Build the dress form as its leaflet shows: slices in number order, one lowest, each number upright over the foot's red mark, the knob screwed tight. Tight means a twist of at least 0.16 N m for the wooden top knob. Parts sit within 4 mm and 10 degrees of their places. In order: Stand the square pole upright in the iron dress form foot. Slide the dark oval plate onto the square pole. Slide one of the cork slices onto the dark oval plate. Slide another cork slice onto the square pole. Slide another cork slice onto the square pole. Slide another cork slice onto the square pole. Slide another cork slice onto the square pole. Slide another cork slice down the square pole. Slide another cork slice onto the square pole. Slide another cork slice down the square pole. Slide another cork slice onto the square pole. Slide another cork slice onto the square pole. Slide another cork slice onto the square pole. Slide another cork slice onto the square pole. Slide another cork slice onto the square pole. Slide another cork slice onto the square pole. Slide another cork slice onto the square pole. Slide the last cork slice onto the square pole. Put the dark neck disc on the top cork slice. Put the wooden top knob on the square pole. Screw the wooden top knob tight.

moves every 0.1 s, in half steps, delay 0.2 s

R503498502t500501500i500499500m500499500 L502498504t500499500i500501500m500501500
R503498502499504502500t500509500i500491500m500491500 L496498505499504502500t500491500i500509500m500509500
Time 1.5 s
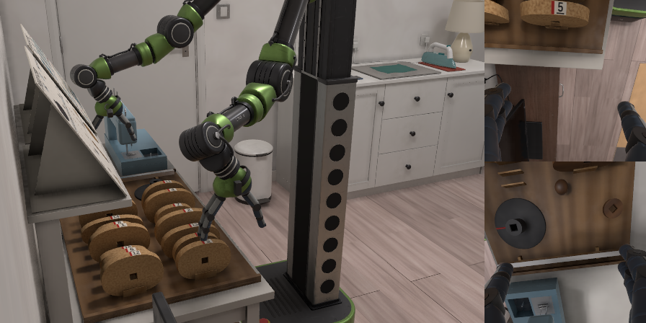C522 R390653681500600500407500464126t500425646i512574647m488574647e444568717 L496654530500600500593500536126t500575645i512426647m488426647e520582599

R502500501499508502500t500512500i500488500m500488500 L488498509496508502500t500488500i500512500m500512500
R503504502498518503500t500511500i500489500m500489500 L472498516493518502500t500489500i500511500m500511500
R502506501496528505500t500510499i500490499m500490499 L458496525491528505500t500489500i500511500m500511500
R503508500494536508500t500511500i500489500m500489500 L441494537489536507500t500489500i500511500m500511500
R506506502492542507500t500511500i500489500m500489500 L432486546487542507500t500489500i500511500m500511500
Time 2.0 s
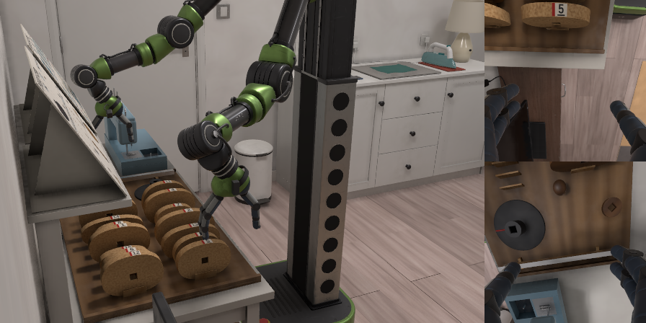C522 R390654681499600500405499467109t500436646i512562647m488562647e444568717 L494654531499600499595501532110t500564646i512437647m488437647e519583601

R509502502492546507500t500512500i500488500m500488500 L425480553487544507500t500489500i500511500m500511500
R512498504492546507500t500511500i500489500m500489500 L422472561487546507500t500489500i500511500m500511500
R515492507492546507500t500511500i500489500m500489500 L420464570485546506500t500489500i500511500m500511500
R520486510492546507500t500511500i500488500m500488500 L418456576486546505500t500489500i500511500m500511500
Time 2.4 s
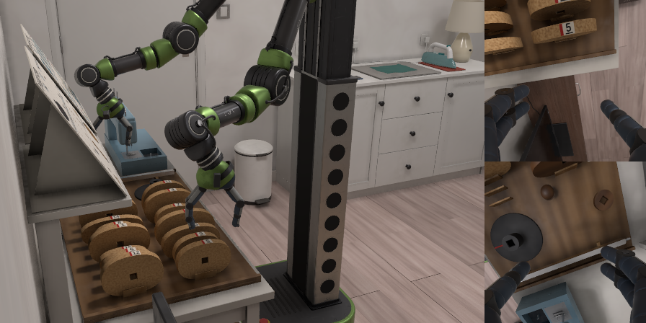C522 R390655681495600497401495490084t500449646i512550647m488550647e449575721 L483652537495600493599506510085t500552646i512450647m488450647e519588610

R523480513494548505500t500512500i500488500m500488500 L419452581486546505500t500489500i500512500m500512500
R526474518492548504500t500512500i500488500m500488500 L421448583488548506500t500488500i500512500m500512500
R530466521492548504500t500512500i500489500m500489500 L422448584488548506500t500488500i500512500m500512500
R534462524490546503500t500507499i500495499m500495499 L422446584488546506500t500487500i500513500m500513500
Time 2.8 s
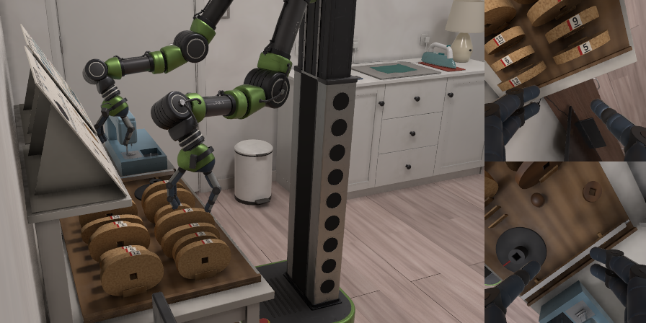C522 R392653682490599495402491517057t500462646i512536647m488536647e457583727 L469646548489599487598509483059t500539646i512462647m488462647e518592621

R539456525490546503500t500504500i500496500m500496500 L424446585488546506500t500488500i500513500m500513500
R542454528492546501500t500506498i500495499m500495499 L424446588488546506500t500495499i500504499m500504499
R543450529492548501500t500513497i500490498m500490498 L425444586488546506500t500488496i500510497m500510497
R543448529492548501500t500504499i500497499m500497499 L425444586487546507500t500496499i500503499m500503499
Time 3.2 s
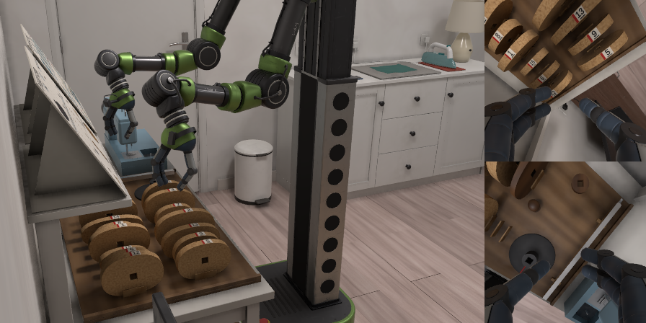C522 R397647685487599494410491543038t500473645i512527646m488527646e467591734 L455637562482597484590509456030t500524646i512477647m488477647e519595630

R545446530492546501500t500497502i500501501m500501501 L427444588487546507500t500489497i500508498m500508498
R547444531492546501500t500493502 L428444589487546507500t500503501i500498501m500498501
R547444531492546501500i500503501m500503501 L428442589487548507500t500497499i500503500m500503500
R547444531490546500500 L431442588488548506500t500505502i500497501m500497501
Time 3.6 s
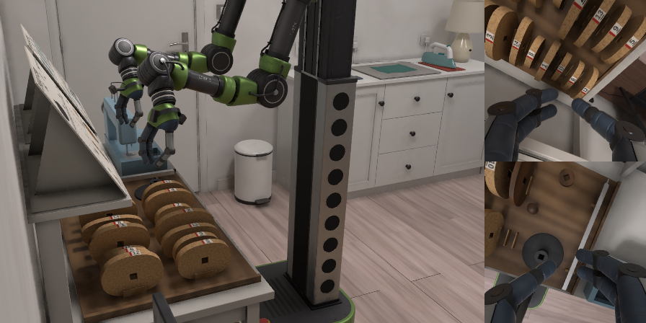C522 R404639690484598493426493567026t500479644i512522646m488522646e478596740 L442628576474595482574508434015t500516644i512483645m488483645e518596636

R547444531490546500500 L432444587488546506500i500498501m500498501
R545446530491544498500 L435446584488544506500t500504502
R539454525493538499500 L445452571488536506500
R530464521494528501500 L460464555491528505500
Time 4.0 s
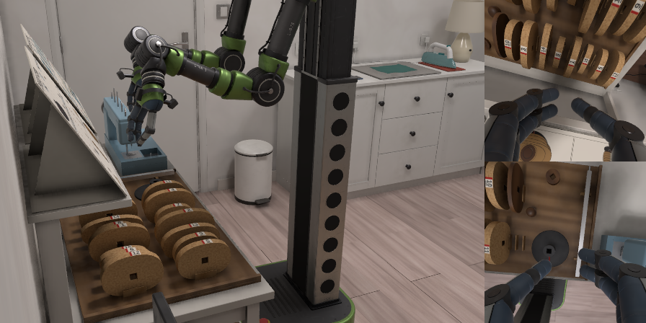C522 R412630695482598492446497584034t500474646i512525647m488525647e489600746 L430619591467593483554504416017t500517645i512483646m488483646e517596640

R520478513497518500500 L476476534495518504500
L489488517
hold
hold
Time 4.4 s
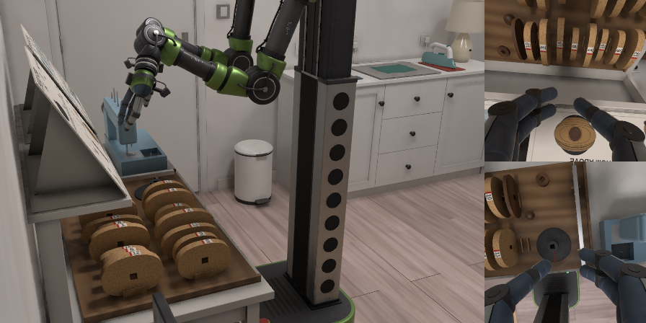C522 R417623699481598492463500593034t500474646i512525647m488525647e496601749 L422612601461591484537500407020t500519646i512482646m488482646e514596643

hold
hold
hold
hold
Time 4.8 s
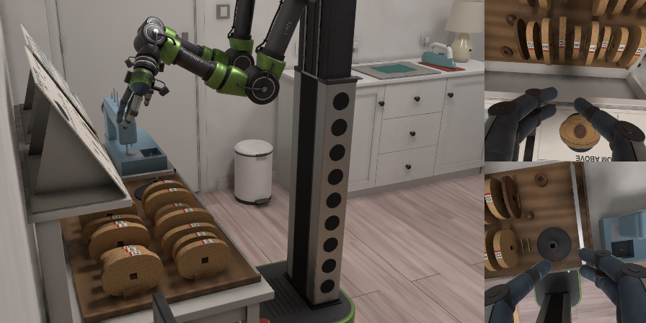C522 R417623699481598493464500593034t500474646i512525647m488525647e496601749 L421612602461591485536500407020t500519646i512482646m488482646e514596643

R503498502
L504498501
hold
hold
R503498500
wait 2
B500498501
B499489504
B498475509
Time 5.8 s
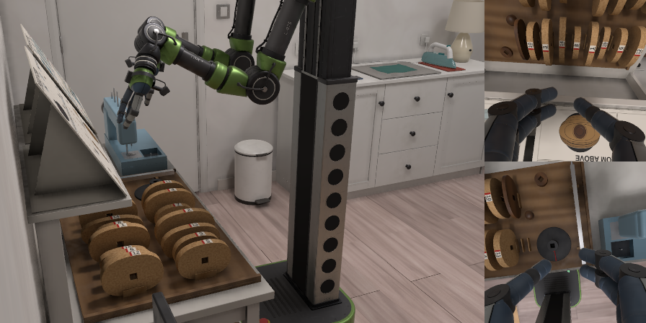C522 R417623699481598493464500593034t500474646i512525647m488525647e496601749 L421612602461591485536500407020t500519646i512482646m488482646e514596643

B498463513
B498458514
B498462513
B499475509
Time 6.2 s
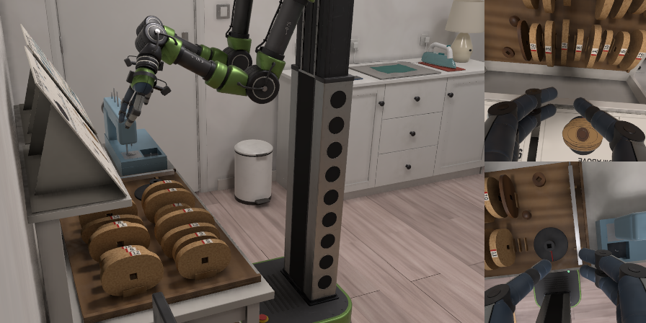C522 R415622703481598493462499592034t500474646i512525647m488525647e493601757 L422612606461591484538500408020t500519646i512482646m488482646e513596651

hold
hold
hold
hold
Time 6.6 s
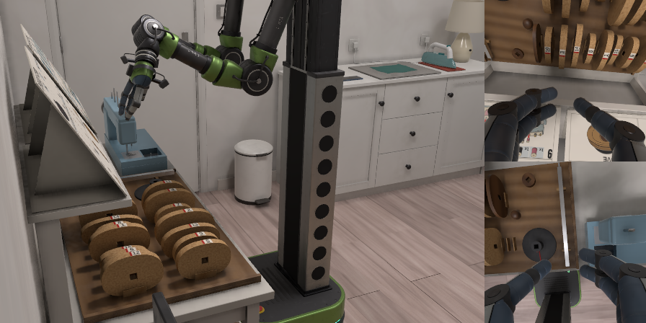C522 R410623715481598491459501591034t500474646i512525647m488525647e488601766 L419611618462591482541499409020t500519646i512482646m488482646e511596661

hold
hold
hold
hold
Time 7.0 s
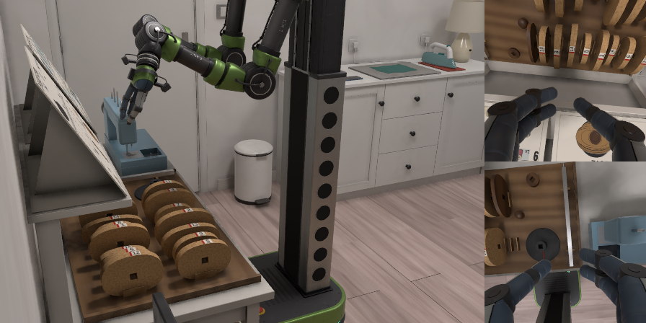C522 R412622710481598492459499591034t500474646i512525647m488525647e488601765 L421612613461591483541500409020t500519646i512482646m488482646e511596661

R504498495
hold
hold
hold
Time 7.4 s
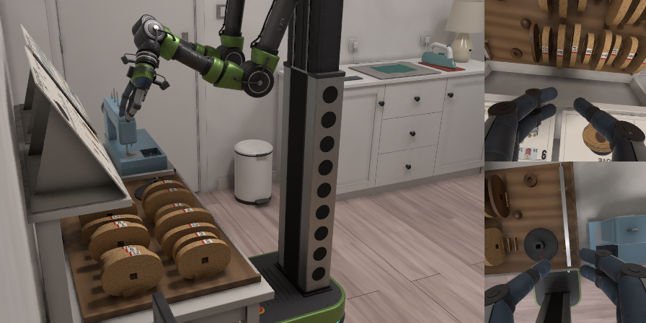C522 R411623712481598491459500591034t500474646i512525647m488525647e488601766 L420611615462591483541500409020t500519646i512482646m488482646e511596661

hold
hold
R502506501e498508499 L502506501e498506499
R503516500e498518499 L503518500e498518499
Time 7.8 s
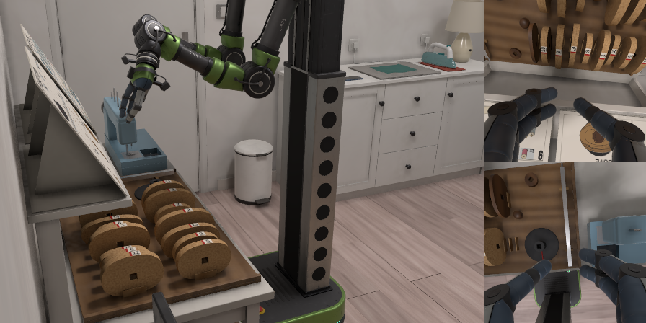C522 R412623711481598492459500591034t500474646i512525647m488525647e488601766 L420612614462591483541500409020t500519646i512482646m488482646e511596661

R503530500e498532499 L503530500e498530499
R503542500e498542499 L503542500e498542499
R502554501e500550500 L502552501e500550500
R502564501e502554501 L502564501e502554501
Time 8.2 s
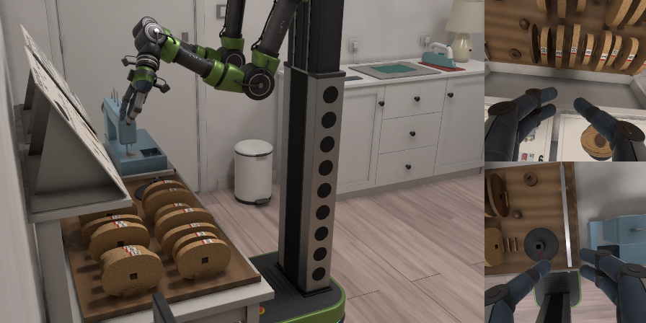C522 R412625712481598492459500591034t500474646i512525647m488525647e488603766 L420614615462591483541500409020t500519646i512482646m488482646e511598661

R502562501e500554500 L502560501e500554500
R502556501e498554499 L502556501e500554500
R502554501e498554499 L502554501e498554499
R502552501e498554499 L503552500e498554499
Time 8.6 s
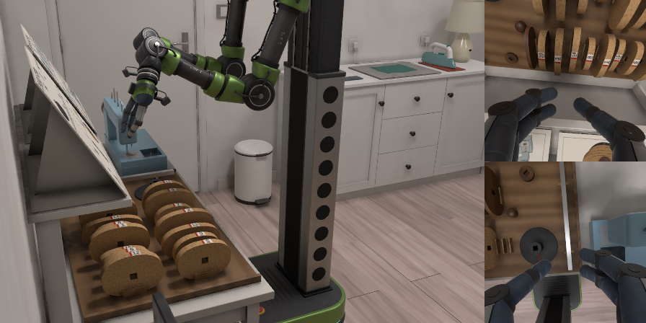C522 R411635712481598492459500591034t500474646i512525647m488525647e488612766 L420624615462591483541500409020t500519646i512482646m488482646e512607661

R503552500e498554499 L503552500e498554499
R503554500e498554499 L503552500e498554499
R503552500e498554499 L502552501e497554500
R502554501e498554499 L502554501e498554499
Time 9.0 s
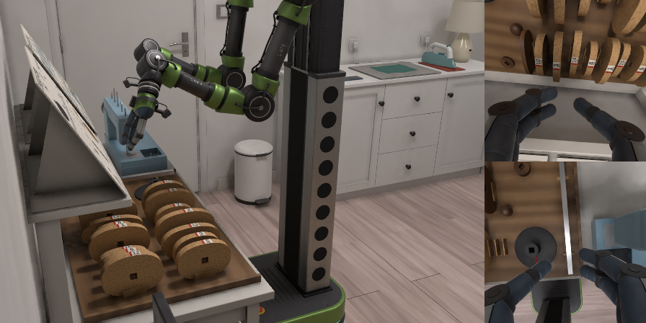C522 R411644712481598492459500591034t500474646i512525647m488525647e488621766 L420633615462591483541500409020t500519646i512482646m488482646e512616661

R502550501e498554499 L502550501e497552500
R502552501e498554499 L502552501e498552499
R502552501e498554499 L502552501e498552499
R502554501e498554499 L502554501e498554499
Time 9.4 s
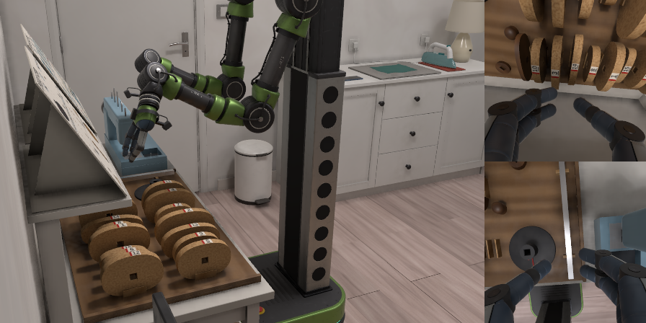C522 R411653712481598492459500591034t500474646i512525647m488525647e488630766 L420642615462591483541500409020t500519646i512482646m488482646e512625661

R502552501e498554499 L503552500e498554499
R502550501e498554499 L503550500e498554499
R503550500e498554499 L503550500e498552499
R503552500e498554499 L502552501e498552499
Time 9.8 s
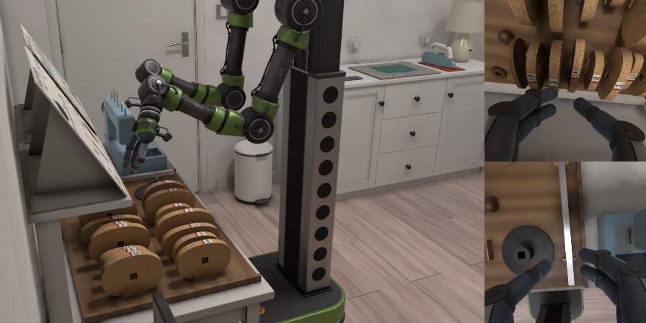C522 R411664712481598492459500591034t500474646i512525647m488525647e488641766 L420652615462591483541500409020t500519646i512482646m488482646e512636661

R503552500e498554499 L502550501e497552500
R502552501e498554499 L502550501e497552500
R502546501e496554499 L502546501e496552499
R502538501e492550497 L502538501e494550498
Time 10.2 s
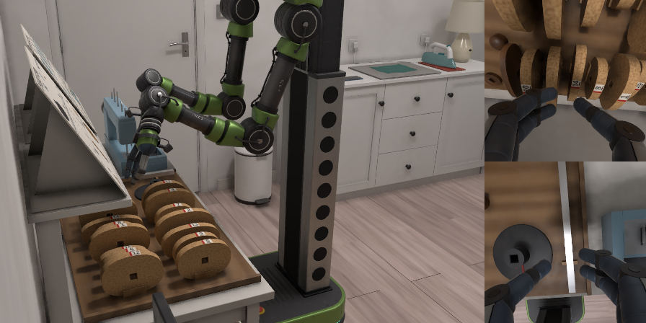C522 R412671712481598492459500591034t500474646i512525647m488525647e488648766 L420660615462591483541500409020t500519646i512482646m488482646e512643661

R502526501e494538498 L502526501e494536498
hold
hold
hold
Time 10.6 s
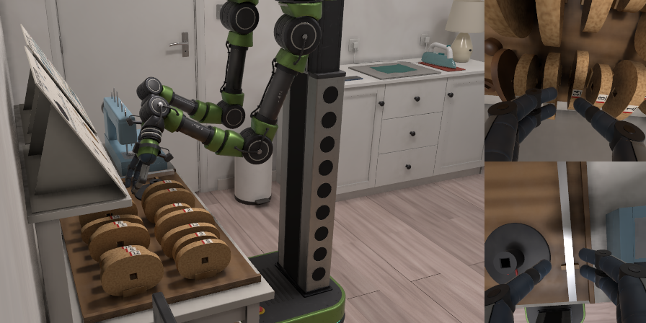C522 R412678712481598492459500591034t500474646i512525647m488525647e488656766 L420667615462591483541500409020t500519646i512482646m488482646e511651661

R500500500
R491504495501500496500
R476506492503500492500
R454510482508500483500
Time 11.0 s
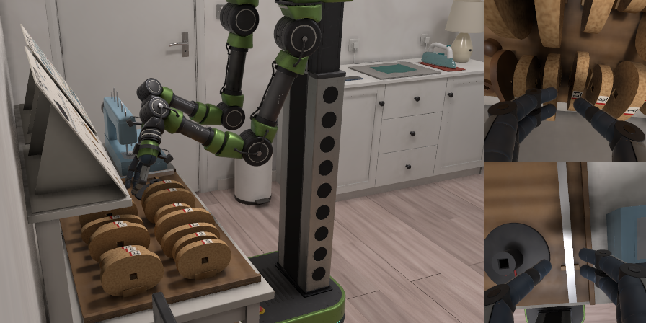C522 R411679712481598492459500591034t500474646i512525647m488525647e488657766 L420668615462591483541500409020t500519646i512482646m488482646e511652661

R433516476510500477500
R415520469513500470500
R406524465513500467500
R412524467515502468500
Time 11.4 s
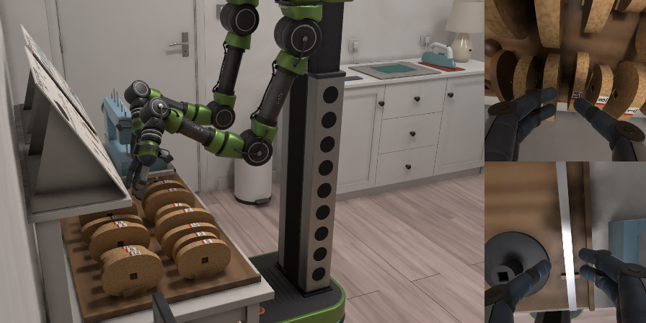C522 R403681709491599496459500591034t500474646i512525647m488525647e478655761 L420668615462591483541500409020t500519646i512482646m488482646e511652661

R425524472512502474500
R449522484509500482500
R472520491504500488500
R487512497502500494500
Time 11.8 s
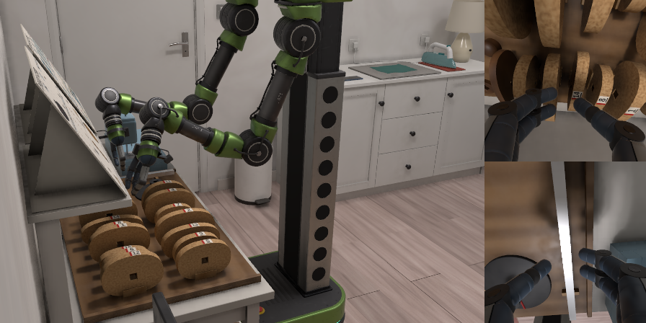C522 R388686703510599505460500592034t500474646i512525647m488525647e454645751 L420668615462591483541500409020t500519646i512482646m488482646e511652661

R496506499
hold
hold
hold
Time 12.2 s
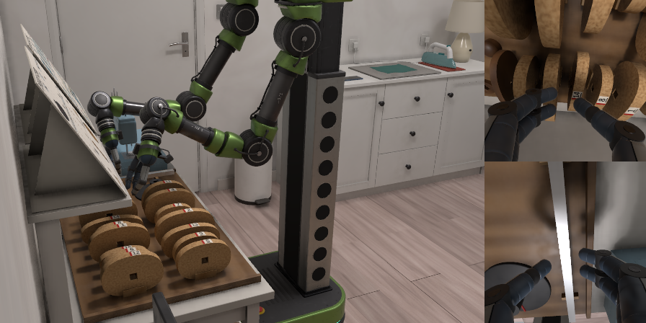C522 R387688703513599506460500592034t500474646i512525647m488525647e451643750 L420668615462591483541500409020t500519646i512482646m488482646e511652661

hold
R504510501
R506522502
R508538503
R509546505
R509546505
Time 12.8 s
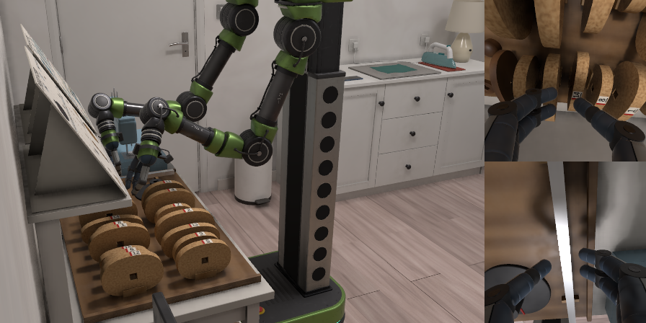C522 R387690703513599506460500592034t500474646i512525647m488525647e452643750 L420668615462591483541500409020t500519646i512482646m488482646e511652661

R508538503
R506524502
hold
hold
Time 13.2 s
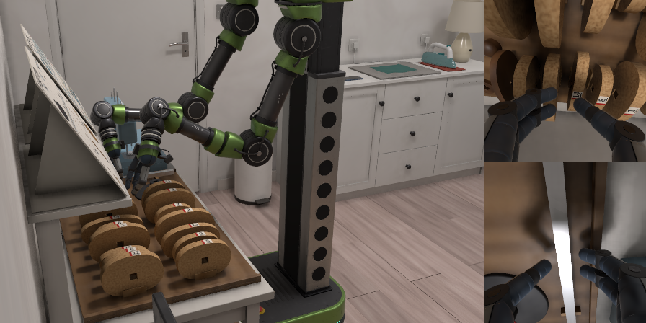C522 R388697703513599506460500592034t500474646i512525647m488525647e453644751 L420668615462591483541500409020t500519646i512482646m488482646e511652661

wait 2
Rt500505500i500495500m500495500
hold
Rt500505500i500495500m500495500
Rt500505500i500495500m500495500
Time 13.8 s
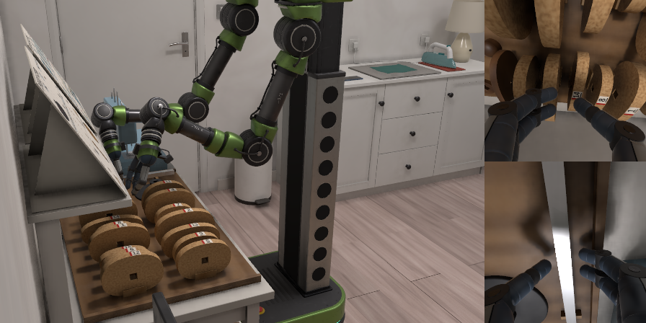C522 R388698703513599506460500592033t500475646i512524647m488524647e454645751 L420668615462591483541500409020t500519646i512482646m488482646e511652661

Rt500505500i500495500m500495500
Rt500505500i500495500m500495500
Rt500505500i500495500m500495500
Rt500505500i500495500m500495500
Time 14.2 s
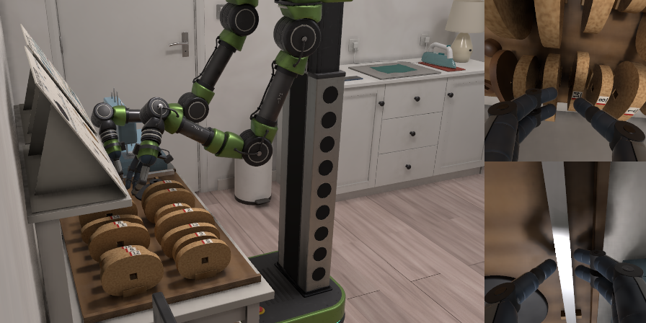C522 R388698703513599506460500592018t500482646i512517647m488517647e454645751 L420668615462591483541500409020t500519646i512482646m488482646e511652661

Rt500500499i500495500m500495500
Rt500505498i500496499m500496499
Rt500513494i500490496m500490496
Rt500522490i500485493m500485493
R502492501t500523489i500484492m500484492
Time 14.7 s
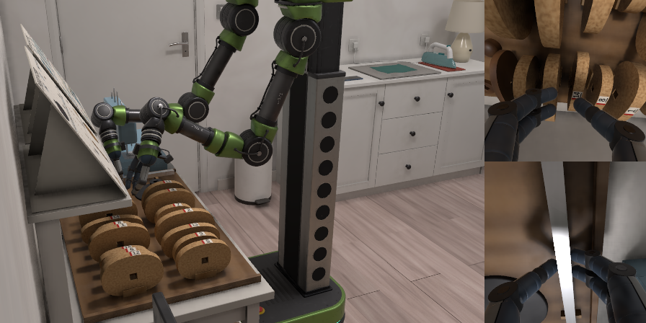C522 R388698703513599506460500592013t500484645i512514647m488514647e454645751 L420668615462591483541500409020t500519646i512482646m488482646e511652661

R502482501i500484492m500484492
R503464500498500503500i500483492m500483492
R510446497497500508500 L503498500
R519434495493500515500
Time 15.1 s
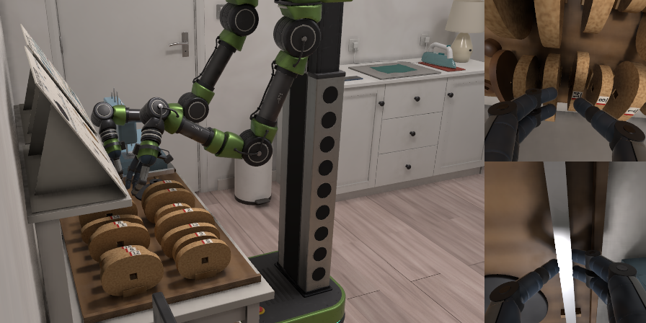C522 R388697703513599506460500592010t500486645i512513646m488513646e454645751 L420668615462591483541500409020t500519646i512482646m488482646e511652661

R533432490492500524500
R548436487487500533500
R558440484485500539500
R562442485484500543500
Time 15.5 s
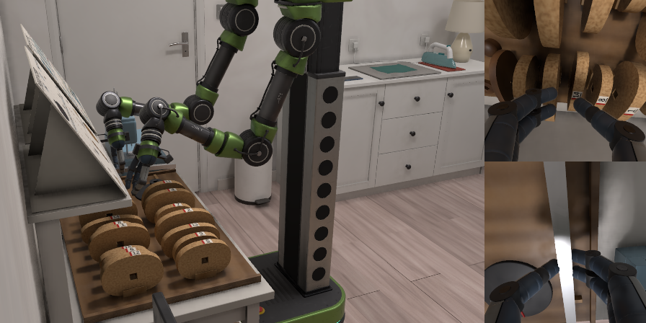C522 R391687702503600502460500592010t500486645i512513646m488513646e458647752 L420668615462591483541500409020t500519646i512482646m488482646e511652661

R564442486483500545500
R565440488483500545500
R565440488480500545500
R563438488480500545500
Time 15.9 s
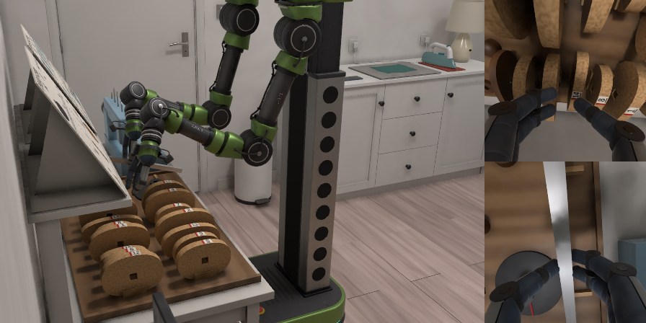C522 R401678699479597492460499592010t500486645i512513646m488513646e474654758 L420668615462591483541500409020t500519646i512482646m488482646e511652661

R557438489480500545500
R553436488480500545500
R548434487480500545500
R545432487480500545500
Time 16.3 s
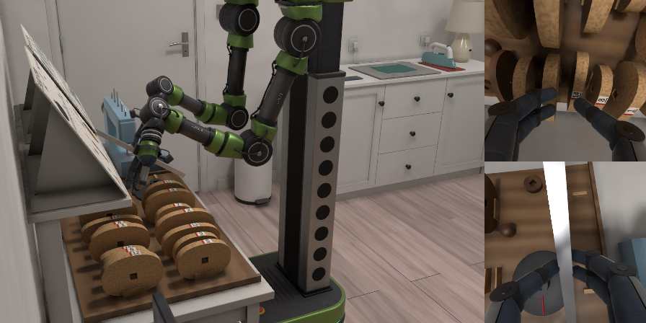C522 R410668697454587482461499592010t500486645i512513646m488513646e491657766 L420668615462591483541500409020t500519646i512482646m488482646e511652661

R541432486480498545500
R538432487480498545500
R535432487480498545500
R535434487480500545500
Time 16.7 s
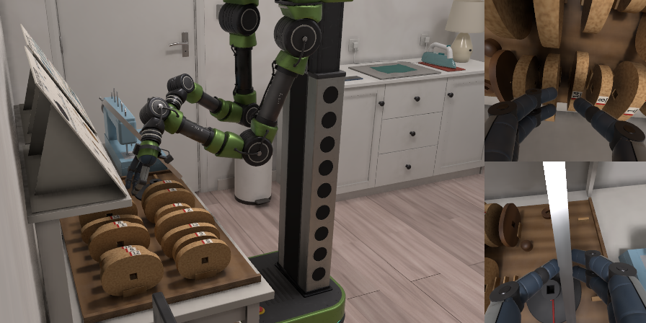C522 R416656694434570473461499592010t500486645i512513646m488513646e503657775 L420668615462591483541500409020t500519646i512482646m488482646e511652661

R534436486480500545500
R531440483480498545500
R528446481480498545500
R523458480481498544500
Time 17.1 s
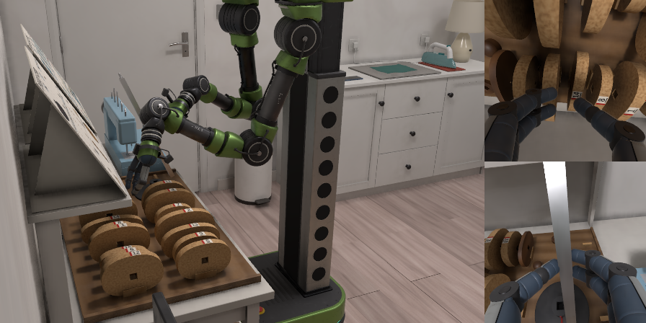C522 R421645692419547466461499592010t500486645i512513646m488513646e511656785 L420668615462591483541500409020t500519646i512482646m488482646e511652661

R520474480481500541500t500520490
R515490484485500532500
R511504489490500523500
R506510495495498514500
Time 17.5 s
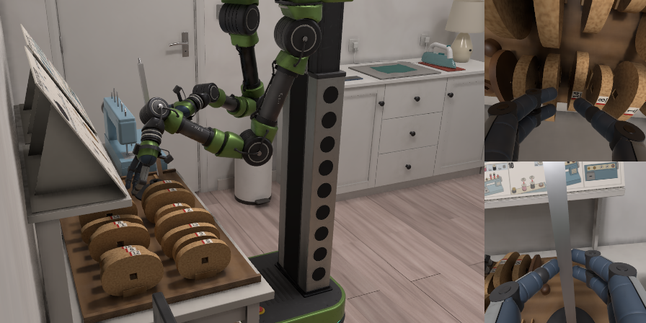C522 R425639688410522462461500592010t500486645i512513646m488513646e513653793 L420668615462591483541500409020t500519646i512482646m488482646e511652661

hold
hold
R504498501
hold
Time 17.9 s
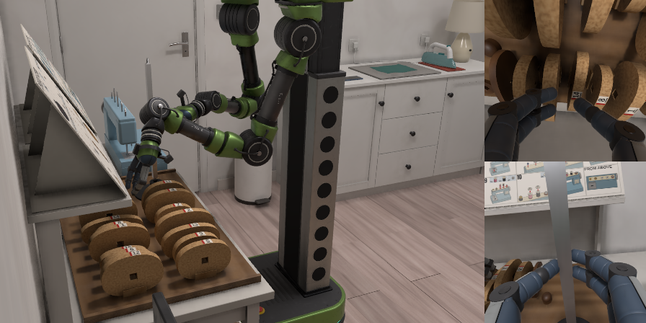C522 R425640687409514460460500592010t500486644i512513646m488513646e514652796 L420668615462591483541500409020t500519646i512482646m488482646e511652661

hold
R503500500500502500500
R501504498501504498500
R502508497501508498500
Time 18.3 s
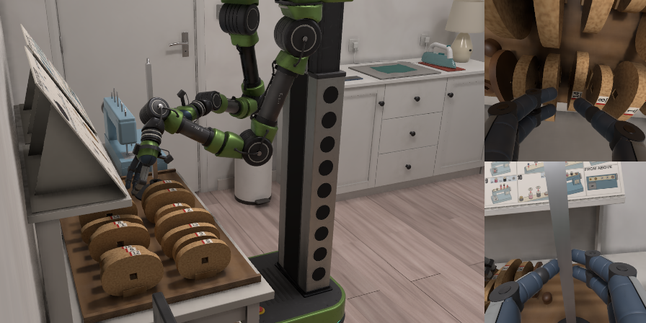C522 R426640687409514460460500592010t500486644i512513646m488513646e514652796 L420668615462591483541500409020t500519646i512482646m488482646e511652661

R502510497500508497500
R504510498
R503510500500504500500
R503510500
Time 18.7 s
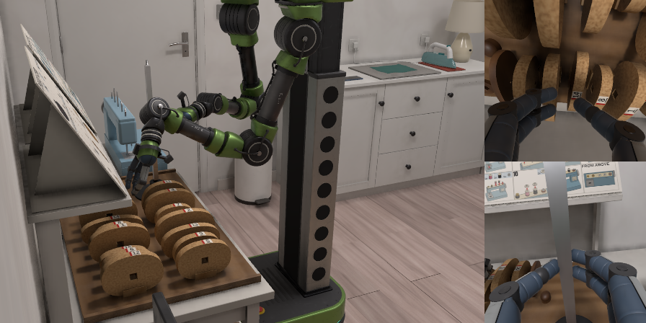C522 R426641687408515464464500593010t500486644i512513646m488513646e513653796 L420668615462591483541500409020t500519646i512482646m488482646e511652661

R502510501
R503510500500500500500t500519492i500482492m500482492
R502512501
R502512501
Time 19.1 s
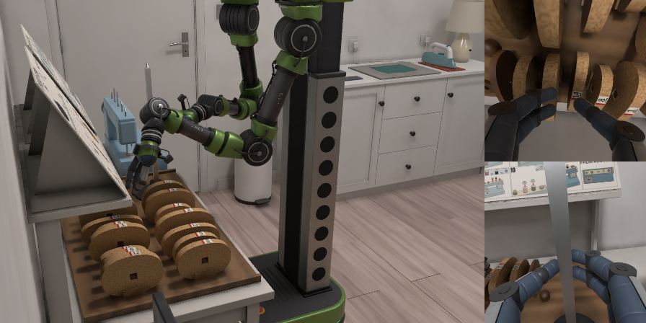C522 R426643686407515465465500594010t500486644i512513646m488513646e512653796 L420668615462591483541500409020t500519646i512482646m488482646e511652661

R502512501
R503512500
R503512500
R503512500
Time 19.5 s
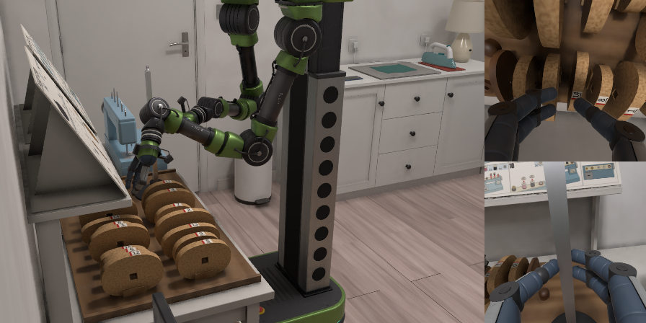C522 R426646686408515465465500594010t500486645i512513646m488513646e512653797 L420668615462591483541500409020t500519646i512482646m488482646e511652661

R503512502
R503512502
R502510501
R503510500
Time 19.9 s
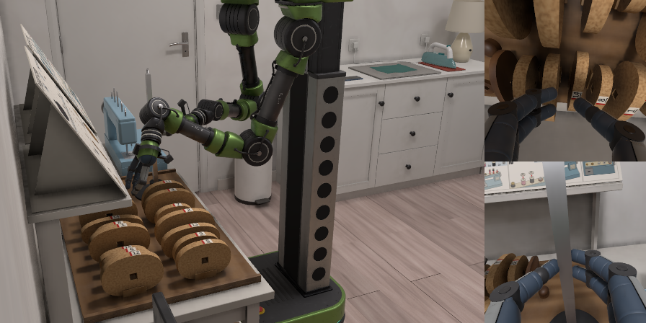C522 R426648686408515465465500594010t500486645i512513646m488513646e512652797 L420668615462591483541500409020t500519646i512482646m488482646e511652661

R503512500
R503512500
R502510501
hold
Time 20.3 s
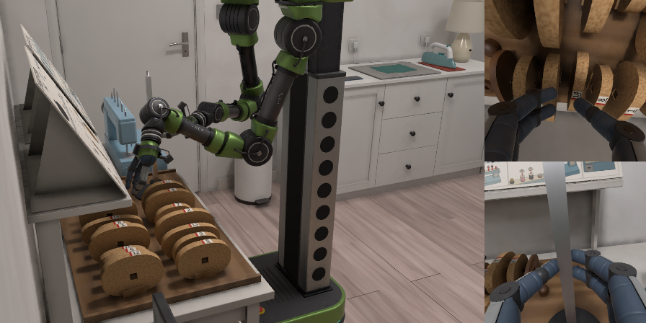C522 R426650686408515465465500594010t500486645i512513646m488513646e513652797 L420668615462591483541500409020t500519646i512482646m488482646e511652661

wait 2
R503500500t500516494i500485494m500486494
Rt500506498i500494498m500494498
Rt500499500i500501500m500501500
R502500501t500498500i500502500m500502500
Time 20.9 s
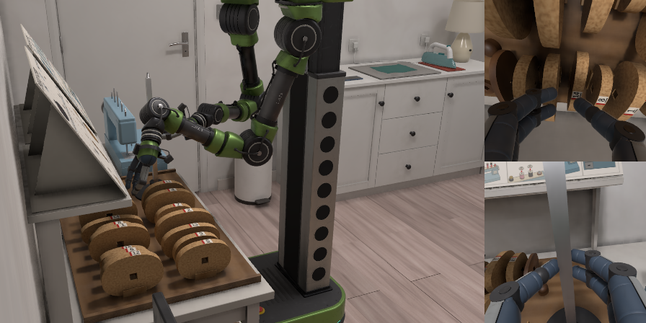C522 R426651686408515465465500593010t500486645i512513646m488513646e513652798 L420668615462591483541500409020t500519646i512482646m488482646e511652661

Rt500497500i500503500m500503500
Rt500496500i500504500m500504500
Rt500489500i500511500m500510500
Rt500491500i500509500
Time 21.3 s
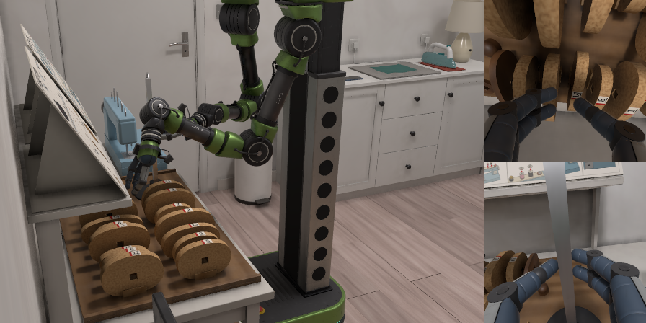C522 R426651686408515465465500593016t500483645i512516647m488516647e513652798 L420668615462591483541500409020t500519646i512482646m488482646e511652661

Rt500493500
hold
R504498501
R514498505
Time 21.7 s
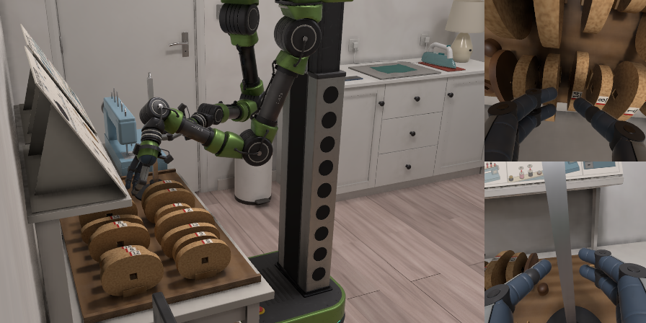C522 R426652687408515465465500594034t500474645i512525647m488525647e513652798 L420668615462591483541500409020t500519646i512482646m488482646e511652661

R528498509
R546500516
R561500522
R561500522
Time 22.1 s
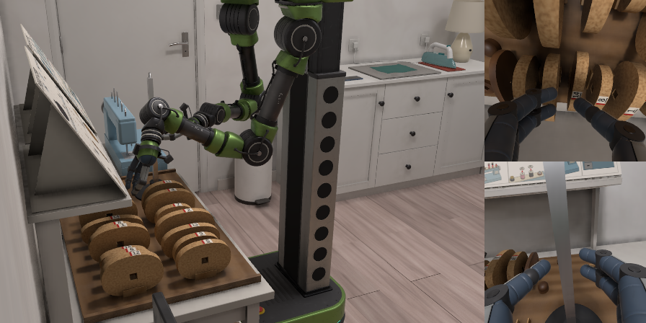C522 R428651687408515465465500594036t500473645i512526647m488526647e513652799 L420668615462591483541500409020t500519646i512482646m488482646e511652661

R552496521
R533498513
R518498506
hold
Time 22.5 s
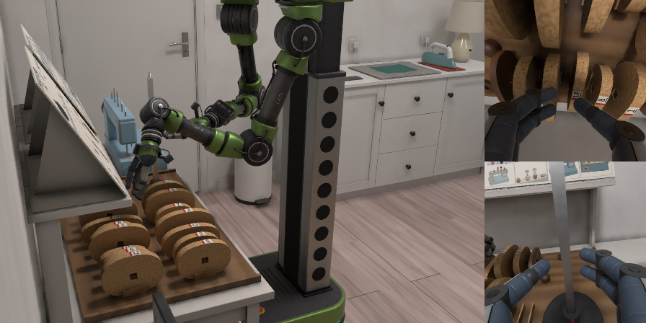C522 R437651691408515465465500594036t500473645i512526647m488526647e511649808 L420668615462591483541500409020t500519646i512482646m488482646e511652661

hold
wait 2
R502494501e500494500 L502492501e500494500
R502482501e500482500 L502482501e500482500
R502466501e500466500 L502466501e500466500
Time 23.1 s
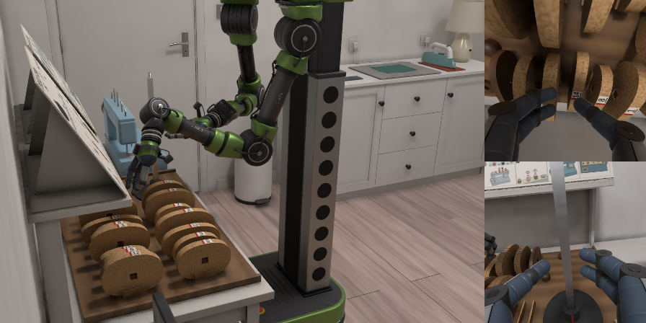C522 R438651691408515465465500594036t500473645i512526647m488526647e510648810 L420668615462591483541500409020t500519646i512482646m488482646e511652661

R503450500e500454500 L502450501e498454499
R503438500e501448498 L503438500e496446499
R503432500e500446497 L503432500e494444498
R502436501e501446498 L503436500e496444499
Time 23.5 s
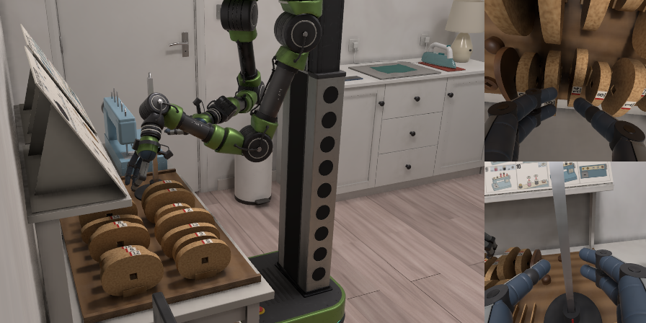C522 R438647691408515465465500594036t500473645i512526647m488526647e510644810 L420663615462591483541500409020t500519646i512482646m488482646e511647661

R502442501e500446500 L502440501e497444500
R502446501e500446500 L502444501e498446499
R503446500e500446500 L502444501e498446499
R503446500e500446500 L502446501e500446500
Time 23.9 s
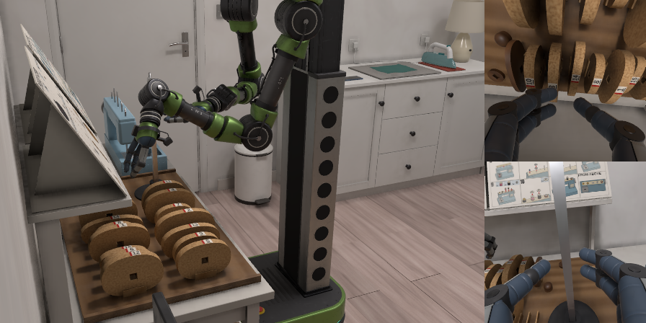C522 R438636691408515465465500594036t500473645i512526647m488526647e510635809 L420653615462591483541500409020t500519646i512482646m488482646e510638661

R503446500e500446500 L503446500e500446500
R503446500e500446500 L503446500e500446500
R502446501e500446500 L503446500e500446500
R502446501e500446500 L502446501e498446499
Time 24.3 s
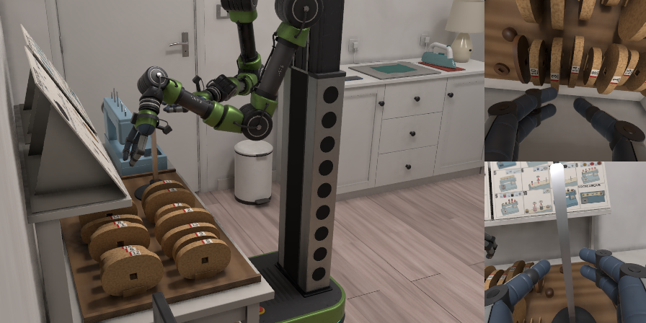C522 R438627691408515465465500594036t500473645i512526647m488526647e510626809 L420643615462591483541500409020t500519646i512482646m488482646e510629661

R502446501e500446500 L502446501e500446500
R503454500e500446500 L502452501e502446501
R503466500e500452500 L502464501e504454501
hold
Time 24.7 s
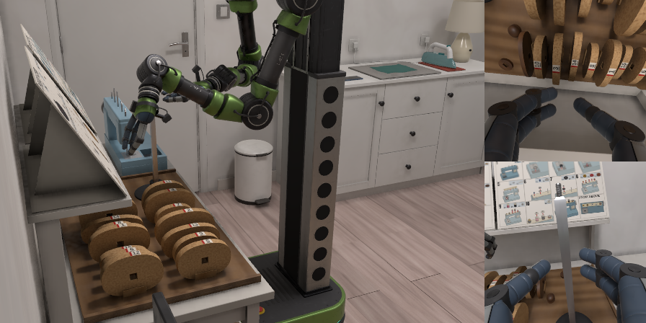C522 R438617691408515465465500594036t500473645i512526647m488526647e510614809 L420633615462591483541500409020t500519646i512482646m488482646e510618661

hold
hold
hold
R503510510501500498500 L498504503
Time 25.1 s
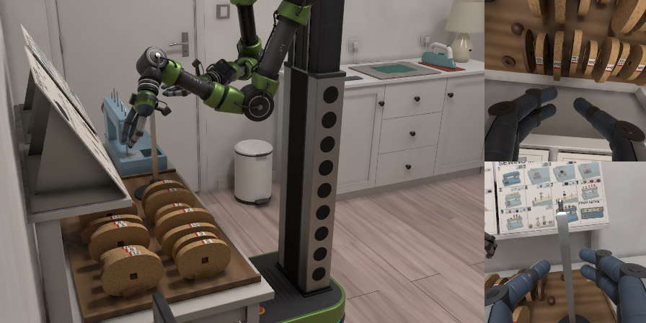C522 R438614691408515465465500594036t500473645i512526647m488526647e510611810 L420630615462591483541500409020t500519646i512482646m488482646e511614661

R506526522505502494500 L492512507500500497500
R508554539507502488500 L482526516502500494500
R510578556511504483500 L474536523502500491500
R513598568514504478500 L467546533502500491500
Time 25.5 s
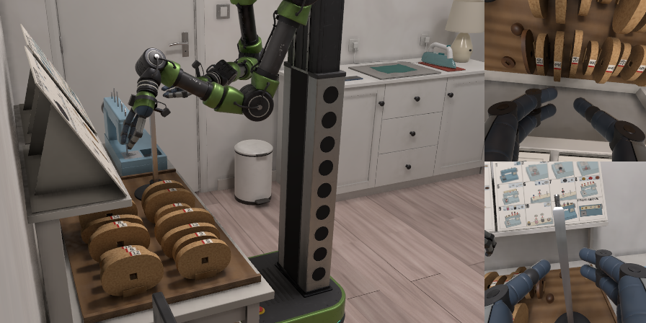C522 R439617693408518466465499594036t500473645i512526647m488526647e510610811 L420632615462591483541499409020t500519646i512482646m488482646e511614661

R515610575516506477500 L463552535503500490500
R518612578516508477500 L463554537503500490500
R520614579516508477500 L462556536503500490500
R521614577517508478500 L463556537503500490500
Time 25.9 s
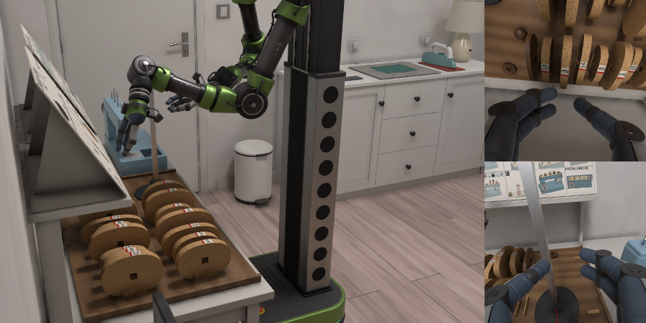C522 R440633704410531470467496594036t500473645i512526647m488526647e515606817 L414640620468593484541498409020t500519646i512482646m488482646e507613662

R524614577518510476500 L463556537503500490500
R527614576518510476500 L465556539503498490500
R527612576518512476500 L465556539503500490500
R527614576518512476500 L465556539503500490500
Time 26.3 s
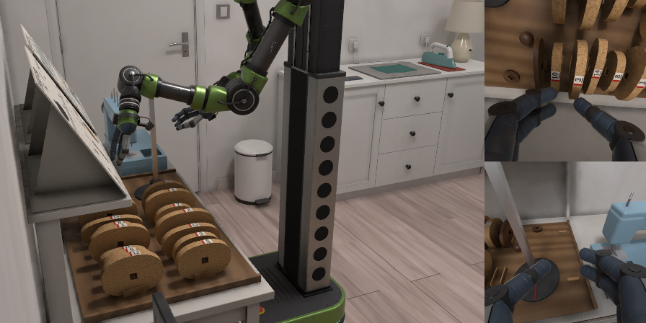C522 R443653718414545478471490595036t500473645i512526647m488526647e520601822 L407650626474595485541497409020t500519646i512482646m488482646e500610663

R529612576518512476500 L468556538503500490500
R531612575520514475500 L468556541503500490500
R532612573522514474500 L469556539503500490500
R535614573524516473500 L472556536502500491500
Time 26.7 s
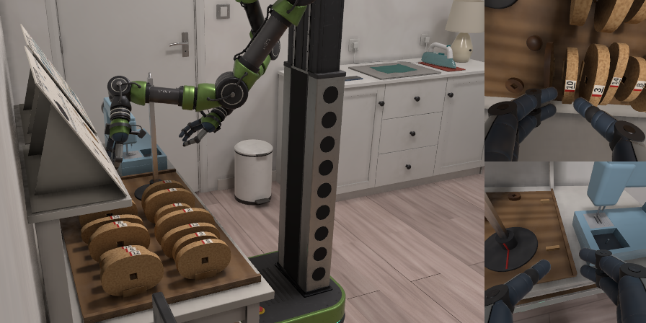C522 R448673731419558489476484596036t500473645i512526647m488526647e525600822 L401660633480597487541496409020t500519646i512482646m488482646e492605664

R536614571525516471500 L477552530502500494500
R536612571526516470500 L485542519
R539612571529518469500 L493530512502502497500
R540610569530518468500 L499518504
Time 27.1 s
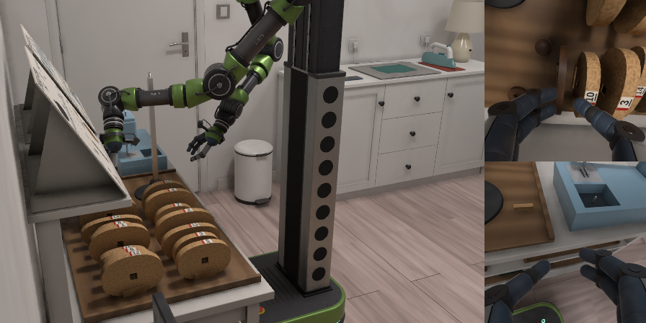C522 R453692743429570505481474595036t500473645i512526647m488526647e527601819 L396669639485598488541495409020t500519646i512482646m488482646e483599666

R540610569531518466500
R542610570530518465500 L503502500500500500500
R543608569530518465500
R542604566529516467500
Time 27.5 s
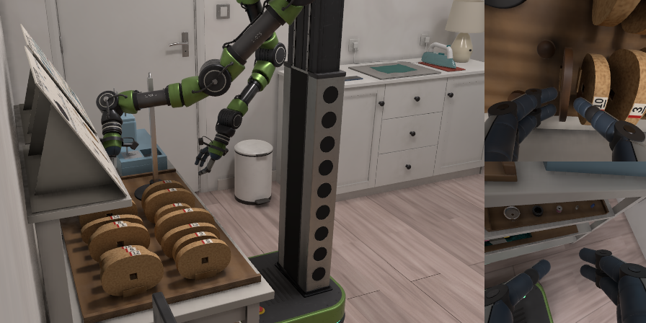C522 R459711756444579525485461591036t500473645i512526647m488526647e530604811 L396672640486598489540495408020t500519646i512482646m488482646e480596666

R541596562527516468500
R533576551522514472500
R525554537516510479500
R514530521
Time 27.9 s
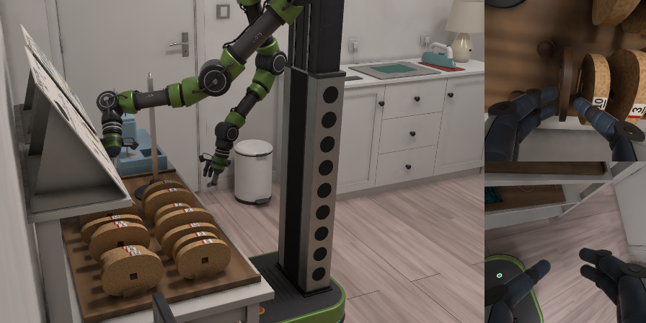C522 R466729768463582542485449585036t500473645i512526647m488526647e530610798 L396672640486598488540495409020t500519646i512482646m488482646e480596666

hold
R503504502501502498500
hold
hold
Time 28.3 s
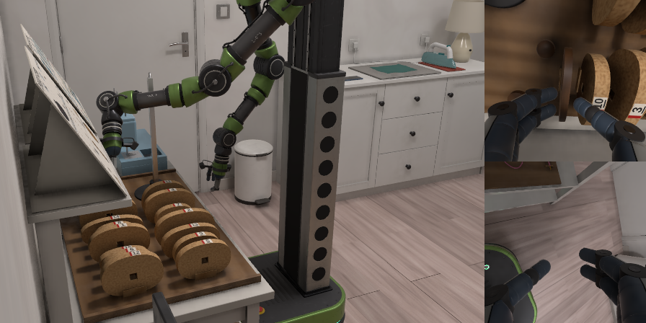C522 R468734772470582548484446583036t500473645i512526647m488526647e528613792 L396672640486598489540495409020t500519646i512482646m488482646e480596666

hold
hold
hold
L501498498
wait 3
L498508499
L498518499502500501500
L496534495
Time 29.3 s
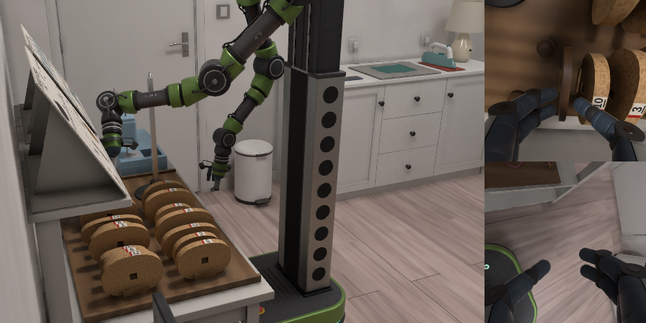C522 R468734772470582548484446583036t500473645i512526647m488526647e527613792 L396672640486598489540495409020t500519646i512482646m488482646e480596666

R501500498 L496544495
L496544495502500501500
L498534496
L500520497
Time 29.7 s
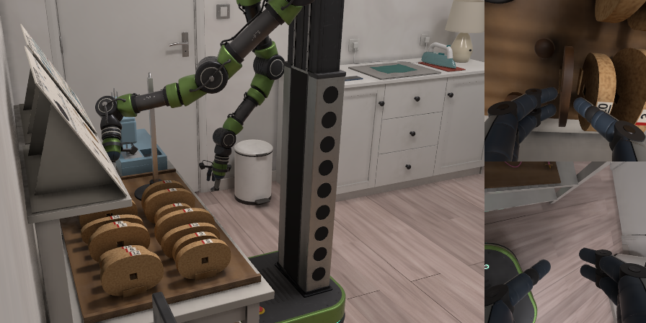C522 R469734772470582548484446583036t500473645i512526647m488526647e527613792 L395677639486598489540496409020t500519646i512482646m488482646e476593666

hold
R503498500
hold
hold
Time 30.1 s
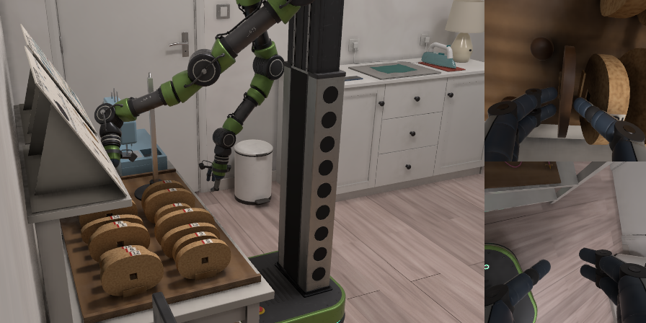C522 R468735771470582548484446583036t500473645i512526647m488526647e527613792 L394682639486598490540496409020t500519646i512482646m488482646e471587665

hold
Lt500495500i500505500m500505500
hold
Lt500494500
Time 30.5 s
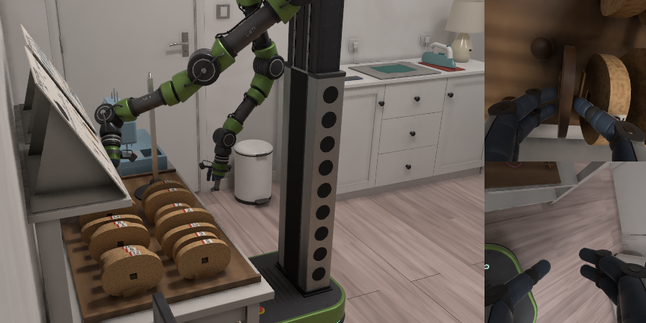C522 R469734771470582548484446583036t500473645i512526647m488526647e527613792 L394682639486598490540496409020t500519646i512482646m488482646e471587665

Lt500494500i500505500m500505500
Lt500494500i500505500m500505500
Lt500498499i500501500m500501500
Lt500491495i500506497m500506497
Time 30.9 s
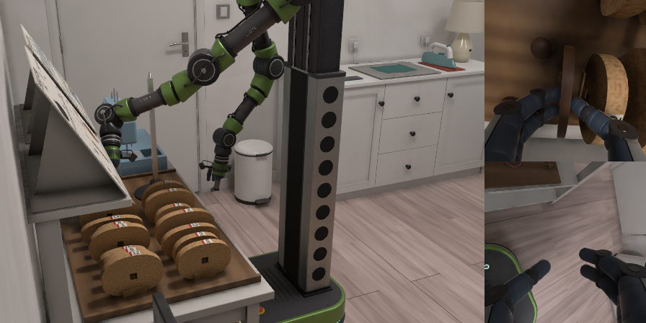C522 R469734771470582548484446583036t500473645i512526647m488526647e527613792 L394682639486598490540496409009t500513646i512487647m488487647e471587665

Lt500483491i500513494m500513494
Lt500478488i500517492m500517492
hold
L504490501m500517492
L504478501t500480490
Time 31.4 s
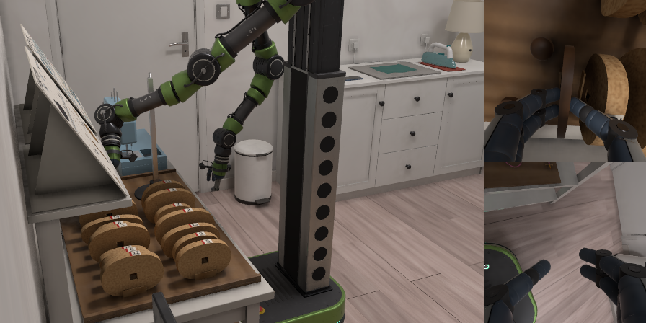C522 R469734771470582548484446583036t500473645i512526647m488526647e527613792 L394682639486598490540496409006t500511645i512488646m488488646e471587665

L506458502500498503500
L508434503501498506500
L516420505503498512500
L524414506506498522500
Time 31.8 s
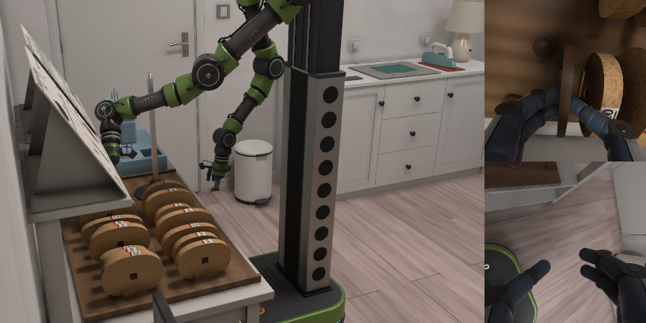C522 R469734771470582548484446583036t500473645i512526647m488526647e527613792 L394678639485598490541497409006t500511645i512488646m488488646e475591665

L534414509508494532500
L544414512511492539500
L555412517511488541500
L563408524512486543500
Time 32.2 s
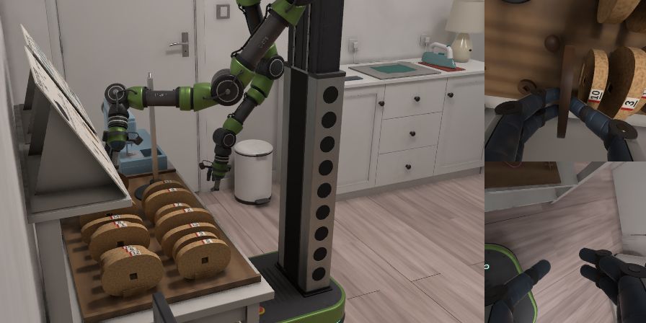C522 R469734771470582548484446583036t500473645i512526647m488526647e527613792 L397664640473596492543505410006t500511645i512488646m488488646e489603666

L569402531512482543500
L572398538512478543500
L568396543511474541500
L560396547509472540500
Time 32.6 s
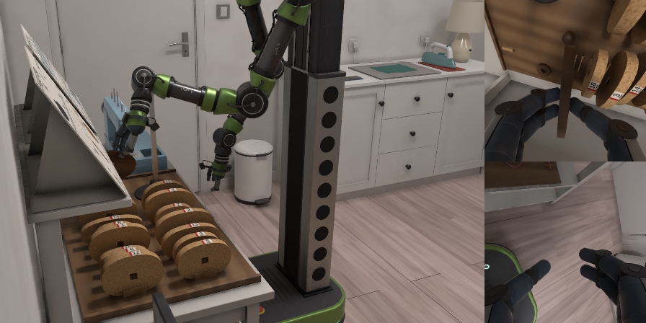C522 R469734771470582548484446583036t500473645i512526647m488526647e527613792 L407649644451587495547522414006t500511645i512488646m488488646e508614667

L547400547508470539500
L536404548505470539500
L524408547503468538500
L517412544501468538500
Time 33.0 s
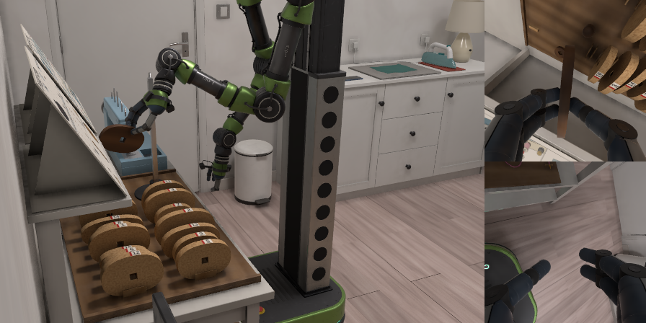C522 R469734771470582548484446583036t500473645i512526647m488526647e527613792 L416632652433574490553537424006t500511645i512488646m488488646e522618669

L510416543501468538500
L506418541501470538500
L506418541502472540500t500481491i500517492
L505418539504474541500
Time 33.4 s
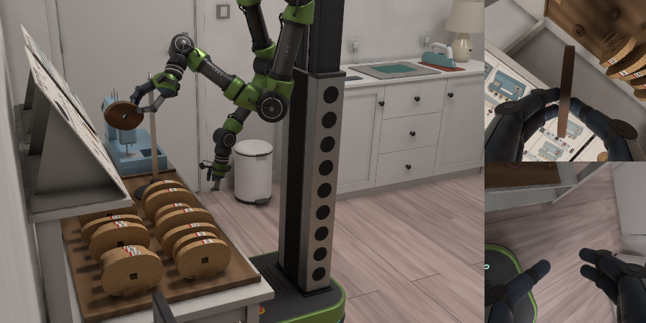C522 R469734771470582548484446583036t500473645i512526647m488526647e527613792 L418617659422558476557550434006t500511645i512488646m488488646e526619672

L506420538507476543500
L509422537508476542500
L512426540510478543500
L515432542512478543500
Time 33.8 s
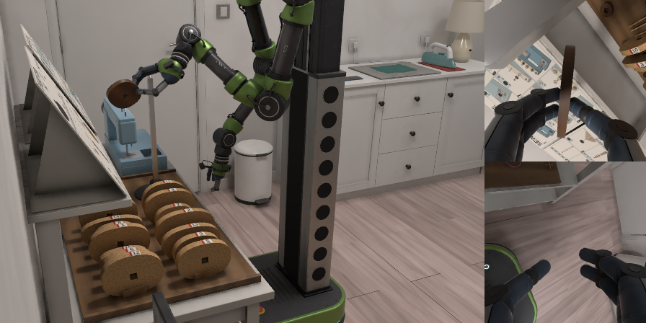C522 R469734771470582548484446583036t500473645i512526647m488526647e527613792 L419603665415539465553564444006t500511645i512488646m488488646e525618674

L518440545515480542500
L523450548517480544500
L527462554518482542500
L530472559521482542500
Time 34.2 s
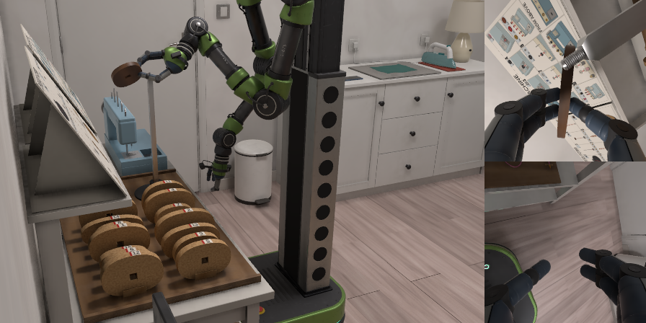C522 R469734771470582548484446583036t500473645i512526647m488526647e527613792 L421591672413521456542579455006t500511645i512488646m488488646e525618677

L533484561525486540500
L535496560526488538500
L535506555528492539500
L533514551529494538500
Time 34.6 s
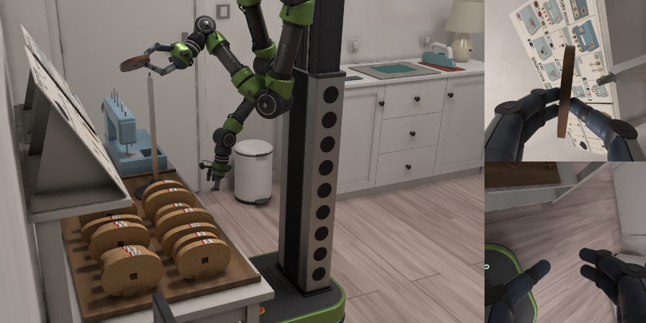C522 R469734771470582548484446583036t500473645i512526647m488526647e527613792 L425587682414506449525592470006t500511645i512488646m488488646e527618679

L531520545529496538500
L526526538529498535500
L521530529524500528500
L514530518518502519500
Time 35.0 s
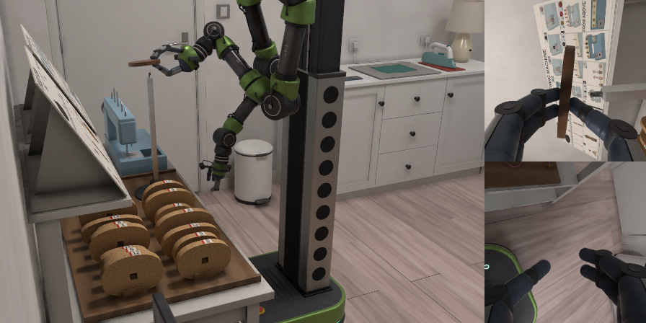C522 R469734771470582548484446583036t500473645i512526647m488526647e527613792 L431589691416496445505599486006t500511645i512488646m488488646e532619678

L507522511
L505512504
L503504502500500503500
hold
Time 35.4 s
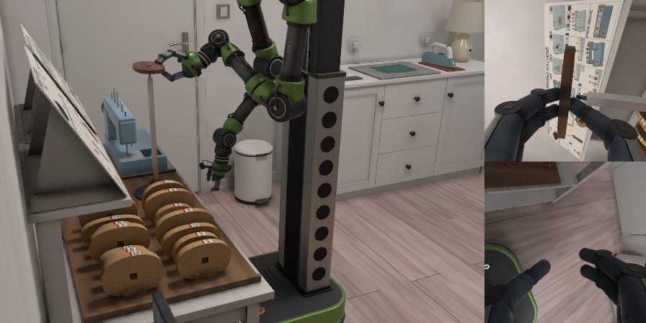C522 R469734771470582548484446583036t500473645i512526647m488526647e527613792 L433593694417493445494600495006t500511645i512488646m488488646e537620675

Lt500482491i500518492m500518492
hold
hold
L503504500501500498500
L503510500
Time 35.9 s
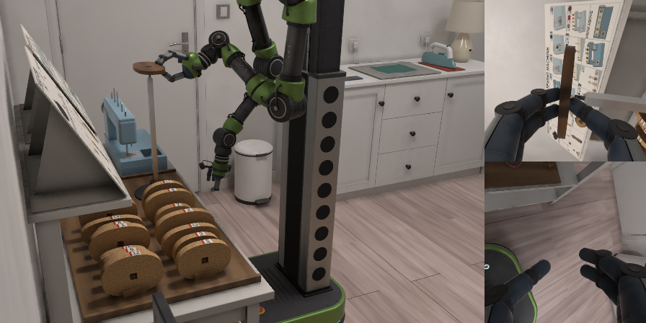C522 R469734771470582548484446583036t500473645i512526647m488526647e527613792 L433594694417492445493600495006t500511645i512488646m488488646e537620674

L503524500500500497500
L503538500
L503546500
L503544500
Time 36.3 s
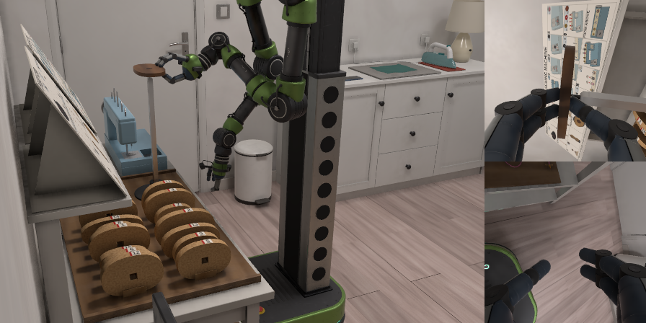C522 R469734771470582548484446583036t500473645i512526647m488526647e527613792 L433596694417493445494600496006t500511645i512488646m488488646e538620674

L501528498
L500516500
hold
hold
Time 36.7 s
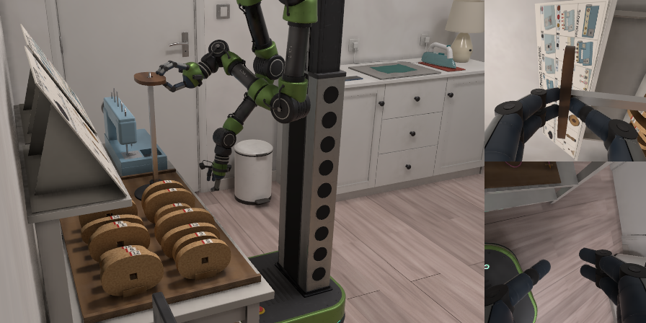C522 R469734771470582548484446583036t500473645i512526647m488526647e527613792 L433603694417493445495600495006t500511645i512488646m488488646e540620672

L503498500
hold
L503502500t500491496i500509496m500509496
L501506498t500501500i500501500m500501500
L501520498t500501500i500498500m500498500
L501538498t500502500i500497500m500497500
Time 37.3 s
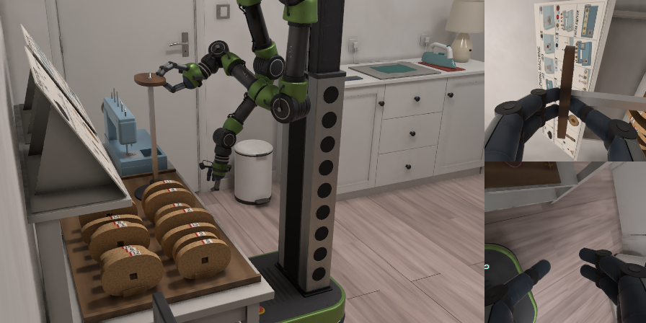C522 R469734771470582548484446583036t500473645i512526647m488526647e527613792 L433603695417493445495600495006t500511645i512488646m488488646e540620672

L501568498t500503500i500496500m500496500
L503600500
L503624500t500503500
L503636500t500501500
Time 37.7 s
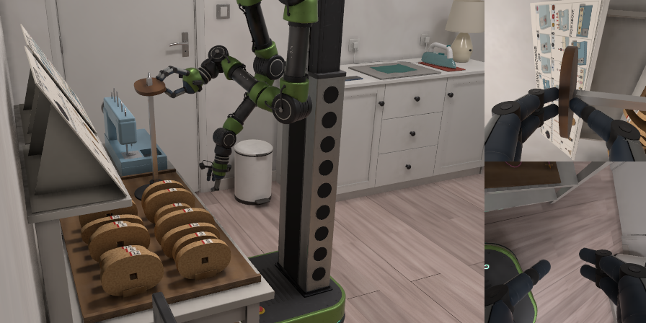C522 R469734771470582548484446583036t500473645i512526647m488526647e527613792 L433609694417493445495600495012t500514645i512485646m488485646e541620671

L501640498
L500640500
L501642498501500498500
L503640500
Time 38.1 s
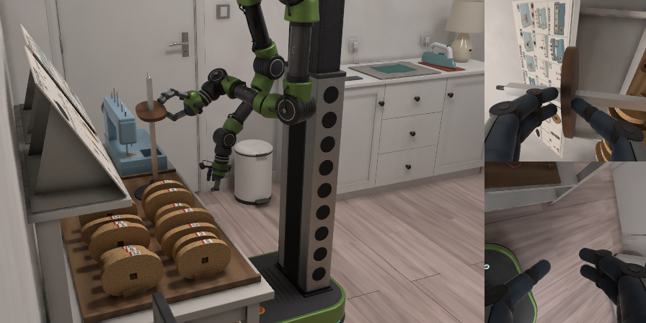C522 R469734771470582548484446583036t500473645i512526647m488526647e527613792 L433630695417492445494600495017t500517645i512483647m488483647e544620668

L503640500
L502640501
L501640498
L501640498
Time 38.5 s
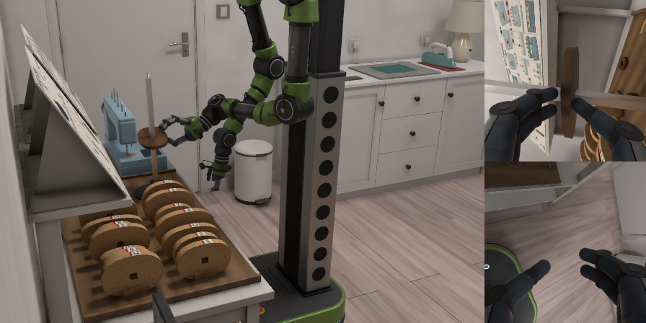C522 R469734771470582548484446583036t500473645i512526647m488526647e527613792 L433654695417493444494600495017t500517645i512483647m488483647e542620670

L501628498
L503606500
L504574501
L509544505501500498500
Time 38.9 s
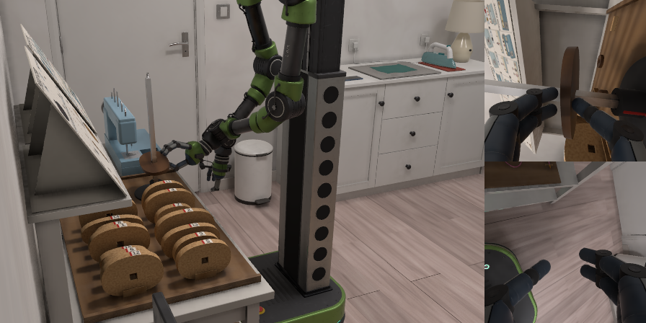C522 R469734771470582548484446583036t500473645i512526647m488526647e527613792 L433677695417492444494600495017t500517645i512483647m488483647e535620677

L515524507
L518514509
L520510510
L519504512
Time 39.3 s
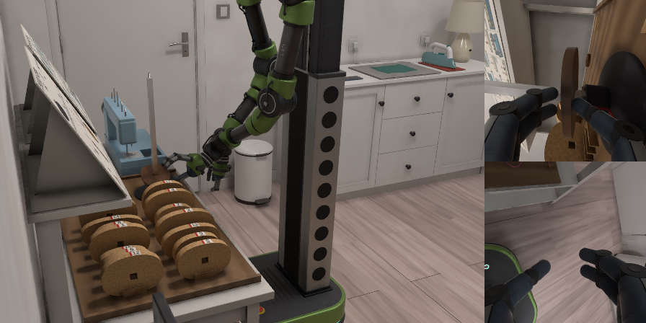C522 R469734771470582548484446583036t500473645i512526647m488526647e527613792 L434687695417493444494600495017t500517645i512483647m488483647e529618682

L522502514
L529500518
L528500516
L520500510t500501500
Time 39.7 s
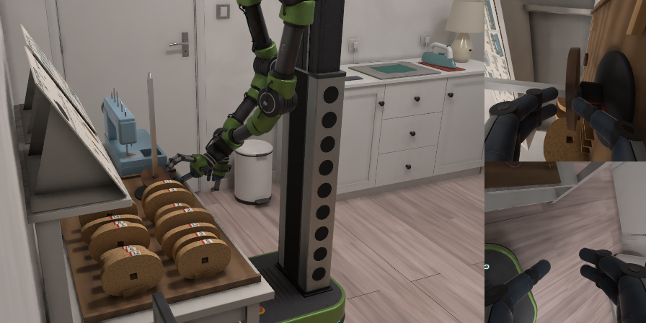C522 R469734771470582548484446583036t500473645i512526647m488526647e527613792 L437688697417493444495600496017t500517645i512483647m488483647e530618683

Lt500502500m500499500
hold
Li500499500
hold
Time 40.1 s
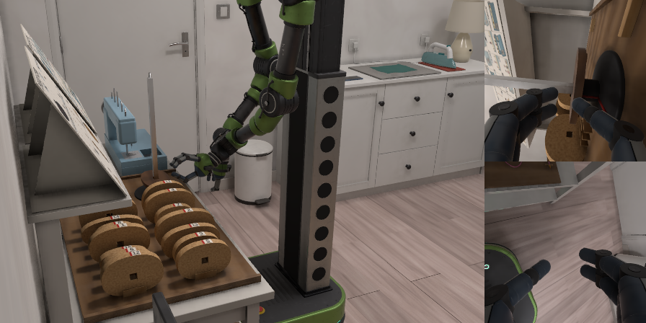C522 R469734771470582548484446583036t500473645i512526647m488526647e527613792 L440689700417493444495600496017t500517645i512483647m488483647e531618683

L501498498t500504500i500495500m500496500
L503494492496500495500t500505500i500495500m500495500
L507490485493502489500
L510484475486502479500
L510478465479504471500
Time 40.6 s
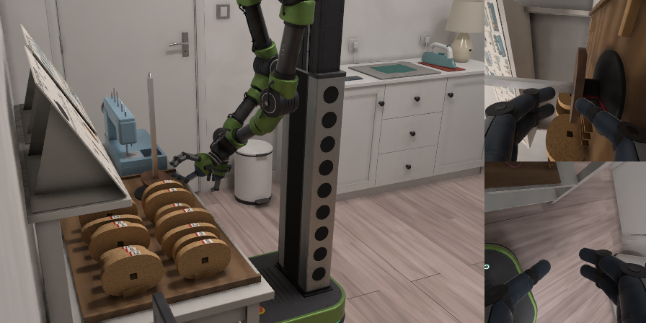C522 R469734771470582548484446583036t500473645i512526647m488526647e527613792 L441688699417494444496600495026t500522645i512479647m488479647e531619682

L507472455477504464500
L505468448475506460500
L497468442475506458500
L491468437475506458500
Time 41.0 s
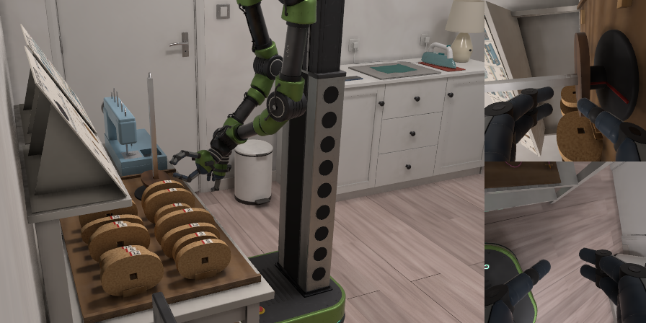C522 R469734771470582548484446583036t500473645i512526647m488526647e527613792 L442685693415502447513598484029t500524645i512477647m488477647e537620675

L480468434475508458500
L473466431476508456500
L468468427479510456500
L463466423480510454500
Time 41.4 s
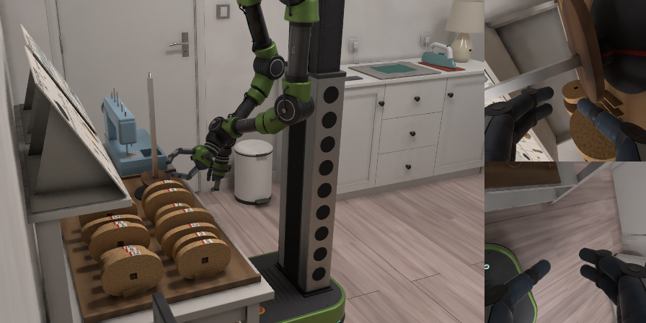C522 R469734771470582548484446583036t500473645i512526647m488526647e527613792 L439679682416518449538587467029t500524645i512477647m488477647e544620669

L460466421482512455500
L457466418483514454500
L457468416486514453500
L456470413487516455500
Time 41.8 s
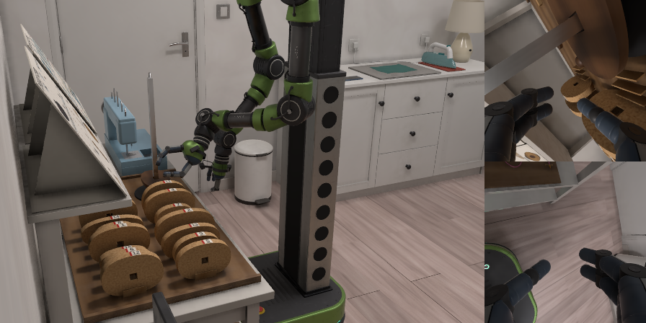C522 R469734771470582548484446583036t500473645i512526647m488526647e527613792 L433675670419533452554572457029t500524645i512477647m488477647e544620669

L459472410490518454500
L464476406492518455500
L471480401493520454500
L474484396494522455500
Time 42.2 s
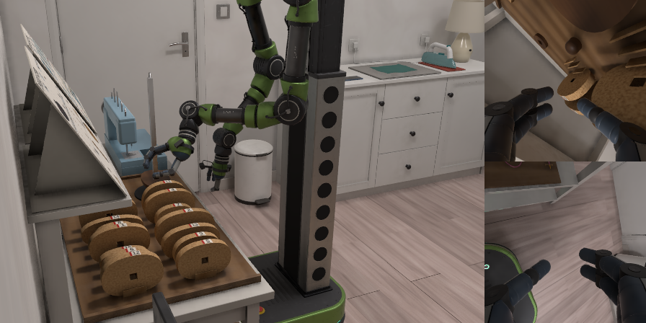C522 R469734771470582548484446583036t500473645i512526647m488526647e527613792 L426670656425551457566553447029t500524645i512477647m488477647e540620670

L478488392496522456500
L482492390499524456500
L486496385499524456500
L488498382500526457500
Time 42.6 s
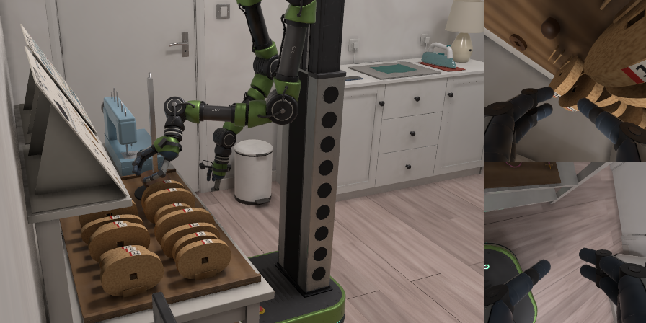C522 R469734771470582548484446583036t500473645i512526647m488526647e527613792 L422668638436568464570533437029t500524645i512477647m488477647e533620670

L492502377502528458500
L494502374502528458500
L497502371504530460500
L501502372506530459500
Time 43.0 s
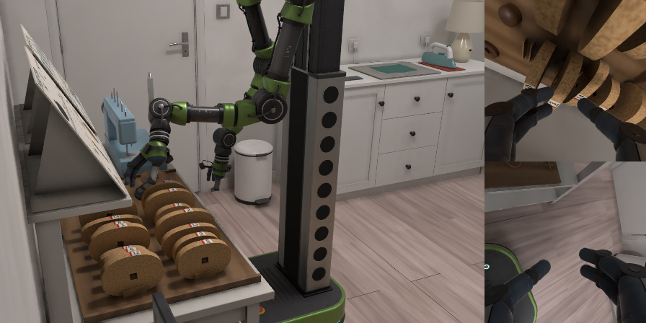C522 R469734771470582548484446583036t500473645i512526647m488526647e527613792 L420669619450583474566517427029t500524645i512477647m488477647e522618665

L504502371506532459500
L508500372507532462500
L509502378505530464500
L509506391506526469500
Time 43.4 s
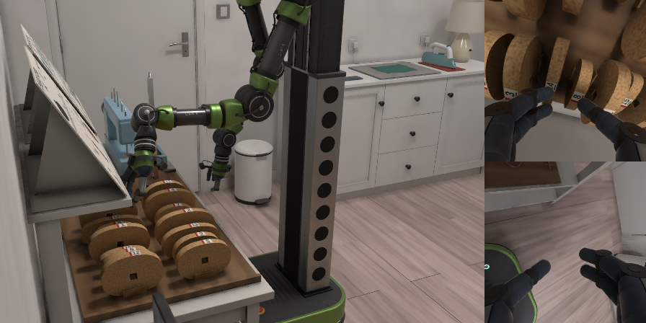C522 R469734771470582548484446583036t500473645i512526647m488526647e527613792 L420670597467593485554506416029t500524645i512477647m488477647e510613656

L507510419503520477500
L506514447502514484500
L504510472
hold
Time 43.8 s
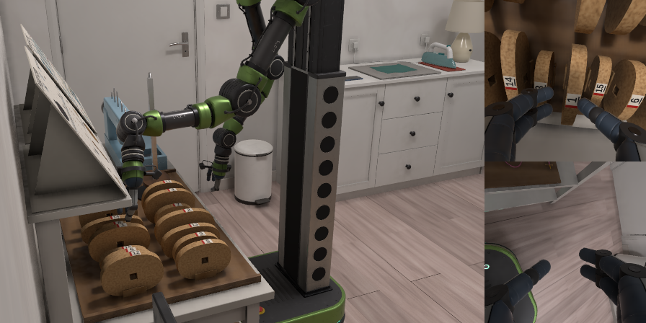C522 R469734771470582548484446583036t500473645i512526647m488526647e527613792 L422672580482598493542501409029t500524645i512477647m488477647e499606644

hold
hold
hold
hold
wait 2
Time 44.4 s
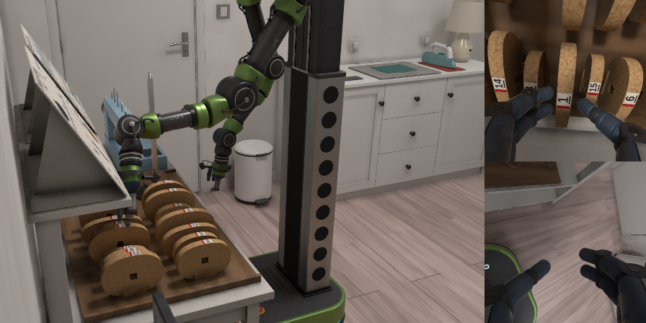C522 R469734771470582548484446583036t500473645i512526647m488526647e527613792 L422673578484599493540500408029t500524645i512477647m488477647e497604642

L502498504
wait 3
L498512499
L497524498
L497534498
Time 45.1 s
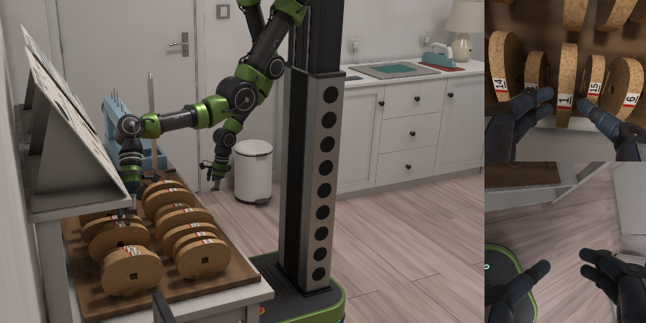C522 R469734771470582548484446583036t500473645i512526647m488526647e527613792 L422673578484598493540500408029t500524645i512477647m488477647e497604642

L497534498
L498524499
L498510499500500500500
L502502501
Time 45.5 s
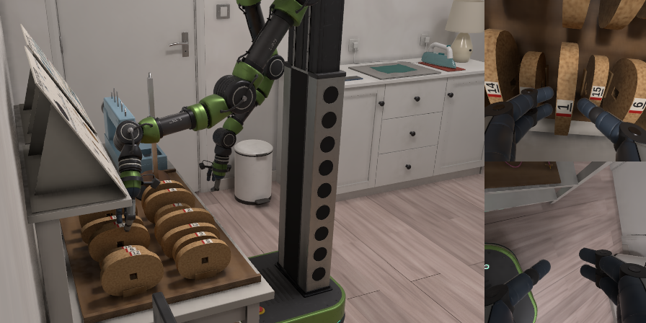C522 R469734771470582548484446583036t500473645i512526647m488526647e527613792 L421678578484599493540500408029t500524645i512477647m488477647e495602641

hold
hold
Lt500496500i500505500m500505500
hold
Lt500496500i500505500m500505500
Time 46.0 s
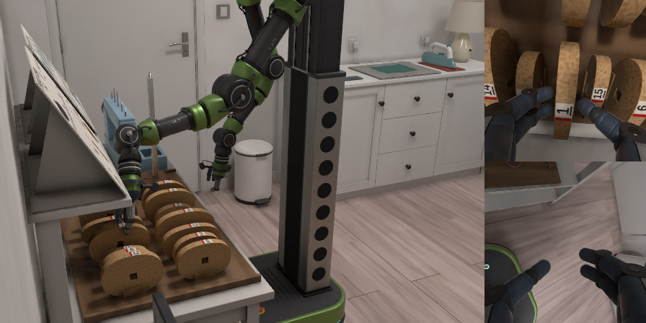C522 R469734771470582548484446583036t500473645i512526647m488526647e527613792 L421679578484599493540500408028t500523645i512478647m488478647e494601640

Lt500496501i500506500m500506500
Lt500496501i500505500m500505500
Lt500499500i500501500m500501500
L502500501t500492496i500506497m500506497
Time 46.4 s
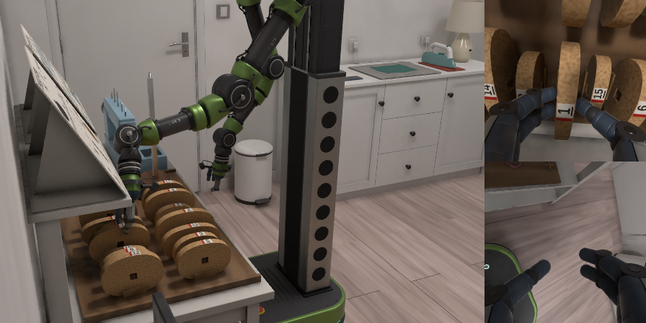C522 R469734771470582548484446583036t500473645i512526647m488526647e527613792 L421679578484599493540500408019t500519646i512483647m488483647e494601640

Lt500483492i500513495m500513495
Lt500478489i500517492m500517492
Li500517493m500517493
L502490501t500480491i500518493m500518493
L503478502
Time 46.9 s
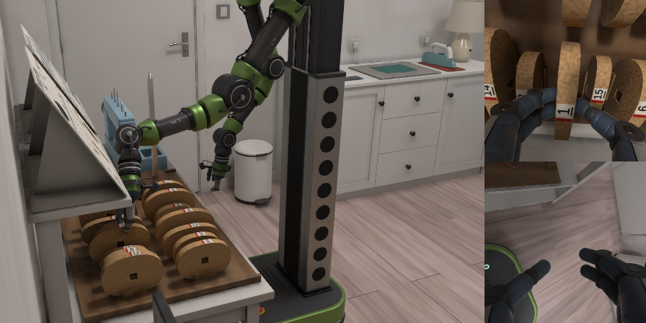C522 R469734771470582548484446583036t500473645i512526647m488526647e527613792 L421679578484599493540500408016t500517645i512484647m488484647e494601640

L504458505500498500500
L504436511497494500500
L502420520490486503500
L500414533485478503500
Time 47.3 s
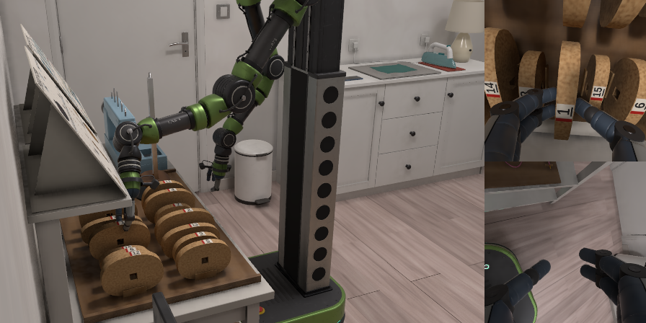C522 R469734771470582548484446583036t500473645i512526647m488526647e527613792 L421675578485599493540500409016t500517644i512484646m488484646e496603642

L497418546479468504500
L495424555477462507500
L495434565477460510500
L493444573477460513500
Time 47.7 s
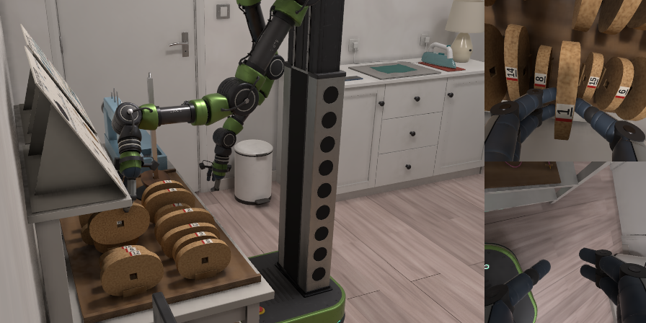C522 R469734771470582548484446583036t500473645i512526647m488526647e527613792 L421663582484597485550494413016t500517644i512484646m488484646e498605646

L495454582478462518500
L493464591482464524500
L495470598484466531500
L500472601486472535500
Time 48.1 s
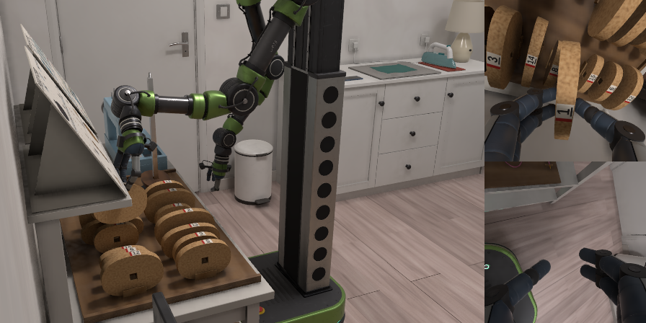C522 R469734771470582548484446583036t500473645i512526647m488526647e527613792 L420654593483593468569488428016t500517644i512484646m488484647e498608653

L507466602488476539500
L515458601488482541500
L523446597490488545500
L528436591492492547500
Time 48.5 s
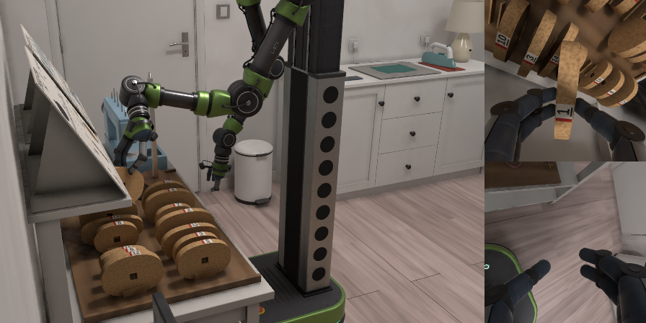C522 R469734771470582548484446583036t500473645i512526647m488526647e527613792 L419648609472585456582497442016t500517644i512484646m488484647e504611661

L529426583493496548500
L527420576495496549500
L522416570498496549500
L517412566500496548500
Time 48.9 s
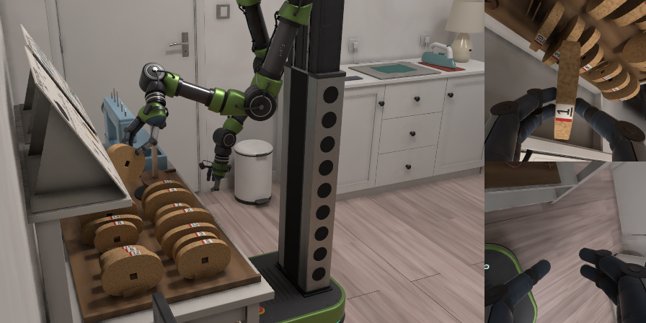C522 R469734771470582548484446583036t500473645i512526647m488526647e527613792 L422638625454573449583516447016t500517644i512484646m488484647e516616668

L512410565503498548500
L509410563505498549500
L506412563506496551500
L504414564508494549500
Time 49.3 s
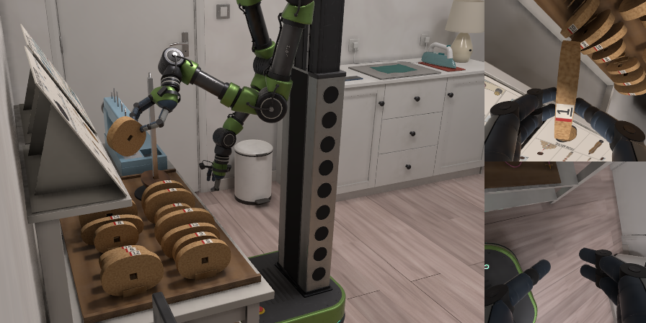C522 R469734771470582548484446583036t500473645i512526647m488526647e527613792 L424623636437557447577538449016t500517644i512484646m488484647e525619670

L502418565508492549500
L501422567509492547500
L500426571509490547500
L501432574509488547500
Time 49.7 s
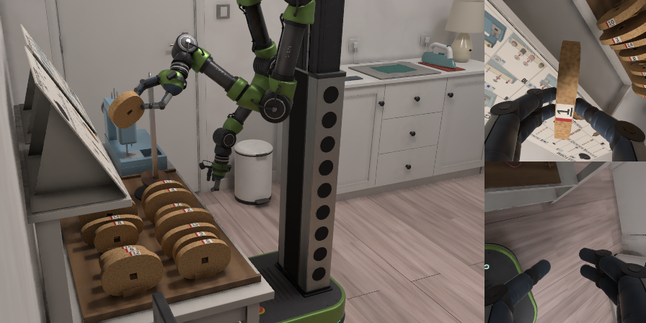C522 R469734771470582548484446583036t500473645i512526647m488526647e527613792 L424609647425539447565560453016t500517644i512484646m488484647e528619672

L503438578510488546500
L505446582512488547500
L509450586513488545500
L512458588516488545500
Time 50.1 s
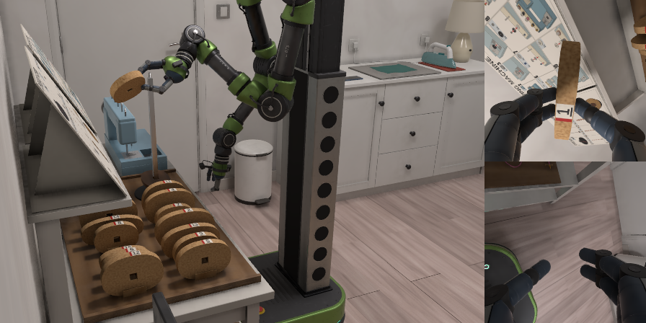C522 R469734771470582548484446583036t500473645i512526647m488526647e527613792 L424597659420521443549578460016t500517644i512484646m488484647e528619675

L518466590518492545500
L524476590522496543500
L531484585525502540500
L535494578529506538500
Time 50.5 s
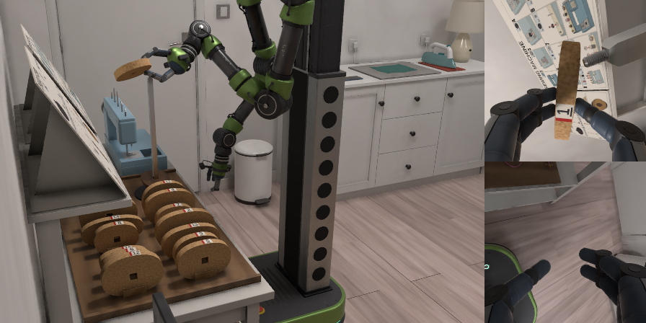C522 R469734771470582548484446583036t500473645i512526647m488526647e527613792 L425589674421505438529591470016t500517644i512484646m488484647e526618679

L537508569530510533500
L536520564529514531500
L530526549524512524500
L521528534518510516500
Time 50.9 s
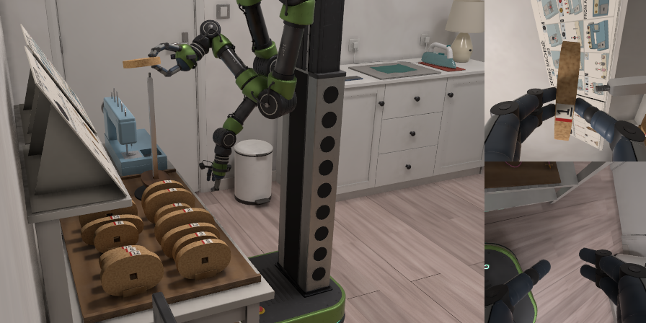C522 R469734771470582548484446583036t500473645i512526647m488526647e527613792 L430587688420497440507599484016t500517644i512484646m488484647e530619679

L514522518511506509500
hold
L503506502
hold
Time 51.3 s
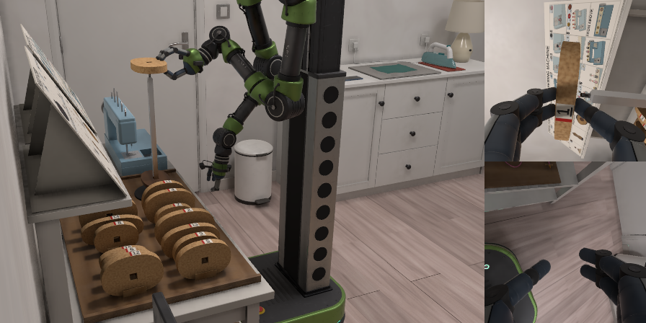C522 R469734771470582548484446583036t500473645i512526647m488526647e527613792 L434592695417494444495600497016t500517644i512484647m488484647e536620675

hold
Lt500481492i500518492m500519492
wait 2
L501498498499500502500
L502498497
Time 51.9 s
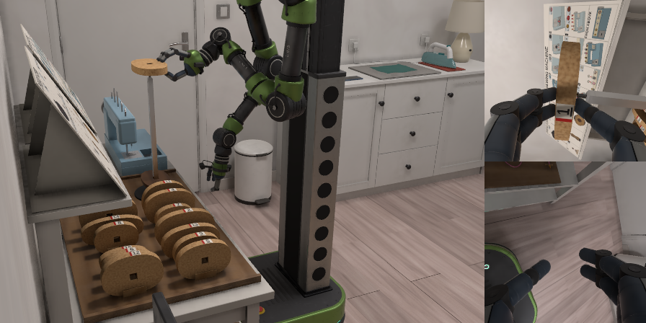C522 R469734771470582548484446583036t500473645i512526647m488526647e527613792 L434592696417495445495600497016t500517644i512484646m488484647e536620675

hold
hold
hold
L498502499501500498500
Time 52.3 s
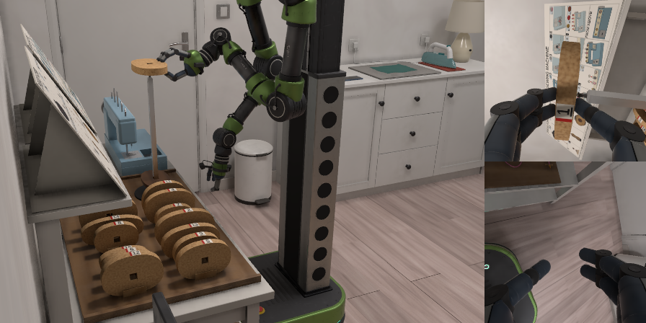C522 R469734771470582548484446583036t500473645i512526647m488526647e527613792 L434592695417494445495600497016t500517644i512484646m488484647e537620675

L497508500502500497500
L497524500
L498538499
L501546498
L501544498
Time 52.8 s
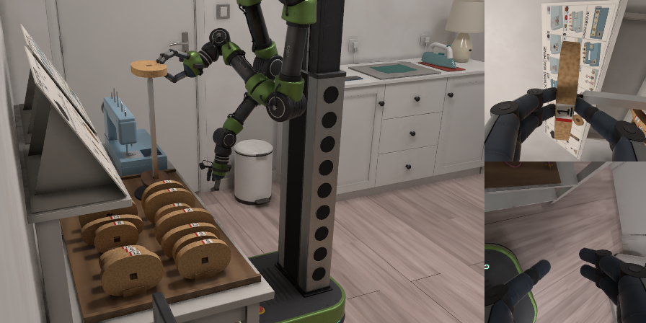C522 R469734771470582548484446583036t500473645i512526647m488526647e527613792 L434595695417496445496600498016t500517644i512484646m488484647e536620675

L501530498
hold
hold
hold
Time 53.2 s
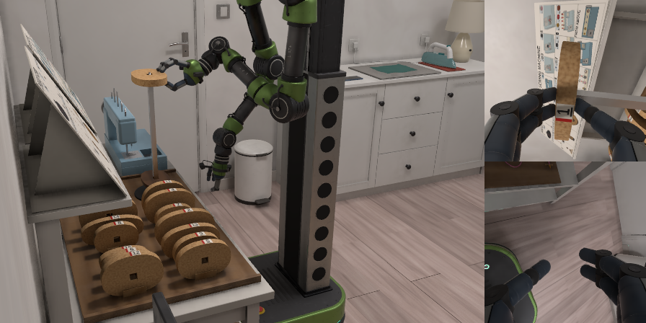C522 R469734771470582548484446583036t500473645i512526647m488526647e527613792 L434601695417496445496600498016t500517644i512484646m488484647e539620673

hold
L503504500t500490497i500509497m500510497
L503512500t500501500i500501500m500501500
L503530500t500501500i500499500m500499500
L501548498t500502500i500497500m500497500
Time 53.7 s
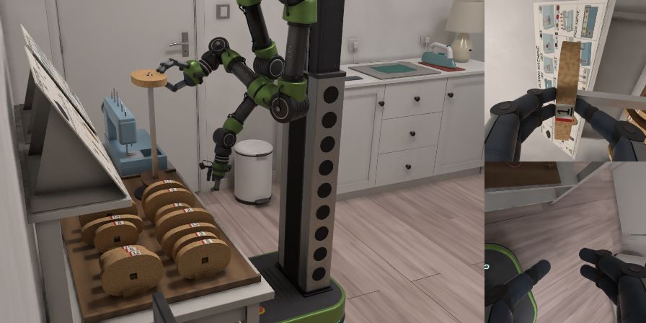C522 R469734771470582548484446583036t500473645i512526647m488526647e527613792 L434602695417496445496600498017t500518645i512483647m488483647e539620673

L501580498t500503500i500496500m500496500
L501606498m500496500
L503626500
L503632500
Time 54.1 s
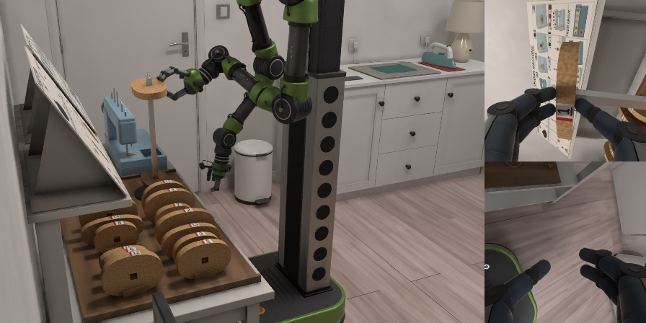C522 R469734771470582548484446583036t500473645i512526647m488526647e527613792 L434611695417495444496600498023t500521645i512480647m488481647e541620671

L503634500
L503634500i500498500m500499500
L503634500m500498500
L503636500
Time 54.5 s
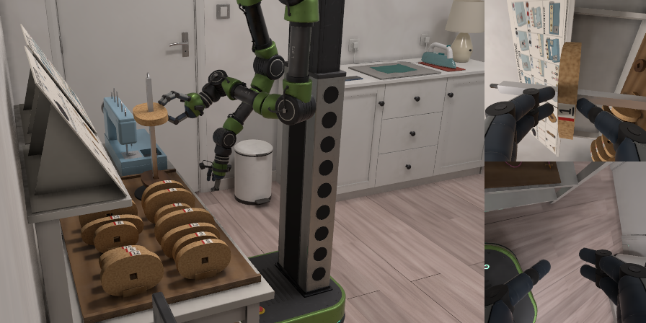C522 R469734771470582548484446583036t500473645i512526647m488526647e527613792 L434633695417495444496600497026t500522645i512479647m488479647e544620668

L501636498
L501634498
L501634498
L503630500
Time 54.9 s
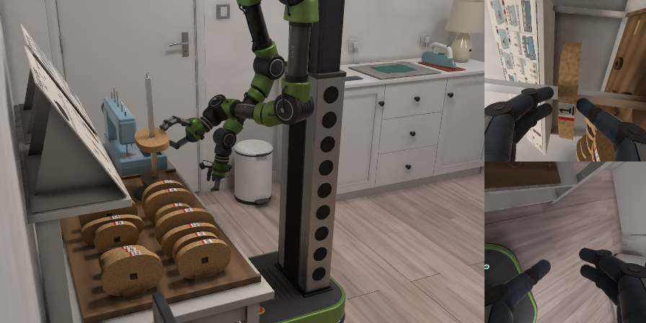C522 R469734771470582548484446583036t500473645i512526647m488526647e527613792 L434656695417495444496600497028t500522645i512477647m488477647e542620670

L503610500
L503584500
L503550500
L501524498500500497500
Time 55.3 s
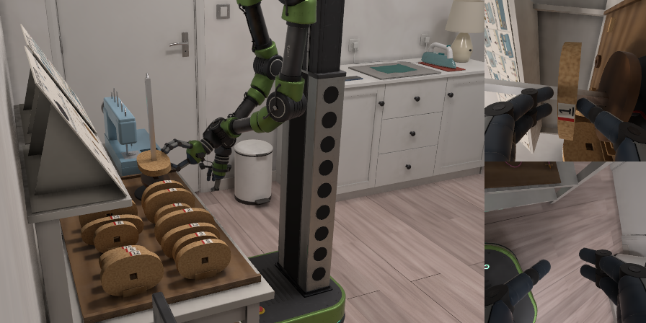C522 R469734771470582548484446583036t500473645i512526647m488526647e527613792 L434677695417495444496600497028t500523645i512477647m488477647e537620675

hold
hold
hold
hold
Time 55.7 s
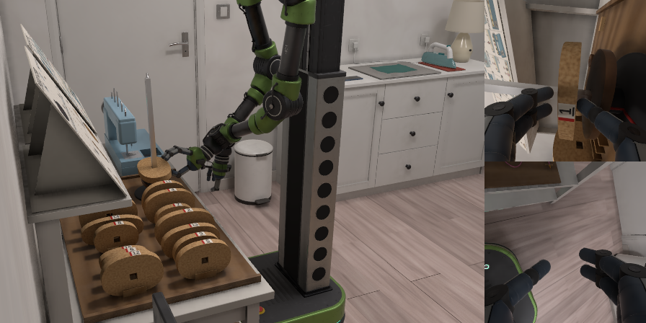C522 R469734771470582548484446583036t500473645i512526647m488526647e527613792 L434681695417495444497600497028t500523645i512477647m488477647e534619678

L506502502
L511506506
L515510509
L517510511
L519512512
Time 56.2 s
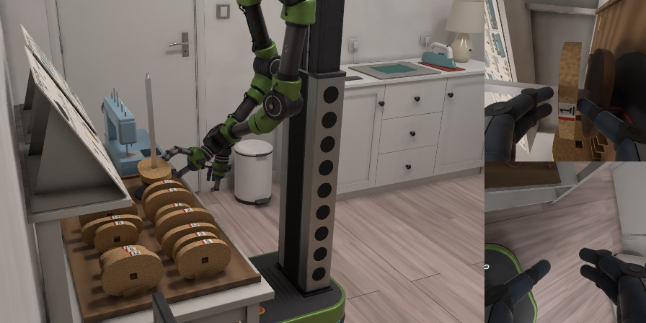C522 R469734771470582548484446583036t500473645i512526647m488526647e527613792 L435682696417496444497600497028t500523645i512477647m488477647e534619678

L521512512
L528510516
L531506519
L525502510498500496500
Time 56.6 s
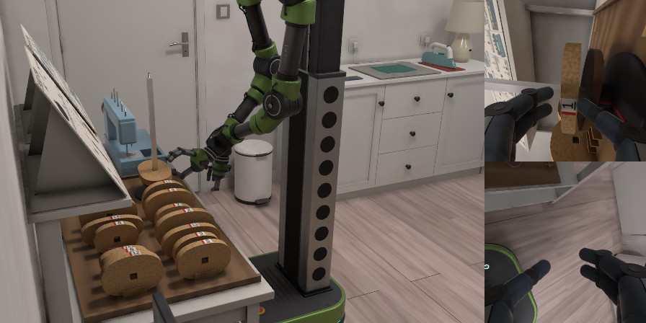C522 R469734771470582548484446583036t500473645i512526647m488526647e527613792 L438684698417496444497600497028t500523645i512477647m488477647e534619679

L517498498495500491500t500501500
L509496482489498481500
L508494471482498474500
L509492462477500467500
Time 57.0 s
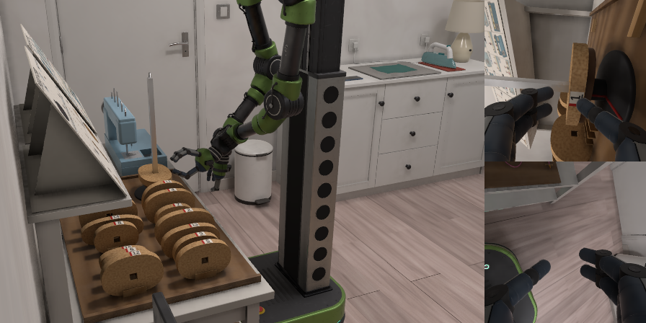C522 R469734771470582548484446583036t500473645i512526647m488526647e527613792 L441684700417497445499600496028t500523645i512477647m488477647e535619678

L510490457474500462500
L510490455475500460500
L508488453476502459500
L511488450476502459500
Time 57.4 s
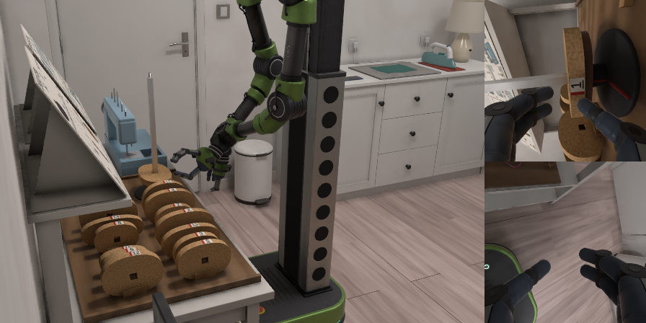C522 R469734771470582548484446583036t500473645i512526647m488526647e527613792 L443683693417506444519597483029t500523645i512477647m488477647e538620674

L511486447476504459500
L511486443478506457500
L513482441479508458500
L516478437482512458500
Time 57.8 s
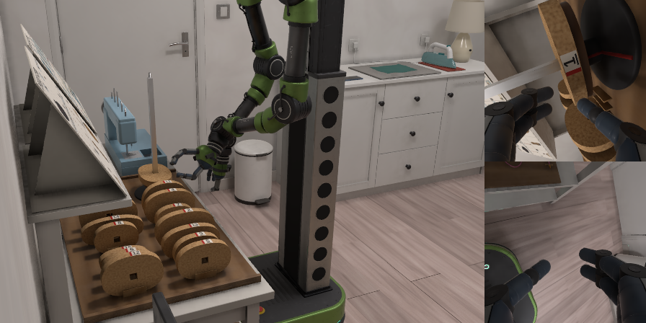C522 R469734771470582548484446583036t500473645i512526647m488526647e527613792 L444682686419517444538588471029t500523645i512477647m488477647e541620671

L517474432485514458500
L520472429488516457500
L519470426490516457500
L519470424493518457500
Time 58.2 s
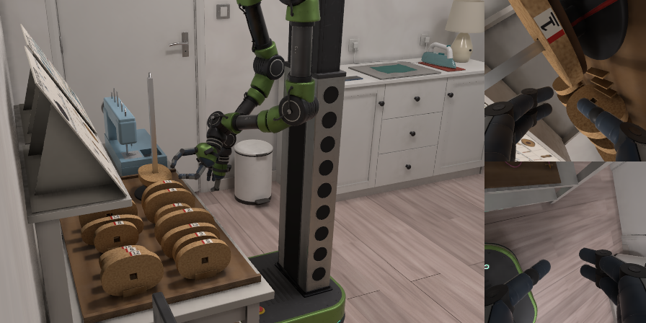C522 R469734771470582548484446583036t500473645i512526647m488526647e527613792 L447679676421531447556572459029t500523645i512477647m488477647e547620666

L517470422496520456500
L517472419498522458500
L515474418499522459500
L512480416499522459500
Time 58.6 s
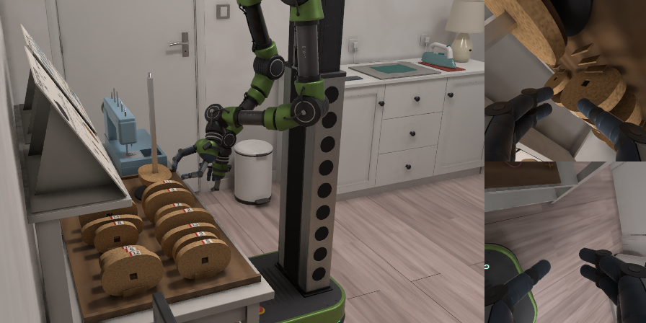C522 R469734771470582548484446583036t500473645i512526647m488526647e527613792 L450674663426549453568554450029t500523645i512477647m488477647e555619663

L511484415499522459500
L509486413502524458500
L509488413504524460500
L508492412505524458500
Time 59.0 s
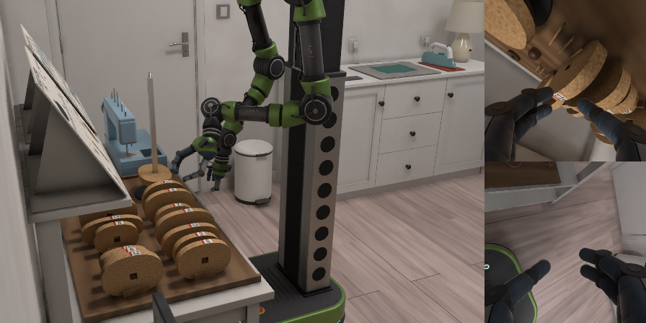C522 R469734771470582548484446583036t500473645i512526647m488526647e527613792 L452671650435566463572537441029t500523645i512477647m488477647e560619666

L509494411504524460500
L507494409506524459500
L509494411506526459500
L509494411508526461500
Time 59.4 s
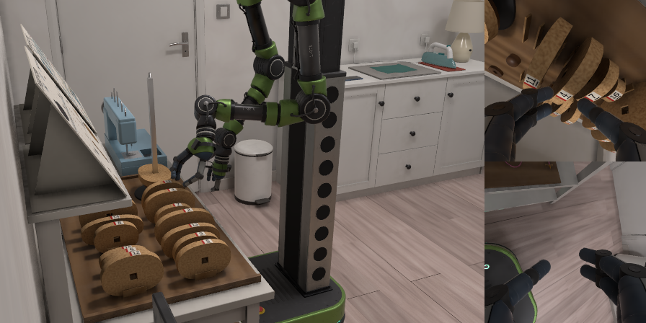C522 R469734771470582548484446583036t500473645i512526647m488526647e527613792 L454670635448581474569523432029t500523645i512477647m488477647e556619671

L510494409508526461500
L511494407508526461500
L513494409508528461500
L514492410509528462500
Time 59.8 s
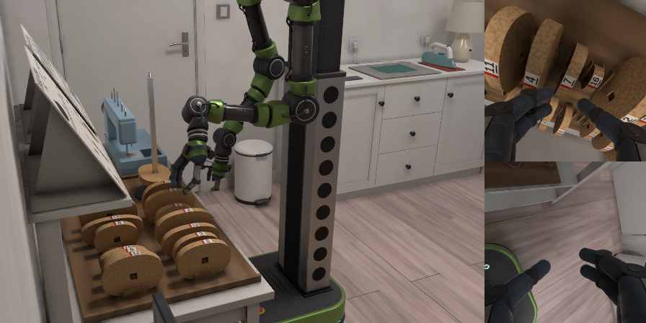C522 R469734771470582548484446583036t500473645i512526647m488526647e527613792 L455670621465592485562511422029t500523645i512477647m488477647e546620670

L515492413508528463500
L514496417509526466500
L514502427509524469500
L512508446506518476500
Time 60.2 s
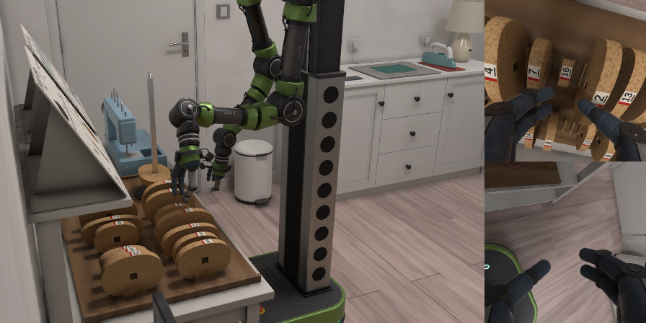C522 R469734771470582548484446583036t500473645i512526647m488526647e527613792 L458669605484599495550504414029t500523645i512477647m488477647e534620664

L509510466504510485500
L505508484501506493500
L502504494500502497500
hold
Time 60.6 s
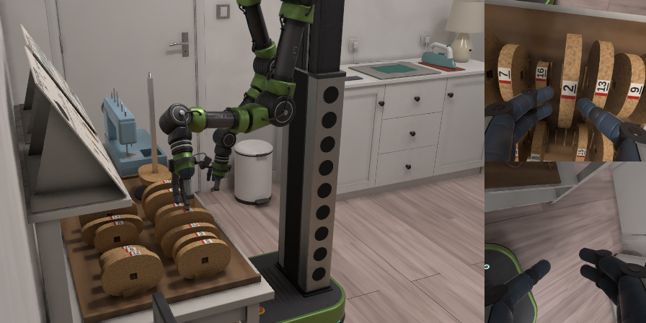C522 R469734771470582548484446583036t500473645i512526647m488526647e527613792 L460670595499600500540501409029t500523645i512477647m488477647e526618658

hold
hold
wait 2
L502500504
hold
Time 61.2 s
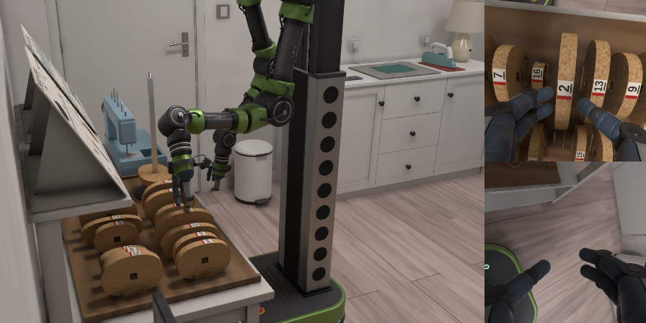C522 R469734771470582548484446583036t500473645i512526647m488526647e527613792 L460671594500600500540500408029t500523645i512477647m488477647e525618658

hold
L502498501
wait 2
L500510500
L500520500
L502528501
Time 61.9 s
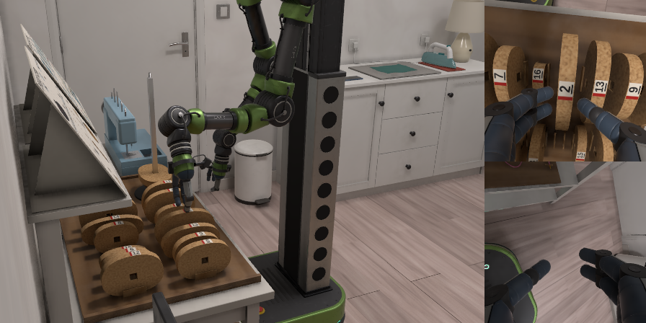C522 R469734771470582548484446583036t500473645i512526647m488526647e527613792 L460671595500600500540500408029t500523645i512477647m488477647e525618658

L502528501
L502520501
hold
hold
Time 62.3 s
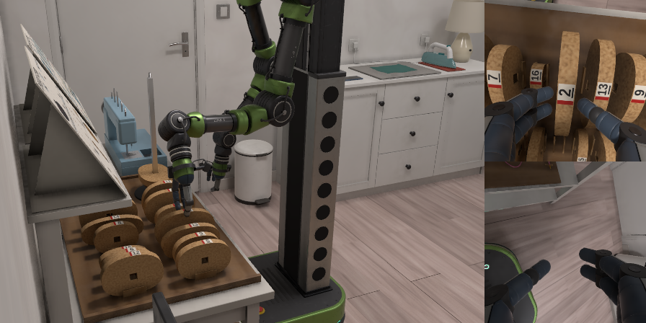C522 R469734771470582548484446583036t500473645i512526647m488526647e527613792 L460675595500600500540500408029t500523645i512477647m488477647e525618658

L503500500
hold
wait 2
Lt500497501i500505500m500505500
Lt500496501i500506500m500506500
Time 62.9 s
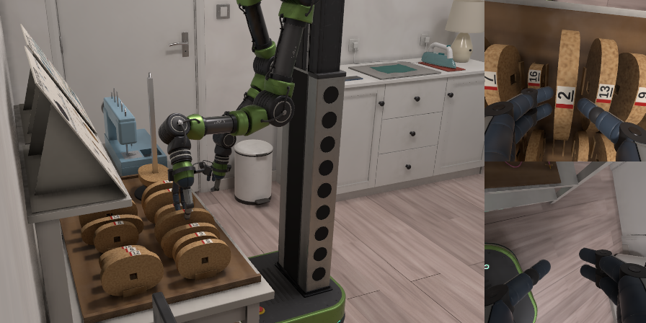C522 R469734771470582548484446583036t500473645i512526647m488526647e527613792 L460676595500600500540500408029t500523645i512477647m488477647e525618658

Lm500506500
Lt500495500i500506500m500506500
Lt500494500i500506500m500506500
Lt500498499i500502499m500502499
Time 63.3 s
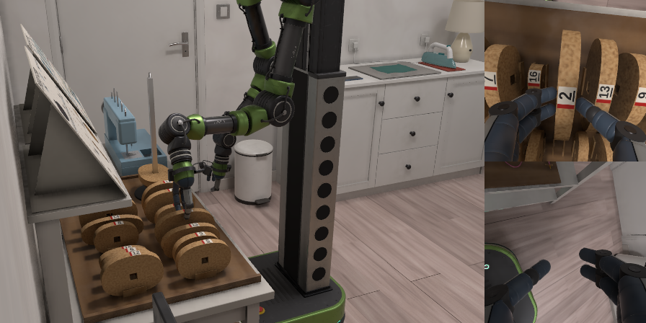C522 R469734771470582548484446583036t500473645i512526647m488526647e527613792 L460676595500600500540500408021t500520646i512482647m488482647e525618658

Lt500491496i500507497m500507497
L502500501t500483492i500513494m500513494
L502498501t500477489i500518492m500518492
L502484501
L500468503499500502500
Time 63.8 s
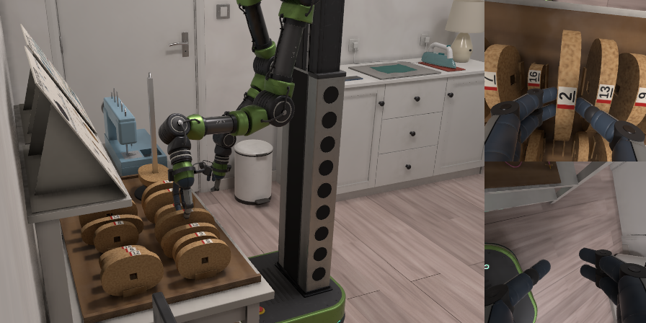C522 R469734771470582548484446583036t500473645i512526647m488526647e527613792 L460676595500600500540500408017t500518645i512484647m488484647e525618658

L498444506498496506500
L493426512497492510500
L484414523496486518500
L476414534495480526500
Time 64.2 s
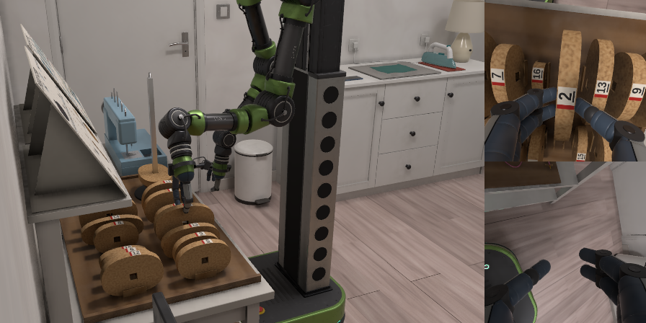C522 R469734771470582548484446583036t500473645i512526647m488526647e527613792 L460671595498600500541500409016t500517645i512484647m488484646e526618658

L469418547494474534500
L466424557496472538500
L462426565498472539500
L462430569499472540500
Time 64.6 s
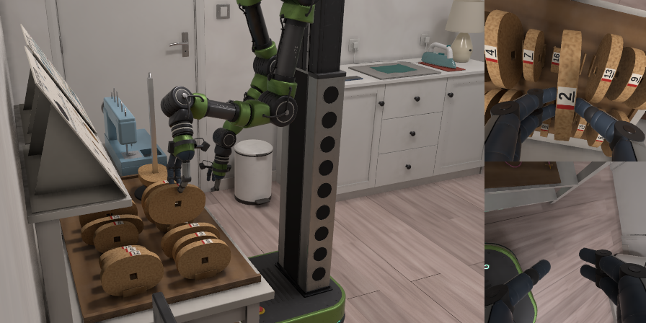C522 R469734771470582548484446583036t500473645i512526647m488526647e527613792 L455657601483598495551504414016t500517645i512484647m488484646e528619660

L459432572501472541500
L459432575502472542500
L460434578504472544500
L461432579504474544500
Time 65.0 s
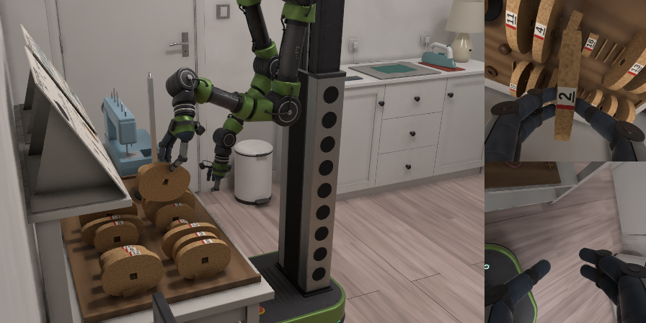C522 R469734771470582548484446583036t500473645i512526647m488526647e527613792 L448645612462592490562517423016t500517645i512484647m488484646e532619664

L463432577505474542500
L464432579507474543500
L464430579507476543500
L464430579508476545500
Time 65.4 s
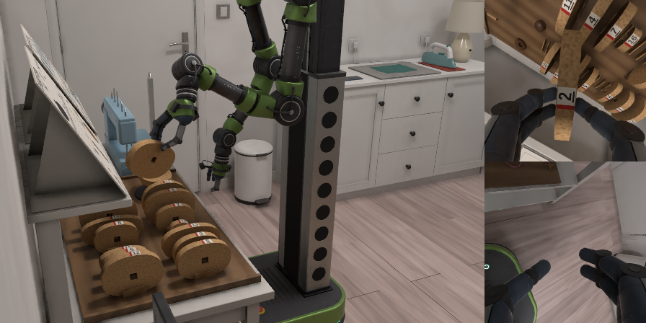C522 R469734771470582548484446583036t500473645i512526647m488526647e527613792 L440634625443580483567534434016t500517645i512484647m488484646e535620667

L464428579510476543500
L465428577511478544500
L468426577512478543500
L469428575514480544500
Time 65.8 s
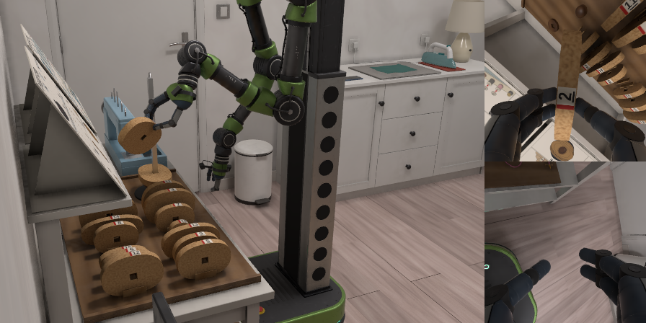C522 R469734771470582548484446583036t500473645i512526647m488526647e527613792 L433622638427565477565553446016t500517645i512484647m488484647e536620668

L472426575514480544500t500480491i500518492
L474428573516480545500
L476426573516482545500
L481428574518482545500
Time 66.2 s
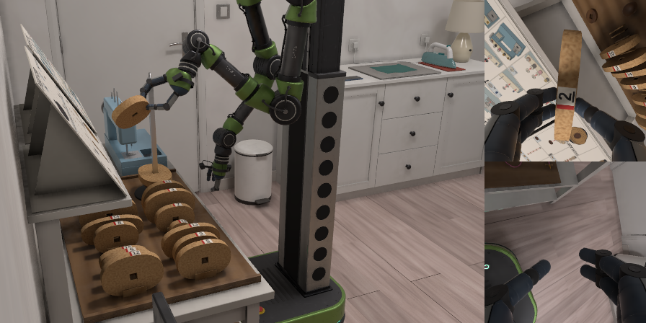C522 R469734771470582548484446583036t500473645i512526647m488526647e527613792 L428609650417547471555572458016t500517645i512484646m488484646e535620670

L487430576518484545500
L494434576520486543500
L504442579521488544500
L516452583521488544500
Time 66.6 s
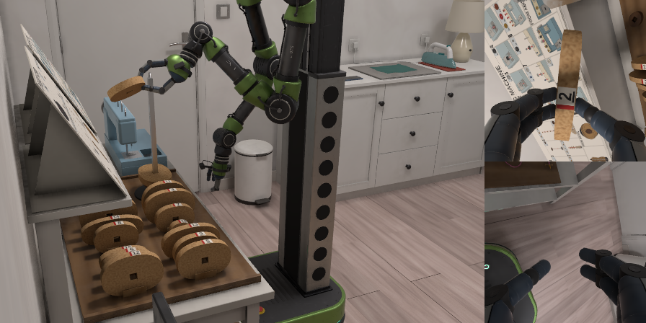C522 R469734771470582548484446583036t500473645i512526647m488526647e527613792 L424597662410528465539588471016t500517645i512484646m488484646e533620671

L536466591524490544500
L550480595524494544500
L560498592524496541500
L562514584522500537500
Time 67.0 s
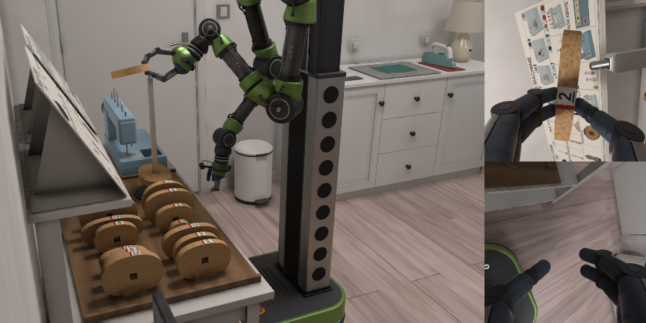C522 R469734771470582548484446583036t500473645i512526647m488526647e527613792 L427589677408510461517597484016t500517645i512484646m488484646e535620673

L549524564516500528500
L535526543511502519500
L518518522
hold
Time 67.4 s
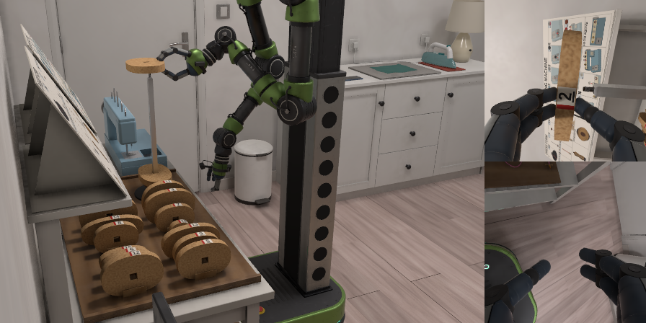C522 R469734771470582548484446583036t500473645i512526647m488526647e527613792 L436591690408496460497600496016t500517645i512484646m488484646e544620668

hold
hold
hold
hold
hold
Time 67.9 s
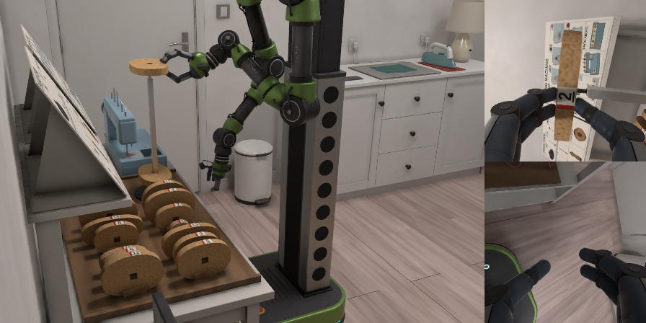C522 R469734771470582548484446583036t500473645i512526647m488526647e527613792 L437593692408494461495600497016t500517645i512484646m488484646e547620666

hold
L501498498
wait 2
L500502497500498500500
L498506496501498498500
L498522496
L500536497
L500546497
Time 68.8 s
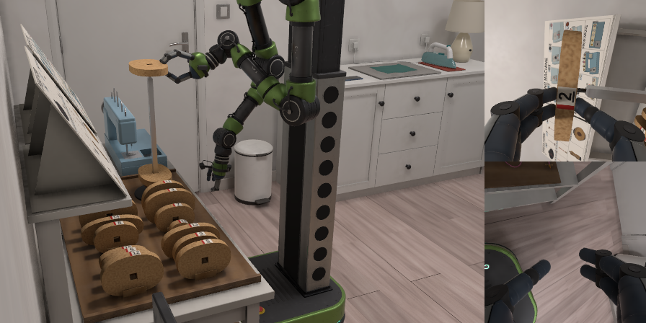C522 R469734771470582548484446583036t500473645i512526647m488526647e527613792 L437594691408495460495600498016t500517645i512484646m488484646e547620666

L500542500
L500530500
hold
Lt500481492m500518492
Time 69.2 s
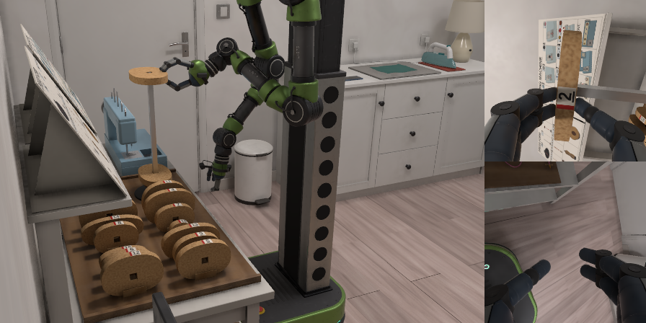C522 R469734771470582548484446583036t500473645i512526647m488526647e527613792 L436600691409495460496600498016t500517645i512484646m488484646e549620664

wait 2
L501504498t500490497i500510497m500510497
L501512498t500499500i500501500m500501500
L501532498t500501500i500498500m500498500
L502554501t500502500i500497500m500497500
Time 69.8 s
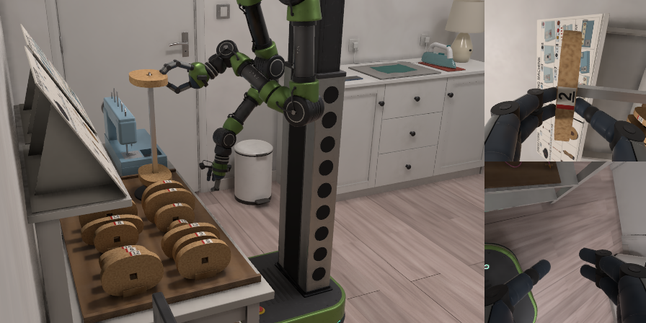C522 R469734771470582548484446583036t500473645i512526647m488526647e527613792 L436602691408495460496600498016t500517645i512484647m488484647e550620663

L502588501t500503499i500497499m500497499
L502616501501500498500t500504500i500496500m500496500
L503636500i500497500m500497500
L503642500t500502500
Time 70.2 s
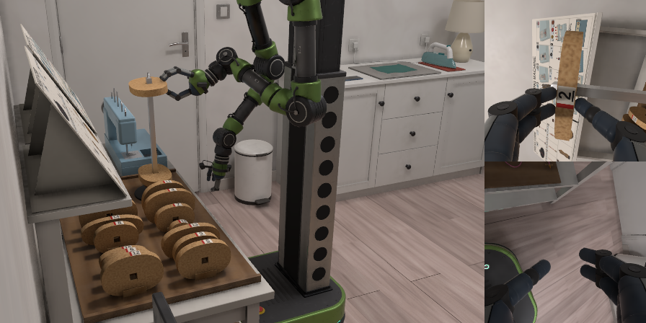C522 R469734771470582548484446583036t500473645i512526647m488526647e527613792 L436610691409495460495600498022t500520645i512481647m488481647e552619662

L503646500
L502646501
L502646501
L502644501t500499500
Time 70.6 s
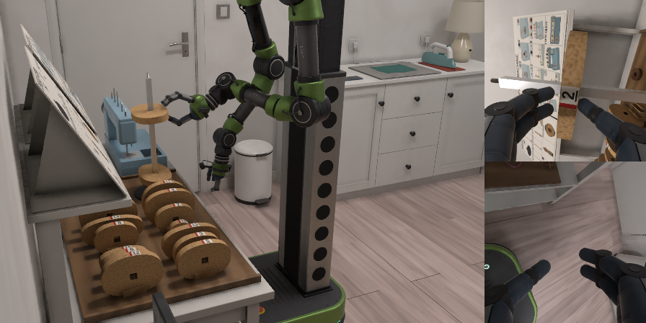C522 R469734771470582548484446583036t500473645i512526647m488526647e527613792 L436633691409495460496600498028t500524645i512478647m488478647e554619660

L501644498
L501640498
L503620500i500499500m500499500
L503594500
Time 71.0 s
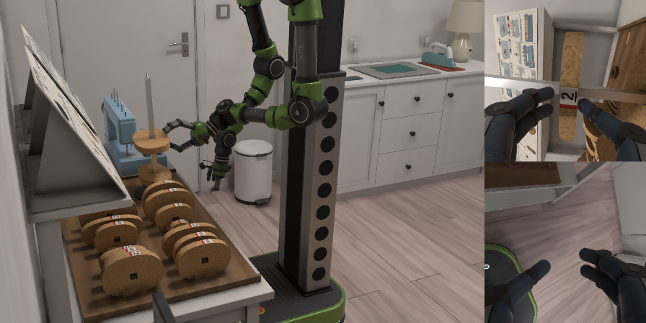C522 R469734771470582548484446583036t500473645i512526647m488526647e527613792 L436657692409495460496600498028t500524645i512478647m488478647e552619661

L502558501
hold
hold
hold
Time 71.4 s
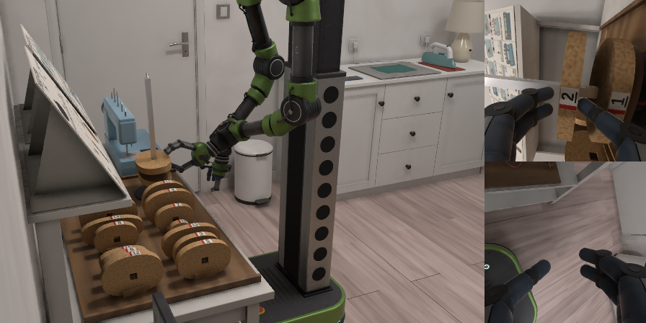C522 R469734771470582548484446583036t500473645i512526647m488526647e527613792 L437675692409495460496600498029t500523645i512478647m488478647e547620665

hold
L507502501
L512506504
L516510505
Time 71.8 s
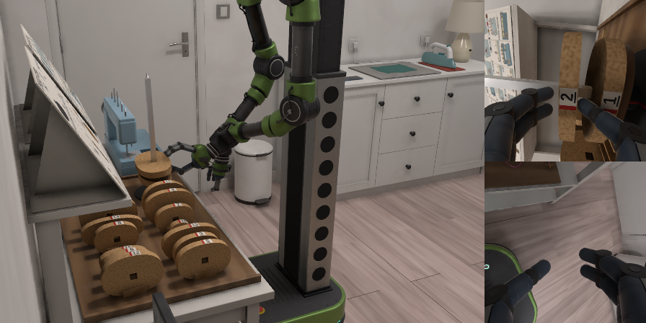C522 R469734771470582548484446583036t500473645i512526647m488526647e527613792 L437676692408496460496600498029t500523645i512478647m488478647e547620666

L519512508
L521512506
L524512508
L529508512
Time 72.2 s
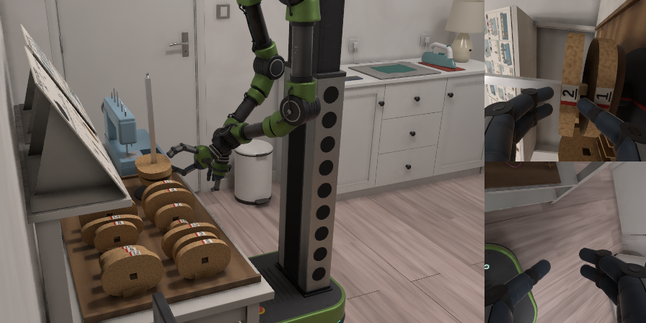C522 R469734771470582548484446583036t500473645i512526647m488526647e527613792 L439677693408496460496600498029t500523645i512478647m488478647e547620665

L533504513
L526498505496502495500
L515492494493504489500
L507482478486504479500t500501501
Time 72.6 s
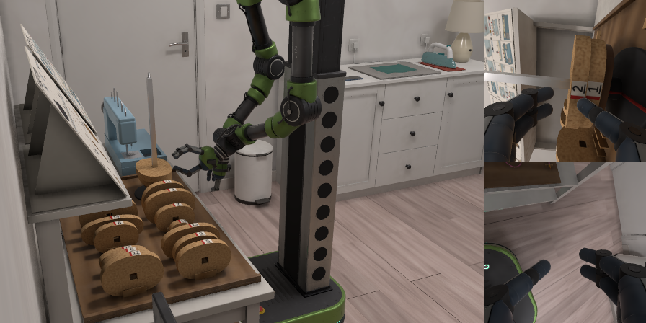C522 R469734771470582548484446583036t500473645i512526647m488526647e527613792 L444679694408496460497600498028t500523645i512478647m488478647e548620664

L504476465481506472500
L502470458476508466500
L500468452474510462500
L494468449475512460500
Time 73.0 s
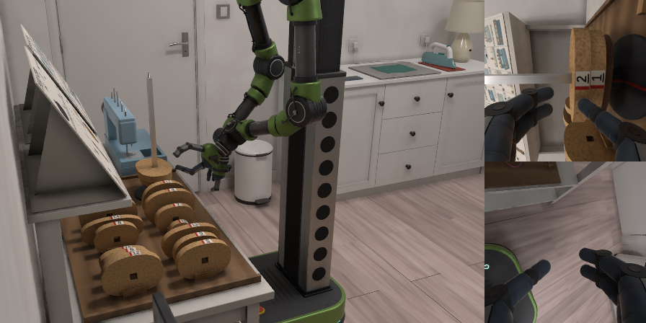C522 R469734771470582548484446583036t500473645i512526647m488526647e527613792 L445676691407504463509599490029t500524646i512478647m488478647e551619661

L488470447475512460500
L481476447476514459500
L475480448476514459500
L467486444478516457500
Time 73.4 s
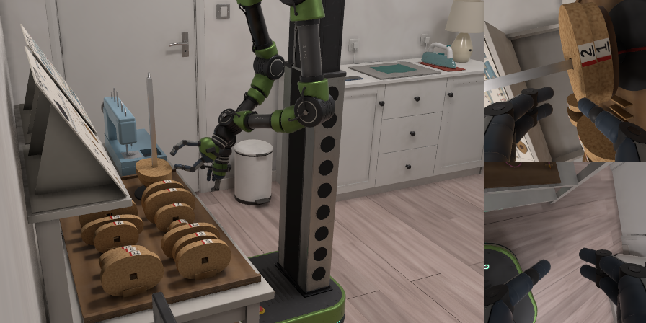C522 R469734771470582548484446583036t500473645i512526647m488526647e527613792 L444671683408521467529592475029t500524646i512477647m488478647e558618659

L461490442478516457500
L457492438479518458500
L454496436482518458500
L451498436482520458500
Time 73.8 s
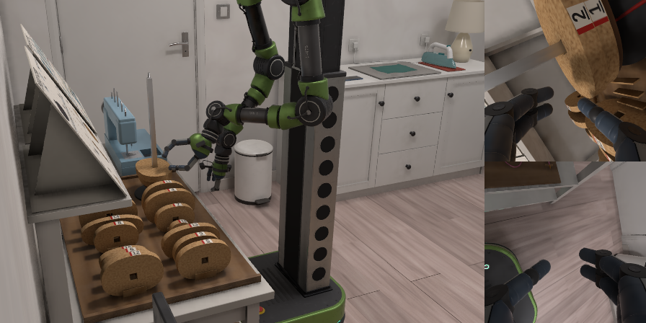C522 R469734771470582548484446583036t500473645i512526647m488526647e527613792 L438670673412539472548578460029t500524646i512477647m488477647e558619662

L450500434483520456500
L449500432485522458500
L448498429486522459500
L451498426486524459500
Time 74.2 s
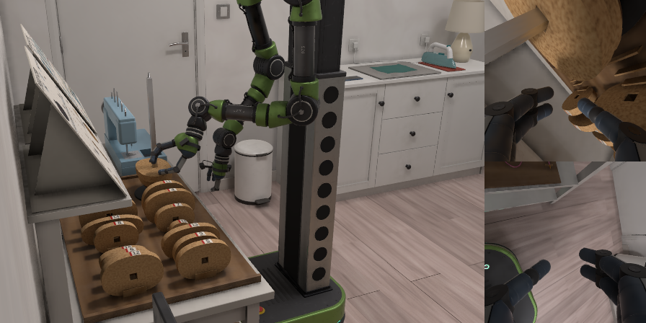C522 R469734771470582548484446583036t500473645i512526647m488526647e527613792 L430670663421557477559561447029t500524646i512477647m488477647e550620668

L452498425488524457500
L453498423488524457500
L453496423489526459500
L456494423492526458500
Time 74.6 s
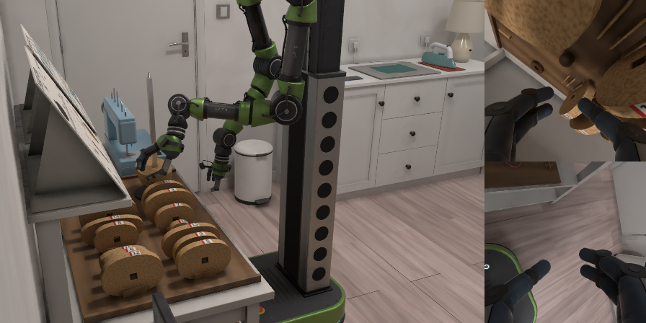C522 R469734771470582548484446583036t500473645i512526647m488526647e527613792 L422670650434573483563542434029t500524646i512477647m488477647e536620670

L457492421492528458500
L461490419494528459500
L464490419494528459500
L466488420494528459500
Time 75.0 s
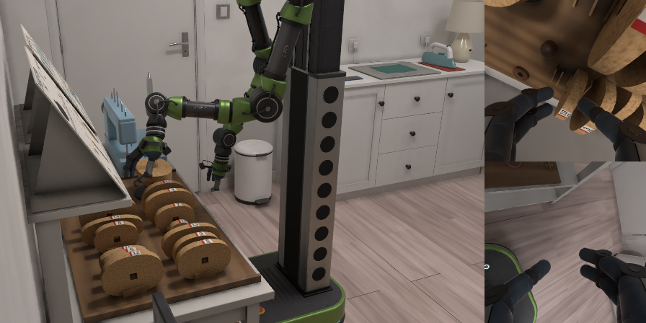C522 R469734771470582548484446583036t500473645i512526647m488526647e527613792 L415670637451587488559523423029t500524646i512477647m488477647e519617667

L466488420495528461500
L469492425495528464500
L473496434496526469500
L481504450496520476500
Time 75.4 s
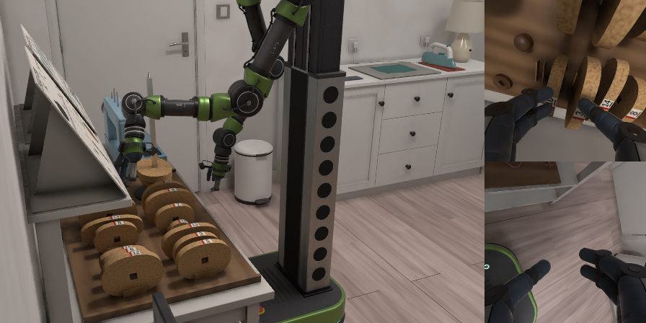C522 R469734771470582548484446583036t500473645i512526647m488526647e527613792 L409669624471595492549508413029t500524646i512477647m488477647e503611662

L489508466497512485500
L496506482499506492500
hold
hold
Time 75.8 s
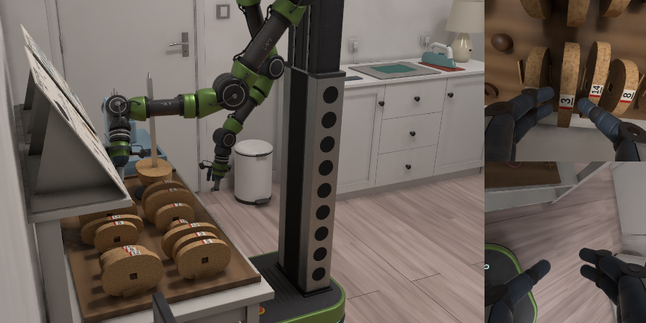C522 R469734771470582548484446583036t500473645i512526647m488526647e527613792 L406670616484598493540501408029t500524646i512477647m488477647e492604657

hold
L498512499
L496526499
L494534498
L496534499
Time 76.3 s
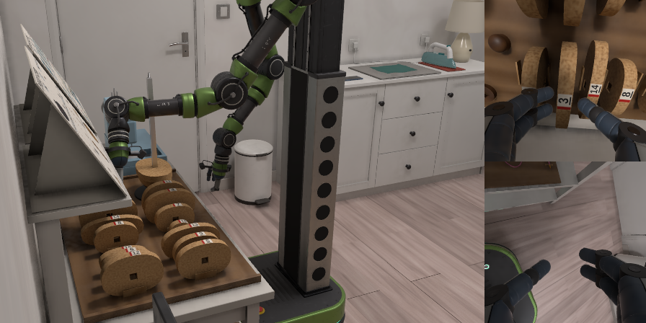C522 R469734771470582548484446583036t500473645i512526647m488526647e527613792 L406670615484599494540500408029t500524646i512477647m488477647e491603656

L498524499
hold
hold
hold
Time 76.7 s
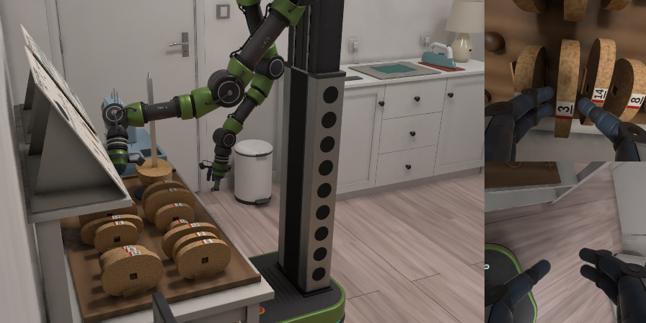C522 R469734771470582548484446583036t500473645i512526647m488526647e527613792 L405676615484599494540500408029t500524646i512477647m488477647e488602655

hold
Lt500494500i500506500m500506500
hold
Lt500494500
Lt500494500i500506500m500506500
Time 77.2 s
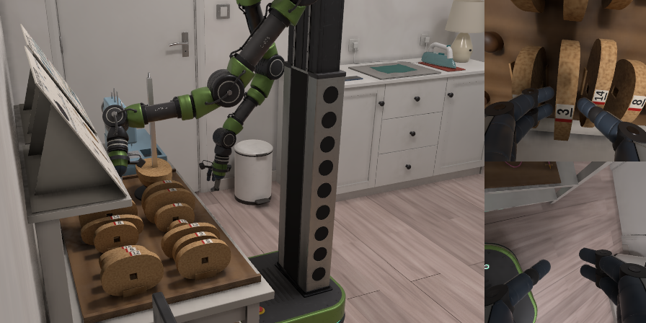C522 R469734771470582548484446583036t500473645i512526647m488526647e527613792 L405677615484599494540500408025t500522646i512480647m488480647e488602655

Lt500498499i500502499m500502499
Lt500490496i500508497m500508497
Lt500482491i500513494m500514494
L500498500t500477489i500517493m500518493
L500490500i500517493
L503478500
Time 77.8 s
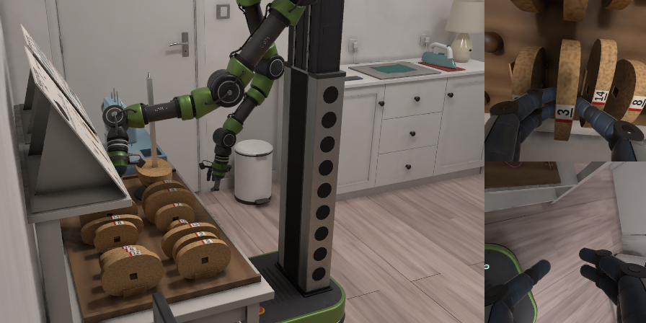C522 R469734771470582548484446583036t500473645i512526647m488526647e527613792 L405677615484599494540500408016t500517645i512483646m488483647e488601655

L506456502m500518493
L506434505
L504416508
L503406512497500500500
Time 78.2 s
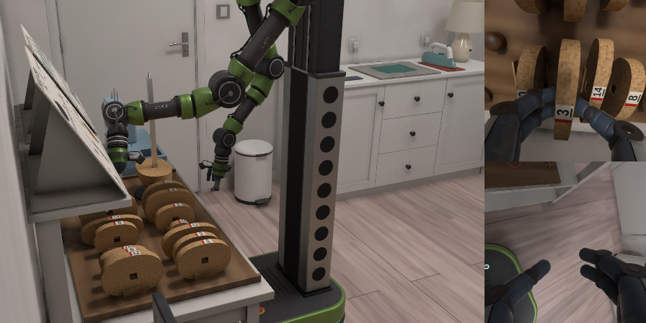C522 R469734771470582548484446583036t500473645i512526647m488526647e527613792 L405673615484599494540501408016t500517645i512483646m488483647e489602656

L501408521499500502500
L501410528
L499416537503500502500
L497420546
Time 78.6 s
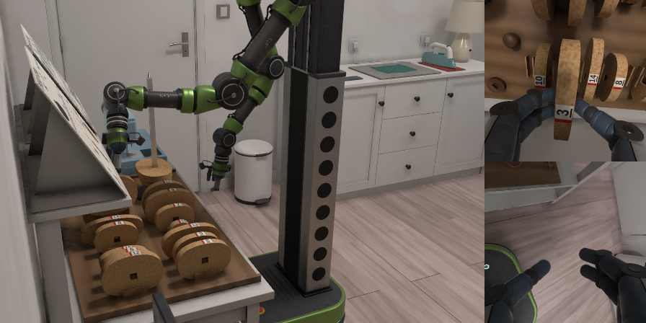C522 R469734771470582548484446583036t500473645i512526647m488526647e527613792 L405658617484598493540500408016t500516645i512483646m488483647e491604657

L495428555506500502500
L492436565508502503500
L490444571509502505500
L488454577512502504500
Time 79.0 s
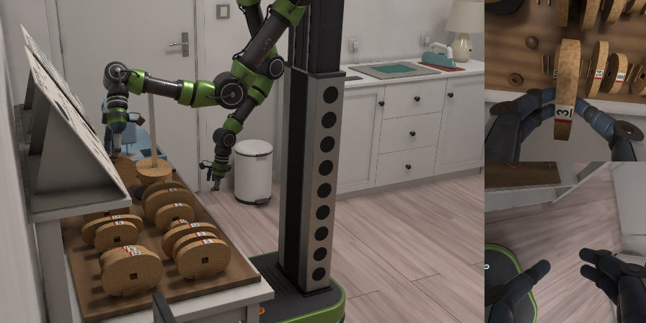C522 R469734771470582548484446583036t500473645i512526647m488526647e527613792 L404645625482598495540502408016t500516645i512483646m488483647e491604659

L486462580513502503500
L481470584513504503500
L478478584513504503500
L475484584516504502500
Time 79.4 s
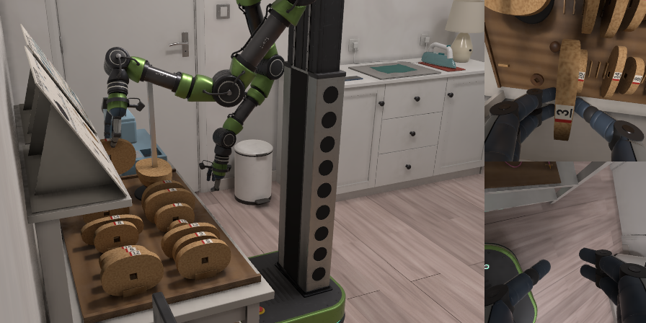C522 R469734771470582548484446583036t500473645i512526647m488526647e527613792 L402638638480598501538509408016t500516645i512483646m488483647e489603663

L474488586516504502500
L474490586518504504500
L475492587516502502500
L476494586518502504500
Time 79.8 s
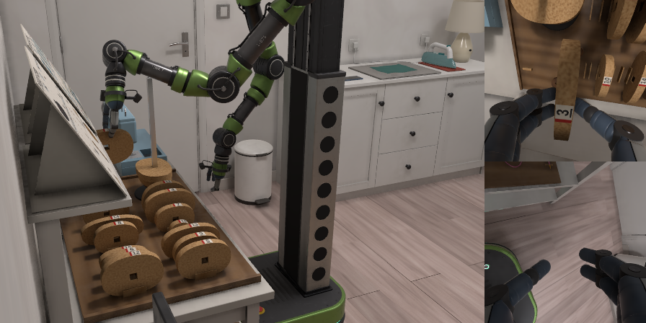C522 R469734771470582548484446583036t500473645i512526647m488526647e527613792 L397635652479597510536517408016t500516645i512483646m488483647e486601666

L478496587516500505500
L480498588516500505500t500480491i500518493m500518492
L483496591515498507500
L488494590514496508500
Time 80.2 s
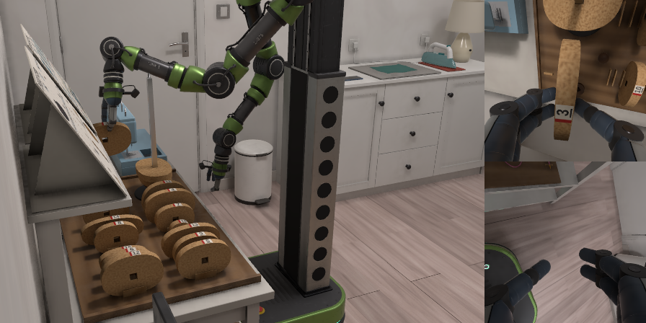C522 R469734771470582548484446583036t500473645i512526647m488526647e527613792 L392635669477595520535527410016t500516645i512483646m488483647e482598671

L494494589513494510500
L498490590513494513500
L505488588511490516500
L512486588511488519500
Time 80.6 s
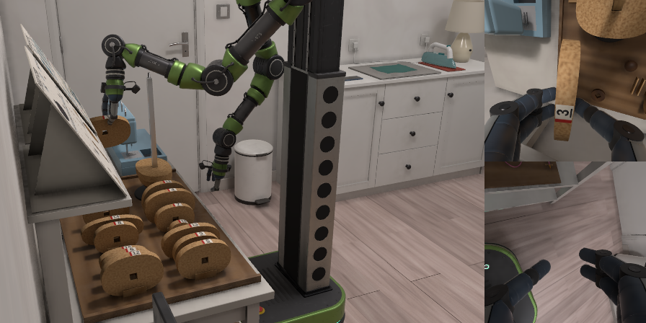C522 R469734771470582548484446583036t500473645i512526647m488526647e527613792 L390634683472593525536535413016t500517645i512483646m488484646e482598675

L519482583510486523500
L524478577509484525500
L530474566508484526500
L533472559508482526500
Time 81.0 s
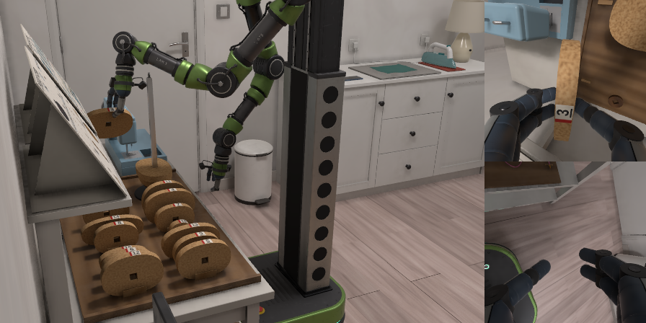C522 R469734771470582548484446583036t500473645i512526647m488526647e527613792 L391632697460587528537543418016t500517645i512483646m488484646e486601680

L536472548508482526500
L535470540508480526500
L537470531508480526500
L536468525508478526500
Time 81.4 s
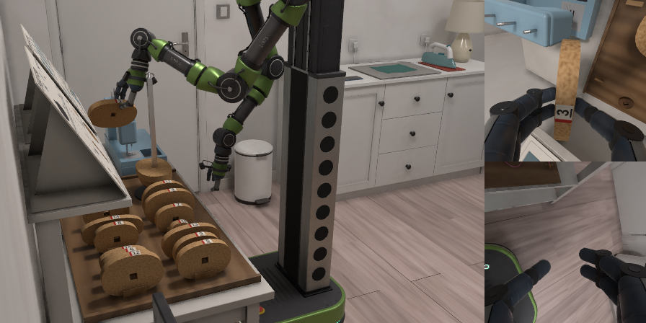C522 R469734771470582548484446583036t500473645i512526647m488526647e527613792 L395627707445579526538552424016t500517645i512483646m488484646e495606683

L534468519506478525500
L533468513506478525500
L534468509506478525500
L534468506506478525500
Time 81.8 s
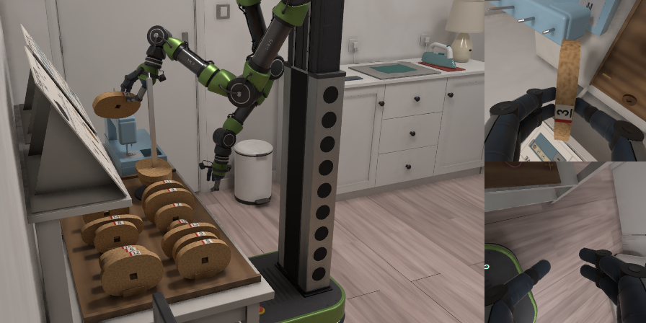C522 R469734771470582548484446583036t500473645i512526647m488526647e527613792 L400622711431569521539560431016t500517645i512483646m488484646e503610684

L532466502507478523500
L531466499507478523500
L530466498507478523500
L529464495507478523500
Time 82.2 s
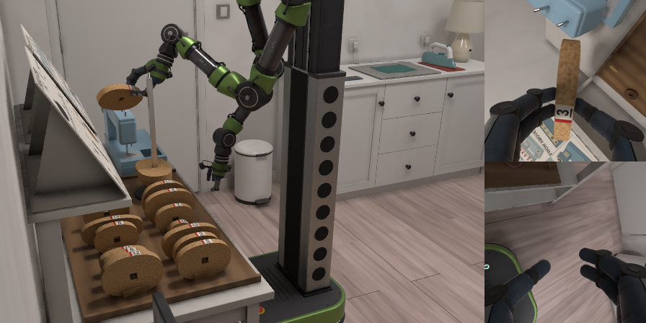C522 R469734771470582548484446583036t500473645i512526647m488526647e527613792 L406616712419557512539569439016t500517645i512483646m488484646e512614684

L524470496507480521500
hold
L510492497
hold
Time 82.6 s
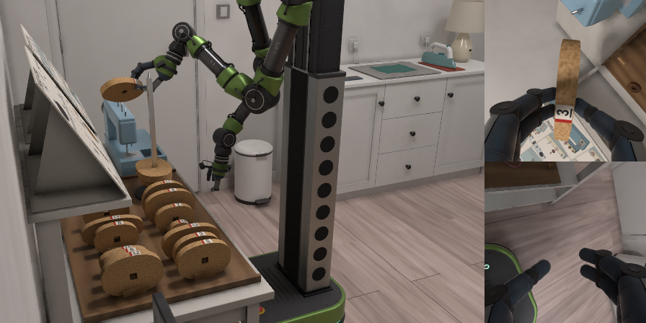C522 R469734771470582548484446583036t500473645i512526647m488526647e527613792 L409611712412547505537575446016t500517645i512483646m488484646e516615683

hold
hold
L511486496501492508500
L521474493505486516500
L529466492508480522500
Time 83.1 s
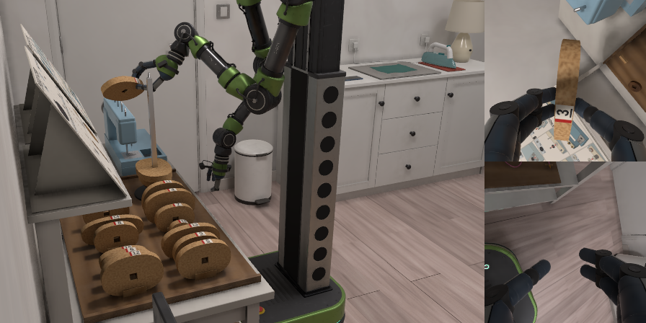C522 R469734771470582548484446583036t500473645i512526647m488526647e527613792 L409611711411546504537576446016t500517645i512483646m488484646e518616683

L532464492510478523500
L530464491510478523500
L530466491510478523500
L530468488510478523500
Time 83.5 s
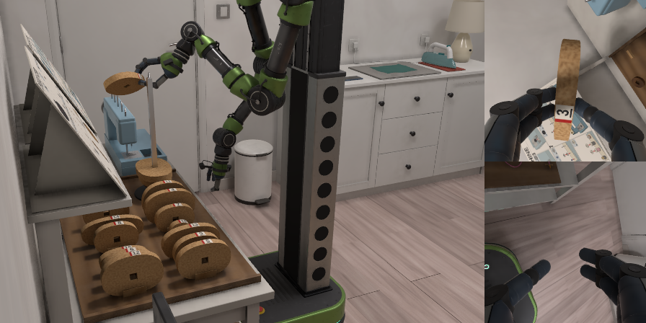C522 R469734771470582548484446583036t500473645i512526647m488526647e527613792 L413606710407537497534581453016t500517645i512483646m488484646e521617682

L530468488510478523500t500481492i500518492m500519492
L529468485512478524500
L529470485513478523500
L528472484513478523500
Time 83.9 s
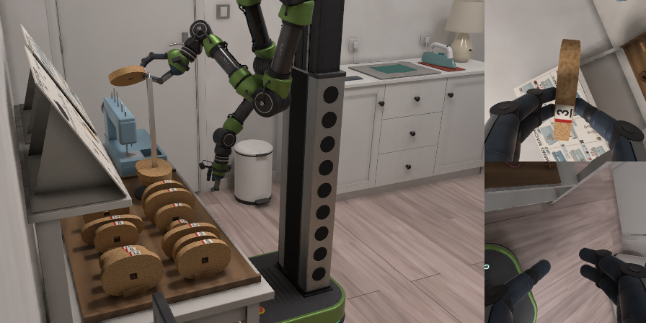C522 R469734771470582548484446583036t500473645i512526647m488526647e527613792 L417600708404525487529588462016t500517645i512483646m488484646e525618681

L528474484513478523500
L529478482513476523500
L529480482513478523500
L528480481514478521500
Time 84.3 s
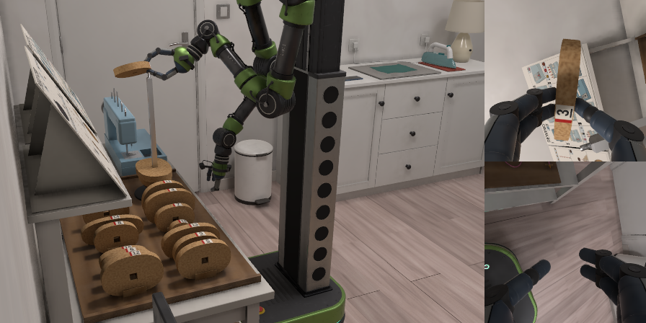C522 R469734771470582548484446583036t500473645i512526647m488526647e527613792 L422595706404514476521593471016t500517645i512484646m488484646e529619680

L528482481514478521500
L526486480514478521500
L527488478514478521500
L527490478514478521500
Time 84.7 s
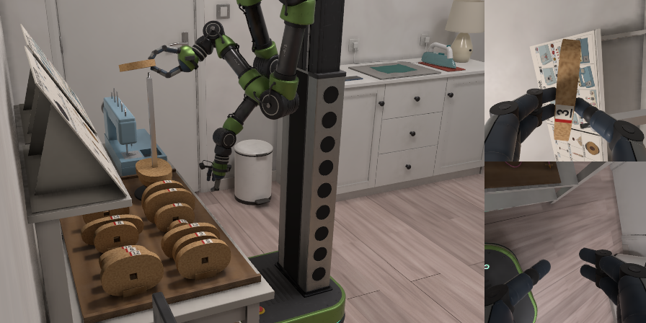C522 R469734771470582548484446583036t500473645i512526647m488526647e527613792 L426592702407505464512597481016t500517645i512484646m488484646e531619679

L527492478514478521500
L524500478514480518500
L520506480512484517500
L515512487509488512500
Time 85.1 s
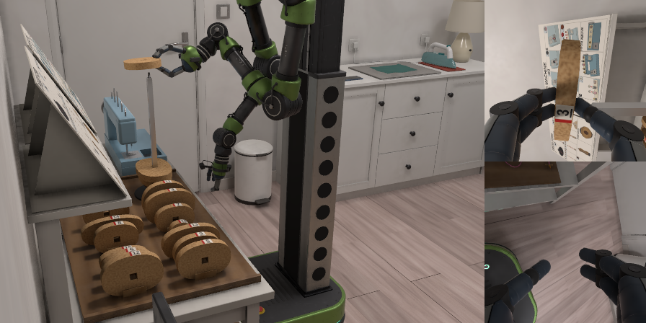C522 R469734771470582548484446583036t500473645i512526647m488526647e527613792 L431590698413497451501600491016t500517645i512484646m488484646e534619677

L509514492507492508500
L506512495
hold
hold
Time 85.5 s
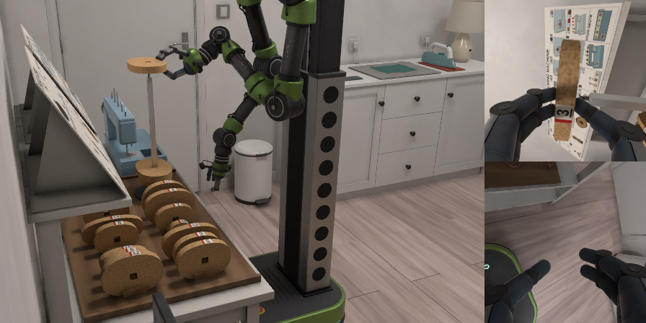C522 R469734771470582548484446583036t500473645i512526647m488526647e527613792 L433592696416494445495600496016t500517645i512484646m488484646e536620676

hold
hold
L501502498498500499500
L500508497500498497500
L500522497
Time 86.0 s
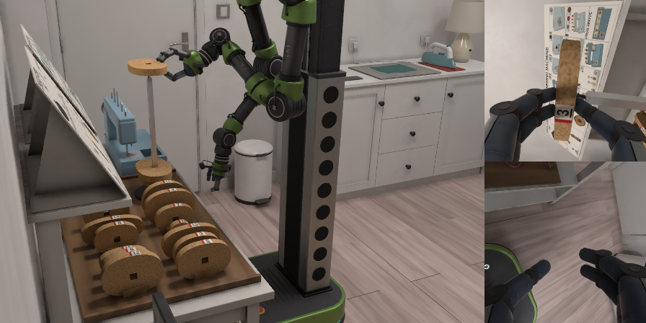C522 R469734771470582548484446583036t500473645i512526647m488526647e527613792 L434593696417494445495600497016t500517645i512484646m488484646e536620675

L501536498
L506544499
L507544501
L507530501
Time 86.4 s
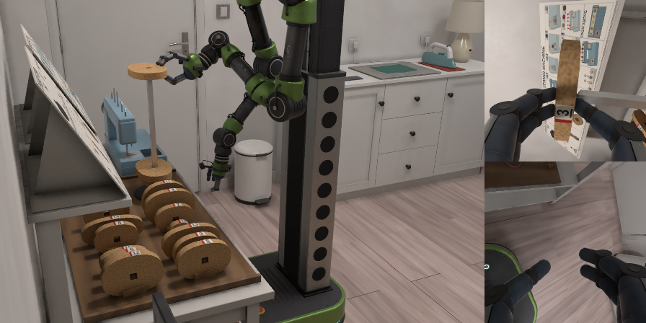C522 R469734771470582548484446583036t500473645i512526647m488526647e527613792 L434597695417495444496600497016t500517645i512484646m488484646e537620675

hold
hold
L503500500
hold
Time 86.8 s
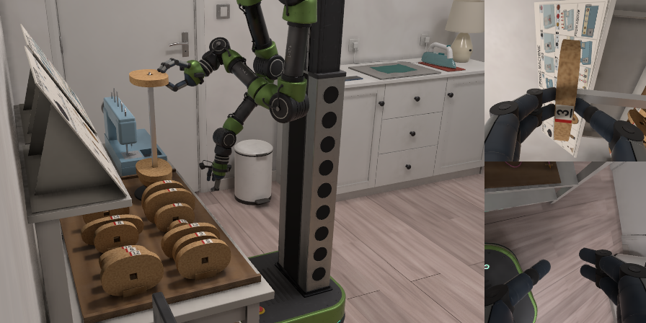C522 R469734771470582548484446583036t500473645i512526647m488526647e527613792 L434602696417495444496600497016t500517645i512484646m488484646e539620673

hold
L503504500t500490497i500509497m500510497
L503512500t500500499i500501500m500501500
L501528498t500501500i500499500m500498500
L501548498t500502500i500497500m500497500
L501578498t500503500i500496500m500496500
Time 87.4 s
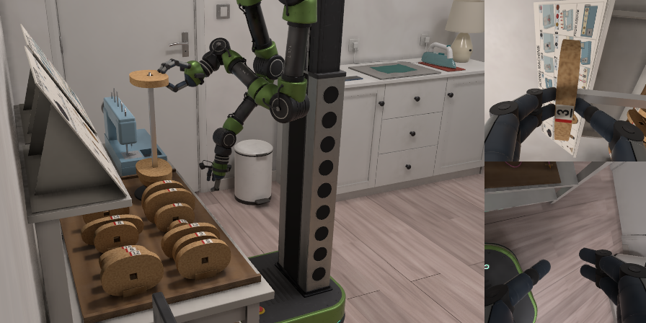C522 R469734771470582548484446583036t500473645i512526647m488526647e527613792 L434602696417495444496600497017t500518645i512483647m488483647e539620673

L501606498t500503500i500496500m500496500
L501624498t500503500
L501632498
L503634500
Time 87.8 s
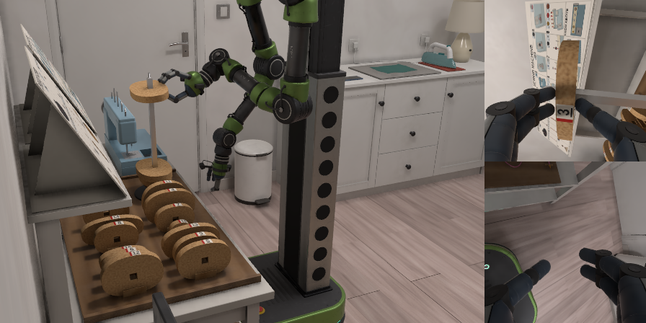C522 R469734771470582548484446583036t500473645i512526647m488526647e527613792 L434614696418495444496600497025t500521645i512479647m488479647e542620670

L503634500
L503634500
L501634498
L501634498503500500500
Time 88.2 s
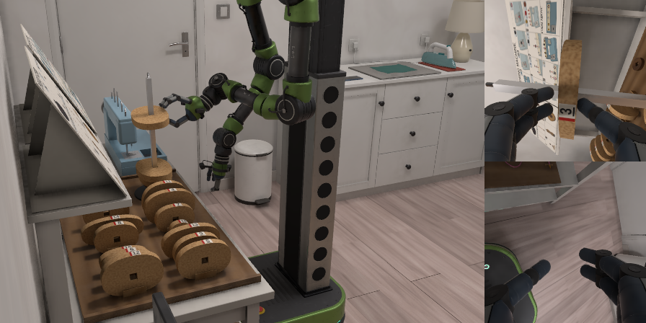C522 R469734771470582548484446583036t500473645i512526647m488526647e527613792 L434639696418494444496600496028t500523645i512478647m488478647e543620669

L501628498
L501610498
L501584498
L501550498
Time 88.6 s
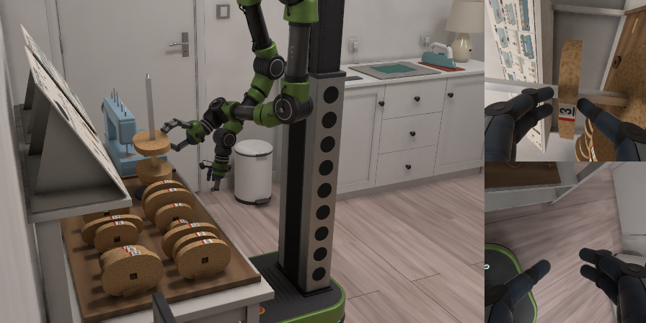C522 R469734771470582548484446583036t500473645i512526647m488526647e527613792 L434658696418494443495600497028t500523645i512478647m488478647e541620671

hold
hold
hold
hold
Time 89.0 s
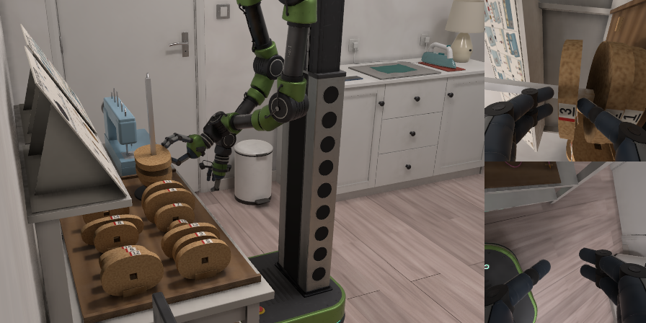C522 R469734771470582548484446583036t500473645i512526647m488526647e527613792 L434669695418495443495600497028t500523645i512478647m488478647e538620673

L508504503
L512506507501500498500
L515510509
L517510511
L519512512
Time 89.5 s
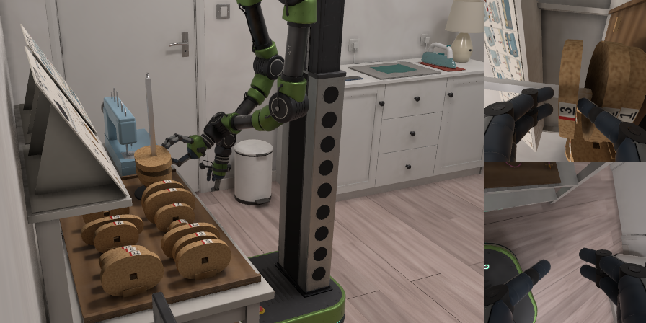C522 R469734771470582548484446583036t500473645i512526647m488526647e527613792 L435670696418495444496600498028t500523645i512478647m488478647e539620673

L520512513
L525508517
L529506518498502499500
L525502510498504496500
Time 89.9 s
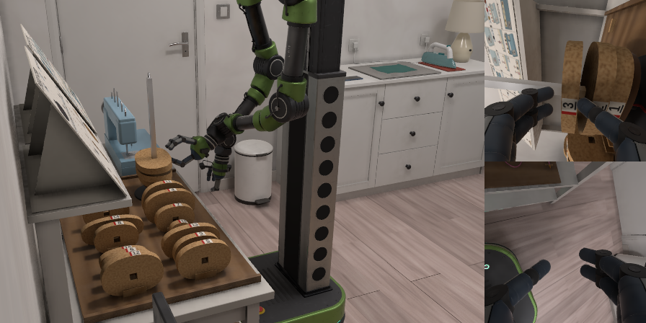C522 R469734771470582548484446583036t500473645i512526647m488526647e527613792 L438672698418496444496600498028t500523645i512478647m488478647e539620674

L518500496496506489500m500499500
L512498481492510481500t500501500
L512496469488514473500
L511496460486518466500
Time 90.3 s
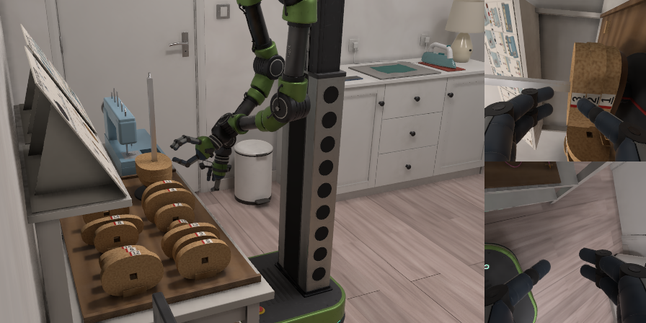C522 R469734771470582548484446583036t500473645i512526647m488526647e527613792 L442673700416497445499600497028t500523645i512478647m488478647e540620672

L512494456484522462500
L510492455482524461500
L510492452482524461500
L507492452482524461500
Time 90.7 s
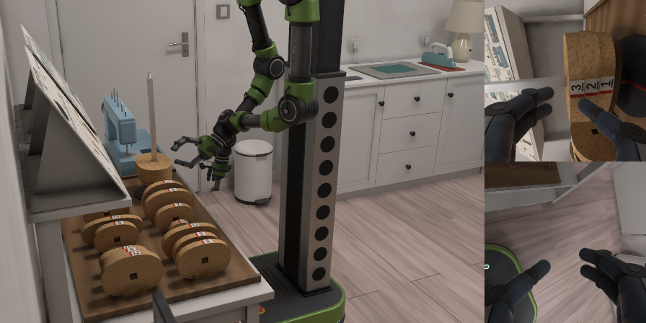C522 R469734771470582548484446583036t500473645i512526647m488526647e527613792 L444672694412511455519597487030t500524645i512478647m488477647e549620664

L505492451485524461500
L502492451485524461500
L501492450485524461500
L501490450485524461500
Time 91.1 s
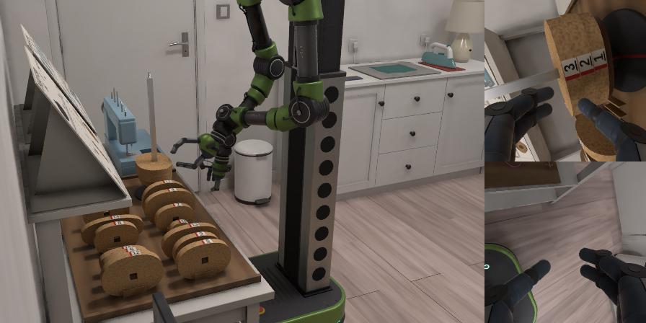C522 R469734771470582548484446583036t500473645i512526647m488526647e527613792 L445672687410526464536590476030t500524645i512478647m488477647e554619660

L501490447485524461500
L501490447485526461500
L501492447485526461500
L501492447485526461500
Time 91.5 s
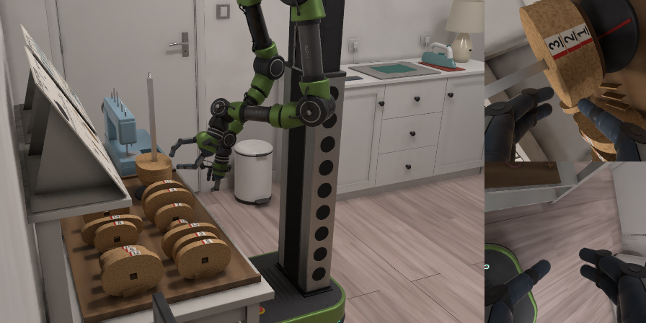C522 R469734771470582548484446583036t500473645i512526647m488526647e527613792 L445671677415546475552576461030t500524645i512478647m488477647e560618661

L500492444487526462500
L500492444488526460500
L500492444488526460500
L501494443488528460500
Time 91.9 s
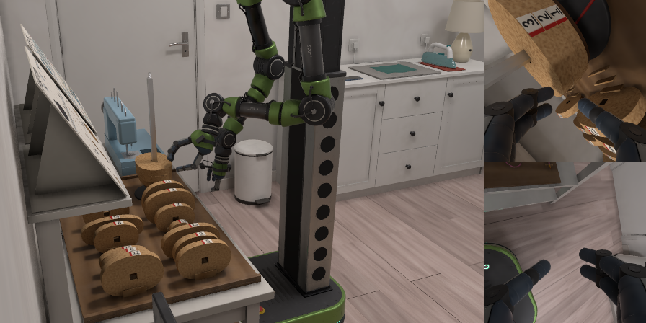C522 R469734771470582548484446583036t500473645i512526647m488526647e527613792 L445670670423561482560561448030t500524645i512478647m488477647e560618664

L503494441488528460500
L503494441491528460500
L503494441491526460500
L503494441491528460500
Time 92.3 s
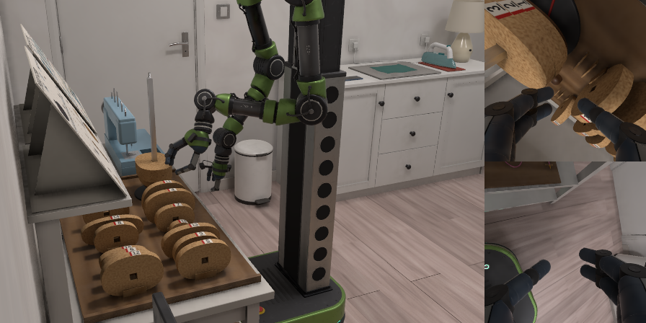C522 R469734771470582548484446583036t500473645i512526647m488526647e527613792 L445669660436576490562543435030t500524645i512478647m488477647e556619668

L503494441491528460500
L503496441491528460500
L503496441494528459500
L502494438494528459500
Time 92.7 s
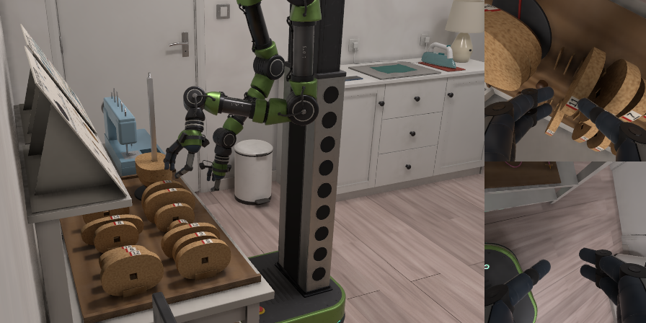C522 R469734771470582548484446583036t500473645i512526647m488526647e527613792 L446669649457590495558524422030t500524645i512478647m488477647e545620669

L502494438494528459500
L503500444494526462500
L502506451495522468500
L501510463496516476500
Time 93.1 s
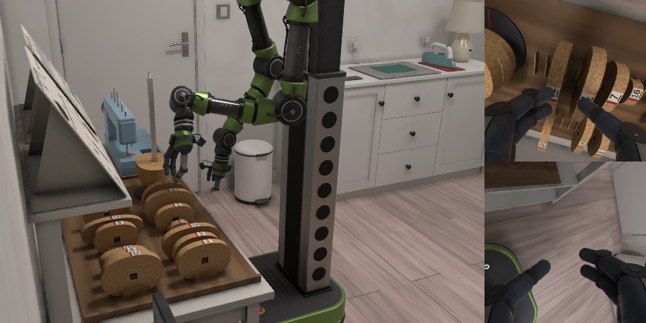C522 R469734771470582548484446583036t500473645i512526647m488526647e527613792 L447668641475597497550510414030t500524645i512478647m488477647e537620668

L501514476497512485500
L501510488
L504506495
hold
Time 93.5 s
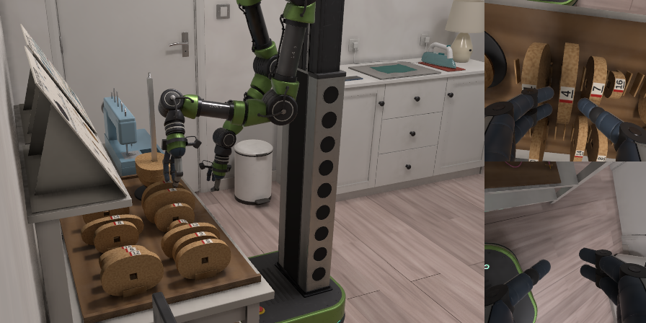C522 R469734771470582548484446583036t500473645i512526647m488526647e527613792 L447670633491600497541501409030t500524645i512478647m488477647e530619667

hold
hold
L500506500
L500514500
L498526499
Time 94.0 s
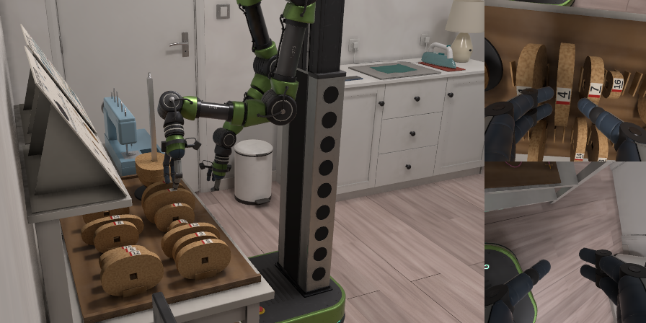C522 R469734771470582548484446583036t500473645i512526647m488526647e527613792 L448671633492600497539500408030t500524645i512478647m488477647e530619667

L498534499
L498534499498498499500
L500528500
L500516500
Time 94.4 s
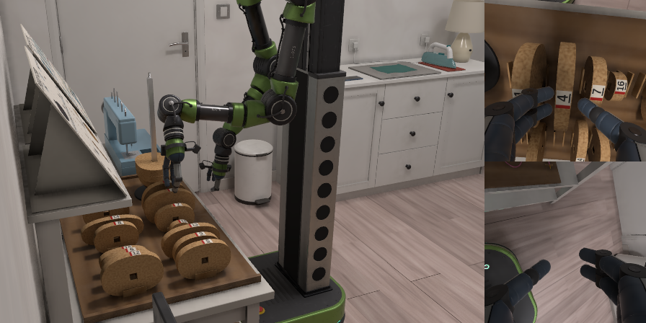C522 R469734771470582548484446583036t500473645i512526647m488526647e527613792 L447675633492600497539500408030t500524645i512478647m488477647e529619667

L500506500500500500500
hold
hold
hold
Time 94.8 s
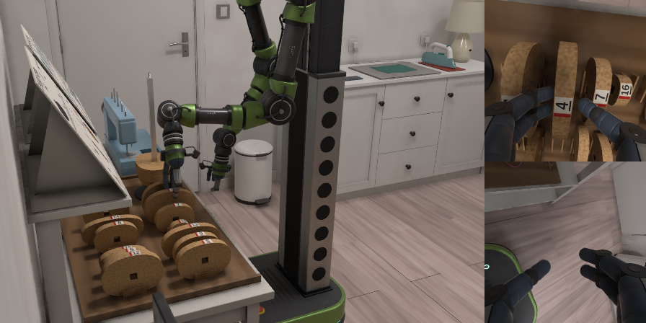C522 R469734771470582548484446583036t500473645i512526647m488526647e527613792 L447678632493600496540499408030t500524645i512478647m488477647e529619667

Lt500496500i500505500m500506500
hold
Lt500496500i500505500
Lt500496500i500506500m500506500
Lt500496500i500505500m500506500
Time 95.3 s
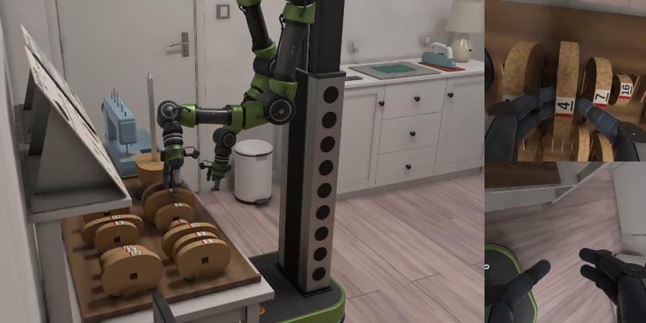C522 R469734771470582548484446583036t500473645i512526647m488526647e527613792 L447678632493600496540500408023t500521645i512481647m488481647e529619667

Lt500499500i500501500m500501500
Lt500492497i500506497m500506497
Lt500483493i500512495m500512495
Lt500478489i500517492m500517492
Lt500479490
L502492501i500517493m500518493
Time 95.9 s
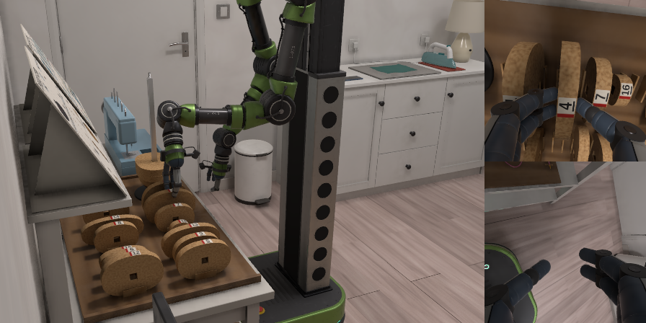C522 R469734771470582548484446583036t500473645i512526647m488526647e527613792 L447678632493600496540500408016t500518645i512484646m488484647e529619667

L502478501
L502456501500498503500
L502432501499496507500
L499412502499492514500
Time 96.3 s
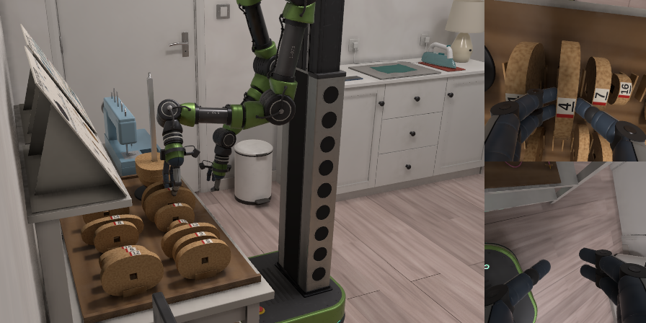C522 R469734771470582548484446583036t500473645i512526647m488526647e527613792 L447676633493600496540500408016t500517644i512484646m488484646e529619667

L494400501499486524500
L490398503498480532500
L488398506499476537500
L484402511499474540500
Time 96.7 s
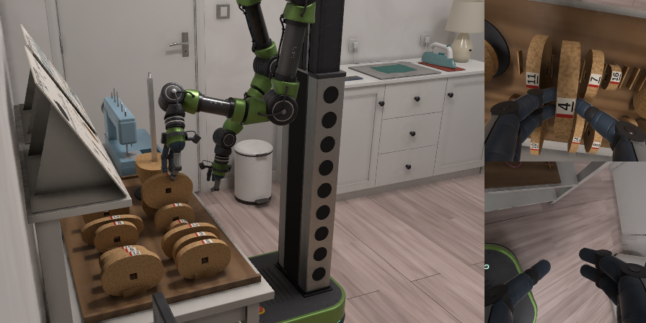C522 R469734771470582548484446583036t500473645i512526647m488526647e527613792 L446662633483598495545503411016t500517644i512484646m488484647e530619667

L482406516501474541500
L480412522502474542500
L478416528505474542500
L476420534505474542500
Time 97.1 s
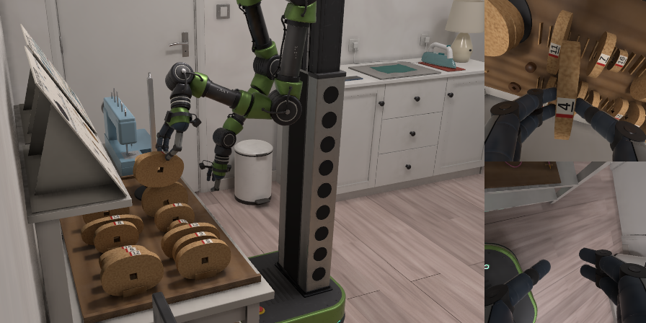C522 R469734771470582548484446583036t500473645i512526647m488526647e527613792 L442646634462592491556515418016t500517644i512484646m488484647e534620668

L474424540507476543500
L471428543507476543500
L472430546510476543500
L473430548511476541500
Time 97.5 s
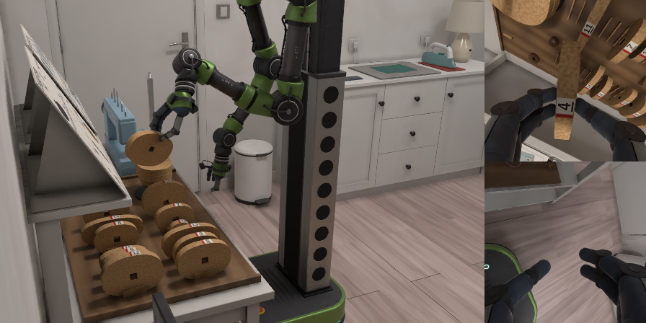C522 R469734771470582548484446583036t500473645i512526647m488526647e527613792 L437631641440579485562534429016t500517644i512484646m488484647e536620669

L473430548511476541500
L472430549511476541500
L472430549511476541500t500481492i500518493m500519492
L472428549512476543500
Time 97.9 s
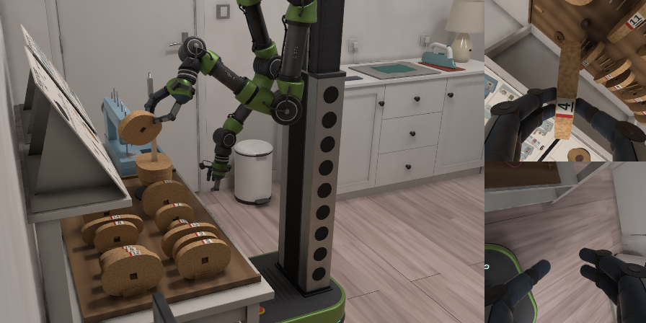C522 R469734771470582548484446583036t500473645i512526647m488526647e527613792 L432620648427566480561550439016t500517644i512484646m488484647e535620669

L473428548512476543500
L475428549515476542500
L478428548516478541500
L482430552516478541500
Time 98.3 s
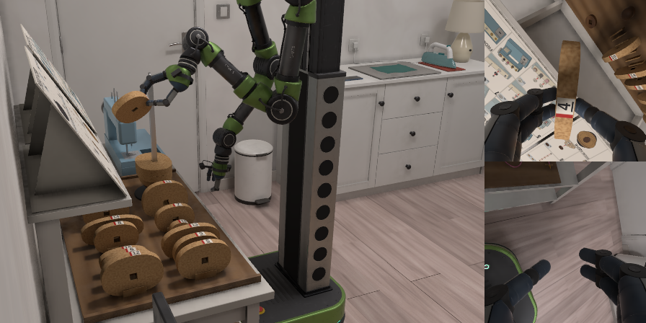C522 R469734771470582548484446583036t500473645i512526647m488526647e527613792 L427608656417548473555568451016t500517644i512484646m488484647e533620670

L488432554518478542500
L497438559519478540500
L506444563521480542500
L517452569521482542500
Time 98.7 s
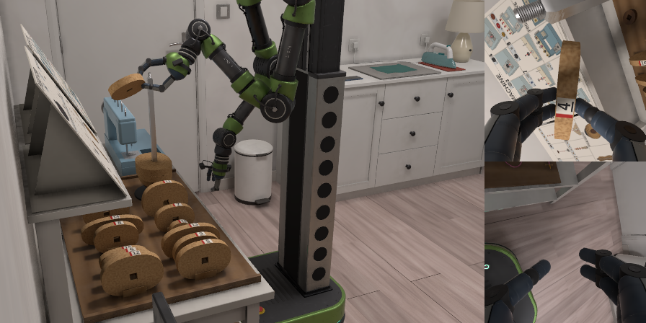C522 R469734771470582548484446583036t500473645i512526647m488526647e527613792 L423595665411529464541585467016t500517644i512484646m488484647e529619673

L526464574521484542500
L535478578522486543500
L545490583522490543500
L547504582524492541500
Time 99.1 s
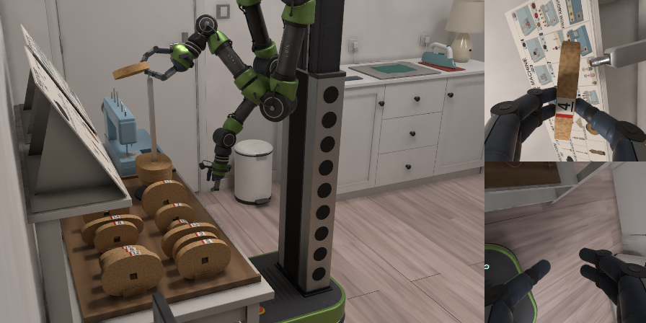C522 R469734771470582548484446583036t500473645i512526647m488526647e527613792 L426588676410514458525595480016t500517644i512484646m488484647e530619675

L547516577522494537500
L539526564518496532500
L530528543513498523500
L517524524507498513500
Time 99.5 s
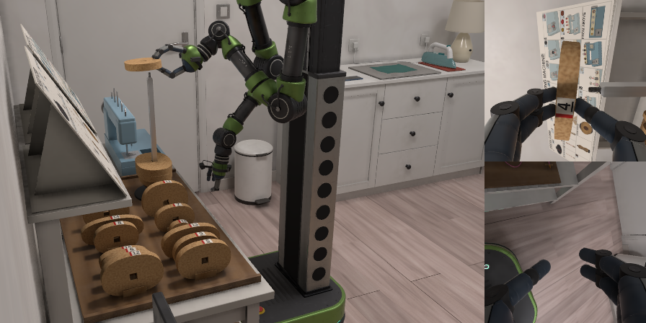C522 R469734771470582548484446583036t500473645i512526647m488526647e527613792 L433589689411499454503600493016t500517644i512484646m488484647e537620673

Lt500482493m500519491
L503506502
hold
hold
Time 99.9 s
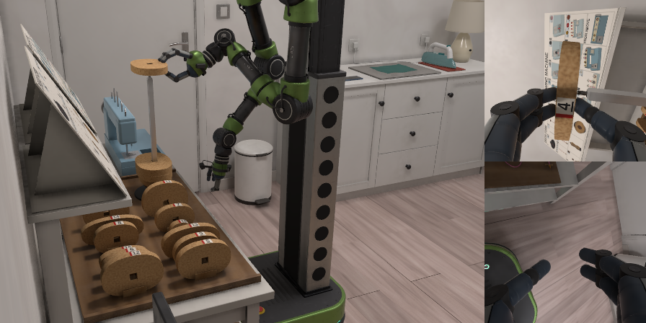C522 R469734771470582548484446583036t500473645i512526647m488526647e527613792 L436593693412494452495600497016t500517644i512484646m488484647e541620670

hold
L499500502501500498500
L496504502501500496500
L496520502
L497536500
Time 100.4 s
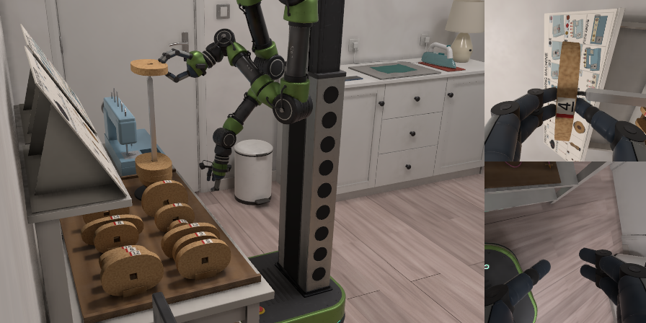C522 R469734771470582548484446583036t500473645i512526647m488526647e527613792 L435593694412495453496600498016t500517644i512484646m488484646e541620670

L500546500
L500544500
L500530500
hold
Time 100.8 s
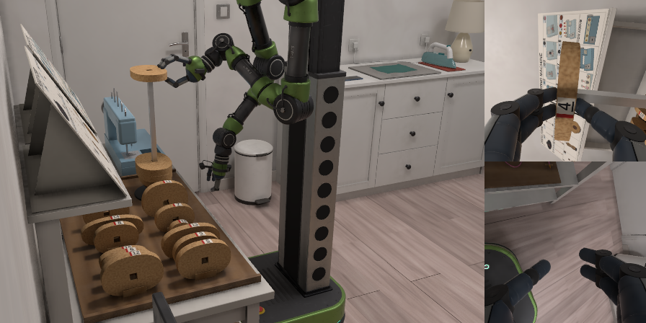C522 R469734771470582548484446583036t500473645i512526647m488526647e527613792 L435599694412496452497600498016t500517644i512484646m488485646e542620670

hold
hold
hold
L503504500t500490497i500509497m500510497
L503510500t500501500i500501500m500501500
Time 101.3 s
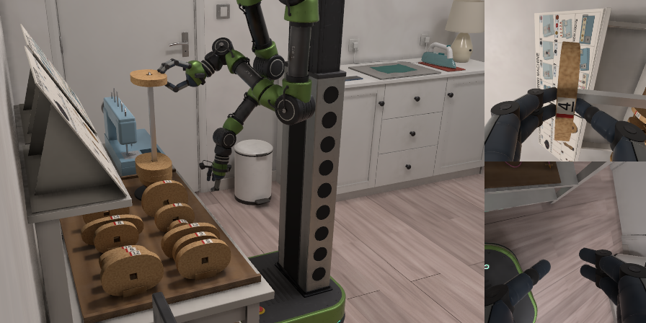C522 R469734771470582548484446583036t500473645i512526647m488526647e527613792 L434601694412496453497600498016t500517644i512484646m488485646e543620669

L503526500t500501500i500499500m500498500
L501542498t500502500i500497500m500497500
L501572498t500503500i500496500m500496500
L501596498501500498500m500497500
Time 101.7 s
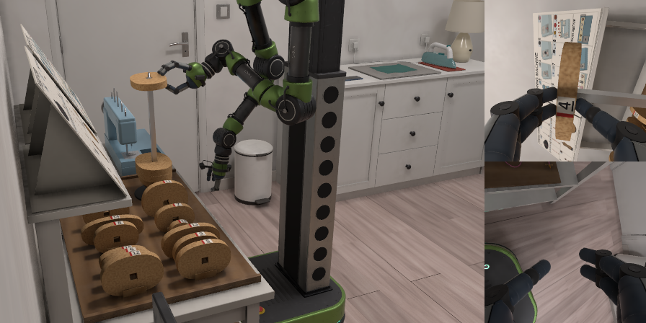C522 R469734771470582548484446583036t500473645i512526647m488526647e527613792 L435604694412496452497600498020t500520645i512483647m488483647e544620668

L501616498
L503622500
L504626498
L503624500
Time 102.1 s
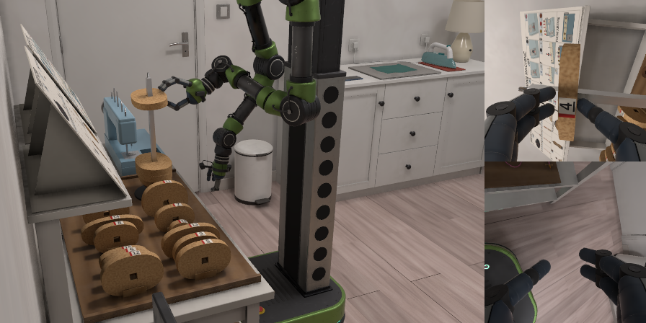C522 R469734771470582548484446583036t500473645i512526647m488526647e527613792 L434620694412497452497600498026t500523645i512480647m488480647e547620666

L501626498501502498500
L501624498i500499500m500499500
L501624498i500498500m500498500
L503620500
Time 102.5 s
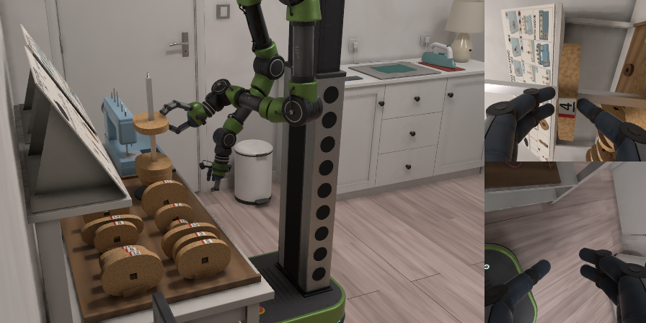C522 R469734771470582548484446583036t500473645i512526647m488526647e527613792 L435641694412497452497600498026t500523645i512479647m488480647e549620664

L503600500
L503576500
L501544498
hold
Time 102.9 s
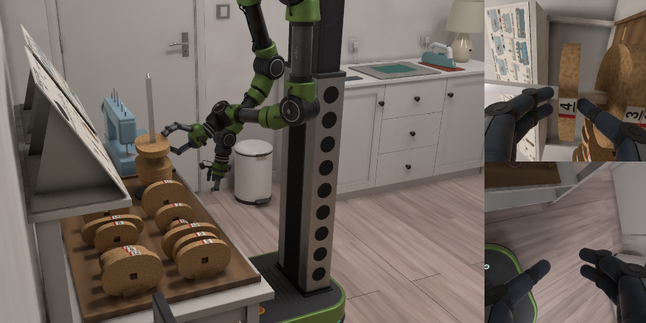C522 R469734771470582548484446583036t500473645i512526647m488526647e527613792 L435660694412497453497600498028t500523645i512478647m488478647e547620666

L500506500
hold
hold
hold
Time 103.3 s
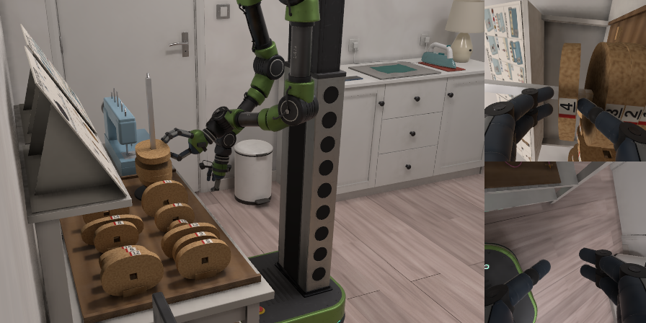C522 R469734771470582548484446583036t500473645i512526647m488526647e527613792 L435664694412497453498600498028t500523645i512478647m488478647e546620667

hold
L506502502
L512504504
L518508506
L519510508
L521512509
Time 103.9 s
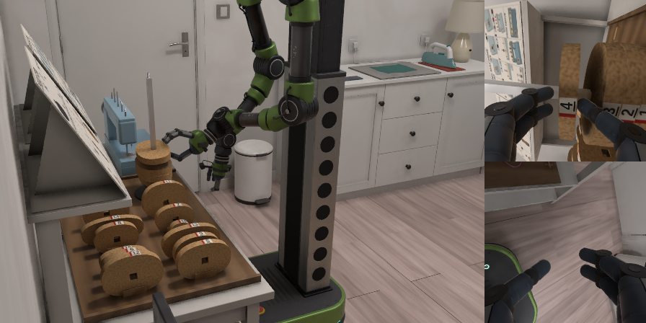C522 R469734771470582548484446583036t500473645i512526647m488526647e527613792 L436665694412498453498600499028t500523645i512478647m488478647e546620667

L523514510
L527510514
L532506515500500497500
L527502508498500493500
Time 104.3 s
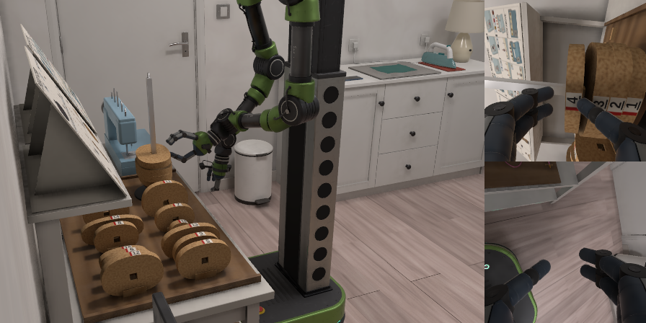C522 R469734771470582548484446583036t500473645i512526647m488526647e527613792 L439667696412498453498600499028t500523645i512478647m488478647e546620666

L515498497496498489500t500500501
L508494483490498480500t500501501m500499500
L505490471488496470500
L505488461485496463500t500501500
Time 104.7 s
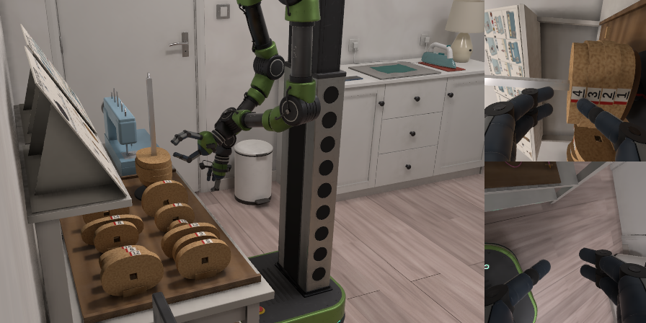C522 R469734771470582548484446583036t500473645i512526647m488526647e527613792 L443667697412501453502600497028t500523645i512478647m488478647e547620665

L504488455484496459500
L504488452483498456500
L501488450482498455500
L499488446483500454500
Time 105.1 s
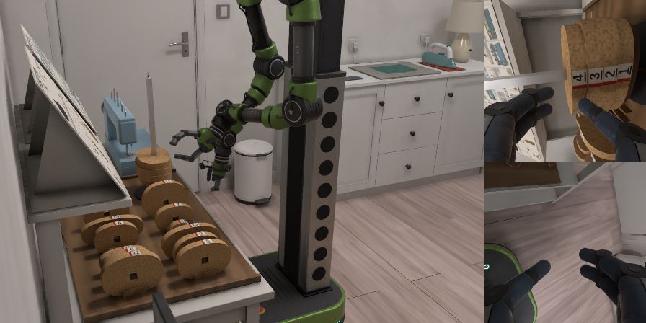C522 R469734771470582548484446583036t500473645i512526647m488526647e527613792 L444666691414515450523597489030t500524646i512478647m488477647e548620664

L496490444484500455500
L495492438484502455500
L493494434484502455500
L491496427484504455500
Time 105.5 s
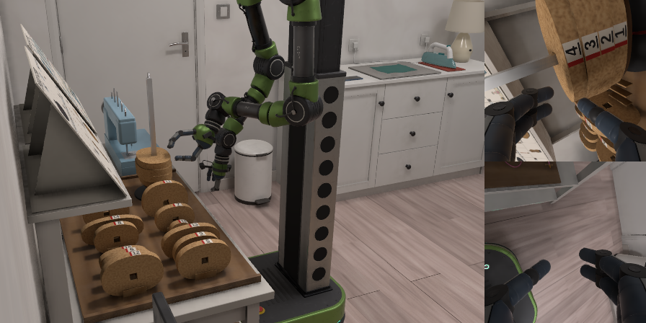C522 R469734771470582548484446583036t500473645i512526647m488526647e527613792 L443664682420532448547586480030t500524646i512478647m488477647e549620664

L490498421486506456500
L492500413487510455500
L496502408489512456500
L501506402492514455500
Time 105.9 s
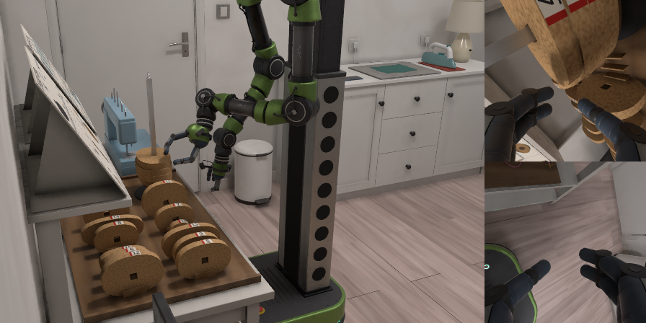C522 R469734771470582548484446583036t500473645i512526647m488526647e527613792 L442664668430549448569566470030t500524646i512478647m488477647e547620667

L503508398493516457500
L508508392496518456500
L513510389498522458500
L518510385499524459500
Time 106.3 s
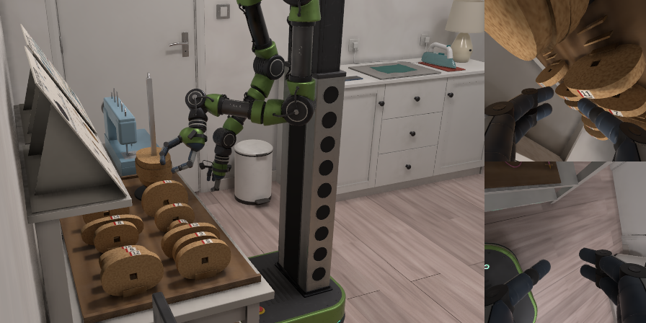C522 R469734771470582548484446583036t500473645i512526647m488526647e527613792 L442666653439562451579548462030t500524646i512478647m488477647e547620668

L521510382501526460500
L526510378502526461500
L531510375504526462500
L537510371505528464500
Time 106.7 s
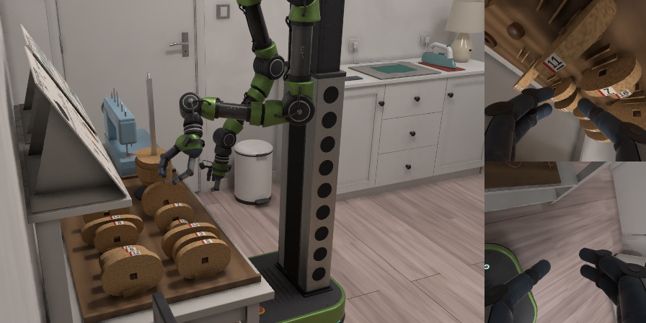C522 R469734771470582548484446583036t500473645i512526647m488526647e527613792 L445668634449576460582529451030t500524646i512478647m488477647e545620669

L539510371507530462500
L542508371508530463500
L545506370510532465500
L548504370510532467500
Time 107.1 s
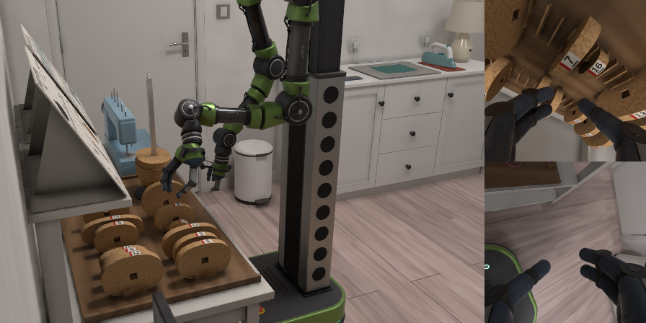C522 R469734771470582548484446583036t500473645i512526647m488526647e527613792 L451670613461587471577514438030t500524646i512478647m488477647e542620669

L552504368510532467500
L554504369510532467500
L555502371512534469500
L557500372512534469500
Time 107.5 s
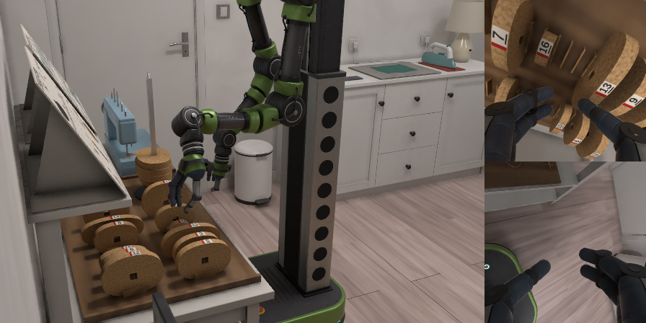C522 R469734771470582548484446583036t500473645i512526647m488526647e527613792 L460671592475595483566505425030t500524646i512478647m488477647e534620664

L558498373511534470500
L557502382511532473500
L550508397511528476500
L539512424508522481500
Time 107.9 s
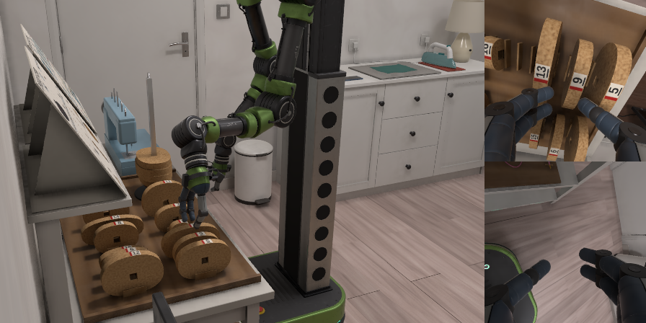C522 R469734771470582548484446583036t500473645i512526647m488526647e527613792 L469672570490599495551501414030t500524646i512478647m488477647e526617653

L525512451504514488500
L516508477
L506504492
hold
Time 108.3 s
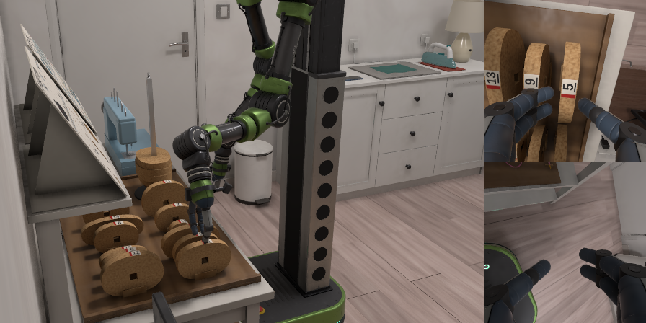C522 R469734771470582548484446583036t500473645i512526647m488526647e527613792 L476674558500600501540501408030t500524646i512478647m488477647e522614642

hold
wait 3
L500498503
hold
hold
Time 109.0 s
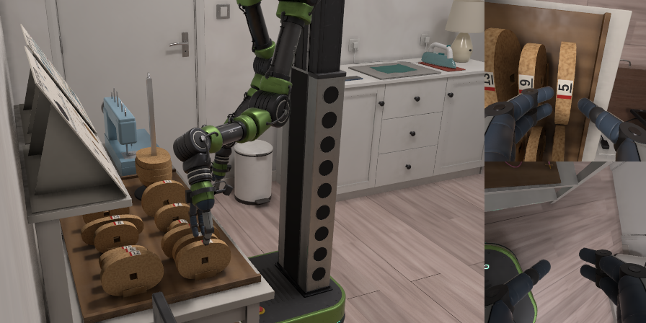C522 R469734771470582548484446583036t500473645i512526647m488526647e527613792 L476675557500600500540500408030t500524646i512478647m488477647e522614642

L502508504
L502520504
L504530505
L502530504
L502520504
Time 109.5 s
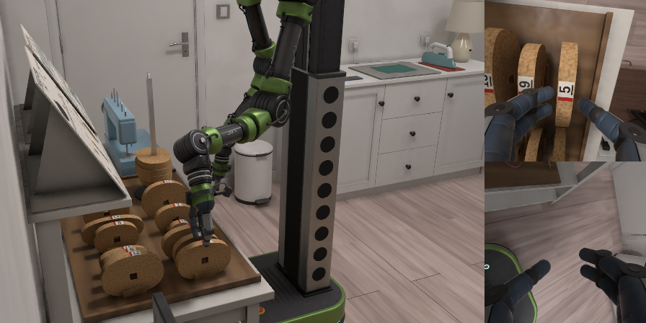C522 R469734771470582548484446583036t500473645i512526647m488526647e527613792 L476677558500600500540500408030t500524646i512478647m488477647e522614642

hold
hold
hold
hold
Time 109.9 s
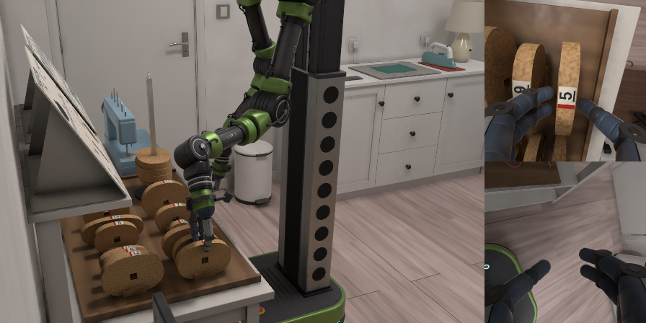C522 R469734771470582548484446583036t500473645i512526647m488526647e527613792 L476680558500600500540500408030t500524646i512478647m488477647e522614642

Lt500495500i500506500m500506500
hold
Lt500495500i500506500m500506500
Lt500495500i500506500m500506500
Lt500499500i500507500m500506500
Lt500498499i500503499m500502499
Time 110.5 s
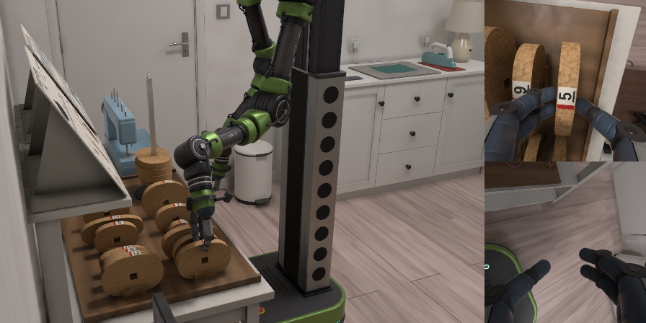C522 R469734771470582548484446583036t500473645i512526647m488526647e527613792 L476680558500600500540500408021t500520646i512482647m488482647e522614642

Lt500490496i500508497m500507497
Lt500481492i500512494m500512495
Lt500476489i500517492m500517493
L502498501
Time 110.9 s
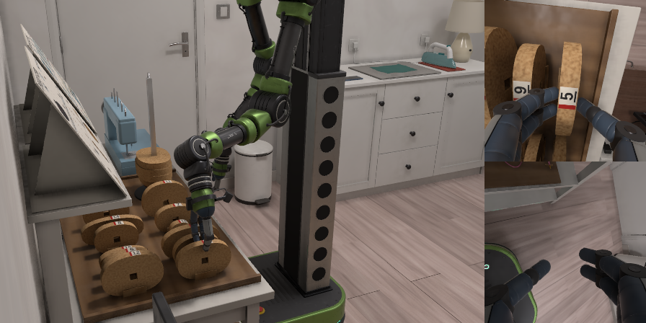C522 R469734771470582548484446583036t500473645i512526647m488526647e527613792 L476680558500600500540500408018t500520646i512485647m488484647e522614642

L502490501i500518492
L502478501t500479491m500517493
L500452503499498502500
L496422505498496506500
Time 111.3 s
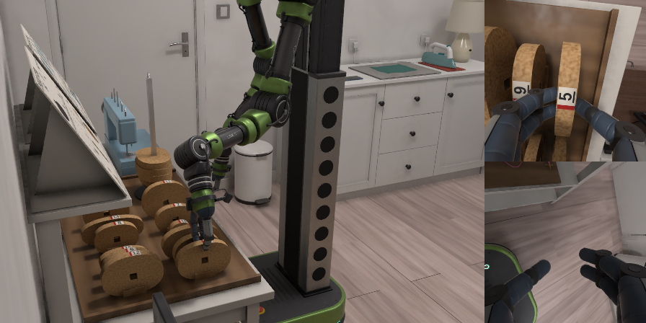C522 R469734771470582548484446583036t500473645i512526647m488526647e527613792 L476680558500600500540500408016t500518645i512485647m488484647e522614642

L489396511496490512500
L481378521494484521500
L475374536492478529500
L469374549495474536500
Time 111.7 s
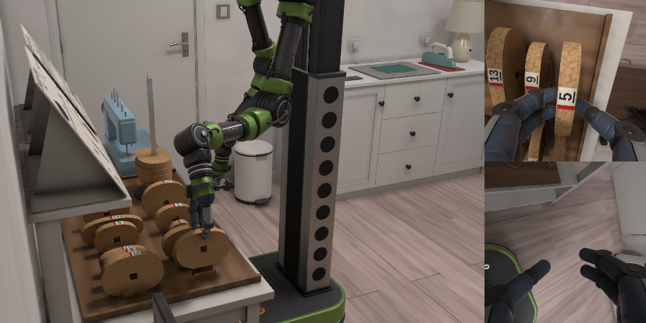C522 R469734771470582548484446582036t500473645i512526647m488526647e527613792 L475669558497600499542500409016t500518645i512485647m488484647e523614643

L465384561496472540500
L461396573498472542500
L459408585500472543500
L458420594502472542500
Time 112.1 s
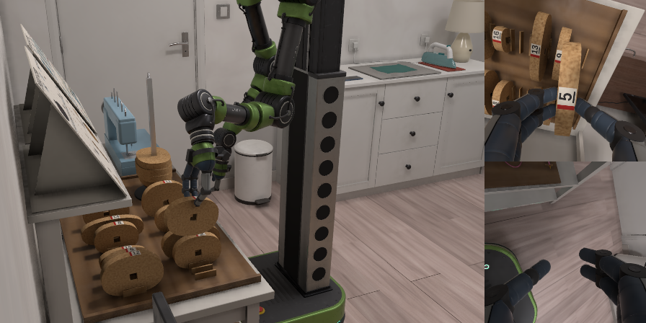C522 R469734771470582548484446583036t500473645i512526647m488526647e527613792 L470649565479597493554506416016t500518645i512485647m488484647e525616648

L459428602505472542500
L456434608507474543500
L456438612508476545500
L457440614510476546500
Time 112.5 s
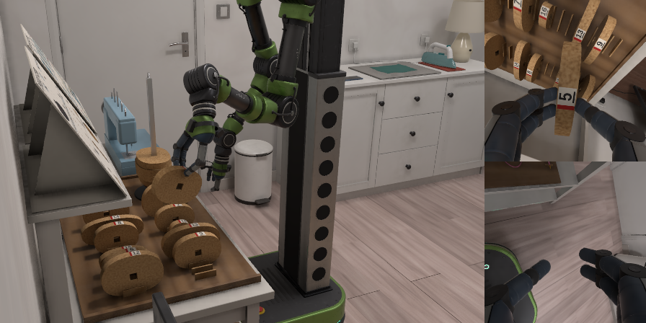C522 R469734771470582548484446583036t500473645i512526647m488526647e527613792 L462634579458590488564520425016t500518645i512485647m488484647e529618655

L457440614511476544500
L456440615511476544500
L458440616511476544500
L459440615513478545500
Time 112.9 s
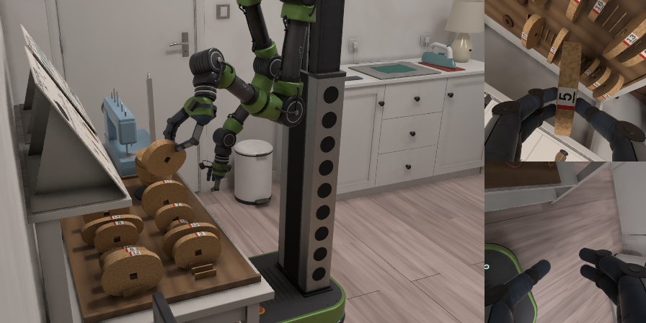C522 R469734771470582548484446583036t500473645i512526647m488526647e527613792 L453622600436575483566542438016t500518645i512485647m488484647e536620665

L462438615516478545500
L462438615516478545500
L462438615517480544500
L463438613518480545500
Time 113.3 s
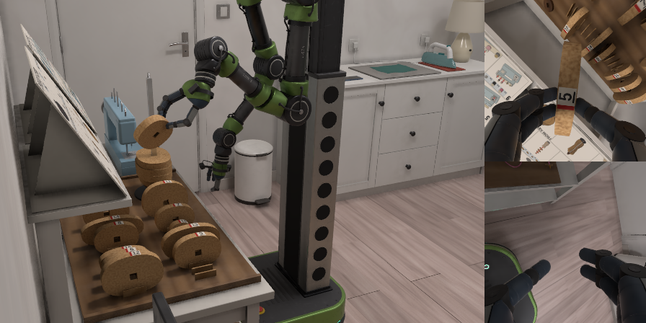C522 R469734771470582548484446583036t500473645i512526647m488526647e527613792 L447613617424561478562559448016t500518645i512485647m488484647e541620668

L466438613518482545500
L467438611520482546500
L470440611520484546500
L473442613521484544500
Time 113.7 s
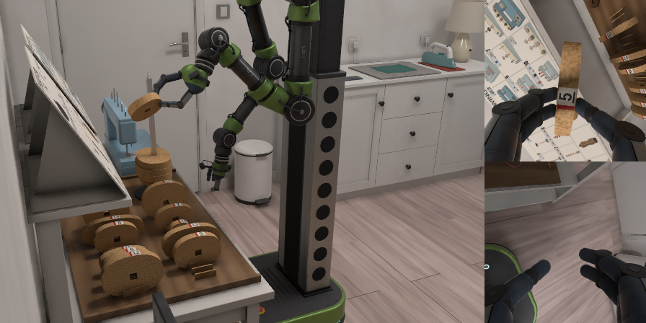C522 R469734771470582548484446583036t500473645i512526647m488526647e527613792 L440603635414542472550578462016t500518645i512485647m488484647e544620670

L478448617521486544500
L484456622521488544500
L491470629522488543500
L498482636524490544500
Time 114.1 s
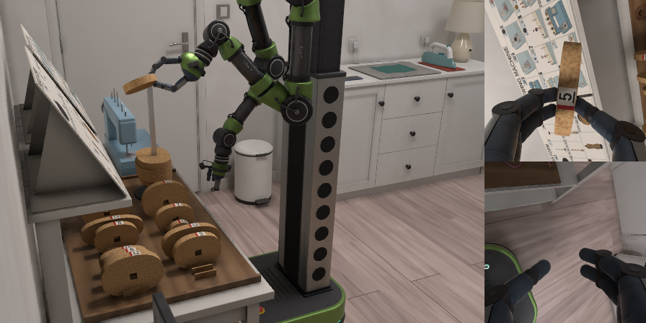C522 R469734771470582548484446583036t500473645i512526647m488526647e527613792 L435592654409523467532592475016t500518645i512485647m488484647e545620669

L506498636524492541500
L513512629522496537500
L515524608516498528500
L512528575511500519500
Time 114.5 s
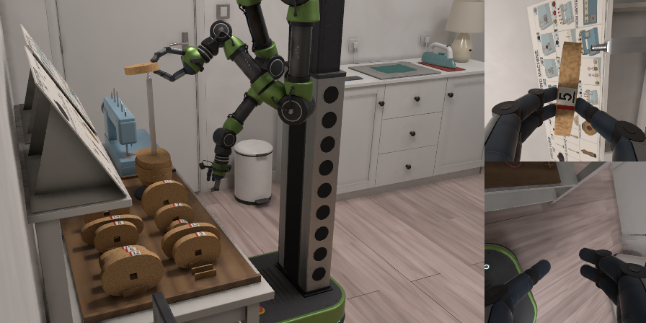C522 R469734771470582548484446583036t500473645i512526647m488526647e527613792 L433588676408504462509599489016t500518645i512485647m488484647e545620668

L508524542506500512500m500518492
L505514519
hold
hold
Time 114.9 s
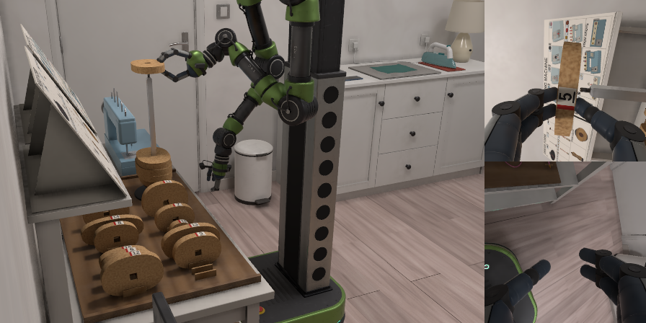C522 R469734771470582548484446583036t500473645i512526647m488526647e527613792 L435592690408495460496600497016t500518645i512485647m488484647e546620667

hold
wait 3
L501500496
hold
hold
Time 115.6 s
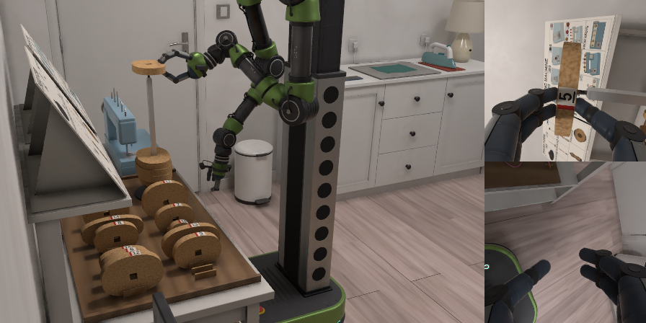C522 R469734771470582548484446583036t500473645i512526647m488526647e527613792 L435593691408494460495600497016t500518645i512485647m488485647e546620667

hold
hold
L500500500503500500500
L498504499504500498500
L498518499
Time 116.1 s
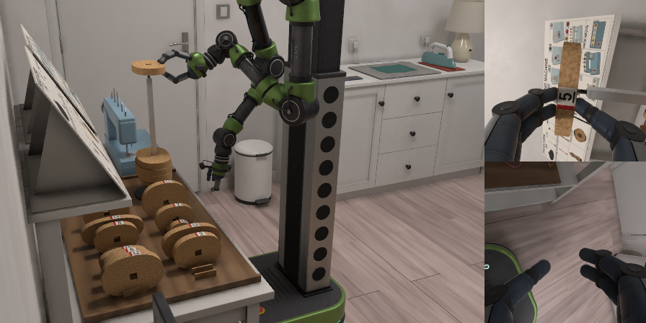C522 R469734771470582548484446583036t500473645i512526647m488526647e527613792 L435593691408494460495600497016t500518645i512485647m488485647e546620666

L501534498
L506544502
L508544503
L506530505
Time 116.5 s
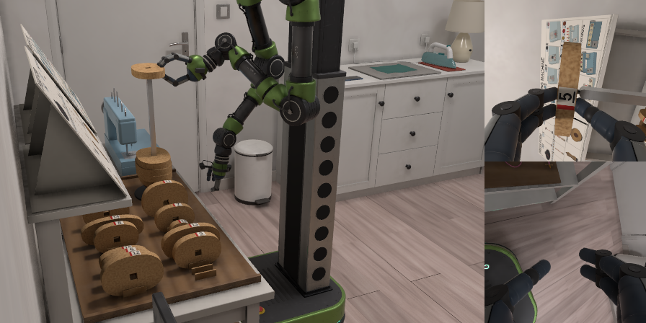C522 R469734771470582548484446583036t500473645i512526647m488526647e527613792 L435596691408496460496600499016t500518645i512485647m488485647e547620666

hold
hold
hold
hold
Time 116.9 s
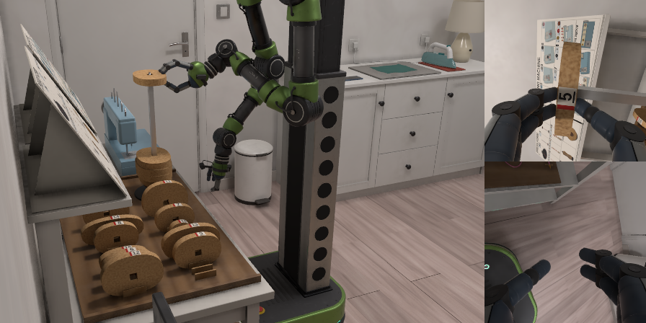C522 R469734771470582548484446583036t500473645i512526647m488526647e527613792 L436601692408496460496600499016t500518645i512485647m488485647e549620664

L503504500t500490496i500510496m500509496
L503512500t500500501i500501500m500501500
L501530498t500501500i500498500m500499500
L501548498t500502500i500497500m500497500
L501580498t500503499i500496499m500496499
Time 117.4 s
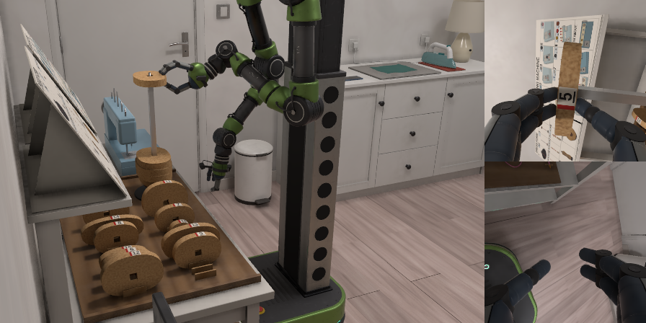C522 R469734771470582548484446583036t500473645i512526647m488526647e527613792 L436603692408496460496600499018t500519645i512484647m488484647e549620664

L501606498t500505500i500494500m500494500
L501626498t500505500i500495500
L501632498
L501636498m500499500
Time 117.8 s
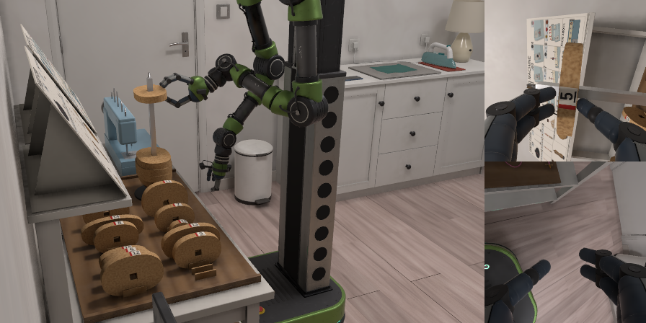C522 R469734771470582548484446583036t500473645i512526647m488526647e527613792 L436616691408495460495600499027t500523645i512479647m488479646e552619661

L503636500
L503636500
L500630500
L500612500
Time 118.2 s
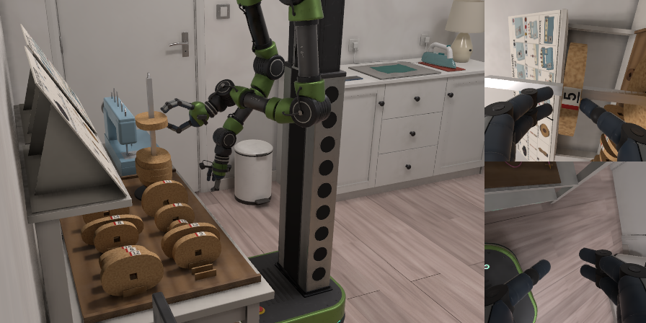C522 R469734771470582548484446583036t500473645i512526647m488526647e527613792 L436639691409495460495600499032t500526645i512477647m488477647e554619660

L501586498
L503552500t500500501
hold
hold
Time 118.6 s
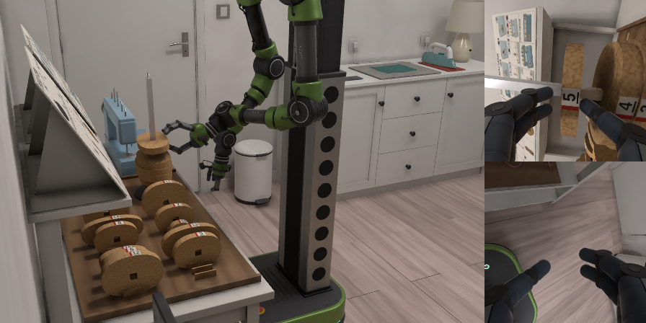C522 R469734771470582548484446583036t500473645i512526647m488526647e527613792 L436657691408495460495600499032t500526645i512477647m488477647e552619661

Lt500499500
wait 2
L504502501
L510506503
L516508505
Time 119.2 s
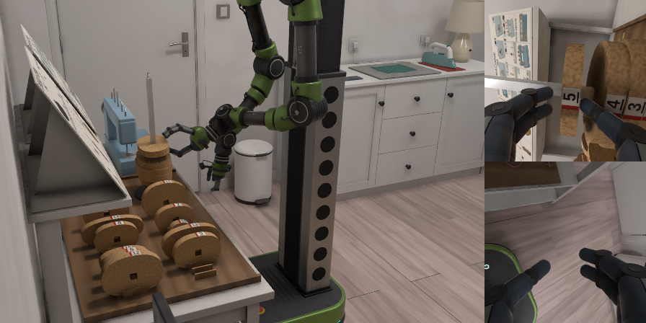C522 R469734771470582548484446583036t500473645i512526647m488526647e527613792 L436659691408496460496600499032t500526646i512477647m488477647e552619662

L518510506
L519512508
L523512510
L529510512
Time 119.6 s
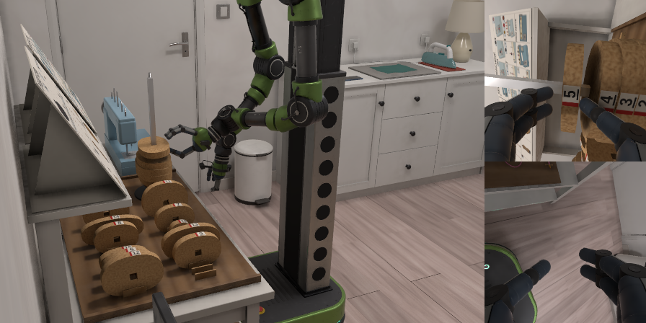C522 R469734771470582548484446583036t500473645i512526647m488526647e527613792 L438660692408496460496600499032t500526646i512477647m488477647e552619661

L533506513498500499500
L528502504495500496500t500498500
L519496489492500491500
L509494469484498482500
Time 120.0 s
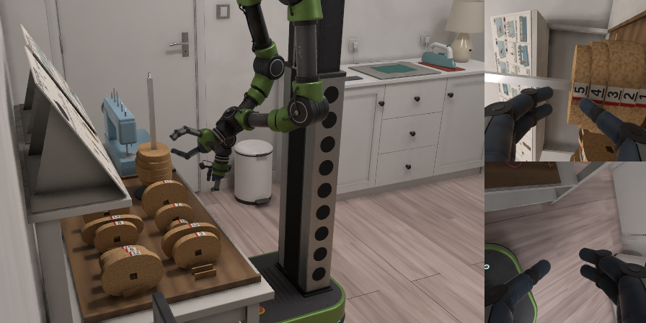C522 R469734771470582548484446583036t500473645i512526647m488526647e527613792 L443662694408496460496600498031t500526646i512477647m488477647e553619660

L504492452478498473500
L501490440473500466500
L499490433470500464500
L494492429469500461500
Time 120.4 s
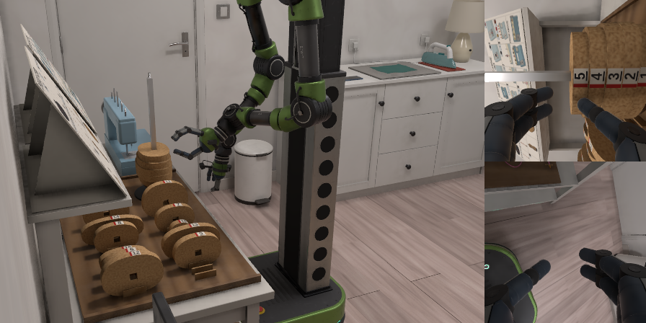C522 R469734771470582548484446583036t500473645i512526647m488526647e527613792 L444661689408502460507599489030t500524646i512477647m488477647e555619658

L488494427469500461500
L482498425471502459500
L479500423471502459500
L474502419472504458500
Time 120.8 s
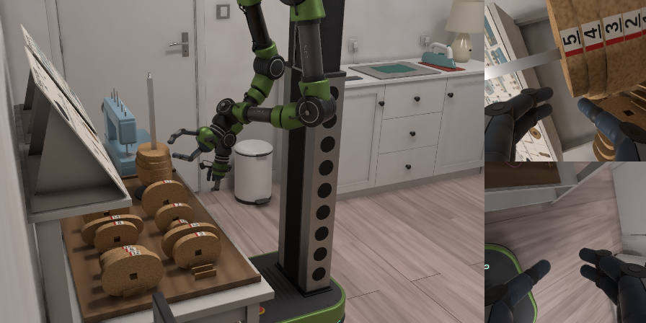C522 R469734771470582548484446583036t500473645i512526647m488526647e527613792 L443660677410515459528592472030t500524646i512477647m488477647e559618658

L471504414472504458500
L469506410474506459500
L468510407475506458500
L468514404475506458500
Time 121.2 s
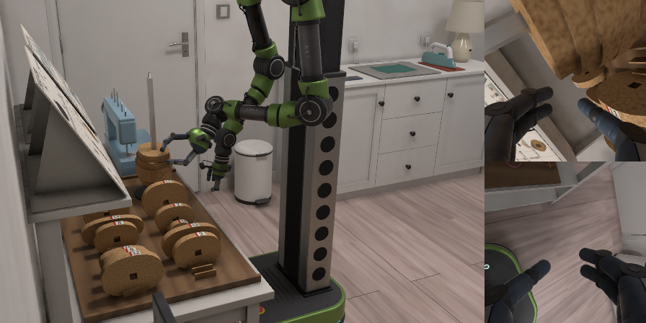C522 R469734771470582548484446583036t500473645i512526647m488526647e527613792 L439661663414530458548577457030t500524646i512477647m488477647e558619663

L468518401476506456500
L466520397476508456500
L468522394477508454500
L472522389479510456500
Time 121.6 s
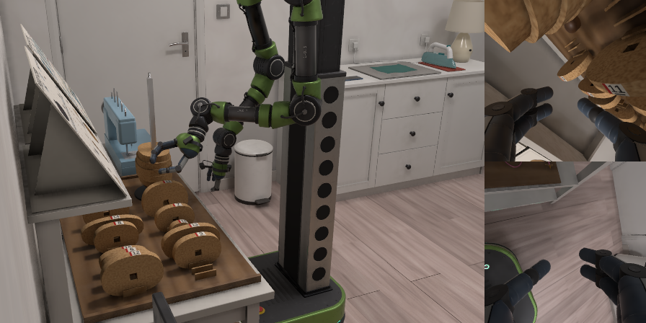C522 R469734771470582548484446583036t500473645i512526647m488526647e527613792 L433664647422545456562556445030t500524646i512477647m488477647e552620668

L476520388482510455500
L482518382484512455500
L488514379488514453500
L493510373491516453500
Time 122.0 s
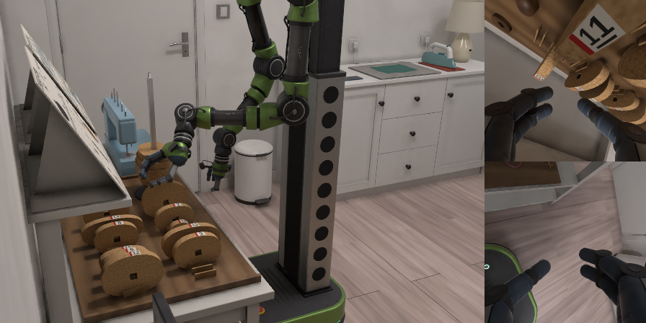C522 R469734771470582548484446583036t500473645i512526647m488526647e527613792 L429668629433558455570532436030t500524646i512477647m488477647e541620669

L499506368494518452500
L503502363497520455500
L508500359502522456500
L512498357505524458500
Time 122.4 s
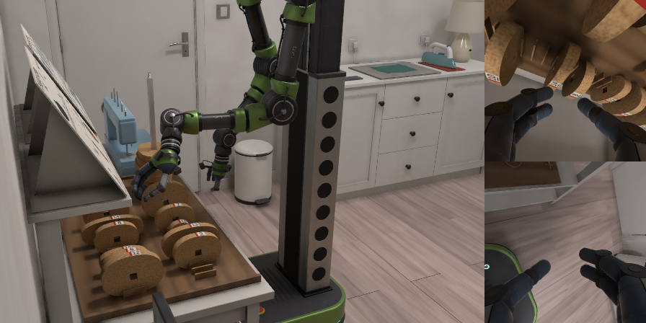C522 R469734771470582548484446583036t500473645i512526647m488526647e527613792 L428670608446573458569510428030t500524646i512477647m488477647e530619666

L515498354508524458500
L517498354509526459500
L517496354511526460500
L518498362511524463500
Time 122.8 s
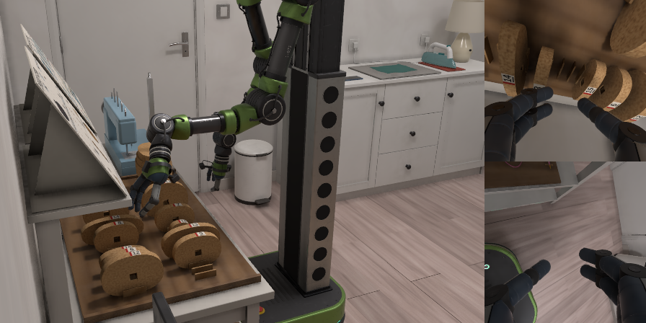C522 R469734771470582548484446583036t500473645i512526647m488526647e527613792 L430671584461586467559496419030t500524646i512477647m488477647e519616658

L516502375510522467500
L512508406507518475500
L508510438505512484500
L506508469
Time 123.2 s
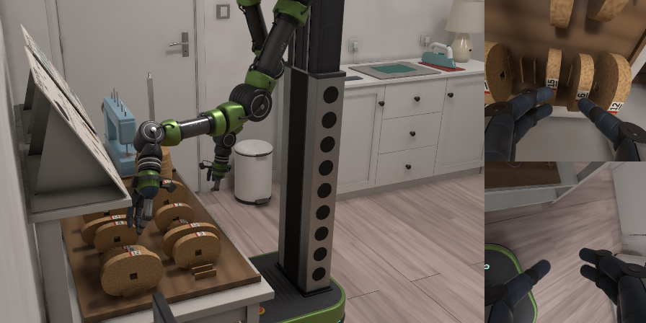C522 R469734771470582548484446583036t500473645i512526647m488526647e527613792 L433672561476595478546491411030t500524646i512477647m488477647e507609643

hold
hold
hold
hold
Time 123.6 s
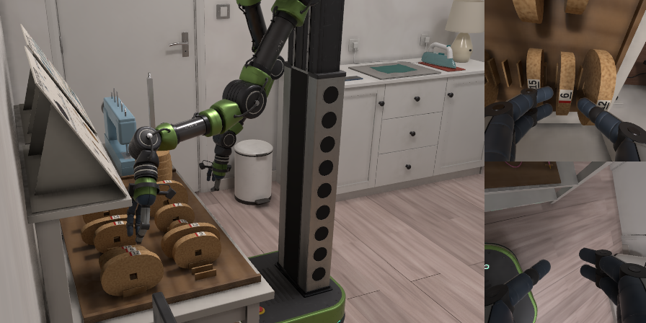C522 R469734771470582548484446583036t500473645i512526647m488526647e527613792 L434673555480596481542491410030t500524646i512477647m488477647e503605636

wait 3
L500498503
hold
L500498503
hold
hold
L499508502
L497520498
L494536495501500498500
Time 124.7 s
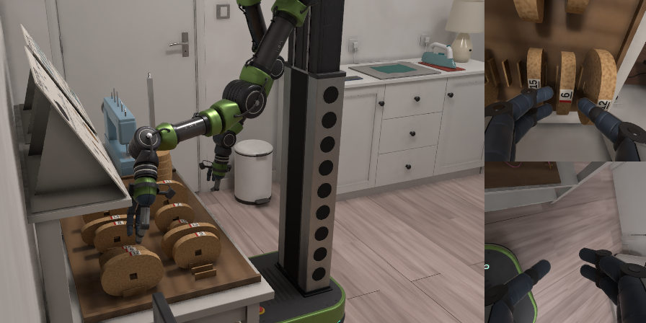C522 R469734771470582548484446583036t500473645i512526647m488526647e527613792 L434673556480596481542490410030t500524646i512477647m488477647e503605636

L492546491
L492546491
L493538492
L497522498
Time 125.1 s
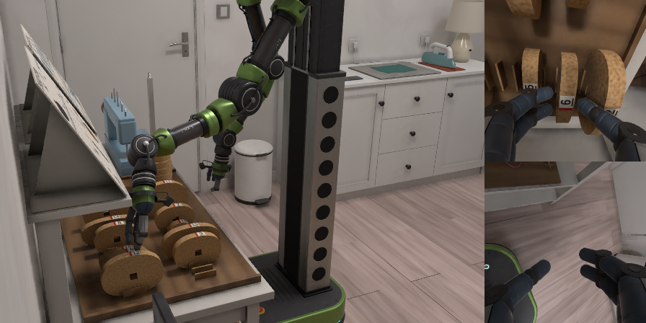C522 R469734771470582548484446583036t500473645i512526647m488526647e527613792 L432680554481596481542491410030t500524646i512477647m488477647e500602634

L500510500
hold
hold
hold
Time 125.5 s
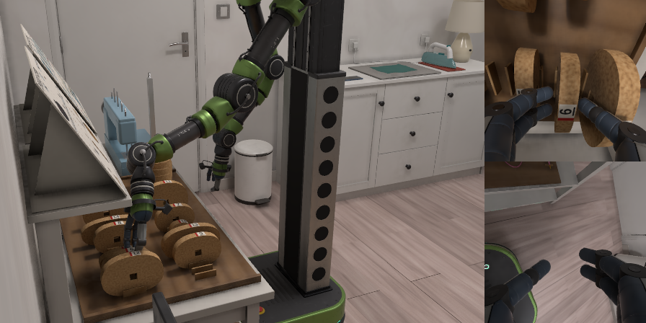C522 R469734771470582548484446583036t500473645i512526647m488526647e527613792 L431684554481596481542491410030t500524646i512477647m488477647e496599631

Lt500495500i500505500m500504500
Lt500494500i500506500m500505500
Lt500494500m500505500
Lt500494500i500506500m500505500
Lt500499500i500506500m500505500
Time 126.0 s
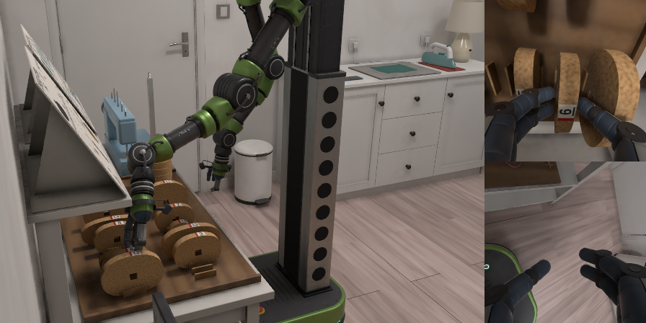C522 R469734771470582548484446583036t500473645i512526647m488526647e527613792 L431684554481596481542491410024t500521646i512480647m488480647e496598631

Lt500495498i500504499m500504499
Lt500486494i500510496m500509496
Lt500477489i500515493m500514494
L502496501t500477489i500517492m500516493
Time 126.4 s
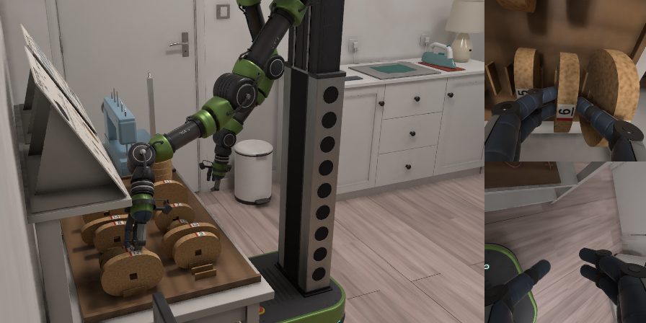C522 R469734771470582548484446583036t500473645i512526647m488526647e527613792 L431684554481596481542491410019t500519646i512483648m488483647e496598631

L503484502i500518492m500517493
L505470504
L506448512499498504500i500518493
L505430519498492509500
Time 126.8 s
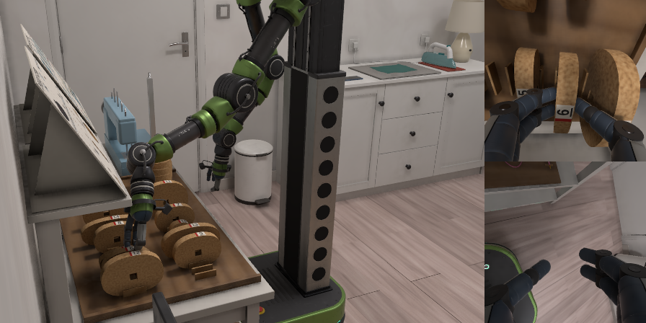C522 R469734771470582548484446583036t500473645i512526647m488526647e527613792 L431683554481596481542491410016t500516645i512483647m488483646e497599631

L504420534498486516500
L503416548496480522500
L501420561495474529500
L499424573497470533500
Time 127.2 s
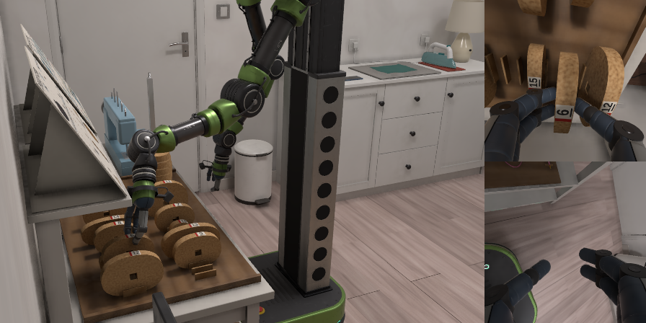C522 R469734771470582548484446583036t500473645i512526647m488526647e527613792 L432673556478595480545492411016t500516645i512483647m488483646e502605636

L497430582497470536500
L497434589499470537500
L496438593501472538500
L495440598502472540500
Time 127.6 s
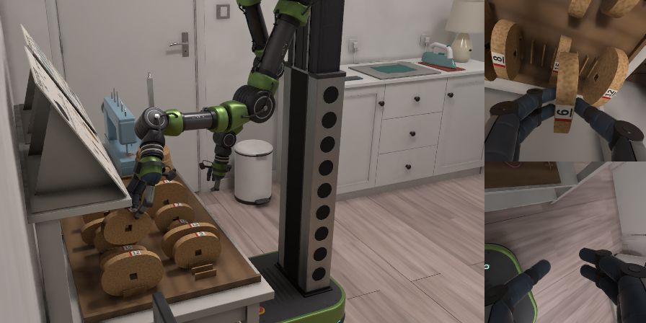C522 R469734771470582548484446583036t500473645i512526647m488526647e527613792 L431660567465590473560499420016t500516645i512483647m488483646e511612646

L496440603502474540500
L496440606504474541500
L496440606504476541500
L495440608505476542500
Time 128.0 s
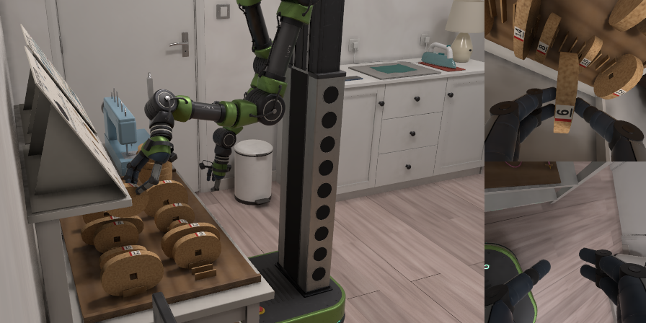C522 R469734771470582548484446583036t500473645i512526647m488526647e527613792 L430650583451580466571514431016t500516645i512483647m488483646e519616656

L495436608505476542500
L496434609507476543500
L498430607508478542500
L498428607510480543500
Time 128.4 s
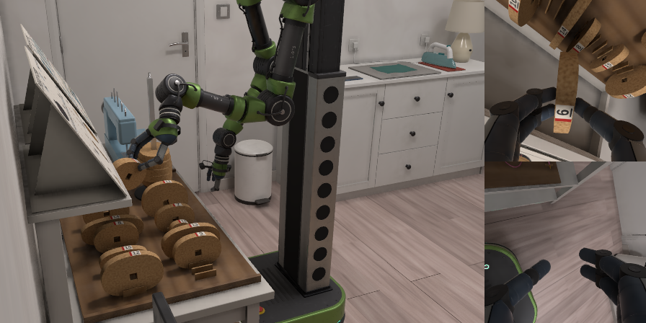C522 R469734771470582548484446583036t500473645i512526647m488526647e527613792 L429640600439567459574532442016t500516645i512483647m488483646e527619663

L496426606510482543500
L496424606510482543500
L498422607511482544500t500480491m500518492
L498420607511482544500
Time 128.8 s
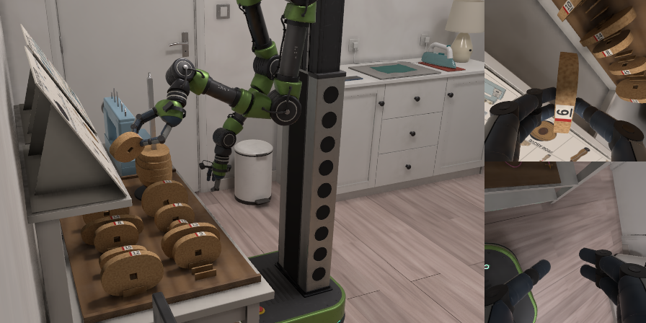C522 R469734771470582548484446583036t500473645i512526647m488526647e527613792 L428628618429553453571553453016t500516645i512483647m488483646e534620668

L499420606514484544500
L500418604514486544500
L501418602514486544500
L503418604516488545500
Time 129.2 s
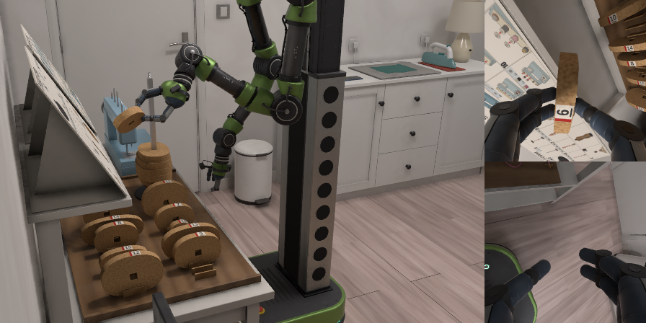C522 R469734771470582548484446583036t500473645i512526647m488526647e527613792 L427614636423537448559572464016t500516645i512483647m488483646e536620669

L506422603516488545500
L508426607516488545500
L512432611517490544500
L516442616517490544500
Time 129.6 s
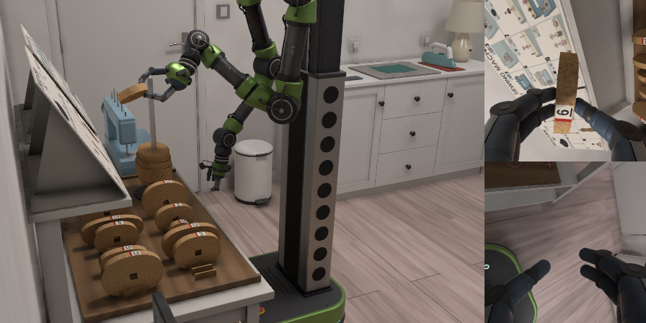C522 R469734771470582548484446583036t500473645i512526647m488526647e527613792 L427600653420522444541587475016t500516645i512483647m488483646e534620671

L521456623518492545500
L524472625520494543500
L525494621518496539500
L522510608514496534500
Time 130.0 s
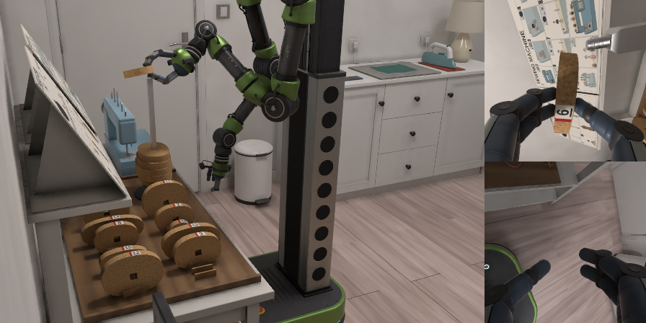C522 R469734771470582548484446583036t500473645i512526647m488526647e527613792 L429589675420505440516598487016t500516645i512483647m488483646e532619676

L516522581510498526500
L512524553508500516500
L508518526
L504508511502500504500
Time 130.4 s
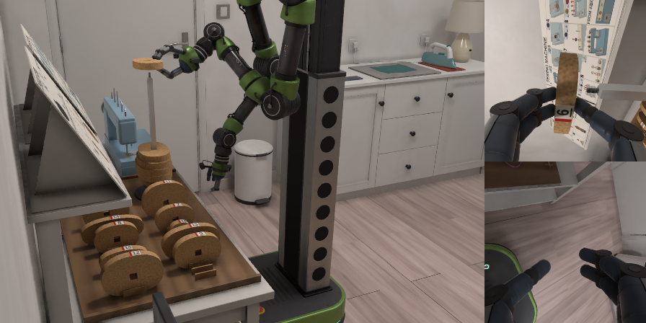C522 R469734771470582548484446583036t500473645i512526647m488526647e527613792 L432590691422496438499600495016t500516645i512483647m488483646e532619678

L502502501t500480492i500519492
hold
hold
hold
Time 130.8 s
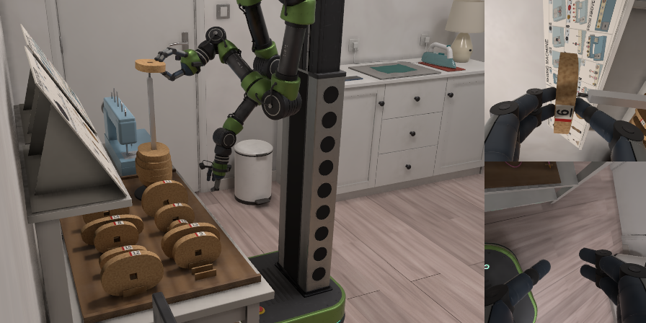C522 R469734771470582548484446583036t500473645i512526647m488526647e527613792 L433592695422494438495600497016t500516645i512483647m488483646e533619678

hold
L502500497
hold
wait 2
L498502499505502494500
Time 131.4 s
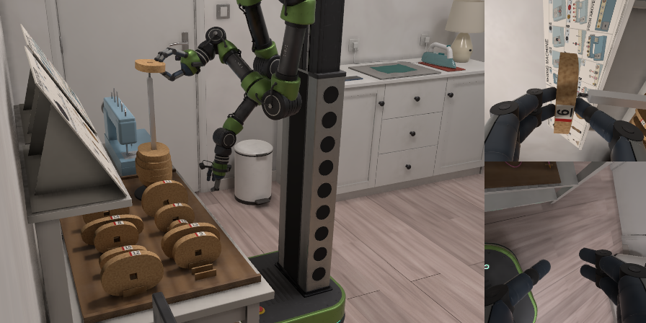C522 R469734771470582548484446583036t500473645i512526647m488526647e527613792 L433592694422494438495600496016t500516645i512483647m488483646e533619678

L496508499510502487500
L496522499510500487500
L497536500
L500546500
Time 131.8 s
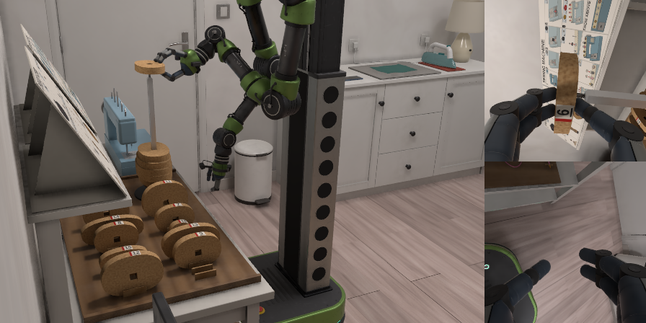C522 R469734771470582548484446583036t500473645i512526647m488526647e527613792 L432593694421499438499600500016t500516645i512483647m488483646e532619679

L500544500
L501530498
hold
hold
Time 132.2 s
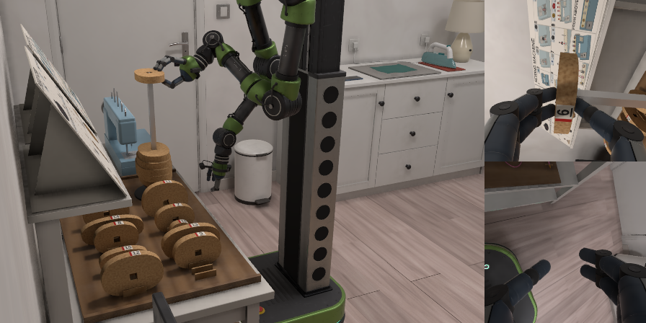C522 R469734771470582548484446583036t500473645i512526647m488526647e527613792 L432600694422502438502600501016t500516645i512483647m488483646e533619678

hold
L503500500
hold
L503502500t500490497i500510497m500509497
L501506498t500499500i500501500m500501500
L501518498t500501500i500498500m500498500
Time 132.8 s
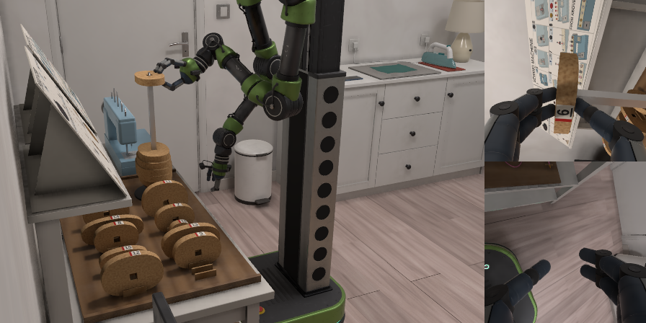C522 R469734771470582548484446583036t500473645i512526647m488526647e527613792 L432602694422502438502600501016t500516645i512483647m488483646e534619677

L501532498t500502500i500497500m500497500
L503556500t500503499i500496499m500497499
L503582500t500505500i500496500m500496500
L503606500t500505500i500497500
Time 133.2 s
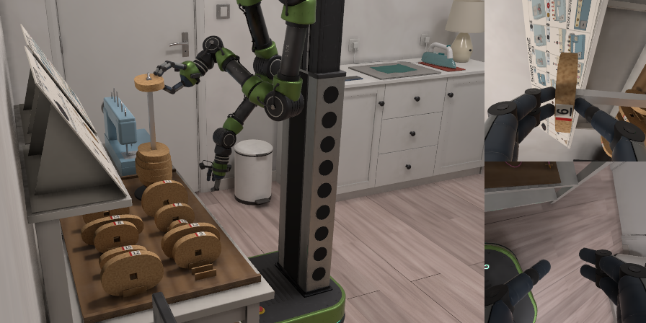C522 R469734771470582548484446583036t500473645i512526647m488526647e527613792 L432605694422502438501600501021t500519645i512480647m488481647e535620676

L503618500
L503622500
L502624501
L502624501
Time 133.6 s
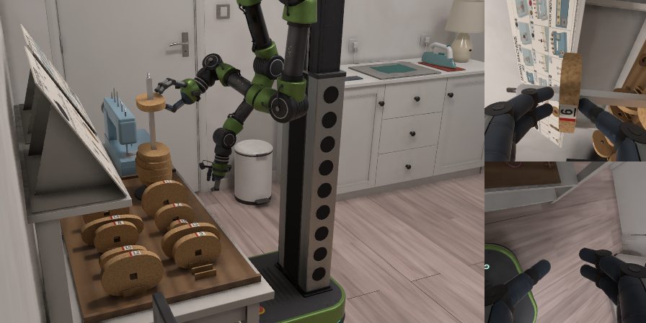C522 R469734771470582548484446583036t500473645i512526647m488526647e527613792 L432622694422502438501600501029t500524645i512477647m488478646e538620673

L503622500
L503610500
L503588500
L501558498
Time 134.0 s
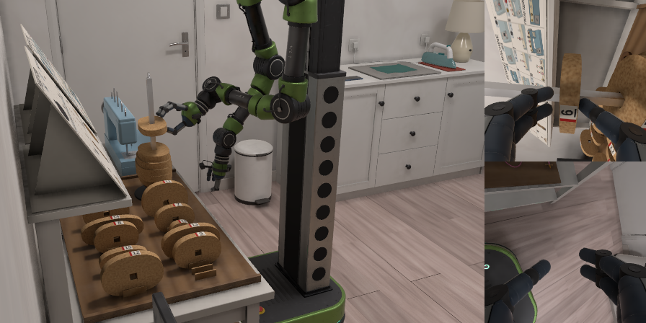C522 R469734771470582548484446583036t500473645i512526647m488526647e527613792 L432643695422501438501600501030t500524645i512477647m488477647e540620672

L501530498
L501512498
hold
hold
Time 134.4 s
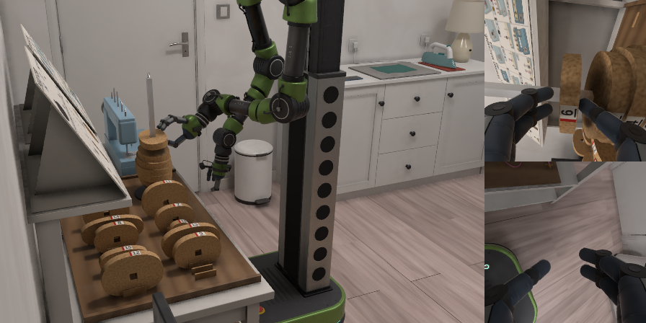C522 R469734771470582548484446583036t500473645i512526647m488526647e527613792 L432653695422502438501600501030t500525645i512477647m488477647e539620673

hold
hold
L505502504
L509504507
L514508511
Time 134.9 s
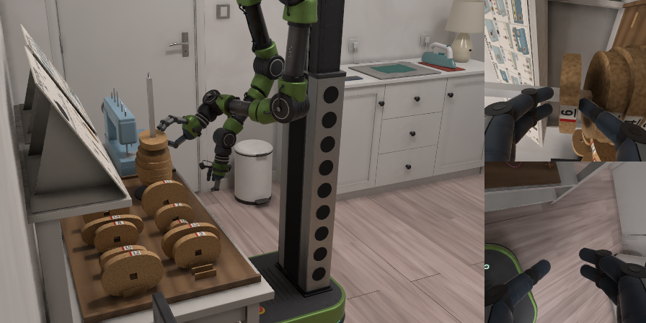C522 R469734771470582548484446583036t500473645i512526647m488526647e527613792 L432653695422502438502600501030t500524645i512477647m488477647e539620672

L516508512
L519510512
L520510513
L526510518
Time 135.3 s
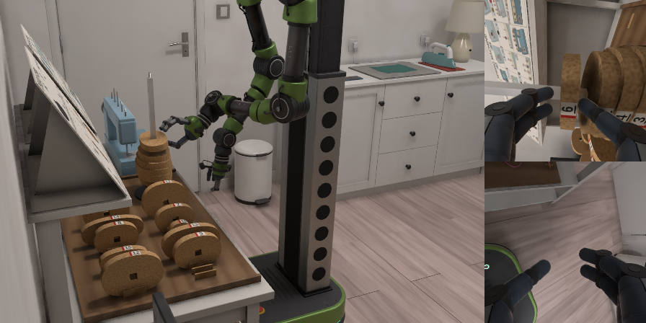C522 R469734771470582548484446583036t500473645i512526647m488526647e527613792 L434654696422502438502600501030t500524645i512477647m488477647e539620673

L530508521
L525504510498500496500
L518498496493500489500
L514494478488500480500
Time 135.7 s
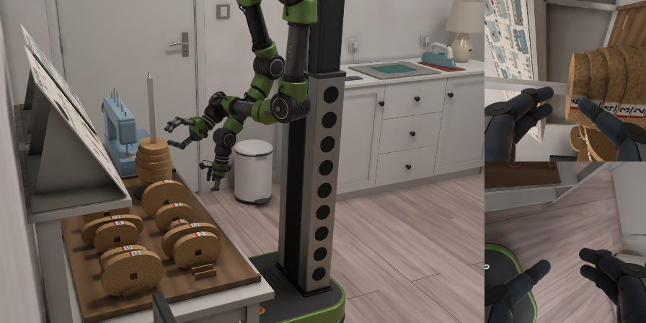C522 R469734771470582548484446583036t500473645i512526647m488526647e527613792 L438656699421502438502600501030t500525645i512477647m488477647e540620672

L514490463481500472500
L514488450476500466500
L511486440474500462500
L508488435474502459500
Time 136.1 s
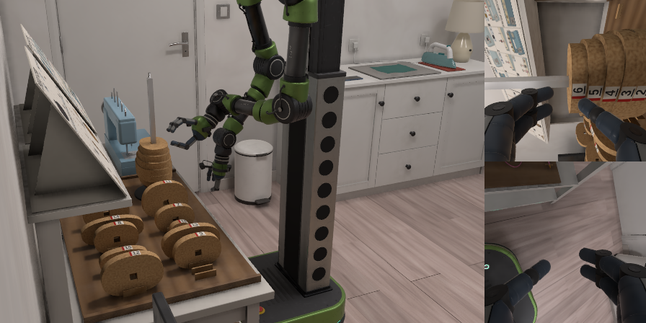C522 R469734771470582548484446583036t500473645i512526647m488526647e527613792 L441655696422506438513599493030t500525645i512477647m488477647e541620671

L503490431474502459500
L497492426474504459500
L492494423475506460500
L488498417476510459500
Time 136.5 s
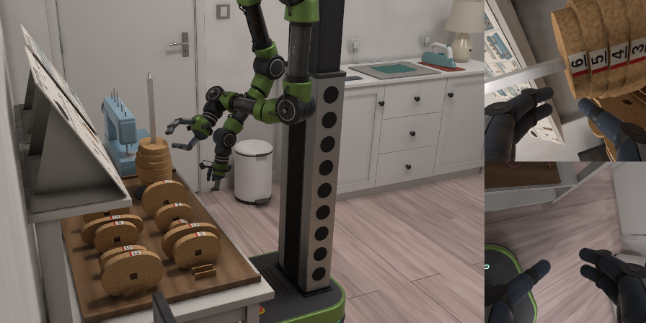C522 R469734771470582548484446583036t500473645i512526647m488526647e527613792 L442653685423515438535591478030t500525645i512477647m488477647e543620669

L485502415479512458500
L484506414479514458500
L484510417484516459500
L484516419486518459500
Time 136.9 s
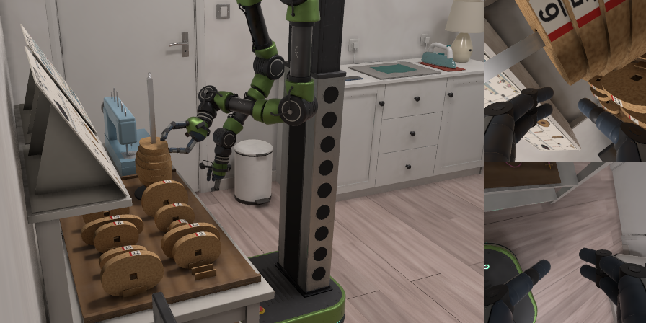C522 R469734771470582548484446583036t500473645i512526647m488526647e527613792 L439654671424525440554576465030t500525645i512477647m488477647e546620667

L486518423490520457500
L488522427493522457500
L487522432495524458500
L490524434496524456500
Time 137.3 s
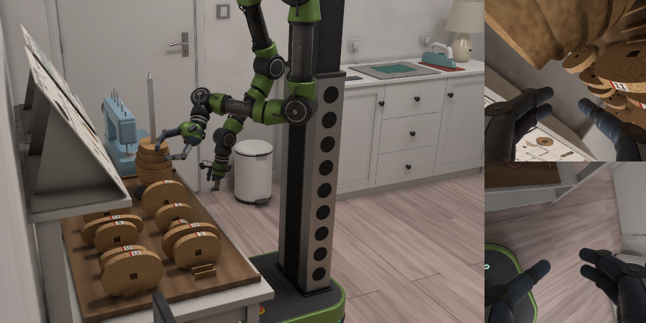C522 R469734771470582548484446583036t500473645i512526647m488526647e527613792 L437657658426540445566558453030t500525645i512477647m488477647e547620668

L491522437498524458500
L494522439500522457500
L497522442502522458500
L499522443503524457500
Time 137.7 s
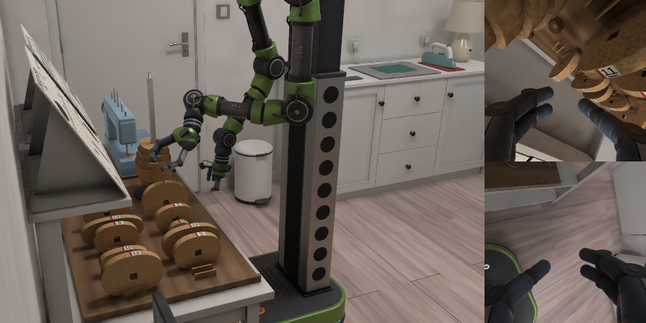C522 R469734771470582548484446583036t500473645i512526647m488526647e527613792 L435661647431557455571540442030t500525645i512477647m488477647e546620669

L502522446505524458500
L505520448505524458500
L508520451508524458500
L511520453508524458500
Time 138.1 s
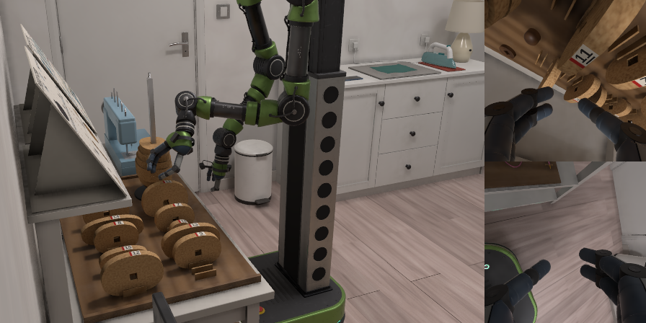C522 R469734771470582548484446583036t500473645i512526647m488526647e527613792 L435665638442573465570524433030t500525645i512477647m488477647e542620669

L516520454509524459500
L520520458509526459500
L525520461511526460500
L528518464511526460500
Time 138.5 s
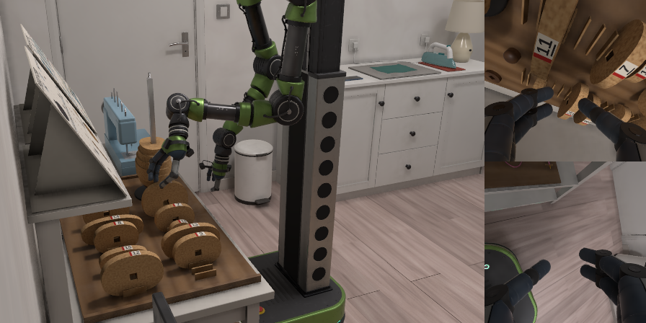C522 R469734771470582548484446583036t500473645i512526647m488526647e527613792 L437670630459589478563510423030t500525645i512477647m488477647e534620668

L531516466514524460500
L533514467514524460500
L536514470515526461500
L536518473513524464500
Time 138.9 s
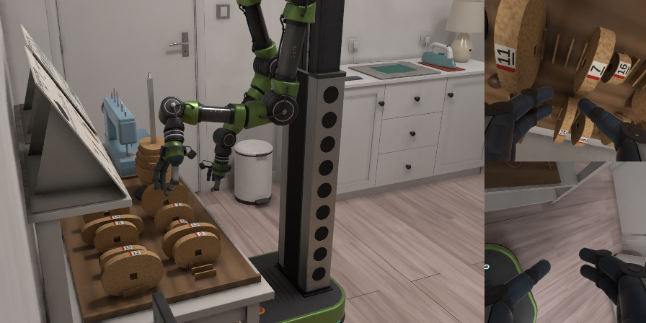C522 R469734771470582548484446583036t500473645i512526647m488526647e527613792 L442673625476596488554504416030t500525645i512477647m488477647e530619666

L534522476512522469500
L526522482508516476500
L516520489505510484500
L511514496
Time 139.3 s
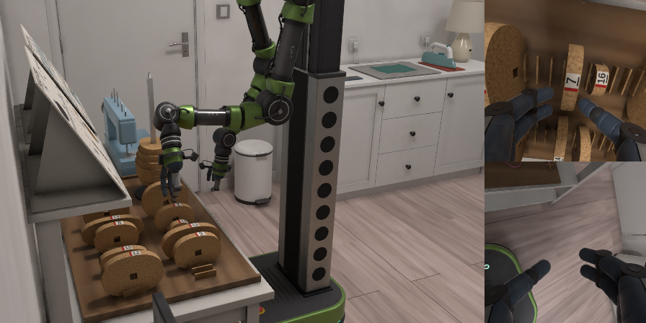C522 R469734771470582548484446583036t500473645i512526647m488526647e527613792 L448676620495600498542501409030t500525645i512477647m488477647e526619664

hold
L503502500
hold
hold
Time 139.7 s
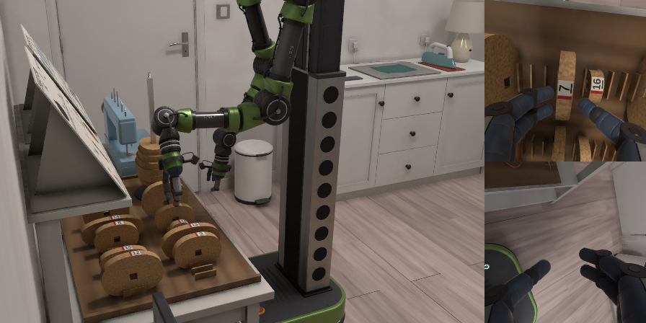C522 R469734771470582548484446583036t500473645i512526647m488526647e527613792 L450679619500600500540500408030t500525645i512477647m488477647e524618663

hold
hold
hold
L500498503
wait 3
L503510500
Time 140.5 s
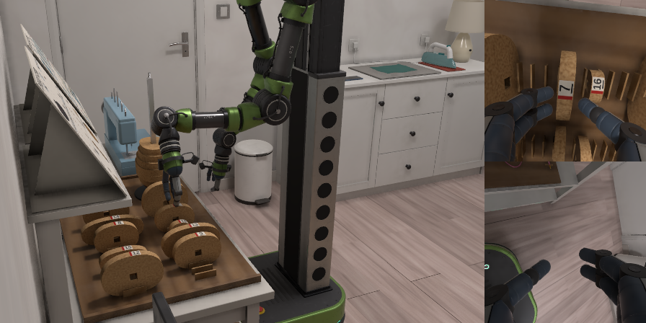C522 R469734771470582548484446583036t500473645i512526647m488526647e527613792 L449679620500600500540500408030t500525645i512477647m488477647e524618663

L503522500
L503530500
L503530500
L502522501
L502512501502500501500
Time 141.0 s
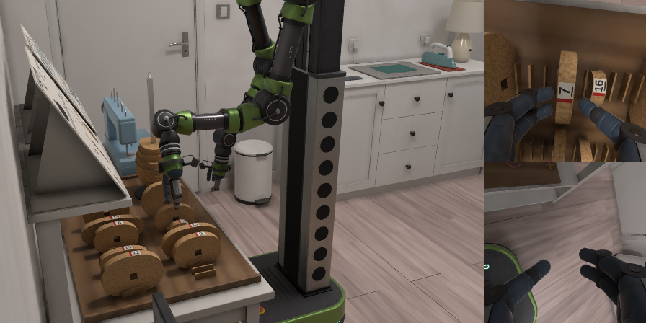C522 R469734771470582548484446583036t500473645i512526647m488526647e527613792 L449682619500600500540500408030t500525645i512477647m488477647e524618663

hold
hold
hold
Lt500496500i500506500m500505500
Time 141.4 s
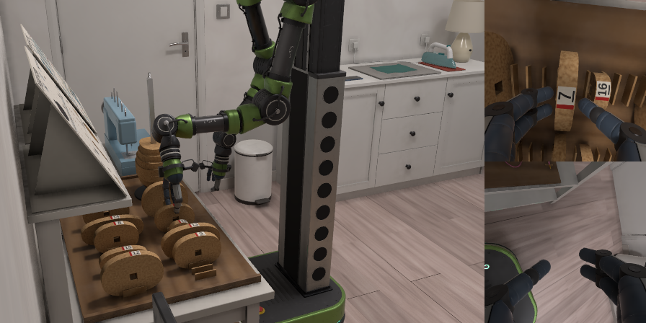C522 R469734771470582548484446583036t500473645i512526647m488526647e527613792 L449684619500600500540500408030t500525645i512477647m488477647e524618663

hold
Lt500496500m500505500
Lt500496500i500506500m500505500
Lt500496500i500506500m500505500
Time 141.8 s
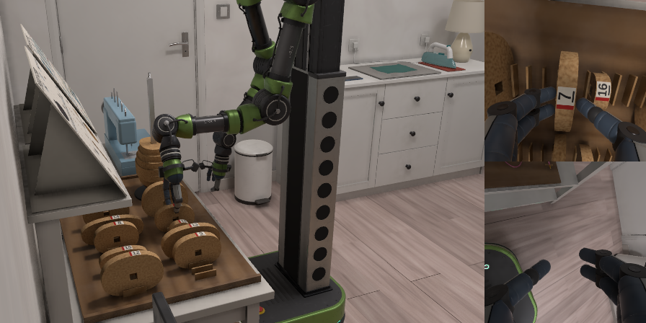C522 R469734771470582548484446583036t500473645i512526647m488526647e527613792 L449684620500600501540501408023t500521645i512482647m488481647e524618663

Lt500501500i500501500m500505500
Lt500495498i500504498m500503498
Lt500487494i500510495m500509496
Lt500478490i500516493m500514494
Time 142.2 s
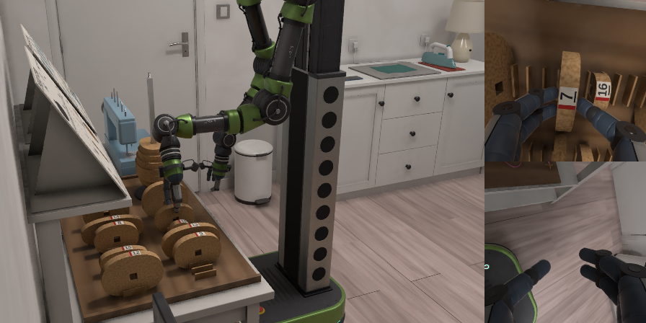C522 R469734771470582548484446583036t500473645i512526647m488526647e527613792 L449684620500600501540501408020t500521646i512484647m488484647e524618663

Lt500478490i500517493m500515494
L503490500t500479491
L503478500t500480492m500516494
L500456503499498502500
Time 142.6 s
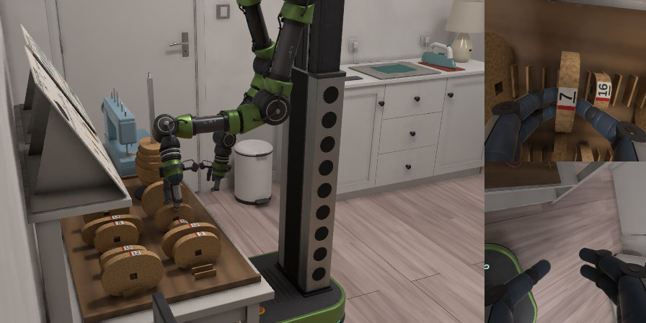C522 R469734771470582548484446583036t500473645i512526647m488526647e527613792 L449685620500600501540501408016t500518644i512485646m488485646e524618663

L497434508498496506500
L489418517499490514500
L482412526497484523500
L477412536498478532500
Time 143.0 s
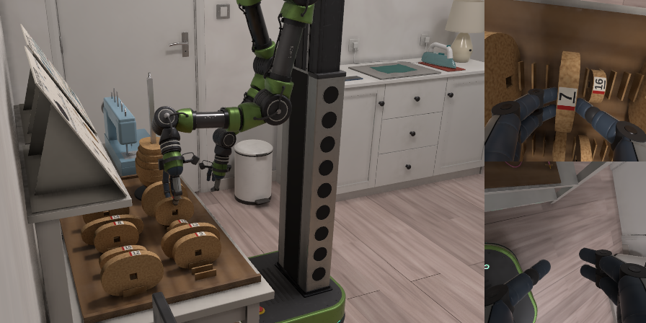C522 R469734771470582548484446583036t500473645i512526647m488526647e527613792 L449675620496600500542501409016t500518644i512485646m488485646e525618663

L472414542496476538500
L473414545496474540500
L473416548498472542500
L472416549500472543500
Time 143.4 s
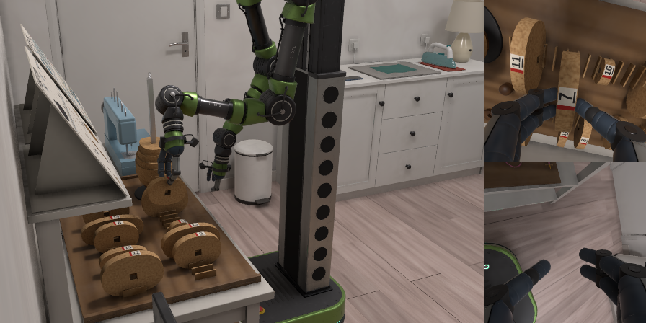C522 R469734771470582548484446583036t500473645i512526647m488526647e527613792 L444662626480598497551508414016t500518644i512485646m488485646e528619665

L472418549501474544500
L472418549502474542500
L474418550502474542500
L474420553504474544500
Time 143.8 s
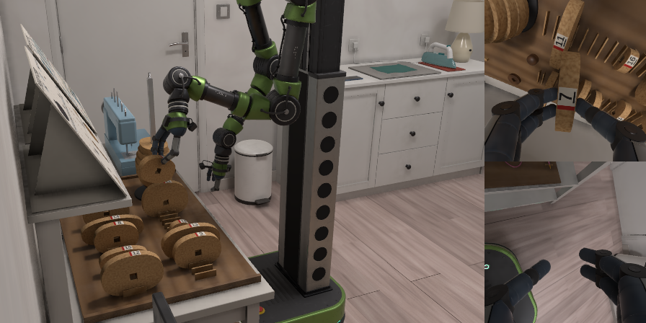C522 R469734771470582548484446583036t500473645i512526647m488526647e527613792 L439648634457590491561521423016t500518644i512485646m488485646e532620667

L474420553504476544500
L477420553507476543500
L477420553507476543500
L479420552508476545500
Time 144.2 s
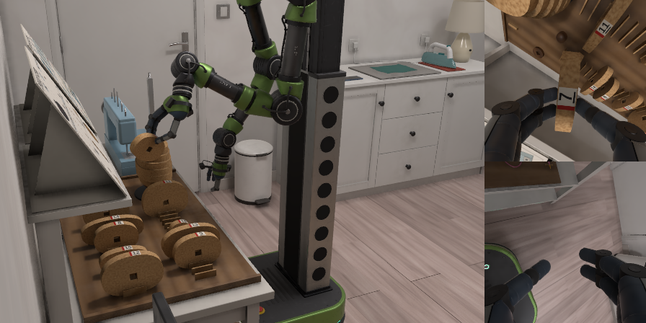C522 R469734771470582548484446583036t500473645i512526647m488526647e527613792 L433635642438577484564538433016t500518644i512485646m488485646e535620669

L479422552508476545500
L481422551511478544500
L482420549511478544500
L485420549514478544500
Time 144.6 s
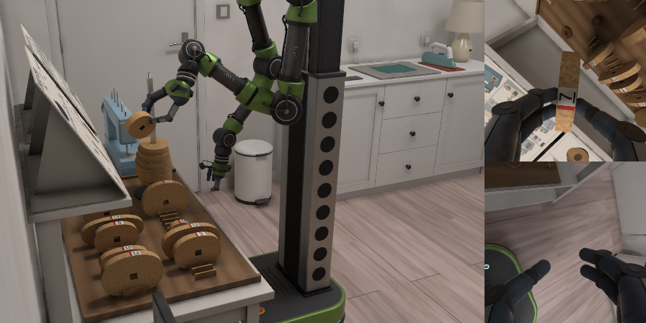C522 R469734771470582548484446583036t500473645i512526647m488526647e527613792 L429621651424560477561556444016t500518644i512485646m488485646e536620669

L486420550514480544500
L489420550516480545500
L490422548517482544500
L495424549518482545500
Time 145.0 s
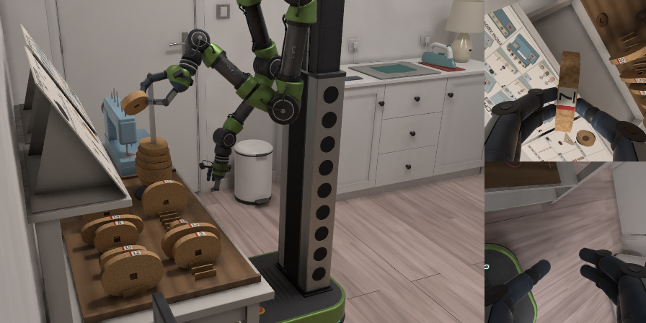C522 R469734771470582548484446583036t500473645i512526647m488526647e527613792 L426608659414541470551574456016t500518644i512485646m488485646e535620671

L499428553520484543500
L506436558522484543500
L513446561522486543500
L524462567525490542500
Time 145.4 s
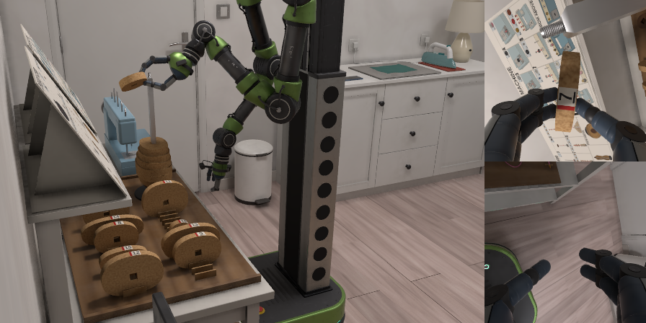C522 R469734771470582548484446583036t500473645i512526647m488526647e527613792 L425595667409522464534589469016t500518644i512485646m488485646e534620672

L536476574526494541500
L544494577528496539500
L545510576527498536500
L539522564522500530500t500481493m500517493
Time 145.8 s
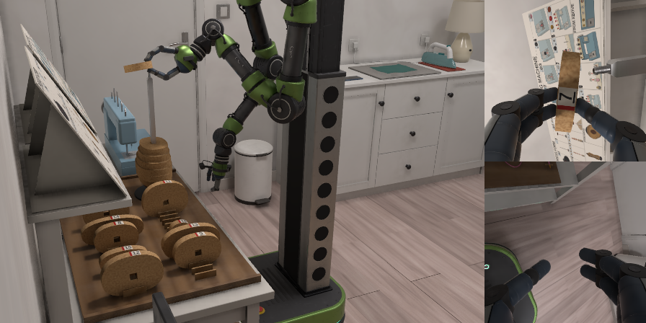C522 R469734771470582548484446583036t500473645i512526647m488526647e527613792 L428588679408506460513598484016t500518644i512485646m488485646e537620672

L528528545516502522500
L518524526510502513500
L509514512505502506500
hold
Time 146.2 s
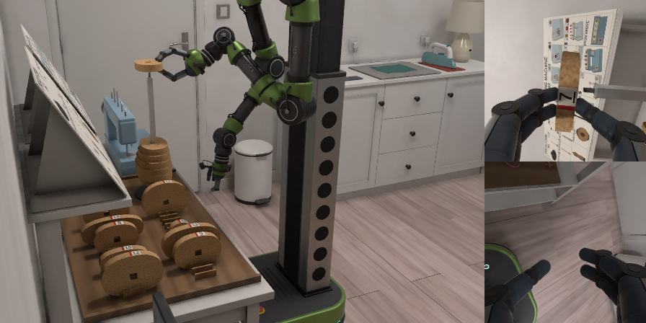C522 R469734771470582548484446583036t500473645i512526647m488526647e527613792 L434591689409495460497600496016t500518644i512485646m488485646e544620668

hold
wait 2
L499502502501500498500
L496506502502500494500
L496522502
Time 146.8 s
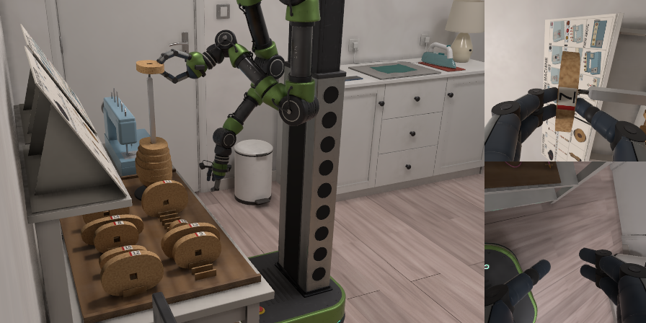C522 R469734771470582548484446583036t500473645i512526647m488526647e527613792 L435592690408495460495600498016t500518644i512485646m488485646e546620667

L497536500
L499546502
L500544503
L502530501
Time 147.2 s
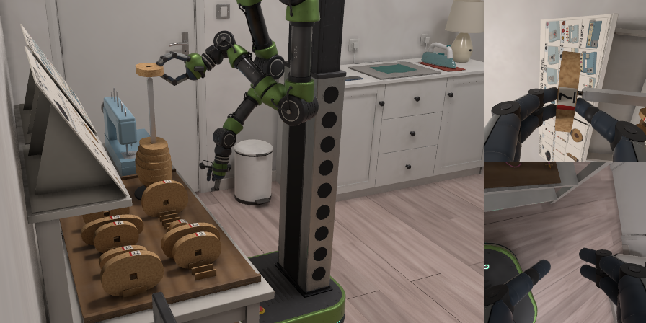C522 R469734771470582548484446583036t500473645i512526647m488526647e527613792 L434595690408497460497600499016t500518644i512485646m488485646e546620667

hold
hold
hold
hold
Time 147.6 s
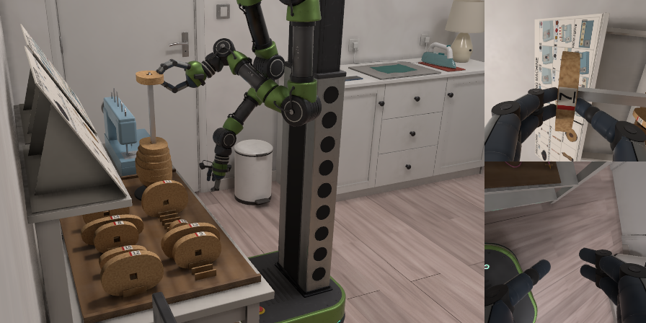C522 R469734771470582548484446583036t500473645i512526647m488526647e527613792 L434601691408497460497600499016t500518644i512485646m488485646e548620665

L500504500t500490497i500509497m500509497
L500512500t500501500i500501500m500501500
L501530498t500501500i500499500m500498500
L503550500t500502500i500497500m500497500
L503580500t500503500i500496500m500496500
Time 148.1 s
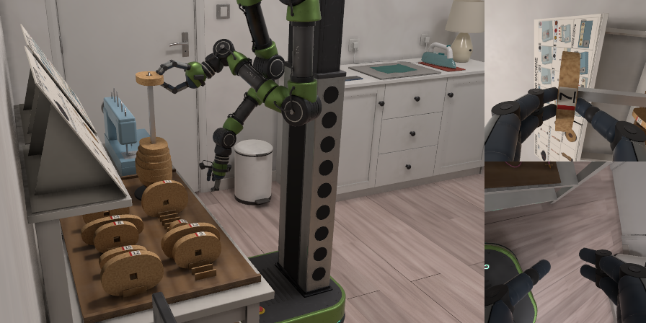C522 R469734771470582548484446583036t500473645i512526647m488526647e527613792 L434602691408497460498600499017t500519645i512484647m488484646e548620665

L503608500
L501626498503500500500
L501634498
L501636498
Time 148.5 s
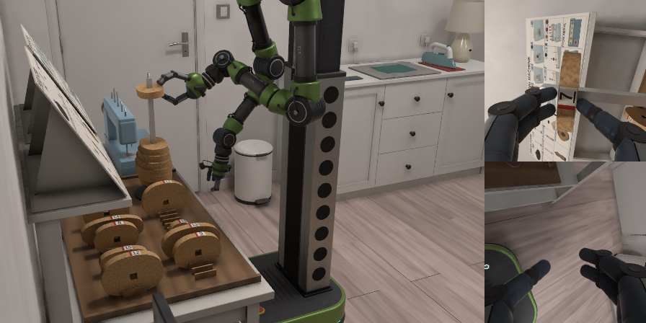C522 R469734771470582548484446583036t500473645i512526647m488526647e527613792 L434616691408497460497600499025t500523645i512481647m488480647e552619662

L502632501i500498500m500498500
L503614500
L503586500
L503552500
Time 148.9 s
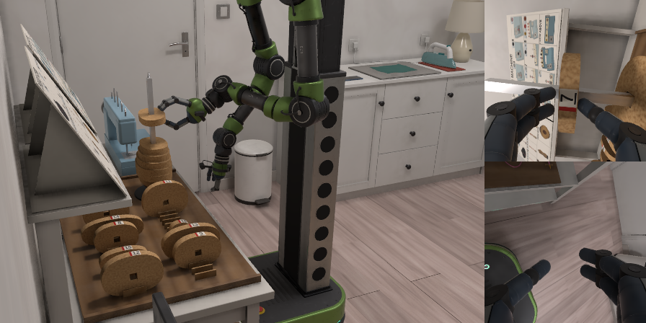C522 R469734771470582548484446583036t500473645i512526647m488526647e527613792 L434636691409497460497600500026t500523645i512480647m488480647e554619661

hold
hold
hold
L500500500
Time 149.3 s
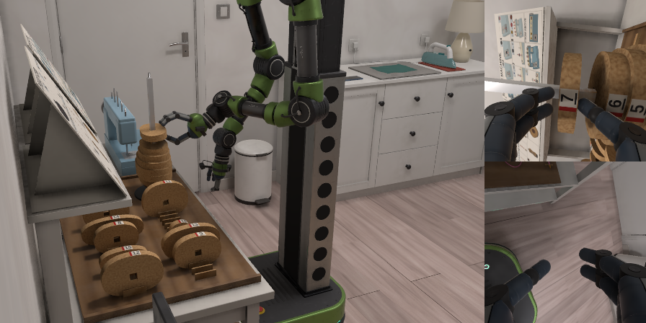C522 R469734771470582548484446583036t500473645i512526647m488526647e527613792 L434647691408498460497600500028t500523645i512478647m488478647e553619661

hold
L504502501500498500500
L508504503
L514508505
L517510508
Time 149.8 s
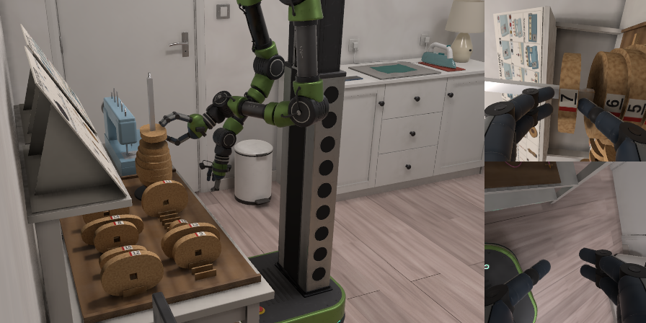C522 R469734771470582548484446583036t500473645i512526647m488526647e527613792 L434648691409498459498600500028t500523645i512478647m488478647e553619661

L519512508
L522514507
L525512510
L533508513
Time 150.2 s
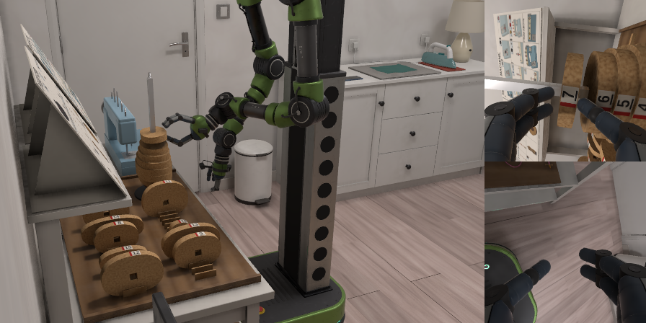C522 R469734771470582548484446583036t500473645i512526647m488526647e527613792 L437649692409498459498600500028t500523645i512478647m488478647e553619660

L531502509497500498500i500499500
L523500500492500497500m500499500
L514498483485498491500
L509496466477498484500
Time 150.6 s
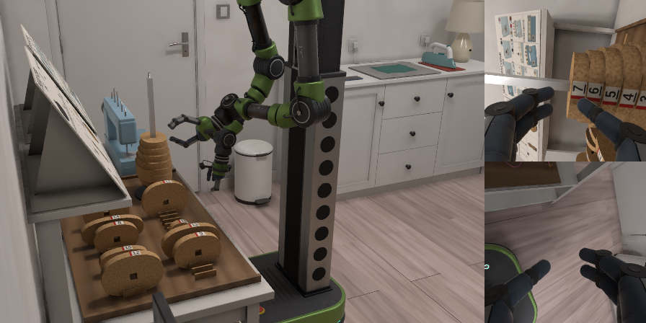C522 R469734771470582548484446583036t500473645i512526647m488526647e527613792 L442651694409498459498600499028t500523645i512478647m488478647e554619659

L505494451469496478500
L503492441465496473500t500501501
L499492436464496472500
L496492434463496469500
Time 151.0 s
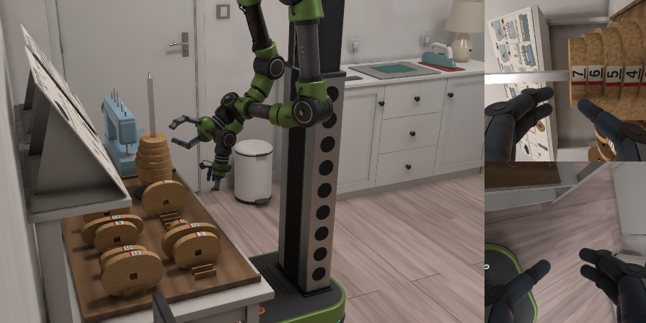C522 R469734771470582548484446583036t500473645i512526647m488526647e527613792 L443650688409501458508599486029t500523645i512477647m488477647e556619658

L491494430465498467500
L485498428467500464500
L481502424471502462500
L477508422472504461500
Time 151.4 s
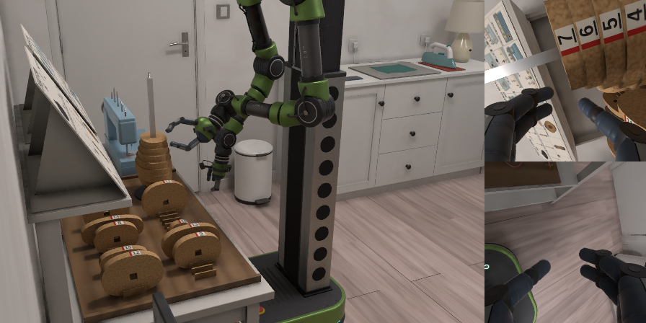C522 R469734771470582548484446583036t500473645i512526647m488526647e527613792 L442649677410509456525590466030t500525646i512477647m488477647e558618658

L474516419475508460500
L470522418478512460500
L467528416482514458500
L465532415485516458500
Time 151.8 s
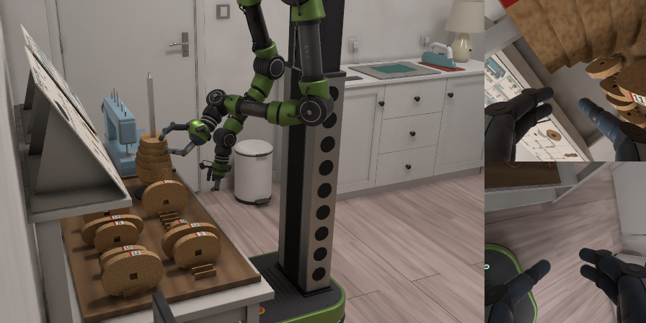C522 R469734771470582548484446583036t500473645i512526647m488526647e527613792 L438651664412522457543576451030t500525646i512477647m488477647e558619662

L465532415488518457500
L465532415490520457500
L465532412493522457500
L466532410495522458500
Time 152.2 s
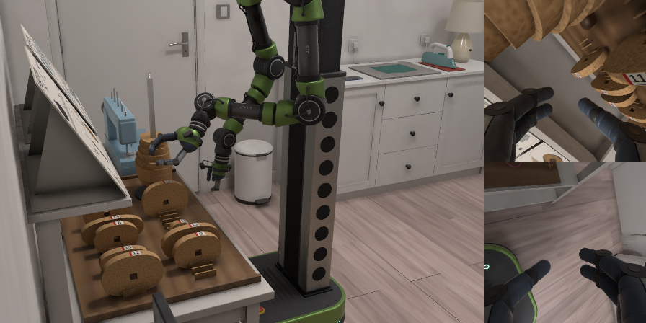C522 R469734771470582548484446583036t500473645i512526647m488526647e527613792 L432657650416540463554560441030t500525646i512477647m488477647e555619667

L467530409495522458500
L469530410495522458500
L469530410493522457500
L472528409495522458500
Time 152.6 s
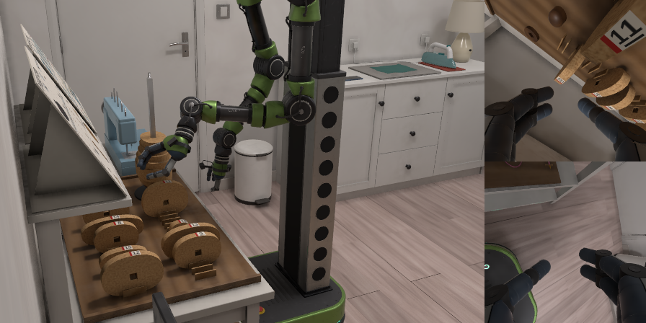C522 R469734771470582548484446583036t500473645i512526647m488526647e527613792 L426663635424558472558544432030t500525646i512477647m488477647e546620669

L473526411496522456500
L476524410496522456500
L478522412496522456500
L482520412496524456500
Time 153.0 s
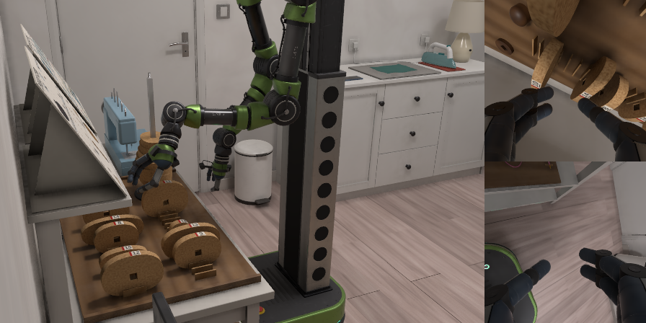C522 R469734771470582548484446583036t500473645i512526647m488526647e527613792 L422669620437575480557527423030t500525646i512477647m488477647e532620667

L485518412496524456500
L488516412498524458500
L489516416498522460500
L491518424497522465500
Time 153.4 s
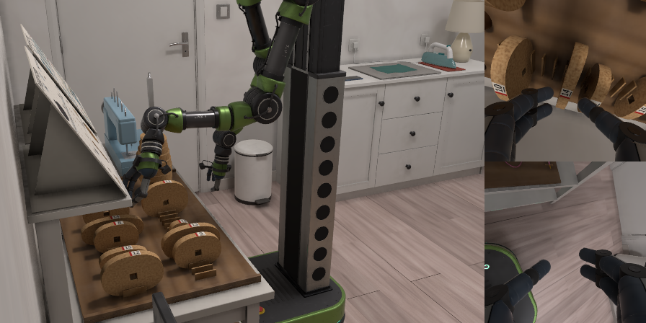C522 R469734771470582548484446583036t500473645i512526647m488526647e527613792 L419673605456589486551512415030t500525646i512477647m488477647e517616660

L492520438498518470500
L496520456499512479500
L497514475499508489500
hold
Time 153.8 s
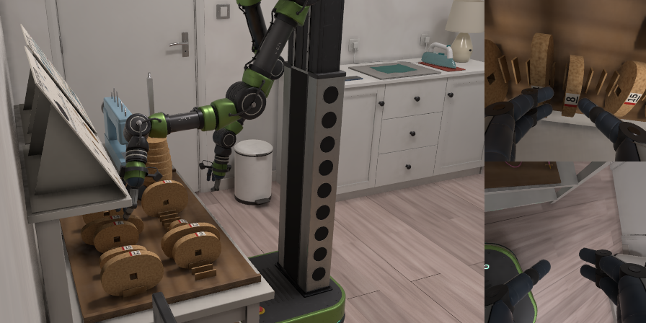C522 R469734771470582548484446583036t500473645i512526647m488526647e527613792 L417677593473596490542502409030t500525646i512477647m488477647e504610651

hold
L501498498498500499500
hold
hold
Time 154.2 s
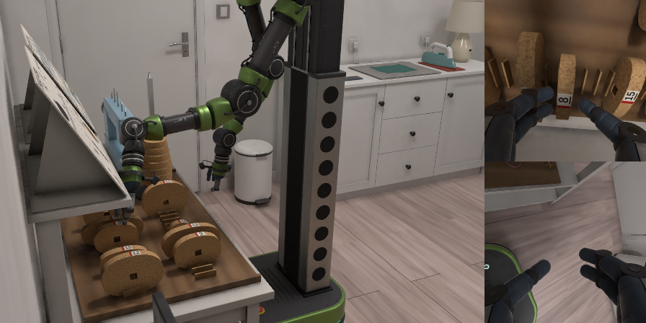C522 R469734771470582548484446583036t500473645i512526647m488526647e527613792 L417678591476597490540500408030t500525646i512477647m488477647e500607649

hold
L497512500
L493524499
L491534498
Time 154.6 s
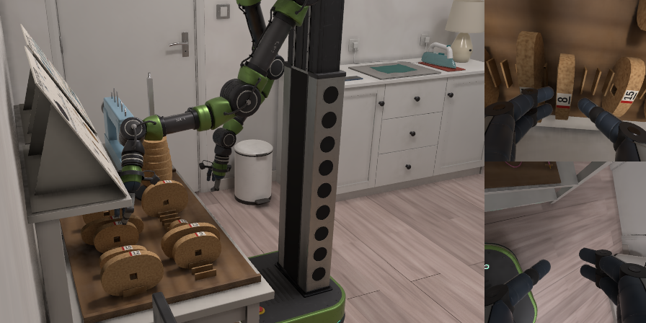C522 R469734771470582548484446583036t500473645i512526647m488526647e527613792 L417678590477597490540500408030t500525646i512477647m488477647e500607649

L491536498
L494526498
hold
hold
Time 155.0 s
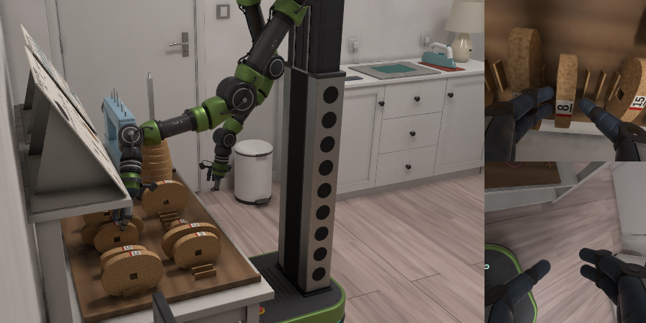C522 R469734771470582548484446583036t500473645i512526647m488526647e527613792 L415684590477597490540500408030t500525646i512477647m488477647e497605647

hold
hold
Lt500494500i500506500m500506500
hold
Lt500494500i500506500
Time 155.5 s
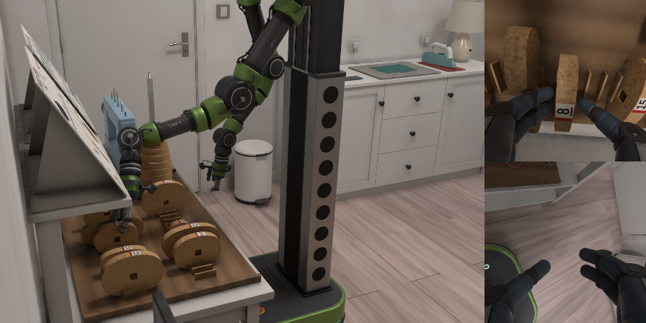C522 R469734771470582548484446583036t500473645i512526647m488526647e527613792 L415685590477597490540500408030t500524646i512477647m488477647e495604647

Lt500494500i500506500m500506500
Lt500498499i500502499m500503499
Lt500491496i500507497m500507497
Lt500483492i500513494m500513495
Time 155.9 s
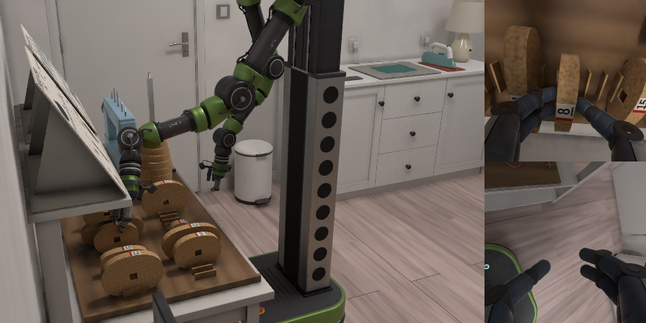C522 R469734771470582548484446583036t500473645i512526647m488526647e527613792 L415685590477597490540500408019t500519647i512483648m488483647e495604647

Lt500476489i500518493m500517493
L502490501t500478490i500518493
L503478502m500517493
L506454505500496500500
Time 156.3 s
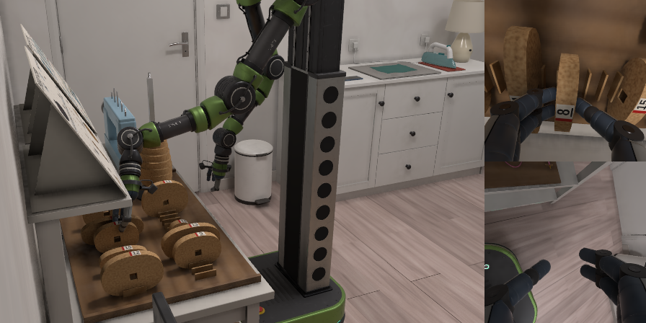C522 R469734771470582548484446583036t500473645i512526647m488526647e527613792 L415685590477597490540500408016t500517645i512484647m488483646e495604647

L509430512500492503500
L507408523498484509500
L506396538496474515500
L504394554495466519500
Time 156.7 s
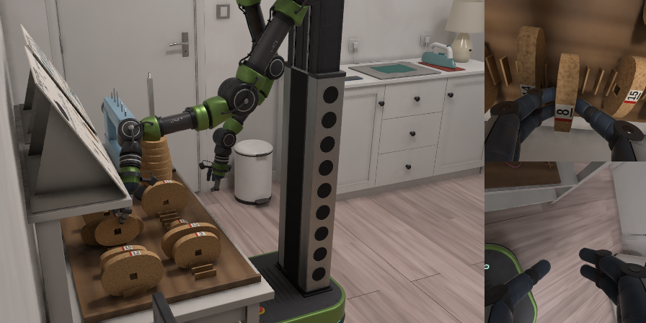C522 R469734771470582548484446583036t500473645i512526647m488526647e527613792 L416677591476596489542500409016t500517645i512484647m488483646e498606648

L500398566496462522500
L495408575498460526500
L493420581498460529500
L492432585500462533500
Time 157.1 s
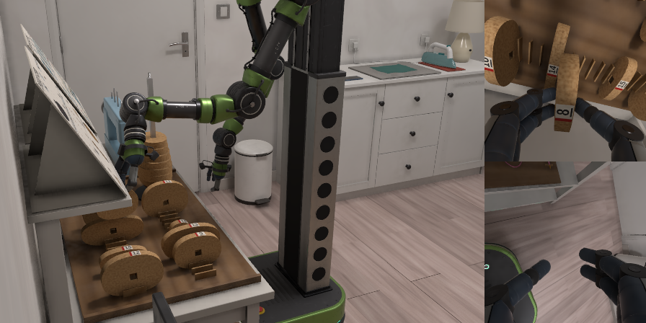C522 R469734771470582548484446583036t500473645i512526647m488526647e527613792 L416660599468593481558503419016t500517645i512484647m488483646e503610654

L490440588500464536500
L491446589502466537500
L494448589502468537500
L500448588503470538500
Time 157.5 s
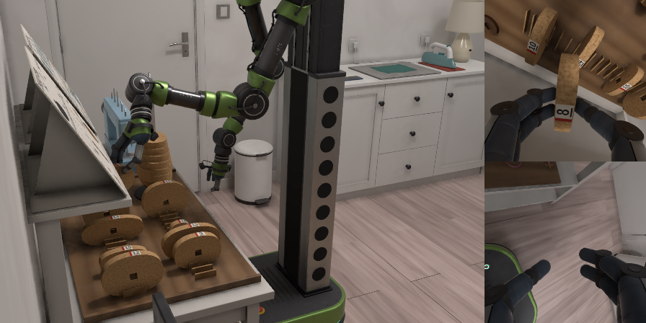C522 R469734771470582548484446583036t500473645i512526647m488526647e527613792 L413648613456585472573516433016t500517645i512484647m488483646e507613660

L504446586504472541500
L511442584504474544500
L517438582504476544500
L521432580506476545500
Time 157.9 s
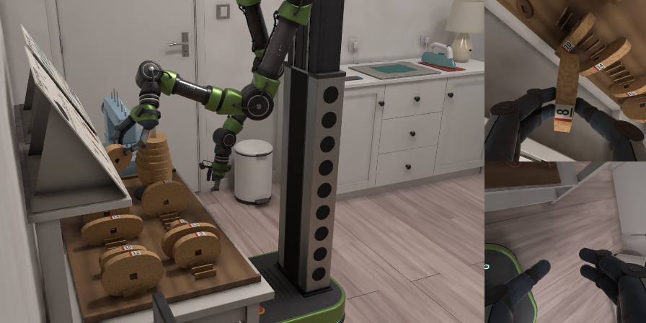C522 R469734771470582548484446583036t500473645i512526647m488526647e527613792 L412639628443574464578533447016t500517645i512484647m488483646e512615665

L524426580506478545500
L527422579507480546500
L529418576507482546500
L531414575509484547500
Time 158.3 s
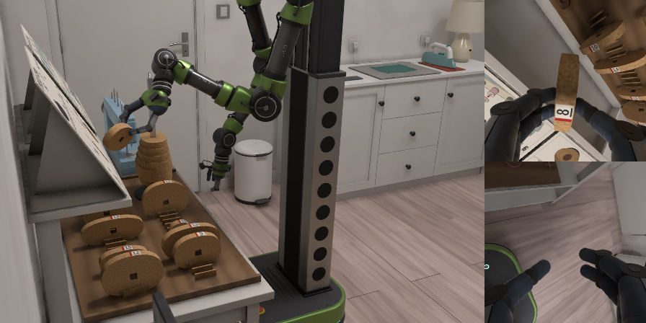C522 R469734771470582548484446583036t500473645i512526647m488526647e527613792 L415627641432559457573554458016t500517645i512484647m488483646e519617670

L529408571509484547500
L527408569510484546500
L524406570512486547500
L522410570512486547500
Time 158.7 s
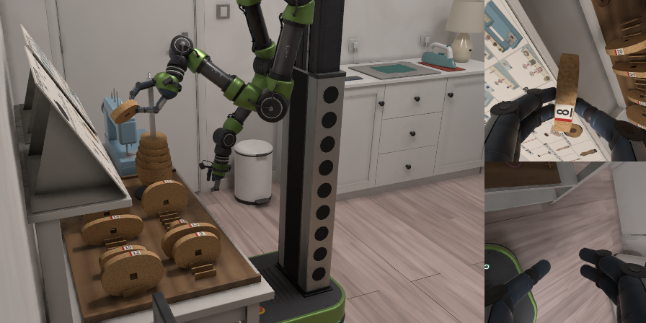C522 R469734771470582548484446583036t500473645i512526647m488526647e527613792 L419613654423541452559574468016t500517645i512484647m488483646e526619672

L522414570512486547500
L523422574514486547500
L527432579514486547500
L531446587517486546500
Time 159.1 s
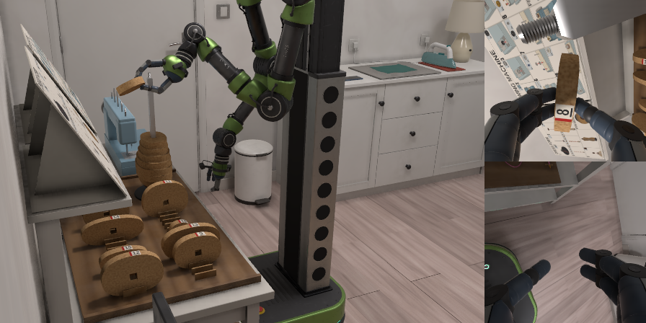C522 R469734771470582548484446583036t500473645i512526647m488526647e527613792 L423596667418521446537591479016t500517645i512484647m488483646e527619675

L536462594517486546500
L536482597516488545500
L536504594514490541500
L528520578511492534500
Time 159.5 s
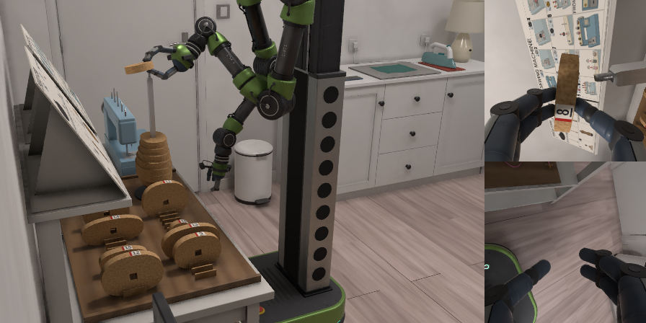C522 R469734771470582548484446583036t500473645i512526647m488526647e527613792 L428588680419506441516598489016t500517645i512484647m488483646e528619678

L520528556509494525500t500480491i500518492m500518492
L511524531
L506514515502500507500
hold
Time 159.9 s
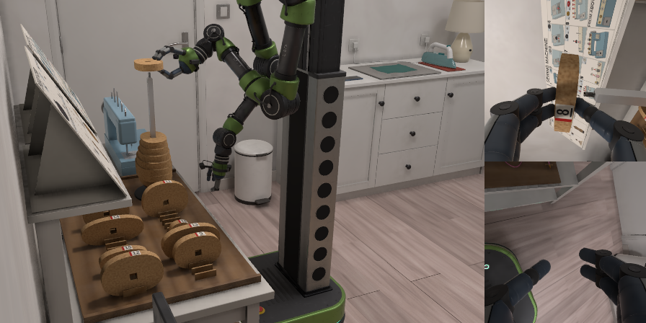C522 R469734771470582548484446583036t500473645i512526647m488526647e527613792 L432591692422495437497600495016t500517645i512484646m488483646e532619679

hold
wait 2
L501500498
hold
L502502497
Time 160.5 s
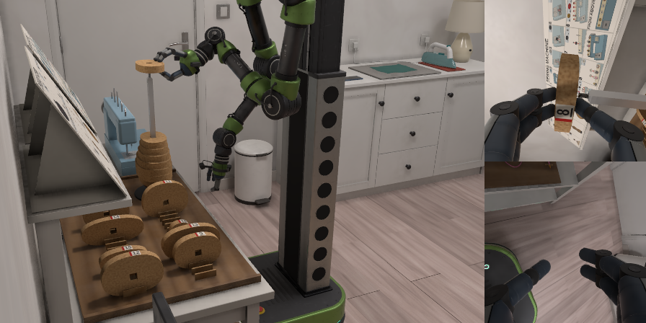C522 R469734771470582548484446583036t500473645i512526647m488526647e527613792 L432592694422494438496600496016t500517645i512484646m488484646e533619678

hold
L502500497
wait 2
L500502500504498498500
L499508502505496496500
L499522502505496496500
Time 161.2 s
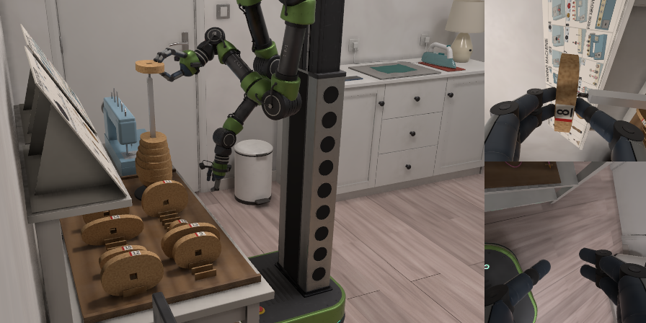C522 R469734771470582548484446583036t500473645i512526647m488526647e527613792 L432592693422494438496600496016t500517645i512484646m488484646e533619678

L499538502
L500546500
L502544501
L503530500
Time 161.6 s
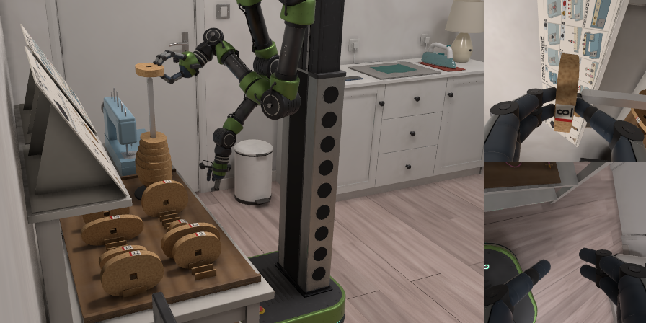C522 R469734771470582548484446583036t500473645i512526647m488526647e527613792 L432596694423497436497600498016t500517645i512484646m488484646e532619679

hold
hold
hold
hold
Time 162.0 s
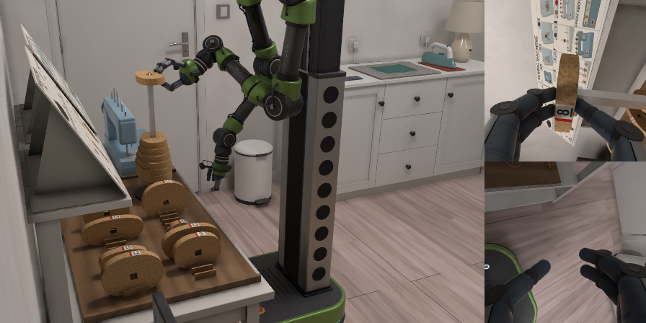C522 R469734771470582548484446583036t500473645i512526647m488526647e527613792 L432602694423497436497600499016t500517645i512484646m488484646e534619677

L500504500t500485494i500514495m500514495
L500510500t500495498i500505498m500505498
L501526498t500501500i500499500m500499500
L503542500t500502500i500498500m500498500
L503568500t500503500i500497500m500497500
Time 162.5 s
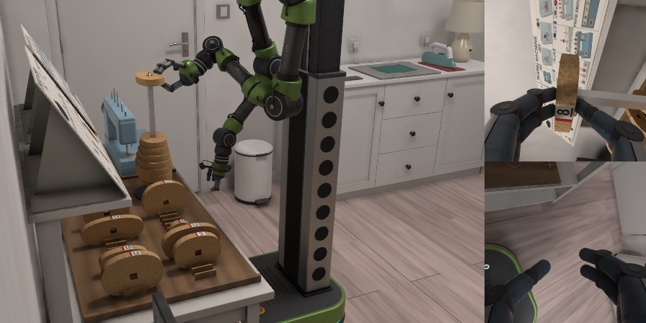C522 R469734771470582548484446583036t500473645i512526647m488526647e527613792 L432602694423497436498600499017t500517645i512484646m488484646e534620677

L503592500t500504500i500496500m500496500
L501612498
L501618498i500497500
L501620498
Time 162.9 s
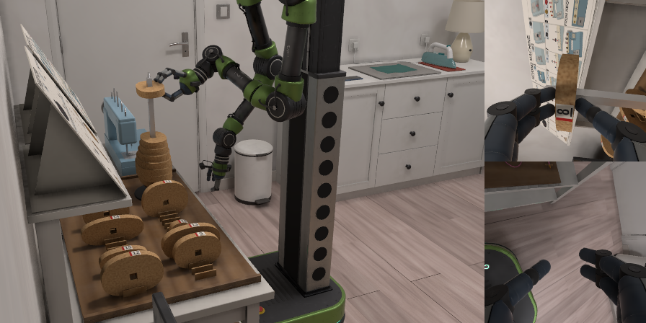C522 R469734771470582548484446583036t500473645i512526647m488526647e527613792 L432612694423497436497600498023t500521645i512480647m488480646e537620675

L503616500
L503598500
L503574500
L501544498
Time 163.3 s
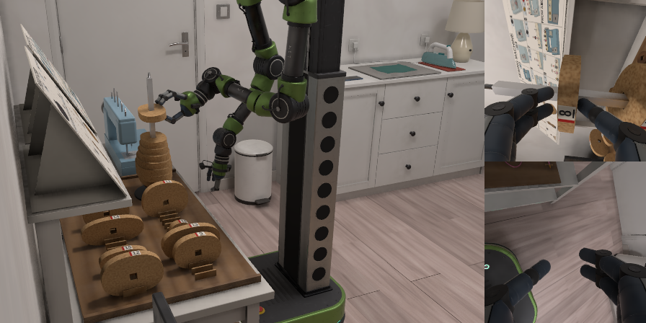C522 R469734771470582548484446583036t500473645i512526647m488526647e527613792 L431632694423497436497600498028t500523645i512478647m488478647e539620673

hold
hold
hold
hold
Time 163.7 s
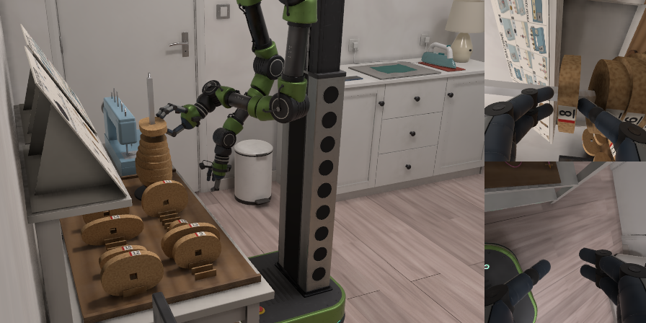C522 R469734771470582548484446583036t500473645i512526647m488526647e527613792 L432642694423497436497600498028t500523645i512478647m488478647e539620673

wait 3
L502498501
hold
hold
L505502504t500499500
L511504506
L515508509
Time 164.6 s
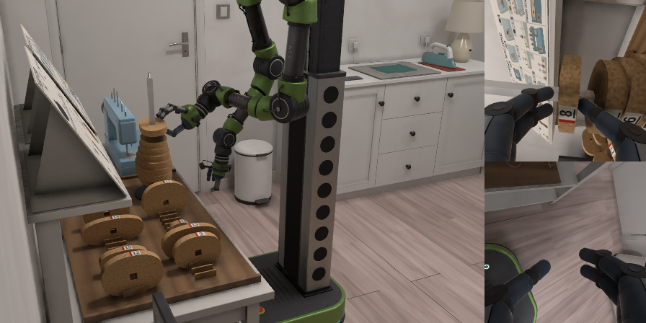C522 R469734771470582548484446583036t500473645i512526647m488526647e527613792 L432642694423497436498600499028t500523645i512478647m488478647e539620673

L517510511
L519512512
L519512515
L525510520
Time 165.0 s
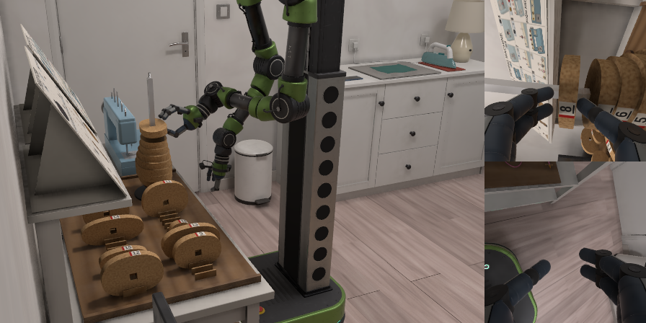C522 R469734771470582548484446583036t500473645i512526647m488526647e527613792 L434643696423497436497600499028t500523645i512478647m488478647e539620673

L528506519
L524502511499502494500
L519498495499502489500t500501500m500499500
L516494477496504476500
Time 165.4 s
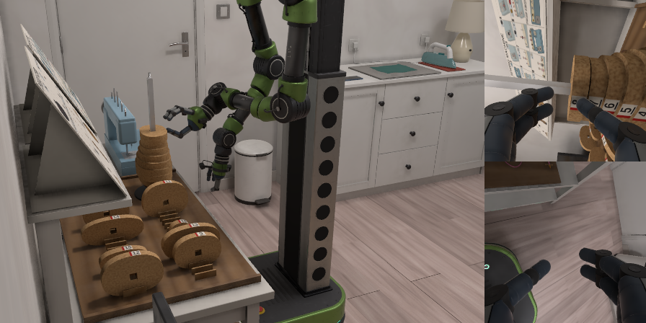C522 R469734771470582548484446583036t500473645i512526647m488526647e527613792 L438645699423497436498600498027t500522645i512478647m488478647e540620673

L517492462493506467500
L516492449491508460500t500501500
L514492443489510456500
L514492437488512453500
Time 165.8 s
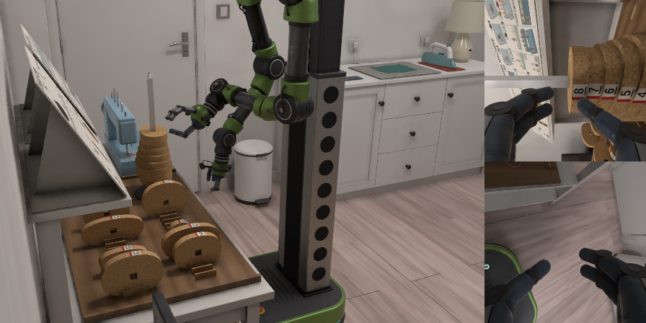C522 R469734771470582548484446583036t500473645i512526647m488526647e527613792 L440644695422506438512599496029t500523645i512478647m488477647e542620670

L510492435488512453500
L510494429490514454500
L508496425490514454500
L506500421491516453500
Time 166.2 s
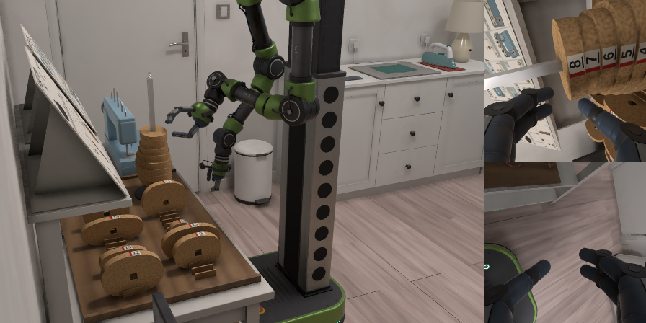C522 R469734771470582548484446583036t500473645i512526647m488526647e527613792 L442644685421524443537592488029t500524645i512478647m488477647e547620666

L505502418491518453500
L506508414493520454500
L508510412493520457500
L510514409493522457500
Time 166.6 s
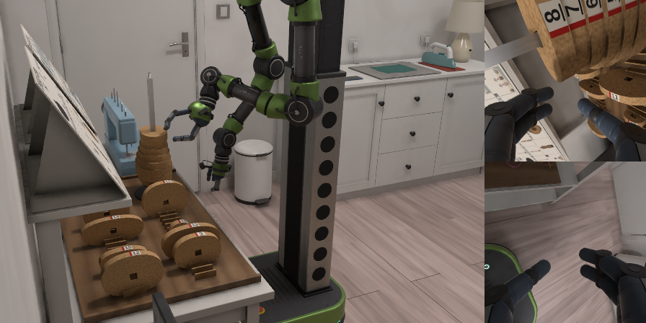C522 R469734771470582548484446583036t500473645i512526647m488526647e527613792 L443644670426545450561576477029t500524645i512478647m488477647e551620665

L510518406495522458500
L512522403496524456500
L513524401498524458500
L517526399498526458500
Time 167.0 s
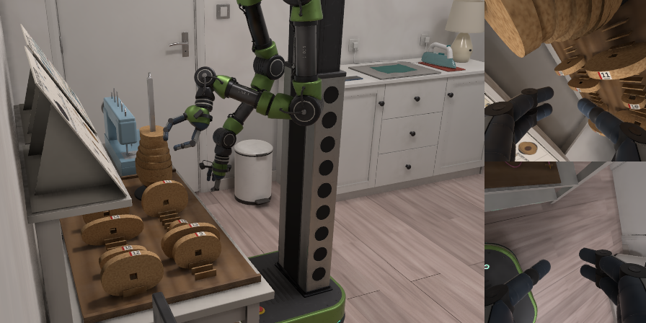C522 R469734771470582548484446583036t500473645i512526647m488526647e527613792 L445647657432559457573561468029t500524645i512478647m488477647e552620667

L519530398499528459500
L521532395499530459500
L525534390501530460500
L529534388502532461500
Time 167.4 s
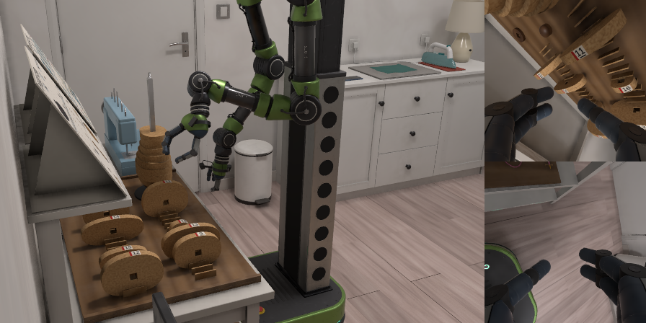C522 R469734771470582548484446583036t500473645i512526647m488526647e527613792 L447652640442574467579542456029t500524645i512478647m488477647e551620669

L530534387502532461500
L532534383501534463500
L534534382503534464500
L537534381503534464500
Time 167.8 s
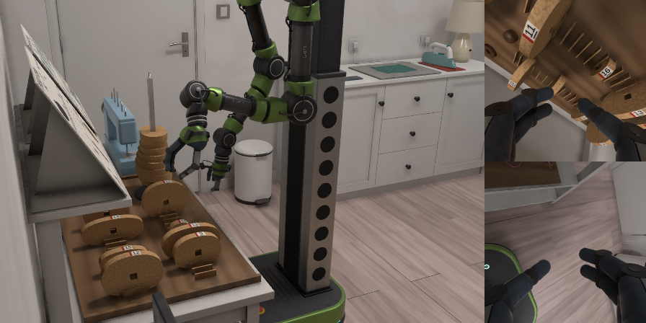C522 R469734771470582548484446583036t500473645i512526647m488526647e527613792 L452658622455587479577525441029t500524645i512478647m488477647e546620670

L538532383504534465500
L539532381504536465500
L539532381504536465500
L542532381504536465500
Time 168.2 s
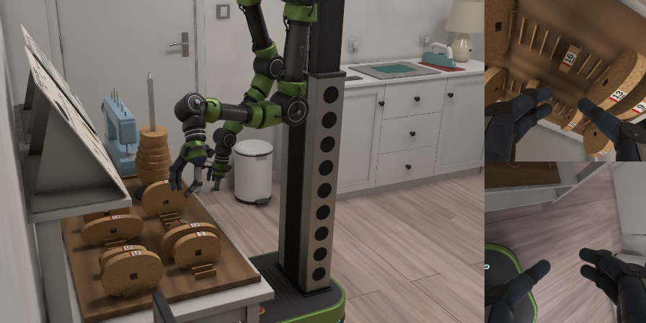C522 R469734771470582548484446583036t500473645i512526647m488526647e527613792 L459664602470595489567513427029t500524645i512478647m488477647e538620666

L542532384506536466500
L540532389506534469500
L536534401504532472500
L528532428503524480500
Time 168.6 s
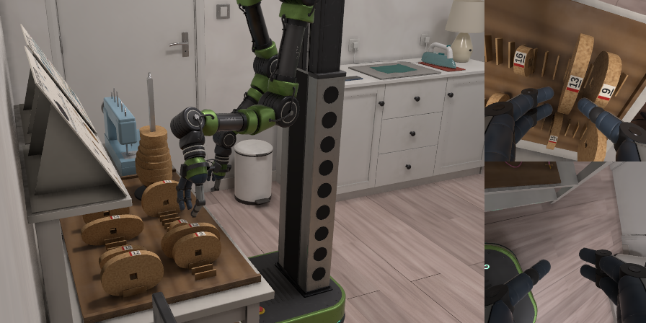C522 R469734771470582548484446583036t500473645i512526647m488526647e527613792 L466670583488599498552504415029t500524645i512478647m488477647e529619658

L518528454500516487500
L510518477
L503508492500504497500
L501500498498502499500
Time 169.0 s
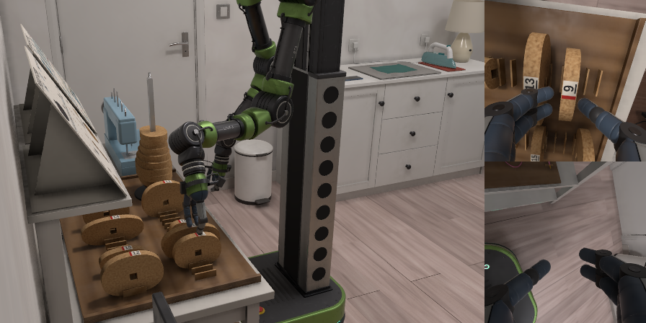C522 R469734771470582548484446583036t500473645i512526647m488526647e527613792 L471676571499600501541501409029t500524645i512478647m488477647e524616649

hold
hold
hold
hold
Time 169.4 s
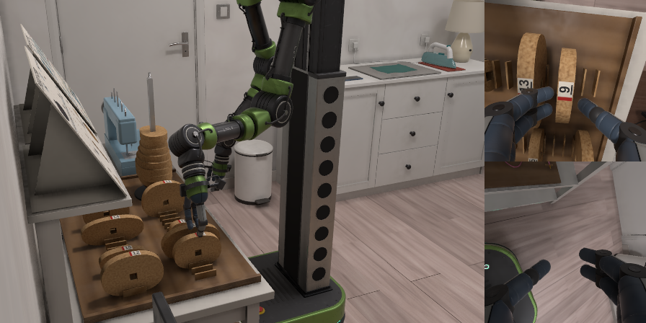C522 R469734771470582548484446583036t500473645i512526647m488526647e527613792 L471676570500600500540500408029t500524645i512478647m488477647e523616649

L500498503
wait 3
L500510503
L500520503
L502528501
L502528501
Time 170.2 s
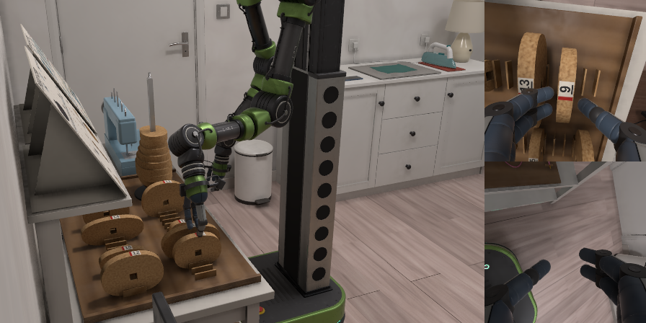C522 R469734771470582548484446583036t500473645i512526647m488526647e527613792 L471676570500600500540500408029t500524645i512478647m488477647e523616649

L502522501
hold
hold
hold
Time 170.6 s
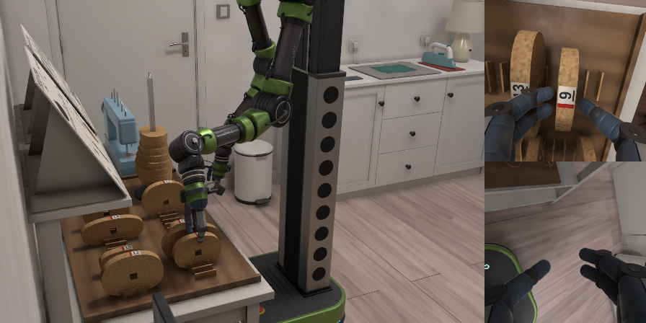C522 R469734771470582548484446583036t500473645i512526647m488526647e527613792 L471681570500600500540500408029t500524645i512478647m488477647e523616648

hold
Lt500495500i500505500m500505500
hold
Li500505500m500505500
Lt500495500i500505500m500505500
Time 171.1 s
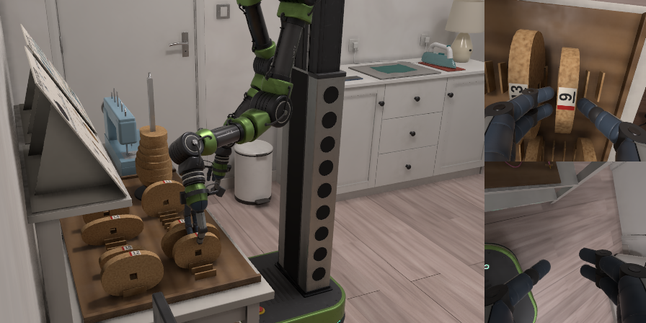C522 R469734771470582548484446583036t500473645i512526647m488526647e527613792 L471682570500600500540500408026t500522645i512479647m488479647e523616648

Lt500495500i500505500m500505500
Lt500501500i500501500m500502500
L502498501t500492497i500507498m500506498
Lt500484493i500513495m500512495
Lt500477489i500517492m500517492
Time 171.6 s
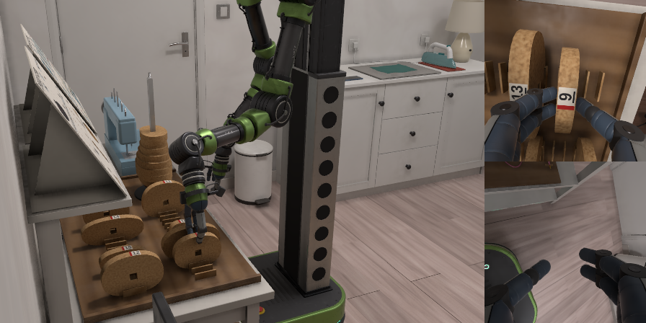C522 R469734771470582548484446583036t500473645i512526647m488526647e527613792 L471682570500600500540500408020t500520646i512483647m488483647e523616648

hold
L502490501i500518492m500517493
L502478501i500518493
L500454503499498502500t500480491
L499426504498494506500
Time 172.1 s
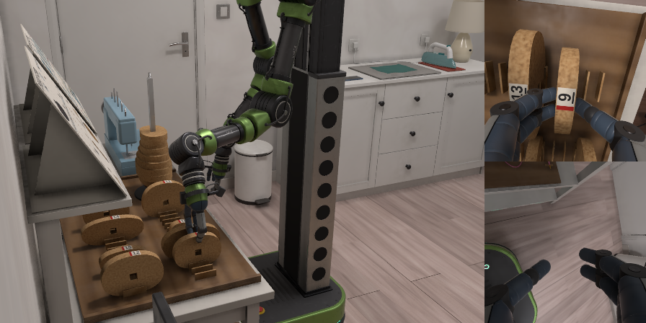C522 R469734771470582548484446583036t500473645i512526647m488526647e527613792 L471682570500600500540500408016t500517644i512484646m488484646e523616648

L495400509497488513500
L494384518496482522500
L488378531497476530500
L481380544497472536500
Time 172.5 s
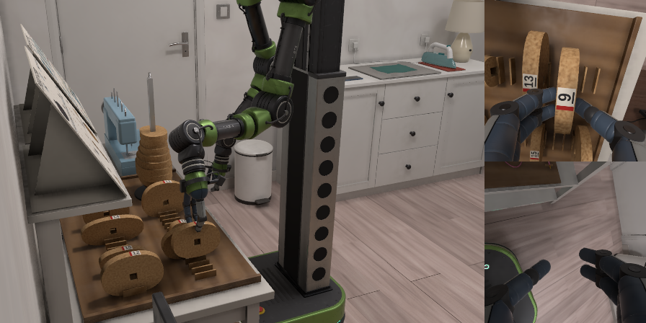C522 R469734771470582548484446583036t500473645i512526647m488526647e527613792 L470671571497600499542501409016t500517644i512484646m488484646e524616650

L476390557499470537500
L469400569501472538500
L466410580502472540500
L461418589505472542500
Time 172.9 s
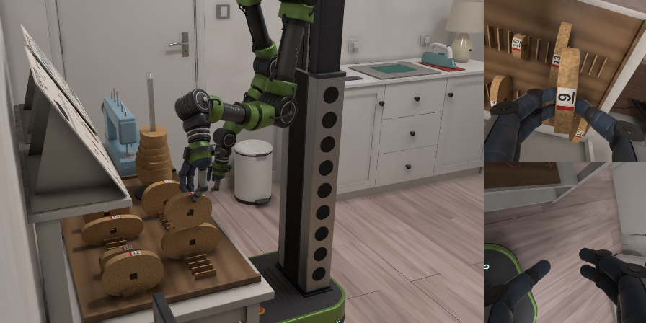C522 R469734771470582548484446583036t500473645i512526647m488526647e527613792 L467652577479598495555508417016t500517644i512484646m488484646e528618654

L461424596508472542500
L460428601508472542500
L457432604509474540500
L457432604511474541500
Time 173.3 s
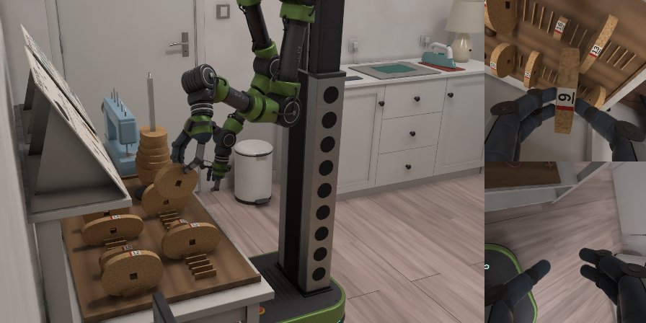C522 R469734771470582548484446583036t500473645i512526647m488526647e527613792 L460637590458590491564523427016t500517644i512484646m488484646e532619660

L457432604511476541500
L459432605512476543500
L460432603511476544500
L460432603512476543500
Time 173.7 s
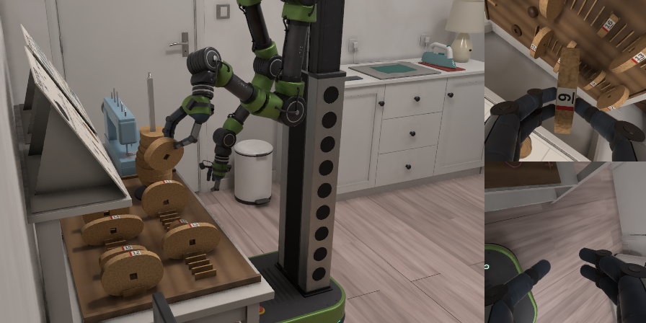C522 R469734771470582548484446583036t500473645i512526647m488526647e527613792 L452626607439578487567541439016t500517644i512484646m488484646e536620665

L461432602512476543500
L464434601514478544500
L467434601514478544500
L468434599517480544500
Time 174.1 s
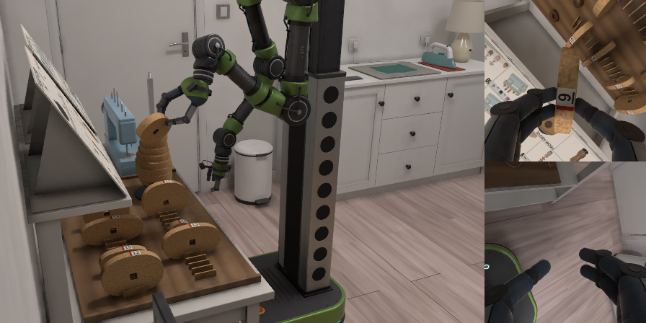C522 R469734771470582548484446583036t500473645i512526647m488526647e527613792 L445614624424563481563561451016t500517644i512484646m488484646e540620668

L471434599517480544500
L472434598517482544500
L475436597517482544500
L478440597518482545500
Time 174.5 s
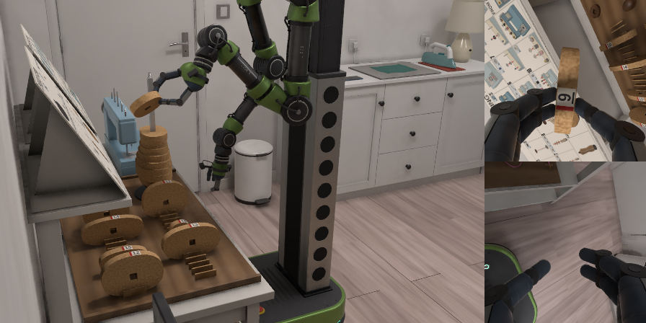C522 R469734771470582548484446583036t500473645i512526647m488526647e527613792 L439602641414544475551578464016t500517644i512484646m488484646e543620669

L483446601518484545500
L489454605520486543500
L497468614521488544500
L504482622521488544500
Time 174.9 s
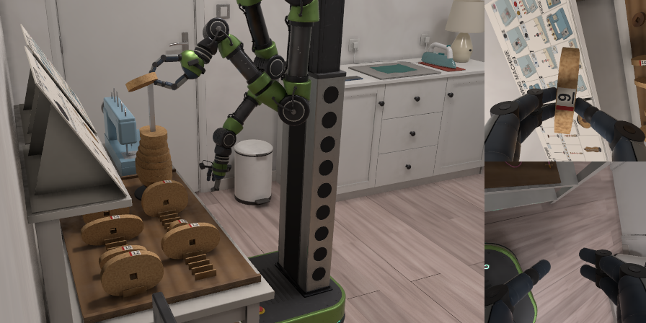C522 R469734771470582548484446583036t500473645i512526647m488526647e527613792 L435592657409524468533592477016t500517644i512484646m488484646e543620669

L510500624521490542500
L515514621519494538500
L515526601515496532500
L513530571510498523500
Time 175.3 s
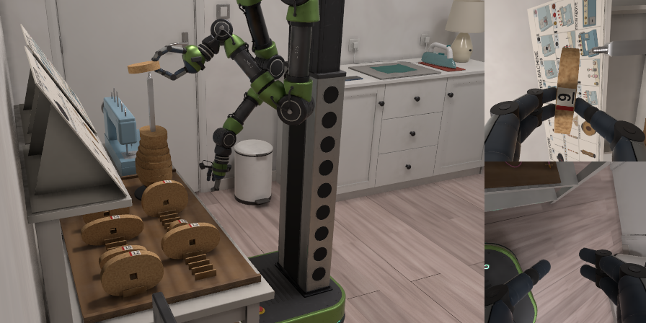C522 R469734771470582548484446583036t500473645i512526647m488526647e527613792 L434587676408505462510599490016t500517644i512484646m488484646e544620669

L508524542507500513500
hold
hold
hold
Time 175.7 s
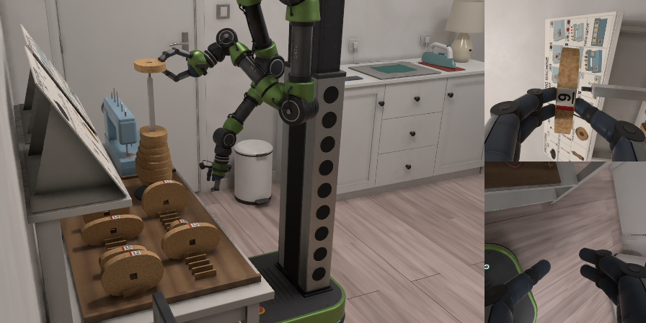C522 R469734771470582548484446583036t500473645i512526647m488526647e527613792 L436592691409494460495600497016t500517644i512484646m488484646e546620666

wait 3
L501500498
L502502497
hold
hold
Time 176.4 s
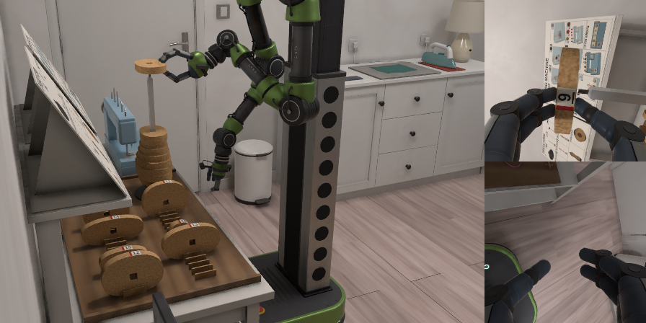C522 R469734771470582548484446583036t500473645i512526647m488526647e527613792 L436592691408494460495600498016t500517644i512484646m488484646e546620666

hold
L499502502
L496508502
L497522500501500498500
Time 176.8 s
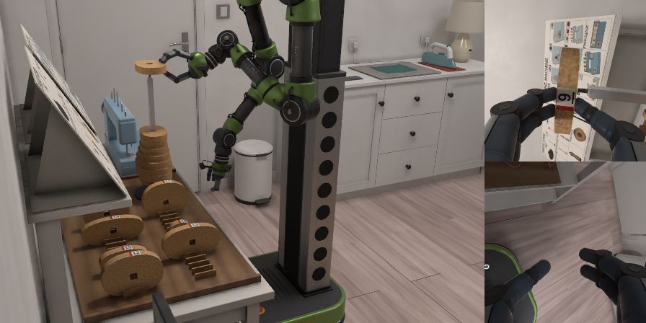C522 R469734771470582548484446583036t500473645i512526647m488526647e527613792 L436593691408494460495600498016t500517644i512484646m488484646e547620666

L498538499t500481492i500519492m500518493
L500544500
L499544502
L500530503
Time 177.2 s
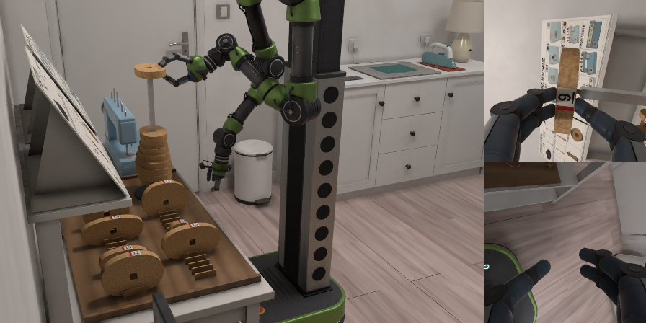C522 R469734771470582548484446583036t500473645i512526647m488526647e527613792 L436597691408495460495600498016t500517644i512484646m488484646e547620665

hold
hold
L500500500
hold
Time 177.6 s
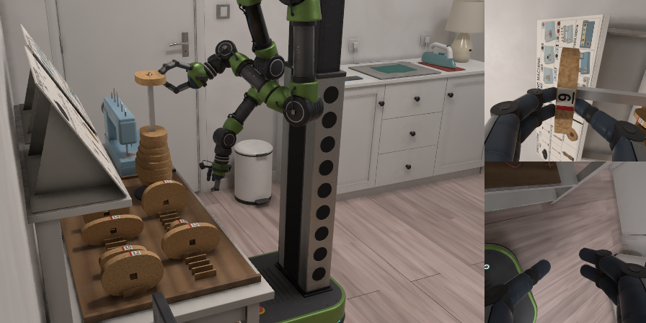C522 R469734771470582548484446583036t500473645i512526647m488526647e527613792 L435602691408495460495600498016t500517644i512484646m488484646e549620664

hold
L500504500t500490497i500510497m500509497
L500512500t500501500i500501500m500501500
L501530498t500501500i500499500m500499500
L503550500t500502500i500497500m500497500
L503582500t500503500i500496500m500496500
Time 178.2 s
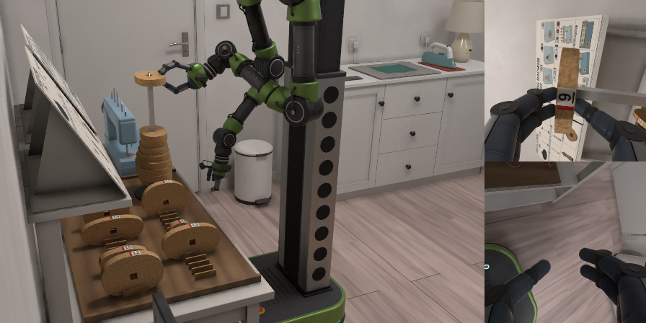C522 R469734771470582548484446583036t500473645i512526647m488526647e527613792 L435602691408495460495600498017t500518645i512483647m488483647e549620664

L502610501498500499500m500496500
L501630498
L501632498
L501616498
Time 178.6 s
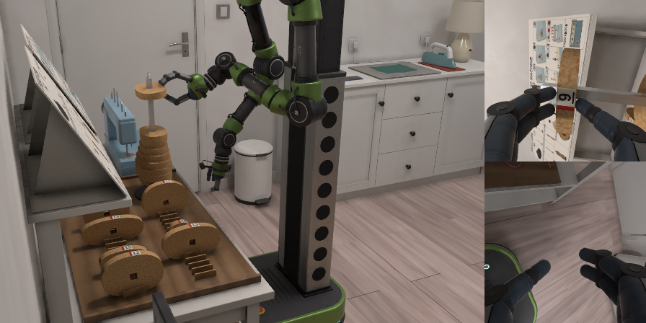C522 R469734771470582548484446583036t500473645i512526647m488526647e527613792 L435614692408495460495600498024t500521645i512480647m488480647e552619661

L503590500
L503554500
hold
L501508498t500500499
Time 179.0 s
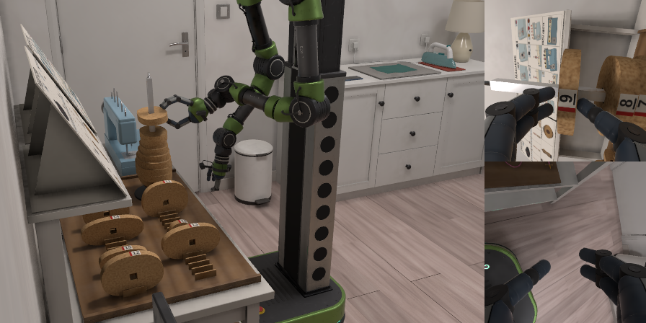C522 R469734771470582548484446583036t500473645i512526647m488526647e527613792 L435635691408495460496600497027t500522645i512479647m488478647e554619660

hold
hold
hold
L506502502
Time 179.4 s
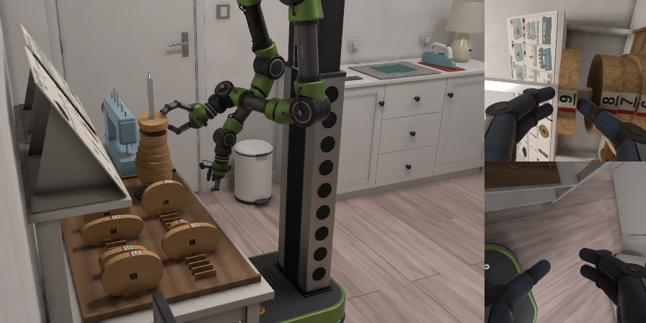C522 R469734771470582548484446583036t500473645i512526647m488526647e527613792 L435637691408495460496600498027t500523644i512479647m488478647e554619660

L511506506
L517510508
L519510508
L521512509
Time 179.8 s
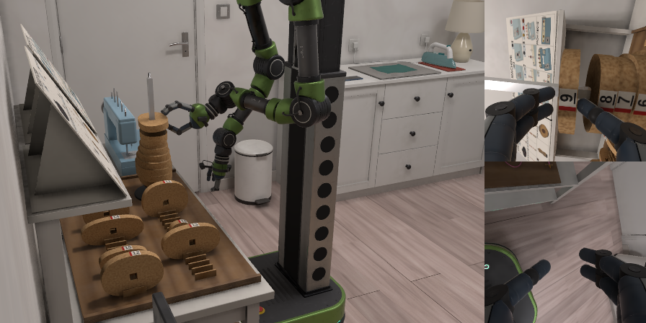C522 R469734771470582548484446583036t500473645i512526647m488526647e527613792 L436638692408495460496600498027t500523644i512479647m488478647e554619660

L523512510
L529510512
L533504513i500499500
L529500502497500498500t500500501i500498500m500499500
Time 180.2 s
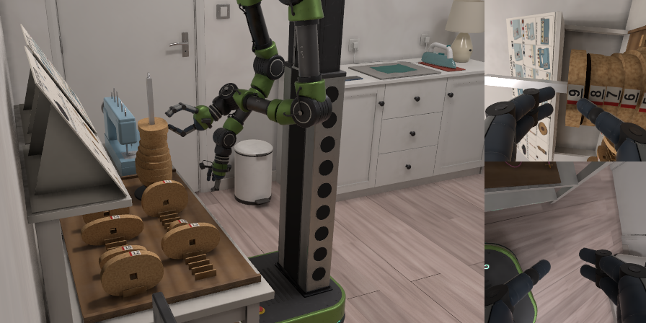C522 R469734771470582548484446583036t500473645i512526647m488526647e527613792 L440640693408495460496600498027t500523644i512479647m488478647e555619658

L519496489493504492500
L511494470485508483500t500501501
L507492455477512477500
L503488444474514472500
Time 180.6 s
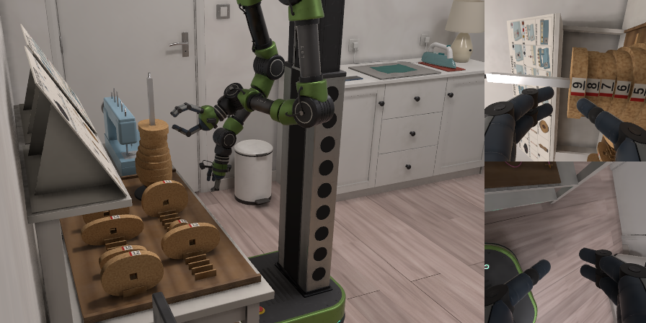C522 R469734771470582548484446583036t500473645i512526647m488526647e527613792 L444640694408497462498600496028t500523645i512477647m488477647e556618656

L501486437471516469500
L494486432470516467500
L488488430470518467500
L478490430470520467500
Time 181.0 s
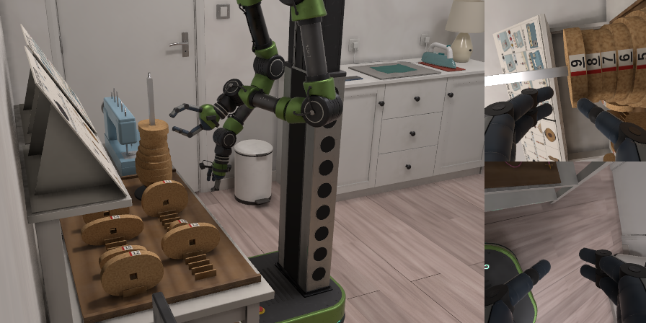C522 R469734771470582548484446583036t500473645i512526647m488526647e527613792 L444639684405507469514597480029t500523645i512477647m488477647e563617654

L472492428472520468500
L467496426473522466500
L461500426476522466500
L458508427476524466500
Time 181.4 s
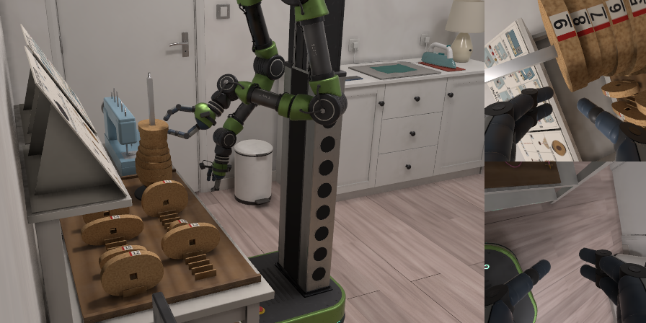C522 R469734771470582548484446583036t500473645i512526647m488526647e527613792 L441638673405521478528588462029t500523645i512477647m488477647e568616658

L454516429476526466500
L453524430479528466500
L452528432480528464500
L449534435481526462500
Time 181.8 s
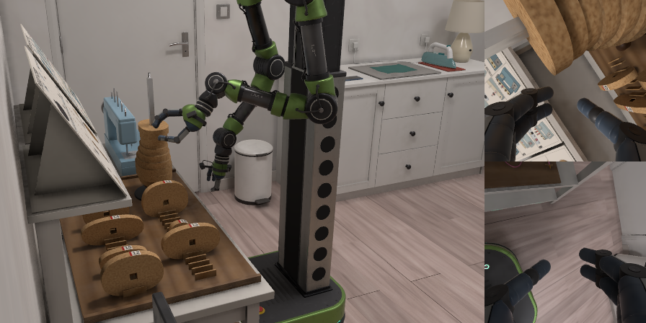C522 R469734771470582548484446583036t500473645i512526647m488526647e527613792 L432640659409539489538573444029t500523645i512477647m488477647e561618668

L447540438481526462500
L447544441484526462500
L446546443484524462500
L448546447484522459500
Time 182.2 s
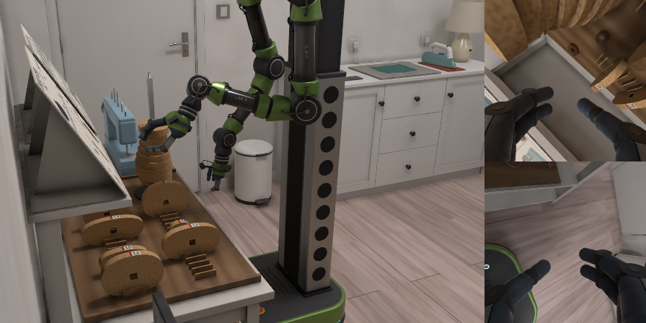C522 R469734771470582548484446583036t500473645i512526647m488526647e527613792 L425646650417555497542560432029t500523645i512477647m488477647e551620670

L447546451484522459500
L447544454482520458500
L449544455482518458500
L451542459480516457500
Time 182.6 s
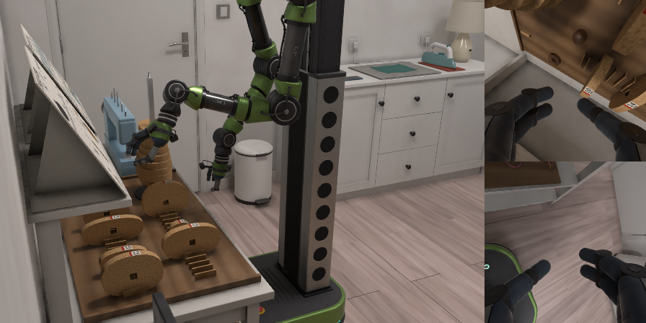C522 R469734771470582548484446583036t500473645i512526647m488526647e527613792 L416655641431573502544543421029t500523645i512477647m488477647e533620668

L454540462479514458500
L457536464479514458500
L460536466479514458500
L463536469481512462500
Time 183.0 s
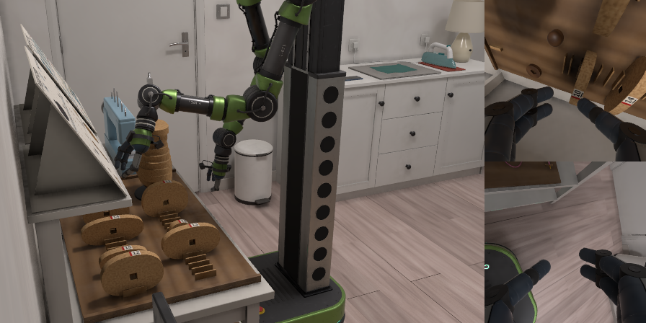C522 R469734771470582548484446583036t500473645i512526647m488526647e527613792 L408662634451587499544523413029t500523645i512477647m488477647e515616665

L467538474483510466500
L475534480487508475500
L483526486491504483500
L493516492
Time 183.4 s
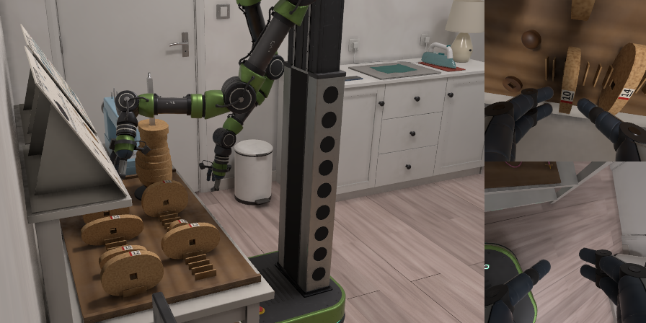C522 R469734771470582548484446583036t500473645i512526647m488526647e527613792 L401670628472596491541503409029t500523645i512477647m488477647e495607662

hold
hold
hold
L500498500
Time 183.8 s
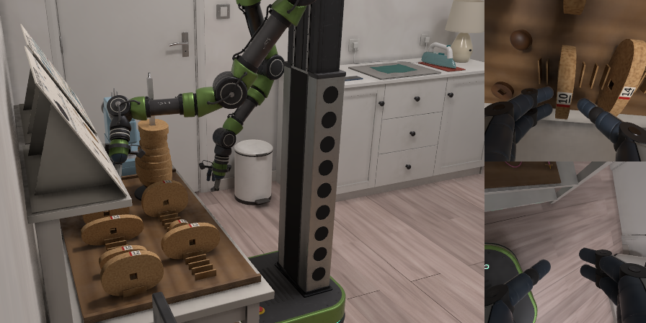C522 R469734771470582548484446583036t500473645i512526647m488526647e527613792 L401672627476597489540500408029t500523645i512477647m488477647e491605662

hold
hold
L498512499500502500500
L496524499501504498500
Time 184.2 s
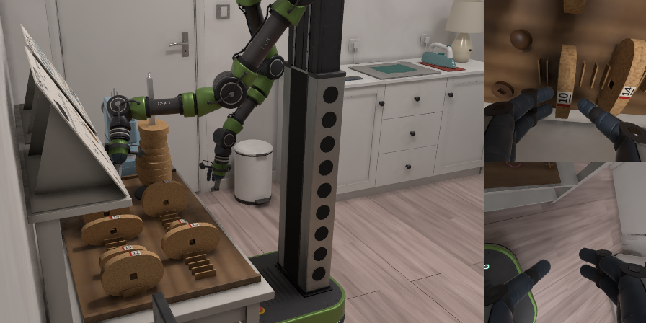C522 R469734771470582548484446583036t500473645i512526647m488526647e527613792 L400672627476596489540500408029t500523645i512477647m488477647e491604662

L492536497
L492536497
L495526496
L498512499
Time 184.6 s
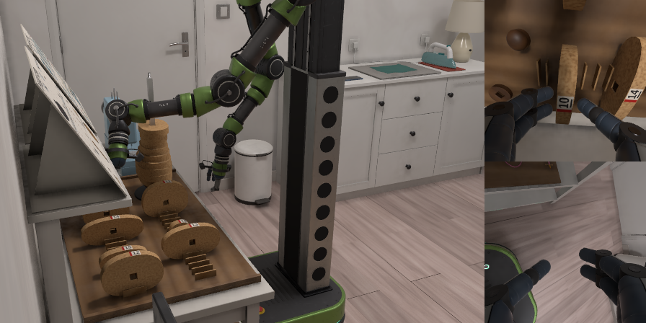C522 R469734771470582548484446583036t500473645i512526647m488526647e527613792 L399677627477597490539500408029t500523645i512477647m488477647e489603661

hold
hold
hold
hold
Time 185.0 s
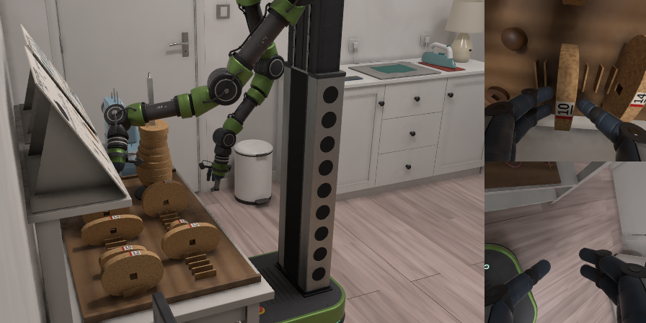C522 R469734771470582548484446583036t500473645i512526647m488526647e527613792 L399679627477597490539500408029t500523645i512477647m488477647e487602661

Lt500497501i500505500m500505500
Lt500496501i500506500m500506500
Lt500495500i500506500
Lt500494500i500506500m500506500
Lt500494500i500506500m500506500
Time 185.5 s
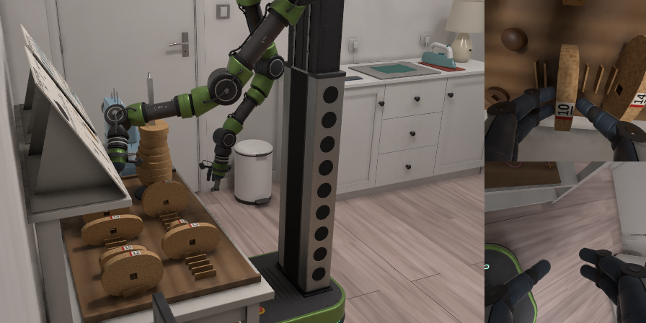C522 R469734771470582548484446583036t500473645i512526647m488526647e527613792 L399679627477597490539500408022t500521646i512481647m488481647e487602661

Lt500496499i500504499m500503499
Lt500488495i500510496m500509496
Lt500480490i500516493m500515493
L503496500t500477488i500518491m500518492
L503484500i500519492m500518493
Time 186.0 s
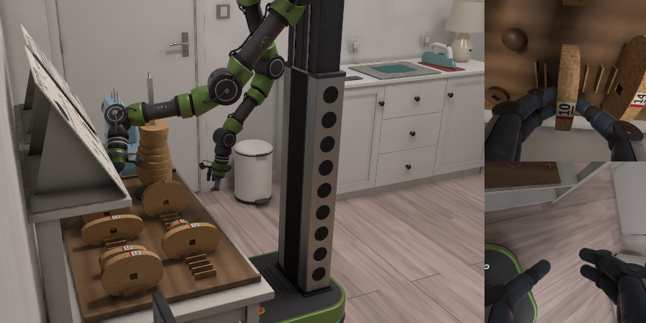C522 R469734771470582548484446583036t500473645i512526647m488526647e527613792 L399679627477597490539500408018t500518646i512484647m488483647e487602661

L506470502500502500500t500478490
L511442509502504501500
L516418518505508504500
L525398532508512506500
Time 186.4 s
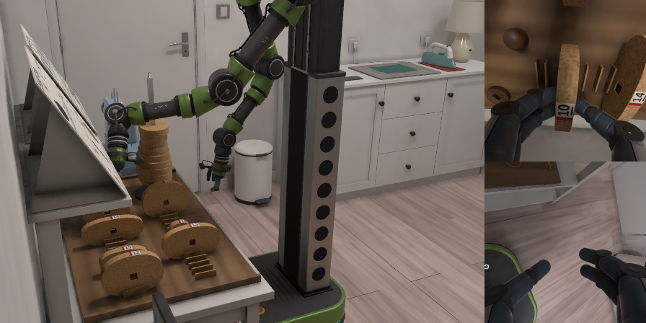C522 R469734771470582548484446583036t500473645i512526647m488526647e527613792 L399677627477597490539500408016t500517645i512484647m488484647e488602661

L532388547512518507500
L539384558515522509500
L541382565517522514500
L544382567518522516500
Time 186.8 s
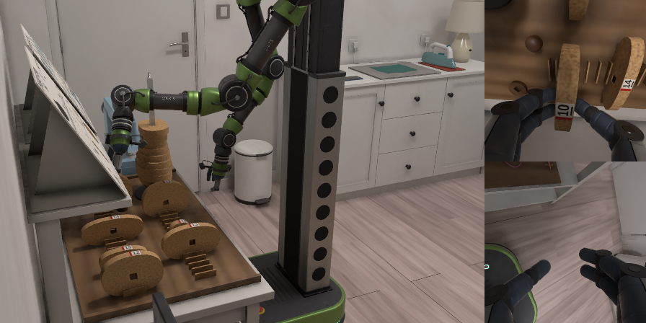C522 R469734771470582548484446583036t500473645i512526647m488526647e527613792 L402662632473596496533505406016t500517645i512484647m488484647e497608663

L540382569518518516500
L536382571518516519500
L528382575517510524500
L521382577516504528500t500479491m500519492
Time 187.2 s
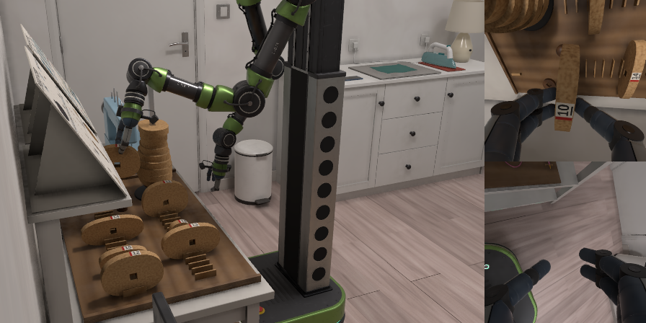C522 R469734771470582548484446583036t500473645i512526647m488526647e527613792 L408643643465593508520516403016t500517645i512484647m488484647e506613665

L513386578517496531500
L505392578516488535500
L499400576515482537500
L496412570512478540500
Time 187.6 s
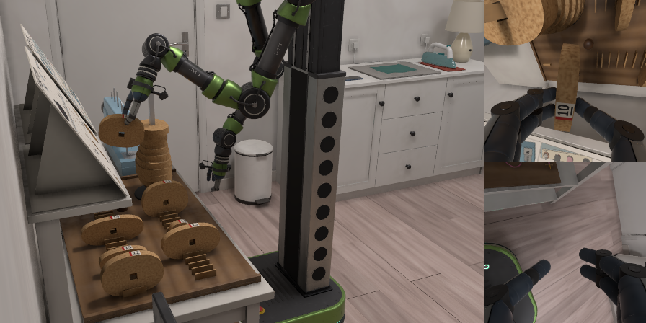C522 R469734771470582548484446583036t500473645i512526647m488526647e527613792 L412623656452586517514527405016t500517645i512484647m488484647e510614667

L495422565511474539500
L497432559511472539500
L501436554511470539500
L506442551511470539500
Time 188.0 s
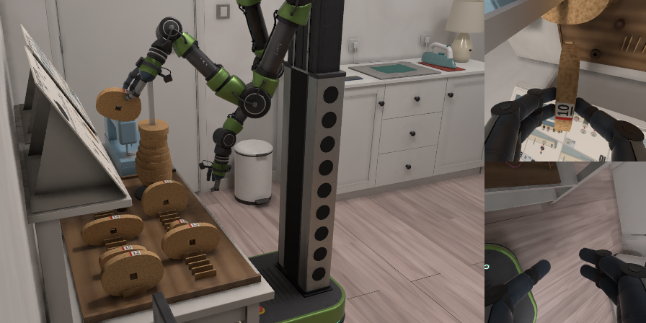C522 R469734771470582548484446583036t500473645i512526647m488526647e527613792 L410608668433572516518537409016t500517645i512484647m488484647e512615671

L512446547511470539500
L516450545512470537500
L521452544516470535500
L526458541517470534500
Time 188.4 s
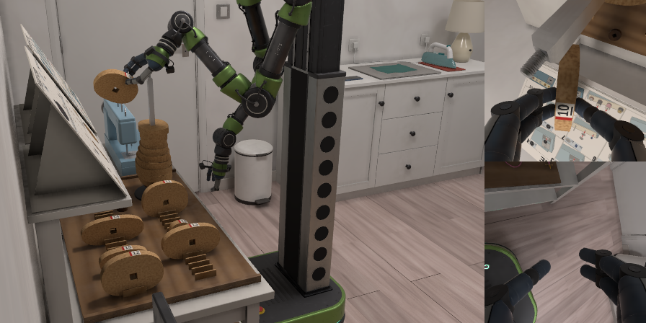C522 R469734771470582548484446583036t500473645i512526647m488526647e527613792 L410598676417555506524546415016t500517645i512484647m488484647e515616675

L532462537520470533500
L534466534521470532500
L537472531524470531500
L538478529524470531500
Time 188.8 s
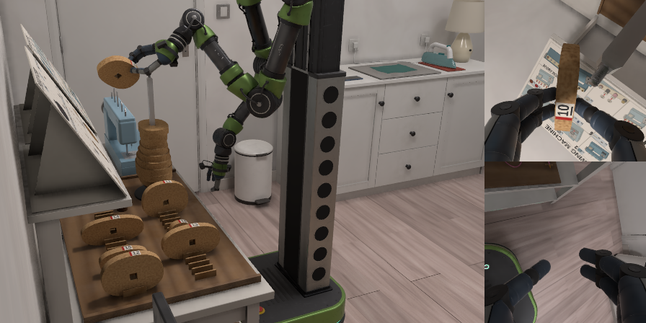C522 R469734771470582548484446583036t500473645i512526647m488526647e527613792 L414589684407535493529561426016t500517645i512484647m488484647e521617678

L536484528527470531500
L536490525527470531500
L536496523528472529500
L532502520528472529500
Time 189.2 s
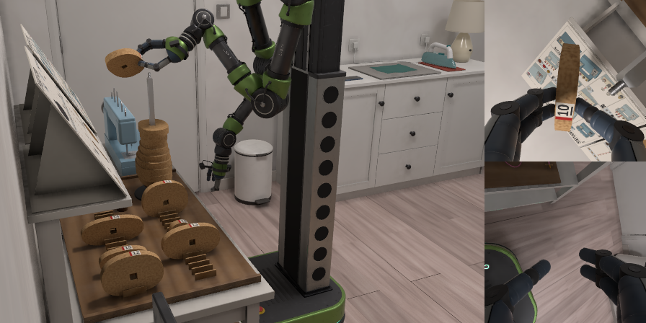C522 R469734771470582548484446583036t500473645i512526647m488526647e527613792 L420585689404520480528576441016t500517645i512484647m488484647e525618679

L534504519528474529500
L533508516528474529500
L533508516528474529500
L533510513529474531500
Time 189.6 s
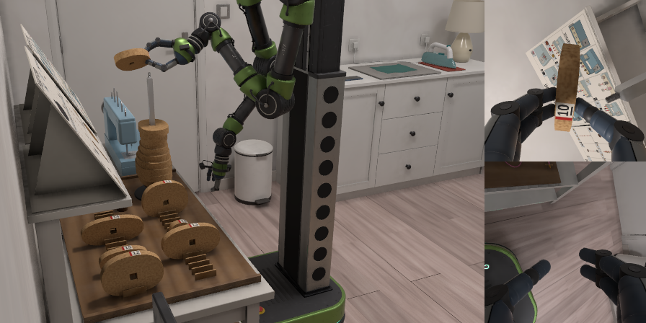C522 R469734771470582548484446583036t500473645i512526647m488526647e527613792 L424585691406510469523587456016t500517645i512484647m488484647e528619679

L533512513529474531500
L533514510531474529500
L531514509531474529500
L529516508528476526500
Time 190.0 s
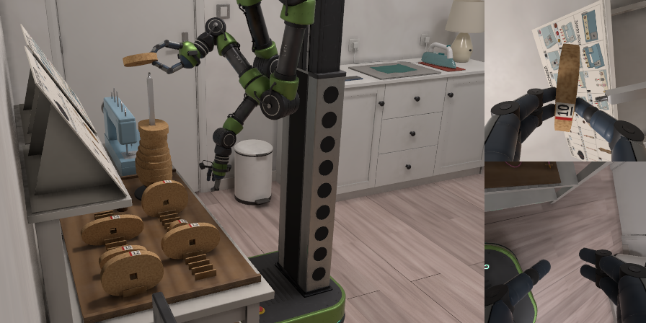C522 R469734771470582548484446583036t500473645i512526647m488526647e527613792 L430587694411500455513596474016t500517645i512484647m488484647e532619678

L527522508524478524500
L521524506519484518500
L515522504513490513500
L508514499
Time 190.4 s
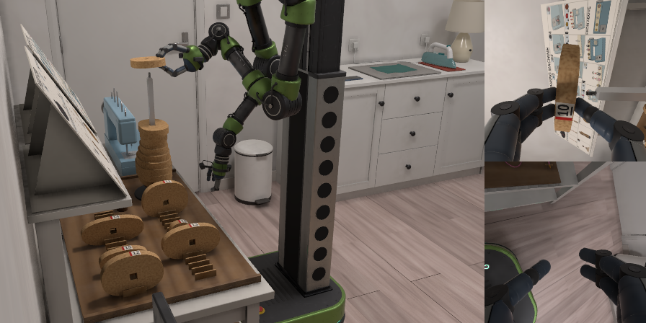C522 R469734771470582548484446583036t500473645i512526647m488526647e527613792 L435589695419495442500600491016t500517645i512484647m488484647e533619678

hold
hold
hold
hold
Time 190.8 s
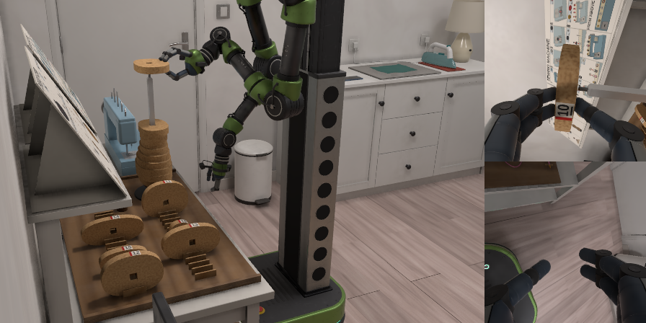C522 R469734771470582548484446583036t500473645i512526647m488526647e527613792 L436592695422494438495600496016t500517645i512484647m488484647e535620677

L500504500501498498500
L497510500502496497500
L497524500
L498538499
L501546498
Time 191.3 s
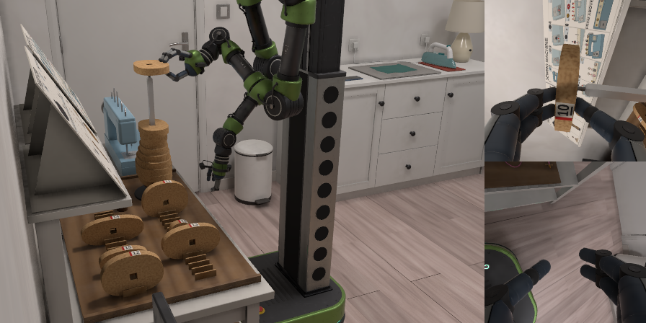C522 R469734771470582548484446583036t500473645i512526647m488526647e527613792 L436594695422495437496600497016t500517645i512484647m488484647e534619678

L504544498
L504530501t500480491i500520491m500520491
hold
hold
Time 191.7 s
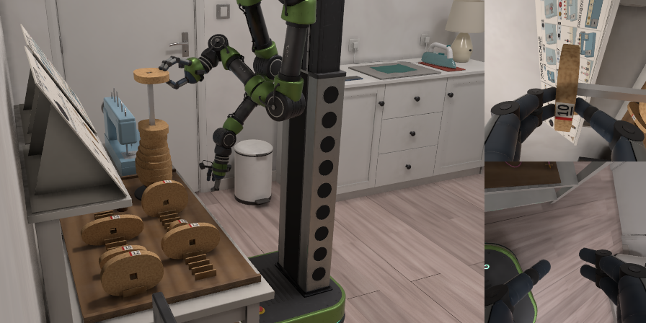C522 R469734771470582548484446583036t500473645i512526647m488526647e527613792 L436600695423495437496600497016t500517645i512484647m488484647e536620676

hold
hold
L501504498t500490496i500510496m500510496
L501510498t500499500i500501500m500501500
L501526498t500501500i500498500m500498500
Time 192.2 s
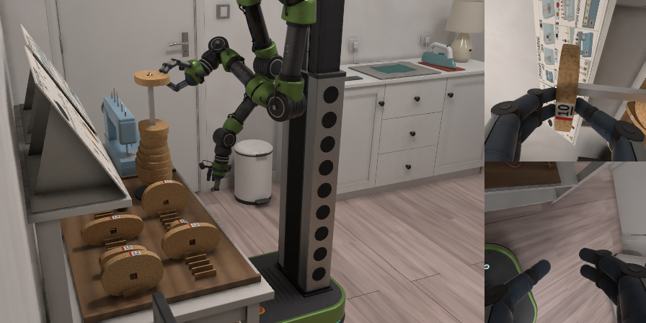C522 R469734771470582548484446583036t500473645i512526647m488526647e527613792 L436602696422496437496600497016t500517645i512484647m488484647e537620675

L501542498t500502500i500497500m500497500
L502570497t500503500i500496500m500496500
L502596497t500505500i500495500m500495500
L502612497t500505500
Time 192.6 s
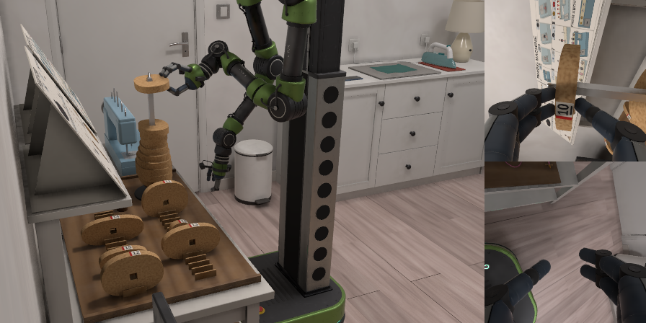C522 R469734771470582548484446583036t500473645i512526647m488526647e527613792 L436607696423496437496600497021t500520645i512481647m488482647e537620674

L501616498
L501600498
L501576498
L501544498
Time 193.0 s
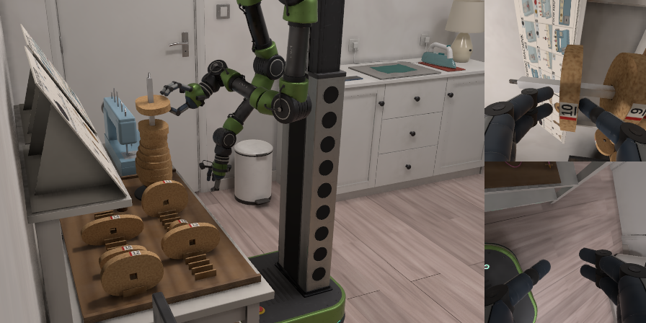C522 R469734771470582548484446583036t500473645i512526647m488526647e527613792 L436625695423495437496600497031t500525645i512477647m488477647e540620671

hold
hold
hold
hold
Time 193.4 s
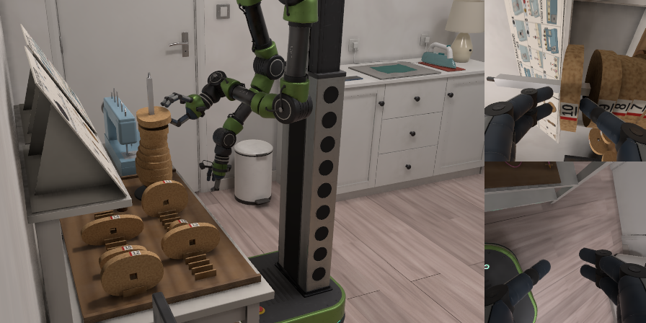C522 R469734771470582548484446583036t500473645i512526647m488526647e527613792 L436632695423495437496600497031t500526645i512477647m488477647e541620671

L508502503498502499500
L512506507
L514510511
L516512512
L517512514
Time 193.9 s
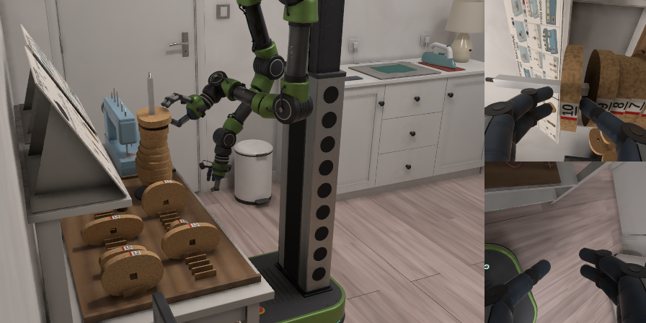C522 R469734771470582548484446583036t500473645i512526647m488526647e527613792 L437633696422495438497600497031t500526645i512477647m488477647e542620670

L520512513
L525510517
L530506521
L525504514499502494500t500499500
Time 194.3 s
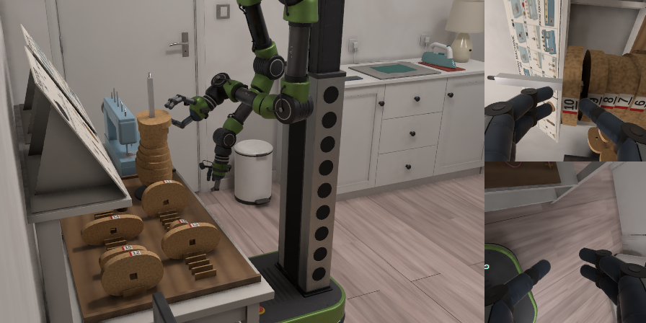C522 R469734771470582548484446583036t500473645i512526647m488526647e527613792 L439635698422495438497600497031t500526645i512477647m488477647e542620670

L519506505497504488500
L515514491494506478500
L515520484492510468500
L517524478489512461500
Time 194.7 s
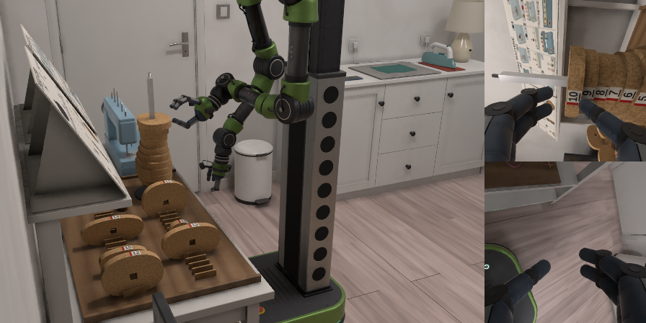C522 R469734771470582548484446583036t500473645i512526647m488526647e527613792 L443636701421498439501600496031t500525645i512477647m488477647e543620669

L518526476488514457500
L520528475488516457500
L518528474487516455500
L516528472489518456500
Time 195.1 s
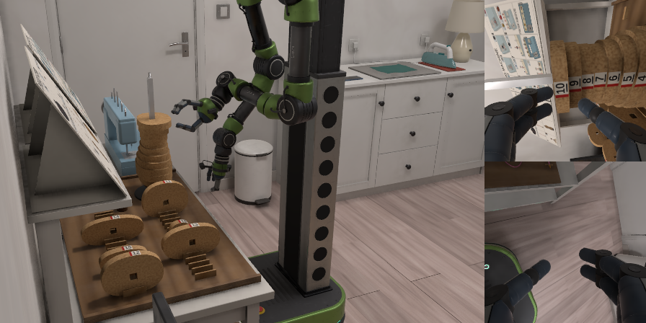C522 R469734771470582548484446583036t500473645i512526647m488526647e527613792 L446640698418510443519598490031t500525645i512477647m488477647e545620667

L515528471489520456500
L513528467489520456500
L510528465488522457500
L507528462488522457500
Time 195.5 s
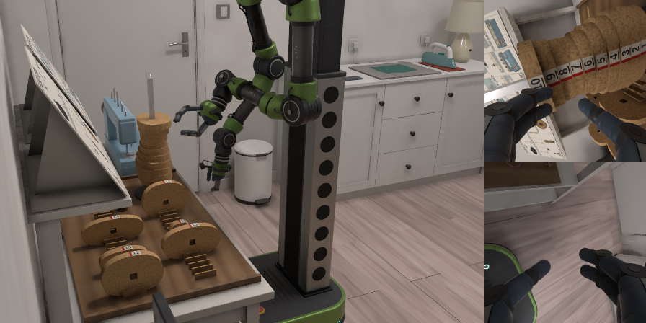C522 R469734771470582548484446583036t500473645i512526647m488526647e527613792 L448645694417528451542589480031t500525645i512477647m488477647e548620664

L505526461489524459500
L502526458491524460500
L502526456491526460500
L498526453491526460500
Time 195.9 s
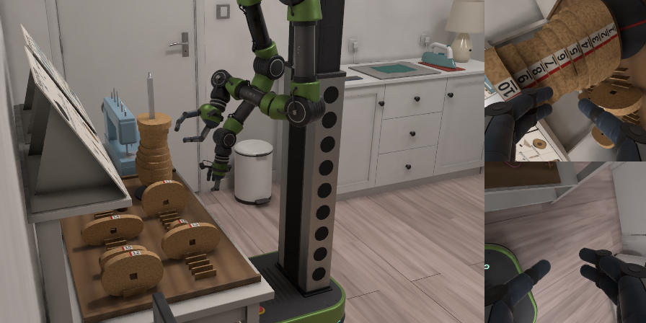C522 R469734771470582548484446583036t500473645i512526647m488526647e527613792 L450651688421545459559574468031t500525645i512477647m488477647e551620663

L497524452491528460500
L495524451491528460500
L494522449492530461500
L492522448492530461500
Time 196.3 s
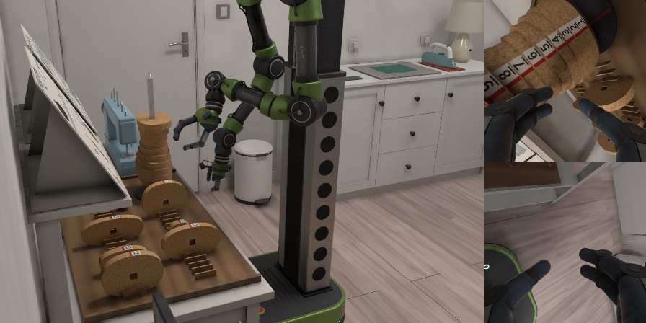C522 R469734771470582548484446583036t500473645i512526647m488526647e527613792 L450655680427561468568557454031t500525645i512477647m488477647e553620664

L491520447494530462500
L489518446494530462500
L489516446494532462500
L487516445494532462500
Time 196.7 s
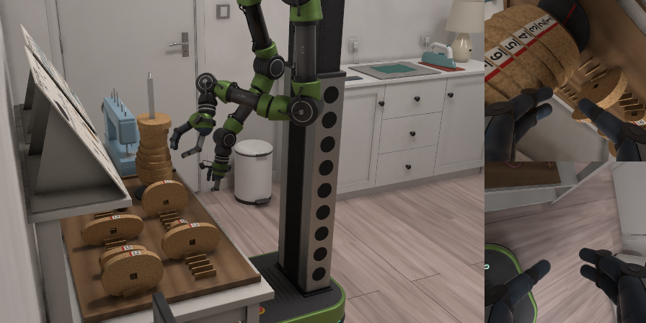C522 R469734771470582548484446583036t500473645i512526647m488526647e527613792 L448660671440577479570537439031t500525645i512477647m488477647e550620667

L487516445494532462500
L486516443495532464500
L487514442495534464500
L487514442495534464500
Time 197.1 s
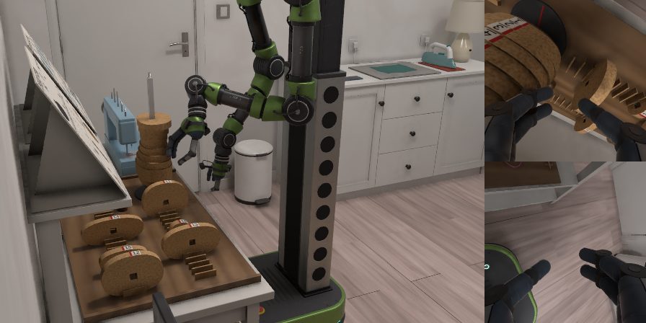C522 R469734771470582548484446583036t500473645i512526647m488526647e527613792 L447663663453587485564523427031t500525645i512477647m488477647e546620669

L489512443495534464500
L489516446496530466500
L490518451496528469500
L491520463497520478500
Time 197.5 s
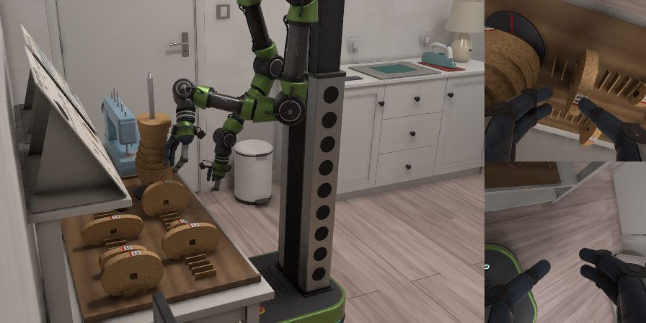C522 R469734771470582548484446583036t500473645i512526647m488526647e527613792 L445665653470595491552509415031t500525645i512477647m488477647e538620669

L494520475498514486500
L498516486
hold
hold
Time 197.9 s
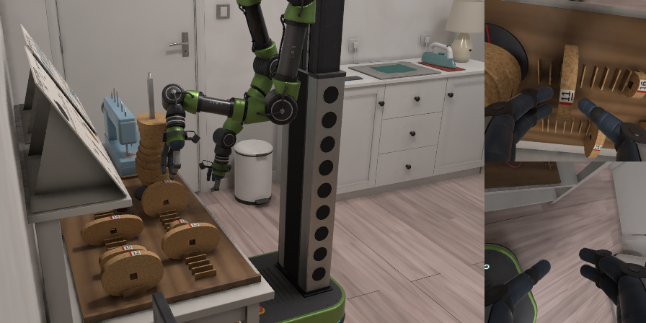C522 R469734771470582548484446583036t500473645i512526647m488526647e527613792 L443669647484598493541501409031t500525645i512477647m488477647e531620669

hold
L499512502
L496524499
L494536498
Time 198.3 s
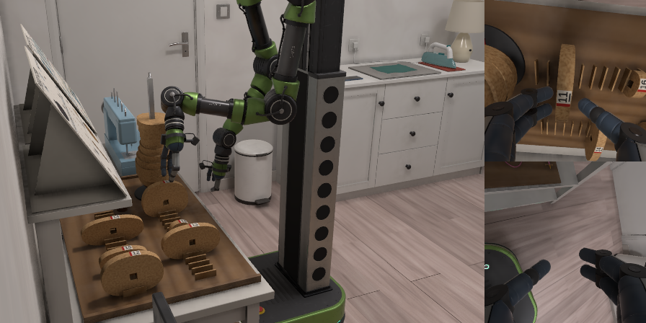C522 R469734771470582548484446583036t500473645i512526647m488526647e527613792 L443670646484599493540500408031t500525645i512477647m488477647e531619669

L494536498
L496526499500500500500
hold
L502504501
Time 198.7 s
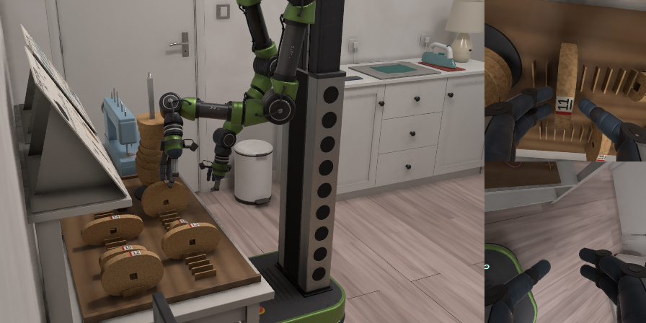C522 R469734771470582548484446583036t500473645i512526647m488526647e527613792 L442676646484599493540500408031t500525645i512477647m488477647e530619669

hold
hold
hold
Lt500496500i500505499m500505499
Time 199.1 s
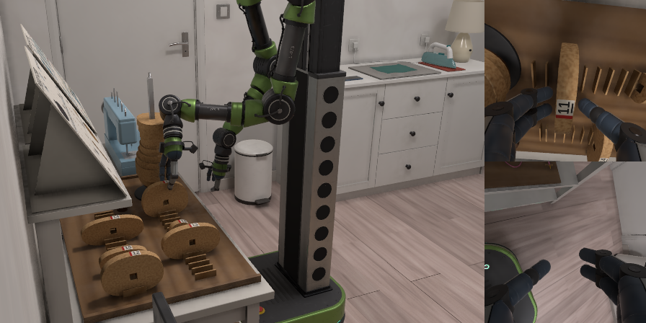C522 R469734771470582548484446583036t500473645i512526647m488526647e527613792 L442677646484599493540500408031t500525645i512477647m488477647e530619669

Li500506499
Lt500496501m500505500
Lt500496500i500505500m500504500
Lt500495500i500504500m500504500
Lt500494500i500504500m500505500
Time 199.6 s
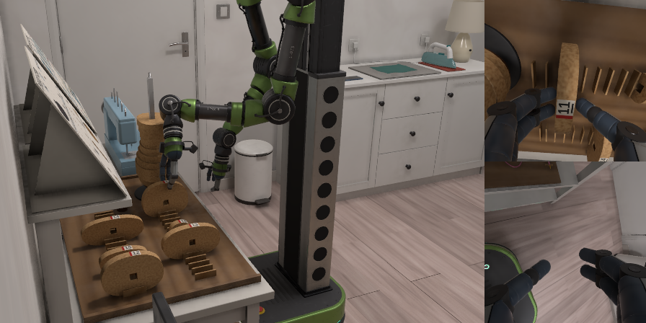C522 R469734771470582548484446583036t500473645i512526647m488526647e527613792 L442677646484599493540500408022t500521646i512482646m488481646e530619669

Lt500496499i500503499m500502499
Lt500488495i500509497m500509497
Lt500481491i500515494m500515494
Lt500479490i500518493m500517493
L501496498t500479490i500519492m500519492
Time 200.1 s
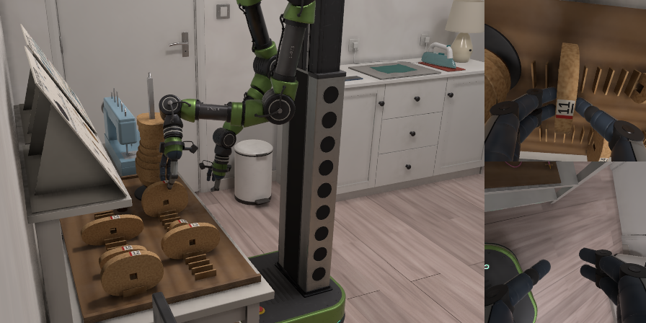C522 R469734771470582548484446583036t500473645i512526647m488526647e527613792 L442677646484599493540500408017t500518645i512483647m488483647e530619669

L503486500
L503468500m500518493
L502442504499498504500
L501420508497498510500
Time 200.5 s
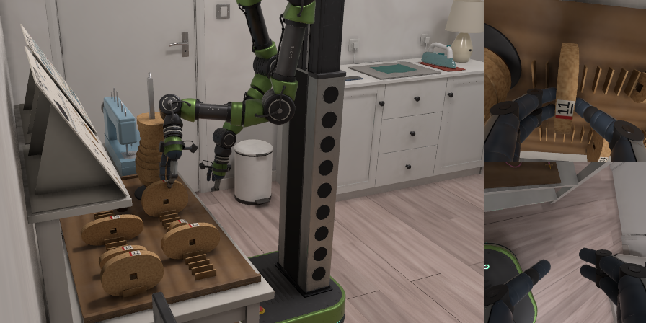C522 R469734771470582548484446583036t500473645i512526647m488526647e527613792 L442676646484599493540500408016t500517645i512484646m488483646e530619669

L497402513491494521500
L492392517488492531500
L485388519488488539500
L484390521488488544500
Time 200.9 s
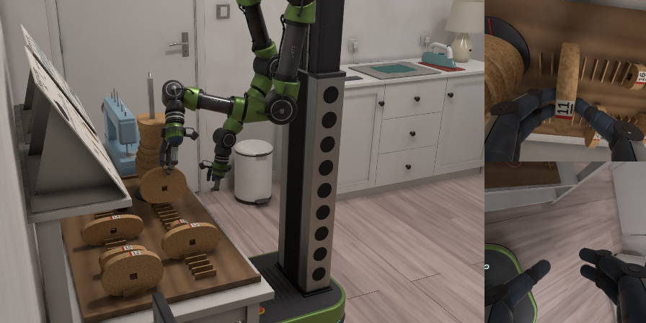C522 R469734771470582548484446583036t500473645i512526647m488526647e527613792 L441663647477597490541501409016t500517645i512484646m488483646e532620669

L484394521490488545500
L485396519490488548500
L485400519493488548500
L485402519495486549500
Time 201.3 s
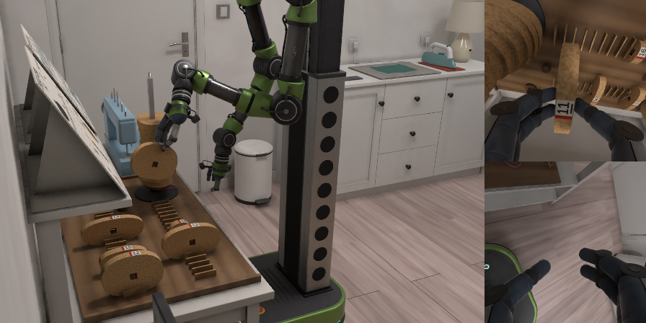C522 R469734771470582548484446583036t500473645i512526647m488526647e527613792 L438644650455587482547505412016t500516645i512484646m488483646e536620670

L483404522496486548500
L479406524496484548500
L475408529497480546500
L471410533498478544500
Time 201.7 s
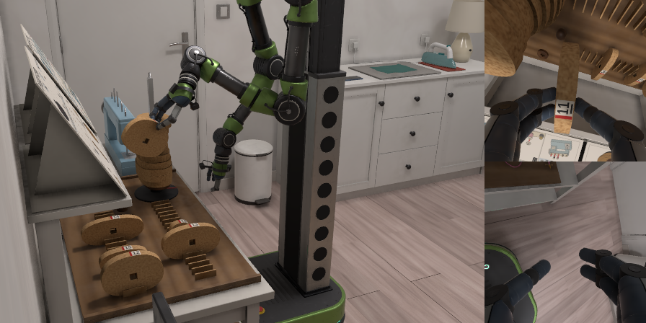C522 R469734771470582548484446583036t500473645i512526647m488526647e527613792 L434628653435571474551516415016t500516645i512484646m488483646e539620670

L471414538501476544500
L469414539504476544500
L472418539507476543500
L476420537512480543500
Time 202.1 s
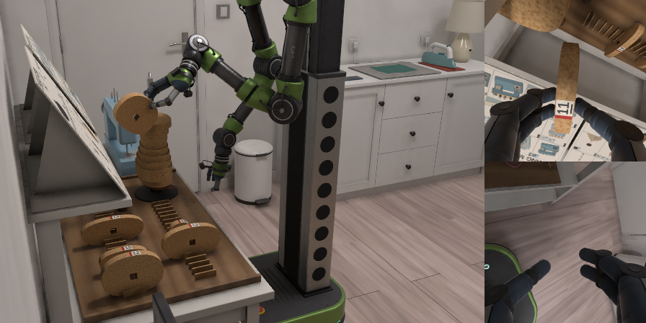C522 R469734771470582548484446583036t500473645i512526647m488526647e527613792 L429612658423553464556529422016t500516645i512483646m488483646e536620671

L481426534517484544500
L485430529521488544500
L491436528524490544500
L495444529525492542500
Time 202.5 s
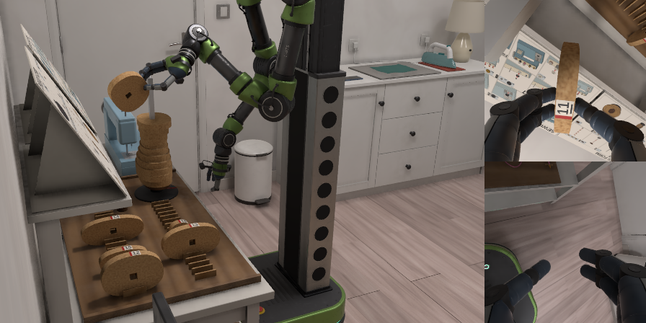C522 R469734771470582548484446583036t500473645i512526647m488526647e527613792 L424599664416535458555548432016t500516645i512483646m488483646e529619674

L501454534526492541500t500481491m500519492
L505460539526490541500
L512470547528488539500
L515478552529486538500
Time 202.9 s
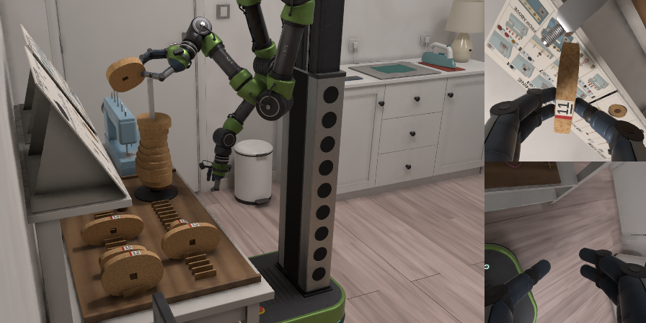C522 R469734771470582548484446583036t500473645i512526647m488526647e527613792 L423590670412520457544569443016t500517645i512484646m488483646e527619676

L523488556531486539500
L527494556532486537500
L534500557532488537500
L540506556533490536500
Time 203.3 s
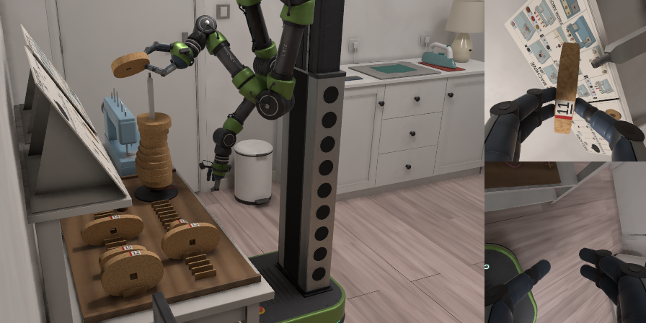C522 R469734771470582548484446583036t500473645i512526647m488526647e527613792 L426586678412508452530586459016t500517644i512484646m488484646e528619678

L544512554533492536500
L545516553534494534500
L543522549534494531500
L541526542531496529500
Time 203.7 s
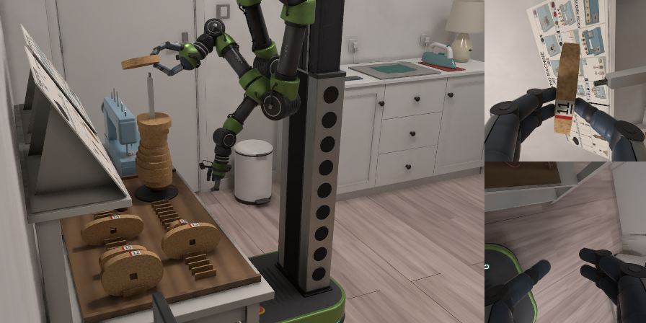C522 R469734771470582548484446583036t500473645i512526647m488526647e527613792 L432587688415499448513597478016t500517644i512484646m488484646e532619677

L531526532523496523500
L521524519516498515500
L511516509
hold
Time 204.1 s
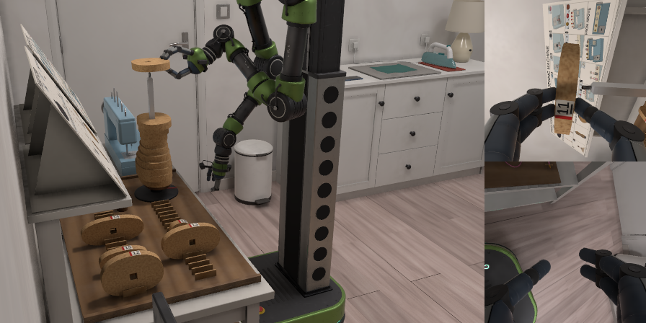C522 R469734771470582548484446583036t500473645i512526647m488526647e527613792 L438591695417495445498600494016t500517644i512484646m488484646e537620675

hold
hold
hold
L499502502499502502500
L496510502
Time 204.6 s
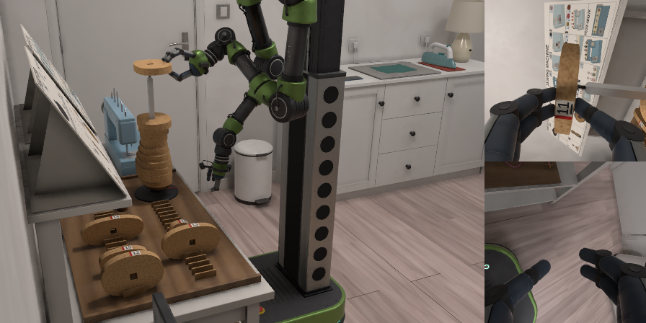C522 R469734771470582548484446583036t500473645i512526647m488526647e527613792 L439593695417495444496600497016t500517644i512484646m488484646e539620673

L496524502
L497538500
L498544499t500481493i500519492
L498544499
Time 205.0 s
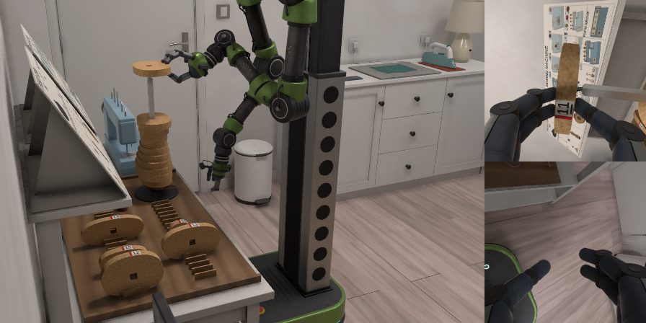C522 R469734771470582548484446583036t500473645i512526647m488526647e527613792 L438595696417494445495600496016t500517644i512484646m488484646e539620673

L500530500
hold
hold
hold
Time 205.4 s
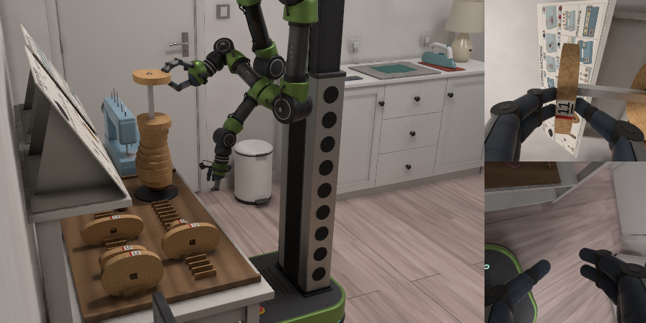C522 R469734771470582548484446583036t500473645i512526647m488526647e527613792 L437601696417494445495600496016t500517645i512484646m488484646e541620671

L501500498
hold
L501502498t500490496i500510496m500510496
L501506498t500500499i500501500m500501500
L501520498t500502500i500499500m500499500
L503540500t500502500i500497500m500497500
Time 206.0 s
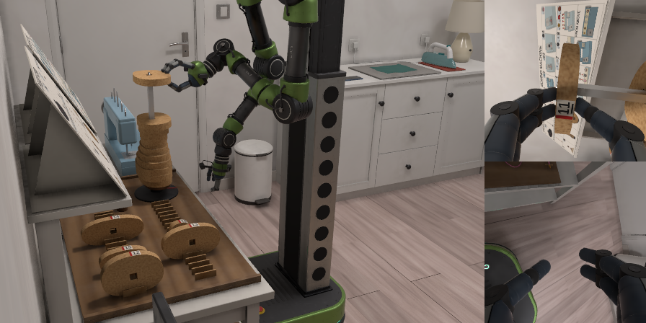C522 R469734771470582548484446583036t500473645i512526647m488526647e527613792 L437602696417494445495600496017t500518645i512484646m488484646e541620671

L503568500503498500500t500503500i500496500m500496500
L503600500502500497500t500504500i500495500m500495500
L502610497502500497500t500504500
L502602497502500497500m500497500
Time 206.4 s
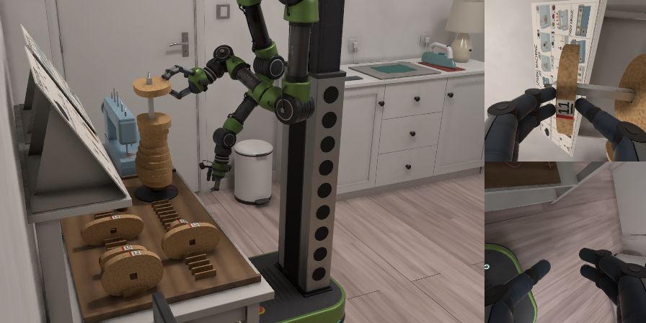C522 R469734771470582548484446583036t500473645i512526647m488526647e527613792 L438610696417494445495600497023t500521645i512481647m488481647e543620669

L506574499
L510546503
L514524508
L515514509
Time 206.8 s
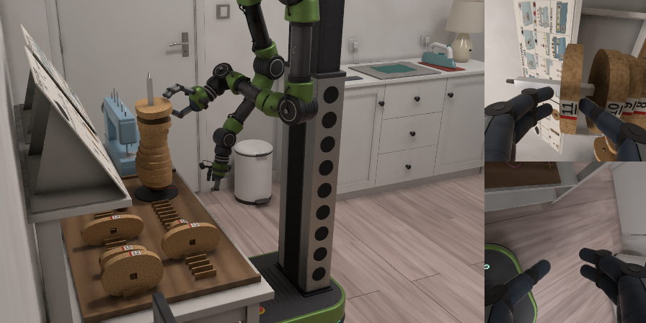C522 R469734771470582548484446583036t500473645i512526647m488526647e527613792 L438625696417496444496600498030t500525645i512477647m488477647e545620667

L517512511
L520512510
L525510514
L529508518
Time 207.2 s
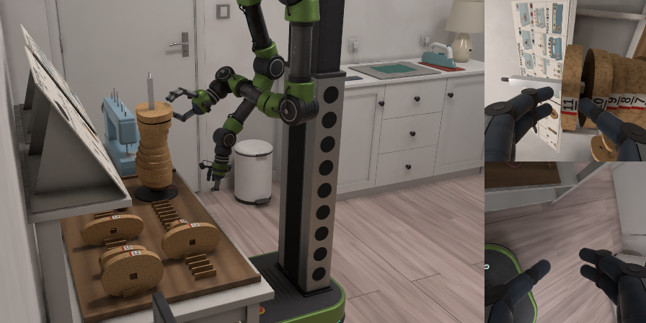C522 R469734771470582548484446583036t500473645i512526647m488526647e527613792 L441629698417496444497600498031t500525645i512477647m488477647e546620666

L528504516
L520502510t500499500
hold
hold
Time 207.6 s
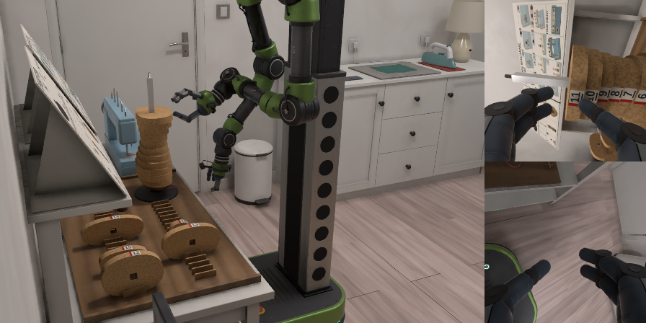C522 R469734771470582548484446583036t500473645i512526647m488526647e527613792 L445630700417496445497600498030t500525645i512477647m488477647e546620665

hold
L496490505500502497500
L489480511496504495500
L477464520495508491500
L468450525491510485500
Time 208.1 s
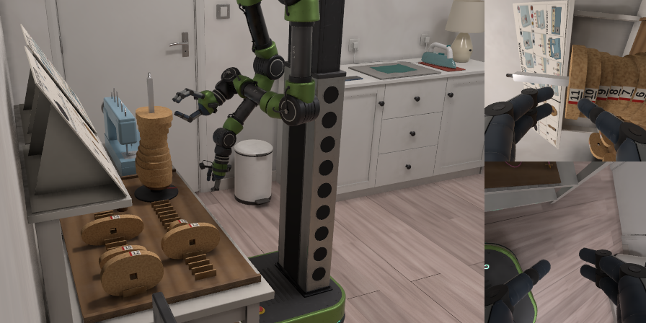C522 R469734771470582548484446583036t500473645i512526647m488526647e527613792 L445630701417496445497600498030t500524645i512477647m488477647e546620665

L455438526489512481500
L446434524488512480500
L438432518488514480500
L436432511486514482500
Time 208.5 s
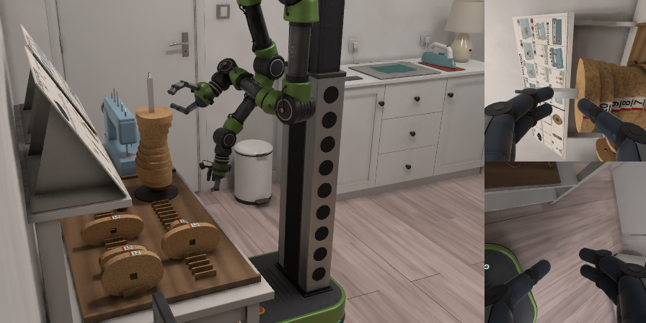C522 R469734771470582548484446583036t500473645i512526647m488526647e527613792 L440622705414500449504600494030t500524645i512477647m488477647e542620670

L434434504488516483500
L431436497488516483500
L429438490488516483500
L430438486488516480500
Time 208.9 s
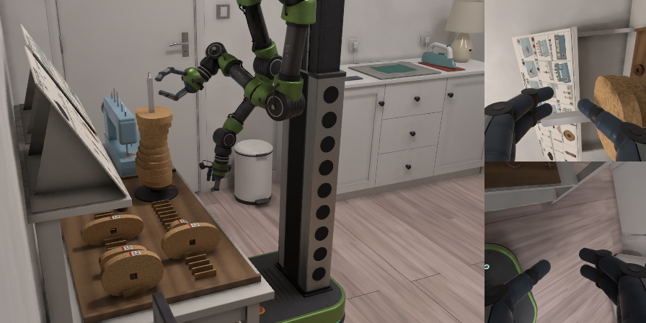C522 R469734771470582548484446583036t500473645i512526647m488526647e527613792 L429612707410507456515598485030t500524645i512477647m488477647e535620677

L429440480488516480500
L431440474488518480500
L432444467488520480500
L438446459488522480500
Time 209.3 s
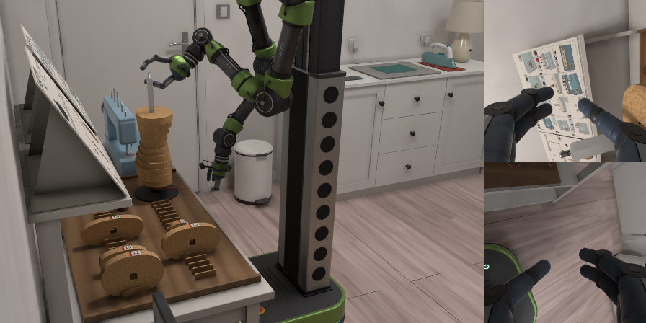C522 R469734771470582548484446583036t500473645i512526647m488526647e527613792 L417602705408514464523594477030t500524645i512477647m488477647e525617683

L442452450488522480500
L450458441488522480500
L458468430488522480500
L467478421489522479500
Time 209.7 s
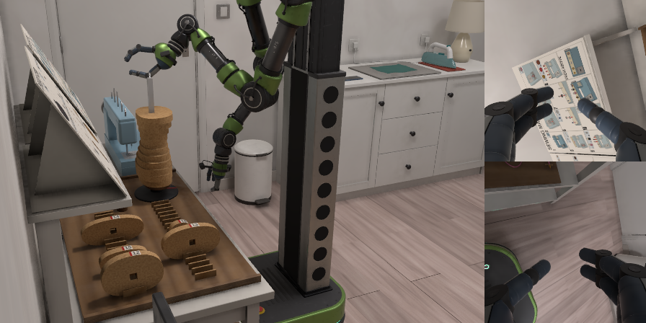C522 R469734771470582548484446583036t500473645i512526647m488526647e527613792 L406593700406523474531589467030t500524645i512477647m488477647e514614685

L479488416489522479500
L489498410489520479500
L501508407489520481500
L507514407489518481500
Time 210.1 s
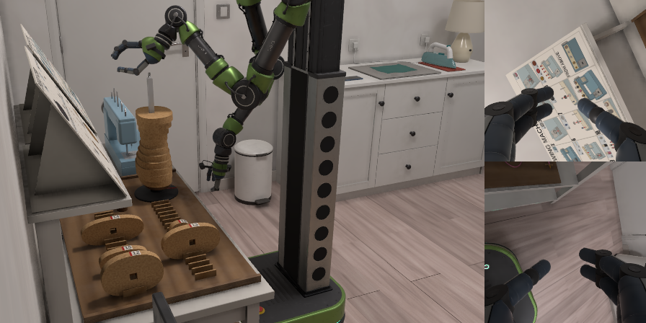C522 R469734771470582548484446583036t500473645i512526647m488526647e527613792 L399589688407533484537582457030t500524645i512477647m488477647e506612682

L514520407491518483500
L517524409491516483500
L522528410491514483500
L524530414491514485500
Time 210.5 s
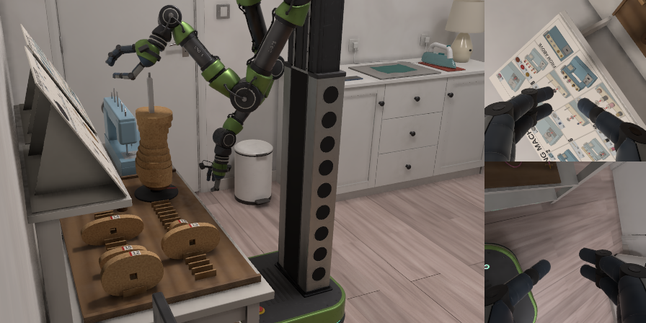C522 R469734771470582548484446583036t500473645i512526647m488526647e527613792 L400592671410544494540574447030t500524645i512477647m488477647e506613674

L526532414491512485500
L528536415491512485500
L527538417492512484500
L525538418492512484500
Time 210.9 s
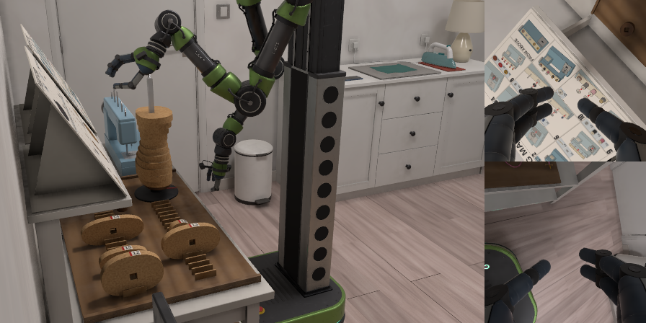C522 R469734771470582548484446583036t500473645i512526647m488526647e527613792 L403597658414551498542569440030t500524645i512477647m488477647e508614669

L525540418491510485500
L525542418491510485500
L525542418491510485500
L524542420491510485500
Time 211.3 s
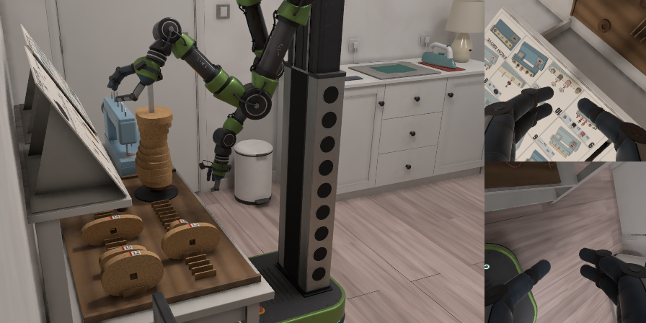C522 R469734771470582548484446583036t500473645i512526647m488526647e527613792 L407603644419558502543562434030t500524645i512477647m488477647e511614665

L526542421492510484500
L526544421492508484500
L526544421492508484500
L525546423491508485500
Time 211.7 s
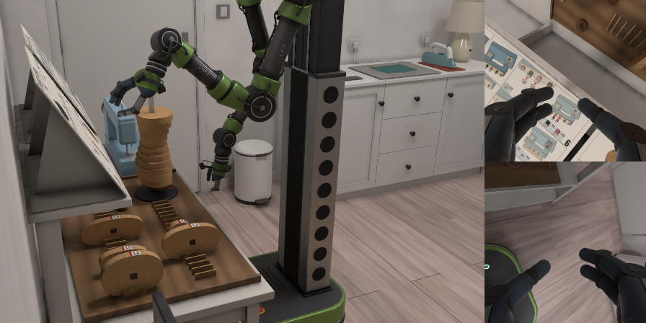C522 R469734771470582548484446583036t500473645i512526647m488526647e527613792 L411611631424565503544555429030t500524645i512477647m488477647e513615661

L525546423491508485500
L525546423491508485500
L525546423491508485500
L525546423491506485500
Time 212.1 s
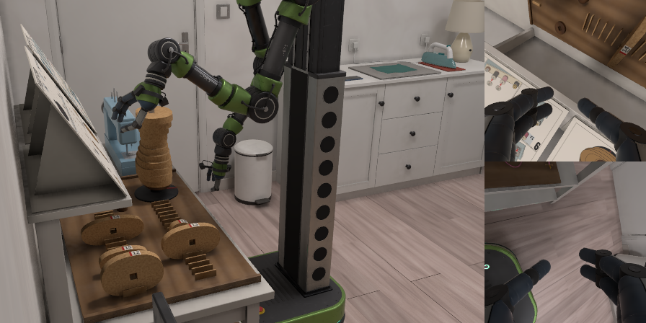C522 R469734771470582548484446583036t500473645i512526647m488526647e527613792 L415619617431572504545548424030t500524645i512477647m488477647e514615657

L526548424491506485500
L526548424491506485500
L525548426491506485500
L522544429491506485500
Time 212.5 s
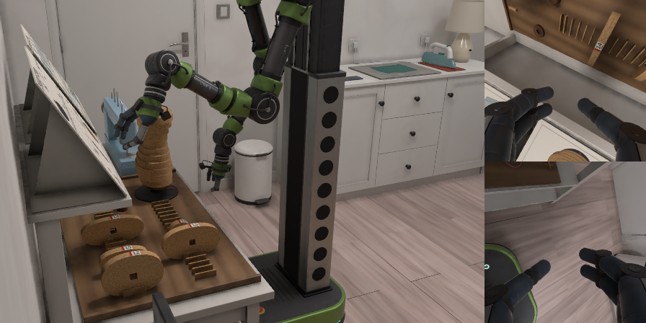C522 R469734771470582548484446583036t500473645i512526647m488526647e527613792 L419627604437578504545540420030t500524645i512477647m488477647e514614654

L516530449
L511516473
hold
L503500500498500499500
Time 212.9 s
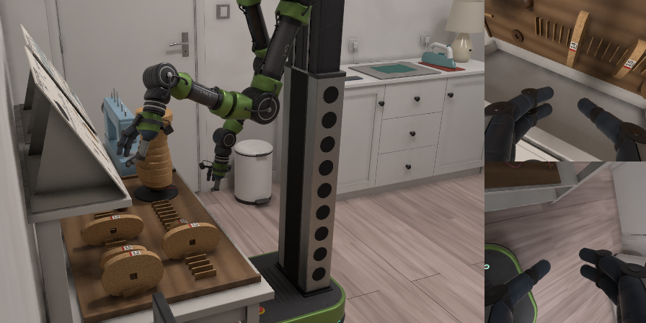C522 R469734771470582548484446583036t500473645i512526647m488526647e527613792 L422635593444583503545533417030t500524645i512477647m488477647e513613650

hold
hold
L510514477496502495500
L517530452495504491500
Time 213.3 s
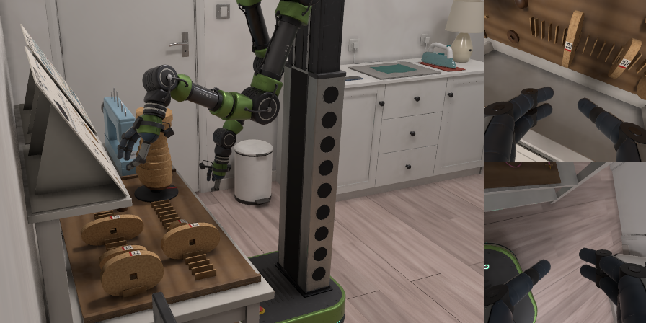C522 R469734771470582548484446583036t500473645i512526647m488526647e527613792 L423636591445583502545532417030t500524645i512477647m488477647e513613650

L522544433493504487500
L522548426493506487500
L523548424491506485500
L525548426492506484500
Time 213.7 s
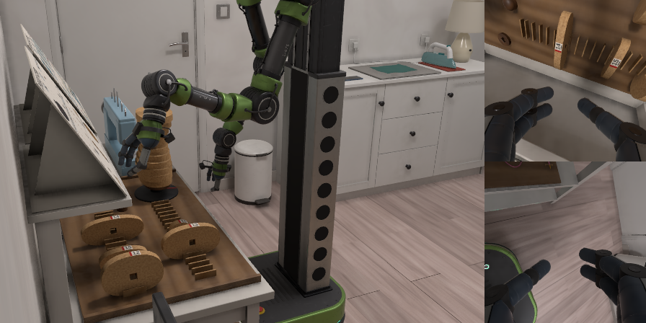C522 R469734771470582548484446583036t500473645i512526647m488526647e527613792 L425640585449586501545528415030t500524645i512477647m488477647e513613648

L524548427492504484500
L524548427491504485500
L525550426489504484500
L525548426489504484500
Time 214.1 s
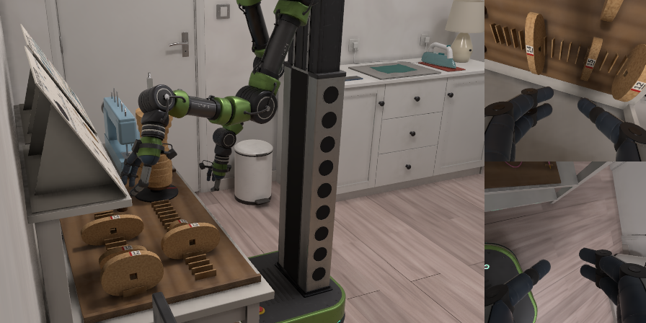C522 R469734771470582548484446583036t500473645i512526647m488526647e527613792 L429649573456590499544521413030t500524645i512477647m488477647e511610643

L525548426489504484500
L525548426491504485500
L526548427491506485500
L528548428491506485500
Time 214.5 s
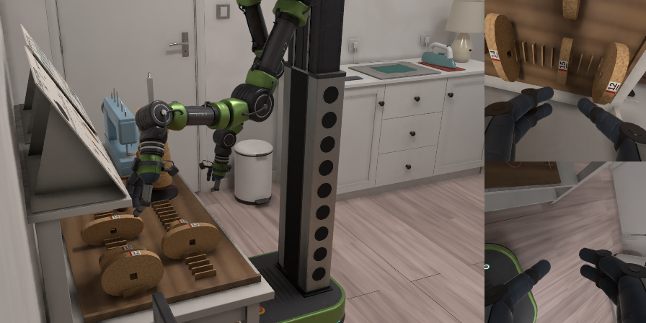C522 R469734771470582548484446583036t500473645i512526647m488526647e527613792 L433657560465593496543512411030t500524645i512477647m488477647e508607637

L524548433490506487500
L520546442491504488500
L514540460493502492500
L508530476496502495500
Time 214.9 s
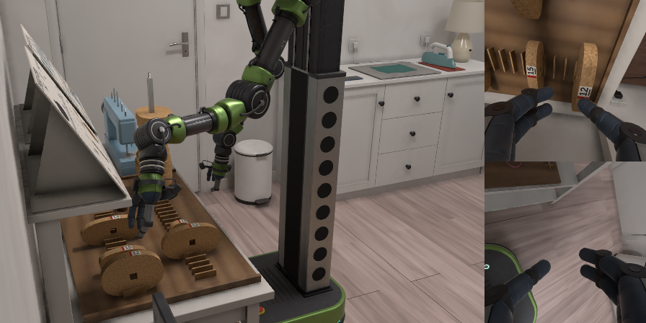C522 R469734771470582548484446583036t500473645i512526647m488526647e527613792 L438667546473596492541504409030t500524645i512477647m488477647e504601628

L504518488
hold
hold
hold
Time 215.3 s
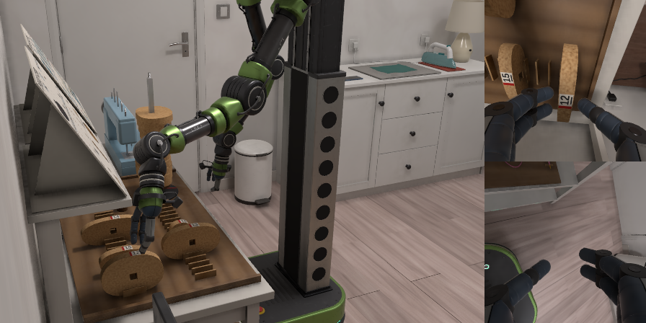C522 R469734771470582548484446583036t500473645i512526647m488526647e527613792 L439672542476597491540501408030t500524645i512477647m488477647e502599625

hold
hold
hold
L502496504
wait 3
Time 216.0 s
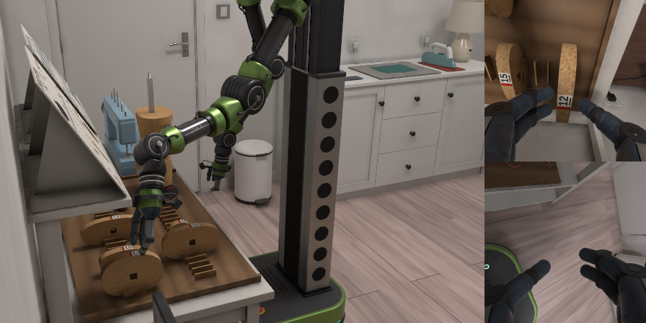C522 R469734771470582548484446583036t500473645i512526647m488526647e527613792 L439672541476597490540500408030t500524645i512477647m488477647e502598625

L497510500
L494524498
L491532498497500500500
L493534499
L494524501
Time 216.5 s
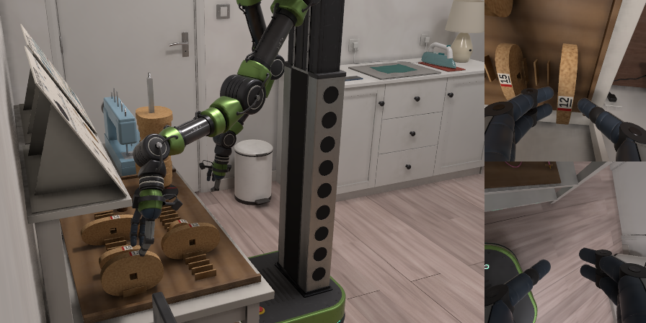C522 R469734771470582548484446583036t500473645i512526647m488526647e527613792 L438674541476597490540501408030t500524645i512477647m488477647e501598624

L499512502500500500500
hold
hold
hold
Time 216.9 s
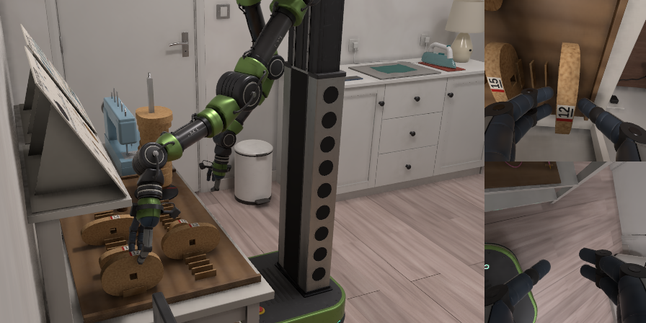C522 R469734771470582548484446583036t500473645i512526647m488526647e527613792 L437679541476597490540500408030t500524645i512477647m488477647e499595622

Lt500497500i500505500m500504500
Lt500496500m500505500
Lt500496500i500506500m500505500
Lt500496500i500506500m500505500
Lt500496500i500506500m500505500
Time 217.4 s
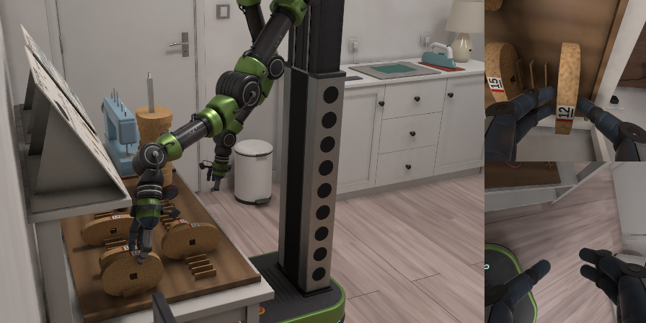C522 R469734771470582548484446583036t500473645i512526647m488526647e527613792 L437679541476597490540500408025t500522645i512480647m488479647e499595622

Lt500501500i500501500m500505500
Lt500497499i500504499m500503499
L502498501t500488495i500510496m500508496
Lt500479491i500516493m500513494
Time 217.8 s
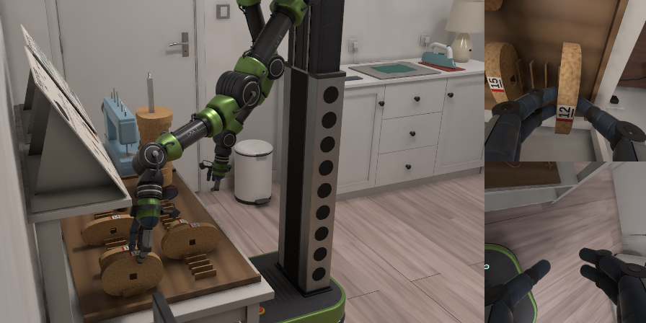C522 R469734771470582548484446583036t500473645i512526647m488526647e527613792 L437679541476597490540500408019t500520646i512484647m488484647e499595622

Lt500477489i500517492m500516493
L502494501t500479491
L503484502i500517493
L505468504
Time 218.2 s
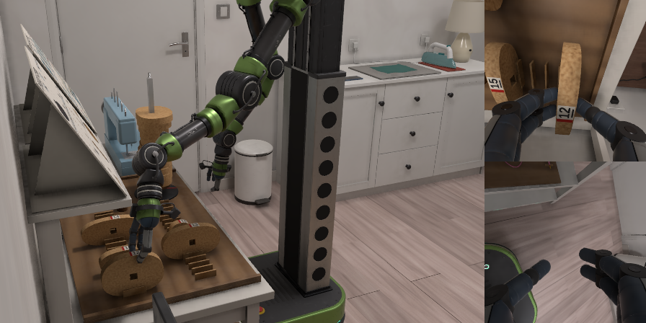C522 R469734771470582548484446583036t500473645i512526647m488526647e527613792 L437679541477597490540500408016t500518644i512485646m488485646e499595622

L507444511499498502500
L508422522500496503500
L508408545502492504500
L508402567504486508500
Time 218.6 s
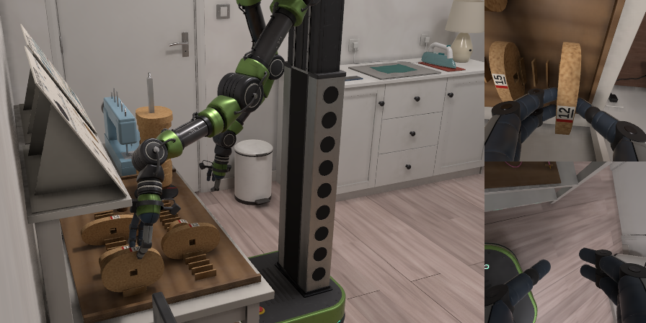C522 R469734771470582548484446583036t500473645i512526647m488526647e527613792 L438675541476597490540500408016t500518644i512485646m488485646e501597624

L508404590504480511500
L507408605506478515500
L508410613506476518500
L510412617505476519500
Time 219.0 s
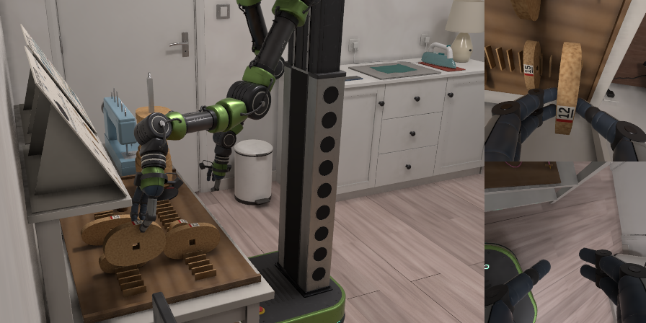C522 R469734771470582548484446582036t500473645i512526647m488526647e527613792 L439659550473596489546503411016t500518644i512485646m488485646e507605633

L513412617506476522500
L513412617506478522500
L512414618506478525500
L509416619506478528500
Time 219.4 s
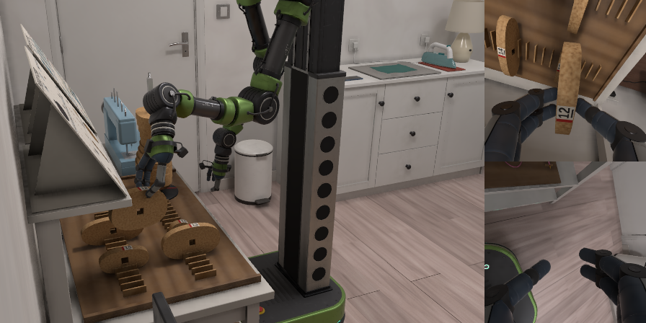C522 R469734771470582548484446583036t500473645i512526647m488526647e527613792 L440645569464593487557510419016t500518644i512485646m488485646e514612645

L508418620505478532500
L506418619506478535500
L502418618506480538500
L498420617505480539500
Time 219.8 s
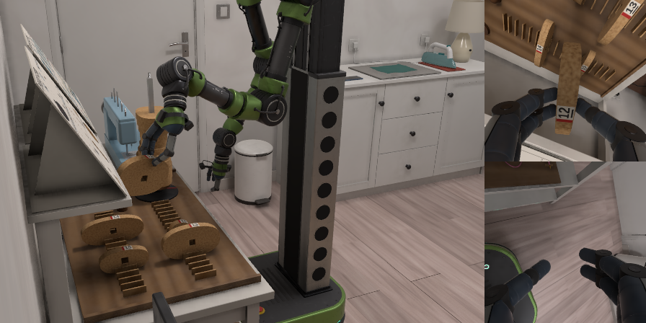C522 R469734771470582548484446583036t500473645i512526647m488526647e527613792 L441630588452586483565522427016t500518644i512485646m488485646e520616654

L493422616505478542500
L492426615506478545500
L490430611506478545500
L488436610508480545500
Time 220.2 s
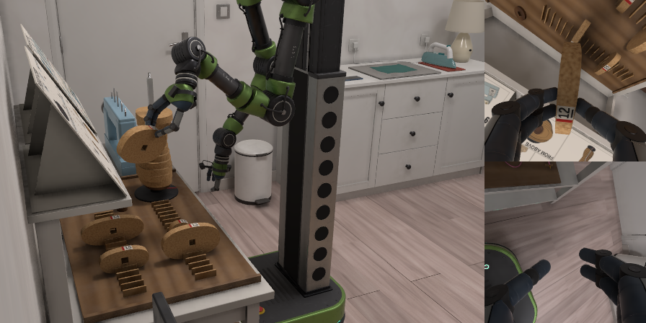C522 R469734771470582548484446583036t500473645i512526647m488526647e527613792 L440617607437574478567538436016t500518644i512485646m488485646e527619662

L488438607508480545500
L487442604510480546500
L487444601510480546500
L488446600511480544500
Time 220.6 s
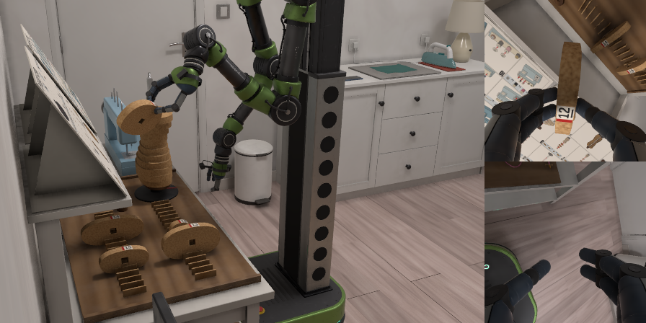C522 R469734771470582548484446583036t500473645i512526647m488526647e527613792 L438605626423557472562556445016t500518644i512485646m488485646e533620667

L491448599514480544500
L491452599515480542500
L492456598515480542500
L494462599516480541500
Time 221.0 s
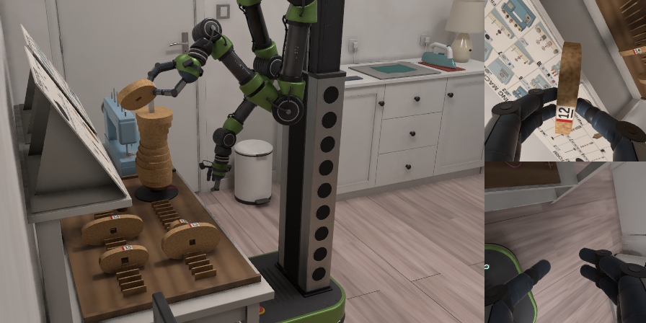C522 R469734771470582548484446583036t500473645i512526647m488526647e527613792 L435595644414536463550576458016t500518644i512485646m488485646e537620670

L495468600518480542500
L497476604519480540500
L501484607521480542500
L504492609521480542500
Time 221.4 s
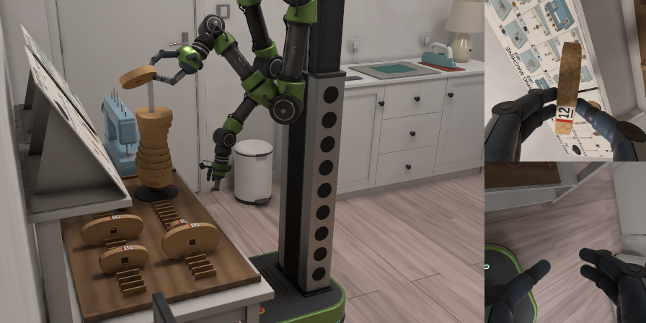C522 R469734771470582548484446583036t500473645i512526647m488526647e527613792 L434589659413521456537588469016t500518644i512485646m488485646e537620671

L507500612521482542500
L508508613519482540500
L511520607519482538500
L511528597517484534500
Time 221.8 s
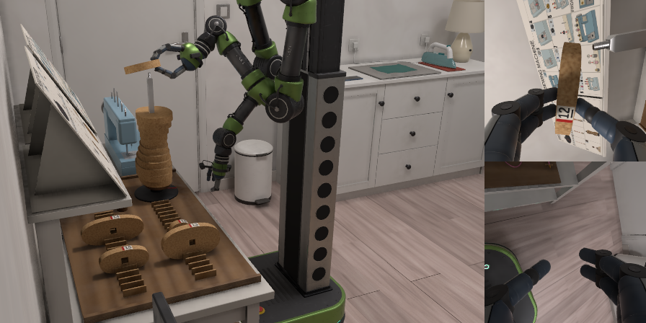C522 R469734771470582548484446583036t500473645i512526647m488526647e527613792 L434587677415506447518597483016t500518644i512485646m488485646e535620674

L509530573513488525500
L508526549509494517500
L506518522
L504510508
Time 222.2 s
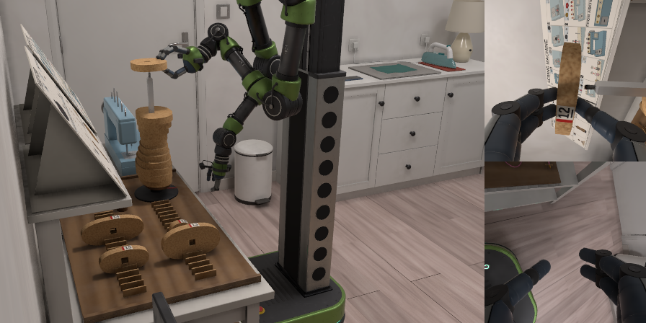C522 R469734771470582548484446583036t500473645i512526647m488526647e527613792 L435590693421495439499600494016t500518644i512485646m488485646e533619678

L503504500502500501500
hold
hold
hold
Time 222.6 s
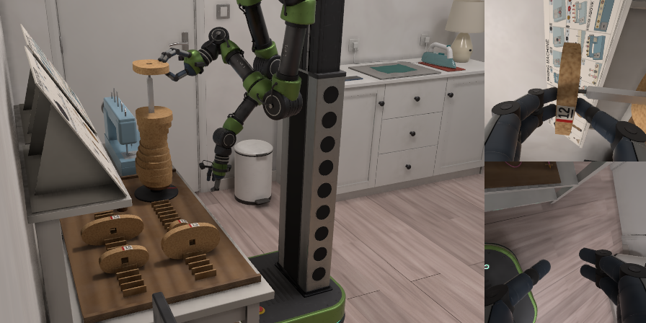C522 R469734771470582548484446583036t500473645i512526647m488526647e527613792 L435593696422494438495600496016t500518644i512485646m488485646e534619678

hold
hold
L502498497
hold
hold
L501500498t500481492i500518492m500517493
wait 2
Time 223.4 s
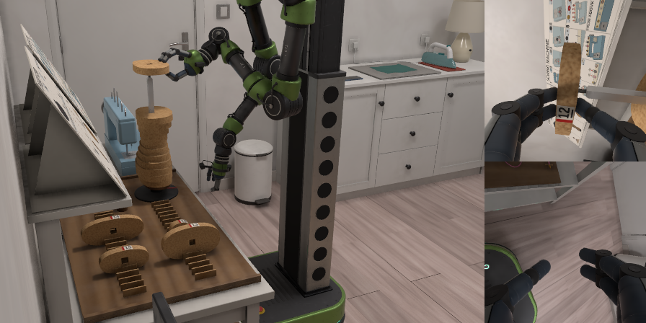C522 R469734771470582548484446583036t500473645i512526647m488526647e527613792 L435593696422494438495600496016t500518644i512485646m488485646e534619678

L498500499501498498500
L498506499502498497500
L498520499
L500536500
L501544498
L503542500
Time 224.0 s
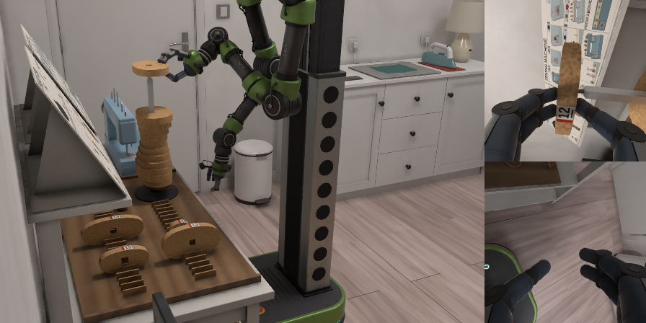C522 R469734771470582548484446583036t500473645i512526647m488526647e527613792 L435594696422496437497600497016t500518644i512485646m488485646e533619678

L503528500
L502516501
hold
hold
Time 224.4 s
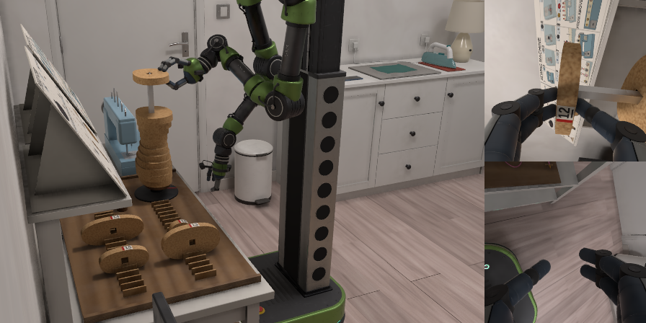C522 R469734771470582548484446583036t500473645i512526647m488526647e527613792 L435601696422496437497600497016t500518644i512485646m488485646e535620676

hold
hold
L501504498t500490497i500509497m500509497
L501510498t500501500i500501500m500501500
L501522498t500502500i500499500m500499500
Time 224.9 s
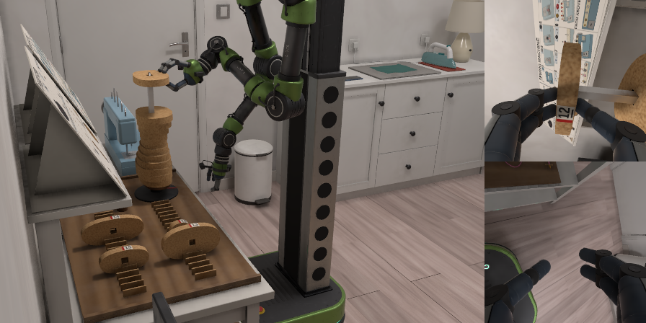C522 R469734771470582548484446583036t500473645i512526647m488526647e527613792 L435602696422496437497600497016t500518644i512485646m488485646e536620676

L501536498502500501500t500502500i500497500m500497500
L502558497t500503500i500496500m500496500
L502576497
L502574497
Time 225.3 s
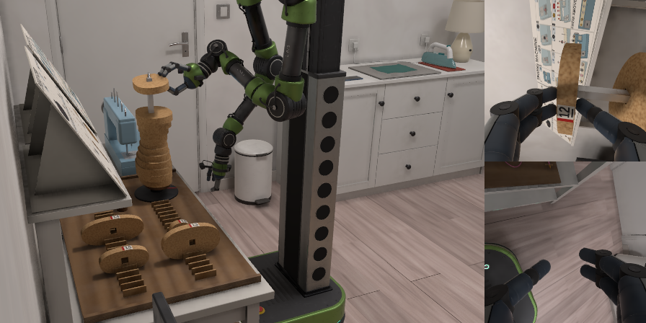C522 R469734771470582548484446583036t500473645i512526647m488526647e527613792 L435606696422496437497600498021t500521645i512483647m488483646e536620675

L503560500
L503536500
hold
hold
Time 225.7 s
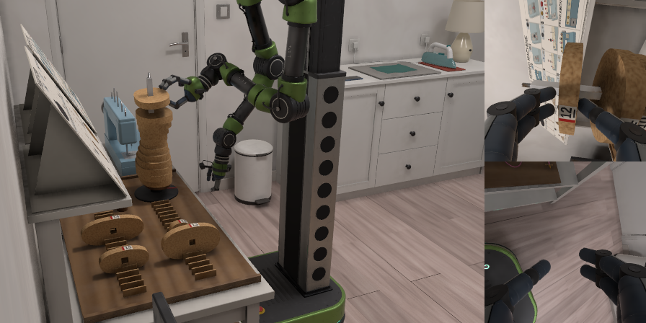C522 R469734771470582548484446583036t500473645i512526647m488526647e527613792 L435617696423496437496600498026t500524645i512480647m488480647e539620673

hold
Lt500499499
hold
L502500501
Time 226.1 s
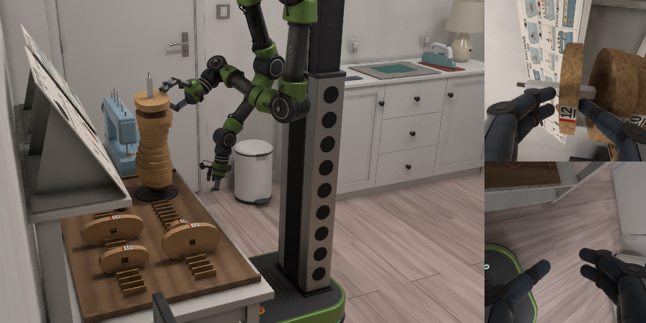C522 R469734771470582548484446583036t500473645i512526647m488526647e527613792 L435619696422496437496600498027t500524645i512480647m488480647e539620672

L506504505500502500500
L511508509
L517510511t500499500
L519512512
L520512513
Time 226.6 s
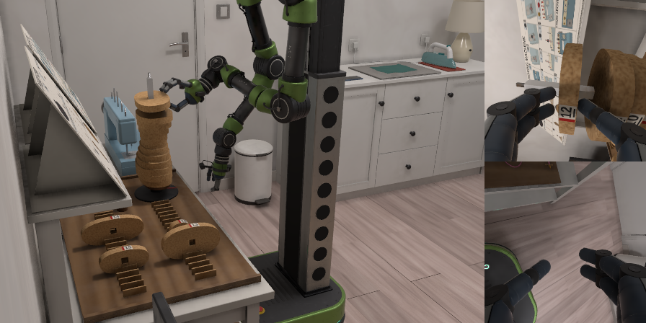C522 R469734771470582548484446583036t500473645i512526647m488526647e527613792 L436619697422496438496600498026t500523644i512480647m488480647e540620672

L523510516
L528506519
L531504516501500498500i500499499m500499499
L528502504499504494500t500500501i500497500m500498500
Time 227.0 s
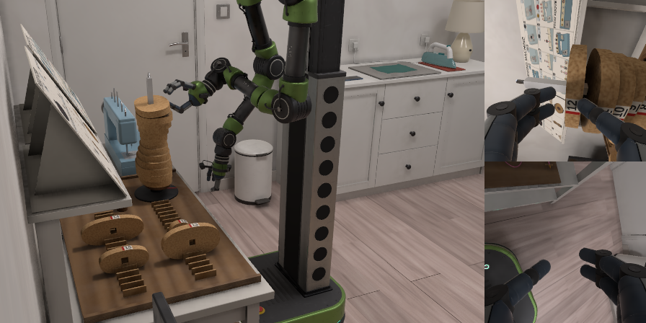C522 R469734771470582548484446583036t500473645i512526647m488526647e527613792 L439621699422496438496600498026t500523644i512480647m488480647e541620672

L527504485497508485500i500497500m500497500
L530506465494512475500t500501501
L532512449492516468500
L534516437491520463500
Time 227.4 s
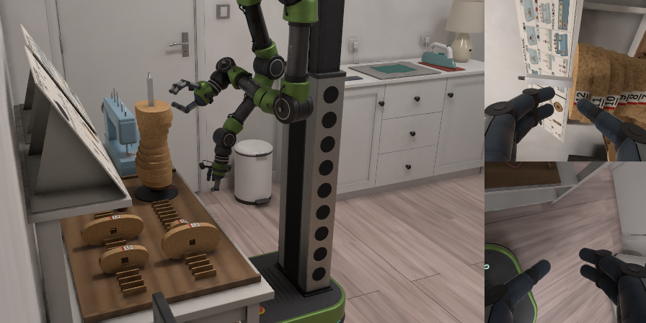C522 R469734771470582548484446583036t500473645i512526647m488526647e527613792 L443622701421498439500600498027t500523645i512478647m488479646e542620670

L531520431488522460500
L526524427489522459500
L522528423488522457500
L516530421489522459500
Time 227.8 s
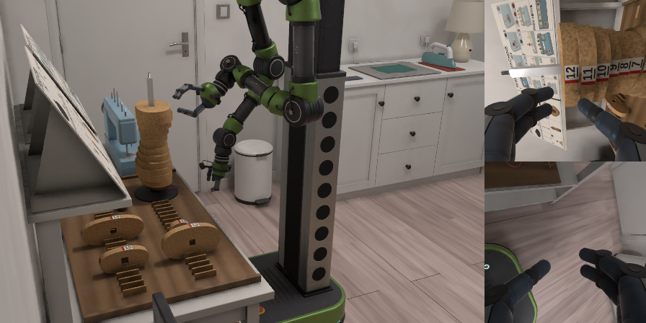C522 R469734771470582548484446583036t500473645i512526647m488526647e527613792 L448625691415512448519598491029t500524645i512477647m488477646e550620661

L513532419489522459500
L511534417488522460500
L511536417488524460500
L509540416489524459500
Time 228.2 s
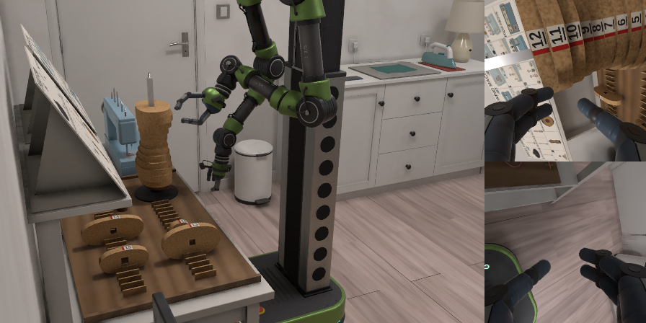C522 R469734771470582548484446583036t500473645i512526647m488526647e527613792 L451630679414530458540590481029t500524645i512477647m488477646e560618657

L508540415489524459500
L508542412489524459500
L506542411489526459500
L507544409491526460500
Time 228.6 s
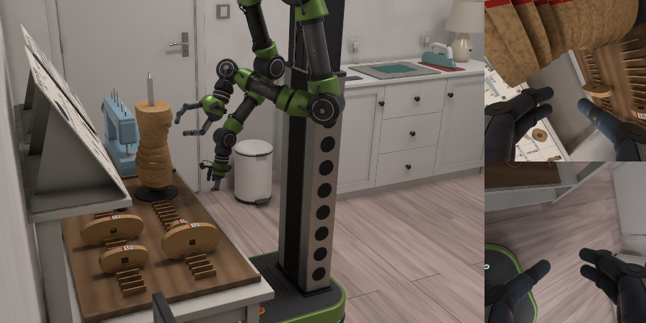C522 R469734771470582548484446583036t500473645i512526647m488526647e527613792 L453637665418547467557576469029t500524645i512477647m488477646e567616660

L508544408491526460500
L510544406492526461500
L508544405492528461500
L509544403492528461500
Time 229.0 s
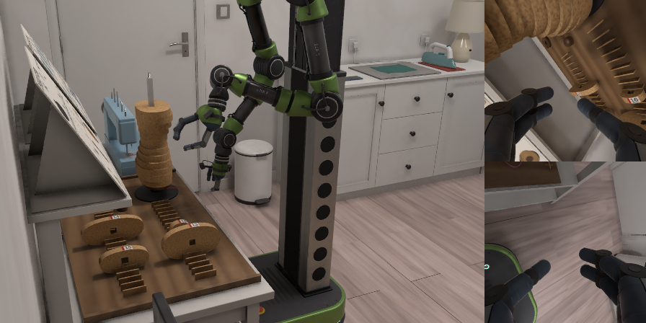C522 R469734771470582548484446583036t500473645i512526647m488526647e527613792 L454645650427564476567560456029t500524645i512477647m488477646e567617669

L509544403492528461500
L511542402492528461500
L512540400495530461500
L512540400495530461500
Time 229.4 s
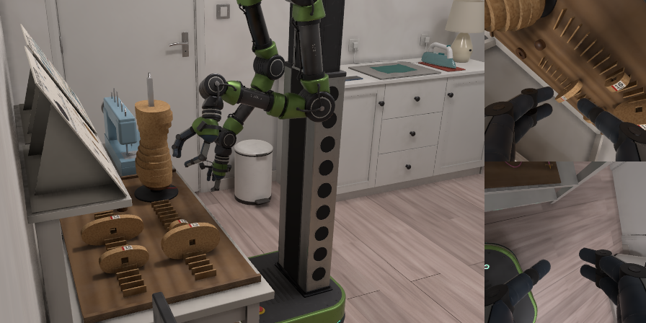C522 R469734771470582548484446583036t500473645i512526647m488526647e527613792 L456654632442580486570540441029t500524645i512477647m488477646e556619673

L513538399495530461500
L515538400497530462500
L515536400497530462500
L516536401497530462500
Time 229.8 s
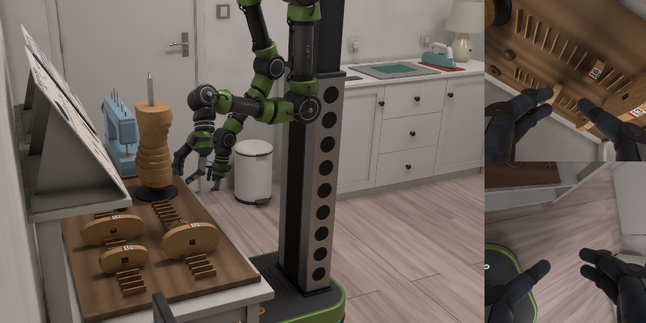C522 R469734771470582548484446583036t500473645i512526647m488526647e527613792 L458660617457590492566526430029t500524645i512477647m488477646e547620671

L517534399497532462500
L519534401498532463500
L518534405500530464500
L516536414500528467500
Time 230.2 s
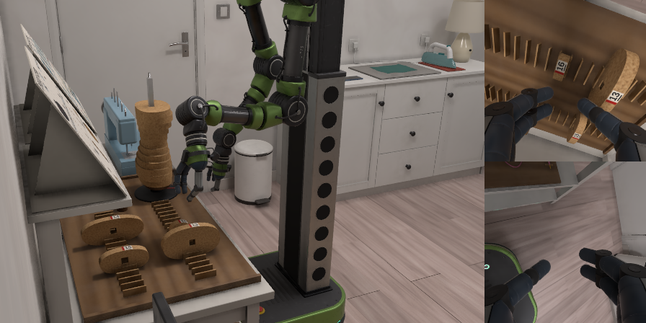C522 R469734771470582548484446583036t500473645i512526647m488526647e527613792 L461667601476597498556512418029t500524645i512477647m488477646e535620664

L514534430500524474500
L511530450499516482500
L506522472497510490500
L504512488
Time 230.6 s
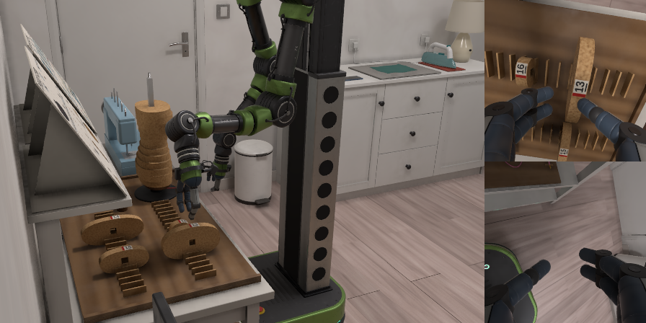C522 R469734771470582548484446583036t500473645i512526647m488526647e527613792 L464674585497600501542502409029t500524645i512477647m488477646e525617654

L504504498498502499500
hold
hold
hold
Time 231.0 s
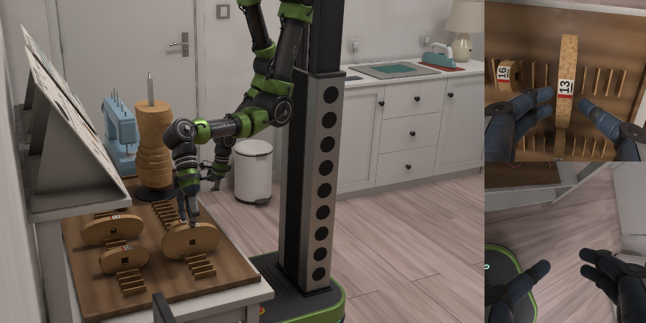C522 R469734771470582548484446583036t500473645i512526647m488526647e527613792 L465676582500600500539500408029t500524645i512477647m488477646e524617654

hold
hold
L500498503
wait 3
L503510502
L503520502
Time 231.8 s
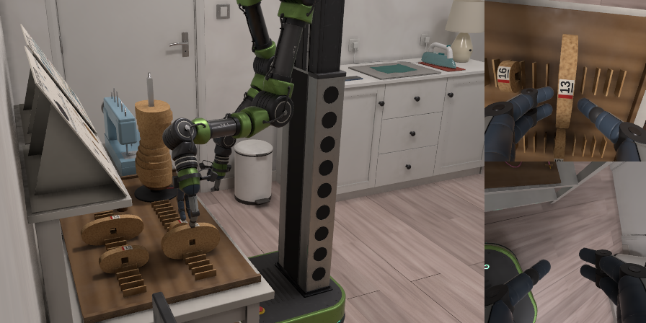C522 R469734771470582548484446583036t500473645i512526647m488526647e527613792 L465676582500600500539500408029t500524645i512477647m488477646e524617654

L506530502500498500500
L504530501
L504522501
hold
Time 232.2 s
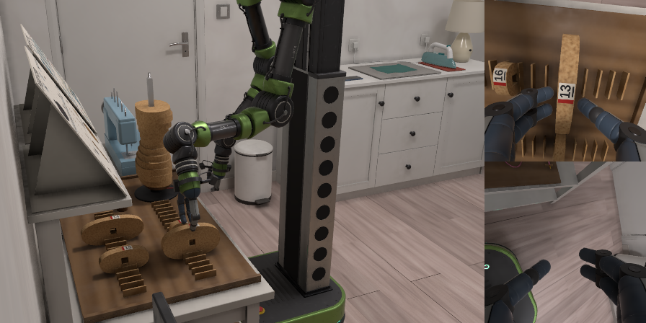C522 R469734771470582548484446583036t500473645i512526647m488526647e527613792 L465679582500600500540500408029t500524645i512477647m488477646e524617654

hold
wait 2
Lt500496500i500505500m500505500
hold
Lt500496500i500506500
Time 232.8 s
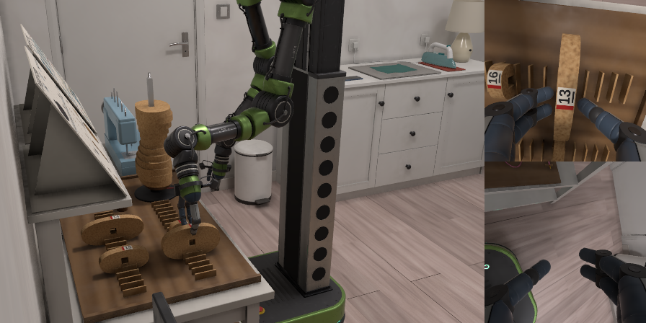C522 R469734771470582548484446583036t500473645i512526647m488526647e527613792 L466682582500600500540500408029t500524645i512477647m488477646e524617654

Lt500496500i500506500m500505500
Lt500496500i500506500m500505500
Lt500501500i500501499m500505500
Lt500493497i500506497m500505498
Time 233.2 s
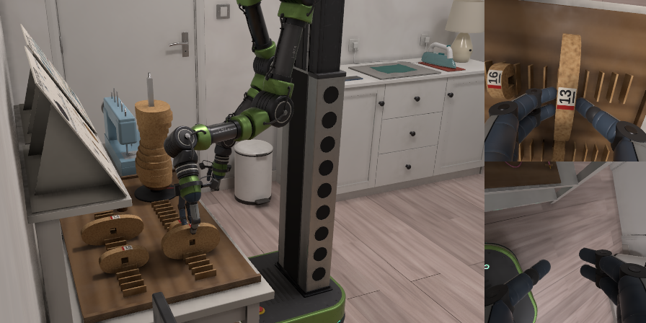C522 R469734771470582548484446583036t500473645i512526647m488526647e527613792 L466682582500600500540500408020t500519645i512483647m488482647e524617654

Lt500484493i500512494m500511495
Lt500477489i500517493m500515493
hold
L502490501t500479491
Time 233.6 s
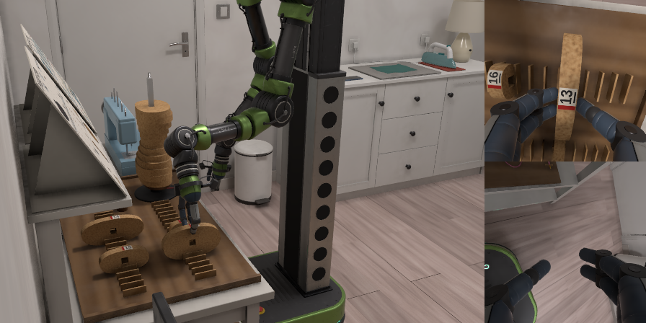C522 R469734771470582548484446583036t500473645i512526647m488526647e527613792 L466682582500600500540500408017t500519645i512484646m488484646e524617654

L502478501
L499456504499500502500t500480492
L495434509499498504500
L488418521500492510500
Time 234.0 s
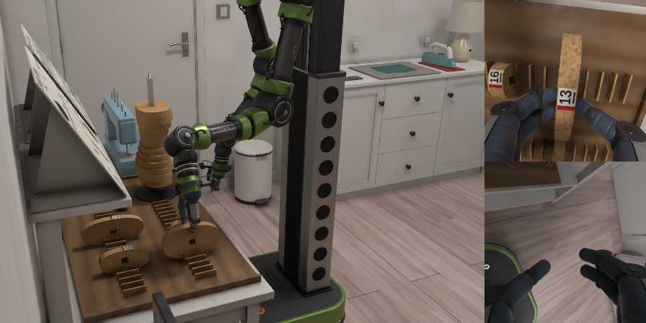C522 R469734771470582548484446583036t500473645i512526647m488526647e527613792 L466681582500600500540500408016t500518644i512484646m488484646e524617654

L478414538502486517500
L467416558503478525500
L459422572505474532500
L456424580506470535500
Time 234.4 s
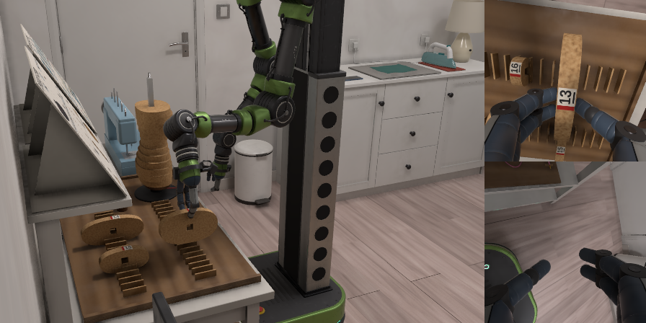C522 R469734771470582548484446583036t500473645i512526647m488526647e527613792 L464669585495600500543502410016t500517644i512484646m488484646e526618655

L452426582506470538500
L453426583508470539500
L455426584508470539500
L455424584509470540500
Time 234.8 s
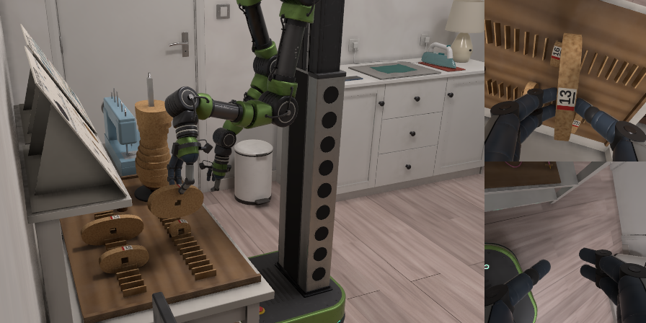C522 R469734771470582548484446583036t500473645i512526647m488526647e527613792 L456656597476597500556514418016t500517644i512484646m488484646e529619660

L456424585509470540500
L458422584509472540500
L459422585509472540500
L461422583509472540500
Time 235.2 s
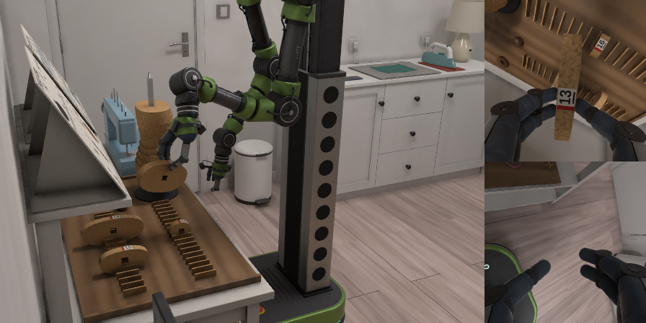C522 R469734771470582548484446583036t500473645i512526647m488526647e527613792 L447643611455589497564531430016t500517644i512484646m488484646e532619663

L462422582511472541500
L465422581511474541500
L466422580511474541500
L469422579512476543500
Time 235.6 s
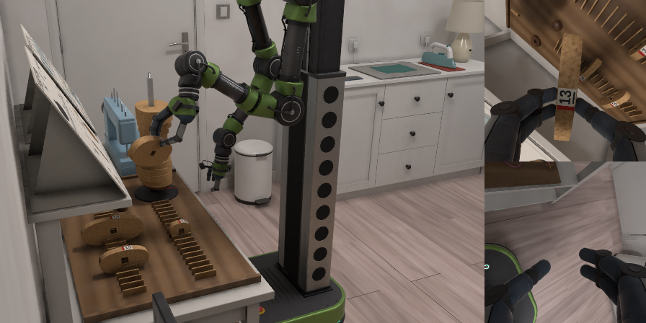C522 R469734771470582548484446583036t500473645i512526647m488526647e527613792 L440630625436577492566549443016t500517644i512484646m488484646e535620666

L471422579514476541500
L473422580514476541500m500516493
L476422580514478541500
L479424580514478544500
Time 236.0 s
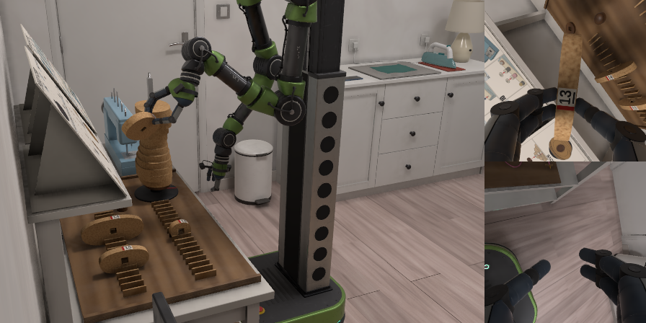C522 R469734771470582548484446583036t500473645i512526647m488526647e527613792 L433617638421560485560567456016t500517644i512484646m488484646e537620668

L481424576514478544500
L484426579517478544500
L487426579517480544500
L493434583517482544500
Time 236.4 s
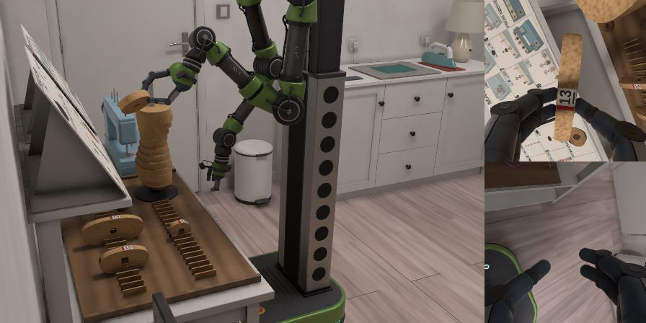C522 R469734771470582548484446583036t500473645i512526647m488526647e527613792 L429604651412541477547583469016t500517644i512484646m488484646e537620669

L502442588517482544500
L513456597518484545500
L526470606518486545500
L536490609518488542500
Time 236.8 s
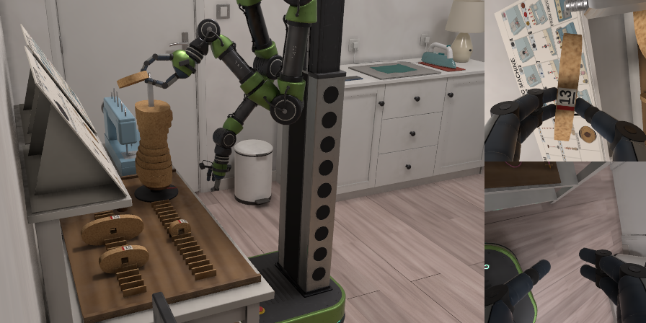C522 R469734771470582548484446583036t500473645i512526647m488526647e527613792 L427592665407521469528594481016t500517644i512484646m488484646e537620671

L543510607518490539500
L540522589515494532500
L531526565510496523500
L519522538506498515500
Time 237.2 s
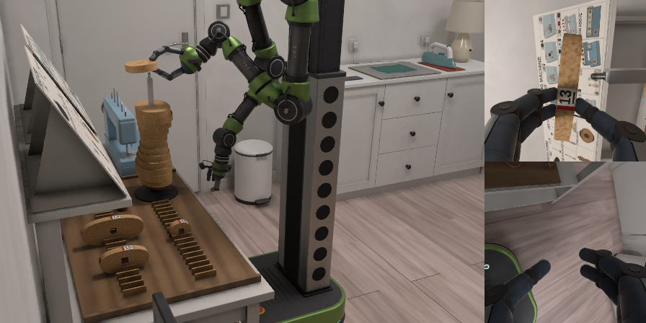C522 R469734771470582548484446583036t500473645i512526647m488526647e527613792 L432589682407502462505600493016t500517644i512484646m488484646e543620669

hold
hold
hold
hold
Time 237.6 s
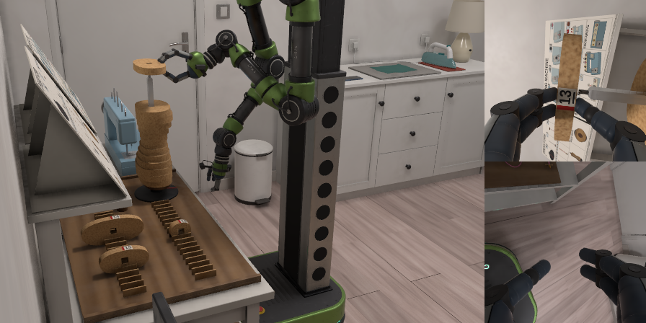C522 R469734771470582548484446583036t500473645i512526647m488526647e527613792 L435592691408494460494600497016t500517644i512484646m488484646e546620666

hold
hold
L501500498
L502500497
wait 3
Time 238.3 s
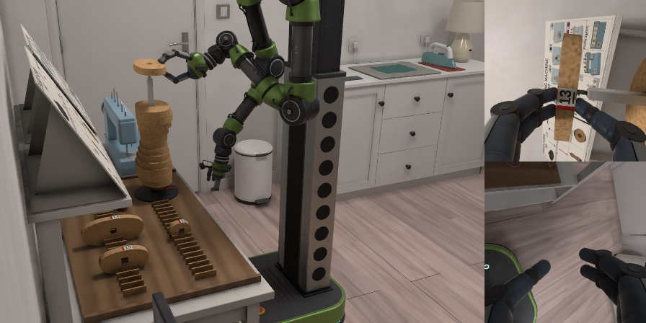C522 R469734771470582548484446583036t500473645i512526647m488526647e527613792 L435593691408494461494600498016t500517644i512484646m488484646e547620666

L499500502501500498500
L497504500502500497500
L497520500
L497536500502500497500
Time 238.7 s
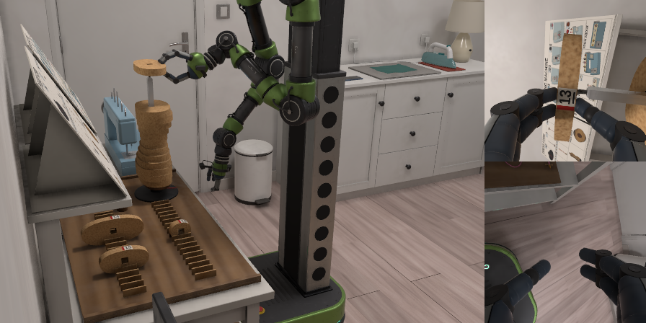C522 R469734771470582548484446583036t500473645i512526647m488526647e527613792 L435593691408494461495600498016t500517644i512484646m488484646e547620666

L499546502
L502544501
L502530501
hold
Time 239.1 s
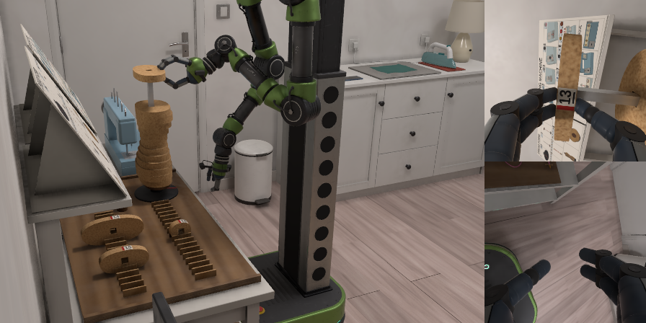C522 R469734771470582548484446583036t500473645i512526647m488526647e527613792 L435599691408496460496600499016t500517644i512484646m488484646e547620666

hold
hold
hold
L501504498t500490497i500509498m500509497
L501512498t500501500i500501500m500501500
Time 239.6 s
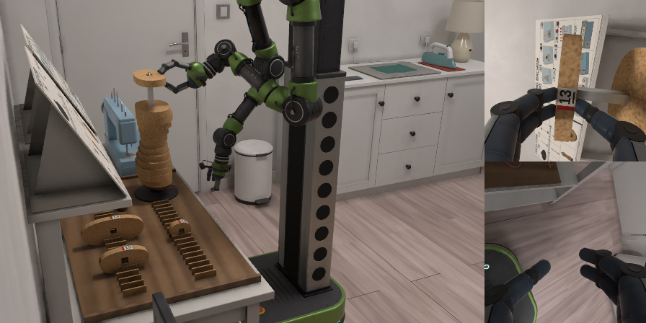C522 R469734771470582548484446583036t500473645i512526647m488526647e527613792 L435602691408496460496600499016t500517644i512484646m488484646e549620665

L501528498t500502500i500499500m500499500
L501544498t500502500i500497500m500497500
L501556498497500500500t500503500i500496500m500496500
L503556500
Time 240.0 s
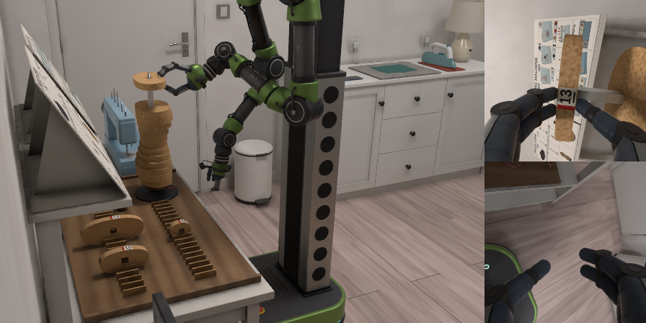C522 R469734771470582548484446583036t500473645i512526647m488526647e527613792 L435604691408496460496600499020t500520645i512483647m488483647e549620664

L507544501
L512528504i500499499
L518516506
L519512508t500499499
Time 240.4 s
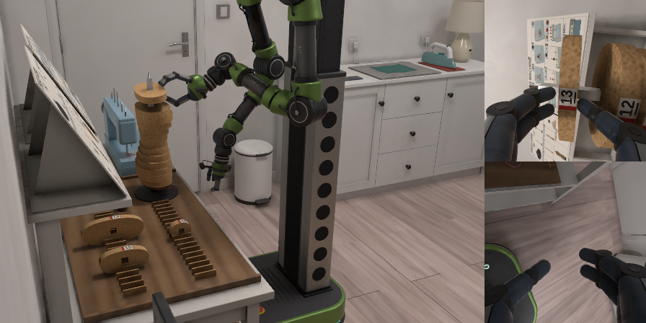C522 R469734771470582548484446583036t500473645i512526647m488526647e527613792 L435613691408496460496600498026t500523645i512480647m488480647e552619662

L521512509
L523512510
L529510512
L534508511i500498500m500499499
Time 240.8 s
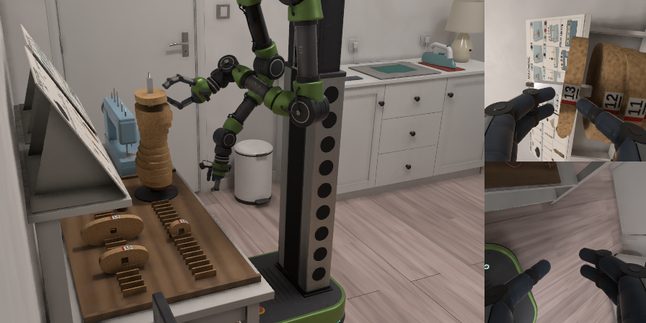C522 R469734771470582548484446583036t500473645i512526647m488526647e527613792 L438615693408496460496600498026t500522644i512479646m488479647e553619660

L533506503498502496500t500500501m500498500
L529506489496504489500t500501501
L528510471490508480500
L532518456485510471500t500501501
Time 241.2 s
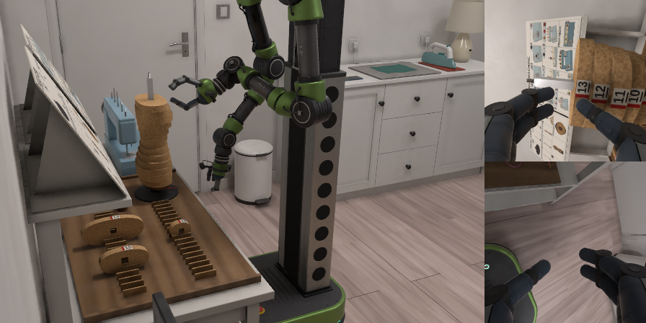C522 R469734771470582548484446583036t500473645i512526647m488526647e527613792 L443617694408497461497600498027t500522644i512478646m488479646e555619657

L531526443481512465500t500501501i500499501m500499500
L528532435479512461500
L520538429479512458500
L512542426478514457500
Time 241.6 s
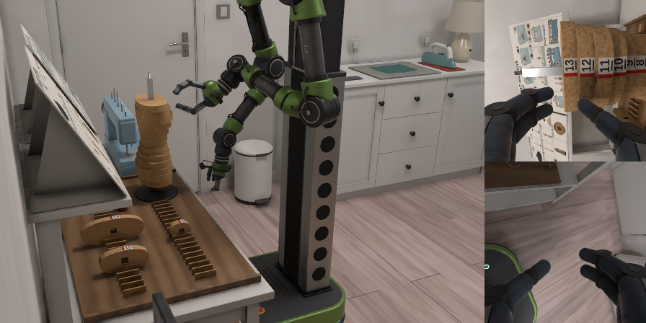C522 R469734771470582548484446583036t500473645i512526647m488526647e527613792 L448620687406509466514598489029t500524645i512477646m488477647e561617653

L502544426478514457500
L497548426478516457500
L488548427479516458500
L481552427479516458500
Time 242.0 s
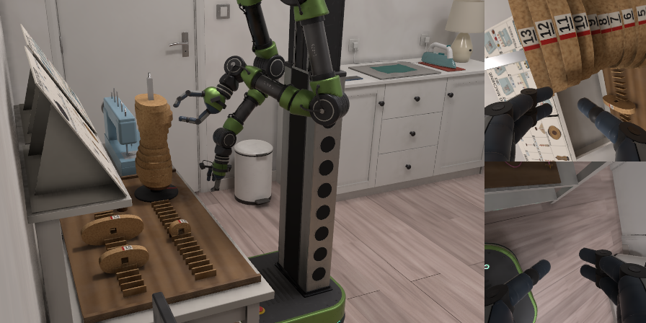C522 R469734771470582548484446583036t500473645i512526647m488526647e527613792 L450628675408528472535590475030t500524646i512477647m488477647e568615654

L471554427482518458500
L464556426482520458500
L457556426482522458500
L452556425482522458500
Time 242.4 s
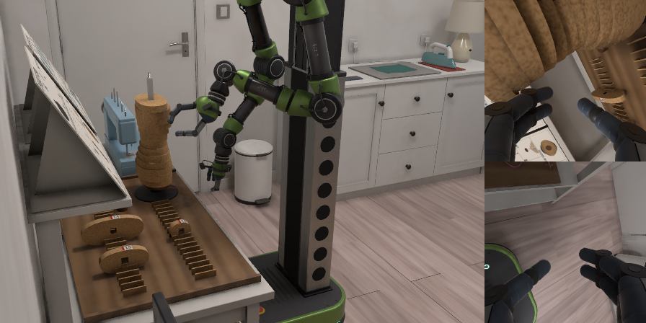C522 R469734771470582548484446583036t500473645i512526647m488526647e527613792 L447637663415546477552576461030t500524646i512477647m488477647e568617663

L451556424484522459500
L451554424486524459500
L450554421486524459500
L450554421486526459500
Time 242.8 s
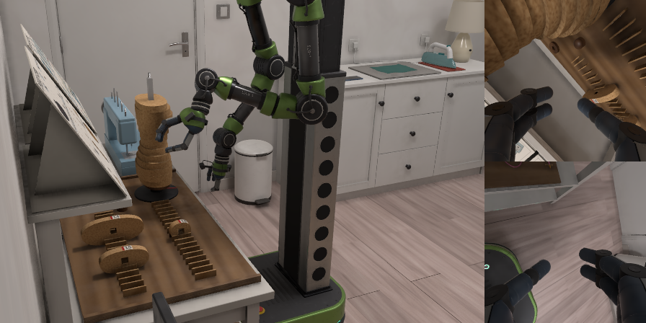C522 R469734771470582548484446583036t500473645i512526647m488526647e527613792 L438648649427566483562555445030t500524646i512477647m488477647e552620669

L449554419488526460500
L450552418488528460500
L451550416489528461500
L453550418489528461500
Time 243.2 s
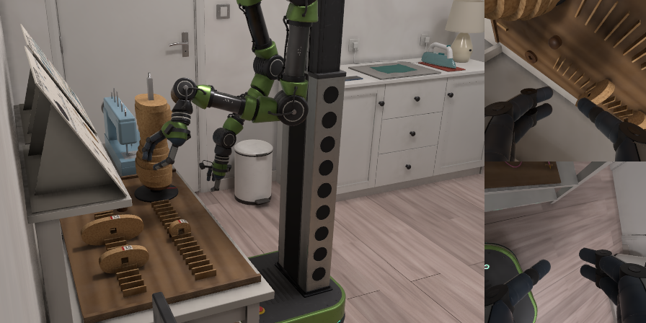C522 R469734771470582548484446583036t500473645i512526647m488526647e527613792 L430657637440579488564539433030t500524646i512477647m488477647e539620669

L453548418489528461500
L454548419489530461500
L455546417489530461500
L458546417491530463500
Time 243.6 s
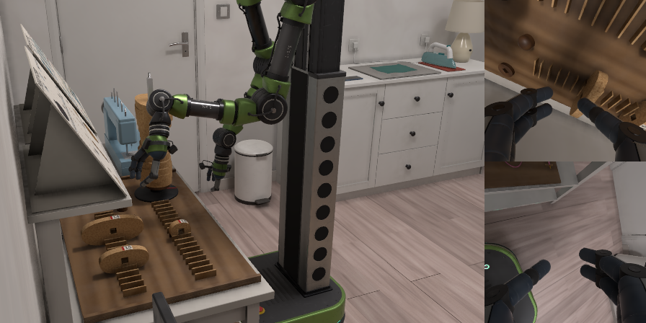C522 R469734771470582548484446583036t500473645i512526647m488526647e527613792 L423666623457590492558521421030t500524646i512477647m488477647e522618664

L462544422491528465500
L467544431493526469500
L477538449494520478500
L483532466495512486500
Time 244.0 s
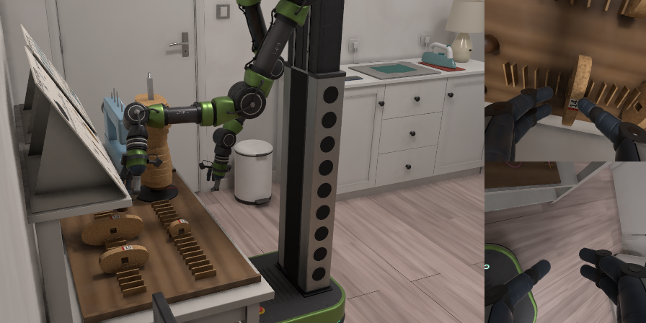C522 R469734771470582548484446583036t500473645i512526647m488526647e527613792 L416674609476597494546505411030t500524646i512477647m488477647e504611657

L492518484
hold
hold
L502500501500500500500
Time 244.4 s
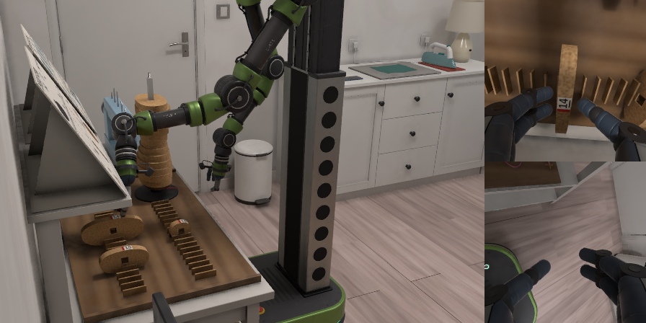C522 R469734771470582548484446583036t500473645i512526647m488526647e527613792 L413679604484598493540500408030t500524646i512477647m488477647e494605652

hold
hold
hold
hold
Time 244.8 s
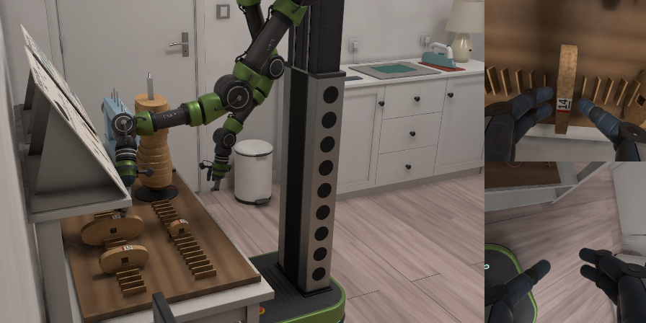C522 R469734771470582548484446583036t500473645i512526647m488526647e527613792 L413680604484599493540500408030t500524646i512477647m488477647e494605652

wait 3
L502510501
L500522500501502498500
L498532499
L497532498500500497500
L498524499500500497500
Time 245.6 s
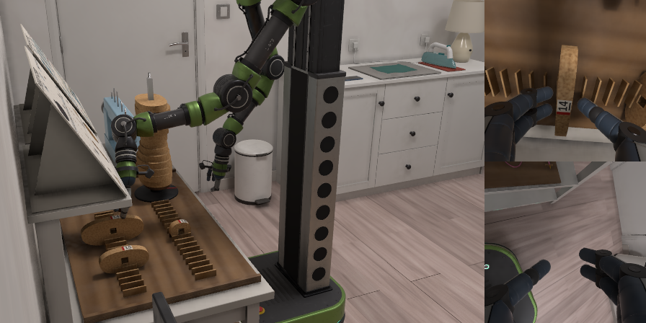C522 R469734771470582548484446583036t500473645i512526647m488526647e527613792 L413681604485599493540500408030t500524646i512477647m488477647e493604652

hold
hold
hold
hold
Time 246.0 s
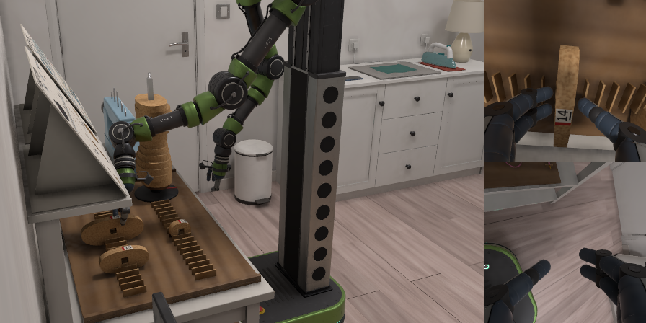C522 R469734771470582548484446583036t500473645i512526647m488526647e527613792 L412686603486599493539499408030t500524646i512477647m488477647e490602651

Lt500495500i500506500m500505500
hold
Lt500494500i500506500m500505500
Lt500494500i500506500m500505500
Lt500497500i500506500m500505500
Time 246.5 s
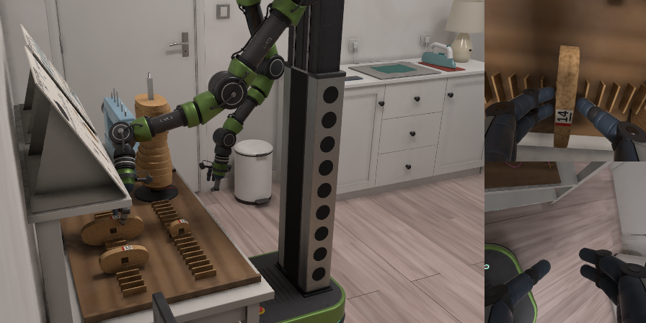C522 R469734771470582548484446583036t500473645i512526647m488526647e527613792 L412686603486599493539499408023t500521646i512480647m488480647e490602651

Lt500498499i500502499m500501500
Lt500490496i500508497m500506498
Lt500481492i500513494m500512495
Lt500477489i500518492m500517493
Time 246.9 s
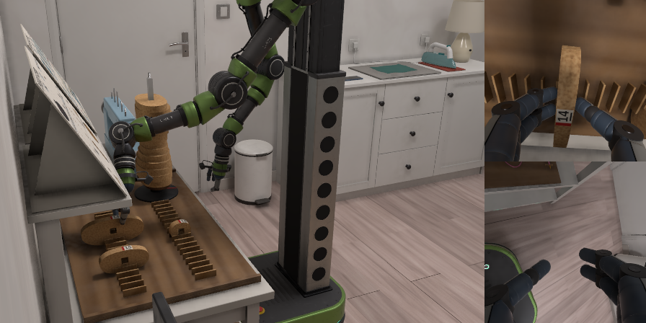C522 R469734771470582548484446583036t500473645i512526647m488526647e527613792 L412686603486599493539499408019t500519646i512483648m488482647e490602651

Lm500517493
L502490501i500519493m500518493
L504478501i500519492
L508458503502500501500
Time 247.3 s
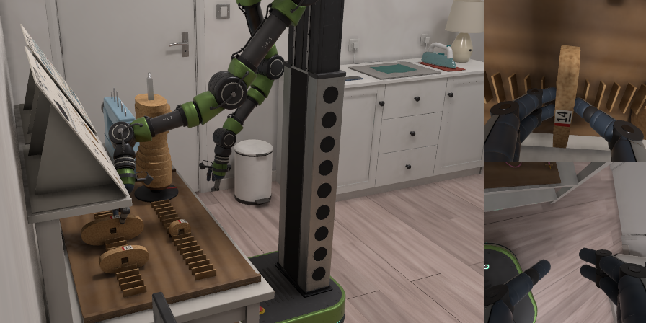C522 R469734771470582548484446583036t500473645i512526647m488526647e527613792 L412686603486599493539499408016t500516645i512483647m488483647e490602651

L512436507503500502500
L517418511504500505500
L525414520507500508500
L532414525510500510500
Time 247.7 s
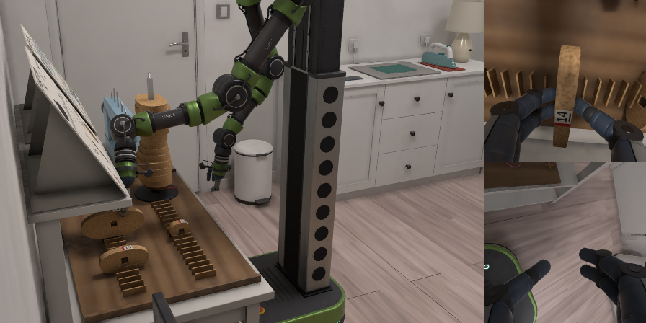C522 R469734771470582548484446583036t500473645i512526647m488526647e527613792 L414677604485599495539501408016t500516645i512483647m488483647e495605652

L536416528511500511500
L539418531511500511500
L541420532510500513500
L541422535509498515500
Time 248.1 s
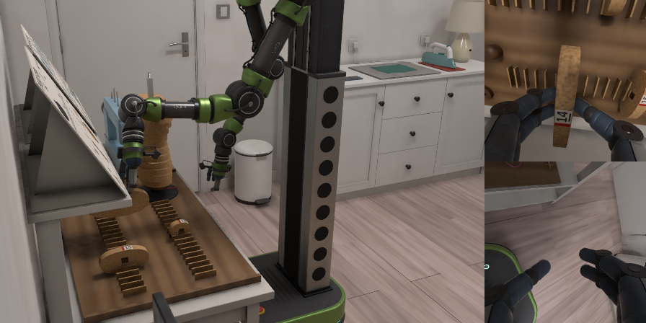C522 R469734771470582548484446583036t500473645i512526647m488526647e527613792 L418664608479598499539508408016t500516645i512483647m488483647e502610654

L543424536508496516500
L543426539508496516500
L542426540506494518500
L538426542505494516500
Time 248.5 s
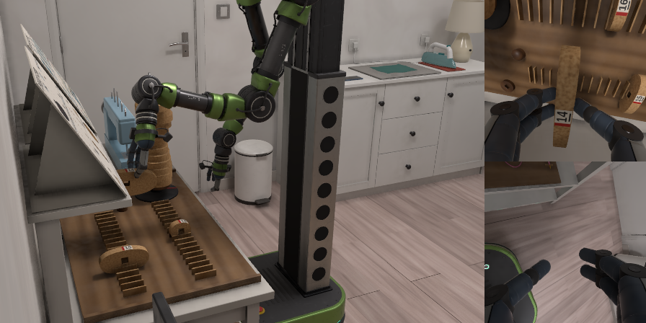C522 R469734771470582548484446583036t500473645i512526647m488526647e527613792 L424652614471596503539515409016t500516645i512483647m488483647e511614657

L537424544502492517500
L531424545499490517500
L526422545498490519500
L517422546494488521500
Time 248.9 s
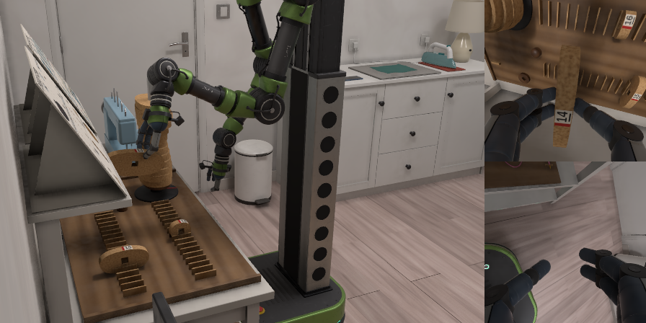C522 R469734771470582548484446583036t500473645i512526647m488526647e527613792 L430639621461592504541521411016t500516645i512483647m488483647e519617661

L507420546490486520500
L494424546487484520500
L483428545484484521500
L471432541483482522500
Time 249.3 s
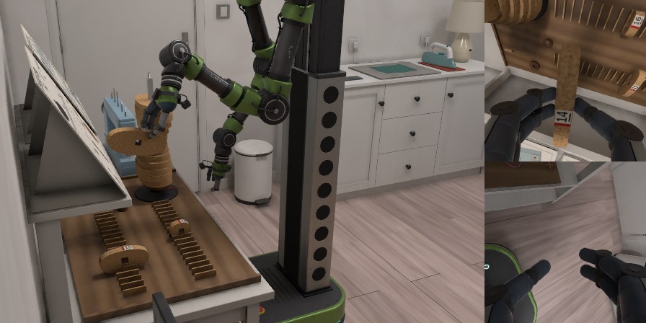C522 R469734771470582548484446583036t500473645i512526647m488526647e527613792 L432626628451587497545522414016t500516645i512483647m488483647e523618664

L464438540483482522500
L458444538486480522500
L452448536487480523500
L446454537487480523500
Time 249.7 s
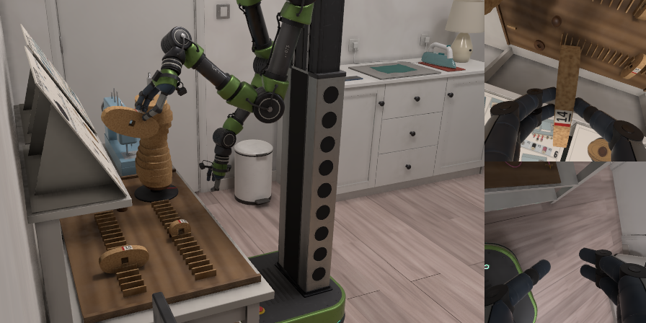C522 R469734771470582548484446583036t500473645i512526647m488526647e527613792 L427615635442580483552520417016t500516645i512483647m488483647e521618666

L442458536489480524500
L441462537489480524500t500480491m500519492
L439466536490480525500
L439470536493480525500
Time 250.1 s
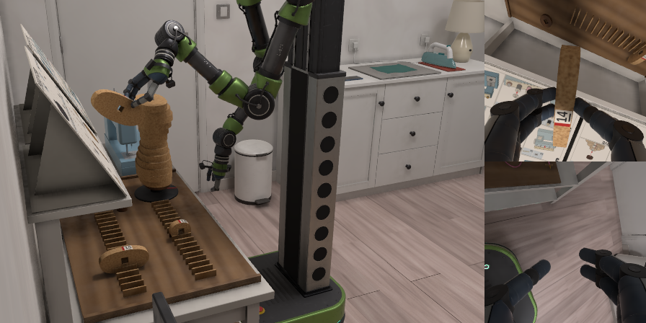C522 R469734771470582548484446583036t500473645i512526647m488526647e527613792 L418607640435570470559521422016t500516645i512483647m488483647e514616669

L436472536495480526500
L438474538495480526500
L440476542496480528500
L444476543496480528500
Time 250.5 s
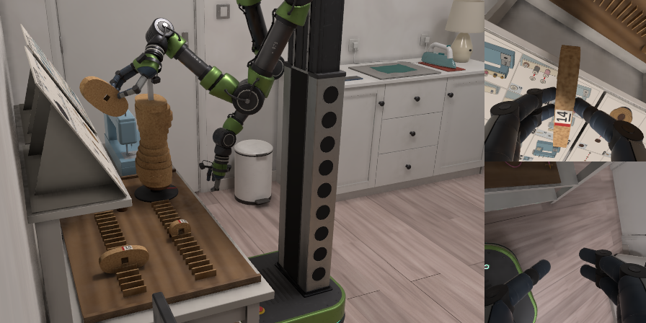C522 R469734771470582548484446583036t500473645i512526647m488526647e527613792 L406602646430559459564527428016t500516645i512483647m488483647e506613673

L447478545498482529500
L454478550501484528500
L459480552502484530500
L467478555504486531500
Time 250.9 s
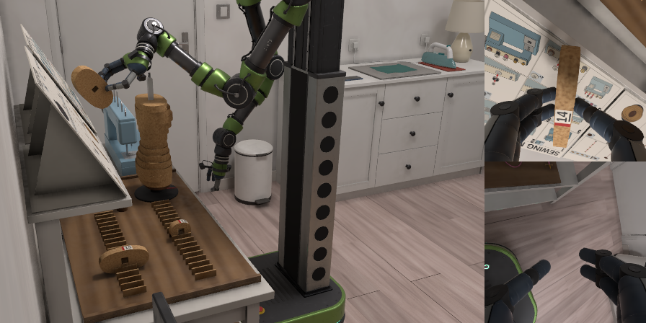C522 R469734771470582548484446583036t500473645i512526647m488526647e527613792 L396598653427546450567535435016t500516645i512483647m488483647e499609678

L476480560505488529500
L485478562507490531500
L495480565509492530500
L504480564511494531500
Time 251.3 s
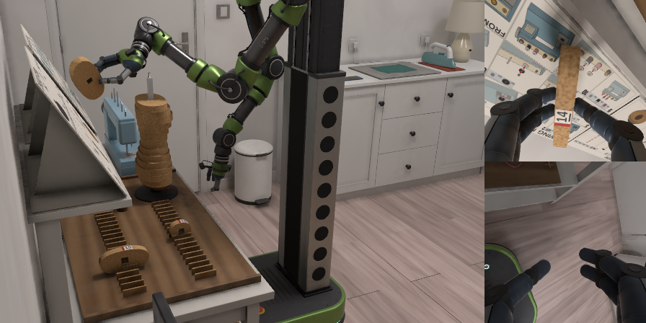C522 R469734771470582548484446583036t500473645i512526647m488526647e527613792 L390594664424533444565550442016t500516645i512483647m488483647e495606684

L512482563514494531500
L519484563515496529500
L526486561515496529500
L524488547514498524500
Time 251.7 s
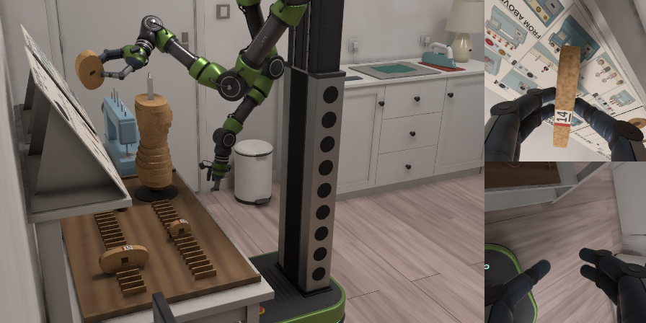C522 R469734771470582548484446583036t500473645i512526647m488526647e527613792 L390592673422525443558563448016t500516645i512483647m488483647e496606687

L518492529
L510496510
hold
hold
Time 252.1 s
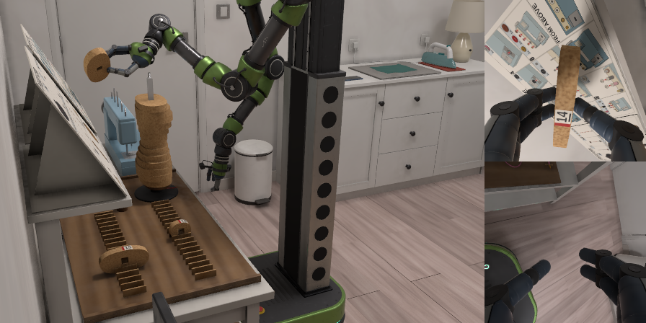C522 R469734771470582548484446583036t500473645i512526647m488526647e527613792 L393590681420519443550573453016t500516645i512483647m488483647e498607689

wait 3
L505498496
hold
hold
Lt500481492m500520491
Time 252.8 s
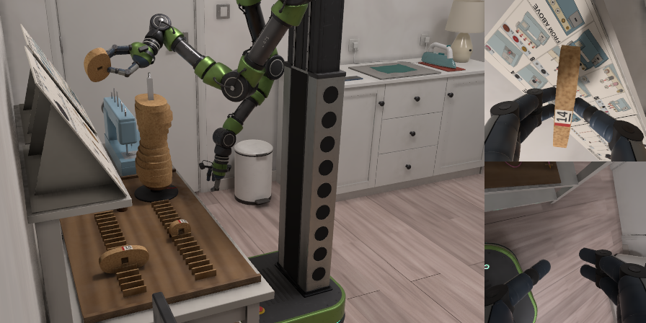C522 R469734771470582548484446583036t500473645i512526647m488526647e527613792 L393590681420519444550573454016t500516645i512483647m488483647e499607689

hold
hold
L515494517504498511500
L528492532511498519500
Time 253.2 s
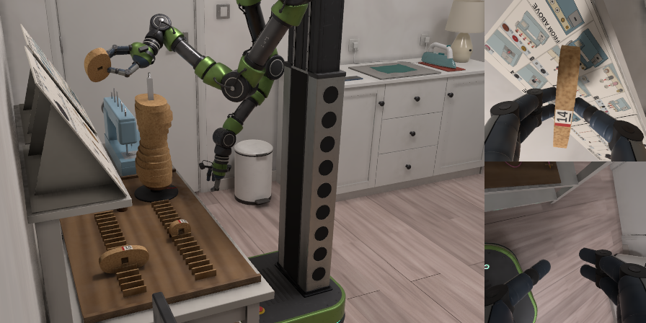C522 R469734771470582548484446583036t500473645i512526647m488526647e527613792 L393590681420519444550573454016t500516645i512483647m488483646e499607689

L540492544516498525500
L545494543519498528500
L549496538519498528500
L553496533519498528500
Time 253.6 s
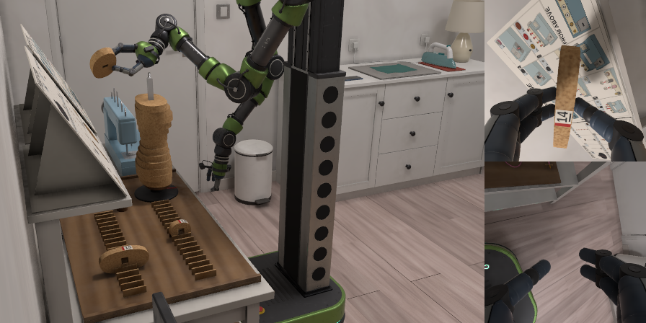C522 R469734771470582548484446583036t500473645i512526647m488526647e527613792 L397589686419514444543580459016t500516645i512483647m488483646e502608690

L555498527519498528500
L557498524519500528500
L560500521521500529500
L562500518521500529500
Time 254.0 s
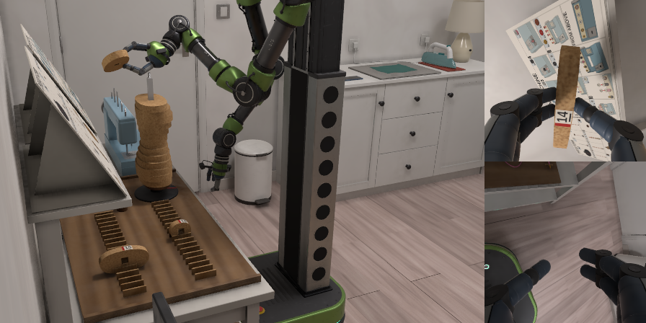C522 R469734771470582548484446583036t500473645i512526647m488526647e527613792 L406589692418508444530590469016t500516645i512483647m488483646e509611690

L563502514522500527500
L565502510520500526500
L566504506520500526500
L569504503520500526500
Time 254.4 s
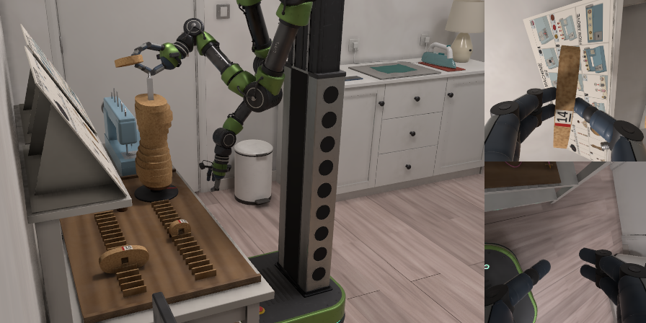C522 R469734771470582548484446583036t500473645i512526647m488526647e527613792 L415589695417501445514597480016t500516645i512483647m488483646e518615687

L564508499520502523500
L557514499517502521500
L541518496512502514500
L527518498
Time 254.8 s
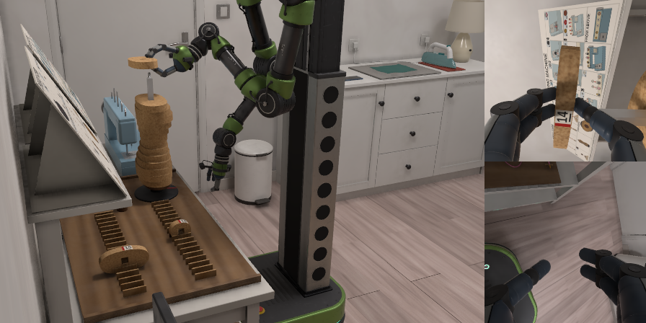C522 R469734771470582548484446583036t500473645i512526647m488526647e527613792 L426590696417496445500600492016t500516645i512483647m488483646e528618681

L513512500504500505500
L506506499
hold
hold
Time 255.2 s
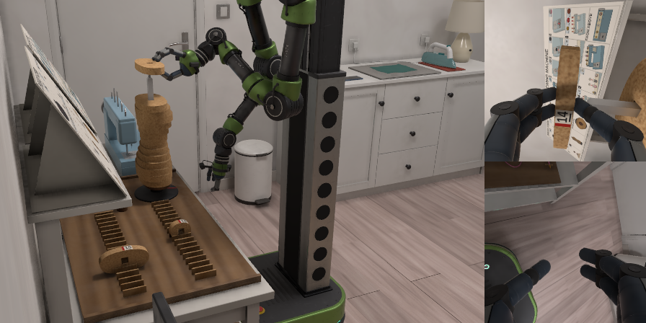C522 R469734771470582548484446583036t500473645i512526647m488526647e527613792 L430592696417494445495600496016t500516645i512483647m488483646e534620677

hold
hold
hold
L500500500
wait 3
L499502502502502497500
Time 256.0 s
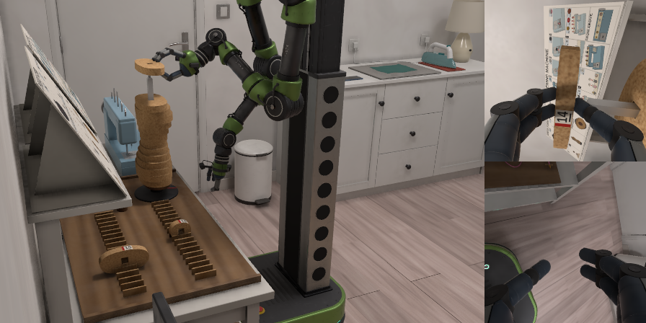C522 R469734771470582548484446583036t500473645i512526647m488526647e527613792 L430593696417493445495600496016t500516645i512483647m488483646e534620677

L498508503504504495500
L498522503504504495500
L500538503
L502546501
L503544500
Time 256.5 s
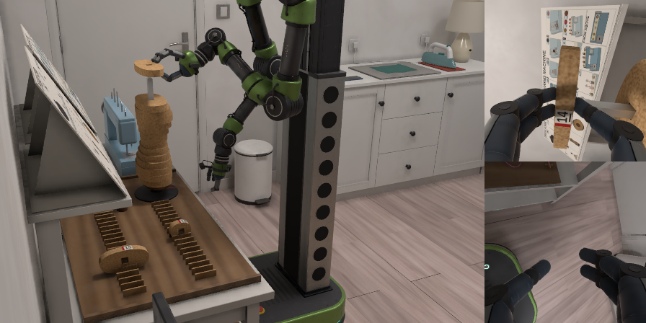C522 R469734771470582548484446583036t500473645i512526647m488526647e527613792 L430594696416496446497600498016t500516645i512483647m488483646e534620677

L503530500
hold
hold
hold
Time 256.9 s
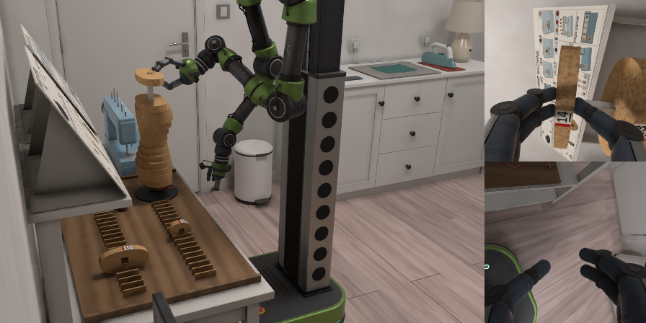C522 R469734771470582548484446583036t500473645i512526647m488526647e527613792 L430601696416496446497600498016t500516645i512483647m488483646e537620675

L501500498
hold
L501502498t500490497i500510497m500510496
L501506498t500500501i500501500m500501500
L501512498t500501500i500498500m500498500
L501520498t500502499i500497500m500497500
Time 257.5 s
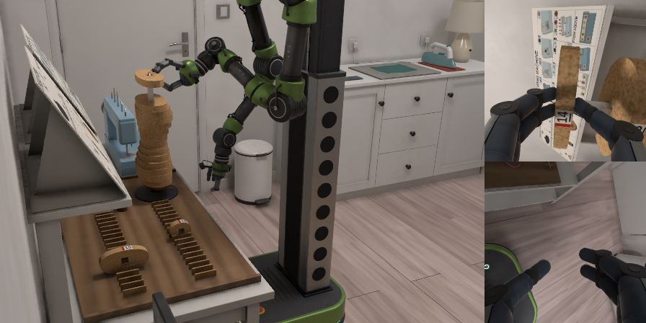C522 R469734771470582548484446583036t500473645i512526647m488526647e527613792 L430602696416497446497600498016t500517645i512483647m488483646e537620674

L504524498501500498500t500503499i500496500m500496500
L504526498t500505500i500495500m500495500
L506524499t500505500i500496499m500497500
L509520502t500504500i500498499m500498500
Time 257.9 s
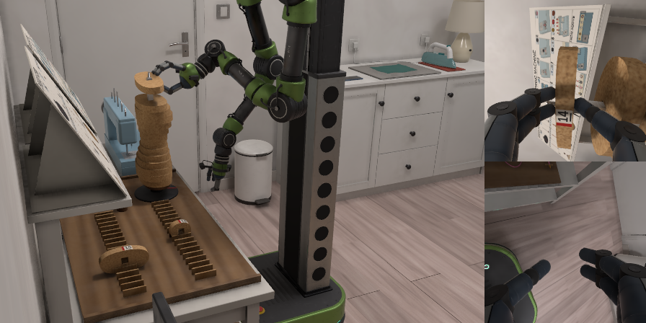C522 R469734771470582548484446583036t500473645i512526647m488526647e527613792 L430605696416497446497600498022t500520645i512480647m488481647e538620674

L512514507t500503500
L515512509
L520510510t500499500
L521512512
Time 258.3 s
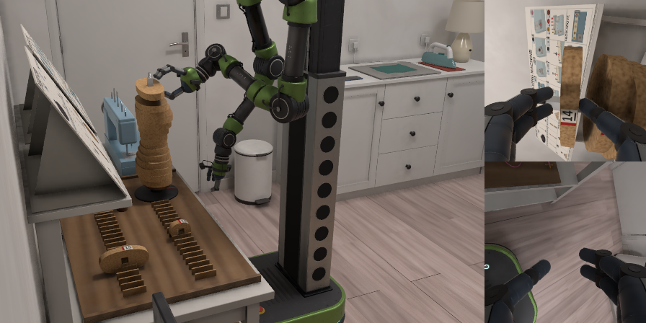C522 R469734771470582548484446583036t500473645i512526647m488526647e527613792 L431609697416497446498600498031t500525645i512477646m488477647e539620673

L526510512
L531508516
L528504516t500499500
hold
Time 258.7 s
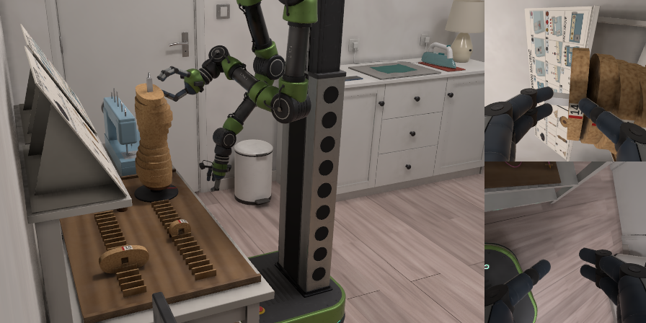C522 R469734771470582548484446583036t500473645i512526647m488526647e527613792 L434610699416497446498600499031t500525645i512477646m488477647e540620672

L509500505
hold
hold
hold
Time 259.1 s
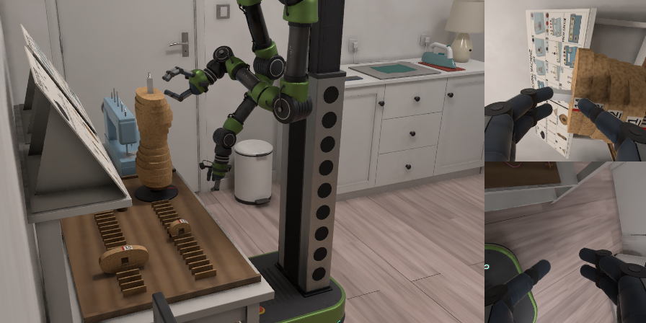C522 R469734771470582548484446583036t500473645i512526647m488526647e527613792 L437611701416497446498600499030t500524645i512477646m488477647e541620671

L490490510502504497500
L476480522503508492500
L451468538506514482500
L426460546508520473500
L402462548509526466500
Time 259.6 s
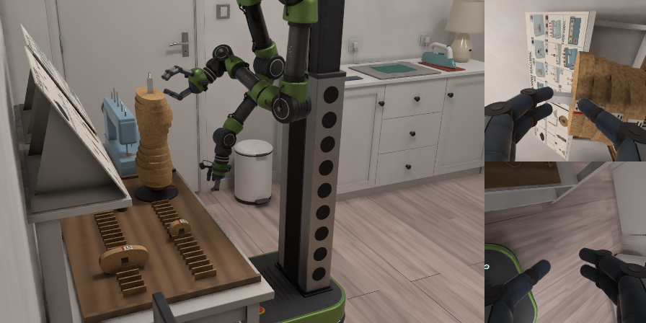C522 R469734771470582548484446583036t500473645i512526647m488526647e527613792 L436610702415499448499600500030t500524645i512477646m488477647e540620672

L384470542509530462500
L375484524511530460500
L373496507511530460500
L375510489511532460500
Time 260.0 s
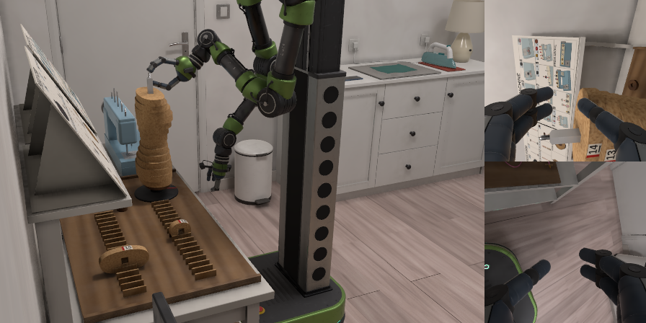C522 R469734771470582548484446583036t500473645i512526647m488526647e527613792 L421605710410517459517599503030t500524645i512477646m488477647e527618683

L380520475511532463500
L387530460511532463500
L397536450511532463500
L411544438511534463500
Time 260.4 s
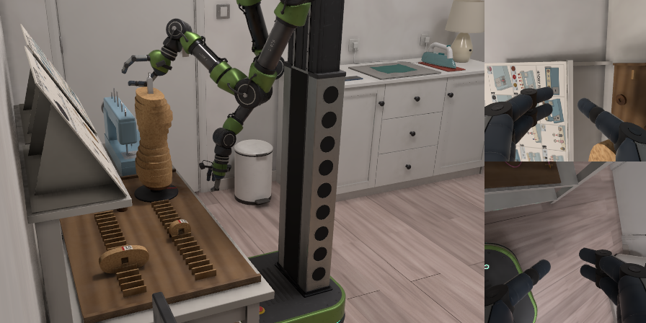C522 R469734771470582548484446583036t500473645i512526647m488526647e527613792 L399607711411539477540592504030t500524645i512477646m488477647e508612688

L426552429513534464500
L450566421513534464500
L472576412511532463500
L497586406510530465500
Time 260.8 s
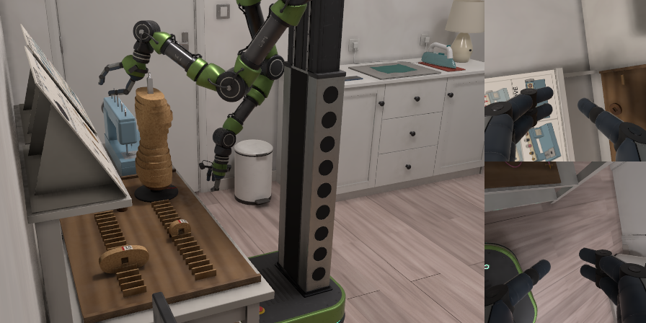C522 R468735771470582548484446583036t500473645i512526647m488526647e527613792 L383614702419559496559581500030t500524645i512477646m488477647e493605683

L513592401506528466500
L528592395501526470500
L536588391497524475500
L540582387493524479500
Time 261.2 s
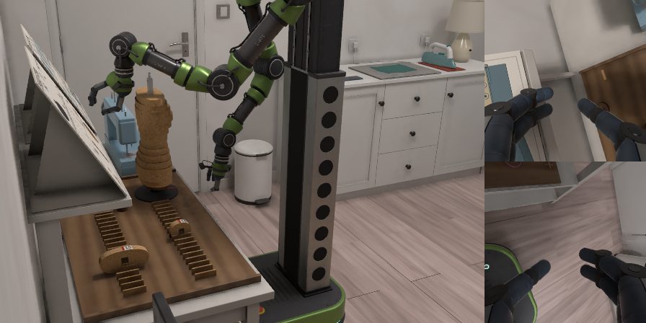C522 R469734771470582548484446583036t500473645i512526647m488526647e527613792 L380629687434574513573567492030t500524645i512477646m488477647e487602674

L542576381488524483500
L543568376485524486500
L544562375483524486500
L545556373481524488500
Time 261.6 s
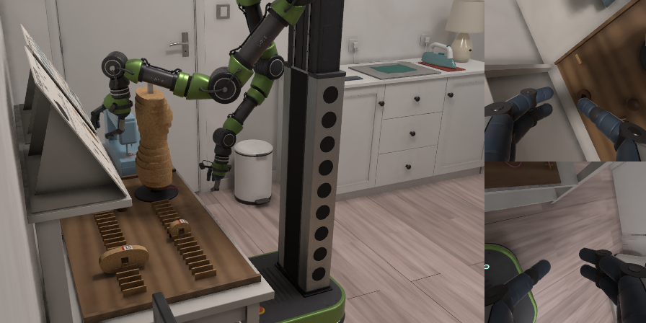C522 R469734771470582548484446583036t500473645i512526647m488526647e527613792 L387643669446582520579557479030t500524645i512477646m488477647e487602666

L548554373480524490500
L551552372479524488500
L551548372477526490500
L554546372477526490500
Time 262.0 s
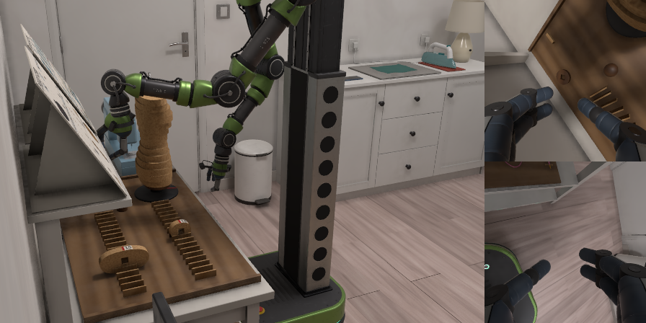C522 R469734771470582548484446583036t500473645i512526647m488526647e527613792 L394654648455587519579549463030t500524645i512477646m488477647e490603660

L554544372476526492500
L555544373476528492500
L554542372476528492500
L557542372476528492500
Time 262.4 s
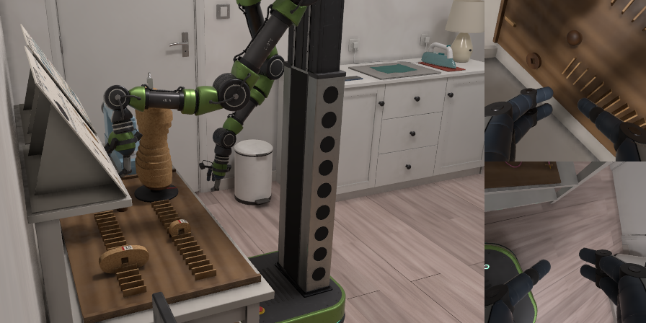C522 R469734771470582548484446583036t500473645i512526647m488526647e527613792 L403662626463592514574538445030t500524645i512477646m488477647e493604654

L557540372473528492500
L557540372472530494500
L557538372472530494500
L558538373472532494500
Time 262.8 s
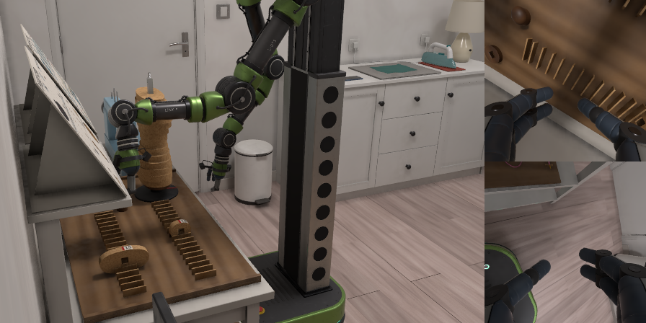C522 R469734771470582548484446583036t500473645i512526647m488526647e527613792 L412670605470595508565527429030t500524645i512477646m488477647e496605648

L558536373472532494500
L555536381474530495500
L549536394476526494500
L535534419482518496500
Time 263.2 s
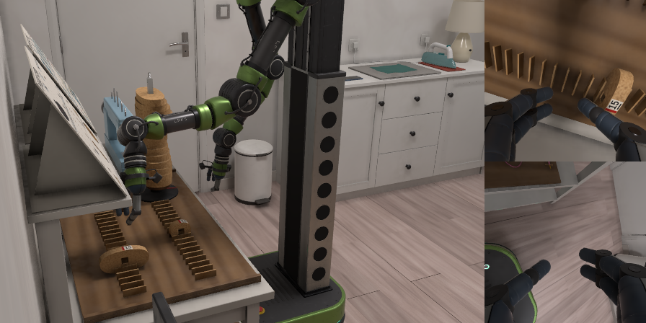C522 R469734771470582548484446583036t500473645i512526647m488526647e527613792 L422676583474597498552512415030t500524645i512477646m488477647e500606643

L522528446487512497500
L511518473
hold
L501500498
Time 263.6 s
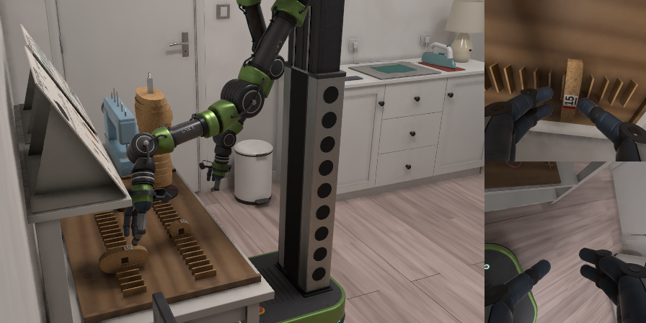C522 R469734771470582548484446583036t500473645i512526647m488526647e527613792 L428682568477597491541502409030t500524645i512477646m488477647e501605638

L500498503499500502500
L500498503
hold
L499504502
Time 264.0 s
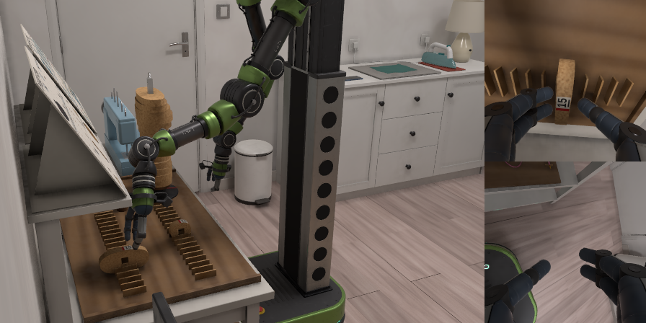C522 R469734771470582548484446583036t500473645i512526647m488526647e527613792 L429684566477597490540500408030t500524645i512477646m488477647e501604638

L496516499
L493526499
L491532498
L494528501
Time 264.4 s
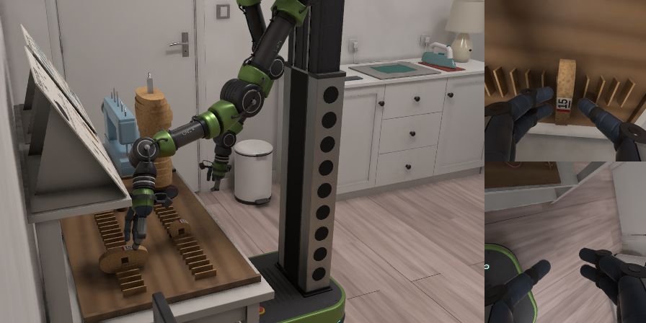C522 R469734771470582548484446583036t500473645i512526647m488526647e527613792 L429685566476597490540500408030t500524645i512477646m488477647e500604637

L497516500
hold
hold
L502498501
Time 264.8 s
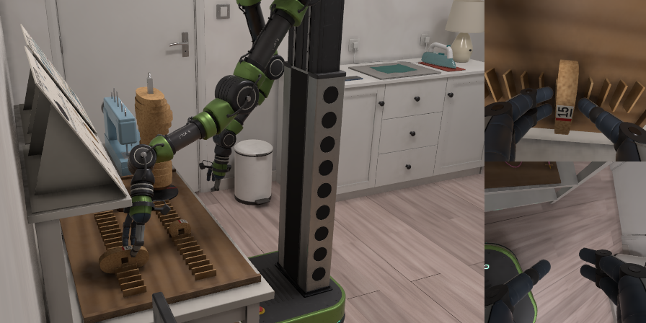C522 R469734771470582548484446583036t500473645i512526647m488526647e527613792 L427690566476597490540500408030t500524645i512477646m488477647e497601635

hold
Lt500496500i500504500m500504500
Lt500495500m500505500
Li500504500m500505500
Lt500495500i500504500m500505500
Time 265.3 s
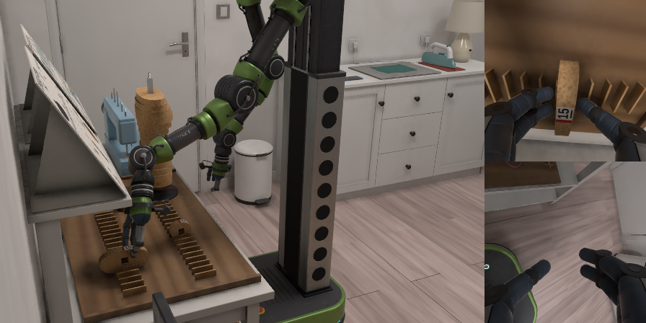C522 R469734771470582548484446583036t500473645i512526647m488526647e527613792 L427690566476597490540500408027t500522645i512478646m488479647e497601635

Lt500495500i500504500m500505500
Lt500501500i500504500m500501500
Lt500496498i500503499m500504498
Lt500487495i500509497m500510496
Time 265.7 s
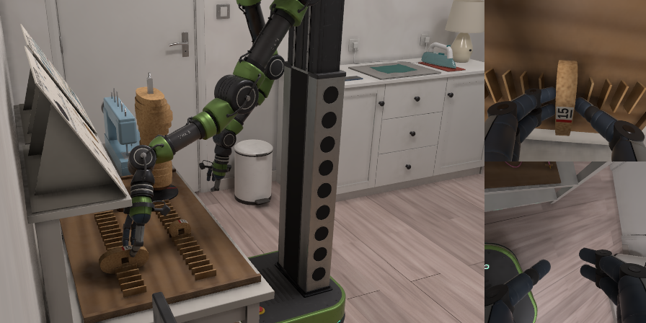C522 R469734771470582548484446583036t500473645i512526647m488526647e527613792 L427690566476597490540500408019t500518646i512482647m488482647e497601635

Lt500479491i500514495m500516494
Lt500478490i500515494m500517494
L502496501i500516493m500518493
L503484502
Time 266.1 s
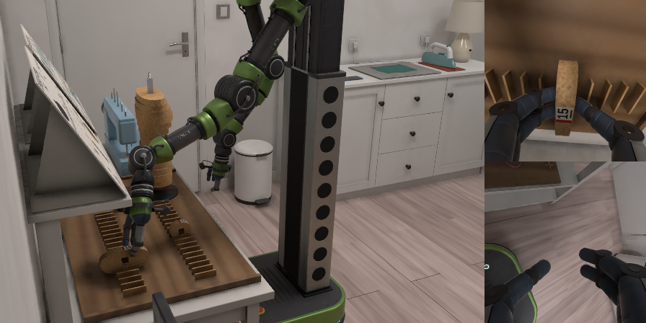C522 R469734771470582548484446583036t500473645i512526647m488526647e527613792 L427690566476597490540500408016t500517645i512483646m488483646e497601635

L505468504
L507442513499500502500
L508420529499498504500
L508402552498494509500
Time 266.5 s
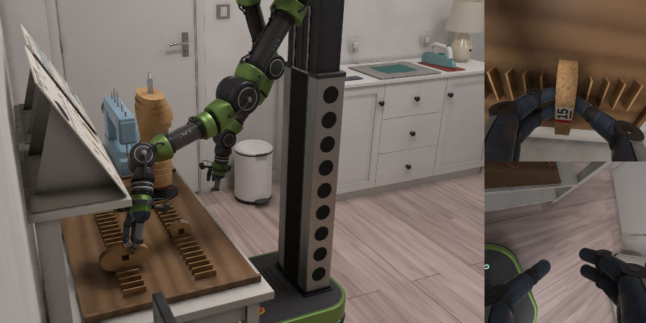C522 R469734771470582548484446583036t500473645i512526647m488526647e527613792 L427687566476597490540500408016t500516644i512483646m488483647e498602636

L508396575497490513500
L507394592495486516500
L507394602496482518500
L505396605497480520500
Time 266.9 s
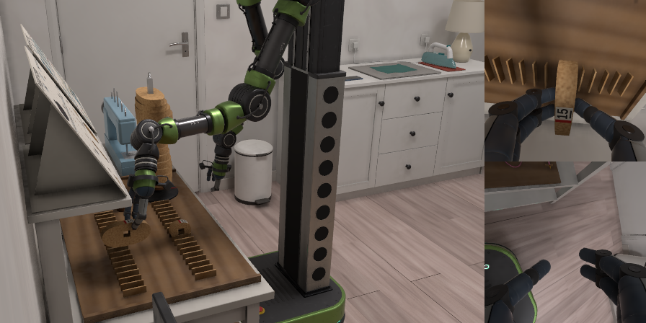C522 R469734771470582548484446583036t500473645i512526647m488526647e527613792 L428671574472595487543501410016t500516644i512483646m488483647e507609644

L502398608500478523500
L499400608500476526500
L497402612501474528500
L498404613501474531500
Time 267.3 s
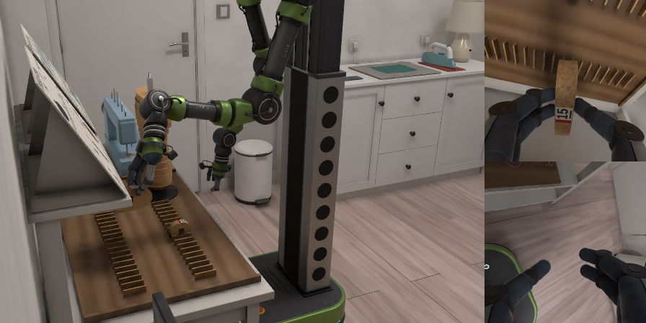C522 R469734771470582548484446583036t500473645i512526647m488526647e527613792 L429654592462591481553505415016t500516644i512483646m488483647e515615655

L498404613499474534500
L494404609499472537500
L488404607499472540500
L477404598500474543500
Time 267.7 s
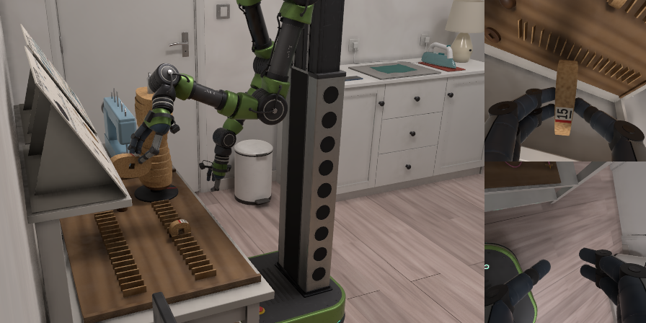C522 R469734771470582548484446583036t500473645i512526647m488526647e527613792 L428638610450582474563515424016t500516644i512483646m488483647e521617662

L466402593501476544500
L451402586501476544500
L438404583503478545500
L429408582503478545500
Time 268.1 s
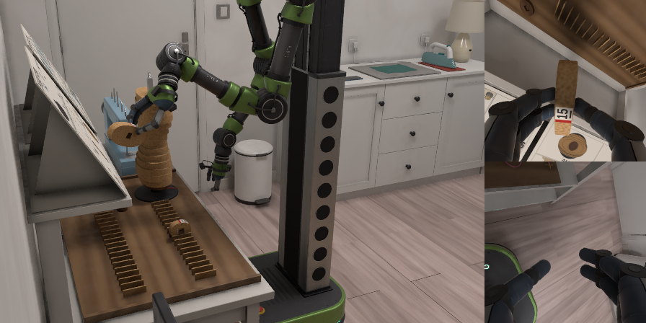C522 R469734771470582548484446583036t500473645i512526647m488526647e527613792 L423621626436568465569531434016t500516644i512483646m488483647e523618666

L425414581504478546500
L423420582506478545500
L424426585507476543500
L431434588508476545500
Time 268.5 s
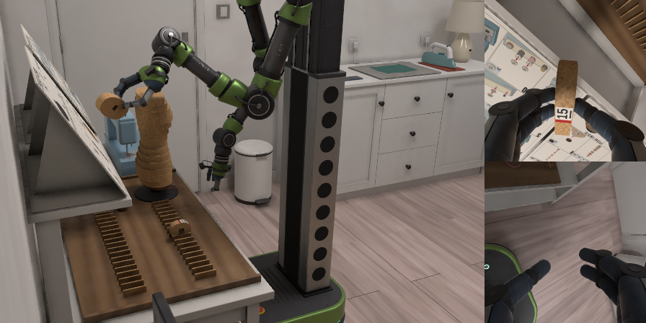C522 R469734771470582548484446583036t500473645i512526647m488526647e527613792 L410606639426551456567549444016t500516644i512483646m488483647e514616670

L437440591510476543500
L449450595511476541500
L462456597512476543500
L480464601514476544500
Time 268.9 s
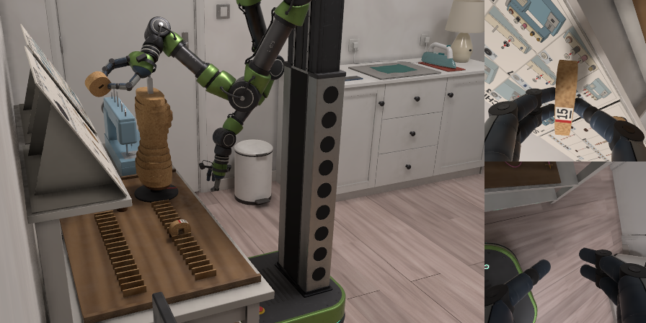C522 R469734771470582548484446583036t500473645i512526647m488526647e527613792 L398595654422534447559567456016t500516644i512483646m488483647e504611676

L494470602515478542500
L517476602517482544500
L538482601520486543500
L564488593521492544500t500481492i500517493m500519492
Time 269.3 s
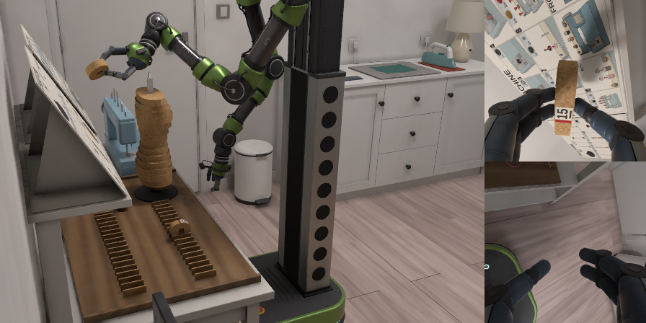C522 R469734771470582548484446583036t500473645i512526647m488526647e527613792 L394589670424519438546583469016t500516644i512483646m488483647e498608684

L586494585521494544500
L607502571523498546500
L620508558524502544500
L622518542521504542500
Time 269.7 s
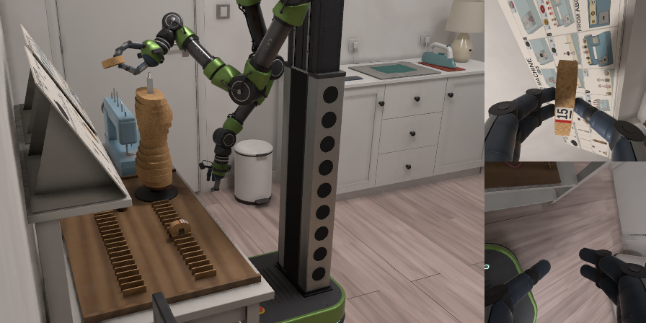C522 R469735771470582548484446583036t500473645i512526647m488526647e527613792 L404587686424507436525595481016t500516644i512483646m488483646e505610689

L616526527519504538500
L590528514514502528500
L561526507508502519500
L532518502
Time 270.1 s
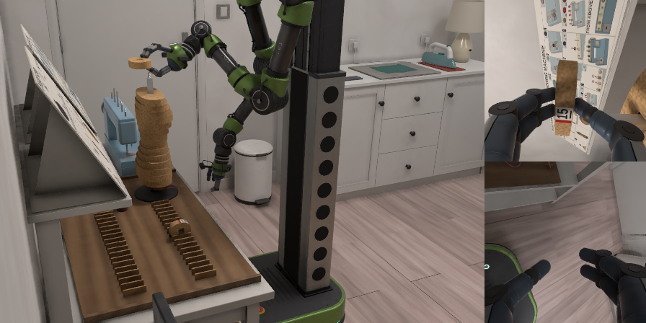C522 R469734771470582548484446583036t500473645i512526647m488526647e527613792 L424590694422497437501600493016t500516644i512483646m488483646e523617685

L514512501502500504500
hold
hold
hold
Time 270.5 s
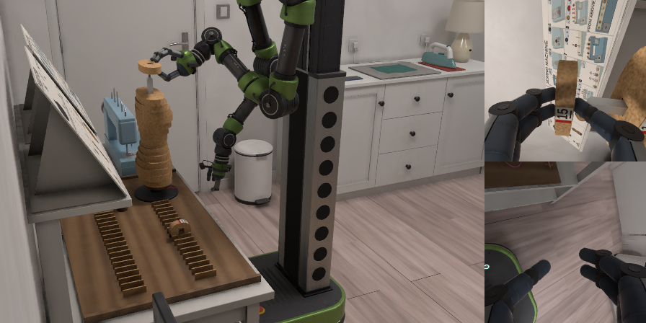C522 R469734771470582548484446583036t500473645i512526647m488526647e527613792 L429593694422494437495600496016t500516644i512483646m488483646e531619680

L501498498
L498500499498500499500
L494502498499500494500
L494514498
L497530498
L500542497
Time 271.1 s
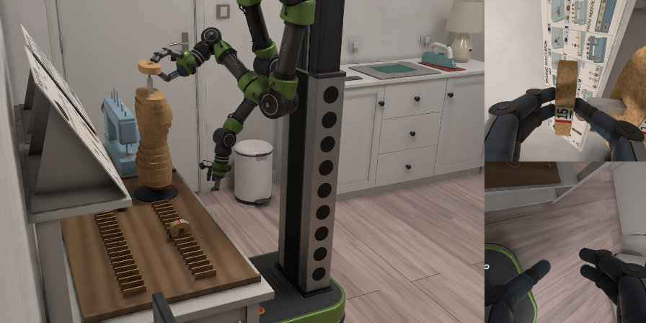C522 R469734771470582548484446583036t500473645i512526647m488526647e527613792 L429593694422495437497600496016t500516644i512483646m488483646e530619680

L501546498
L503538500
L503522500
hold
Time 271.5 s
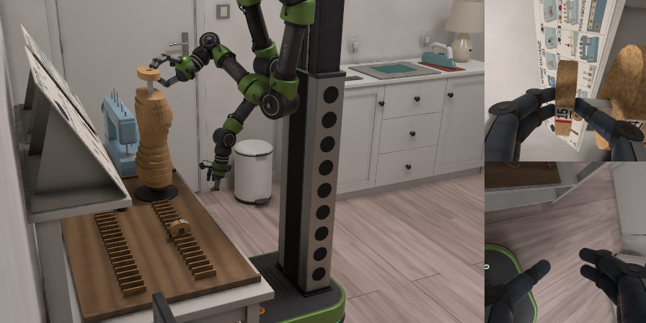C522 R469734771470582548484446583036t500473645i512526647m488526647e527613792 L428599694422496437498600496016t500516644i512483646m488483646e532619679

hold
hold
hold
L501502498500498500500t500490497i500509497m500510497
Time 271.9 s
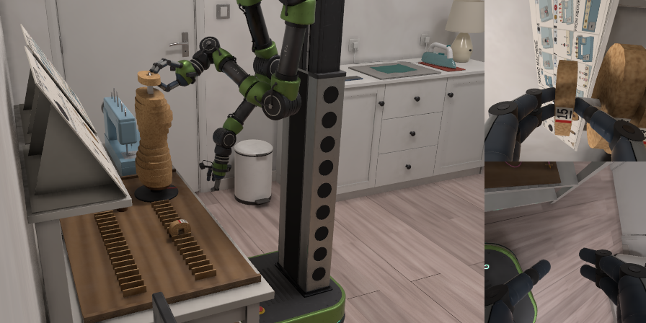C522 R469734771470582548484446583036t500473645i512526647m488526647e527613792 L428602694422496437498600496016t500516644i512483646m488483646e533619678

L501504498t500500501i500501500m500501500
Lt500501500i500498500m500498500
L503500500500498500500t500502499i500497500m500497500
Lt500503499i500496500m500496500
hold
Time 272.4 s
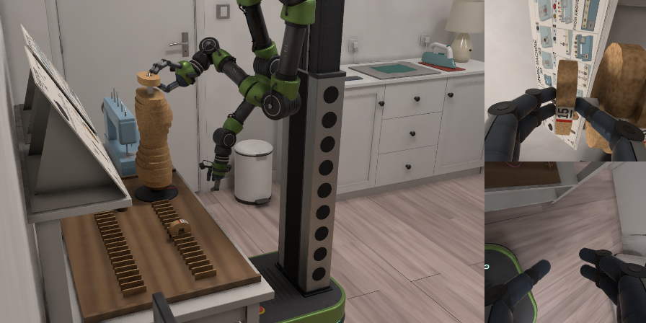C522 R469734771470582548484446583036t500473645i512526647m488526647e527613792 L428602694423496437498600496020t500519645i512481646m488482647e532619678

hold
L501500498
hold
L506502502
L511506506
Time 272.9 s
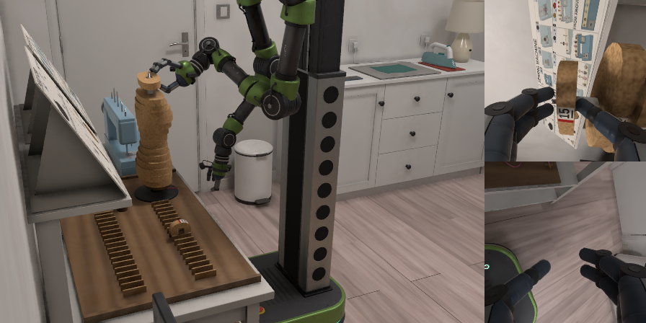C522 R469734771470582548484446583036t500473645i512526647m488526647e527613792 L428602694423496436498600496026t500521645i512478647m488479647e532619678

L515510509
L517510511
L519512512
L520512513
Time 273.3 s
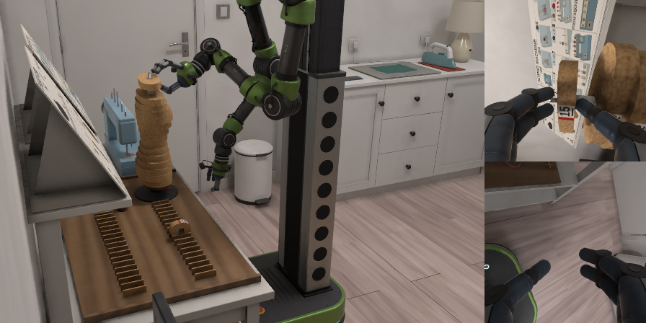C522 R469734771470582548484446583036t500473645i512526647m488526647e527613792 L430603695423496436498600496026t500522645i512478647m488479647e533619678

L525510517
L530506521
L523496516495502496500t500501500m500499500
L512484504491504493500
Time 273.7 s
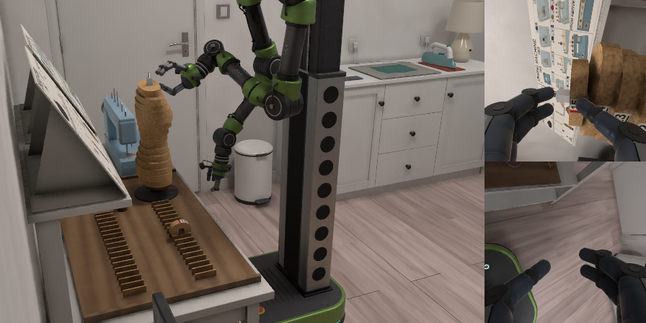C522 R469734771470582548484446583036t500473645i512526647m488526647e527613792 L433605698423496436498600496026t500522645i512478647m488479647e534619678

L502468494483508486500t500502501i500499500
L495454486475510480500
L492446481468514475500
L491442475464516472500
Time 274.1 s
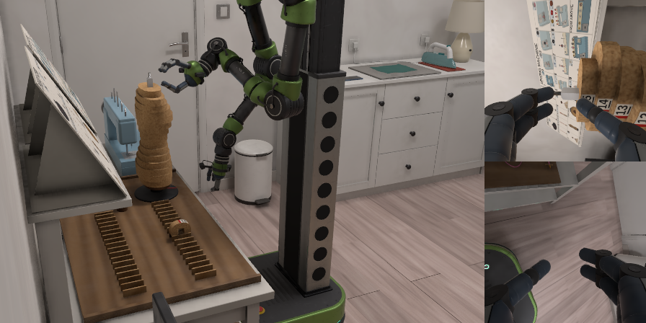C522 R469734771470582548484446583036t500473645i512526647m488526647e527613792 L435601699420496440504599487028t500523645i512477647m488478647e534619678

L489444471462516471500
L487448467463516469500
L483454464465516470500
L482460458466516469500
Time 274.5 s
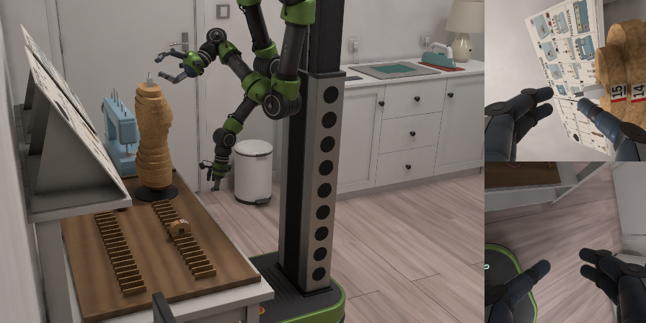C522 R469734771470582548484446583036t500473645i512526647m488526647e527613792 L433593695415498447517593469029t500524646i512477647m488478647e533619678

L480470454467518467500
L479478448470518464500
L479486443471516462500
L479494438472516461500
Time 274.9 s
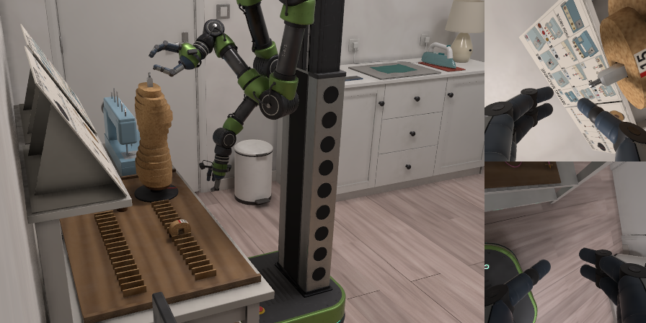C522 R469734771470582548484446583036t500473645i512526647m488526647e527613792 L429587689410505456529581449029t500524646i512477647m488478647e531619679

L482502435476516459500
L483510431478516457500
L487518429479514456500
L489526426479512456500
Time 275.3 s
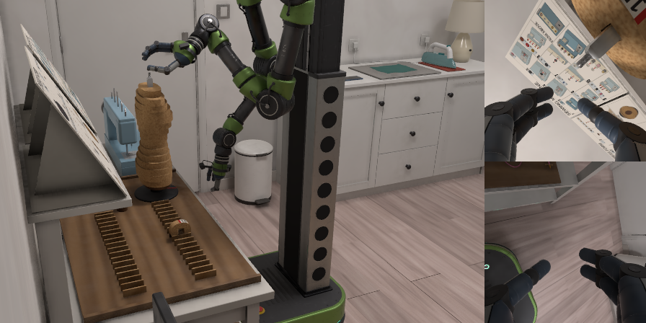C522 R469734771470582548484446583036t500473645i512526647m488526647e527613792 L426587679409520463540564435029t500524646i512477647m488478647e528619678

L496538424482510455500
L500548422483508454500
L505562422484506452500
L507574422487504452500
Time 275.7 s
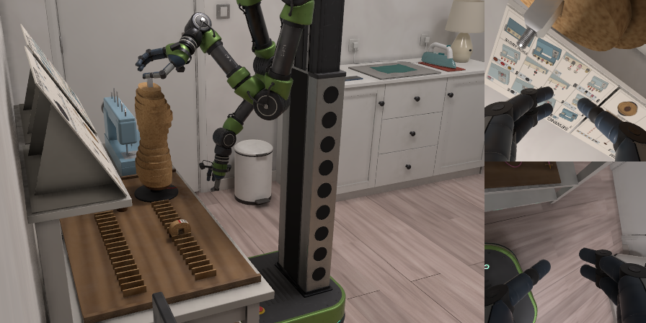C522 R469734771470582548484446583036t500473645i512526647m488526647e527613792 L424592666414539466549544425029t500524646i512477647m488478647e525618676

L513586421490502451500
L519596421492502451500
L524604420495502451500
L527610420501504450500
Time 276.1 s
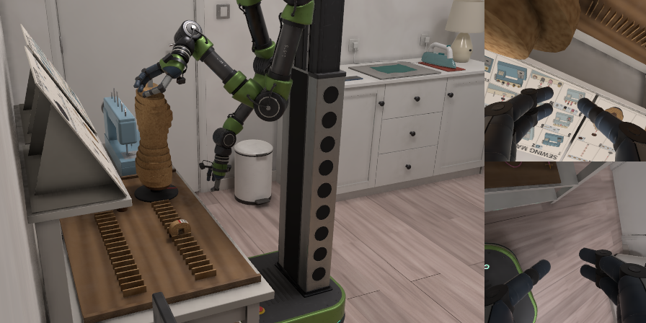C522 R469734771470582548484446583036t500473645i512526647m488526647e527613792 L425605653427559465557523421029t500524646i512477647m488478647e524618673

L530612419505504451500
L533616422510506452500
L538618425513506454500
L541618428514506455500
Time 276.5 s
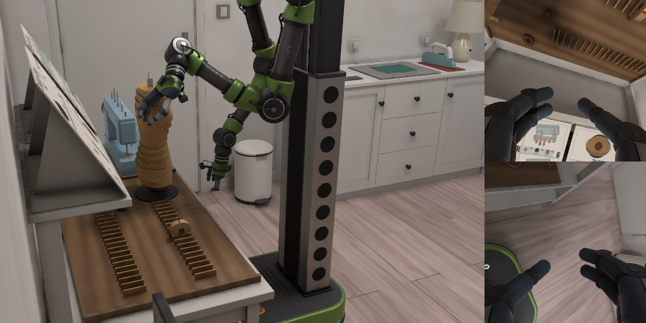C522 R469734771470582548484446583036t500473645i512526647m488526647e527613792 L430624640446578467559507420029t500524646i512477647m488478647e526619670

L544618430515508458500
L547618430515510458500
L550618432515512461500
L552618434517514462500
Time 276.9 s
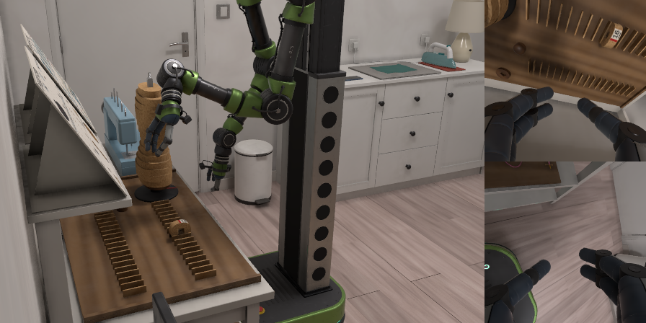C522 R469734771470582548484446583036t500473645i512526647m488526647e527613792 L437645628467591476556499417029t500524646i512477647m488478647e527619667

L554618433519516466500
L557616433519516469500
L556612437518516474500
L551606444516516477500
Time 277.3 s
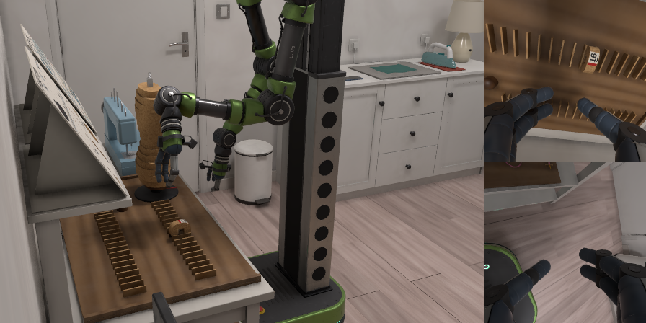C522 R469734771470582548484446583036t500473645i512526647m488526647e527613792 L446665617486598488549497413029t500524646i512477647m488478647e527619665

L540588458514512483500
L529566472509508489500
L517538485505504494500
hold
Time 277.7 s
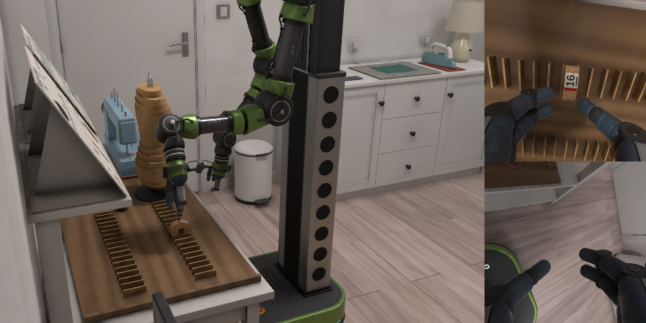C522 R469734771470582548484446583036t500473645i512526647m488526647e527613792 L454682608498600499541500409029t500524646i512477647m488478647e525618661

hold
L502500501
hold
hold
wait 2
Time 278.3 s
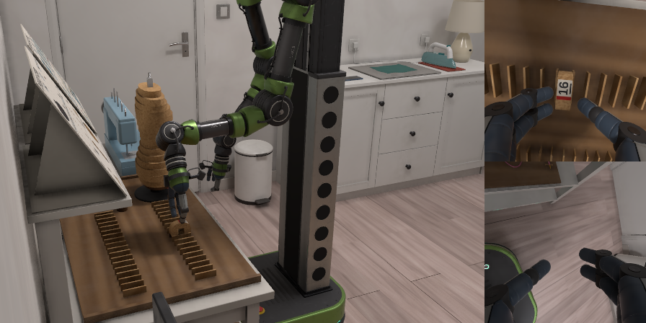C522 R469734771470582548484446583036t500473645i512526647m488526647e527613792 L455686607500600500540500408029t500524646i512477647m488478647e525618660

hold
L502498501
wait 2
L500510503
L500524503
L500532503
L500534503
L502524501
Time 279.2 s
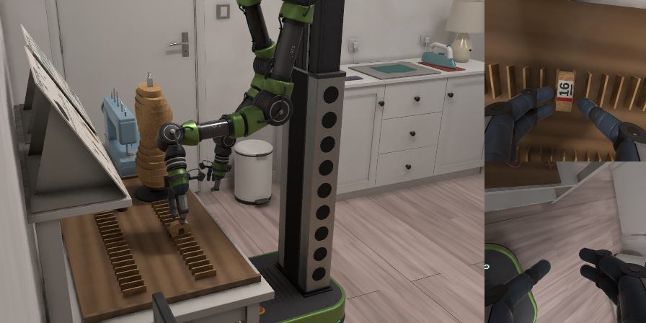C522 R469734771470582548484446583036t500473645i512526647m488526647e527613792 L455687607500600500540500408029t500524646i512477647m488478647e524618660

hold
hold
hold
hold
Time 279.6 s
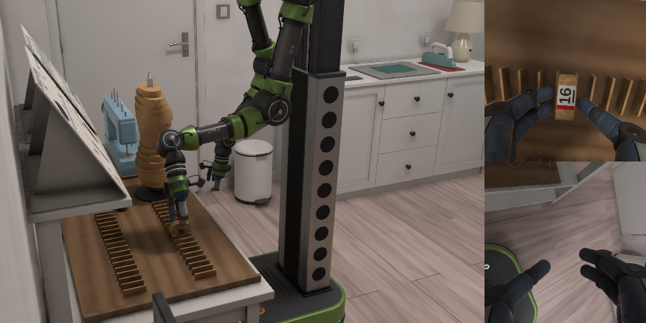C522 R469734771470582548484446583036t500473645i512526647m488526647e527613792 L455692607500600500540500408029t500524646i512477647m488478647e523618660

Lt500495500i500505500m500506500
hold
Lt500495500i500505500m500506500
Lt500495500i500505500m500506500
Lt500499500i500505500m500501499
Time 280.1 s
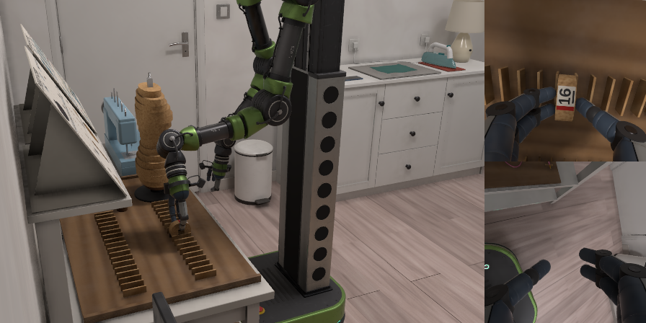C522 R469734771470582548484446583036t500473645i512526647m488526647e527613792 L455692607500600500540500408021t500520646i512481647m488482647e524618660

Lt500498499i500501500m500503499
Lt500490496i500506498m500508497
Lt500481492i500512495m500515495
Lt500477489i500517493m500519492
Li500517493
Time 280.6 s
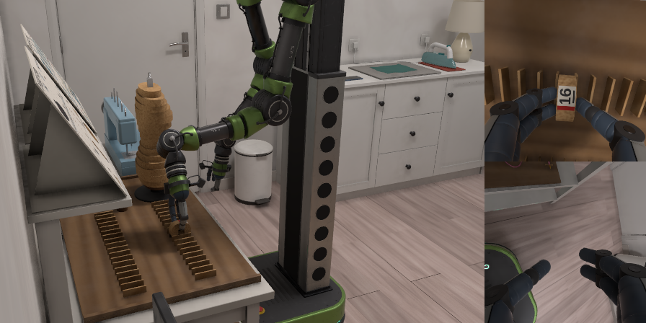C522 R469734771470582548484446583036t500473645i512526647m488526647e527613792 L455692607500600500540500408018t500518645i512483647m488483647e524618660

L502492501m500519492
L502478501t500480491
L500456503499500502500
L498434506499498504500
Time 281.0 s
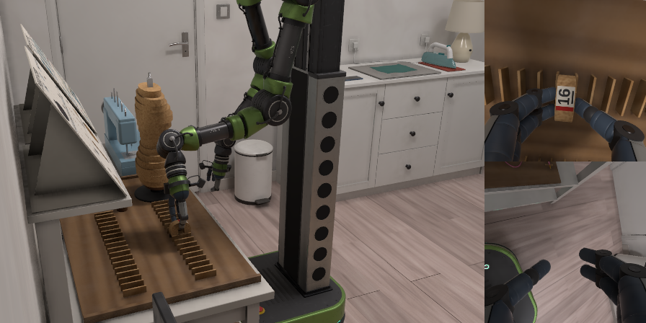C522 R469734771470582548484446583036t500473645i512526647m488526647e527613792 L455692607500600500540500408016t500516644i512483647m488484647e524618660

L495418514500492510500
L486412525501486518500
L481412538502480527500
L476416547501476534500
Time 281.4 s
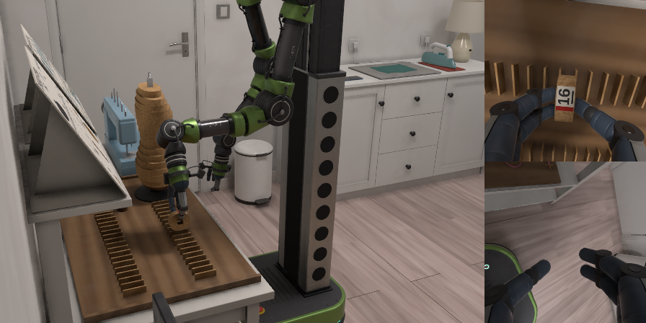C522 R469734771470582548484446583036t500473645i512526647m488526647e527613792 L454683608498600500541501409016t500516644i512483647m488484647e526618661

L472418552503472538500
L473420555504472541500
L471420556504472541500
L473420555504472541500
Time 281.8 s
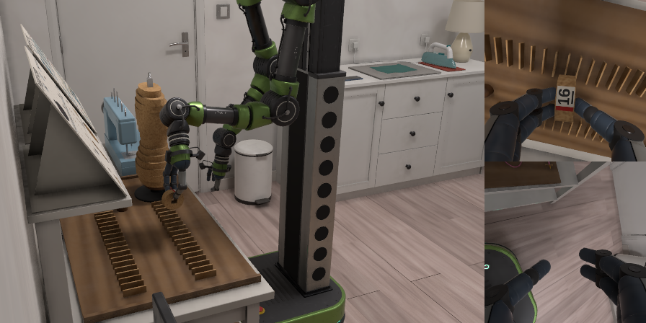C522 R469734771470582548484446583036t500473645i512526647m488526647e527613792 L450669615480598499552509415016t500516644i512483647m488484647e531619664

L473418555506472541500
L474416553506472541500
L475416554508472542500
L475416554508472542500
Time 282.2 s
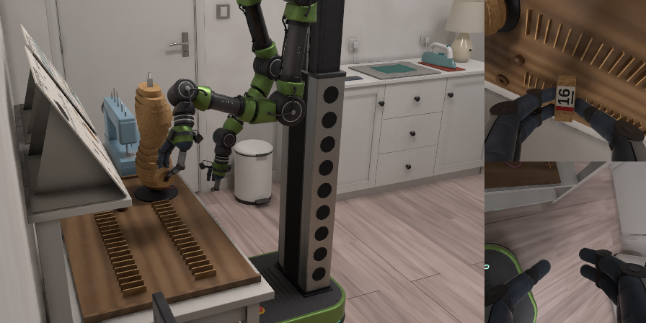C522 R469734771470582548484446583036t500473645i512526647m488526647e527613792 L444655624458591495561524425016t500516644i512483647m488484647e536620667

L475414554508474542500i500518492
L478414554509474540500
L478414554511474541500
L479414552511474541500
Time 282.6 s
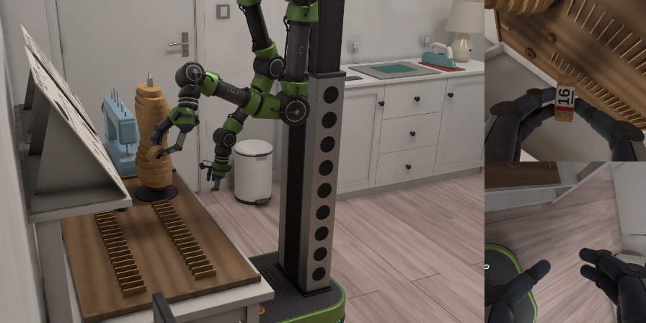C522 R469734771470582548484446583036t500473645i512526647m488526647e527613792 L439641633439579490565542436016t500516644i512483647m488484647e540620669

L479414552512476543500
L481414554512478543500
L484414553514478544500
L485416555514478544500
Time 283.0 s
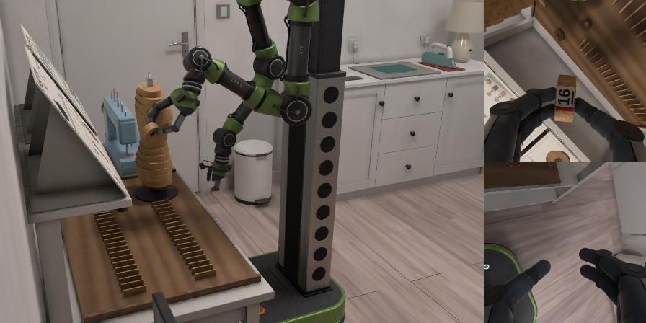C522 R469734771470582548484446583036t500473645i512526647m488526647e527613792 L435624643422561483560563450016t500516644i512483646m488484647e543620669

L486418557515478542500
L489420563517480544500
L493422568517482544500
L498426572518482545500
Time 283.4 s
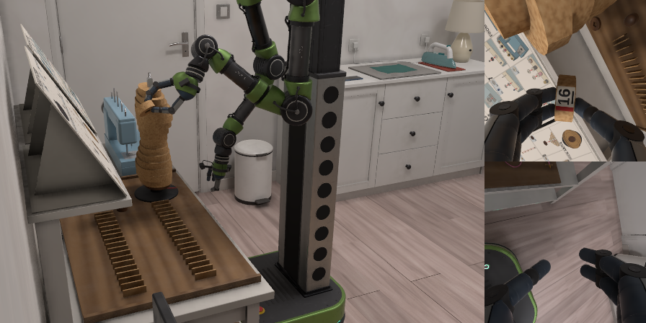C522 R469734771470582548484446583036t500473645i512526647m488526647e527613792 L432612650413544476550578462016t500516644i512483646m488484647e544620669

L501430577520484543500
L503436581520486543500
L505444588522486543500
L506456593522488543500
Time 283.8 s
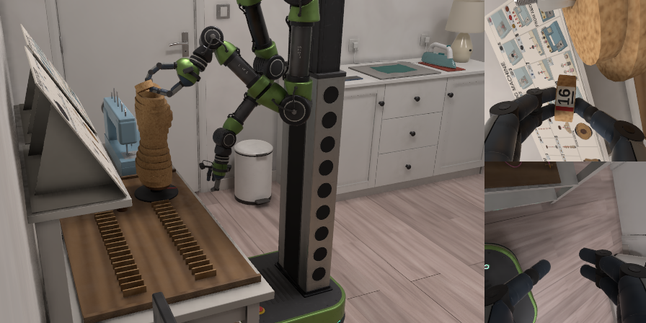C522 R469734771470582548484446583036t500473645i512526647m488526647e527613792 L431597664407522469530593476016t500516644i512483646m488484647e544620669

L506472596524488541500
L505492595521490539500
L503508581518492532500t500481492m500520492
L502520560513496523500
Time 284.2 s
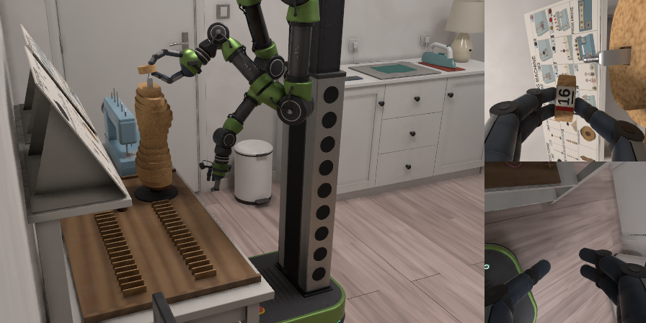C522 R469734771470582548484446583036t500473645i512526647m488526647e527613792 L431590677407506464510599488016t500516644i512483646m488484647e544620669

L503520535507500513500
hold
hold
hold
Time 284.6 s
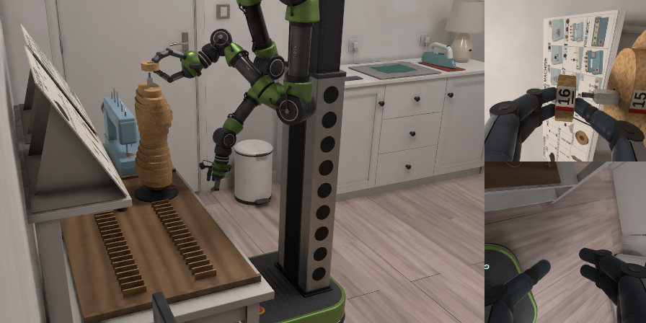C522 R469734771470582548484446583036t500473645i512526647m488526647e527613792 L431592688408495460496600497016t500517645i512483646m488484647e544620668

L500500500
hold
hold
L496502499500500497500
L492506497501498496500
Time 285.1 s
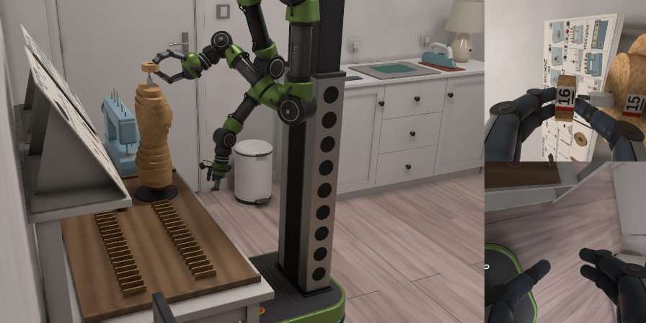C522 R469734771470582548484446583036t500473645i512526647m488526647e527613792 L431593689408494461495600497016t500517645i512483646m488484647e545620668

L492518497
L496528499
L498530499
L500528500
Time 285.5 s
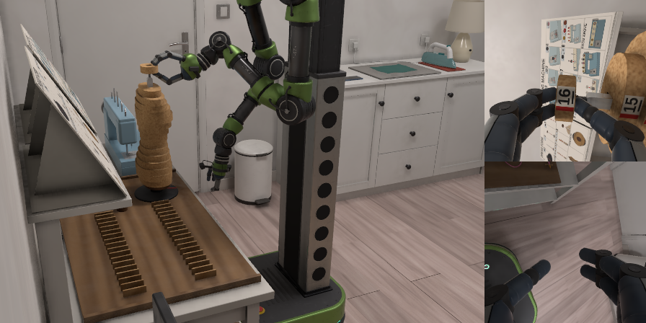C522 R469734771470582548484446583036t500473645i512526647m488526647e527613792 L430594689408496460496600497016t500517645i512483646m488484647e544620668

hold
hold
hold
hold
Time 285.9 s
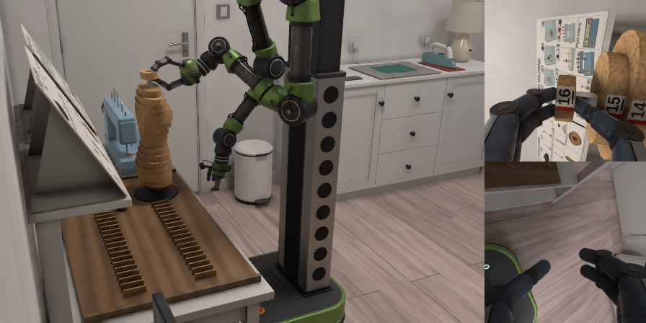C522 R469734771470582548484446583036t500473645i512526647m488526647e527613792 L430599689408496460497600497016t500517645i512483646m488484647e545620667

L506500502t500486494i500514494m500515494
L512500504t500495498i500505498m500505498
L518502506t500501500i500499500m500499500
L521506506t500502500i500498500m500498500
L522510507t500503500i500497500m500497500
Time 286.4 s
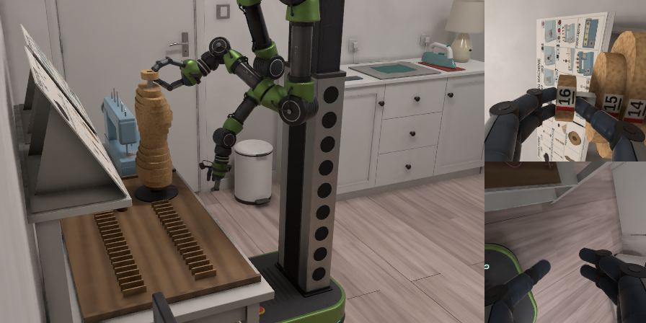C522 R469734771470582548484446583036t500473645i512526647m488526647e527613792 L431599689408496460497600497017t500518645i512483646m488484647e546620667

L524512508498500499500t500503500i500496500m500496500
L530512511t500504500i500496500m500495500
L533512513
L527510511
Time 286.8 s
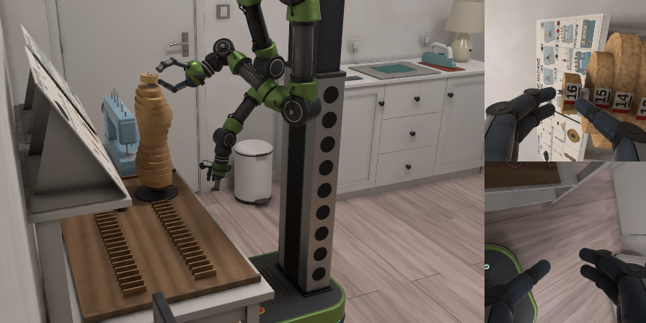C522 R469734771470582548484446583036t500473645i512526647m488526647e527613792 L434601691408496460497600497024t500521645i512480646m488480647e548620665

hold
hold
hold
hold
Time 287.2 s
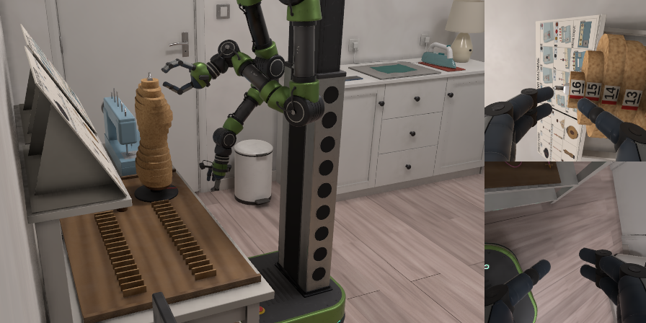C522 R469734771470582548484446583036t500473645i512526647m488526647e527613792 L438602692408496460497600497030t500524645i512477647m488477647e550620663

L505502491504496501500
L510504480510492503500
L519510462519486505500
L526516447527480508500
L530520435531476509500
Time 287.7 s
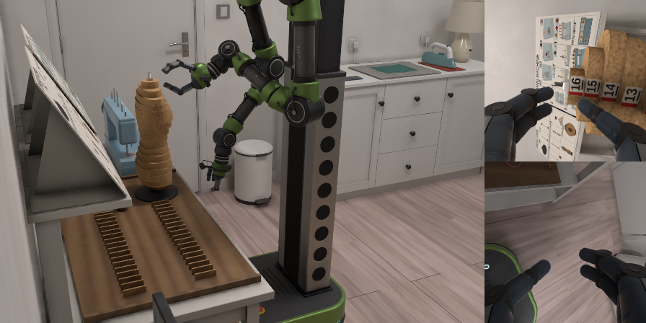C522 R469734771470582548484446583036t500473645i512526647m488526647e527613792 L439603691409497458496600500030t500524645i512477647m488477647e550620663

L530522429535472510500
L529526427537470511500
L526528427537468511500
L522530426537468511500
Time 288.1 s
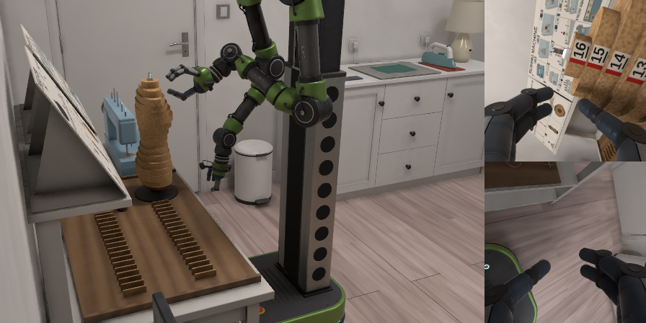C522 R469734771470582548484446583036t500473645i512526647m488526647e527613792 L444606680416501445490598517030t500524645i512477647m488477647e556619659

L521530425535468510500
L518532425535470510500
L515532425535468510500
L514534427536468513500
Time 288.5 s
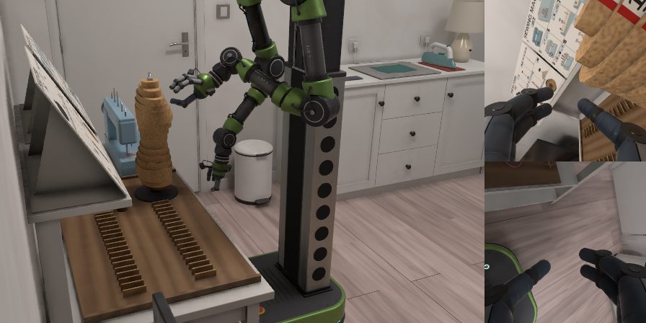C522 R469734771470582548484446583036t500473645i512526647m488526647e527613792 L448611667427509432479591535030t500524645i512477647m488477647e562618658

L511532427536468513500
L512534429536468513500
L512534429534468511500
L512536429534468511500
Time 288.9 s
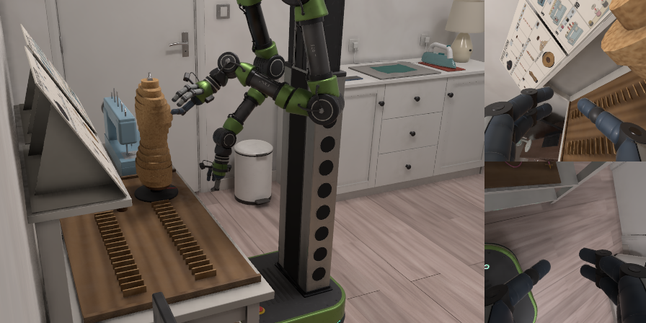C522 R469734771470582548484446583036t500473645i512526647m488526647e527613792 L450618653441521422464579549030t500524645i512477647m488477647e567617661

L511534430534468511500
L513534431533466513500
L513534431533466513500
L513534431533466513500
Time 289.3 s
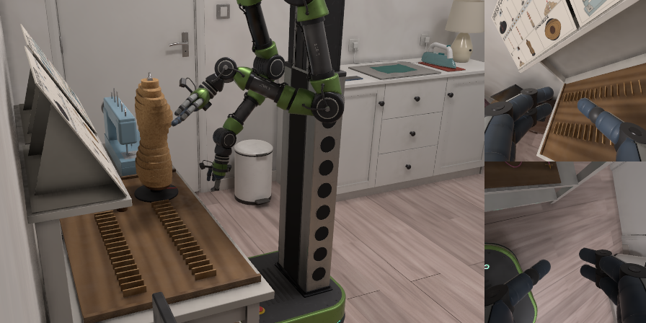C522 R469734771470582548484446583036t500473645i512526647m488526647e527613792 L452623642453532418451568555030t500524645i512477647m488477647e569616664

L513534431535468514500
L514536433533468516500
L514536433532466515500
L516536434532466515500
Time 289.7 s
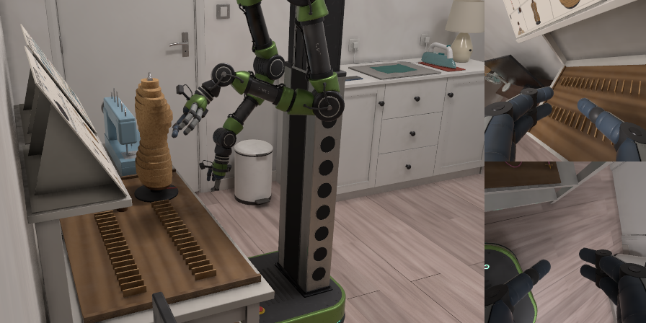C522 R469734771470582548484446583036t500473645i512526647m488526647e527613792 L455630631466545418435552555030t500524645i512477647m488477647e568617670

L514536433532466515500
L516536434532466515500
L514536433532466515500
L517536432532466515500
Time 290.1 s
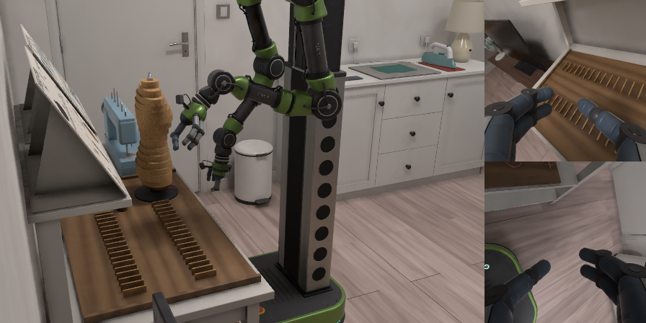C522 R469734771470582548484446583036t500473645i512526647m488526647e527613792 L457636620478558422421536549030t500524645i512477647m488477647e566617674

L517536432532468515500
L517536432533468516500
L519536434532466517500
L519536434532466517500
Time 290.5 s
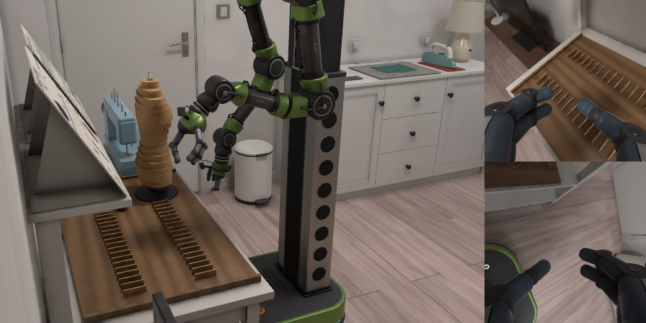C522 R469734771470582548484446583036t500473645i512526647m488526647e527613792 L460643608487571430410520538030t500524645i512477647m488477647e560618677

L519536434531466516500
L520536432532468515500
L522536433532468515500
L523536432532468517500
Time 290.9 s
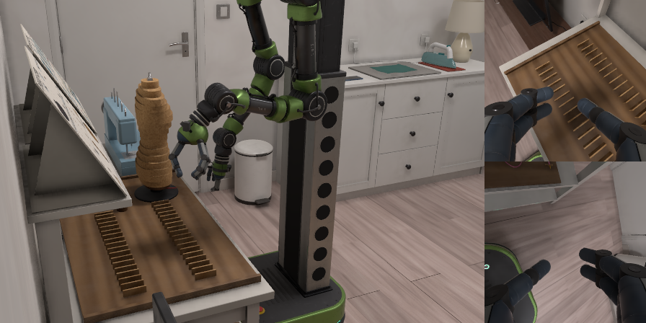C522 R469734771470582548484446583036t500473645i512526647m488526647e527613792 L463649598491582443403505522030t500524645i512477647m488477647e553619677

L523536434532468517500
L523534434531468516500
L521530440529470515500
L518524451523476513500
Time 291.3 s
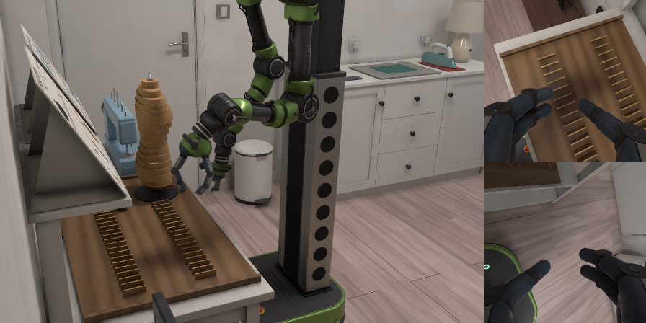C522 R469734771470582548484446583036t500473645i512526647m488526647e527613792 L467656587492590458400493504030t500524645i512477647m488477647e547620673

L514518465515482509500
hold
L505504494503496502500
hold
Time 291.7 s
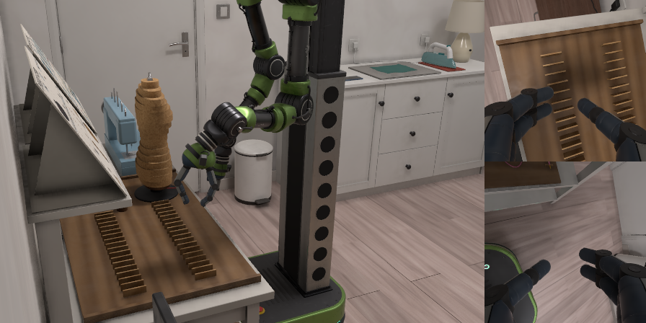C522 R469734771470582548484446583036t500473645i512526647m488526647e527613792 L470660579491595469401487489030t500524645i512477647m488477647e542620668

hold
hold
hold
B499502494
B497505484
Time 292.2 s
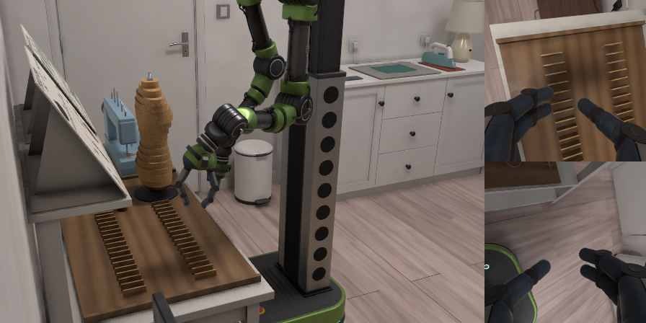C522 R469734771470582548484446583036t500473645i512526647m488526647e527613792 L470660578490595469402486488030t500524645i512477647m488477647e542620668

B495508472
B493511462
B491515452
B489518443
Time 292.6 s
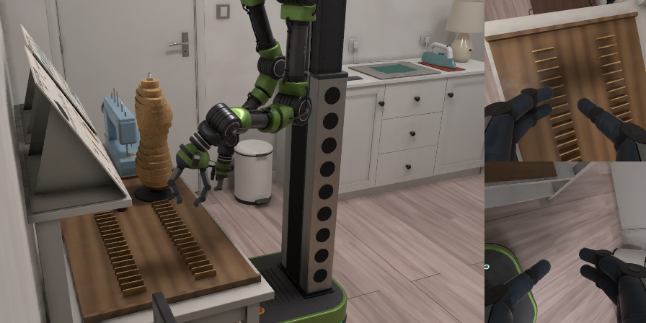C522 R474734774473582550489446583036t500473645i512526647m488526647e532613791 L463660581489595470401486494030t500524645i512477647m488477647e541620666

B488520435
B487521429
B486522424
B486524421
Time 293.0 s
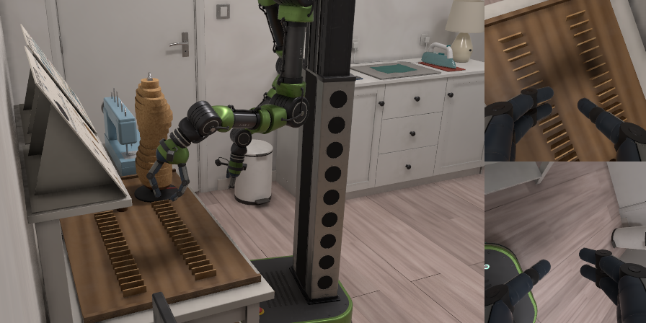C522 R493734780484582554506446584036t500473645i512526647m488526647e555613784 L444660593483595473402486514030t500524645i512477647m488477647e536620660

B486524421
B486524422
B487523424
B488522429
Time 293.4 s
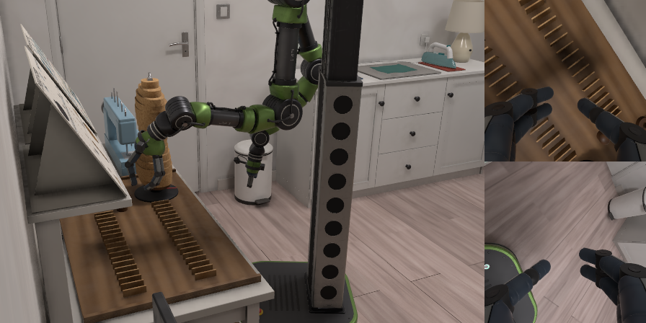C522 R513734782496582556523446581036t500473645i512526647m488526647e572613775 L426660609477595477407486534030t500524645i512477647m488477647e532620657

B488519435
B489517442
B491515451
B493512461
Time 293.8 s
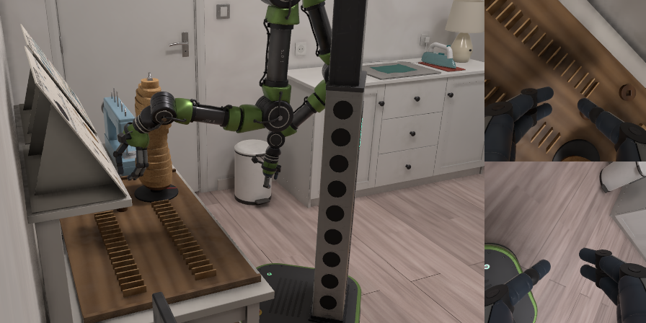C522 R533734779507582556540446574036t500473645i512526647m488526647e590613760 L412661629473595482416486553030t500524645i512477647m488477647e525620653

B495508472
B497505483
hold
hold
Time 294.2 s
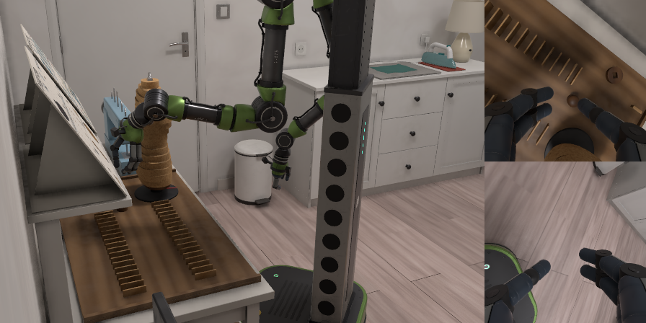C522 R543734776513582555547446569036t500473645i512526647m488526647e598613750 L407660639471595485422486561030t500524645i512477647m488477647e521620652

hold
hold
hold
hold
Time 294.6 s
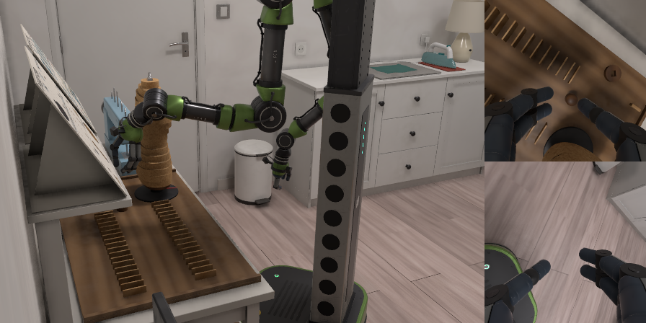C522 R543734776514582555548446569036t500473645i512526647m488526647e599613749 L407660640471595485423486562030t500524645i512477647m488477647e521620652

R500504500 L501504498
R500518500e500518500 L502516501e500518500
R500536500e500536500 L502534501e500536500
R500554500e499552502 L502554501e500550500
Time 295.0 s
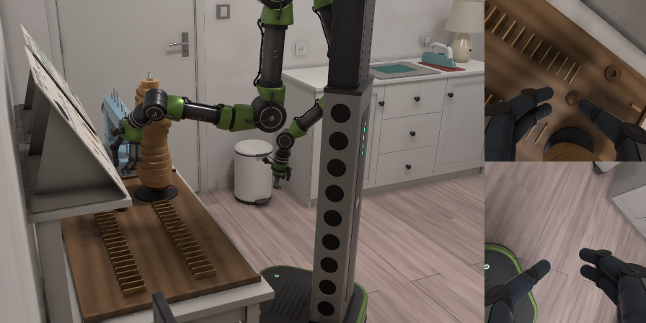C522 R543735776514582555548446569036t500473645i512526647m488526647e598613749 L407661640471595485423486562030t500524645i512477647m488477647e521621652

R500562500e494558501 L500562500e500554500
R500562500e494558501 L501562498e500554500
R500560500e496556499 L501558498e500554500
R503556500e498554499 L501554498e500554500
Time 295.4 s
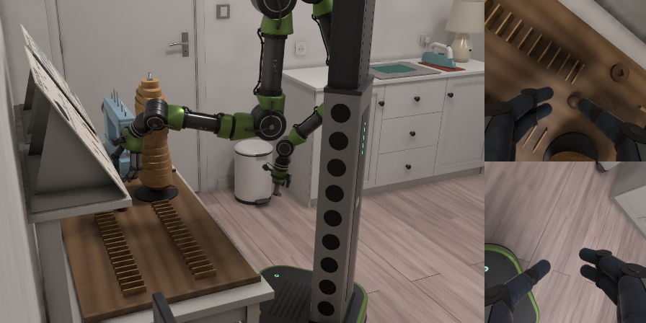C522 R543744776514582555548446569036t500473645i512526647m488526647e598620749 L407670640471595485423486562030t500524645i512477647m488477647e521627652

R503552500e500554500 L502552501e500554500
R502550501e503552500 L502552501e500554500
R500548500e506552499 L502546501e500554500
R500538500e511546499 L501536498e498552499
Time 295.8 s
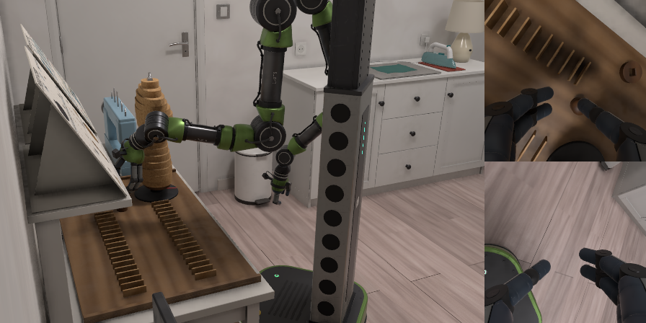C522 R543753776514582555548446569036t500473645i512526647m488526647e597629749 L407679640471595485423486562030t500524645i512477647m488477647e521636652

hold
hold
hold
L502500501
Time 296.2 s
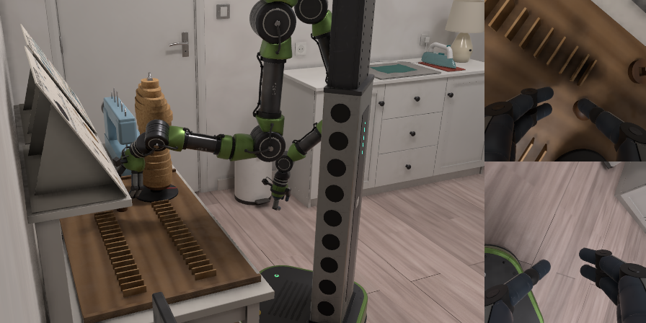C522 R543759776514582555548446569036t500473645i512526647m488526647e599637749 L407685640471595485423486562030t500524645i512477647m488477647e521644652

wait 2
L499502502t500501500i500499500
L489504504503496500500t500510500i500490500m500491499
L473506509506492499500t500518500i500482500m500483499
L445510518511486499500t500518501i500482500m500482500
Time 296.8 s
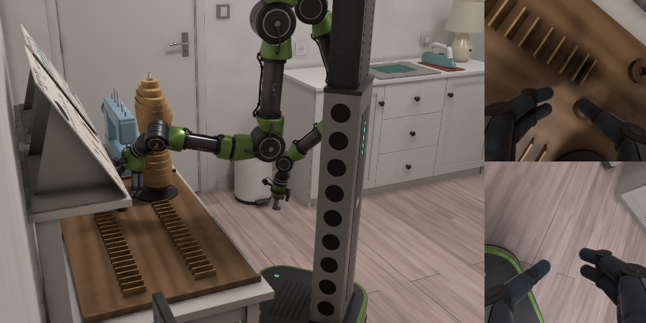C522 R543759776514582555548446569036t500473645i512526647m488526647e599637749 L406685640471595485423486562030t500524645i512477647m488476647e521645652

L419516526516480499500t500512500
L399520533520474500500m500494500
L388522537523470500500
L382522540526468500500
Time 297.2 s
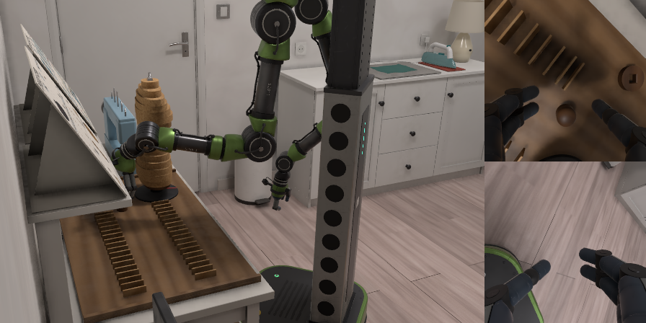C522 R543759776514582555548446569036t500473645i512526647m488526647e599637749 L397687643473596489417483554066t500543646i512459647m488459647e513644651

L381522542526468500500
L385520540524470501500
L397518539523472500500
L418512530517478501500
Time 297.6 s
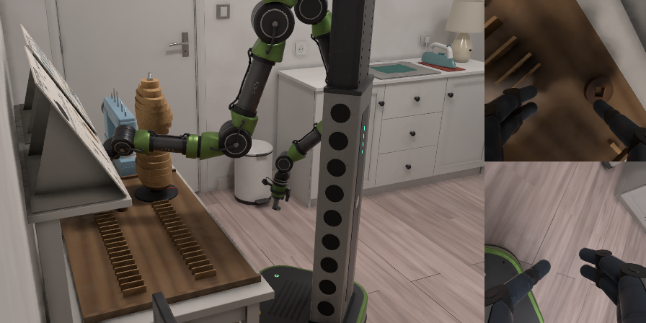C522 R543759776514582555548446569036t500473645i512526647m488526647e599637749 L377692650475597498409478535069t500544645i512458647m488458647e495641650

L443508521513484500500
L469502511507490501500
L486500505
hold
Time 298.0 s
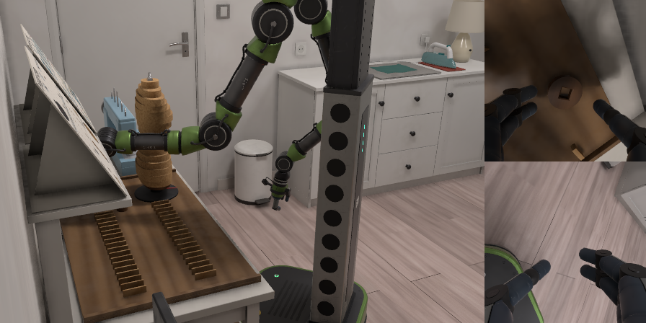C522 R543759776514582555548446569036t500473645i512526647m488526647e599637749 L363694655476597505405475521069t500544645i512458647m488458647e480635651

hold
hold
L500508500499500494500
L498518499495500486500
L496528499494500475500
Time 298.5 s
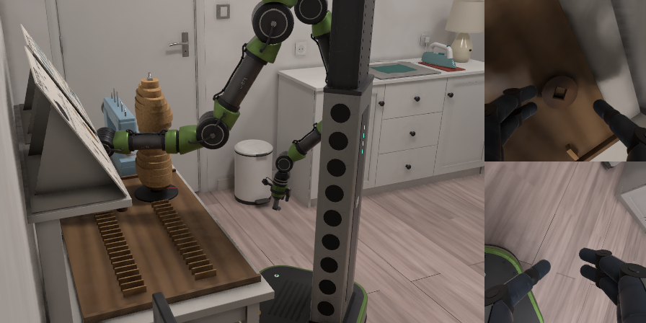C522 R543759776514582555548446569036t500473645i512526647m488526647e599637749 L362695655476597505405475520069t500544645i512458647m488458647e478634651

L496532499492500468500
L496528502492500468500
L499520502494500472500
hold
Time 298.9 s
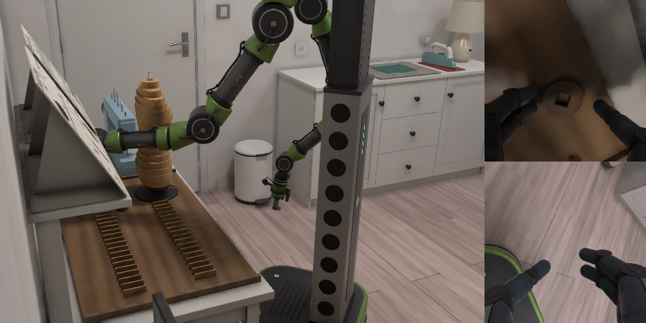C522 R543759776514582555548446569036t500473645i512526647m488526647e599637749 L362699655489599502403489520069t500544645i512458647m488458647e471630651

L503502500499500492500
hold
hold
hold
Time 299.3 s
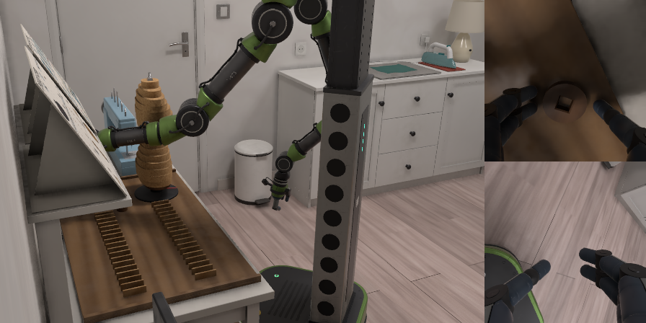C522 R543759776514582555548446569036t500473645i512526647m488526647e599637749 L362701655499600500402499520069t500544645i512458647m488458647e463624652

Lt500495500i500504500m500504500
Li500505500m500505500
Lt500495500i500505500m500505500
Lt500495500i500505500m500505500
Lt500495500i500505500m500505500
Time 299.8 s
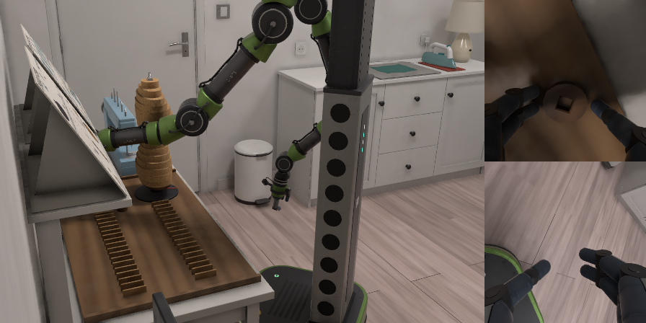C522 R543759776514582555548446569036t500473645i512526647m488526647e599637749 L362701655499600500402499520062t500540645i512461647m488461647e463624652

Lt500495500i500505500m500505500
Lt500495500i500505500m500505500
Lt500495500i500505500m500505500
Lt500501500i500505500m500501500
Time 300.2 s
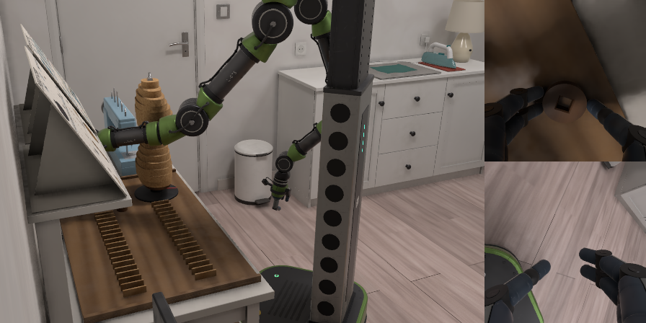C522 R543759776514582555548446569036t500473645i512526647m488526647e599637749 L362701655499600500402499520050t500534645i512467647m488467647e463624652

Lt500496499i500503499m500503499
Lt500487497i500509498m500510498
Lt500477493i500515496m500516496
Lt500476493i500517496m500518496
L503494500501500506500i500518495m500519495
L503490500501500511500
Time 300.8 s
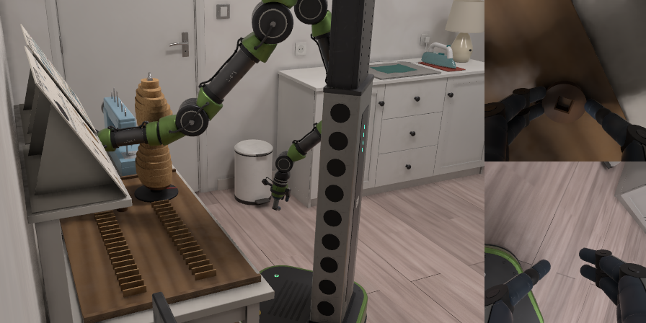C522 R543759776514582555548446569036t500473645i512526647m488526647e599637749 L362701655499600500402499520046t500532644i512469646m488468646e463624652

L504480498504500521500
L507470501506500528500
L519454502508504532500
L535442507508508529500
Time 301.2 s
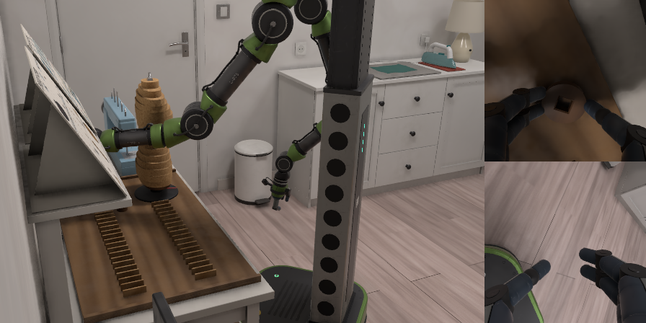C522 R543759776514582555548446569036t500473645i512526647m488526647e599637749 L362700655492600501402492520046t500531644i512469646m488468646e467626652

L556430513505514519500
L575422518504520508500
L588414520503524500500
L594410522502528494500
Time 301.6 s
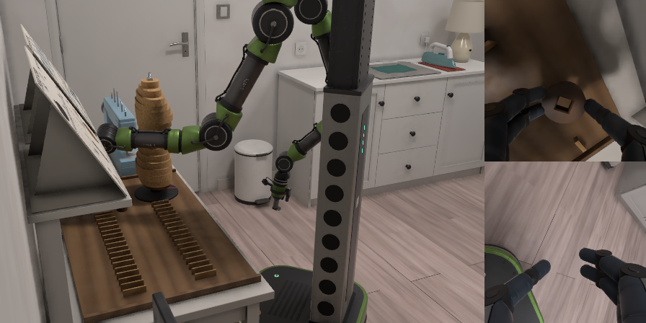C522 R543759776514582555548446569036t500473645i512526647m488526647e599637749 L369688657477597506406476526046t500531644i512469646m488468646e484637651

L595406521502530491500
L595406521501530488500
L594404522500530487500
L592402526499530489500
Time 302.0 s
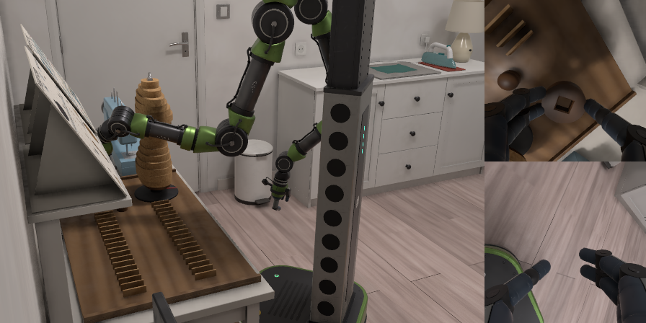C522 R543759776514582555548446569036t500473645i512526647m488526647e599637749 L382675660481598510410478539046t500531644i512469646m488468646e493640651

L585404528496530489500
L573410529496526489500
L555426527495522491500
L537444521496516492500
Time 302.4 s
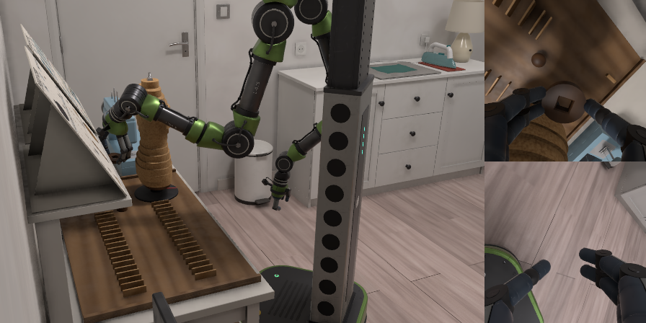C522 R543759776514582555548446569036t500473645i512526647m488526647e599637749 L397659664488599511417483553046t500531644i512469646m488468646e497641651

L520466513
hold
hold
hold
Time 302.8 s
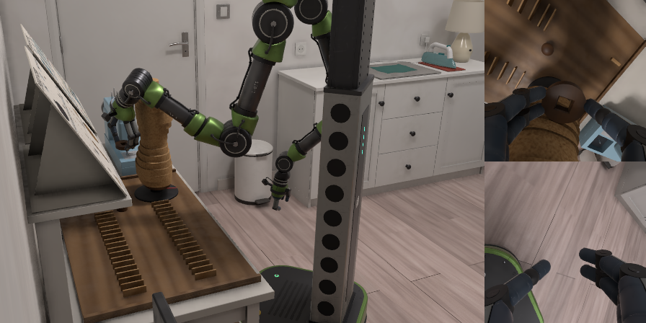C522 R543759776514582555548446569036t500473645i512526647m488526647e599637749 L403651668492599510421488561046t500531644i512469646m488468646e496641652

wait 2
R503494500 L503494500
R503484500e500484500 L503484500e500484500
R503470500e500470500 L503470500e500470500
R500458500e497456500 L503456500e500456500
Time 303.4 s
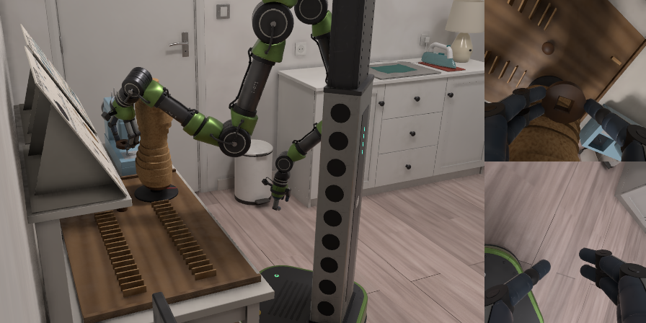C522 R543759776514582555548446569036t500473645i512526647m488526647e599637749 L403650668493599510421488561046t500531644i512469646m488468646e495641652

R500446500e503450500 L503444500e497450500
R500438500e508444499 L503436500e494446501
R503436500e508444499 L500434500e494446501
R500440500e504444501 L502440501e497446500
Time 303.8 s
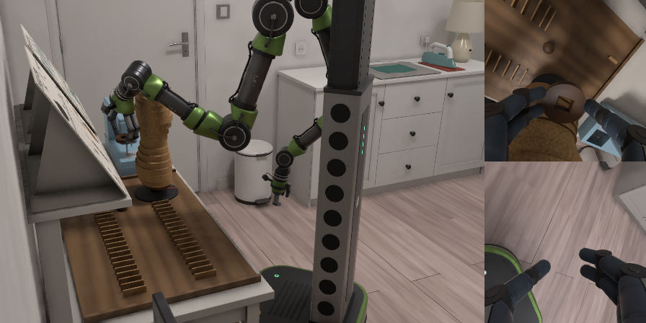C522 R543753776514582555548446569036t500473645i512526647m488526647e599631749 L403644668493599510421488561046t500531644i512469646m488468646e495635652

R500444500e500446500 L503442500e499446502
R500448500e497448500 L503448500e502446501
R500448500e497446500 L503446500e500446500
R502446501e500446500 L503446500e500446500
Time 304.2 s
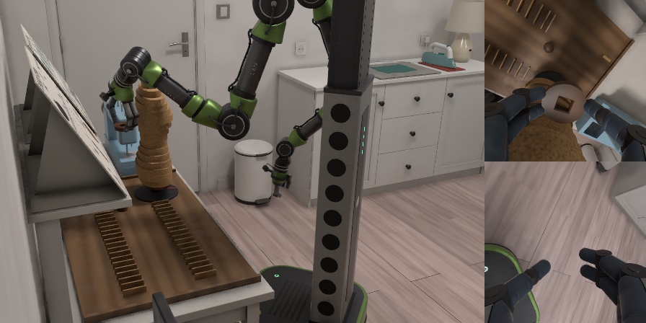C522 R543742776514582555548446569036t500473645i512526647m488526647e600622749 L403634668493599510421488561046t500531644i512469646m488468646e494626652

R502446501e500446500 L503446500e500446500
R503446500e500446500 L503446500e500446500
R501446498e499446502 L501444498e500446500
R501446498e499446502 L501444498e500446500
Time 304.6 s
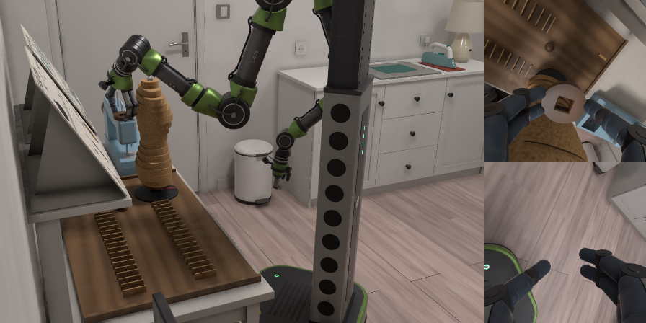C522 R543733776514582555548446569036t500473645i512526647m488526647e600613749 L403625668493599510421488561046t500531644i512469646m488468646e494617652

R500446500e499446502 L503444500e500446500
R502446501e500446500 L503444500e500446500
R502446501e500446500 L503444500e500446500
R503446500e500446500 L503444500e500446500
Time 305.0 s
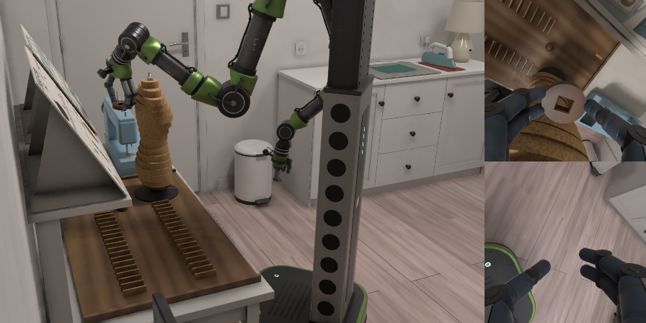C522 R543724776514582555548446569036t500473645i512526647m488526647e600604749 L403616668493599510421488561046t500531644i512469646m488468646e494608652

R503446500e500446500 L503446500e500446500
R501448498e497448500 L502448501e502446501
R500456500e492450501 L502456501e504448501
R500468500e490460503 L503466500e507456501
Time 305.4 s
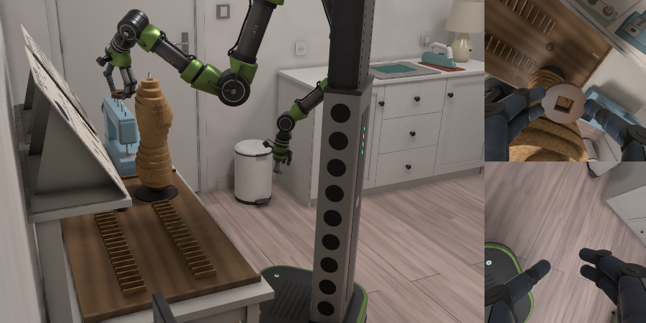C522 R543715776514582555548446569036t500473645i512526647m488526647e600595749 L403607668493599510421488561046t500531644i512469646m488468646e494599652

R503480500e492474501 L503480500e506472499
R503490500
R503496500
L503496500
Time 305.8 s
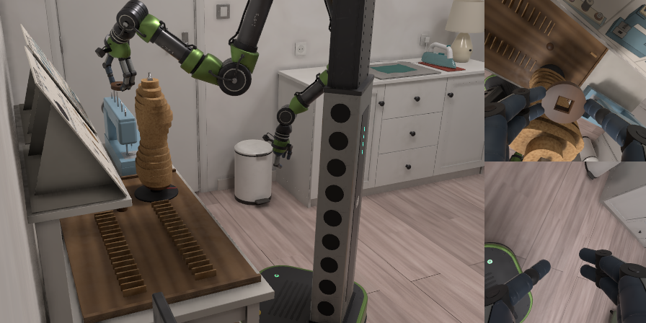C522 R543709776514582555548446569036t500473645i512526647m488526647e599588749 L403601668493599510421488561046t500531644i512469646m488468646e495591652

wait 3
L511490506497504500500
L522482514496508499500
L539468531494514498500
L554456545492520497500
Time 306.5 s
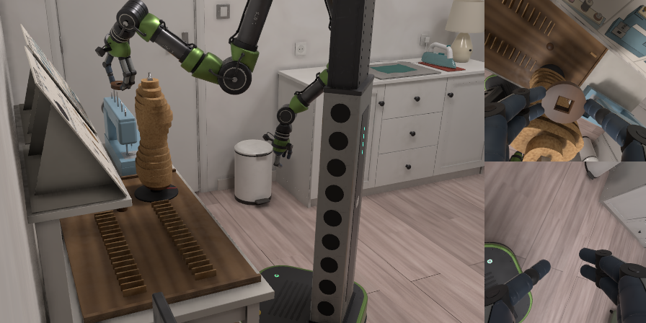C522 R543709776514582555548446569036t500473645i512526647m488526647e599587749 L403601668493599510422488561046t500531644i512469646m488468646e495591652

L569446558491526495500
L578444566489530494500
L579456564489530494500
L571472558491528495500
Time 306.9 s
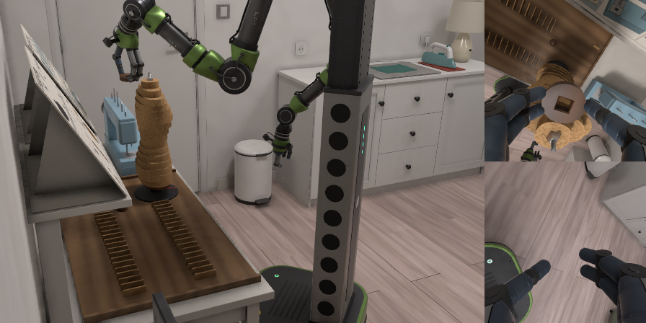C522 R543709776514582555548446569036t500473645i512526647m488526647e599587749 L412593676495600505430493571046t500531644i512469646m488468646e496591655

L554490545494520495500
L536500528496514495500
L519502515
L511502506
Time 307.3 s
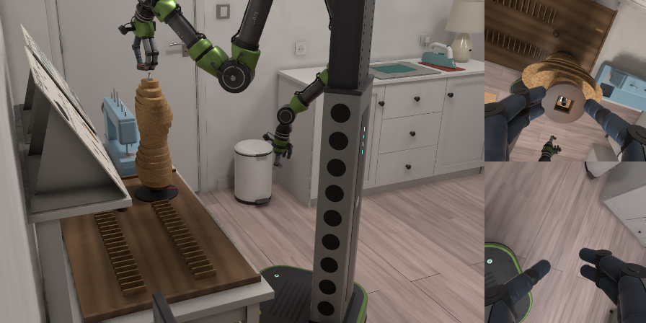C522 R543709776514582555548446569036t500473645i512526647m488526647e599587749 L422589685498600501440498580046t500531644i512469646m488468646e497591657

hold
hold
hold
hold
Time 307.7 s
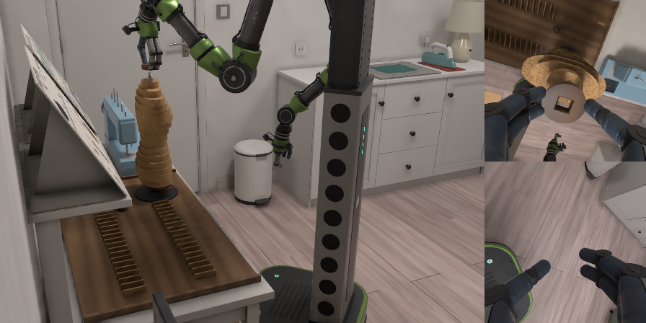C522 R543709776514582555548446569036t500473645i512526647m488526647e599587749 L425590687500600500443500582046t500531644i512469646m488468646e498591658

L501502498499498502500
L500508500
L500512500499496502500
L501514498
L501514498498496499500
L501514498
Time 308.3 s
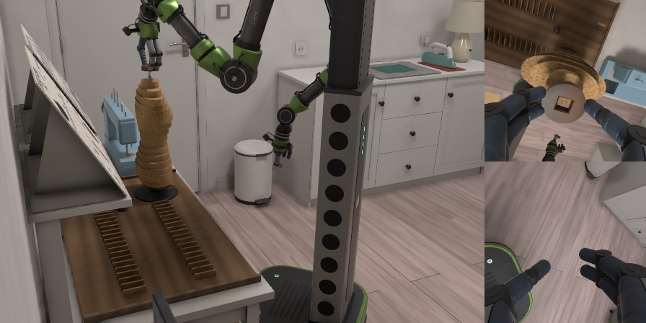C522 R543709776514582555548446569036t500473645i512526647m488526647e599587749 L424591687499600500442500581046t500531644i512469646m488468646e498591658

L501512498
L501512498
L501512498
L501512498
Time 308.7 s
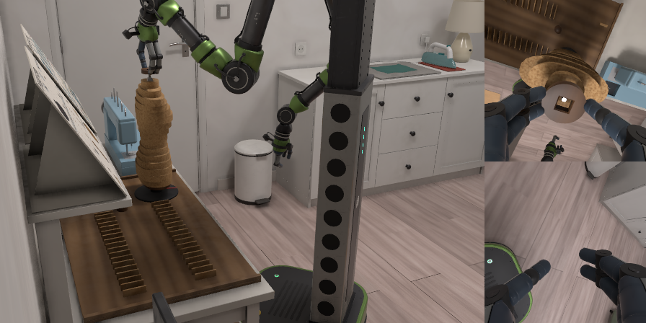C522 R543709776514582555548446569036t500473645i512526647m488526647e599587749 L424593686500600499440501580046t500531644i512469646m488468646e500592657

L501512498
L503512500
L503512500t500479495i500519495
L503512500
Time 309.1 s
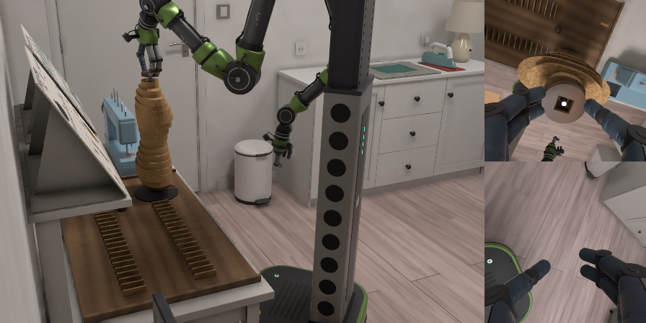C522 R543709776514582555548446569036t500473645i512526647m488526647e599587749 L424596686500600499440501580046t500531644i512469646m488468646e501592657

L503512500
L501512498
L501512498
L501510498
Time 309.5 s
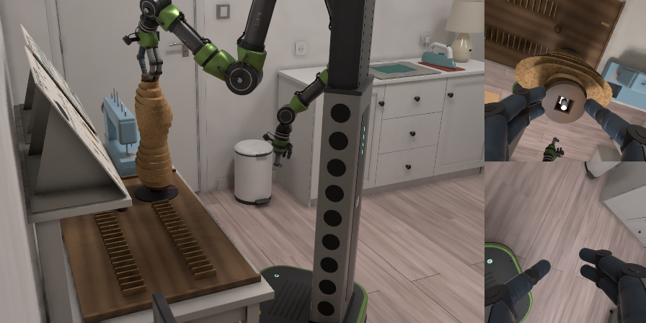C522 R543709776514582555548446569036t500473645i512526647m488526647e599587749 L424598686500600499440501580046t500532645i512469646m488468646e503592657

L503506500
hold
L501498498
hold
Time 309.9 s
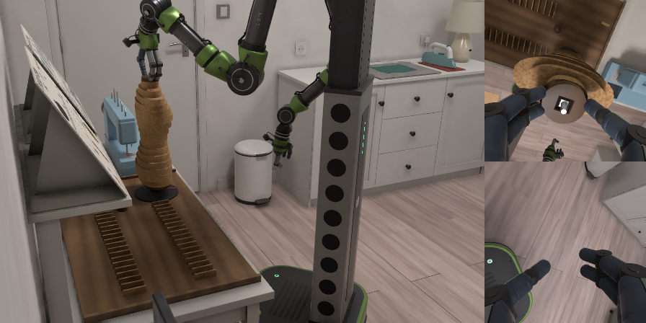C522 R543709776514582555548446569036t500473645i512526647m488526647e599587749 L424599686500600499440501580046t500532645i512469646m488468646e503593656

hold
L503500500
hold
hold
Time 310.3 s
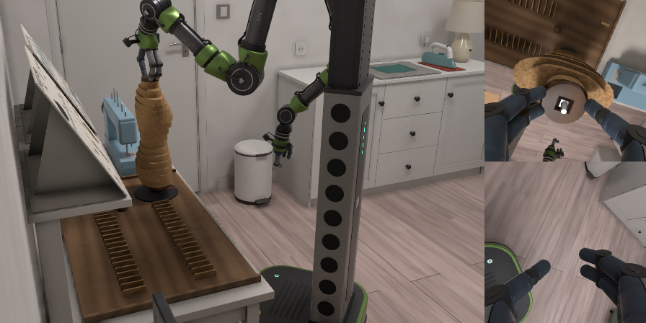C522 R543709776514582555548446569036t500473645i512526647m488526647e599587749 L424599686500600499440501580046t500532645i512469646m488468646e503593656

hold
Lt500489498i500509498m500510498
Lt500499500i500501500m500501500
L503498500t500501500i500499500m500498500
Lt500503500i500497500m500497500
Lt500503500i500496500m500496500
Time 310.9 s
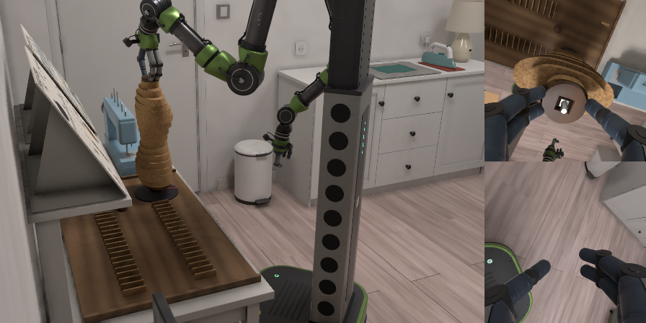C522 R543709776514582555548446569036t500473645i512526647m488526647e599587749 L424599686500600499440501580049t500533645i512468646m488467646e503593656

Lt500506500i500494500m500494500
Lm500496500
hold
hold
hold
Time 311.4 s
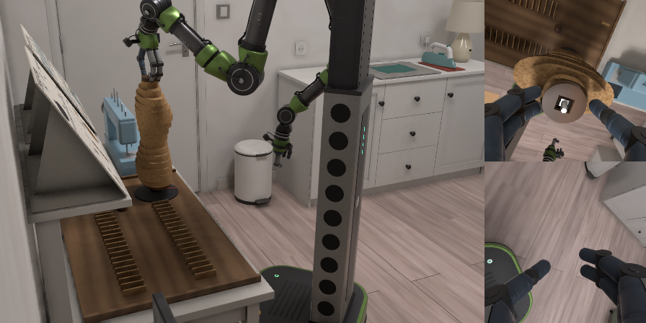C522 R543709776514582555548446569036t500473645i512526647m488526647e599587749 L424599686500600499440501580060t500539645i512462646m488462646e503593656

hold
L501496498
L501492498
L501482498
L502468504
L503452510
L502444530502502501500
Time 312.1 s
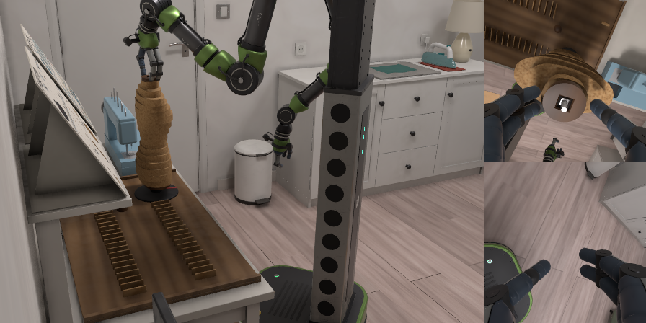C522 R543709776514582555548446569036t500473645i512526647m488526647e599587749 L424598686500600499440501580061t500540645i512461646m488462646e503592657

L501446557503506502500
L499458586505510504500
L501468607505512504500
L502478605506512502500
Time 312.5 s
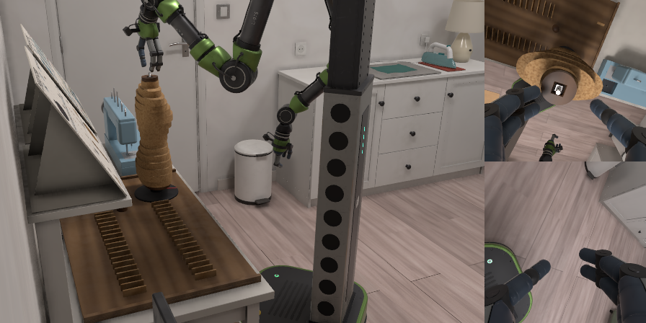C522 R543709776514582555548446569036t500473645i512526647m488526647e599587749 L424590690499600500441500581061t500540645i512461646m488462646e497591659

L504484586506510502500
L503490558
hold
hold
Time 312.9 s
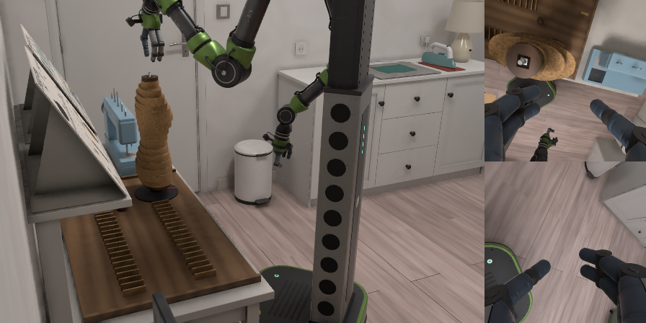C522 R543709776514582555548446569036t500473645i512526647m488526647e599587749 L423586707498600502447497584061t500540645i512461646m488462646e492589665

hold
hold
B500501503
B500502511
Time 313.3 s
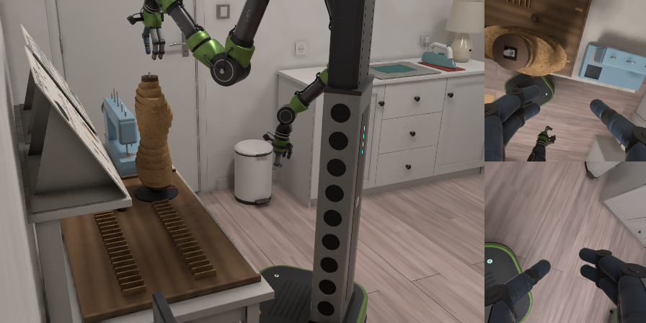C522 R543709776514582555548446569036t500473645i512526647m488526647e599587749 L424585711497600503448496585061t500540645i512461646m488462646e492588667

B500504522
B499507533
B499510544
B499512554
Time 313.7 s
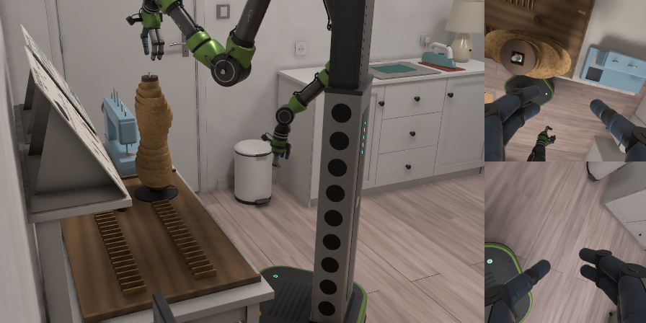C522 R540709775512582555545446571036t500473645i512526647m488526647e597587749 L423585706497600503445496583061t500540645i512461646m488462646e492588664

B499513563
B498514569
B498515574
B498516577
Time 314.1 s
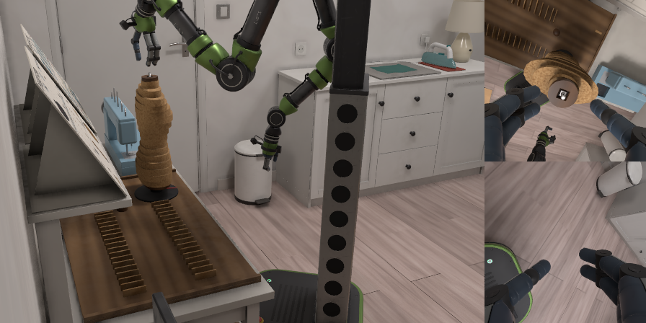C522 R527709766503582557534446577036t500473645i512526647m488526647e587587749 L422585679497600503432496574061t500540645i512461646m488462646e497588649

B498516579
B498516579
B498516576
B499515571
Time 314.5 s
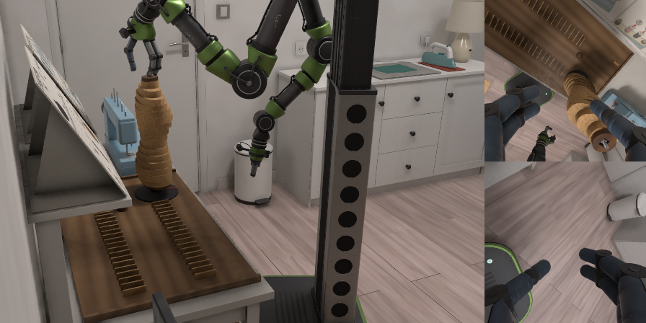C522 R511709750490582556515446583036t500473645i512526647m488526647e573587747 L428585642496600502418496556061t500540645i512461646m488462646e508588629

B499514565
B499512558
B499510549
B499508539
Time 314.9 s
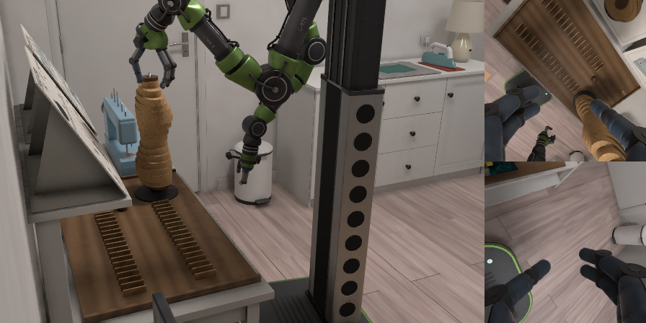C522 R499709731478582552497446584036t500473645i512526647m488526647e560587742 L441585607496600501407496537061t500540645i512461646m488462646e523588612

B499506528
B500503516
hold
hold
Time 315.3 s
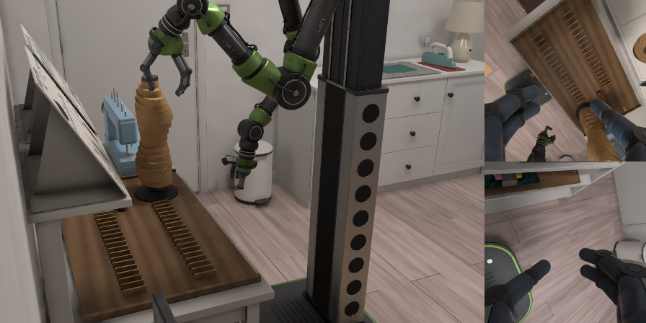C522 R494709720472582549487446583036t500473645i512526647m488526647e553587738 L452585590496600501403495526061t500540645i512461646m488462646e532588605

hold
hold
hold
hold
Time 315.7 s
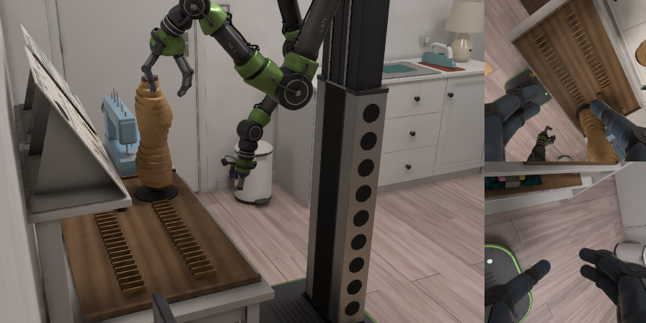C522 R494709719472582549486446583036t500473645i512526647m488526647e553587738 L453585589496600501403496525061t500540645i512461646m488462646e533588604

hold
hold
hold
hold
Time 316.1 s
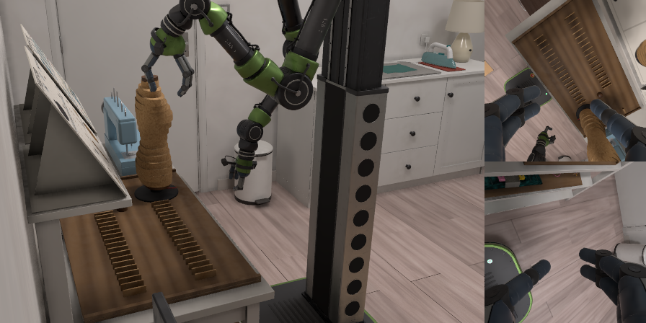C522 R494709719472582549486446583036t500473645i512526647m488526647e553587738 L453585589496600501403496525061t500540645i512461646m488462646e533588604

R502504501 L502502501
R502510501e500512500 L504510501e500512500
R503522500e500524500 L504522501e500524500
R501534498e502538501 L503534500e498538499
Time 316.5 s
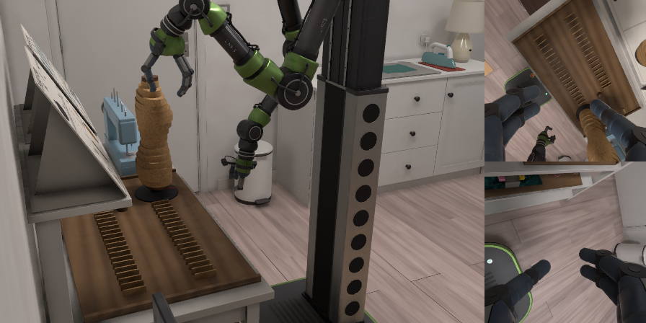C522 R494709719472582549486446583036t500473645i512526647m488526647e553587738 L453585589496600501403496525061t500540645i512461646m488462646e533588604

R500546500e500546500 L502546501e500546500
R502556501e497554498 L502556501e504552501
R502564501e492556494 L502564501e508556503
R502560501e495556496 L503560500e506556502
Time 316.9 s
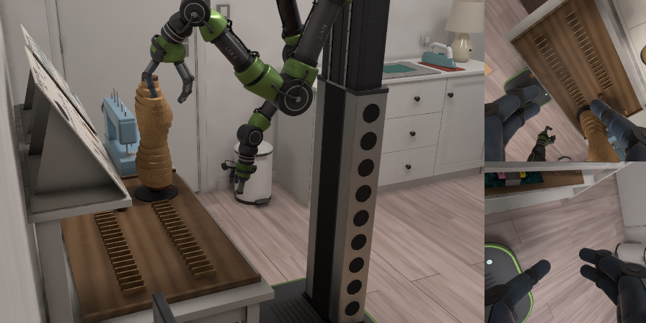C522 R494714719472582549486446583036t500473645i512526647m488526647e553592738 L453591589496600501403496525061t500540645i512461646m488462646e533593604

R501556498e498554499 L504556501e503554500
R503552500e500554500 L504552501e500554500
R503552500e500554500 L504552501e500554500
R502554501e498554499 L502554501e500554500
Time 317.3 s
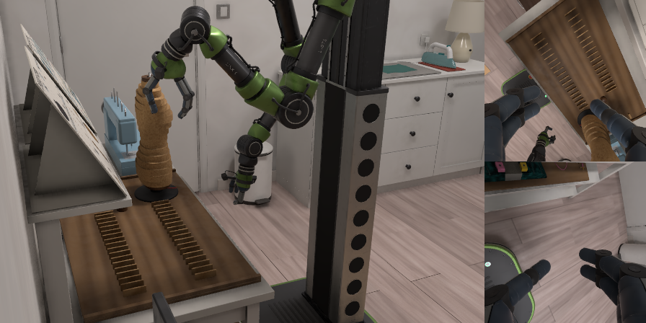C522 R494726719472582549486446583036t500473645i512526647m488526647e552604737 L453602589496600501403496525061t500540645i512461646m488462646e534605605

R500554500e500554500 L502552501e500554500
R500554500e498554499 L502552501e500554500
R500552500e500554500 L503550500e498554499
R502554501e500554500 L503552500e500554500
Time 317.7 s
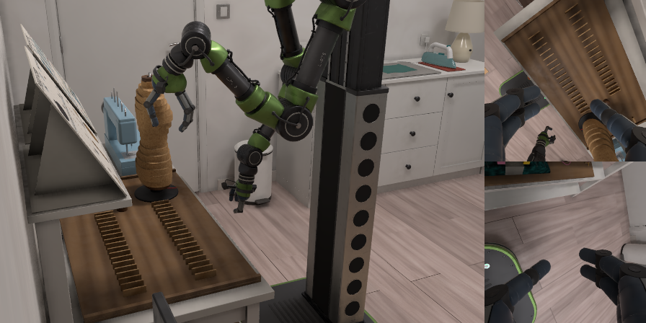C522 R494734719472582549486446583036t500473645i512526647m488526647e552611737 L453610589496600501403496525061t500540645i512461646m488462646e534612605

R502552501e502554501 L503552500e498554499
R503552500e502554501 L503552500e500554500
R503552500e500554500 L502552501e500554500
R503550500e502552501 L502550501e500552500
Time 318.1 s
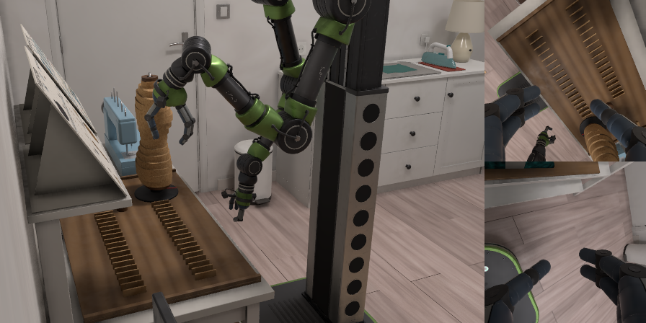C522 R494743719472582549486446583036t500473645i512526647m488526647e552620737 L453619589496600501403496525061t500540645i512461646m488462646e534621605

R502550501e500552500 L502550501e500552500
R500550500e500552500 L503550500e500552500
R500552500e500552500 L504550501e500552500
R500552500e500554500 L504550501e500554500
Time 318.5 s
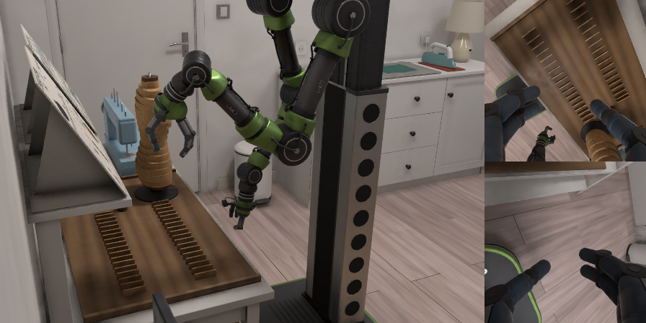C522 R494751719472582549486446583036t500473645i512526647m488526647e552629737 L453628589496600501403496525061t500540645i512461646m488462646e534629605

R502554501e500554500 L502552501e500554500
R502552501e500554500 L502552501e500554500
R502550501e502552501 L502550501e498552499
R501542498e506550505 L503542500e494550498
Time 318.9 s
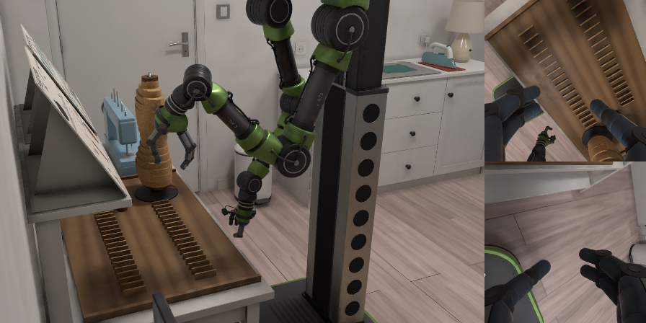C522 R494760719472582549486446583036t500473645i512526647m488526647e552637737 L453636589496600501403496525061t500540645i512461646m488462646e534638605

R503532500e508542506 L503532500e492542497
R502520501e506528505 L503520500e494528498
L502508501
R502504501
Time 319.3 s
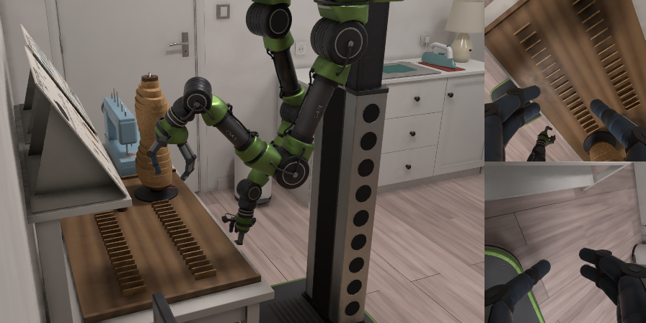C522 R494768719472582549486446583036t500473645i512526647m488526647e552646738 L453644589496600501403496525061t500540645i512461646m488462646e533647604

L502500501
hold
hold
L494506511t500498500i500502500m500502500
L484516521500502503500t500490499i500507499m500507499
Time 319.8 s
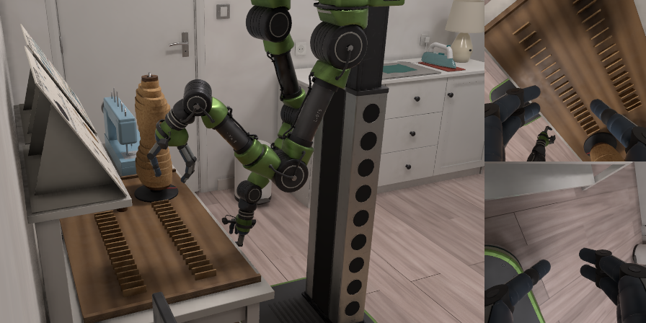C522 R494769719472582549486446583036t500473645i512526647m488526647e553647738 L453645589496600501403496525061t500540645i512461646m488462646e533648604

L466530540504506505500t500497500i500502500m500502500
L450542558504508508500t500489498i500508499m500508499
L438554573505508509500t500502501i500500501m500499501
L431560583505510509500
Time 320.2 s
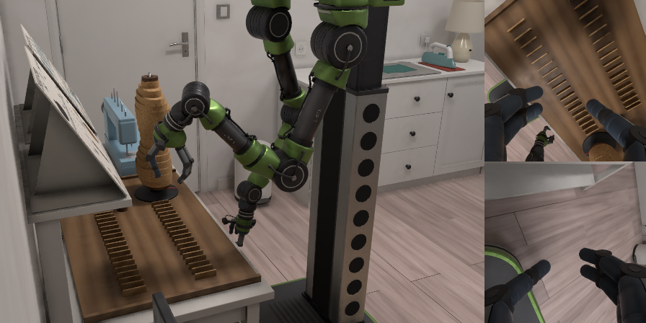C522 R494769719472582549486446583036t500473645i512526647m488526647e553647738 L450648592495600501404495526051t500534645i512465646m488466646e533649606

L428564589505510509500
L427564590506510512500m500499500
L427564590506510512500i500499500
L427564590505510514500
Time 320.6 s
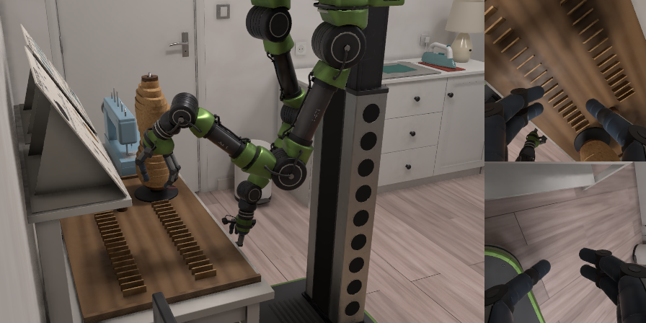C522 R494769719472582549486446583036t500473645i512526647m488526647e553647738 L437658607490599505406489532053t500535645i512466647m488465647e532649610

L429564592505510514500
L430564593505508514500
L430564593506508512500
L430564593506508512500
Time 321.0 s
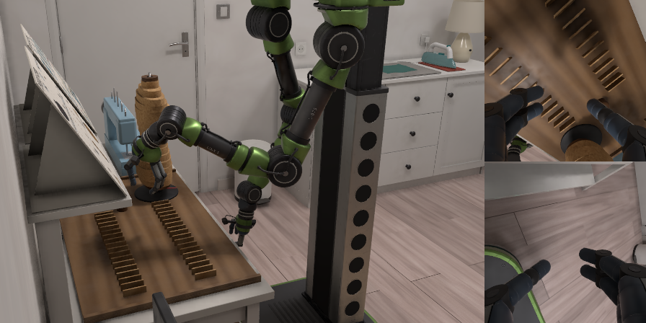C522 R494769719472582549486446583036t500473645i512526647m488526647e553647738 L426668620485599508408483536053t500536646i512465647m488465646e531648613

L432562594505508514500
L432562594505508514500
L437558591505506514500
L444554585505506514500
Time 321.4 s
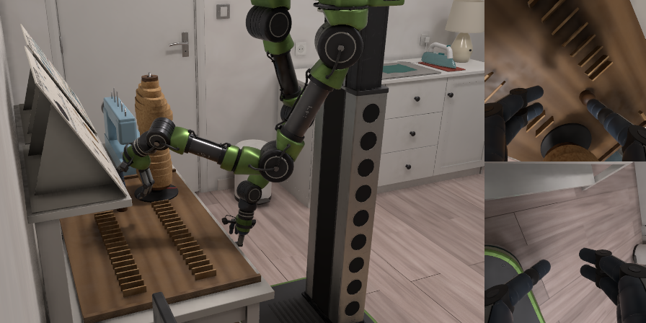C522 R494769719472582549486446583036t500473645i512526647m488526647e553647738 L414679635479597511411477540053t500536646i512465647m488465646e525646617

L454542568503504512500
L469530549
L484516528501502506500
hold
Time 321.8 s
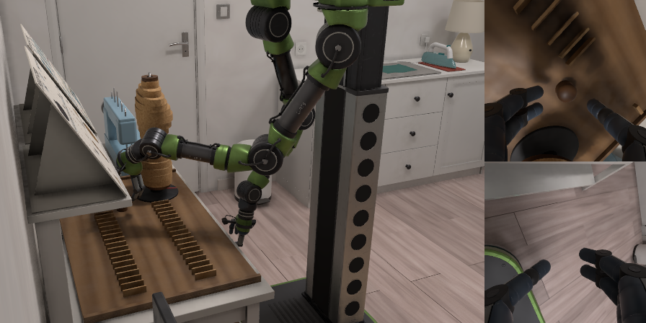C522 R494769719472582549486446583036t500473645i512526647m488526647e553647738 L403688649473595514414470542053t500536646i512465647m488465646e519642622

hold
hold
hold
L501508498498500496500
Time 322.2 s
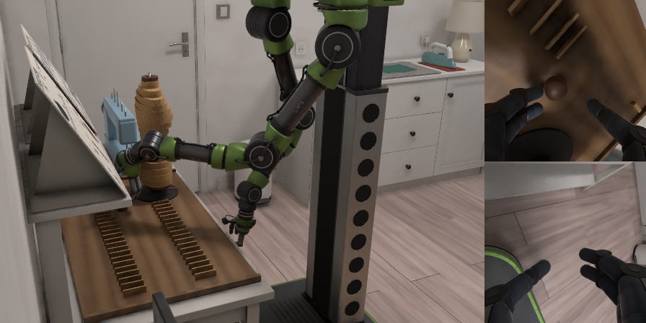C522 R494769719472582549486446583036t500473645i512526647m488526647e553647738 L401690653471595514416468543053t500536646i512465647m488465646e517641623

L498518499496500489500
L497530498492500481500
L497538498488500476500
L498538499485500471500
L497534500483500469500
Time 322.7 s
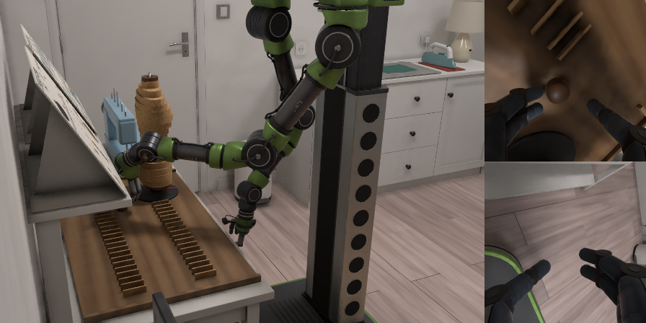C522 R494769719472582549486446583036t500473645i512526647m488526647e553647738 L401693653476596512414473544053t500536646i512465647m488465646e514639624

L499526502485498471500
L500518500488498476500
hold
L501502498495500494500
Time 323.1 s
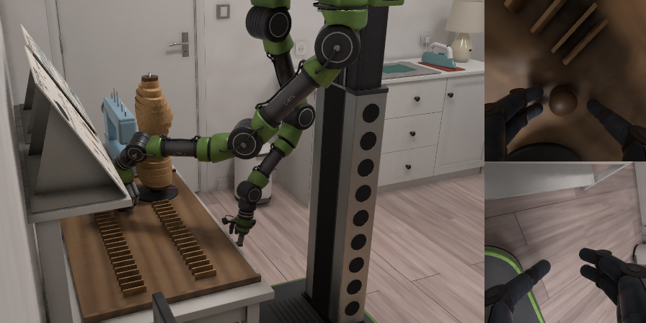C522 R494769719472582549486446583036t500473645i512526647m488526647e553647738 L400700653493600504411492545053t500536646i512465647m488465646e504631627

hold
L503498500
hold
hold
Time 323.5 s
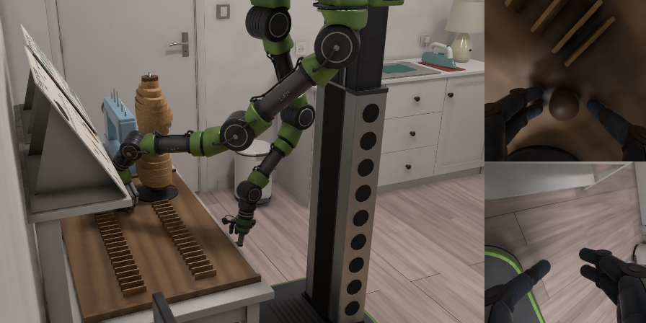C522 R494769719472582549486446583036t500473645i512526647m488526647e553647738 L400701653500600500411500545053t500536646i512465647m488465646e499627628

Lt500495500i500505500m500505500
hold
Lt500495500i500505500m500505500
Lt500495500i500506500m500505500
Lt500495500i500505500m500505500
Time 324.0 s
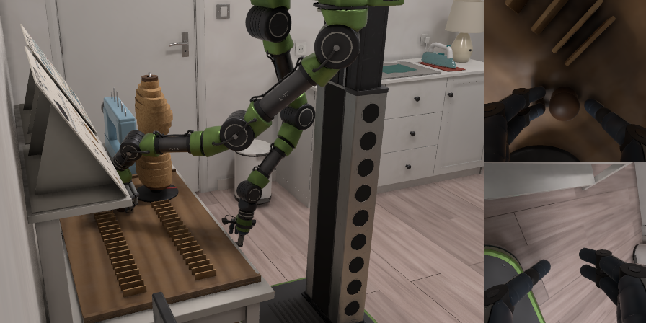C522 R494769719472582549486446583036t500473645i512526647m488526647e553647738 L401701653500600500411500545046t500532646i512469647m488469647e499627628

Lt500495500i500506500m500505500
Lt500495500i500506500m500505500
Lt500495500i500506500m500505500
Lt500495500i500506500m500505500
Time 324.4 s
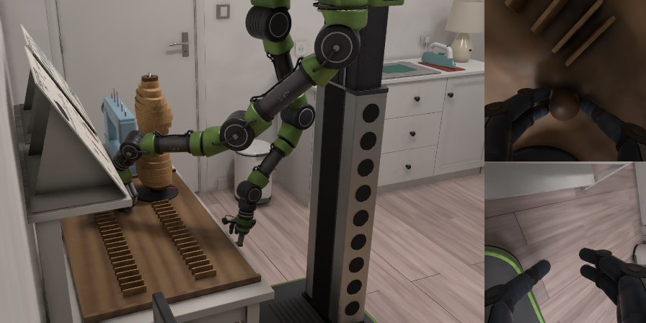C522 R494769719472582549486446583036t500473645i512526647m488526647e553647738 L401701653500600500411500545033t500526646i512475647m488475647e499627628

Lt500499500i500502500m500505500
Lt500496499i500504499m500503500
Lt500487495i500510496m500509497
Lt500479491i500516494m500514495
Lt500477490i500518493m500517493
L503496500503500502500m500517494
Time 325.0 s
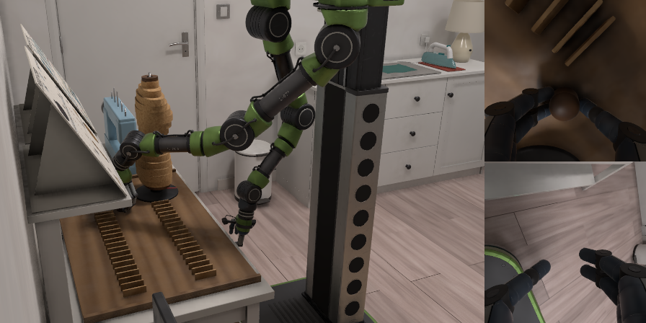C522 R494769719472582549486446583036t500473645i512526647m488526647e553647738 L401701653500600500411500545028t500523646i512478647m488478647e499627628

L503492500505500506500t500479492
L504484498508500516500i500518494
L504474498513500525500
L507464498515500532500
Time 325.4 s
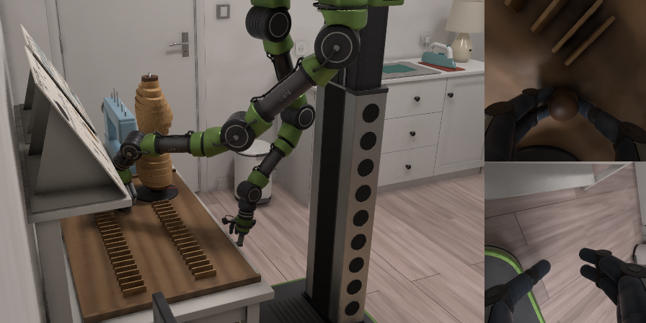C522 R494769719472582549486446583036t500473645i512526647m488526647e553647738 L401701653499600501411498545025t500521644i512479646m488478646e500628628

L508452496519502535500
L508452496515502532500
L505458496513500525500
L504472498508500516500
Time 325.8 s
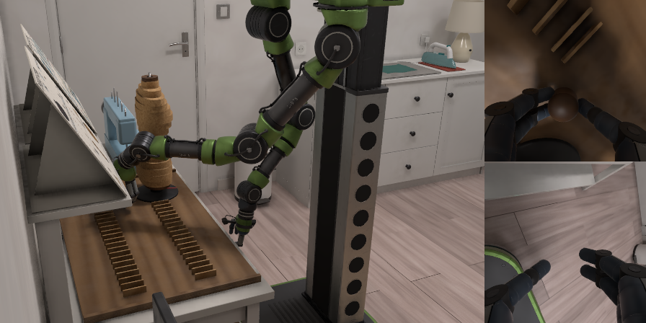C522 R494769719472582549486446583036t500473645i512526647m488526647e553647738 L401696653483598509412481544025t500521644i512479647m488478646e511637625

hold
L503492500502500504500
L503498500
hold
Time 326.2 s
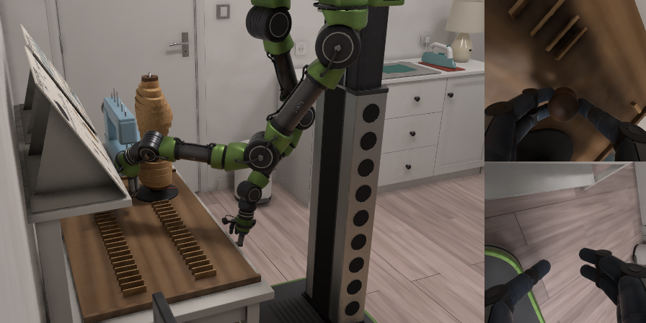C522 R494769719472582549486446583036t500473645i512526647m488526647e553647738 L401690653471595514416468543025t500521644i512479647m488478646e517641623

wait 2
R501494498 L503492500
R501484498e500486500 L501484498e497486500
R501474498e498474499 L501472498e497472500
R502462501e497460498 L501460498e497458500
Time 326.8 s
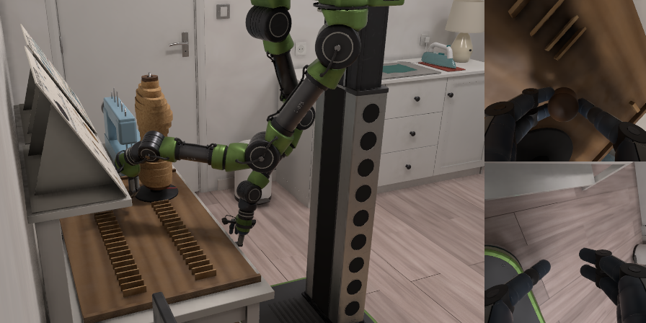C522 R494769719472582549486446583036t500473645i512526647m488526647e553647738 L401690653471595515416467543025t500521644i512479647m488478646e517641623

R502450501e500452500 L503450500e499450502
R502440501e503444502 L503440500e500446500
R501432498e506442505 L503432500e500444500
R501436498e503442502 L503436500e499444502
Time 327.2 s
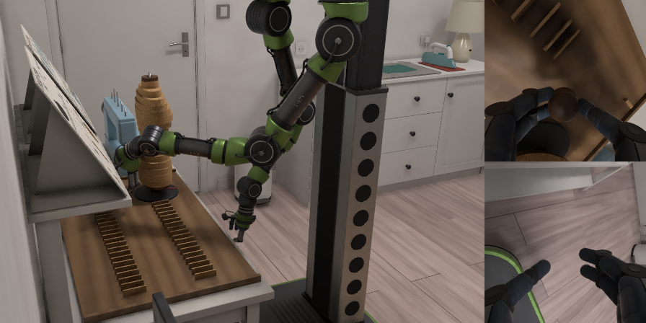C522 R494763719472582549486446583036t500473645i512526647m488526647e553642738 L401684652471595515416467543025t500521644i512479647m488478646e517636623

R501438498e503444502 L503436500e497444500
R500442500e502446501 L503440500e497444500
R500446500e498446499 L502444501e497446500
R500446500e498446499 L503446500t500480493i500519493m500518493e497446500
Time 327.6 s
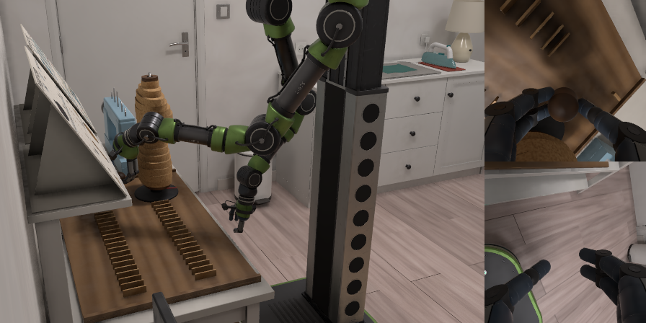C522 R494753719472582549486446583036t500473645i512526647m488526647e554632739 L401674652471595515416467543025t500521644i512479647m488478646e517627623

R501444498e500446500 L503444500e498444499
R501446498e500446500 L503444500e498444499
R503444500e500446500 L503444500e498446499
R503446500e498446499 L503446500e498446499
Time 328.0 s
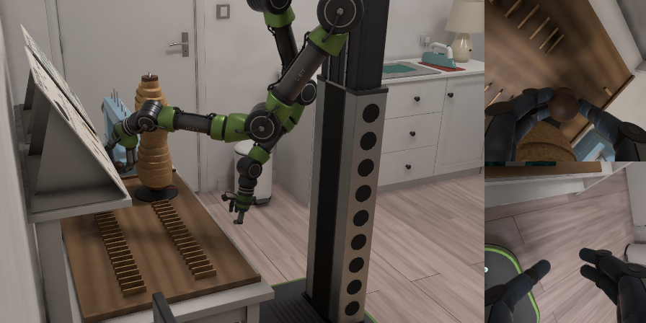C522 R494744719472582549486446583036t500473645i512526647m488526647e554623739 L401665653471595515416467543026t500521645i512479646m488479646e517618623

R503444500e500446500 L501444498e498444499
R501444498e500446500 L501444498e498444499
R500444500e500446500 L501442498e498446499
R500448500e498448499 L503446500e500446500
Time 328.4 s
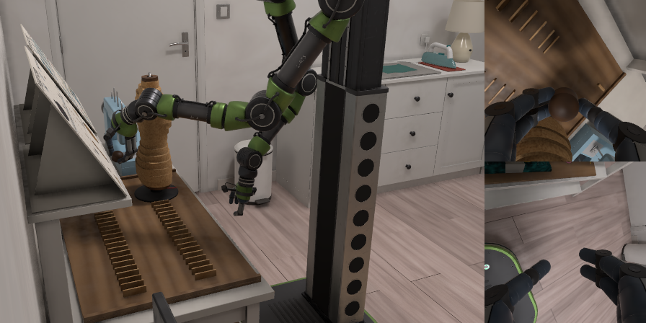C522 R494734719472582549486446583036t500473645i512526647m488526647e554614739 L401656653471595515416467543026t500522645i512479646m488479646e517608623

R503446500e500448500 L503444500e500446500
R503448500e498448499 L503448500e500446500
R503446500e498446499 L503446500e500446500
R501446498e498446499 L503446500e500444500
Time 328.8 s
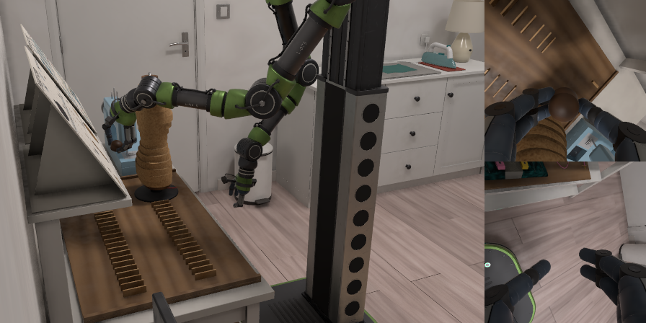C522 R494726719472582549486446583036t500473645i512526647m488526647e554605739 L401646653471595515416467543026t500522645i512479646m488479646e517599623

R501444498e500446500 L503442500e500444500
R501446498e498446499 L503444500e500446500
R503452500e495448496 L503450500e500446500
R503462500e492454494 L503462500e498450499
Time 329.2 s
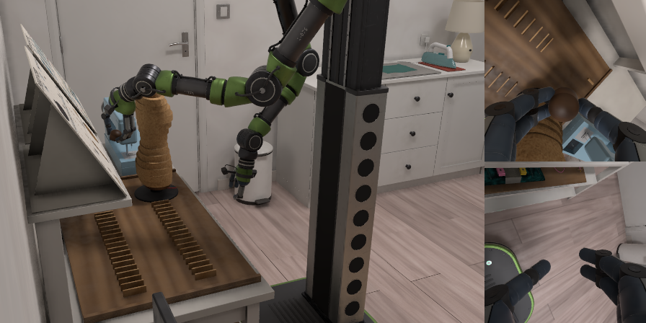C522 R494717719472582549486446583036t500473645i512526647m488526647e554596739 L401638653471595515416467543026t500522645i512479646m488479646e517590623

R502474501e492468494 L503474500e498464499
hold
hold
R501496498
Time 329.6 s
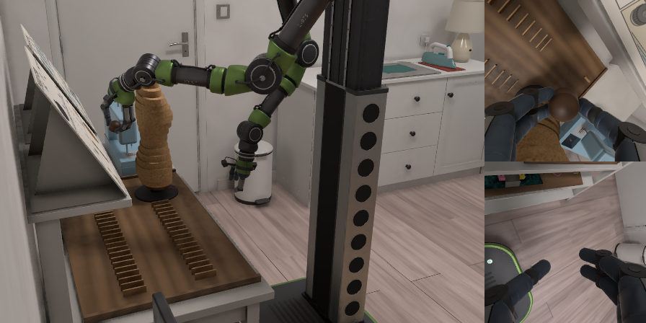C522 R494710719472582549486446583036t500473645i512526647m488526647e553588738 L401631653471595515416467543026t500522645i512479646m488479646e517582623

hold
hold
R503498500
hold
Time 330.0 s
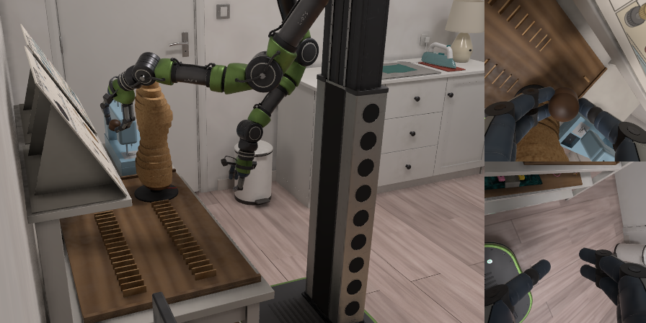C522 R494709719472582549486446583036t500473645i512526647m488526647e553587738 L401630653471595515416467543026t500522645i512479646m488479646e517581623

L505488504498502499500
L507476513494506498500
L514450531486512495500
L522426550479518491500
L529404563476522489500
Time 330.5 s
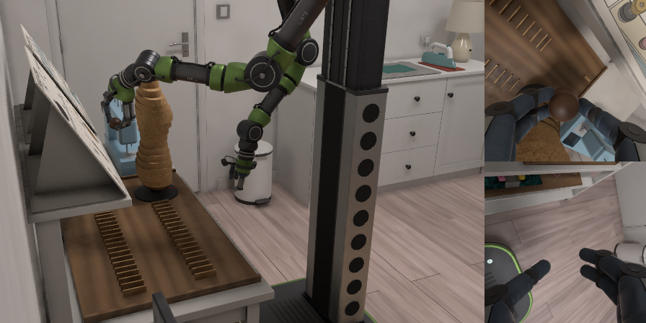C522 R494709719472582549486446583036t500473645i512526647m488526647e553587738 L401628654472595514416469545026t500522645i512479646m488479646e517581623

L535390573475522486500
L541386575478518483500
L546384574482514481500
L555388573488510480500
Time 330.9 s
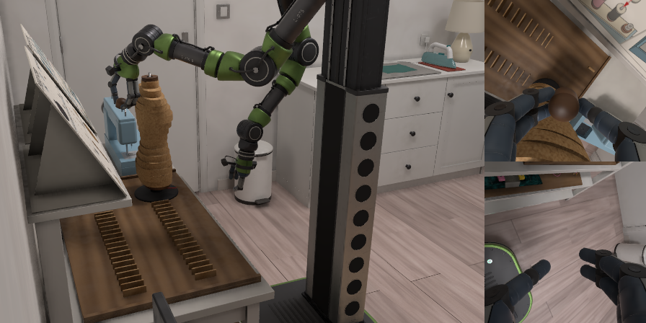C522 R494709719472582549486446583036t500473645i512526647m488526647e553587738 L406613664479598504421481558026t500522645i512479646m488479646e514579628

L562390571493506479500
L566402569499504479500
L565418566503502480500
L555444553504502482500
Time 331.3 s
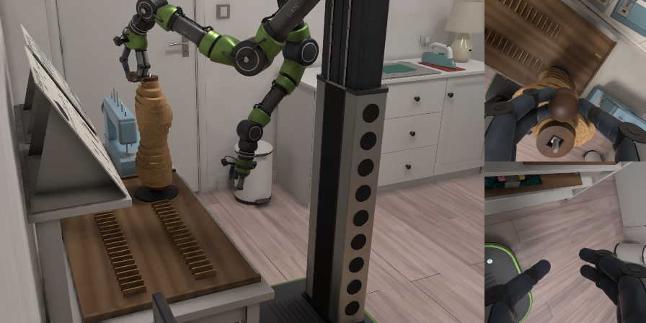C522 R494709719472582549486446583036t500473645i512526647m488526647e553587738 L415595677490599498423494563026t500522645i512479646m488479646e509573636

L540466536504502488500
L524486521
L511494509502500497500
hold
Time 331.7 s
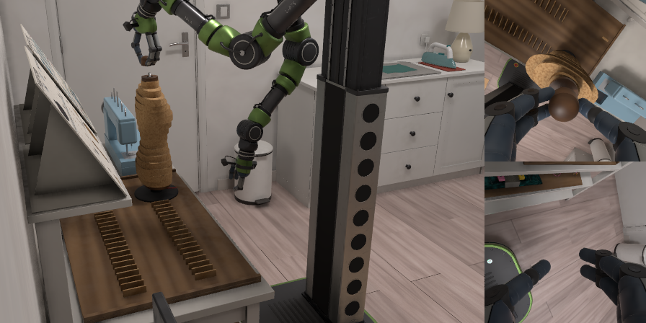C522 R494709719472582549486446583036t500473645i512526647m488526647e553587738 L423586685499600499423499564026t500522645i512479646m488479646e507570642

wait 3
L504498498
L505498496
hold
hold
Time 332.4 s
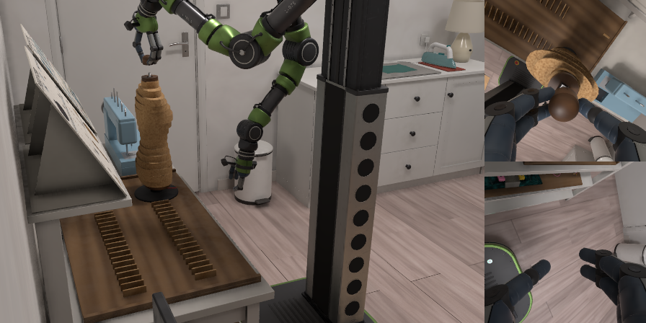C522 R494709719472582549486446583036t500473645i512526647m488526647e553587738 L423586686500600500423500564026t500522645i512479646m488479646e507569642

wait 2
L503500500
L503506500
L504510498
L504512498
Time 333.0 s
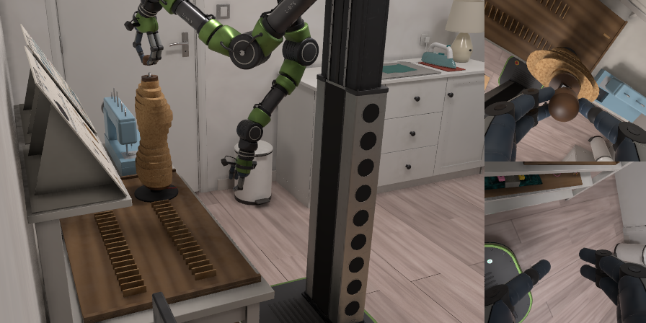C522 R494709719472582549486446583036t500473645i512526647m488526647e553587738 L424586686500600500423500564026t500522645i512479646m488479646e507570642

L504512498
L504514498
L506514499
L506514499
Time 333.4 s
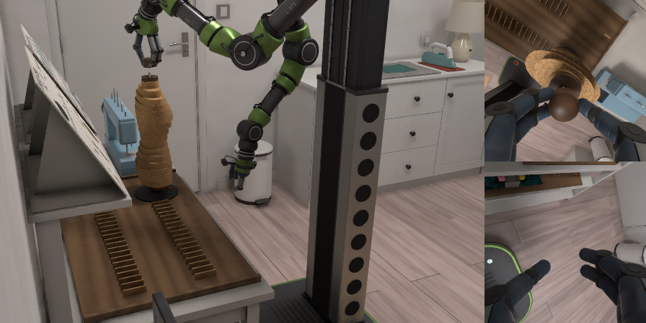C522 R494709719472582549486446583036t500473645i512526647m488526647e553587738 L424588686500600500423500564026t500522645i512479646m488479646e508570642

L504514498
L504512498
L503510500
L503510500
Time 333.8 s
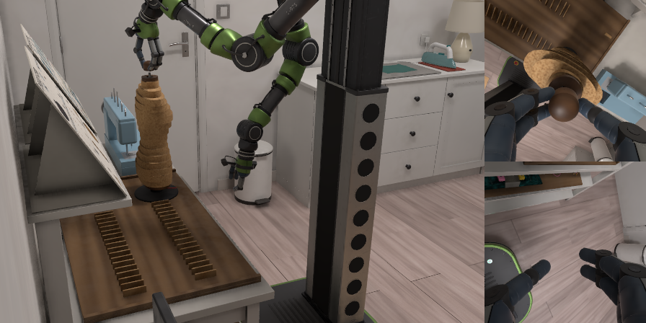C522 R494709719472582549486446583036t500473645i512526647m488526647e553587738 L424591686500600500423500564026t500522645i512479646m488479646e509571641

L503510500
L504510498
L504508498500500500500
L504508498
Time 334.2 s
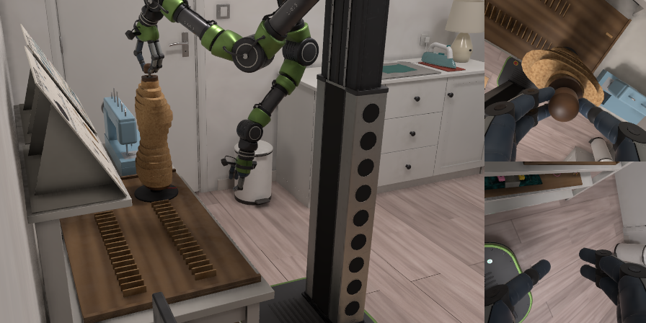C522 R494709719472582549486446583036t500473645i512526647m488526647e553587738 L424593686500600500423500564026t500522645i512479646m488479646e509572641

L503508500
L503508500
hold
hold
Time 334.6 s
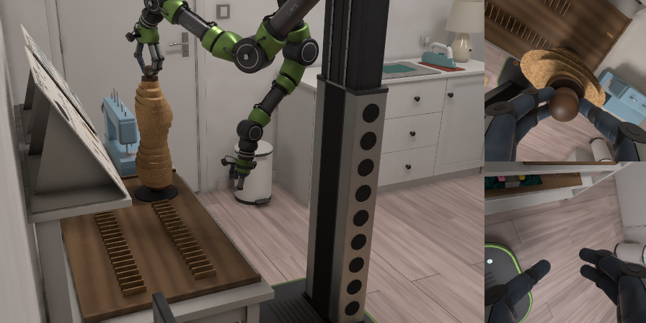C522 R494709719472582549486446583036t500473645i512526647m488526647e553587738 L424595686500600500423500564026t500522645i512479646m488479646e510572641

L504498498
hold
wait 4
L501498498500506500500
L501498498500542500500t500482493i500516494m500516494
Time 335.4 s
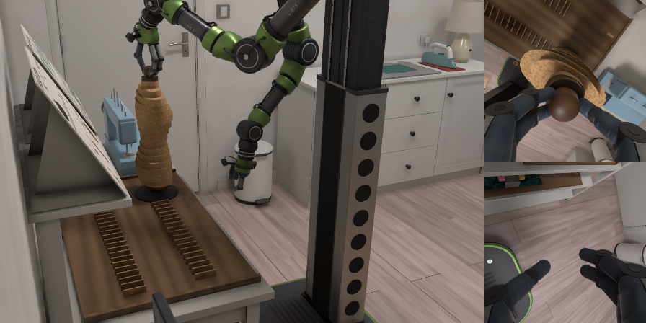C522 R494709719472582549486446583036t500473645i512526647m488526647e553587738 L424595686500600500423500564026t500522645i512479646m488479646e510572641

L501498498500582500500t500483494i500515495m500515495
L501498498500612500500t500484495i500514495m500514495
L501498498500626500500t500485495m500513495
L501498498503630500500i500513496
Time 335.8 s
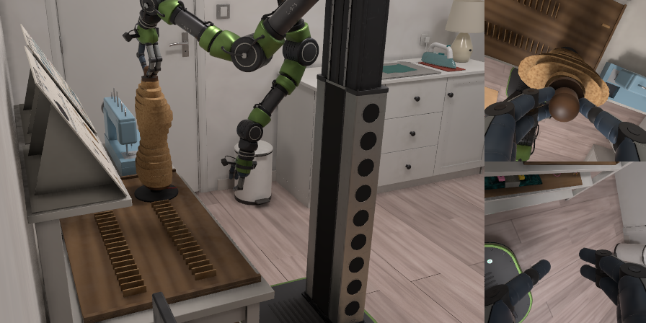C522 R494709719472582549486446583036t500473645i512526647m488526647e553587738 L424595686500600499444501583026t500522645i512479646m488479646e508571640

L501498498503630500500t500486496m500512496
L502498501503630500500
L503498500501624498500
L503498500501590498500i500512496
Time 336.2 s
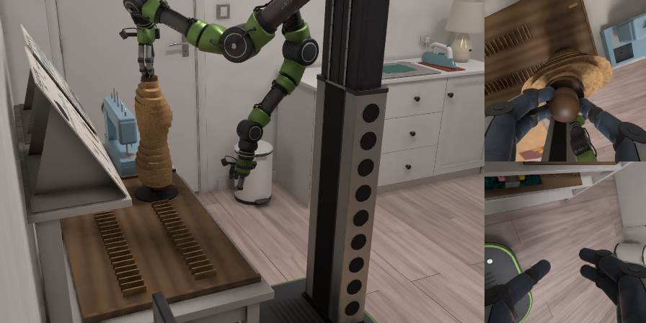C522 R494709719472582549486446583036t500473645i512526647m488526647e553587738 L424595686500600499514501599026t500522645i512479646m488479646e500564640

L504498501501550498500
hold
hold
L504498498
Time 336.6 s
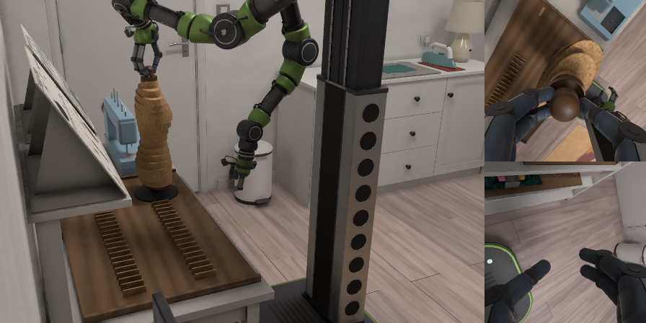C522 R494709719472582549486446583036t500473645i512526647m488526647e553587738 L424595686500600500558500582026t500523645i512479646m488479646e493555642

hold
Lt500489497i500510497m500509497
L501498498500498500500t500496499i500504499m500504499
L501498498500490500500t500501500i500499500m500499500
L502500497500456500500t500502500i500498500m500498500
L502500497500416500500t500503500i500497500m500497500
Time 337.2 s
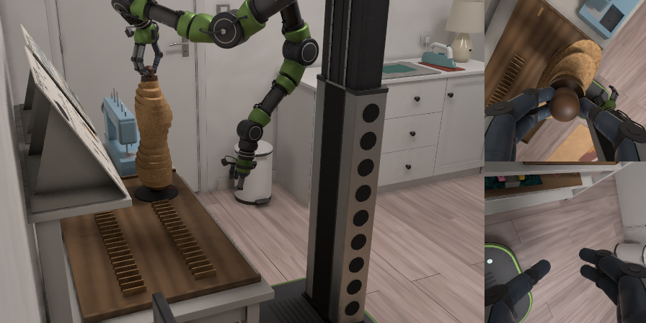C522 R494709719472582549486446583036t500473645i512526647m488526647e553587738 L424595686500600500558500581027t500523645i512479646m488479646e493555642

L504500498500386500500
L504498498500374500500i500498500
L506498499502370501500
L506498499500370503500i500498500
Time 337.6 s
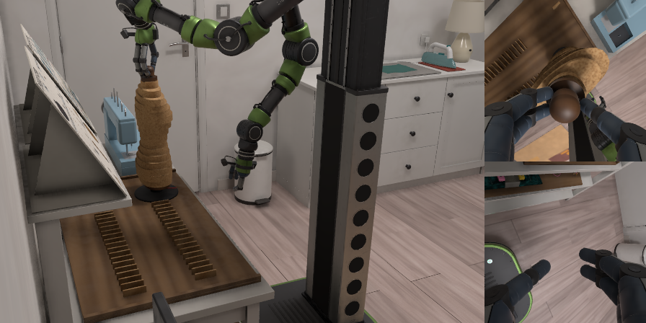C522 R494709719472582549486446583036t500473645i512526647m488526647e553587738 L423595686501600499515501599033t500527646i512476646m488476646e500564640

L506498499500368503500
L504496501500374503500
L503496500502406501500m500499500
hold
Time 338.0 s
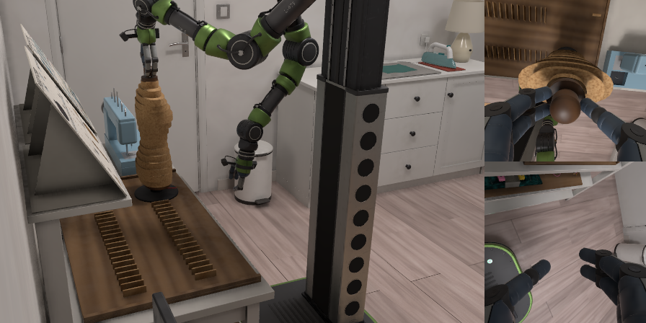C522 R494709719472582549486446583036t500473645i512526647m488526647e553587738 L424595686501600499451501587034t500527646i512475647m488475646e506570640

L501498498500480503500
hold
hold
hold
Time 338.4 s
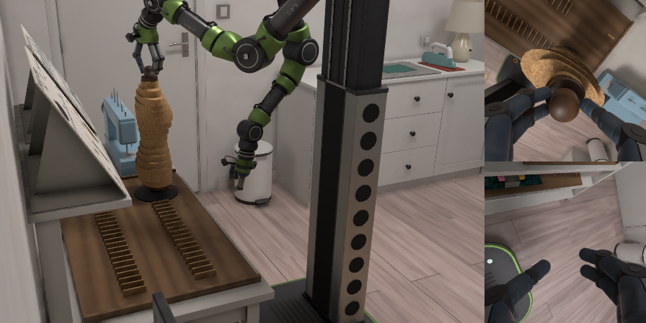C522 R494709719472582549486446583036t500473645i512526647m488526647e553587738 L424595686500600500420500560035t500527646i512474647m488475646e510572641

L506498499500502500500t500495500i500505500m500504500
hold
L506500499500504500500t500495500i500505500
L503500500500512500500t500501500i500505500m500499500
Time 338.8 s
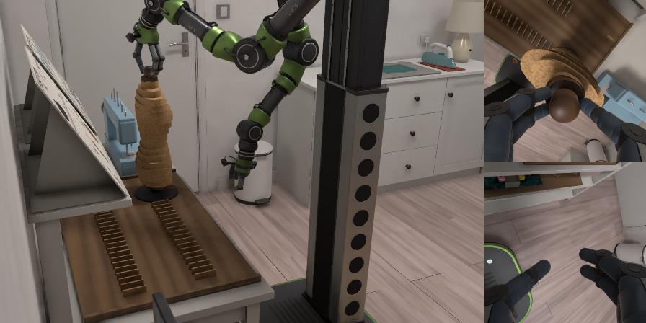C522 R494709719472582549486446583036t500473645i512526647m488526647e553587738 L424595686500600500420500560032t500525646i512476647m488476646e510572641

L503500500498546499500t500498499i500501500m500501500
L501500498498586499500t500492498i500504499m500505499
L501498498500614500500t500486495i500508497m500509497
L501498498503628500500t500491497i500506498m500507498
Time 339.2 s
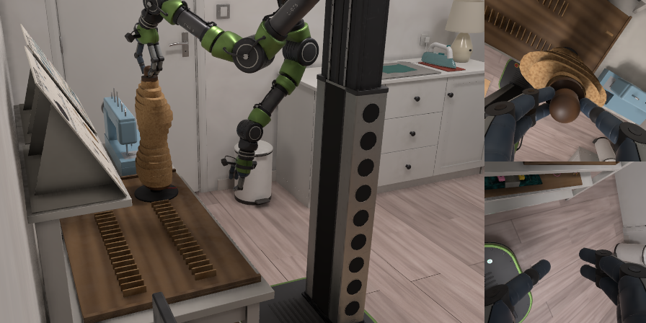C522 R494709719472582549486446583036t500473645i512526647m488526647e553587738 L424595686500600499430501571030t500525646i512479647m488476646e509572641

L500496500503632500500t500491497i500506498m500509498
L500496500503632500500t500490497i500507498m500510497
L502496501503632500500t500490497i500506498
L502496501503624500500t500489497i500507498m500511497
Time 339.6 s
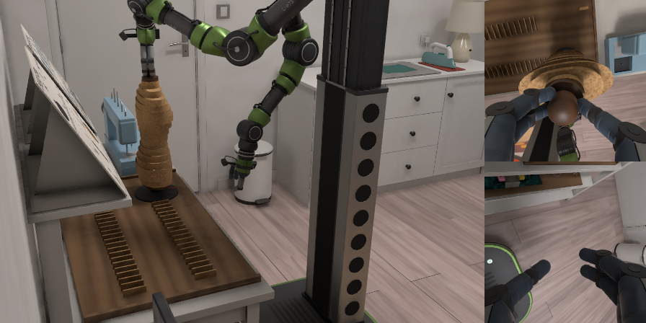C522 R494709719472582549486446583036t500473645i512526647m488526647e553587738 L424595686500600499495501600026t500522645i512480646m488476646e503567639

L502496501503590500500t500487496i500508497m500512497
L503496500t500489497i500507498m500511498
L504496498501518498500t500491497i500506498m500509497
L504496498
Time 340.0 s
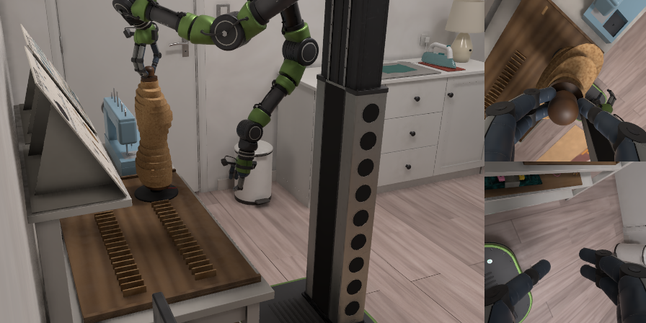C522 R494709719472582549486446583036t500473645i512526647m488526647e553587738 L423595686500600500557500582026t500522645i512481646m488476646e493555642

hold
hold
hold
hold
hold
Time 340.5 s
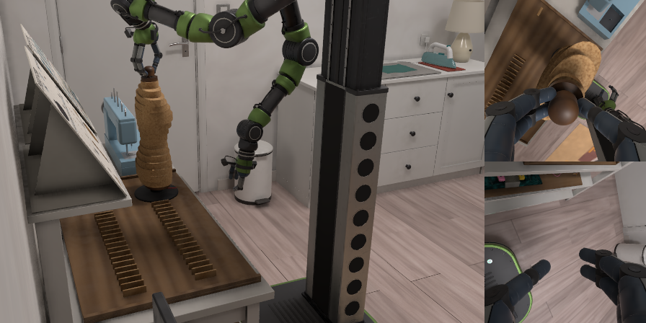C522 R494709719472582549486446583036t500473645i512526647m488526647e553587738 L423595686501600500559500581026t500522645i512481646m488476646e493555642

L504494498
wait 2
L502494497500498500500t500493498i500504499m500507498
L502496497500488500500t500498500i500501500m500502500
L502496497499452502500t500501500i500499500m500499500
L504496498499414502500t500502500i500498500m500498500
L505498496500384500500t500502500i500497500m500497500
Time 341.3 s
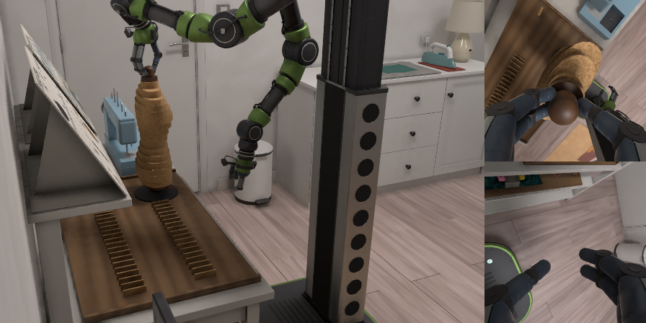C522 R494709719472582549486446583036t500473645i512526647m488526647e553587738 L423595686501600500557500582027t500522645i512480646m488476646e493555642

L507498498502372501500
L507498498502370501500m500500499
L506498499502370501500m500502500
L506498499502368501500t500500499
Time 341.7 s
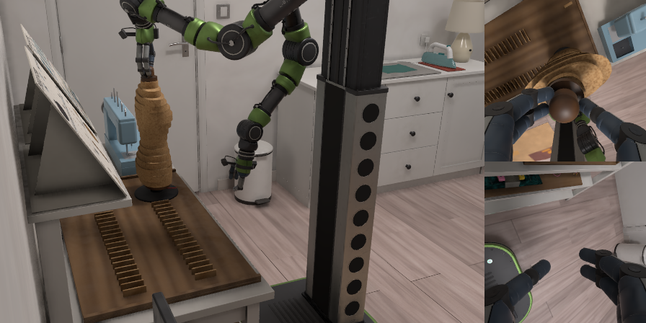C522 R494709719472582549486446583036t500473645i512526647m488526647e553587738 L423595686501600499504501600032t500525646i512478646m488473646e500564640

L504498501500376503500
L504498501500410503500t500500499
hold
hold
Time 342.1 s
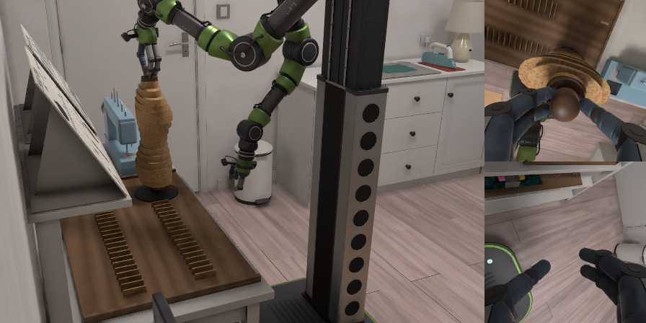C522 R494709719472582549486446583036t500473645i512526647m488526647e553587738 L424595686501600500435501576032t500525645i512477646m488475646e508571640

hold
hold
hold
hold
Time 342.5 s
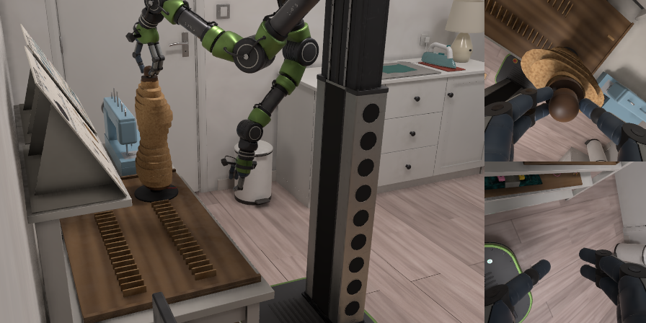C522 R494709719472582549486446583036t500473645i512526647m488526647e553587738 L424595686500600500420500560032t500525645i512477646m488475646e510572641

hold
L506500499
hold
hold
Lt500500501
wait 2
L503500500t500496500i500505500m500504500
L503500500500502500500t500495500
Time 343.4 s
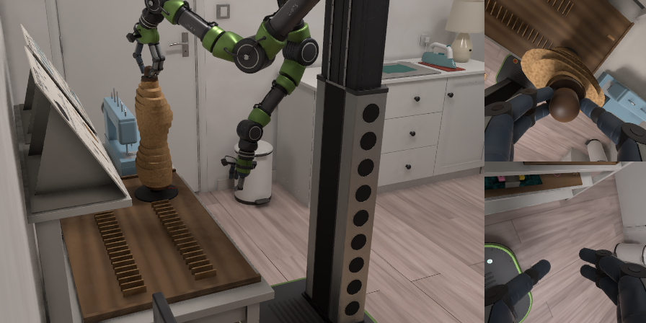C522 R494709719472582549486446583036t500473645i512526647m488526647e553587738 L424595686500600500420500560033t500526645i512477646m488475646e510572641

L503500500500504500500t500499500i500499500m500505500
L503498500500512500500t500498499i500502499m500501499
L503500500500546500500t500492497i500507498m500505498
L503500500500586500500t500486495i500511497m500509497
L501498498500614500500t500489497i500509498m500507499
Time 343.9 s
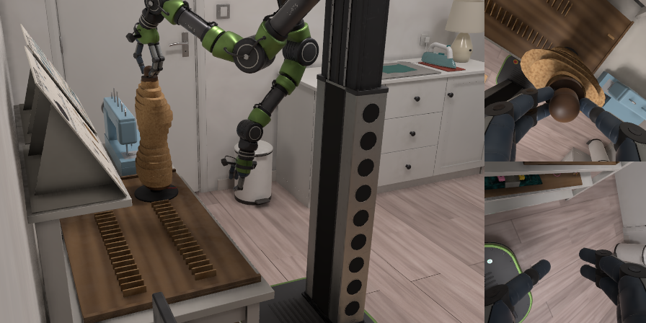C522 R494709719472582549486446583036t500473645i512526647m488526647e553587738 L424595686500600500422500562030t500525646i512477647m488477647e510572641

L501496498503626500500m500507499
L501496498503630500500t500489497i500510497m500508498
L501498498503632500500t500488496i500511496m500509497
L500498500503632500500t500486496i500512496m500510497
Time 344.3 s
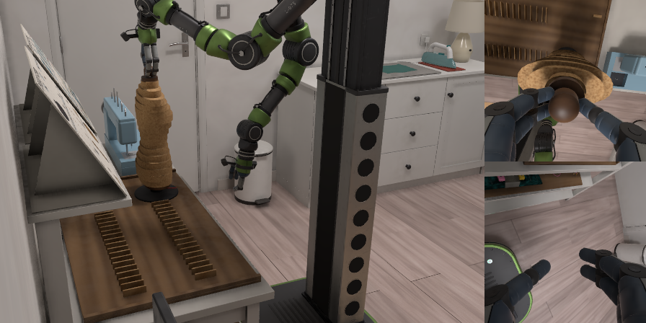C522 R494709719472582549486446583036t500473645i512526647m488526647e553587738 L424595686500600499467502594027t500523645i512479646m488478646e505569640

L502496501503626500500
L502496501503590500500
L504496501501550498500t500488496i500511497m500509497
Lt500491497i500508498m500506498
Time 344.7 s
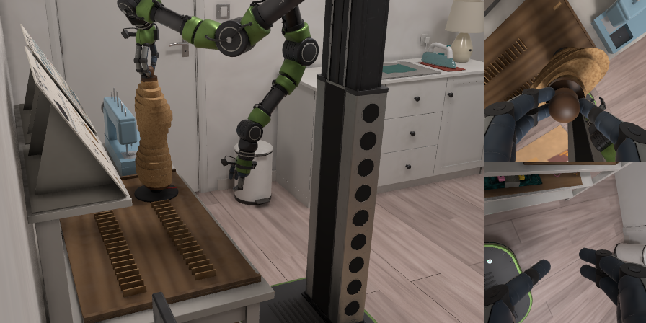C522 R494709719472582549486446583036t500473645i512526647m488526647e553587738 L424595686500600499540501592027t500523645i512479646m488479646e496559641

hold
hold
hold
hold
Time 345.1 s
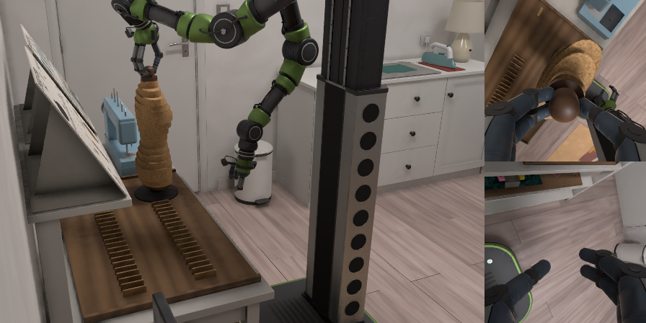C522 R494709719472582549486446583036t500473645i512526647m488526647e553587738 L424595686500600500559500581027t500523645i512479646m488478646e493555642

L501496498
L500496497
hold
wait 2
L503496500500496500500t500493498i500507498m500505499
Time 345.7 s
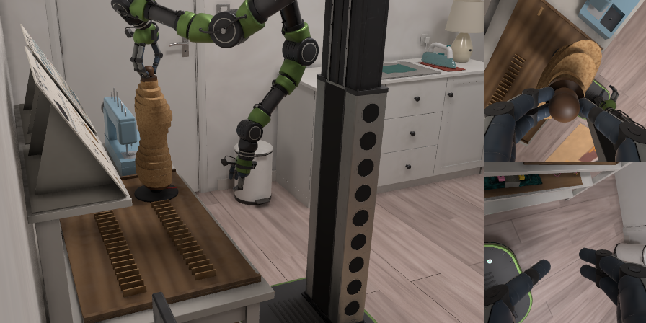C522 R494709719472582549486446583036t500473645i512526647m488526647e553587738 L424595686500600500559500581027t500523645i512479646m488478646e493555642

L503496500500486500500t500498499i500502499m500502499
L504496498500452500500t500501500i500499500m500499500
L504496498500414500500t500502500i500498500m500498500
L505498496500386500500t500502500i500497500m500497500
L505498496502374501500i500498500
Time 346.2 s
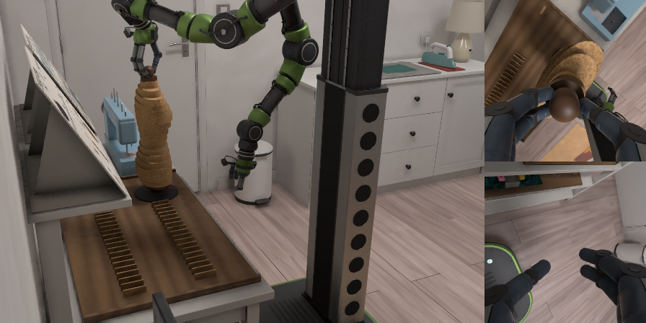C522 R494709719472582549486446583036t500473645i512526647m488526647e553587738 L423595686500600499551500586029t500524645i512478647m488477646e494556642

L506500499502370501500m500499500
L506498499502368501500
L504498501500368503500
L504498501500376503500i500499500
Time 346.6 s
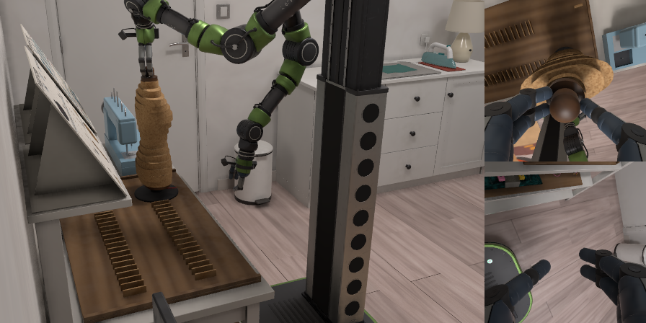C522 R494709719472582549486446583036t500473645i512526647m488526647e553587738 L424595686501600499485501599034t500526645i512476647m488475646e502566639

L504498501500412503500
L504498501500452503500
Li500499500
Lt500501500m500499500
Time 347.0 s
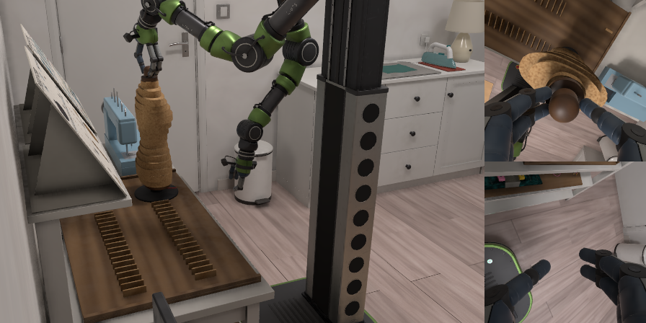C522 R494709719472582549486446583036t500473645i512526647m488526647e553587738 L424595686500600500423500564034t500526645i512475647m488475646e510572641

hold
L503498500500500500500
hold
Lt500496500i500505500m500504500
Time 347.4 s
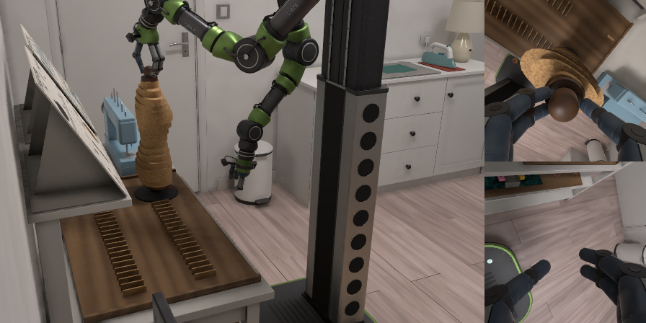C522 R494709719472582549486446583036t500473645i512526647m488526647e553587738 L424595686500600500420500560035t500527645i512474647m488474646e510572641

L504498498500502500500
L504500498500504500500t500496500i500505500m500504500
L504500498500506500500t500499500i500505500m500505500
L504500498500528500500t500498499i500503499m500502499
L502500497500566500500t500492498i500506498m500505499
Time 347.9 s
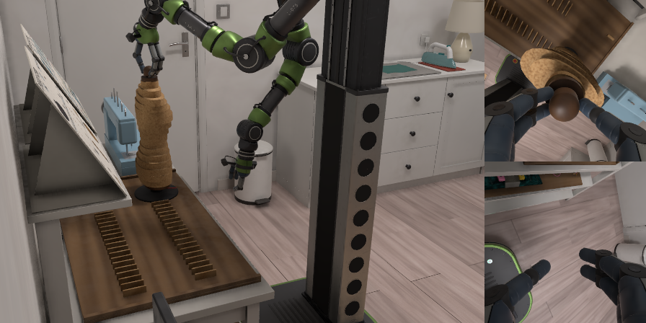C522 R494709719472582549486446583036t500473645i512526647m488526647e553587738 L424595686500600500421500561030t500524645i512478647m488477646e510572641

L501500498500602500500t500486495i500510496m500508497
L500498500500622500500t500485495i500511496m500510497
L500498500503630500500t500485495
L500496500503632500500t500486496i500511497m500511497
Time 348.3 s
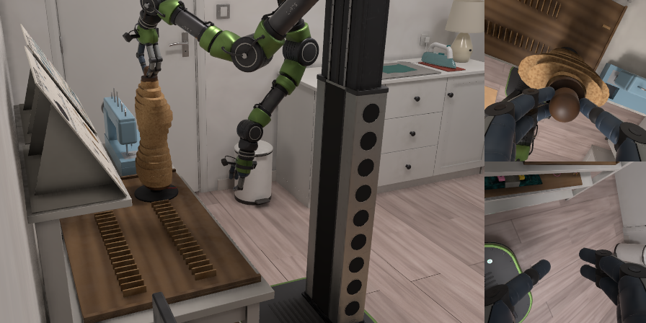C522 R494709719472582549486446583036t500473645i512526647m488526647e553587738 L424595686500600499442501582027t500523645i512479646m488478646e508571640

L503496500503632500500
L503496500503632500500
L503496500501610498500
L503496500502570497500
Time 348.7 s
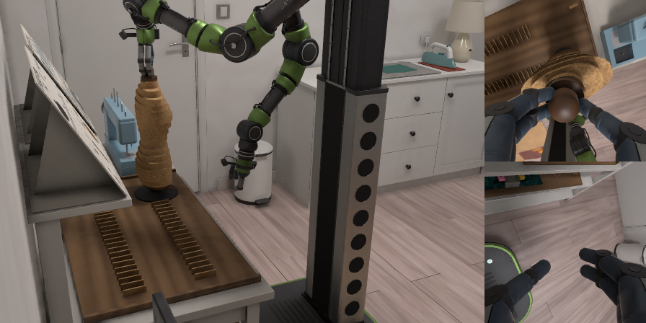C522 R494709719472582549486446583036t500473645i512526647m488526647e553587738 L424595686500600499513501599026t500522644i512479646m488478646e499563640

hold
hold
L504496498500502500500
hold
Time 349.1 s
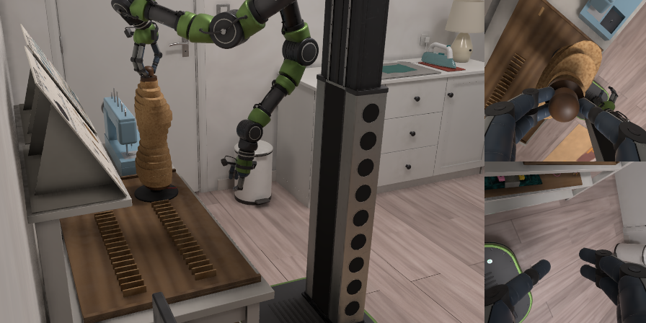C522 R494709719472582549486446583036t500473645i512526647m488526647e553587738 L423595686500600500558500581026t500522645i512479647m488478646e493555642

Lt500490497i500509497m500508498
L503498500500496500500t500497499i500503499m500503499
L503498500500486500500t500501500i500499500m500499500
L502498497499452502500t500502500i500498500m500498500
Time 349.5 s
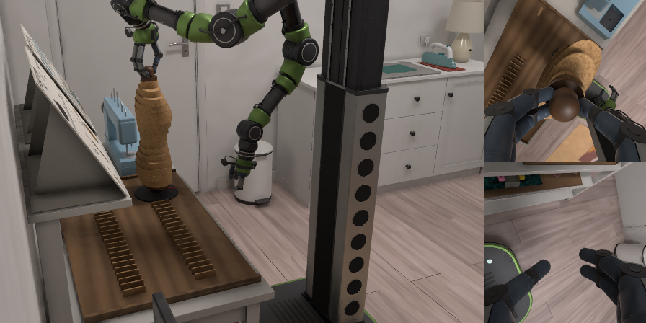C522 R494709719472582549486446583036t500473645i512526647m488526647e553587738 L424595686501600500559500581027t500522645i512479647m488478646e493554642

L502498497499414502500t500502500i500497500m500497500
L505498496500386500500
L507498498502374501500
L506498499502370501500
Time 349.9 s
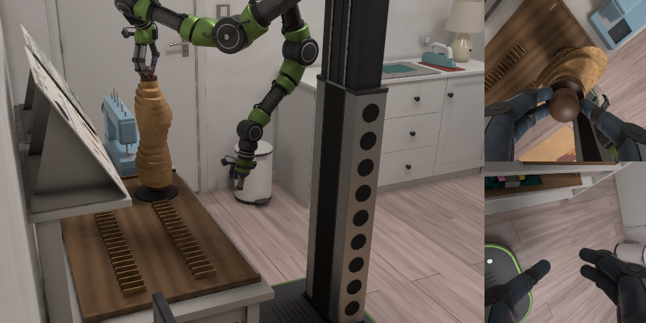C522 R494709719472582549486446583036t500473645i512526647m488526647e553587738 L423595686500600499531501595032t500525645i512476647m488475646e495558641

L506498499502368501500
L506498499502368501500
L504498501500376503500
L503498500500410503500
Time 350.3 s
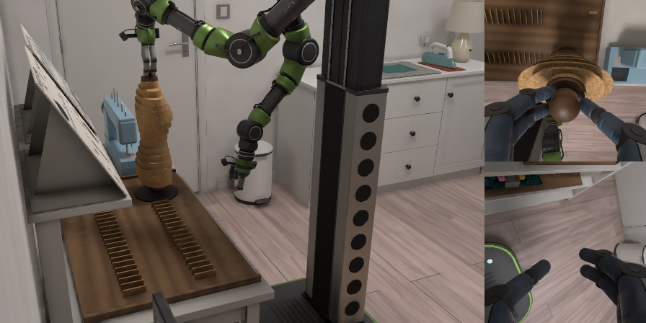C522 R494709719472582549486446583036t500473645i512526647m488526647e553587738 L424595686501600499458501591033t500526645i512475647m488475646e504568639

hold
hold
Li500499500
Lt500501500
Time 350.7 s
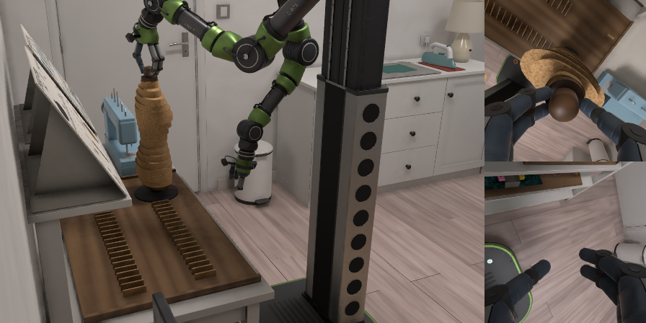C522 R494709719472582549486446583036t500473645i512526647m488526647e553587738 L424595686500600500421500561033t500526645i512475647m488475646e510572641

hold
Li500499500
L504498501
L506500499
L506500499
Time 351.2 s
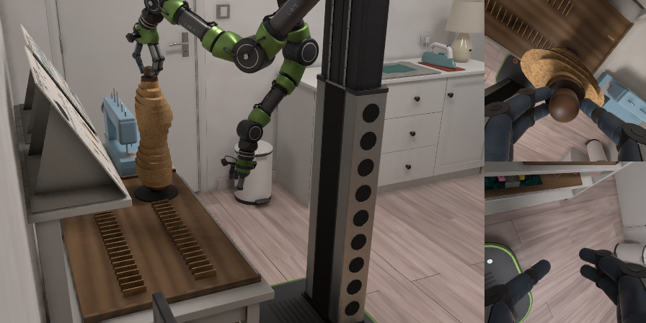C522 R494709719472582549486446583036t500473645i512526647m488526647e553587738 L424595686500600500420500560035t500527645i512474647m488475646e510572641

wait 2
Lt500497500i500505500m500504500
L503498500500502500500t500496500
L503498500500504500500i500505500m500504500
L501498498500512500500t500501500i500505500m500505500
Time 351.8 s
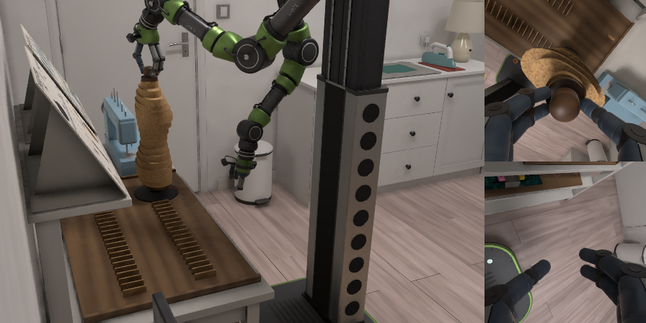C522 R494709719472582549486446583036t500473645i512526647m488526647e553587738 L424595686500600500420500560034t500526645i512475647m488475646e510572641

L502500497500546500500t500497499i500503499m500502499
L502500497500586500500t500491497i500507497m500506498
L501498498500614500500t500484495i500510496m500509497
L500498500503626500500
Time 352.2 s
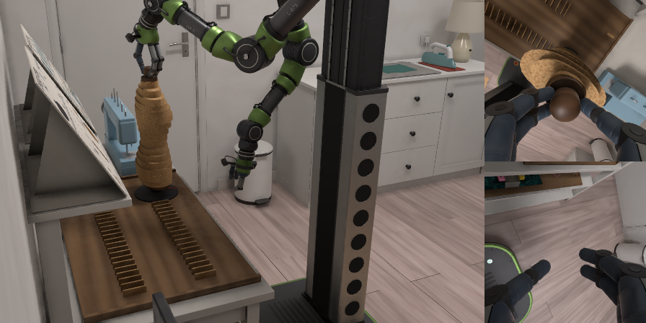C522 R494709719472582549486446583036t500473645i512526647m488526647e553587738 L424595686500600499426501567030t500526645i512479647m488479647e509572641

L502498501503630500500i500511497m500510497
L502496501503632500500
L503496502503634500500
L504496501503626500500
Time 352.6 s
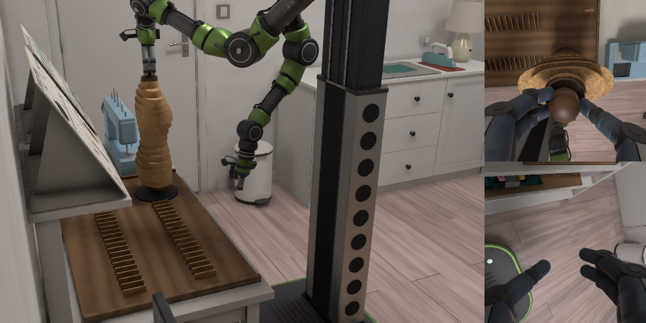C522 R494709719472582549486446583036t500473645i512526647m488526647e553587738 L424595686500600499484501599027t500523644i512479646m488479646e503567639

L504496501502590497500
L504496501501550498500
hold
hold
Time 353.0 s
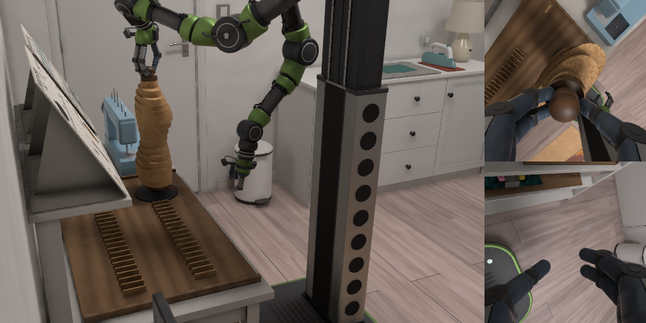C522 R494709719472582549486446583036t500473645i512526647m488526647e553587738 L424595686500600500552500585027t500523644i512479646m488479646e494557642

hold
hold
hold
hold
L501496498
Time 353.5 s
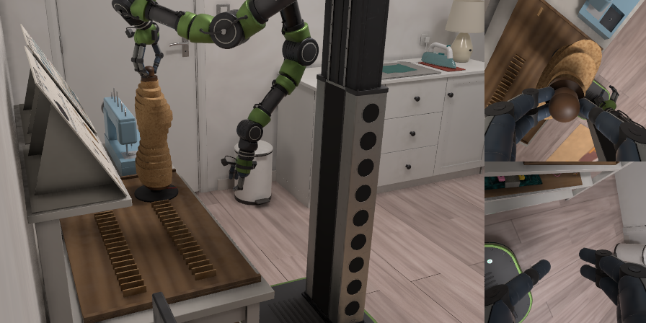C522 R494709719472582549486446583036t500473645i512526647m488526647e553587738 L424595687500600500559500581027t500523644i512479646m488479646e493555642

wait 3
L501496498500496500500t500490497i500509498m500508498
L501496498500486500500t500497499i500503499m500503499
L502496497500452500500t500501500i500499500m500499500
L502496497500414500500t500502500i500498500m500498500
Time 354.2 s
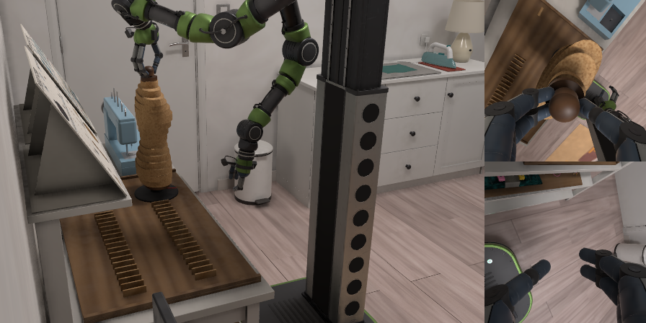C522 R494709719472582549486446583036t500473645i512526647m488526647e553587738 L424595687500600500558500582027t500523645i512479647m488479646e493555642

L505496496500386500500t500502500i500498500m500498500
L505498496502374501500i500498500
L506498499502370501500
L506498499502368501500
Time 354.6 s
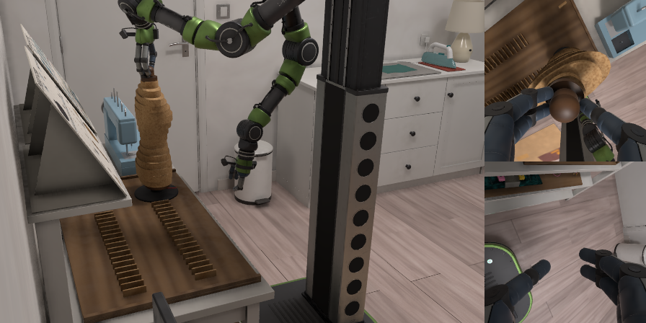C522 R494709719472582549486446583036t500473645i512526647m488526647e553587738 L423595686501600499514501599032t500526645i512477647m488476646e497561640

L504498501502368501500
L504498501500376503500
L503498500500412503500i500498500m500499500
L503498500500452503500
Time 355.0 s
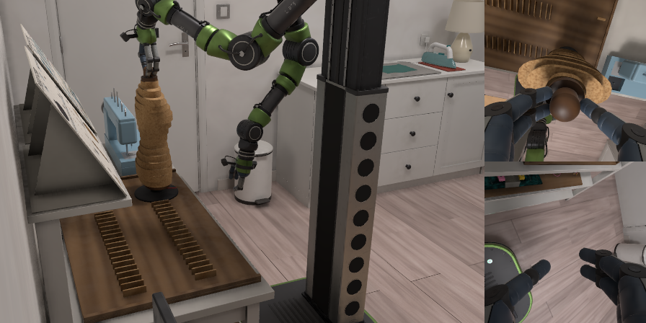C522 R494709719472582549486446583036t500473645i512526647m488526647e553587738 L424595686501600500442501581033t500526645i512476647m488476646e506570640

Lm500499500
hold
hold
hold
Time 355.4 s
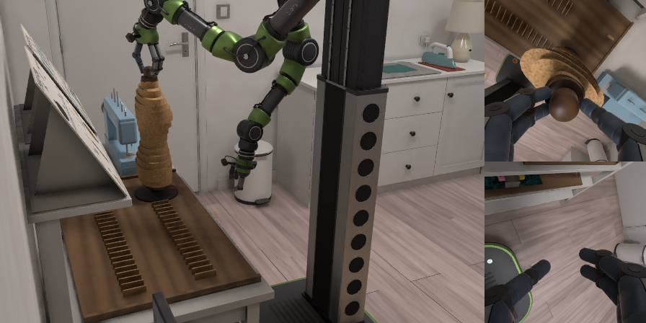C522 R494709719472582549486446583036t500473645i512526647m488526647e553587738 L424595686500600500420500560034t500526645i512474647m488475646e510572641

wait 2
L506500499
hold
Lt500501501m500499500
hold
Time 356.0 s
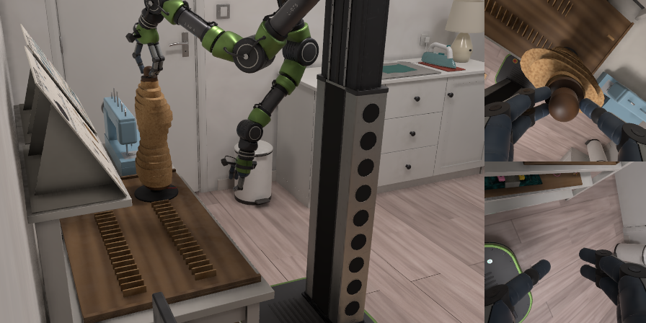C522 R494709719472582549486446583036t500473645i512526647m488526647e553587738 L424595686500600500420500560034t500526645i512474647m488475646e510572641

hold
Lt500495500i500505500m500505500
L504500498500502500500m500505500
L502500497500504500500t500495500i500505500
L502500497500512500500t500500499i500502500m500499500
L501500498500546500500t500494498i500504499m500504499
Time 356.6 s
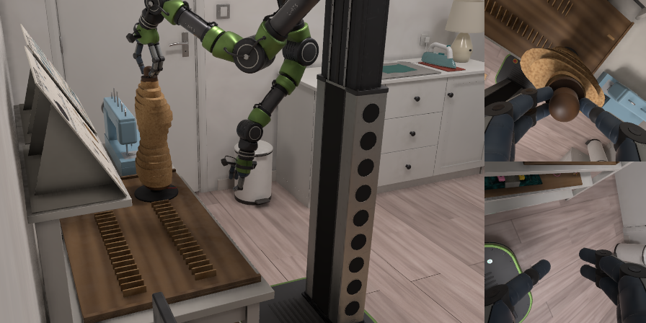C522 R494709719472582549486446583036t500473645i512526647m488526647e553587738 L424595686500600500421500561030t500524646i512477647m488477647e510572641

L503500500500586500500t500488496i500508497m500508497
L501498498500614500500t500486496i500510497m500511497
L501496498503626500500t500489497i500508498m500510498
L501496498503630500500t500488496i500509497m500511497
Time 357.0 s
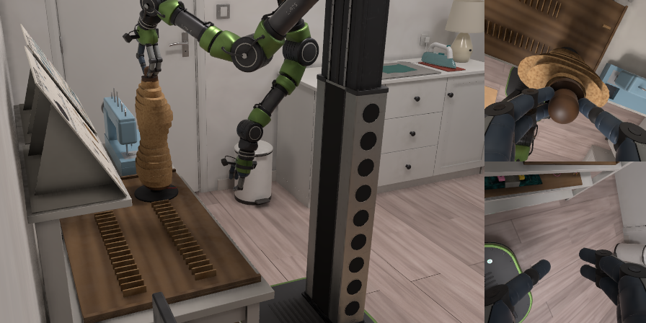C522 R494709719472582549486446583036t500473645i512526647m488526647e553587738 L424595686500600499442501582028t500523645i512479646m488477646e508571640

L502496501503632500500t500487496i500510497m500512497
L502496501503634500500t500486495m500513496
L503496500503626500500
L504496501503590500500
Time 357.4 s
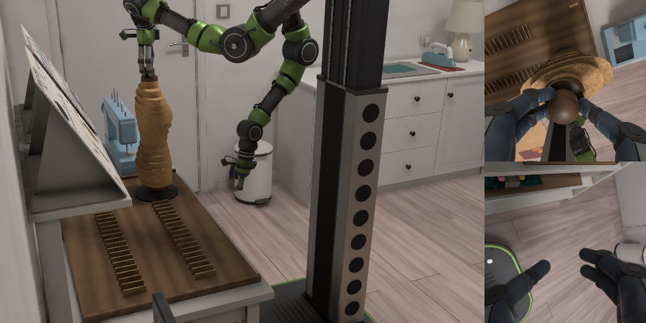C522 R494709719472582549486446583036t500473645i512526647m488526647e553587738 L424595686500600499513501599027t500522645i512479646m488477647e500565640

L504496501501548498500t500488496i500509497m500512496
Lt500491497i500507498m500509497
hold
hold
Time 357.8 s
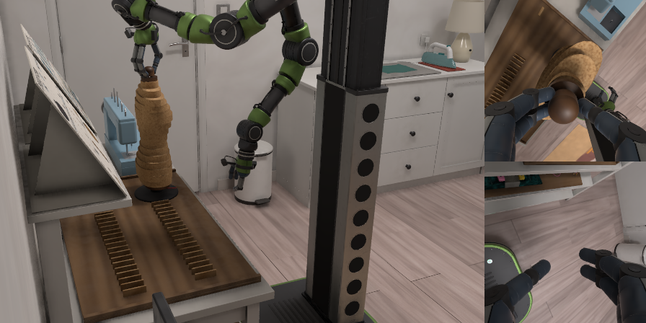C522 R494709719472582549486446583036t500473645i512526647m488526647e553587738 L424595686500600500558500582027t500522645i512479646m488477647e493555642

Li500506498
hold
hold
L501494498
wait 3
L502496497502498501500t500493498i500505498m500507498
L502496497502488501500t500498499i500502499m500502499
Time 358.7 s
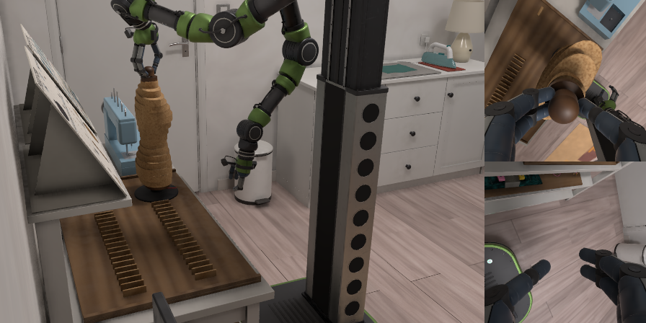C522 R494709719472582549486446583036t500473645i512526647m488526647e553587738 L423595686501600500558500581027t500523645i512479646m488477646e493555642

L502496497500452500500t500501500i500499500m500499500
L504496498500414500500t500502500i500498500m500498500
L505498496500386500500t500502500i500497500m500498500
L507498498500374500500
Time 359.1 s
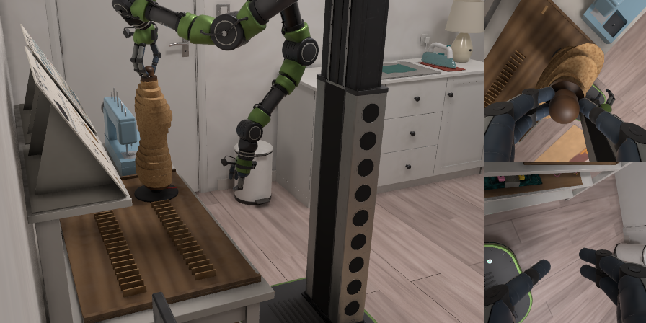C522 R494709719472582549486446583036t500473645i512526647m488526647e553587738 L423595686500600500546500589030t500524645i512479646m488476647e494556642

L506498499500370500500
L504498501502368501500
L503498500500368503500
L503498500500376503500
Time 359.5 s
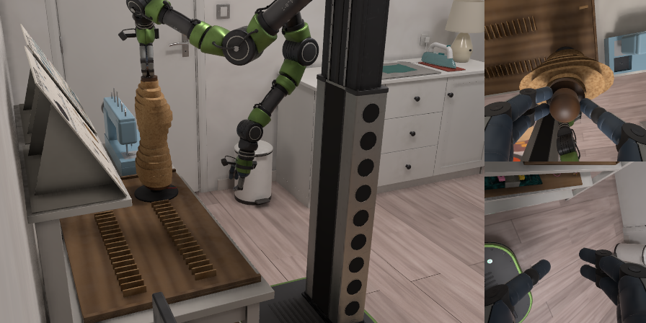C522 R494709719472582549486446583036t500473645i512526647m488526647e553587738 L423595686501600499476501597034t500526645i512476646m488474647e502566639

L503498500500412503500i500499500
L504498501500452503500i500498500
Lt500501500
hold
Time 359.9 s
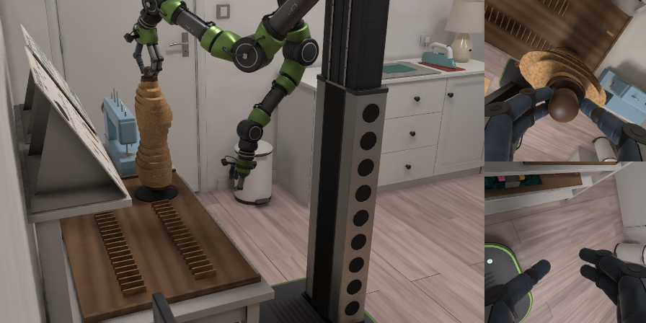C522 R494709719472582549486446583036t500473645i512526647m488526647e553587738 L423595686501600500423500564034t500526645i512476646m488474647e509572641

hold
L504498498500500500500
hold
Lt500496500i500504500m500505500
L504500498500502500500
L504500498500504500500i500504500m500505500
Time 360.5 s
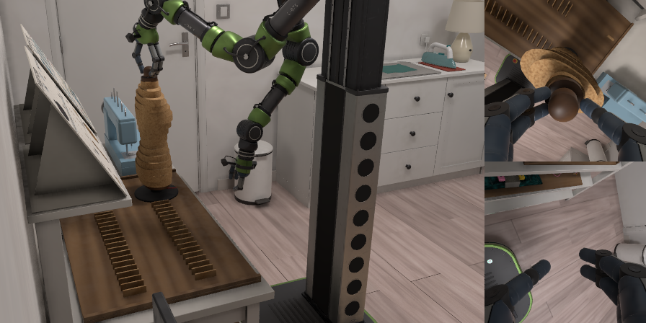C522 R494709719472582549486446583036t500473645i512526647m488526647e553587738 L423595686500600500420500560035t500527645i512474646m488474647e510572641

L504500498500506500500t500501500i500504500m500500499
L504500498500528500500i500504500
L504500498500566500500t500498500i500501500m500503500
L501498498500602500500t500491498i500504499m500507499
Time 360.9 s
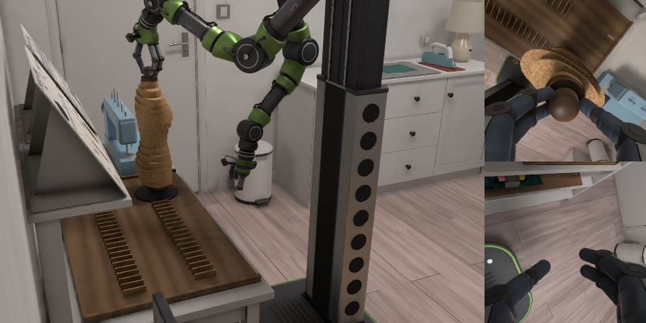C522 R494709719472582549486446583036t500473645i512526647m488526647e553587738 L424595686500600500422500562031t500525645i512478646m488477646e510572641

L500498500500622500500t500490498m500507499
L500496500503630500500t500490497i500506498m500507498
L500496500503632500500t500490497i500507498m500509498
L502496501503632500500t500488496i500508497m500510497
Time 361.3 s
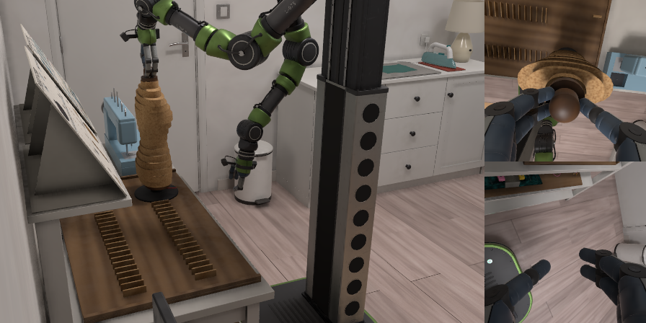C522 R494709719472582549486446583036t500473645i512526647m488526647e553587738 L424595686500600498467502594028t500523645i512479647m488478647e506570640

L502496501503632500500t500487496i500509497m500511497
L503496500501608498500t500486495i500510497m500512496
L503496500501568498500
L504496501501532498500
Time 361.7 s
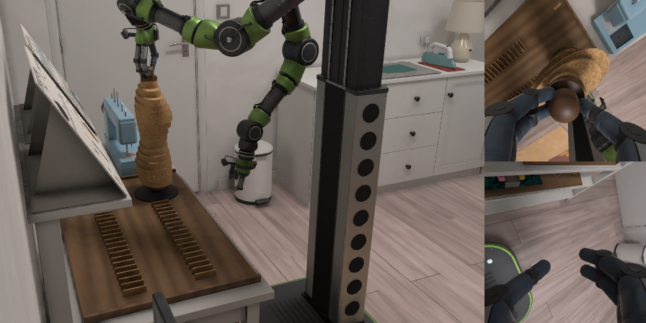C522 R494709719472582549486446583036t500473645i512526647m488526647e553587738 L423595686499600499540501591027t500523645i512479646m488478646e497560641

hold
hold
hold
L502496497500496500500t500490497i500507498m500509498
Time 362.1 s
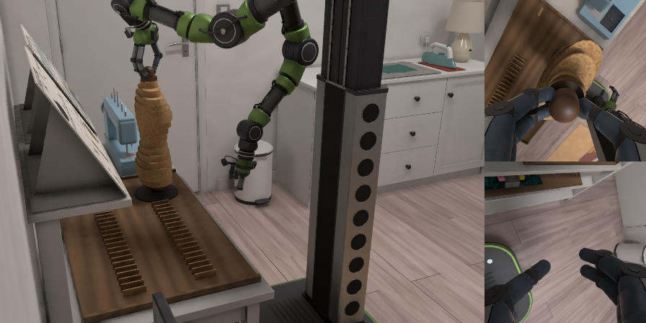C522 R494709719472582549486446583036t500473645i512526647m488526647e553587738 L423595686500600500559500581027t500523645i512479646m488479646e493555642

L502496497500486500500t500497499i500502499m500503499
L502496497500452500500t500501500i500499500m500499500
L502496497500414500500t500502500i500498500m500498500
L505496496500386500500t500502500i500497500m500498500
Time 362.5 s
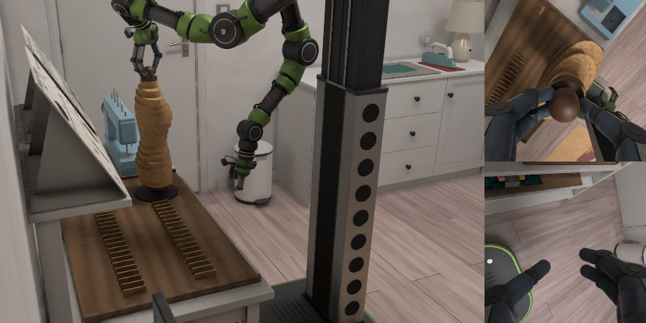C522 R494709719472582549486446583036t500473645i512526647m488526647e553587738 L423595686500600500555500583028t500524645i512479646m488478647e493555642

L507498498502372501500
L506498499502370501500
L506498499502368501500
L503498500502368501500
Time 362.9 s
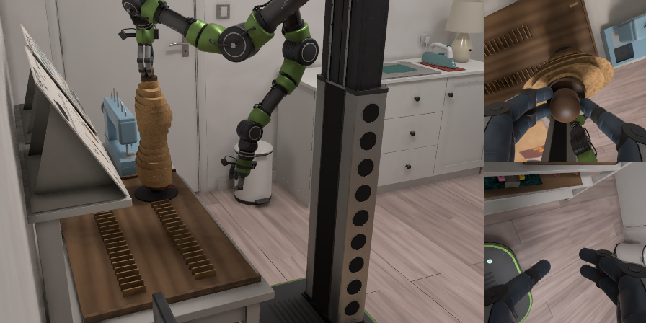C522 R494709719472582549486446583036t500473645i512526647m488526647e553587738 L424595686501600499495501600033t500526645i512476646m488476647e500564640

L504498501500376503500
L504498501500412503500
L504498501500452503500
hold
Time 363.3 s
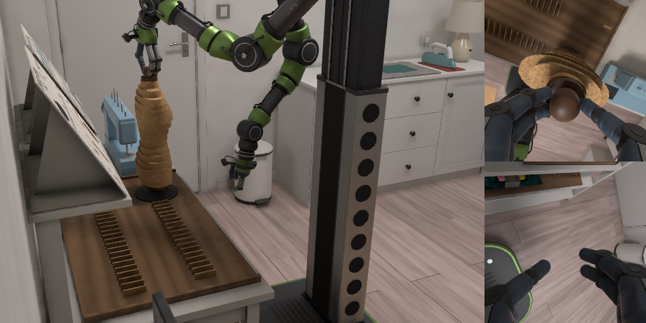C522 R494709719472582549486446583036t500473645i512526647m488526647e553587738 L424595686501600500429501570033t500526645i512476646m488476647e508571640

Li500499500m500499500
hold
Lm500499500
Li500499500m500499500
Lt500501500
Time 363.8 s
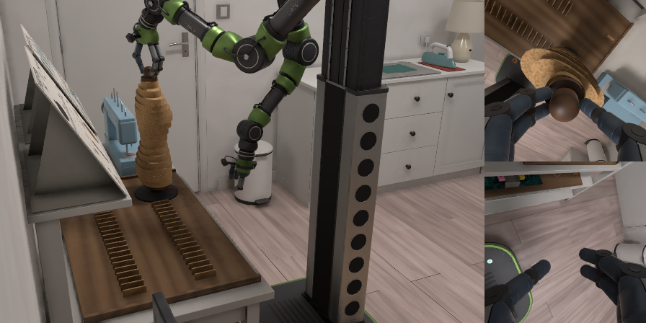C522 R494709719472582549486446583036t500473645i512526647m488526647e553587738 L424595686500600500420500560034t500526645i512475646m488475647e510572641

L506500499
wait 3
Lt500497500i500504500m500505500
L501500498500502500500t500496500
L501500498500504500500i500504500m500505500
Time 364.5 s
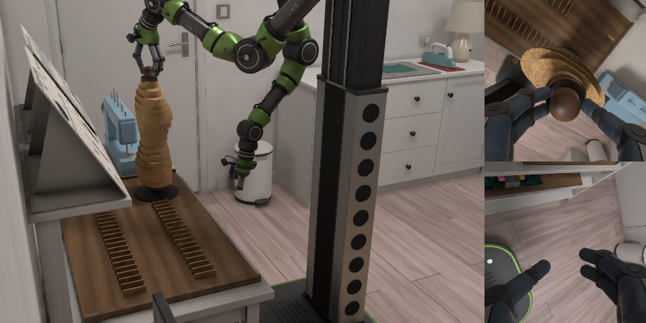C522 R494709719472582549486446583036t500473645i512526647m488526647e553587738 L424595686500600500420500560035t500527645i512474646m488474647e510572641

L501498498500512500500t500501500i500504500m500501499
L501500498500546500500t500499500i500501500m500502499
L503500500500586500500t500494498i500504499m500506498
L501498498500614500500t500487496i500507497m500509497
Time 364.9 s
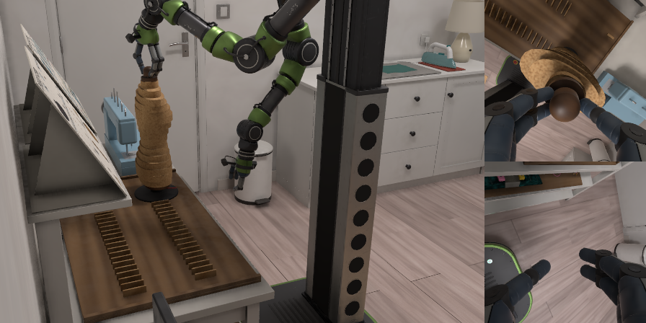C522 R494709719472582549486446583036t500473645i512526647m488526647e553587738 L424595686500600500423500564031t500526645i512478647m488478647e510572641

L501496498503626500500t500484495i500511496m500511497
L503496500503630500500
L502496501503632500500i500511497
L502496501503634500500t500487496
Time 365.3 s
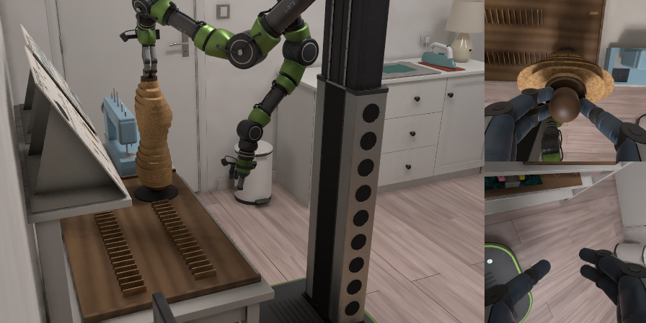C522 R494709719472582549486446583036t500473645i512526647m488526647e553587738 L424596686500600499475501597027t500523644i512478646m488479646e505569639

L503494500503626500500m500511497
L504494501501590498500
L504494501501550498500
hold
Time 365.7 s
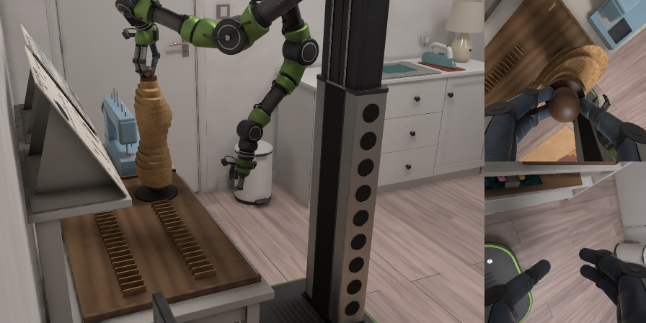C522 R494709719472582549486446583036t500473645i512526647m488526647e553587738 L424596686500600500547501588027t500523644i512478646m488479646e496559641

hold
hold
L504496498
L503496500500498500500t500493498i500506498m500505499
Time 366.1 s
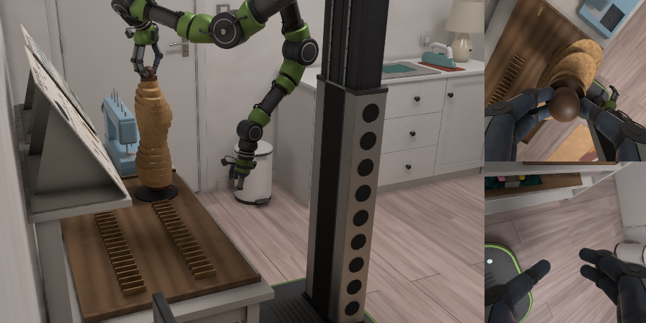C522 R494709719472582549486446583036t500473645i512526647m488526647e553587738 L424596686500600500559500581027t500523645i512479646m488480646e493555642

L503496500500494500500t500499500i500501500m500501500
L503496500500470500500t500502500i500498500m500499500
L502498497500432500500t500502500i500497500m500497500
L502498497500398500500
L504498495502378501500i500499500
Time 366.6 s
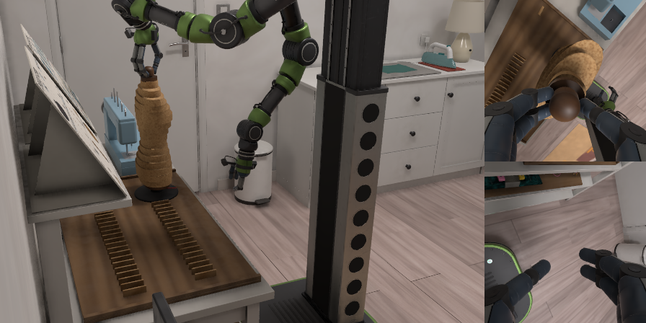C522 R494709719472582549486446583036t500473645i512526647m488526647e553587738 L424595686500600500555500584029t500524645i512477647m488478647e494556642

L504498498502370501500
L506498499502368501500
L506498499502368501500
L504498498500370503500
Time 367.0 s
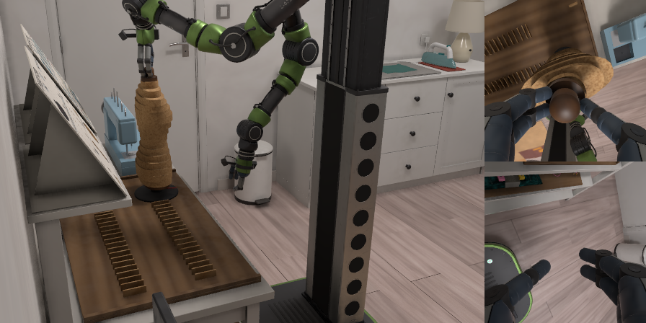C522 R494709719472582549486446583036t500473645i512526647m488526647e553587738 L424595686501600499495501600033t500526645i512476646m488476647e501565639

L503498500500392503500
L503498500500432503500
hold
Li500499500m500499500
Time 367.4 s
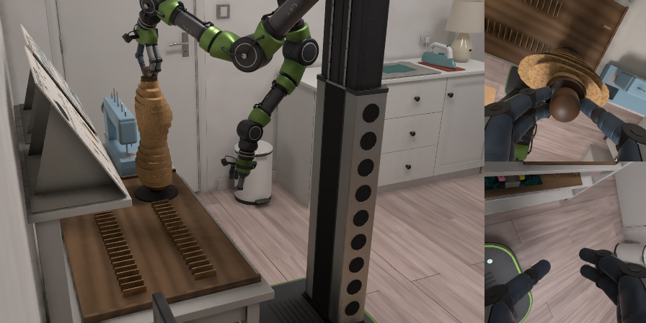C522 R494709719472582549486446583036t500473645i512526647m488526647e553587738 L424595686501600500429501570033t500526645i512476646m488476647e509572640

hold
Lt500501500m500498500
Lt500497500i500504500m500504500
Lm500505500
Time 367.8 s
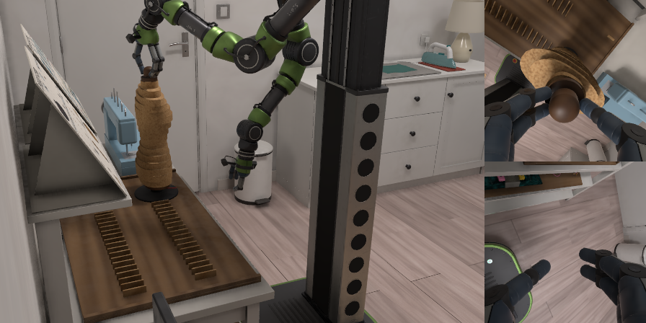C522 R494709719472582549486446583036t500473645i512526647m488526647e553587738 L424595686500600500420500560034t500526645i512475646m488475647e510572641

L503498500500502500500i500505500
L503498500500504500500t500501500i500505500m500500499
L503498500500512500500t500500501i500501500m500501500
L503500500500546500500t500494499i500504499m500505499
L501500498500586500500t500488497i500507498m500510498
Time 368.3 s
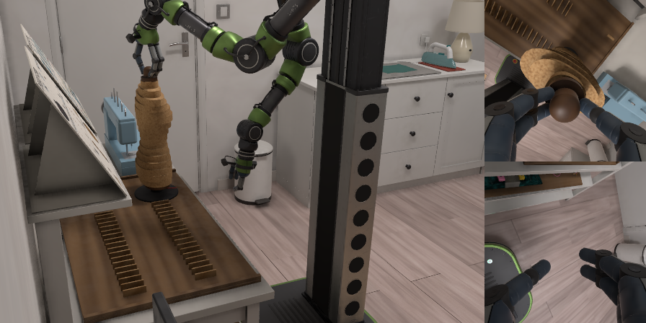C522 R494709719472582549486446583036t500473645i512526647m488526647e553587738 L424595686500600500421500561030t500525645i512479647m488477647e510572641

L501498498500616500500
L501498498501628498500t500489496i500508497
L503498500503630500500t500488496i500509497m500510497
L503498500503632500500t500487495i500510496m500511496
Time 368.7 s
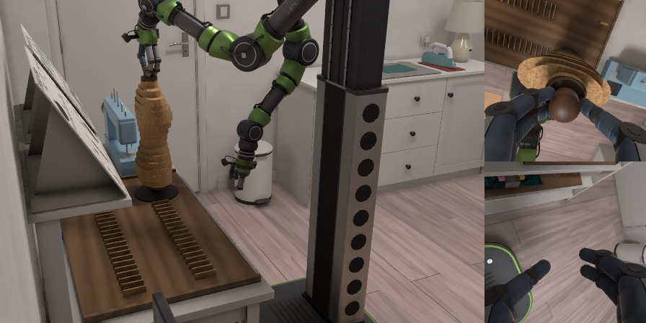C522 R494709719472582549486446583036t500473645i512526647m488526647e553587738 L424596686500600499450501586027t500523645i512479647m488479647e507570640

L502496501503632500500t500487495i500511496m500512496
L503496500503626500500
L504496501503590500500
L504496501
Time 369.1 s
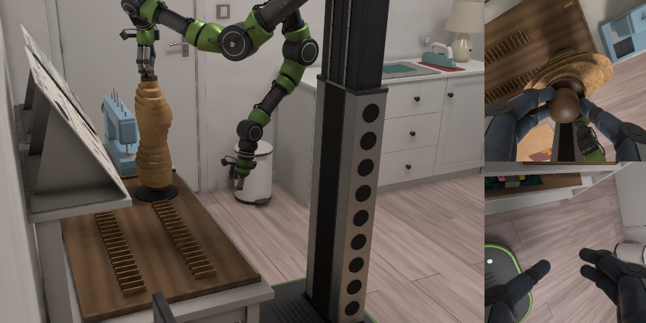C522 R494709719472582549486446583036t500473645i512526647m488526647e553587738 L424596686500600499523501597026t500523645i512479646m488479646e498562640

L504496501501518498500
hold
hold
hold
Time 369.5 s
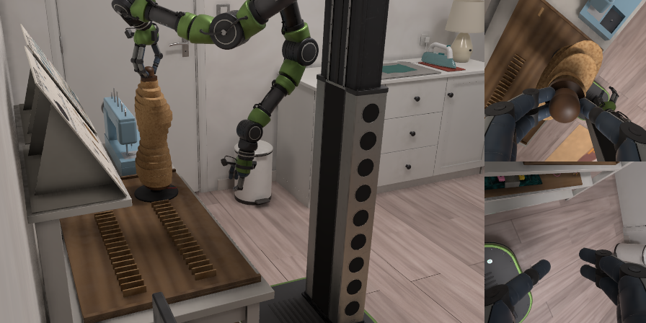C522 R494709719472582549486446583036t500473645i512526647m488526647e553587738 L424596686500600500558500581026t500523645i512480646m488479646e493555642

L501496498500496500500t500493498i500505498m500506498
L501496498500486500500t500499500i500501500m500501500
L502496497500452500500t500501500i500498500m500498500
L502498497500414500500t500503500i500497500m500497500
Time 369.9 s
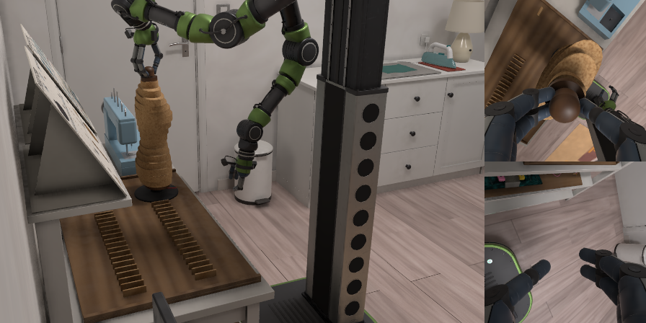C522 R494709719472582549486446583036t500473645i512526647m488526647e553587738 L424596686500600500558500581027t500523645i512479646m488479646e493555642

L505498496500386500500i500498500
L504498498502374501500
L506498499500370503500
L506498499500368503500t500499500i500498500m500499500
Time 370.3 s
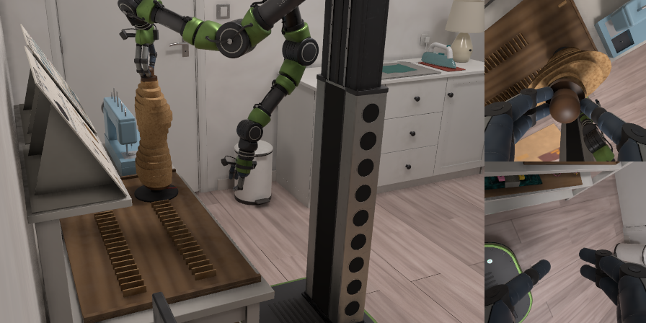C522 R494709719472582549486446583036t500473645i512526647m488526647e553587738 L423595686501600499504501600033t500527645i512477646m488476646e500564640

L503498500502368501500
L503498500502376501500m500499500
L503498500502410501500
hold
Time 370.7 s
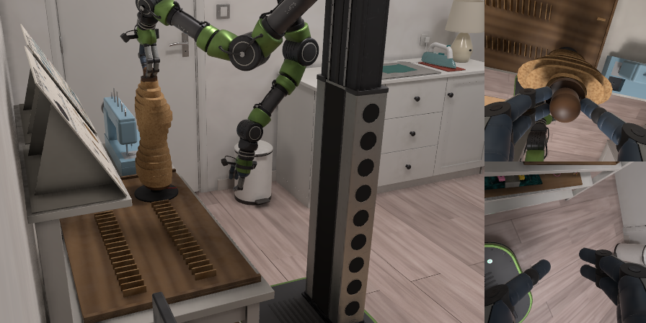C522 R494709719472582549486446583036t500473645i512526647m488526647e553587738 L424595686501600500442501581034t500526645i512475646m488475646e507570640

hold
L503498500499496502500t500501500
Li500499500m500499500
hold
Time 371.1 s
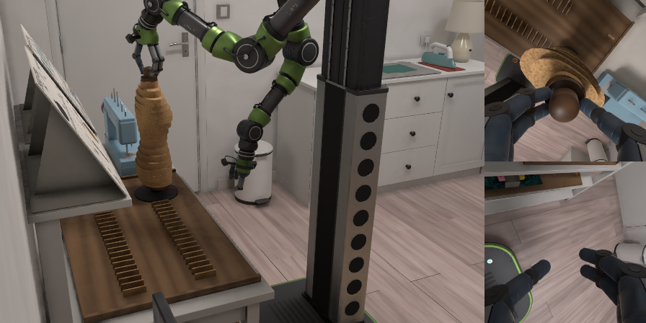C522 R494709719472582549486446583036t500473645i512526647m488526647e553587738 L424595686501600500420500560034t500526645i512475646m488475647e510572641

hold
Lt500496500i500504500m500505500
L504500498500502500500m500505500
L504500498500504500500i500504500m500505500
L504500498500512500500t500501500i500504500m500500499
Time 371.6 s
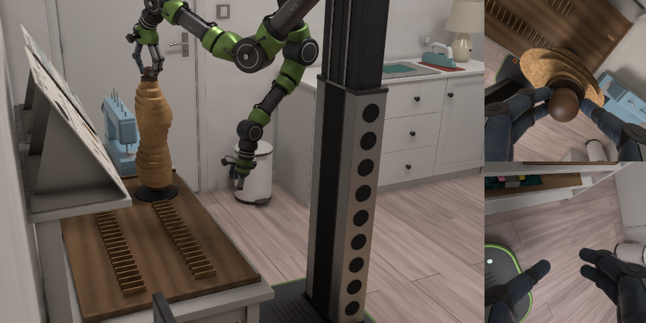C522 R494709719472582549486446583036t500473645i512526647m488526647e553587738 L423595686500600500420500560032t500525645i512476646m488476647e510572641

L504500498500546500500t500500501i500501500m500501500
L501500498500586500500t500494499i500504499m500505499
L501498498500616500500t500487496i500507498m500509498
L500496500503628500500t500488496
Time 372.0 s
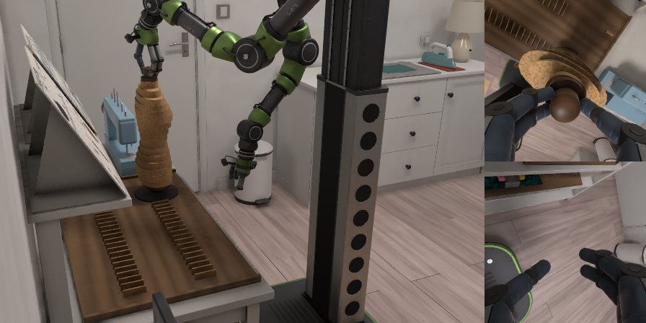C522 R494709719472582549486446583036t500473645i512526647m488526647e553587738 L424596686500600499430501571031t500526646i512478647m488477646e509572641

L500496500503630500500t500489496i500508497m500509497
L500496500503632500500t500488496i500509497m500510497
L503496500503632500500t500487496i500510497m500512497
L503494500503626500500t500487495
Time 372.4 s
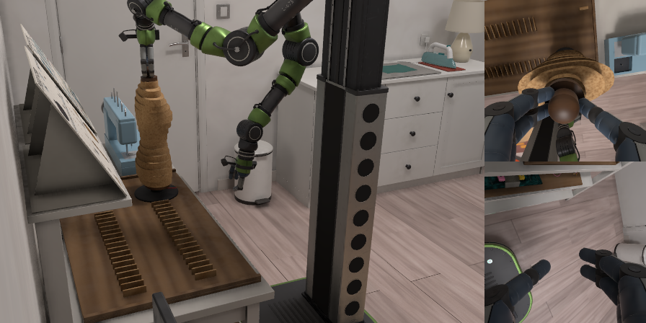C522 R494709719472582549486446583036t500473645i512526647m488526647e553587738 L423596686500600499494501600027t500523645i512479646m488478646e503567639

L504494501501590498500
L504494501501550498500
hold
hold
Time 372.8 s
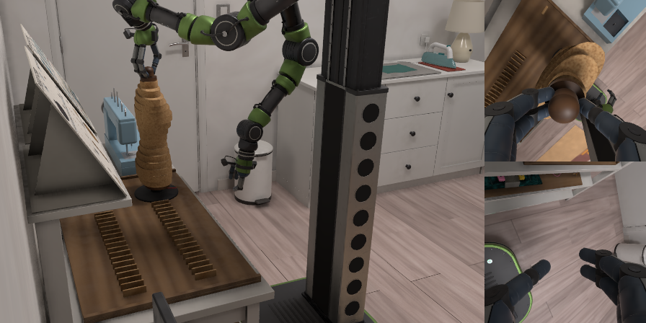C522 R494709719472582549486446583036t500473645i512526647m488526647e553587738 L423596686500600500555500583027t500522645i512479646m488478647e494556642

hold
hold
hold
hold
L501494498
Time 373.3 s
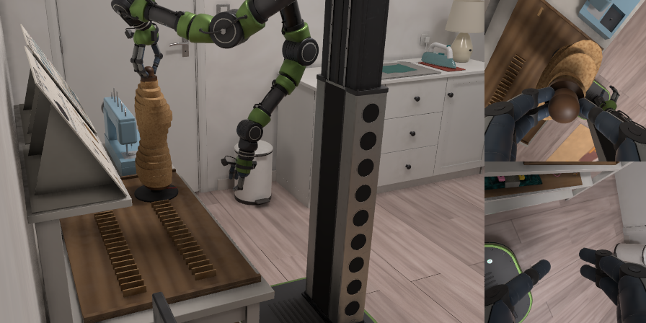C522 R494709719472582549486446583036t500473645i512526647m488526647e553587738 L424596686500600500559500581027t500522645i512479646m488478647e493555642

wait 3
L501494498500496500500t500490497i500507498m500509497
L501494498500486500500t500497499i500503499m500503499
L502494497500452500500t500501500i500499500m500499500
L504496498500414500500t500502500i500498500m500498500
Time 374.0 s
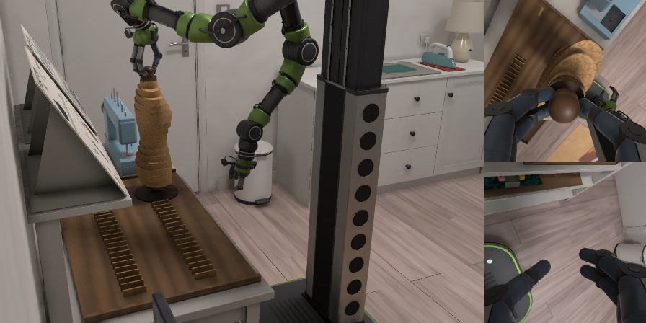C522 R494709719472582549486446583036t500473645i512526647m488526647e553587738 L423595686500600499557500582027t500523645i512479646m488478647e493555642

L505498496502386501500t500502500i500497500m500497500
L507498498502374501500
L507500498502370501500m500499500
L506498499502368501500
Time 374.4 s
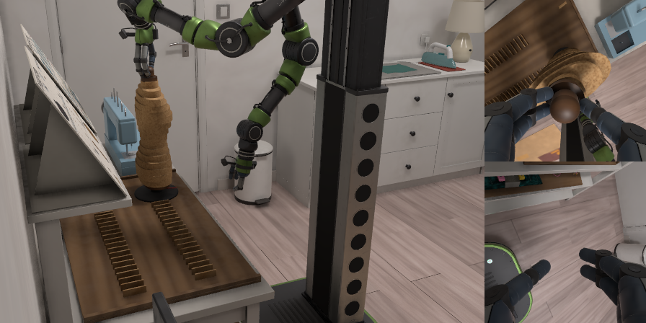C522 R494709719472582549486446583036t500473645i512526647m488526647e553587738 L423595686500600499504501600033t500526645i512476646m488475647e500564640

L503498500502368501500
L503498500500376503500
L503498500500412503500
L504498501500452503500m500499500
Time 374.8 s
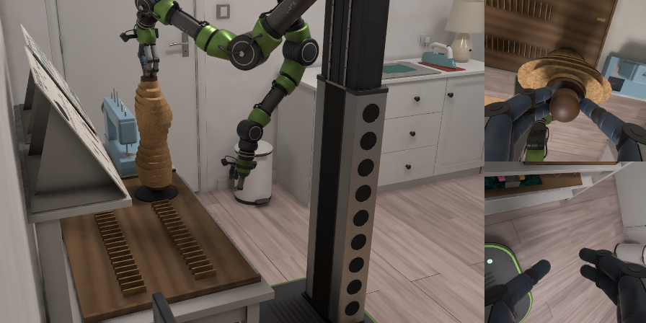C522 R494709719472582549486446583036t500473645i512526647m488526647e553587738 L423595686501600500442501581034t500526645i512476646m488475647e506570640

hold
Li500499500
hold
L503498500500500500500t500501500
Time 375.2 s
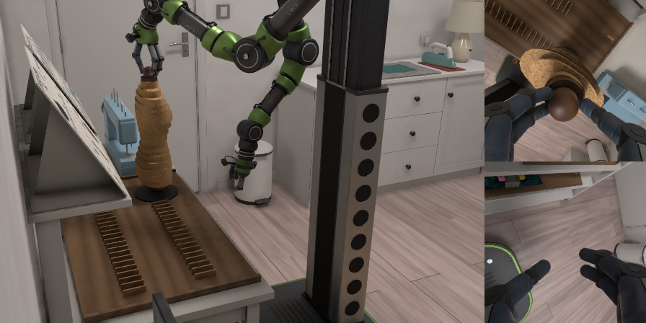C522 R494709719472582549486446583036t500473645i512526647m488526647e553587738 L423595686500600500420500560034t500526645i512475646m488474647e510572641

hold
L504498498t500496501i500504501m500506500
L504500498500502500500t500496501
L504500498500504500500i500505500
L504500498500506500500t500500499i500506500m500501500
L504500498500528500500t500498499i500502499m500502499
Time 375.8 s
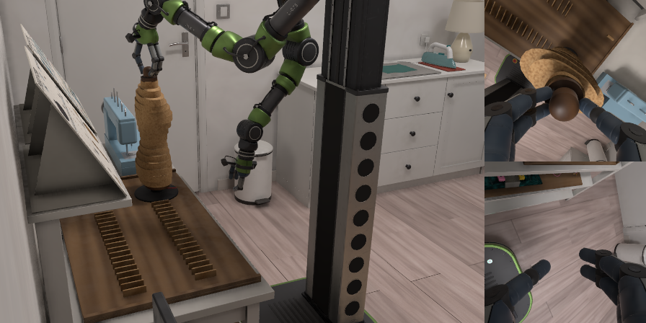C522 R494709719472582549486446583036t500473645i512526647m488526647e553587738 L423595686500600500420500560030t500524646i512477647m488477647e510572641

L504500498500566500500t500492497i500505498m500506498
L503498500500602500500t500486496i500508497m500510497
L500498500500622500500t500486496
L500498500503630500500t500486496i500510497m500511497
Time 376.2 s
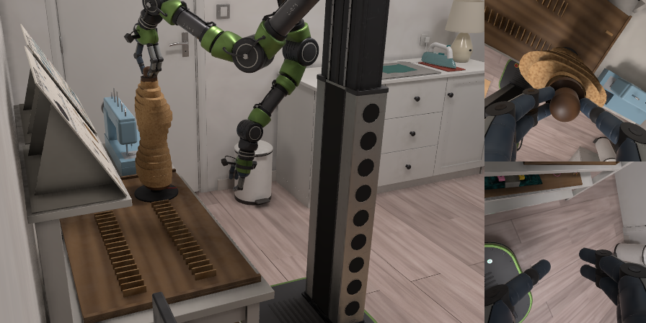C522 R494709719472582549486446583036t500473645i512526647m488526647e553587738 L424595686500600500430501572029t500524645i512479647m488478647e509572641

L501496498503632500500t500485495i500511496m500513496
L503496500503632500500i500512496
L503496500501632498500
L504496501501610498500
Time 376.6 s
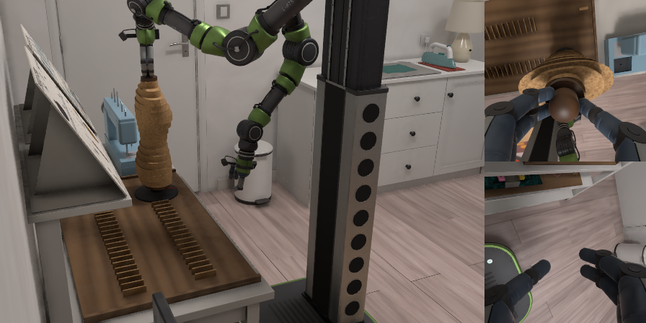C522 R494709719472582549486446583036t500473645i512526647m488526647e553587738 L423595686500600499494501600026t500522645i512479646m488478647e501565640

L504496501501570498500
hold
hold
hold
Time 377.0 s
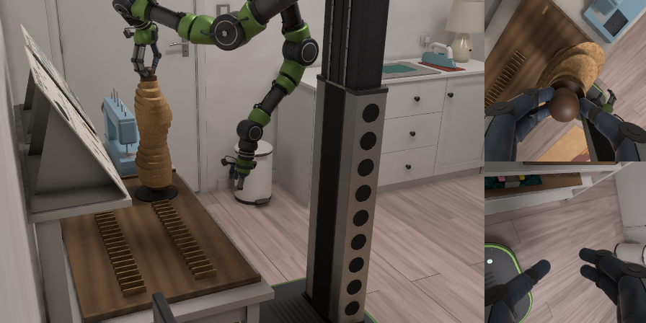C522 R494709719472582549486446583036t500473645i512526647m488526647e553587738 L423595686500600500557500582026t500522645i512479646m488478647e493555642

hold
L503496500500496500500t500489496i500509497m500510497
L503496500500486500500t500496499i500503499m500503499
L501498498500452500500t500501500i500499500m500499500
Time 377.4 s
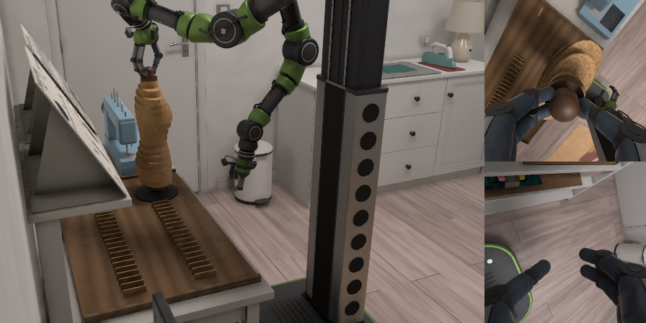C522 R494709719472582549486446583036t500473645i512526647m488526647e553587738 L424595686500600500559500581026t500522645i512479646m488478647e493555642

L502498497500414500500t500502500i500498500m500498500
L504498495500386500500t500503500i500497500m500497500
L505498496502372501500
L504498498502370501500i500498500
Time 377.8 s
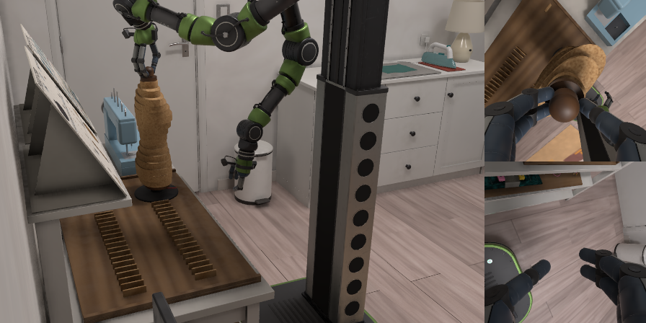C522 R494709719472582549486446583036t500473645i512526647m488526647e553587738 L423595686500600499539501592030t500524645i512478647m488476647e495558641

L506498499502368501500
L504498501500368503500
L504498501500376503500
L503498500500412503500i500499500m500499500
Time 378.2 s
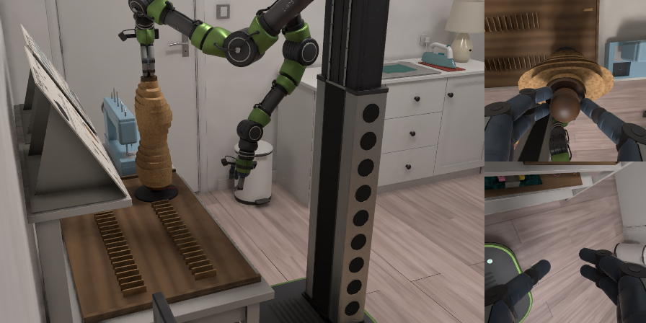C522 R494709719472582549486446583036t500473645i512526647m488526647e553587738 L423595686501600499467501594034t500527645i512475647m488475647e504568639

L503498500500452503500
hold
hold
Lt500501500
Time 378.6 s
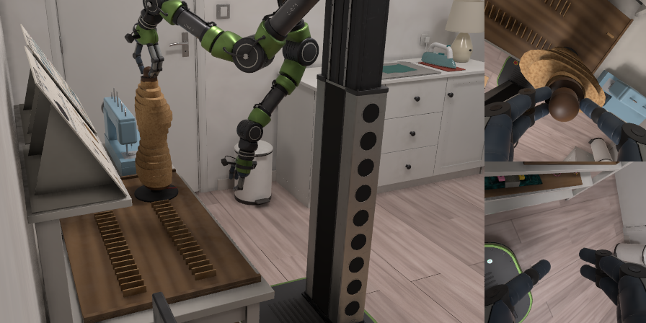C522 R494709719472582549486446583036t500473645i512526647m488526647e553587738 L423595686500600500421500562035t500526645i512475647m488474647e510572641

L503498500500500500500
hold
L506498499t500496500i500505500m500506500
L506498499500502500500
L506500499500504500500t500496500i500505500
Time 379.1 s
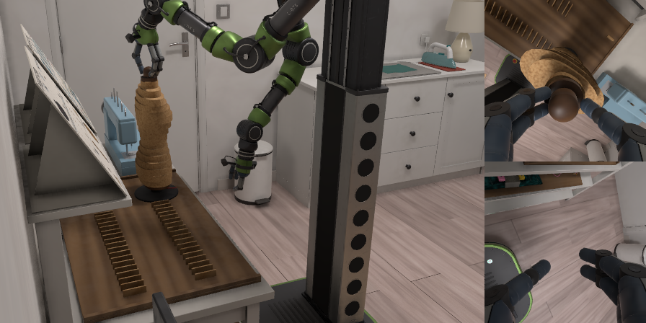C522 R494709719472582549486446583036t500473645i512526647m488526647e553587738 L423595686500600500420500560036t500527645i512475647m488474647e510572641

L504500498500506500500t500501500i500505500m500501499
L504500498500528500500t500495499i500504499m500505499
L503500500500566500500t500489496i500507497m500509497
L503498500500602500500t500486495i500508497m500510497
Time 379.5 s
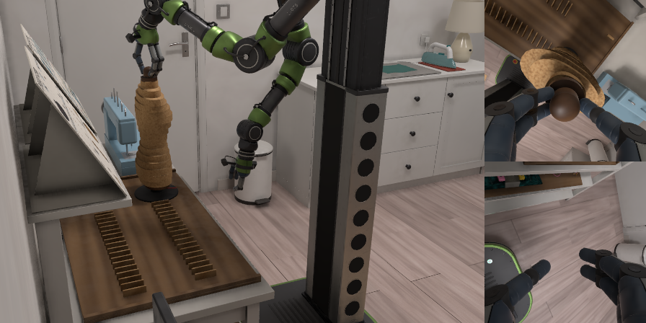C522 R494709719472582549486446583036t500473645i512526647m488526647e553587738 L424595686500600500421500562030t500525645i512478647m488477647e510572641

L501498498500622500500t500489497i500507498m500508498
L500498500503630500500t500489497i500508498m500509497
L500496500503632500500t500488497i500510497m500511497
L503496500503632500500t500486495i500511496m500512496
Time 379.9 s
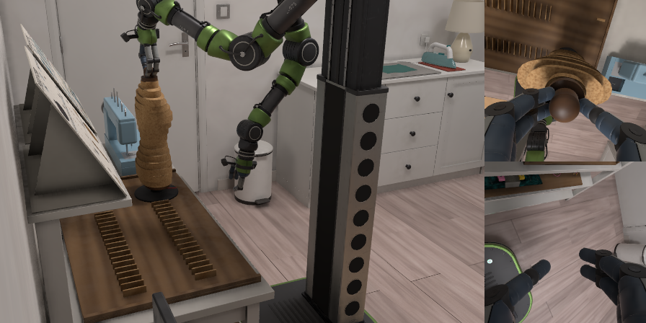C522 R494709719472582549486446583036t500473645i512526647m488526647e553587738 L424595686500600499467501594028t500523645i512479646m488478647e504568640

L503496500503632500500
L504496501501610498500
L504496501501568498500t500489497i500509497m500510497
L504496501501532498500t500490498i500507498m500509498
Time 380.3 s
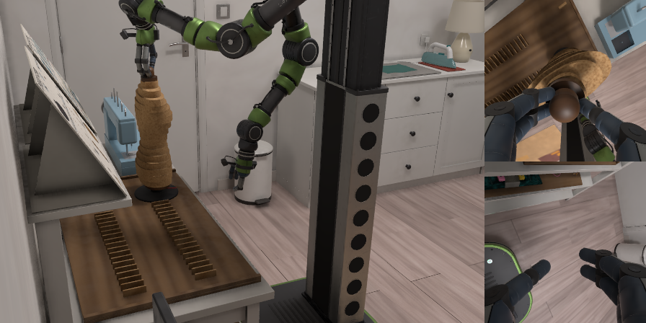C522 R494709719472582549486446583036t500473645i512526647m488526647e553587738 L423595686500600499541501591027t500523644i512479646m488478647e495557641

Lt500491498
hold
hold
L503498500500496500500t500493498i500505499m500506498
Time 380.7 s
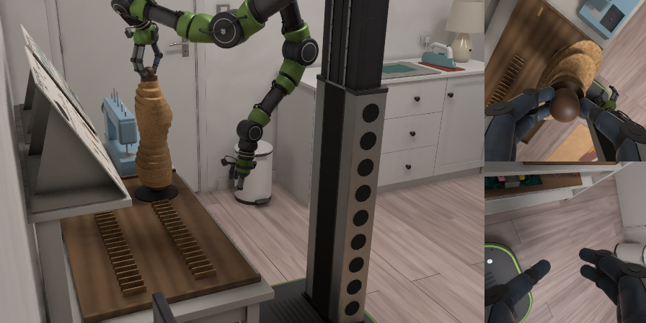C522 R494709719472582549486446583036t500473645i512526647m488526647e553587738 L424595686500600500559500581028t500523645i512479646m488478647e493555642

L501498498500486500500t500498499i500502499m500502499
L501498498500452500500t500501500i500499500m500499500
L502498497499414502500t500502500i500498500m500498500
L505498496499384502500t500502500i500497500m500498500
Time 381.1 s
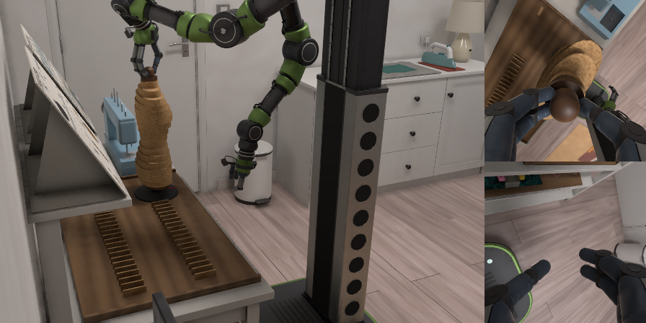C522 R494709719472582549486446583036t500473645i512526647m488526647e553587738 L424595686501600500557500582028t500524645i512479646m488478647e493555642

L505498496502372501500t500502500m500498500
L506498499502370501500
L504498498502368501500t500500501i500498500m500498500
L503498500502368501500t500500501m500499500
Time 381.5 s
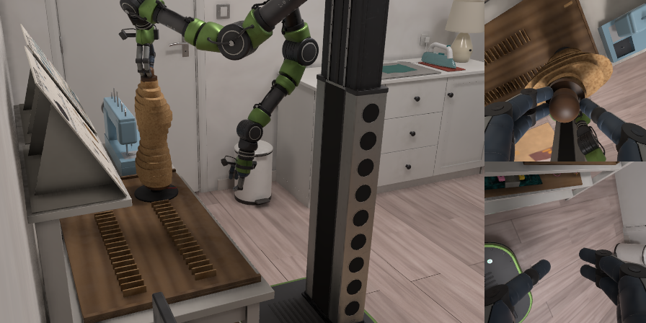C522 R494709719472582549486446583036t500473645i512526647m488526647e553587738 L423595686501600499504501600033t500526645i512476646m488475647e500564640

L503498500500376503500
L504498501500412503500i500499500
L504498501500452503500t500500499
hold
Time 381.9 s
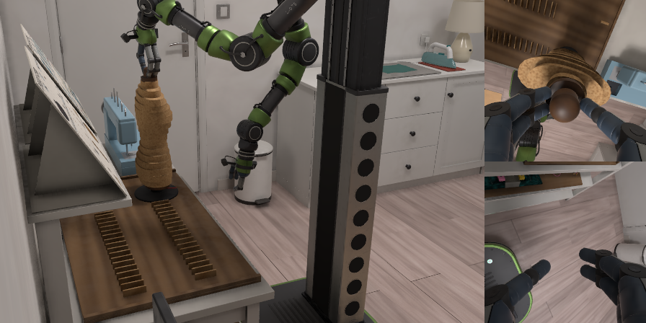C522 R494709719472582549486446583036t500473645i512526647m488526647e553587738 L423595686501600500435501576035t500527646i512475646m488474647e508571640

hold
hold
hold
hold
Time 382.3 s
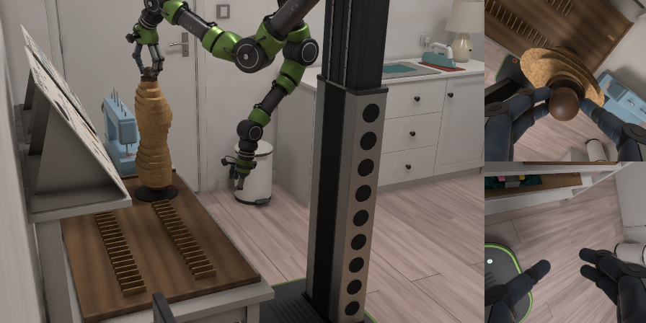C522 R494709719472582549486446583036t500473645i512526647m488526647e553587738 L423595686500600500420500560035t500527645i512474647m488474647e510572641

hold
L506500499
hold
L504502498
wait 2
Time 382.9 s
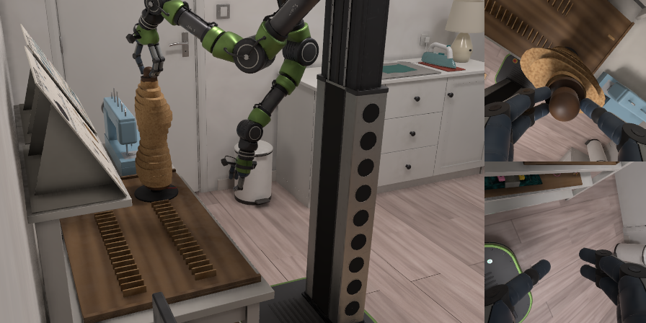C522 R494709719472582549486446583036t500473645i512526647m488526647e553587738 L424595686500600500420500560036t500527645i512474647m488474647e510572641

hold
Lt500497500i500504500m500505499
L501498498500502500500t500496500i500505500m500506499
L501498498500504500500m500506500
L501498498500512500500t500501500i500505500m500499500
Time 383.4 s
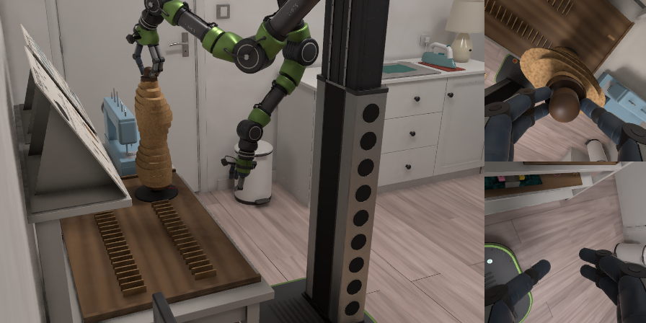C522 R494709719472582549486446583036t500473645i512526647m488526647e553587738 L424596686500600500420500560033t500526645i512476647m488476647e510572641

L503498500500546500500t500495499i500503499m500503499
L503498500500586500500t500489497i500507498m500507498
L503498500500614500500t500486496i500508497m500510497
L501498498502626501500t500490497m500508498
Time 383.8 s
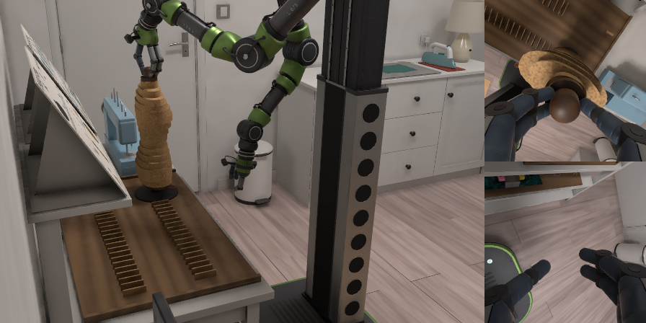C522 R494709719472582549486446583036t500473645i512526647m488526647e553587738 L424596686501600499430501571030t500525645i512478647m488477646e509572641

L503496500503632500500t500489496i500509497m500509497
L503496500503632500500t500488496i500510497m500510497
L504496501503634500500t500487496
L504496501503626500500
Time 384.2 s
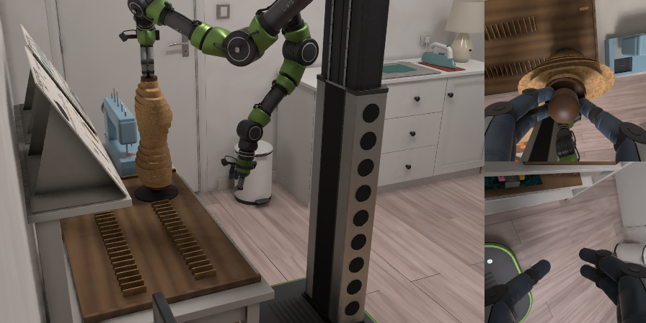C522 R494709719472582549486446583036t500473645i512526647m488526647e553587738 L424596686500600499494501600027t500523645i512479646m488478646e503567639

L504496501502590497500
L504496501501548498500
L503496500501518498500
hold
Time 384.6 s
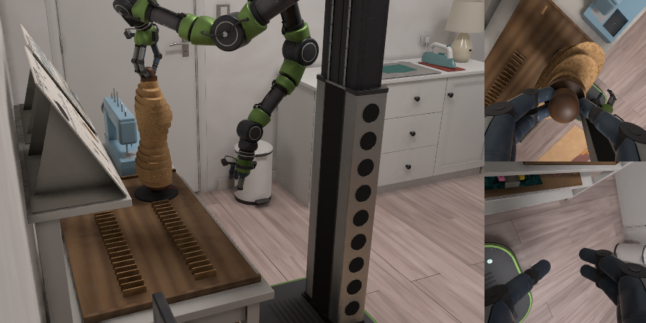C522 R494709719472582549486446583036t500473645i512526647m488526647e553587738 L424596686500600500555500583027t500522645i512479646m488478646e494557642

L504496498
hold
hold
hold
L501494498
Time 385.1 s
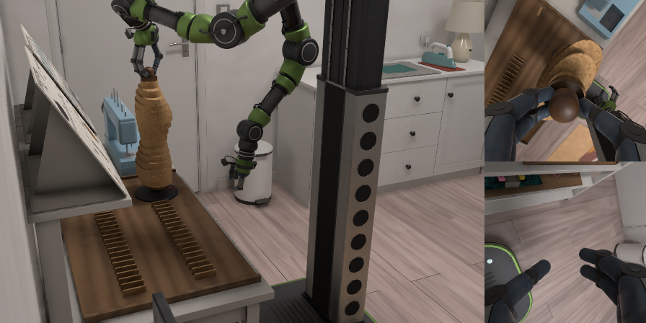C522 R494709719472582549486446583036t500473645i512526647m488526647e553587738 L424596686500600500559500581027t500522645i512479646m488478646e493555642

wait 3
L504494498500496500500t500491497i500508498m500508498
L504494498500488500500t500497499i500503499m500503499
L504496498499452502500t500501500i500499500m500499500
L502498497499414502500t500502500i500498500m500498500
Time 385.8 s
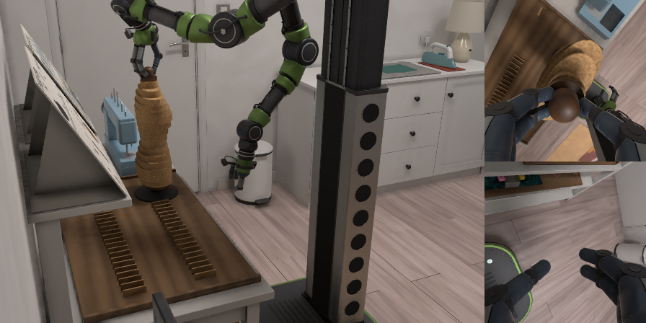C522 R494709719472582549486446583036t500473645i512526647m488526647e553587738 L423596686500600500558500581027t500523645i512479646m488478646e493555642

L502498497500384500500t500502500i500497500m500497500
L504498498502374501500
L504498498502370501500m500499500
L504498498502370501500
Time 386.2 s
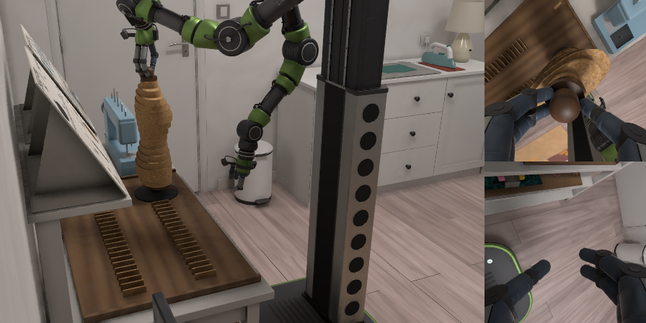C522 R494709719472582549486446583036t500473645i512526647m488526647e553587738 L423595686500600499523501597032t500526645i512477646m488476646e498561640

L504498498502368501500
L503498500502376501500
L504498501500410503500
hold
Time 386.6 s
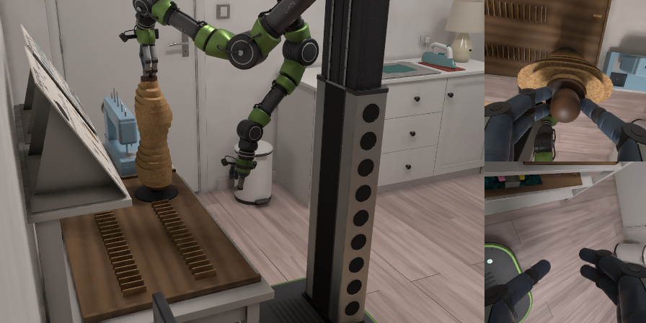C522 R494709719472582549486446583036t500473645i512526647m488526647e553587738 L423596686501600499450501586034t500526645i512475647m488475646e506570640

L503498500i500499500
Lm500499500
Lt500501500
L503498500500500500500
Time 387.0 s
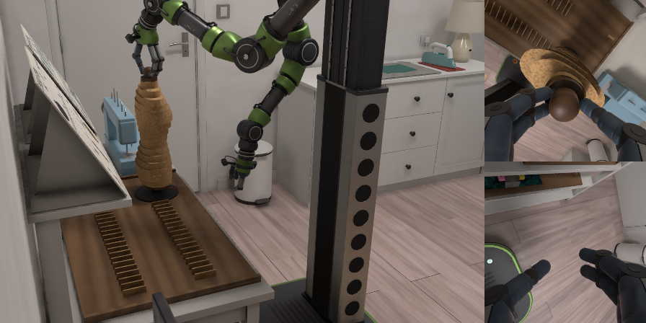C522 R494709719472582549486446583036t500473645i512526647m488526647e553587738 L423595686500600500420500561034t500526645i512475647m488475646e510572641

hold
Lt500496500i500505500m500505500
L504498498500502500500
L504498498500504500500i500505500
L504498498500504500500t500501500i500505500m500499500
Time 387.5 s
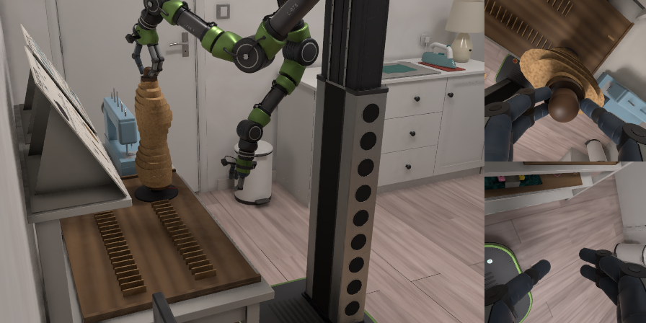C522 R494709719472582549486446583036t500473645i512526647m488526647e553587738 L423595686500600500420500560034t500526645i512475647m488475646e510572641

L503500500500528500500t500497499i500502499m500503499
L503500500500566500500t500491497i500506498m500507498
L503500500500602500500t500486496i500508497m500510497
L503498500502622501500t500490497i500507498m500507498
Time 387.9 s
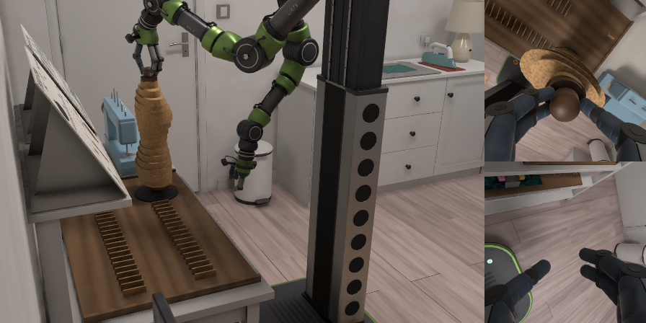C522 R494709719472582549486446583036t500473645i512526647m488526647e553587738 L423595686500600500423500564030t500525645i512479647m488477647e509572641

L502498501503630500500t500489497i500508498m500509498
L503498500503632500500t500488496i500510497m500510497
L503498500503632500500t500487496i500511497m500511497
L503496500503632500500
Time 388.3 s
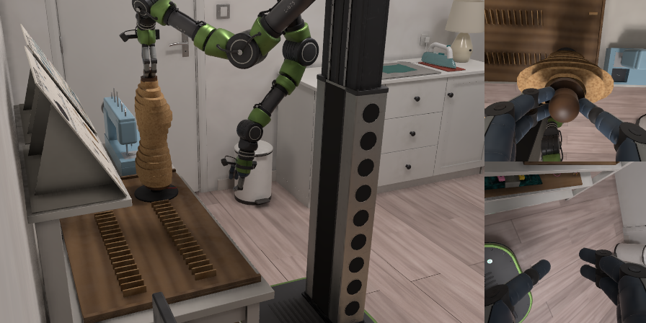C522 R494709719472582549486446583036t500473645i512526647m488526647e553587738 L424596686500600499476501597027t500523645i512479646m488478646e504568639

L504496501501610498500
L504496501501570498500
hold
hold
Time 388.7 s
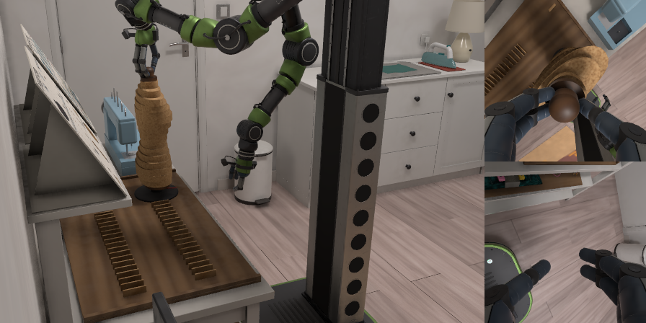C522 R494709719472582549486446583036t500473645i512526647m488526647e553587738 L423596686499600499547501588027t500523644i512479646m488478646e495558641

hold
hold
L503496500500496500500t500490497i500508497m500508498
L503498500500486500500t500497499i500503499m500503499
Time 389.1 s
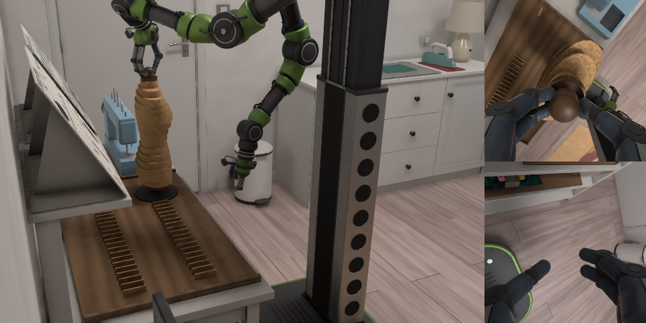C522 R494709719472582549486446583036t500473645i512526647m488526647e553587738 L424596686500600500559500581027t500523644i512479646m488478646e493555642

L501498498500452500500t500501500i500499500m500499500
L502498497500414500500t500502500i500498500m500498500
L504498495500386500500t500502500i500497500m500498500
L505498496502372501500i500498500
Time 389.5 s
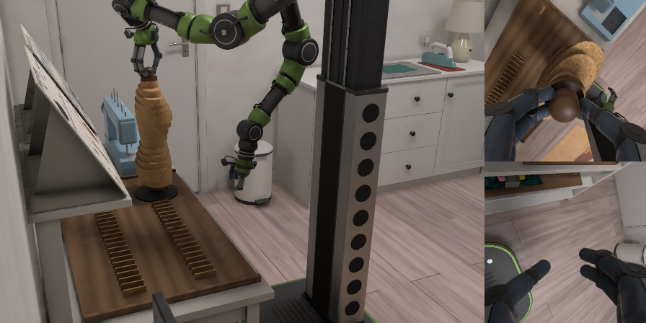C522 R494709719472582549486446583036t500473645i512526647m488526647e553587738 L423596686500600500552500586029t500524645i512479647m488477646e494556642

L504498498502370501500
L503498500502368501500
L503498500502368501500
L503498500500376503500
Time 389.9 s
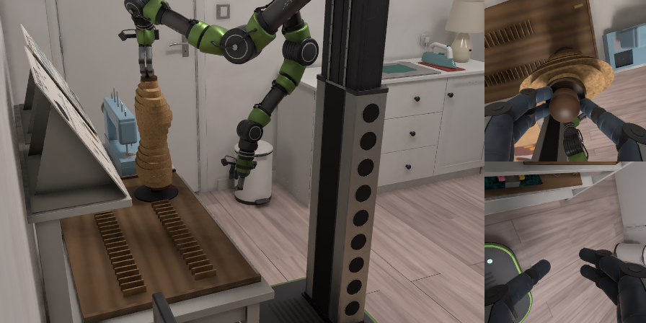C522 R494709719472582549486446583036t500473645i512526647m488526647e553587738 L423596686501600499485501599033t500526645i512476647m488475646e502566639

L504498501500412503500i500498500m500499500
L504498501500452503500
Lt500501501
hold
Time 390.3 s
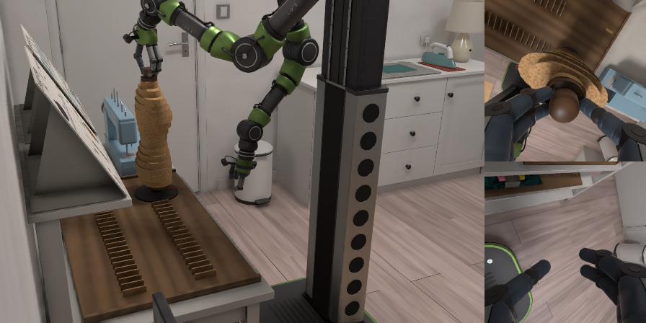C522 R494709719472582549486446583036t500473645i512526647m488526647e553587738 L423596686501600500425501566033t500526645i512476647m488475647e509572641

hold
hold
hold
hold
L504500498
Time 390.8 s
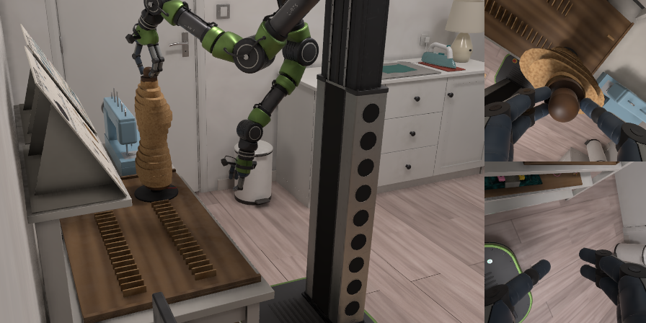C522 R494709719472582549486446583036t500473645i512526647m488526647e553587738 L423596686500600500420500560035t500527646i512474647m488474647e510572641

L504500498
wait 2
Lt500495500i500504500m500504500
L504498498500502500500i500505500m500505500
L503498500500504500500t500495500i500505500
L503498500500512500500t500500499i500505500m500500499
L503500500500546500500t500494498i500504499m500504499
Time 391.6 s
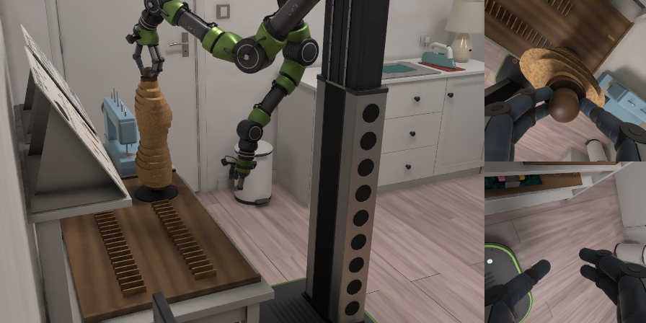C522 R494709719472582549486446583036t500473645i512526647m488526647e553587738 L424596686500600500420500561031t500524646i512477647m488476647e510572641

L504500498500586500500t500488496i500507498m500508498
L501498498500614500500t500485495i500509496m500510497
L501498498503626500500t500488496i500508497m500509498
L502498501503630500500t500487496i500509497m500510497
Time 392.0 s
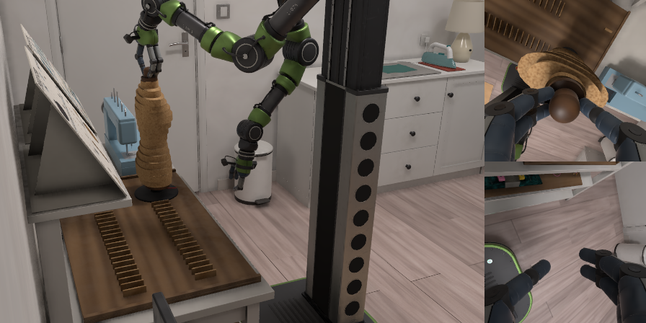C522 R494709719472582549486446583036t500473645i512526647m488526647e553587738 L424596686500600499436501577029t500523645i512478647m488477646e508571640

L503496500503632500500t500486496i500510497m500511497
L504496501503634500500t500485495i500511496m500512496
L504496501503626500500
L504496501503590500500
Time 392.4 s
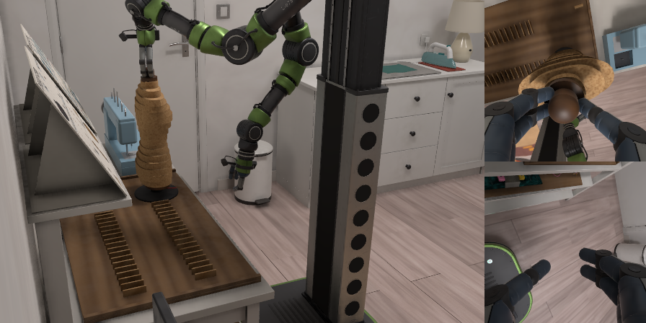C522 R494709719472582549486446583036t500473645i512526647m488526647e553587738 L424596686500600499504501600027t500522645i512478646m488477646e501565640

L504496501501550498500t500490497i500507498m500508498
hold
hold
L504496498500500500500
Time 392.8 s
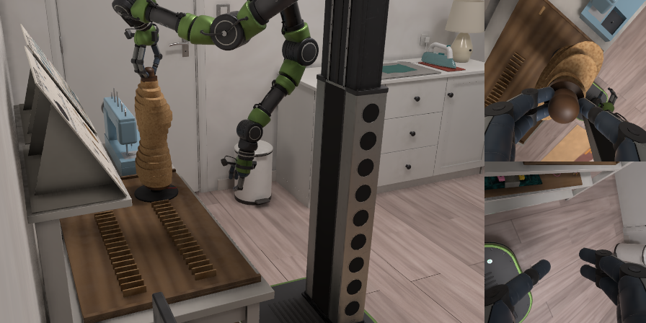C522 R494709719472582549486446583036t500473645i512526647m488526647e553587738 L424596686500600500557500582027t500522645i512478646m488477646e494556642

hold
L501496498500498500500t500495499i500504499m500505499
L501498498500494500500t500500499i500501500m500501500
L501498498500470500500t500501500i500498500m500498500
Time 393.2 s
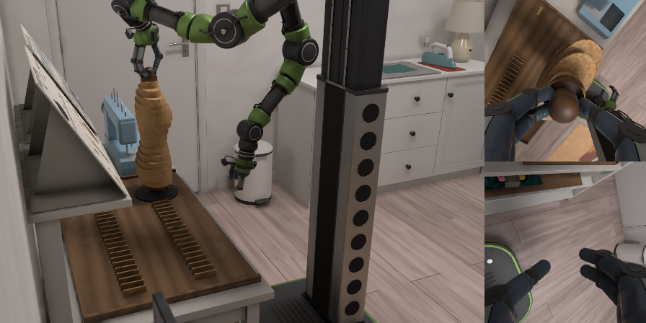C522 R494709719472582549486446583036t500473645i512526647m488526647e553587738 L424596686500600500559500581028t500522645i512478646m488477646e493555642

L502498497499432502500t500502500i500497500m500497500
L502498497499398502500
L505498496502378501500
L504498498502370501500t500501500
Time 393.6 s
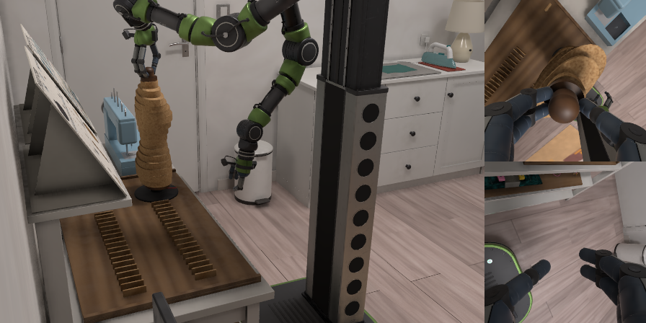C522 R494709719472582549486446583036t500473645i512526647m488526647e553587738 L423596686500600499539501592032t500525645i512476647m488475647e495557641

L504498498502368501500
L503498500502368501500m500501500
L503498500500370503500
L504498501500392503500
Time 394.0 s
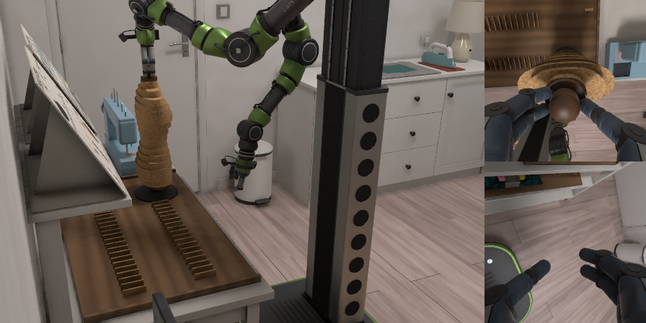C522 R494709719472582549486446583036t500473645i512526647m488526647e553587738 L423596686501600499466501594034t500526645i512475647m488474647e503568639

L503498500500432503500
L503498500t500501500i500499500
Lm500499500
hold
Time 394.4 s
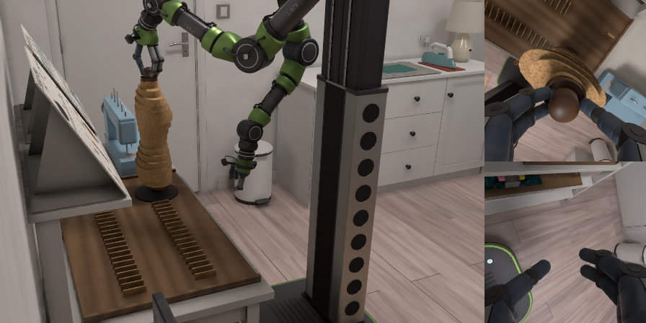C522 R494709719472582549486446583036t500473645i512526647m488526647e553587738 L423596686500600500421500562034t500526645i512475647m488475647e510572641

hold
Lt500496500i500504500m500505500
L506498499500502500500i500505500
L506498499500504500500t500495500i500505500m500505500
L506498499500512500500t500501500i500505500m500500499
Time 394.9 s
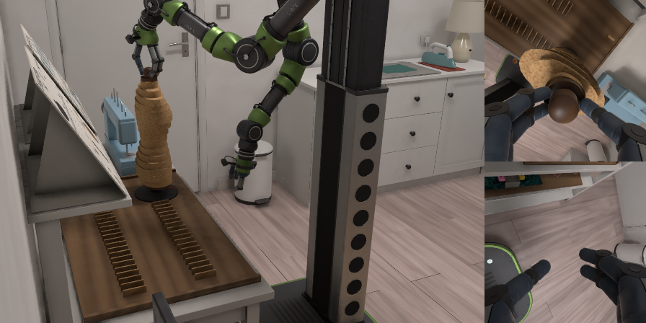C522 R494709719472582549486446583036t500473645i512526647m488526647e553587738 L423596686500600500420500560035t500526645i512474647m488474647e510572641

L504500498500546500500t500499500i500501500m500502500
L503500500500586500500t500493498i500504498m500506498
L501498498500616500500t500487496i500507498m500510498
L500498500503628500500t500483494i500511496m500512496
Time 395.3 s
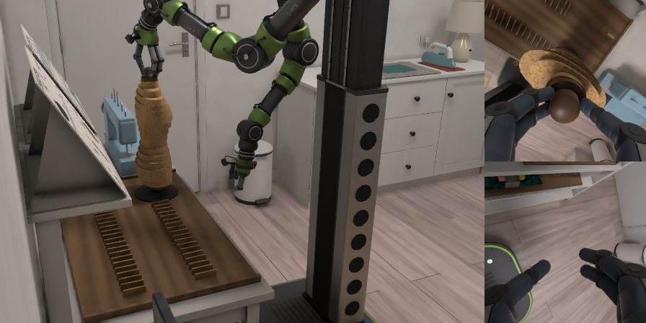C522 R494709719472582549486446583036t500473645i512526647m488526647e553587738 L424596686500600500426501567031t500525646i512479647m488477647e510572641

L500496500503632500500
L502496501503632500500
L503496500503632500500
L503496500501626498500
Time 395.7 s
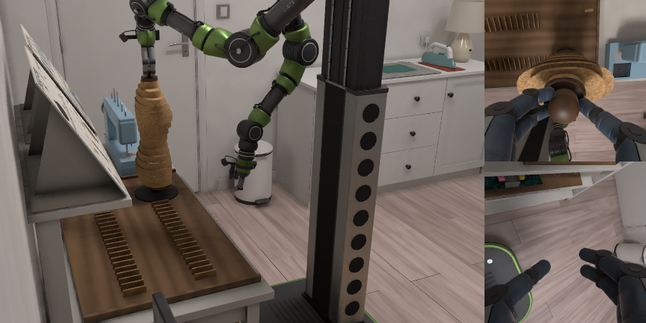C522 R494709719472582549486446583036t500473645i512526647m488526647e553587738 L424596686500600499485501599027t500523645i512479646m488478646e503567639

L503496500501590498500
L504496501501550498500
L504496498
hold
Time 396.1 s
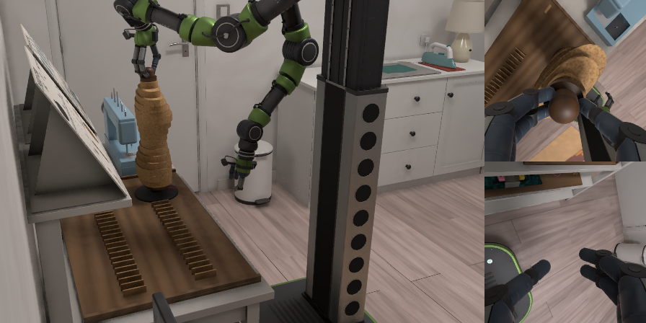C522 R494709719472582549486446583036t500473645i512526647m488526647e553587738 L423596686500600500552500585027t500523645i512479646m488478646e494556642

hold
hold
hold
hold
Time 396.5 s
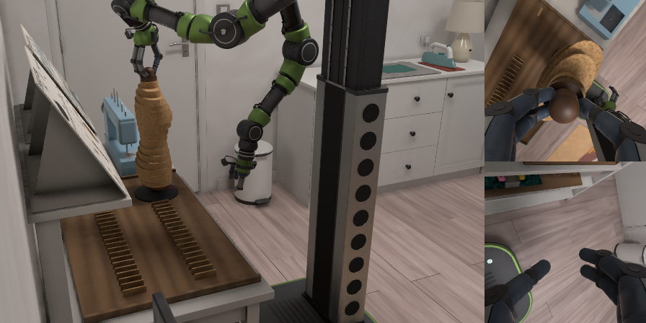C522 R494709719472582549486446583036t500473645i512526647m488526647e553587738 L424596686500600500559500581027t500523645i512479646m488478646e493555642

L501494498
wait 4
L504496498500498500500t500493498i500505499m500506499
L504496498500488500500t500501500i500501500m500501500
L504496498500452500500t500502500i500498500m500498500
L502496497500414500500t500503500i500497500m500497500
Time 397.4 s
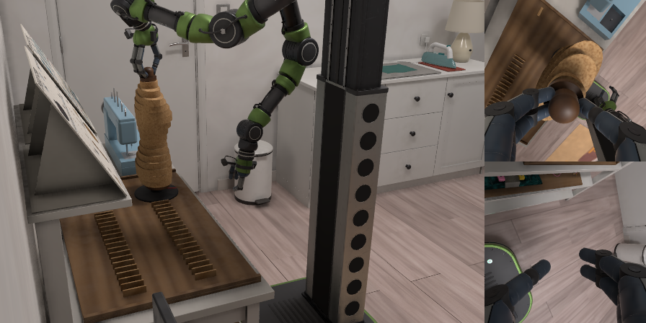C522 R494709719472582549486446583036t500473645i512526647m488526647e553587738 L423596686500600500558500581027t500523645i512479646m488478646e493555642

L504498498500386500500
L505498496500374500500
L506498499500370500500
L506498499502368501500
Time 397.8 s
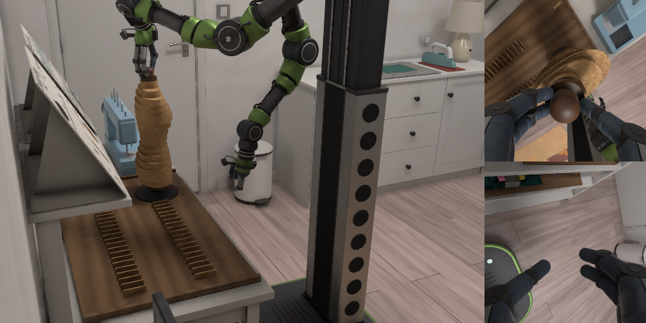C522 R494709719472582549486446583036t500473645i512526647m488526647e553587738 L423596686501600499523500597033t500526645i512477646m488475647e497561640

L504498501500368503500
L504498501500376503500i500499500
L503498500500410503500
hold
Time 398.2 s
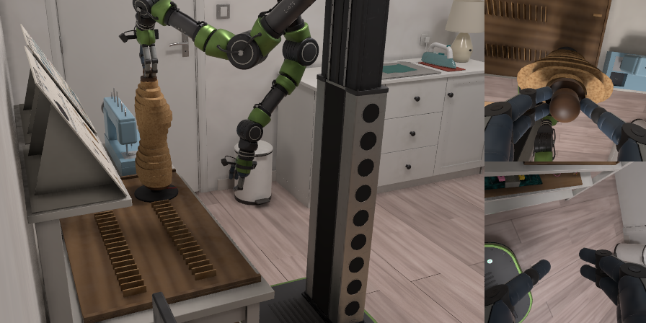C522 R494709719472582549486446583036t500473645i512526647m488526647e553587738 L423596686501600500450501586034t500526645i512476646m488475647e506570640

Lt500501500i500499500
Li500499500
Lm500499500
hold
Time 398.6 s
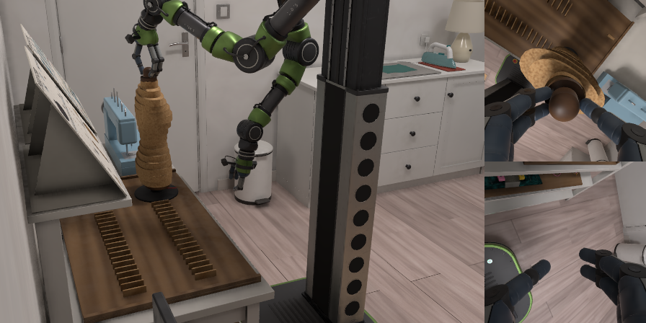C522 R494709719472582549486446583036t500473645i512526647m488526647e553587738 L423596686500600500420500561034t500526645i512475646m488475647e510572641

hold
hold
L506500499
hold
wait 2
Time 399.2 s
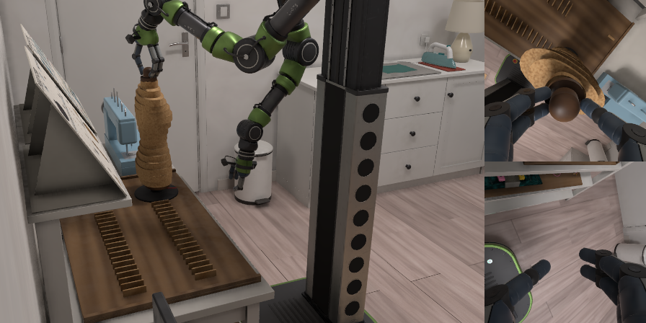C522 R494709719472582549486446583036t500473645i512526647m488526647e553587738 L424596686500600500420500560036t500527645i512474647m488474647e510572641

Lt500497500i500504500m500504500
L503498500500502500500t500496500i500505500m500505500
L501498498500504500500m500505500
L501498498500510500500t500496500i500505500m500505500
L501498498500528500500t500500501i500501500m500501500
L503498500500550500500t500492498i500506498m500507498
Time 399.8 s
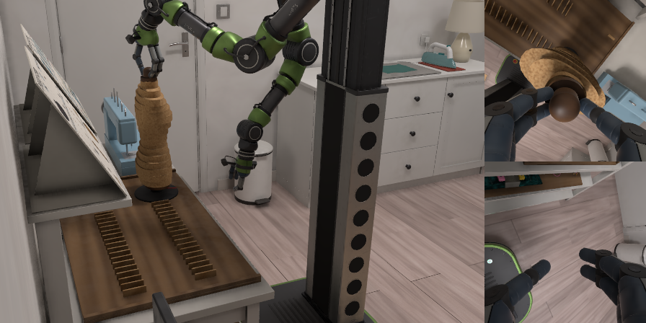C522 R494709719472582549486446583036t500473645i512526647m488526647e553587738 L423596686500600500421500561030t500525645i512478647m488477647e510572641

L503498500500566500500t500483494i500513496m500512496
L503498500502572501500t500477490i500517494m500517494
L503498500502574501500i500517494
L503498500502574501500i500519493m500518493
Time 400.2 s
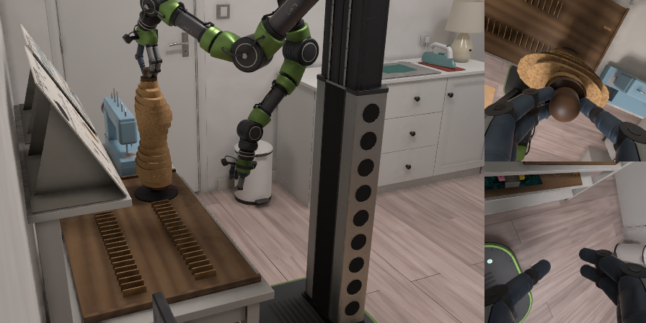C522 R494709719472582549486446583036t500473645i512526647m488526647e553587738 L423596686500600499437501578027t500523645i512479647m488479647e508571640

L503496500501576498500m500518494
L503496500501576498500
L503496500503576500500
L503496500503574500500
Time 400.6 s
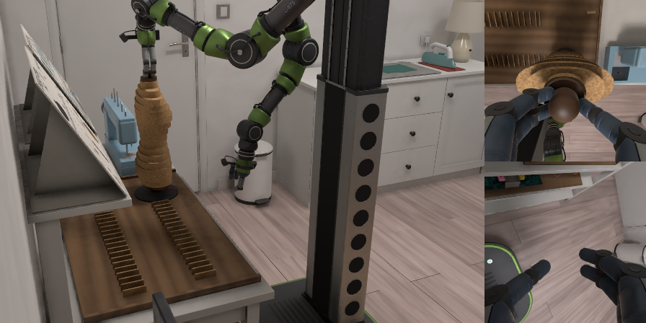C522 R494709719472582549486446583036t500473645i512526647m488526647e553587738 L424596686500600499475501597026t500522644i512479646m488479646e504568639

L503496500503574500500
L504496501500576500500
L504496501500576500500
L504496501500572500500
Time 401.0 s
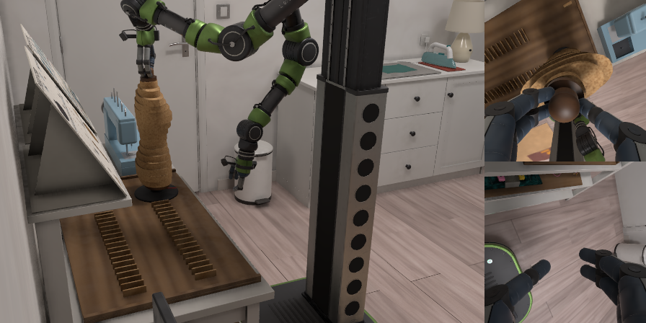C522 R494709719472582549486446583036t500473645i512526647m488526647e553587738 L424596686500600500518500598026t500522644i512479646m488479646e499562640

L506496499503550500500
L506496499503528500500
L504496498
hold
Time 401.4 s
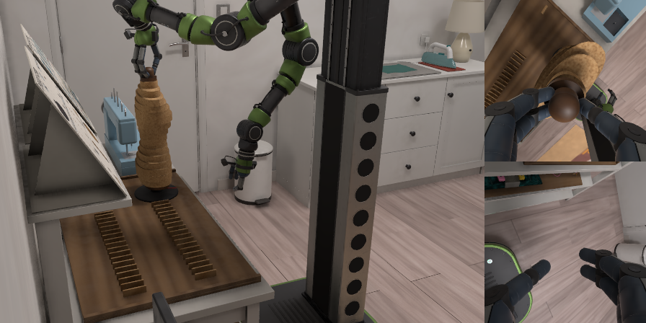C522 R494709719472582549486446583036t500473645i512526647m488526647e553587738 L424596686500600499555501583026t500522644i512479646m488479646e494556642

hold
hold
hold
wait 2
L501496498500500500500
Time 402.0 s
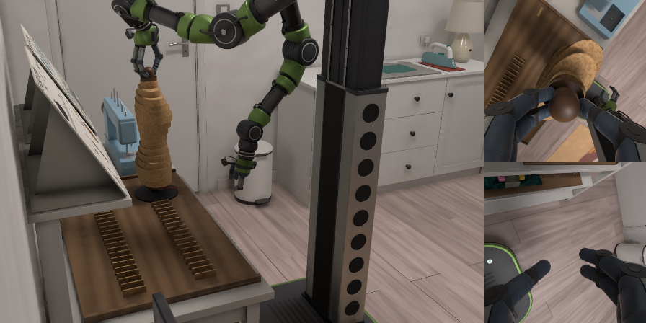C522 R494709719472582549486446583036t500473645i512526647m488526647e553587738 L424596686500600500559500581026t500522644i512479646m488479646e493555642

hold
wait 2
L504494498500496500500t500484495i500514496m500513496
L504494498500486500500t500495499i500505499m500505499
L504496498500452500500t500501500i500499500m500499500
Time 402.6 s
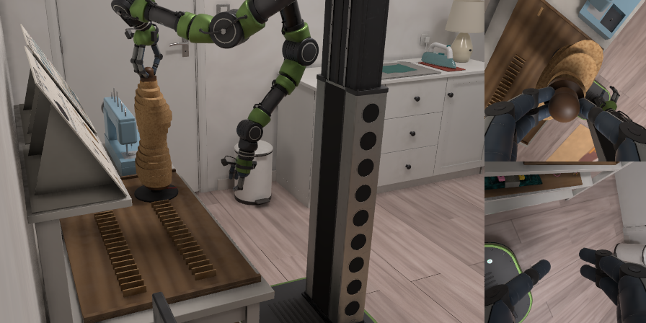C522 R494709719472582549486446583036t500473645i512526647m488526647e553587738 L423596686500600500559500581026t500522644i512479646m488479646e493555642

L501496498500414500500t500502500i500498500m500498500
L502498497500386500500t500502500i500497500m500497500
L504498498502374501500
L504500498502370501500
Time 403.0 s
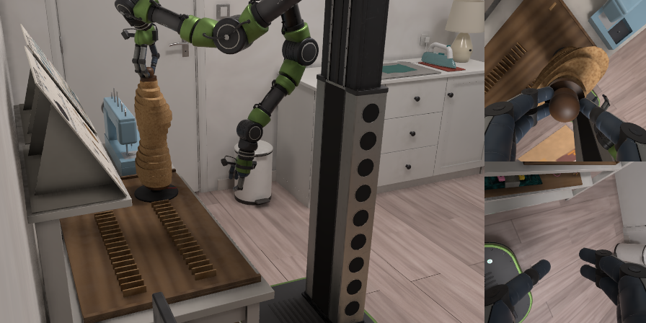C522 R494709719472582549486446583036t500473645i512526647m488526647e553587738 L423596686500600499523501597031t500525645i512477647m488476647e498561640

L503498500502368501500t500500499
L501498498502368501500
L503498500500376503500
L503498500500410503500
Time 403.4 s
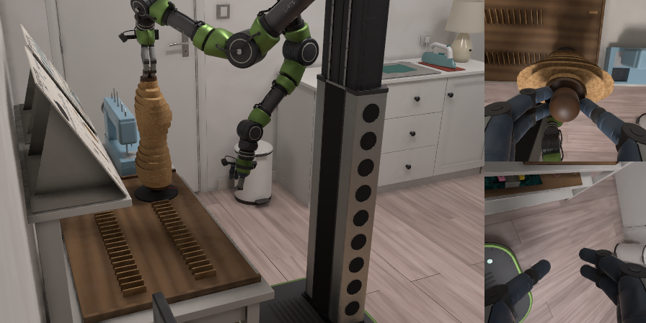C522 R494709719472582549486446583036t500473645i512526647m488526647e553587738 L423596686501600499458501591033t500526645i512476647m488476647e504568639

hold
hold
hold
Lt500499500
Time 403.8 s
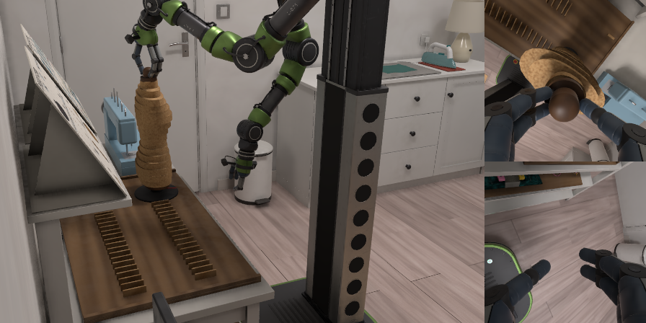C522 R494709719472582549486446583036t500473645i512526647m488526647e553587738 L423596686501600500421500561033t500526644i512476647m488475647e509572641

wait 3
L504500498
L504500498
hold
hold
Lt500498502i500506500m500506500
L504498498500502500500
L504498498500504500500t500502501m500501500
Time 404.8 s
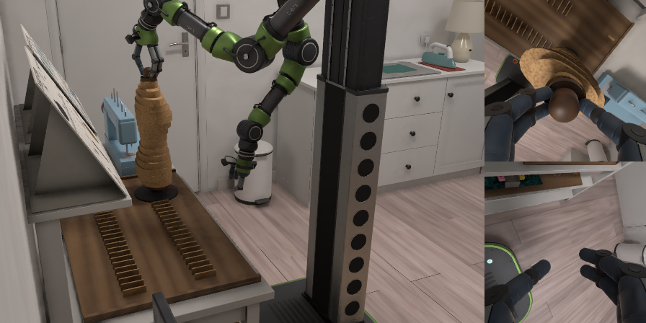C522 R494709719472582549486446583036t500473645i512526647m488526647e553587738 L423596686500600500420500560032t500525644i512476647m488475647e510572641

L503500500500510500500t500496499i500503499m500504499
L503500500500528500500t500486495i500508497m500510497
L503500500500550500500t500478492i500514495m500516495
L503498500502566501500t500484494i500512496m500513496
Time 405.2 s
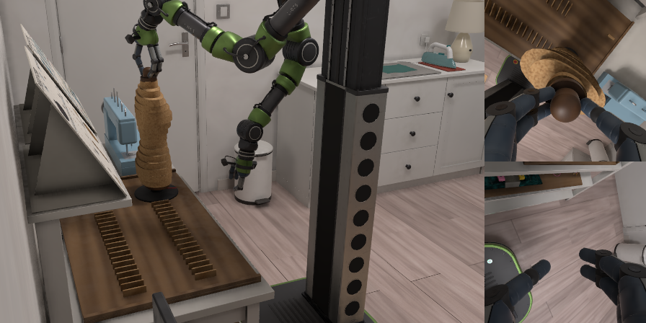C522 R494709719472582549486446583036t500473645i512526647m488526647e553587738 L423596686500600500422501562030t500526646i512479647m488478647e510572641

L503498500502572501500t500484495i500513496m500514496
L503498500502574501500
L503498500502576501500t500484494m500514495
L503498500501576498500
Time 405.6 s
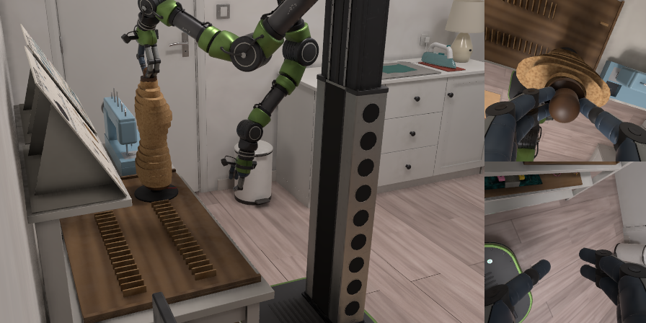C522 R494709719472582549486446583036t500473645i512526647m488526647e553587738 L423596686500600499445501584027t500523645i512479647m488478647e507571640

L504498501501576498500t500482493i500515495m500515495
L504498501501576498500m500516495
L503498500503574500500t500481493
L504498498503574500500
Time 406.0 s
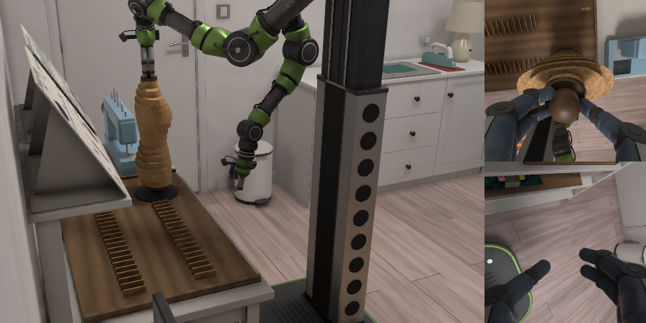C522 R494709719472582549486446583036t500473645i512526647m488526647e553587738 L423596686500600499491501600027t500523645i512479647m488479647e501565640

L506498499502574501500i500516494m500517494
L506498499502576501500t500480492
L504498501500572500500i500517494
L504498501501552498500t500479492m500518494
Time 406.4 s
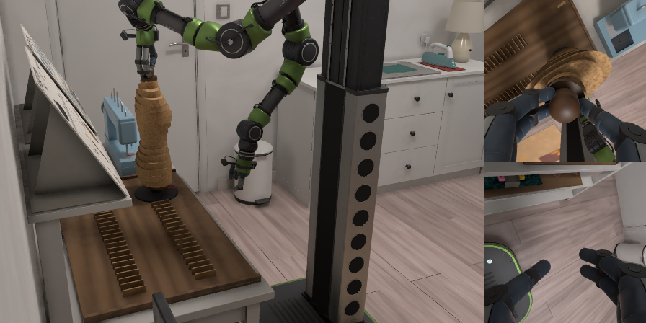C522 R494709719472582549486446583036t500473645i512526647m488526647e553587738 L424596686500600500529500596027t500523645i512480647m488479647e497561640

hold
hold
L504498498500498500500
hold
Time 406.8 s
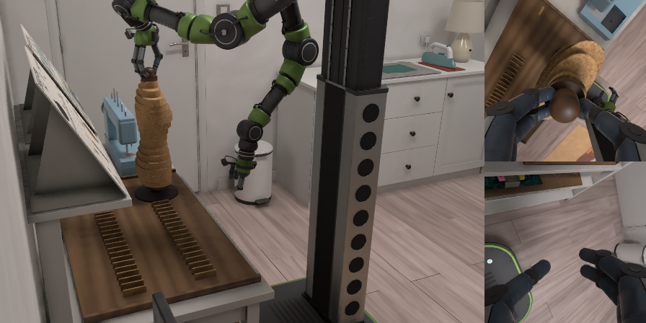C522 R494709719472582549486446583036t500473645i512526647m488526647e553587738 L424596687500600500558500582026t500523645i512480647m488479647e493555642

hold
hold
hold
L504498498502498501500t500482493i500514495m500515495
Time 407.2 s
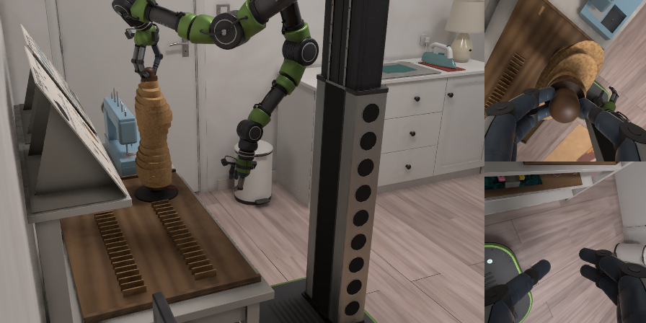C522 R494709719472582549486446583036t500473645i512526647m488526647e553587738 L424596686500600499557500582026t500523645i512480647m488479647e494555642

L504498498502488501500t500493498i500505499m500506499
L501498498502454501500t500501500i500499500m500499500
L501498498500416500500t500502500i500498500m500498500
L501500498501386498500t500503500i500497500m500497500
L501498498503374500500
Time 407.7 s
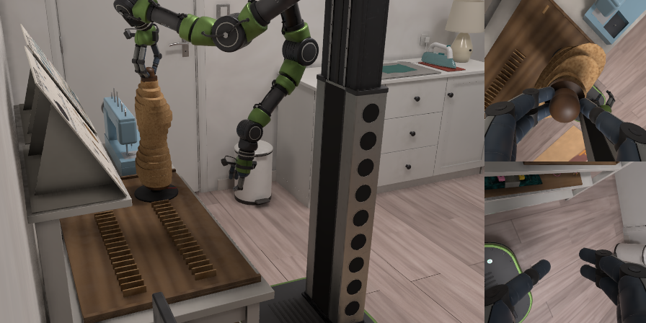C522 R494709719472582549486446583036t500473645i512526647m488526647e553587738 L424596686499600500545501589029t500524645i512479647m488477647e495557642

L501498498502372501500
L501498498502372501500t500499500i500498500m500499500
L501500498502370501500
L503498500502376501500t500499500i500497500m500498500
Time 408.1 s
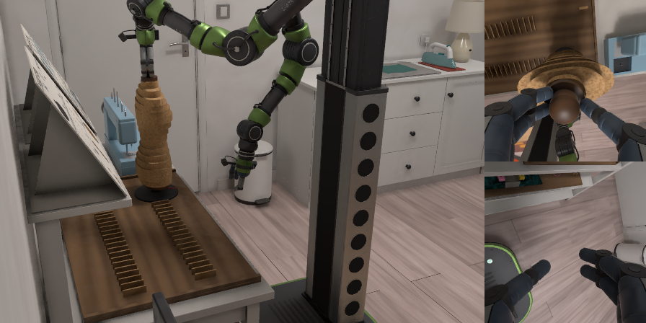C522 R494709719472582549486446583036t500473645i512526647m488526647e553587738 L423596686501600499475501597034t500527645i512477647m488475647e502567639

L503498500500412503500
L503498500500452503500
hold
hold
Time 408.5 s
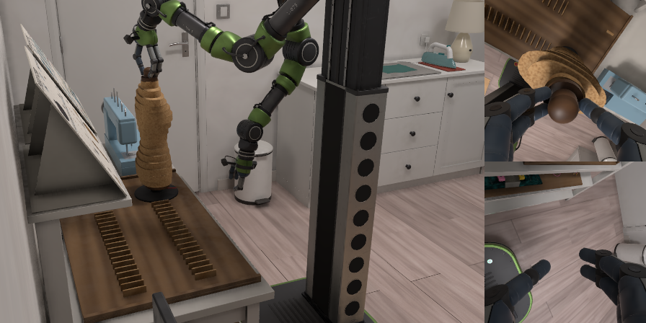C522 R494709719472582549486446583036t500473645i512526647m488526647e553587738 L423596686501600500422500562035t500526645i512474647m488474647e510572641

hold
hold
Lt500496501i500505500m500506500
L506498499500504500500
L506496499t500496500i500505500
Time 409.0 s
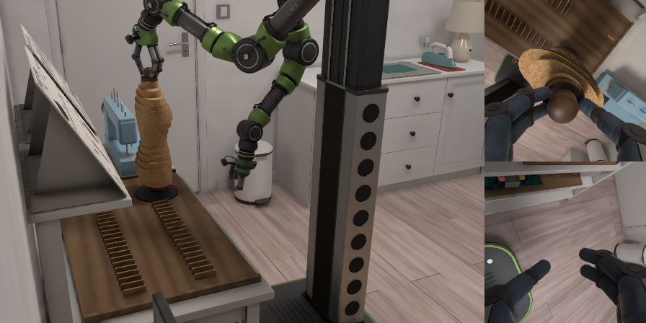C522 R494709719472582549486446583036t500473645i512526647m488526647e553587738 L423596686500600500420500560035t500526645i512474647m488473647e510572641

L506496499500510500500t500500499i500505500m500501500
L504498498500528500500t500498499i500501500m500502499
L503498500499550502500t500489497i500506498m500509497
L503498500500566500500t500480493i500512496m500515495
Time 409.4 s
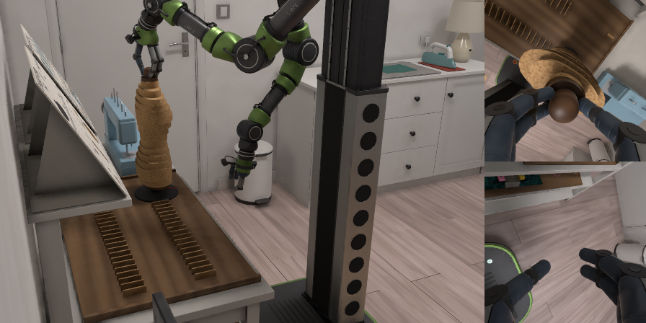C522 R494709719472582549486446583036t500473645i512526647m488526647e553587738 L423596686500600500423500563030t500524646i512478647m488476647e510572641

L503496500502574501500t500476490i500517494m500519494
L503496500502576501500i500517494m500519494
L504498498500498500500
Lt500479491
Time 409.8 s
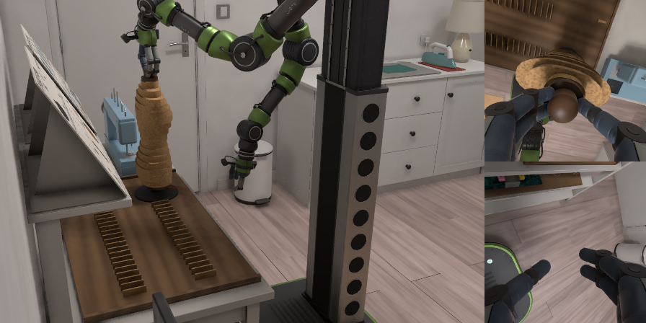C522 R494709719472582549486446583036t500473645i512526647m488526647e553587738 L423596686500600500450500587026t500521645i512479647m488477647e507571640

hold
hold
hold
L503498500502512501500
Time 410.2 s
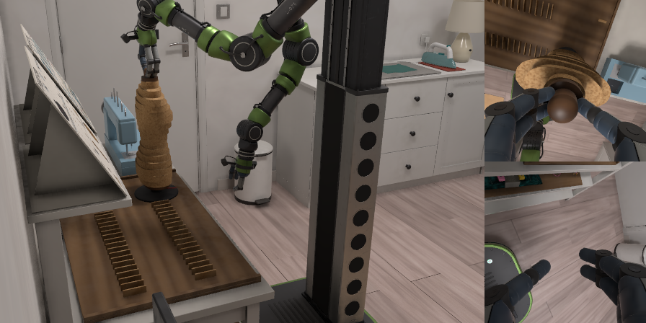C522 R494709719472582549486446583036t500473645i512526647m488526647e553587738 L424596686501600499445501584026t500521645i512479647m488477647e507571640

L503498500500524500500
L501498498500534500500
L504498498500536500500
L504498498502526501500t500482493i500515494m500517494
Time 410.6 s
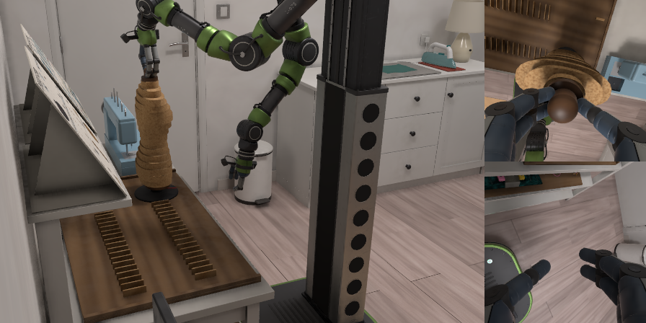C522 R494709719472582549486446583036t500473645i512526647m488526647e553587738 L424596686500600499452501588026t500521645i512479647m488477647e507570640

L504498498502516501500t500480493i500517494m500518494
Lt500479491i500517493m500519493
Lt500479492
hold
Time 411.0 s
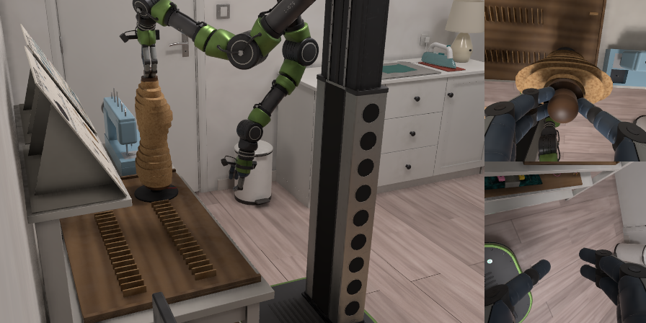C522 R494709719472582549486446583036t500473645i512526647m488526647e553587738 L424596686500600500464500593026t500521645i512479646m488477647e505569639

hold
Lt500489496i500509497m500509497
Lt500500499i500500501m500501500
L501496498t500502500i500499500m500499500
Lt500502500i500497500m500497500
Lt500503500i500496499m500496500
L504498498t500508500i500492500m500492500
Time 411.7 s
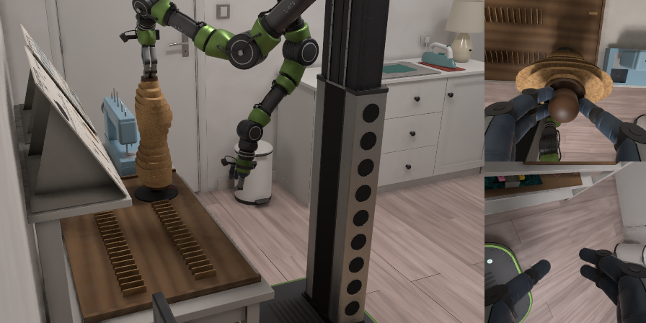C522 R494709719472582549486446583036t500473645i512526647m488526647e553587738 L424596686500600500465500594030t500524645i512478647m488476647e505569639

Lt500515500i500486500m500486500
Lm500489500
hold
hold
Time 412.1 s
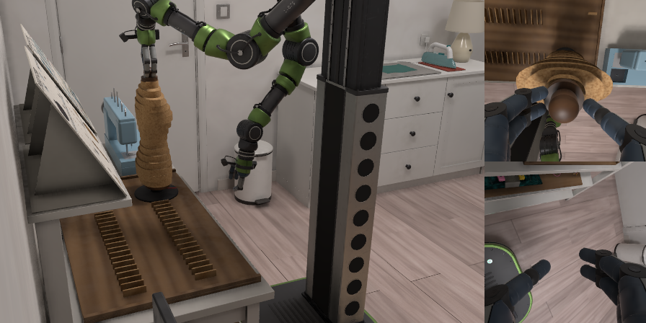C522 R494709719472582549486446583036t500473645i512526647m488526647e553587738 L423596686500600500465500594049t500534645i512468647m488466647e505569639

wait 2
L503498500
L503496500
L503492500
L504486498
L504476498
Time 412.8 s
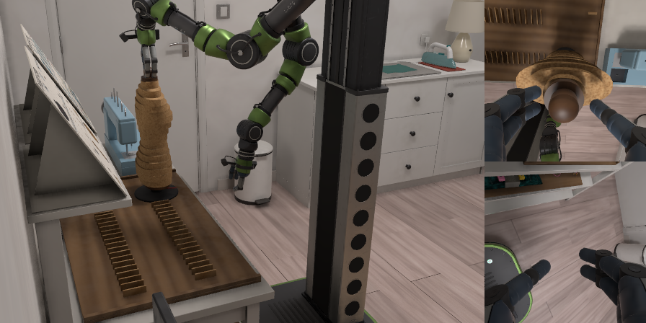C522 R494709719472582549486446583036t500473645i512526647m488526647e553587738 L423596686500600500466500594059t500539645i512463646m488462647e505569639

L504464498
L511454496
L524452488
L546456477
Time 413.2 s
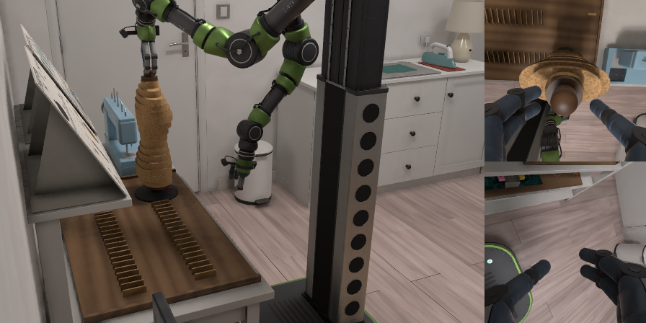C522 R494709719472582549486446583036t500473645i512526647m488526647e553587738 L424592686500600500465500594059t500539645i512463646m488462647e504568640

L571466464
L594476454
L607482447
L610486446
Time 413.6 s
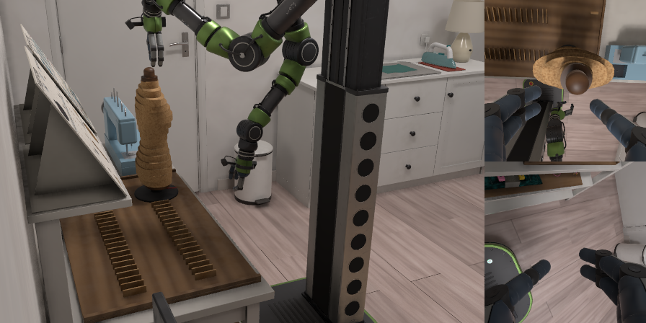C522 R494709719472582549486446583036t500473645i512526647m488526647e553587738 L431585682500600500465500594060t500539645i512463646m488462647e507571639

L606488448
L593492456
L573494465
L548496477
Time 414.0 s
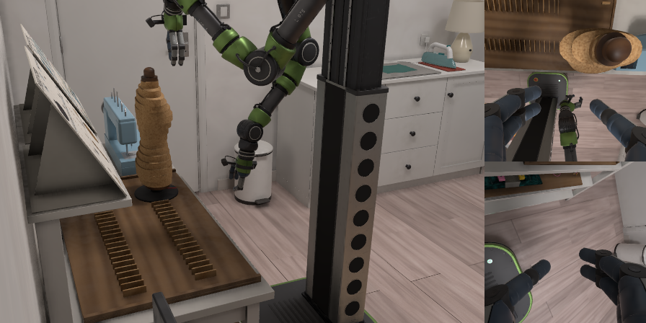C522 R494709719472582549486446583036t500473645i512526647m488526647e553587738 L449583674499600500465500594060t500539645i512463646m488462647e517579634

hold
hold
hold
hold
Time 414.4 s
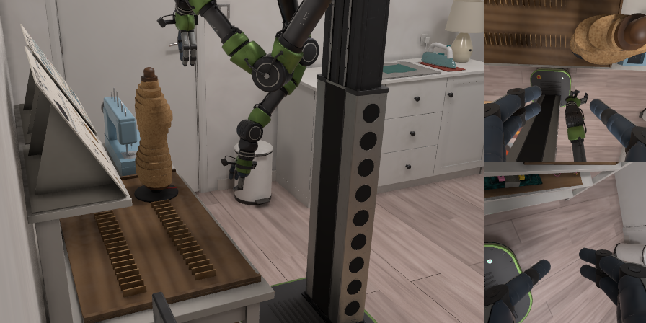C522 R494709719472582549486446583036t500473645i512526647m488526647e553587738 L456582671500600500465500594060t500539645i512463646m488462647e523583631

hold
hold
hold
hold
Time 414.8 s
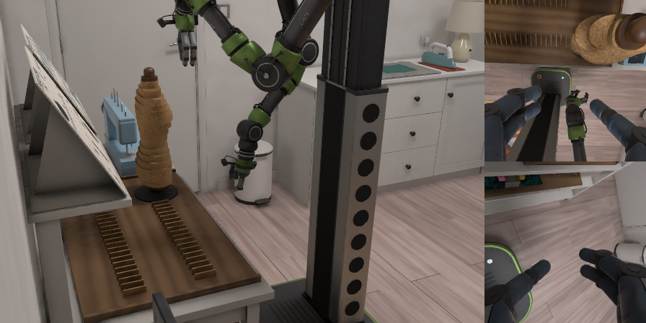C522 R494709719472582549486446583036t500473645i512526647m488526647e553587738 L456582671500600500465500594060t500539645i512463646m488462647e523583631

hold
hold
hold
hold
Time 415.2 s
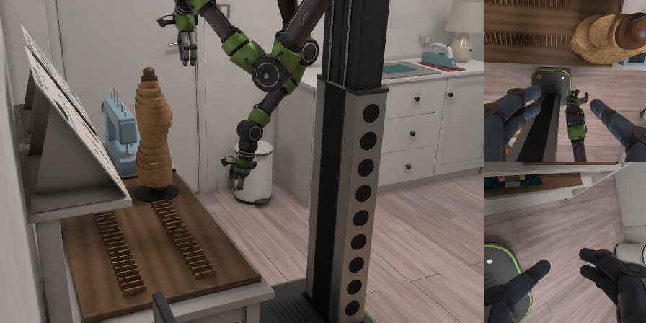C522 R494709719472582549486446583036t500473645i512526647m488526647e553587738 L456582671500600500466500594060t500539645i512463646m488462647e523583631

done
